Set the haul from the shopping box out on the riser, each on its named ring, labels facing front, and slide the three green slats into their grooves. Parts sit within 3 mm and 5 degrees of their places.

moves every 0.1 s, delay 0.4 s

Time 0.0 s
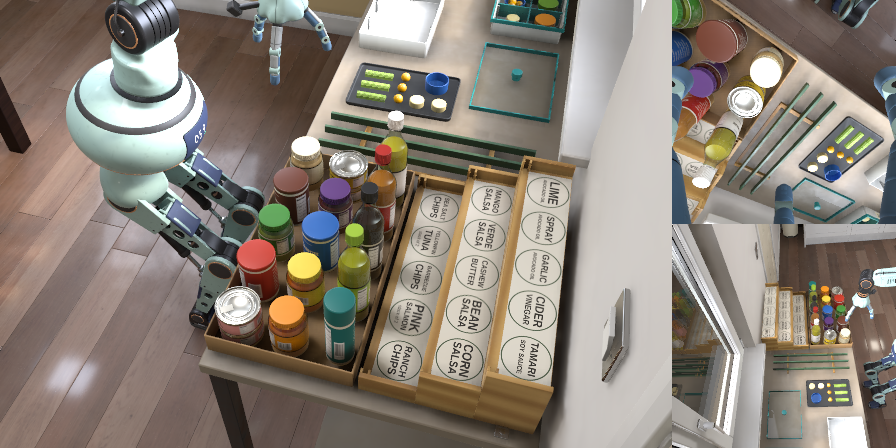C550 R472707536500600500520500598142t500418647i571541647m429541647e402625583

hold
R500497500
R500491500e500491500
R500482500e500482500
R502475500e499477500
R502474500500500500500e499478500
R500475499e499478500
R500479499e500478500
R501482500e500477499
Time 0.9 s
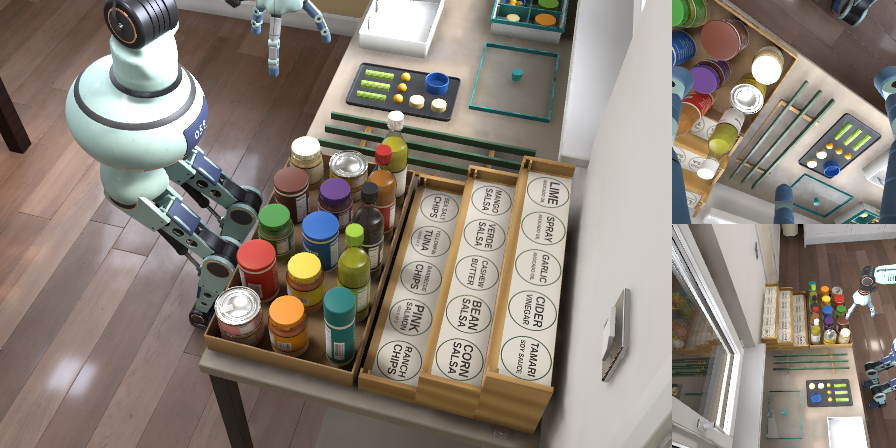C550 R472700536500600500521500598142t500418647i571541647m429541647e401619583

R501483500500500500500e500477499
R499486500e500477499
Re501483498
R499500500500500501500
hold
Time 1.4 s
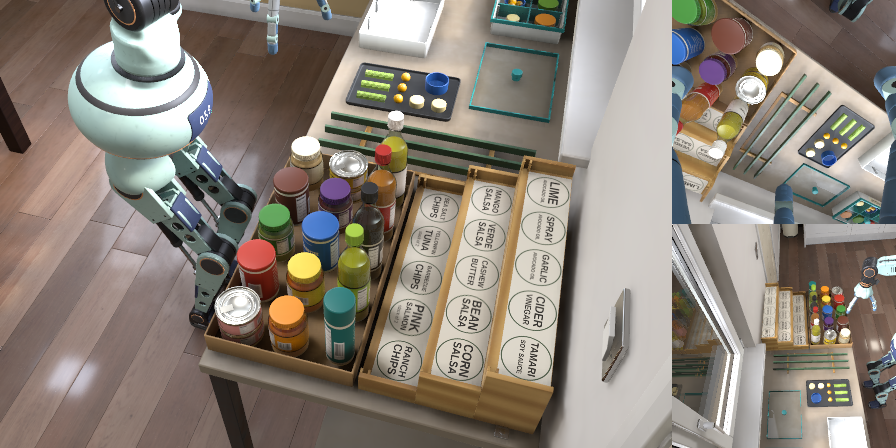C550 R473688536501600500521500598142t500418647i571541647m429541647e401607583

hold
hold
R501499500
B501499500
B502496500
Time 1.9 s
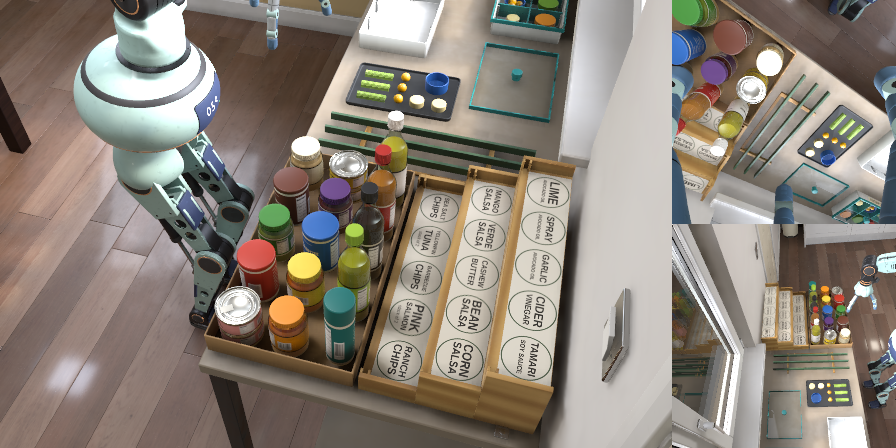C550 R472686536500600500521500598142t500418647i571541647m429541647e402603582

B503492499
B505487498
B507483498
B509481498
B510478498
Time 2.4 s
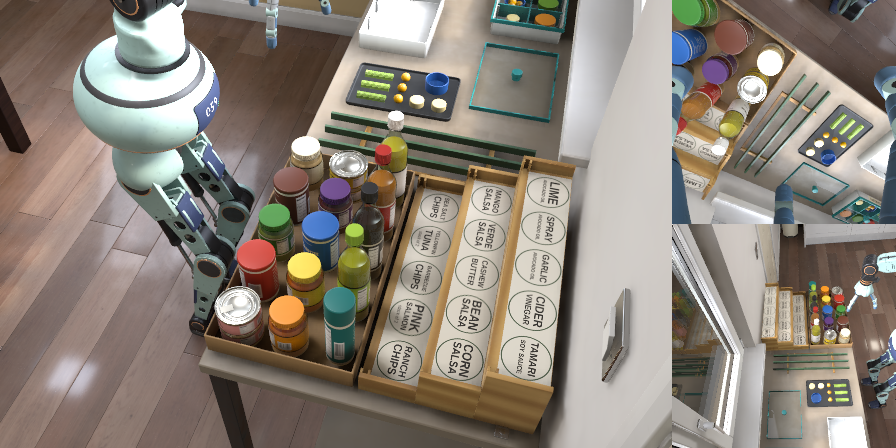C550 R472686534500600500521500598142t500418647i571541647m429541647e402603581

B511474497
B512471497
B513469496
B515466496
B516464496
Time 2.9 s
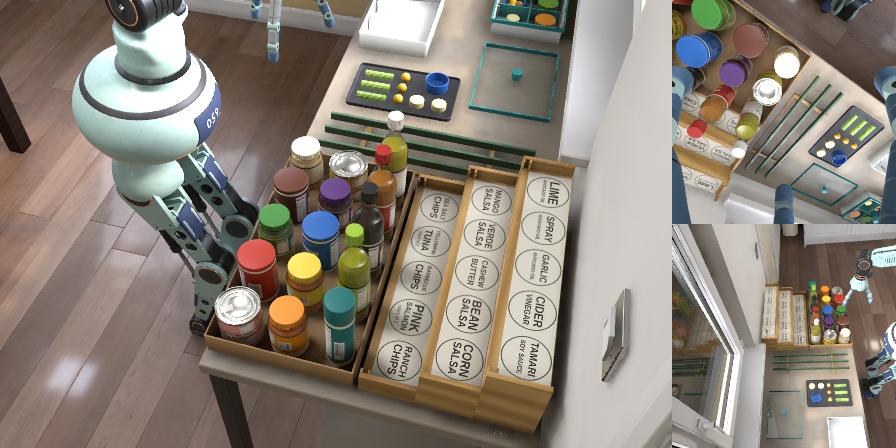C550 R475686522500600500522500598142t500418647i571541647m429541647e404603569

B516463496
B516463496
B516462496
B516461496
B516462495
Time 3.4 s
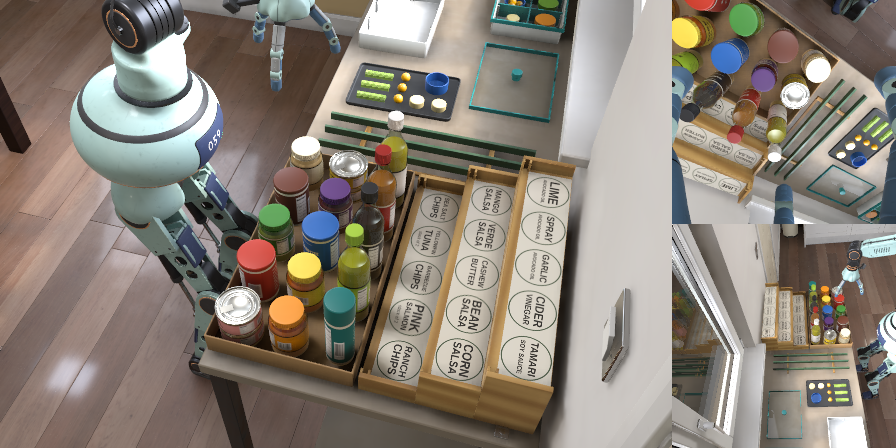C550 R478686500500600500523500597142t500418647i571541647m429541647e408603549

B516462495
B516463496
B516465497
B515466496
B513468496
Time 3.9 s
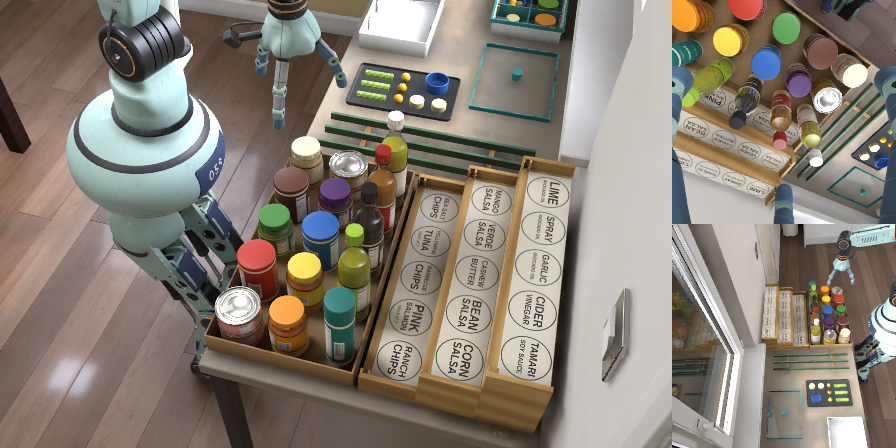C550 R480686477500600500525500597142t500418647i571541647m429541647e412603526

B512470497
B512474497
R500500501 B511477497
B509479498
B507482498
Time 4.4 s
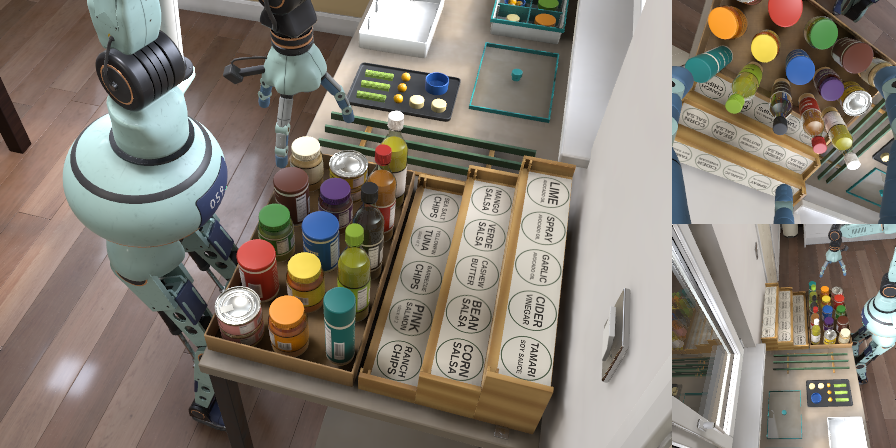C550 R483686456500600500526500597142t500418647i571541647m429541647e415603507

B506486498
B504490499
B502494500
hold
hold
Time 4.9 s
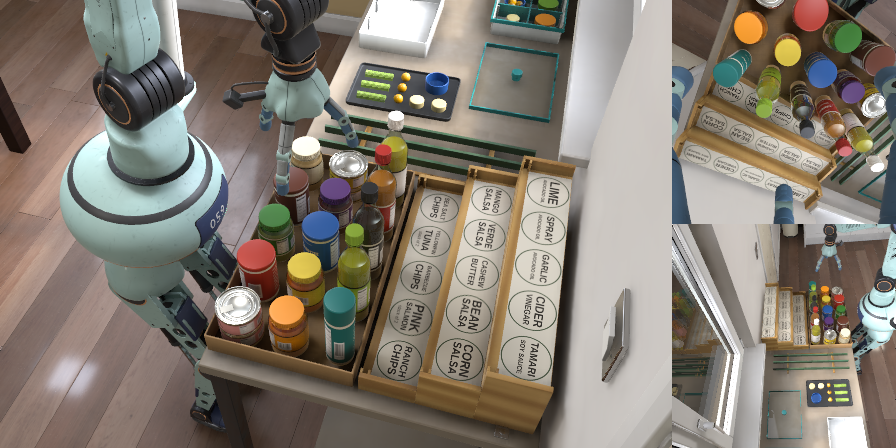C550 R484686444500600500527500596142t500418647i571541647m429541647e416603495

hold
hold
hold
hold
hold
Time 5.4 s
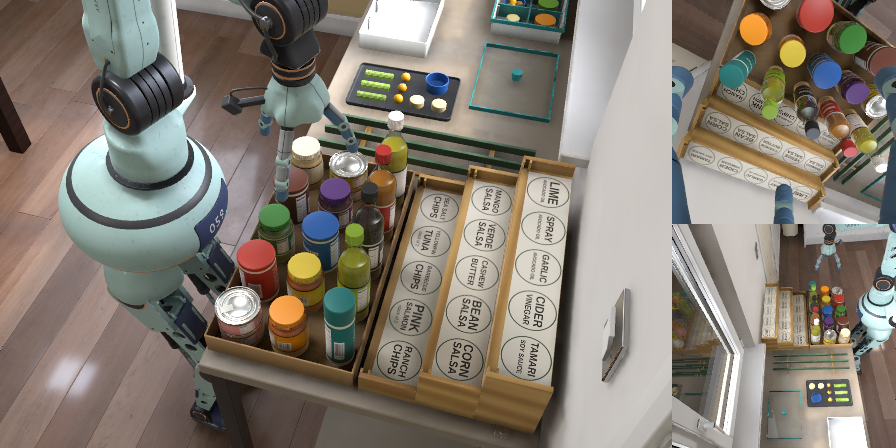C550 R484686443500600500527500596142t500418647i571541647m429541647e416603494

R501501500t500501500i499500500m501500500
R505508499501503499500t500512500i490494500m510494500
R510517499502508498500
R516528498504514496500t500511499i491495499m509495499
R521537497506519494500t500507499i491495499m509495499
R523542496508523493500t500506500i490495500m510495500
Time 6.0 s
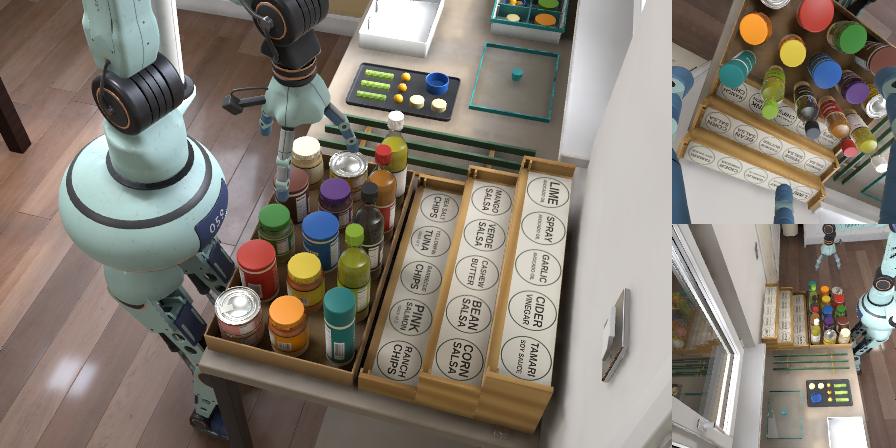C550 R485688443500600501528499596141t500421647i568539647m432539647e417603493

R524542497508524493500t500505500i490494500m510494500
R523541497509523494500t500506500i489494500m511494500
R523540497509521495500t500507500i490494500m510494500
R519533497507515497500t500508500i490494500m510494500
R513523498503509498500t500508500i496497500m504497500
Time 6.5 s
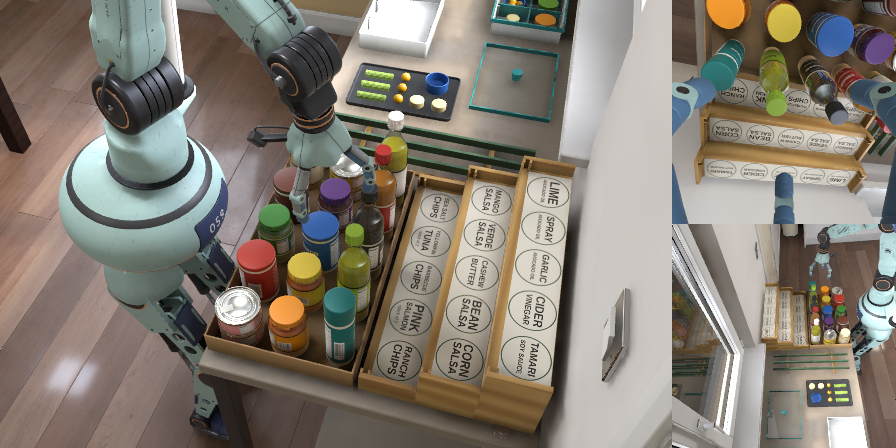C550 R496707442512599510560485579107t500436647i552530647m448530647e429605484

R506511500t500508500i496497500m504497500
R501503501500501499500t500509500i496498500m504498500
Rt500509500
Ri488493498m512493498
Ri499499500m501499500
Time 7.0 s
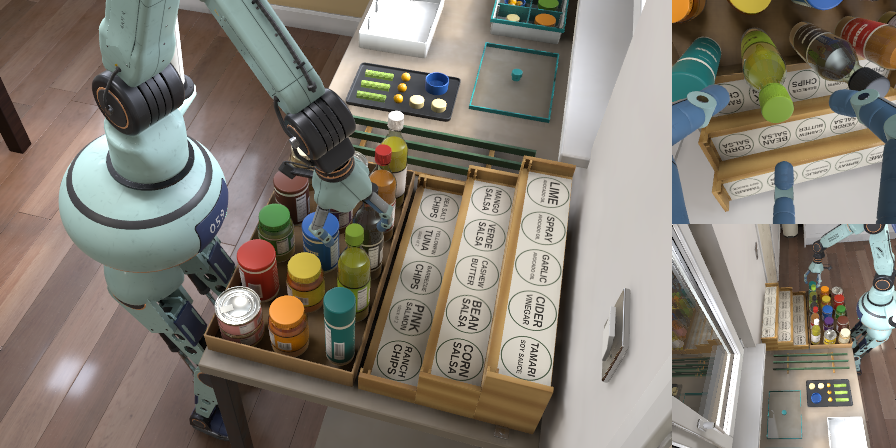C550 R505722441519597516576475561082t500447646i541524647m459524647e439609476

R500502500
R500509499i505503501m495503501
R499518499
R500529499
R500537500
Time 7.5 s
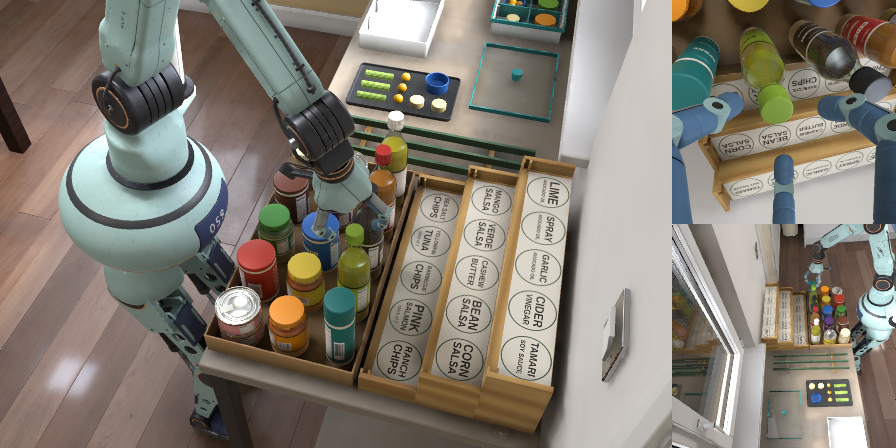C550 R505722441520597516575474560067t500456646i535520646m465520646e439609476

R500540500
R500540500
R500534500
R500526500t500505500i496497500m504497500
R500515500
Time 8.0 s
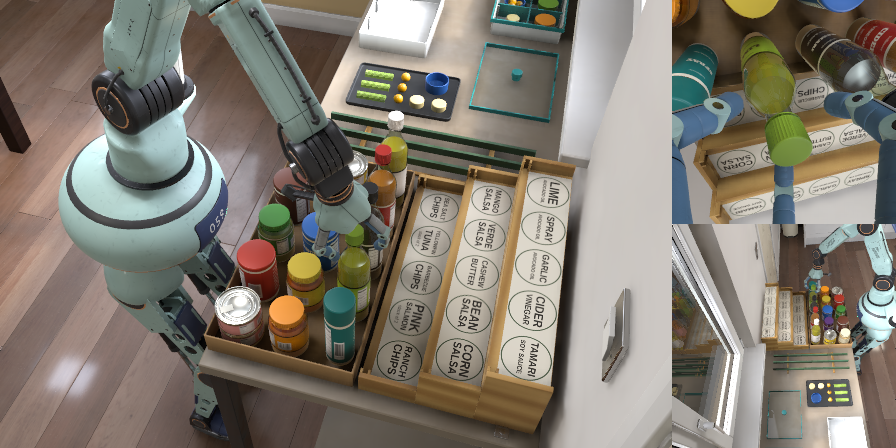C550 R504738441520597516575474560071t500456646i538522647m462522647e447614469

R500505500t500505500i495497500m505498500
R500501500t500505500i495498500m505498500
R500501500t500505500i495498500m505498500
Rt500502500i495497500m505497500
Rt500499500i500499500m505497500
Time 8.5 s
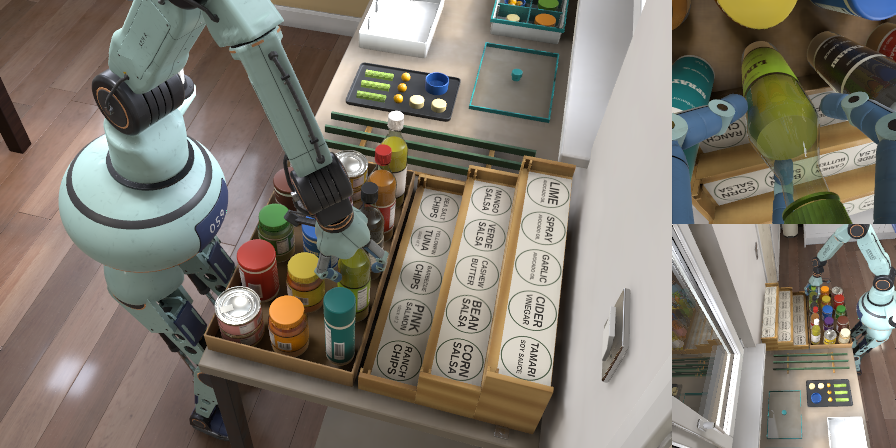C550 R504750441520597516575474560062t500461647i534519647m466519647e454619464

Rt500510497i488492496m512493496
Rt500520494i476486490m523486490
R500499500t500528489i466481482m532481482
R500493500
R500484500501500500500
R501470501501502500500i469482483m531482483
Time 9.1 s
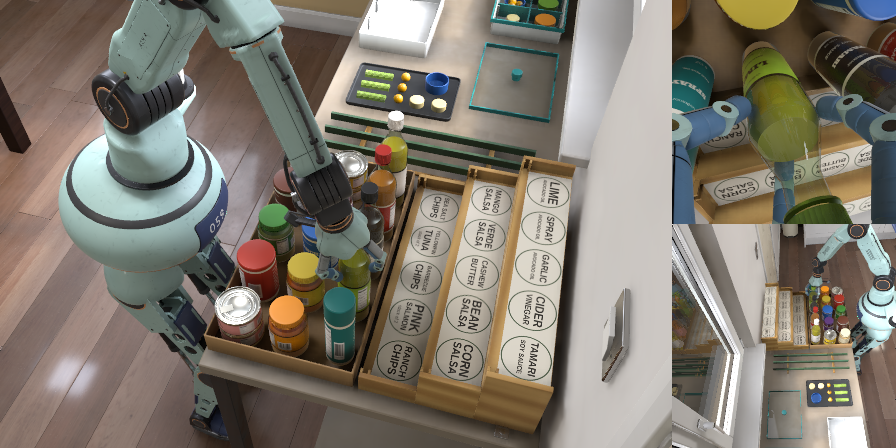C550 R504750441520597516575474560055t500464646i531518647m470517647e454619464

R504459503500506500500
R513456507500508500500
R524460513500508500500
R535471518500508500500
R542480522500509500500
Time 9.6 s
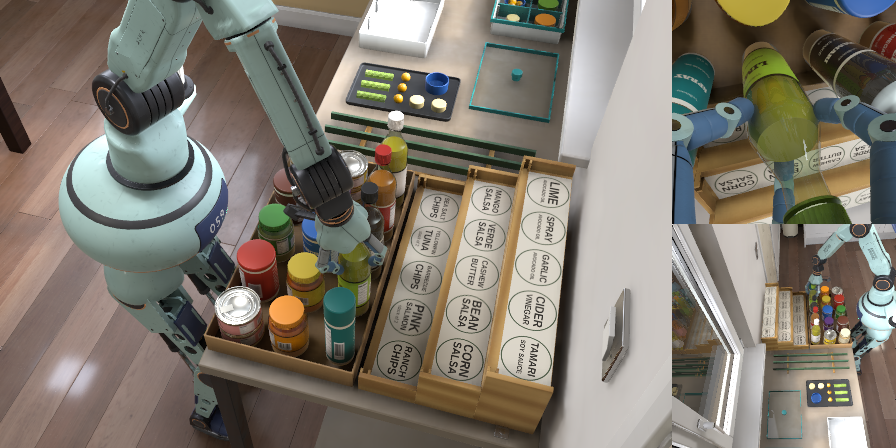C550 R505742441520597516577474558052t500465646i530517646m471517646e448614469

R545487523500509499500
R545489523501508499500
R546490524501509499500
R546490524500509499500
R546490524500509499500
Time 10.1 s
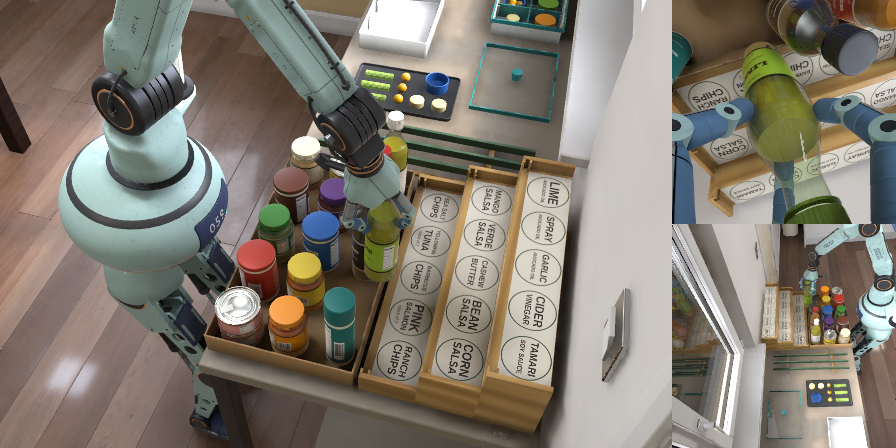C550 R522726450522597512585475545052t500465646i530517646m471517646e448613477

R546489524500509499500
R545490524501509500500
R546490524501509499500
R546490524500509499500
R546489524500509499500
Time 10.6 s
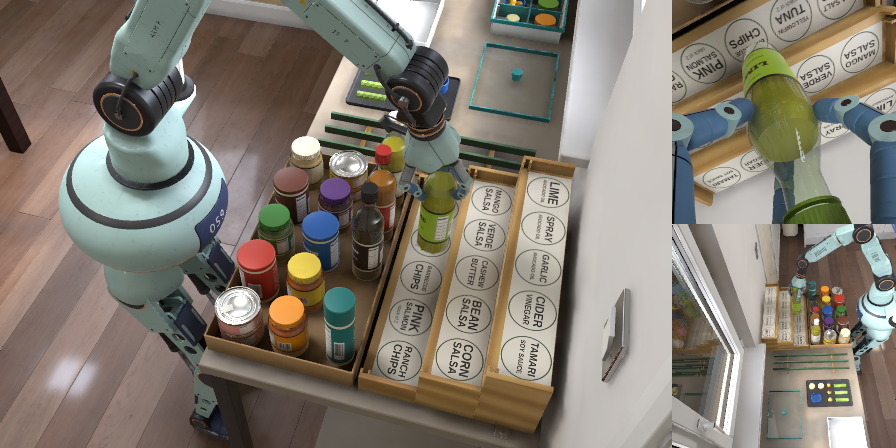C550 R547721463524597508592474531052t500465646i530517646m471517646e460618480

R545489523500509499500
R546489524500509499500
R546489524500508499500
R546490523500508499500
R544493521500508499500
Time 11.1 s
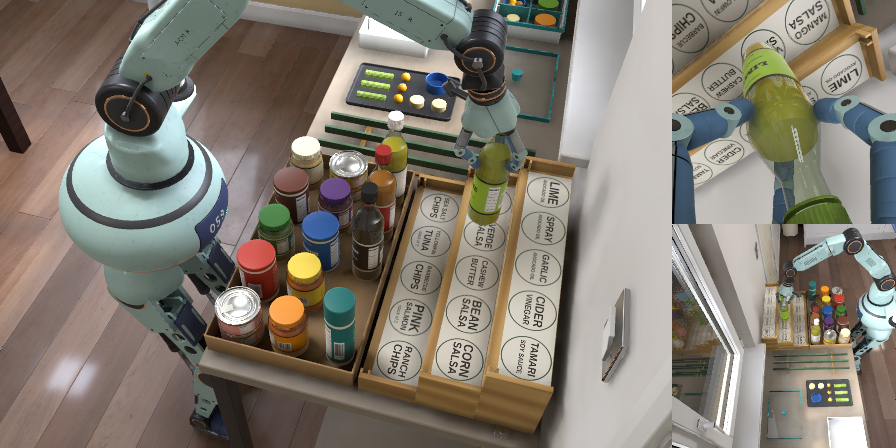C550 R572716476525597504596475515052t500465646i530517646m471517646e476630485

R538498519500507499500
R524504513500504498500
R513507507
R506505502
R502503500
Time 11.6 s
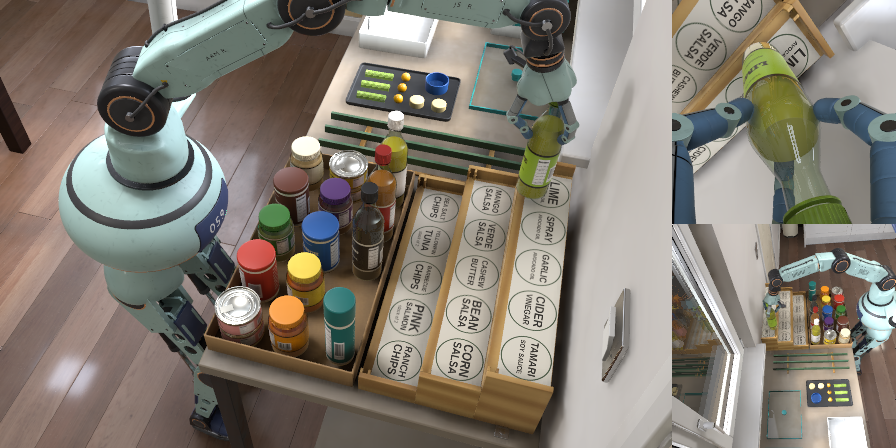C550 R596713488524597500597476500052t500465646i530517646m471517646e495655492

R500501500
hold
hold
hold
R501500498
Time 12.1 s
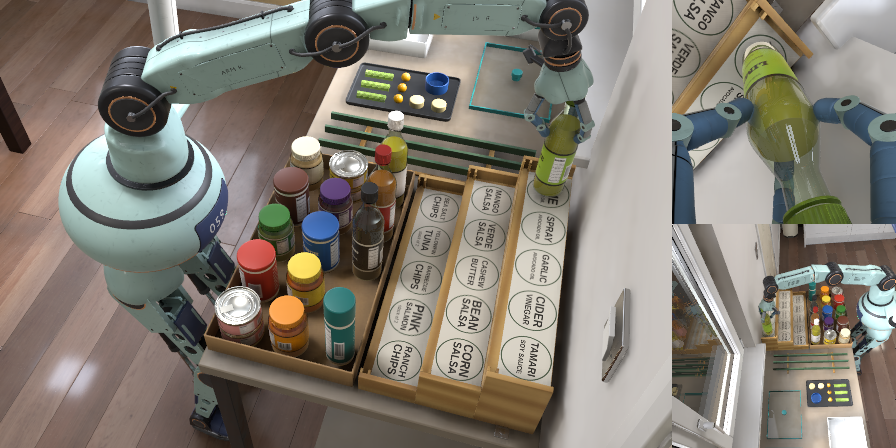C550 R601717491526597500597474498052t500465646i530517646m471517646e498662493

R502502496
R501504496
R500506498t500520493i476485489m524486488
R500504500500499500500t500507498i491495497m509495497
R499500500t500499500i501500500m499500500
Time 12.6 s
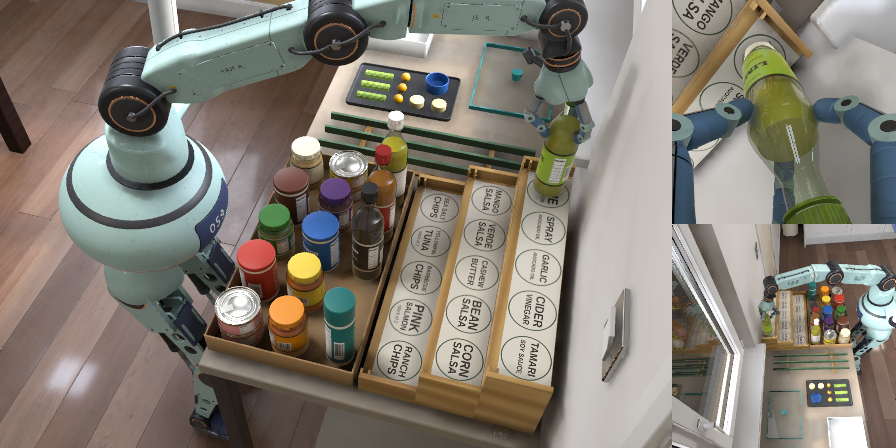C550 R601717490526597500596474498052t500465646i530517646m471517646e498663492

Rt500497500i502501500m497501500
Rt500495500i504502500m496502500
Rt500490500i508505500m491505500
Rt500493500i509505500
Ri506503500m495503500
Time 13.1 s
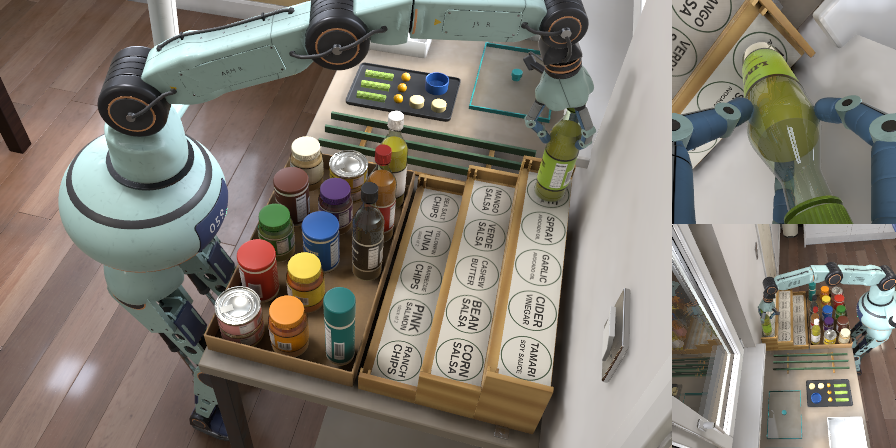C550 R602719489526596500596474499056t500464646i531518646m469518647e498663492

R500498500i502501500
R499490500i499499500
R495480499i499499500
R484474495
R470473492500499500500
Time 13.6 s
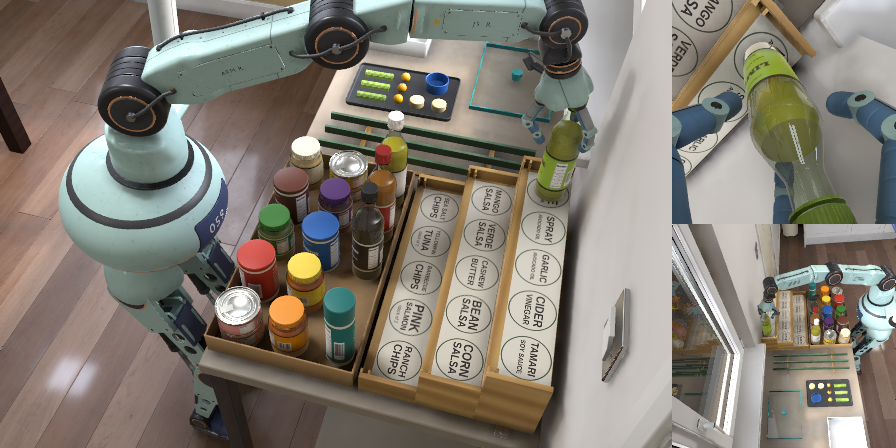C550 R602719489526597500597474499074t500455646i540523647m461523647e498663492

R459480489499496500500
R451489488498494500500
R448499487498492500500
R447505486498492500500t500501501i499499500m501499500
R448508487498492501500t500504500i494497499m505497499
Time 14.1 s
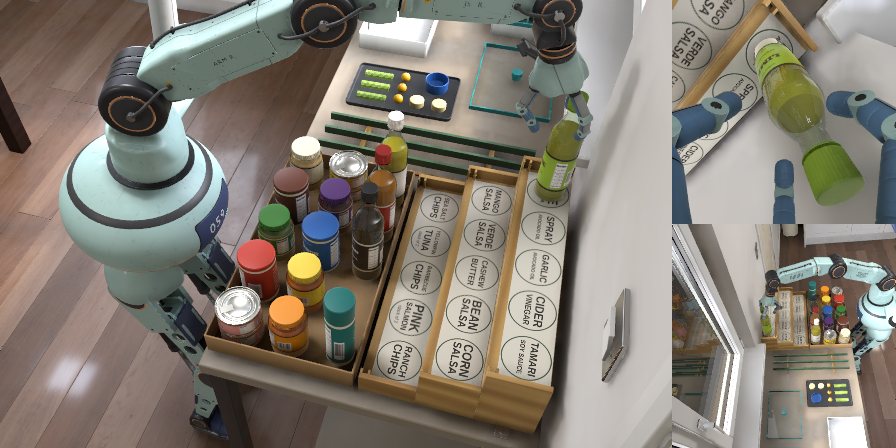C550 R593708487527596500596473500074t500455646i539523647m461523647e487642490

R447508487497492502500t500501500i499499500m501499500
R449509487497492502500
R448509487497492501500
R448509487498493501500
R448509487498493501500
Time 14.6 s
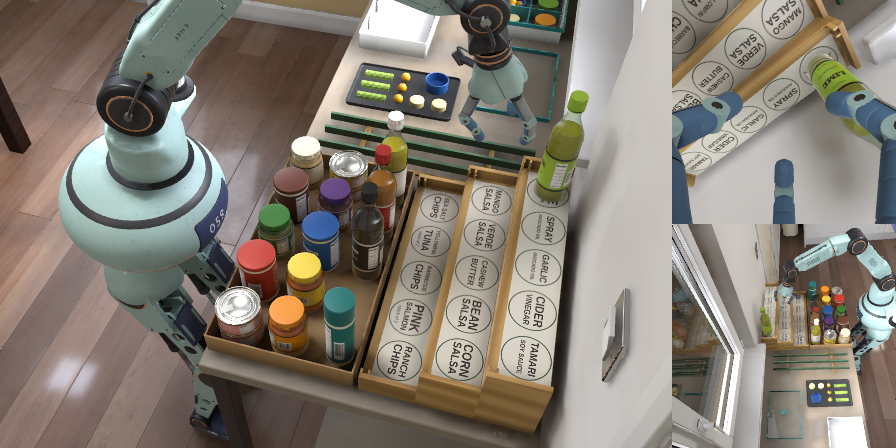C550 R565708480528596500595472515069t500457646i537521646m463521646e463619488

R449510486497492502500
R449511486497492502500
R449513487498492501500
R452514488498493501500
R463515490498495501500
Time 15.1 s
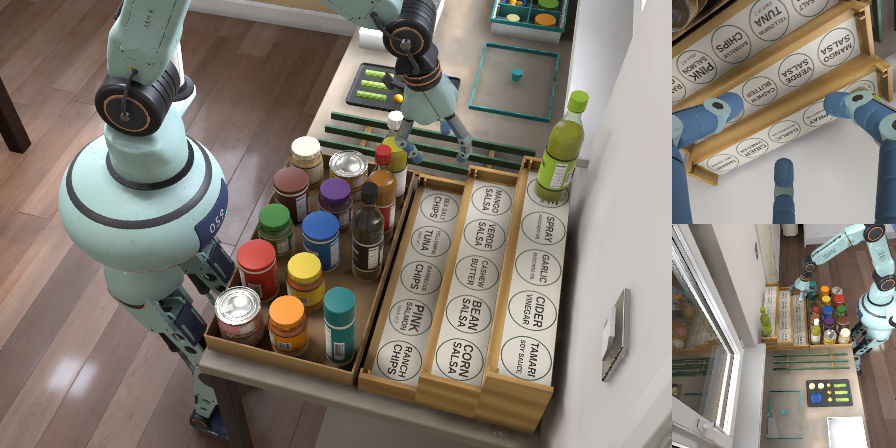C550 R537713472528596499592474530071t500456646i538521646m463522647e443609487

R477515494498497501500
R489511497499498501500
hold
R500500500500500501500
R500500500
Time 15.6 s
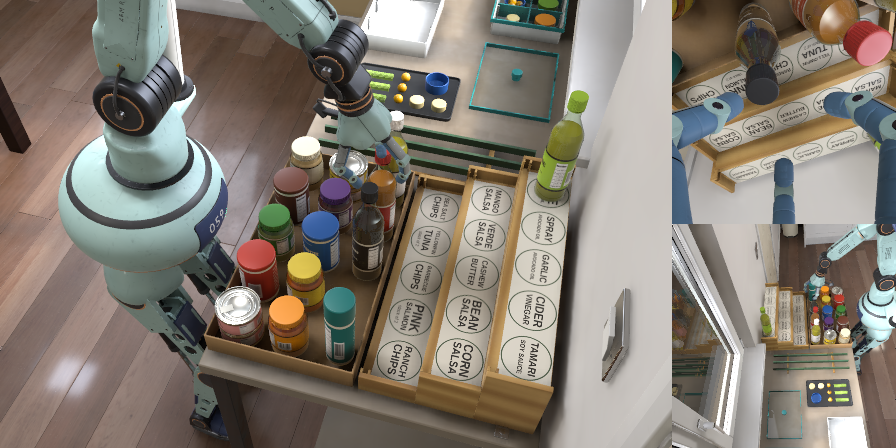C550 R513720466527596499587476542071t500456646i538521647m462522647e431605488

hold
R500507500
R500516500
R501527500500499501500
R501535500499498501500
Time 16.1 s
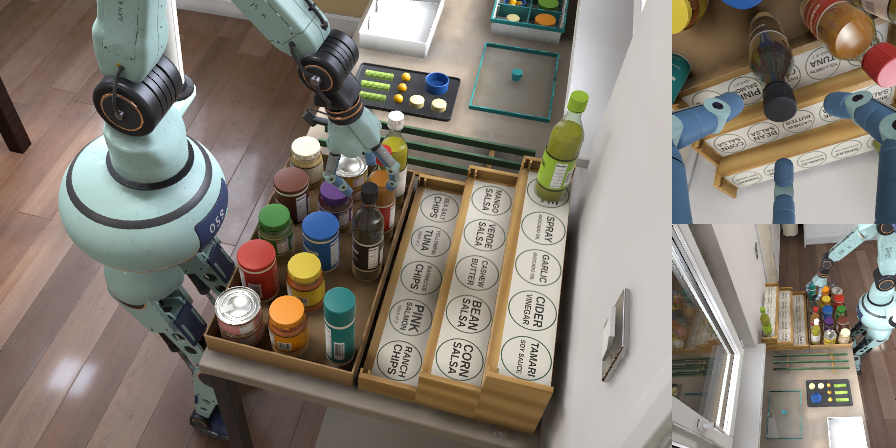C550 R511722465526597499587477543071t500456646i538521646m462522647e432605488

R500540500
R500540500
R500535500
R500528500t500503500i497499500m503498500
R500516500t500505500i496498500m504498500
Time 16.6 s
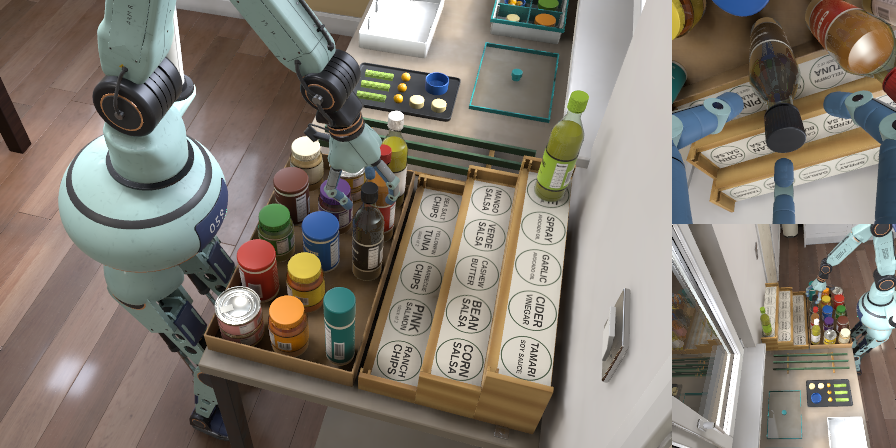C550 R511735465525597498587478545071t500456646i538521646m462522647e443609484

R500507500i496498500m504498500
Rt500505500i496498500m504498500
R500501501t500504500i496498500m504498500
Rt500504500i496498500m504497500
Rt500499500i496497500m504497500
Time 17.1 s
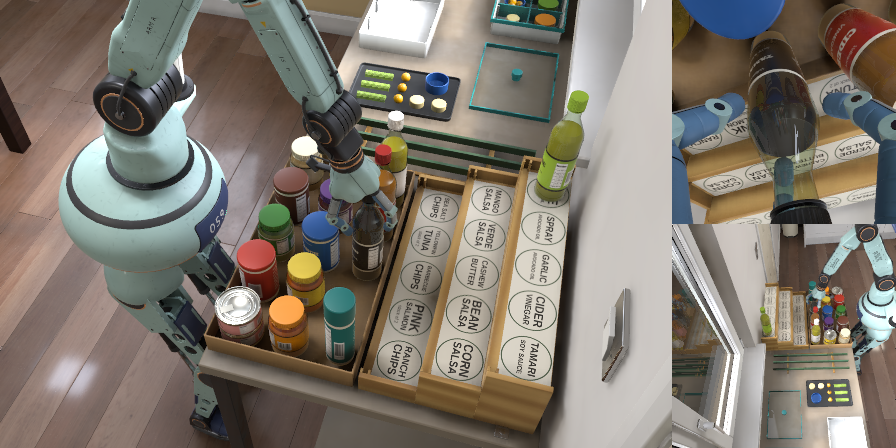C550 R511750465525597498587478545065t500459646i535520647m465520647e453614481

R500500500t500500501i499500500m501500500
Rt500509498i489494497m511494497
Rt500519494i477487490m523487490
R500495500501500499500t500527489i467481482m533481482
R500487499i468481483m532482483
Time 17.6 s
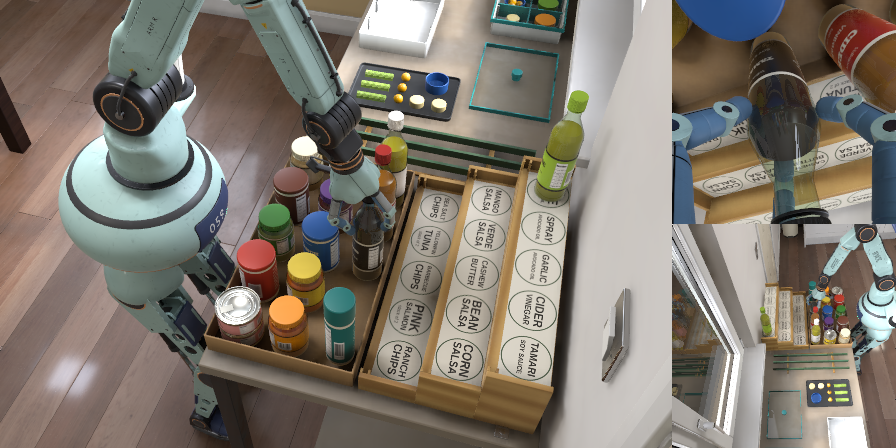C550 R511750465525597498587478545055t500463647i531518647m469518647e454614481

R501474498500501498500i468482484m531482484
R501462497500504499500
R507457491500506500500i468483484
R514458483500506500500
R523468475500507500500
R530476468500507500500
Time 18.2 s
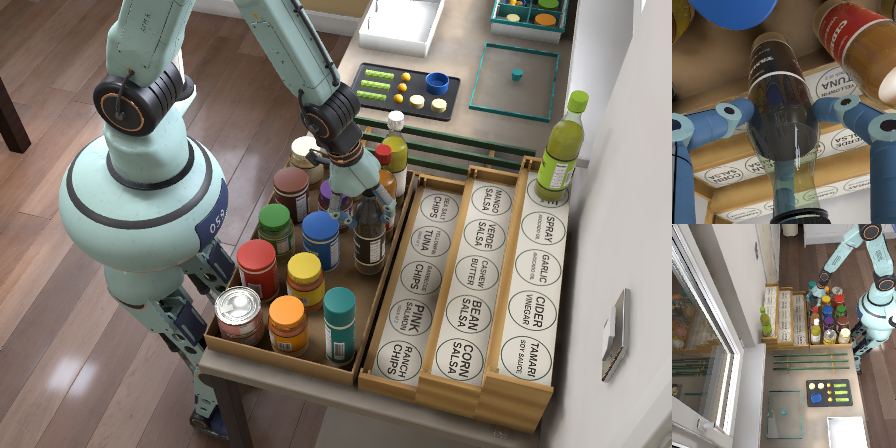C550 R512741465527596499587476543052t500465646i530517646m471517646e446610483

R533484465500507500500
R534487463500507500500
R534489463499507500500
R533489464499507499500
R534489463499507499500
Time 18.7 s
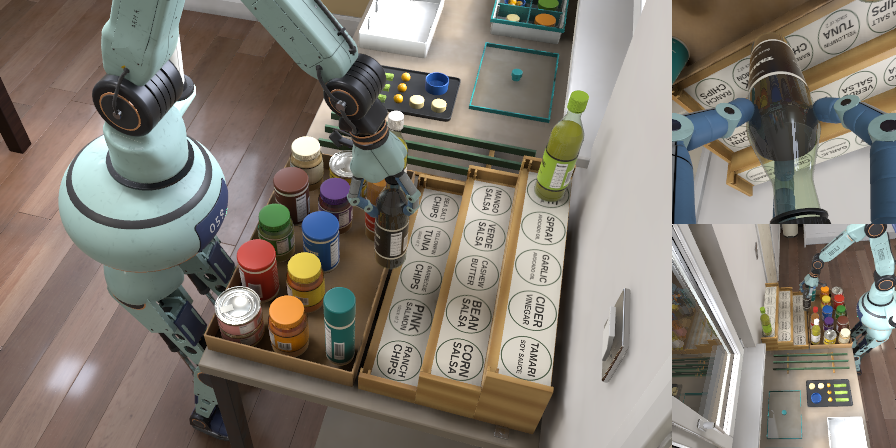C550 R525725451526597496592477531052t500465646i530517646m471517646e446611481

R534489464500507499500
R534489464500507499500
R535488463499507499500
R534488463499507499500
R534488463499507499500
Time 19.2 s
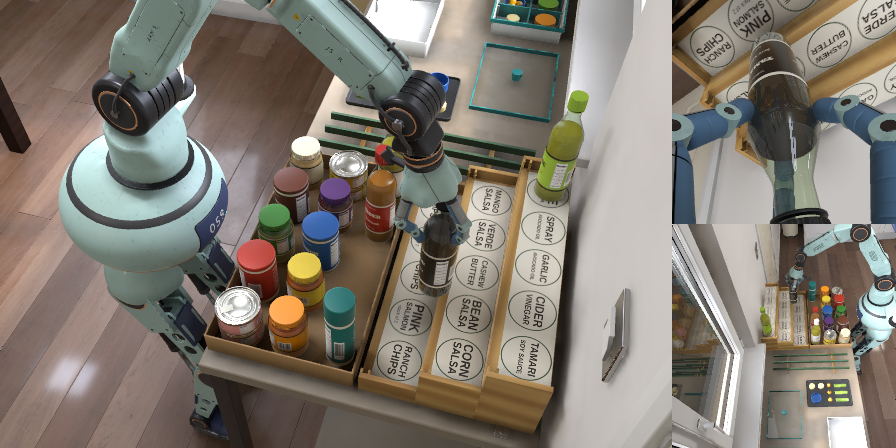C550 R543720431525597492595477519052t500465646i530517646m471517646e459619472

R534488464499507499500
R534488464499507499500
R532491466500506499500i468484484
R529496470500505499500
R520502479499503499500
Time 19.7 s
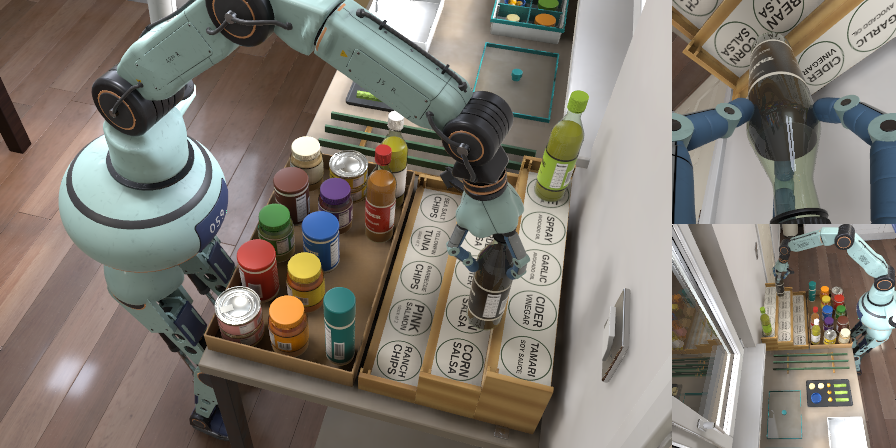C550 R562715411523597489597477506052t500465646i530517646m471517646e474636461

R511506488
R505505495
R502504499
R501501500
R500499500
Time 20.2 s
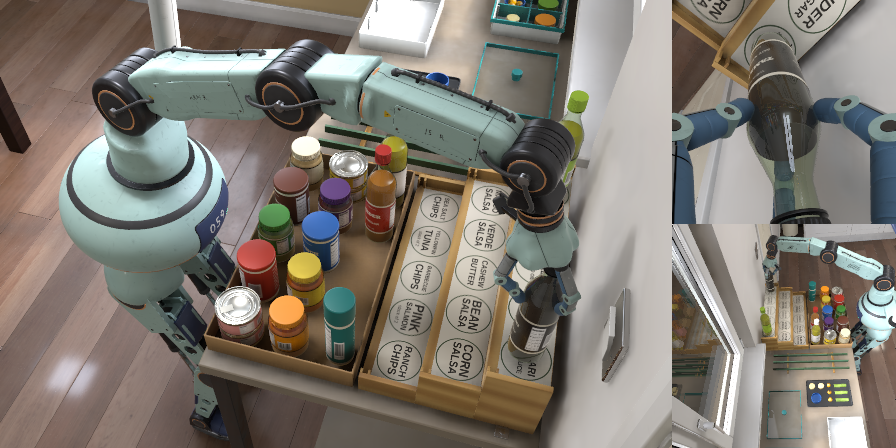C550 R574715397522597487597478499052t500465646i529517646m471517646e486662451

hold
hold
hold
hold
R498500500
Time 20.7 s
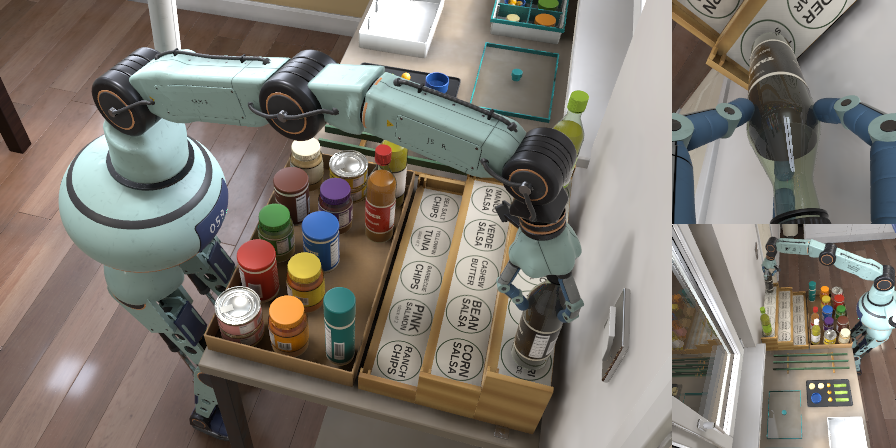C550 R575717397523596487597477499052t500465646i529517646m471517646e487663450

R497503500
R497504500
R498505500500501500500t500519493i475488489m524486489
Rt500507498i491496497m509495497
Rt500499500i501500500m499500500
Rt500497500i503501500m498501500
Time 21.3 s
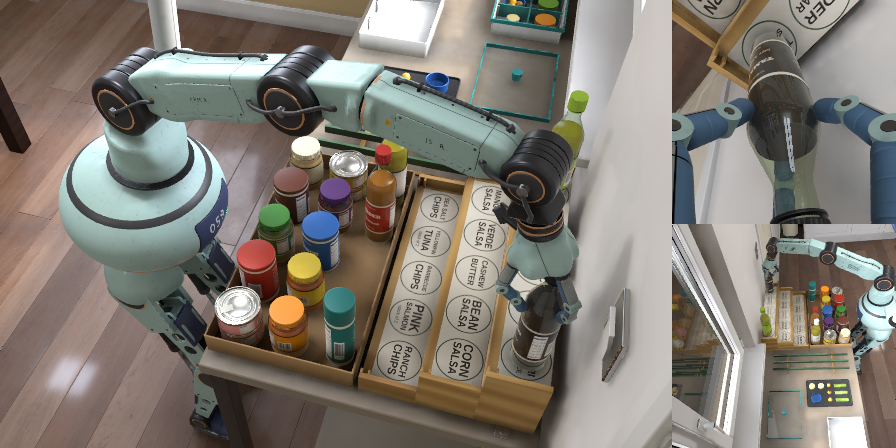C550 R574719397523596487597477499052t500465646i529517646m471517646e486661451

Rt500495500i504502500m496502500
Rt500490500i508505500m491505500
Rt500492500i507504500m490505500
Rt500496500
R500498500i502501500m495502500
R498490501
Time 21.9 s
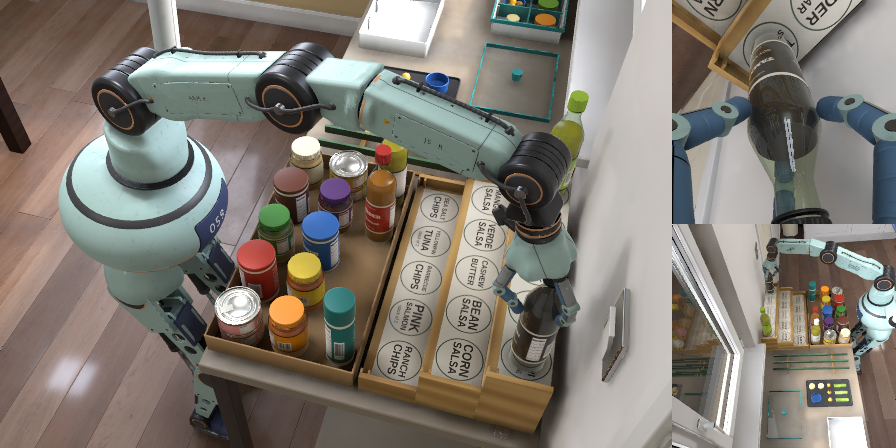C550 R574719397523596487597477498060t500461646i533519646m467519646e486661451

R494482502m500500501
R480481505m502499500
R466486509500502499500m503499500
R456495512501508499500t500500501
R451506514502514499500
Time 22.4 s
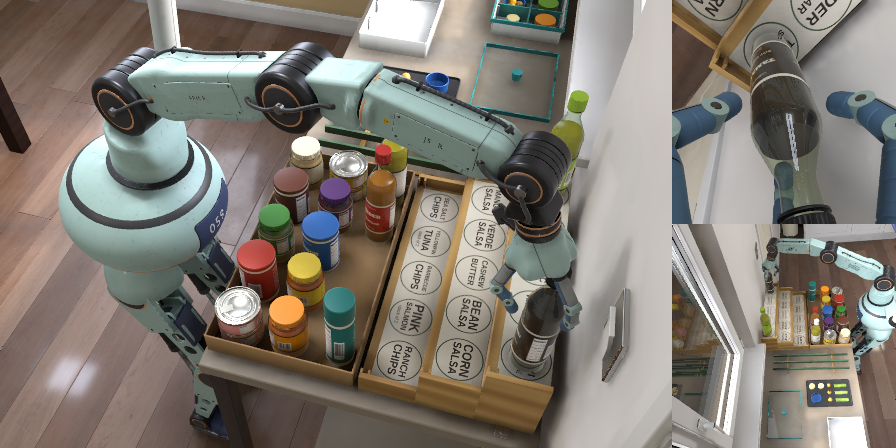C550 R573716397523596487597477498076t500455646i539523646m458524646e485658451

R450514515503517500500
R450517515503518500500t500504500i497498500m504498500
R451518514503518500500t500506499i493496499m507496499
R452518513503518500500t500503500i497498500m503498500
R452519513503518501500t500508498i490494498m510494498
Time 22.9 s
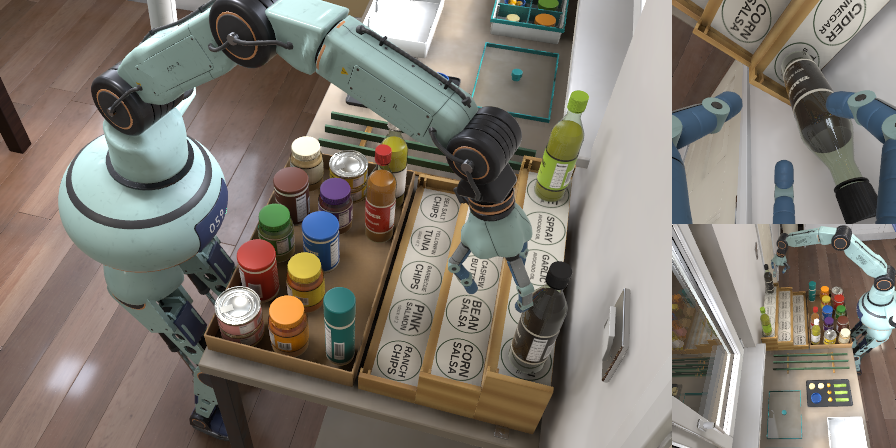C550 R553714402523596485595474484074t500455647i539523646m461523646e467630460

R452520513503517501500t500499501i501500501m499500501
R453520513504517501500i502501501
R454520513504517501500t500496501
R455522513503517501500
R457523512503517501500
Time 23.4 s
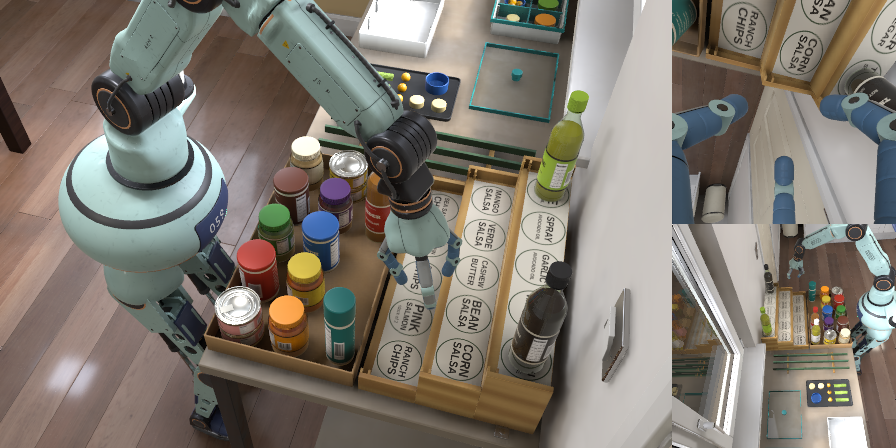C550 R526723410518597482584475452058t500462646i532518645m468519646e454618467

R467522509502512501500
R480519505501507500500
R491512503501503500500
hold
hold
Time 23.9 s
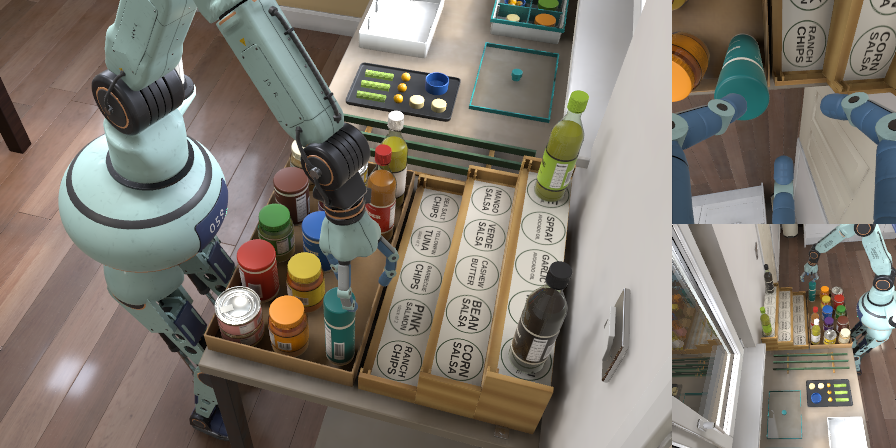C550 R502735416513598483565479427065t500459647i535520647m465520647e447614469

hold
R500508500500500501500
R499515501500500502500
R499519501
R500518501t500505500i496497500m505497500
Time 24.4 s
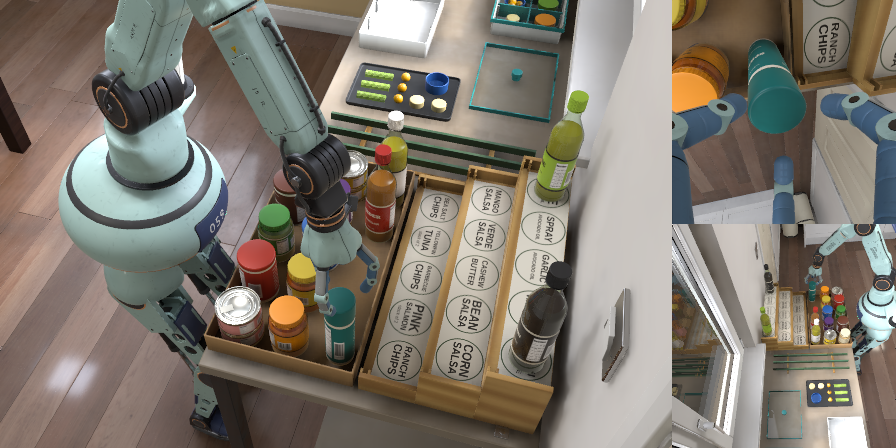C550 R498739417512598483562480424065t500459647i535520647m465520647e447614468

R500512500
R500505500t500506500i495498500m505497500
R500501500t500506500i495498500m505497500
R500501500t500506500i495498500m505497500
R500501500t500506500i496497500m502499500
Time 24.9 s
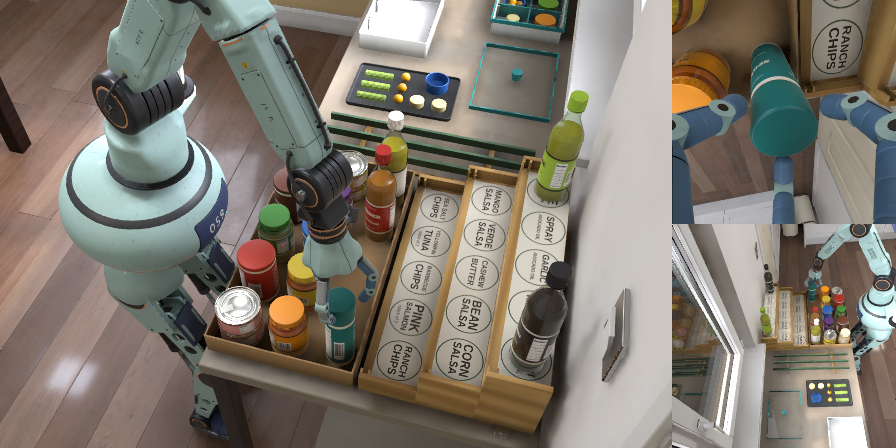C550 R498747418510598483562481424059t500462647i533519647m468518647e452618465

Rt500504499i496497499m505497498
Rt500511496i486492495m515491494
Rt500518493i477487490m524486489
R500499500t500521492i475485488m526485488
R500493500500500499500t500520492
R500484500500499499500
R501471501500496499500m525485488
R505462503500493500500i475487488
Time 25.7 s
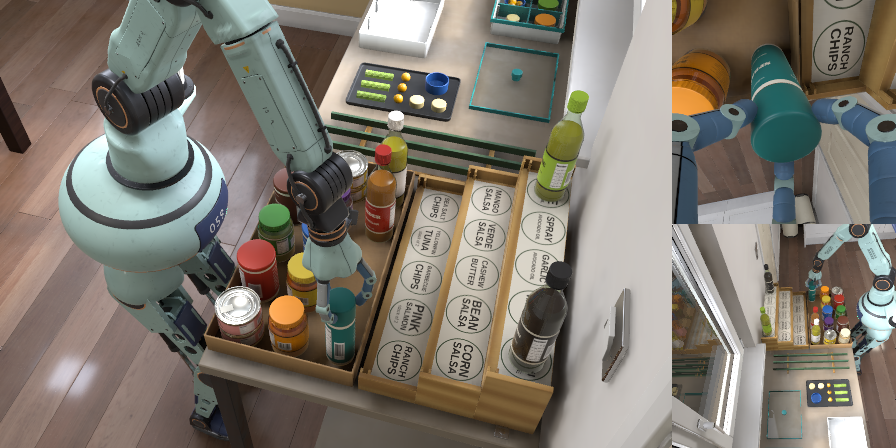C550 R498748418510598484562481424048t500469646i528516646m472516646e452618465

R514459507500491500500
R524462512500490500500
R535471517500490500500
R542481520500490500500
R545488522500490500500
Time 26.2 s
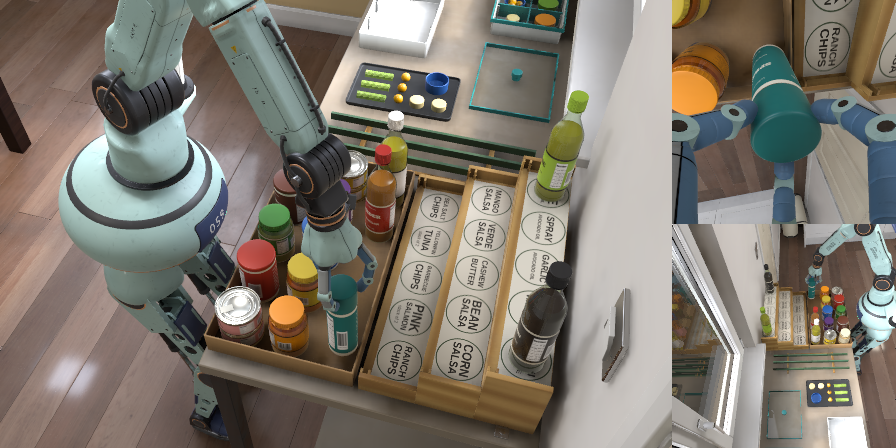C550 R500735419512598484568480429047t500469646i528516646m472516646e444612471

R546491522500490500500
R547491523501490499500
R546491523501490499500
R546491523500489499500
R546491523500489500500
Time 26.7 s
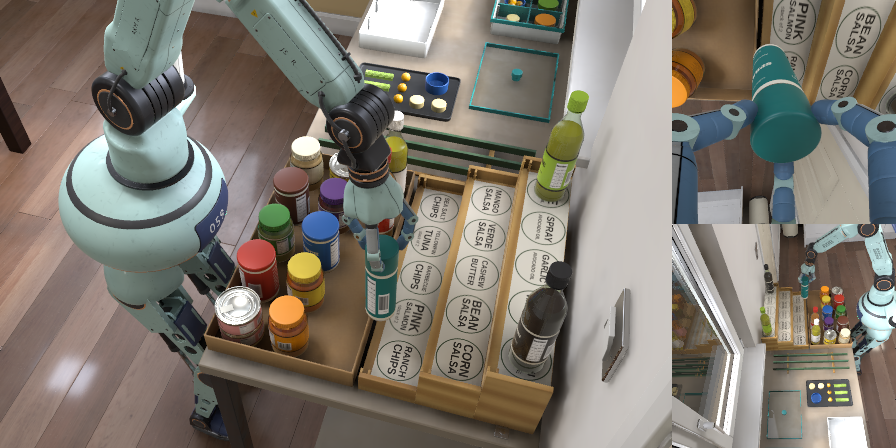C550 R520722429515598487580480443047t500469646i527516646m472516646e450614475

R546491523500490500500
R547491523500490499500
R547491523500490499500
R545491522501490499500
R545491522501489499500
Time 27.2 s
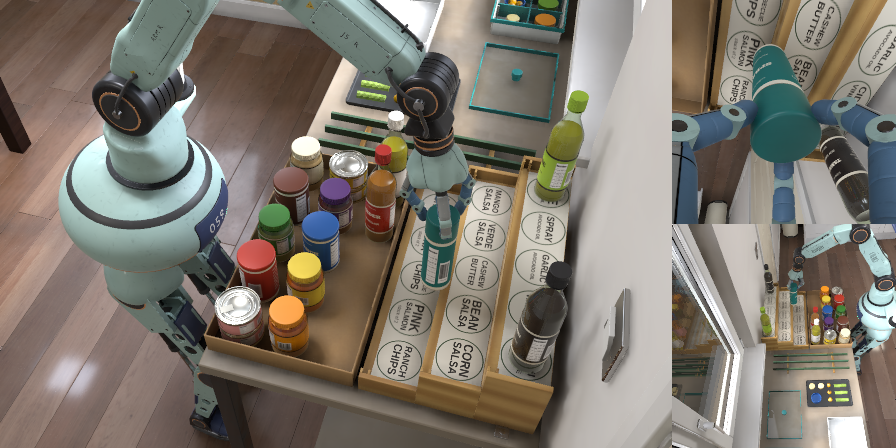C550 R545718441516598490589481459047t500469646i527516646m472516646e463621476

R546491523500489499500
R546491523500490499500
R546491522500490499500
R543495520500491499500
R537500518500493499500
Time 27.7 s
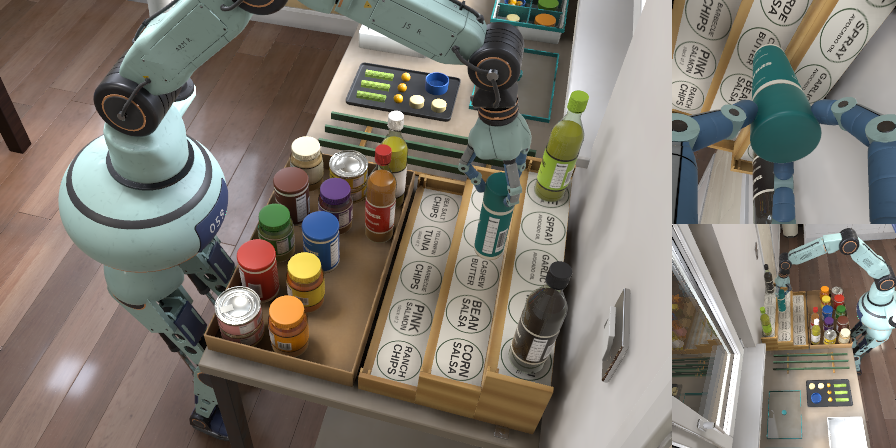C550 R571713454518598494596481478047t500469646i527516646m472516646e479634479

R525505513500495499500
R514508507
R506507502
R502505500
hold
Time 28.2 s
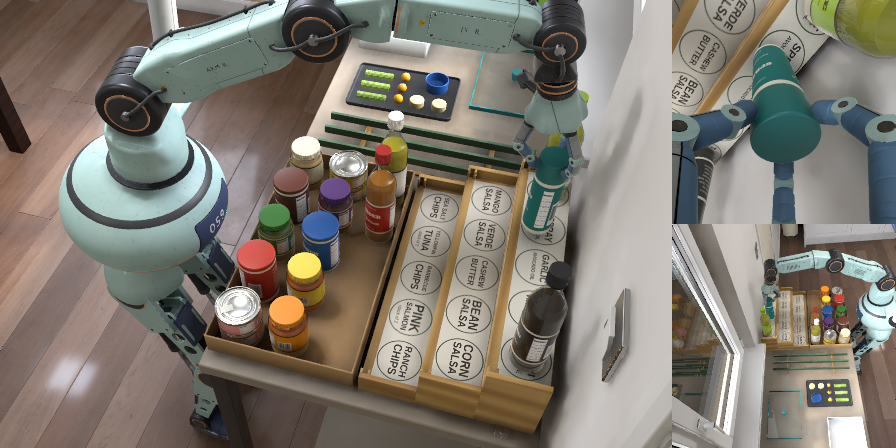C550 R593712466519598497598481493047t500469646i527516646m472516646e496660481

R500499500
hold
hold
R498501498
R496503497
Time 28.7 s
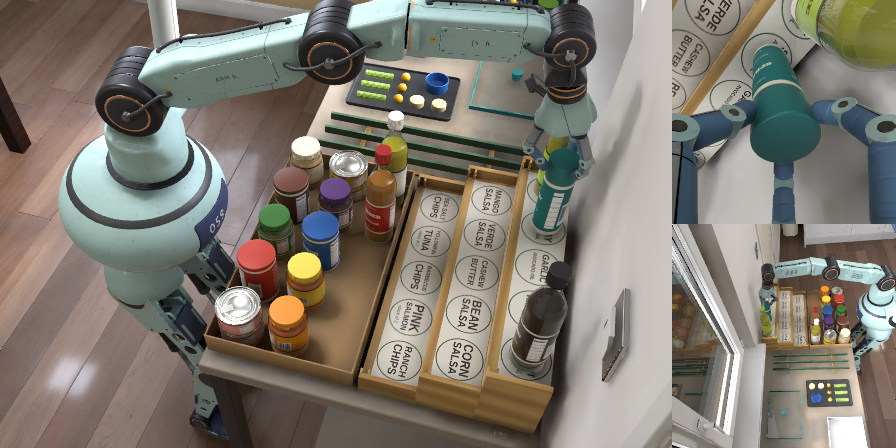C550 R595715467520598497598480494047t500469646i527516646m472516646e497662482

R497504498
R499505500t500515495i482490493m520489492
R500503500t500505498i494496498m507496498
R500500500t500499500i501500500m499500500
Rt500497500i502501500m497501500
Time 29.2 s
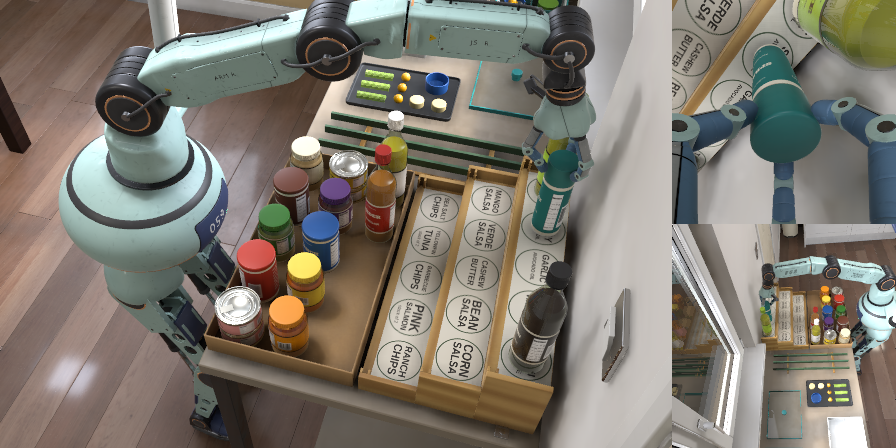C550 R594716466520598497598480494047t500469646i527516646m472516646e496659481

Rt500495500i504502500m496502500
Rt500490500i508505500m492505500
Ri508504500m493504500
Rt500495500i505503500m496503500
R500498500i502501500m499501500
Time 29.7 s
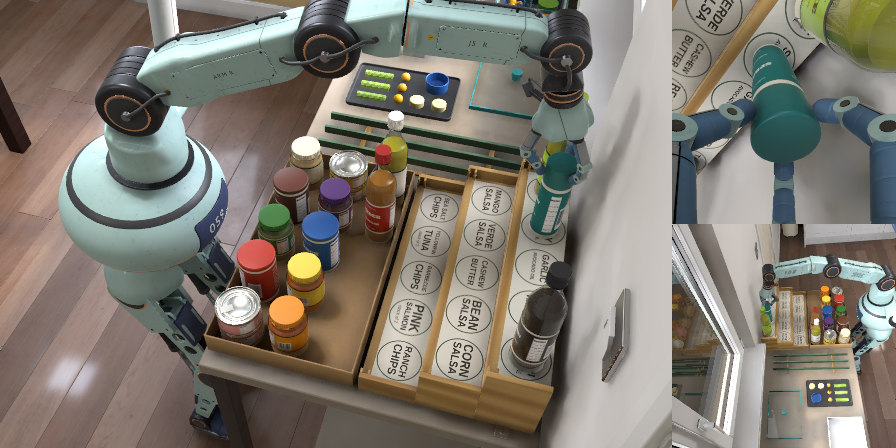C550 R594717466520598497598480494053t500466646i530518646m469517647e496659481

R498490501
R494482504500501500500
R482479513500506500500
R469483522500510500500t500499500m499500500
R460490528500513500500
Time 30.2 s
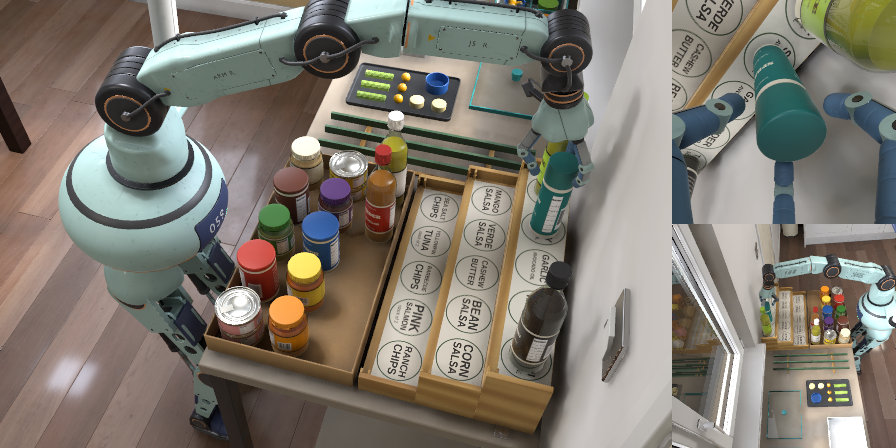C550 R594716466520598497598480494069t500458646i537522646m463521647e496659481

R457499531501515501500
R458506530501516502500
R458510530501516502500
R457512531500516501500
R457512531500516501500
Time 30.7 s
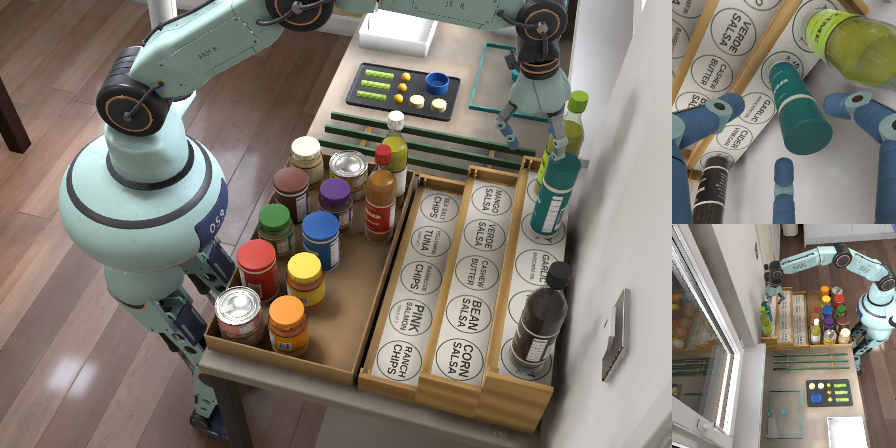C550 R580708476520598494596480479070t500457646i537522646m463521647e480634488

R457511530501516501500
R459512530501516502500
R459512530501516502500
R458512530500516502500
R458511530500516501500
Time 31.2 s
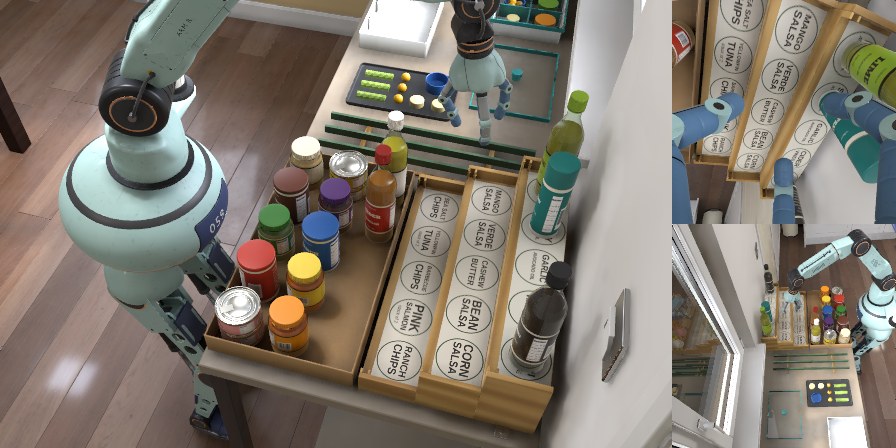C550 R557714492516598490585481451070t500457646i537522646m463521647e464619495

R460511529501515501500
R468509522501510501500
R478507516501506501500
R489503508
R496501502500501501500
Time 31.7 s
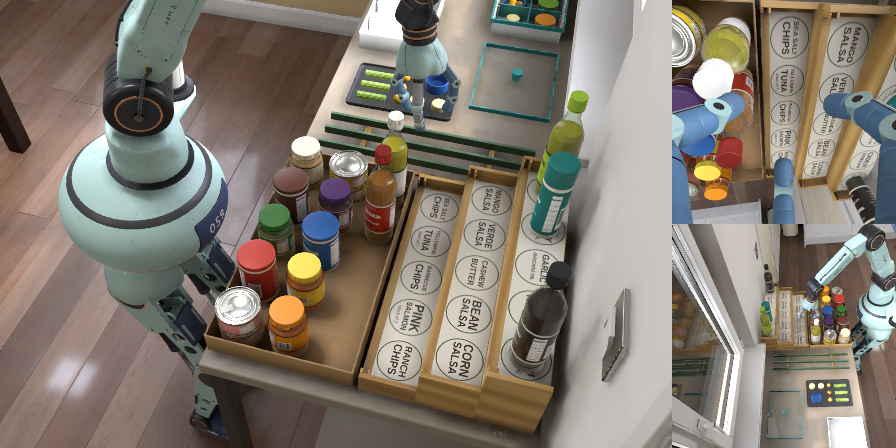C550 R534720508511598486567482428070t500457646i537522646m463521647e453613500

hold
hold
R502509501
R502519502
R502530502500499501500
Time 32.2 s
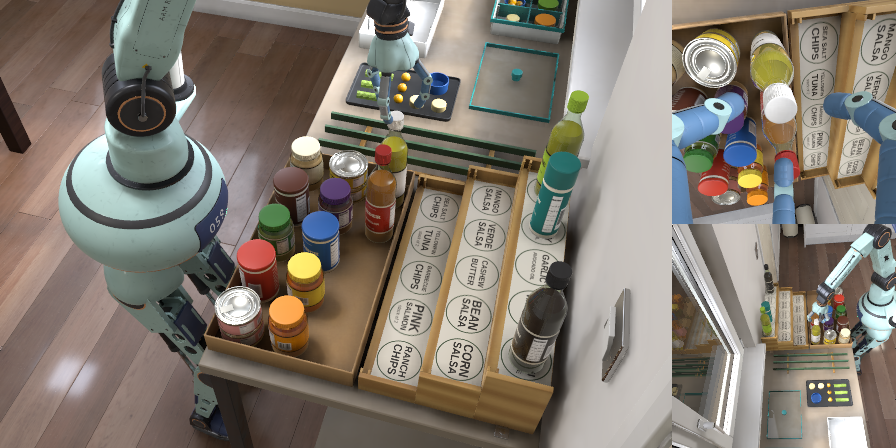C550 R525722514509599485561483423070t500457646i537522646m463521647e450612501

R501537501
R501541500
R500539500
R500533500
R500525500t500505500i496497500m504498500
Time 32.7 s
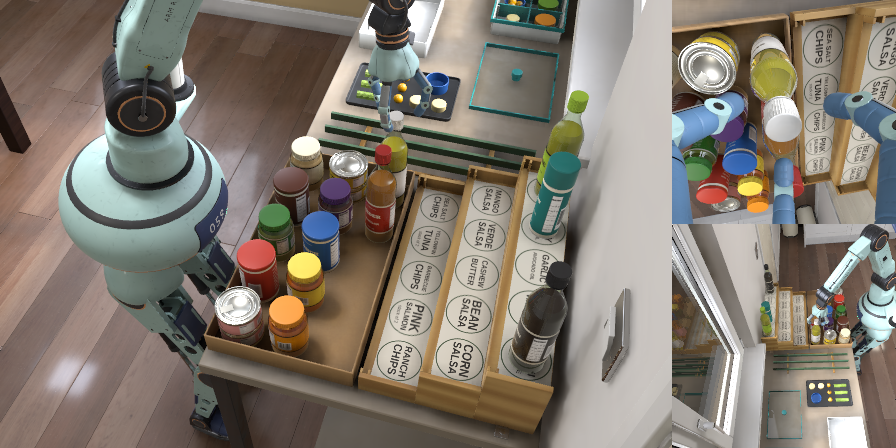C550 R526732514508599485562484423070t500457646i537522646m463521647e458616503

R500515500
R500506500t500505500m505498500
Rt500505500i496498500m505498500
Rt500505500i496498500m504497500
R500500500t500505500i496498500m500499500
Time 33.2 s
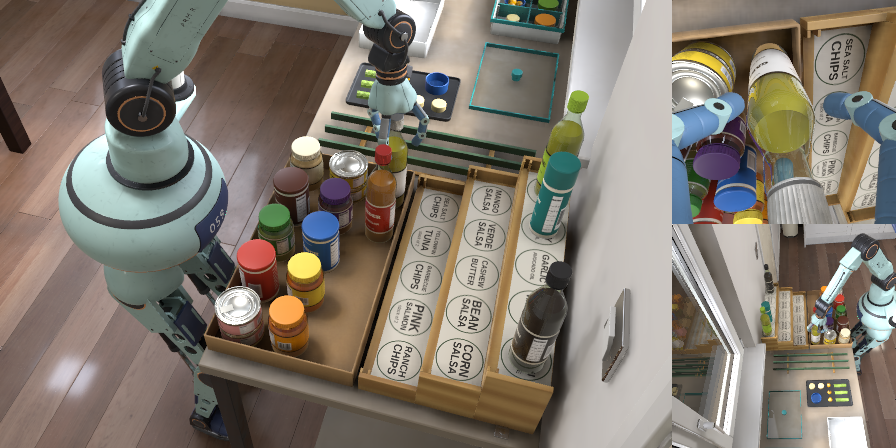C550 R526750514508599485562484423066t500459647i536521646m464521647e467622506

Rt500499500i496498500
Rt500501500i499500500m502499500
Rt500511497i488493496m515491496
Rt500522493i477486490m527485489
R499493500t500528488i469481483m534480482
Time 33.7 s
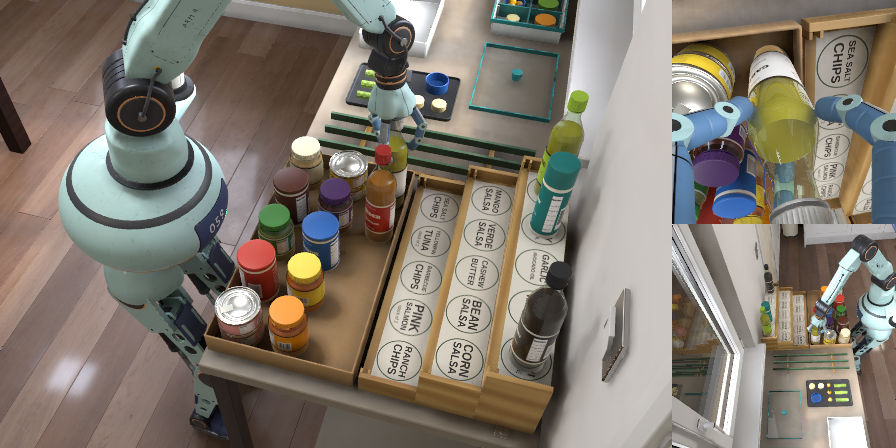C550 R526750514508599486562484423057t500464647i531518647m467519647e467622506

R498484499501499499500t500527489
R499469499501496499500m531480483
R500457499500493499500
R503451495500492500500
R508453487500491500500
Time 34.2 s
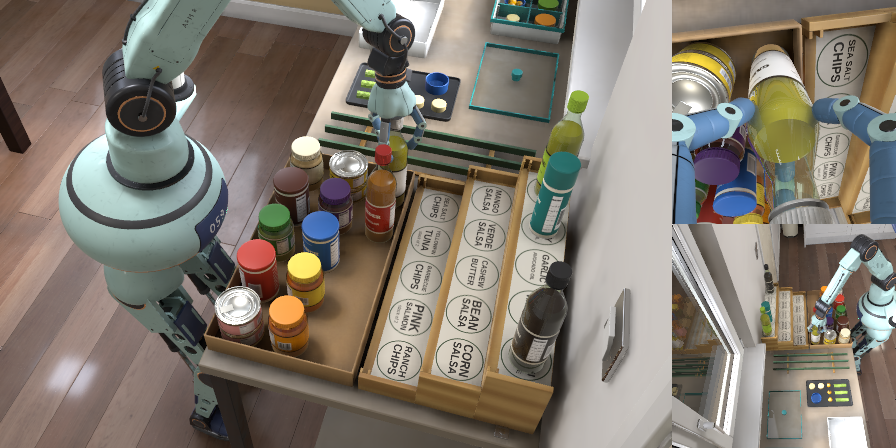C550 R526748514509599486563484424052t500466646i529517646m470518646e465621505

R516461476500490500500
R523472466499490500500
R528483460499491500500
R530489457500491500500
R529492456500490500500
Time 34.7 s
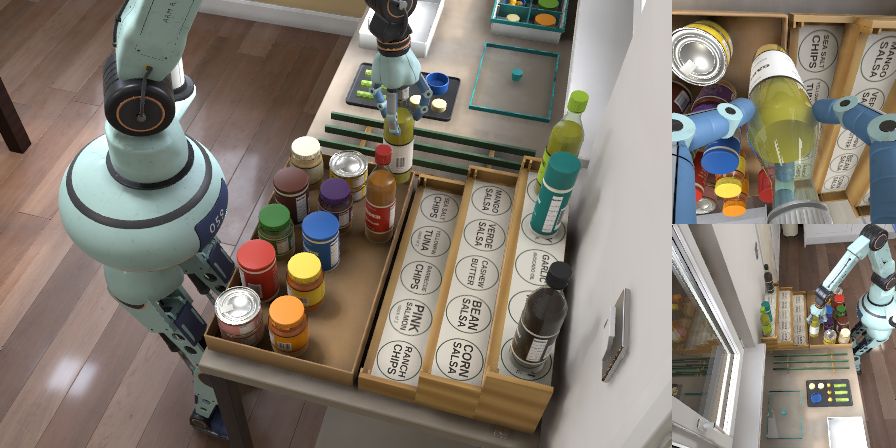C550 R529725509512599488574484434052t500466646i529517646m470518646e453613499

R530492455499490500500
R529493455499490500500
R529493457499490499500
R529493456499490499500
R529493456500490500500
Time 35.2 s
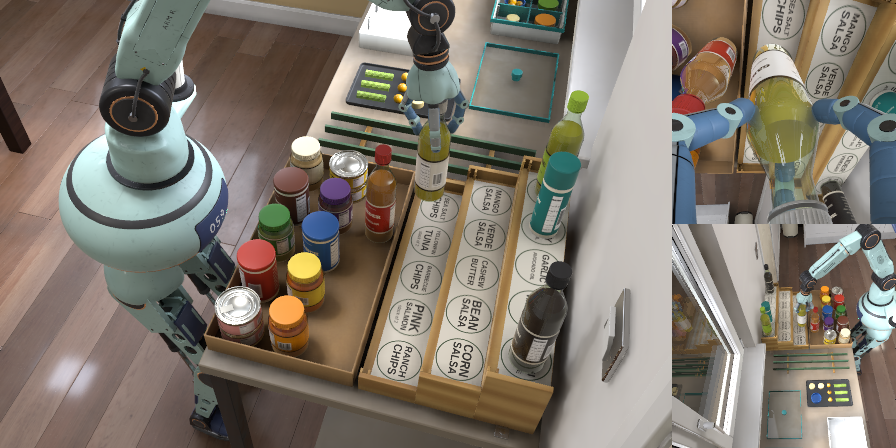C550 R546719485513599490584484449052t500466646i529517646m470518646e460617492

R530493456500490500500
R532493457499490499500
R535495461499490499500
R539496465500490499500
R540499473500491499500
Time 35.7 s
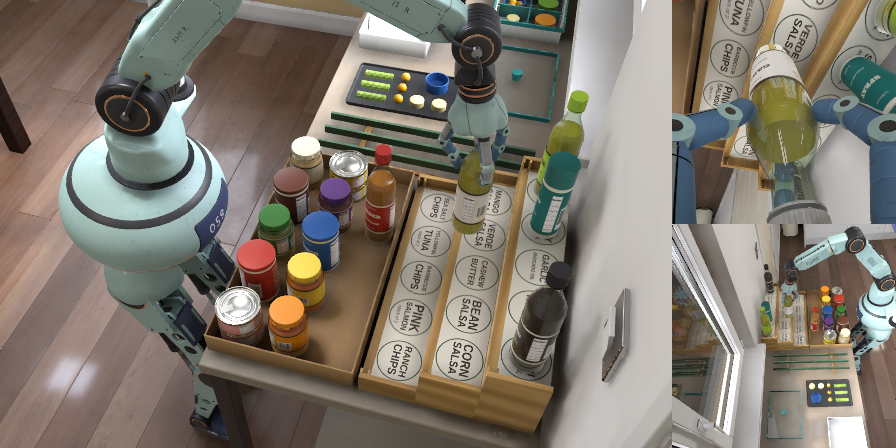C550 R562716462514599493593485466052t500466646i529517646m470518646e472626482

R539500480499492499500
R531500488
R521500494
R511500497
R503502499
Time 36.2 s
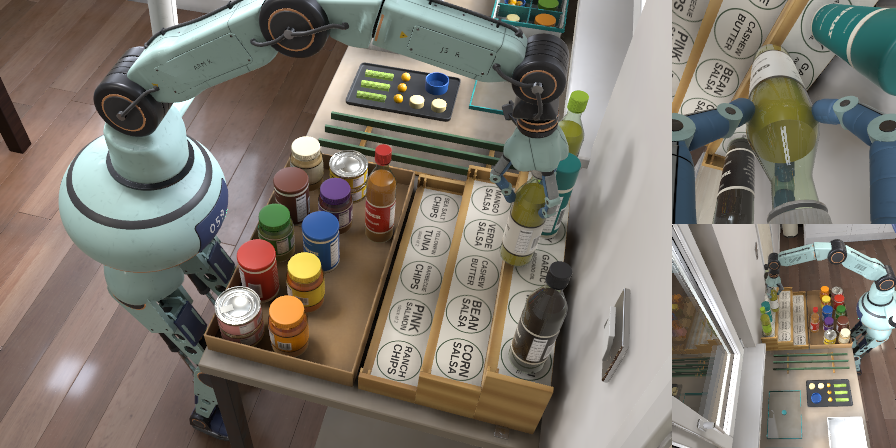C550 R582715445515599496597485483052t500466646i529517646m470518646e489651472

R500500500
hold
Rm531479483
hold
R500498500500499500500
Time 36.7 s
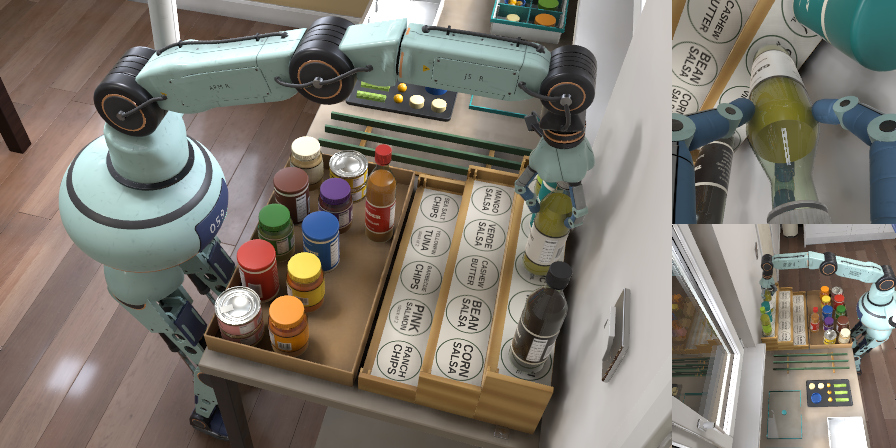C550 R588717443516599496597484483052t500466646i529517646m470518646e495663471

R500500499
R500502498500499500500
R500503499
R500505500t500520493i477485490m524484489
Rt500507498i492495497m509494497
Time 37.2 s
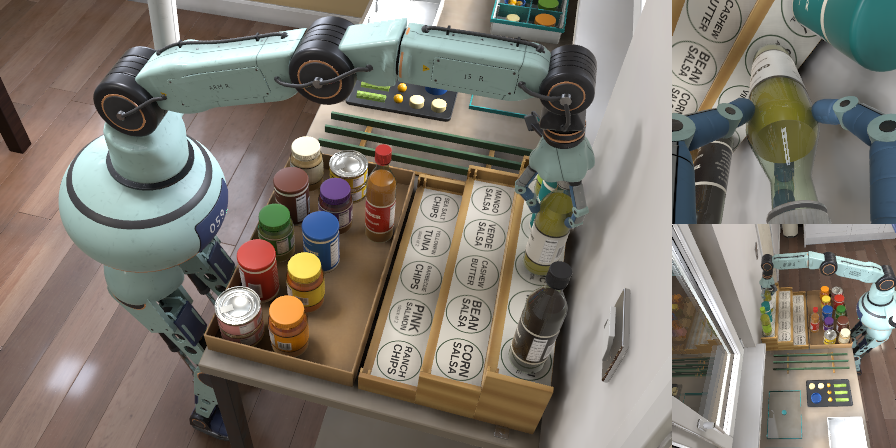C550 R588717443516599496597484484052t500466646i528517646m469518646e495664470

R499500500t500499500i501500500m499500500
Rt500497500i503502500m497501500
Rt500495500i504502500m496502500
Rt500490500i509505500m492505500
Rt500492500i510505500m494504500
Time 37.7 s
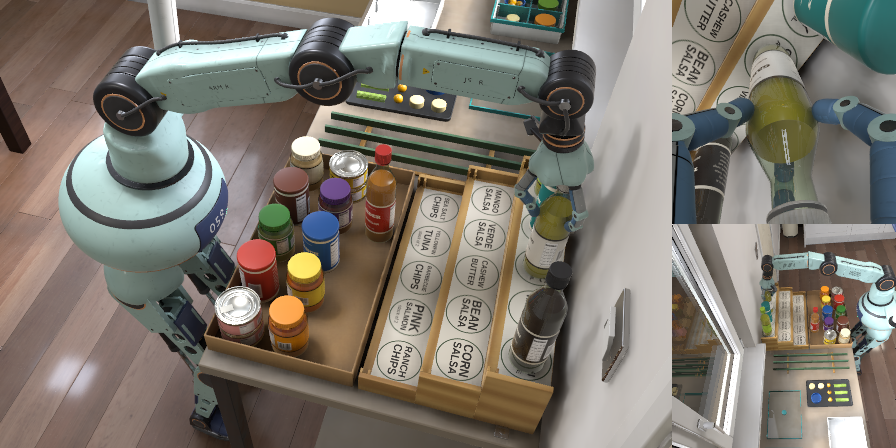C550 R588719443516599496597484485054t500465646i529517646m468518647e495664470

Rt500495500i509505500m496502500
Rt500499500i503502500
R500498500i499500500
R499491501
R497481502
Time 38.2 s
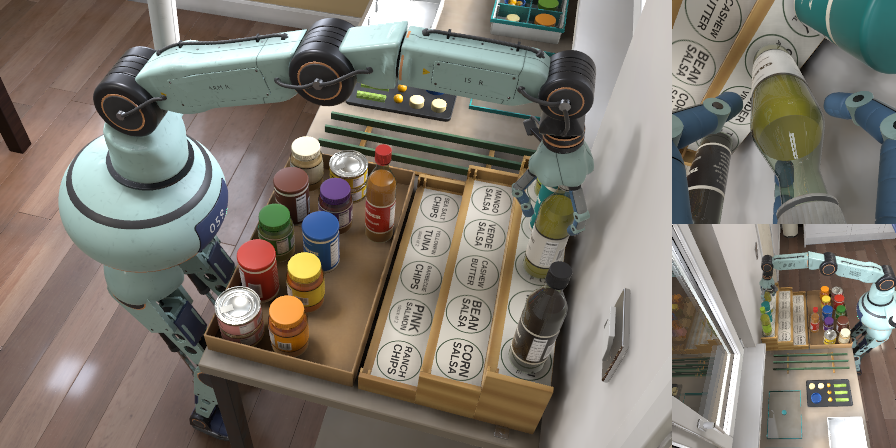C550 R588719443516599496597484485075t500455646i540523646m461523647e495664470

R490472507500499500500
R481468513500497500500
R470475520500490499500
R462487525500483499500t500501500i499499500m501500500
R458498526500480500500t500506499i493496499m507496499
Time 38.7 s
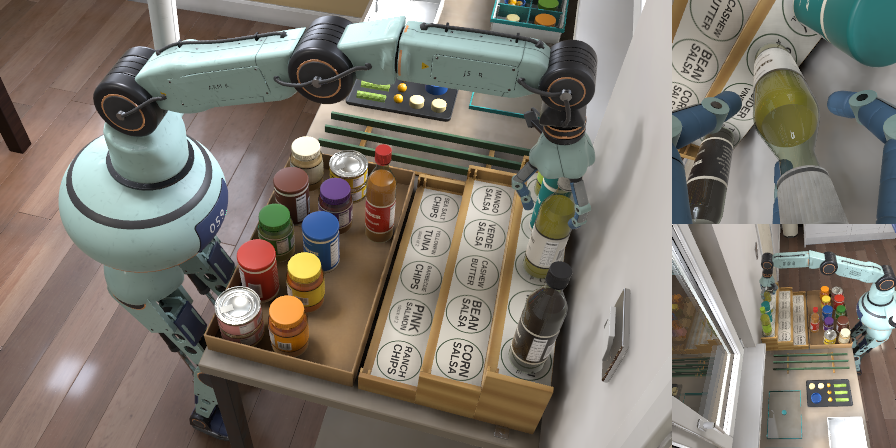C550 R587712444516599496598484485074t500455646i540523646m461522647e493659471

R458506527500479500500t500501500i499499500m501500500
R459511528500479500500t500508499i491494499m510494498
R460513528500480501500t500498501i502501501m498501501
R460514527500480501500
R461514526500479500500m495503501
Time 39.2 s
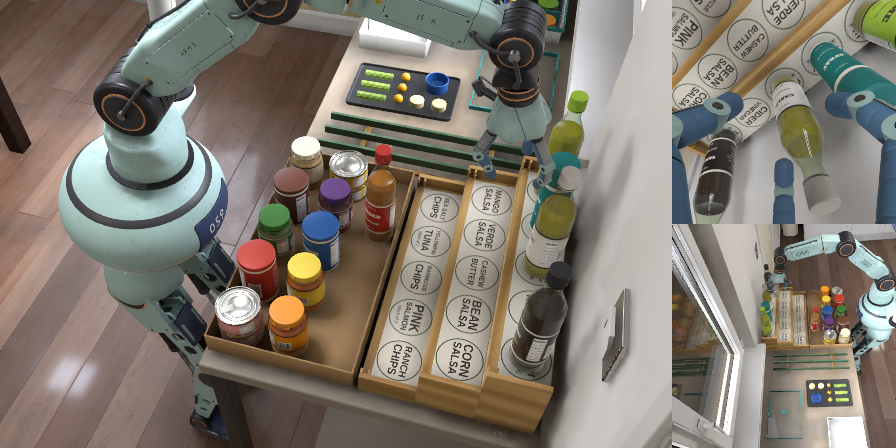C550 R567706457519598500597481514067t500458646i536521646m465521646e473628478

R461514526500479500500
R461514526500480501500
R461514527500480501500
R461513527500479500500
R461513527500479500500
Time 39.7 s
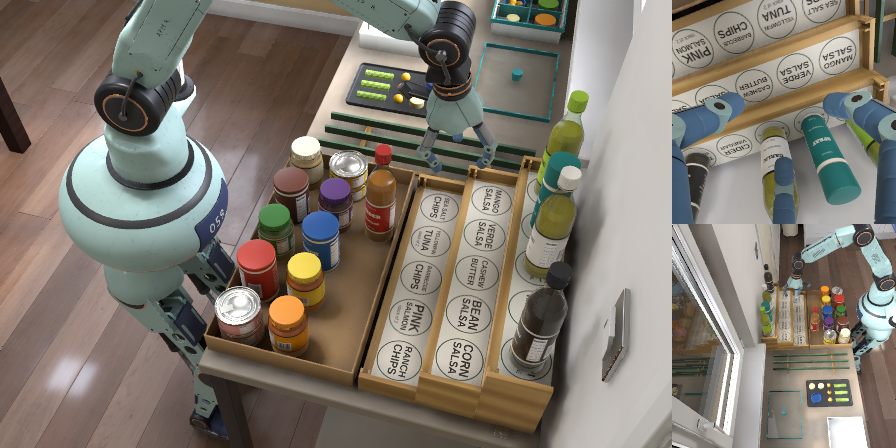C550 R545713471518598507584481551070t500456647i537522647m463521647e456615484

R463513525500481500500
R471510520500487500500
R480506513500493501500
R489503507500497501500
R497502502
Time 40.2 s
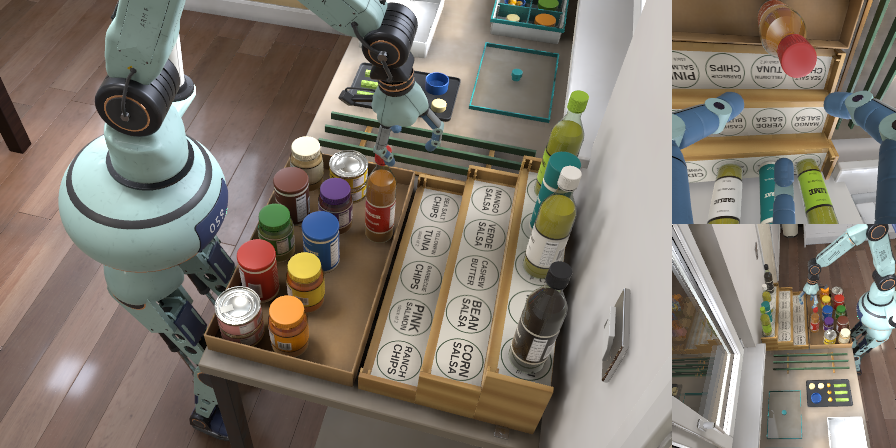C550 R524720486515598512559481578071t500456647i538522647m463522647e444609488

hold
hold
R501508500
R501519500
R501530500
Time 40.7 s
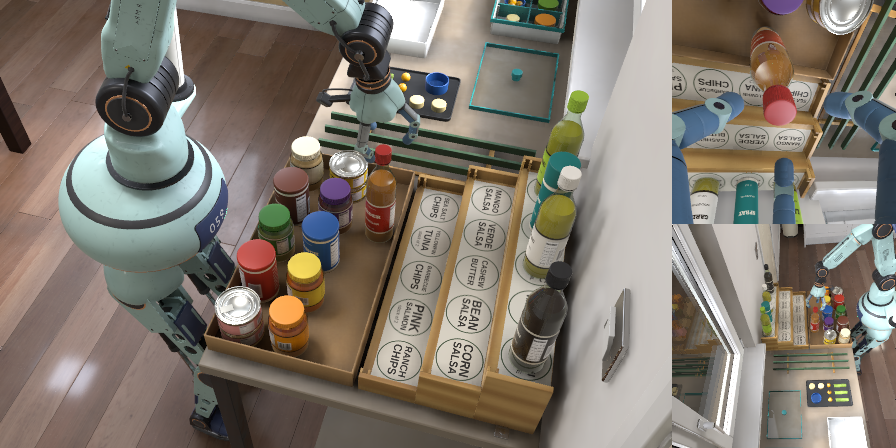C550 R518722490514598513554481582071t500456647i538522647m463522647e441608489

R501537499500501500500
R501540499
R500539500
R500533501
R500525500t500506500i496497500m505497500
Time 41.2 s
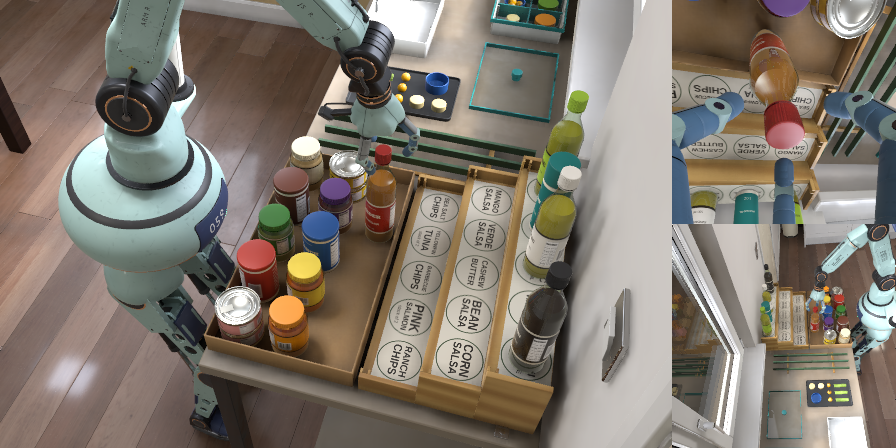C550 R519734489514598513554481582071t500456647i538522647m463522647e449611488

R500515500
Rt500506500i496498500
R499501500t500506500i495498500m505497500
R500501500t500506500i495498500m505497500
Rt500501500i495497500m505497500
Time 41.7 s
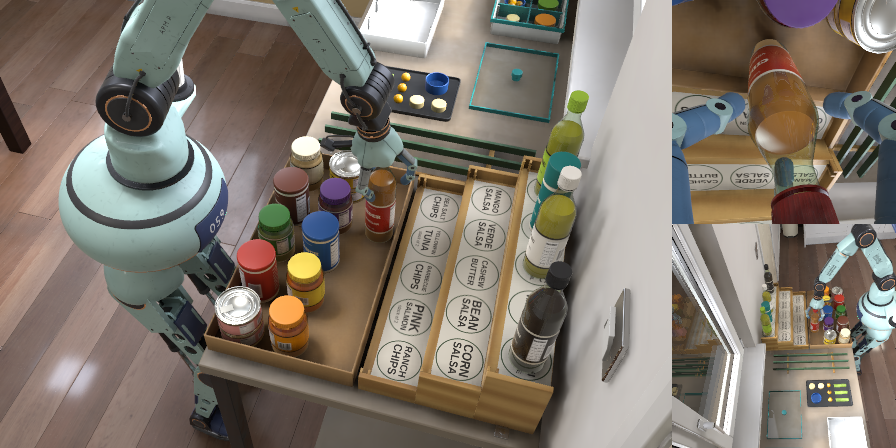C550 R519750489514598513555481582064t500460647i535520647m465520647e460617487

Rt500502499i499499499m501499499
Rt500512496i487492495m513492495
Rt500523492i475485489m525486489
R500499500t500529488i467481483m532482483
R499493501
R498485501500501500500t500527489
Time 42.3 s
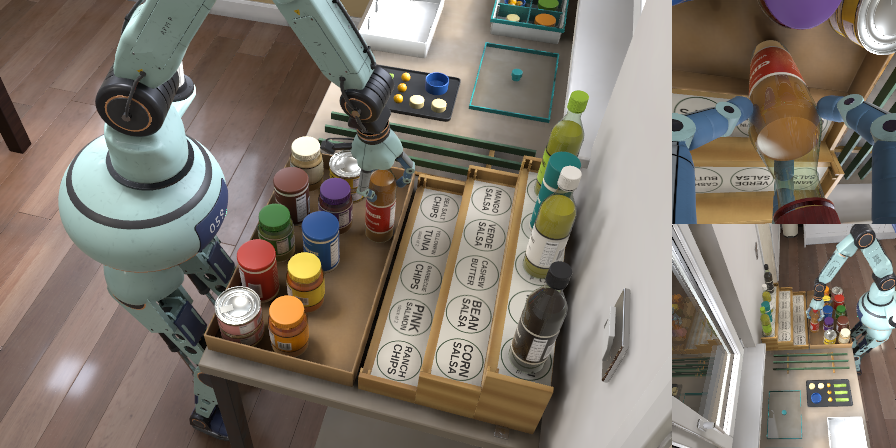C550 R519750489514598513555481582055t500465647i532519646m470517646e460617487

R499472499500505500500
R501460496500510500500
R507457489500514500500
R514459480500515500500
R522468470500516500500
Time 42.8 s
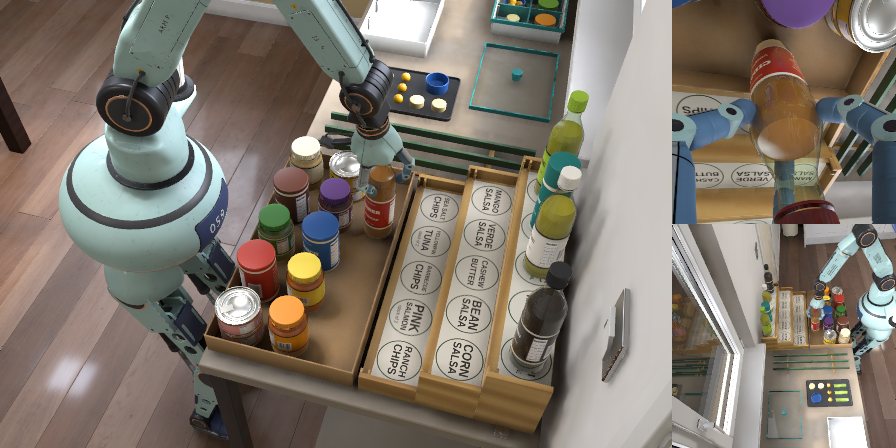C550 R519744490514598512557482580052t500467646i531519646m472517646e455614488

R526478463500516500500
R528486459500516500500
R529489458499516500500
R529489459499516500500
R528489460500515500500
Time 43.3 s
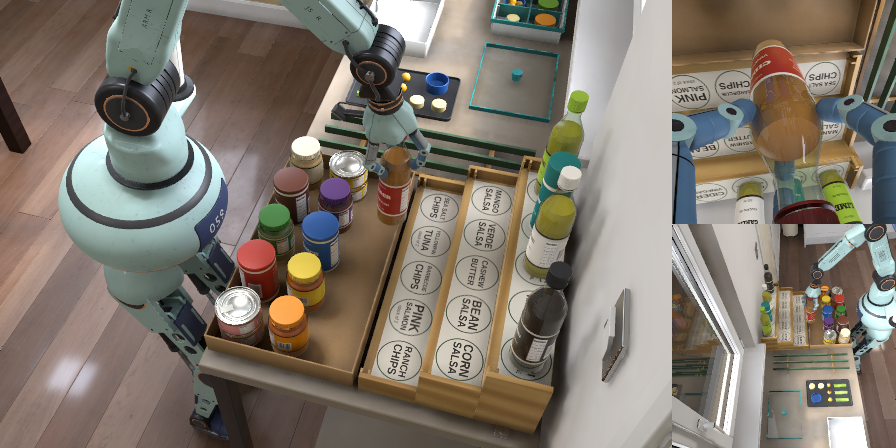C550 R527726477517598508577481561052t500467646i531519646m472517646e449611486

R528489460500515500500
R528489459499516499500
R528489459499516499500
R529489459500516499500
R530489460500516499500
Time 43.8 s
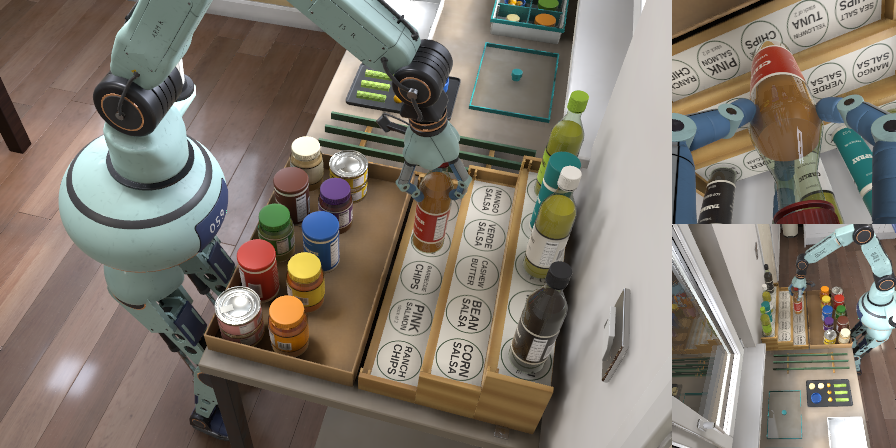C550 R543721455518598503592482536052t500467646i531519646m472517646e459618478

R531490461499516499500
R534492465499516500500
R539495470500516500500
R541498475500514499500
R538499481499512499500i468480483
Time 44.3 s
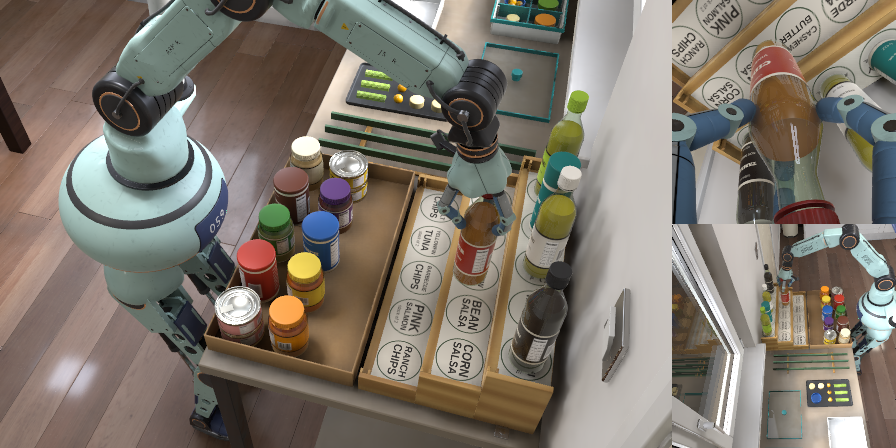C550 R559716433518598497598482507052t500467646i531519646m472517646e472630469

R529499489499507499500
R519499494
R510500497499500498500
R503501499
R500500501
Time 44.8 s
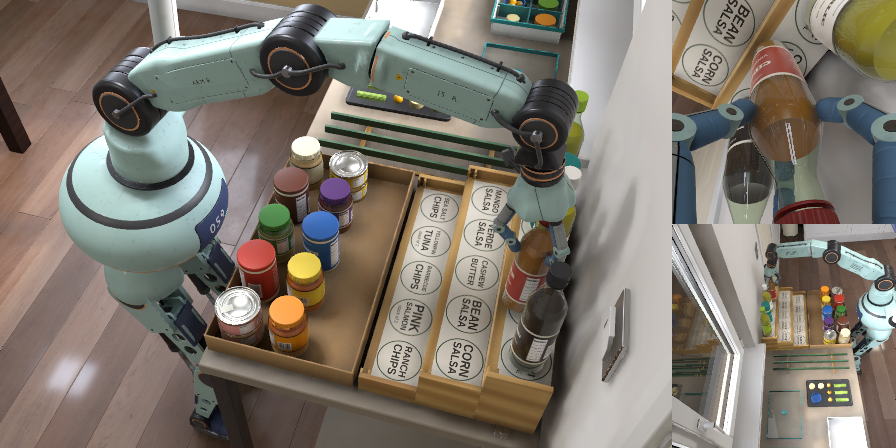C550 R579716421516599493597484484052t500467646i531518646m472517646e489658461

R500499501
hold
hold
R500499498
R500501497
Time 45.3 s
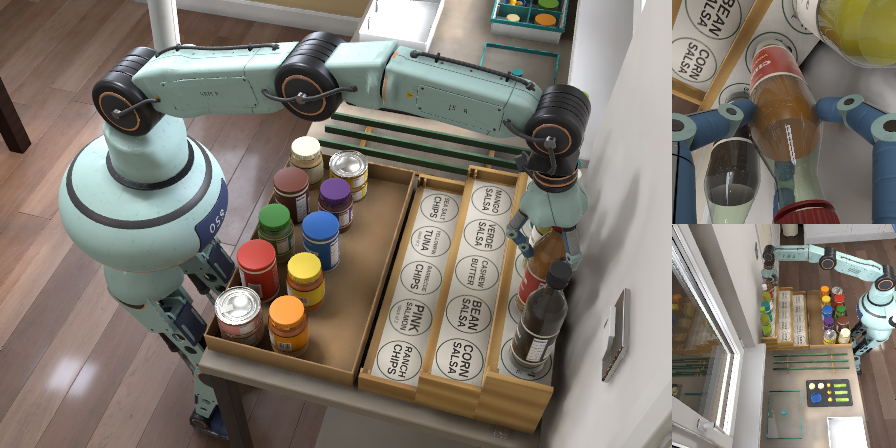C550 R581717420517598492597482484052t500467646i531518646m472517646e491663460

R499504497
R499506499t500520493i475484489m524486489
Rt500507498i491494497m509495497
Rt500499500i501500500m499500500
Rt500497500i502502500m497501500
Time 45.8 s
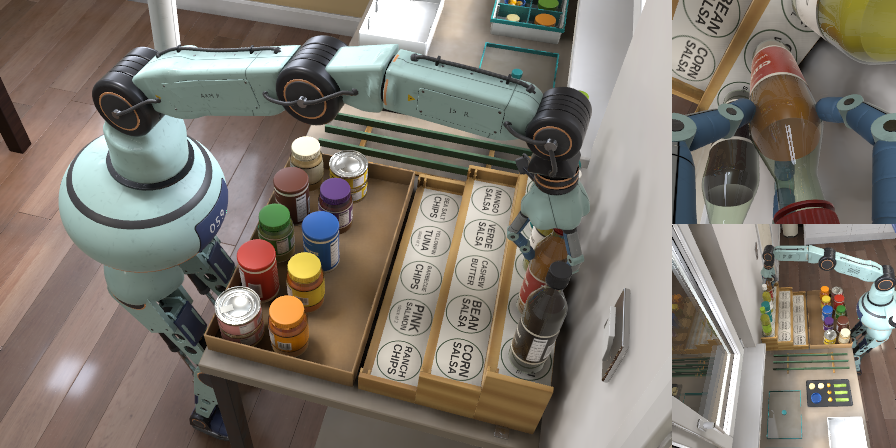C550 R582718419517598492597482484052t500467646i531518646m472517646e492664460

Rt500495500i504502500m496502500
Rt500489500i508505500m490505500
Rt500491500i509505500
Rt500495500i504502500m494503500
R500498500i500499500
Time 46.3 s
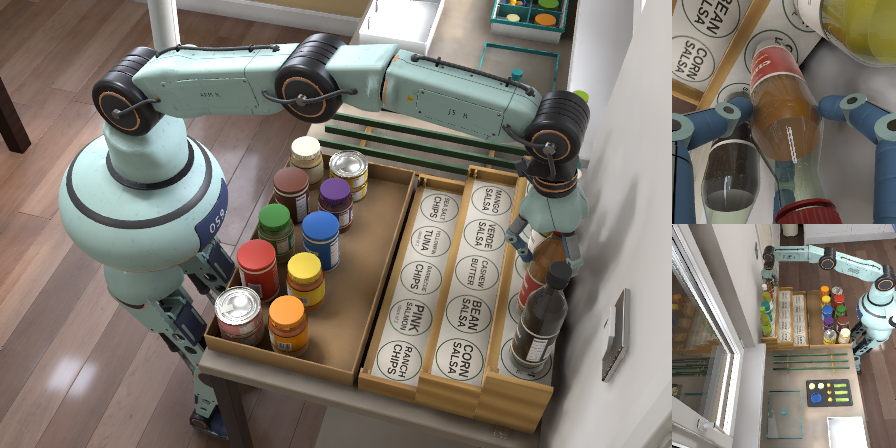C550 R581719419517598492597482484059t500463646i534520646m469518646e491663460

R499490500
R496481500i498499500
R487478500
R474482500
R462496500501502501500
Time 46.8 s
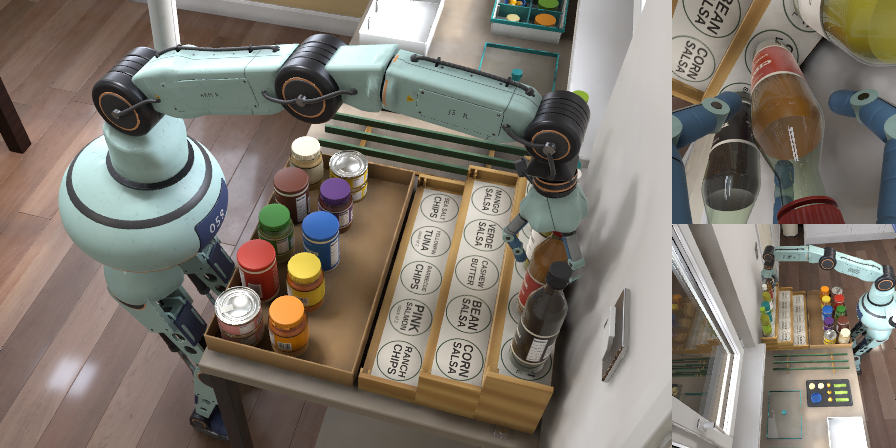C550 R581718419517598492597482484074t500455646i540523646m461523646e491663460

R454512500502503502500
R453521501502503503500
R452524501502502503500t500501500i499499500m501499500
R453524502502502503500i499500500m500500501
R453524501502503503500
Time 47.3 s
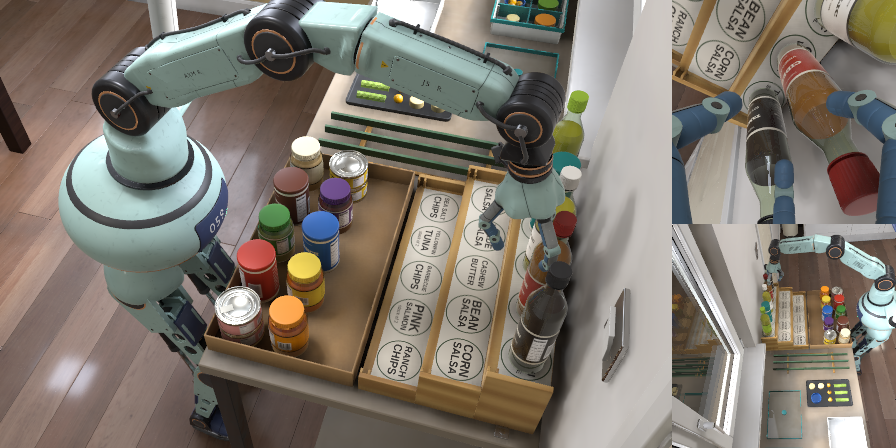C550 R566713419516598493597483482074t500455646i539523646m461523646e479640462

R453524501502503504500
R453524501501503504500
R454524501501503504500
R452524501502503503500
R453524501502502503500
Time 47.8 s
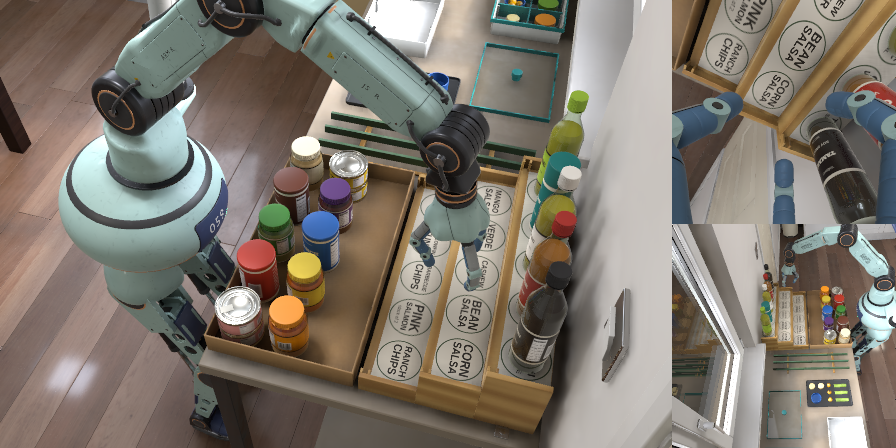C550 R540726419511599496596488477073t500456646i539523646m461523647e466627464

R453524501501502503500
R454523500501503504500
R454524501501503504500
R454524500501503503500
R456522500502502503500
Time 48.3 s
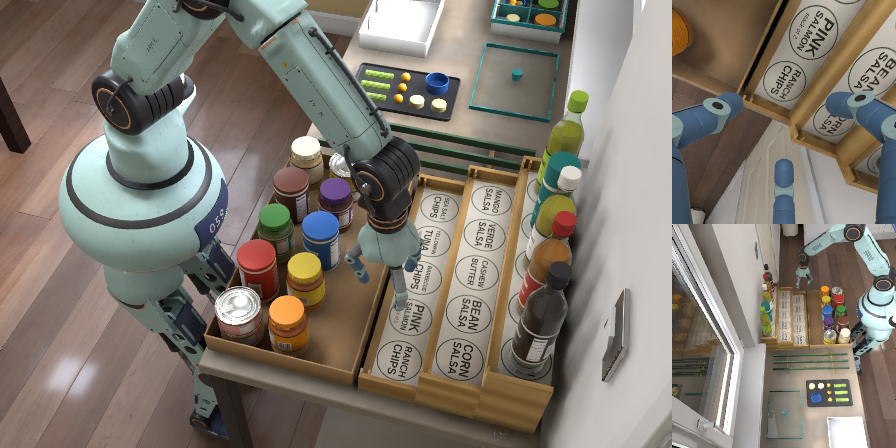C550 R514739420506600497596493472073t500456646i539523646m461523647e457621463

R465517500501501503500m500500499
R475513501500501502500
R487507501500501501500
hold
hold
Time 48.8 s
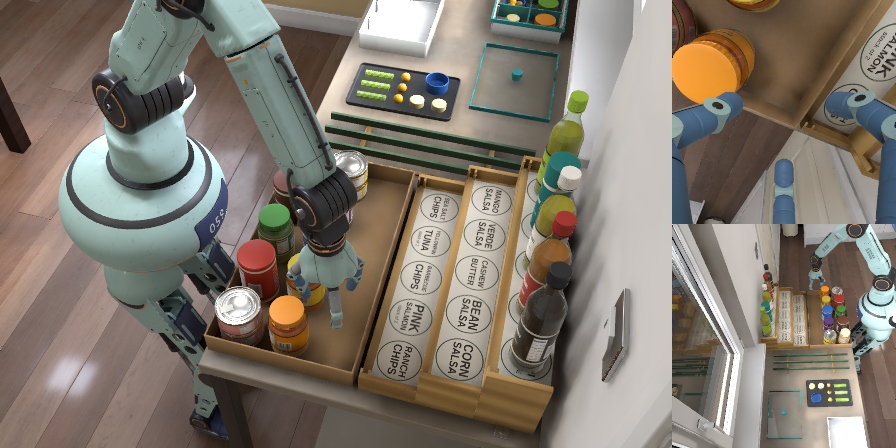C550 R491751420501600499595499468073t500456646i539523646m461522647e453620460

hold
R500500500 B496500500
B484499500
B471498500
B466498500
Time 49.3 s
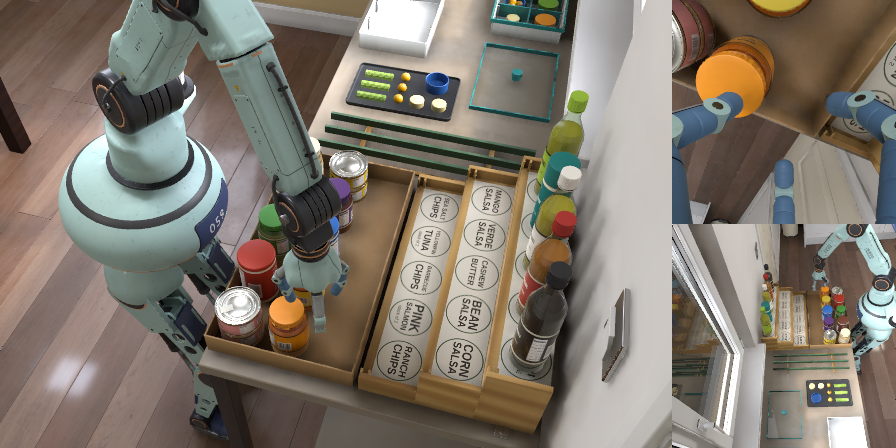C550 R487753420500600499594499467073t500456646i539523646m461522646e452620459

B473499500
B487500500
hold
hold
hold
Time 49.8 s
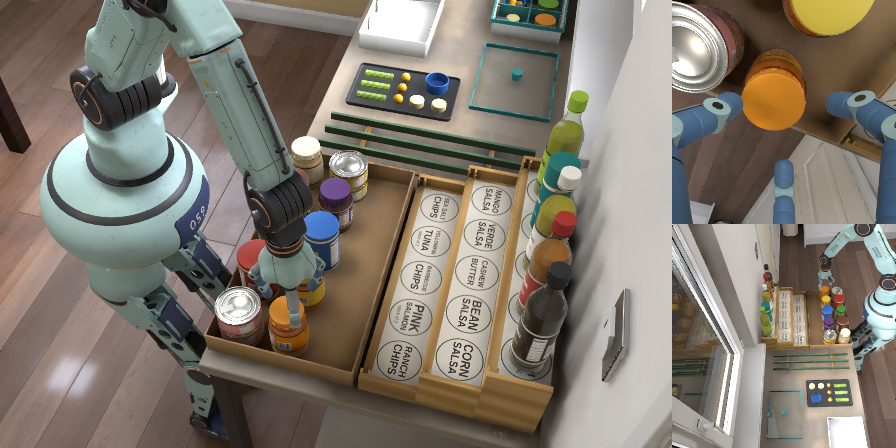C550 R474752423501600499594499467073t500456646i539523646m461522646e440620462

hold
hold
hold
hold
R500503500500497500500
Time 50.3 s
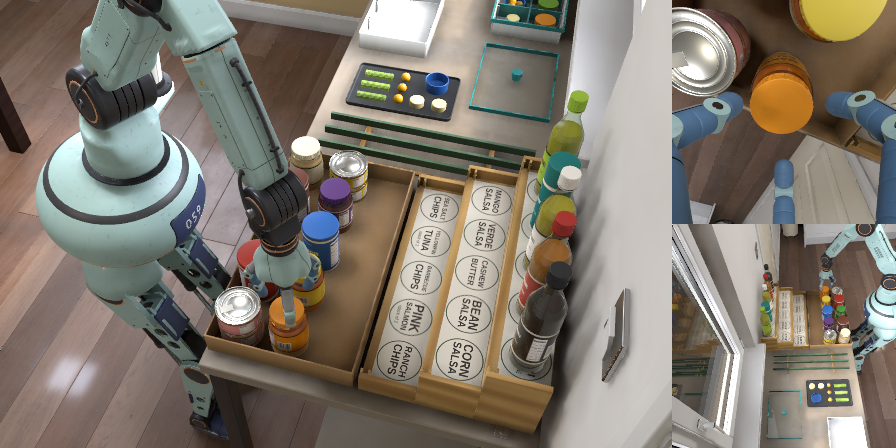C550 R474753423500600500594500467073t500456646i539523646m461522646e439620462

R499505500500492500500
R500508500500488500500
R501510500500485501500
R501511500500483501500
R500511499501484500500
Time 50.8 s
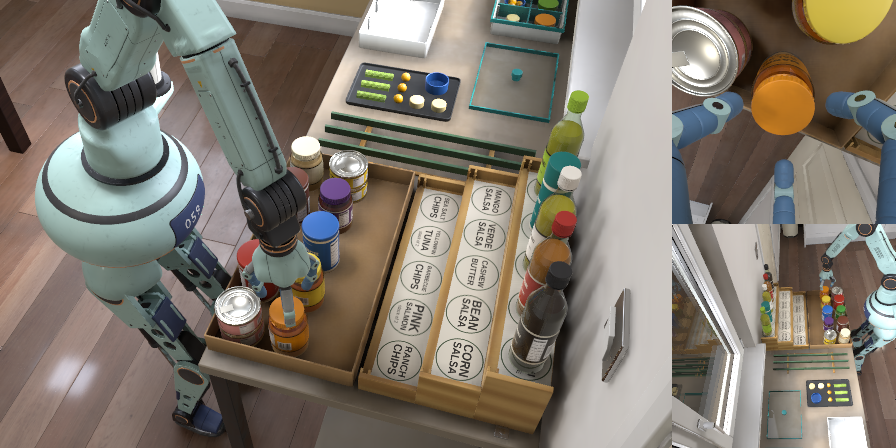C550 R474754423500600500596500472073t500456646i539523646m461522646e440621462

R499513499501488500500
R499515500500493500500t500505500i496497500m504498500
R500510500
R500504501t500505500i496497500m504498500
R500501500t500505500i496498500m504498500
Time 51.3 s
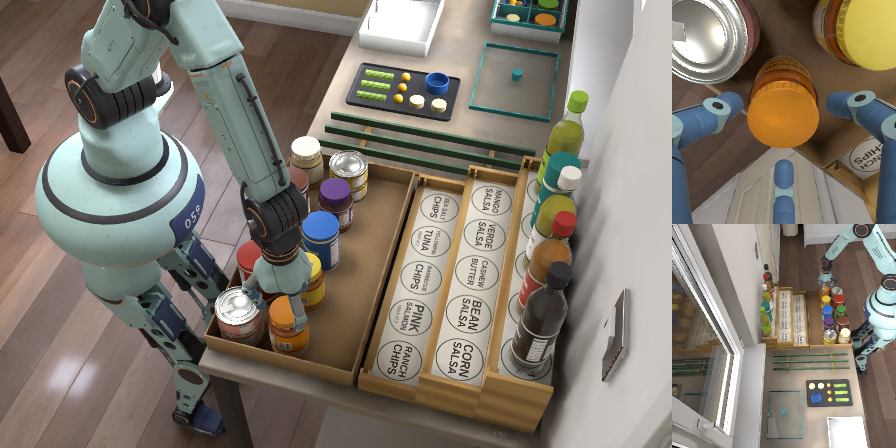C550 R474760423500600501600500499073t500456646i539523646m461522646e443624458

R500501500t500505500i496498500m504498500
Rt500505500i496498500m504498500
Rt500499500i496498500m504497500
Rt500504499i495497499m505497499
Rt500514496i483490495m516490495
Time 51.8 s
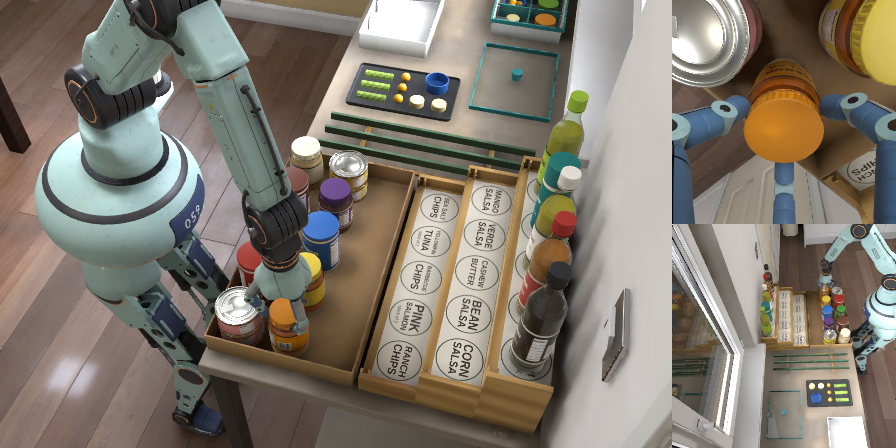C550 R474763423500600500600500502060t500463647i533519646m466520646e444626457

R500499500t500524492i473484488m526485489
R501492500t500525490i470483485m529483486
R504483499500499500500i471483486
R514473496500495500500t500524491
R526468494500492500500t500523491m529483486
R536472497500490500500
R540482504500490500500
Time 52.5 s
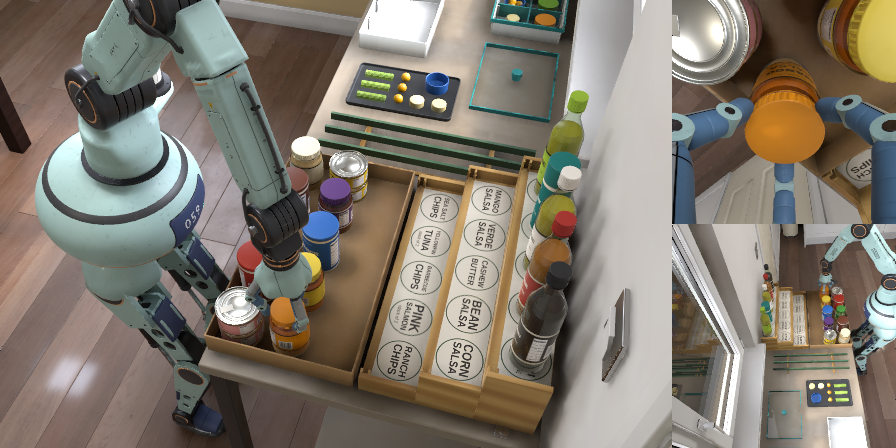C550 R475759423500600500600500502054t500466646i530518646m469518646e443624459

R543488515500491500500
R543490524500490499500
R541492529500490499500
R539493531500490499500
R539493533500489500500
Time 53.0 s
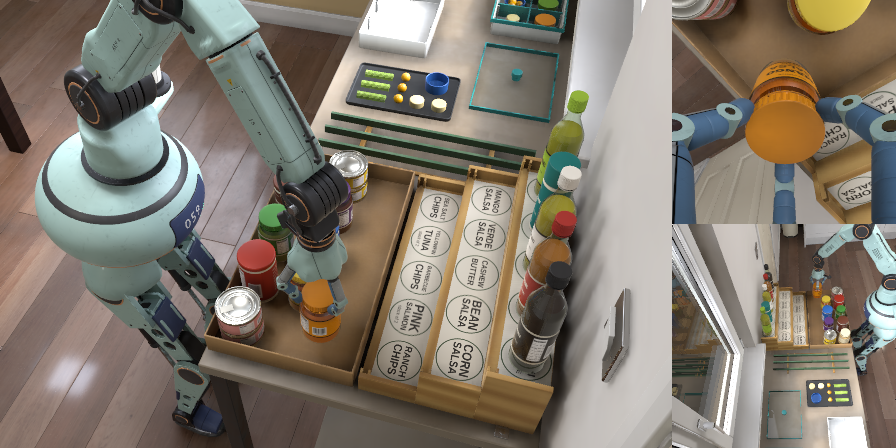C550 R494748424499600500598501519054t500466646i530518646m469519646e447624464

R538494535500489500500
R537495535500490499500
R537494535501490499500
R537494535501490500500
R538494535500490500500
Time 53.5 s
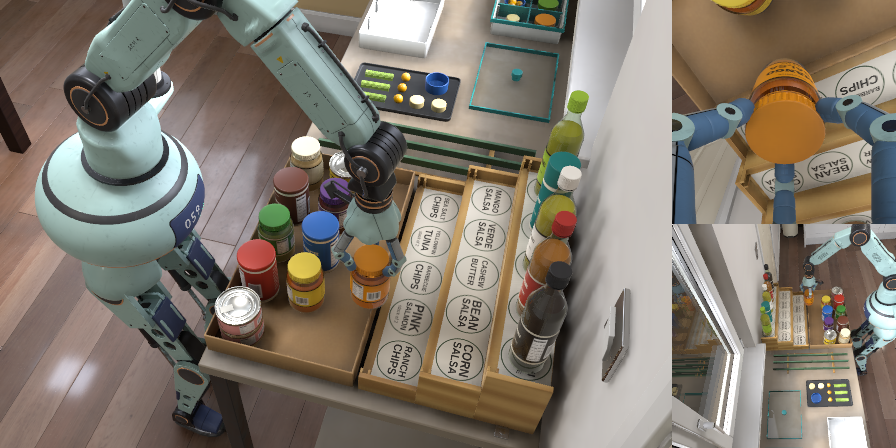C550 R516744441499600499593501538054t500466646i530518646m469519646e455627472

R537495534500490499500
R537494535500489499500
R536494535501489499500
R536495534501490500500
R537495534500490500500
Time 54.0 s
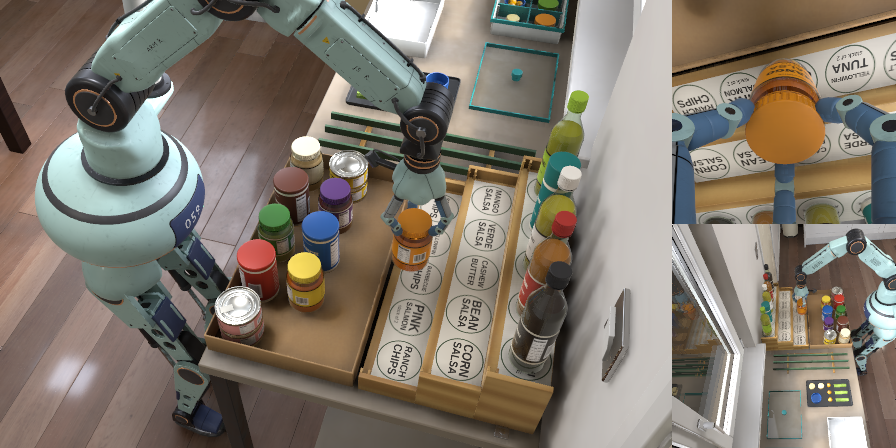C550 R536742461499600500584501555054t500466646i531518646m469519646e465633480

R538495535500490499500
R538495536500490499500
R537496535500490499500
R536499534500490499500
R534502532501490499500
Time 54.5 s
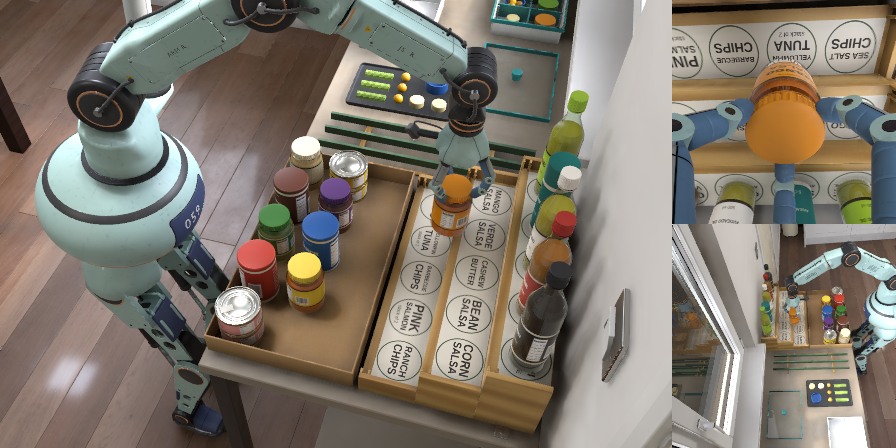C550 R556739479499600500571501570054t500466646i531518646m469519646e476645488

R525506523501494500500
R516508514500498499500
R508507506
R502504502
hold
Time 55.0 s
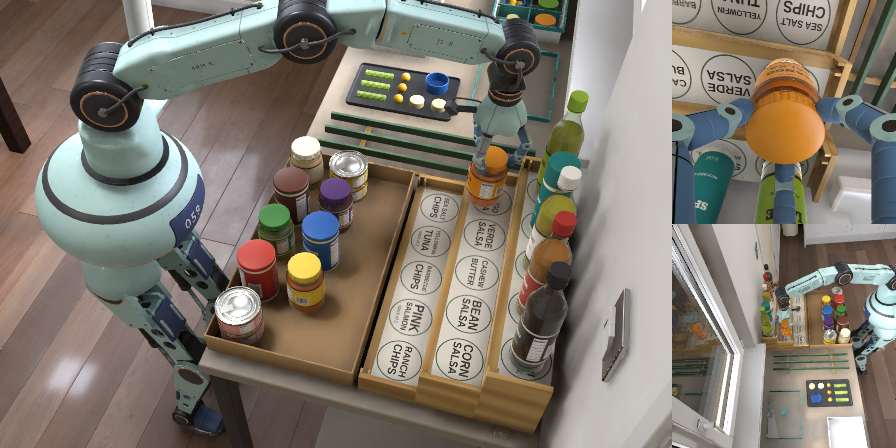C550 R574740497499600500559501581054t500466646i531518646m469519646e488669497

hold
hold
R500499499
hold
hold
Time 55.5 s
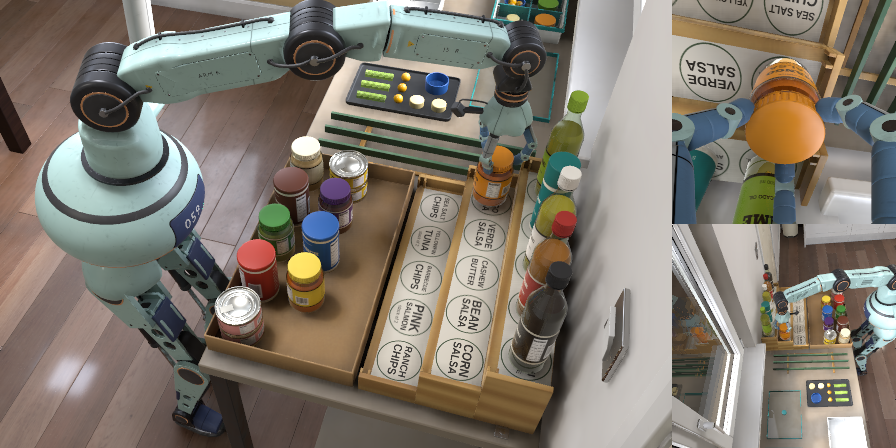C550 R576743498500600500558500581054t500466646i531518646m469519646e489673498

R502500498
R504503496
R503505496
R501507498t500517495i478486491m522486491
R501504499500499500500t500506499i492495498m508495498
R500501500t500499500i501501500m499501500
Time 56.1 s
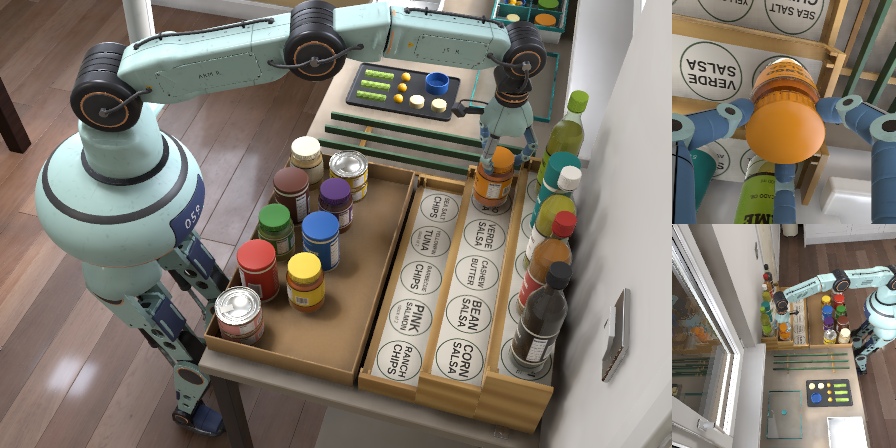C550 R576744497500600500558500581054t500466646i531518646m469519646e490676498

Rt500497500i503502500m498502500
Rt500495500i504502500m496502500
Rt500491500i507503500m494503500
Rt500493500m494503500
Ri504502500m497501500
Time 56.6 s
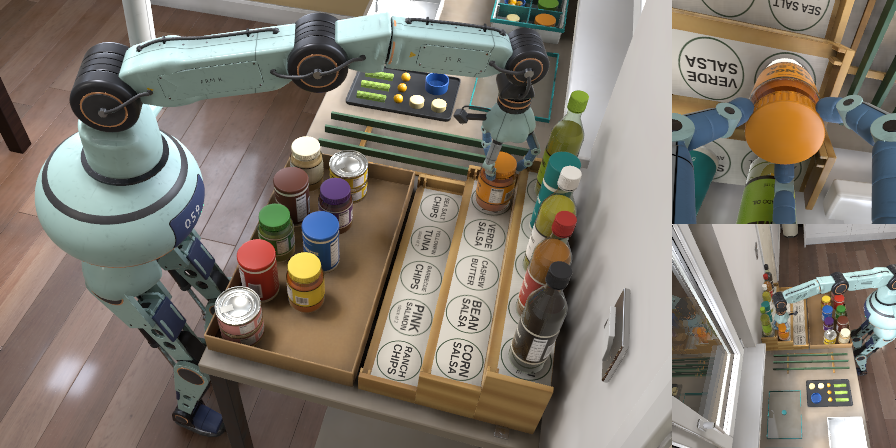C550 R577745497500600500558500582058t500464646i532519646m467520646e490679497

R500498500
R500489500
R499479500500501500500
R492475503500506500500
R484477506500511500500
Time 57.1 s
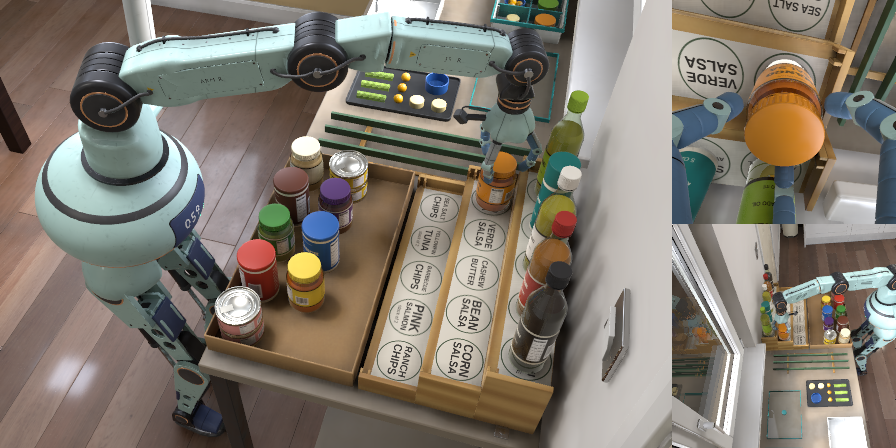C550 R577746497500600500558500582073t500456646i538522646m461522646e490679497

R473488509500513500500
R464501511500515500500
R458508513500516500500
R452511515501518501500
R449512516501520501500
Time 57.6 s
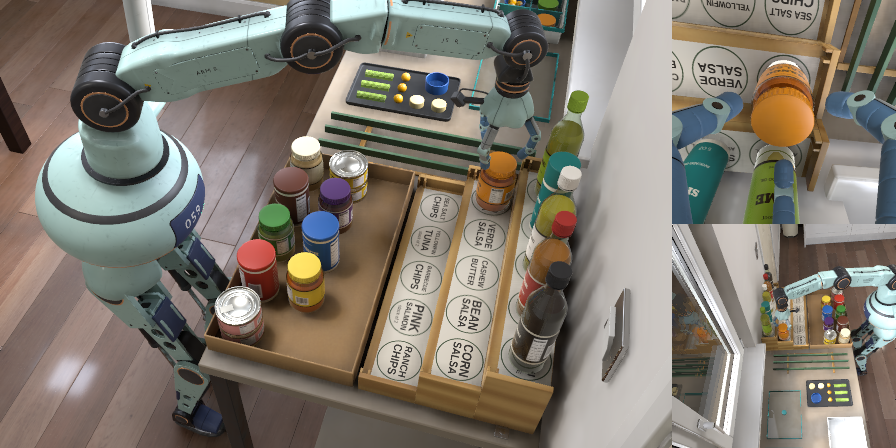C550 R572736498500600500566500575073t500456646i538522646m461522646e484660498

R448511516500520501500
R448512517500520501500
R449512517500519501500
R449512516501519501500
R448511516501520501500
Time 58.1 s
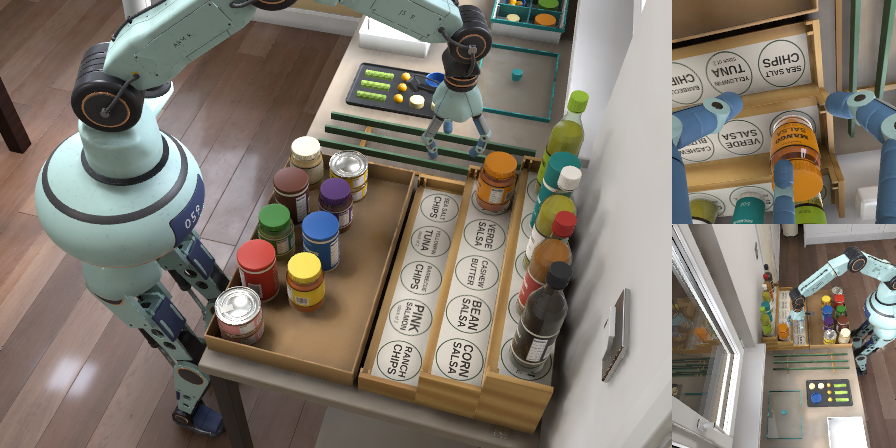C550 R548740506501600500588499548073t500456646i538522646m461522646e469635501

R448511517500520501500
R449512517500520501500
R450512517501520501500
R450511516501520501500
R449511516500520501500
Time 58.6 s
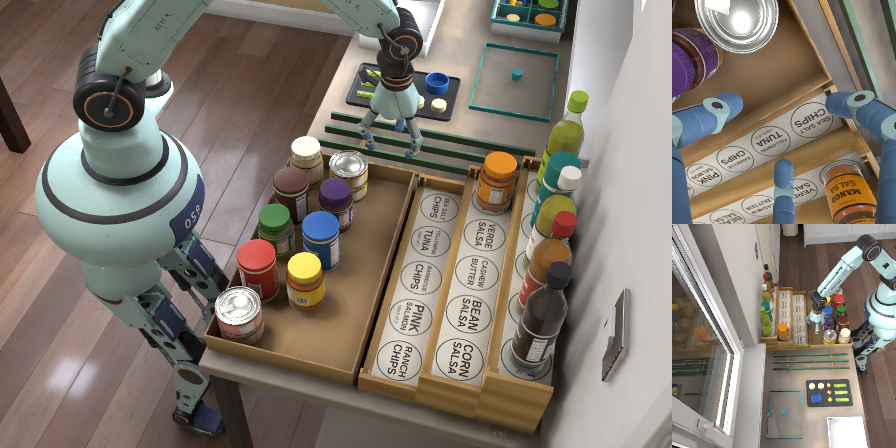C550 R519746515501600500599499513073t500456646i538522646m461522646e455623504

R450511517500519501500
R456510515500516501500
R467508511501511500500
R479505506501506500500
hold
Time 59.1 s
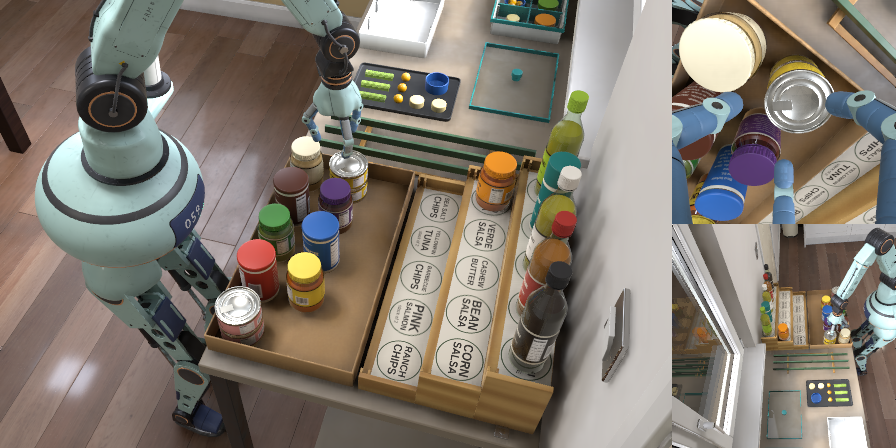C550 R492753524501600500597499476073t500456646i538522646m461522646e445617508

R499500500500500501500
hold
hold
R501507501
R501513501500499501500
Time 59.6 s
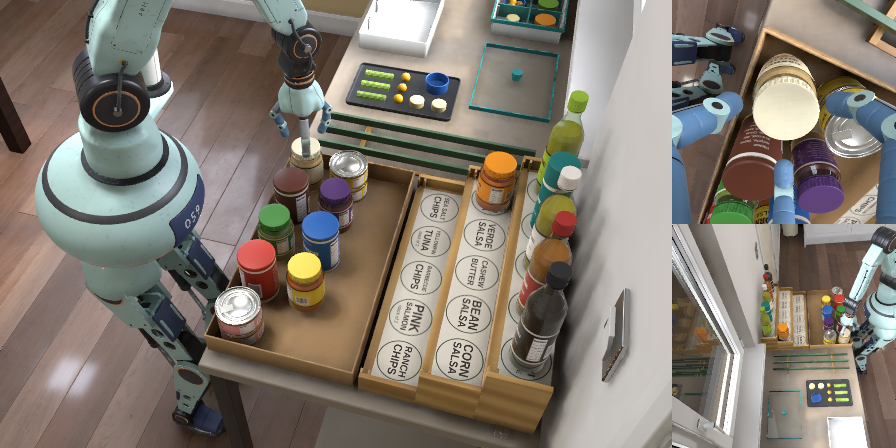C550 R479755528501600500593499462073t500456646i538522646m461522646e443615510

R502516501
R501515501t500505500i496497500m504498500
R500511500
R500504500m504498500
R500501500t500505500i496498500m504498500
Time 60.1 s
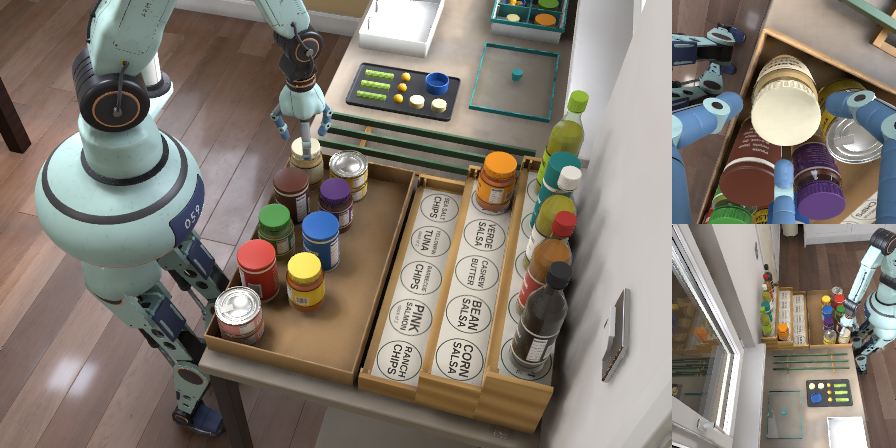C550 R479759528499600500593501463073t500456646i538522646m461522646e447618511

R500501500i496498500m504498500
Rt500504500i496498500m504498500
Rt500499500i496498500m504498500
Rt500501500i499500500m501499500
Rt500510498i488493497m512493497
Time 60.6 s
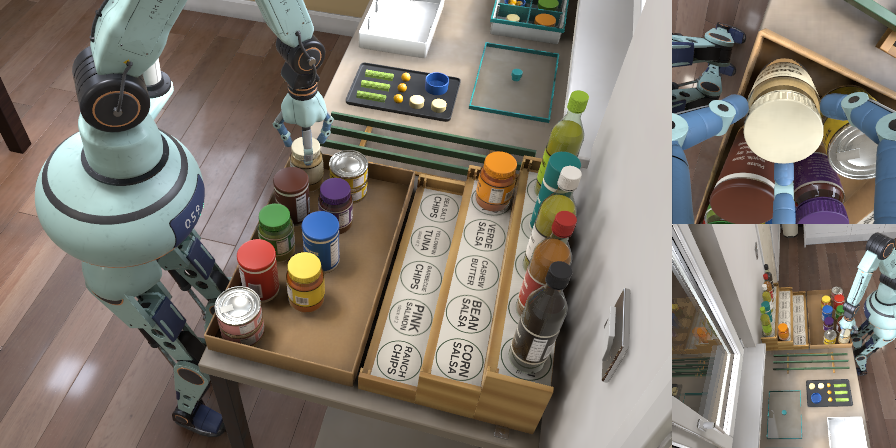C550 R480763528499600500593501463061t500462646i534519646m466520646e450620512

R499499500t500520494i477487491m523486491
R499490500t500525491i470483486m531482486
R499478499500499499500
R500463498500495499500t500523491
R502450497500491500500
R508445493500489500500
R514449487500489500500
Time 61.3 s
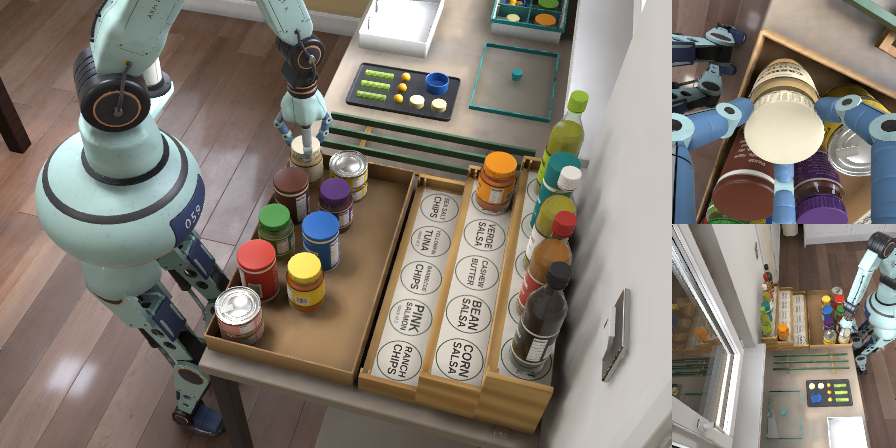C550 R479759528500600500593500464054t500465646i530517646m469518646e446617511

R522457479499489500500
R530467472499489500500
R536479467500489500500
R539491464500489500500
R540500462499489500500
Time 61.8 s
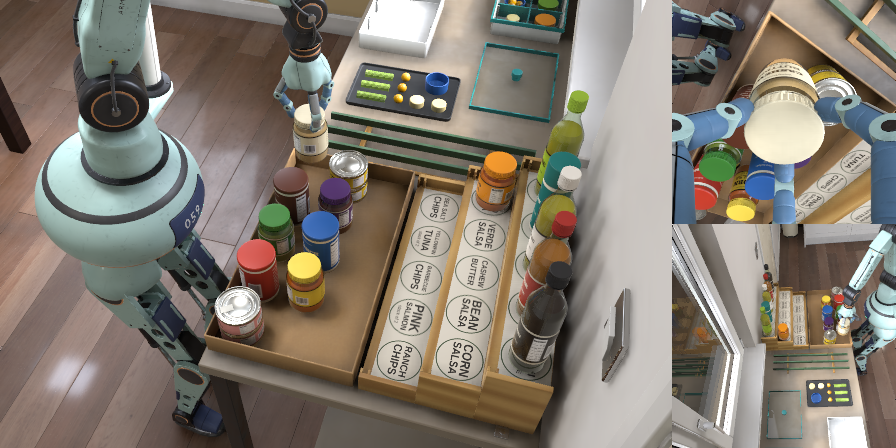C550 R485733522500600500598500482054t500466646i530518646m469518646e428608502

R541505462499489500500
R540508463499489500500
R540509463499489499500
R539509464499489499500
R540509462499488499500
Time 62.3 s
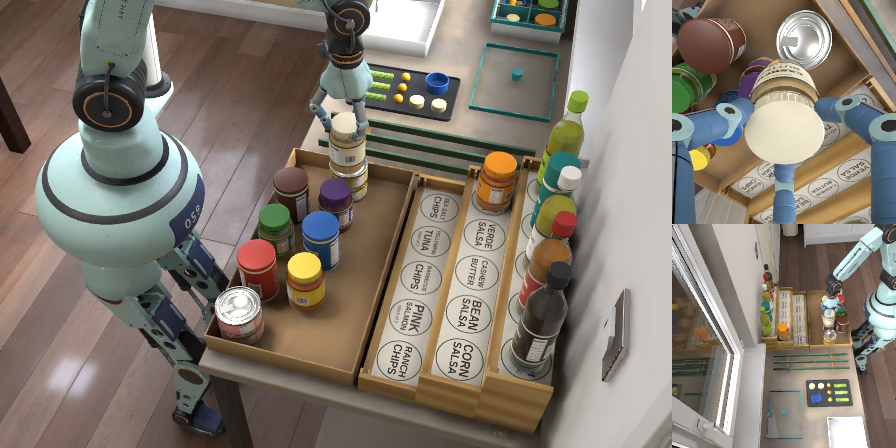C550 R506729503499600501600501503054t500466646i530518646m469518646e438612497

R540509462499488499500
R540508463500489499500
R540508464500489500500
R539508464499489499500i470484486m530483486
R539509464499489499500
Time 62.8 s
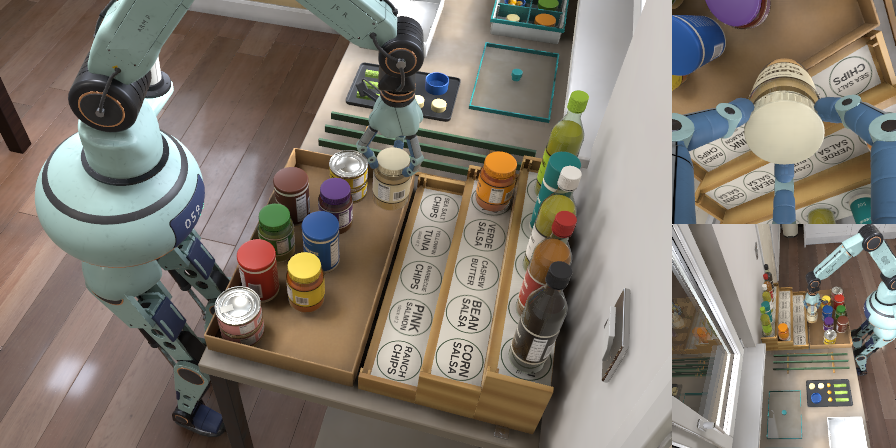C550 R528734483500600500597500525054t500466646i530518646m469518646e455623490

R539508463499489499500
R540508463500489499500
R537508466500490499500
R529507473499494499500
R520504483499497499500
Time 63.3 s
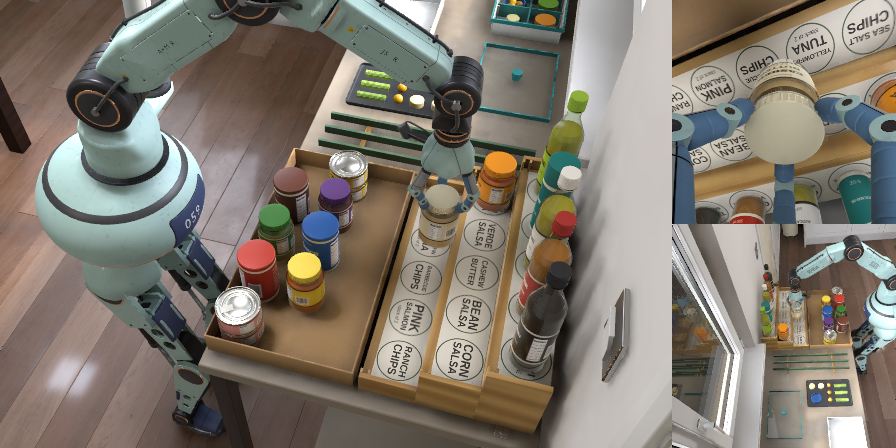C550 R549739463499600500590500544054t500466646i530518646m469519646e472641481

R511502492
R504503497
R500502500
hold
hold
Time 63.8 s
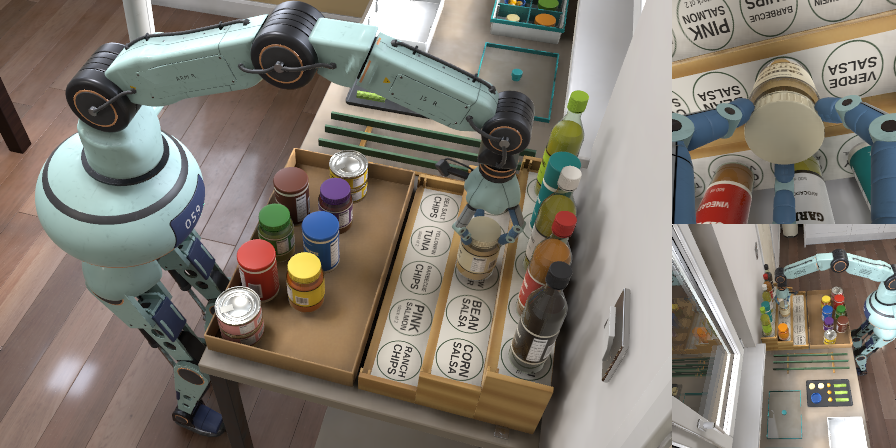C550 R563743451500600500584500554054t500466646i530518646m469519646e481661474

hold
R501501500
R502503499
R501505499
R500506500t500517494i477488490m524487490
R500503500t500506499i492496498m508495498
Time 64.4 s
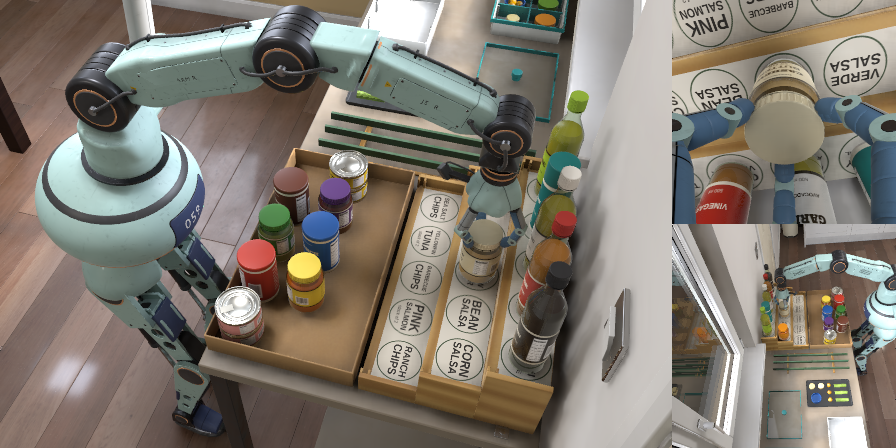C550 R563743451500600500585500553054t500466646i530518646m469519646e482661474

Rt500499500i501500500m499500500
Rt500497500i503501500m498501500
Rt500495500i504502500m496502500
Rt500491500i508504500m494503500
Rt500493500i506503500m494503500
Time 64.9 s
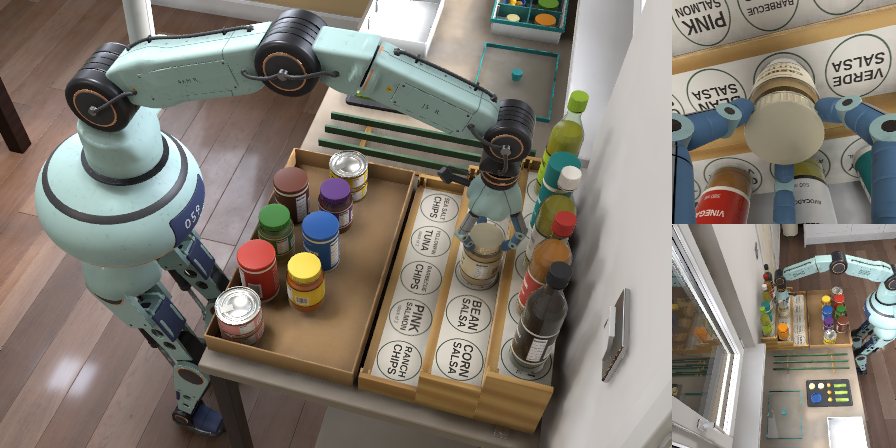C550 R564746450500600500585500553056t500465646i531518646m468519647e482662474

R500499500i504502500m497502500
R500497500
R500489500m501500500
R499479500500499500500
R492475502500496500500
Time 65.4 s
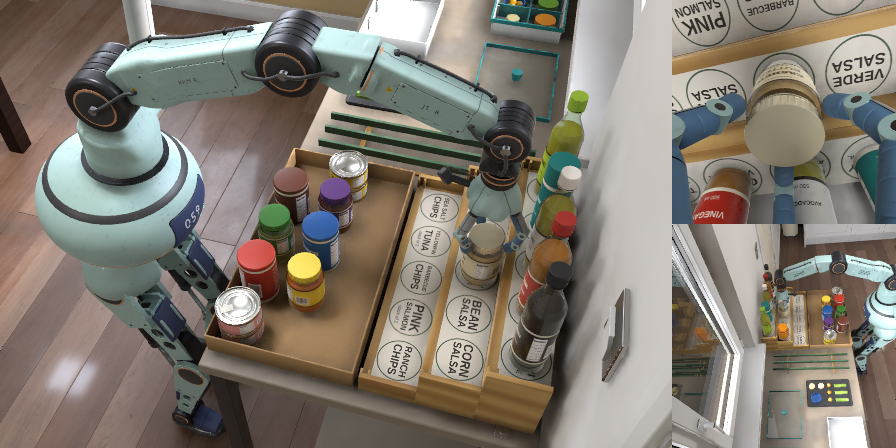C550 R564746450500600500585500553072t500456646i538522646m461522647e482662474

R483477505500492500500
R469490509500488500500
R456503513500485501500
R449509515500484501500
R449511516500485501500
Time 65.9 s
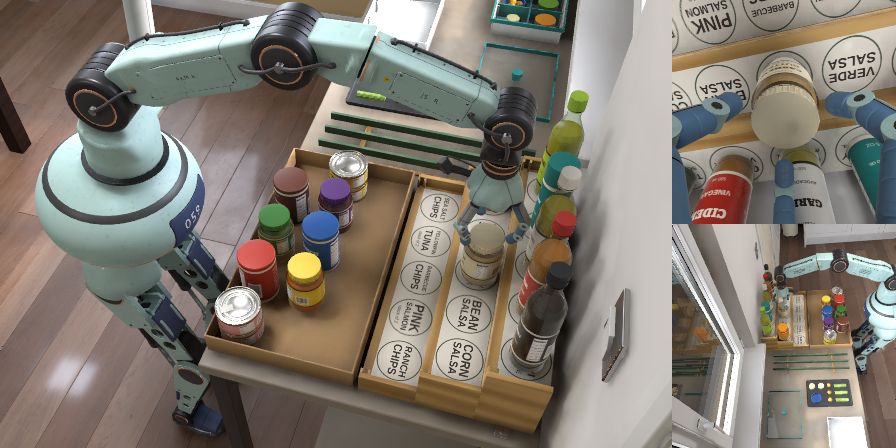C550 R561737451501600500582500557073t500456646i538522646m461523647e478654475

R448512516500485501500
R448512515501484501500
R448511515501484501500
R448511515500484501500
R449511516500485502500
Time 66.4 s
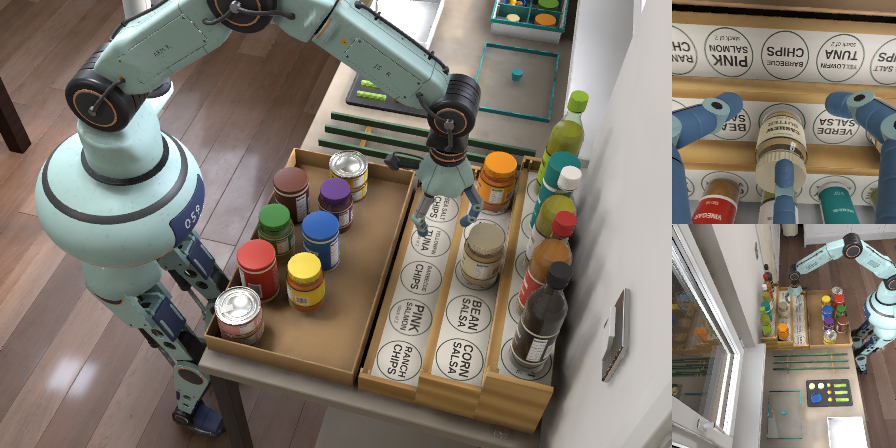C550 R537739458501600500564500577073t500456646i538522646m461523647e463631480

R448512516500485502500
R448512515500484501500
R449511515501484501500
R449511515501485501500
R449512515500485501500
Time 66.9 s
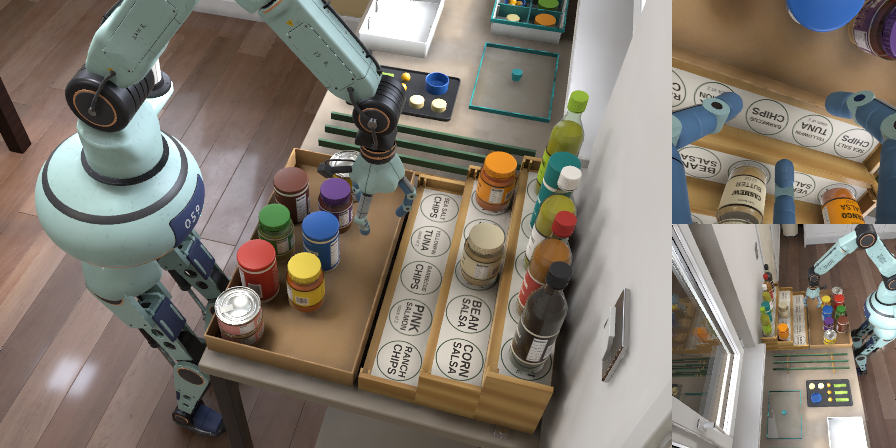C550 R509745466500600500539500592073t500456646i538522646m461523647e449619483

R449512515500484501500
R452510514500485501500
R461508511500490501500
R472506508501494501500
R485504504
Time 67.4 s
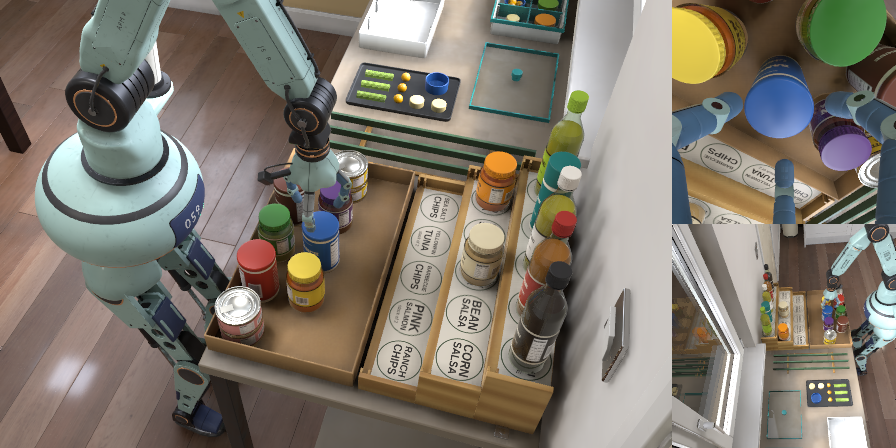C550 R481752474499600500510500600073t500456646i538522646m461523647e439613486

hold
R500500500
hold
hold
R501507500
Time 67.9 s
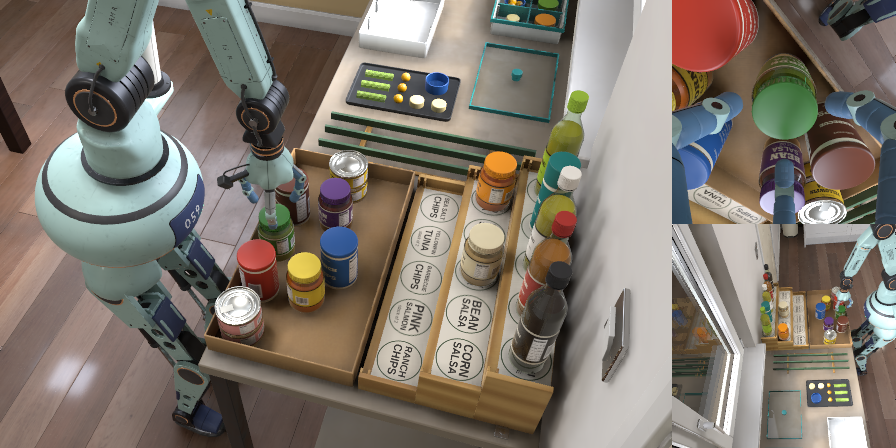C550 R465755479499600501496499600073t500456646i538522646m461523647e435611487

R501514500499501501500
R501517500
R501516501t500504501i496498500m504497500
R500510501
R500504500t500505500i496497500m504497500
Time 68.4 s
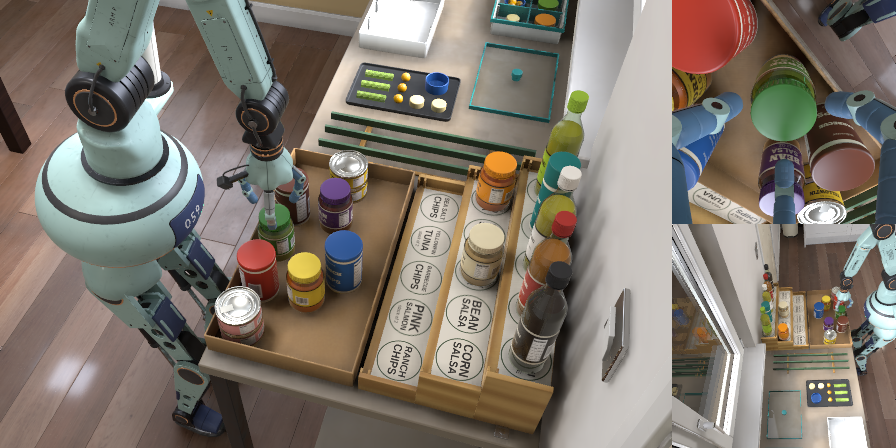C550 R465757479498600501496499600073t500456646i538522646m461523647e439613486

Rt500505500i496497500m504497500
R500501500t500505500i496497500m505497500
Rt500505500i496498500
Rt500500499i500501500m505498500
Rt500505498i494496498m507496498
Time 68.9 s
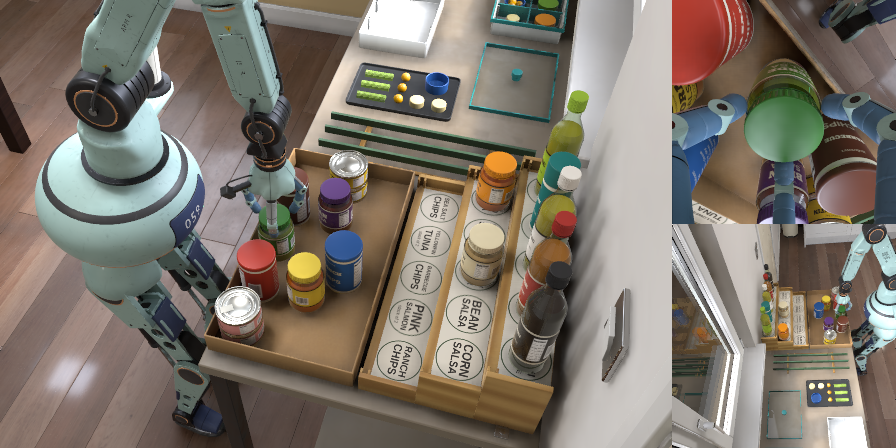C550 R466763479497600500497500600064t500460647i535520646m465520647e444616485

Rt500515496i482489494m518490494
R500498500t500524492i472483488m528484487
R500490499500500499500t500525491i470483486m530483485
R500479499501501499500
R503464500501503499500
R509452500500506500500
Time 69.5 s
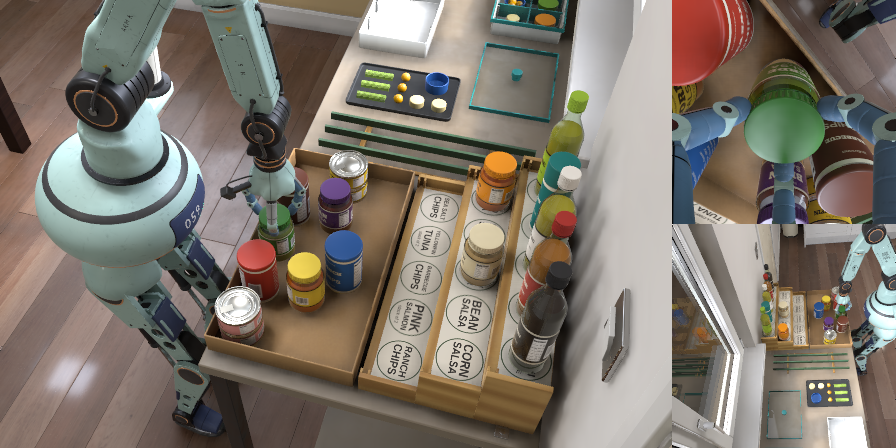C550 R466763479497600500497500600055t500464646i532518646m469518647e444616485

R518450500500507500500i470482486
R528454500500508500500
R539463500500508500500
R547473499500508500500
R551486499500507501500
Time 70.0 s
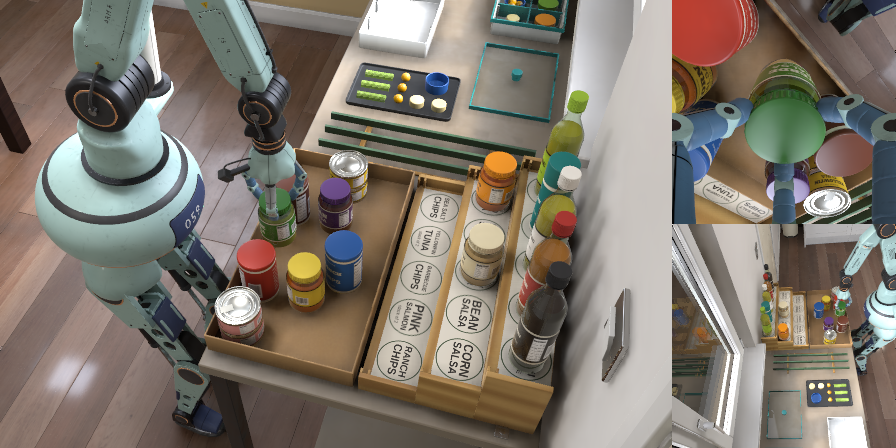C550 R468746479499600500503500600054t500465646i531518646m470517646e425607490

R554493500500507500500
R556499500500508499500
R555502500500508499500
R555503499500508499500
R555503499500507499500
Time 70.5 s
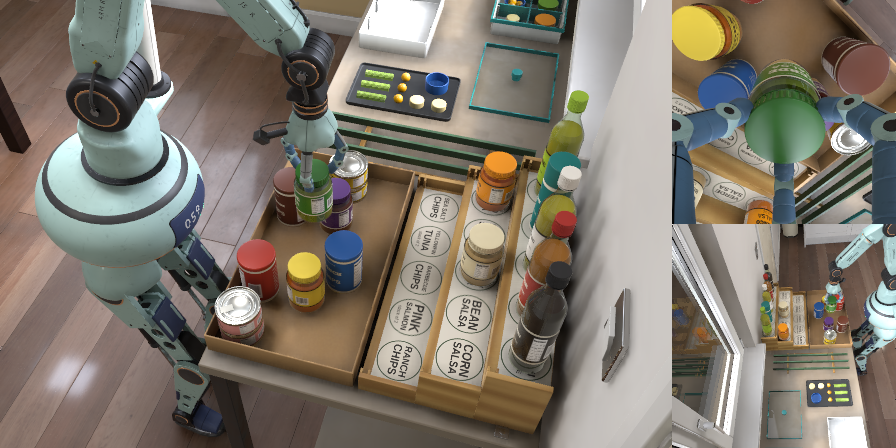C550 R492731479498600500517500598054t500465646i531518646m470517646e432610490

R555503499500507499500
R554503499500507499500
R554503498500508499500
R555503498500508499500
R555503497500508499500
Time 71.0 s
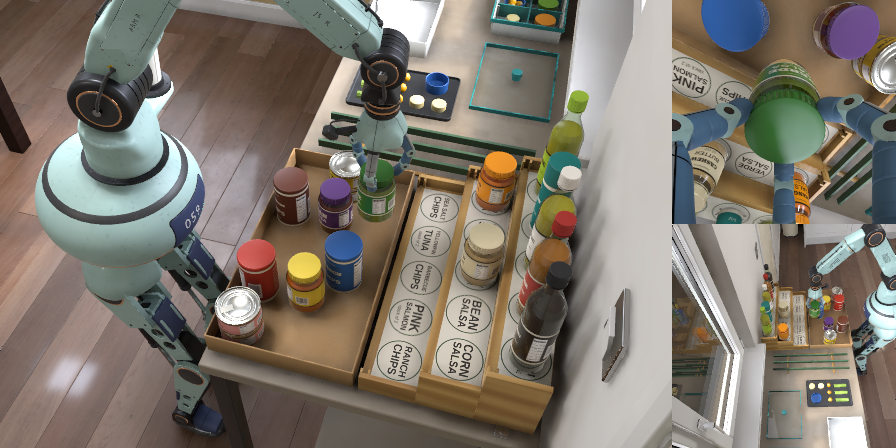C550 R522733478498600501531500595054t500465646i531518646m470517646e454622488

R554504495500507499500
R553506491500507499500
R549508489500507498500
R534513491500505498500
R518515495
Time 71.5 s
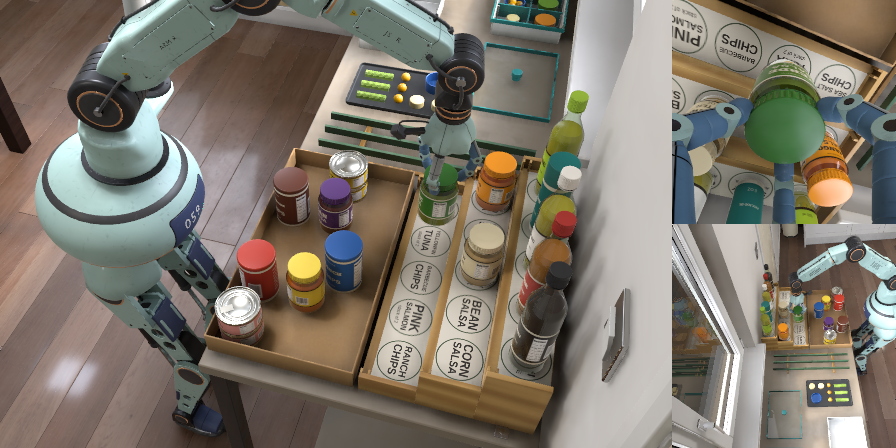C550 R551735477498600501545500589054t500465646i531518646m470517646e474643487

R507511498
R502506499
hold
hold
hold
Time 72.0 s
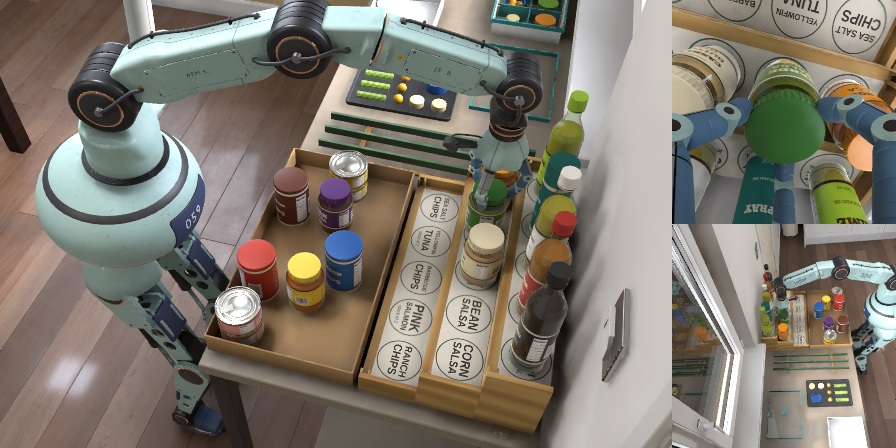C550 R569742474498600501552500585054t500465646i531518646m470517646e485665485

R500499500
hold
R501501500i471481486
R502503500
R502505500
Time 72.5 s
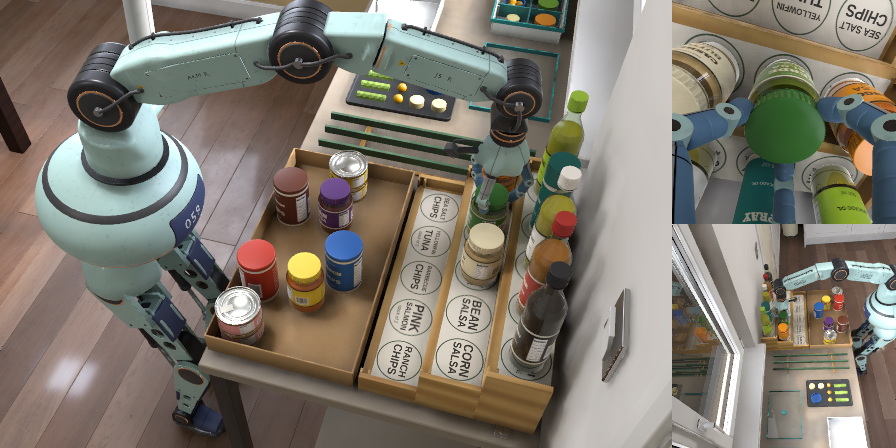C550 R570743473499600501552499585054t500465646i531518646m470517646e485665485

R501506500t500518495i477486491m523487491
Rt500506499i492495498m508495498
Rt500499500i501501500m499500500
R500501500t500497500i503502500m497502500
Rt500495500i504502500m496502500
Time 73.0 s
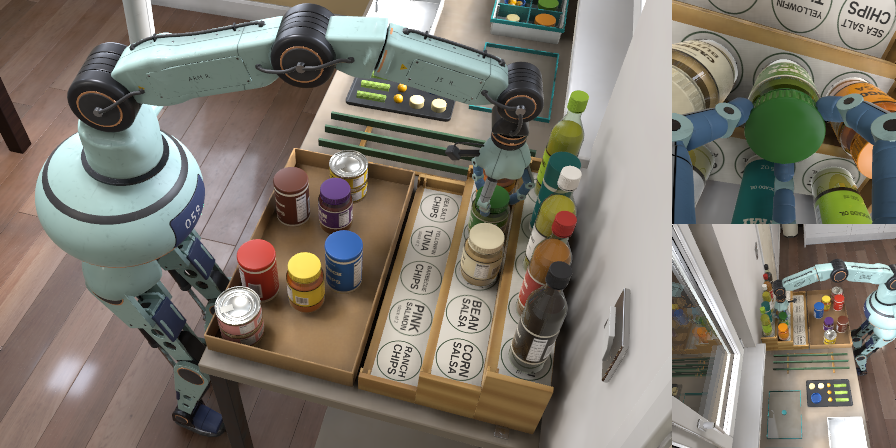C550 R571746473499600501552499585054t500465646i532518646m470517646e486667485

Rt500492500i507503500m493504500
Rt500494500i505503500m493504500
Ri503502500m496502500
R500498500
R500489500
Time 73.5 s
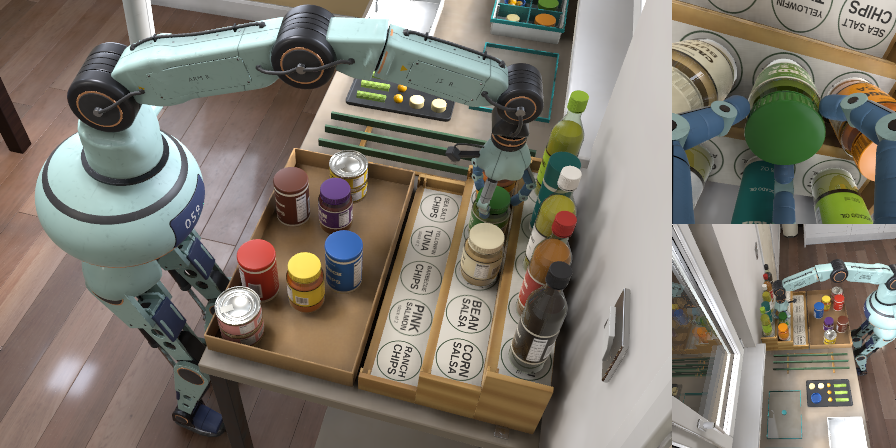C550 R571746473499600501552499585065t500459646i536520646m465520647e486667485

R498478501
R490469503500499500500
R480466506500498500500
R466479510500497500500
R455498514500497500500
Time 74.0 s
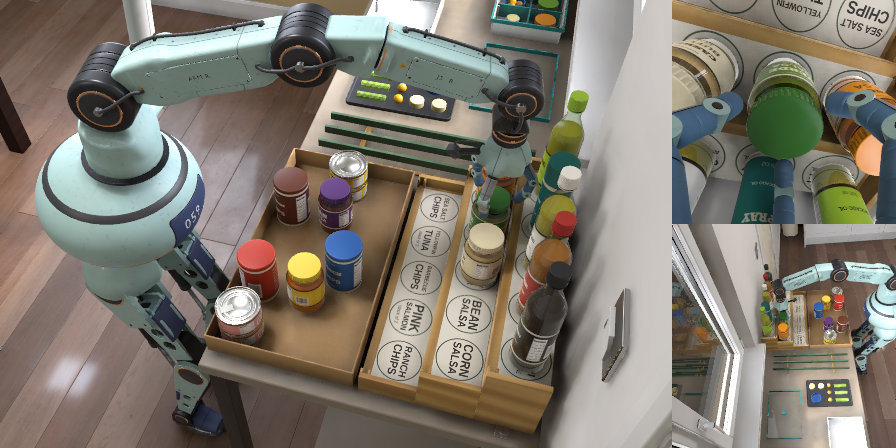C550 R570741474499600501552499585073t500456646i539522646m461522647e485665485

R450512516500497500500
R450517516500497501500
R450519516500497501500
R449519516500496501500
R449519515500496501500
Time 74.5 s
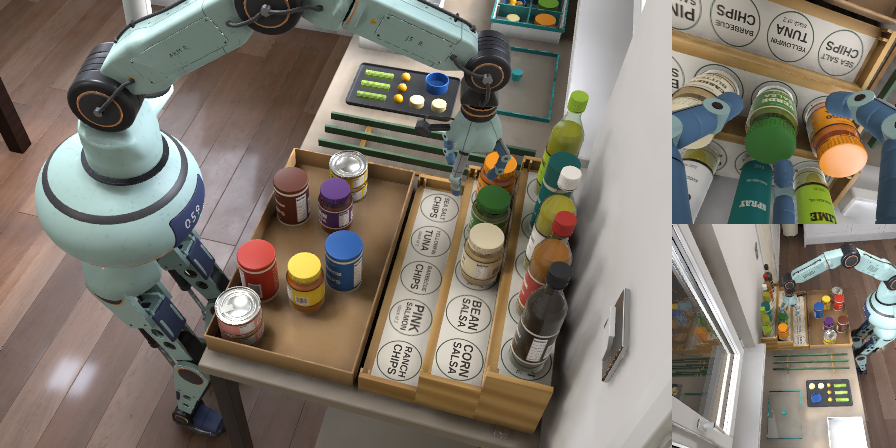C550 R552735479501600501548499588073t500456646i539522646m461522647e471639488

R450519516500497501500
R450519516500497501500
R450519516500497501500
R450518516500497501500
R452517515500497500500
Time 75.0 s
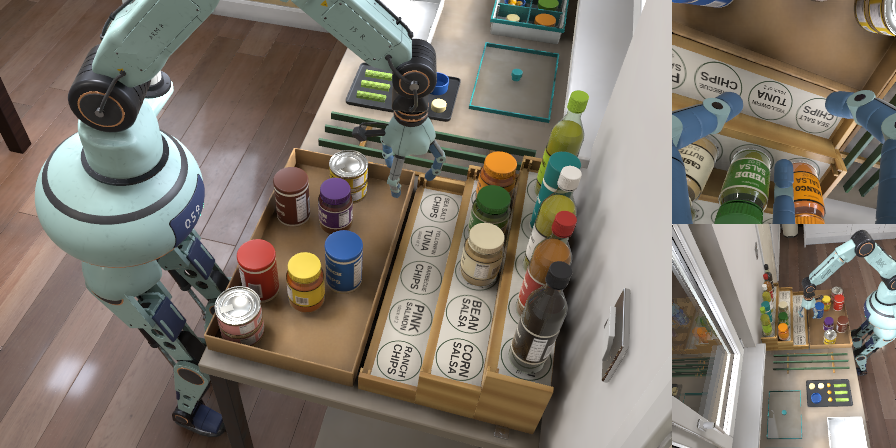C550 R524745488500600501542499591073t500456646i539522646m461522647e458625492

R462514511500498500500
R473510508500498501500
R487506504
R497502501
hold
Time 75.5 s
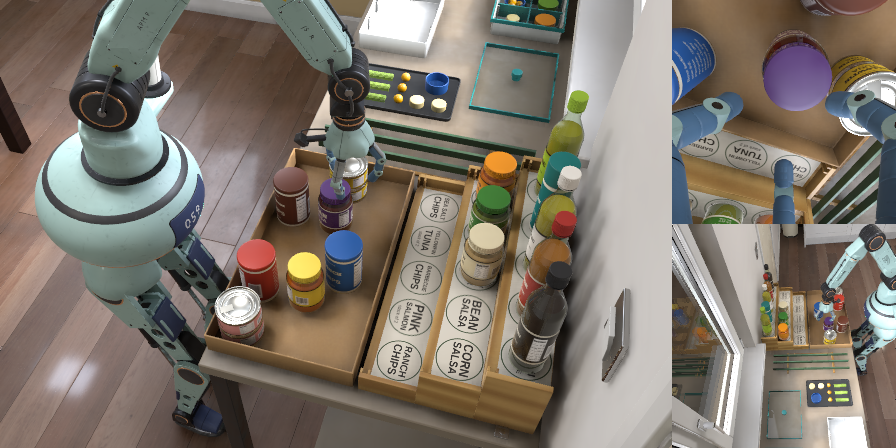C550 R499754495501600500538500593073t500456646i539522646m461522647e450619495

R500500500
R500501500
R500506500
R500512500
R500516500
R500516500t500505500i496498500m504498500
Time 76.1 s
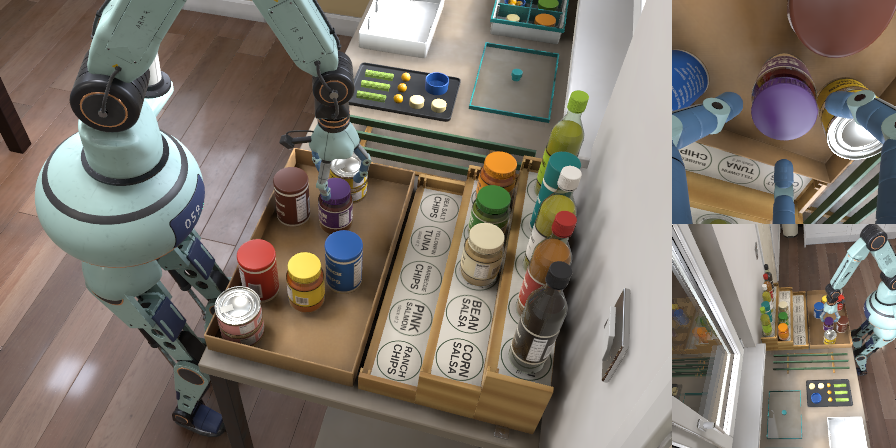C550 R495755496500600500537500593073t500456646i539522646m461522647e450618495

R500511500
Rm504498500
R500501500t500504500i496498500m504498500
R500501500t500504500i496498500m505497500
Rt500504500i496498500
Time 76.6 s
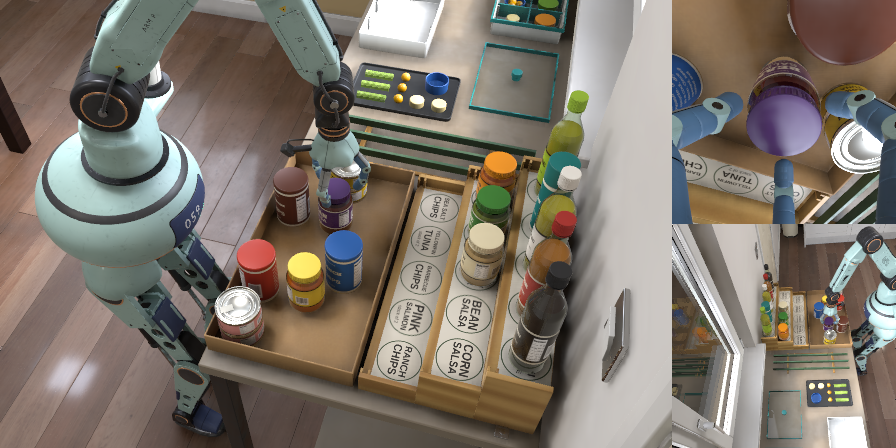C550 R495762496500600500536500593069t500458646i537521646m462521647e455622495

Rt500504500i496498500m505497500
Rt500504499i495497499m506497498
Rt500513496i484490495m517490494
R501499500t500522492i473484488m527484487
R502490500t500524491i470483486m530482485
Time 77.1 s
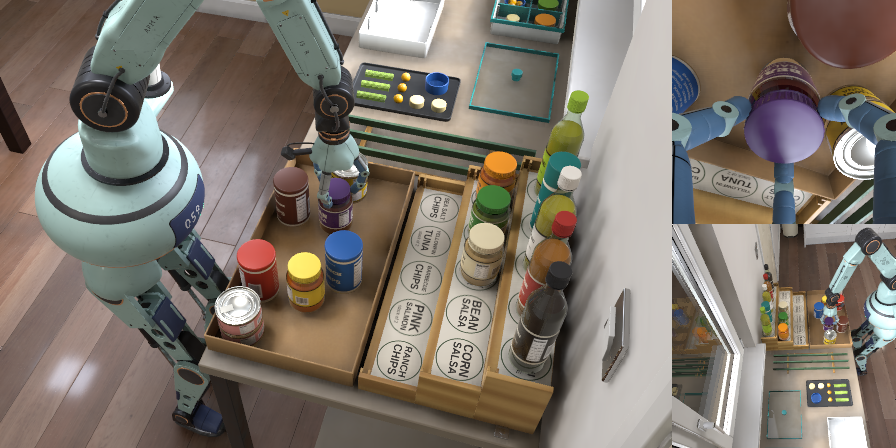C550 R496763496500600500537500593057t500464646i532519646m468519647e455623495

R505480499m529483486
R517473495500504499500
R530471489500508500500
R537477479500510500500
R538484469500511500500
R534489461500511500500
R529489456499511500500
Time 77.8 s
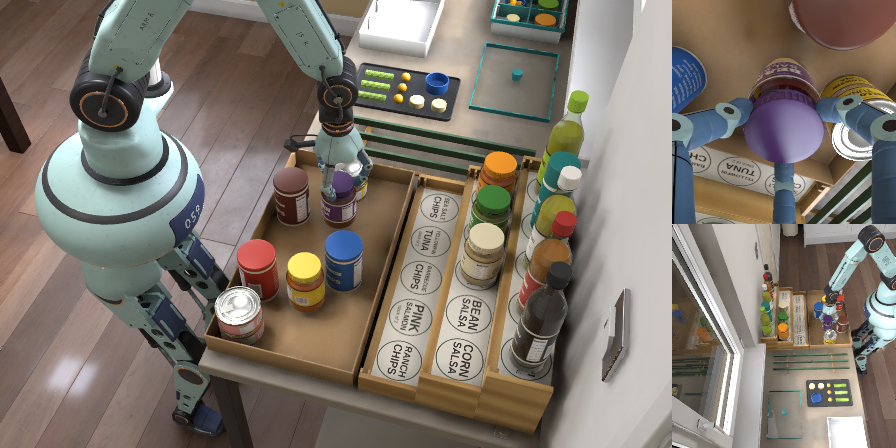C550 R501754495500600500540500592054t500465646i531518646m469518646e451620494

R526490453499511500500
R525491451499511499500
R523492451500511499500
R523491451500511500500
R524492451499511500500
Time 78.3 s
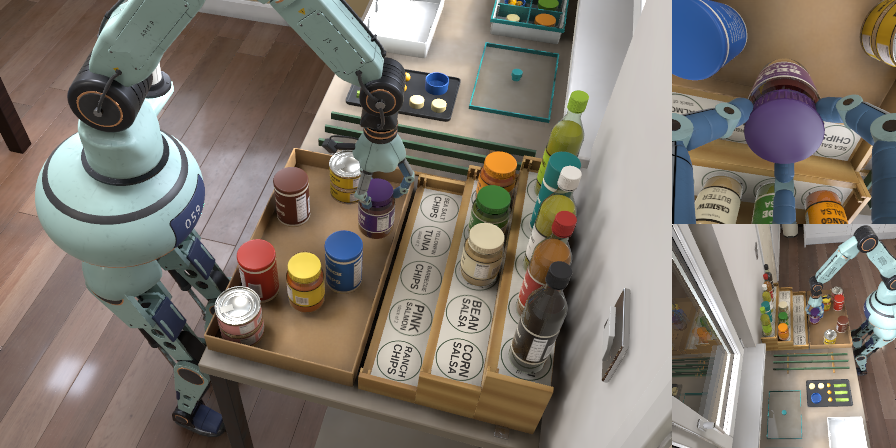C550 R519747476499600500558500582054t500465646i531518646m469518646e457625486

R527493452499511499500
R530494455499511499500
R533495458499511500500
R537497462500511500500
R539498467500510499500
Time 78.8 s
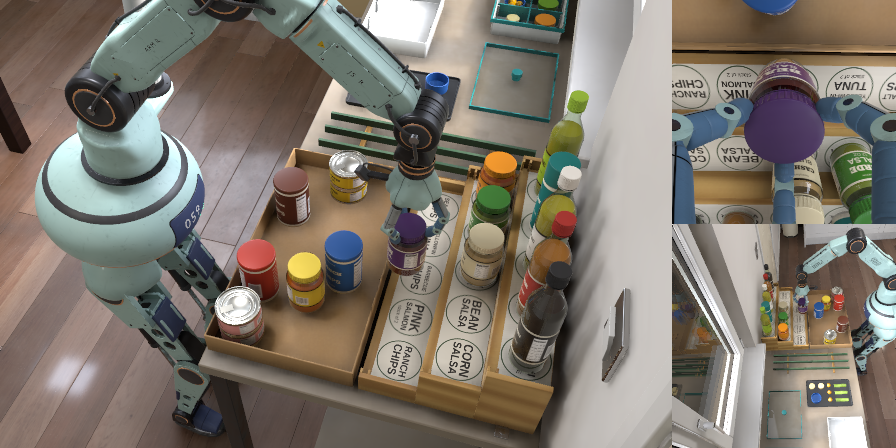C550 R532743450499600500573500568054t500465646i531518646m469518646e464635474

R534499478499507499500
R526500488
R514502496499501499500i472483486m528482486
R505503499
R501501500
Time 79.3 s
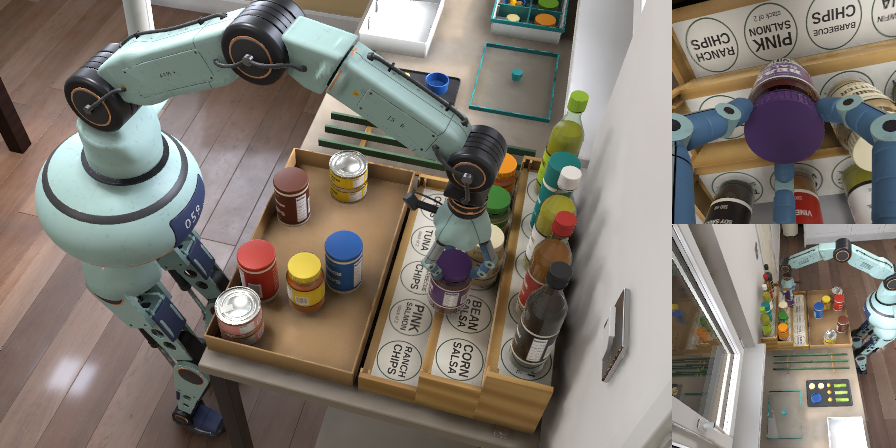C550 R551742429499600501585501552054t500465646i531518646m469518646e476658464

hold
hold
hold
R500501500
R501504500500501499500
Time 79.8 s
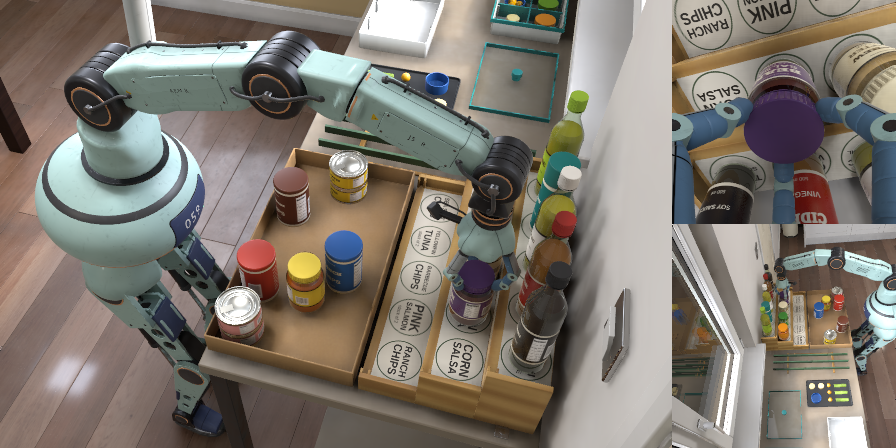C550 R556743427499600500586501551054t500465646i531518646m469518646e479664463

R501505500
R501505499t500518494i478487491m522486491
R500503500t500506498i492495498m508495498
Rt500499500i501500500m499500500
Rt500497500i503501500m498502500
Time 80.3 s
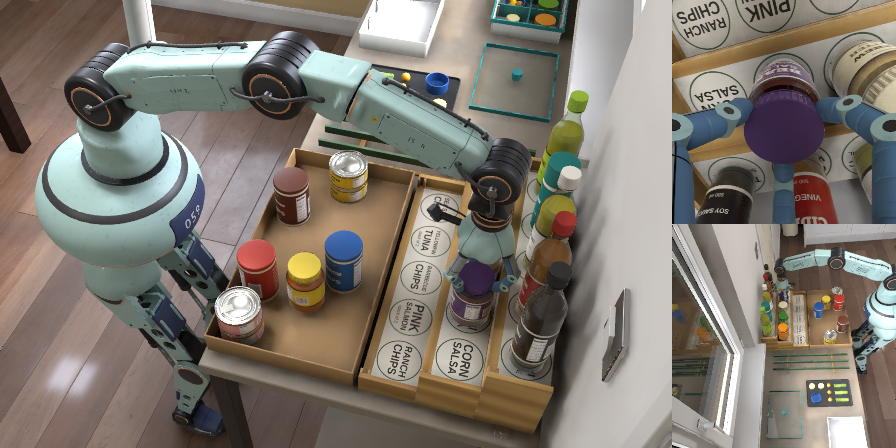C550 R557745427500600500587500550054t500465646i531518646m469518646e479664463

Rt500495500i504502500m496502500
Rt500492500i507504500m494504500
R500500500m494504500
Rt500497500i504502500m497502500
R500498500
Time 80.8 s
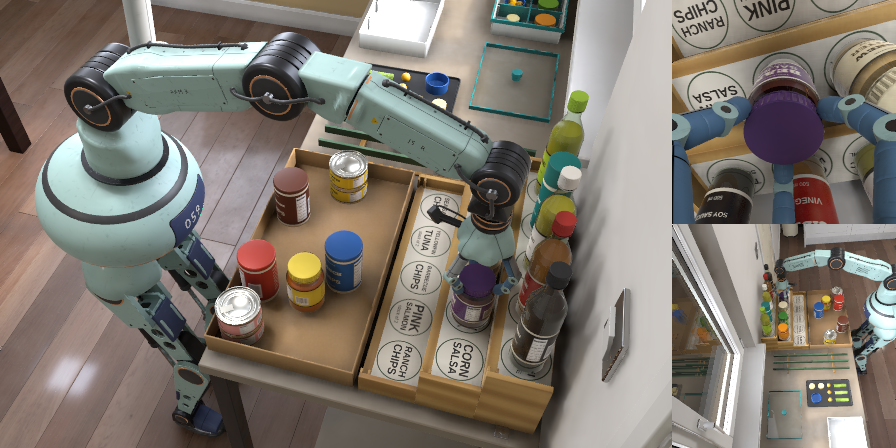C550 R557746427500600500587500550061t500462646i533519646m465520646e479665463

R500489500t500500501
R498477500
R490468502500502500500
R480467505500505501500i500500501
R467480509500506500500
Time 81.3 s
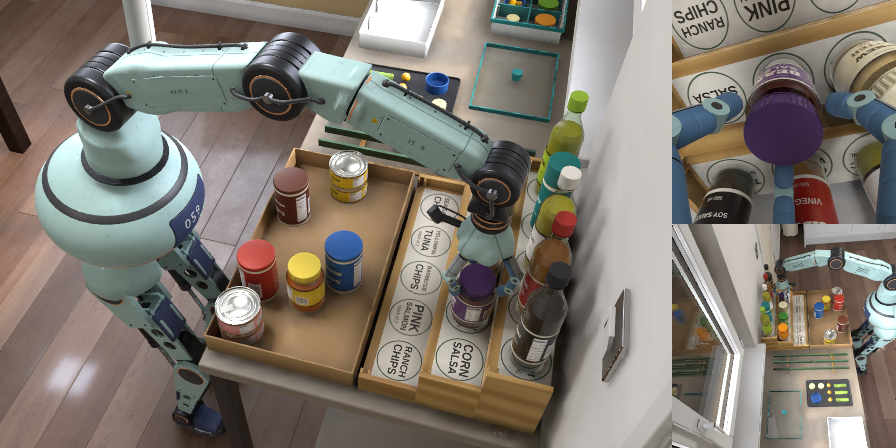C550 R557744427500600500587500550073t500456646i538522646m461522646e479664463

R456499512500506500500
R449511514501506501500
R449517514501506501500
R449519514500507501500
R450518514500507501500
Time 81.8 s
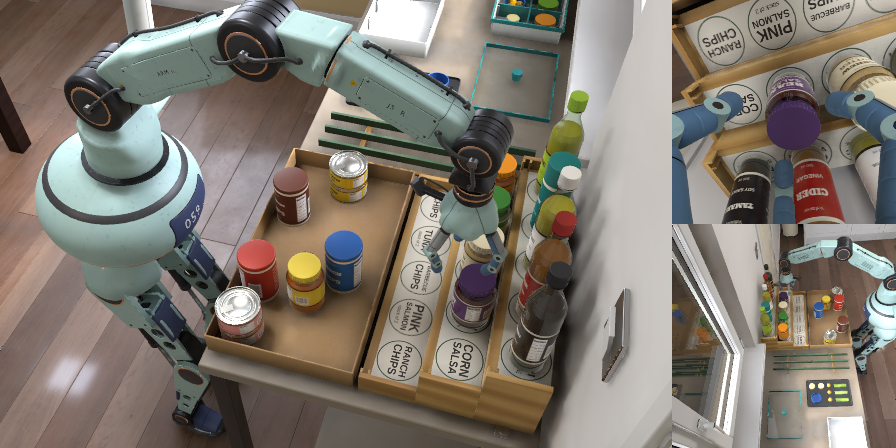C550 R543733431501600499590500543073t500456647i539522647m461522646e468643466

R449518514501506501500
R450519514501506501500
R450519514500506501500
R450519514500506501500
R450519514500507501500
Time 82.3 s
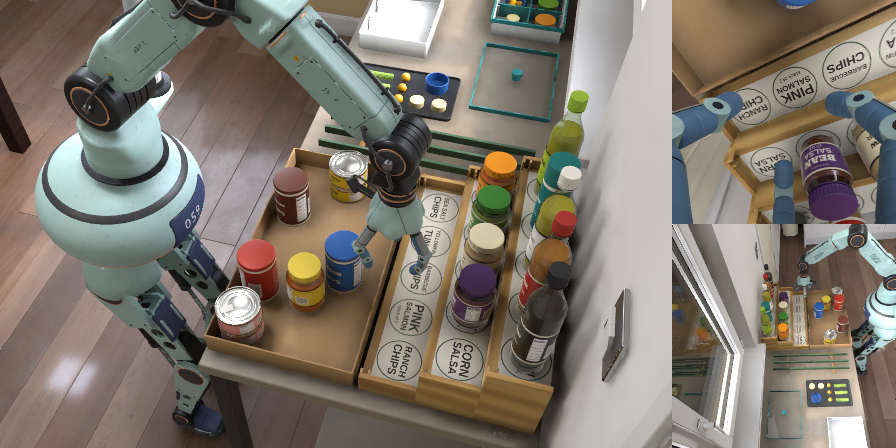C550 R516742438500600500595500532073t500456647i538522647m461522646e454627471

R453518513501506501500
R462514510501504501500
R473509507500503500500
R486505504
R496502502500500501500
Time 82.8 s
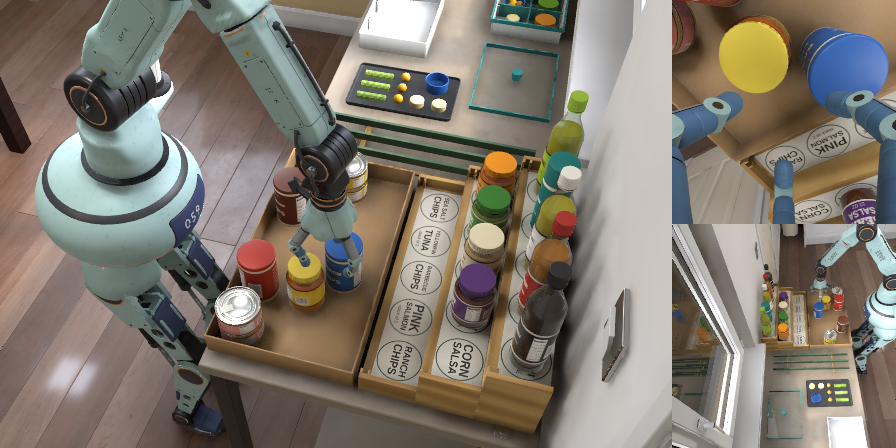C550 R489752446500600500598500520073t500456647i538522647m461522646e445619473

hold
hold
hold
hold
R500507500
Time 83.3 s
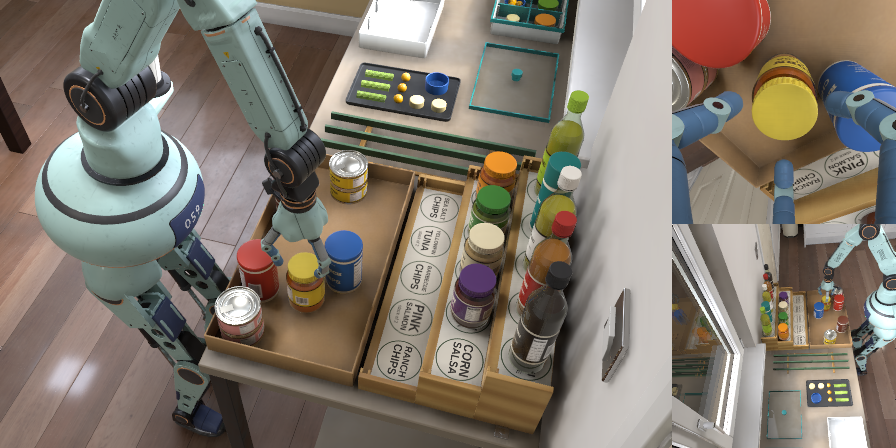C550 R481755448500600500598500518073t500456647i538522647m461522646e443618473

R500513500
R500517500
R500516500t500505500i495497500m504498501
R499510500
R500504500t500505499m504498500
R500501500t500506500i495497500m505497500
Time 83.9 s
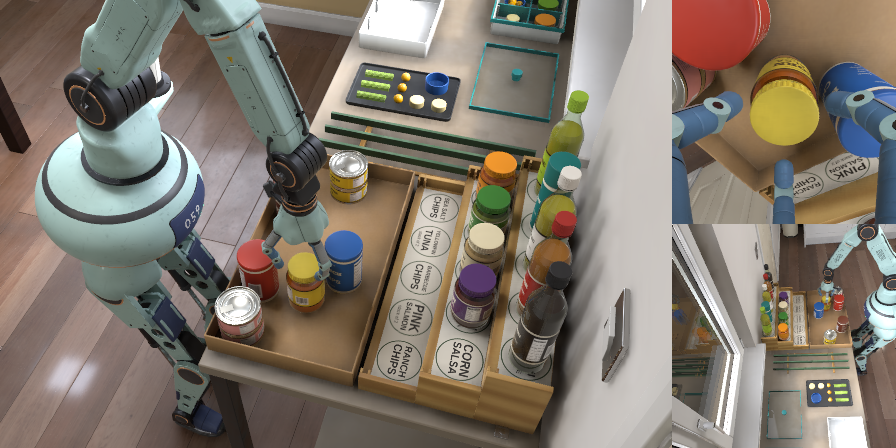C550 R481759448499600500598501518073t500456647i538522647m461522646e446621471

R500501500t500505500i495497500m505497500
Rt500505500i495497500m505497500
Rt500501500i499499500m501499500
Rt500510497i487493496m512493496
Rt500519494i476486490m523487491
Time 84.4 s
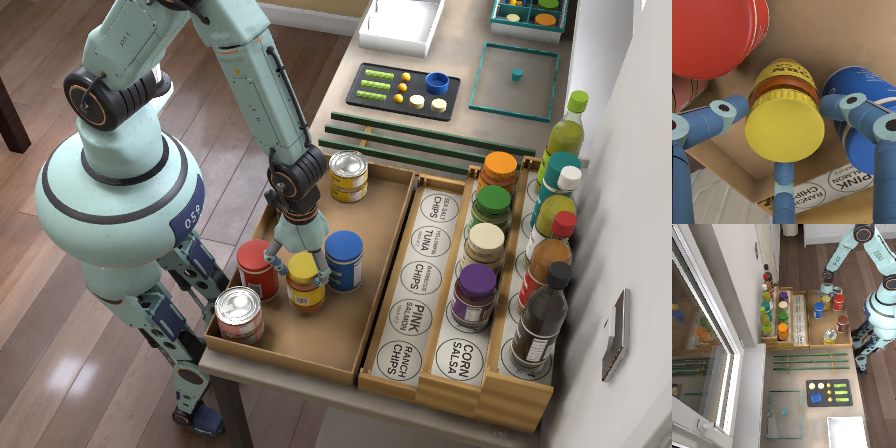C550 R481763448499600500598501518060t500463647i533519647m466519647e448622470

R500499500t500526490i469481484m531482485
R502492498500499499500
R506483494500497499500t500524491
R515476486500492500500
R525472477500487500500
R532474470500484500500
R534478467500483500500
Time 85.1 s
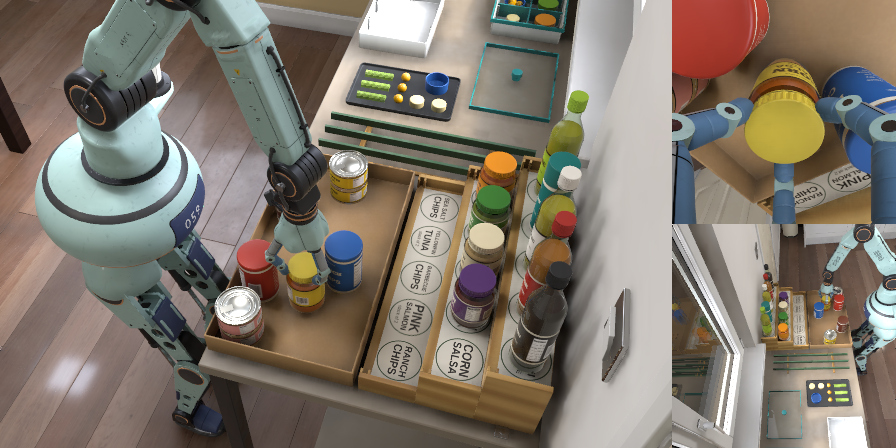C550 R482761447500600500598500519054t500465646i530518646m469518646e447621471

R536482465500482500500
R538485465499482500500
R540487467499482499500
R541489470500483499500
R543491471500483499500
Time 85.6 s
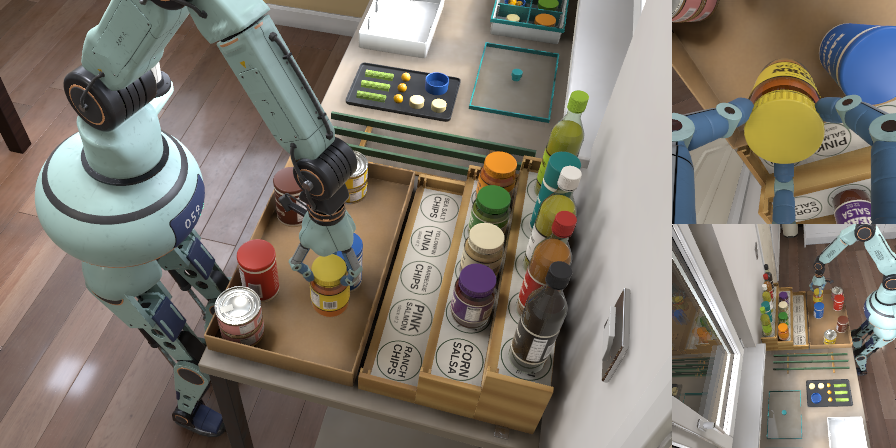C550 R497748433500600501590500544054t500465646i530518646m469518646e448624467

R545493473499482500500
R547495476499482499500
R549496478499483499500
R548498480500484499500
R546499483500485499500
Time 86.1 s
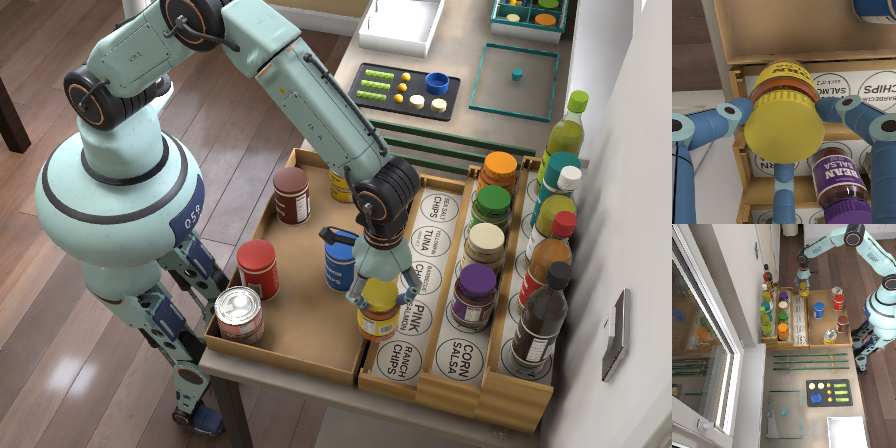C550 R519743416499600501570500571054t500465646i530518646m469518646e460638458

R538500487499489499500
R526500492
R513500496
R504502498
R501501499500500499500
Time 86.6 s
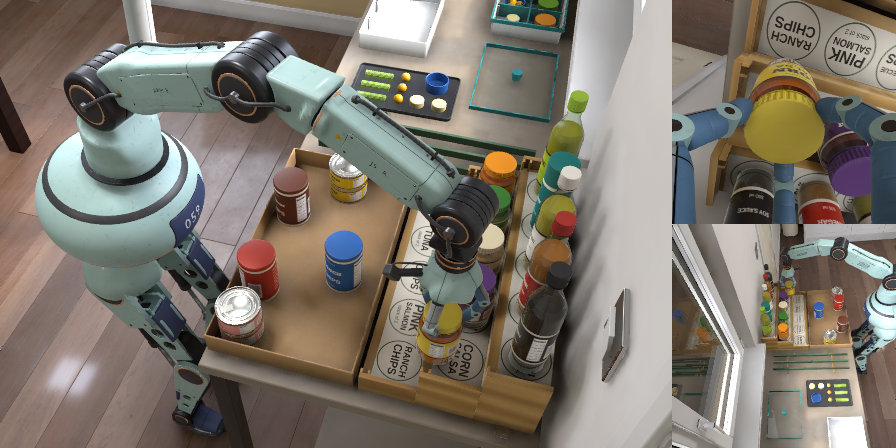C550 R544742405499600501545500589054t500465646i530518646m469518646e474667451

hold
hold
hold
R501500500
R502503499
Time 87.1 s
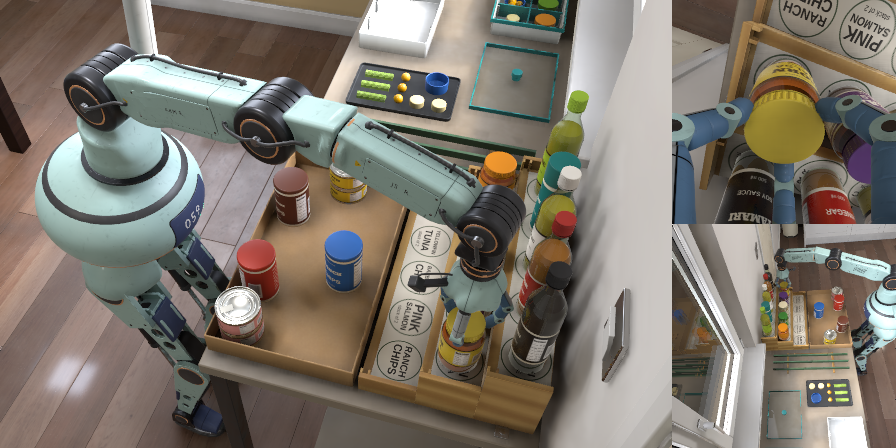C550 R549744404500600500543500590054t500465646i530518646m469518646e476675450

R502505499i471481486
R501505499t500519494i478485491m523487491
Rt500506498i492495498m508495498
Rt500499500i501501500m499500500
Rt500497500i502502500m497501500
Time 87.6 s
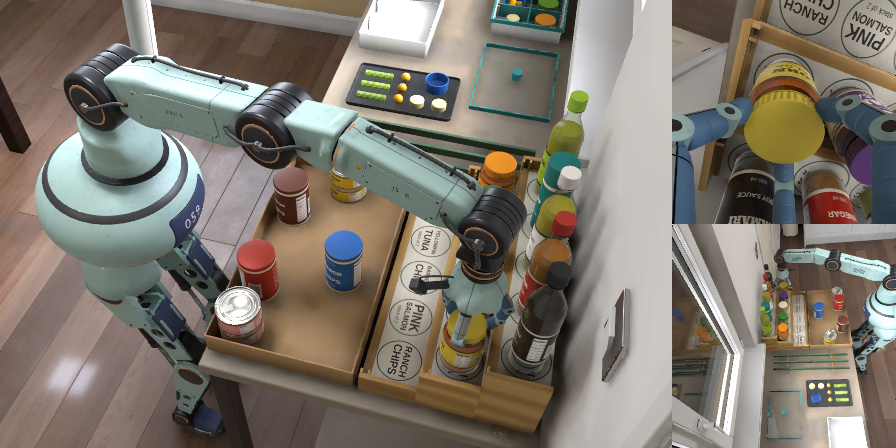C550 R550745403500600500543500590054t500465646i530518646m469518646e477678450

Rt500495500i504502500m496502500
Rt500491500i507503500m493504500
Rt500493500m494503500
Ri504502500m497502500
R500498500
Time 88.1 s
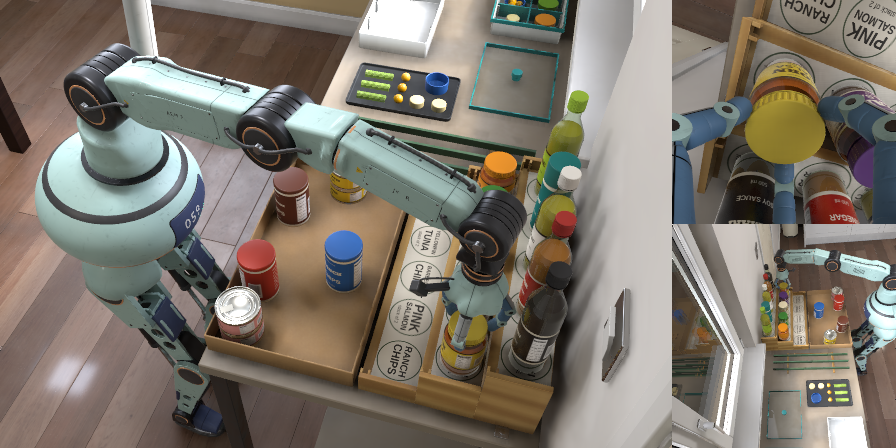C550 R550746403500600500543500590061t500462646i533520647m466520647e477679450

R499489501
R498479504t500494500i505503500m495503500
R494473516500503500500t500490500i508505500m492504500
R489473530500506500500
R483480542500507500500
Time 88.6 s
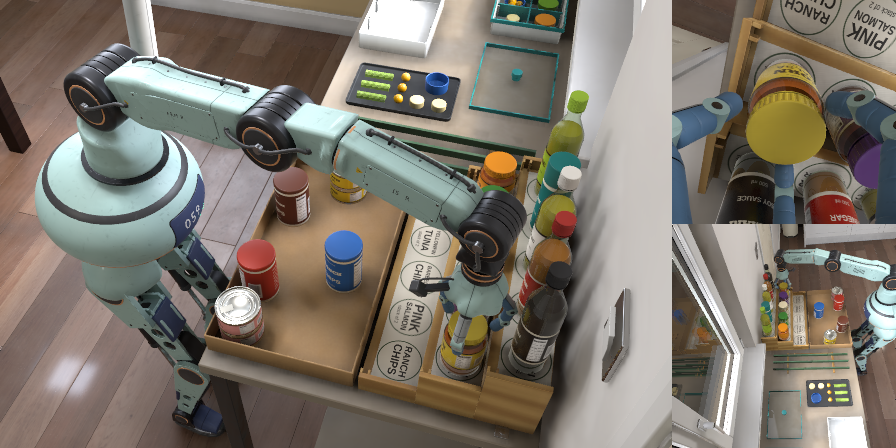C550 R550744403500600500543500590073t500456646i539522647m461523647e477677450

R480494547500508500500t500499500i502501500m498501500
R479504549500508500500
R480510549501508501500
R481513549501508501500
R481514548500508501500
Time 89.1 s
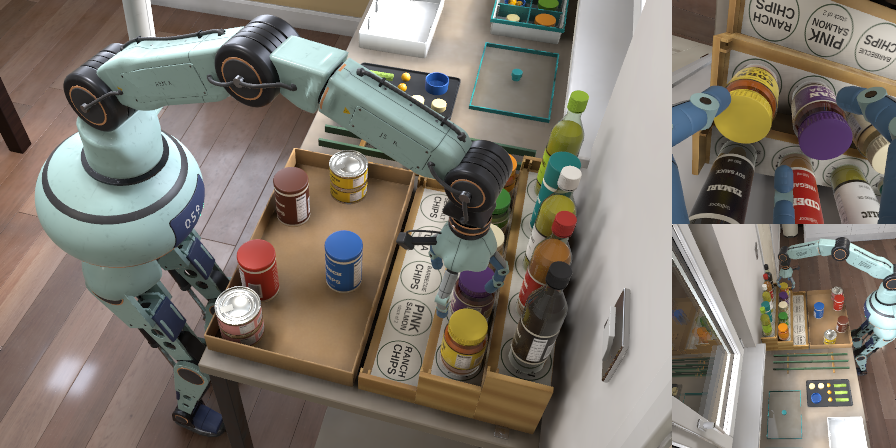C550 R543733420501600500552500585091t500446646i546527647m454527647e469648461

R480514548500508501500
R480514549501508500500
R481514549501508500500
R481514548501508501500
R481514547501508501500
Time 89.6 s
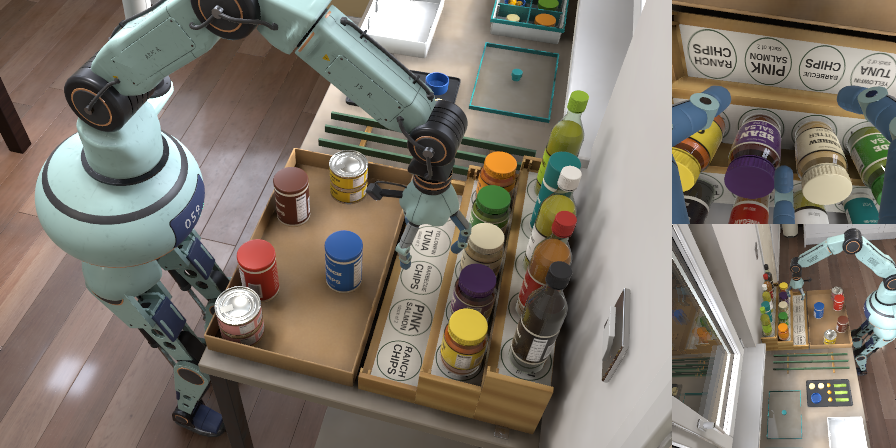C550 R533740446500600499565500576091t500446646i546527647m453527647e462633474

R481514548500508500500
R481514547500508500500
R481514548501508500500
R481514549501508500500
R482513547501508500500
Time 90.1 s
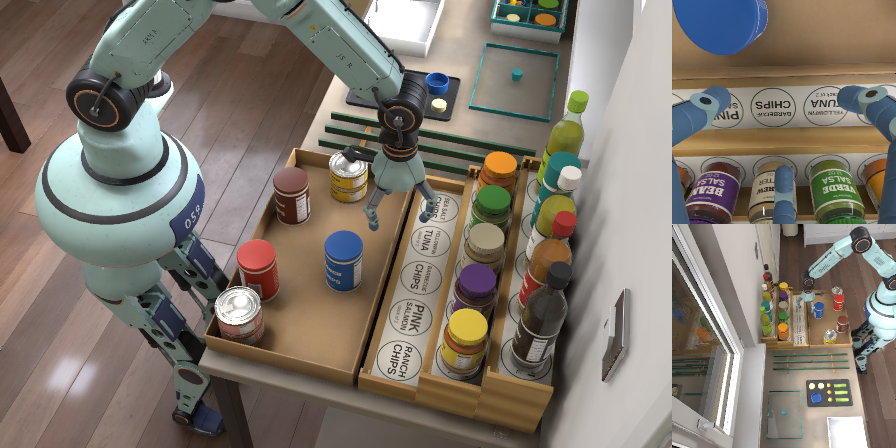C550 R522747473500600499576500565091t500446646i546527647m453527647e458626485

R481514548501508501500
R481514548501508501500
R481514548500508500500
R482513546500508500500
R486510536501506500500
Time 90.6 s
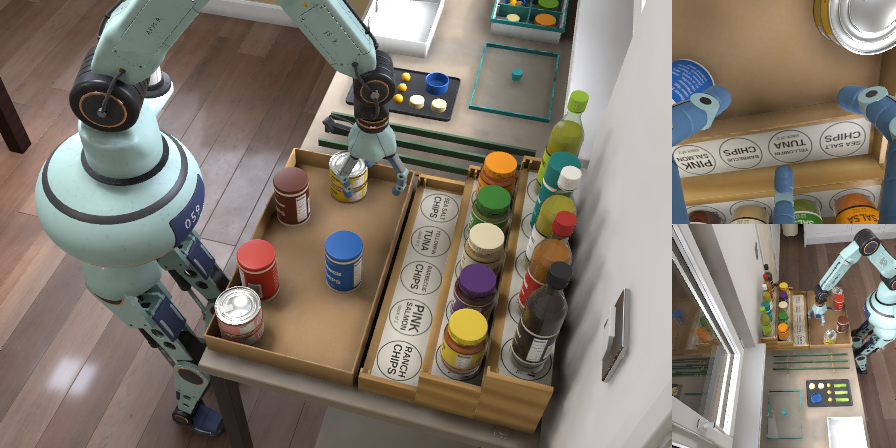C550 R512755499500600500585500553091t500446646i546527647m453527647e457624497

R490508525501503500500
R495504513
hold
hold
hold
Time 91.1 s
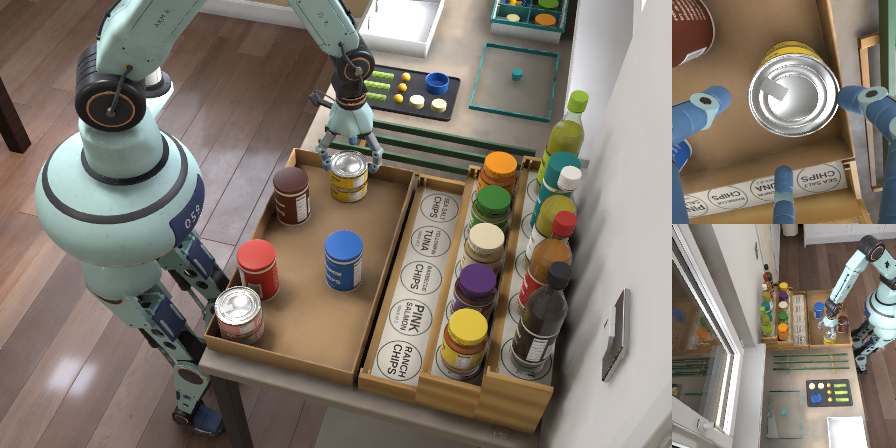C550 R503761520500600499590500543091t500446646i546527647m453527647e458625507

R500506500
R500513500
R500516500501501501500
R500515500t500505500i496498500m504498500
R500510500500500500500
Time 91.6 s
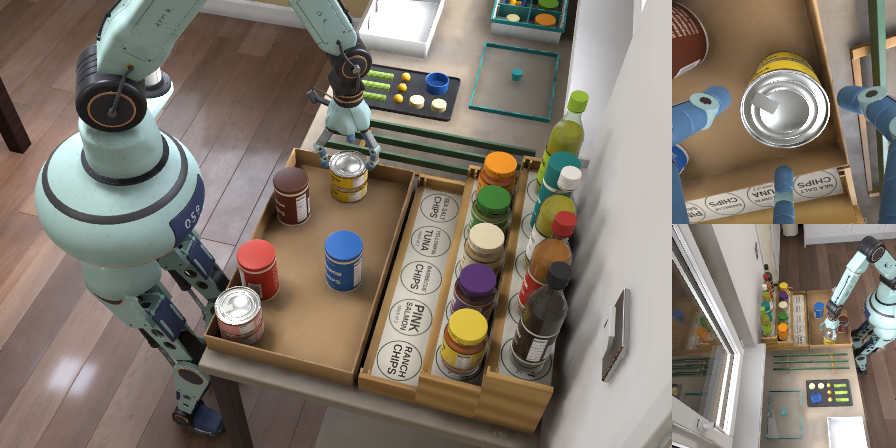C550 R502762521500600500590500543091t500446646i546527647m453527647e458626508

R500504500t500505500i496497500m504498500
R500501500t500505500i496497500m504498500
R500501500t500505500i496497500m504498500
Rt500501500i499499500m501499500
R500501500t500506500i491495499m509495499
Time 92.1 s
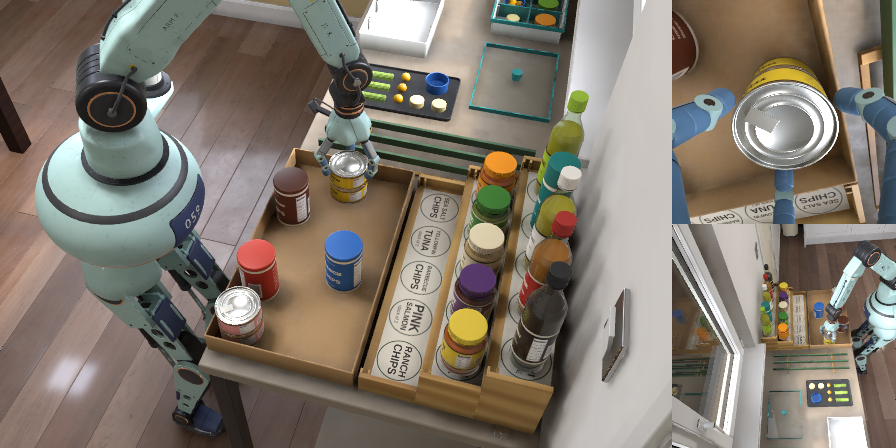C550 R502768521499600500591500542083t500451646i543525647m457525647e462629509

Rt500513498i483490497m517490497
Rt500518497i477487495m523487495
R501500499m522487495
R506495494500501499500
R512491488500503499500
R522489479500508500500
R530490471500514500500
R534492467500518500500
R536494465500519500500
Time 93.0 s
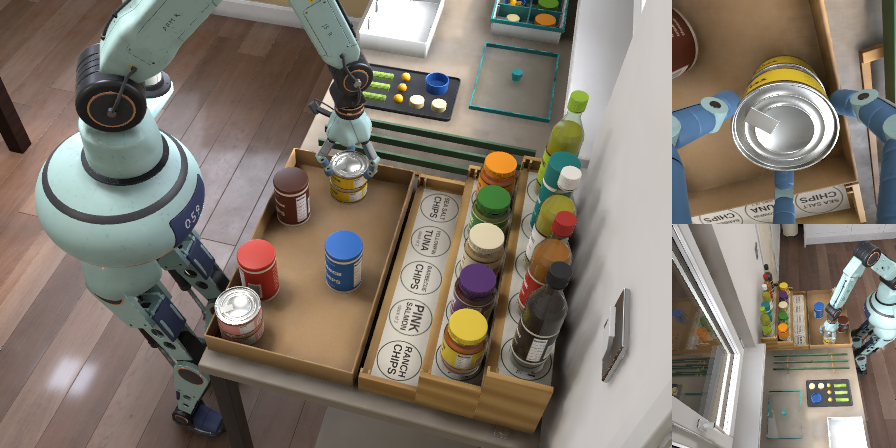C550 R504768519500600500591500541078t500454646i541524647m459524647e462629507

R536495465499518499500
R535497465499518499500
R536499465500518500500
R536503465500518500500
R534510467499518499500
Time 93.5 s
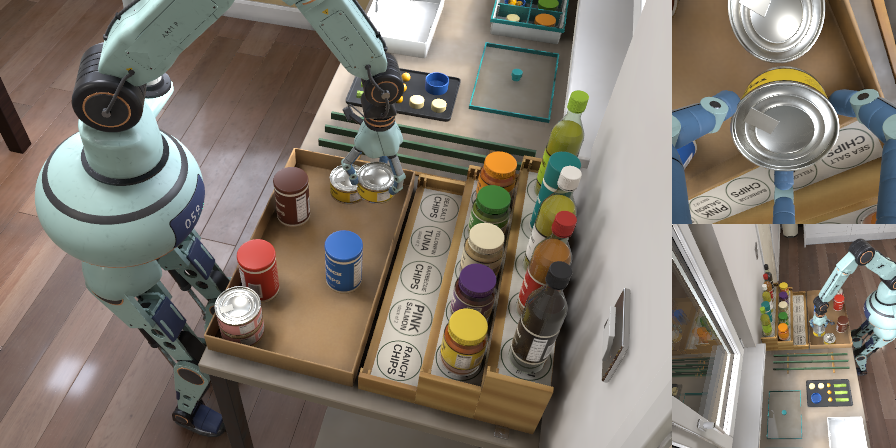C550 R521764503499600501599500514078t500454646i541524647m459524647e467634498

R530516471499516499500
R520519481500511499500
R509519492500505499500
R502514498
R500508500
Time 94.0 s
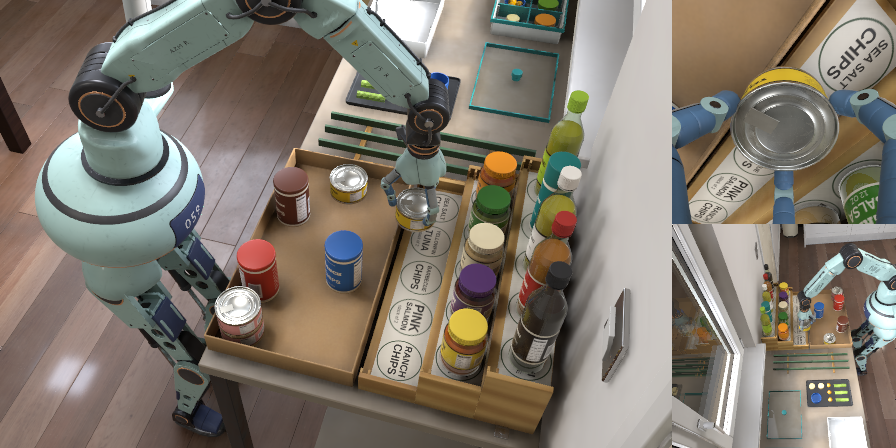C550 R540766485500600500598500480078t500454646i541524647m459524647e477647489

R500503500
hold
hold
R501500501
R503502501
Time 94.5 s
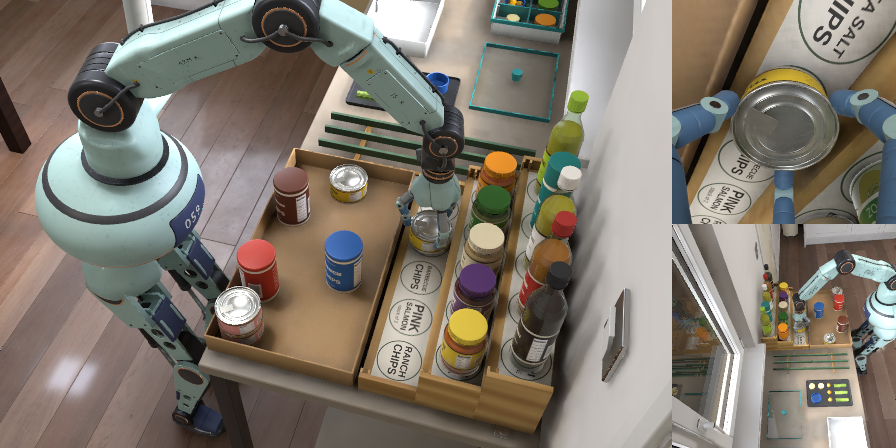C550 R544774481500600500596500473078t500454646i541524647m459524647e480652488

R502504500
R501505500t500513498i484490497m517491497
Rt500504499i494497499m506497499
R499499500t500499500i501501500m499500500
Rt500497500i503502500m497501500
Rt500495500i504502500m496502500
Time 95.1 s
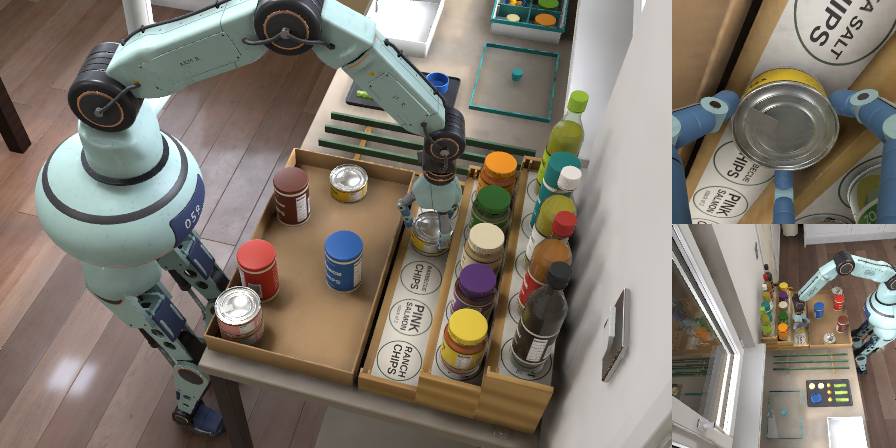C550 R545775481500600500596500473078t500454646i541524647m459524647e481654488

R500500500t500493500i505503500m495503500
Rt500495500i503502500m497502500
R500499500i502501500
R498490501
R493482502500498500500
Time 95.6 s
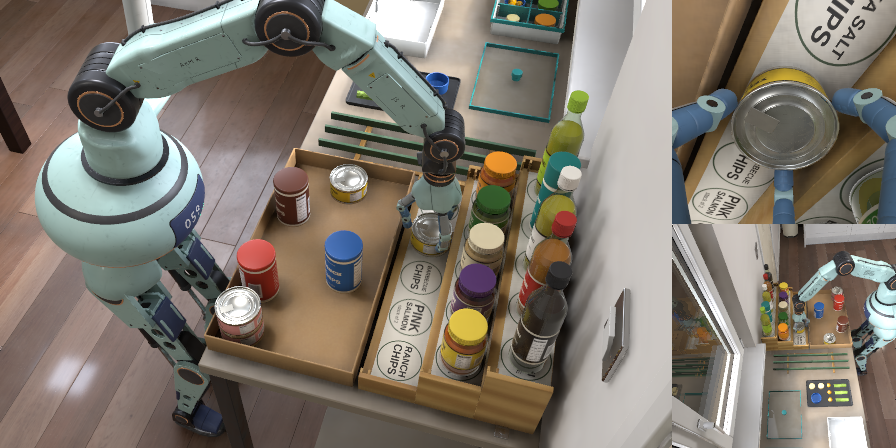C550 R545775481500600500596500473086t500449646i544526647m455525647e481654488

R481481506500488500500
R468485511500477500500
R461493520500470500500
R460500528500467501500
R462504535499465501500
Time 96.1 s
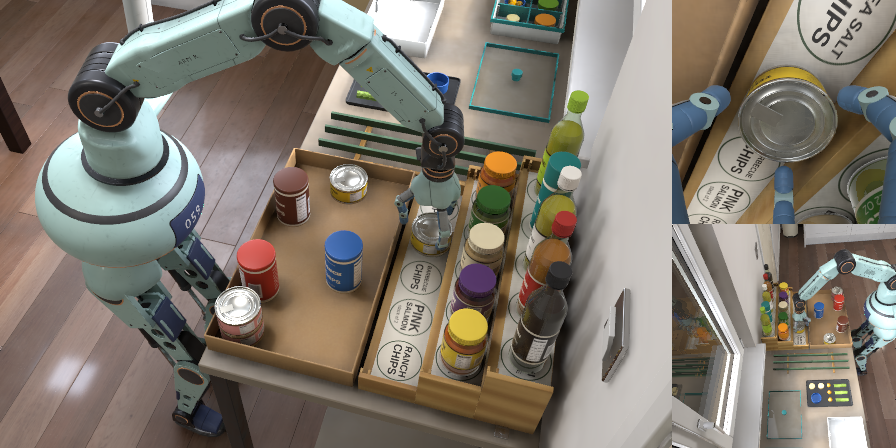C550 R543771482501600500597499477092t500446646i547527647m453527647e477647489

R466505538499466501500
R467506540500466501500
R468506540500466501500
R469505540500466500500
R471505540501468501500
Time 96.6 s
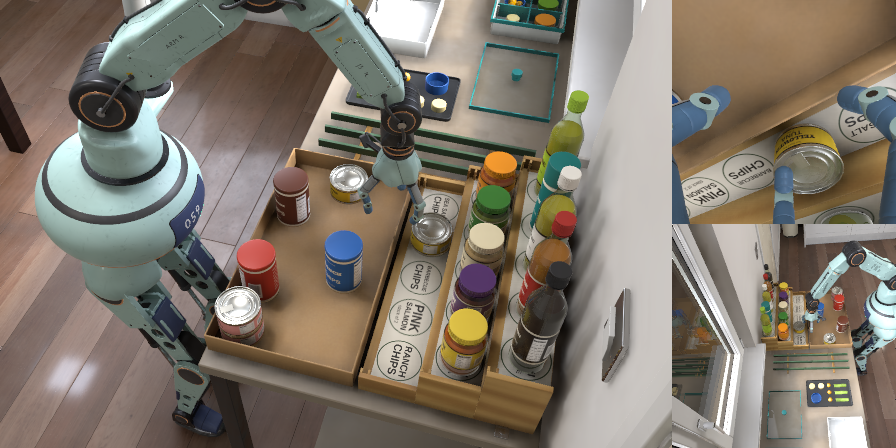C550 R522769495501600499594500535092t500446646i547527647m453527647e469636496

R477505532501477501500
R485504522500488500500
R492502511500495500500
hold
R500500500
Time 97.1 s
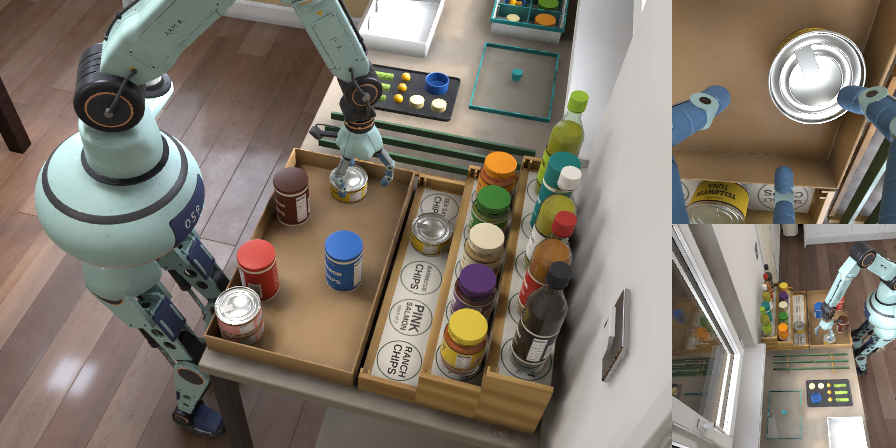C550 R505772517500600500557500582092t500446646i547527647m453527647e465632508

hold
R500501500t500501500i499499500m501500500
R500506500t500505500i494496500m506497500
R501512500501501501500t500501500i500499500m501500500
R501516500i501500500
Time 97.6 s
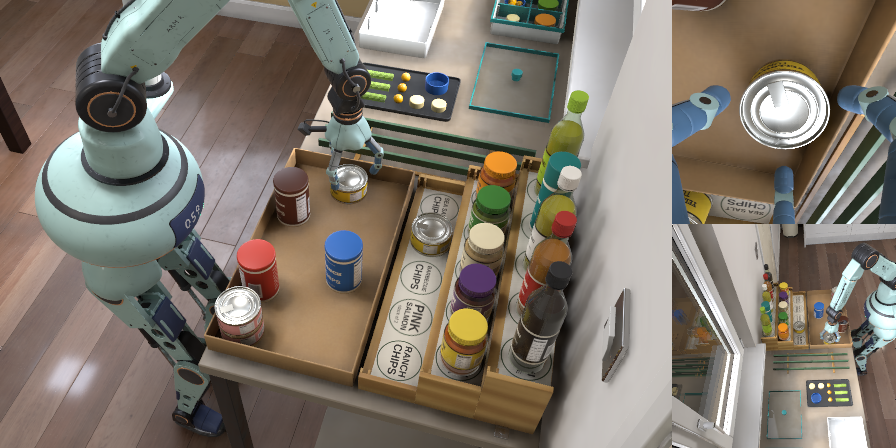C550 R502772521500600500551500586092t500446646i547527647m453527647e465632510

R501516500t500505500i496498500m504497500
R500510500500501500500t500505500i496498500m504497500
R500504500t500505500
R500501500t500501500i499500500m501500500
R500501500t500507500i491495499m509495499
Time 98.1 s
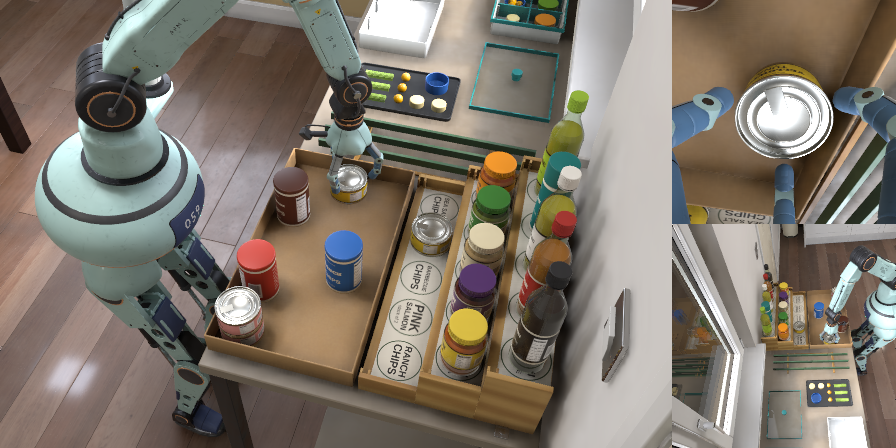C550 R503778521499600500551500586088t500448646i545526647m455526647e469636510

Rt500513498i483490497m517490497
Rt500518496i477486494m523486494
hold
Rt500517497m522487495
R500499499
R502492497
R505483494500502499500
R515476485500507499500
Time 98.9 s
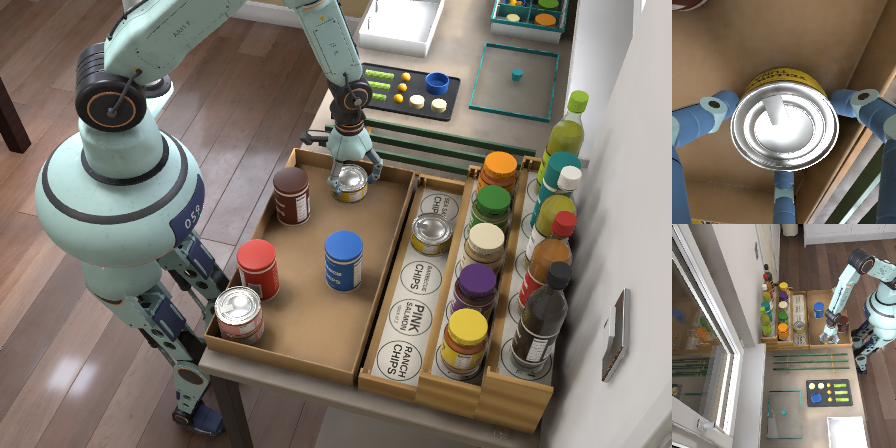C550 R503780521499600500552500585078t500453646i541524646m459523646e469637510

R525473475499511500500
R532475469500513500500
R534481467500514500500
R536484465500514500500
R536485465500514500500
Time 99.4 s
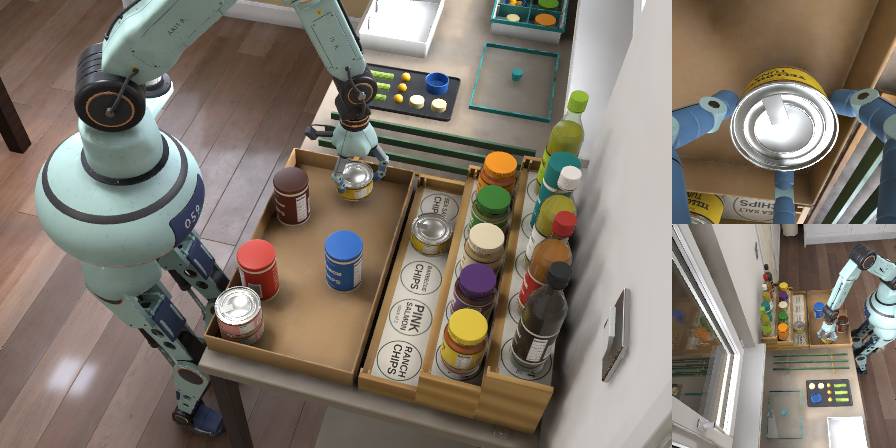C550 R509771514500600500560500580078t500453646i541523646m460523646e466633505

R536487465499514500500
R537489464499514500500
R536491465500514499500
R533495468500513499500
R524501476499508499500
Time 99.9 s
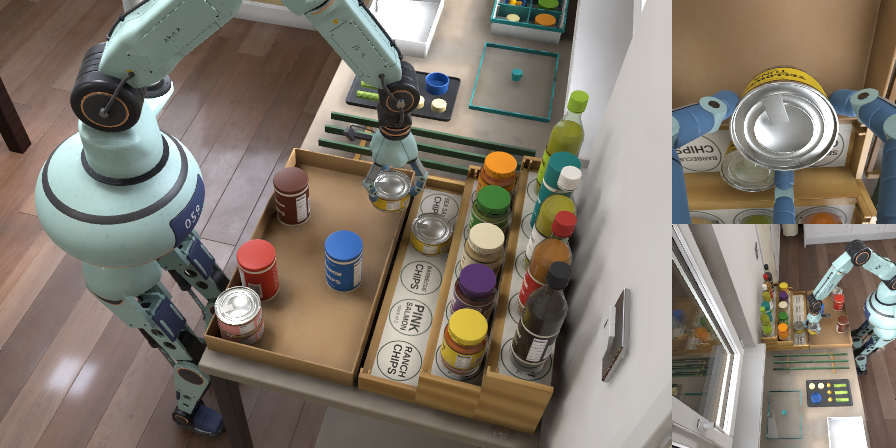C550 R528762496499600500579500562078t500453646i541523646m460523646e469636495

R515506486499503500500
R507507494
R502506498
R500503500500500499500
hold
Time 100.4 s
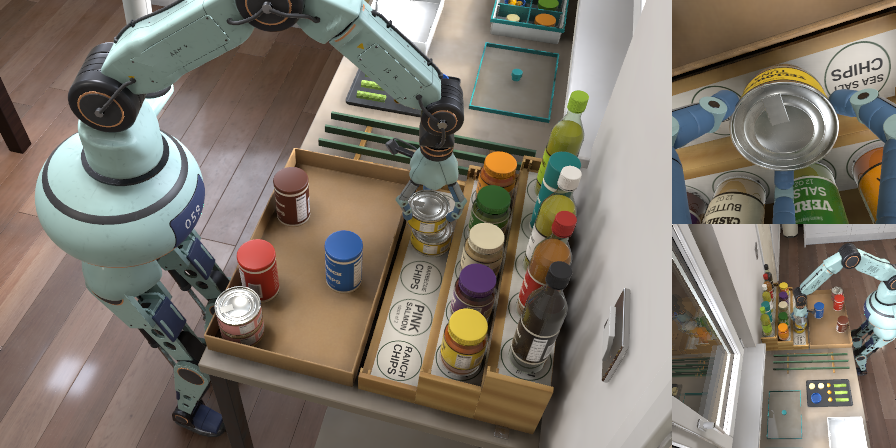C550 R543761481499600500589500546078t500453646i541523646m460523646e475645489

hold
R501501500
R503503500
R503505500500501500500
R502505501t500513498i483491497m516490497
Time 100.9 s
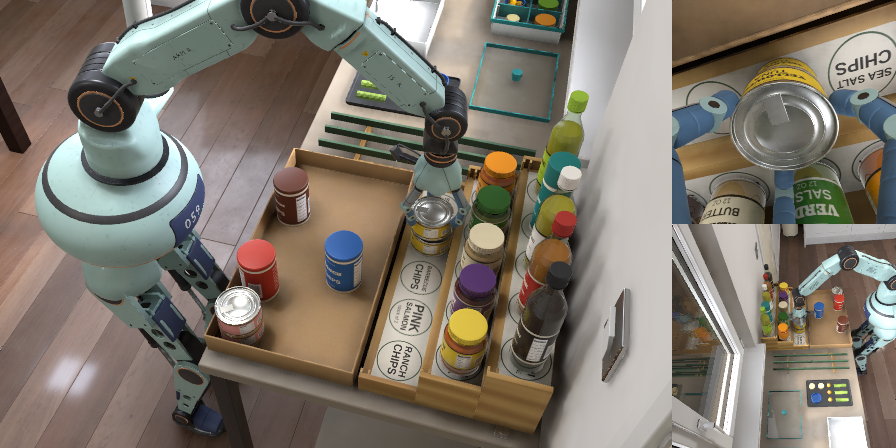C550 R544763481500600500589500546078t500453646i541523646m460523646e476646488

Rt500504500i494497500m506497500
R500500500t500499500i501500500m499501500
Rt500497500i503501500m498502500
Rt500495500i504502500m496502500
R500500500
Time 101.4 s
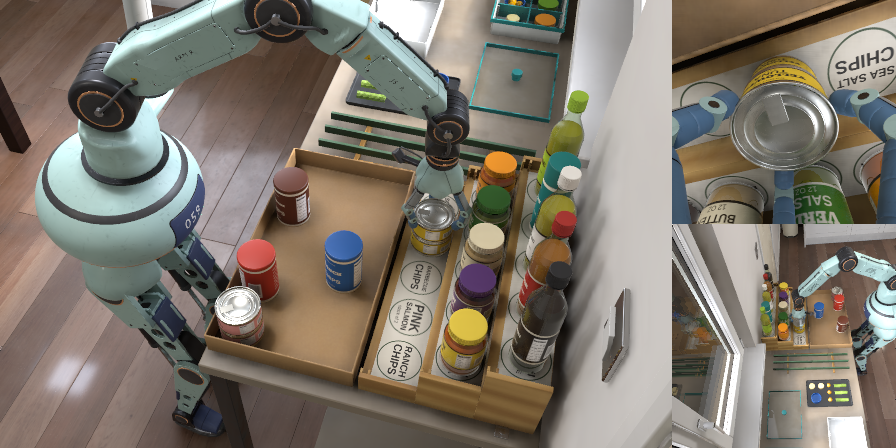C550 R545765481500600500589500545079t500452646i541524647m459524647e477648488

hold
R500498500i501501500
R497491499
R493483498500501500500t500501500i499500500m501500500
R480478494500506500500t500506500i493496500m507496500
R466479489500512500500t500501500i499500500m501500500
R457485486500515500500t500508500i491495499m509495499
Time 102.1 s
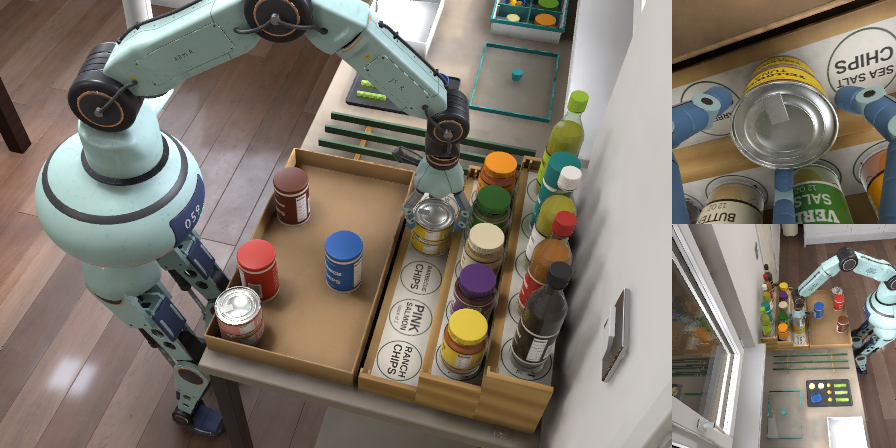C550 R545764481500600500589500545088t500447647i546526647m455526647e477647488

R453491486500516501500t500499500i502501500m498501500
R453495486500516501500
R453498486500516500500
R452500486500516500500
R452501486500516501500
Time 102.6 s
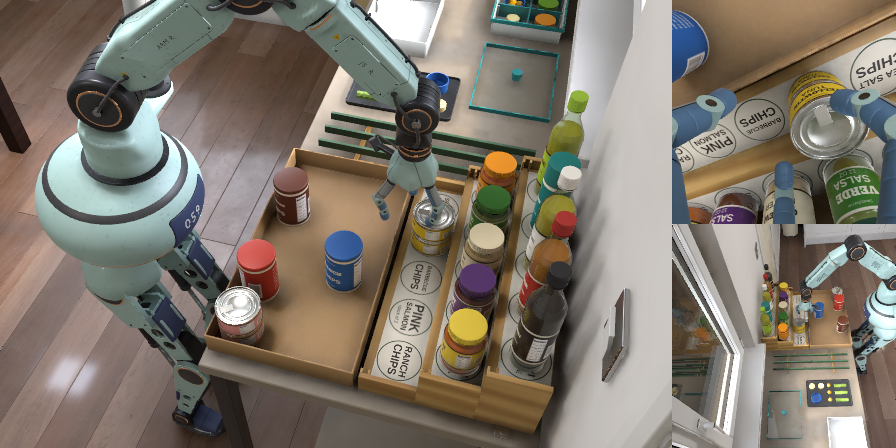C550 R527754475501600500597500526076t500453647i539523646m461523646e464631486

R452501486500516501500
R452501485500516501500
R453501485500516501500
R452501485500517501500
R453501485500516501500
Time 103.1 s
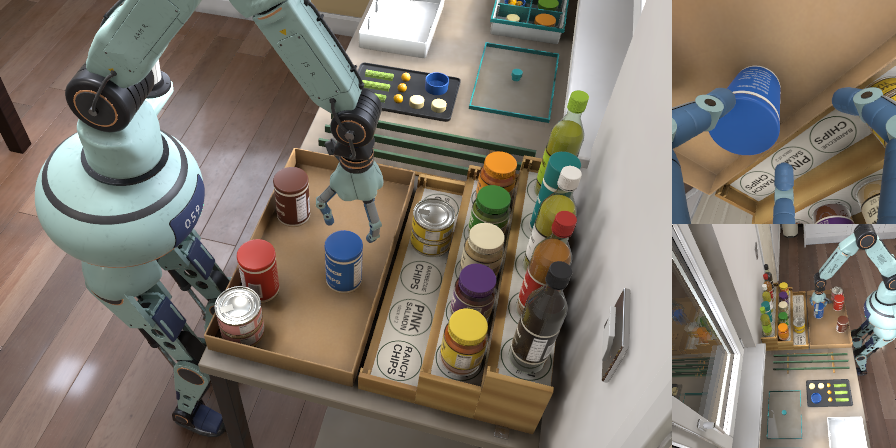C550 R501754467501600500600499496084t500450647i544525647m457525647e451621482

R452501485500516501500
R452501486500516501500
R456501487500515501500
R465501489500510501500
R475500492500506500500
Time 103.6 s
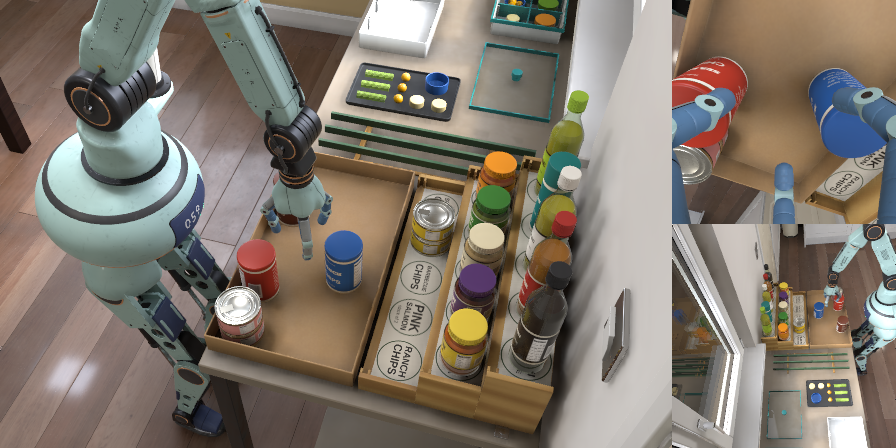C550 R475755459500600500594500465084t500450647i544525647m457525647e439615479

R487500496
hold
hold
hold
hold
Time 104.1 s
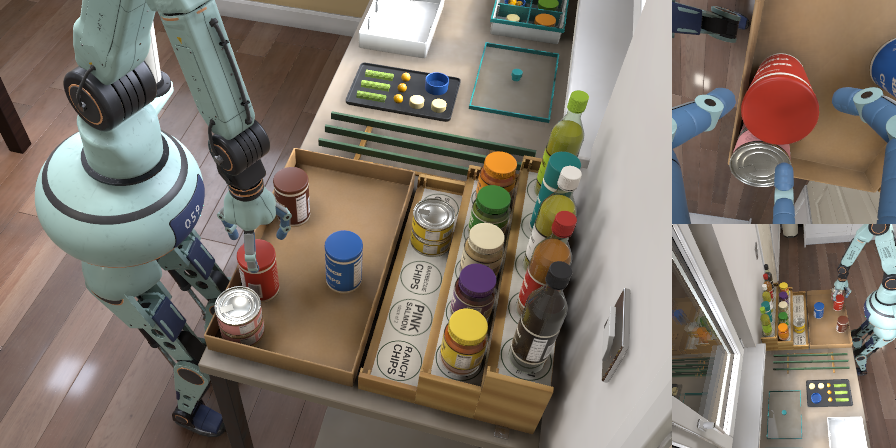C550 R458755454501600501587500450084t500450647i544525647m457525647e432612476

hold
R500508500
R500516500
R500520500500500501500
R500518500t500505500i496498500m504498500
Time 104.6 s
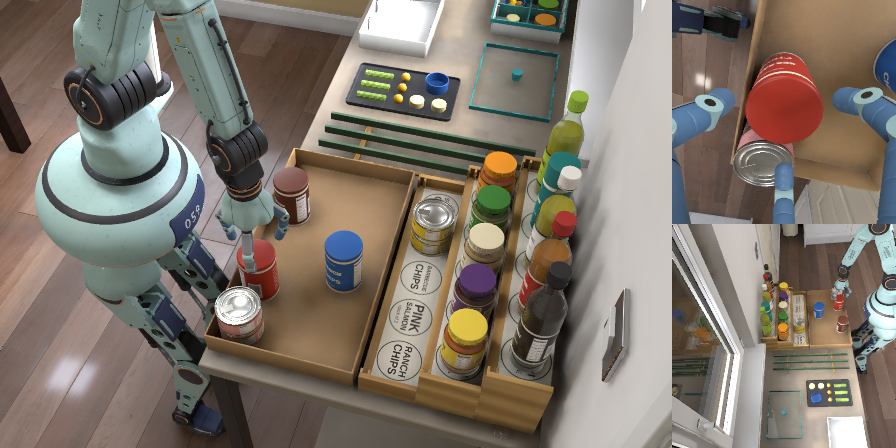C550 R458755454500600500587500450084t500450647i544525647m457525647e432612476

R500512500
Rt500505500i496498500m504498500
R500501500t500505500i496498500m504497500
R500501500t500505500i496498500m504497500
Rt500505500i496497500m504497500
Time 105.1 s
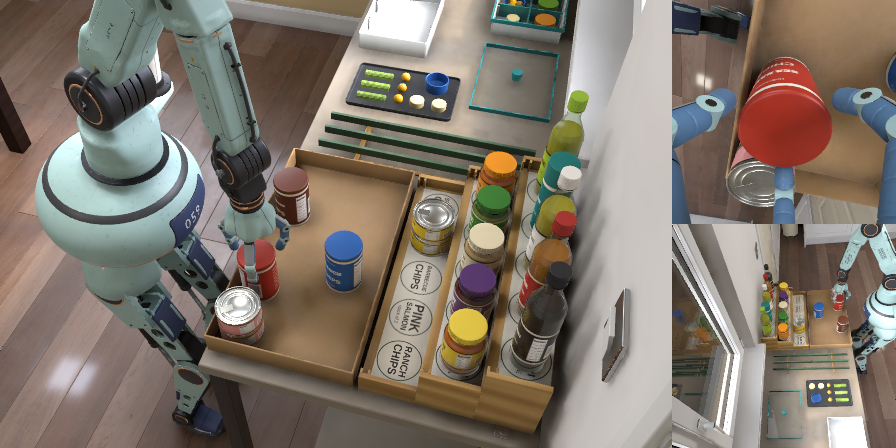C550 R458763454499600500587501450078t500453647i541524647m459524647e440617471

Rt500505500i496497500m505497500
Rt500501500i498499500m502499500
Rt500504499i494497499m506497499
R501499501t500508498i489494497m510494497
R505495505t500510498i487493497m512493497
R512489511499498499500t500509498i488493497
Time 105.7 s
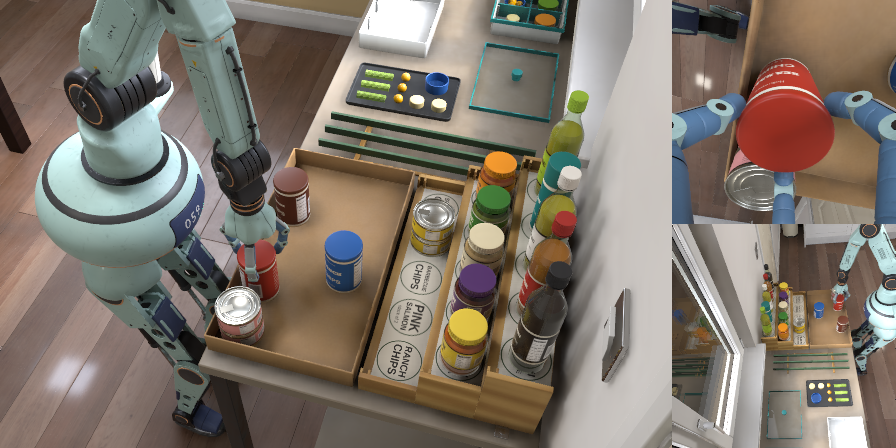C550 R458764454499600500587501450068t500459647i537522647m464521647e440617471

R522486521499494499500
R531485530500491500500
R536486535501489500500
R537487535501488500500
R538488536501487500500
R538489536501488499500
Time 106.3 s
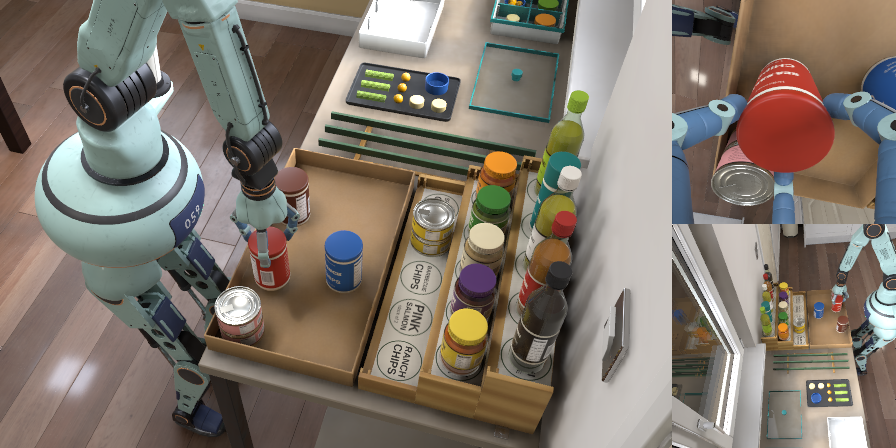C550 R467758463500600499590500457066t500460646i536521646m464520647e439615479

R538490536500488499500
R538490536500488500500
R539490536501488500500
R538490535501488499500
R539490534501488499500
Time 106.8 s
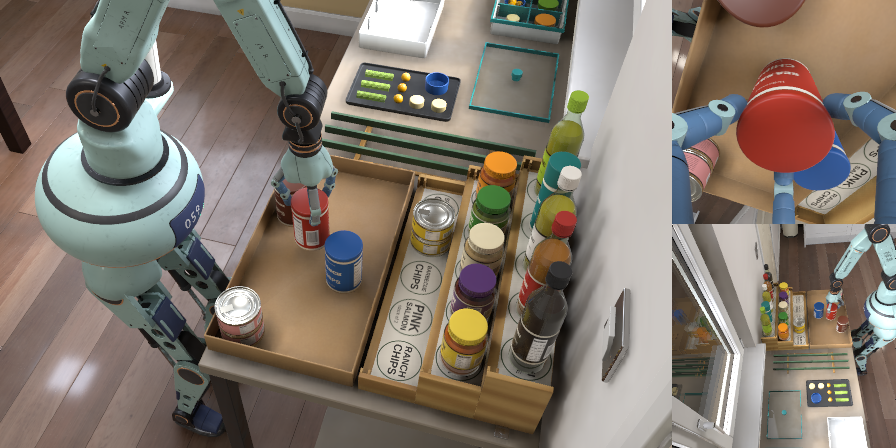C550 R487752482500600499598500478066t500460646i536521646m464520647e443615489

R541490532501488500500
R544491529501488500500
R546493525500488499500
R548495518500488499500
R550497510501488500500
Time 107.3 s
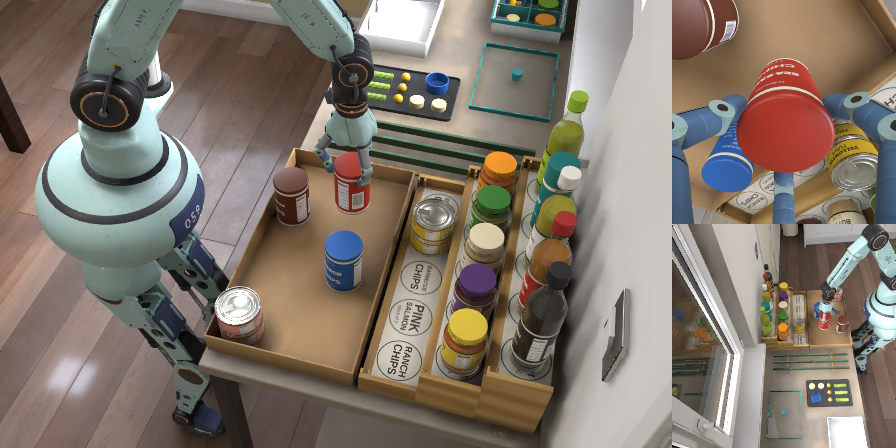C550 R509747501500600500600500501066t500460646i536521646m464520647e451619497

R552500500501488500500
R550506491500489499500
R545516487500489499500
R537524488500489499500
R523526493500493499500
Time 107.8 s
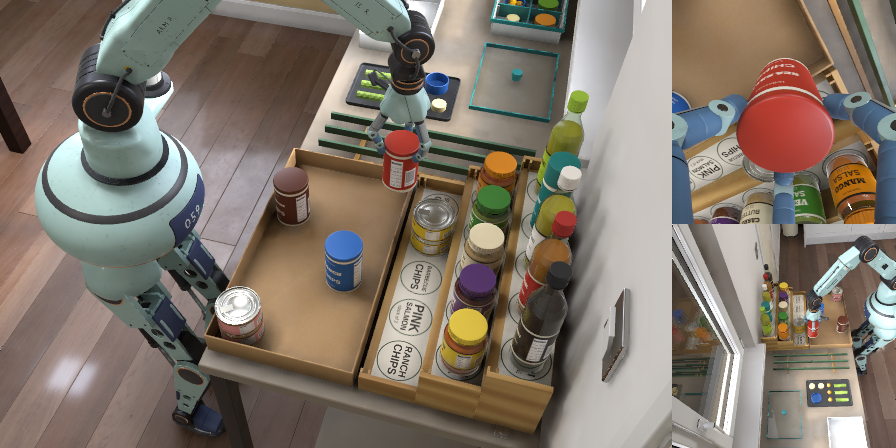C550 R535745509499600500597501524066t500460646i536521646m464520647e465631501

R510522497500497499500
R502515499
R500508500
hold
R500501500
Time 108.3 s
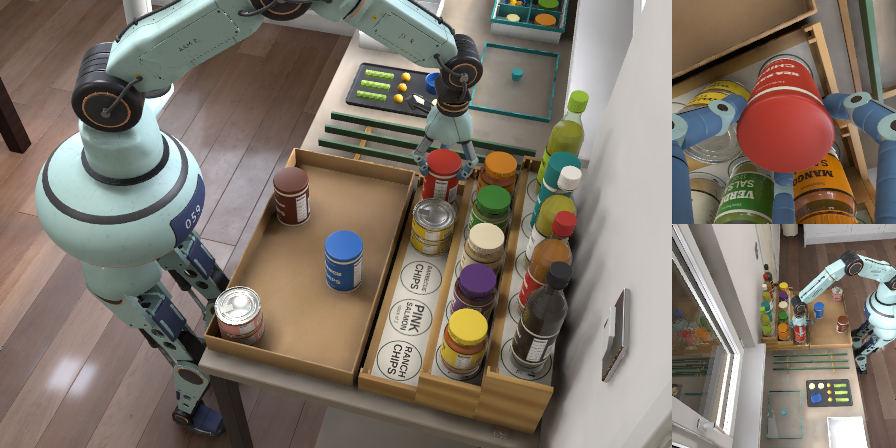C550 R551756504499600500592501538066t500460646i536521646m464520647e478647500

hold
hold
R500502499
R501505498
R501506498
R501505499t500506499i492494499m509496498
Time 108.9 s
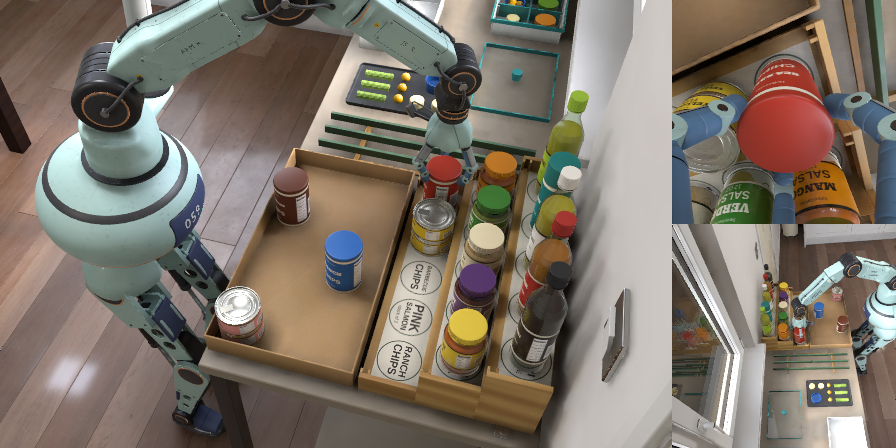C550 R551758504500600500592500538066t500460646i536521646m464520647e478648500

Rt500502500i497498500m503498500
Rt500499500i501501500m499500500
Rt500497500i502502500m497501500
Rt500495500i504502500m496502500
Rt500490500i508504500m492505500
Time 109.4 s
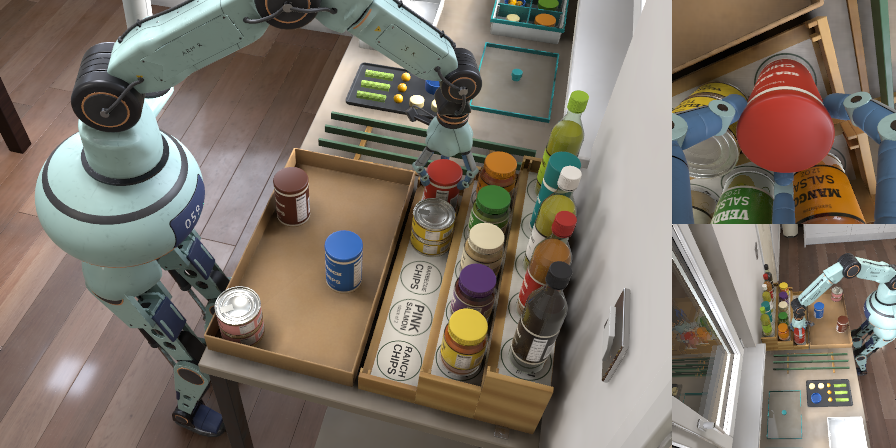C550 R552760504500600500592500538066t500460646i537521647m465521647e479650500

Rt500493500i505503500m494504500
Ri503502500
R500498500
R500489500
R498478499
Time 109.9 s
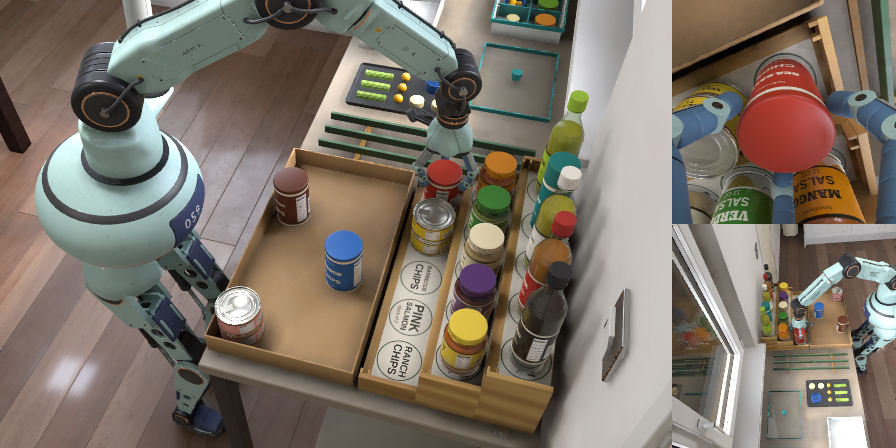C550 R552760504500600500592500538080t500452647i542524647m458524647e479650500

R493466495
R485461490500501500500t500496500i503502500m497502500
R474471481
R464487473
R459499469
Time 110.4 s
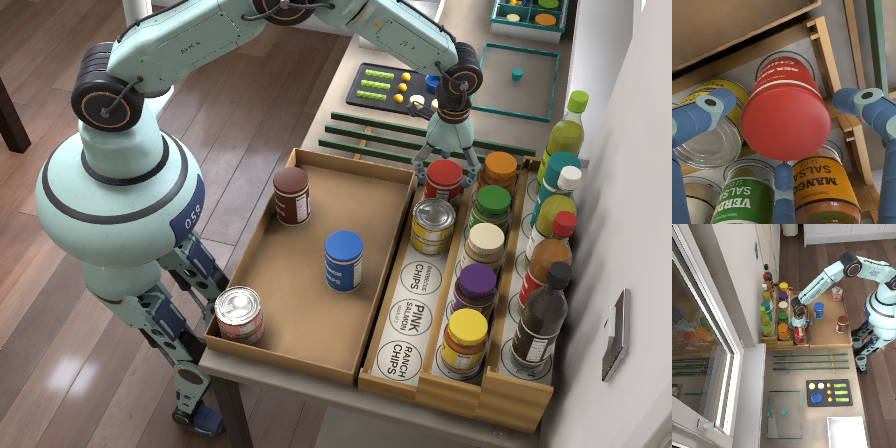C550 R551754503500600500592500538084t500450647i543525647m456525647e475644499

R457506469500501500500i501500500
R457509469
R457509469
R457508469
R457509469
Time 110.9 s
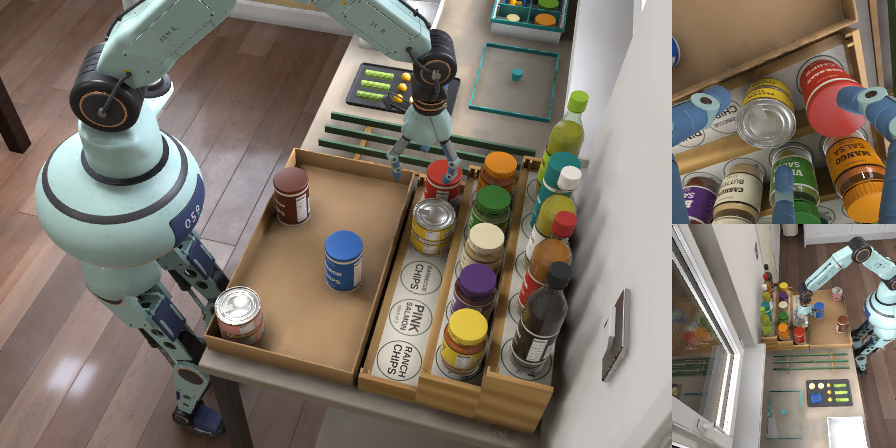C550 R534744491501600500593499537091t500446647i546527647m453527647e462629492

R458509469499501501500
R458509469
R458508469
R457509469
R457509469500501501500
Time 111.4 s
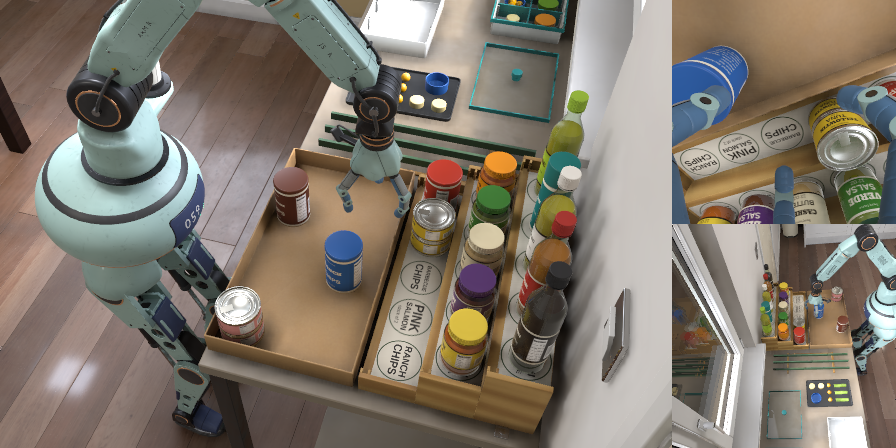C550 R510749473501600500593499536091t500446647i547527647m453527647e452621485

R457509469
R457509468
R458509469499501500500
R458509469
R458509469
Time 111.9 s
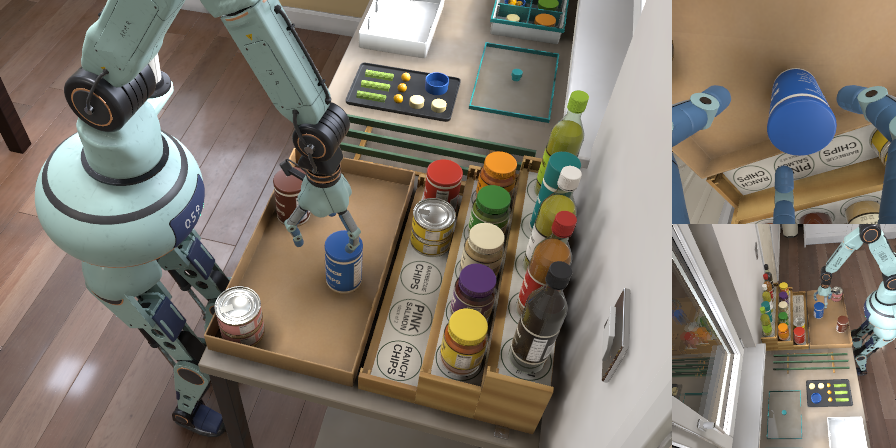C550 R487754457501600501594499535091t500446647i547527647m453527647e444618476

R458509469
R459508470
R468506476499501501500
R477505483
R488503491
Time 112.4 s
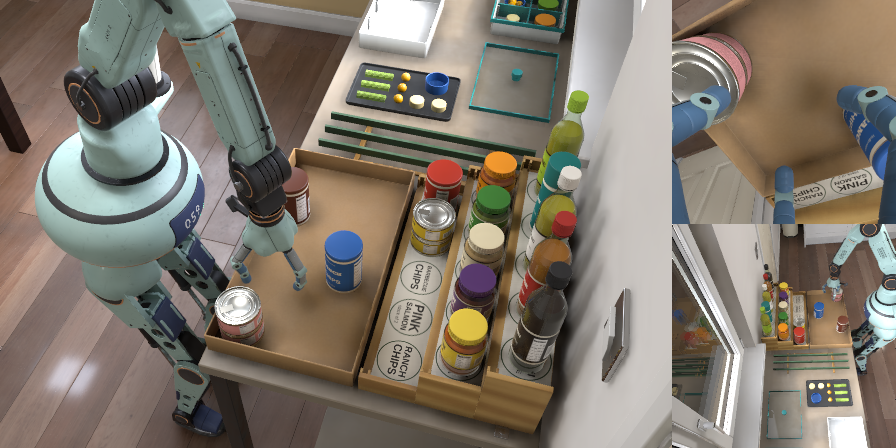C550 R464759439501600500594499534091t500446647i547527647m453527647e437618465

hold
hold
hold
hold
R500507500
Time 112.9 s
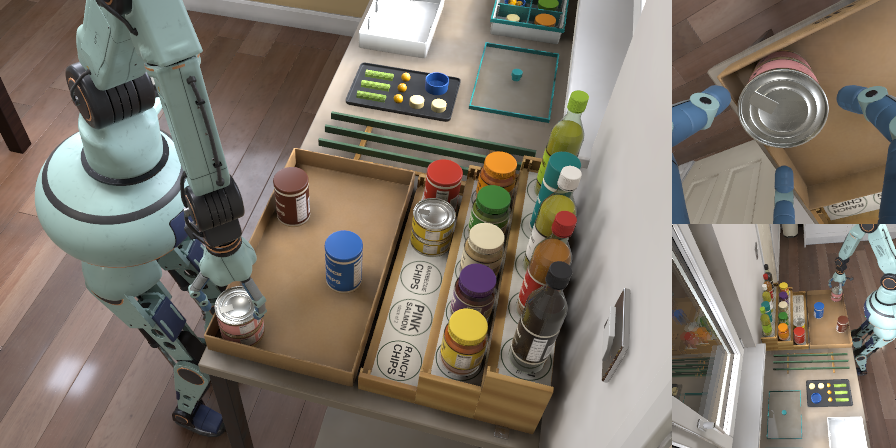C550 R451761430501600500594499533091t500446647i547527647m453527647e433618460

R500514500501500501500
R501518500
R501516500t500505500i496498500m504498500
R500511500
Rt500505500i496498500m504498500
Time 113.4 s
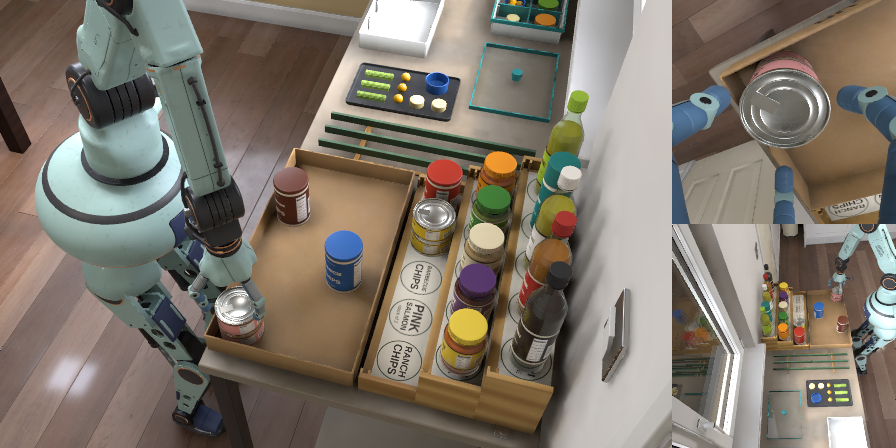C550 R451763430500600500594500533091t500446647i547527647m453527647e435620457

R500501500t500505500i496498500m504497500
R500501500t500505500i496497500m504497500
Rt500499500i500499500m500499500
Rt500506499i492495499m508495499
Rt500513498i484490497m516491497
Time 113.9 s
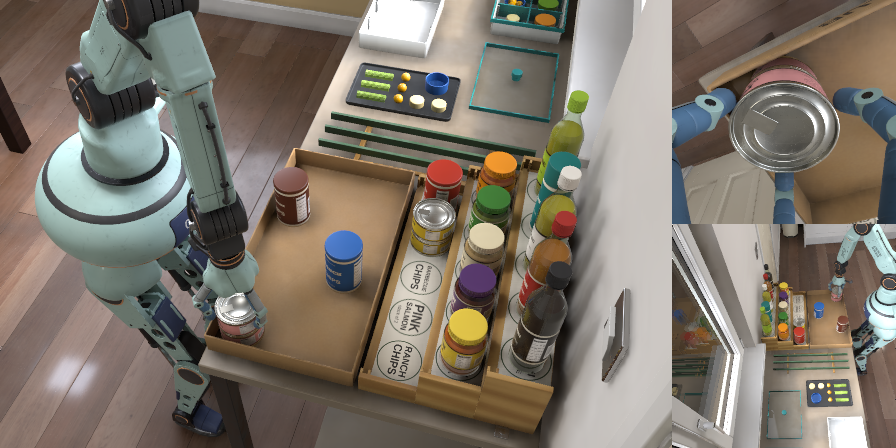C550 R451769430500600500594500533082t500451647i543525647m457525647e438624454

Rt500519497i477487495m523487495
R501499499
R505493498t500517497
R512487496500501499500i478487495
R527487493499505499500
R540491492500509500500
R549493495500511500500
R551495499500511500500
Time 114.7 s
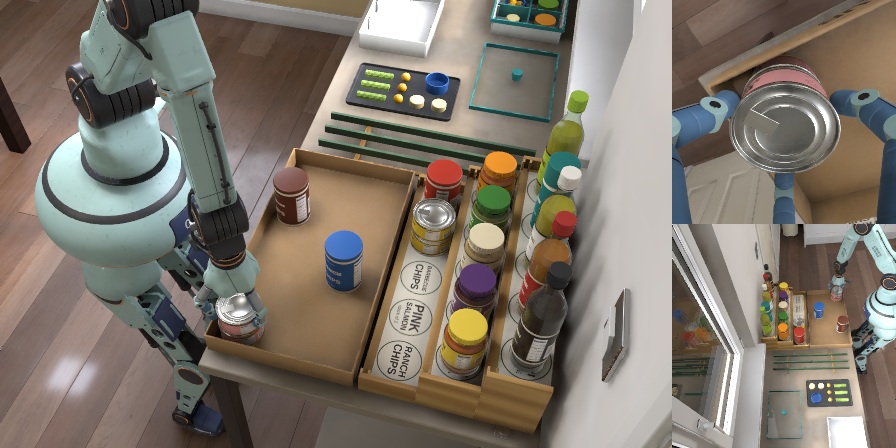C550 R453767429500600500594500533078t500454646i541524647m459524647e438623456

R552496502500511500500
R552497504500512500500
R552497506500512499500
R551497506500511499500
R551497507500511499500
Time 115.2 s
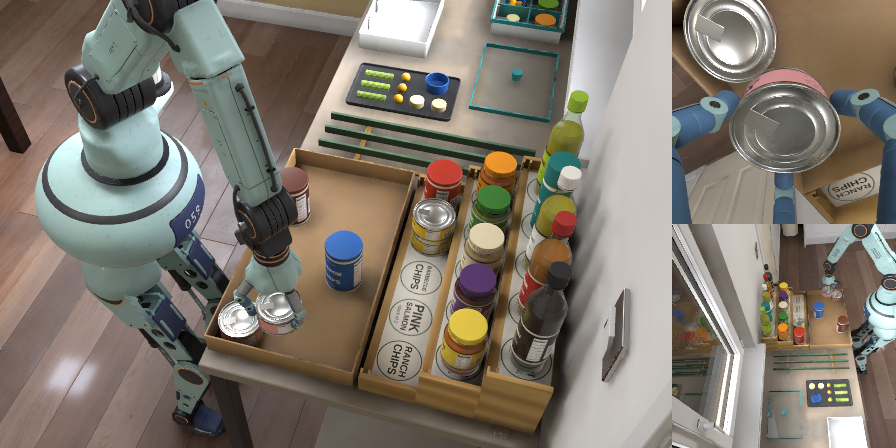C550 R476764427499600500599501517078t500454646i541524647m459524647e447626459

R551499507500512499500
R550502507500512499500
R550505508500511499500
R547511508500511499500
R542517506500510499500
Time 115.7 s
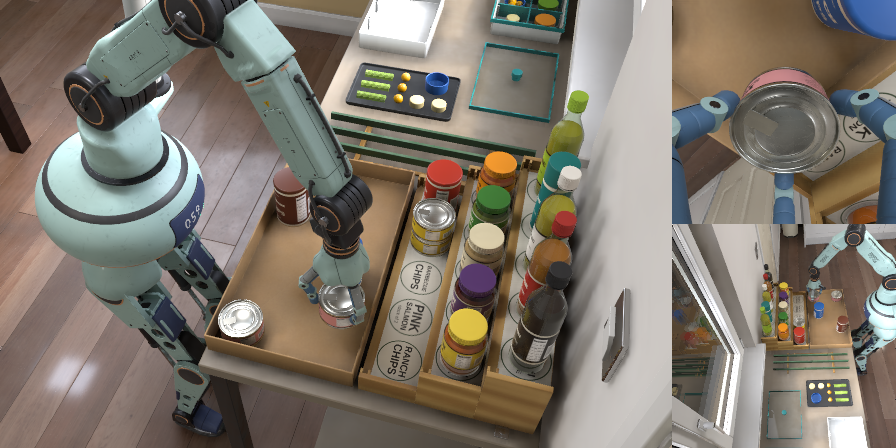C550 R504762430499600500600501495078t500454646i541524647m459524647e459634463

R527520504500506499500
R512519501500503499500
R503513500
R500507500
hold
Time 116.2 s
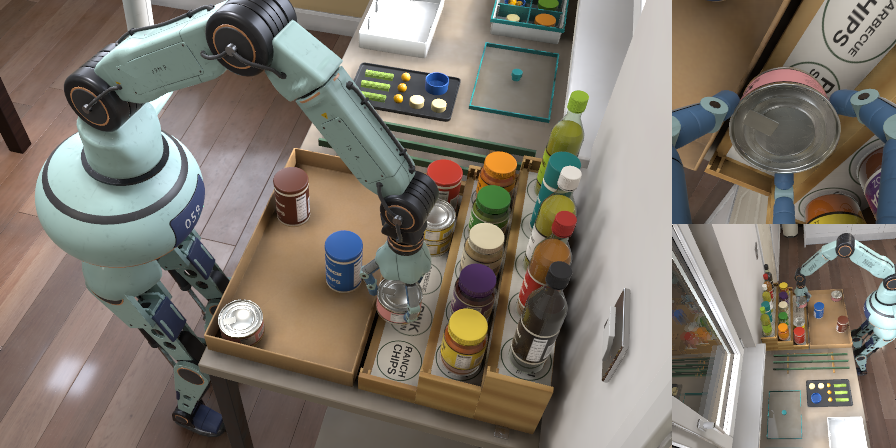C550 R529769434499600500597501475078t500454646i541524647m459524647e472649464

hold
hold
R501502500
R502505500
R502506499500501500500
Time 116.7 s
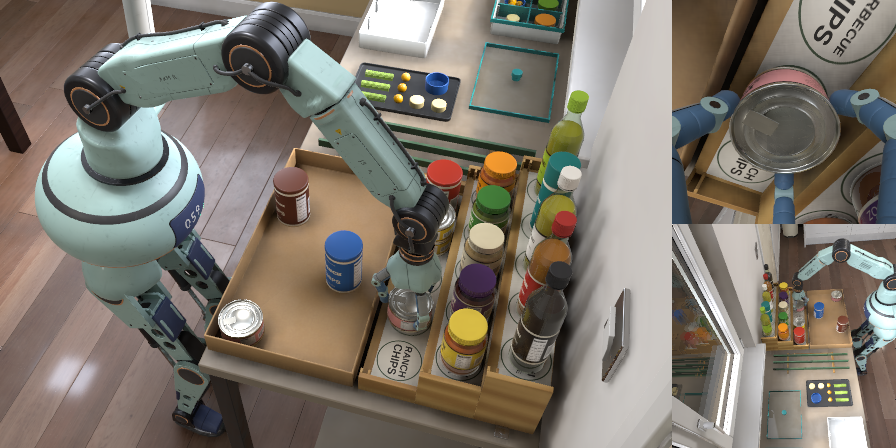C550 R531774434500600500596500473078t500454646i541524647m459524647e473652463

R501506499t500513498i483491497m517491497
Rt500504499i494497499m506497499
Rt500499500i501500500m499500500
Rt500497500i503501500m497501500
Rt500495500i504502500m496502500
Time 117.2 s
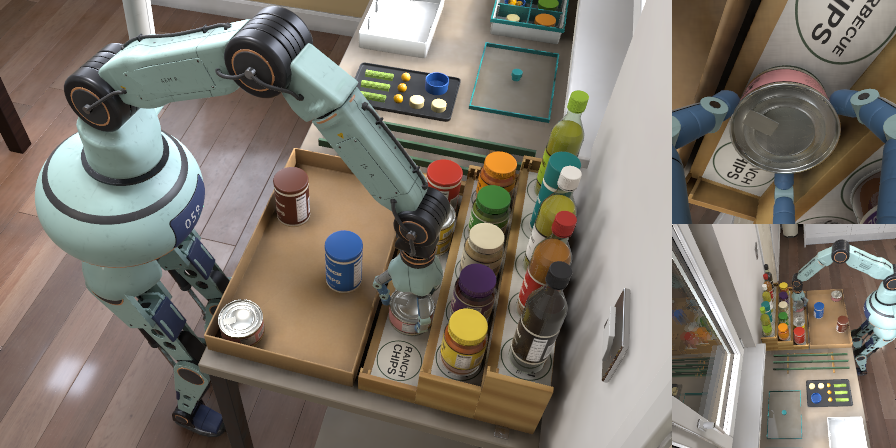C550 R531776434500600500596500473078t500454646i541524647m459524647e474654463

Rt500493500i505503500m495503500
Rt500495500i504502500
Ri502501500m498501500
R500498500
R499489501
R498479501500497500500t500504500i497498500m503498500
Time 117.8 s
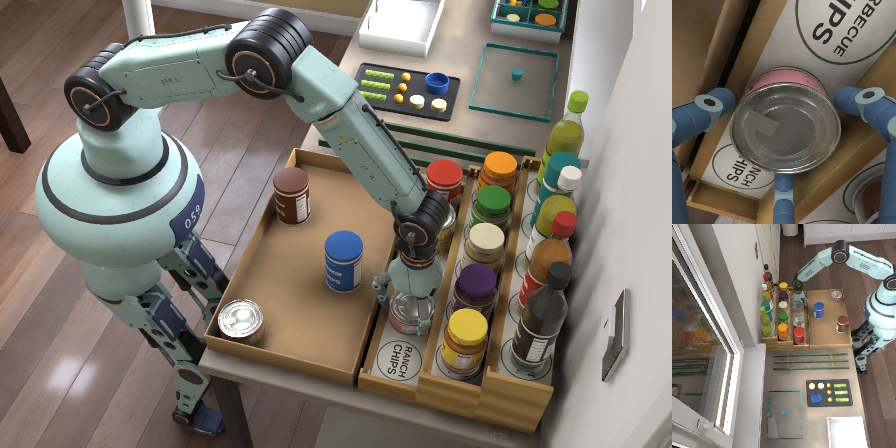C550 R531777434500600500596500473090t500447646i546527647m454526647e474654463

R496472503500485500500t500505500i494496500m506497500
R493469506500471500500t500503500i497498500m503498500
R488471510500465500500t500506500i492496500m508496500
R484474513500464501500t500500501i501501500m499500500
R480479516500463501500t500499500m499501500
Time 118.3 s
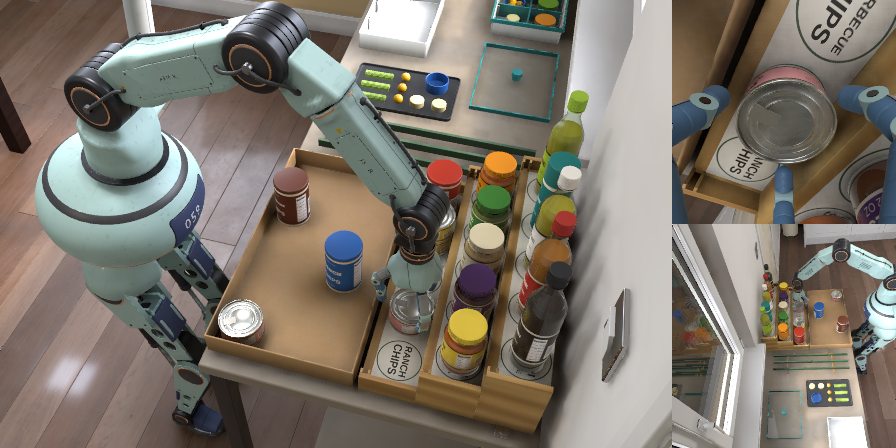C550 R531770434500600500597500477089t500447646i546527647m454526647e471649464

R477484518500463500500
R476489520500464500500
R475493521500464501500
R474497521500464501500
R474499522500464501500
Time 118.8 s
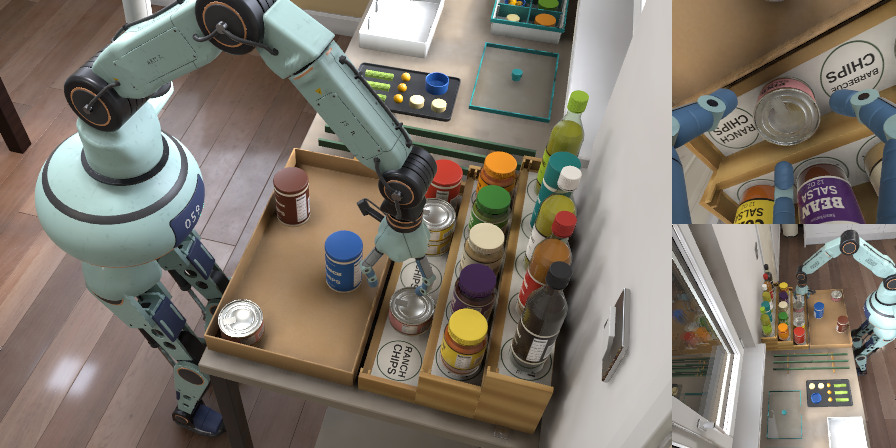C550 R522757441501600500591500541083t500450647i543525647m457525647e462634470

R474501521500464500500
R475502520500466500500
R479503518500475501500
R483502514500485501500
R490501508
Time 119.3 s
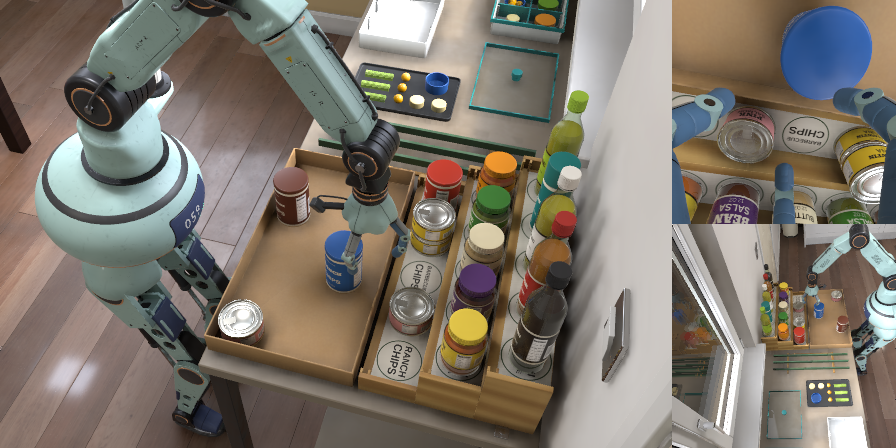C550 R508754453500600500544500590085t500449646i544525647m457525647e454625476

R497500503500498500500
hold
hold
R501508499500501501500
R501516499
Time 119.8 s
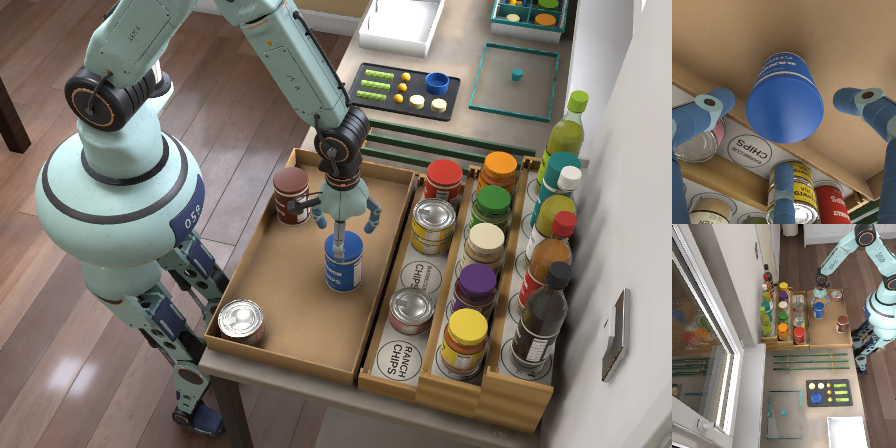C550 R499755460500600500513500599085t500449646i544525647m457525647e451622479

R501520499
R501519499t500505500i496497500m504497500
R500512500
R500505500t500505500i496497500m504497500
R500501500t500505500i496498500m504498500
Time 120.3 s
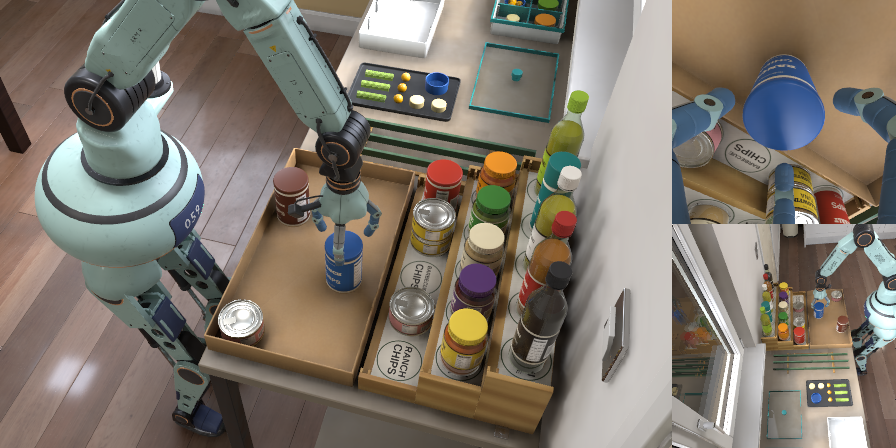C550 R500759459499600500513500599085t500449646i544525647m457525647e455625477

R500501500t500505500i496498500m504498500
R500501500t500505500i496498500m504498500
Rt500505500i496498500m504497500
Rt500501500i499500500m501500500
Rt500503499i495497499m505497499
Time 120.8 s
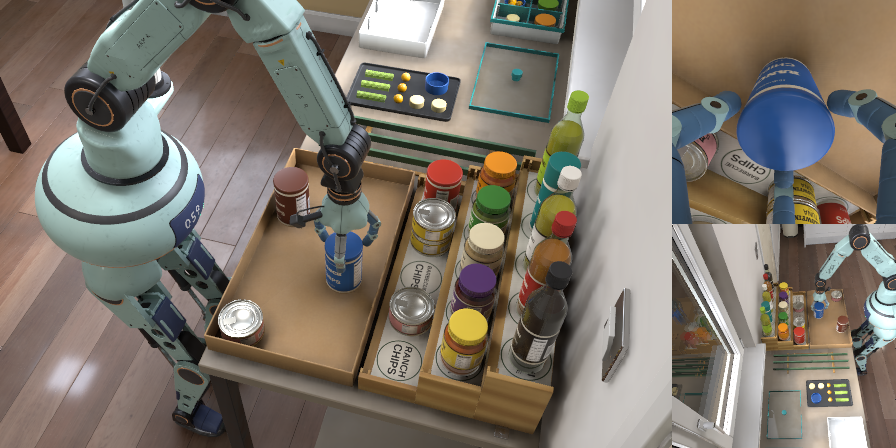C550 R500764459500600500513500599073t500456647i539522647m461522647e457627476

R500499500t500507499i491494498m509495498
R500492498501501500500t500509498i488493497m512493497
R501483495501502500500t500509498
R505477488500508500500
R509475480500514500500
R514474474500516500500
R515477472500517500500i489493498
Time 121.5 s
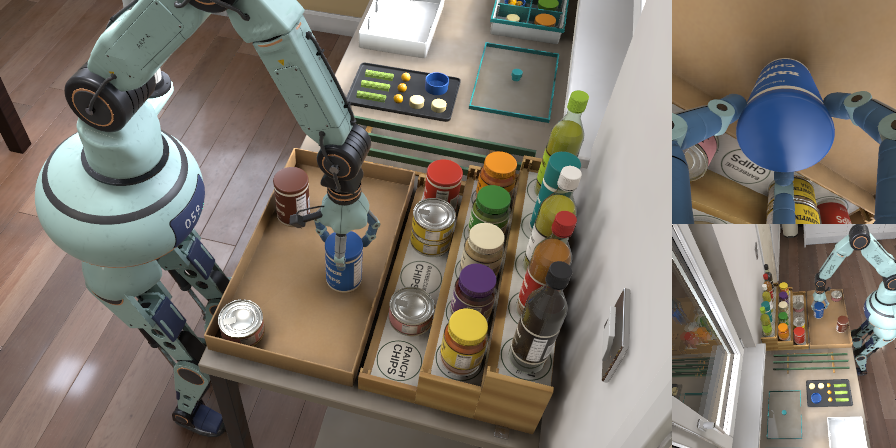C550 R500762459500600500514500599066t500459646i537521646m464520646e455625476

R515479470500517500500
R515480468500517500500
R516482468500517500500
R516483468499517500500
R516485467499518500500
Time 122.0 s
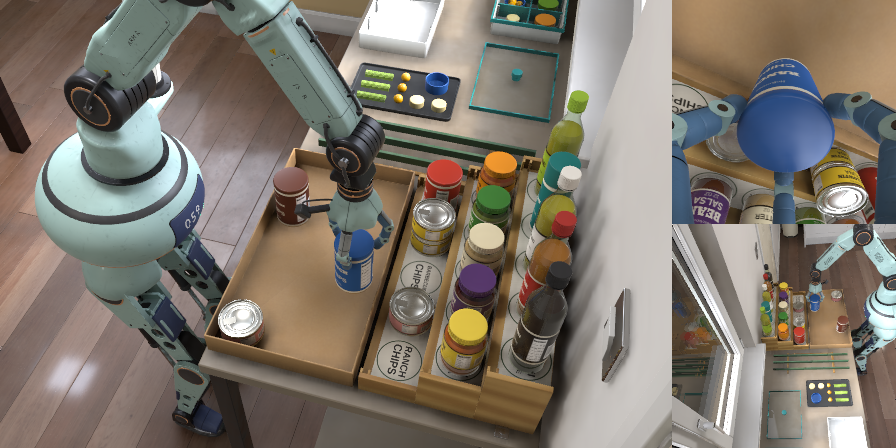C550 R506749447500600501540500592066t500460646i536521646m465520646e452624473

R516488467500517500500
R517493465500517500500
R517500466500517499500
R516511469499517499500
R514522474499517500500
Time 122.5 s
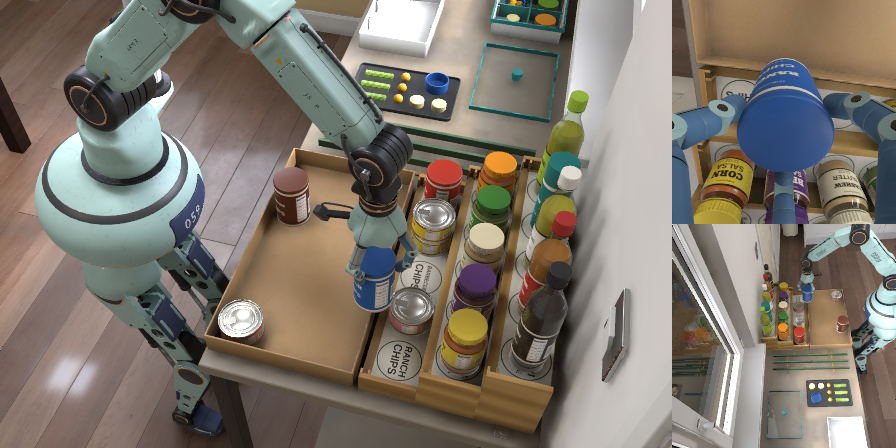C550 R515739429500600500567500574066t500460646i536521646m465520646e454629466

R509531482500517500500
R505534490500515499500
R502529496499510499500
R500522499
R500515501500501500500
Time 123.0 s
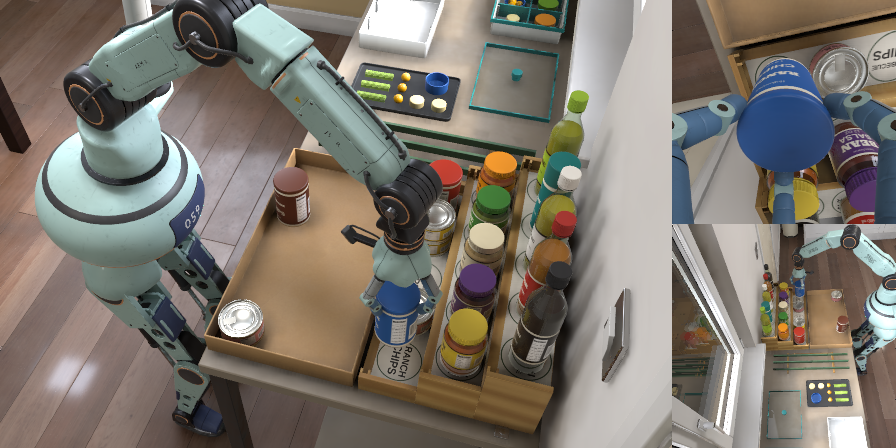C550 R523745413499600501587500549066t500460646i536521646m465520646e462642456

R500508501
R500503500
hold
hold
hold
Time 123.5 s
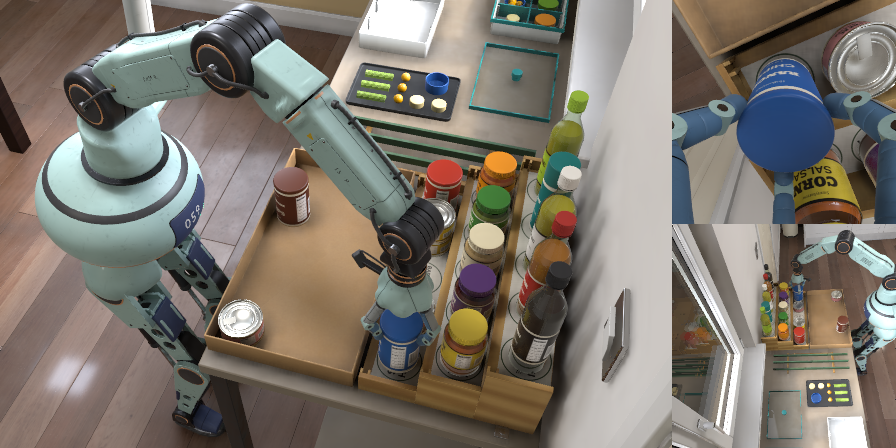C550 R524758411500600501593500538066t500460646i536521646m465520646e465648454

R501502499
R502504498500499500500
R502505498
R501505499t500506499i492495498m509496498
Rt500502500i497498500m503498500
Rt500499500i501501500m499500500
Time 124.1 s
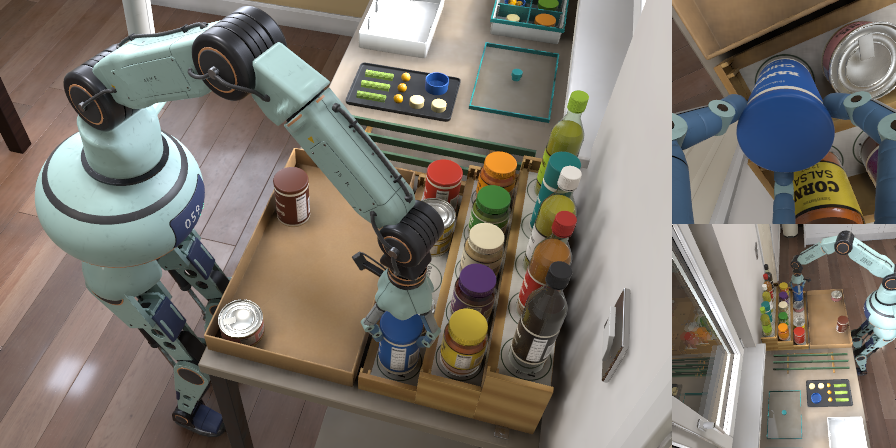C550 R524759411500600501593500538066t500460646i536521646m465520646e465649453

Rt500497500i503502500m497501500
Rt500495500i504502500m496502500
Rt500491500i508504500m492505500
Ri505503500m494504500
Ri503502500
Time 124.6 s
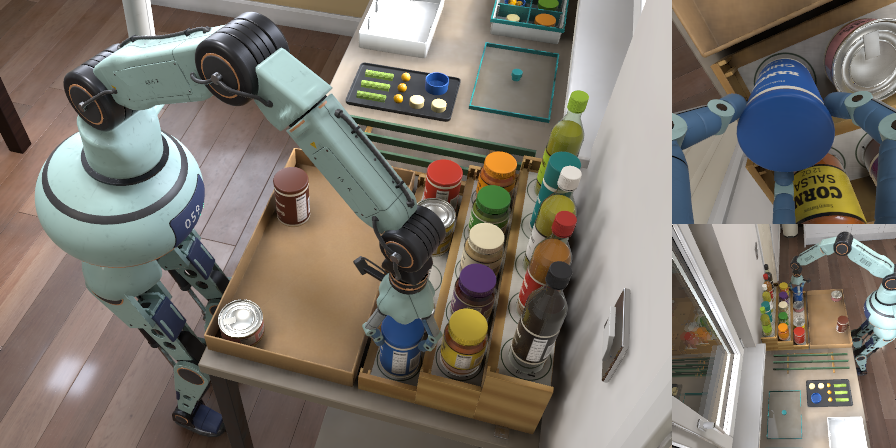C550 R525760411500600501592500539070t500458646i538522647m463521647e466649453

R500498500t500499500
R500490500
R499481500
R494470502500499500500
R487465504500498500500t500498500i502501500m498501500
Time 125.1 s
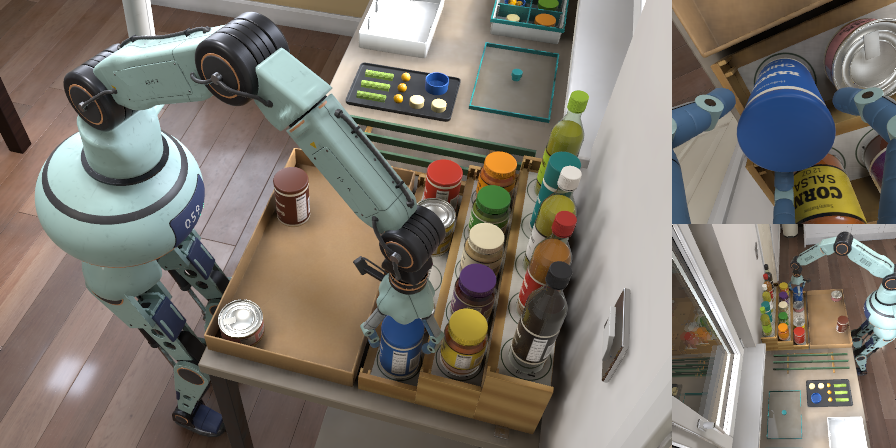C550 R525760411500600501592500539085t500449646i544525647m456525647e466649453

R476475506500498500500
R465492509500497500500t500498500
R459506510500497500500
R456514511500497501500
R455519512500497501500
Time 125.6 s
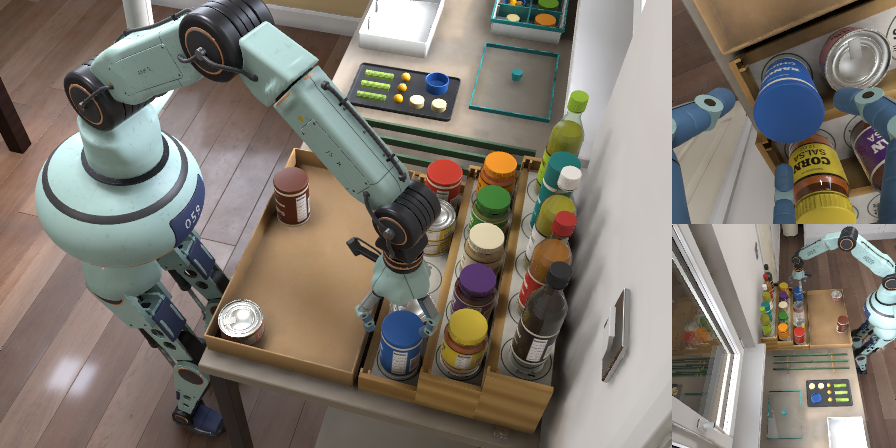C550 R519746412501600500591499541087t500448647i545526647m455526647e459638457

R456520512500497501500
R456520512500497500500
R457519512500497500500
R456519512500497501500
R455519512500497501500
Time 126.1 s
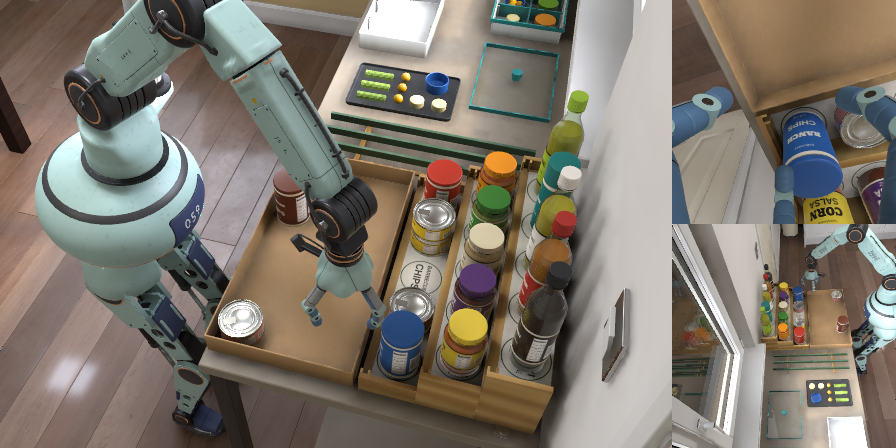C550 R495753418500600500589500546089t500448647i546526647m455526647e450628459

R456519512500497501500
R456519512500496501500
R457519511500496500500
R458519511500497500500
R467515509
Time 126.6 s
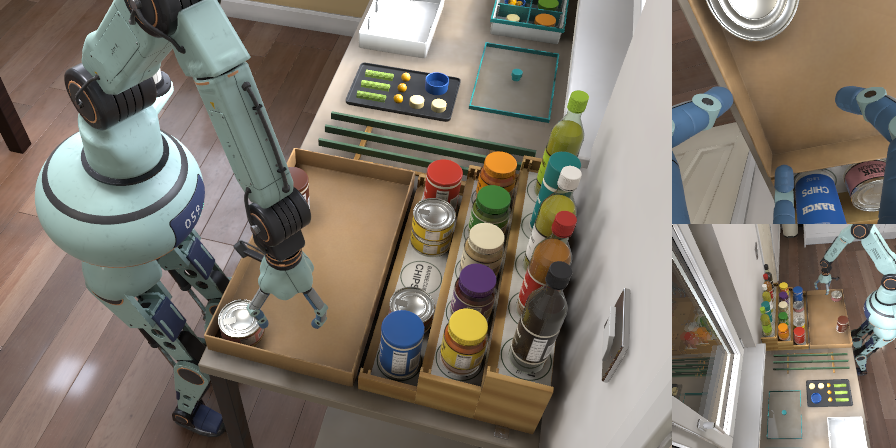C550 R471764425500600500586500551089t500448647i546526647m455526647e444625457

R477510506500499501500
R488505503
hold
hold
hold
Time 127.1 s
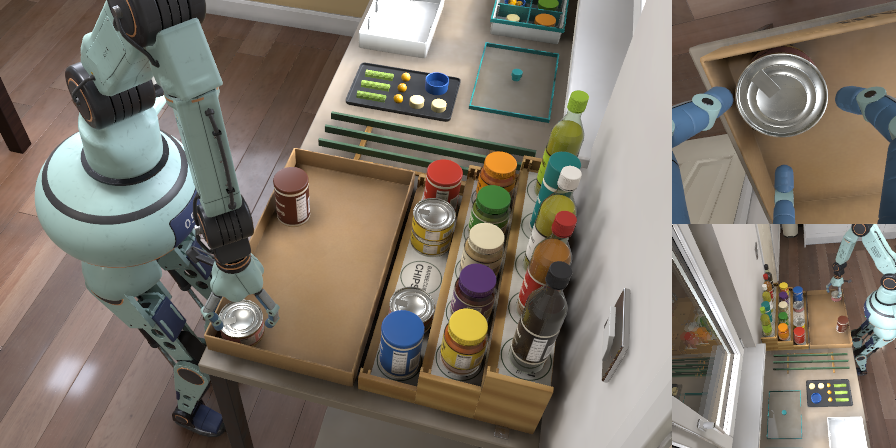C550 R452772429500600500584500555089t500448647i546526647m455526647e440626452

hold
R501506500
R501513500
R501516500
R501515500t500505500i496498500m504497500
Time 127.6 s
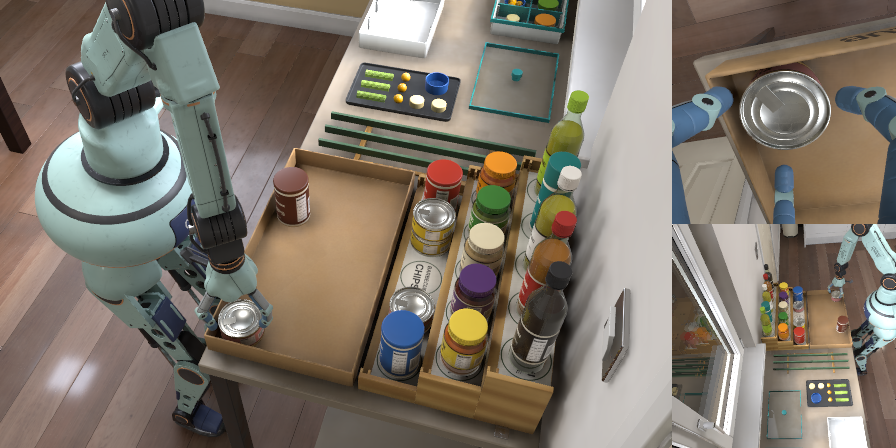C550 R451773430500600500583500555089t500448647i546526647m455526647e440626452

R501510500
R500504501501500499500t500505500i496498500m504497500
R500501501t500500501i496497500m504498500
R500501500500500500500t500499500i501500500m501500500
Rt500507499i492495499m508496499
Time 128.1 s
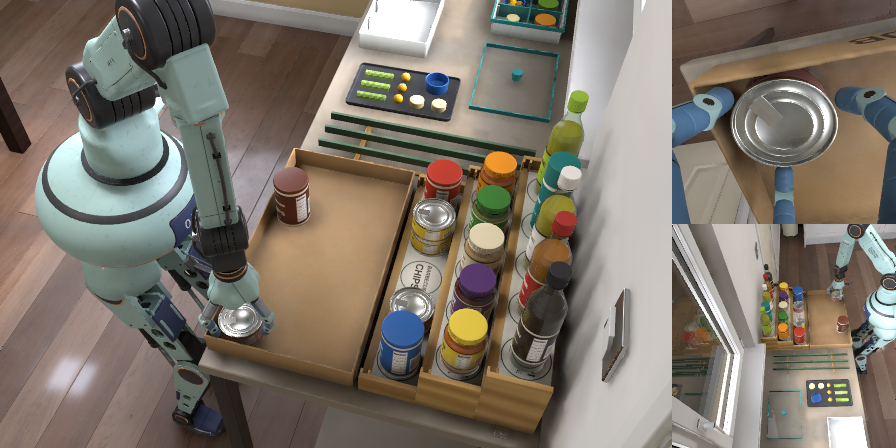C550 R451779430500600500584500555083t500451647i543525647m457525647e444632448

Rt500515497i484491497m516491497
Rt500519496i477487494m523487494
Rt500518497i478487495
R501499500
R505494502
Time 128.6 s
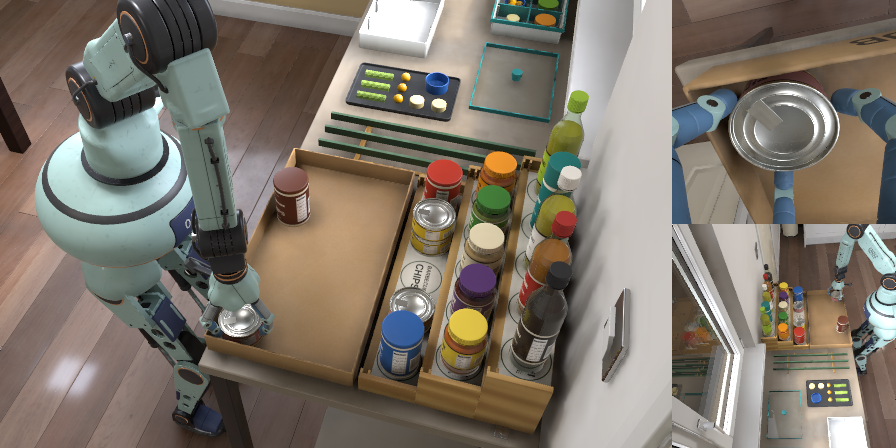C550 R451780430500600500583500555078t500453646i541524646m460523646e444632447

R512487504
R524482508500504500500
R536480511500508501500
R543480512500509501500
R545481512500510500500
R545483512500511499500
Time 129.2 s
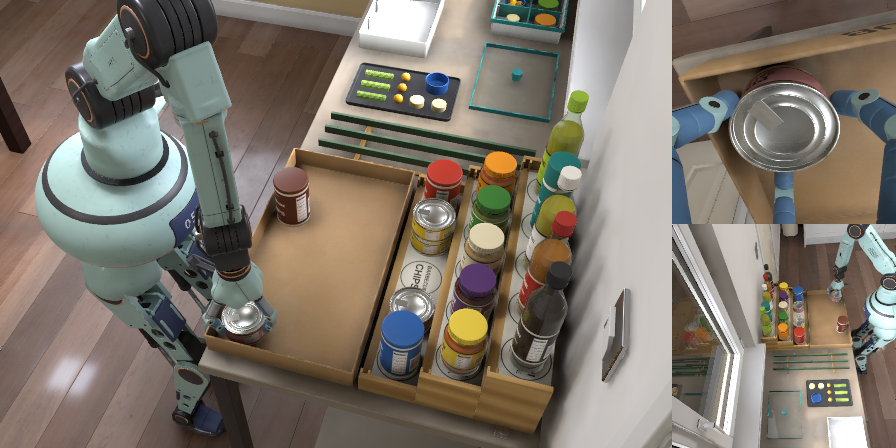C550 R455776431500600500584500554077t500453646i541524646m460523646e444629452

R547484511500510499500
R549486509500510499500
R549488506501510500500
R549491502501510500500
R550493499500510499500
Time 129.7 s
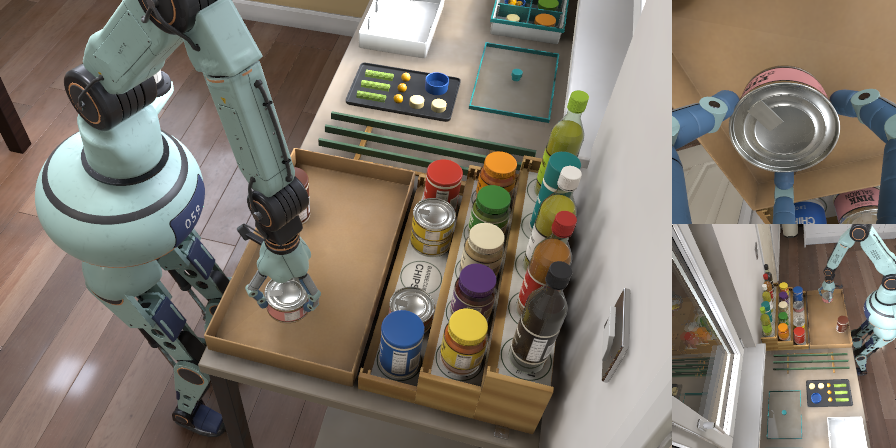C550 R479767438500600500592501538077t500453646i541524646m460523646e450626464

R551494496500510499500
R550496494500510499500
R547499491500510499500
R545500490500509499500
R535500491500505499500
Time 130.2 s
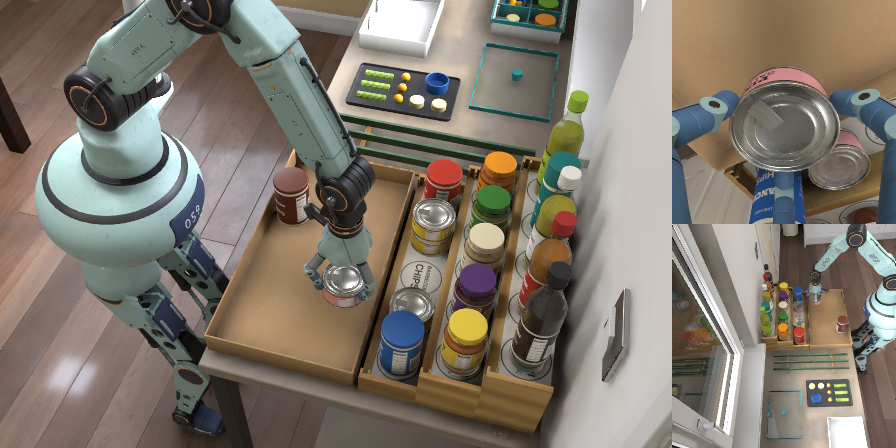C550 R506762439499600500598501521077t500453646i541524646m460523646e459633467

R524501494500502499500
R512502497
R503504499
hold
hold
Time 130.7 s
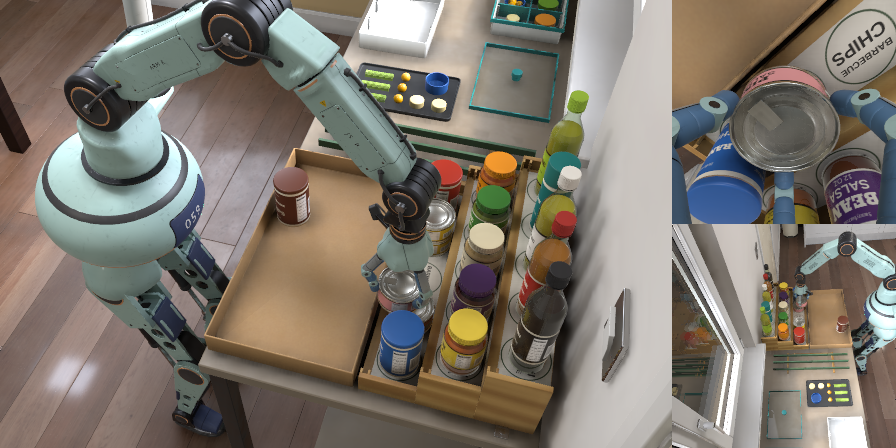C550 R529761435500600500600500506077t500453646i541524646m460523646e469644465

hold
R502502499
R504505498
R503507498500501500500
R502507499t500513498i483491497m517491497
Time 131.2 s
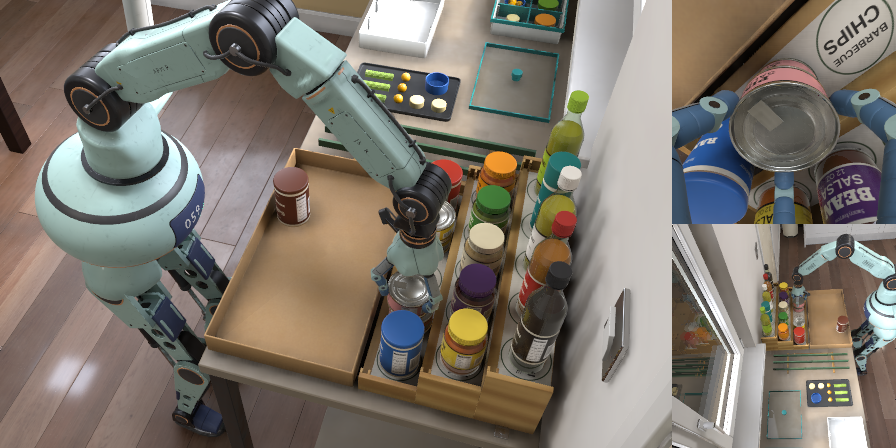C550 R530763435500600500600500506077t500453646i541524646m460523646e469645465

Rt500504500i494497500m506497500
R500500500t500499500i501500500m499501500
Rt500497500i503501500m497502500
Rt500495500i504502500m496502500
Rt500495500i504502500m495503500
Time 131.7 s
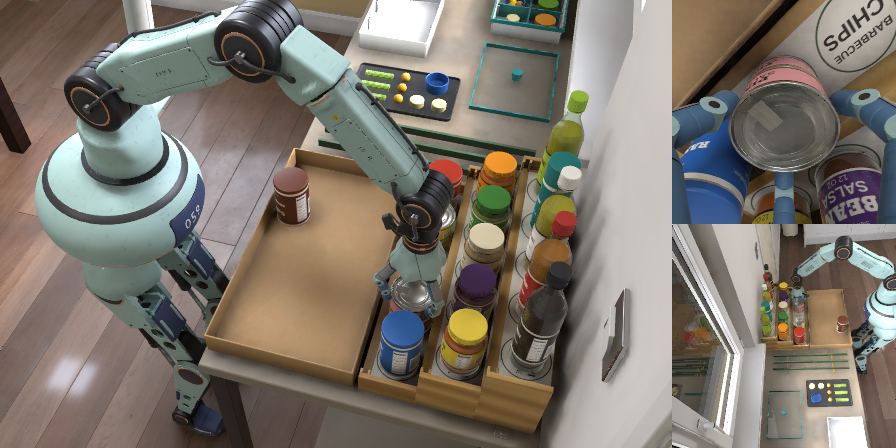C550 R532765434500600500600500505078t500453646i541524646m460523646e471648464

Rt500497500i502501500m497502500
R500498500
R499490501
R497480503500498500500t500501500i499499500m501499500
R490471512500488500500t500506500i493496500m507496500
R481469522500477500500t500501500i499500500m501499500
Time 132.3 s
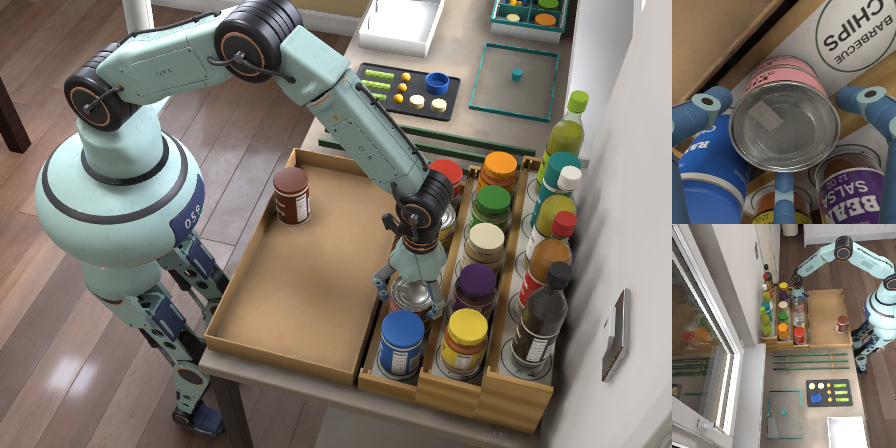C550 R532766434500600500600500505089t500447646i546526646m454527646e471648464

R474475531500472500500t500508499i491495499m509494499
R470484535500471501500t500499500i501501500m498501500
R468492538500469501500i502501500
R467498539500470501500
R467502540500470500500
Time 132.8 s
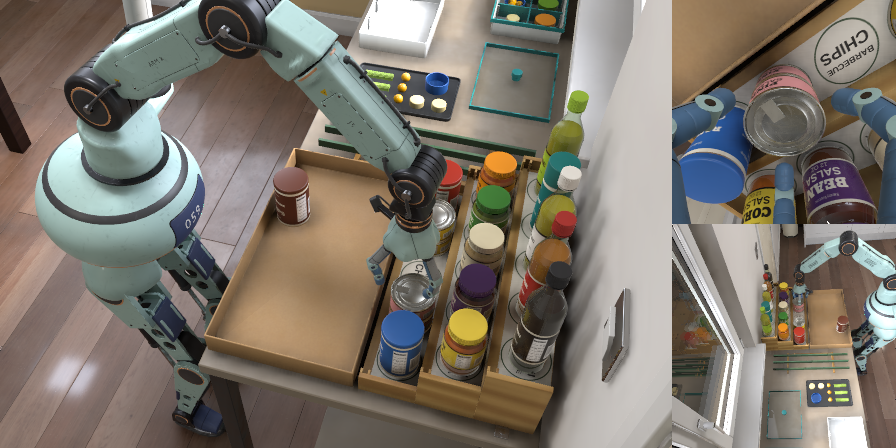C550 R526753441501600500596499528082t500450646i542524646m458525646e462634470

R467504540500470500500
R467504539500471501500
R467504539500471501500
R467504539501470501500
R466504540501469501500
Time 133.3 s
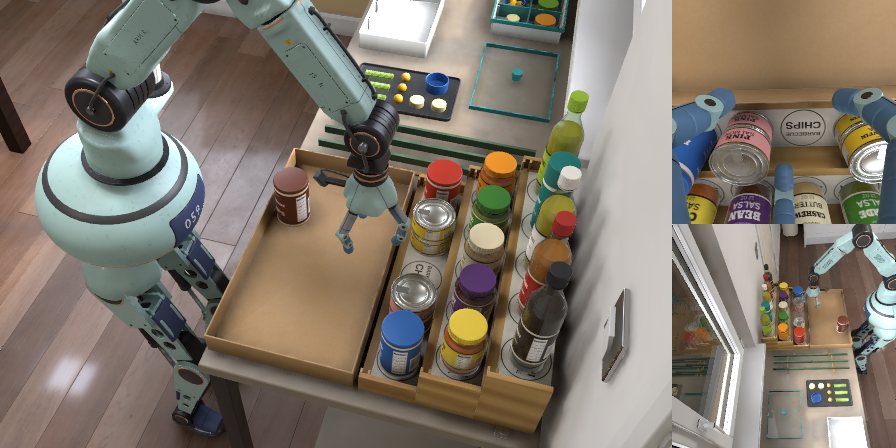C550 R508751462501600500565500576084t500450646i543525646m456525646e452622481

R467504539500470501500
R467505539500471500500
R466505539500471500500
R468504537501473501500
R475503530501480501500
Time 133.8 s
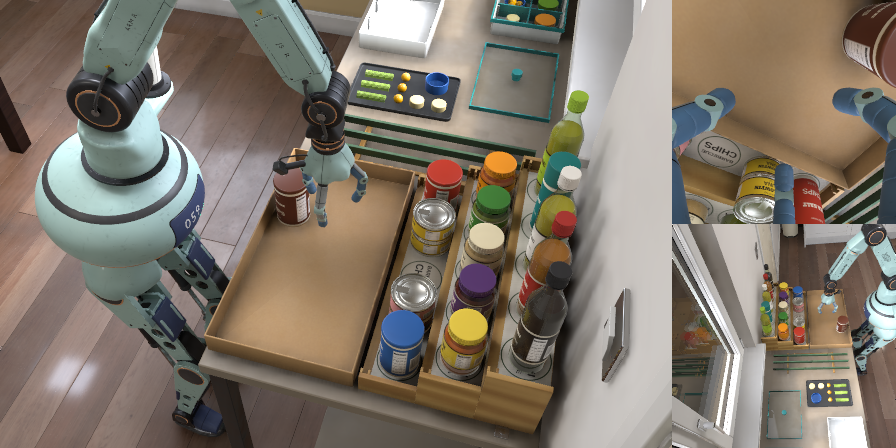C550 R490753483500600500515500599084t500450646i544525646m456525646e444615490

R482502521501489500500
R491501511500496500500
hold
hold
hold
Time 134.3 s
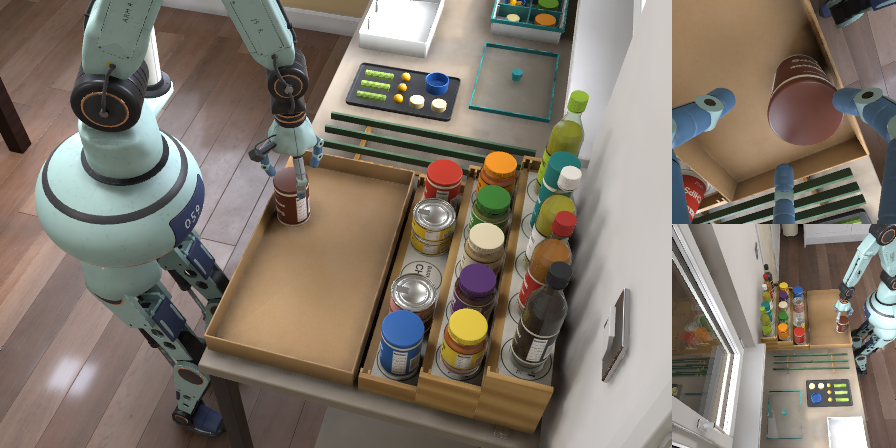C550 R474755501501600500469501595085t500450646i544525646m456525646e438612498

hold
R501508500501500501500
R502516500
R501520500
R500518500t500505500i495497500m504497500
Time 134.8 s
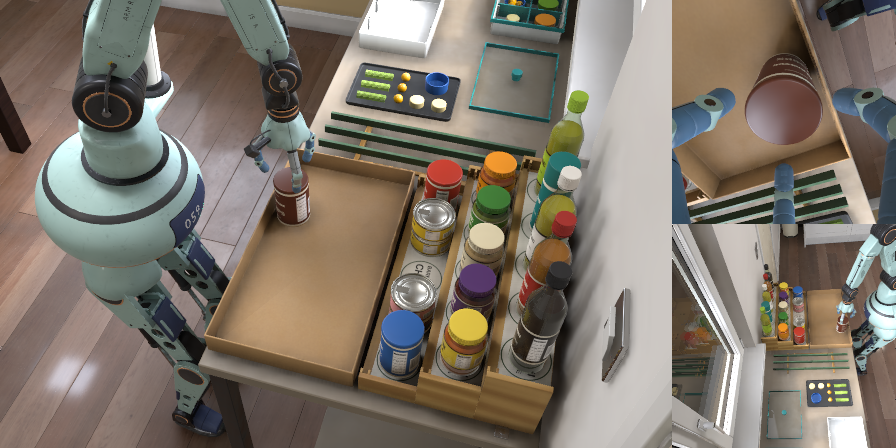C550 R472755503500600499467501594085t500450646i544525646m456525646e438612498

R499512500
R500504500t500505500m504497500
R500501500t500505500i496498500m504498500
R500501500t500505500i496498500m505498500
Rt500505500i496498500
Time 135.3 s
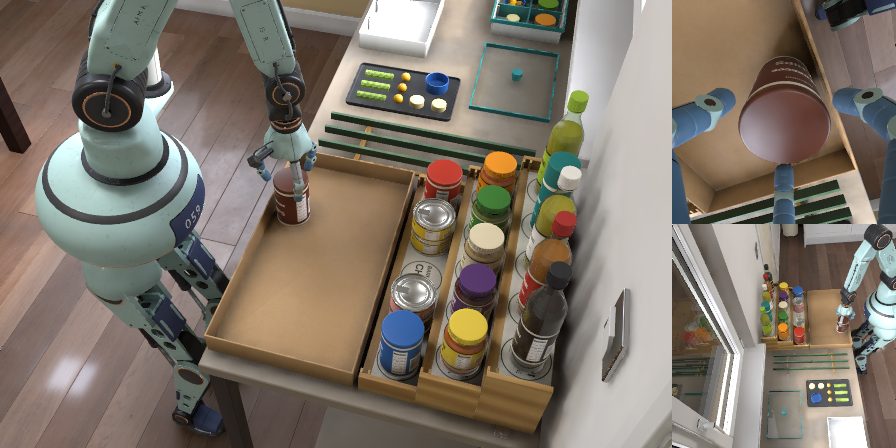C550 R473763503499600500467499594081t500452647i542524646m458524647e448617499

Rt500505500i496498500m504498500
Rt500502500i498499500m502499500
Rt500504499i494496499m507496499
R501499499t500508498i489493497m511493497
R506494496500501500500t500509498i488492497m512493497
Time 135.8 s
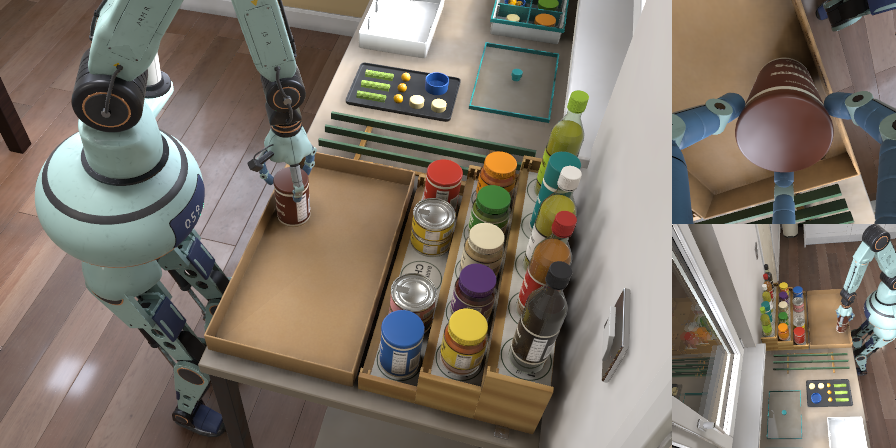C550 R473764503500600500467500594068t500459647i537522647m463522647e448618499

R512488491500502500500
R524484483500507500500i489494498
R535482476500512500500
R541481471499514500500
R543482470499514500500
R543484469500514499500
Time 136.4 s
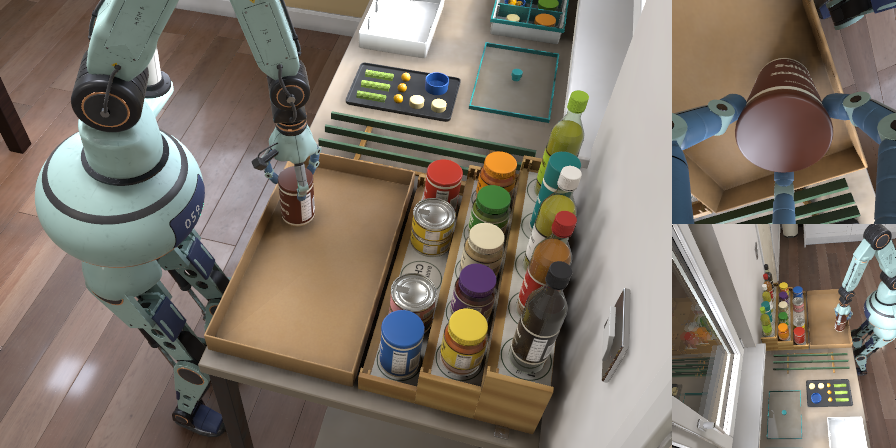C550 R478759499500600500472500596066t500459646i536521646m464521646e446616496

R543485469500515499500
R542485469499515500500
R543486470499515500500
R543487470500514500500
R543489469500514499500
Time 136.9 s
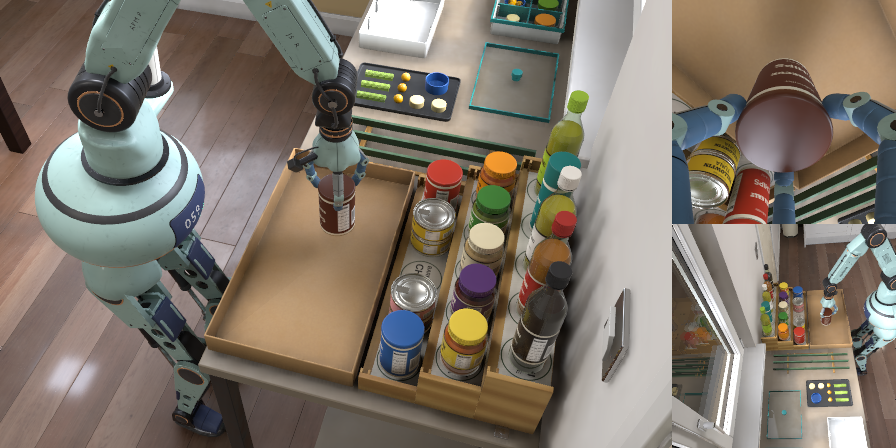C550 R501750483500600501498499600066t500459646i536521646m464521646e449618489

R543494470499514499500
R543501470499515500500
R536515474500514500500
R529526480500513499500
R517528489500508499500
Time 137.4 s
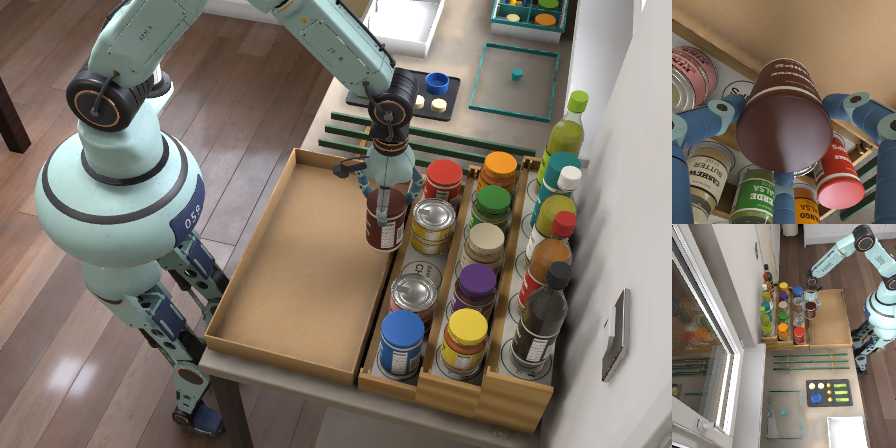C550 R525744467499600500526500597066t500459646i536521646m464521646e459627483

R506524496499503499500
R501516499499501499500
R500509501
hold
hold
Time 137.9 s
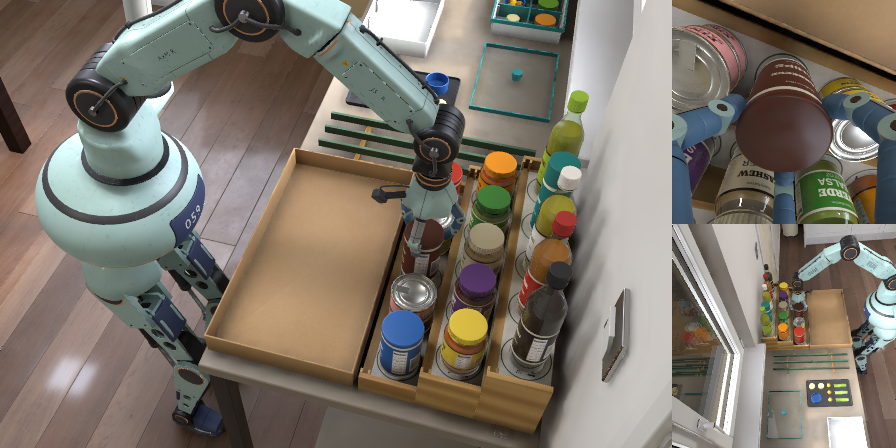C550 R538756458499600500543500590066t500459646i536521646m464521646e471641477

hold
R501502499
R502504499
R502505499
R501505500t500506499i492495499m508495499
Rt500502500i497498500m503498500
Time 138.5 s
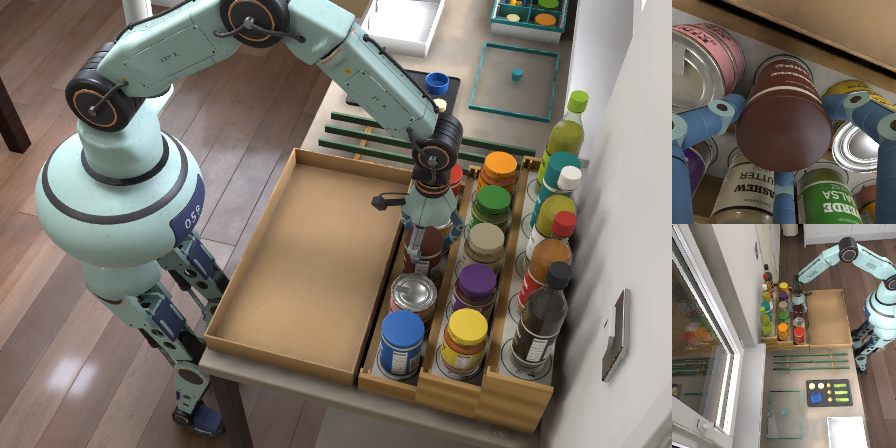C550 R538758458500600500543500590066t500459646i536521646m464521646e472642477

R500500500t500499500i501501500m499501500
Rt500497500i503502500m497502500
Rt500495500i504503500m496503500
Rt500491500i507504500m493504500
Rt500493500m495503500
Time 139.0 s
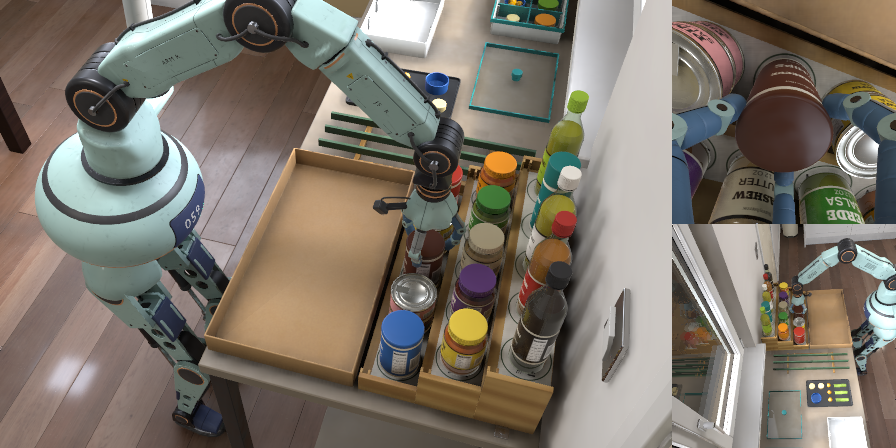C550 R538760457500600500543500590067t500459647i536521647m464521647e473644477

Rt500496500i504502500
R500498500i501500500
R500490500
R499480501
R498473505
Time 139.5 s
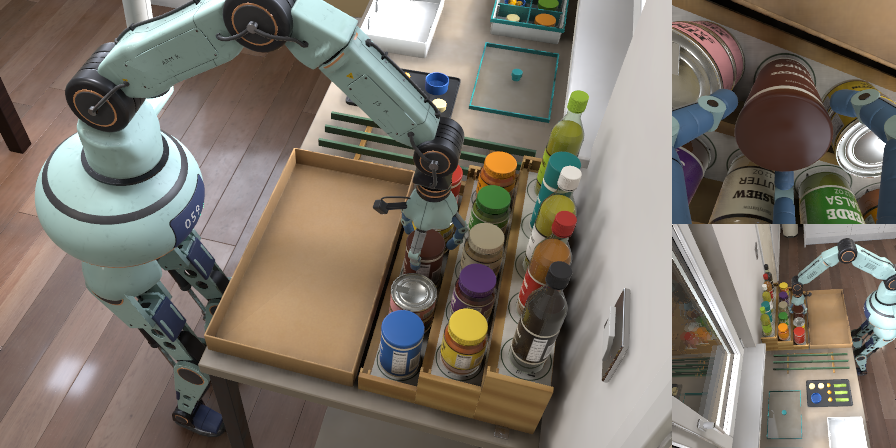C550 R538760457500600500543500590084t500450647i543525647m457525647e473644477

R496474511500499500500t500506500i495497500m505497500
R491487524501497501500t500512500i490494500m510494500
R486503536501497501500t500512500i490494500m510494500
R484512544500497501500t500512500i490494500m510494500
R483515546500497501500t500512500i489494500m510494500
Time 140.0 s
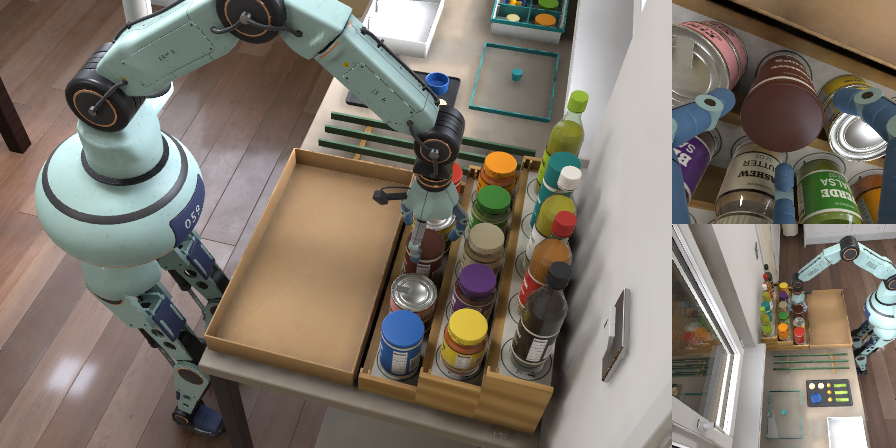C550 R538751459500600500543500590084t500449647i544525647m457525647e468638479

R482516546501497501500t500513500i489494500m510494500
R482515546501497501500t500513500i489494500m510494500
R483515546501496501500t500506500i491495500m509495500
R482516547501496501500t500505500i495497500m505497500
R482515546501497501500t500502499i499499499m501499499
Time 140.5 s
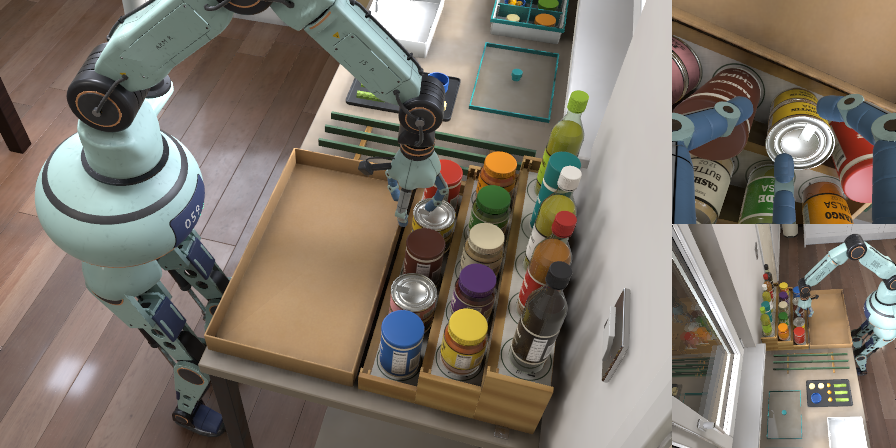C550 R530754480498600500538500593050t500468647i529517647m471517647e466633489

R482515546501497501500t500506498i495497498m505497498
R482515545501497502500t500501500i499499500m502499500
R483515545501497501500
R486512536501498501500
R490509525
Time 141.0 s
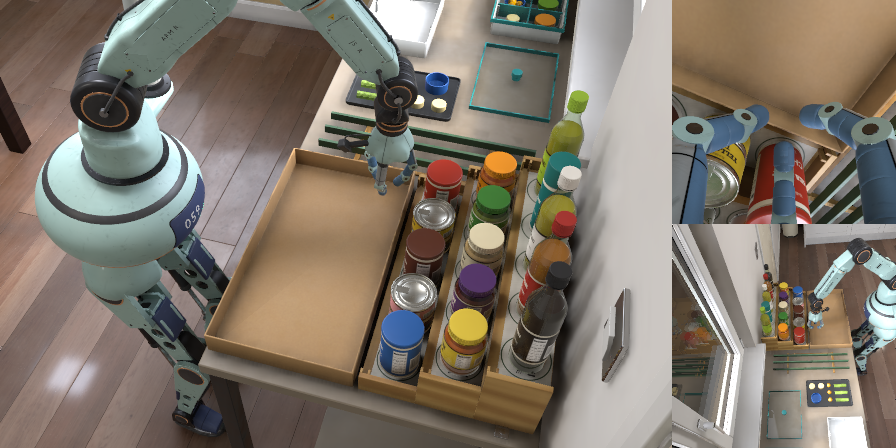C550 R520762505497600501532500595028t500479646i520511646m480511646e466633501

R495504512
hold
R500500500
hold
hold
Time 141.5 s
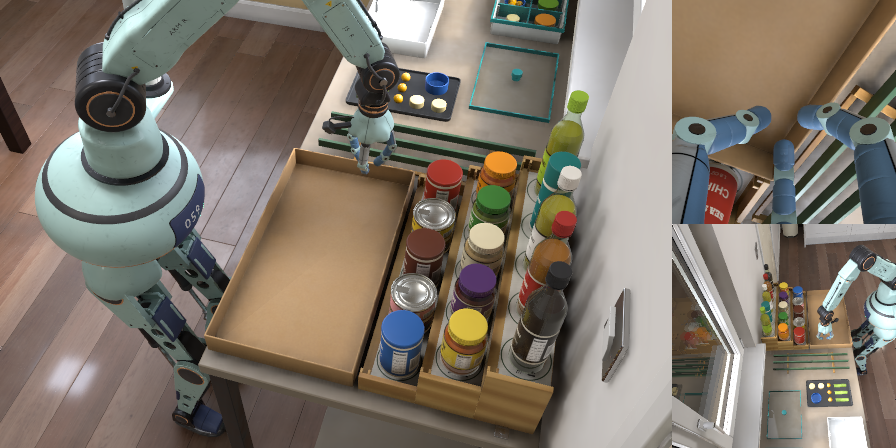C550 R512769523495600501528500596025t500480647i518510647m482510647e467635510

B500504500
B499511500
B498519500
B497526500
B496530500
B496532500
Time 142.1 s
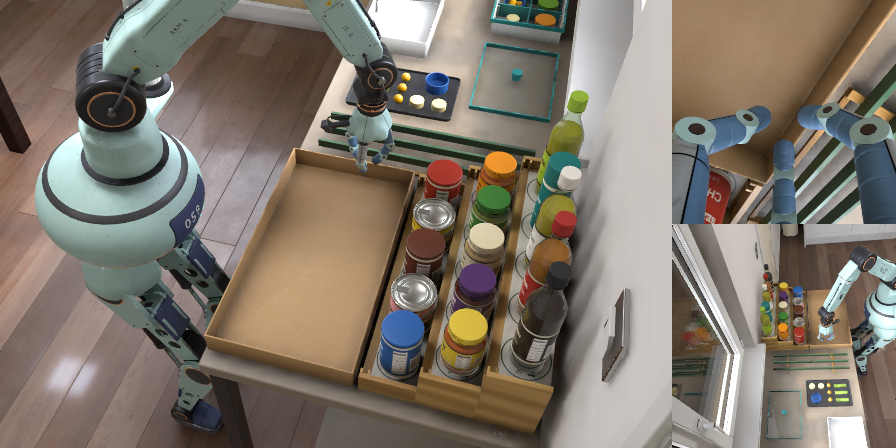C550 R512769524495600502528500596025t500479647i518510647m482510647e468635512

B496531500
B497528500
B497523500
B498517500
B499509500
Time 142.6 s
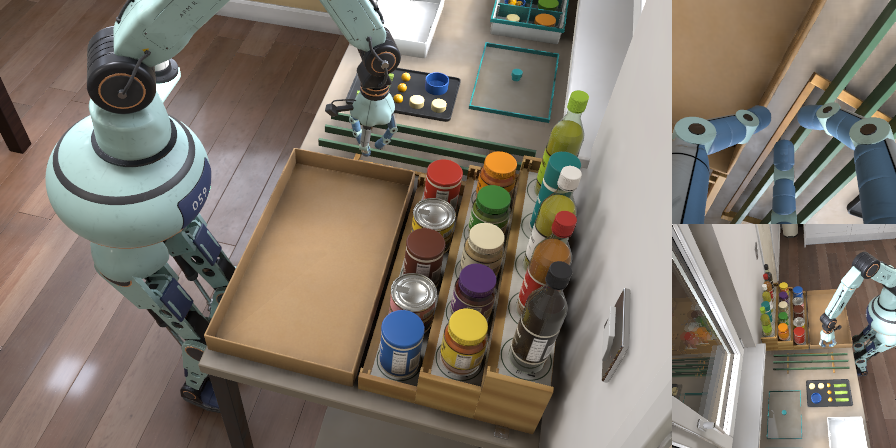C550 R515769540495600502528500596025t500479647i518510647m482510647e470635527

hold
hold
R500507498 B500500500
R500516499
R500522500499500500500
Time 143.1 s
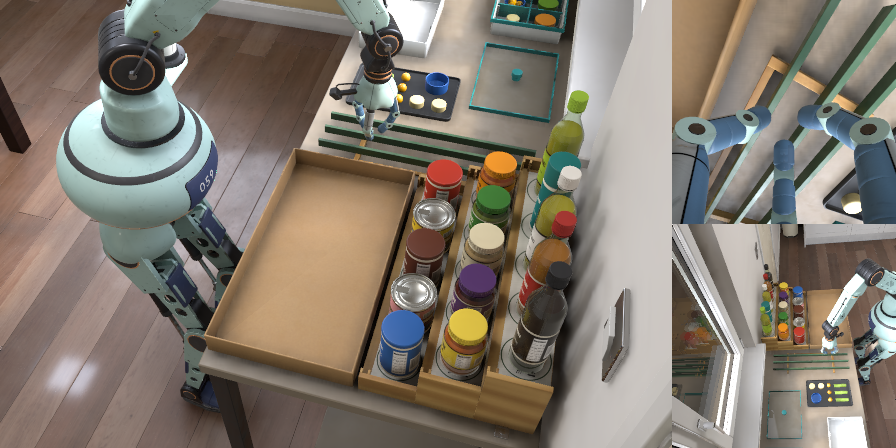C550 R516769550495600501528500596025t500479647i518510647m482510647e471635535

R500524498
R500523498
R500520499t500505500i496498500m504498500
R501511500499500500500
R500504500t500505500i495497500m504497500
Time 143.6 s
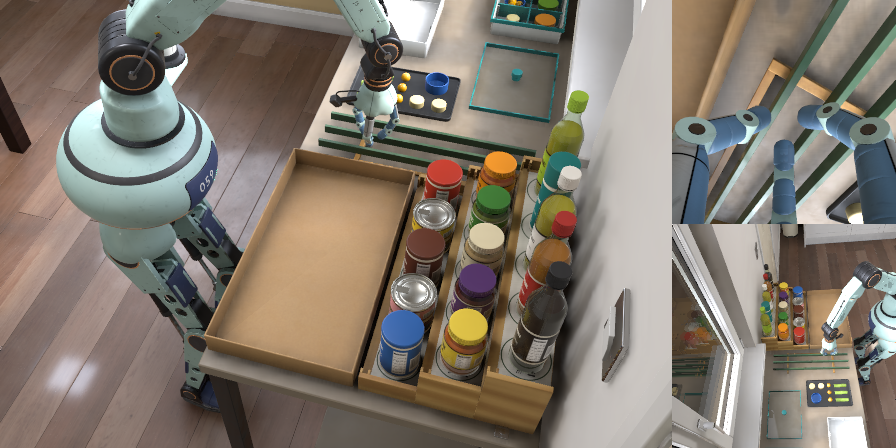C550 R516776549495600501528500596025t500479647i518510647m482510647e475640536

R500501500t500505500i495497500m504497500
R500502500t500505500i495497500m504497500
Rt500501500i495497500m505497500
R500501500i500500499m505497500
R500502500i501500499m505497499
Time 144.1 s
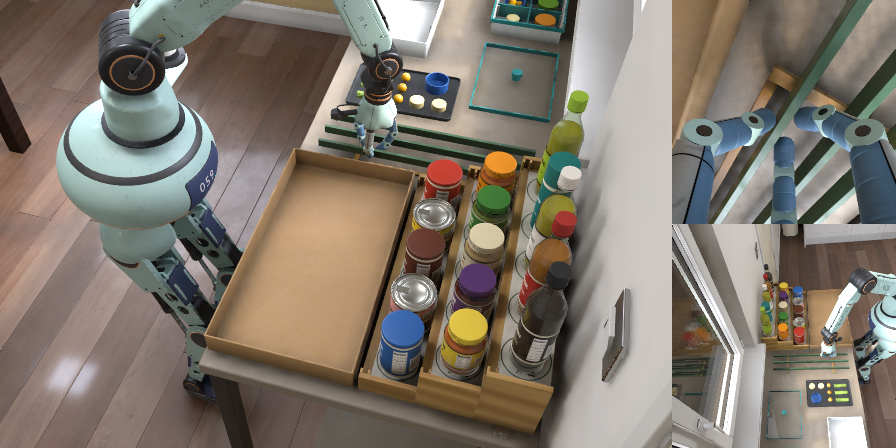C550 R516783548495600500528501596016t500485647i514508647m486508647e478644537

Rm506496499
Rm506496499
Rm505496499
Rt500511495i489493494m511492492
Rt500520489i478487485m521486482
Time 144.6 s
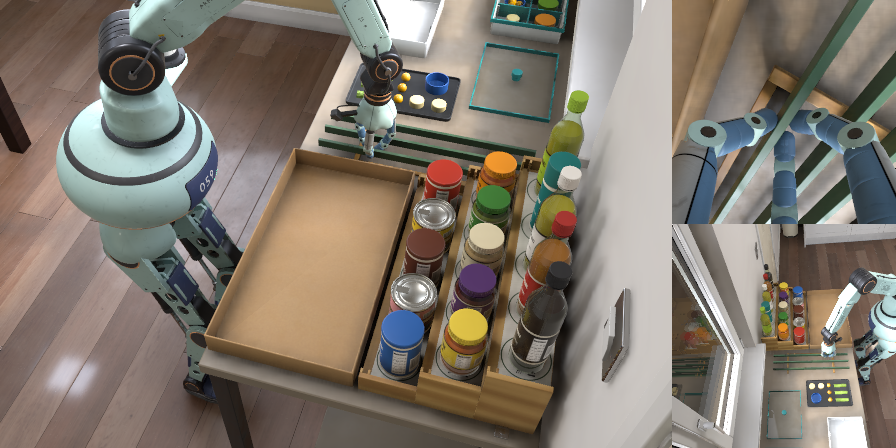C550 R516784548495600500528501596010t500485647i512507646m491506647e479645537

R499499500t500527483i472483477m528482473
R499490501501499500500i475485479m525482476
R499479502502499500500m525482476
R499465501t500525485
R500456500
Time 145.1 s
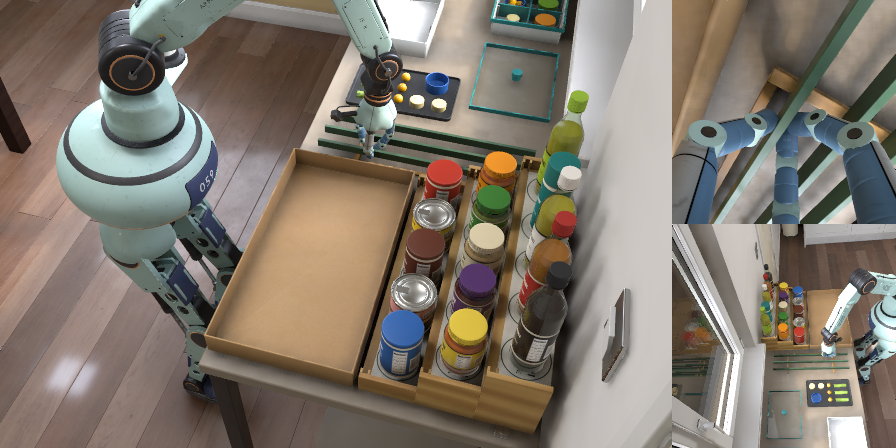C550 R516784548495600500528501596003t500486647i508505644m497505645e479645537

R500461500
R499473500
R500486500
hold
hold
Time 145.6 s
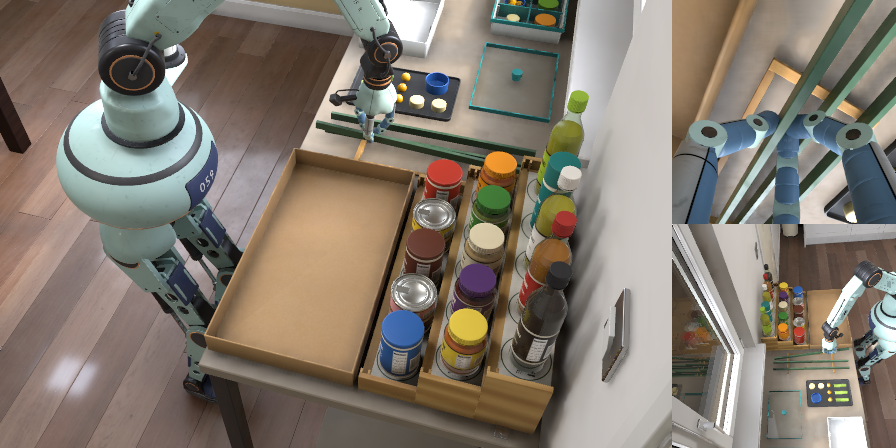C550 R516768549495600502528500596002t500487646i507505644m497505645e470633534

R500500500
R500498500
R500491500
R500481500500500499500
R500467500
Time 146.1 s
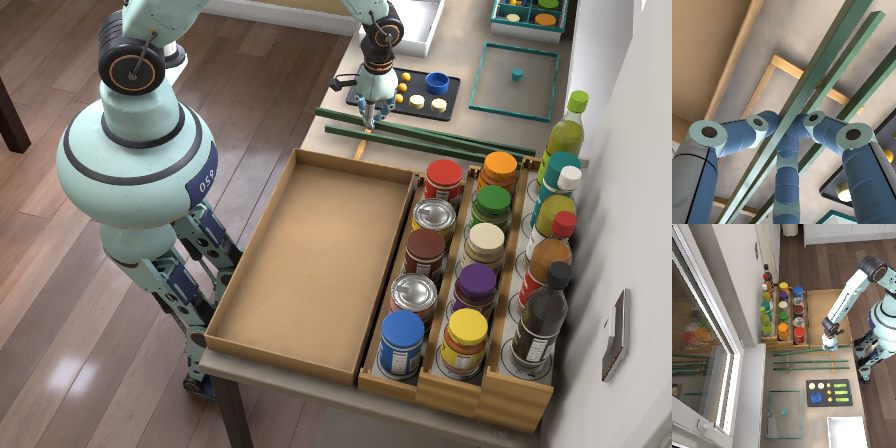C550 R516763549495600502528500596002t500487646i507505644m497505645e468631534

R500457499
R502452495
R506453488500501500500
R510463479500508499500
R514476472499515498500
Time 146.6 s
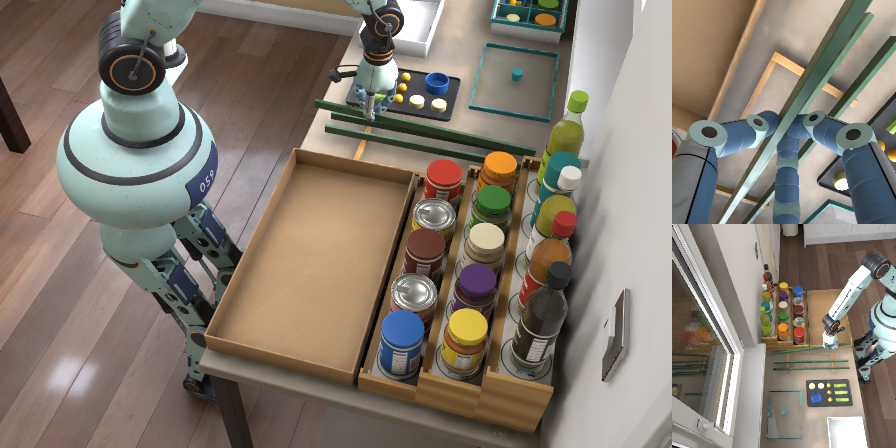C550 R516752549495600502528499596002t500487646i507505644m497505645e460624532

R517487468498518497500
R518493466498520497500
R518497465499520496500
R519498464499520496500
R518498465499520496500
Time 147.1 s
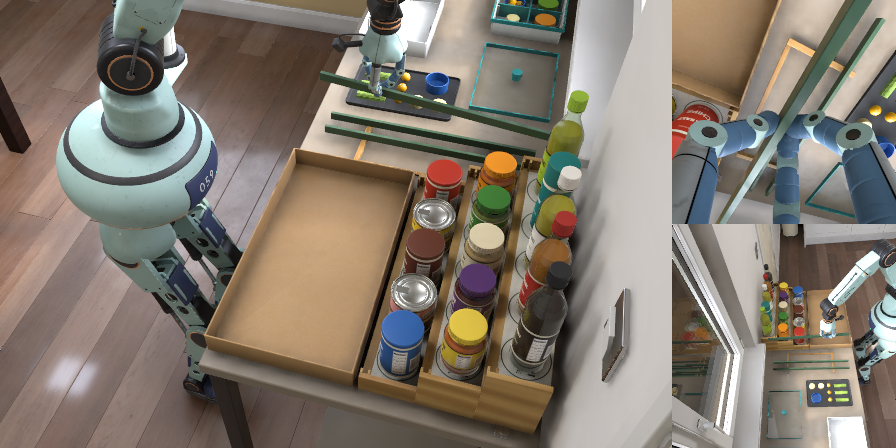C550 R521732539498600502542499591002t500488646i507505644m497506645e453618526

R518497464499520496500
R517497465499520495500
R518498465499520495500m520480478
R519497464500520495500m516481481
R524497463500520494500i466497479m510485487
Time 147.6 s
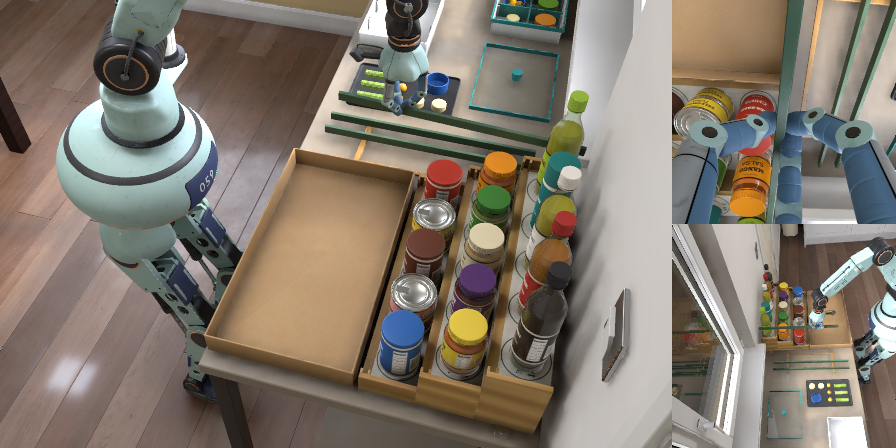C550 R531731519505600500572497569004t500487646i510502644m501507644e456620519

R527498463500520494500i462502480m507489490
R528499465500519494500i461505480
R528499467500519493500i463501481m505490493
R529500467501520493500
R530500469501519494500
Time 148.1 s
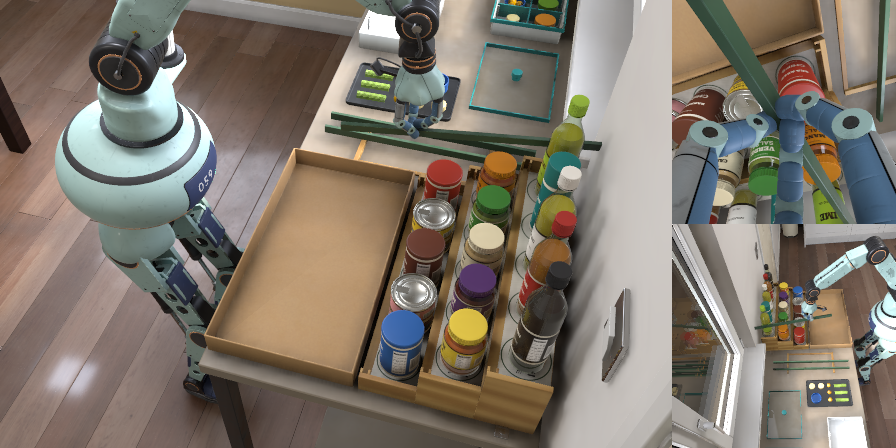C550 R540729500511599497592491538015t500488646i519489643m514499634e460623513

R528502471501519494500t500513491m506488492
R527502471502519494500t500512492i474505487
R527502472502519494500t500513491i472504485m507485490
R526502473502519494500t500511494i472504487m504487494
R517501483501512495500t500499503i488513501m488496507
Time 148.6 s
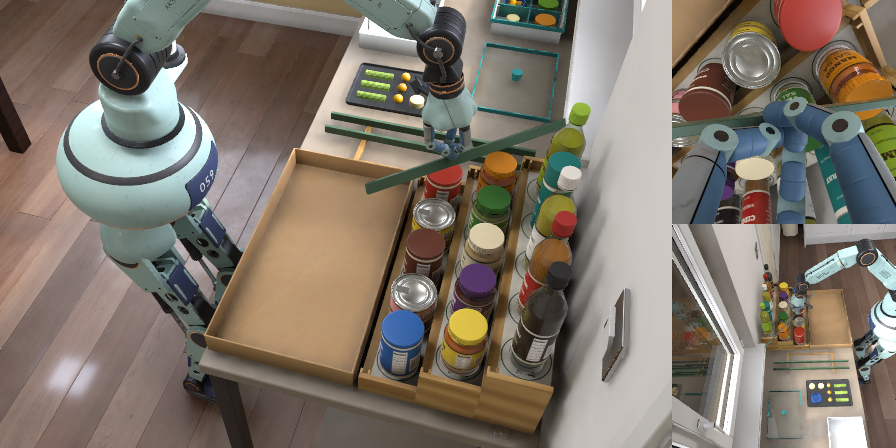C550 R554729482519598493598481503006t500501640i508485638m515502634e467631506

R506500494t500495504i493515504m484498510
Rt500493504i495516504m482499510
R500500500500500500500i494515503
Ri494514503m483499509
R500500500m484499508
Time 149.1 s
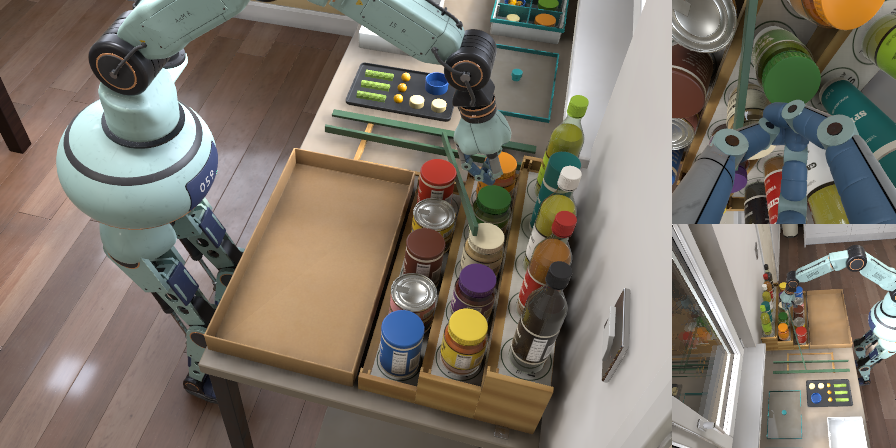C550 R566730470526596490593473474006t500502643i510487643m514503637e472638501

Ri493511501
hold
Rm486498506
hold
hold
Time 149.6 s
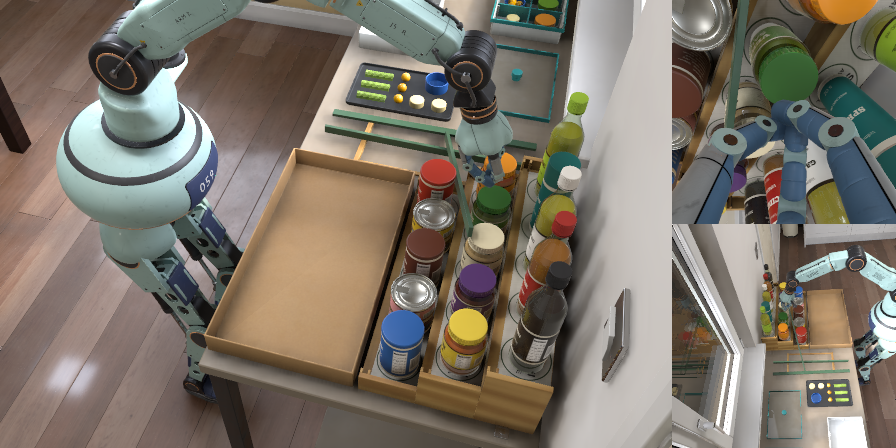C550 R566730470526596490592472474002t500498645i512492647m510505640e472638501

Rt500499500i491508499m488497504
Rt500499500i490507499m489496504
Rt500501500i489507498m490496504
Ri489506498m491495504
Rm491496504
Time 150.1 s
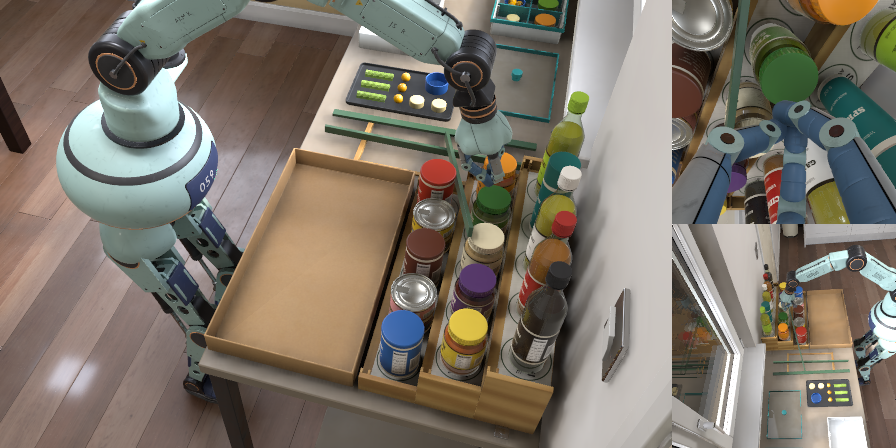C550 R566730470526596490592472474001t500498645i511492647m508506640e472638501

Rt500499500i490507498m490496504
Rm489496504
hold
Rm490496504
Rt500500499i489506498m491496504
R500501501t500500499
R499504508499499501500t500499500
R498509519497498503500
R497515532495497507500
R496521543493496510500
R496524548492496511500
R496524549493496511500i492502498m493501504
R496524548493495511500t500495501i495504498m490503504
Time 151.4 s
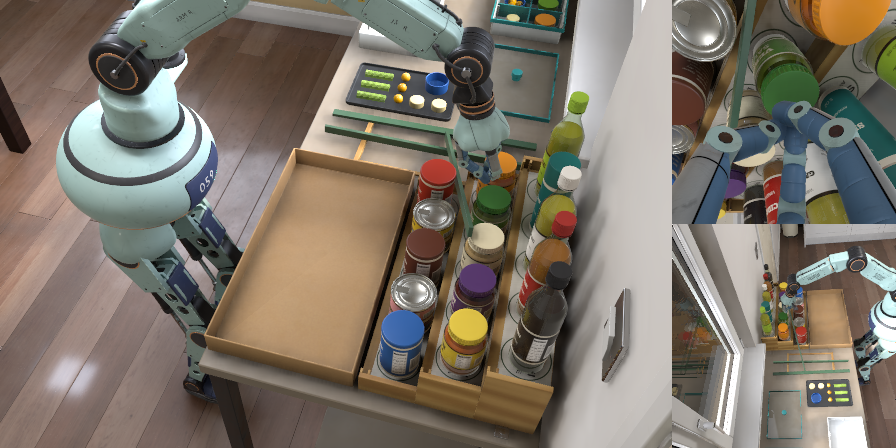C550 R565733478521597487594476477001t500498645i511492647m508506640e474639505

R496525547493495512500t500487502i502508500m482508506
R497527546494496512500t500481502i509513501m476511506
R497529545494496512500t500481502i510513501m479510504
R497525533496497509500t500490501i505512501m486501502
R498521520498498505500i502508500
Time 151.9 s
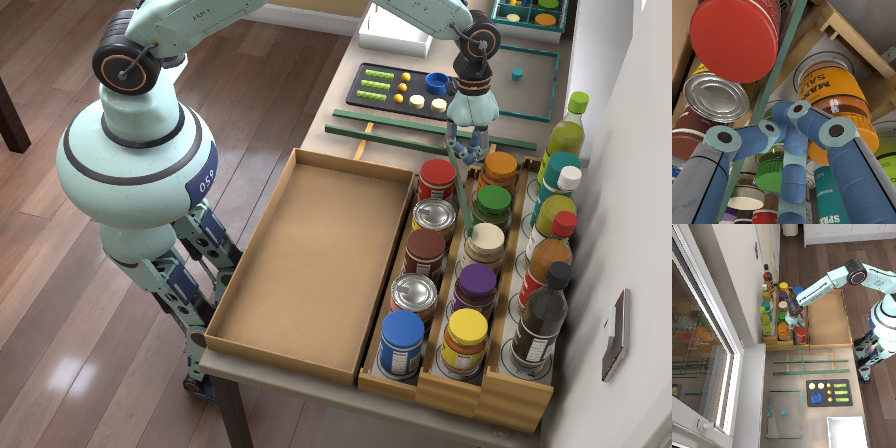C550 R562747503503597474599494488003t500496644i512492646m504508641e482648520

R499513509i499506500m496496501
Rm499498500
R500500500
Rt500501500m500499500
hold
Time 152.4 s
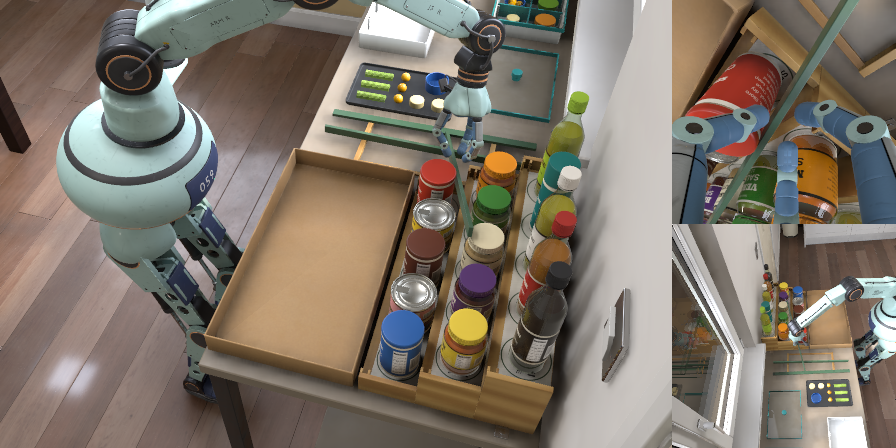C550 R560759518491594467599507493027t500478647i519509647m482513646e488661530

R500505499m501498501
R501511498500500501500
R501514498m501499500
R501514499t500505500i495498500m505497500
R500510500t500506500m505497500
Rt500506500i495498500m505497500
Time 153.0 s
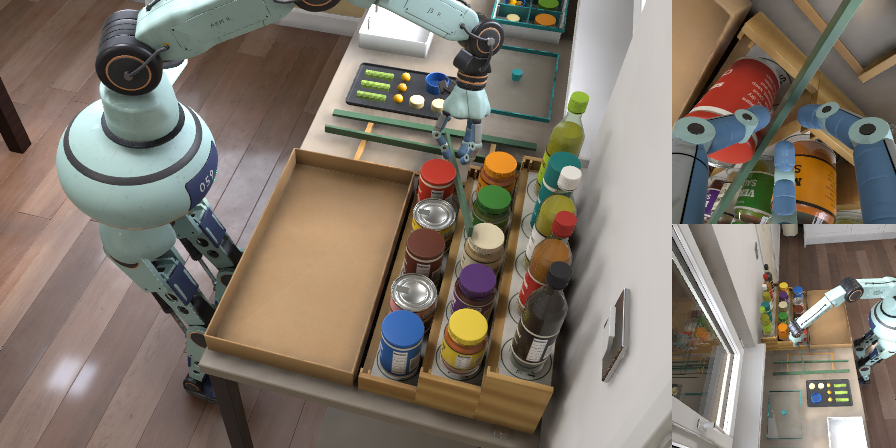C550 R560761518491594468599508493026t500479647i519510647m481511647e489663530

R500501500t500506500i495497500m505497500
R500501500t500506500i495497500m505497500
R500502500t500501499i495497499m506497499
Rt500500499i494496499m501499499
R500501500i494496499
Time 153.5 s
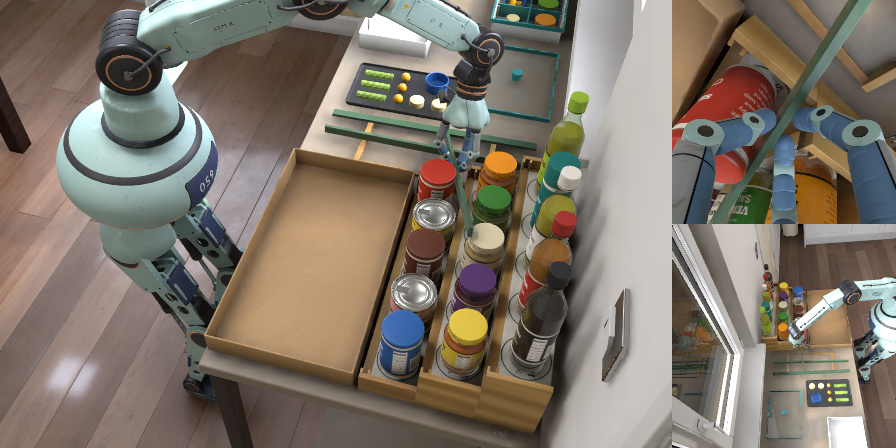C550 R560765518490594468599508493014t500485647i513508647m487508647e490665530

Ri495496499
R500501500t500503499i498498499m501499499
Rt500511495i489492492m512492493
Rt500520489i478486482m523486484
Rt500527483i471482473m529483476
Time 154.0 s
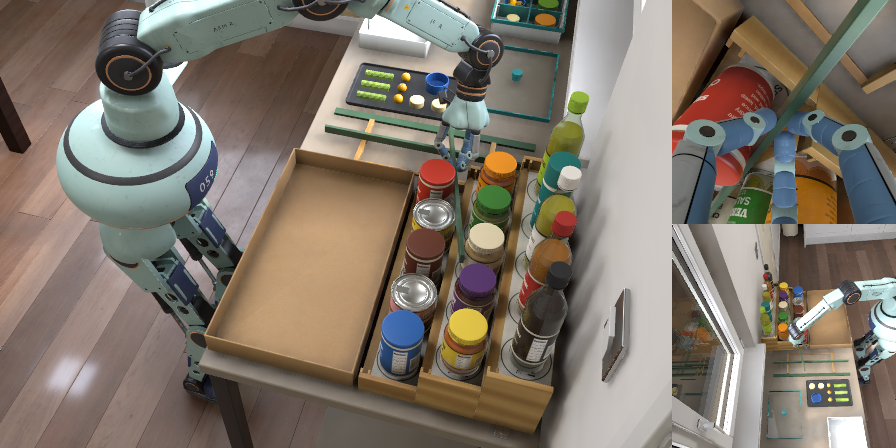C550 R560766518490594468599508493009t500484647i508506648m489507647e490666530

R500499500i473482476m526484479
R500494500t500525485m526484478
R500487499500500499500
R500478498
R500471497
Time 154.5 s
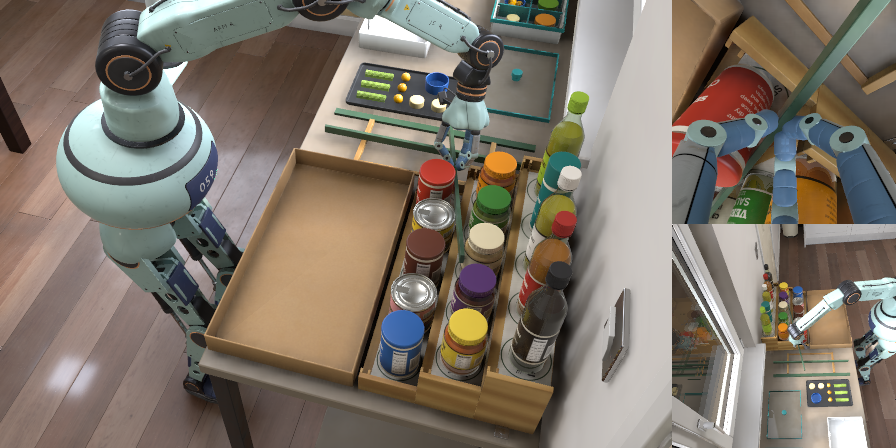C550 R561766518490594468599508493002t500487646i504505645m494505645e490666530

R499469497503501500500
R499471497505503499500
R499471495507504499500
R498472494509505499500
R498471494510505499500
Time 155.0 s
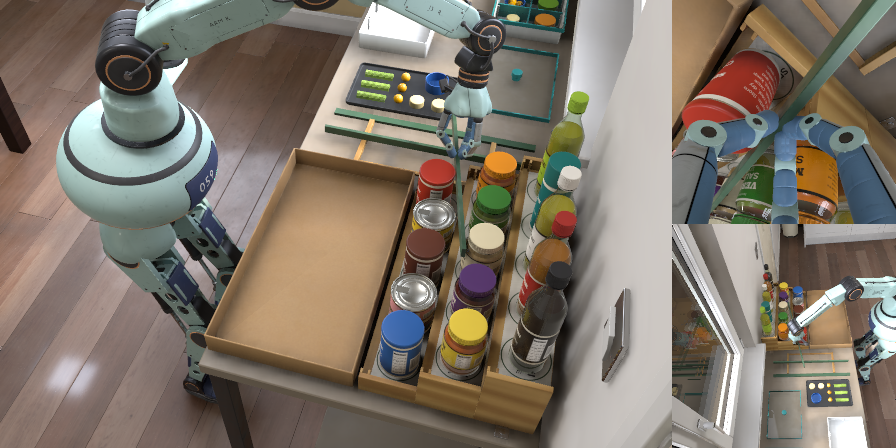C550 R561754517491595469599507493002t500487646i504505645m494505645e487658529

R498473494509505499500
R498476495508504500500
R498479495507504500500
R499485496505503500500
R499489497504502500500
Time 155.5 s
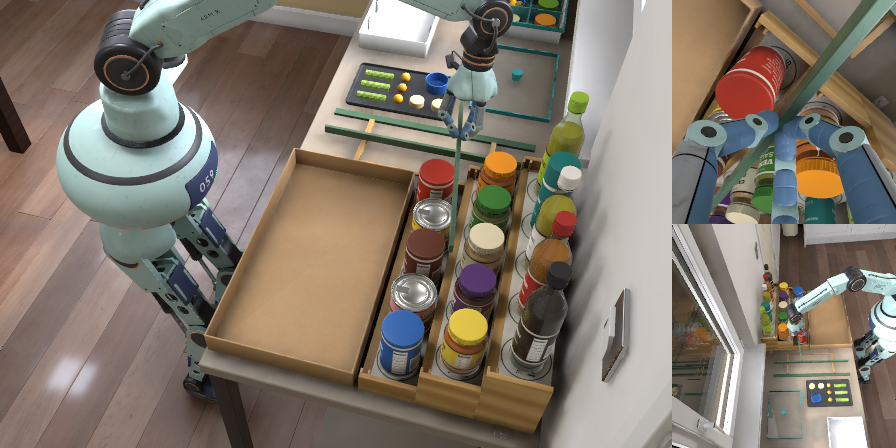C550 R560739514492599485599506485002t500487646i504505645m494505645e483649523

hold
R500498500
hold
hold
R499498496499500499500
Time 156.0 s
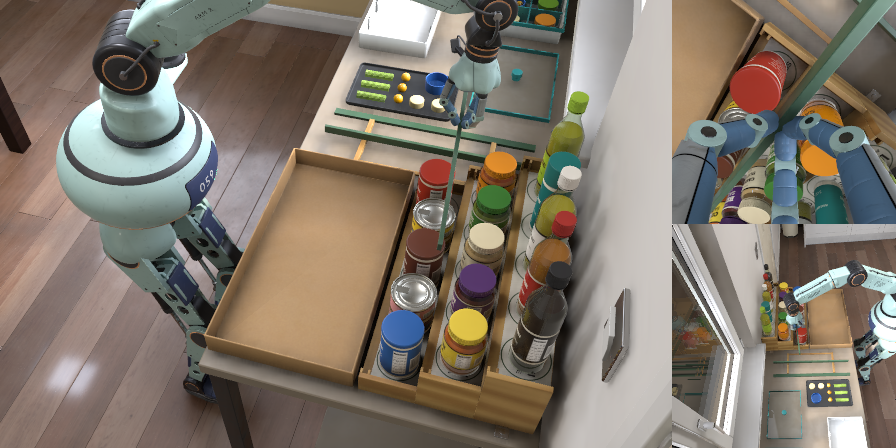C550 R559731513491599495598507481002t500487646i504505645m494505645e481646519

R498494490499501498500
R497490481499501496500
R498489474498502494500
R498490466497502492500
R499492460497502491500
R500495457497503491500
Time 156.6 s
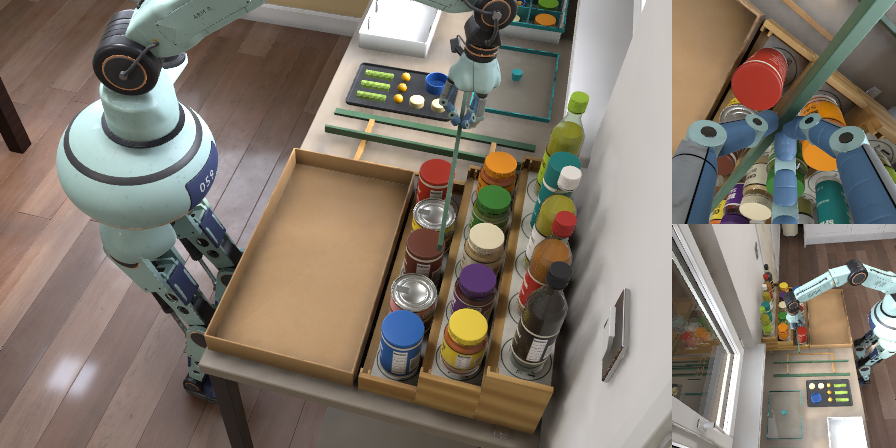C550 R559730510493600494598505480002t500487646i504505645m494505645e478643518

R501497455497503491500
R502498455496503490500
R504498456496502490500
R508499458497502491500
R514500461498502492500
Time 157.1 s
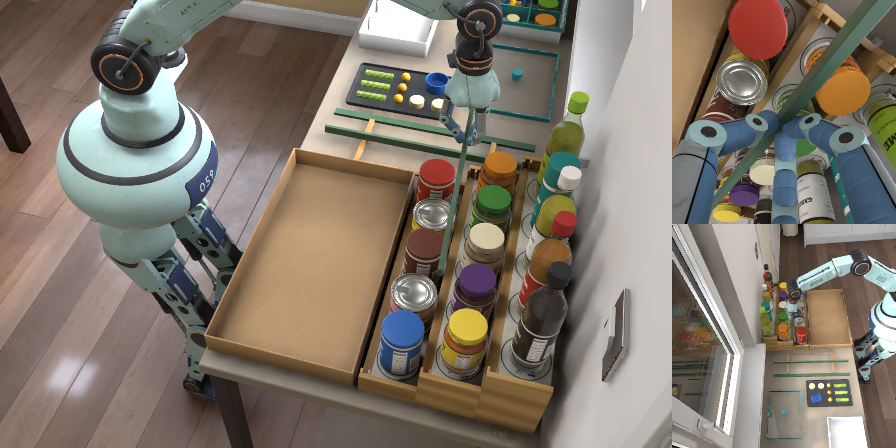C550 R559726489508599489597489476002t500487646i504505645m494505645e472635510

R522501467498502494500
R527502475499501497500
R528506481
R526510486
R519512492
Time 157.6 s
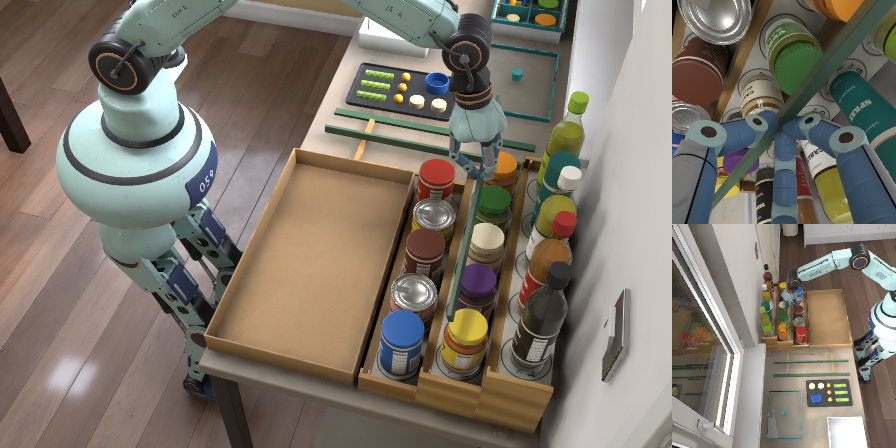C550 R564725467524596484592473473002t500487646i504505645m494505645e472638501

R510511496
R504507499
R501502500499500499500
hold
hold
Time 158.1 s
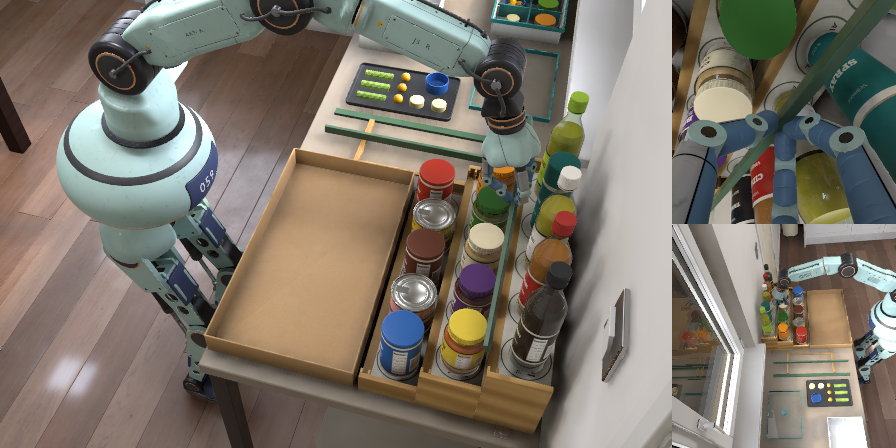C550 R577730459525596484592472473002t500487646i504505645m494505645e481653497

R503503498
R505507496
R504512497500499500500
R502513499
R500514500
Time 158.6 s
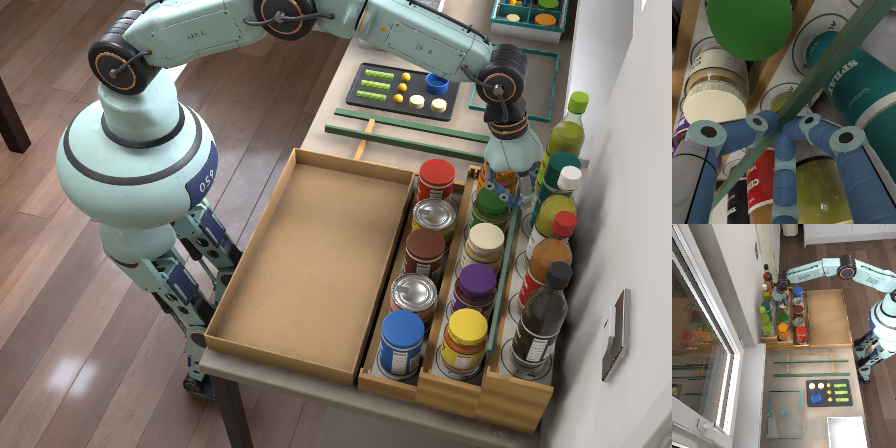C550 R578731459526595483592470473002t500487646i504505645m494505645e481654497

R500511500
R500506500
hold
R500500500
hold
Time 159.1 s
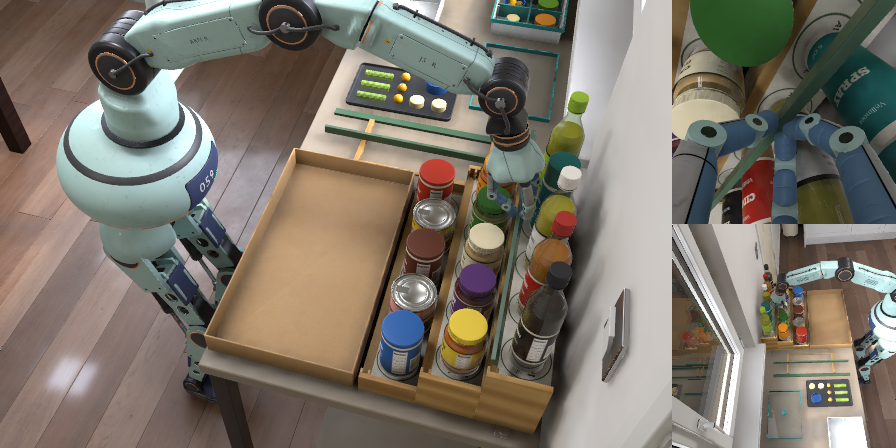C550 R579737458526595483592471474002t500487646i504505645m494505645e483658496

hold
R500501500
R501503499
R501505499
R500505500
R498503501
R498502501
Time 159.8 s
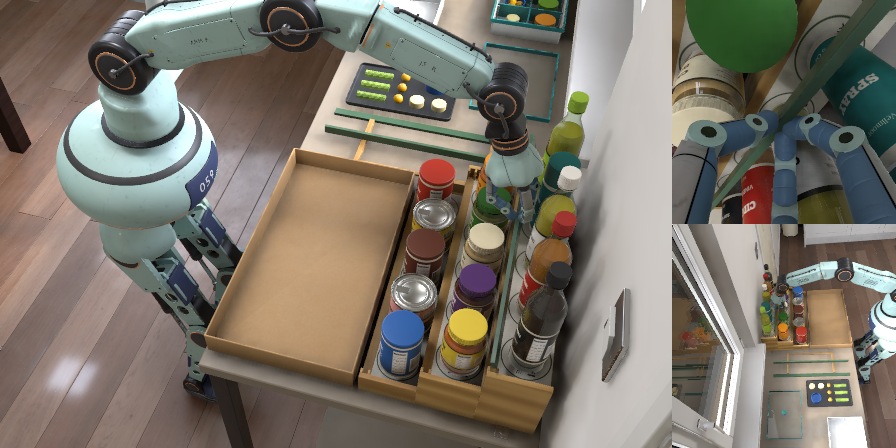C550 R579739457526595483592470474002t500487646i504505645m494505645e483658496

R498502501
R498502500
R500502500
R502503499
R503505499
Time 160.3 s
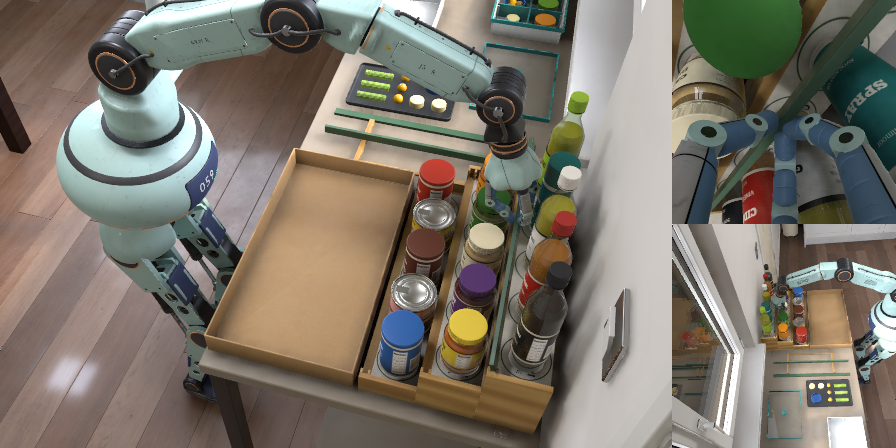C550 R579741458526595483592470474002t500487646i504505645m494505645e483658496

R501506499
R500506500
R500505500499500500500
R500506500
R500506500
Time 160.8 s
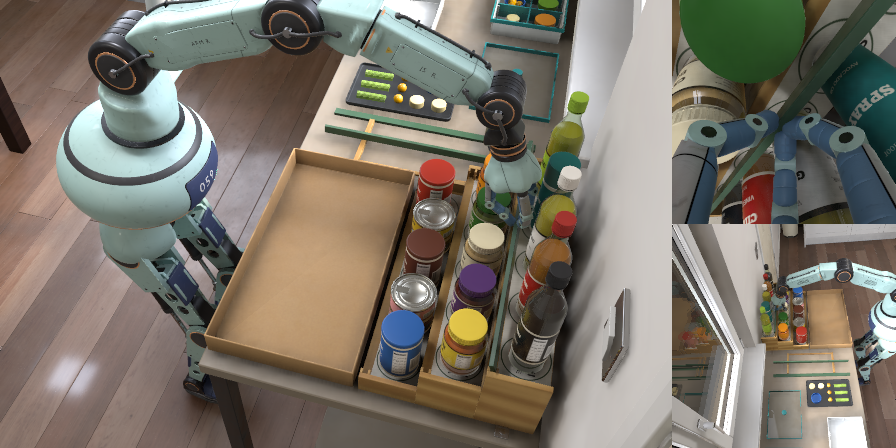C550 R579743457526595483592471474002t500487646i504505645m494505645e484660496

R500505500
R499503500
R499502501
R499501501i473483476
R499501500
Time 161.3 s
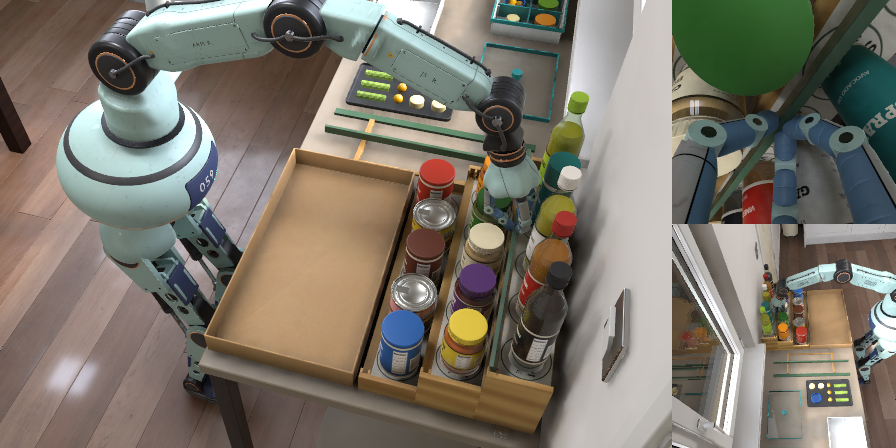C550 R579746457526595482592470474002t500487646i505505645m495505644e484661496

R501501500
R502502499
R503503499
R502504500
R501505500500500499500
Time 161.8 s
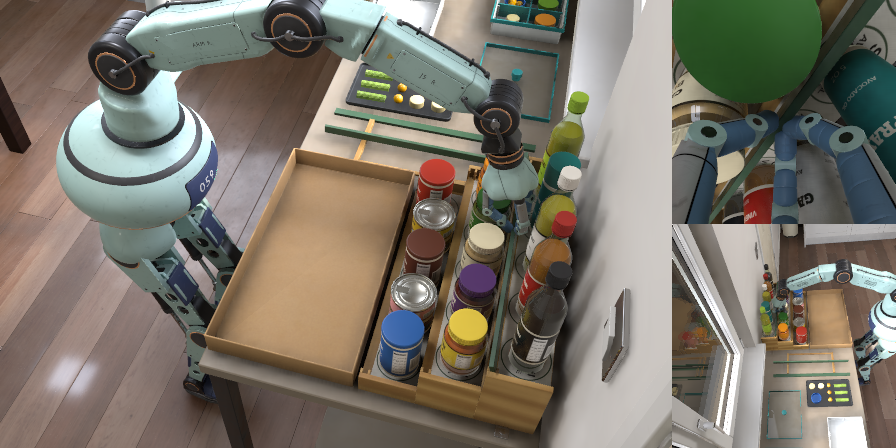C550 R579747457526595482592470474002t500487646i505505645m495505644e484661496

R500507500500500498500
R500509500500500498500t500524485
R500510500
hold
R501509500500500500500
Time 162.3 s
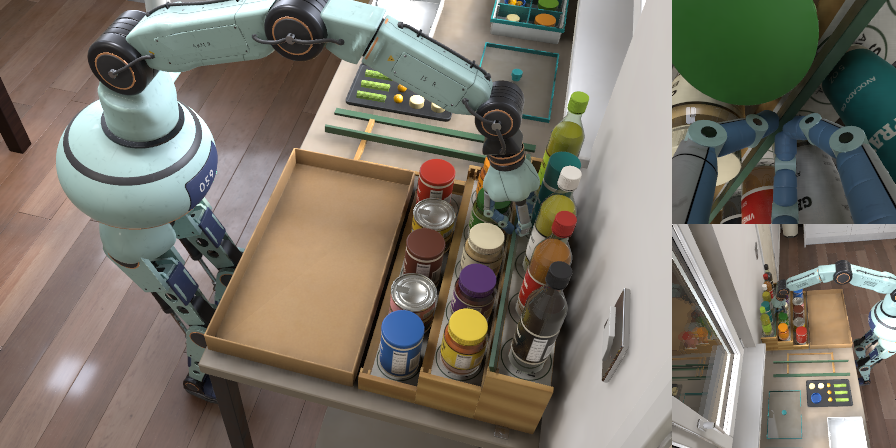C550 R579747457527595482592469474002t500487646i505505645m495505644e484661496

hold
hold
R501504500501500502500
R501499500
R501494499501500503500
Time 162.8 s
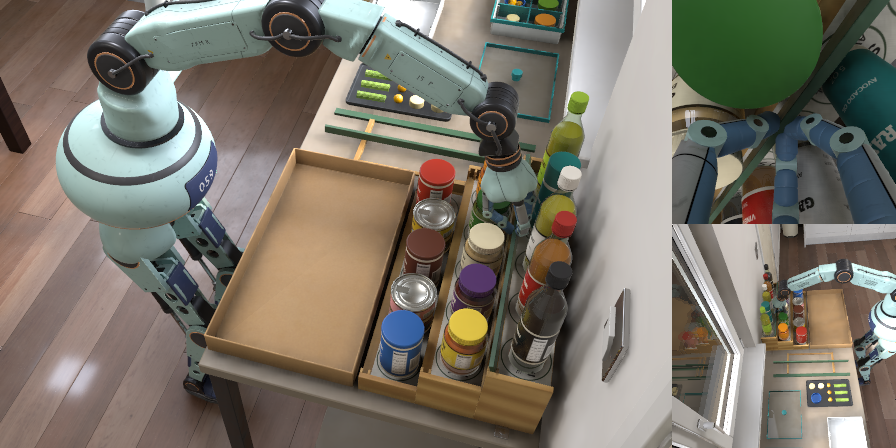C550 R579748457529594481591467474002t500488645i504506645m495506644e484660496

R501491500501500503500
R500493500
hold
hold
hold
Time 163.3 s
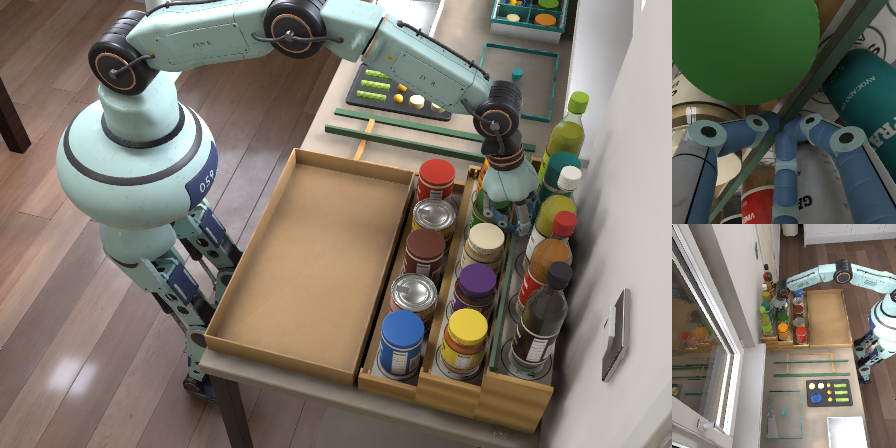C550 R579746457525595483592471474002t500488646i504505645m495505645e485662496

hold
R498500501
R498501502
R500503501
R501505500
R501505500
R500504500
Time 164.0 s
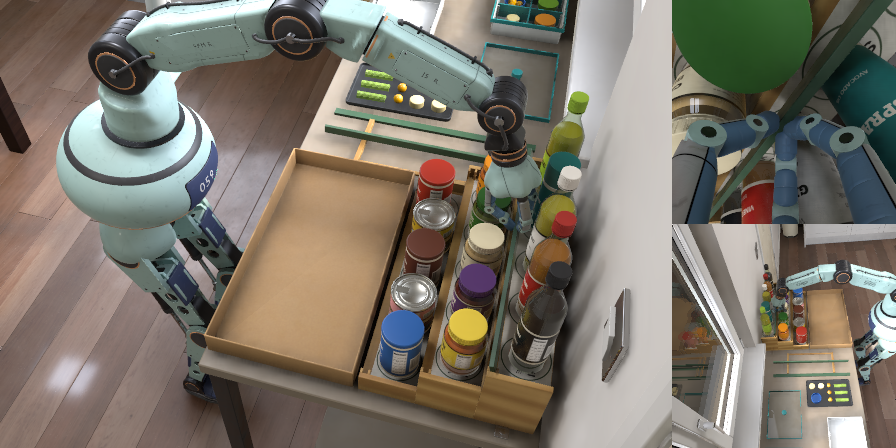C550 R579745457525595483592472474002t500488646i504505645m495505645e484661496

hold
R499501500
R499501500
R499501500
hold
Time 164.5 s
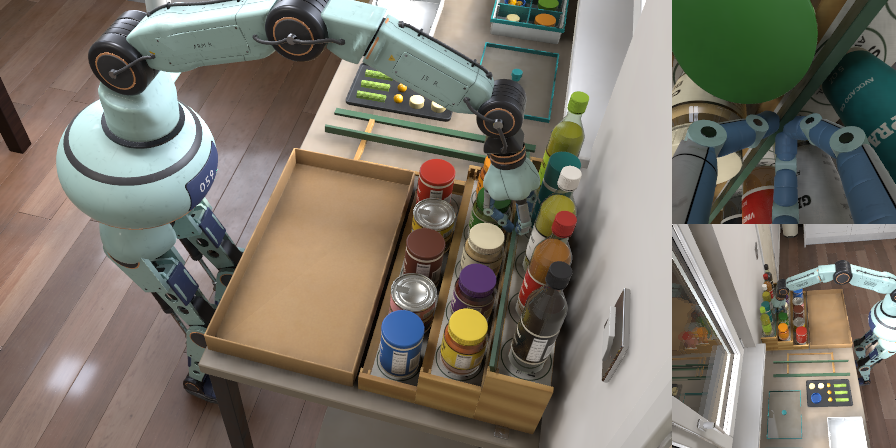C550 R579747458525595483592472474002t500488646i505505645m495505645e485662496

R501501500
R502503499
R502504499500500499500
R502504500499500498500
R501505500499500498500
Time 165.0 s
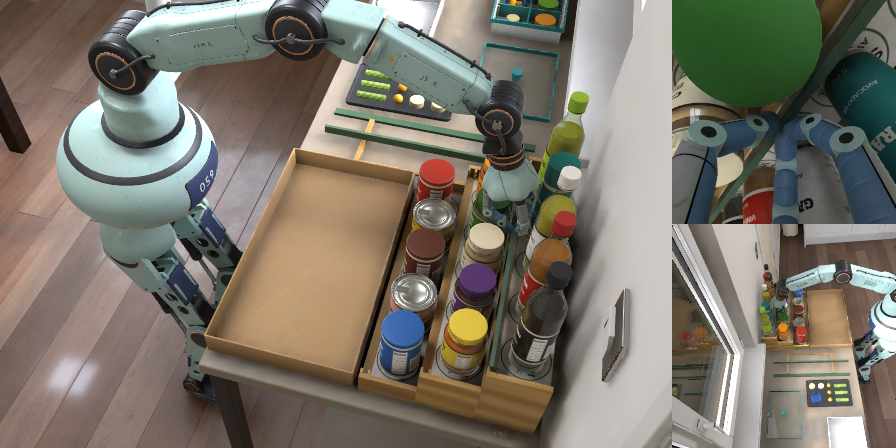C550 R579748458525595483592471474002t500488646i505505645m495505645e485662496

R501506500500500498500
R501508500500500498500
R501509500
R501508500500500499500
hold
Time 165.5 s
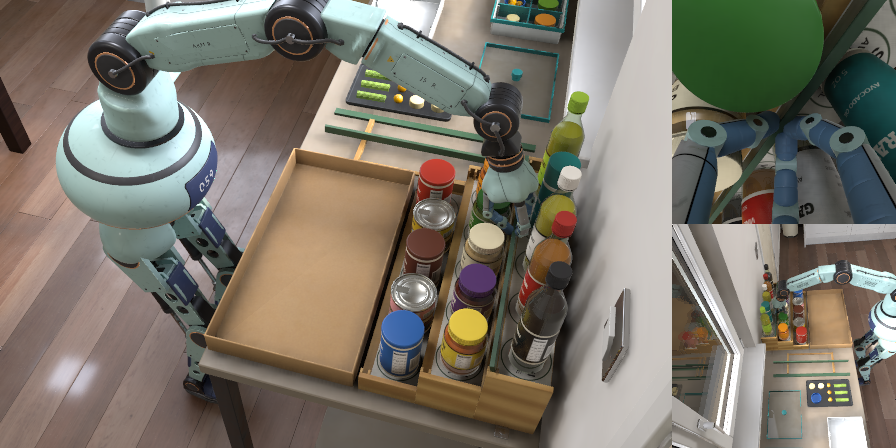C550 R579749458527595482592469474002t500488646i505505645m495505645e485661496

Ri473481475
hold
R500504500t500518490i478484481m520485483
R499507500500500499500t500515493i481486485m517487487
R498509500499500498500t500513494i484487487m514488489
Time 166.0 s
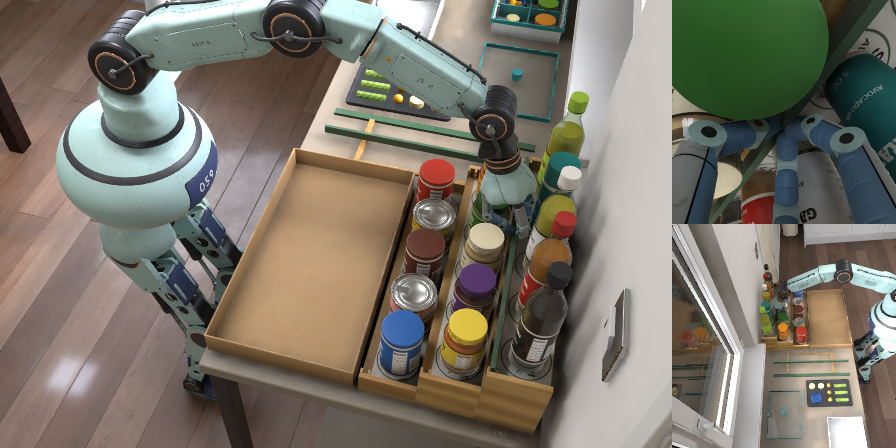C550 R579750458529594482591467474002t500489645i505506646m495506645e484661496

R498509501499500497500t500511495i486488489m512489491
R498506501t500505498i492493495m506494496
Rt500500499i500499500m500499500
R498502501t500498500i501500500m498500500
Rt500496500i503501499m497501499
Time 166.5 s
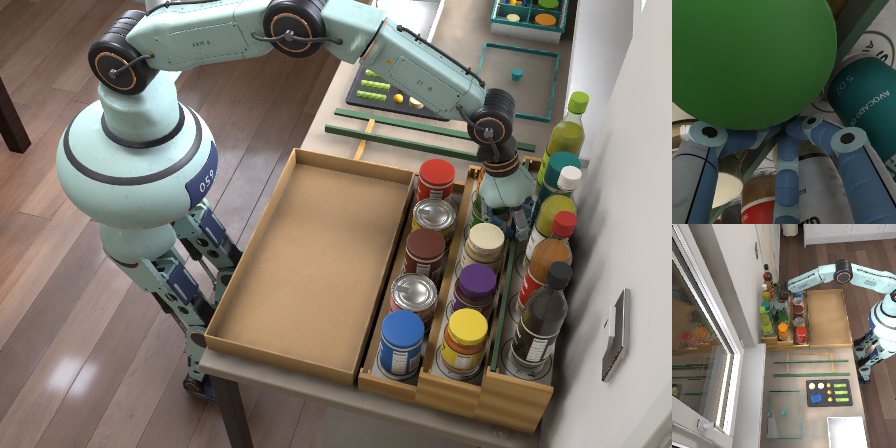C550 R579752458531593481590465475003t500489645i505507646m495508645e484660496

Rt500496500
Rt500498500
Rt500501500m499499500
R499499500t500502500i501498500m499499500
R499496500
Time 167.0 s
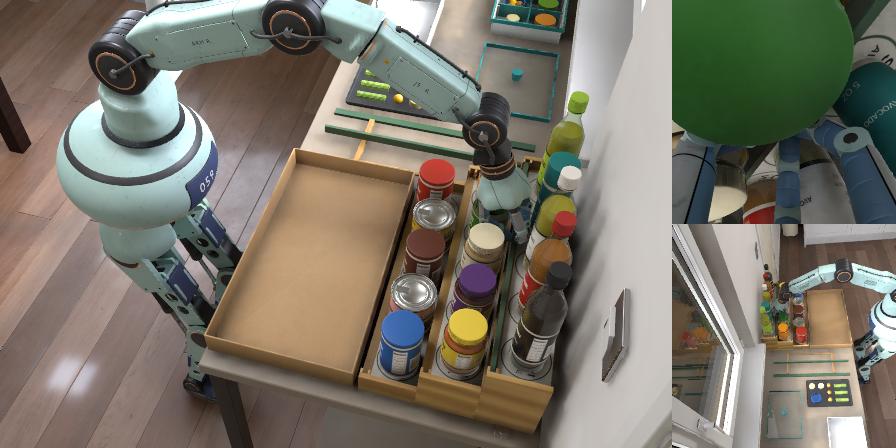C550 R579753458532593481590464475010t500486645i508510647m492510645e484659496

R498490500i501497500m499499500
R497482501
R497473503500499500500t500499501i504501500m497500501
R496466505500496502500t500498501i504501500m496500501
R491468513499492504500t500498501i504501500m496500501
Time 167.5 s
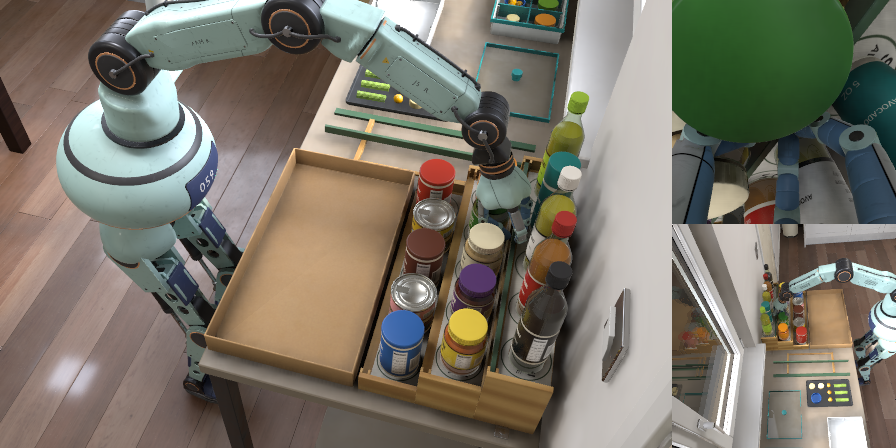C550 R578752458532593481590464475010t500486645i510510646m491509645e483658496

R484475526499487507500t500498501
R478487536500484509500
R475498540500482510500i501499500
R475507541501482510500t500499500m499500500
R476512540502482510500
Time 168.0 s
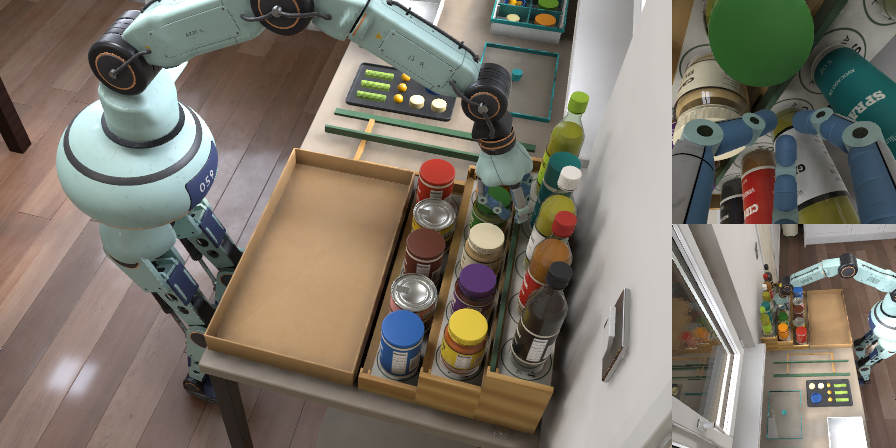C550 R575737462530594483593467483015t500485646i514509646m487509646e478646500

R476515540502482511500
R476517539502483511500
R476519539503483510500t500488500i510506500m489506500
R477521538504483510500t500476500i521512500m479512500
R481520530504486509500t500469500i528516500m472515501
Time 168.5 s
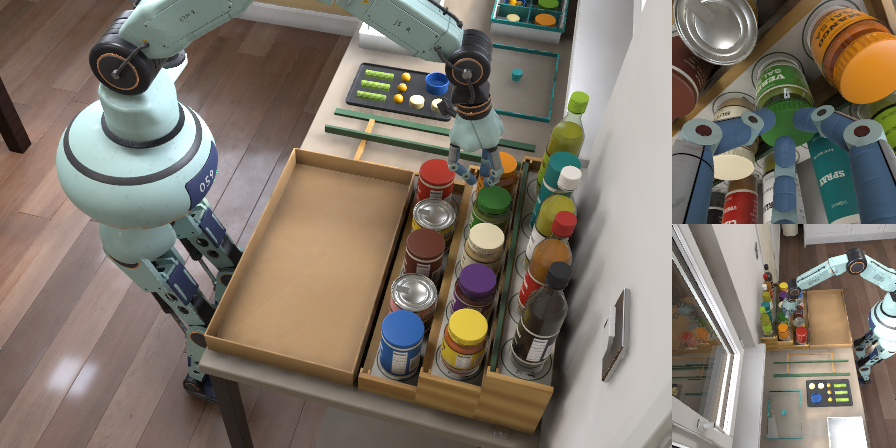C550 R561738484517598491598484515017t500483647i515508646m486509646e474638507

R487519520503492506500
R494514510502497503500
R498507504
hold
hold
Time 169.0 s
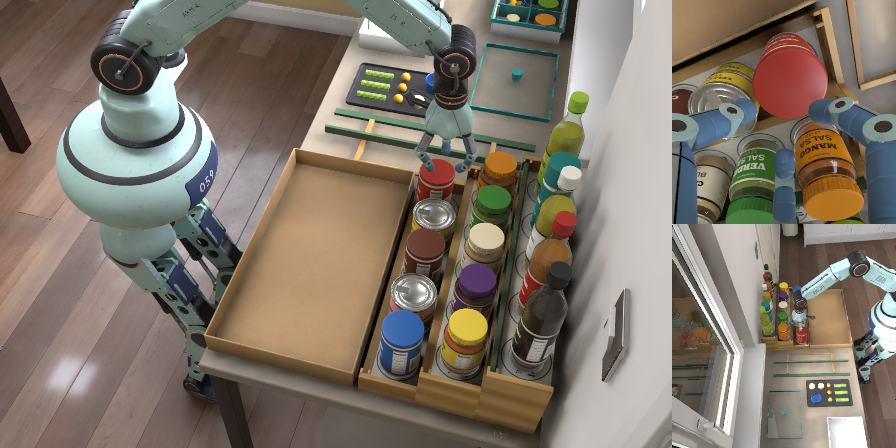C550 R549749503501600499591499542067t500457647i536520647m465521647e475639513

R500507499
R500515499499499500500
R500519500
R501518500500500500500t500505500i495498500m504498500
R500512500
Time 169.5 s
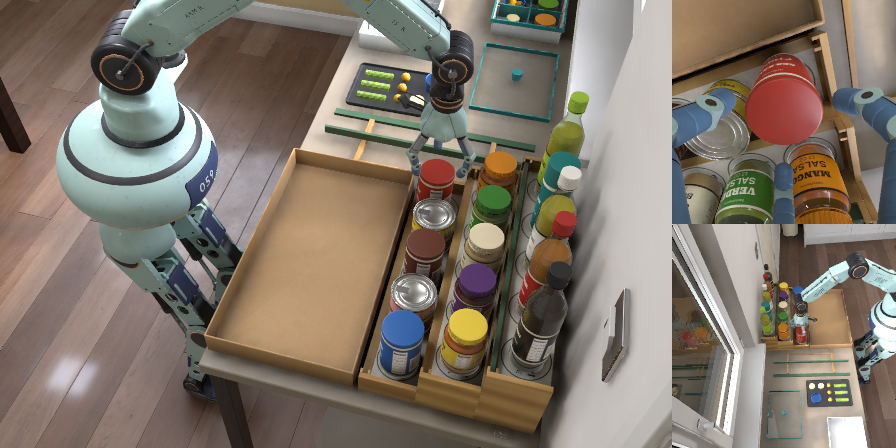C550 R548752504500600500590500543084t500450647i544525646m457525647e477641513

R500505500t500505500i496498500m504498500
R500501500t500505500i496497500m505498500
Rt500505500i496497500m505498500
Rt500505500i496497500m505497500
Rt500505500i499500500m505497500
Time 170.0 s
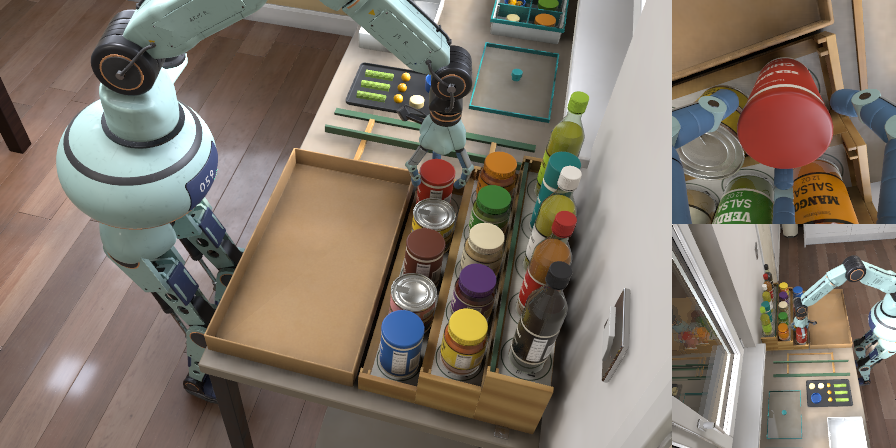C550 R548760504499600500590500544076t500454647i540524646m459523647e479644513

Rt500502500i497499500m503498499
Rt500505499i492496499m507496498
Rt500509498i488492498m511493497
R502496500500502500500i488492497m512493497
R503491500500504500500t500509498
R507491500500504499500
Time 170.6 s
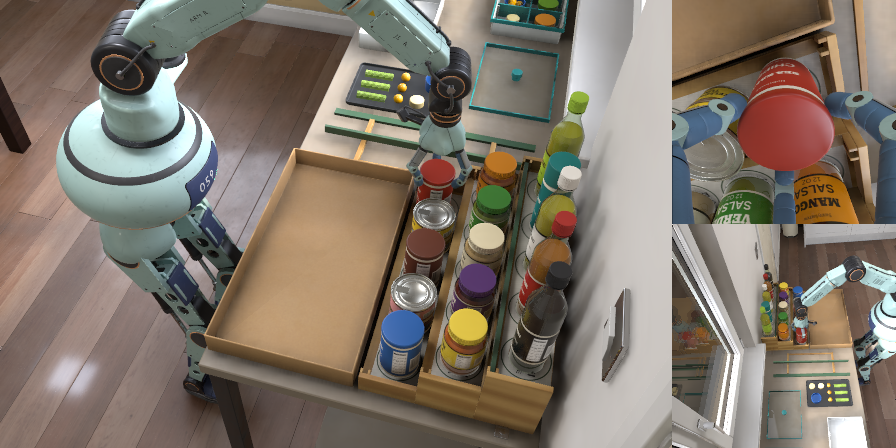C550 R548760504500600500590500544068t500459647i537522647m464521647e479644513

R509495500500504499500
R506501500
R503504500
hold
hold
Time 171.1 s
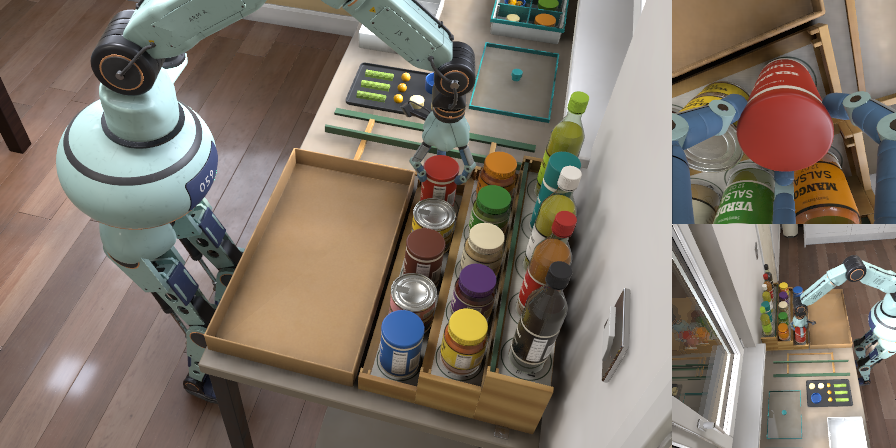C550 R551757504500600500592500539066t500460647i536521647m465521647e479644513

hold
R500504500
R500507500t500507498i492495498m509495498
R500505500t500502500i497498500m503498500
Rt500499500i501500500m499501500
Rt500497500i503502500m497502500
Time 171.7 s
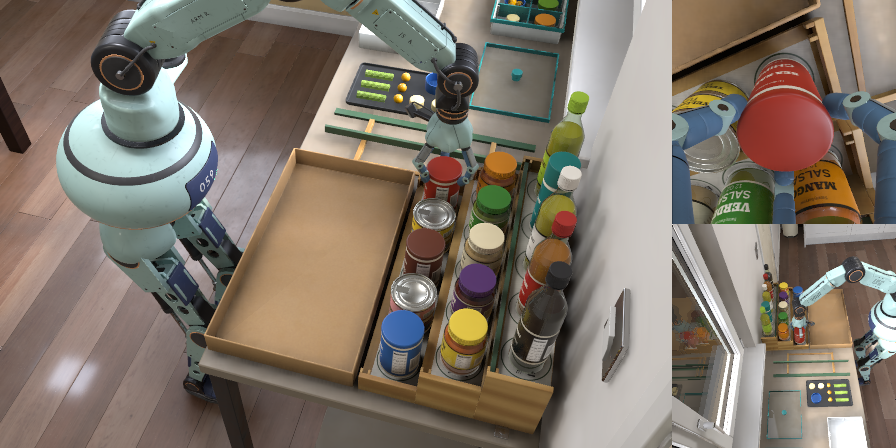C550 R551758504501600500592499538066t500460647i536521647m465521647e480646513

Rt500495500i504502500m496502500
Rt500490500i508505500m492504500
Rt500493500i505503500m494503500
Rm496502500
R500498500
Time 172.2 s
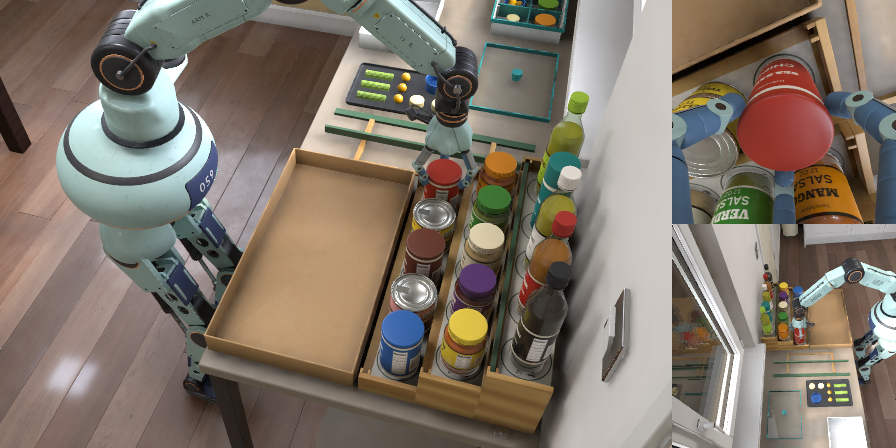C550 R551760504501600500592500538072t500456647i539522647m462522647e481646513

R501490501
R502479502500501500500
R506466505500504498500
R510456508500507497500t500505500i496498500m504498500
R513451511500508495500
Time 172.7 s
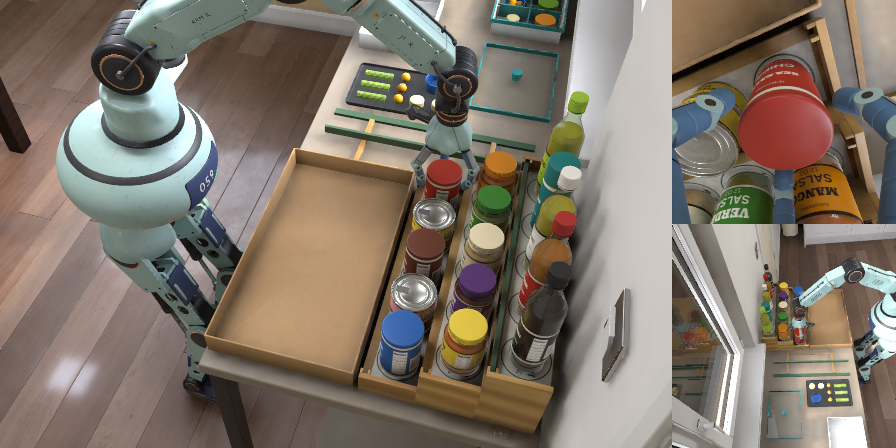C550 R551758504500600500592500538085t500450647i544525647m456525647e480646513

R514451513500509495500t500505500i496498500m504498500
R515452514501510495500t500501500i499499500m501499500
R517452514501510494500t500505499i494497499m506497499
R517453514501510494500t500502500i497499500m502499500
R517452515502510494500t500504499i495497499m504497499
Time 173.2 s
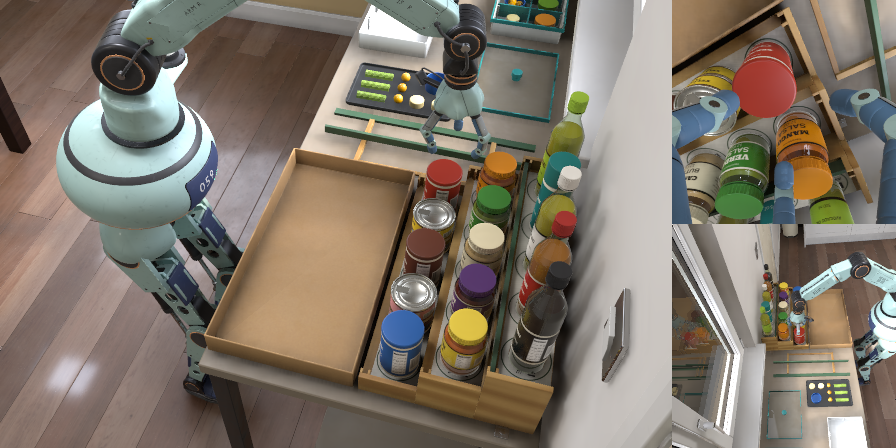C550 R557735509507600499596493527077t500454647i541523647m460523647e474637516

R517453514502510495500t500499500i501500500m499500500
R517453514502510495500t500499500i501500500
R517454515502509494500
R517455514502509494500
R513466511501506497500
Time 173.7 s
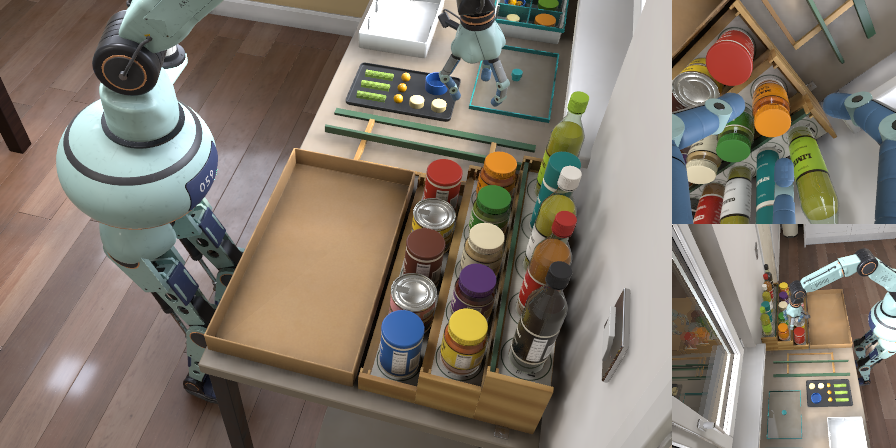C550 R566709517517599500598483508068t500458646i536521646m463521646e470632520

R509477507501503498500
R505488504
R501496501
R500499500500500500500
hold
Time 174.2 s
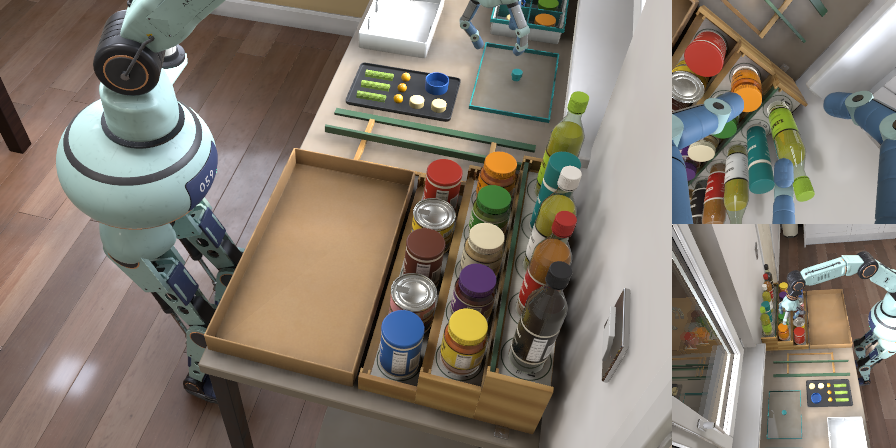C550 R574689523525597500597475494070t500456646i537521646m462522646e472634523

hold
hold
B503496500
B507489500
B512481500
R501501496 B516475500
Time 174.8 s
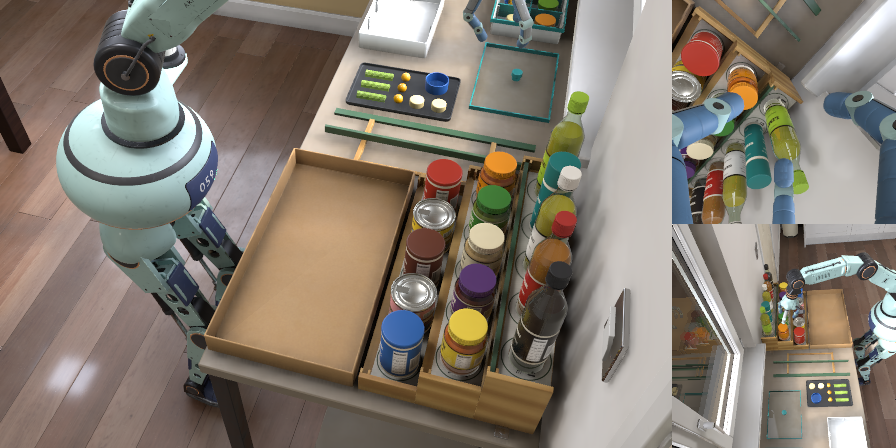C550 R575688524525597500597475494070t500456646i537521646m462522646e472635523

B519470500
B520468500
B520469501
B519471501
B516476500
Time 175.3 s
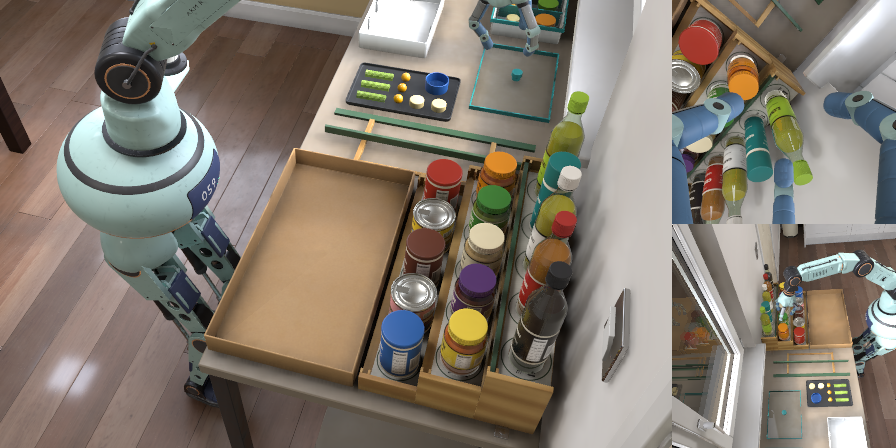C550 R578688514525597500597475494070t500456646i537521646m462522646e476635511

B512482500
B506490500
hold
hold
hold
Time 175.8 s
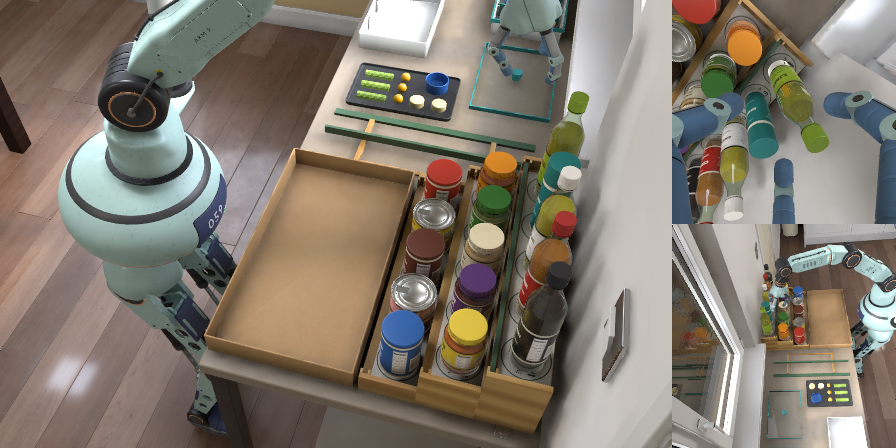C550 R583688496525597500597475494071t500456646i537521646m462522646e481635495

hold
hold
hold
hold
R509501498500500498500
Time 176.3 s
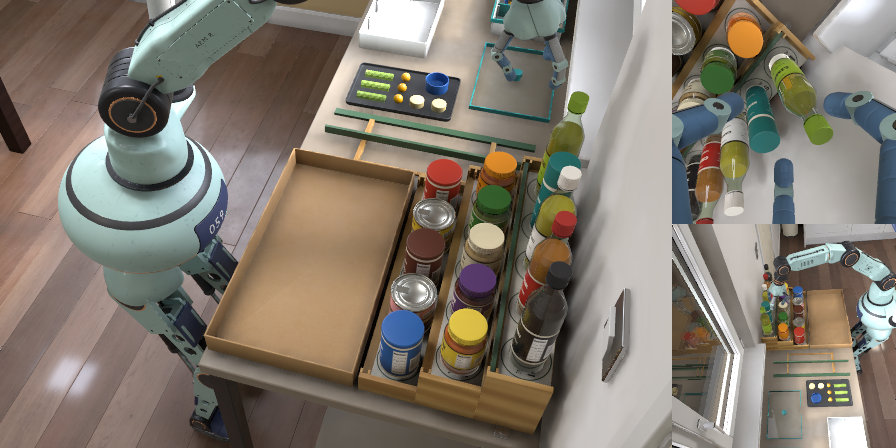C550 R584688495525597500597475494071t500456646i537521646m462522646e481635494

R519503494500499496500
R531507490499498494500
R537507488498498491500
R533507490499498492500
R524504493500499495500
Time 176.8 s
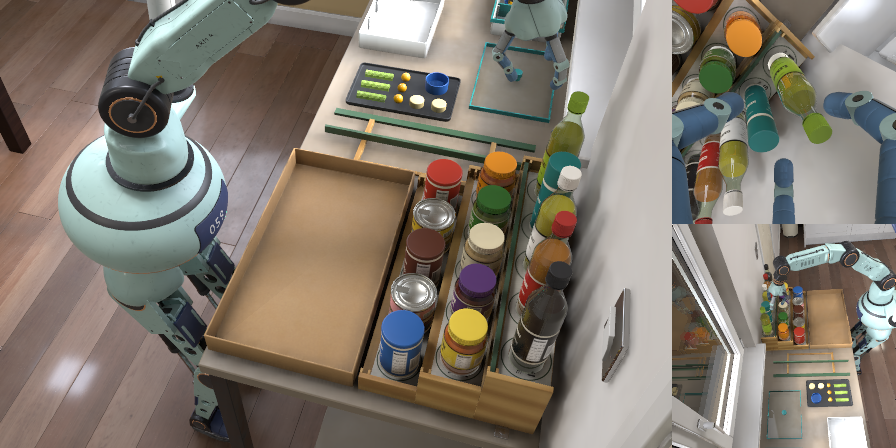C550 R586688494527596500596473494071t500456646i537521646m462522646e484638493

R513502497
hold
R500499500
hold
R500502499
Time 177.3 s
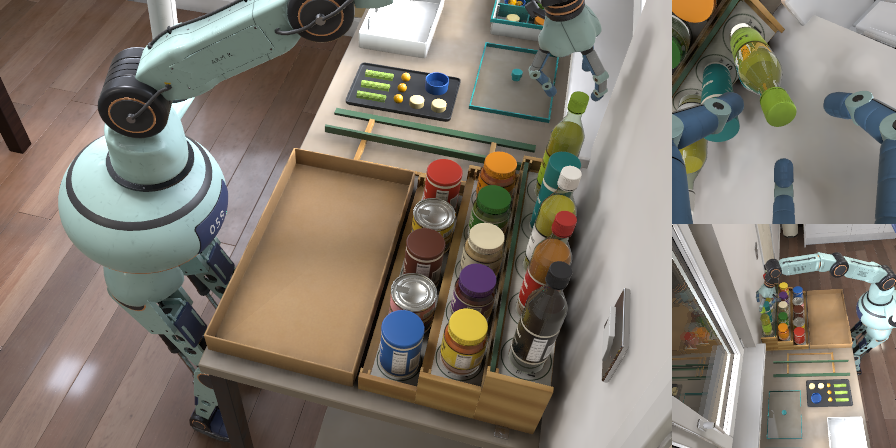C550 R602691489537593500593463497071t500456646i537521646m462522646e495655492

R501509499500501502500
R500518499500502503500
R501530499500503504500
R500535500501503505500
R501542500501502506500
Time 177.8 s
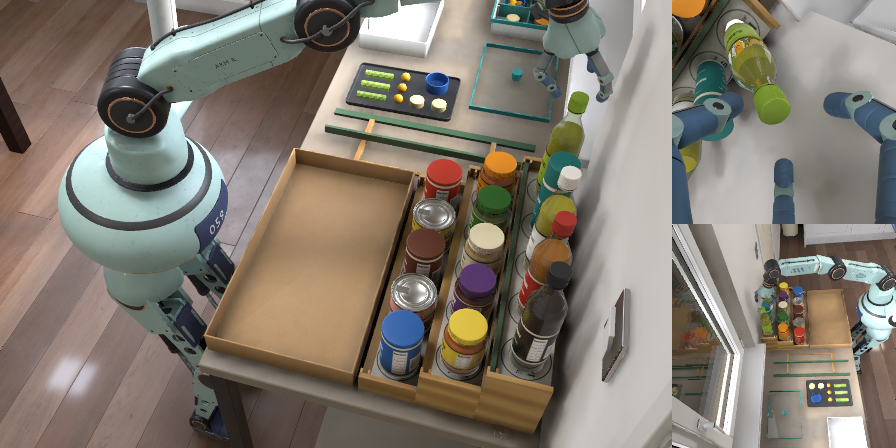C550 R602691489537593499593463497071t500456646i537521646m462522646e496656492

R501540500500501505500
R501534500500500504500
R500526500t500505500i496498500m504498500
R500516500
Ri496498500m504498500
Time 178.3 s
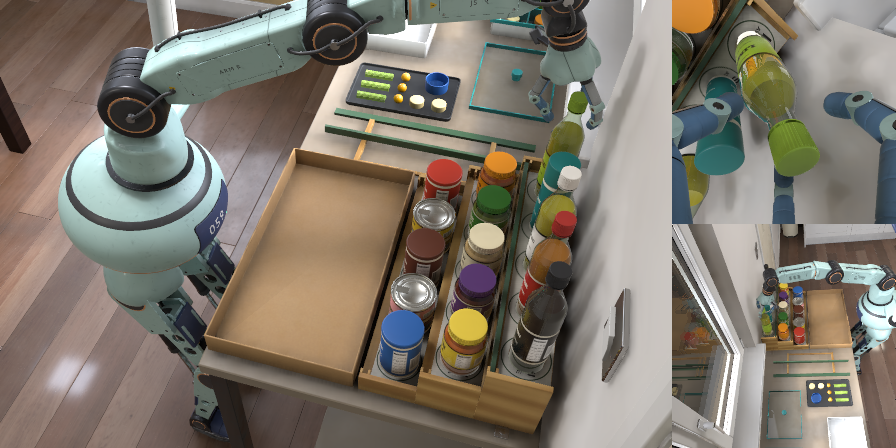C550 R602710489528596499596472493071t500456646i537521646m462522646e499664492

R500500500t500505500i496498500m504498500
R500501500t500505500i496498500m504498500
Ri496498500m504498500
Rt500499500i496498500m504498500
Rt500504499i495497499m505497499
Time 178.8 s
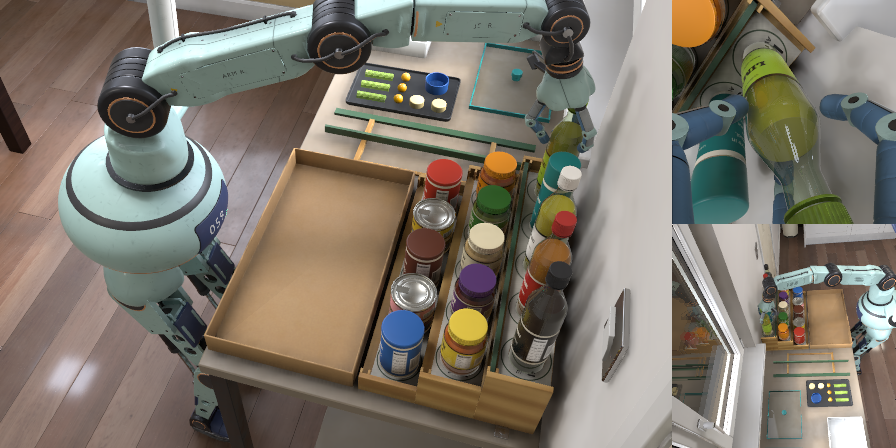C550 R602719489526597499596474493062t500461646i534520646m466520646e499665492

Rt500515496i483490494m517490494
R500500500t500525491i472483487m528484487
R500497500500499500500t500527489i468481483m532482483
R500493500501498500500
R499491502501497500500m531482484
R498491503500497500500
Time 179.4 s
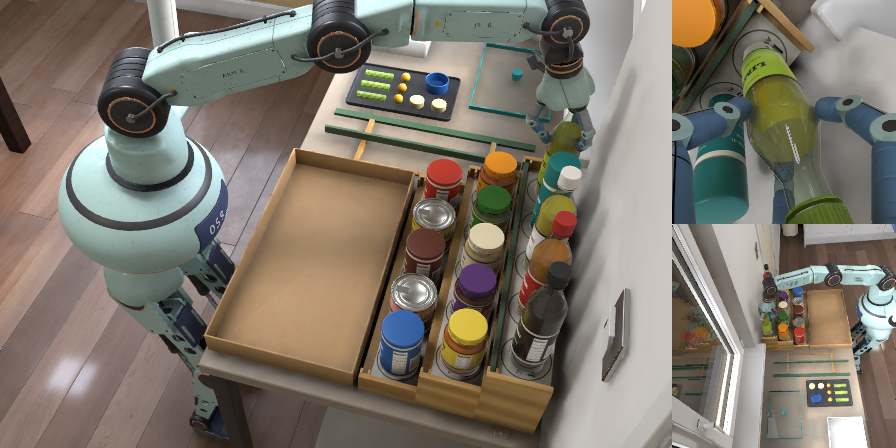C550 R602719489526597499596474493054t500465646i530518646m470518646e499665492

Rt500525490
R499499500
hold
R499500500
hold
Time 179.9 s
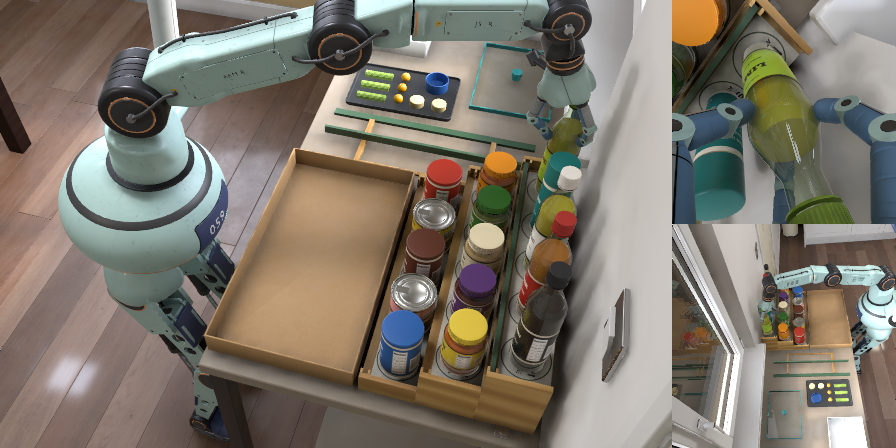C550 R602717490526597500597474497052t500466646i530517646m470518646e499665492

hold
R500499500500501499500
R500501500500502500500
R500503500500502500500
R500506500t500519493i476486489m523485489
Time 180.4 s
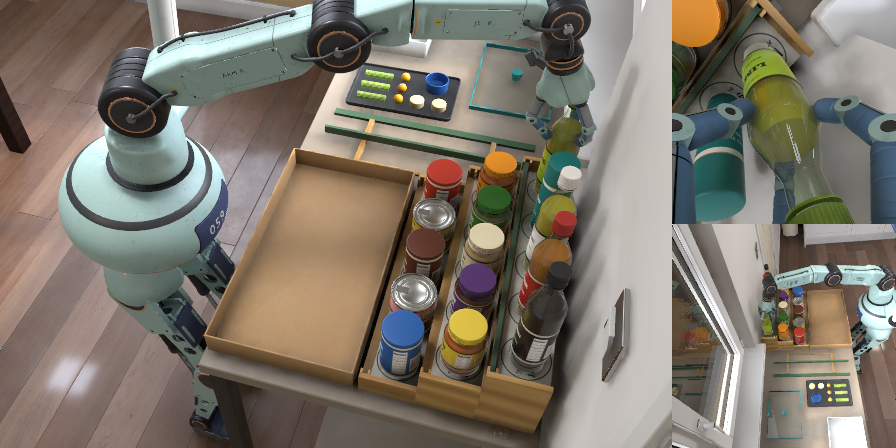C550 R602717490526597500597474497052t500466646i530517646m470518646e499664492

Rt500507498i491495497m508495497
R499500500t500499500i501500500m499500500
Rt500497500i503501500m498502500
Rt500495500i504502500m496502500
Rt500490500i508504500m492504500
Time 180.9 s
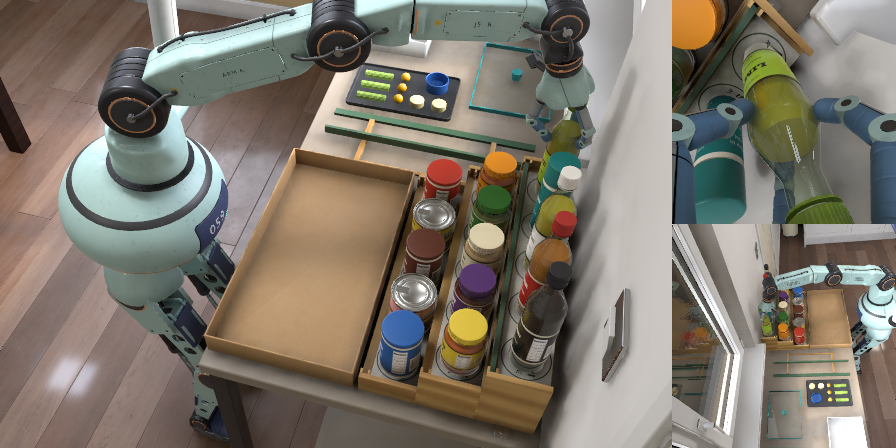C550 R602719490526596500596474494052t500466646i530518646m470518646e499664492

Rt500492500
hold
R500498500i502501500m498501500
R499489500
R497479500
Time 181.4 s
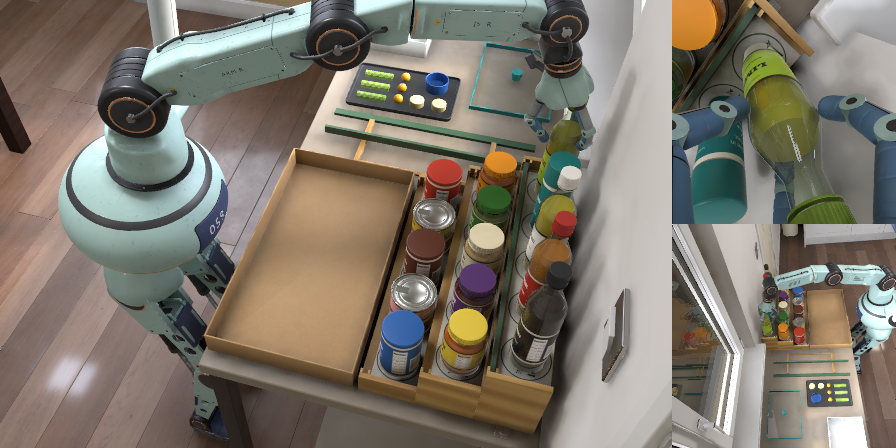C550 R602719490526597500596474494067t500458646i536521646m464521646e499664492

R489471503500499500500
R480468506500497500500t500505500i495497500m505497500
R469481511498491501500t500511500i490494500m510494500
R461500515497484502500t500512500i490494500m510494500
R460516518497480503500t500511500i490494500m510494500
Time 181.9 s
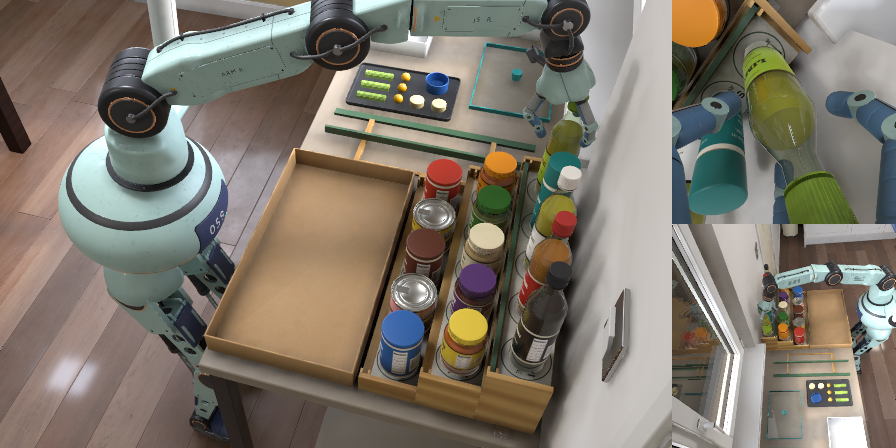C550 R601713490526597500596474495074t500455646i539522646m461523646e497659492

R462527520497479503500t500511500i490494500m510494500
R465534521497479504500t500511500i490494500m510494500
R467536523497479504500t500501500i497498499m503498499
R469537523497479504500t500509497i487493495m513493495
R470538522497478505500t500501500i498499500m502499500
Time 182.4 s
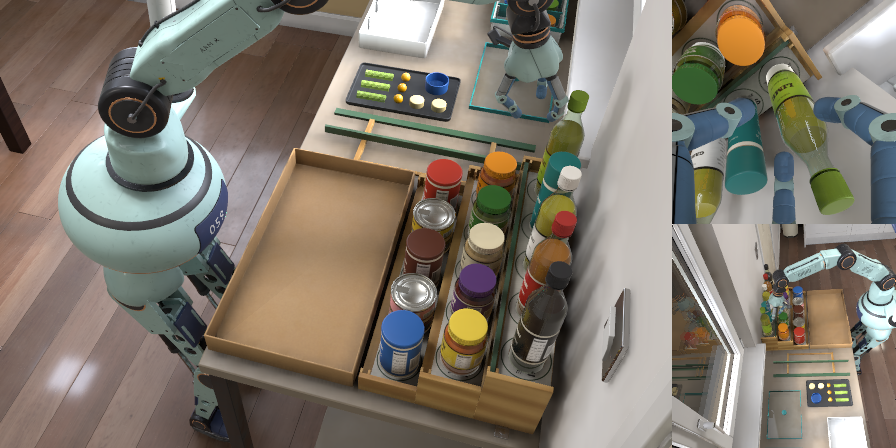C550 R583711497524597502595476520047t500468646i528516646m472516646e481634494

R470538522497478505500t500511497i487493495m512493495
R471537522497479505500t500499502i502501503m498501503
R470538523497479505500t500504499i494497498m506497498
R471538522498479506500t500497502i505503503m495503503
R471539522498479506500
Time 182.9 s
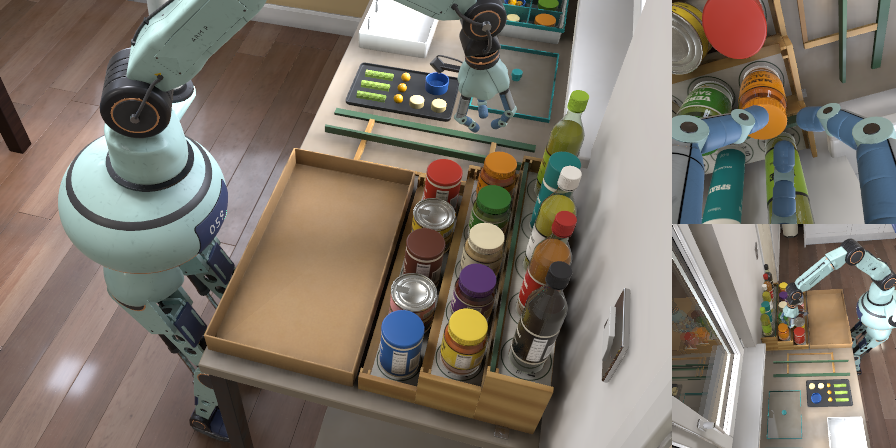C550 R565731509516599504581485557024t500478645i517510645m483510645e477631499

R472540522498479506500
R473540521498479507500
R475540520498480507500
R481534515499485505500
R489524509500492503500
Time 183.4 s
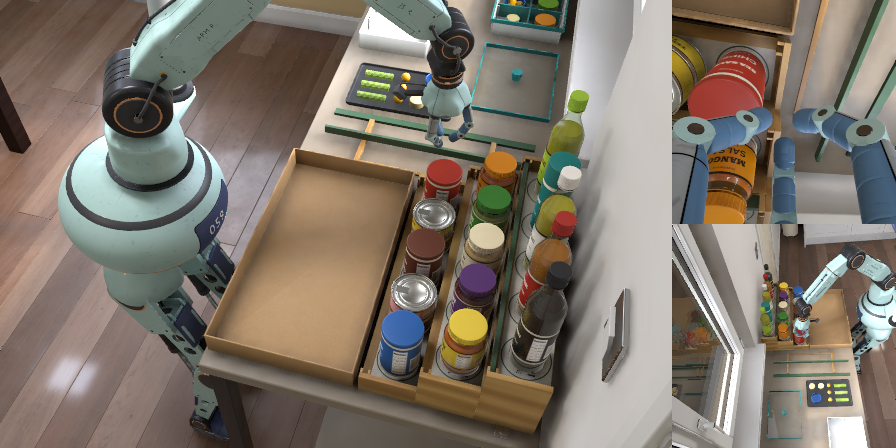C550 R549751521505600504553495585023t500480646i516510646m483510646e480635505

R495514504500497501500
R499505501500499500500
hold
hold
R500500500
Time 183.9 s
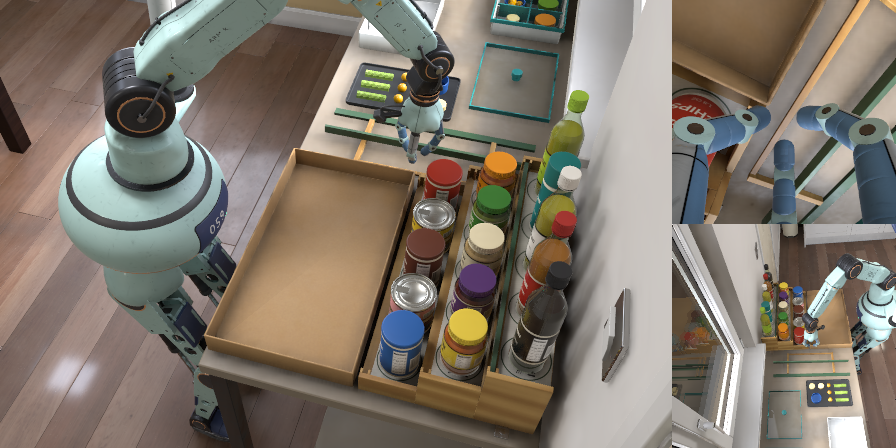C550 R538769529495600501529500596025t500479646i518510646m482510646e485642511

B498504500
B493511500
B488519500
B485525500
B482529500
B481531500
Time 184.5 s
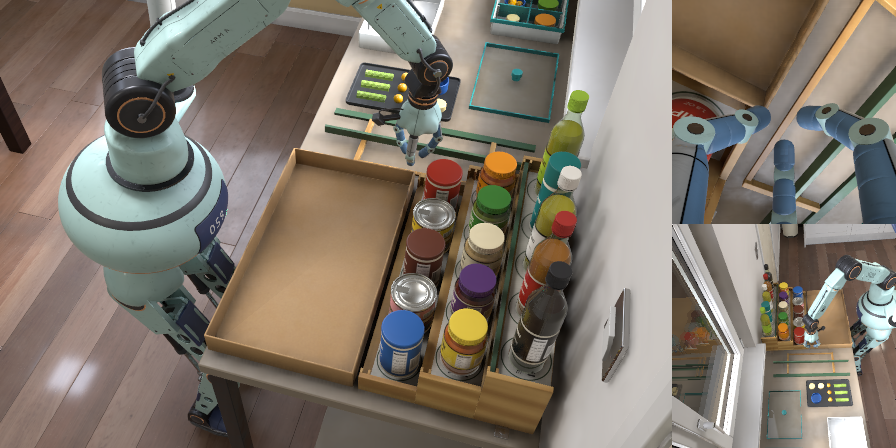C550 R538769530495600501528500596025t500479646i518510646m482510646e485642513

B481531500
B483528500
B485524500
B490516500
B495508500
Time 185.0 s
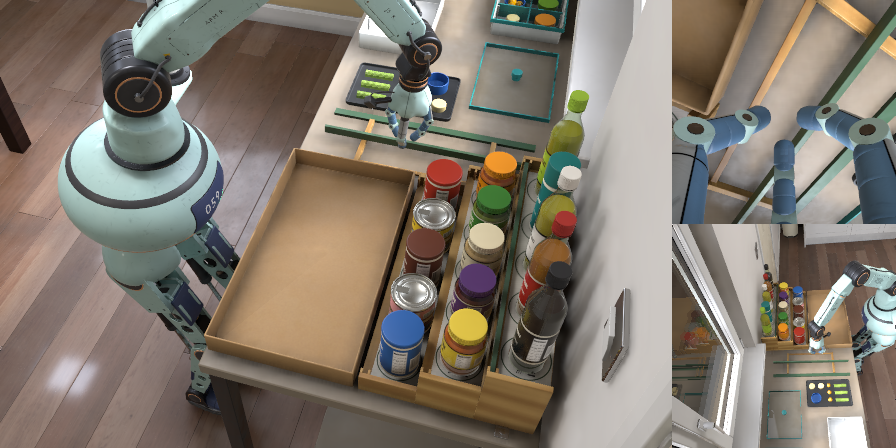C550 R533769547495600501528500596025t500479646i518510646m482510646e480642530

hold
hold
hold
hold
hold
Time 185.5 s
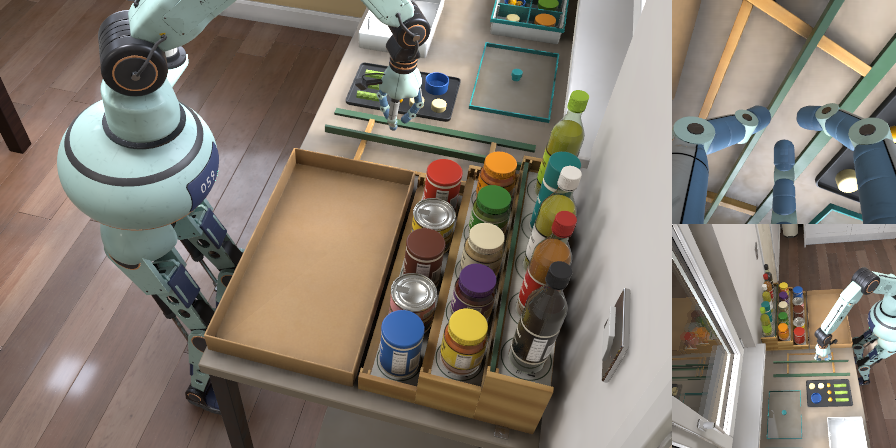C550 R530769558495600501528500596025t500479646i518510646m482510646e477642539

hold
R500501500
R500507500
R500515501
R501521501
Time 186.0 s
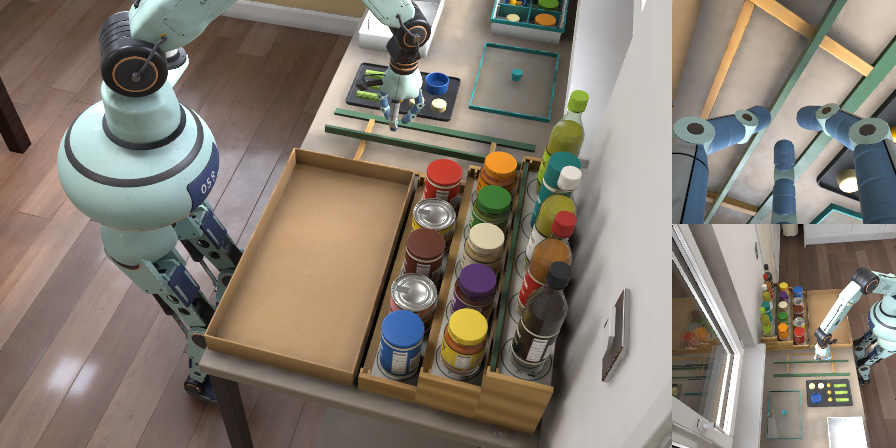C550 R530769557495600501528500596025t500479646i518510646m482510646e477642539

R501523501
R500522501499500500500
R500519500t500505500i496498500m504498500
R500511500
R500505500t500505500i496498500m504498500
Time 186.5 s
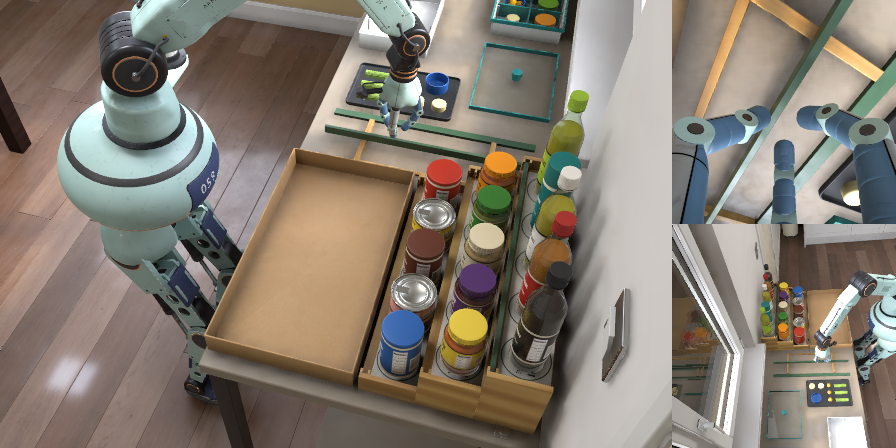C550 R530777557495600501528500596025t500479646i518510646m482511646e481648540

Rt500505500i496497500m504498500
R500501500t500505500i496497500m504498500
Rt500505500i496497500m504497500
R500501500t500499500i495497500m504497500
R500502500i495496499m499500500
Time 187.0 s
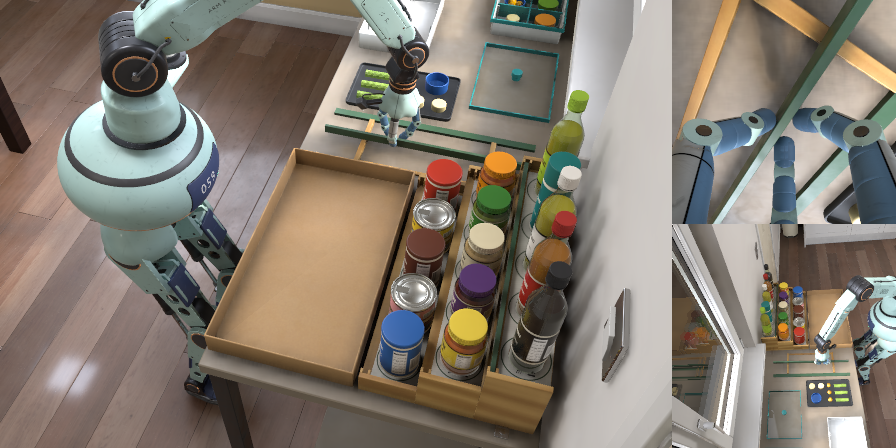C550 R530783557495600500528501596015t500485647i514508647m486508646e483651541

Ri494496499
Rt500507497i495496497m505496497
Rt500517492i484490489m518489489
Rt500525486i475484479m528484480
Rt500526484i473482475m527483477
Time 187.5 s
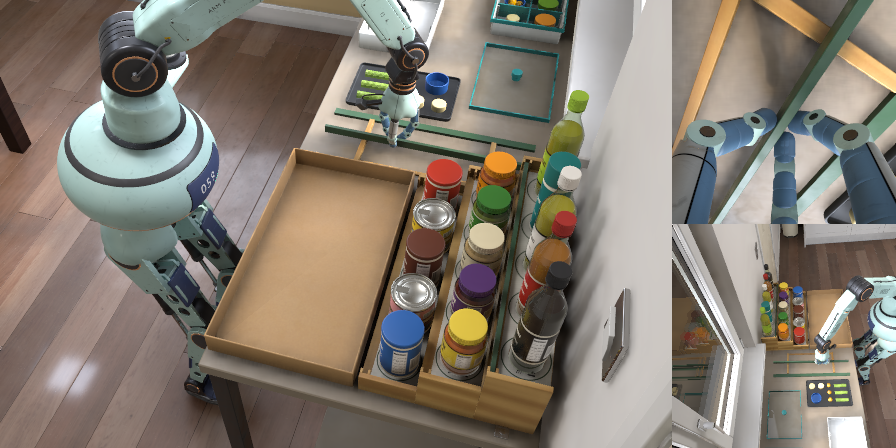C550 R530784557495600500528501596010t500484647i508506647m489507647e483652541

R500499500
R500490500501499500500
R500479500
R500465500501500500500
R500457500
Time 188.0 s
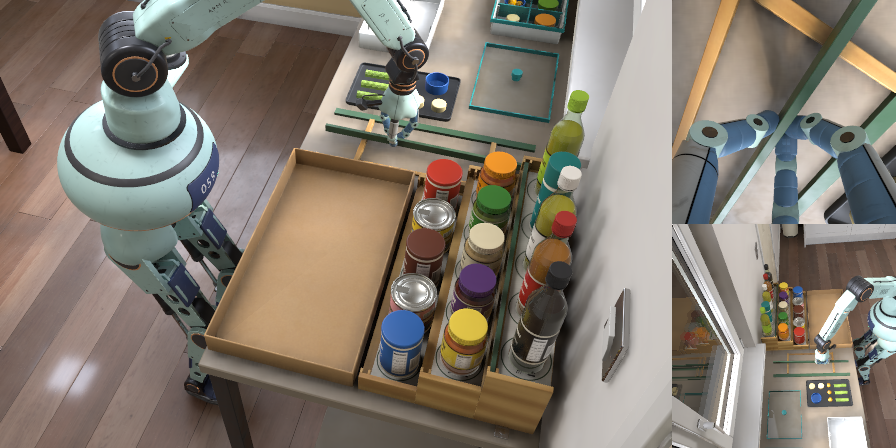C550 R530784557495600500528501596002t500487646i505505645m495505644e483652541

R500461500
R500472500
R500486500
hold
hold
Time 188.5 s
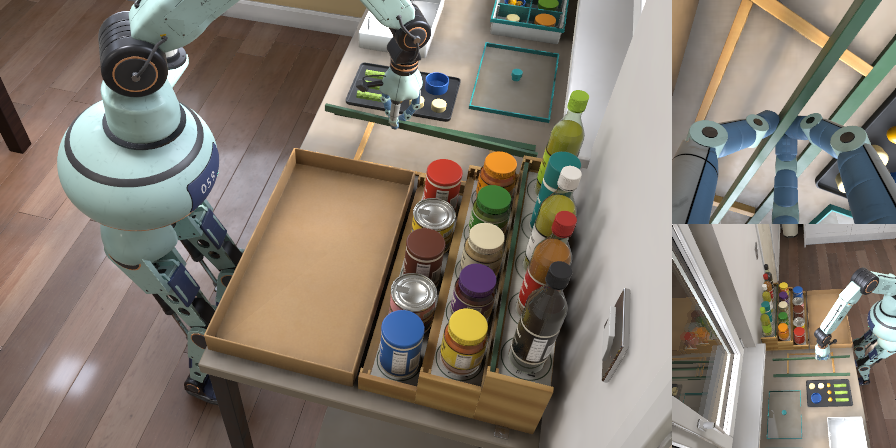C550 R530766557495600502528500596002t500487646i505505645m495505644e476640539

hold
R500491500
R500481500
R499469500500501499500
R497460501500503499500
R493454502499509498500
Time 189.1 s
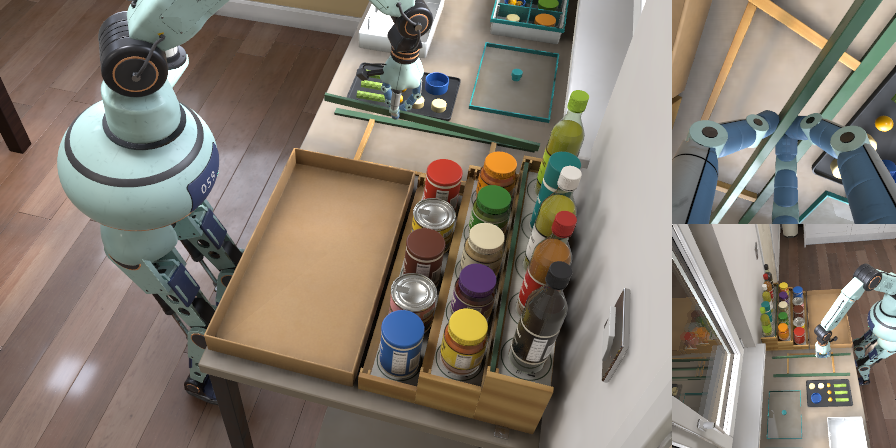C550 R530762557495600502528500596002t500487646i505505645m495505644e474638538

R489456502499515497500
R483461504499518497500
R477469506499517497500
R476481503499514497500
R479491497500511498500
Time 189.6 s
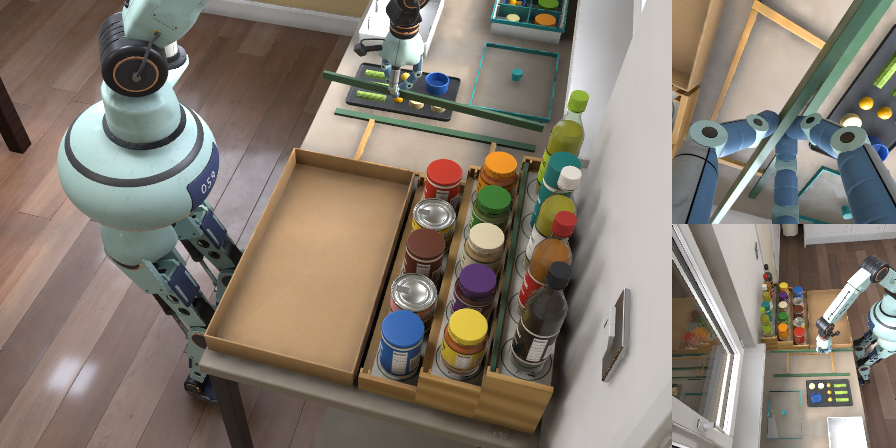C550 R528743558498600501537500593002t500487646i505505645m495505644e462625536

R488496483500512498500
R497497470500514497500
R505498461500516497500
R511498457500517496500
R515499457500518496500
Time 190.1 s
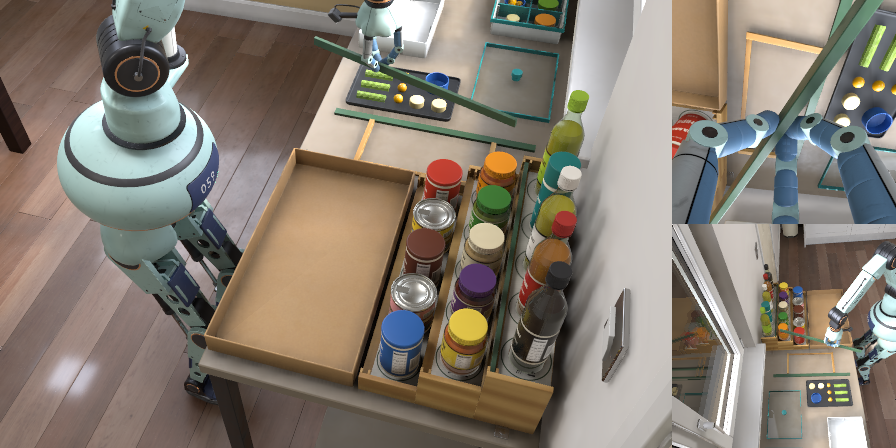C550 R517731558504600500561497580002t500487646i505505645m495505644e449616532

R517498457500518495500
R517498457500518495500
R517498457500518495500
R518499457501518495500
R518499458501518495500
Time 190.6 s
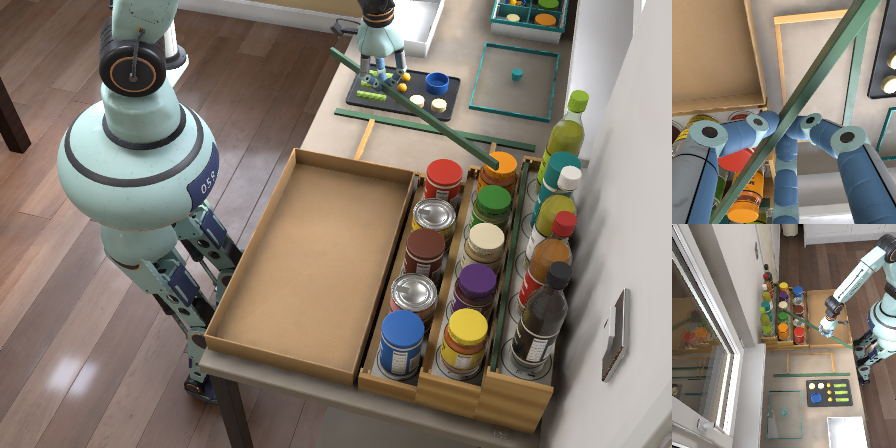C550 R523730536510599499582492557002t500487646i505505645m495505644e448614524

R518499458501518495500
R518498457501518494500
R517498458502517494500
R517499458502517494500
R517501457502518494500
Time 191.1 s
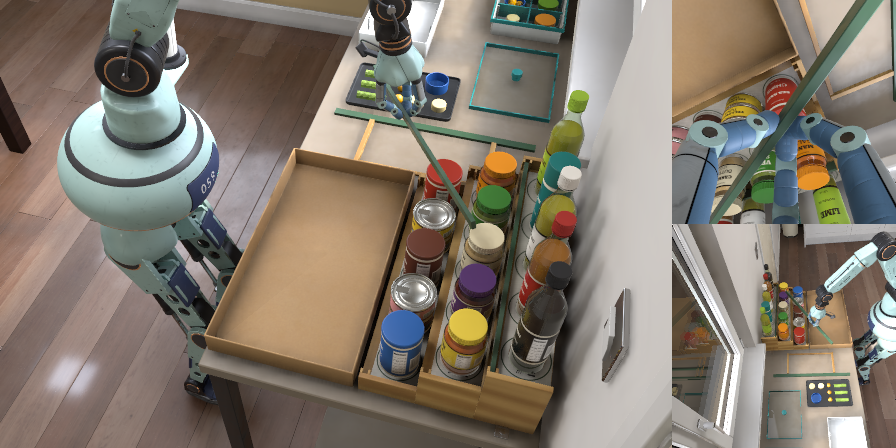C550 R533729513518598496595483526002t500487646i505505645m495505644e451616517

R518502457502518494500
R518506458502516494500
R518511458502515495500
R517520461501509497500
R515530464
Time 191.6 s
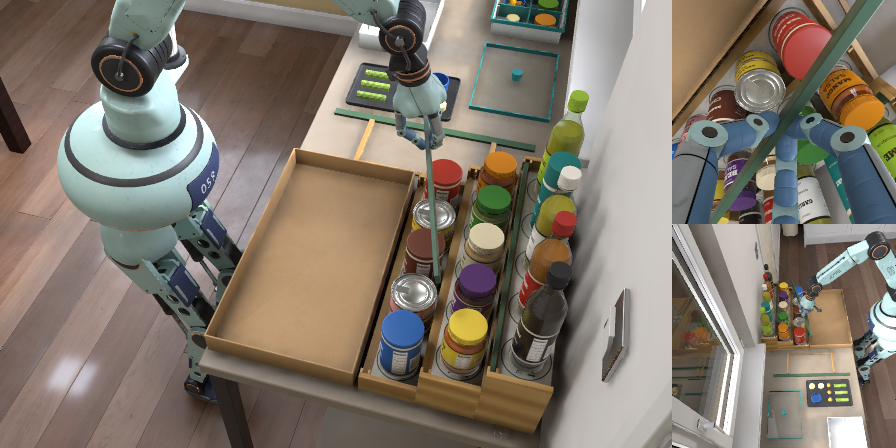C550 R542729490527596493596473493002t500487646i505505645m495505644e456620509

R512538473
R508541482
R503533492
R500523498
R500511501500500499500
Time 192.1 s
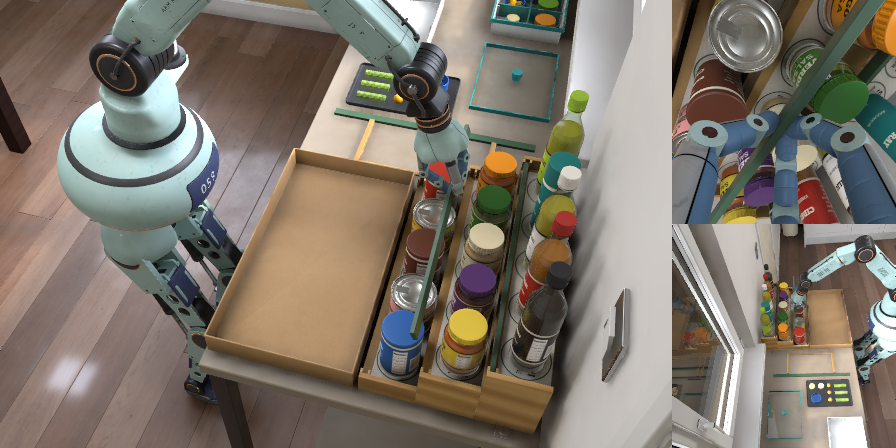C550 R552740469531595491592468475002t500487646i505505645m495505644e467632499

hold
hold
R500495501500500501500
R500491503500500503500
R499491506501500507500
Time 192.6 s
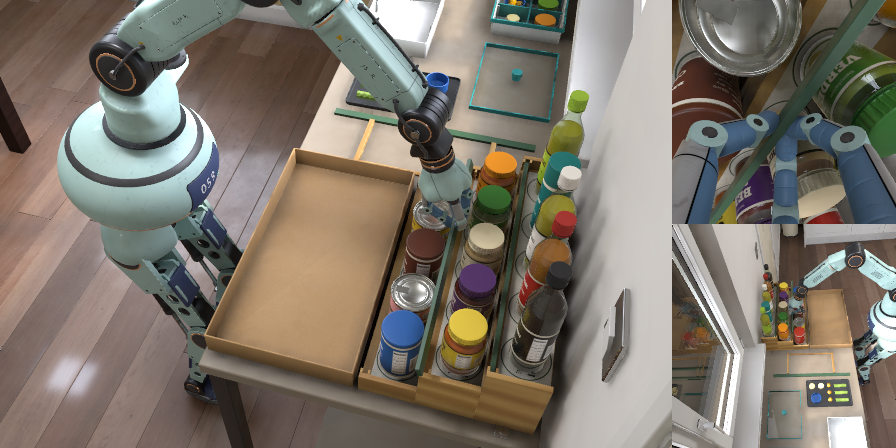C550 R553753466531595491591467475002t500487646i505505645m495505644e471638496

R497494509502500510500
R494497511503499512500
R493500513503499514500
R492502513503500514500
R493503511503500513500
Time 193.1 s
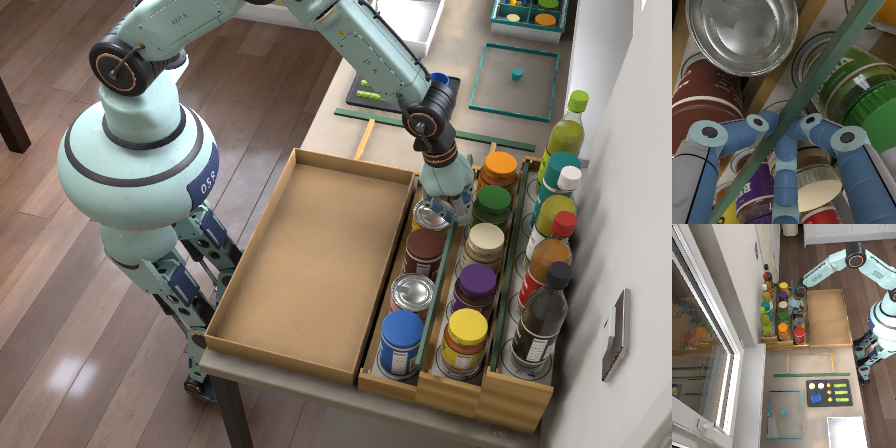C550 R552750468525597492593474475002t500487646i505505645m495505644e472638498

R496505507503500510500
R499508504502500507500
R500509501
R500508500t500519489i480486483m519487485
Rt500507497i492495495m507495496
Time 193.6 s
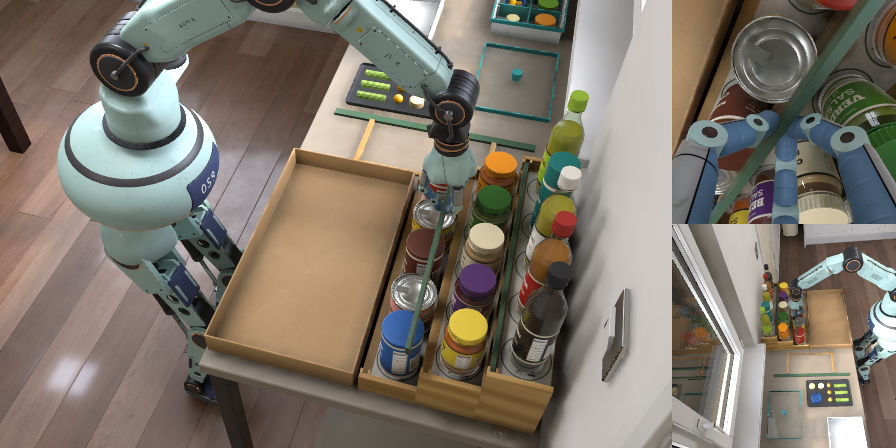C550 R548750474501600498597498475002t500487646i505505645m495505644e477644499

Rt500499500i501500500m499500500
Rt500497500i503501500m497502500
Rt500495500i504502500m496502500
Rt500492499i510504500m492504501
Rt500493500i511504501m491503502
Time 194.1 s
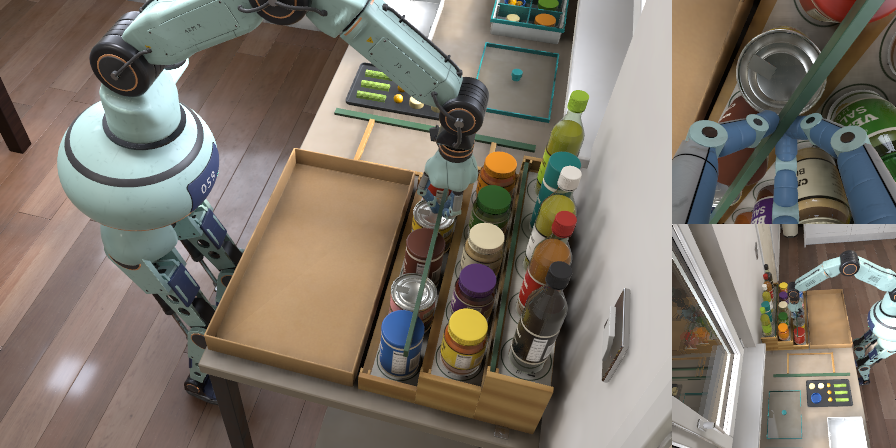C550 R548754475497600499597503475003t500487647i505506646m494506645e479647498

Rt500497500i508503501
Rt500501500m495501501
hold
Rt500501500i501500500
hold
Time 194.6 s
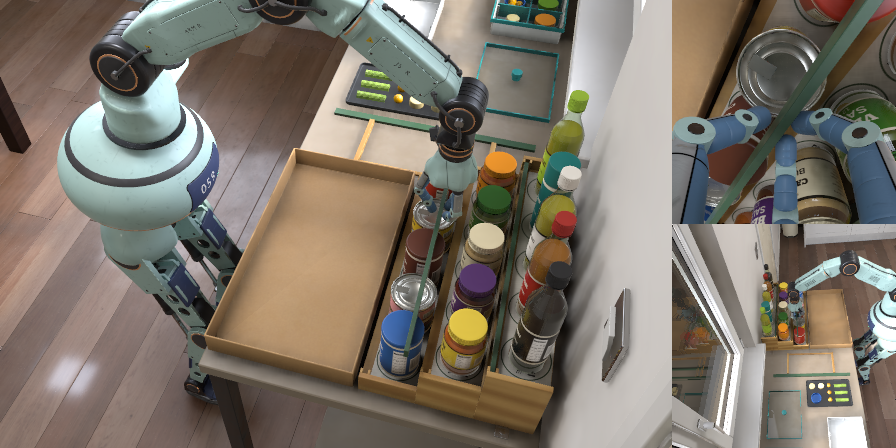C550 R548754475497600499597503475022t500478646i516510646m486510646e479647498

hold
hold
hold
R499498494502500498500
R497497488504501497500
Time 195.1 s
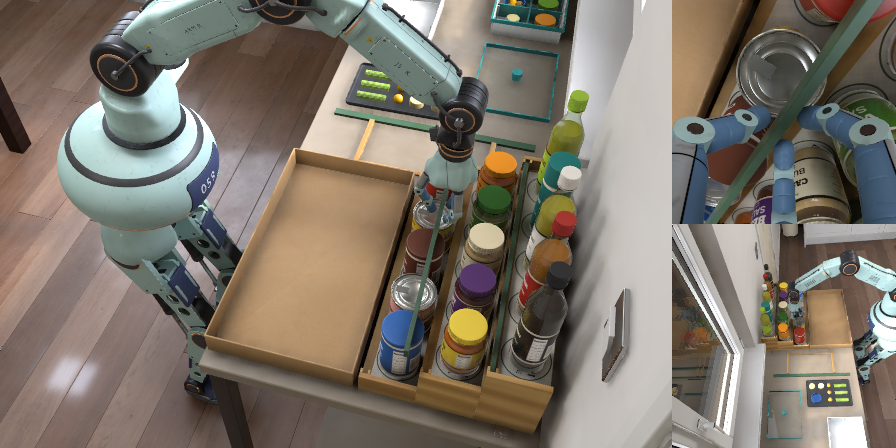C550 R548754475497600499597503475025t500479646i518511647m482510647e479647498

R495496484504501497500
R495497483503500498500t500505500i496497500m504497500
R497498489
R499500496t500505500i496497500m505497500
R500501500t500505500i495498500m505498500
Rt500505500i496498500m505498500
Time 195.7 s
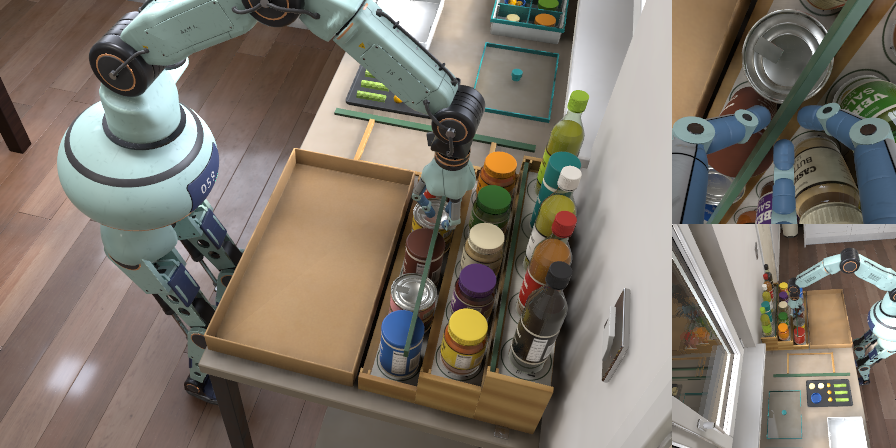C550 R546752469501600504597500475024t500480647i518510647m483510647e476645494

R500502501t500499500i495498500m505497500
Rt500499500i495497500m500499500
R500502500i495496499m499500499
Ri495496499
R500501500i495496500
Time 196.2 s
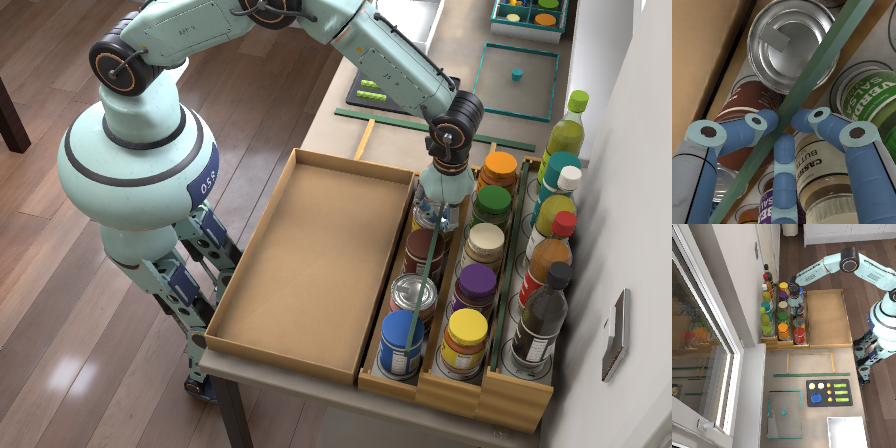C550 R546752468501600505597500475011t500486647i512507647m489507647e476645493

Rt500506497i494496496m506496497
Rt500515492i484489487m518490489
Rt500524486i475484477m527484480
R500499500t500525485i474483476m527484478
R500494500500501499500i474483476m525485479
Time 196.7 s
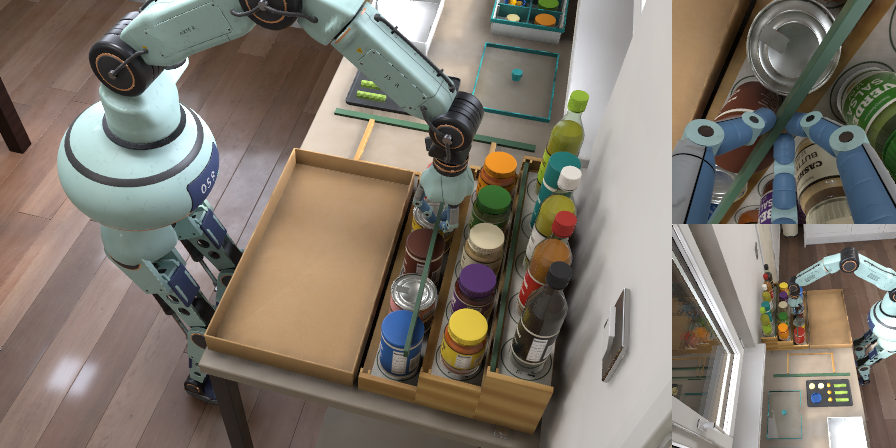C550 R546753468501600505597500475008t500484647i506505647m489506646e476646493

R499489499499501497500
R499486499498501494500
R502485499496501490500
R508489499494501488500
R513495498494501487500
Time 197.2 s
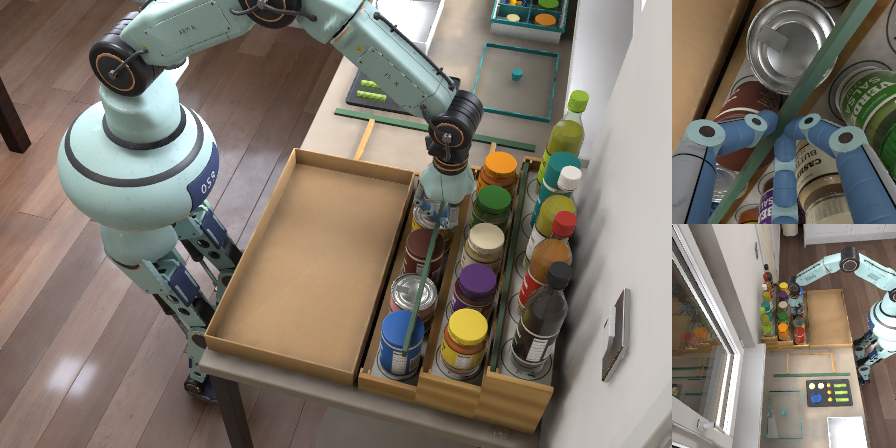C550 R546751468503600504596498474002t500486646i504505645m494505644e475644494

R513504498494500487500
R510510498494500488500
R505513499496500492500
R502512500
R500508500500500499500
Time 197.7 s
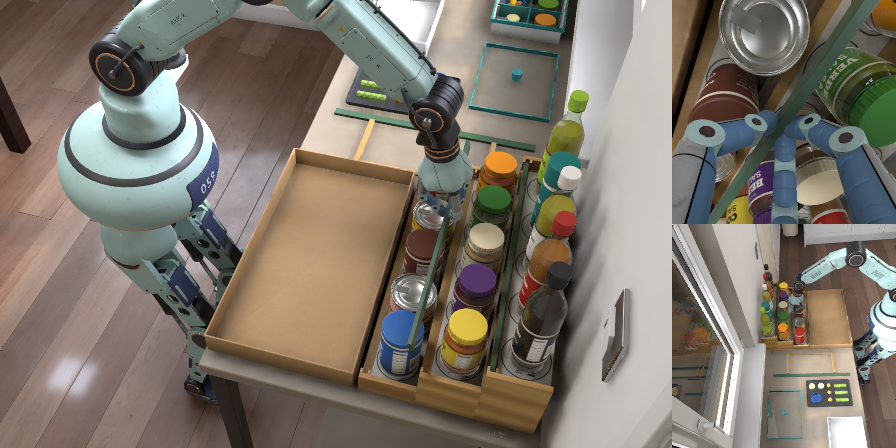C550 R551747466524597495593475474002t500487646i504505645m494505644e470636496

hold
hold
hold
R504503499
R507507498500499500500
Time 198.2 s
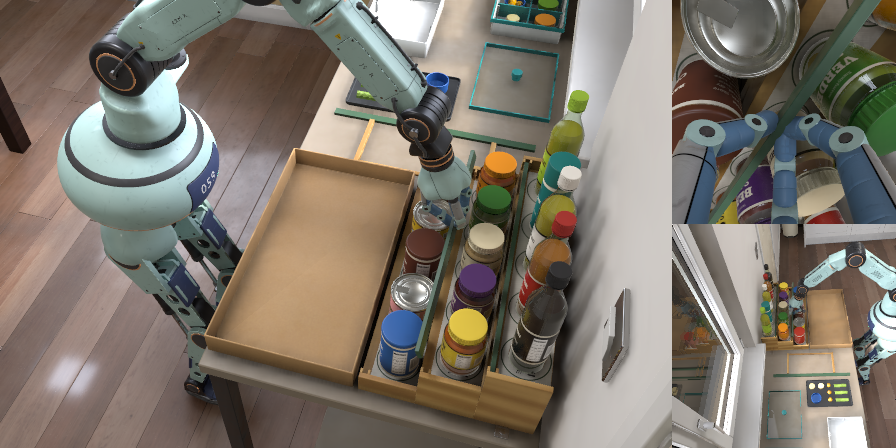C550 R553752466531595492591468475002t500487646i504505645m494505644e471637496

R505512498500498500500
R502514499
R500513500
R499511501
R499507500
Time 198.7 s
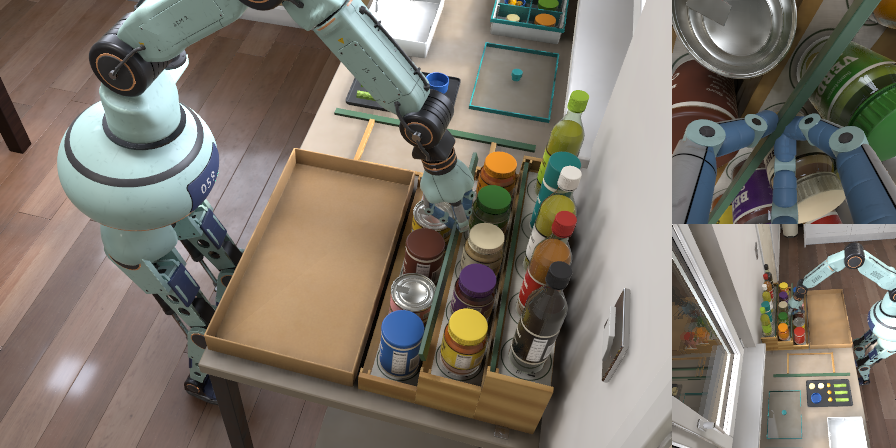C550 R554755466531595492591468476002t500487646i504505645m494505644e473640496

hold
hold
hold
R501500501
R501502501500499500500
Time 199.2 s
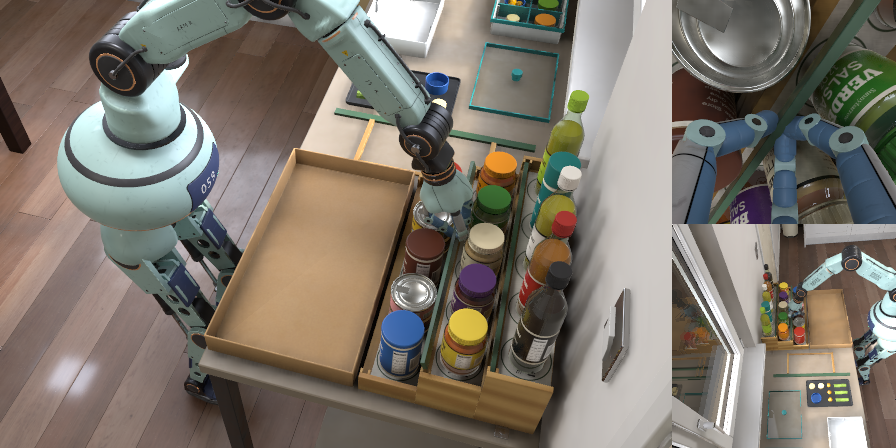C550 R554760465532595492591468476002t500487646i504505645m494505644e474642495

R501503500
R500504500
R499504500
R498503501
R498502501
R498502500
hold
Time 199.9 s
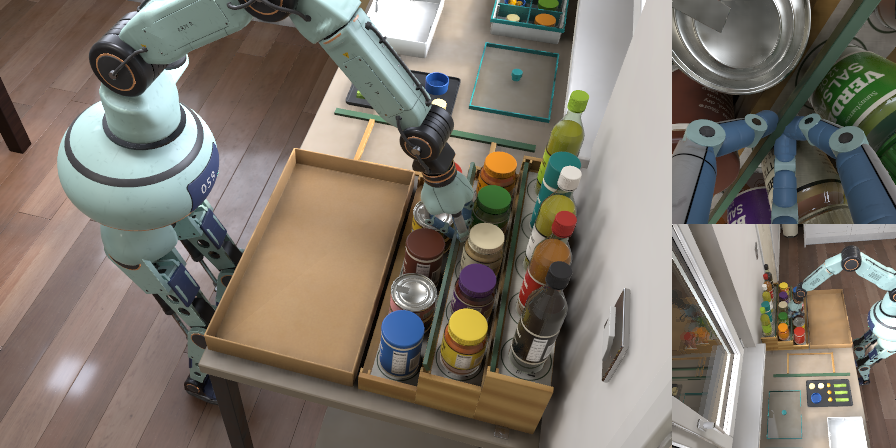C550 R555761466532595493592467477002t500487646i504505645m494505644e475643495

R502502499
R503503499
R503504499499500499500
R503505499499500498500
R502506499499500498500
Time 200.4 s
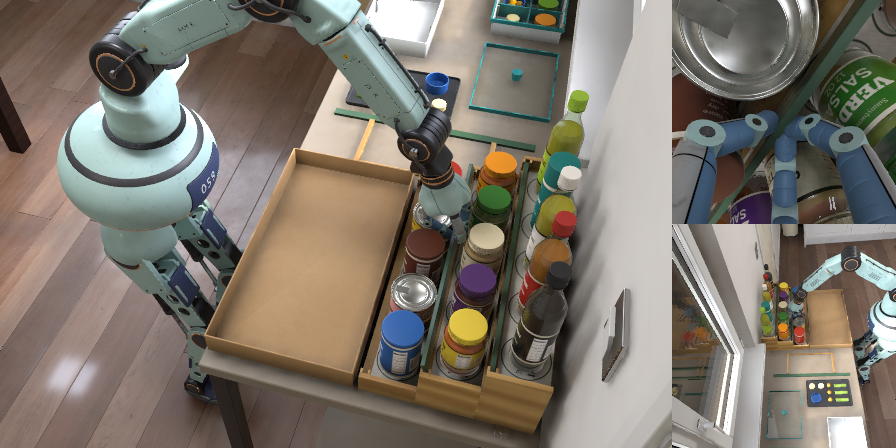C550 R554762466532595493592467477002t500487646i504505645m494505644e475644494

R502508499499500497500
R501510499499500497500
R501510499
R502509499500500499500
Rt500521488
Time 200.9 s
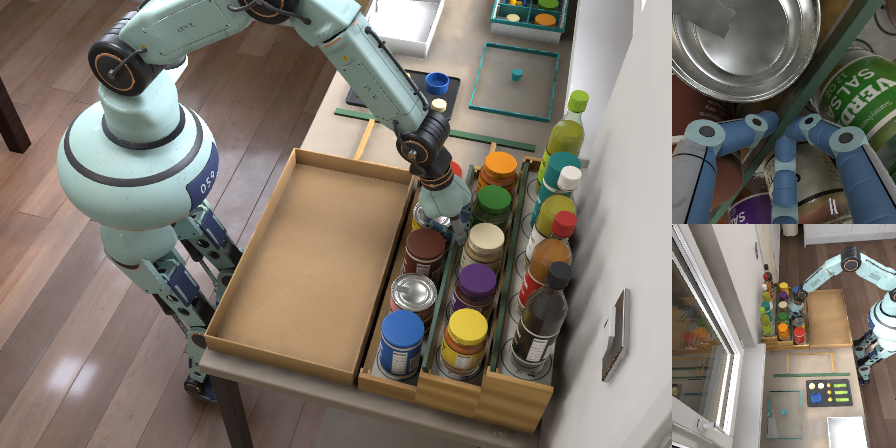C550 R554763466534594492591465477002t500487645i504505645m494505644e475644494

hold
hold
R500505500500500498500t500517491i479483481m520485484
R500506500499500497500t500514493i482485485m516487487
R499507500499500497500t500511495i485487487m514489490
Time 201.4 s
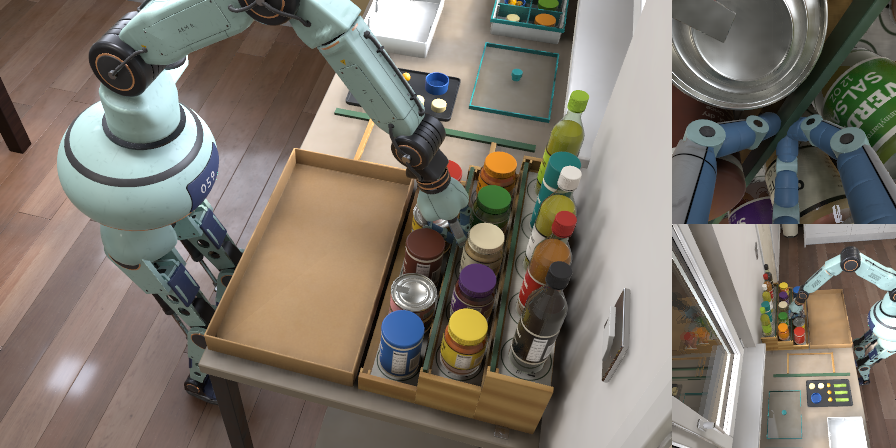C550 R554765465536593491590463477002t500489644i504506645m494507644e476644494

R499507501499499497500t500508497i489490491m510492493
R498505501t500502499i496496497m504497498
R498503501500500499500t500499500i501500500m499500500
Rt500496500i502500499m498500499
Ri502499499m498499499
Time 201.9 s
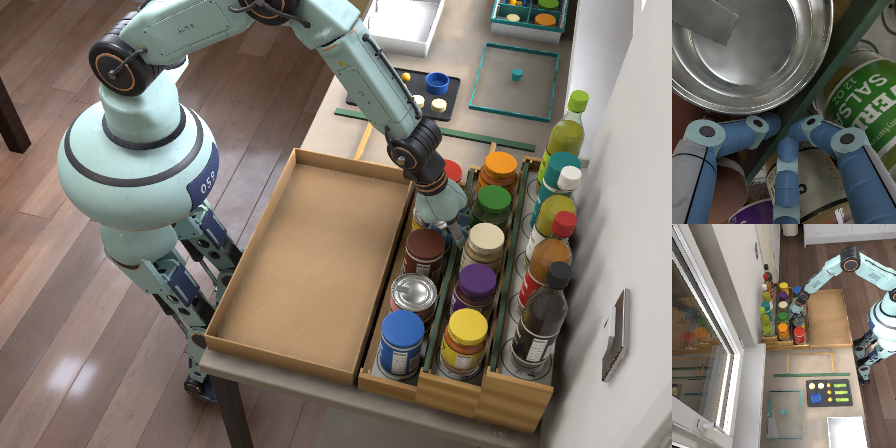C550 R554766465539591490589459478004t500489644i504508646m494508645e476644494

hold
Rt500501500
R499499500t500503500
R499496500i500497500
R498492501m500497500
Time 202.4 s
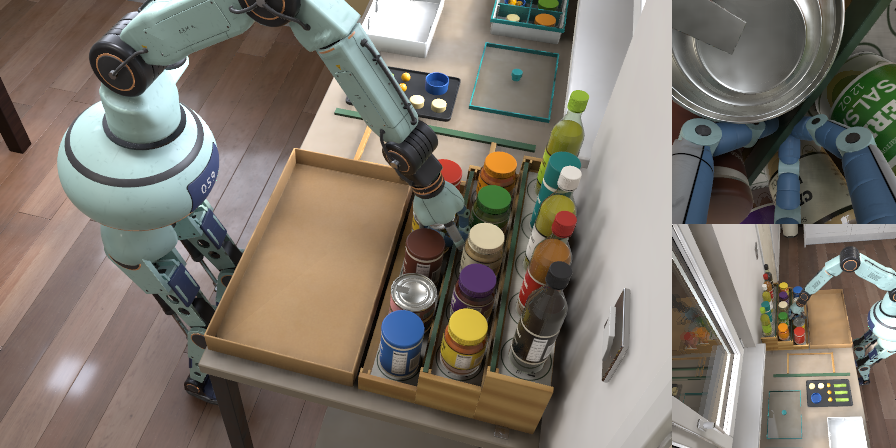C550 R554767465541591490588458478011t500485644i507510646m491510645e476644494

R497485501
R496478501
R493472502t500498501i505501500m497500501
R487471504500500502500t500497502i506501500m496501501
R475477507501501504500t500496502i506501501m495501501
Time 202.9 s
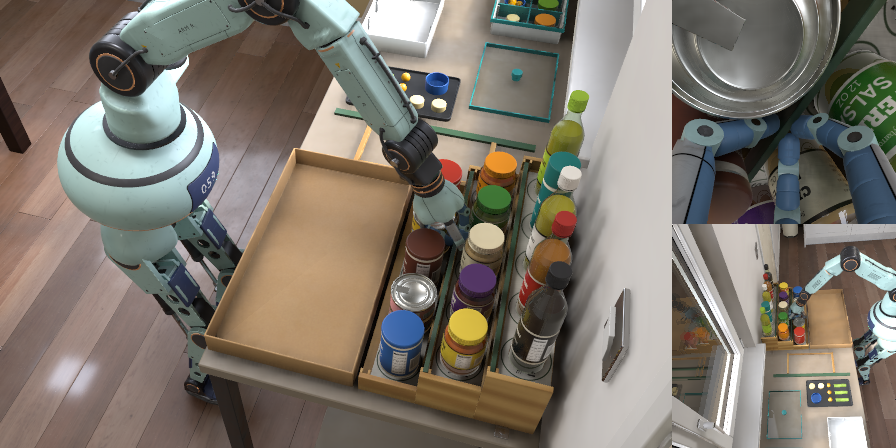C550 R554765466541591490588458478008t500488644i508509646m491509645e474642494

R463484508501501506500
R457489502502501506500
R457491495502501507500t500499500i502500500
R464498489502501506500i501500500
R472507487501501506500
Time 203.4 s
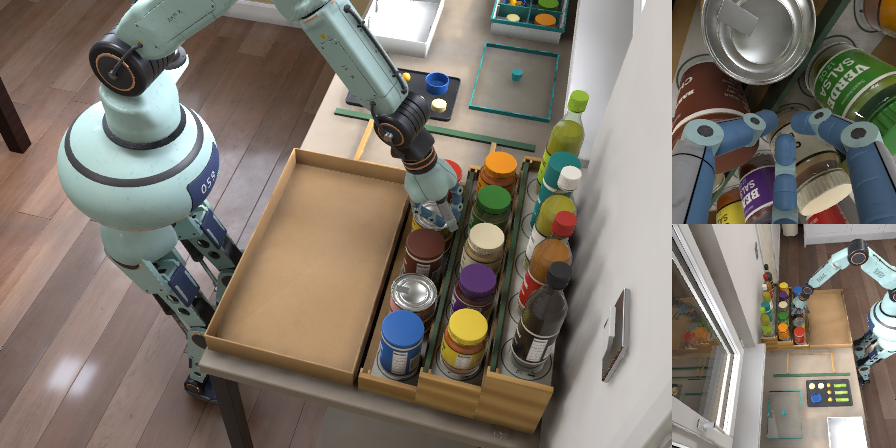C550 R545752468538592491589461477014t500485646i513509646m487508646e464630498

R480522488501500506500
R486537491502500507500
R492545494502501507500
R497543497501501506500
R499535499501501504500
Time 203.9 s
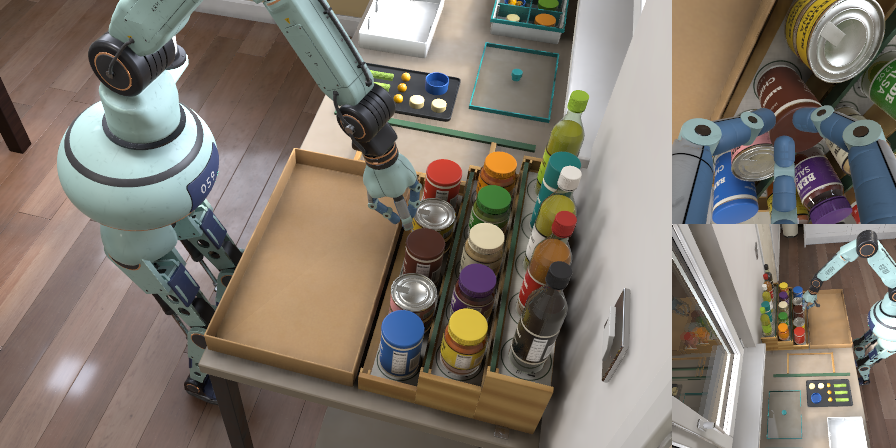C550 R525751464527596492593472475017t500484646i514509647m486509646e459626495

R500525500
R499512500500500501500
hold
hold
hold
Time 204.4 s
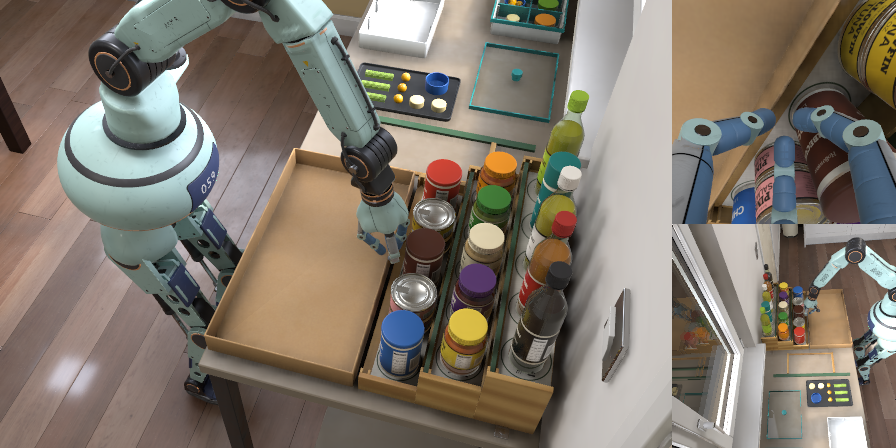C550 R522772462517598495595482473017t500483646i514509647m486509646e469639489

hold
R501507500
R501513500
R499515500
R496513501
R490508503
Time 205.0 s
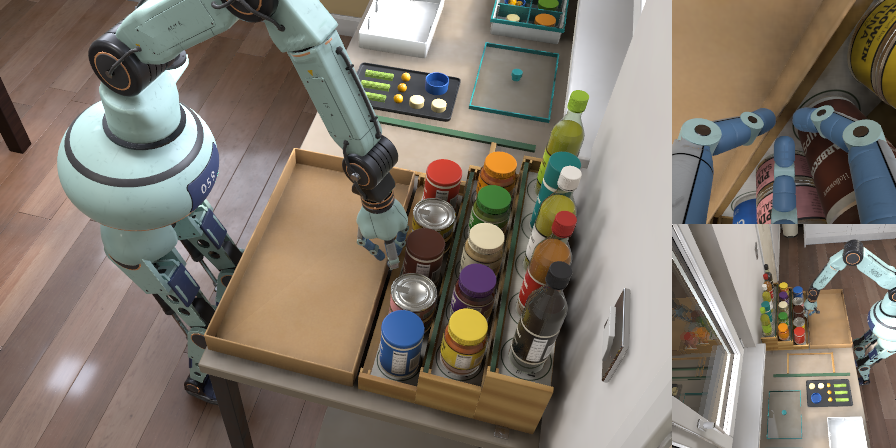C550 R522774462517598495595482473017t500483646i514509647m486509646e470640489

R485503504
R483501505m499499500
R484500505
R490500503
hold
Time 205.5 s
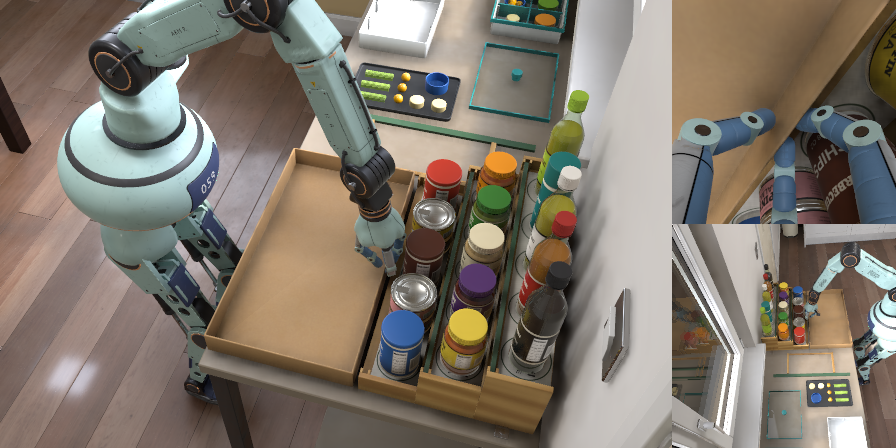C550 R519780463517598495595482474017t500483646i514509647m486509646e471642487

hold
hold
hold
R502497499
R503493499
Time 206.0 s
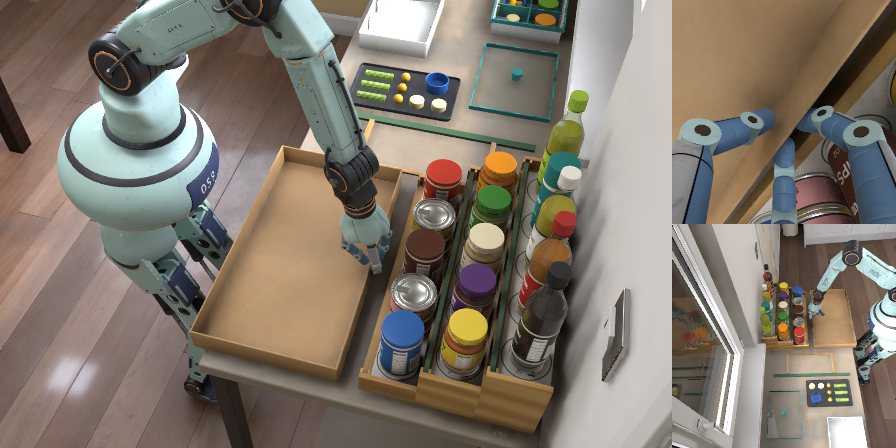C550 R514780464517598495595482473017t500483646i514509647m485509646e470641488

R500486500
R493480502500502500500t500493500i506503500m495503500
R480481506501507500500t500487500i511506500m489507500
R471486512501513499500i511506500
R477492524502515499500
R491496536502516500500
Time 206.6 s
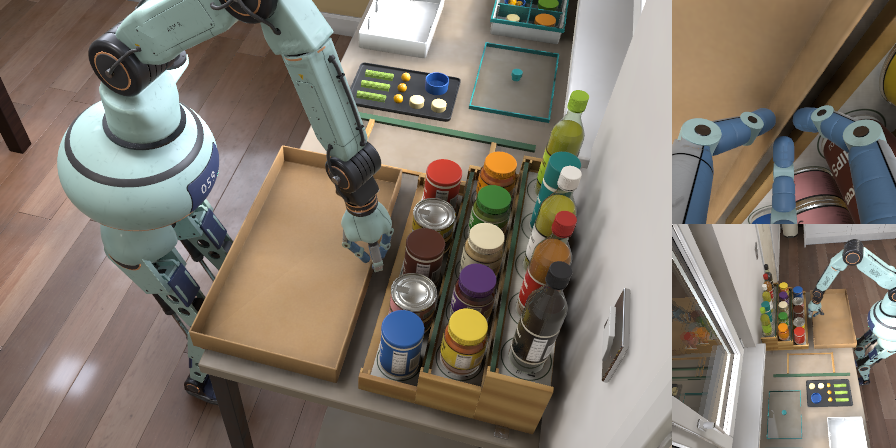C550 R514776464517598495595482473018t500483646i515509647m485508646e467636489

R505499545502517501500
R515499549502518501500
R522499550503520500500
R525499549503520500500
R526500549503520500500
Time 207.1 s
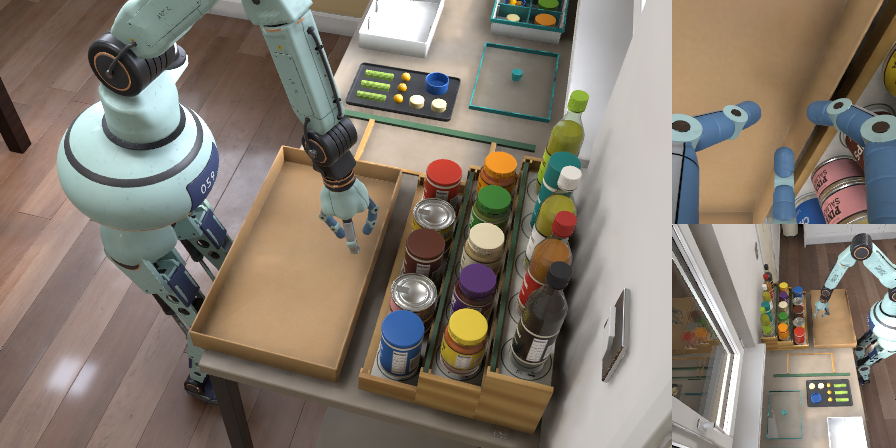C550 R505770477516598493585483450043t500471646i526515647m474515646e463629498

R526500548503520500500
R526500549503520501500
R526499548503519501500
R525499547503519500500
R526499547503519500500
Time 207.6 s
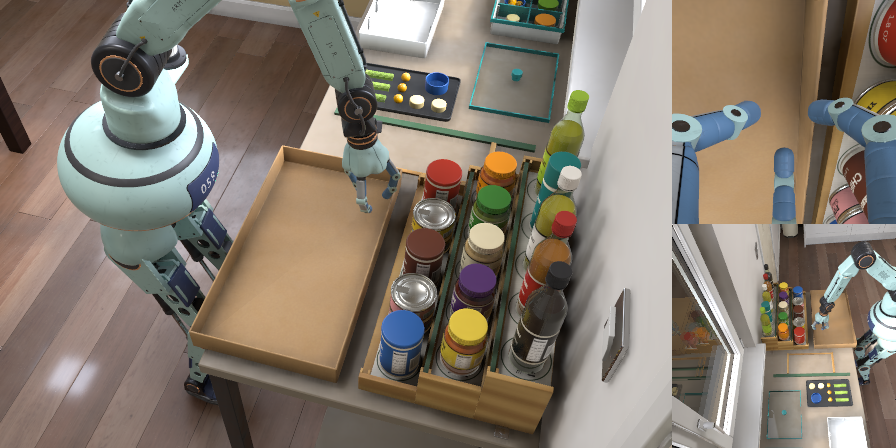C550 R517770503513599492562486423043t500471646i526515647m474515646e469631514

R526499547504519501500
R526499547504519501500
R526500547503519501500
R526501547503519502500
R526503547504519502500
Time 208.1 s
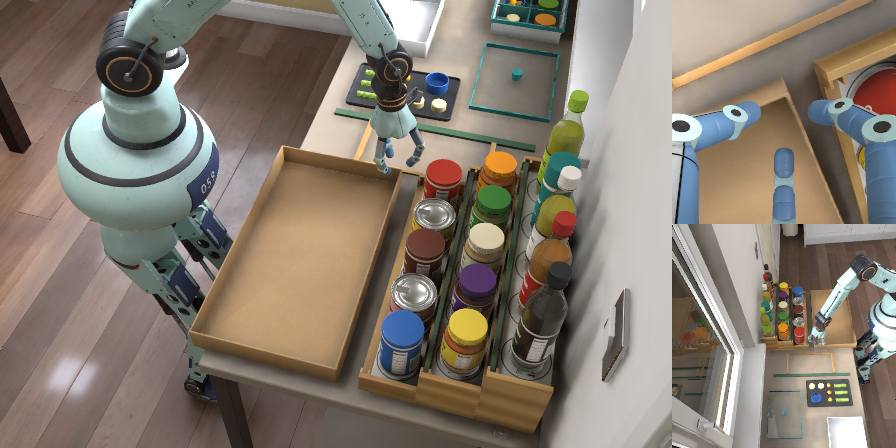C550 R531770529508599493531490405043t500471646i526515647m474515646e475638528

R526505547504519501500
R525512545503519501500
R523518541503518502500
R516522528503513501500
R508521513502507500500
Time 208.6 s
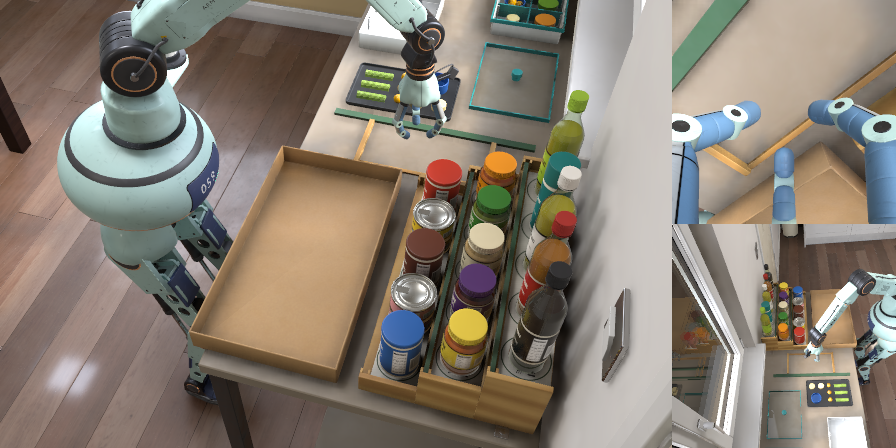C550 R545770555503600496496497400043t500471646i526515647m474515646e482650541

R502513504
hold
hold
R500500499500500500500
hold
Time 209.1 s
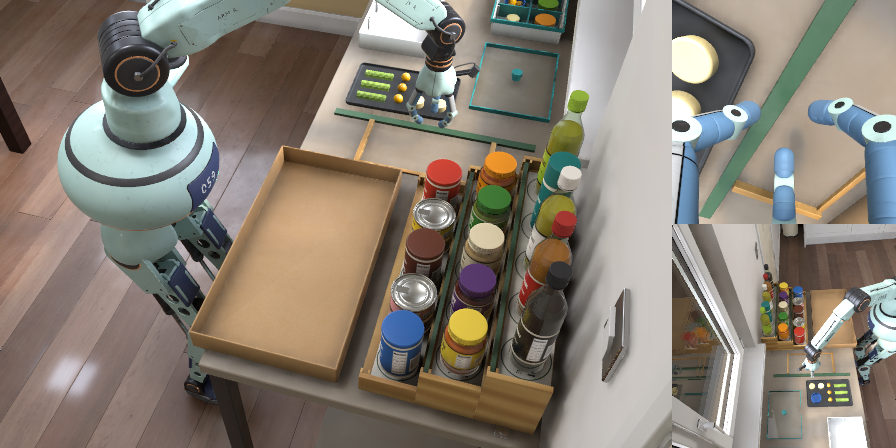C550 R553780570499600500472500404043t500471646i526515647m474515646e487665547

R500501500
R501506500
R501513500
R501516500
R500514500
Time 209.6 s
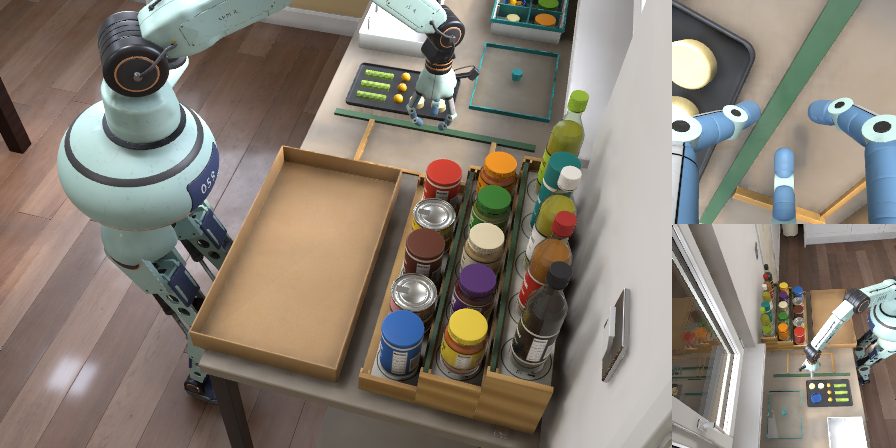C550 R553780570500600500472500404043t500471646i526515647m474515646e487665547

R499509500
hold
hold
hold
R500501500
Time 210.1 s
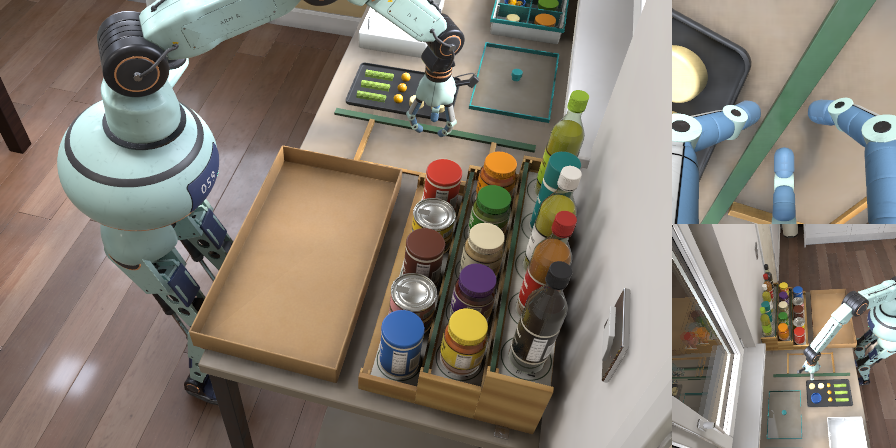C550 R553787570500600500472500404043t500471646i526515647m474515646e489670548

hold
R500502500
R500503500
hold
R500500500
hold
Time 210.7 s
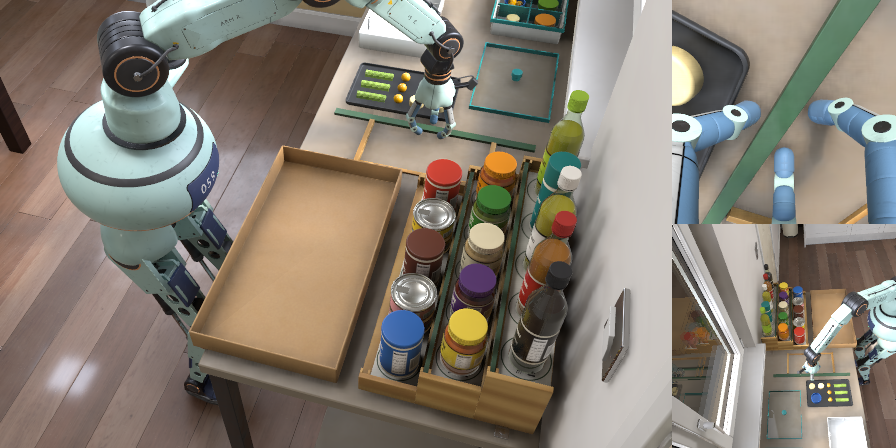C550 R553788570500600500472500404043t500471646i526515647m474515646e489670548

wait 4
R500500500501499500500t500504500i496497500m503498500
Rm504498500
Rt500504500i496497500m504498500
Rt500504500i495498500m504498500
Rt500504500i495498500m504498500
Rt500504500i495498500m504498500
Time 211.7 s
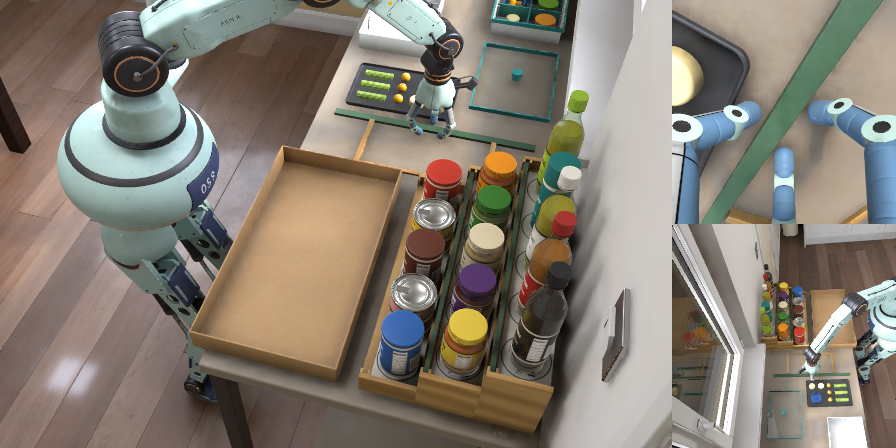C550 R553788570500600501473501404038t500473646i524514647m476514646e489670548

Rt500504500i495497500m504498500
Rt500499500i495497500m504498500
R500501500500501500500t500499500i495496500m504497500
R500501500499501500500i495496499m504497500
Ri495496499m504497500
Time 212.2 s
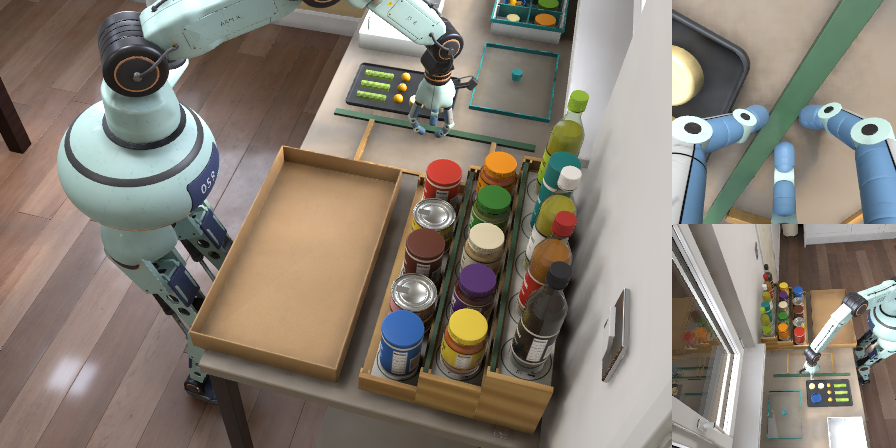C550 R553788570500600501473501404027t500478647i518511647m481511646e489670548

Ri495496499m504497500
Ri495496500m505497500
Ri495496500m505497500
Ri494496499m505496499
Ri493495499m506496499
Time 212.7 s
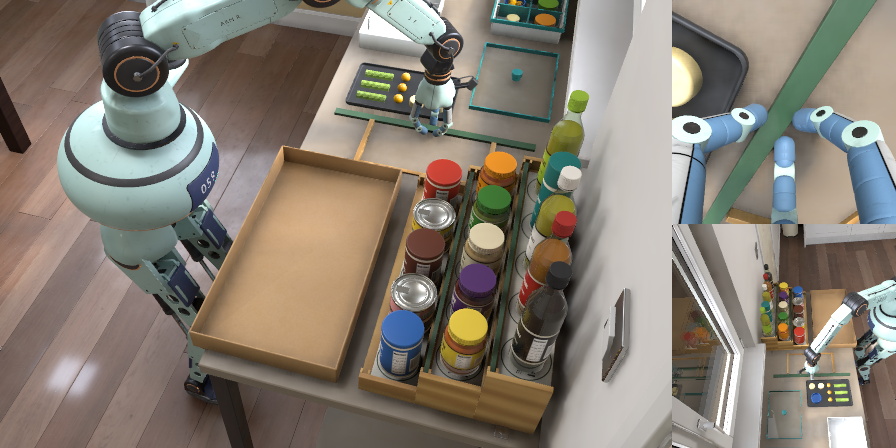C550 R553788570500600500472500404021t500476647i513508647m486509647e489670548

Rm506496499
Ri494495498m505496499
Rt500503499i496496498m502497499
Rt500508497i491493494m507494495
hold
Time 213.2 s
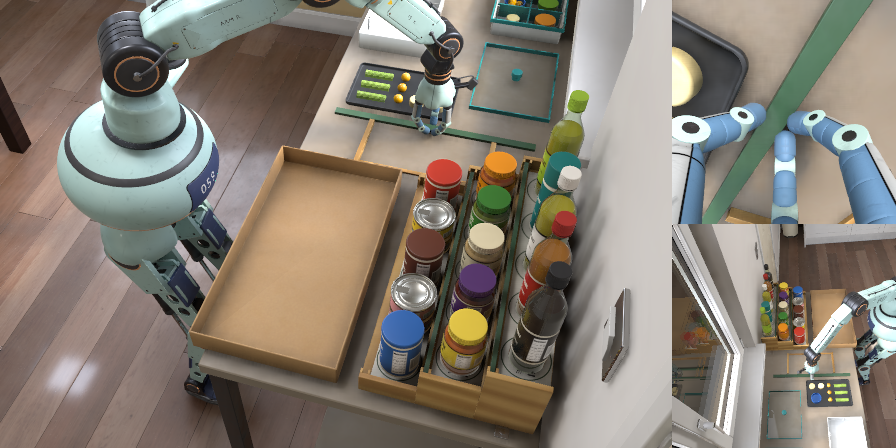C550 R553787570500600500472500404014t500475647i508506648m492506647e489670548

R500501501t500509497i491493494m507494495
R499495501501500500500
R498488500
R494480495
R489475490501499500500t500505498i491495495m508496496
R487478487506499499500t500506498i490495494m509496495
R486485486511498498500t500507497i489494493m510495494
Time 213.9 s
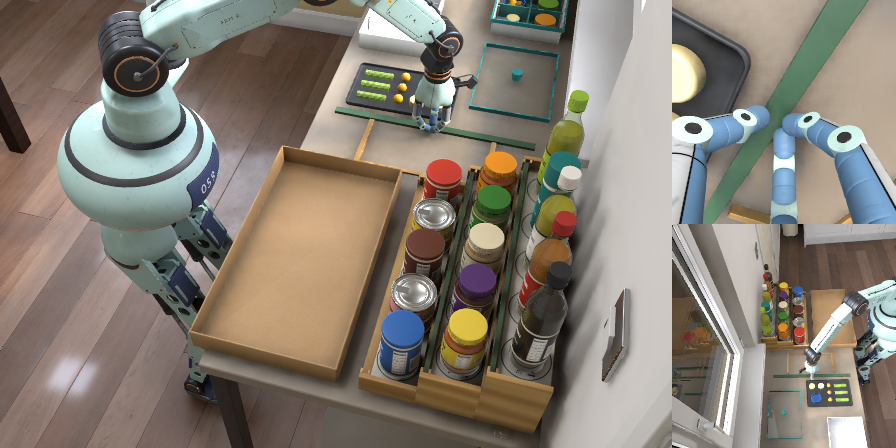C550 R553785570500600501472501404007t500479646i506503647m494503646e488668547

R485491486513498498500t500508497i488494492m511495493
R485494485513498498500t500509496i487493491m512494492
R485496485513498498500t500510496i486492491m513493492
R485497484514498498500t500511495i485492490m514493491
R484498484514498498500i484491489m515492490
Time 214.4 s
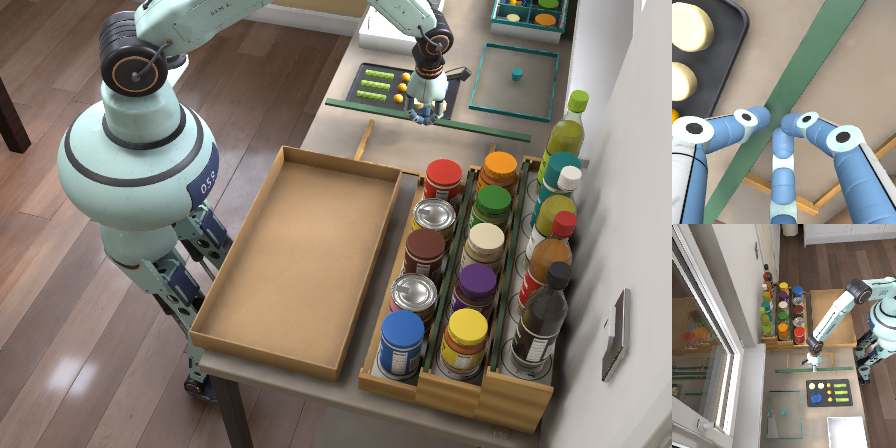C550 R546775564503599514475514404006t500479646i505503646m494503646e484653539

R484499484513498497500t500512494i483491488m516492489
R485499485513497497500t500513494i482490487m517491488
R485498485514497498500t500514494i481490487m518491488
R484499485514497498500t500515493i480489485m519490486
R484499485513497498500t500516493
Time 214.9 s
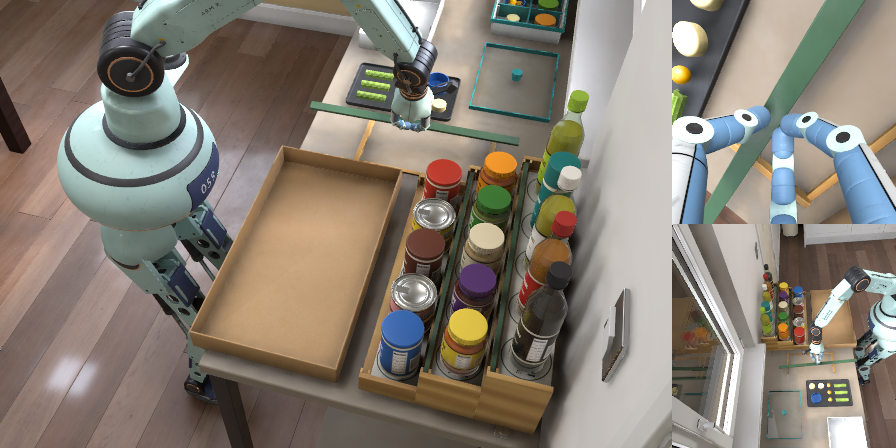C550 R538774556507592538479538410006t500479646i505503646m494503646e482646527

R485499485513498498500t500516492i479488484m520489485
R485499485514498498500
R484499484514497498500
R485499484513497498500
R485499485513497498500
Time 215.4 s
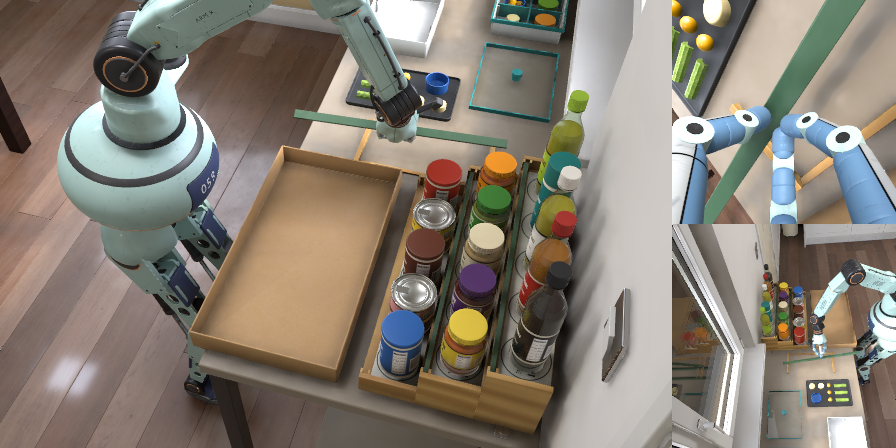C550 R529773549508580560485560421005t500479646i505503646m494503646e482646514

R484499485513497498500
R484499484514498499500
R484499485514498499500
R484500485513497498500
R485500485513497498500
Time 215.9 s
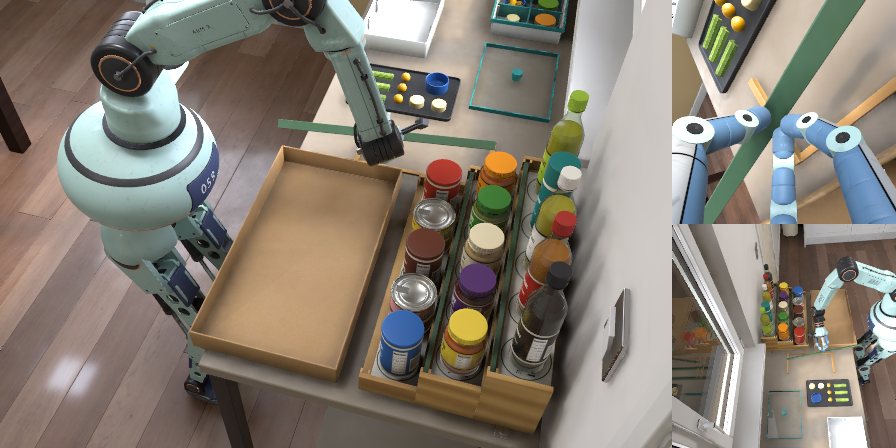C550 R521771541508562578491578438005t500479646i505503646m494503646e483652501

R485500485513497499500
R484501485513497499500
R484503485513497498500
R485504486513497498500
R486507487511497499500
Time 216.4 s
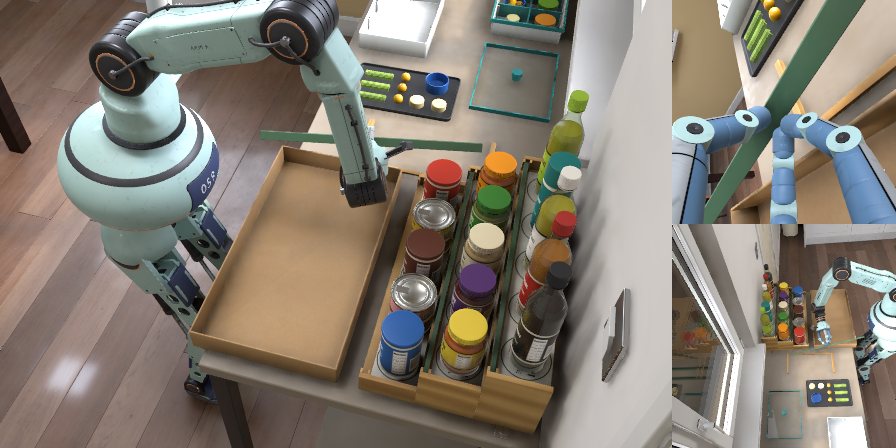C550 R512770533505541591496591459005t500479646i505503646m494503646e484662488

R487511488507498500500
R491514491
R495514495501499500500
R498509499
R499503500500500500500
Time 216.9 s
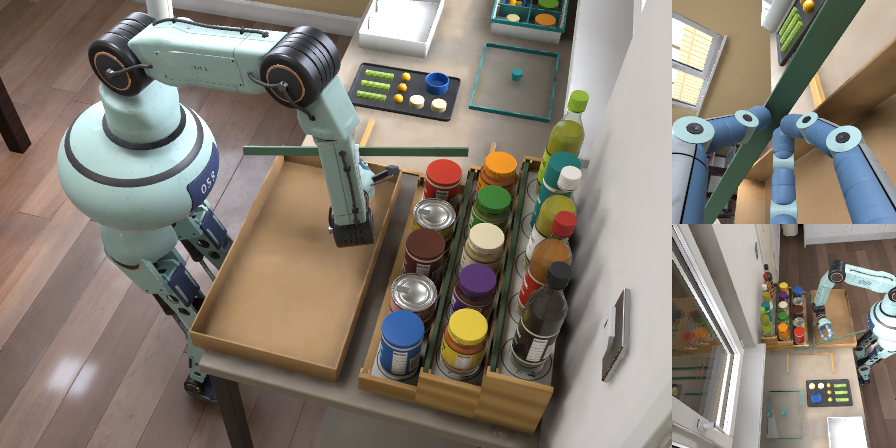C550 R504773526502521598500598479005t500479646i505503646m494503646e483676478

hold
hold
hold
R500501500
R500502500
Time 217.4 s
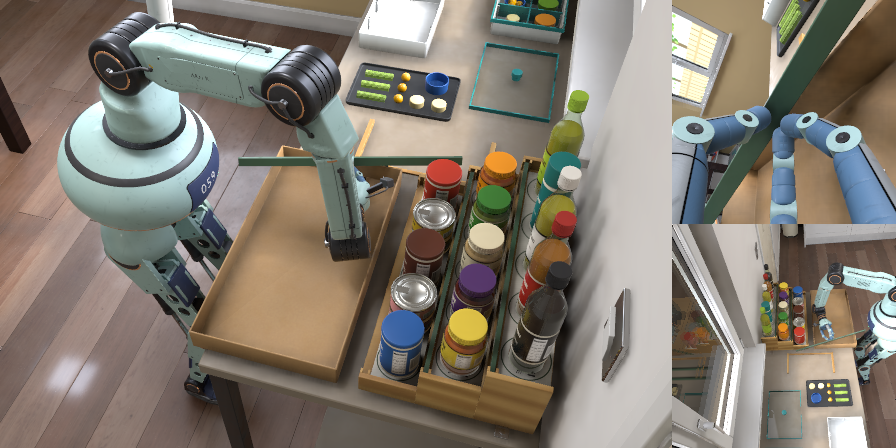C550 R503777525501520598500598480005t500479646i505503646m494503646e484680477

R500502500
R500502500
R500503500
hold
R500502500
R500502500
R500502500t500509496m520493487
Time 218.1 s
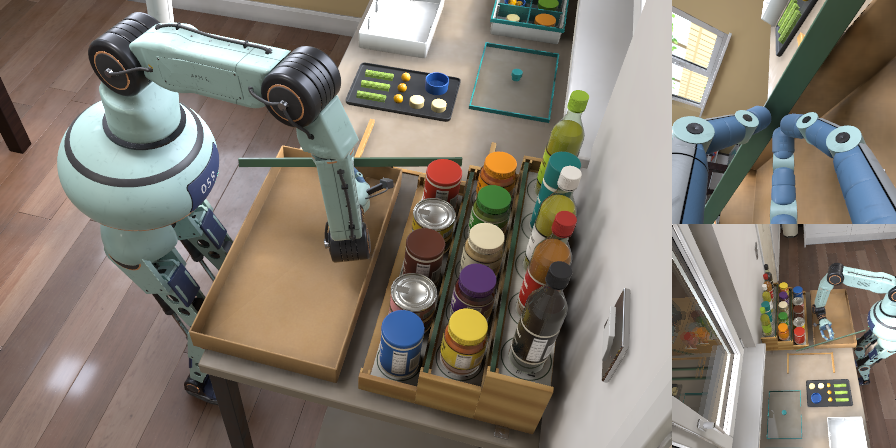C550 R503778525501520598500598480005t500479646i505503646m494503646e484681477

hold
Rt500496504i499504501m502504502
Rt500497504i499504502
Rt500498503
Rt500502501
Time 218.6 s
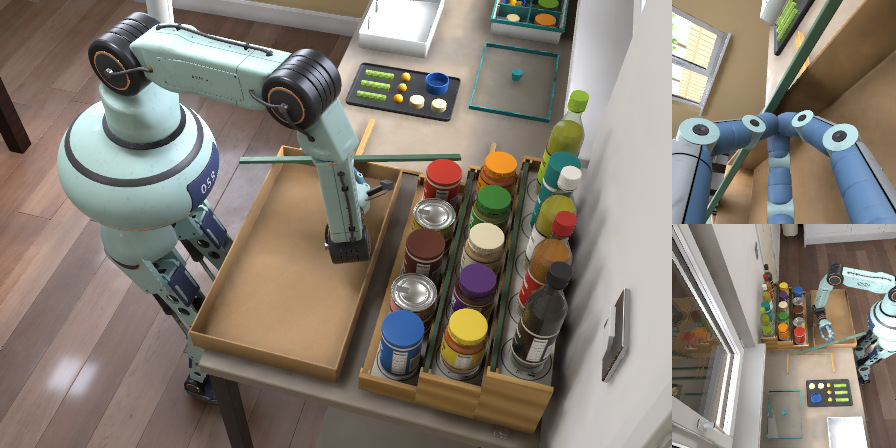C550 R503779525501520598500598480000t500487643i505498645m494498644e484682477

R498500500t500496500i510507499m490508499
R492499500501499500500t500491500i514510498m486510499
R486499500502499500500i513509499
R481499500503499500500
R479499500504498500500
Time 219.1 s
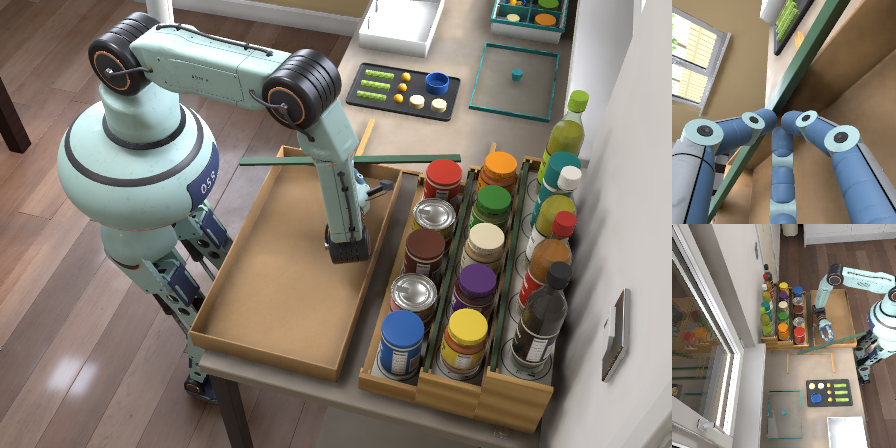C550 R503779525501520598500598480003t500486646i507503648m493503647e484682477

R480498500504498500500
R485499500
R492500500501499500500
R498500500
hold
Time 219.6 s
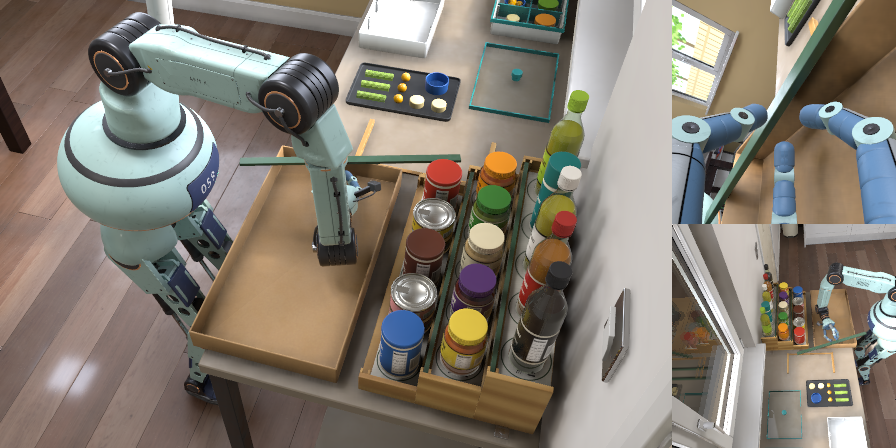C550 R494778525499515599500599485031t500476646i520512647m480512646e482683473

hold
R500501505
R501501511
R502502513
R502501511
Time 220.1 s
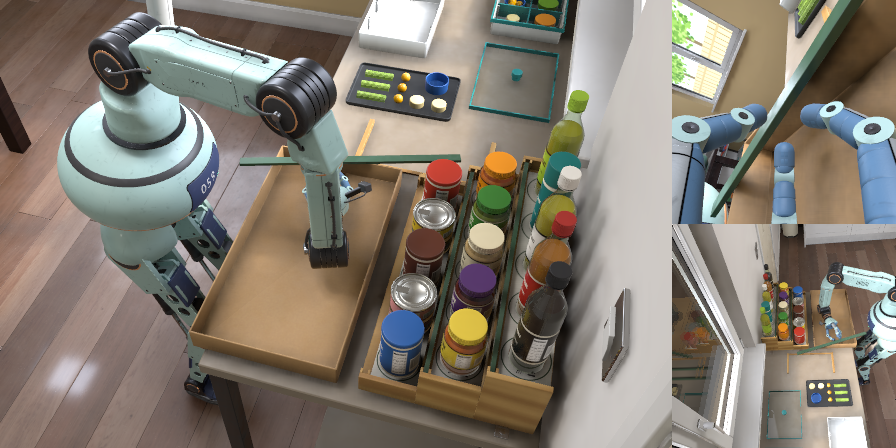C550 R491778525498514599501599486031t500476646i520512647m479512646e482683473

R501501508500501500500
R500501505t500505500i496497500m504497500
R500500503
R500500502t500505500i496497500
Rt500505500i495497500m504498500
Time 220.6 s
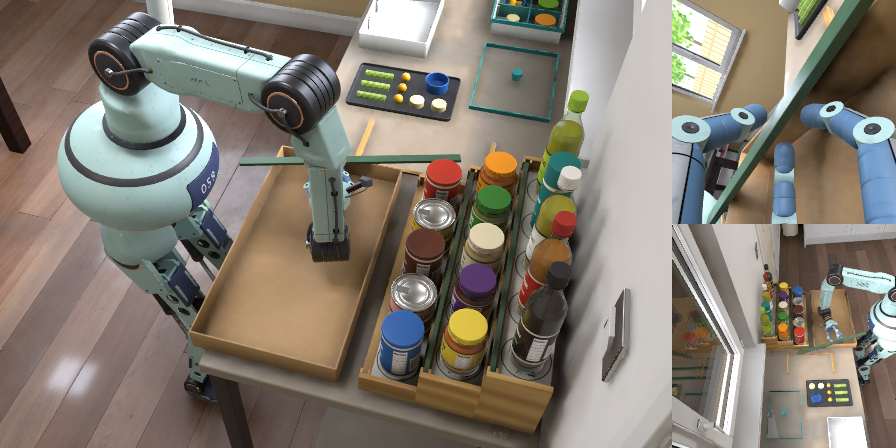C550 R492778530498514599501599486031t500476646i520512647m479512646e484683476

Rt500505500i495497500m504498500
Rt500505500i495497500m504498500
Rt500505500i495497500m504497500
Rt500499500i495497500m504497500
Ri495497499m504497500
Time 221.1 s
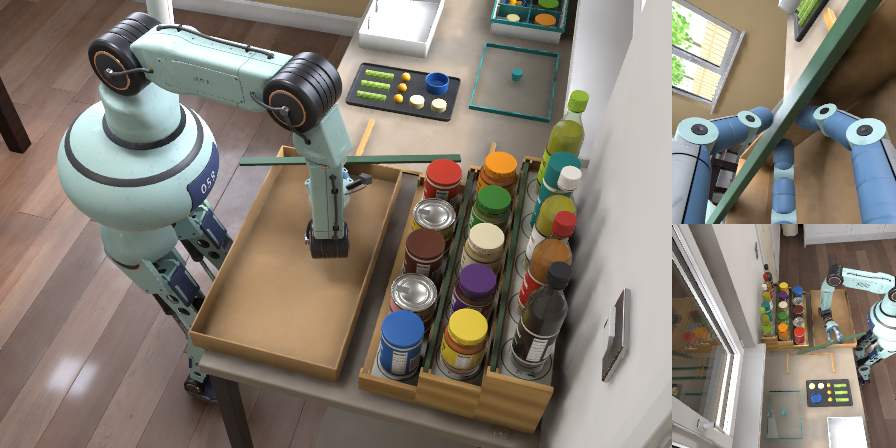C550 R492779531499514599500599486019t500483647i515509647m484509647e484683477

Rt500499499i494496499m505497500
Ri494496499m505497499
Rm505497499
Rm505497499
Rt500511496i488493492m512493493
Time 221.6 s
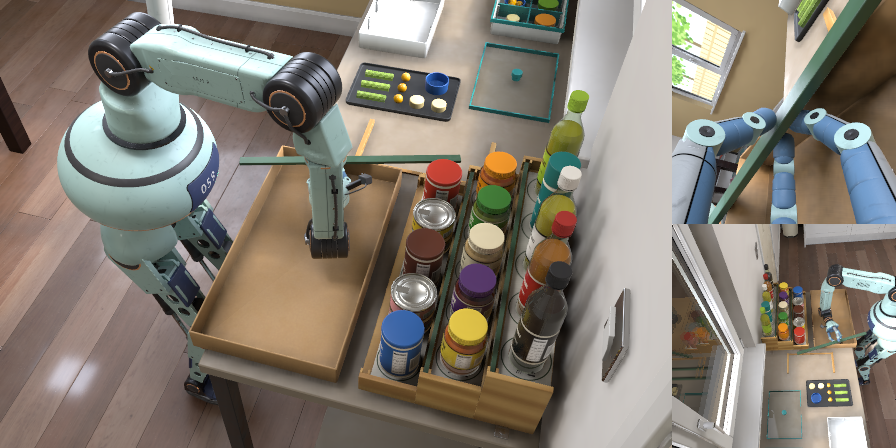C550 R492779531499514599500599486010t500483647i509506647m489506647e484683477

Rt500520490i477486482m522487483
Rt500526484i470482471m529483473
R500499500i470483472m528484474
R499493499t500525485i470483473m528484475
R499486498500499500500
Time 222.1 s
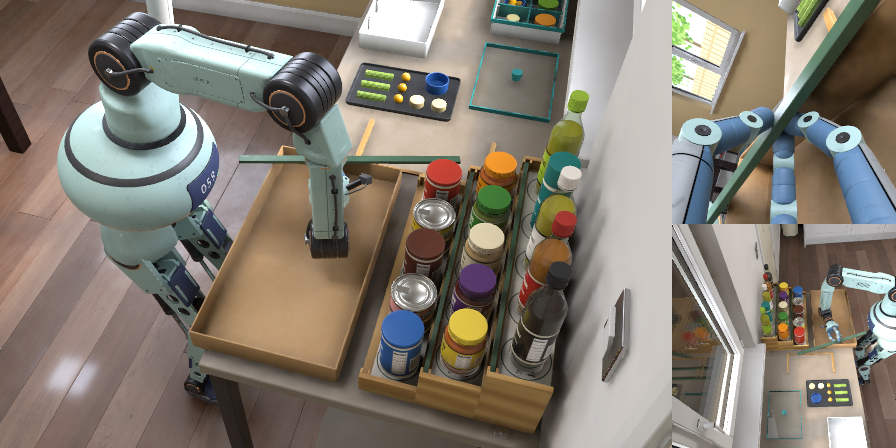C550 R492779531499514599500599486004t500484647i506504647m494503647e484683477

R499479498499499500500
R500475497497499500500
R499474496492500500500
R499476494487500500500
R499476492484500500500
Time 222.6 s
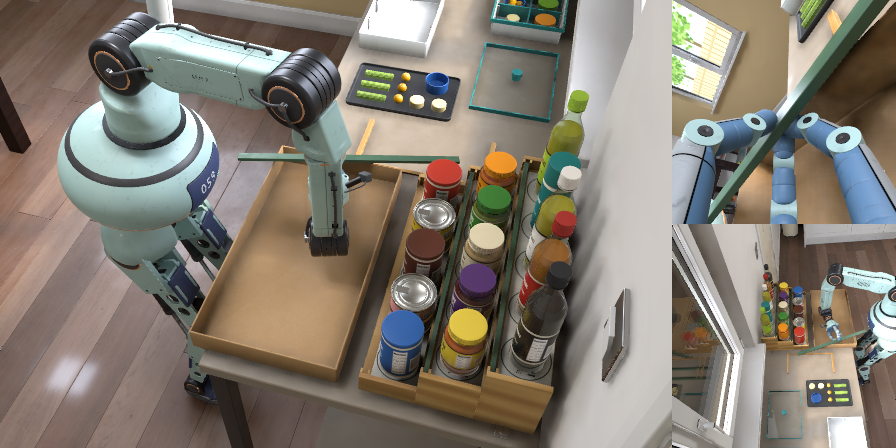C550 R491775530498514599501599486001t500485646i504504646m495503646e483678477

R499478490482500500500
R499478487481500500500
R499477486481499500500
R498477485481499500500
R497478486481500499500
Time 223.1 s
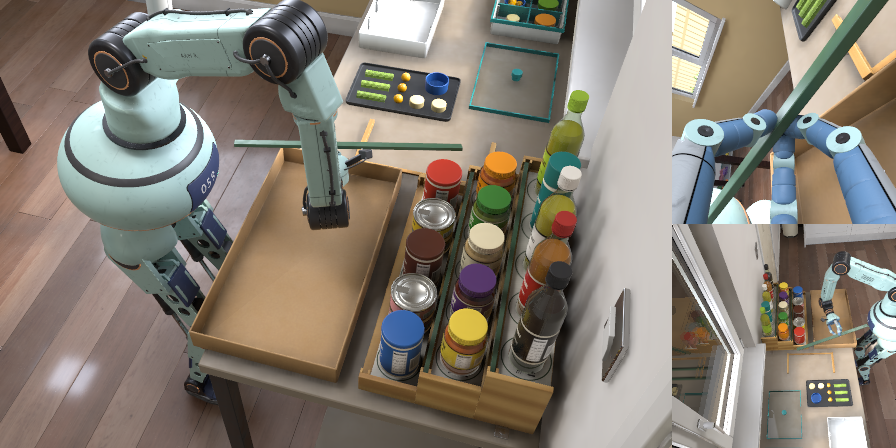C550 R491762527498535594500594465001t500485646i504504646m495503646e475652481

R497477485480500499500
R497476483480500500500
R496475482481501500500
R495475481481502500500
R495476480481505501500
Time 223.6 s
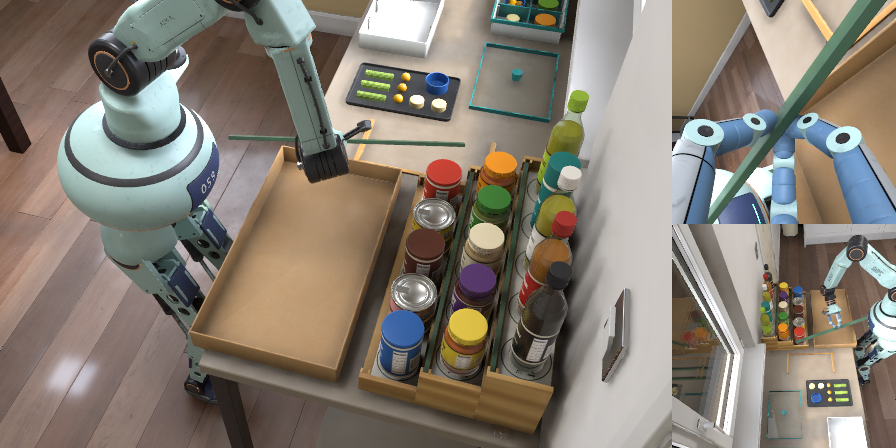C550 R490751519499566575501575434001t500485646i504503646m495503646e459627492

R495479480481510501500
R495484480481515502500
R495489481481518504500
R496495482481519505500
R497498482483519505500
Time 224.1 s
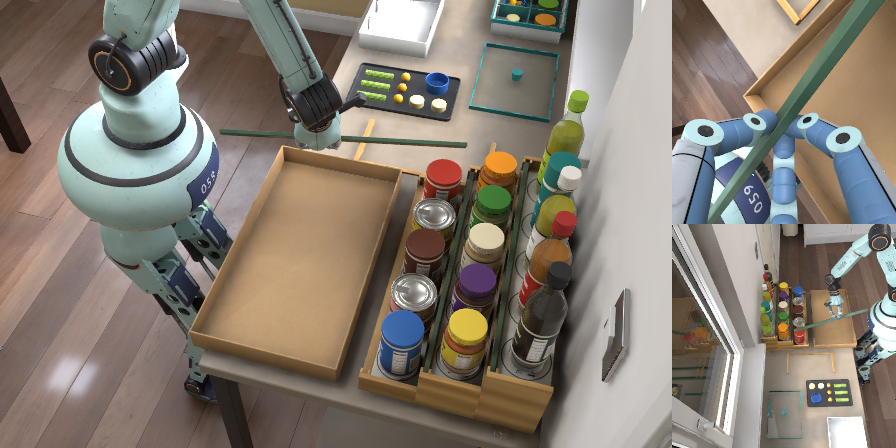C550 R488738507502588547496547412001t500485646i504503646m495503646e439612505

R497500482488519504500
R498500482493519503500
R498501482497519502500
R498501482499519501500
R498501482499520500500
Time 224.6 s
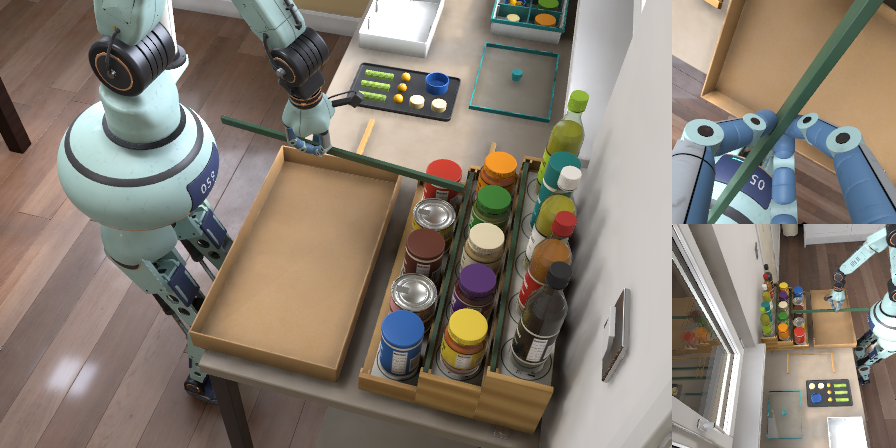C550 R486735496505599514463515408001t500485646i504503646m495503646e430607511

R498501483500519500500
R499501483500519500500
R500502482500519500500
R502505482499519500500
R504508481499519500500
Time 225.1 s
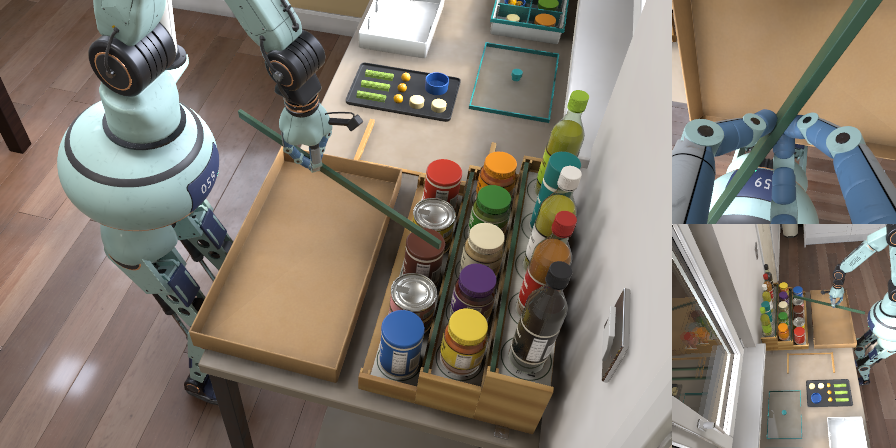C550 R485735486507599508432511427001t500485646i504503646m495503646e430608509

R507512479500519500500
R510516479500519500500
R513520479499519500500
R513521480499519500500
R513521482500519500500
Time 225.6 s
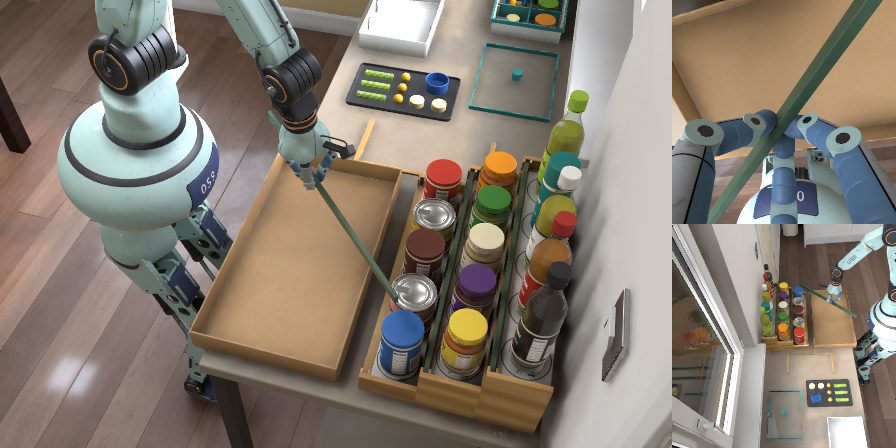C550 R486738476509599505411510456001t500485646i504503646m495503646e434610504

R513520484500519499500
R513521486499519499500
R514521487499519500500
R514522488500518500500
R513521490500516500500
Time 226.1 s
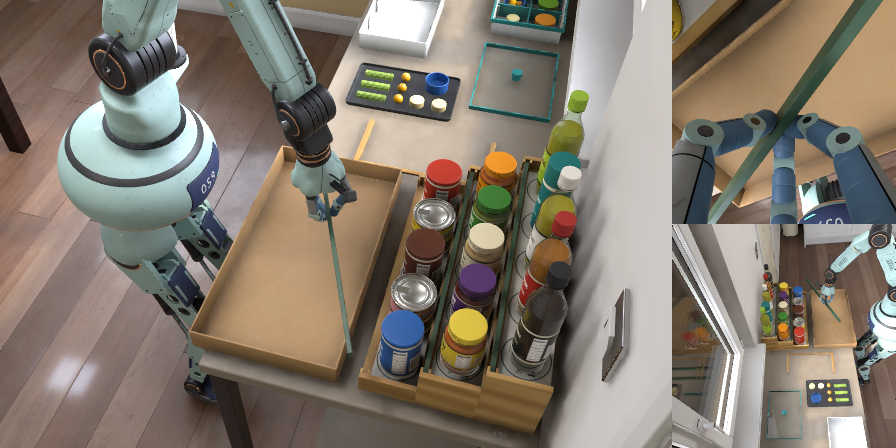C550 R492749465510599502401510490001t500485646i505503646m495503646e446618495

R510516492499511500500
R507511495499507499500
R504506498500504499500
hold
hold
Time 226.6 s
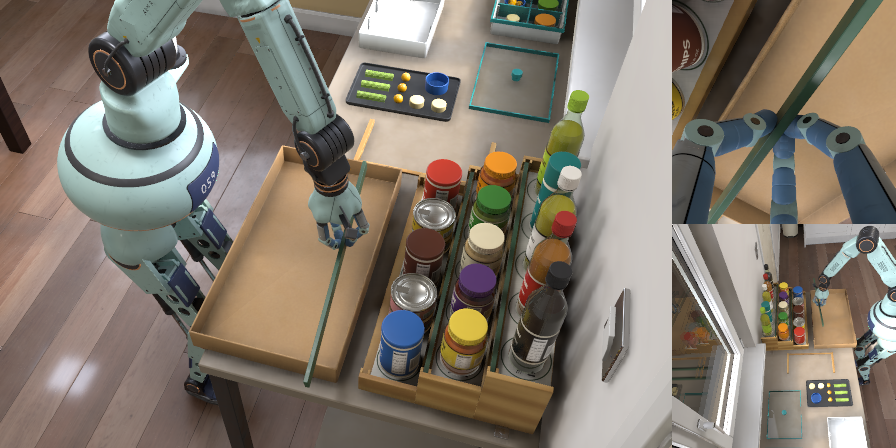C550 R500760459510600498403510522001t500485646i504503646m495503646e455626489

hold
R504501506499499499500
R509502513498499498500
R515503522498499498500
R520504528498499497500
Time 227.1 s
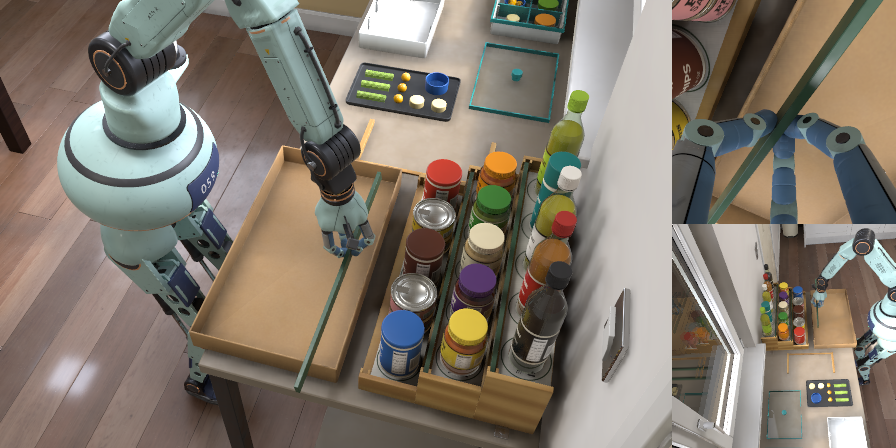C550 R501763458510599498404511527001t500485646i504503646m495503646e457627488

R525506531498499496500
R527508528498499495500
R530511519498499496500
R532514508498499497500
R526513500499499498500
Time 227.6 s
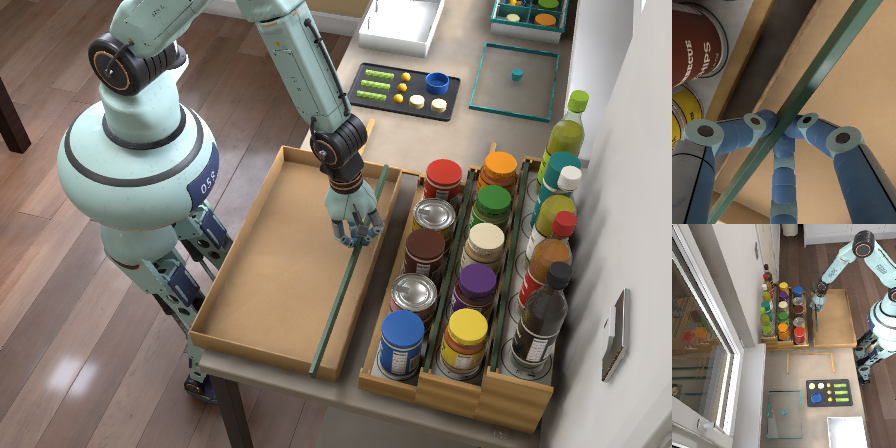C550 R509764468514599495404515525001t500485646i504503646m495503646e461628495

R518509497
R509504498
R503501499
hold
hold
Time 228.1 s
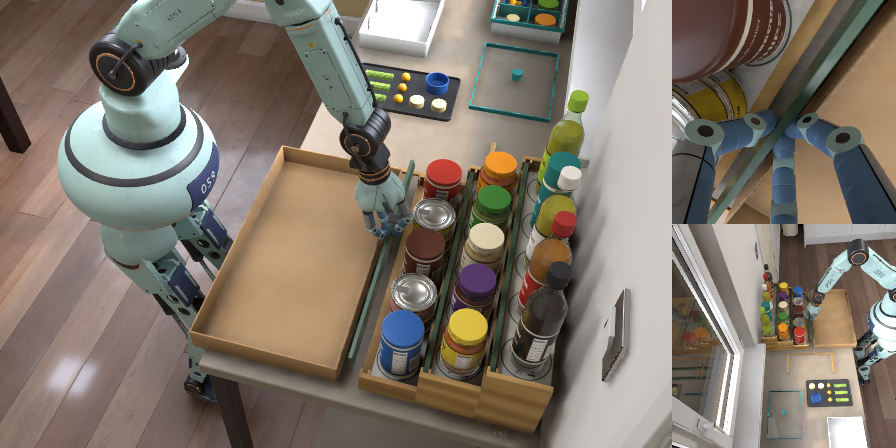C550 R524771474520598492405521523001t500485646i504503646m495503646e469636497

R501500500
R503501499
R504502498
R505502498
R505502498
R503503499
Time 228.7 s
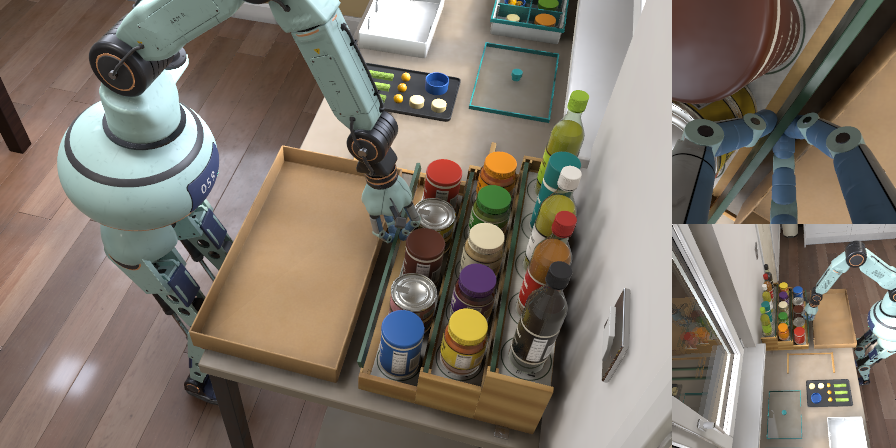C550 R526771474520598492405521523001t500485646i504503646m495503646e470637496

R501504500
R500505500
R499505500
R498503500
R498502501
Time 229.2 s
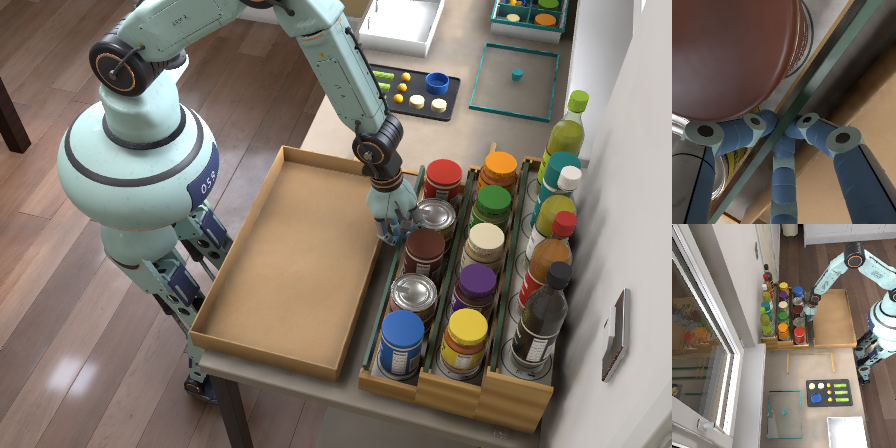C550 R528773473520598492405521523001t500485646i504503646m495503646e472638496

R498501501
R499502500
R501502499
R502503499
R502503500
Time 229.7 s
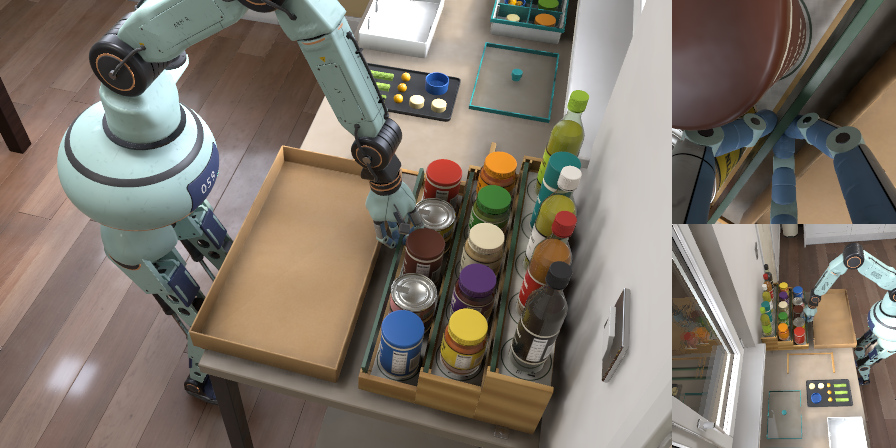C550 R527775473520598492405521523001t500485646i504503646m495503646e472639496

R501503500
R499503500
hold
R498501501
R498501501
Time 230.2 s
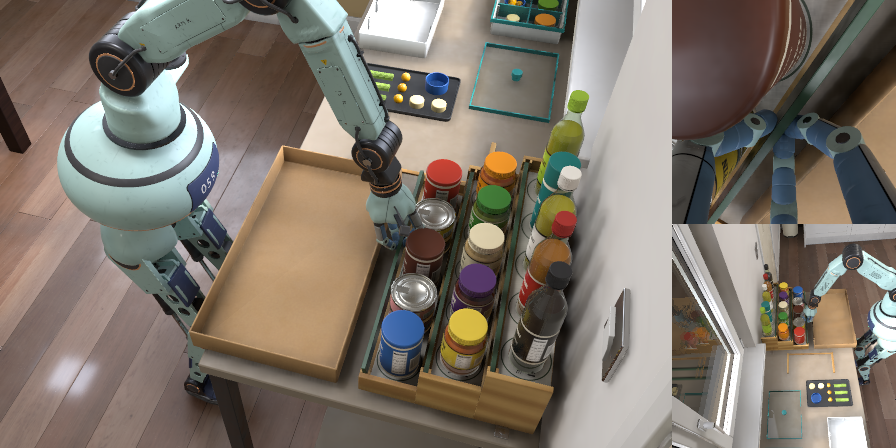C550 R527776473520598492405521523001t500485646i504503646m495503646e473641495

R500502500
R501502500
R502503500
R501504500
R501505500
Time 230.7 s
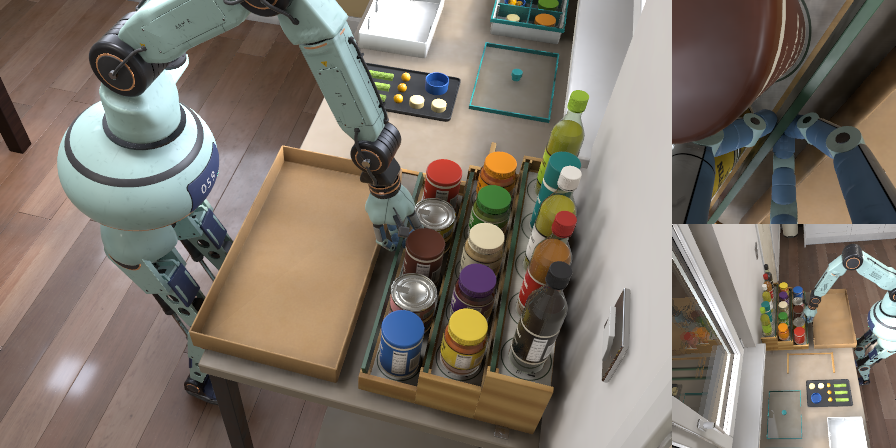C550 R527777473520598492405522523001t500485646i505503646m495503646e473641495

R501506500
hold
R500505500
hold
hold
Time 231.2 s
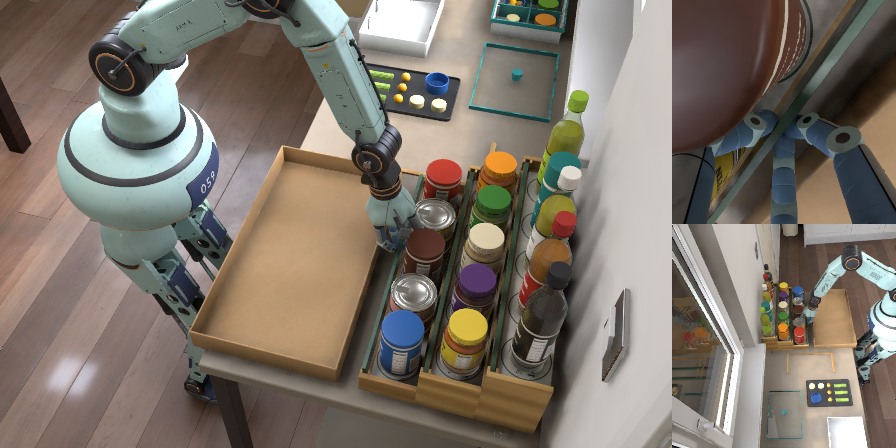C550 R527778473520598492405521523001t500485646i504503646m495503645e474642495

R500506500t500522487i473484477m526485478
R500508500t500519490i477486482m522487483
R500510500t500516492i480488485m518489486
R500510500t500512494i486491490m513492491
Rt500505498i495497497m505497497
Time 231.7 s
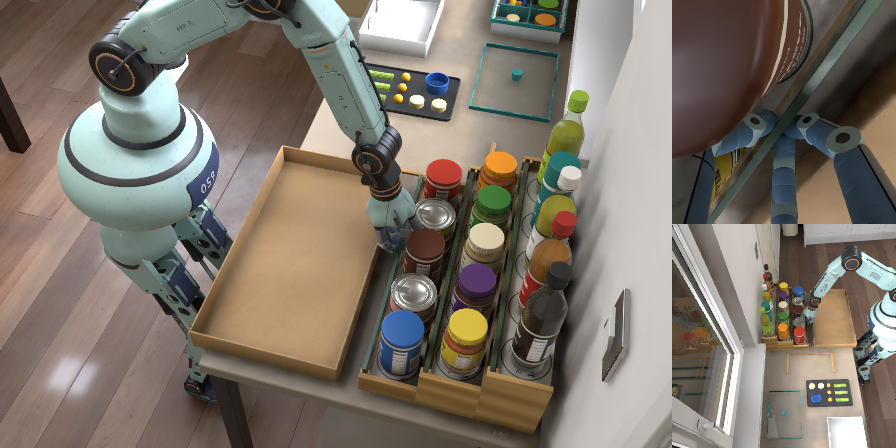C550 R527779473520598492405521523001t500485646i504503646m495503645e474642495

Rt500500499i501500500m499500500
Rt500498499i502501500m498502500
Rt500496499i504502499m496502499
Rt500495500i509505500m493504500
Ri510505500m493504501
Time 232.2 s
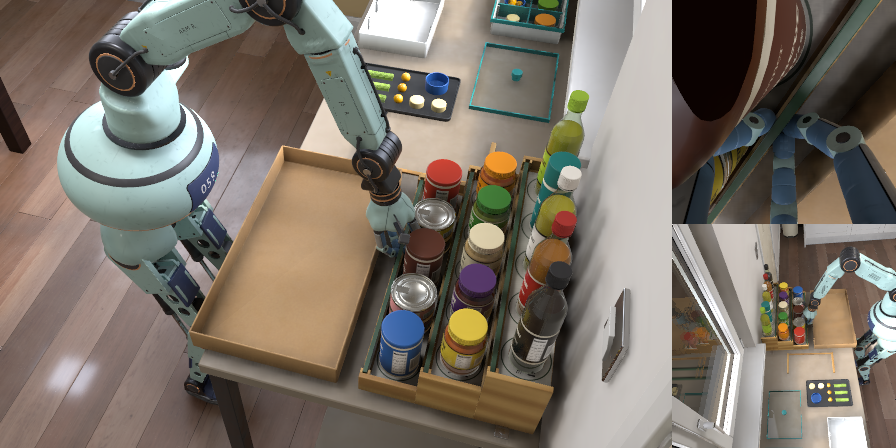C550 R527782473520598492405521523004t500484647i505504647m494503646e476645494

Rt500496500i507503500
Rt500498500i503501500
hold
Rt500501500
hold
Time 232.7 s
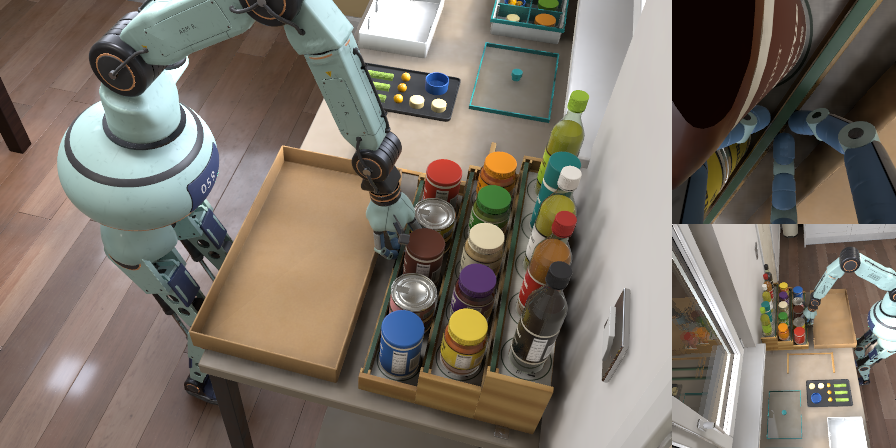C550 R527782473520598492405521523020t500478646i514509646m487508646e476645494

hold
R498491500t500503500
R496479501t500505500
R489467503
R482460505t500495500i507504500m492504500
R476456507t500481500i517510500m482510500
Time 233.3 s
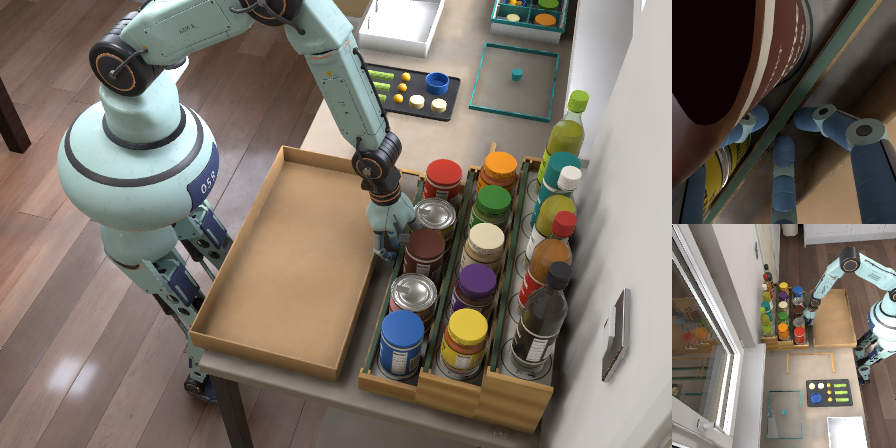C550 R527781473520598492405521523022t500478646i516509646m485509647e475643494

R472457508t500470500i526515500m473516500
R470459509t500464500i532519500m468519500
R469461510t500462500i534520500m466520500
R468461510t500465500i529517501m470517500
R469464509t500476499i521512499m478512499
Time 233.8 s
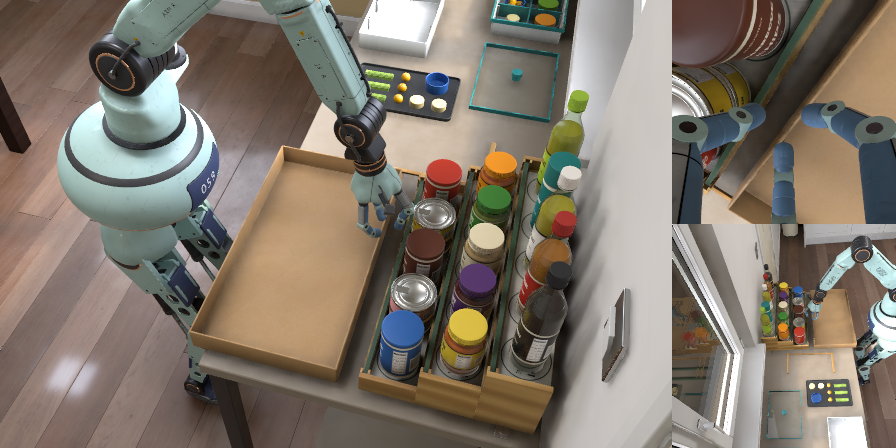C550 R517760476521598492405522523052t500464647i529517647m471517647e460626500

R475472507t500490499
R482481505
R491491502
R498497500
hold
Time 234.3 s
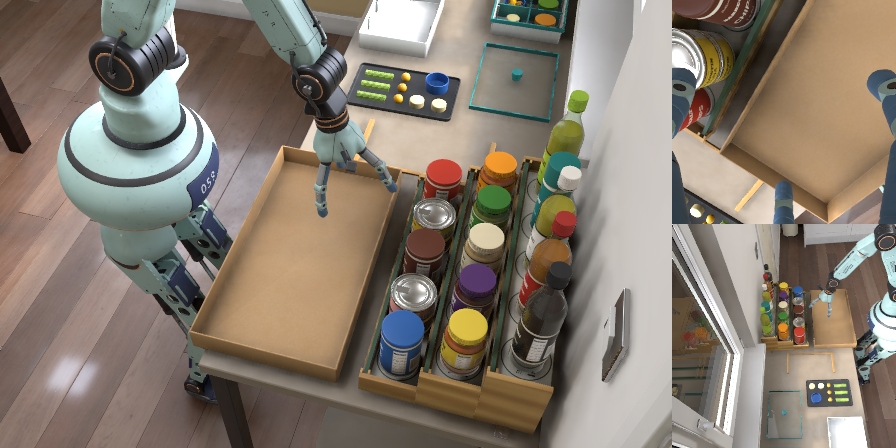C550 R501740481521597492405522523142t500418647i569540647m430540647e438611508

hold
hold
hold
hold
hold
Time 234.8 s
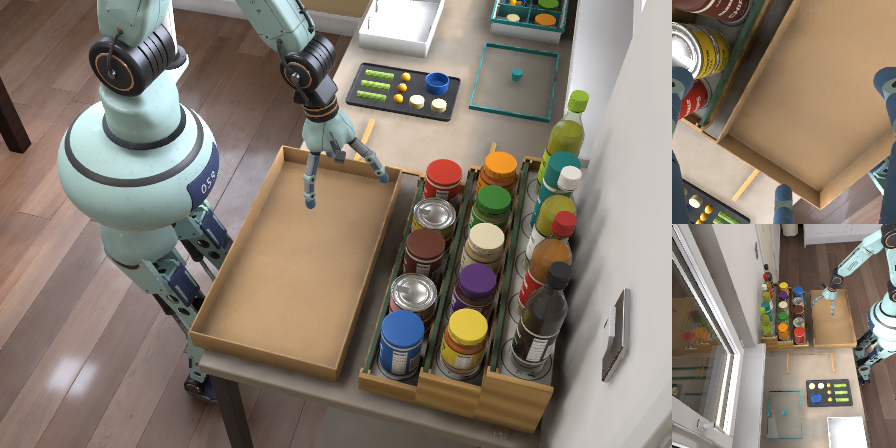C550 R499738481520598492405521523142t500418647i570541647m428541647e435609509

hold
hold
hold
hold
hold
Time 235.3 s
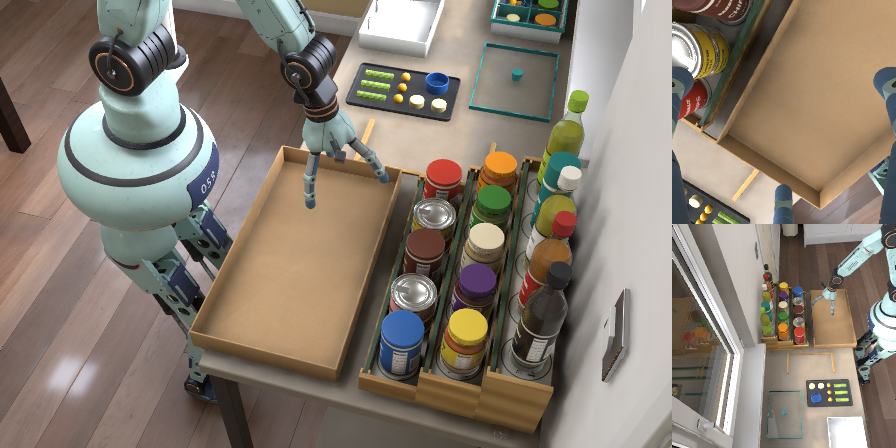C550 R499738481520598492405521523142t500418647i570541647m428541647e435609509

hold
hold
hold
hold
hold
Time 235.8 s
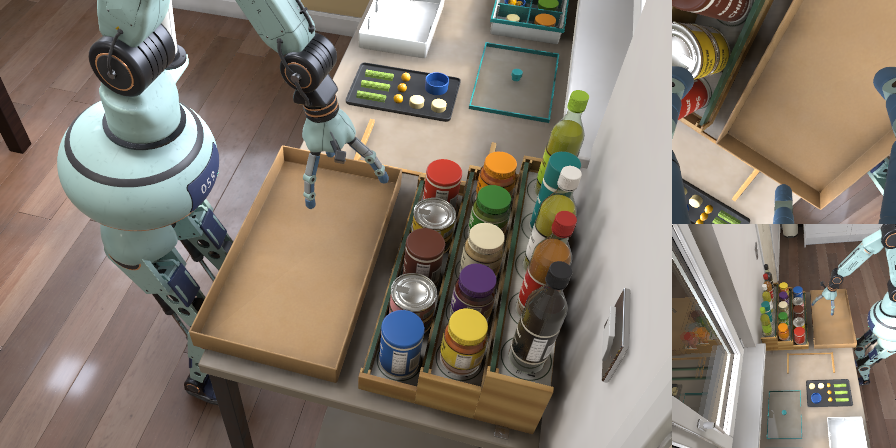C550 R499738481520598492405521523142t500418647i570541647m428541647e435609509

done
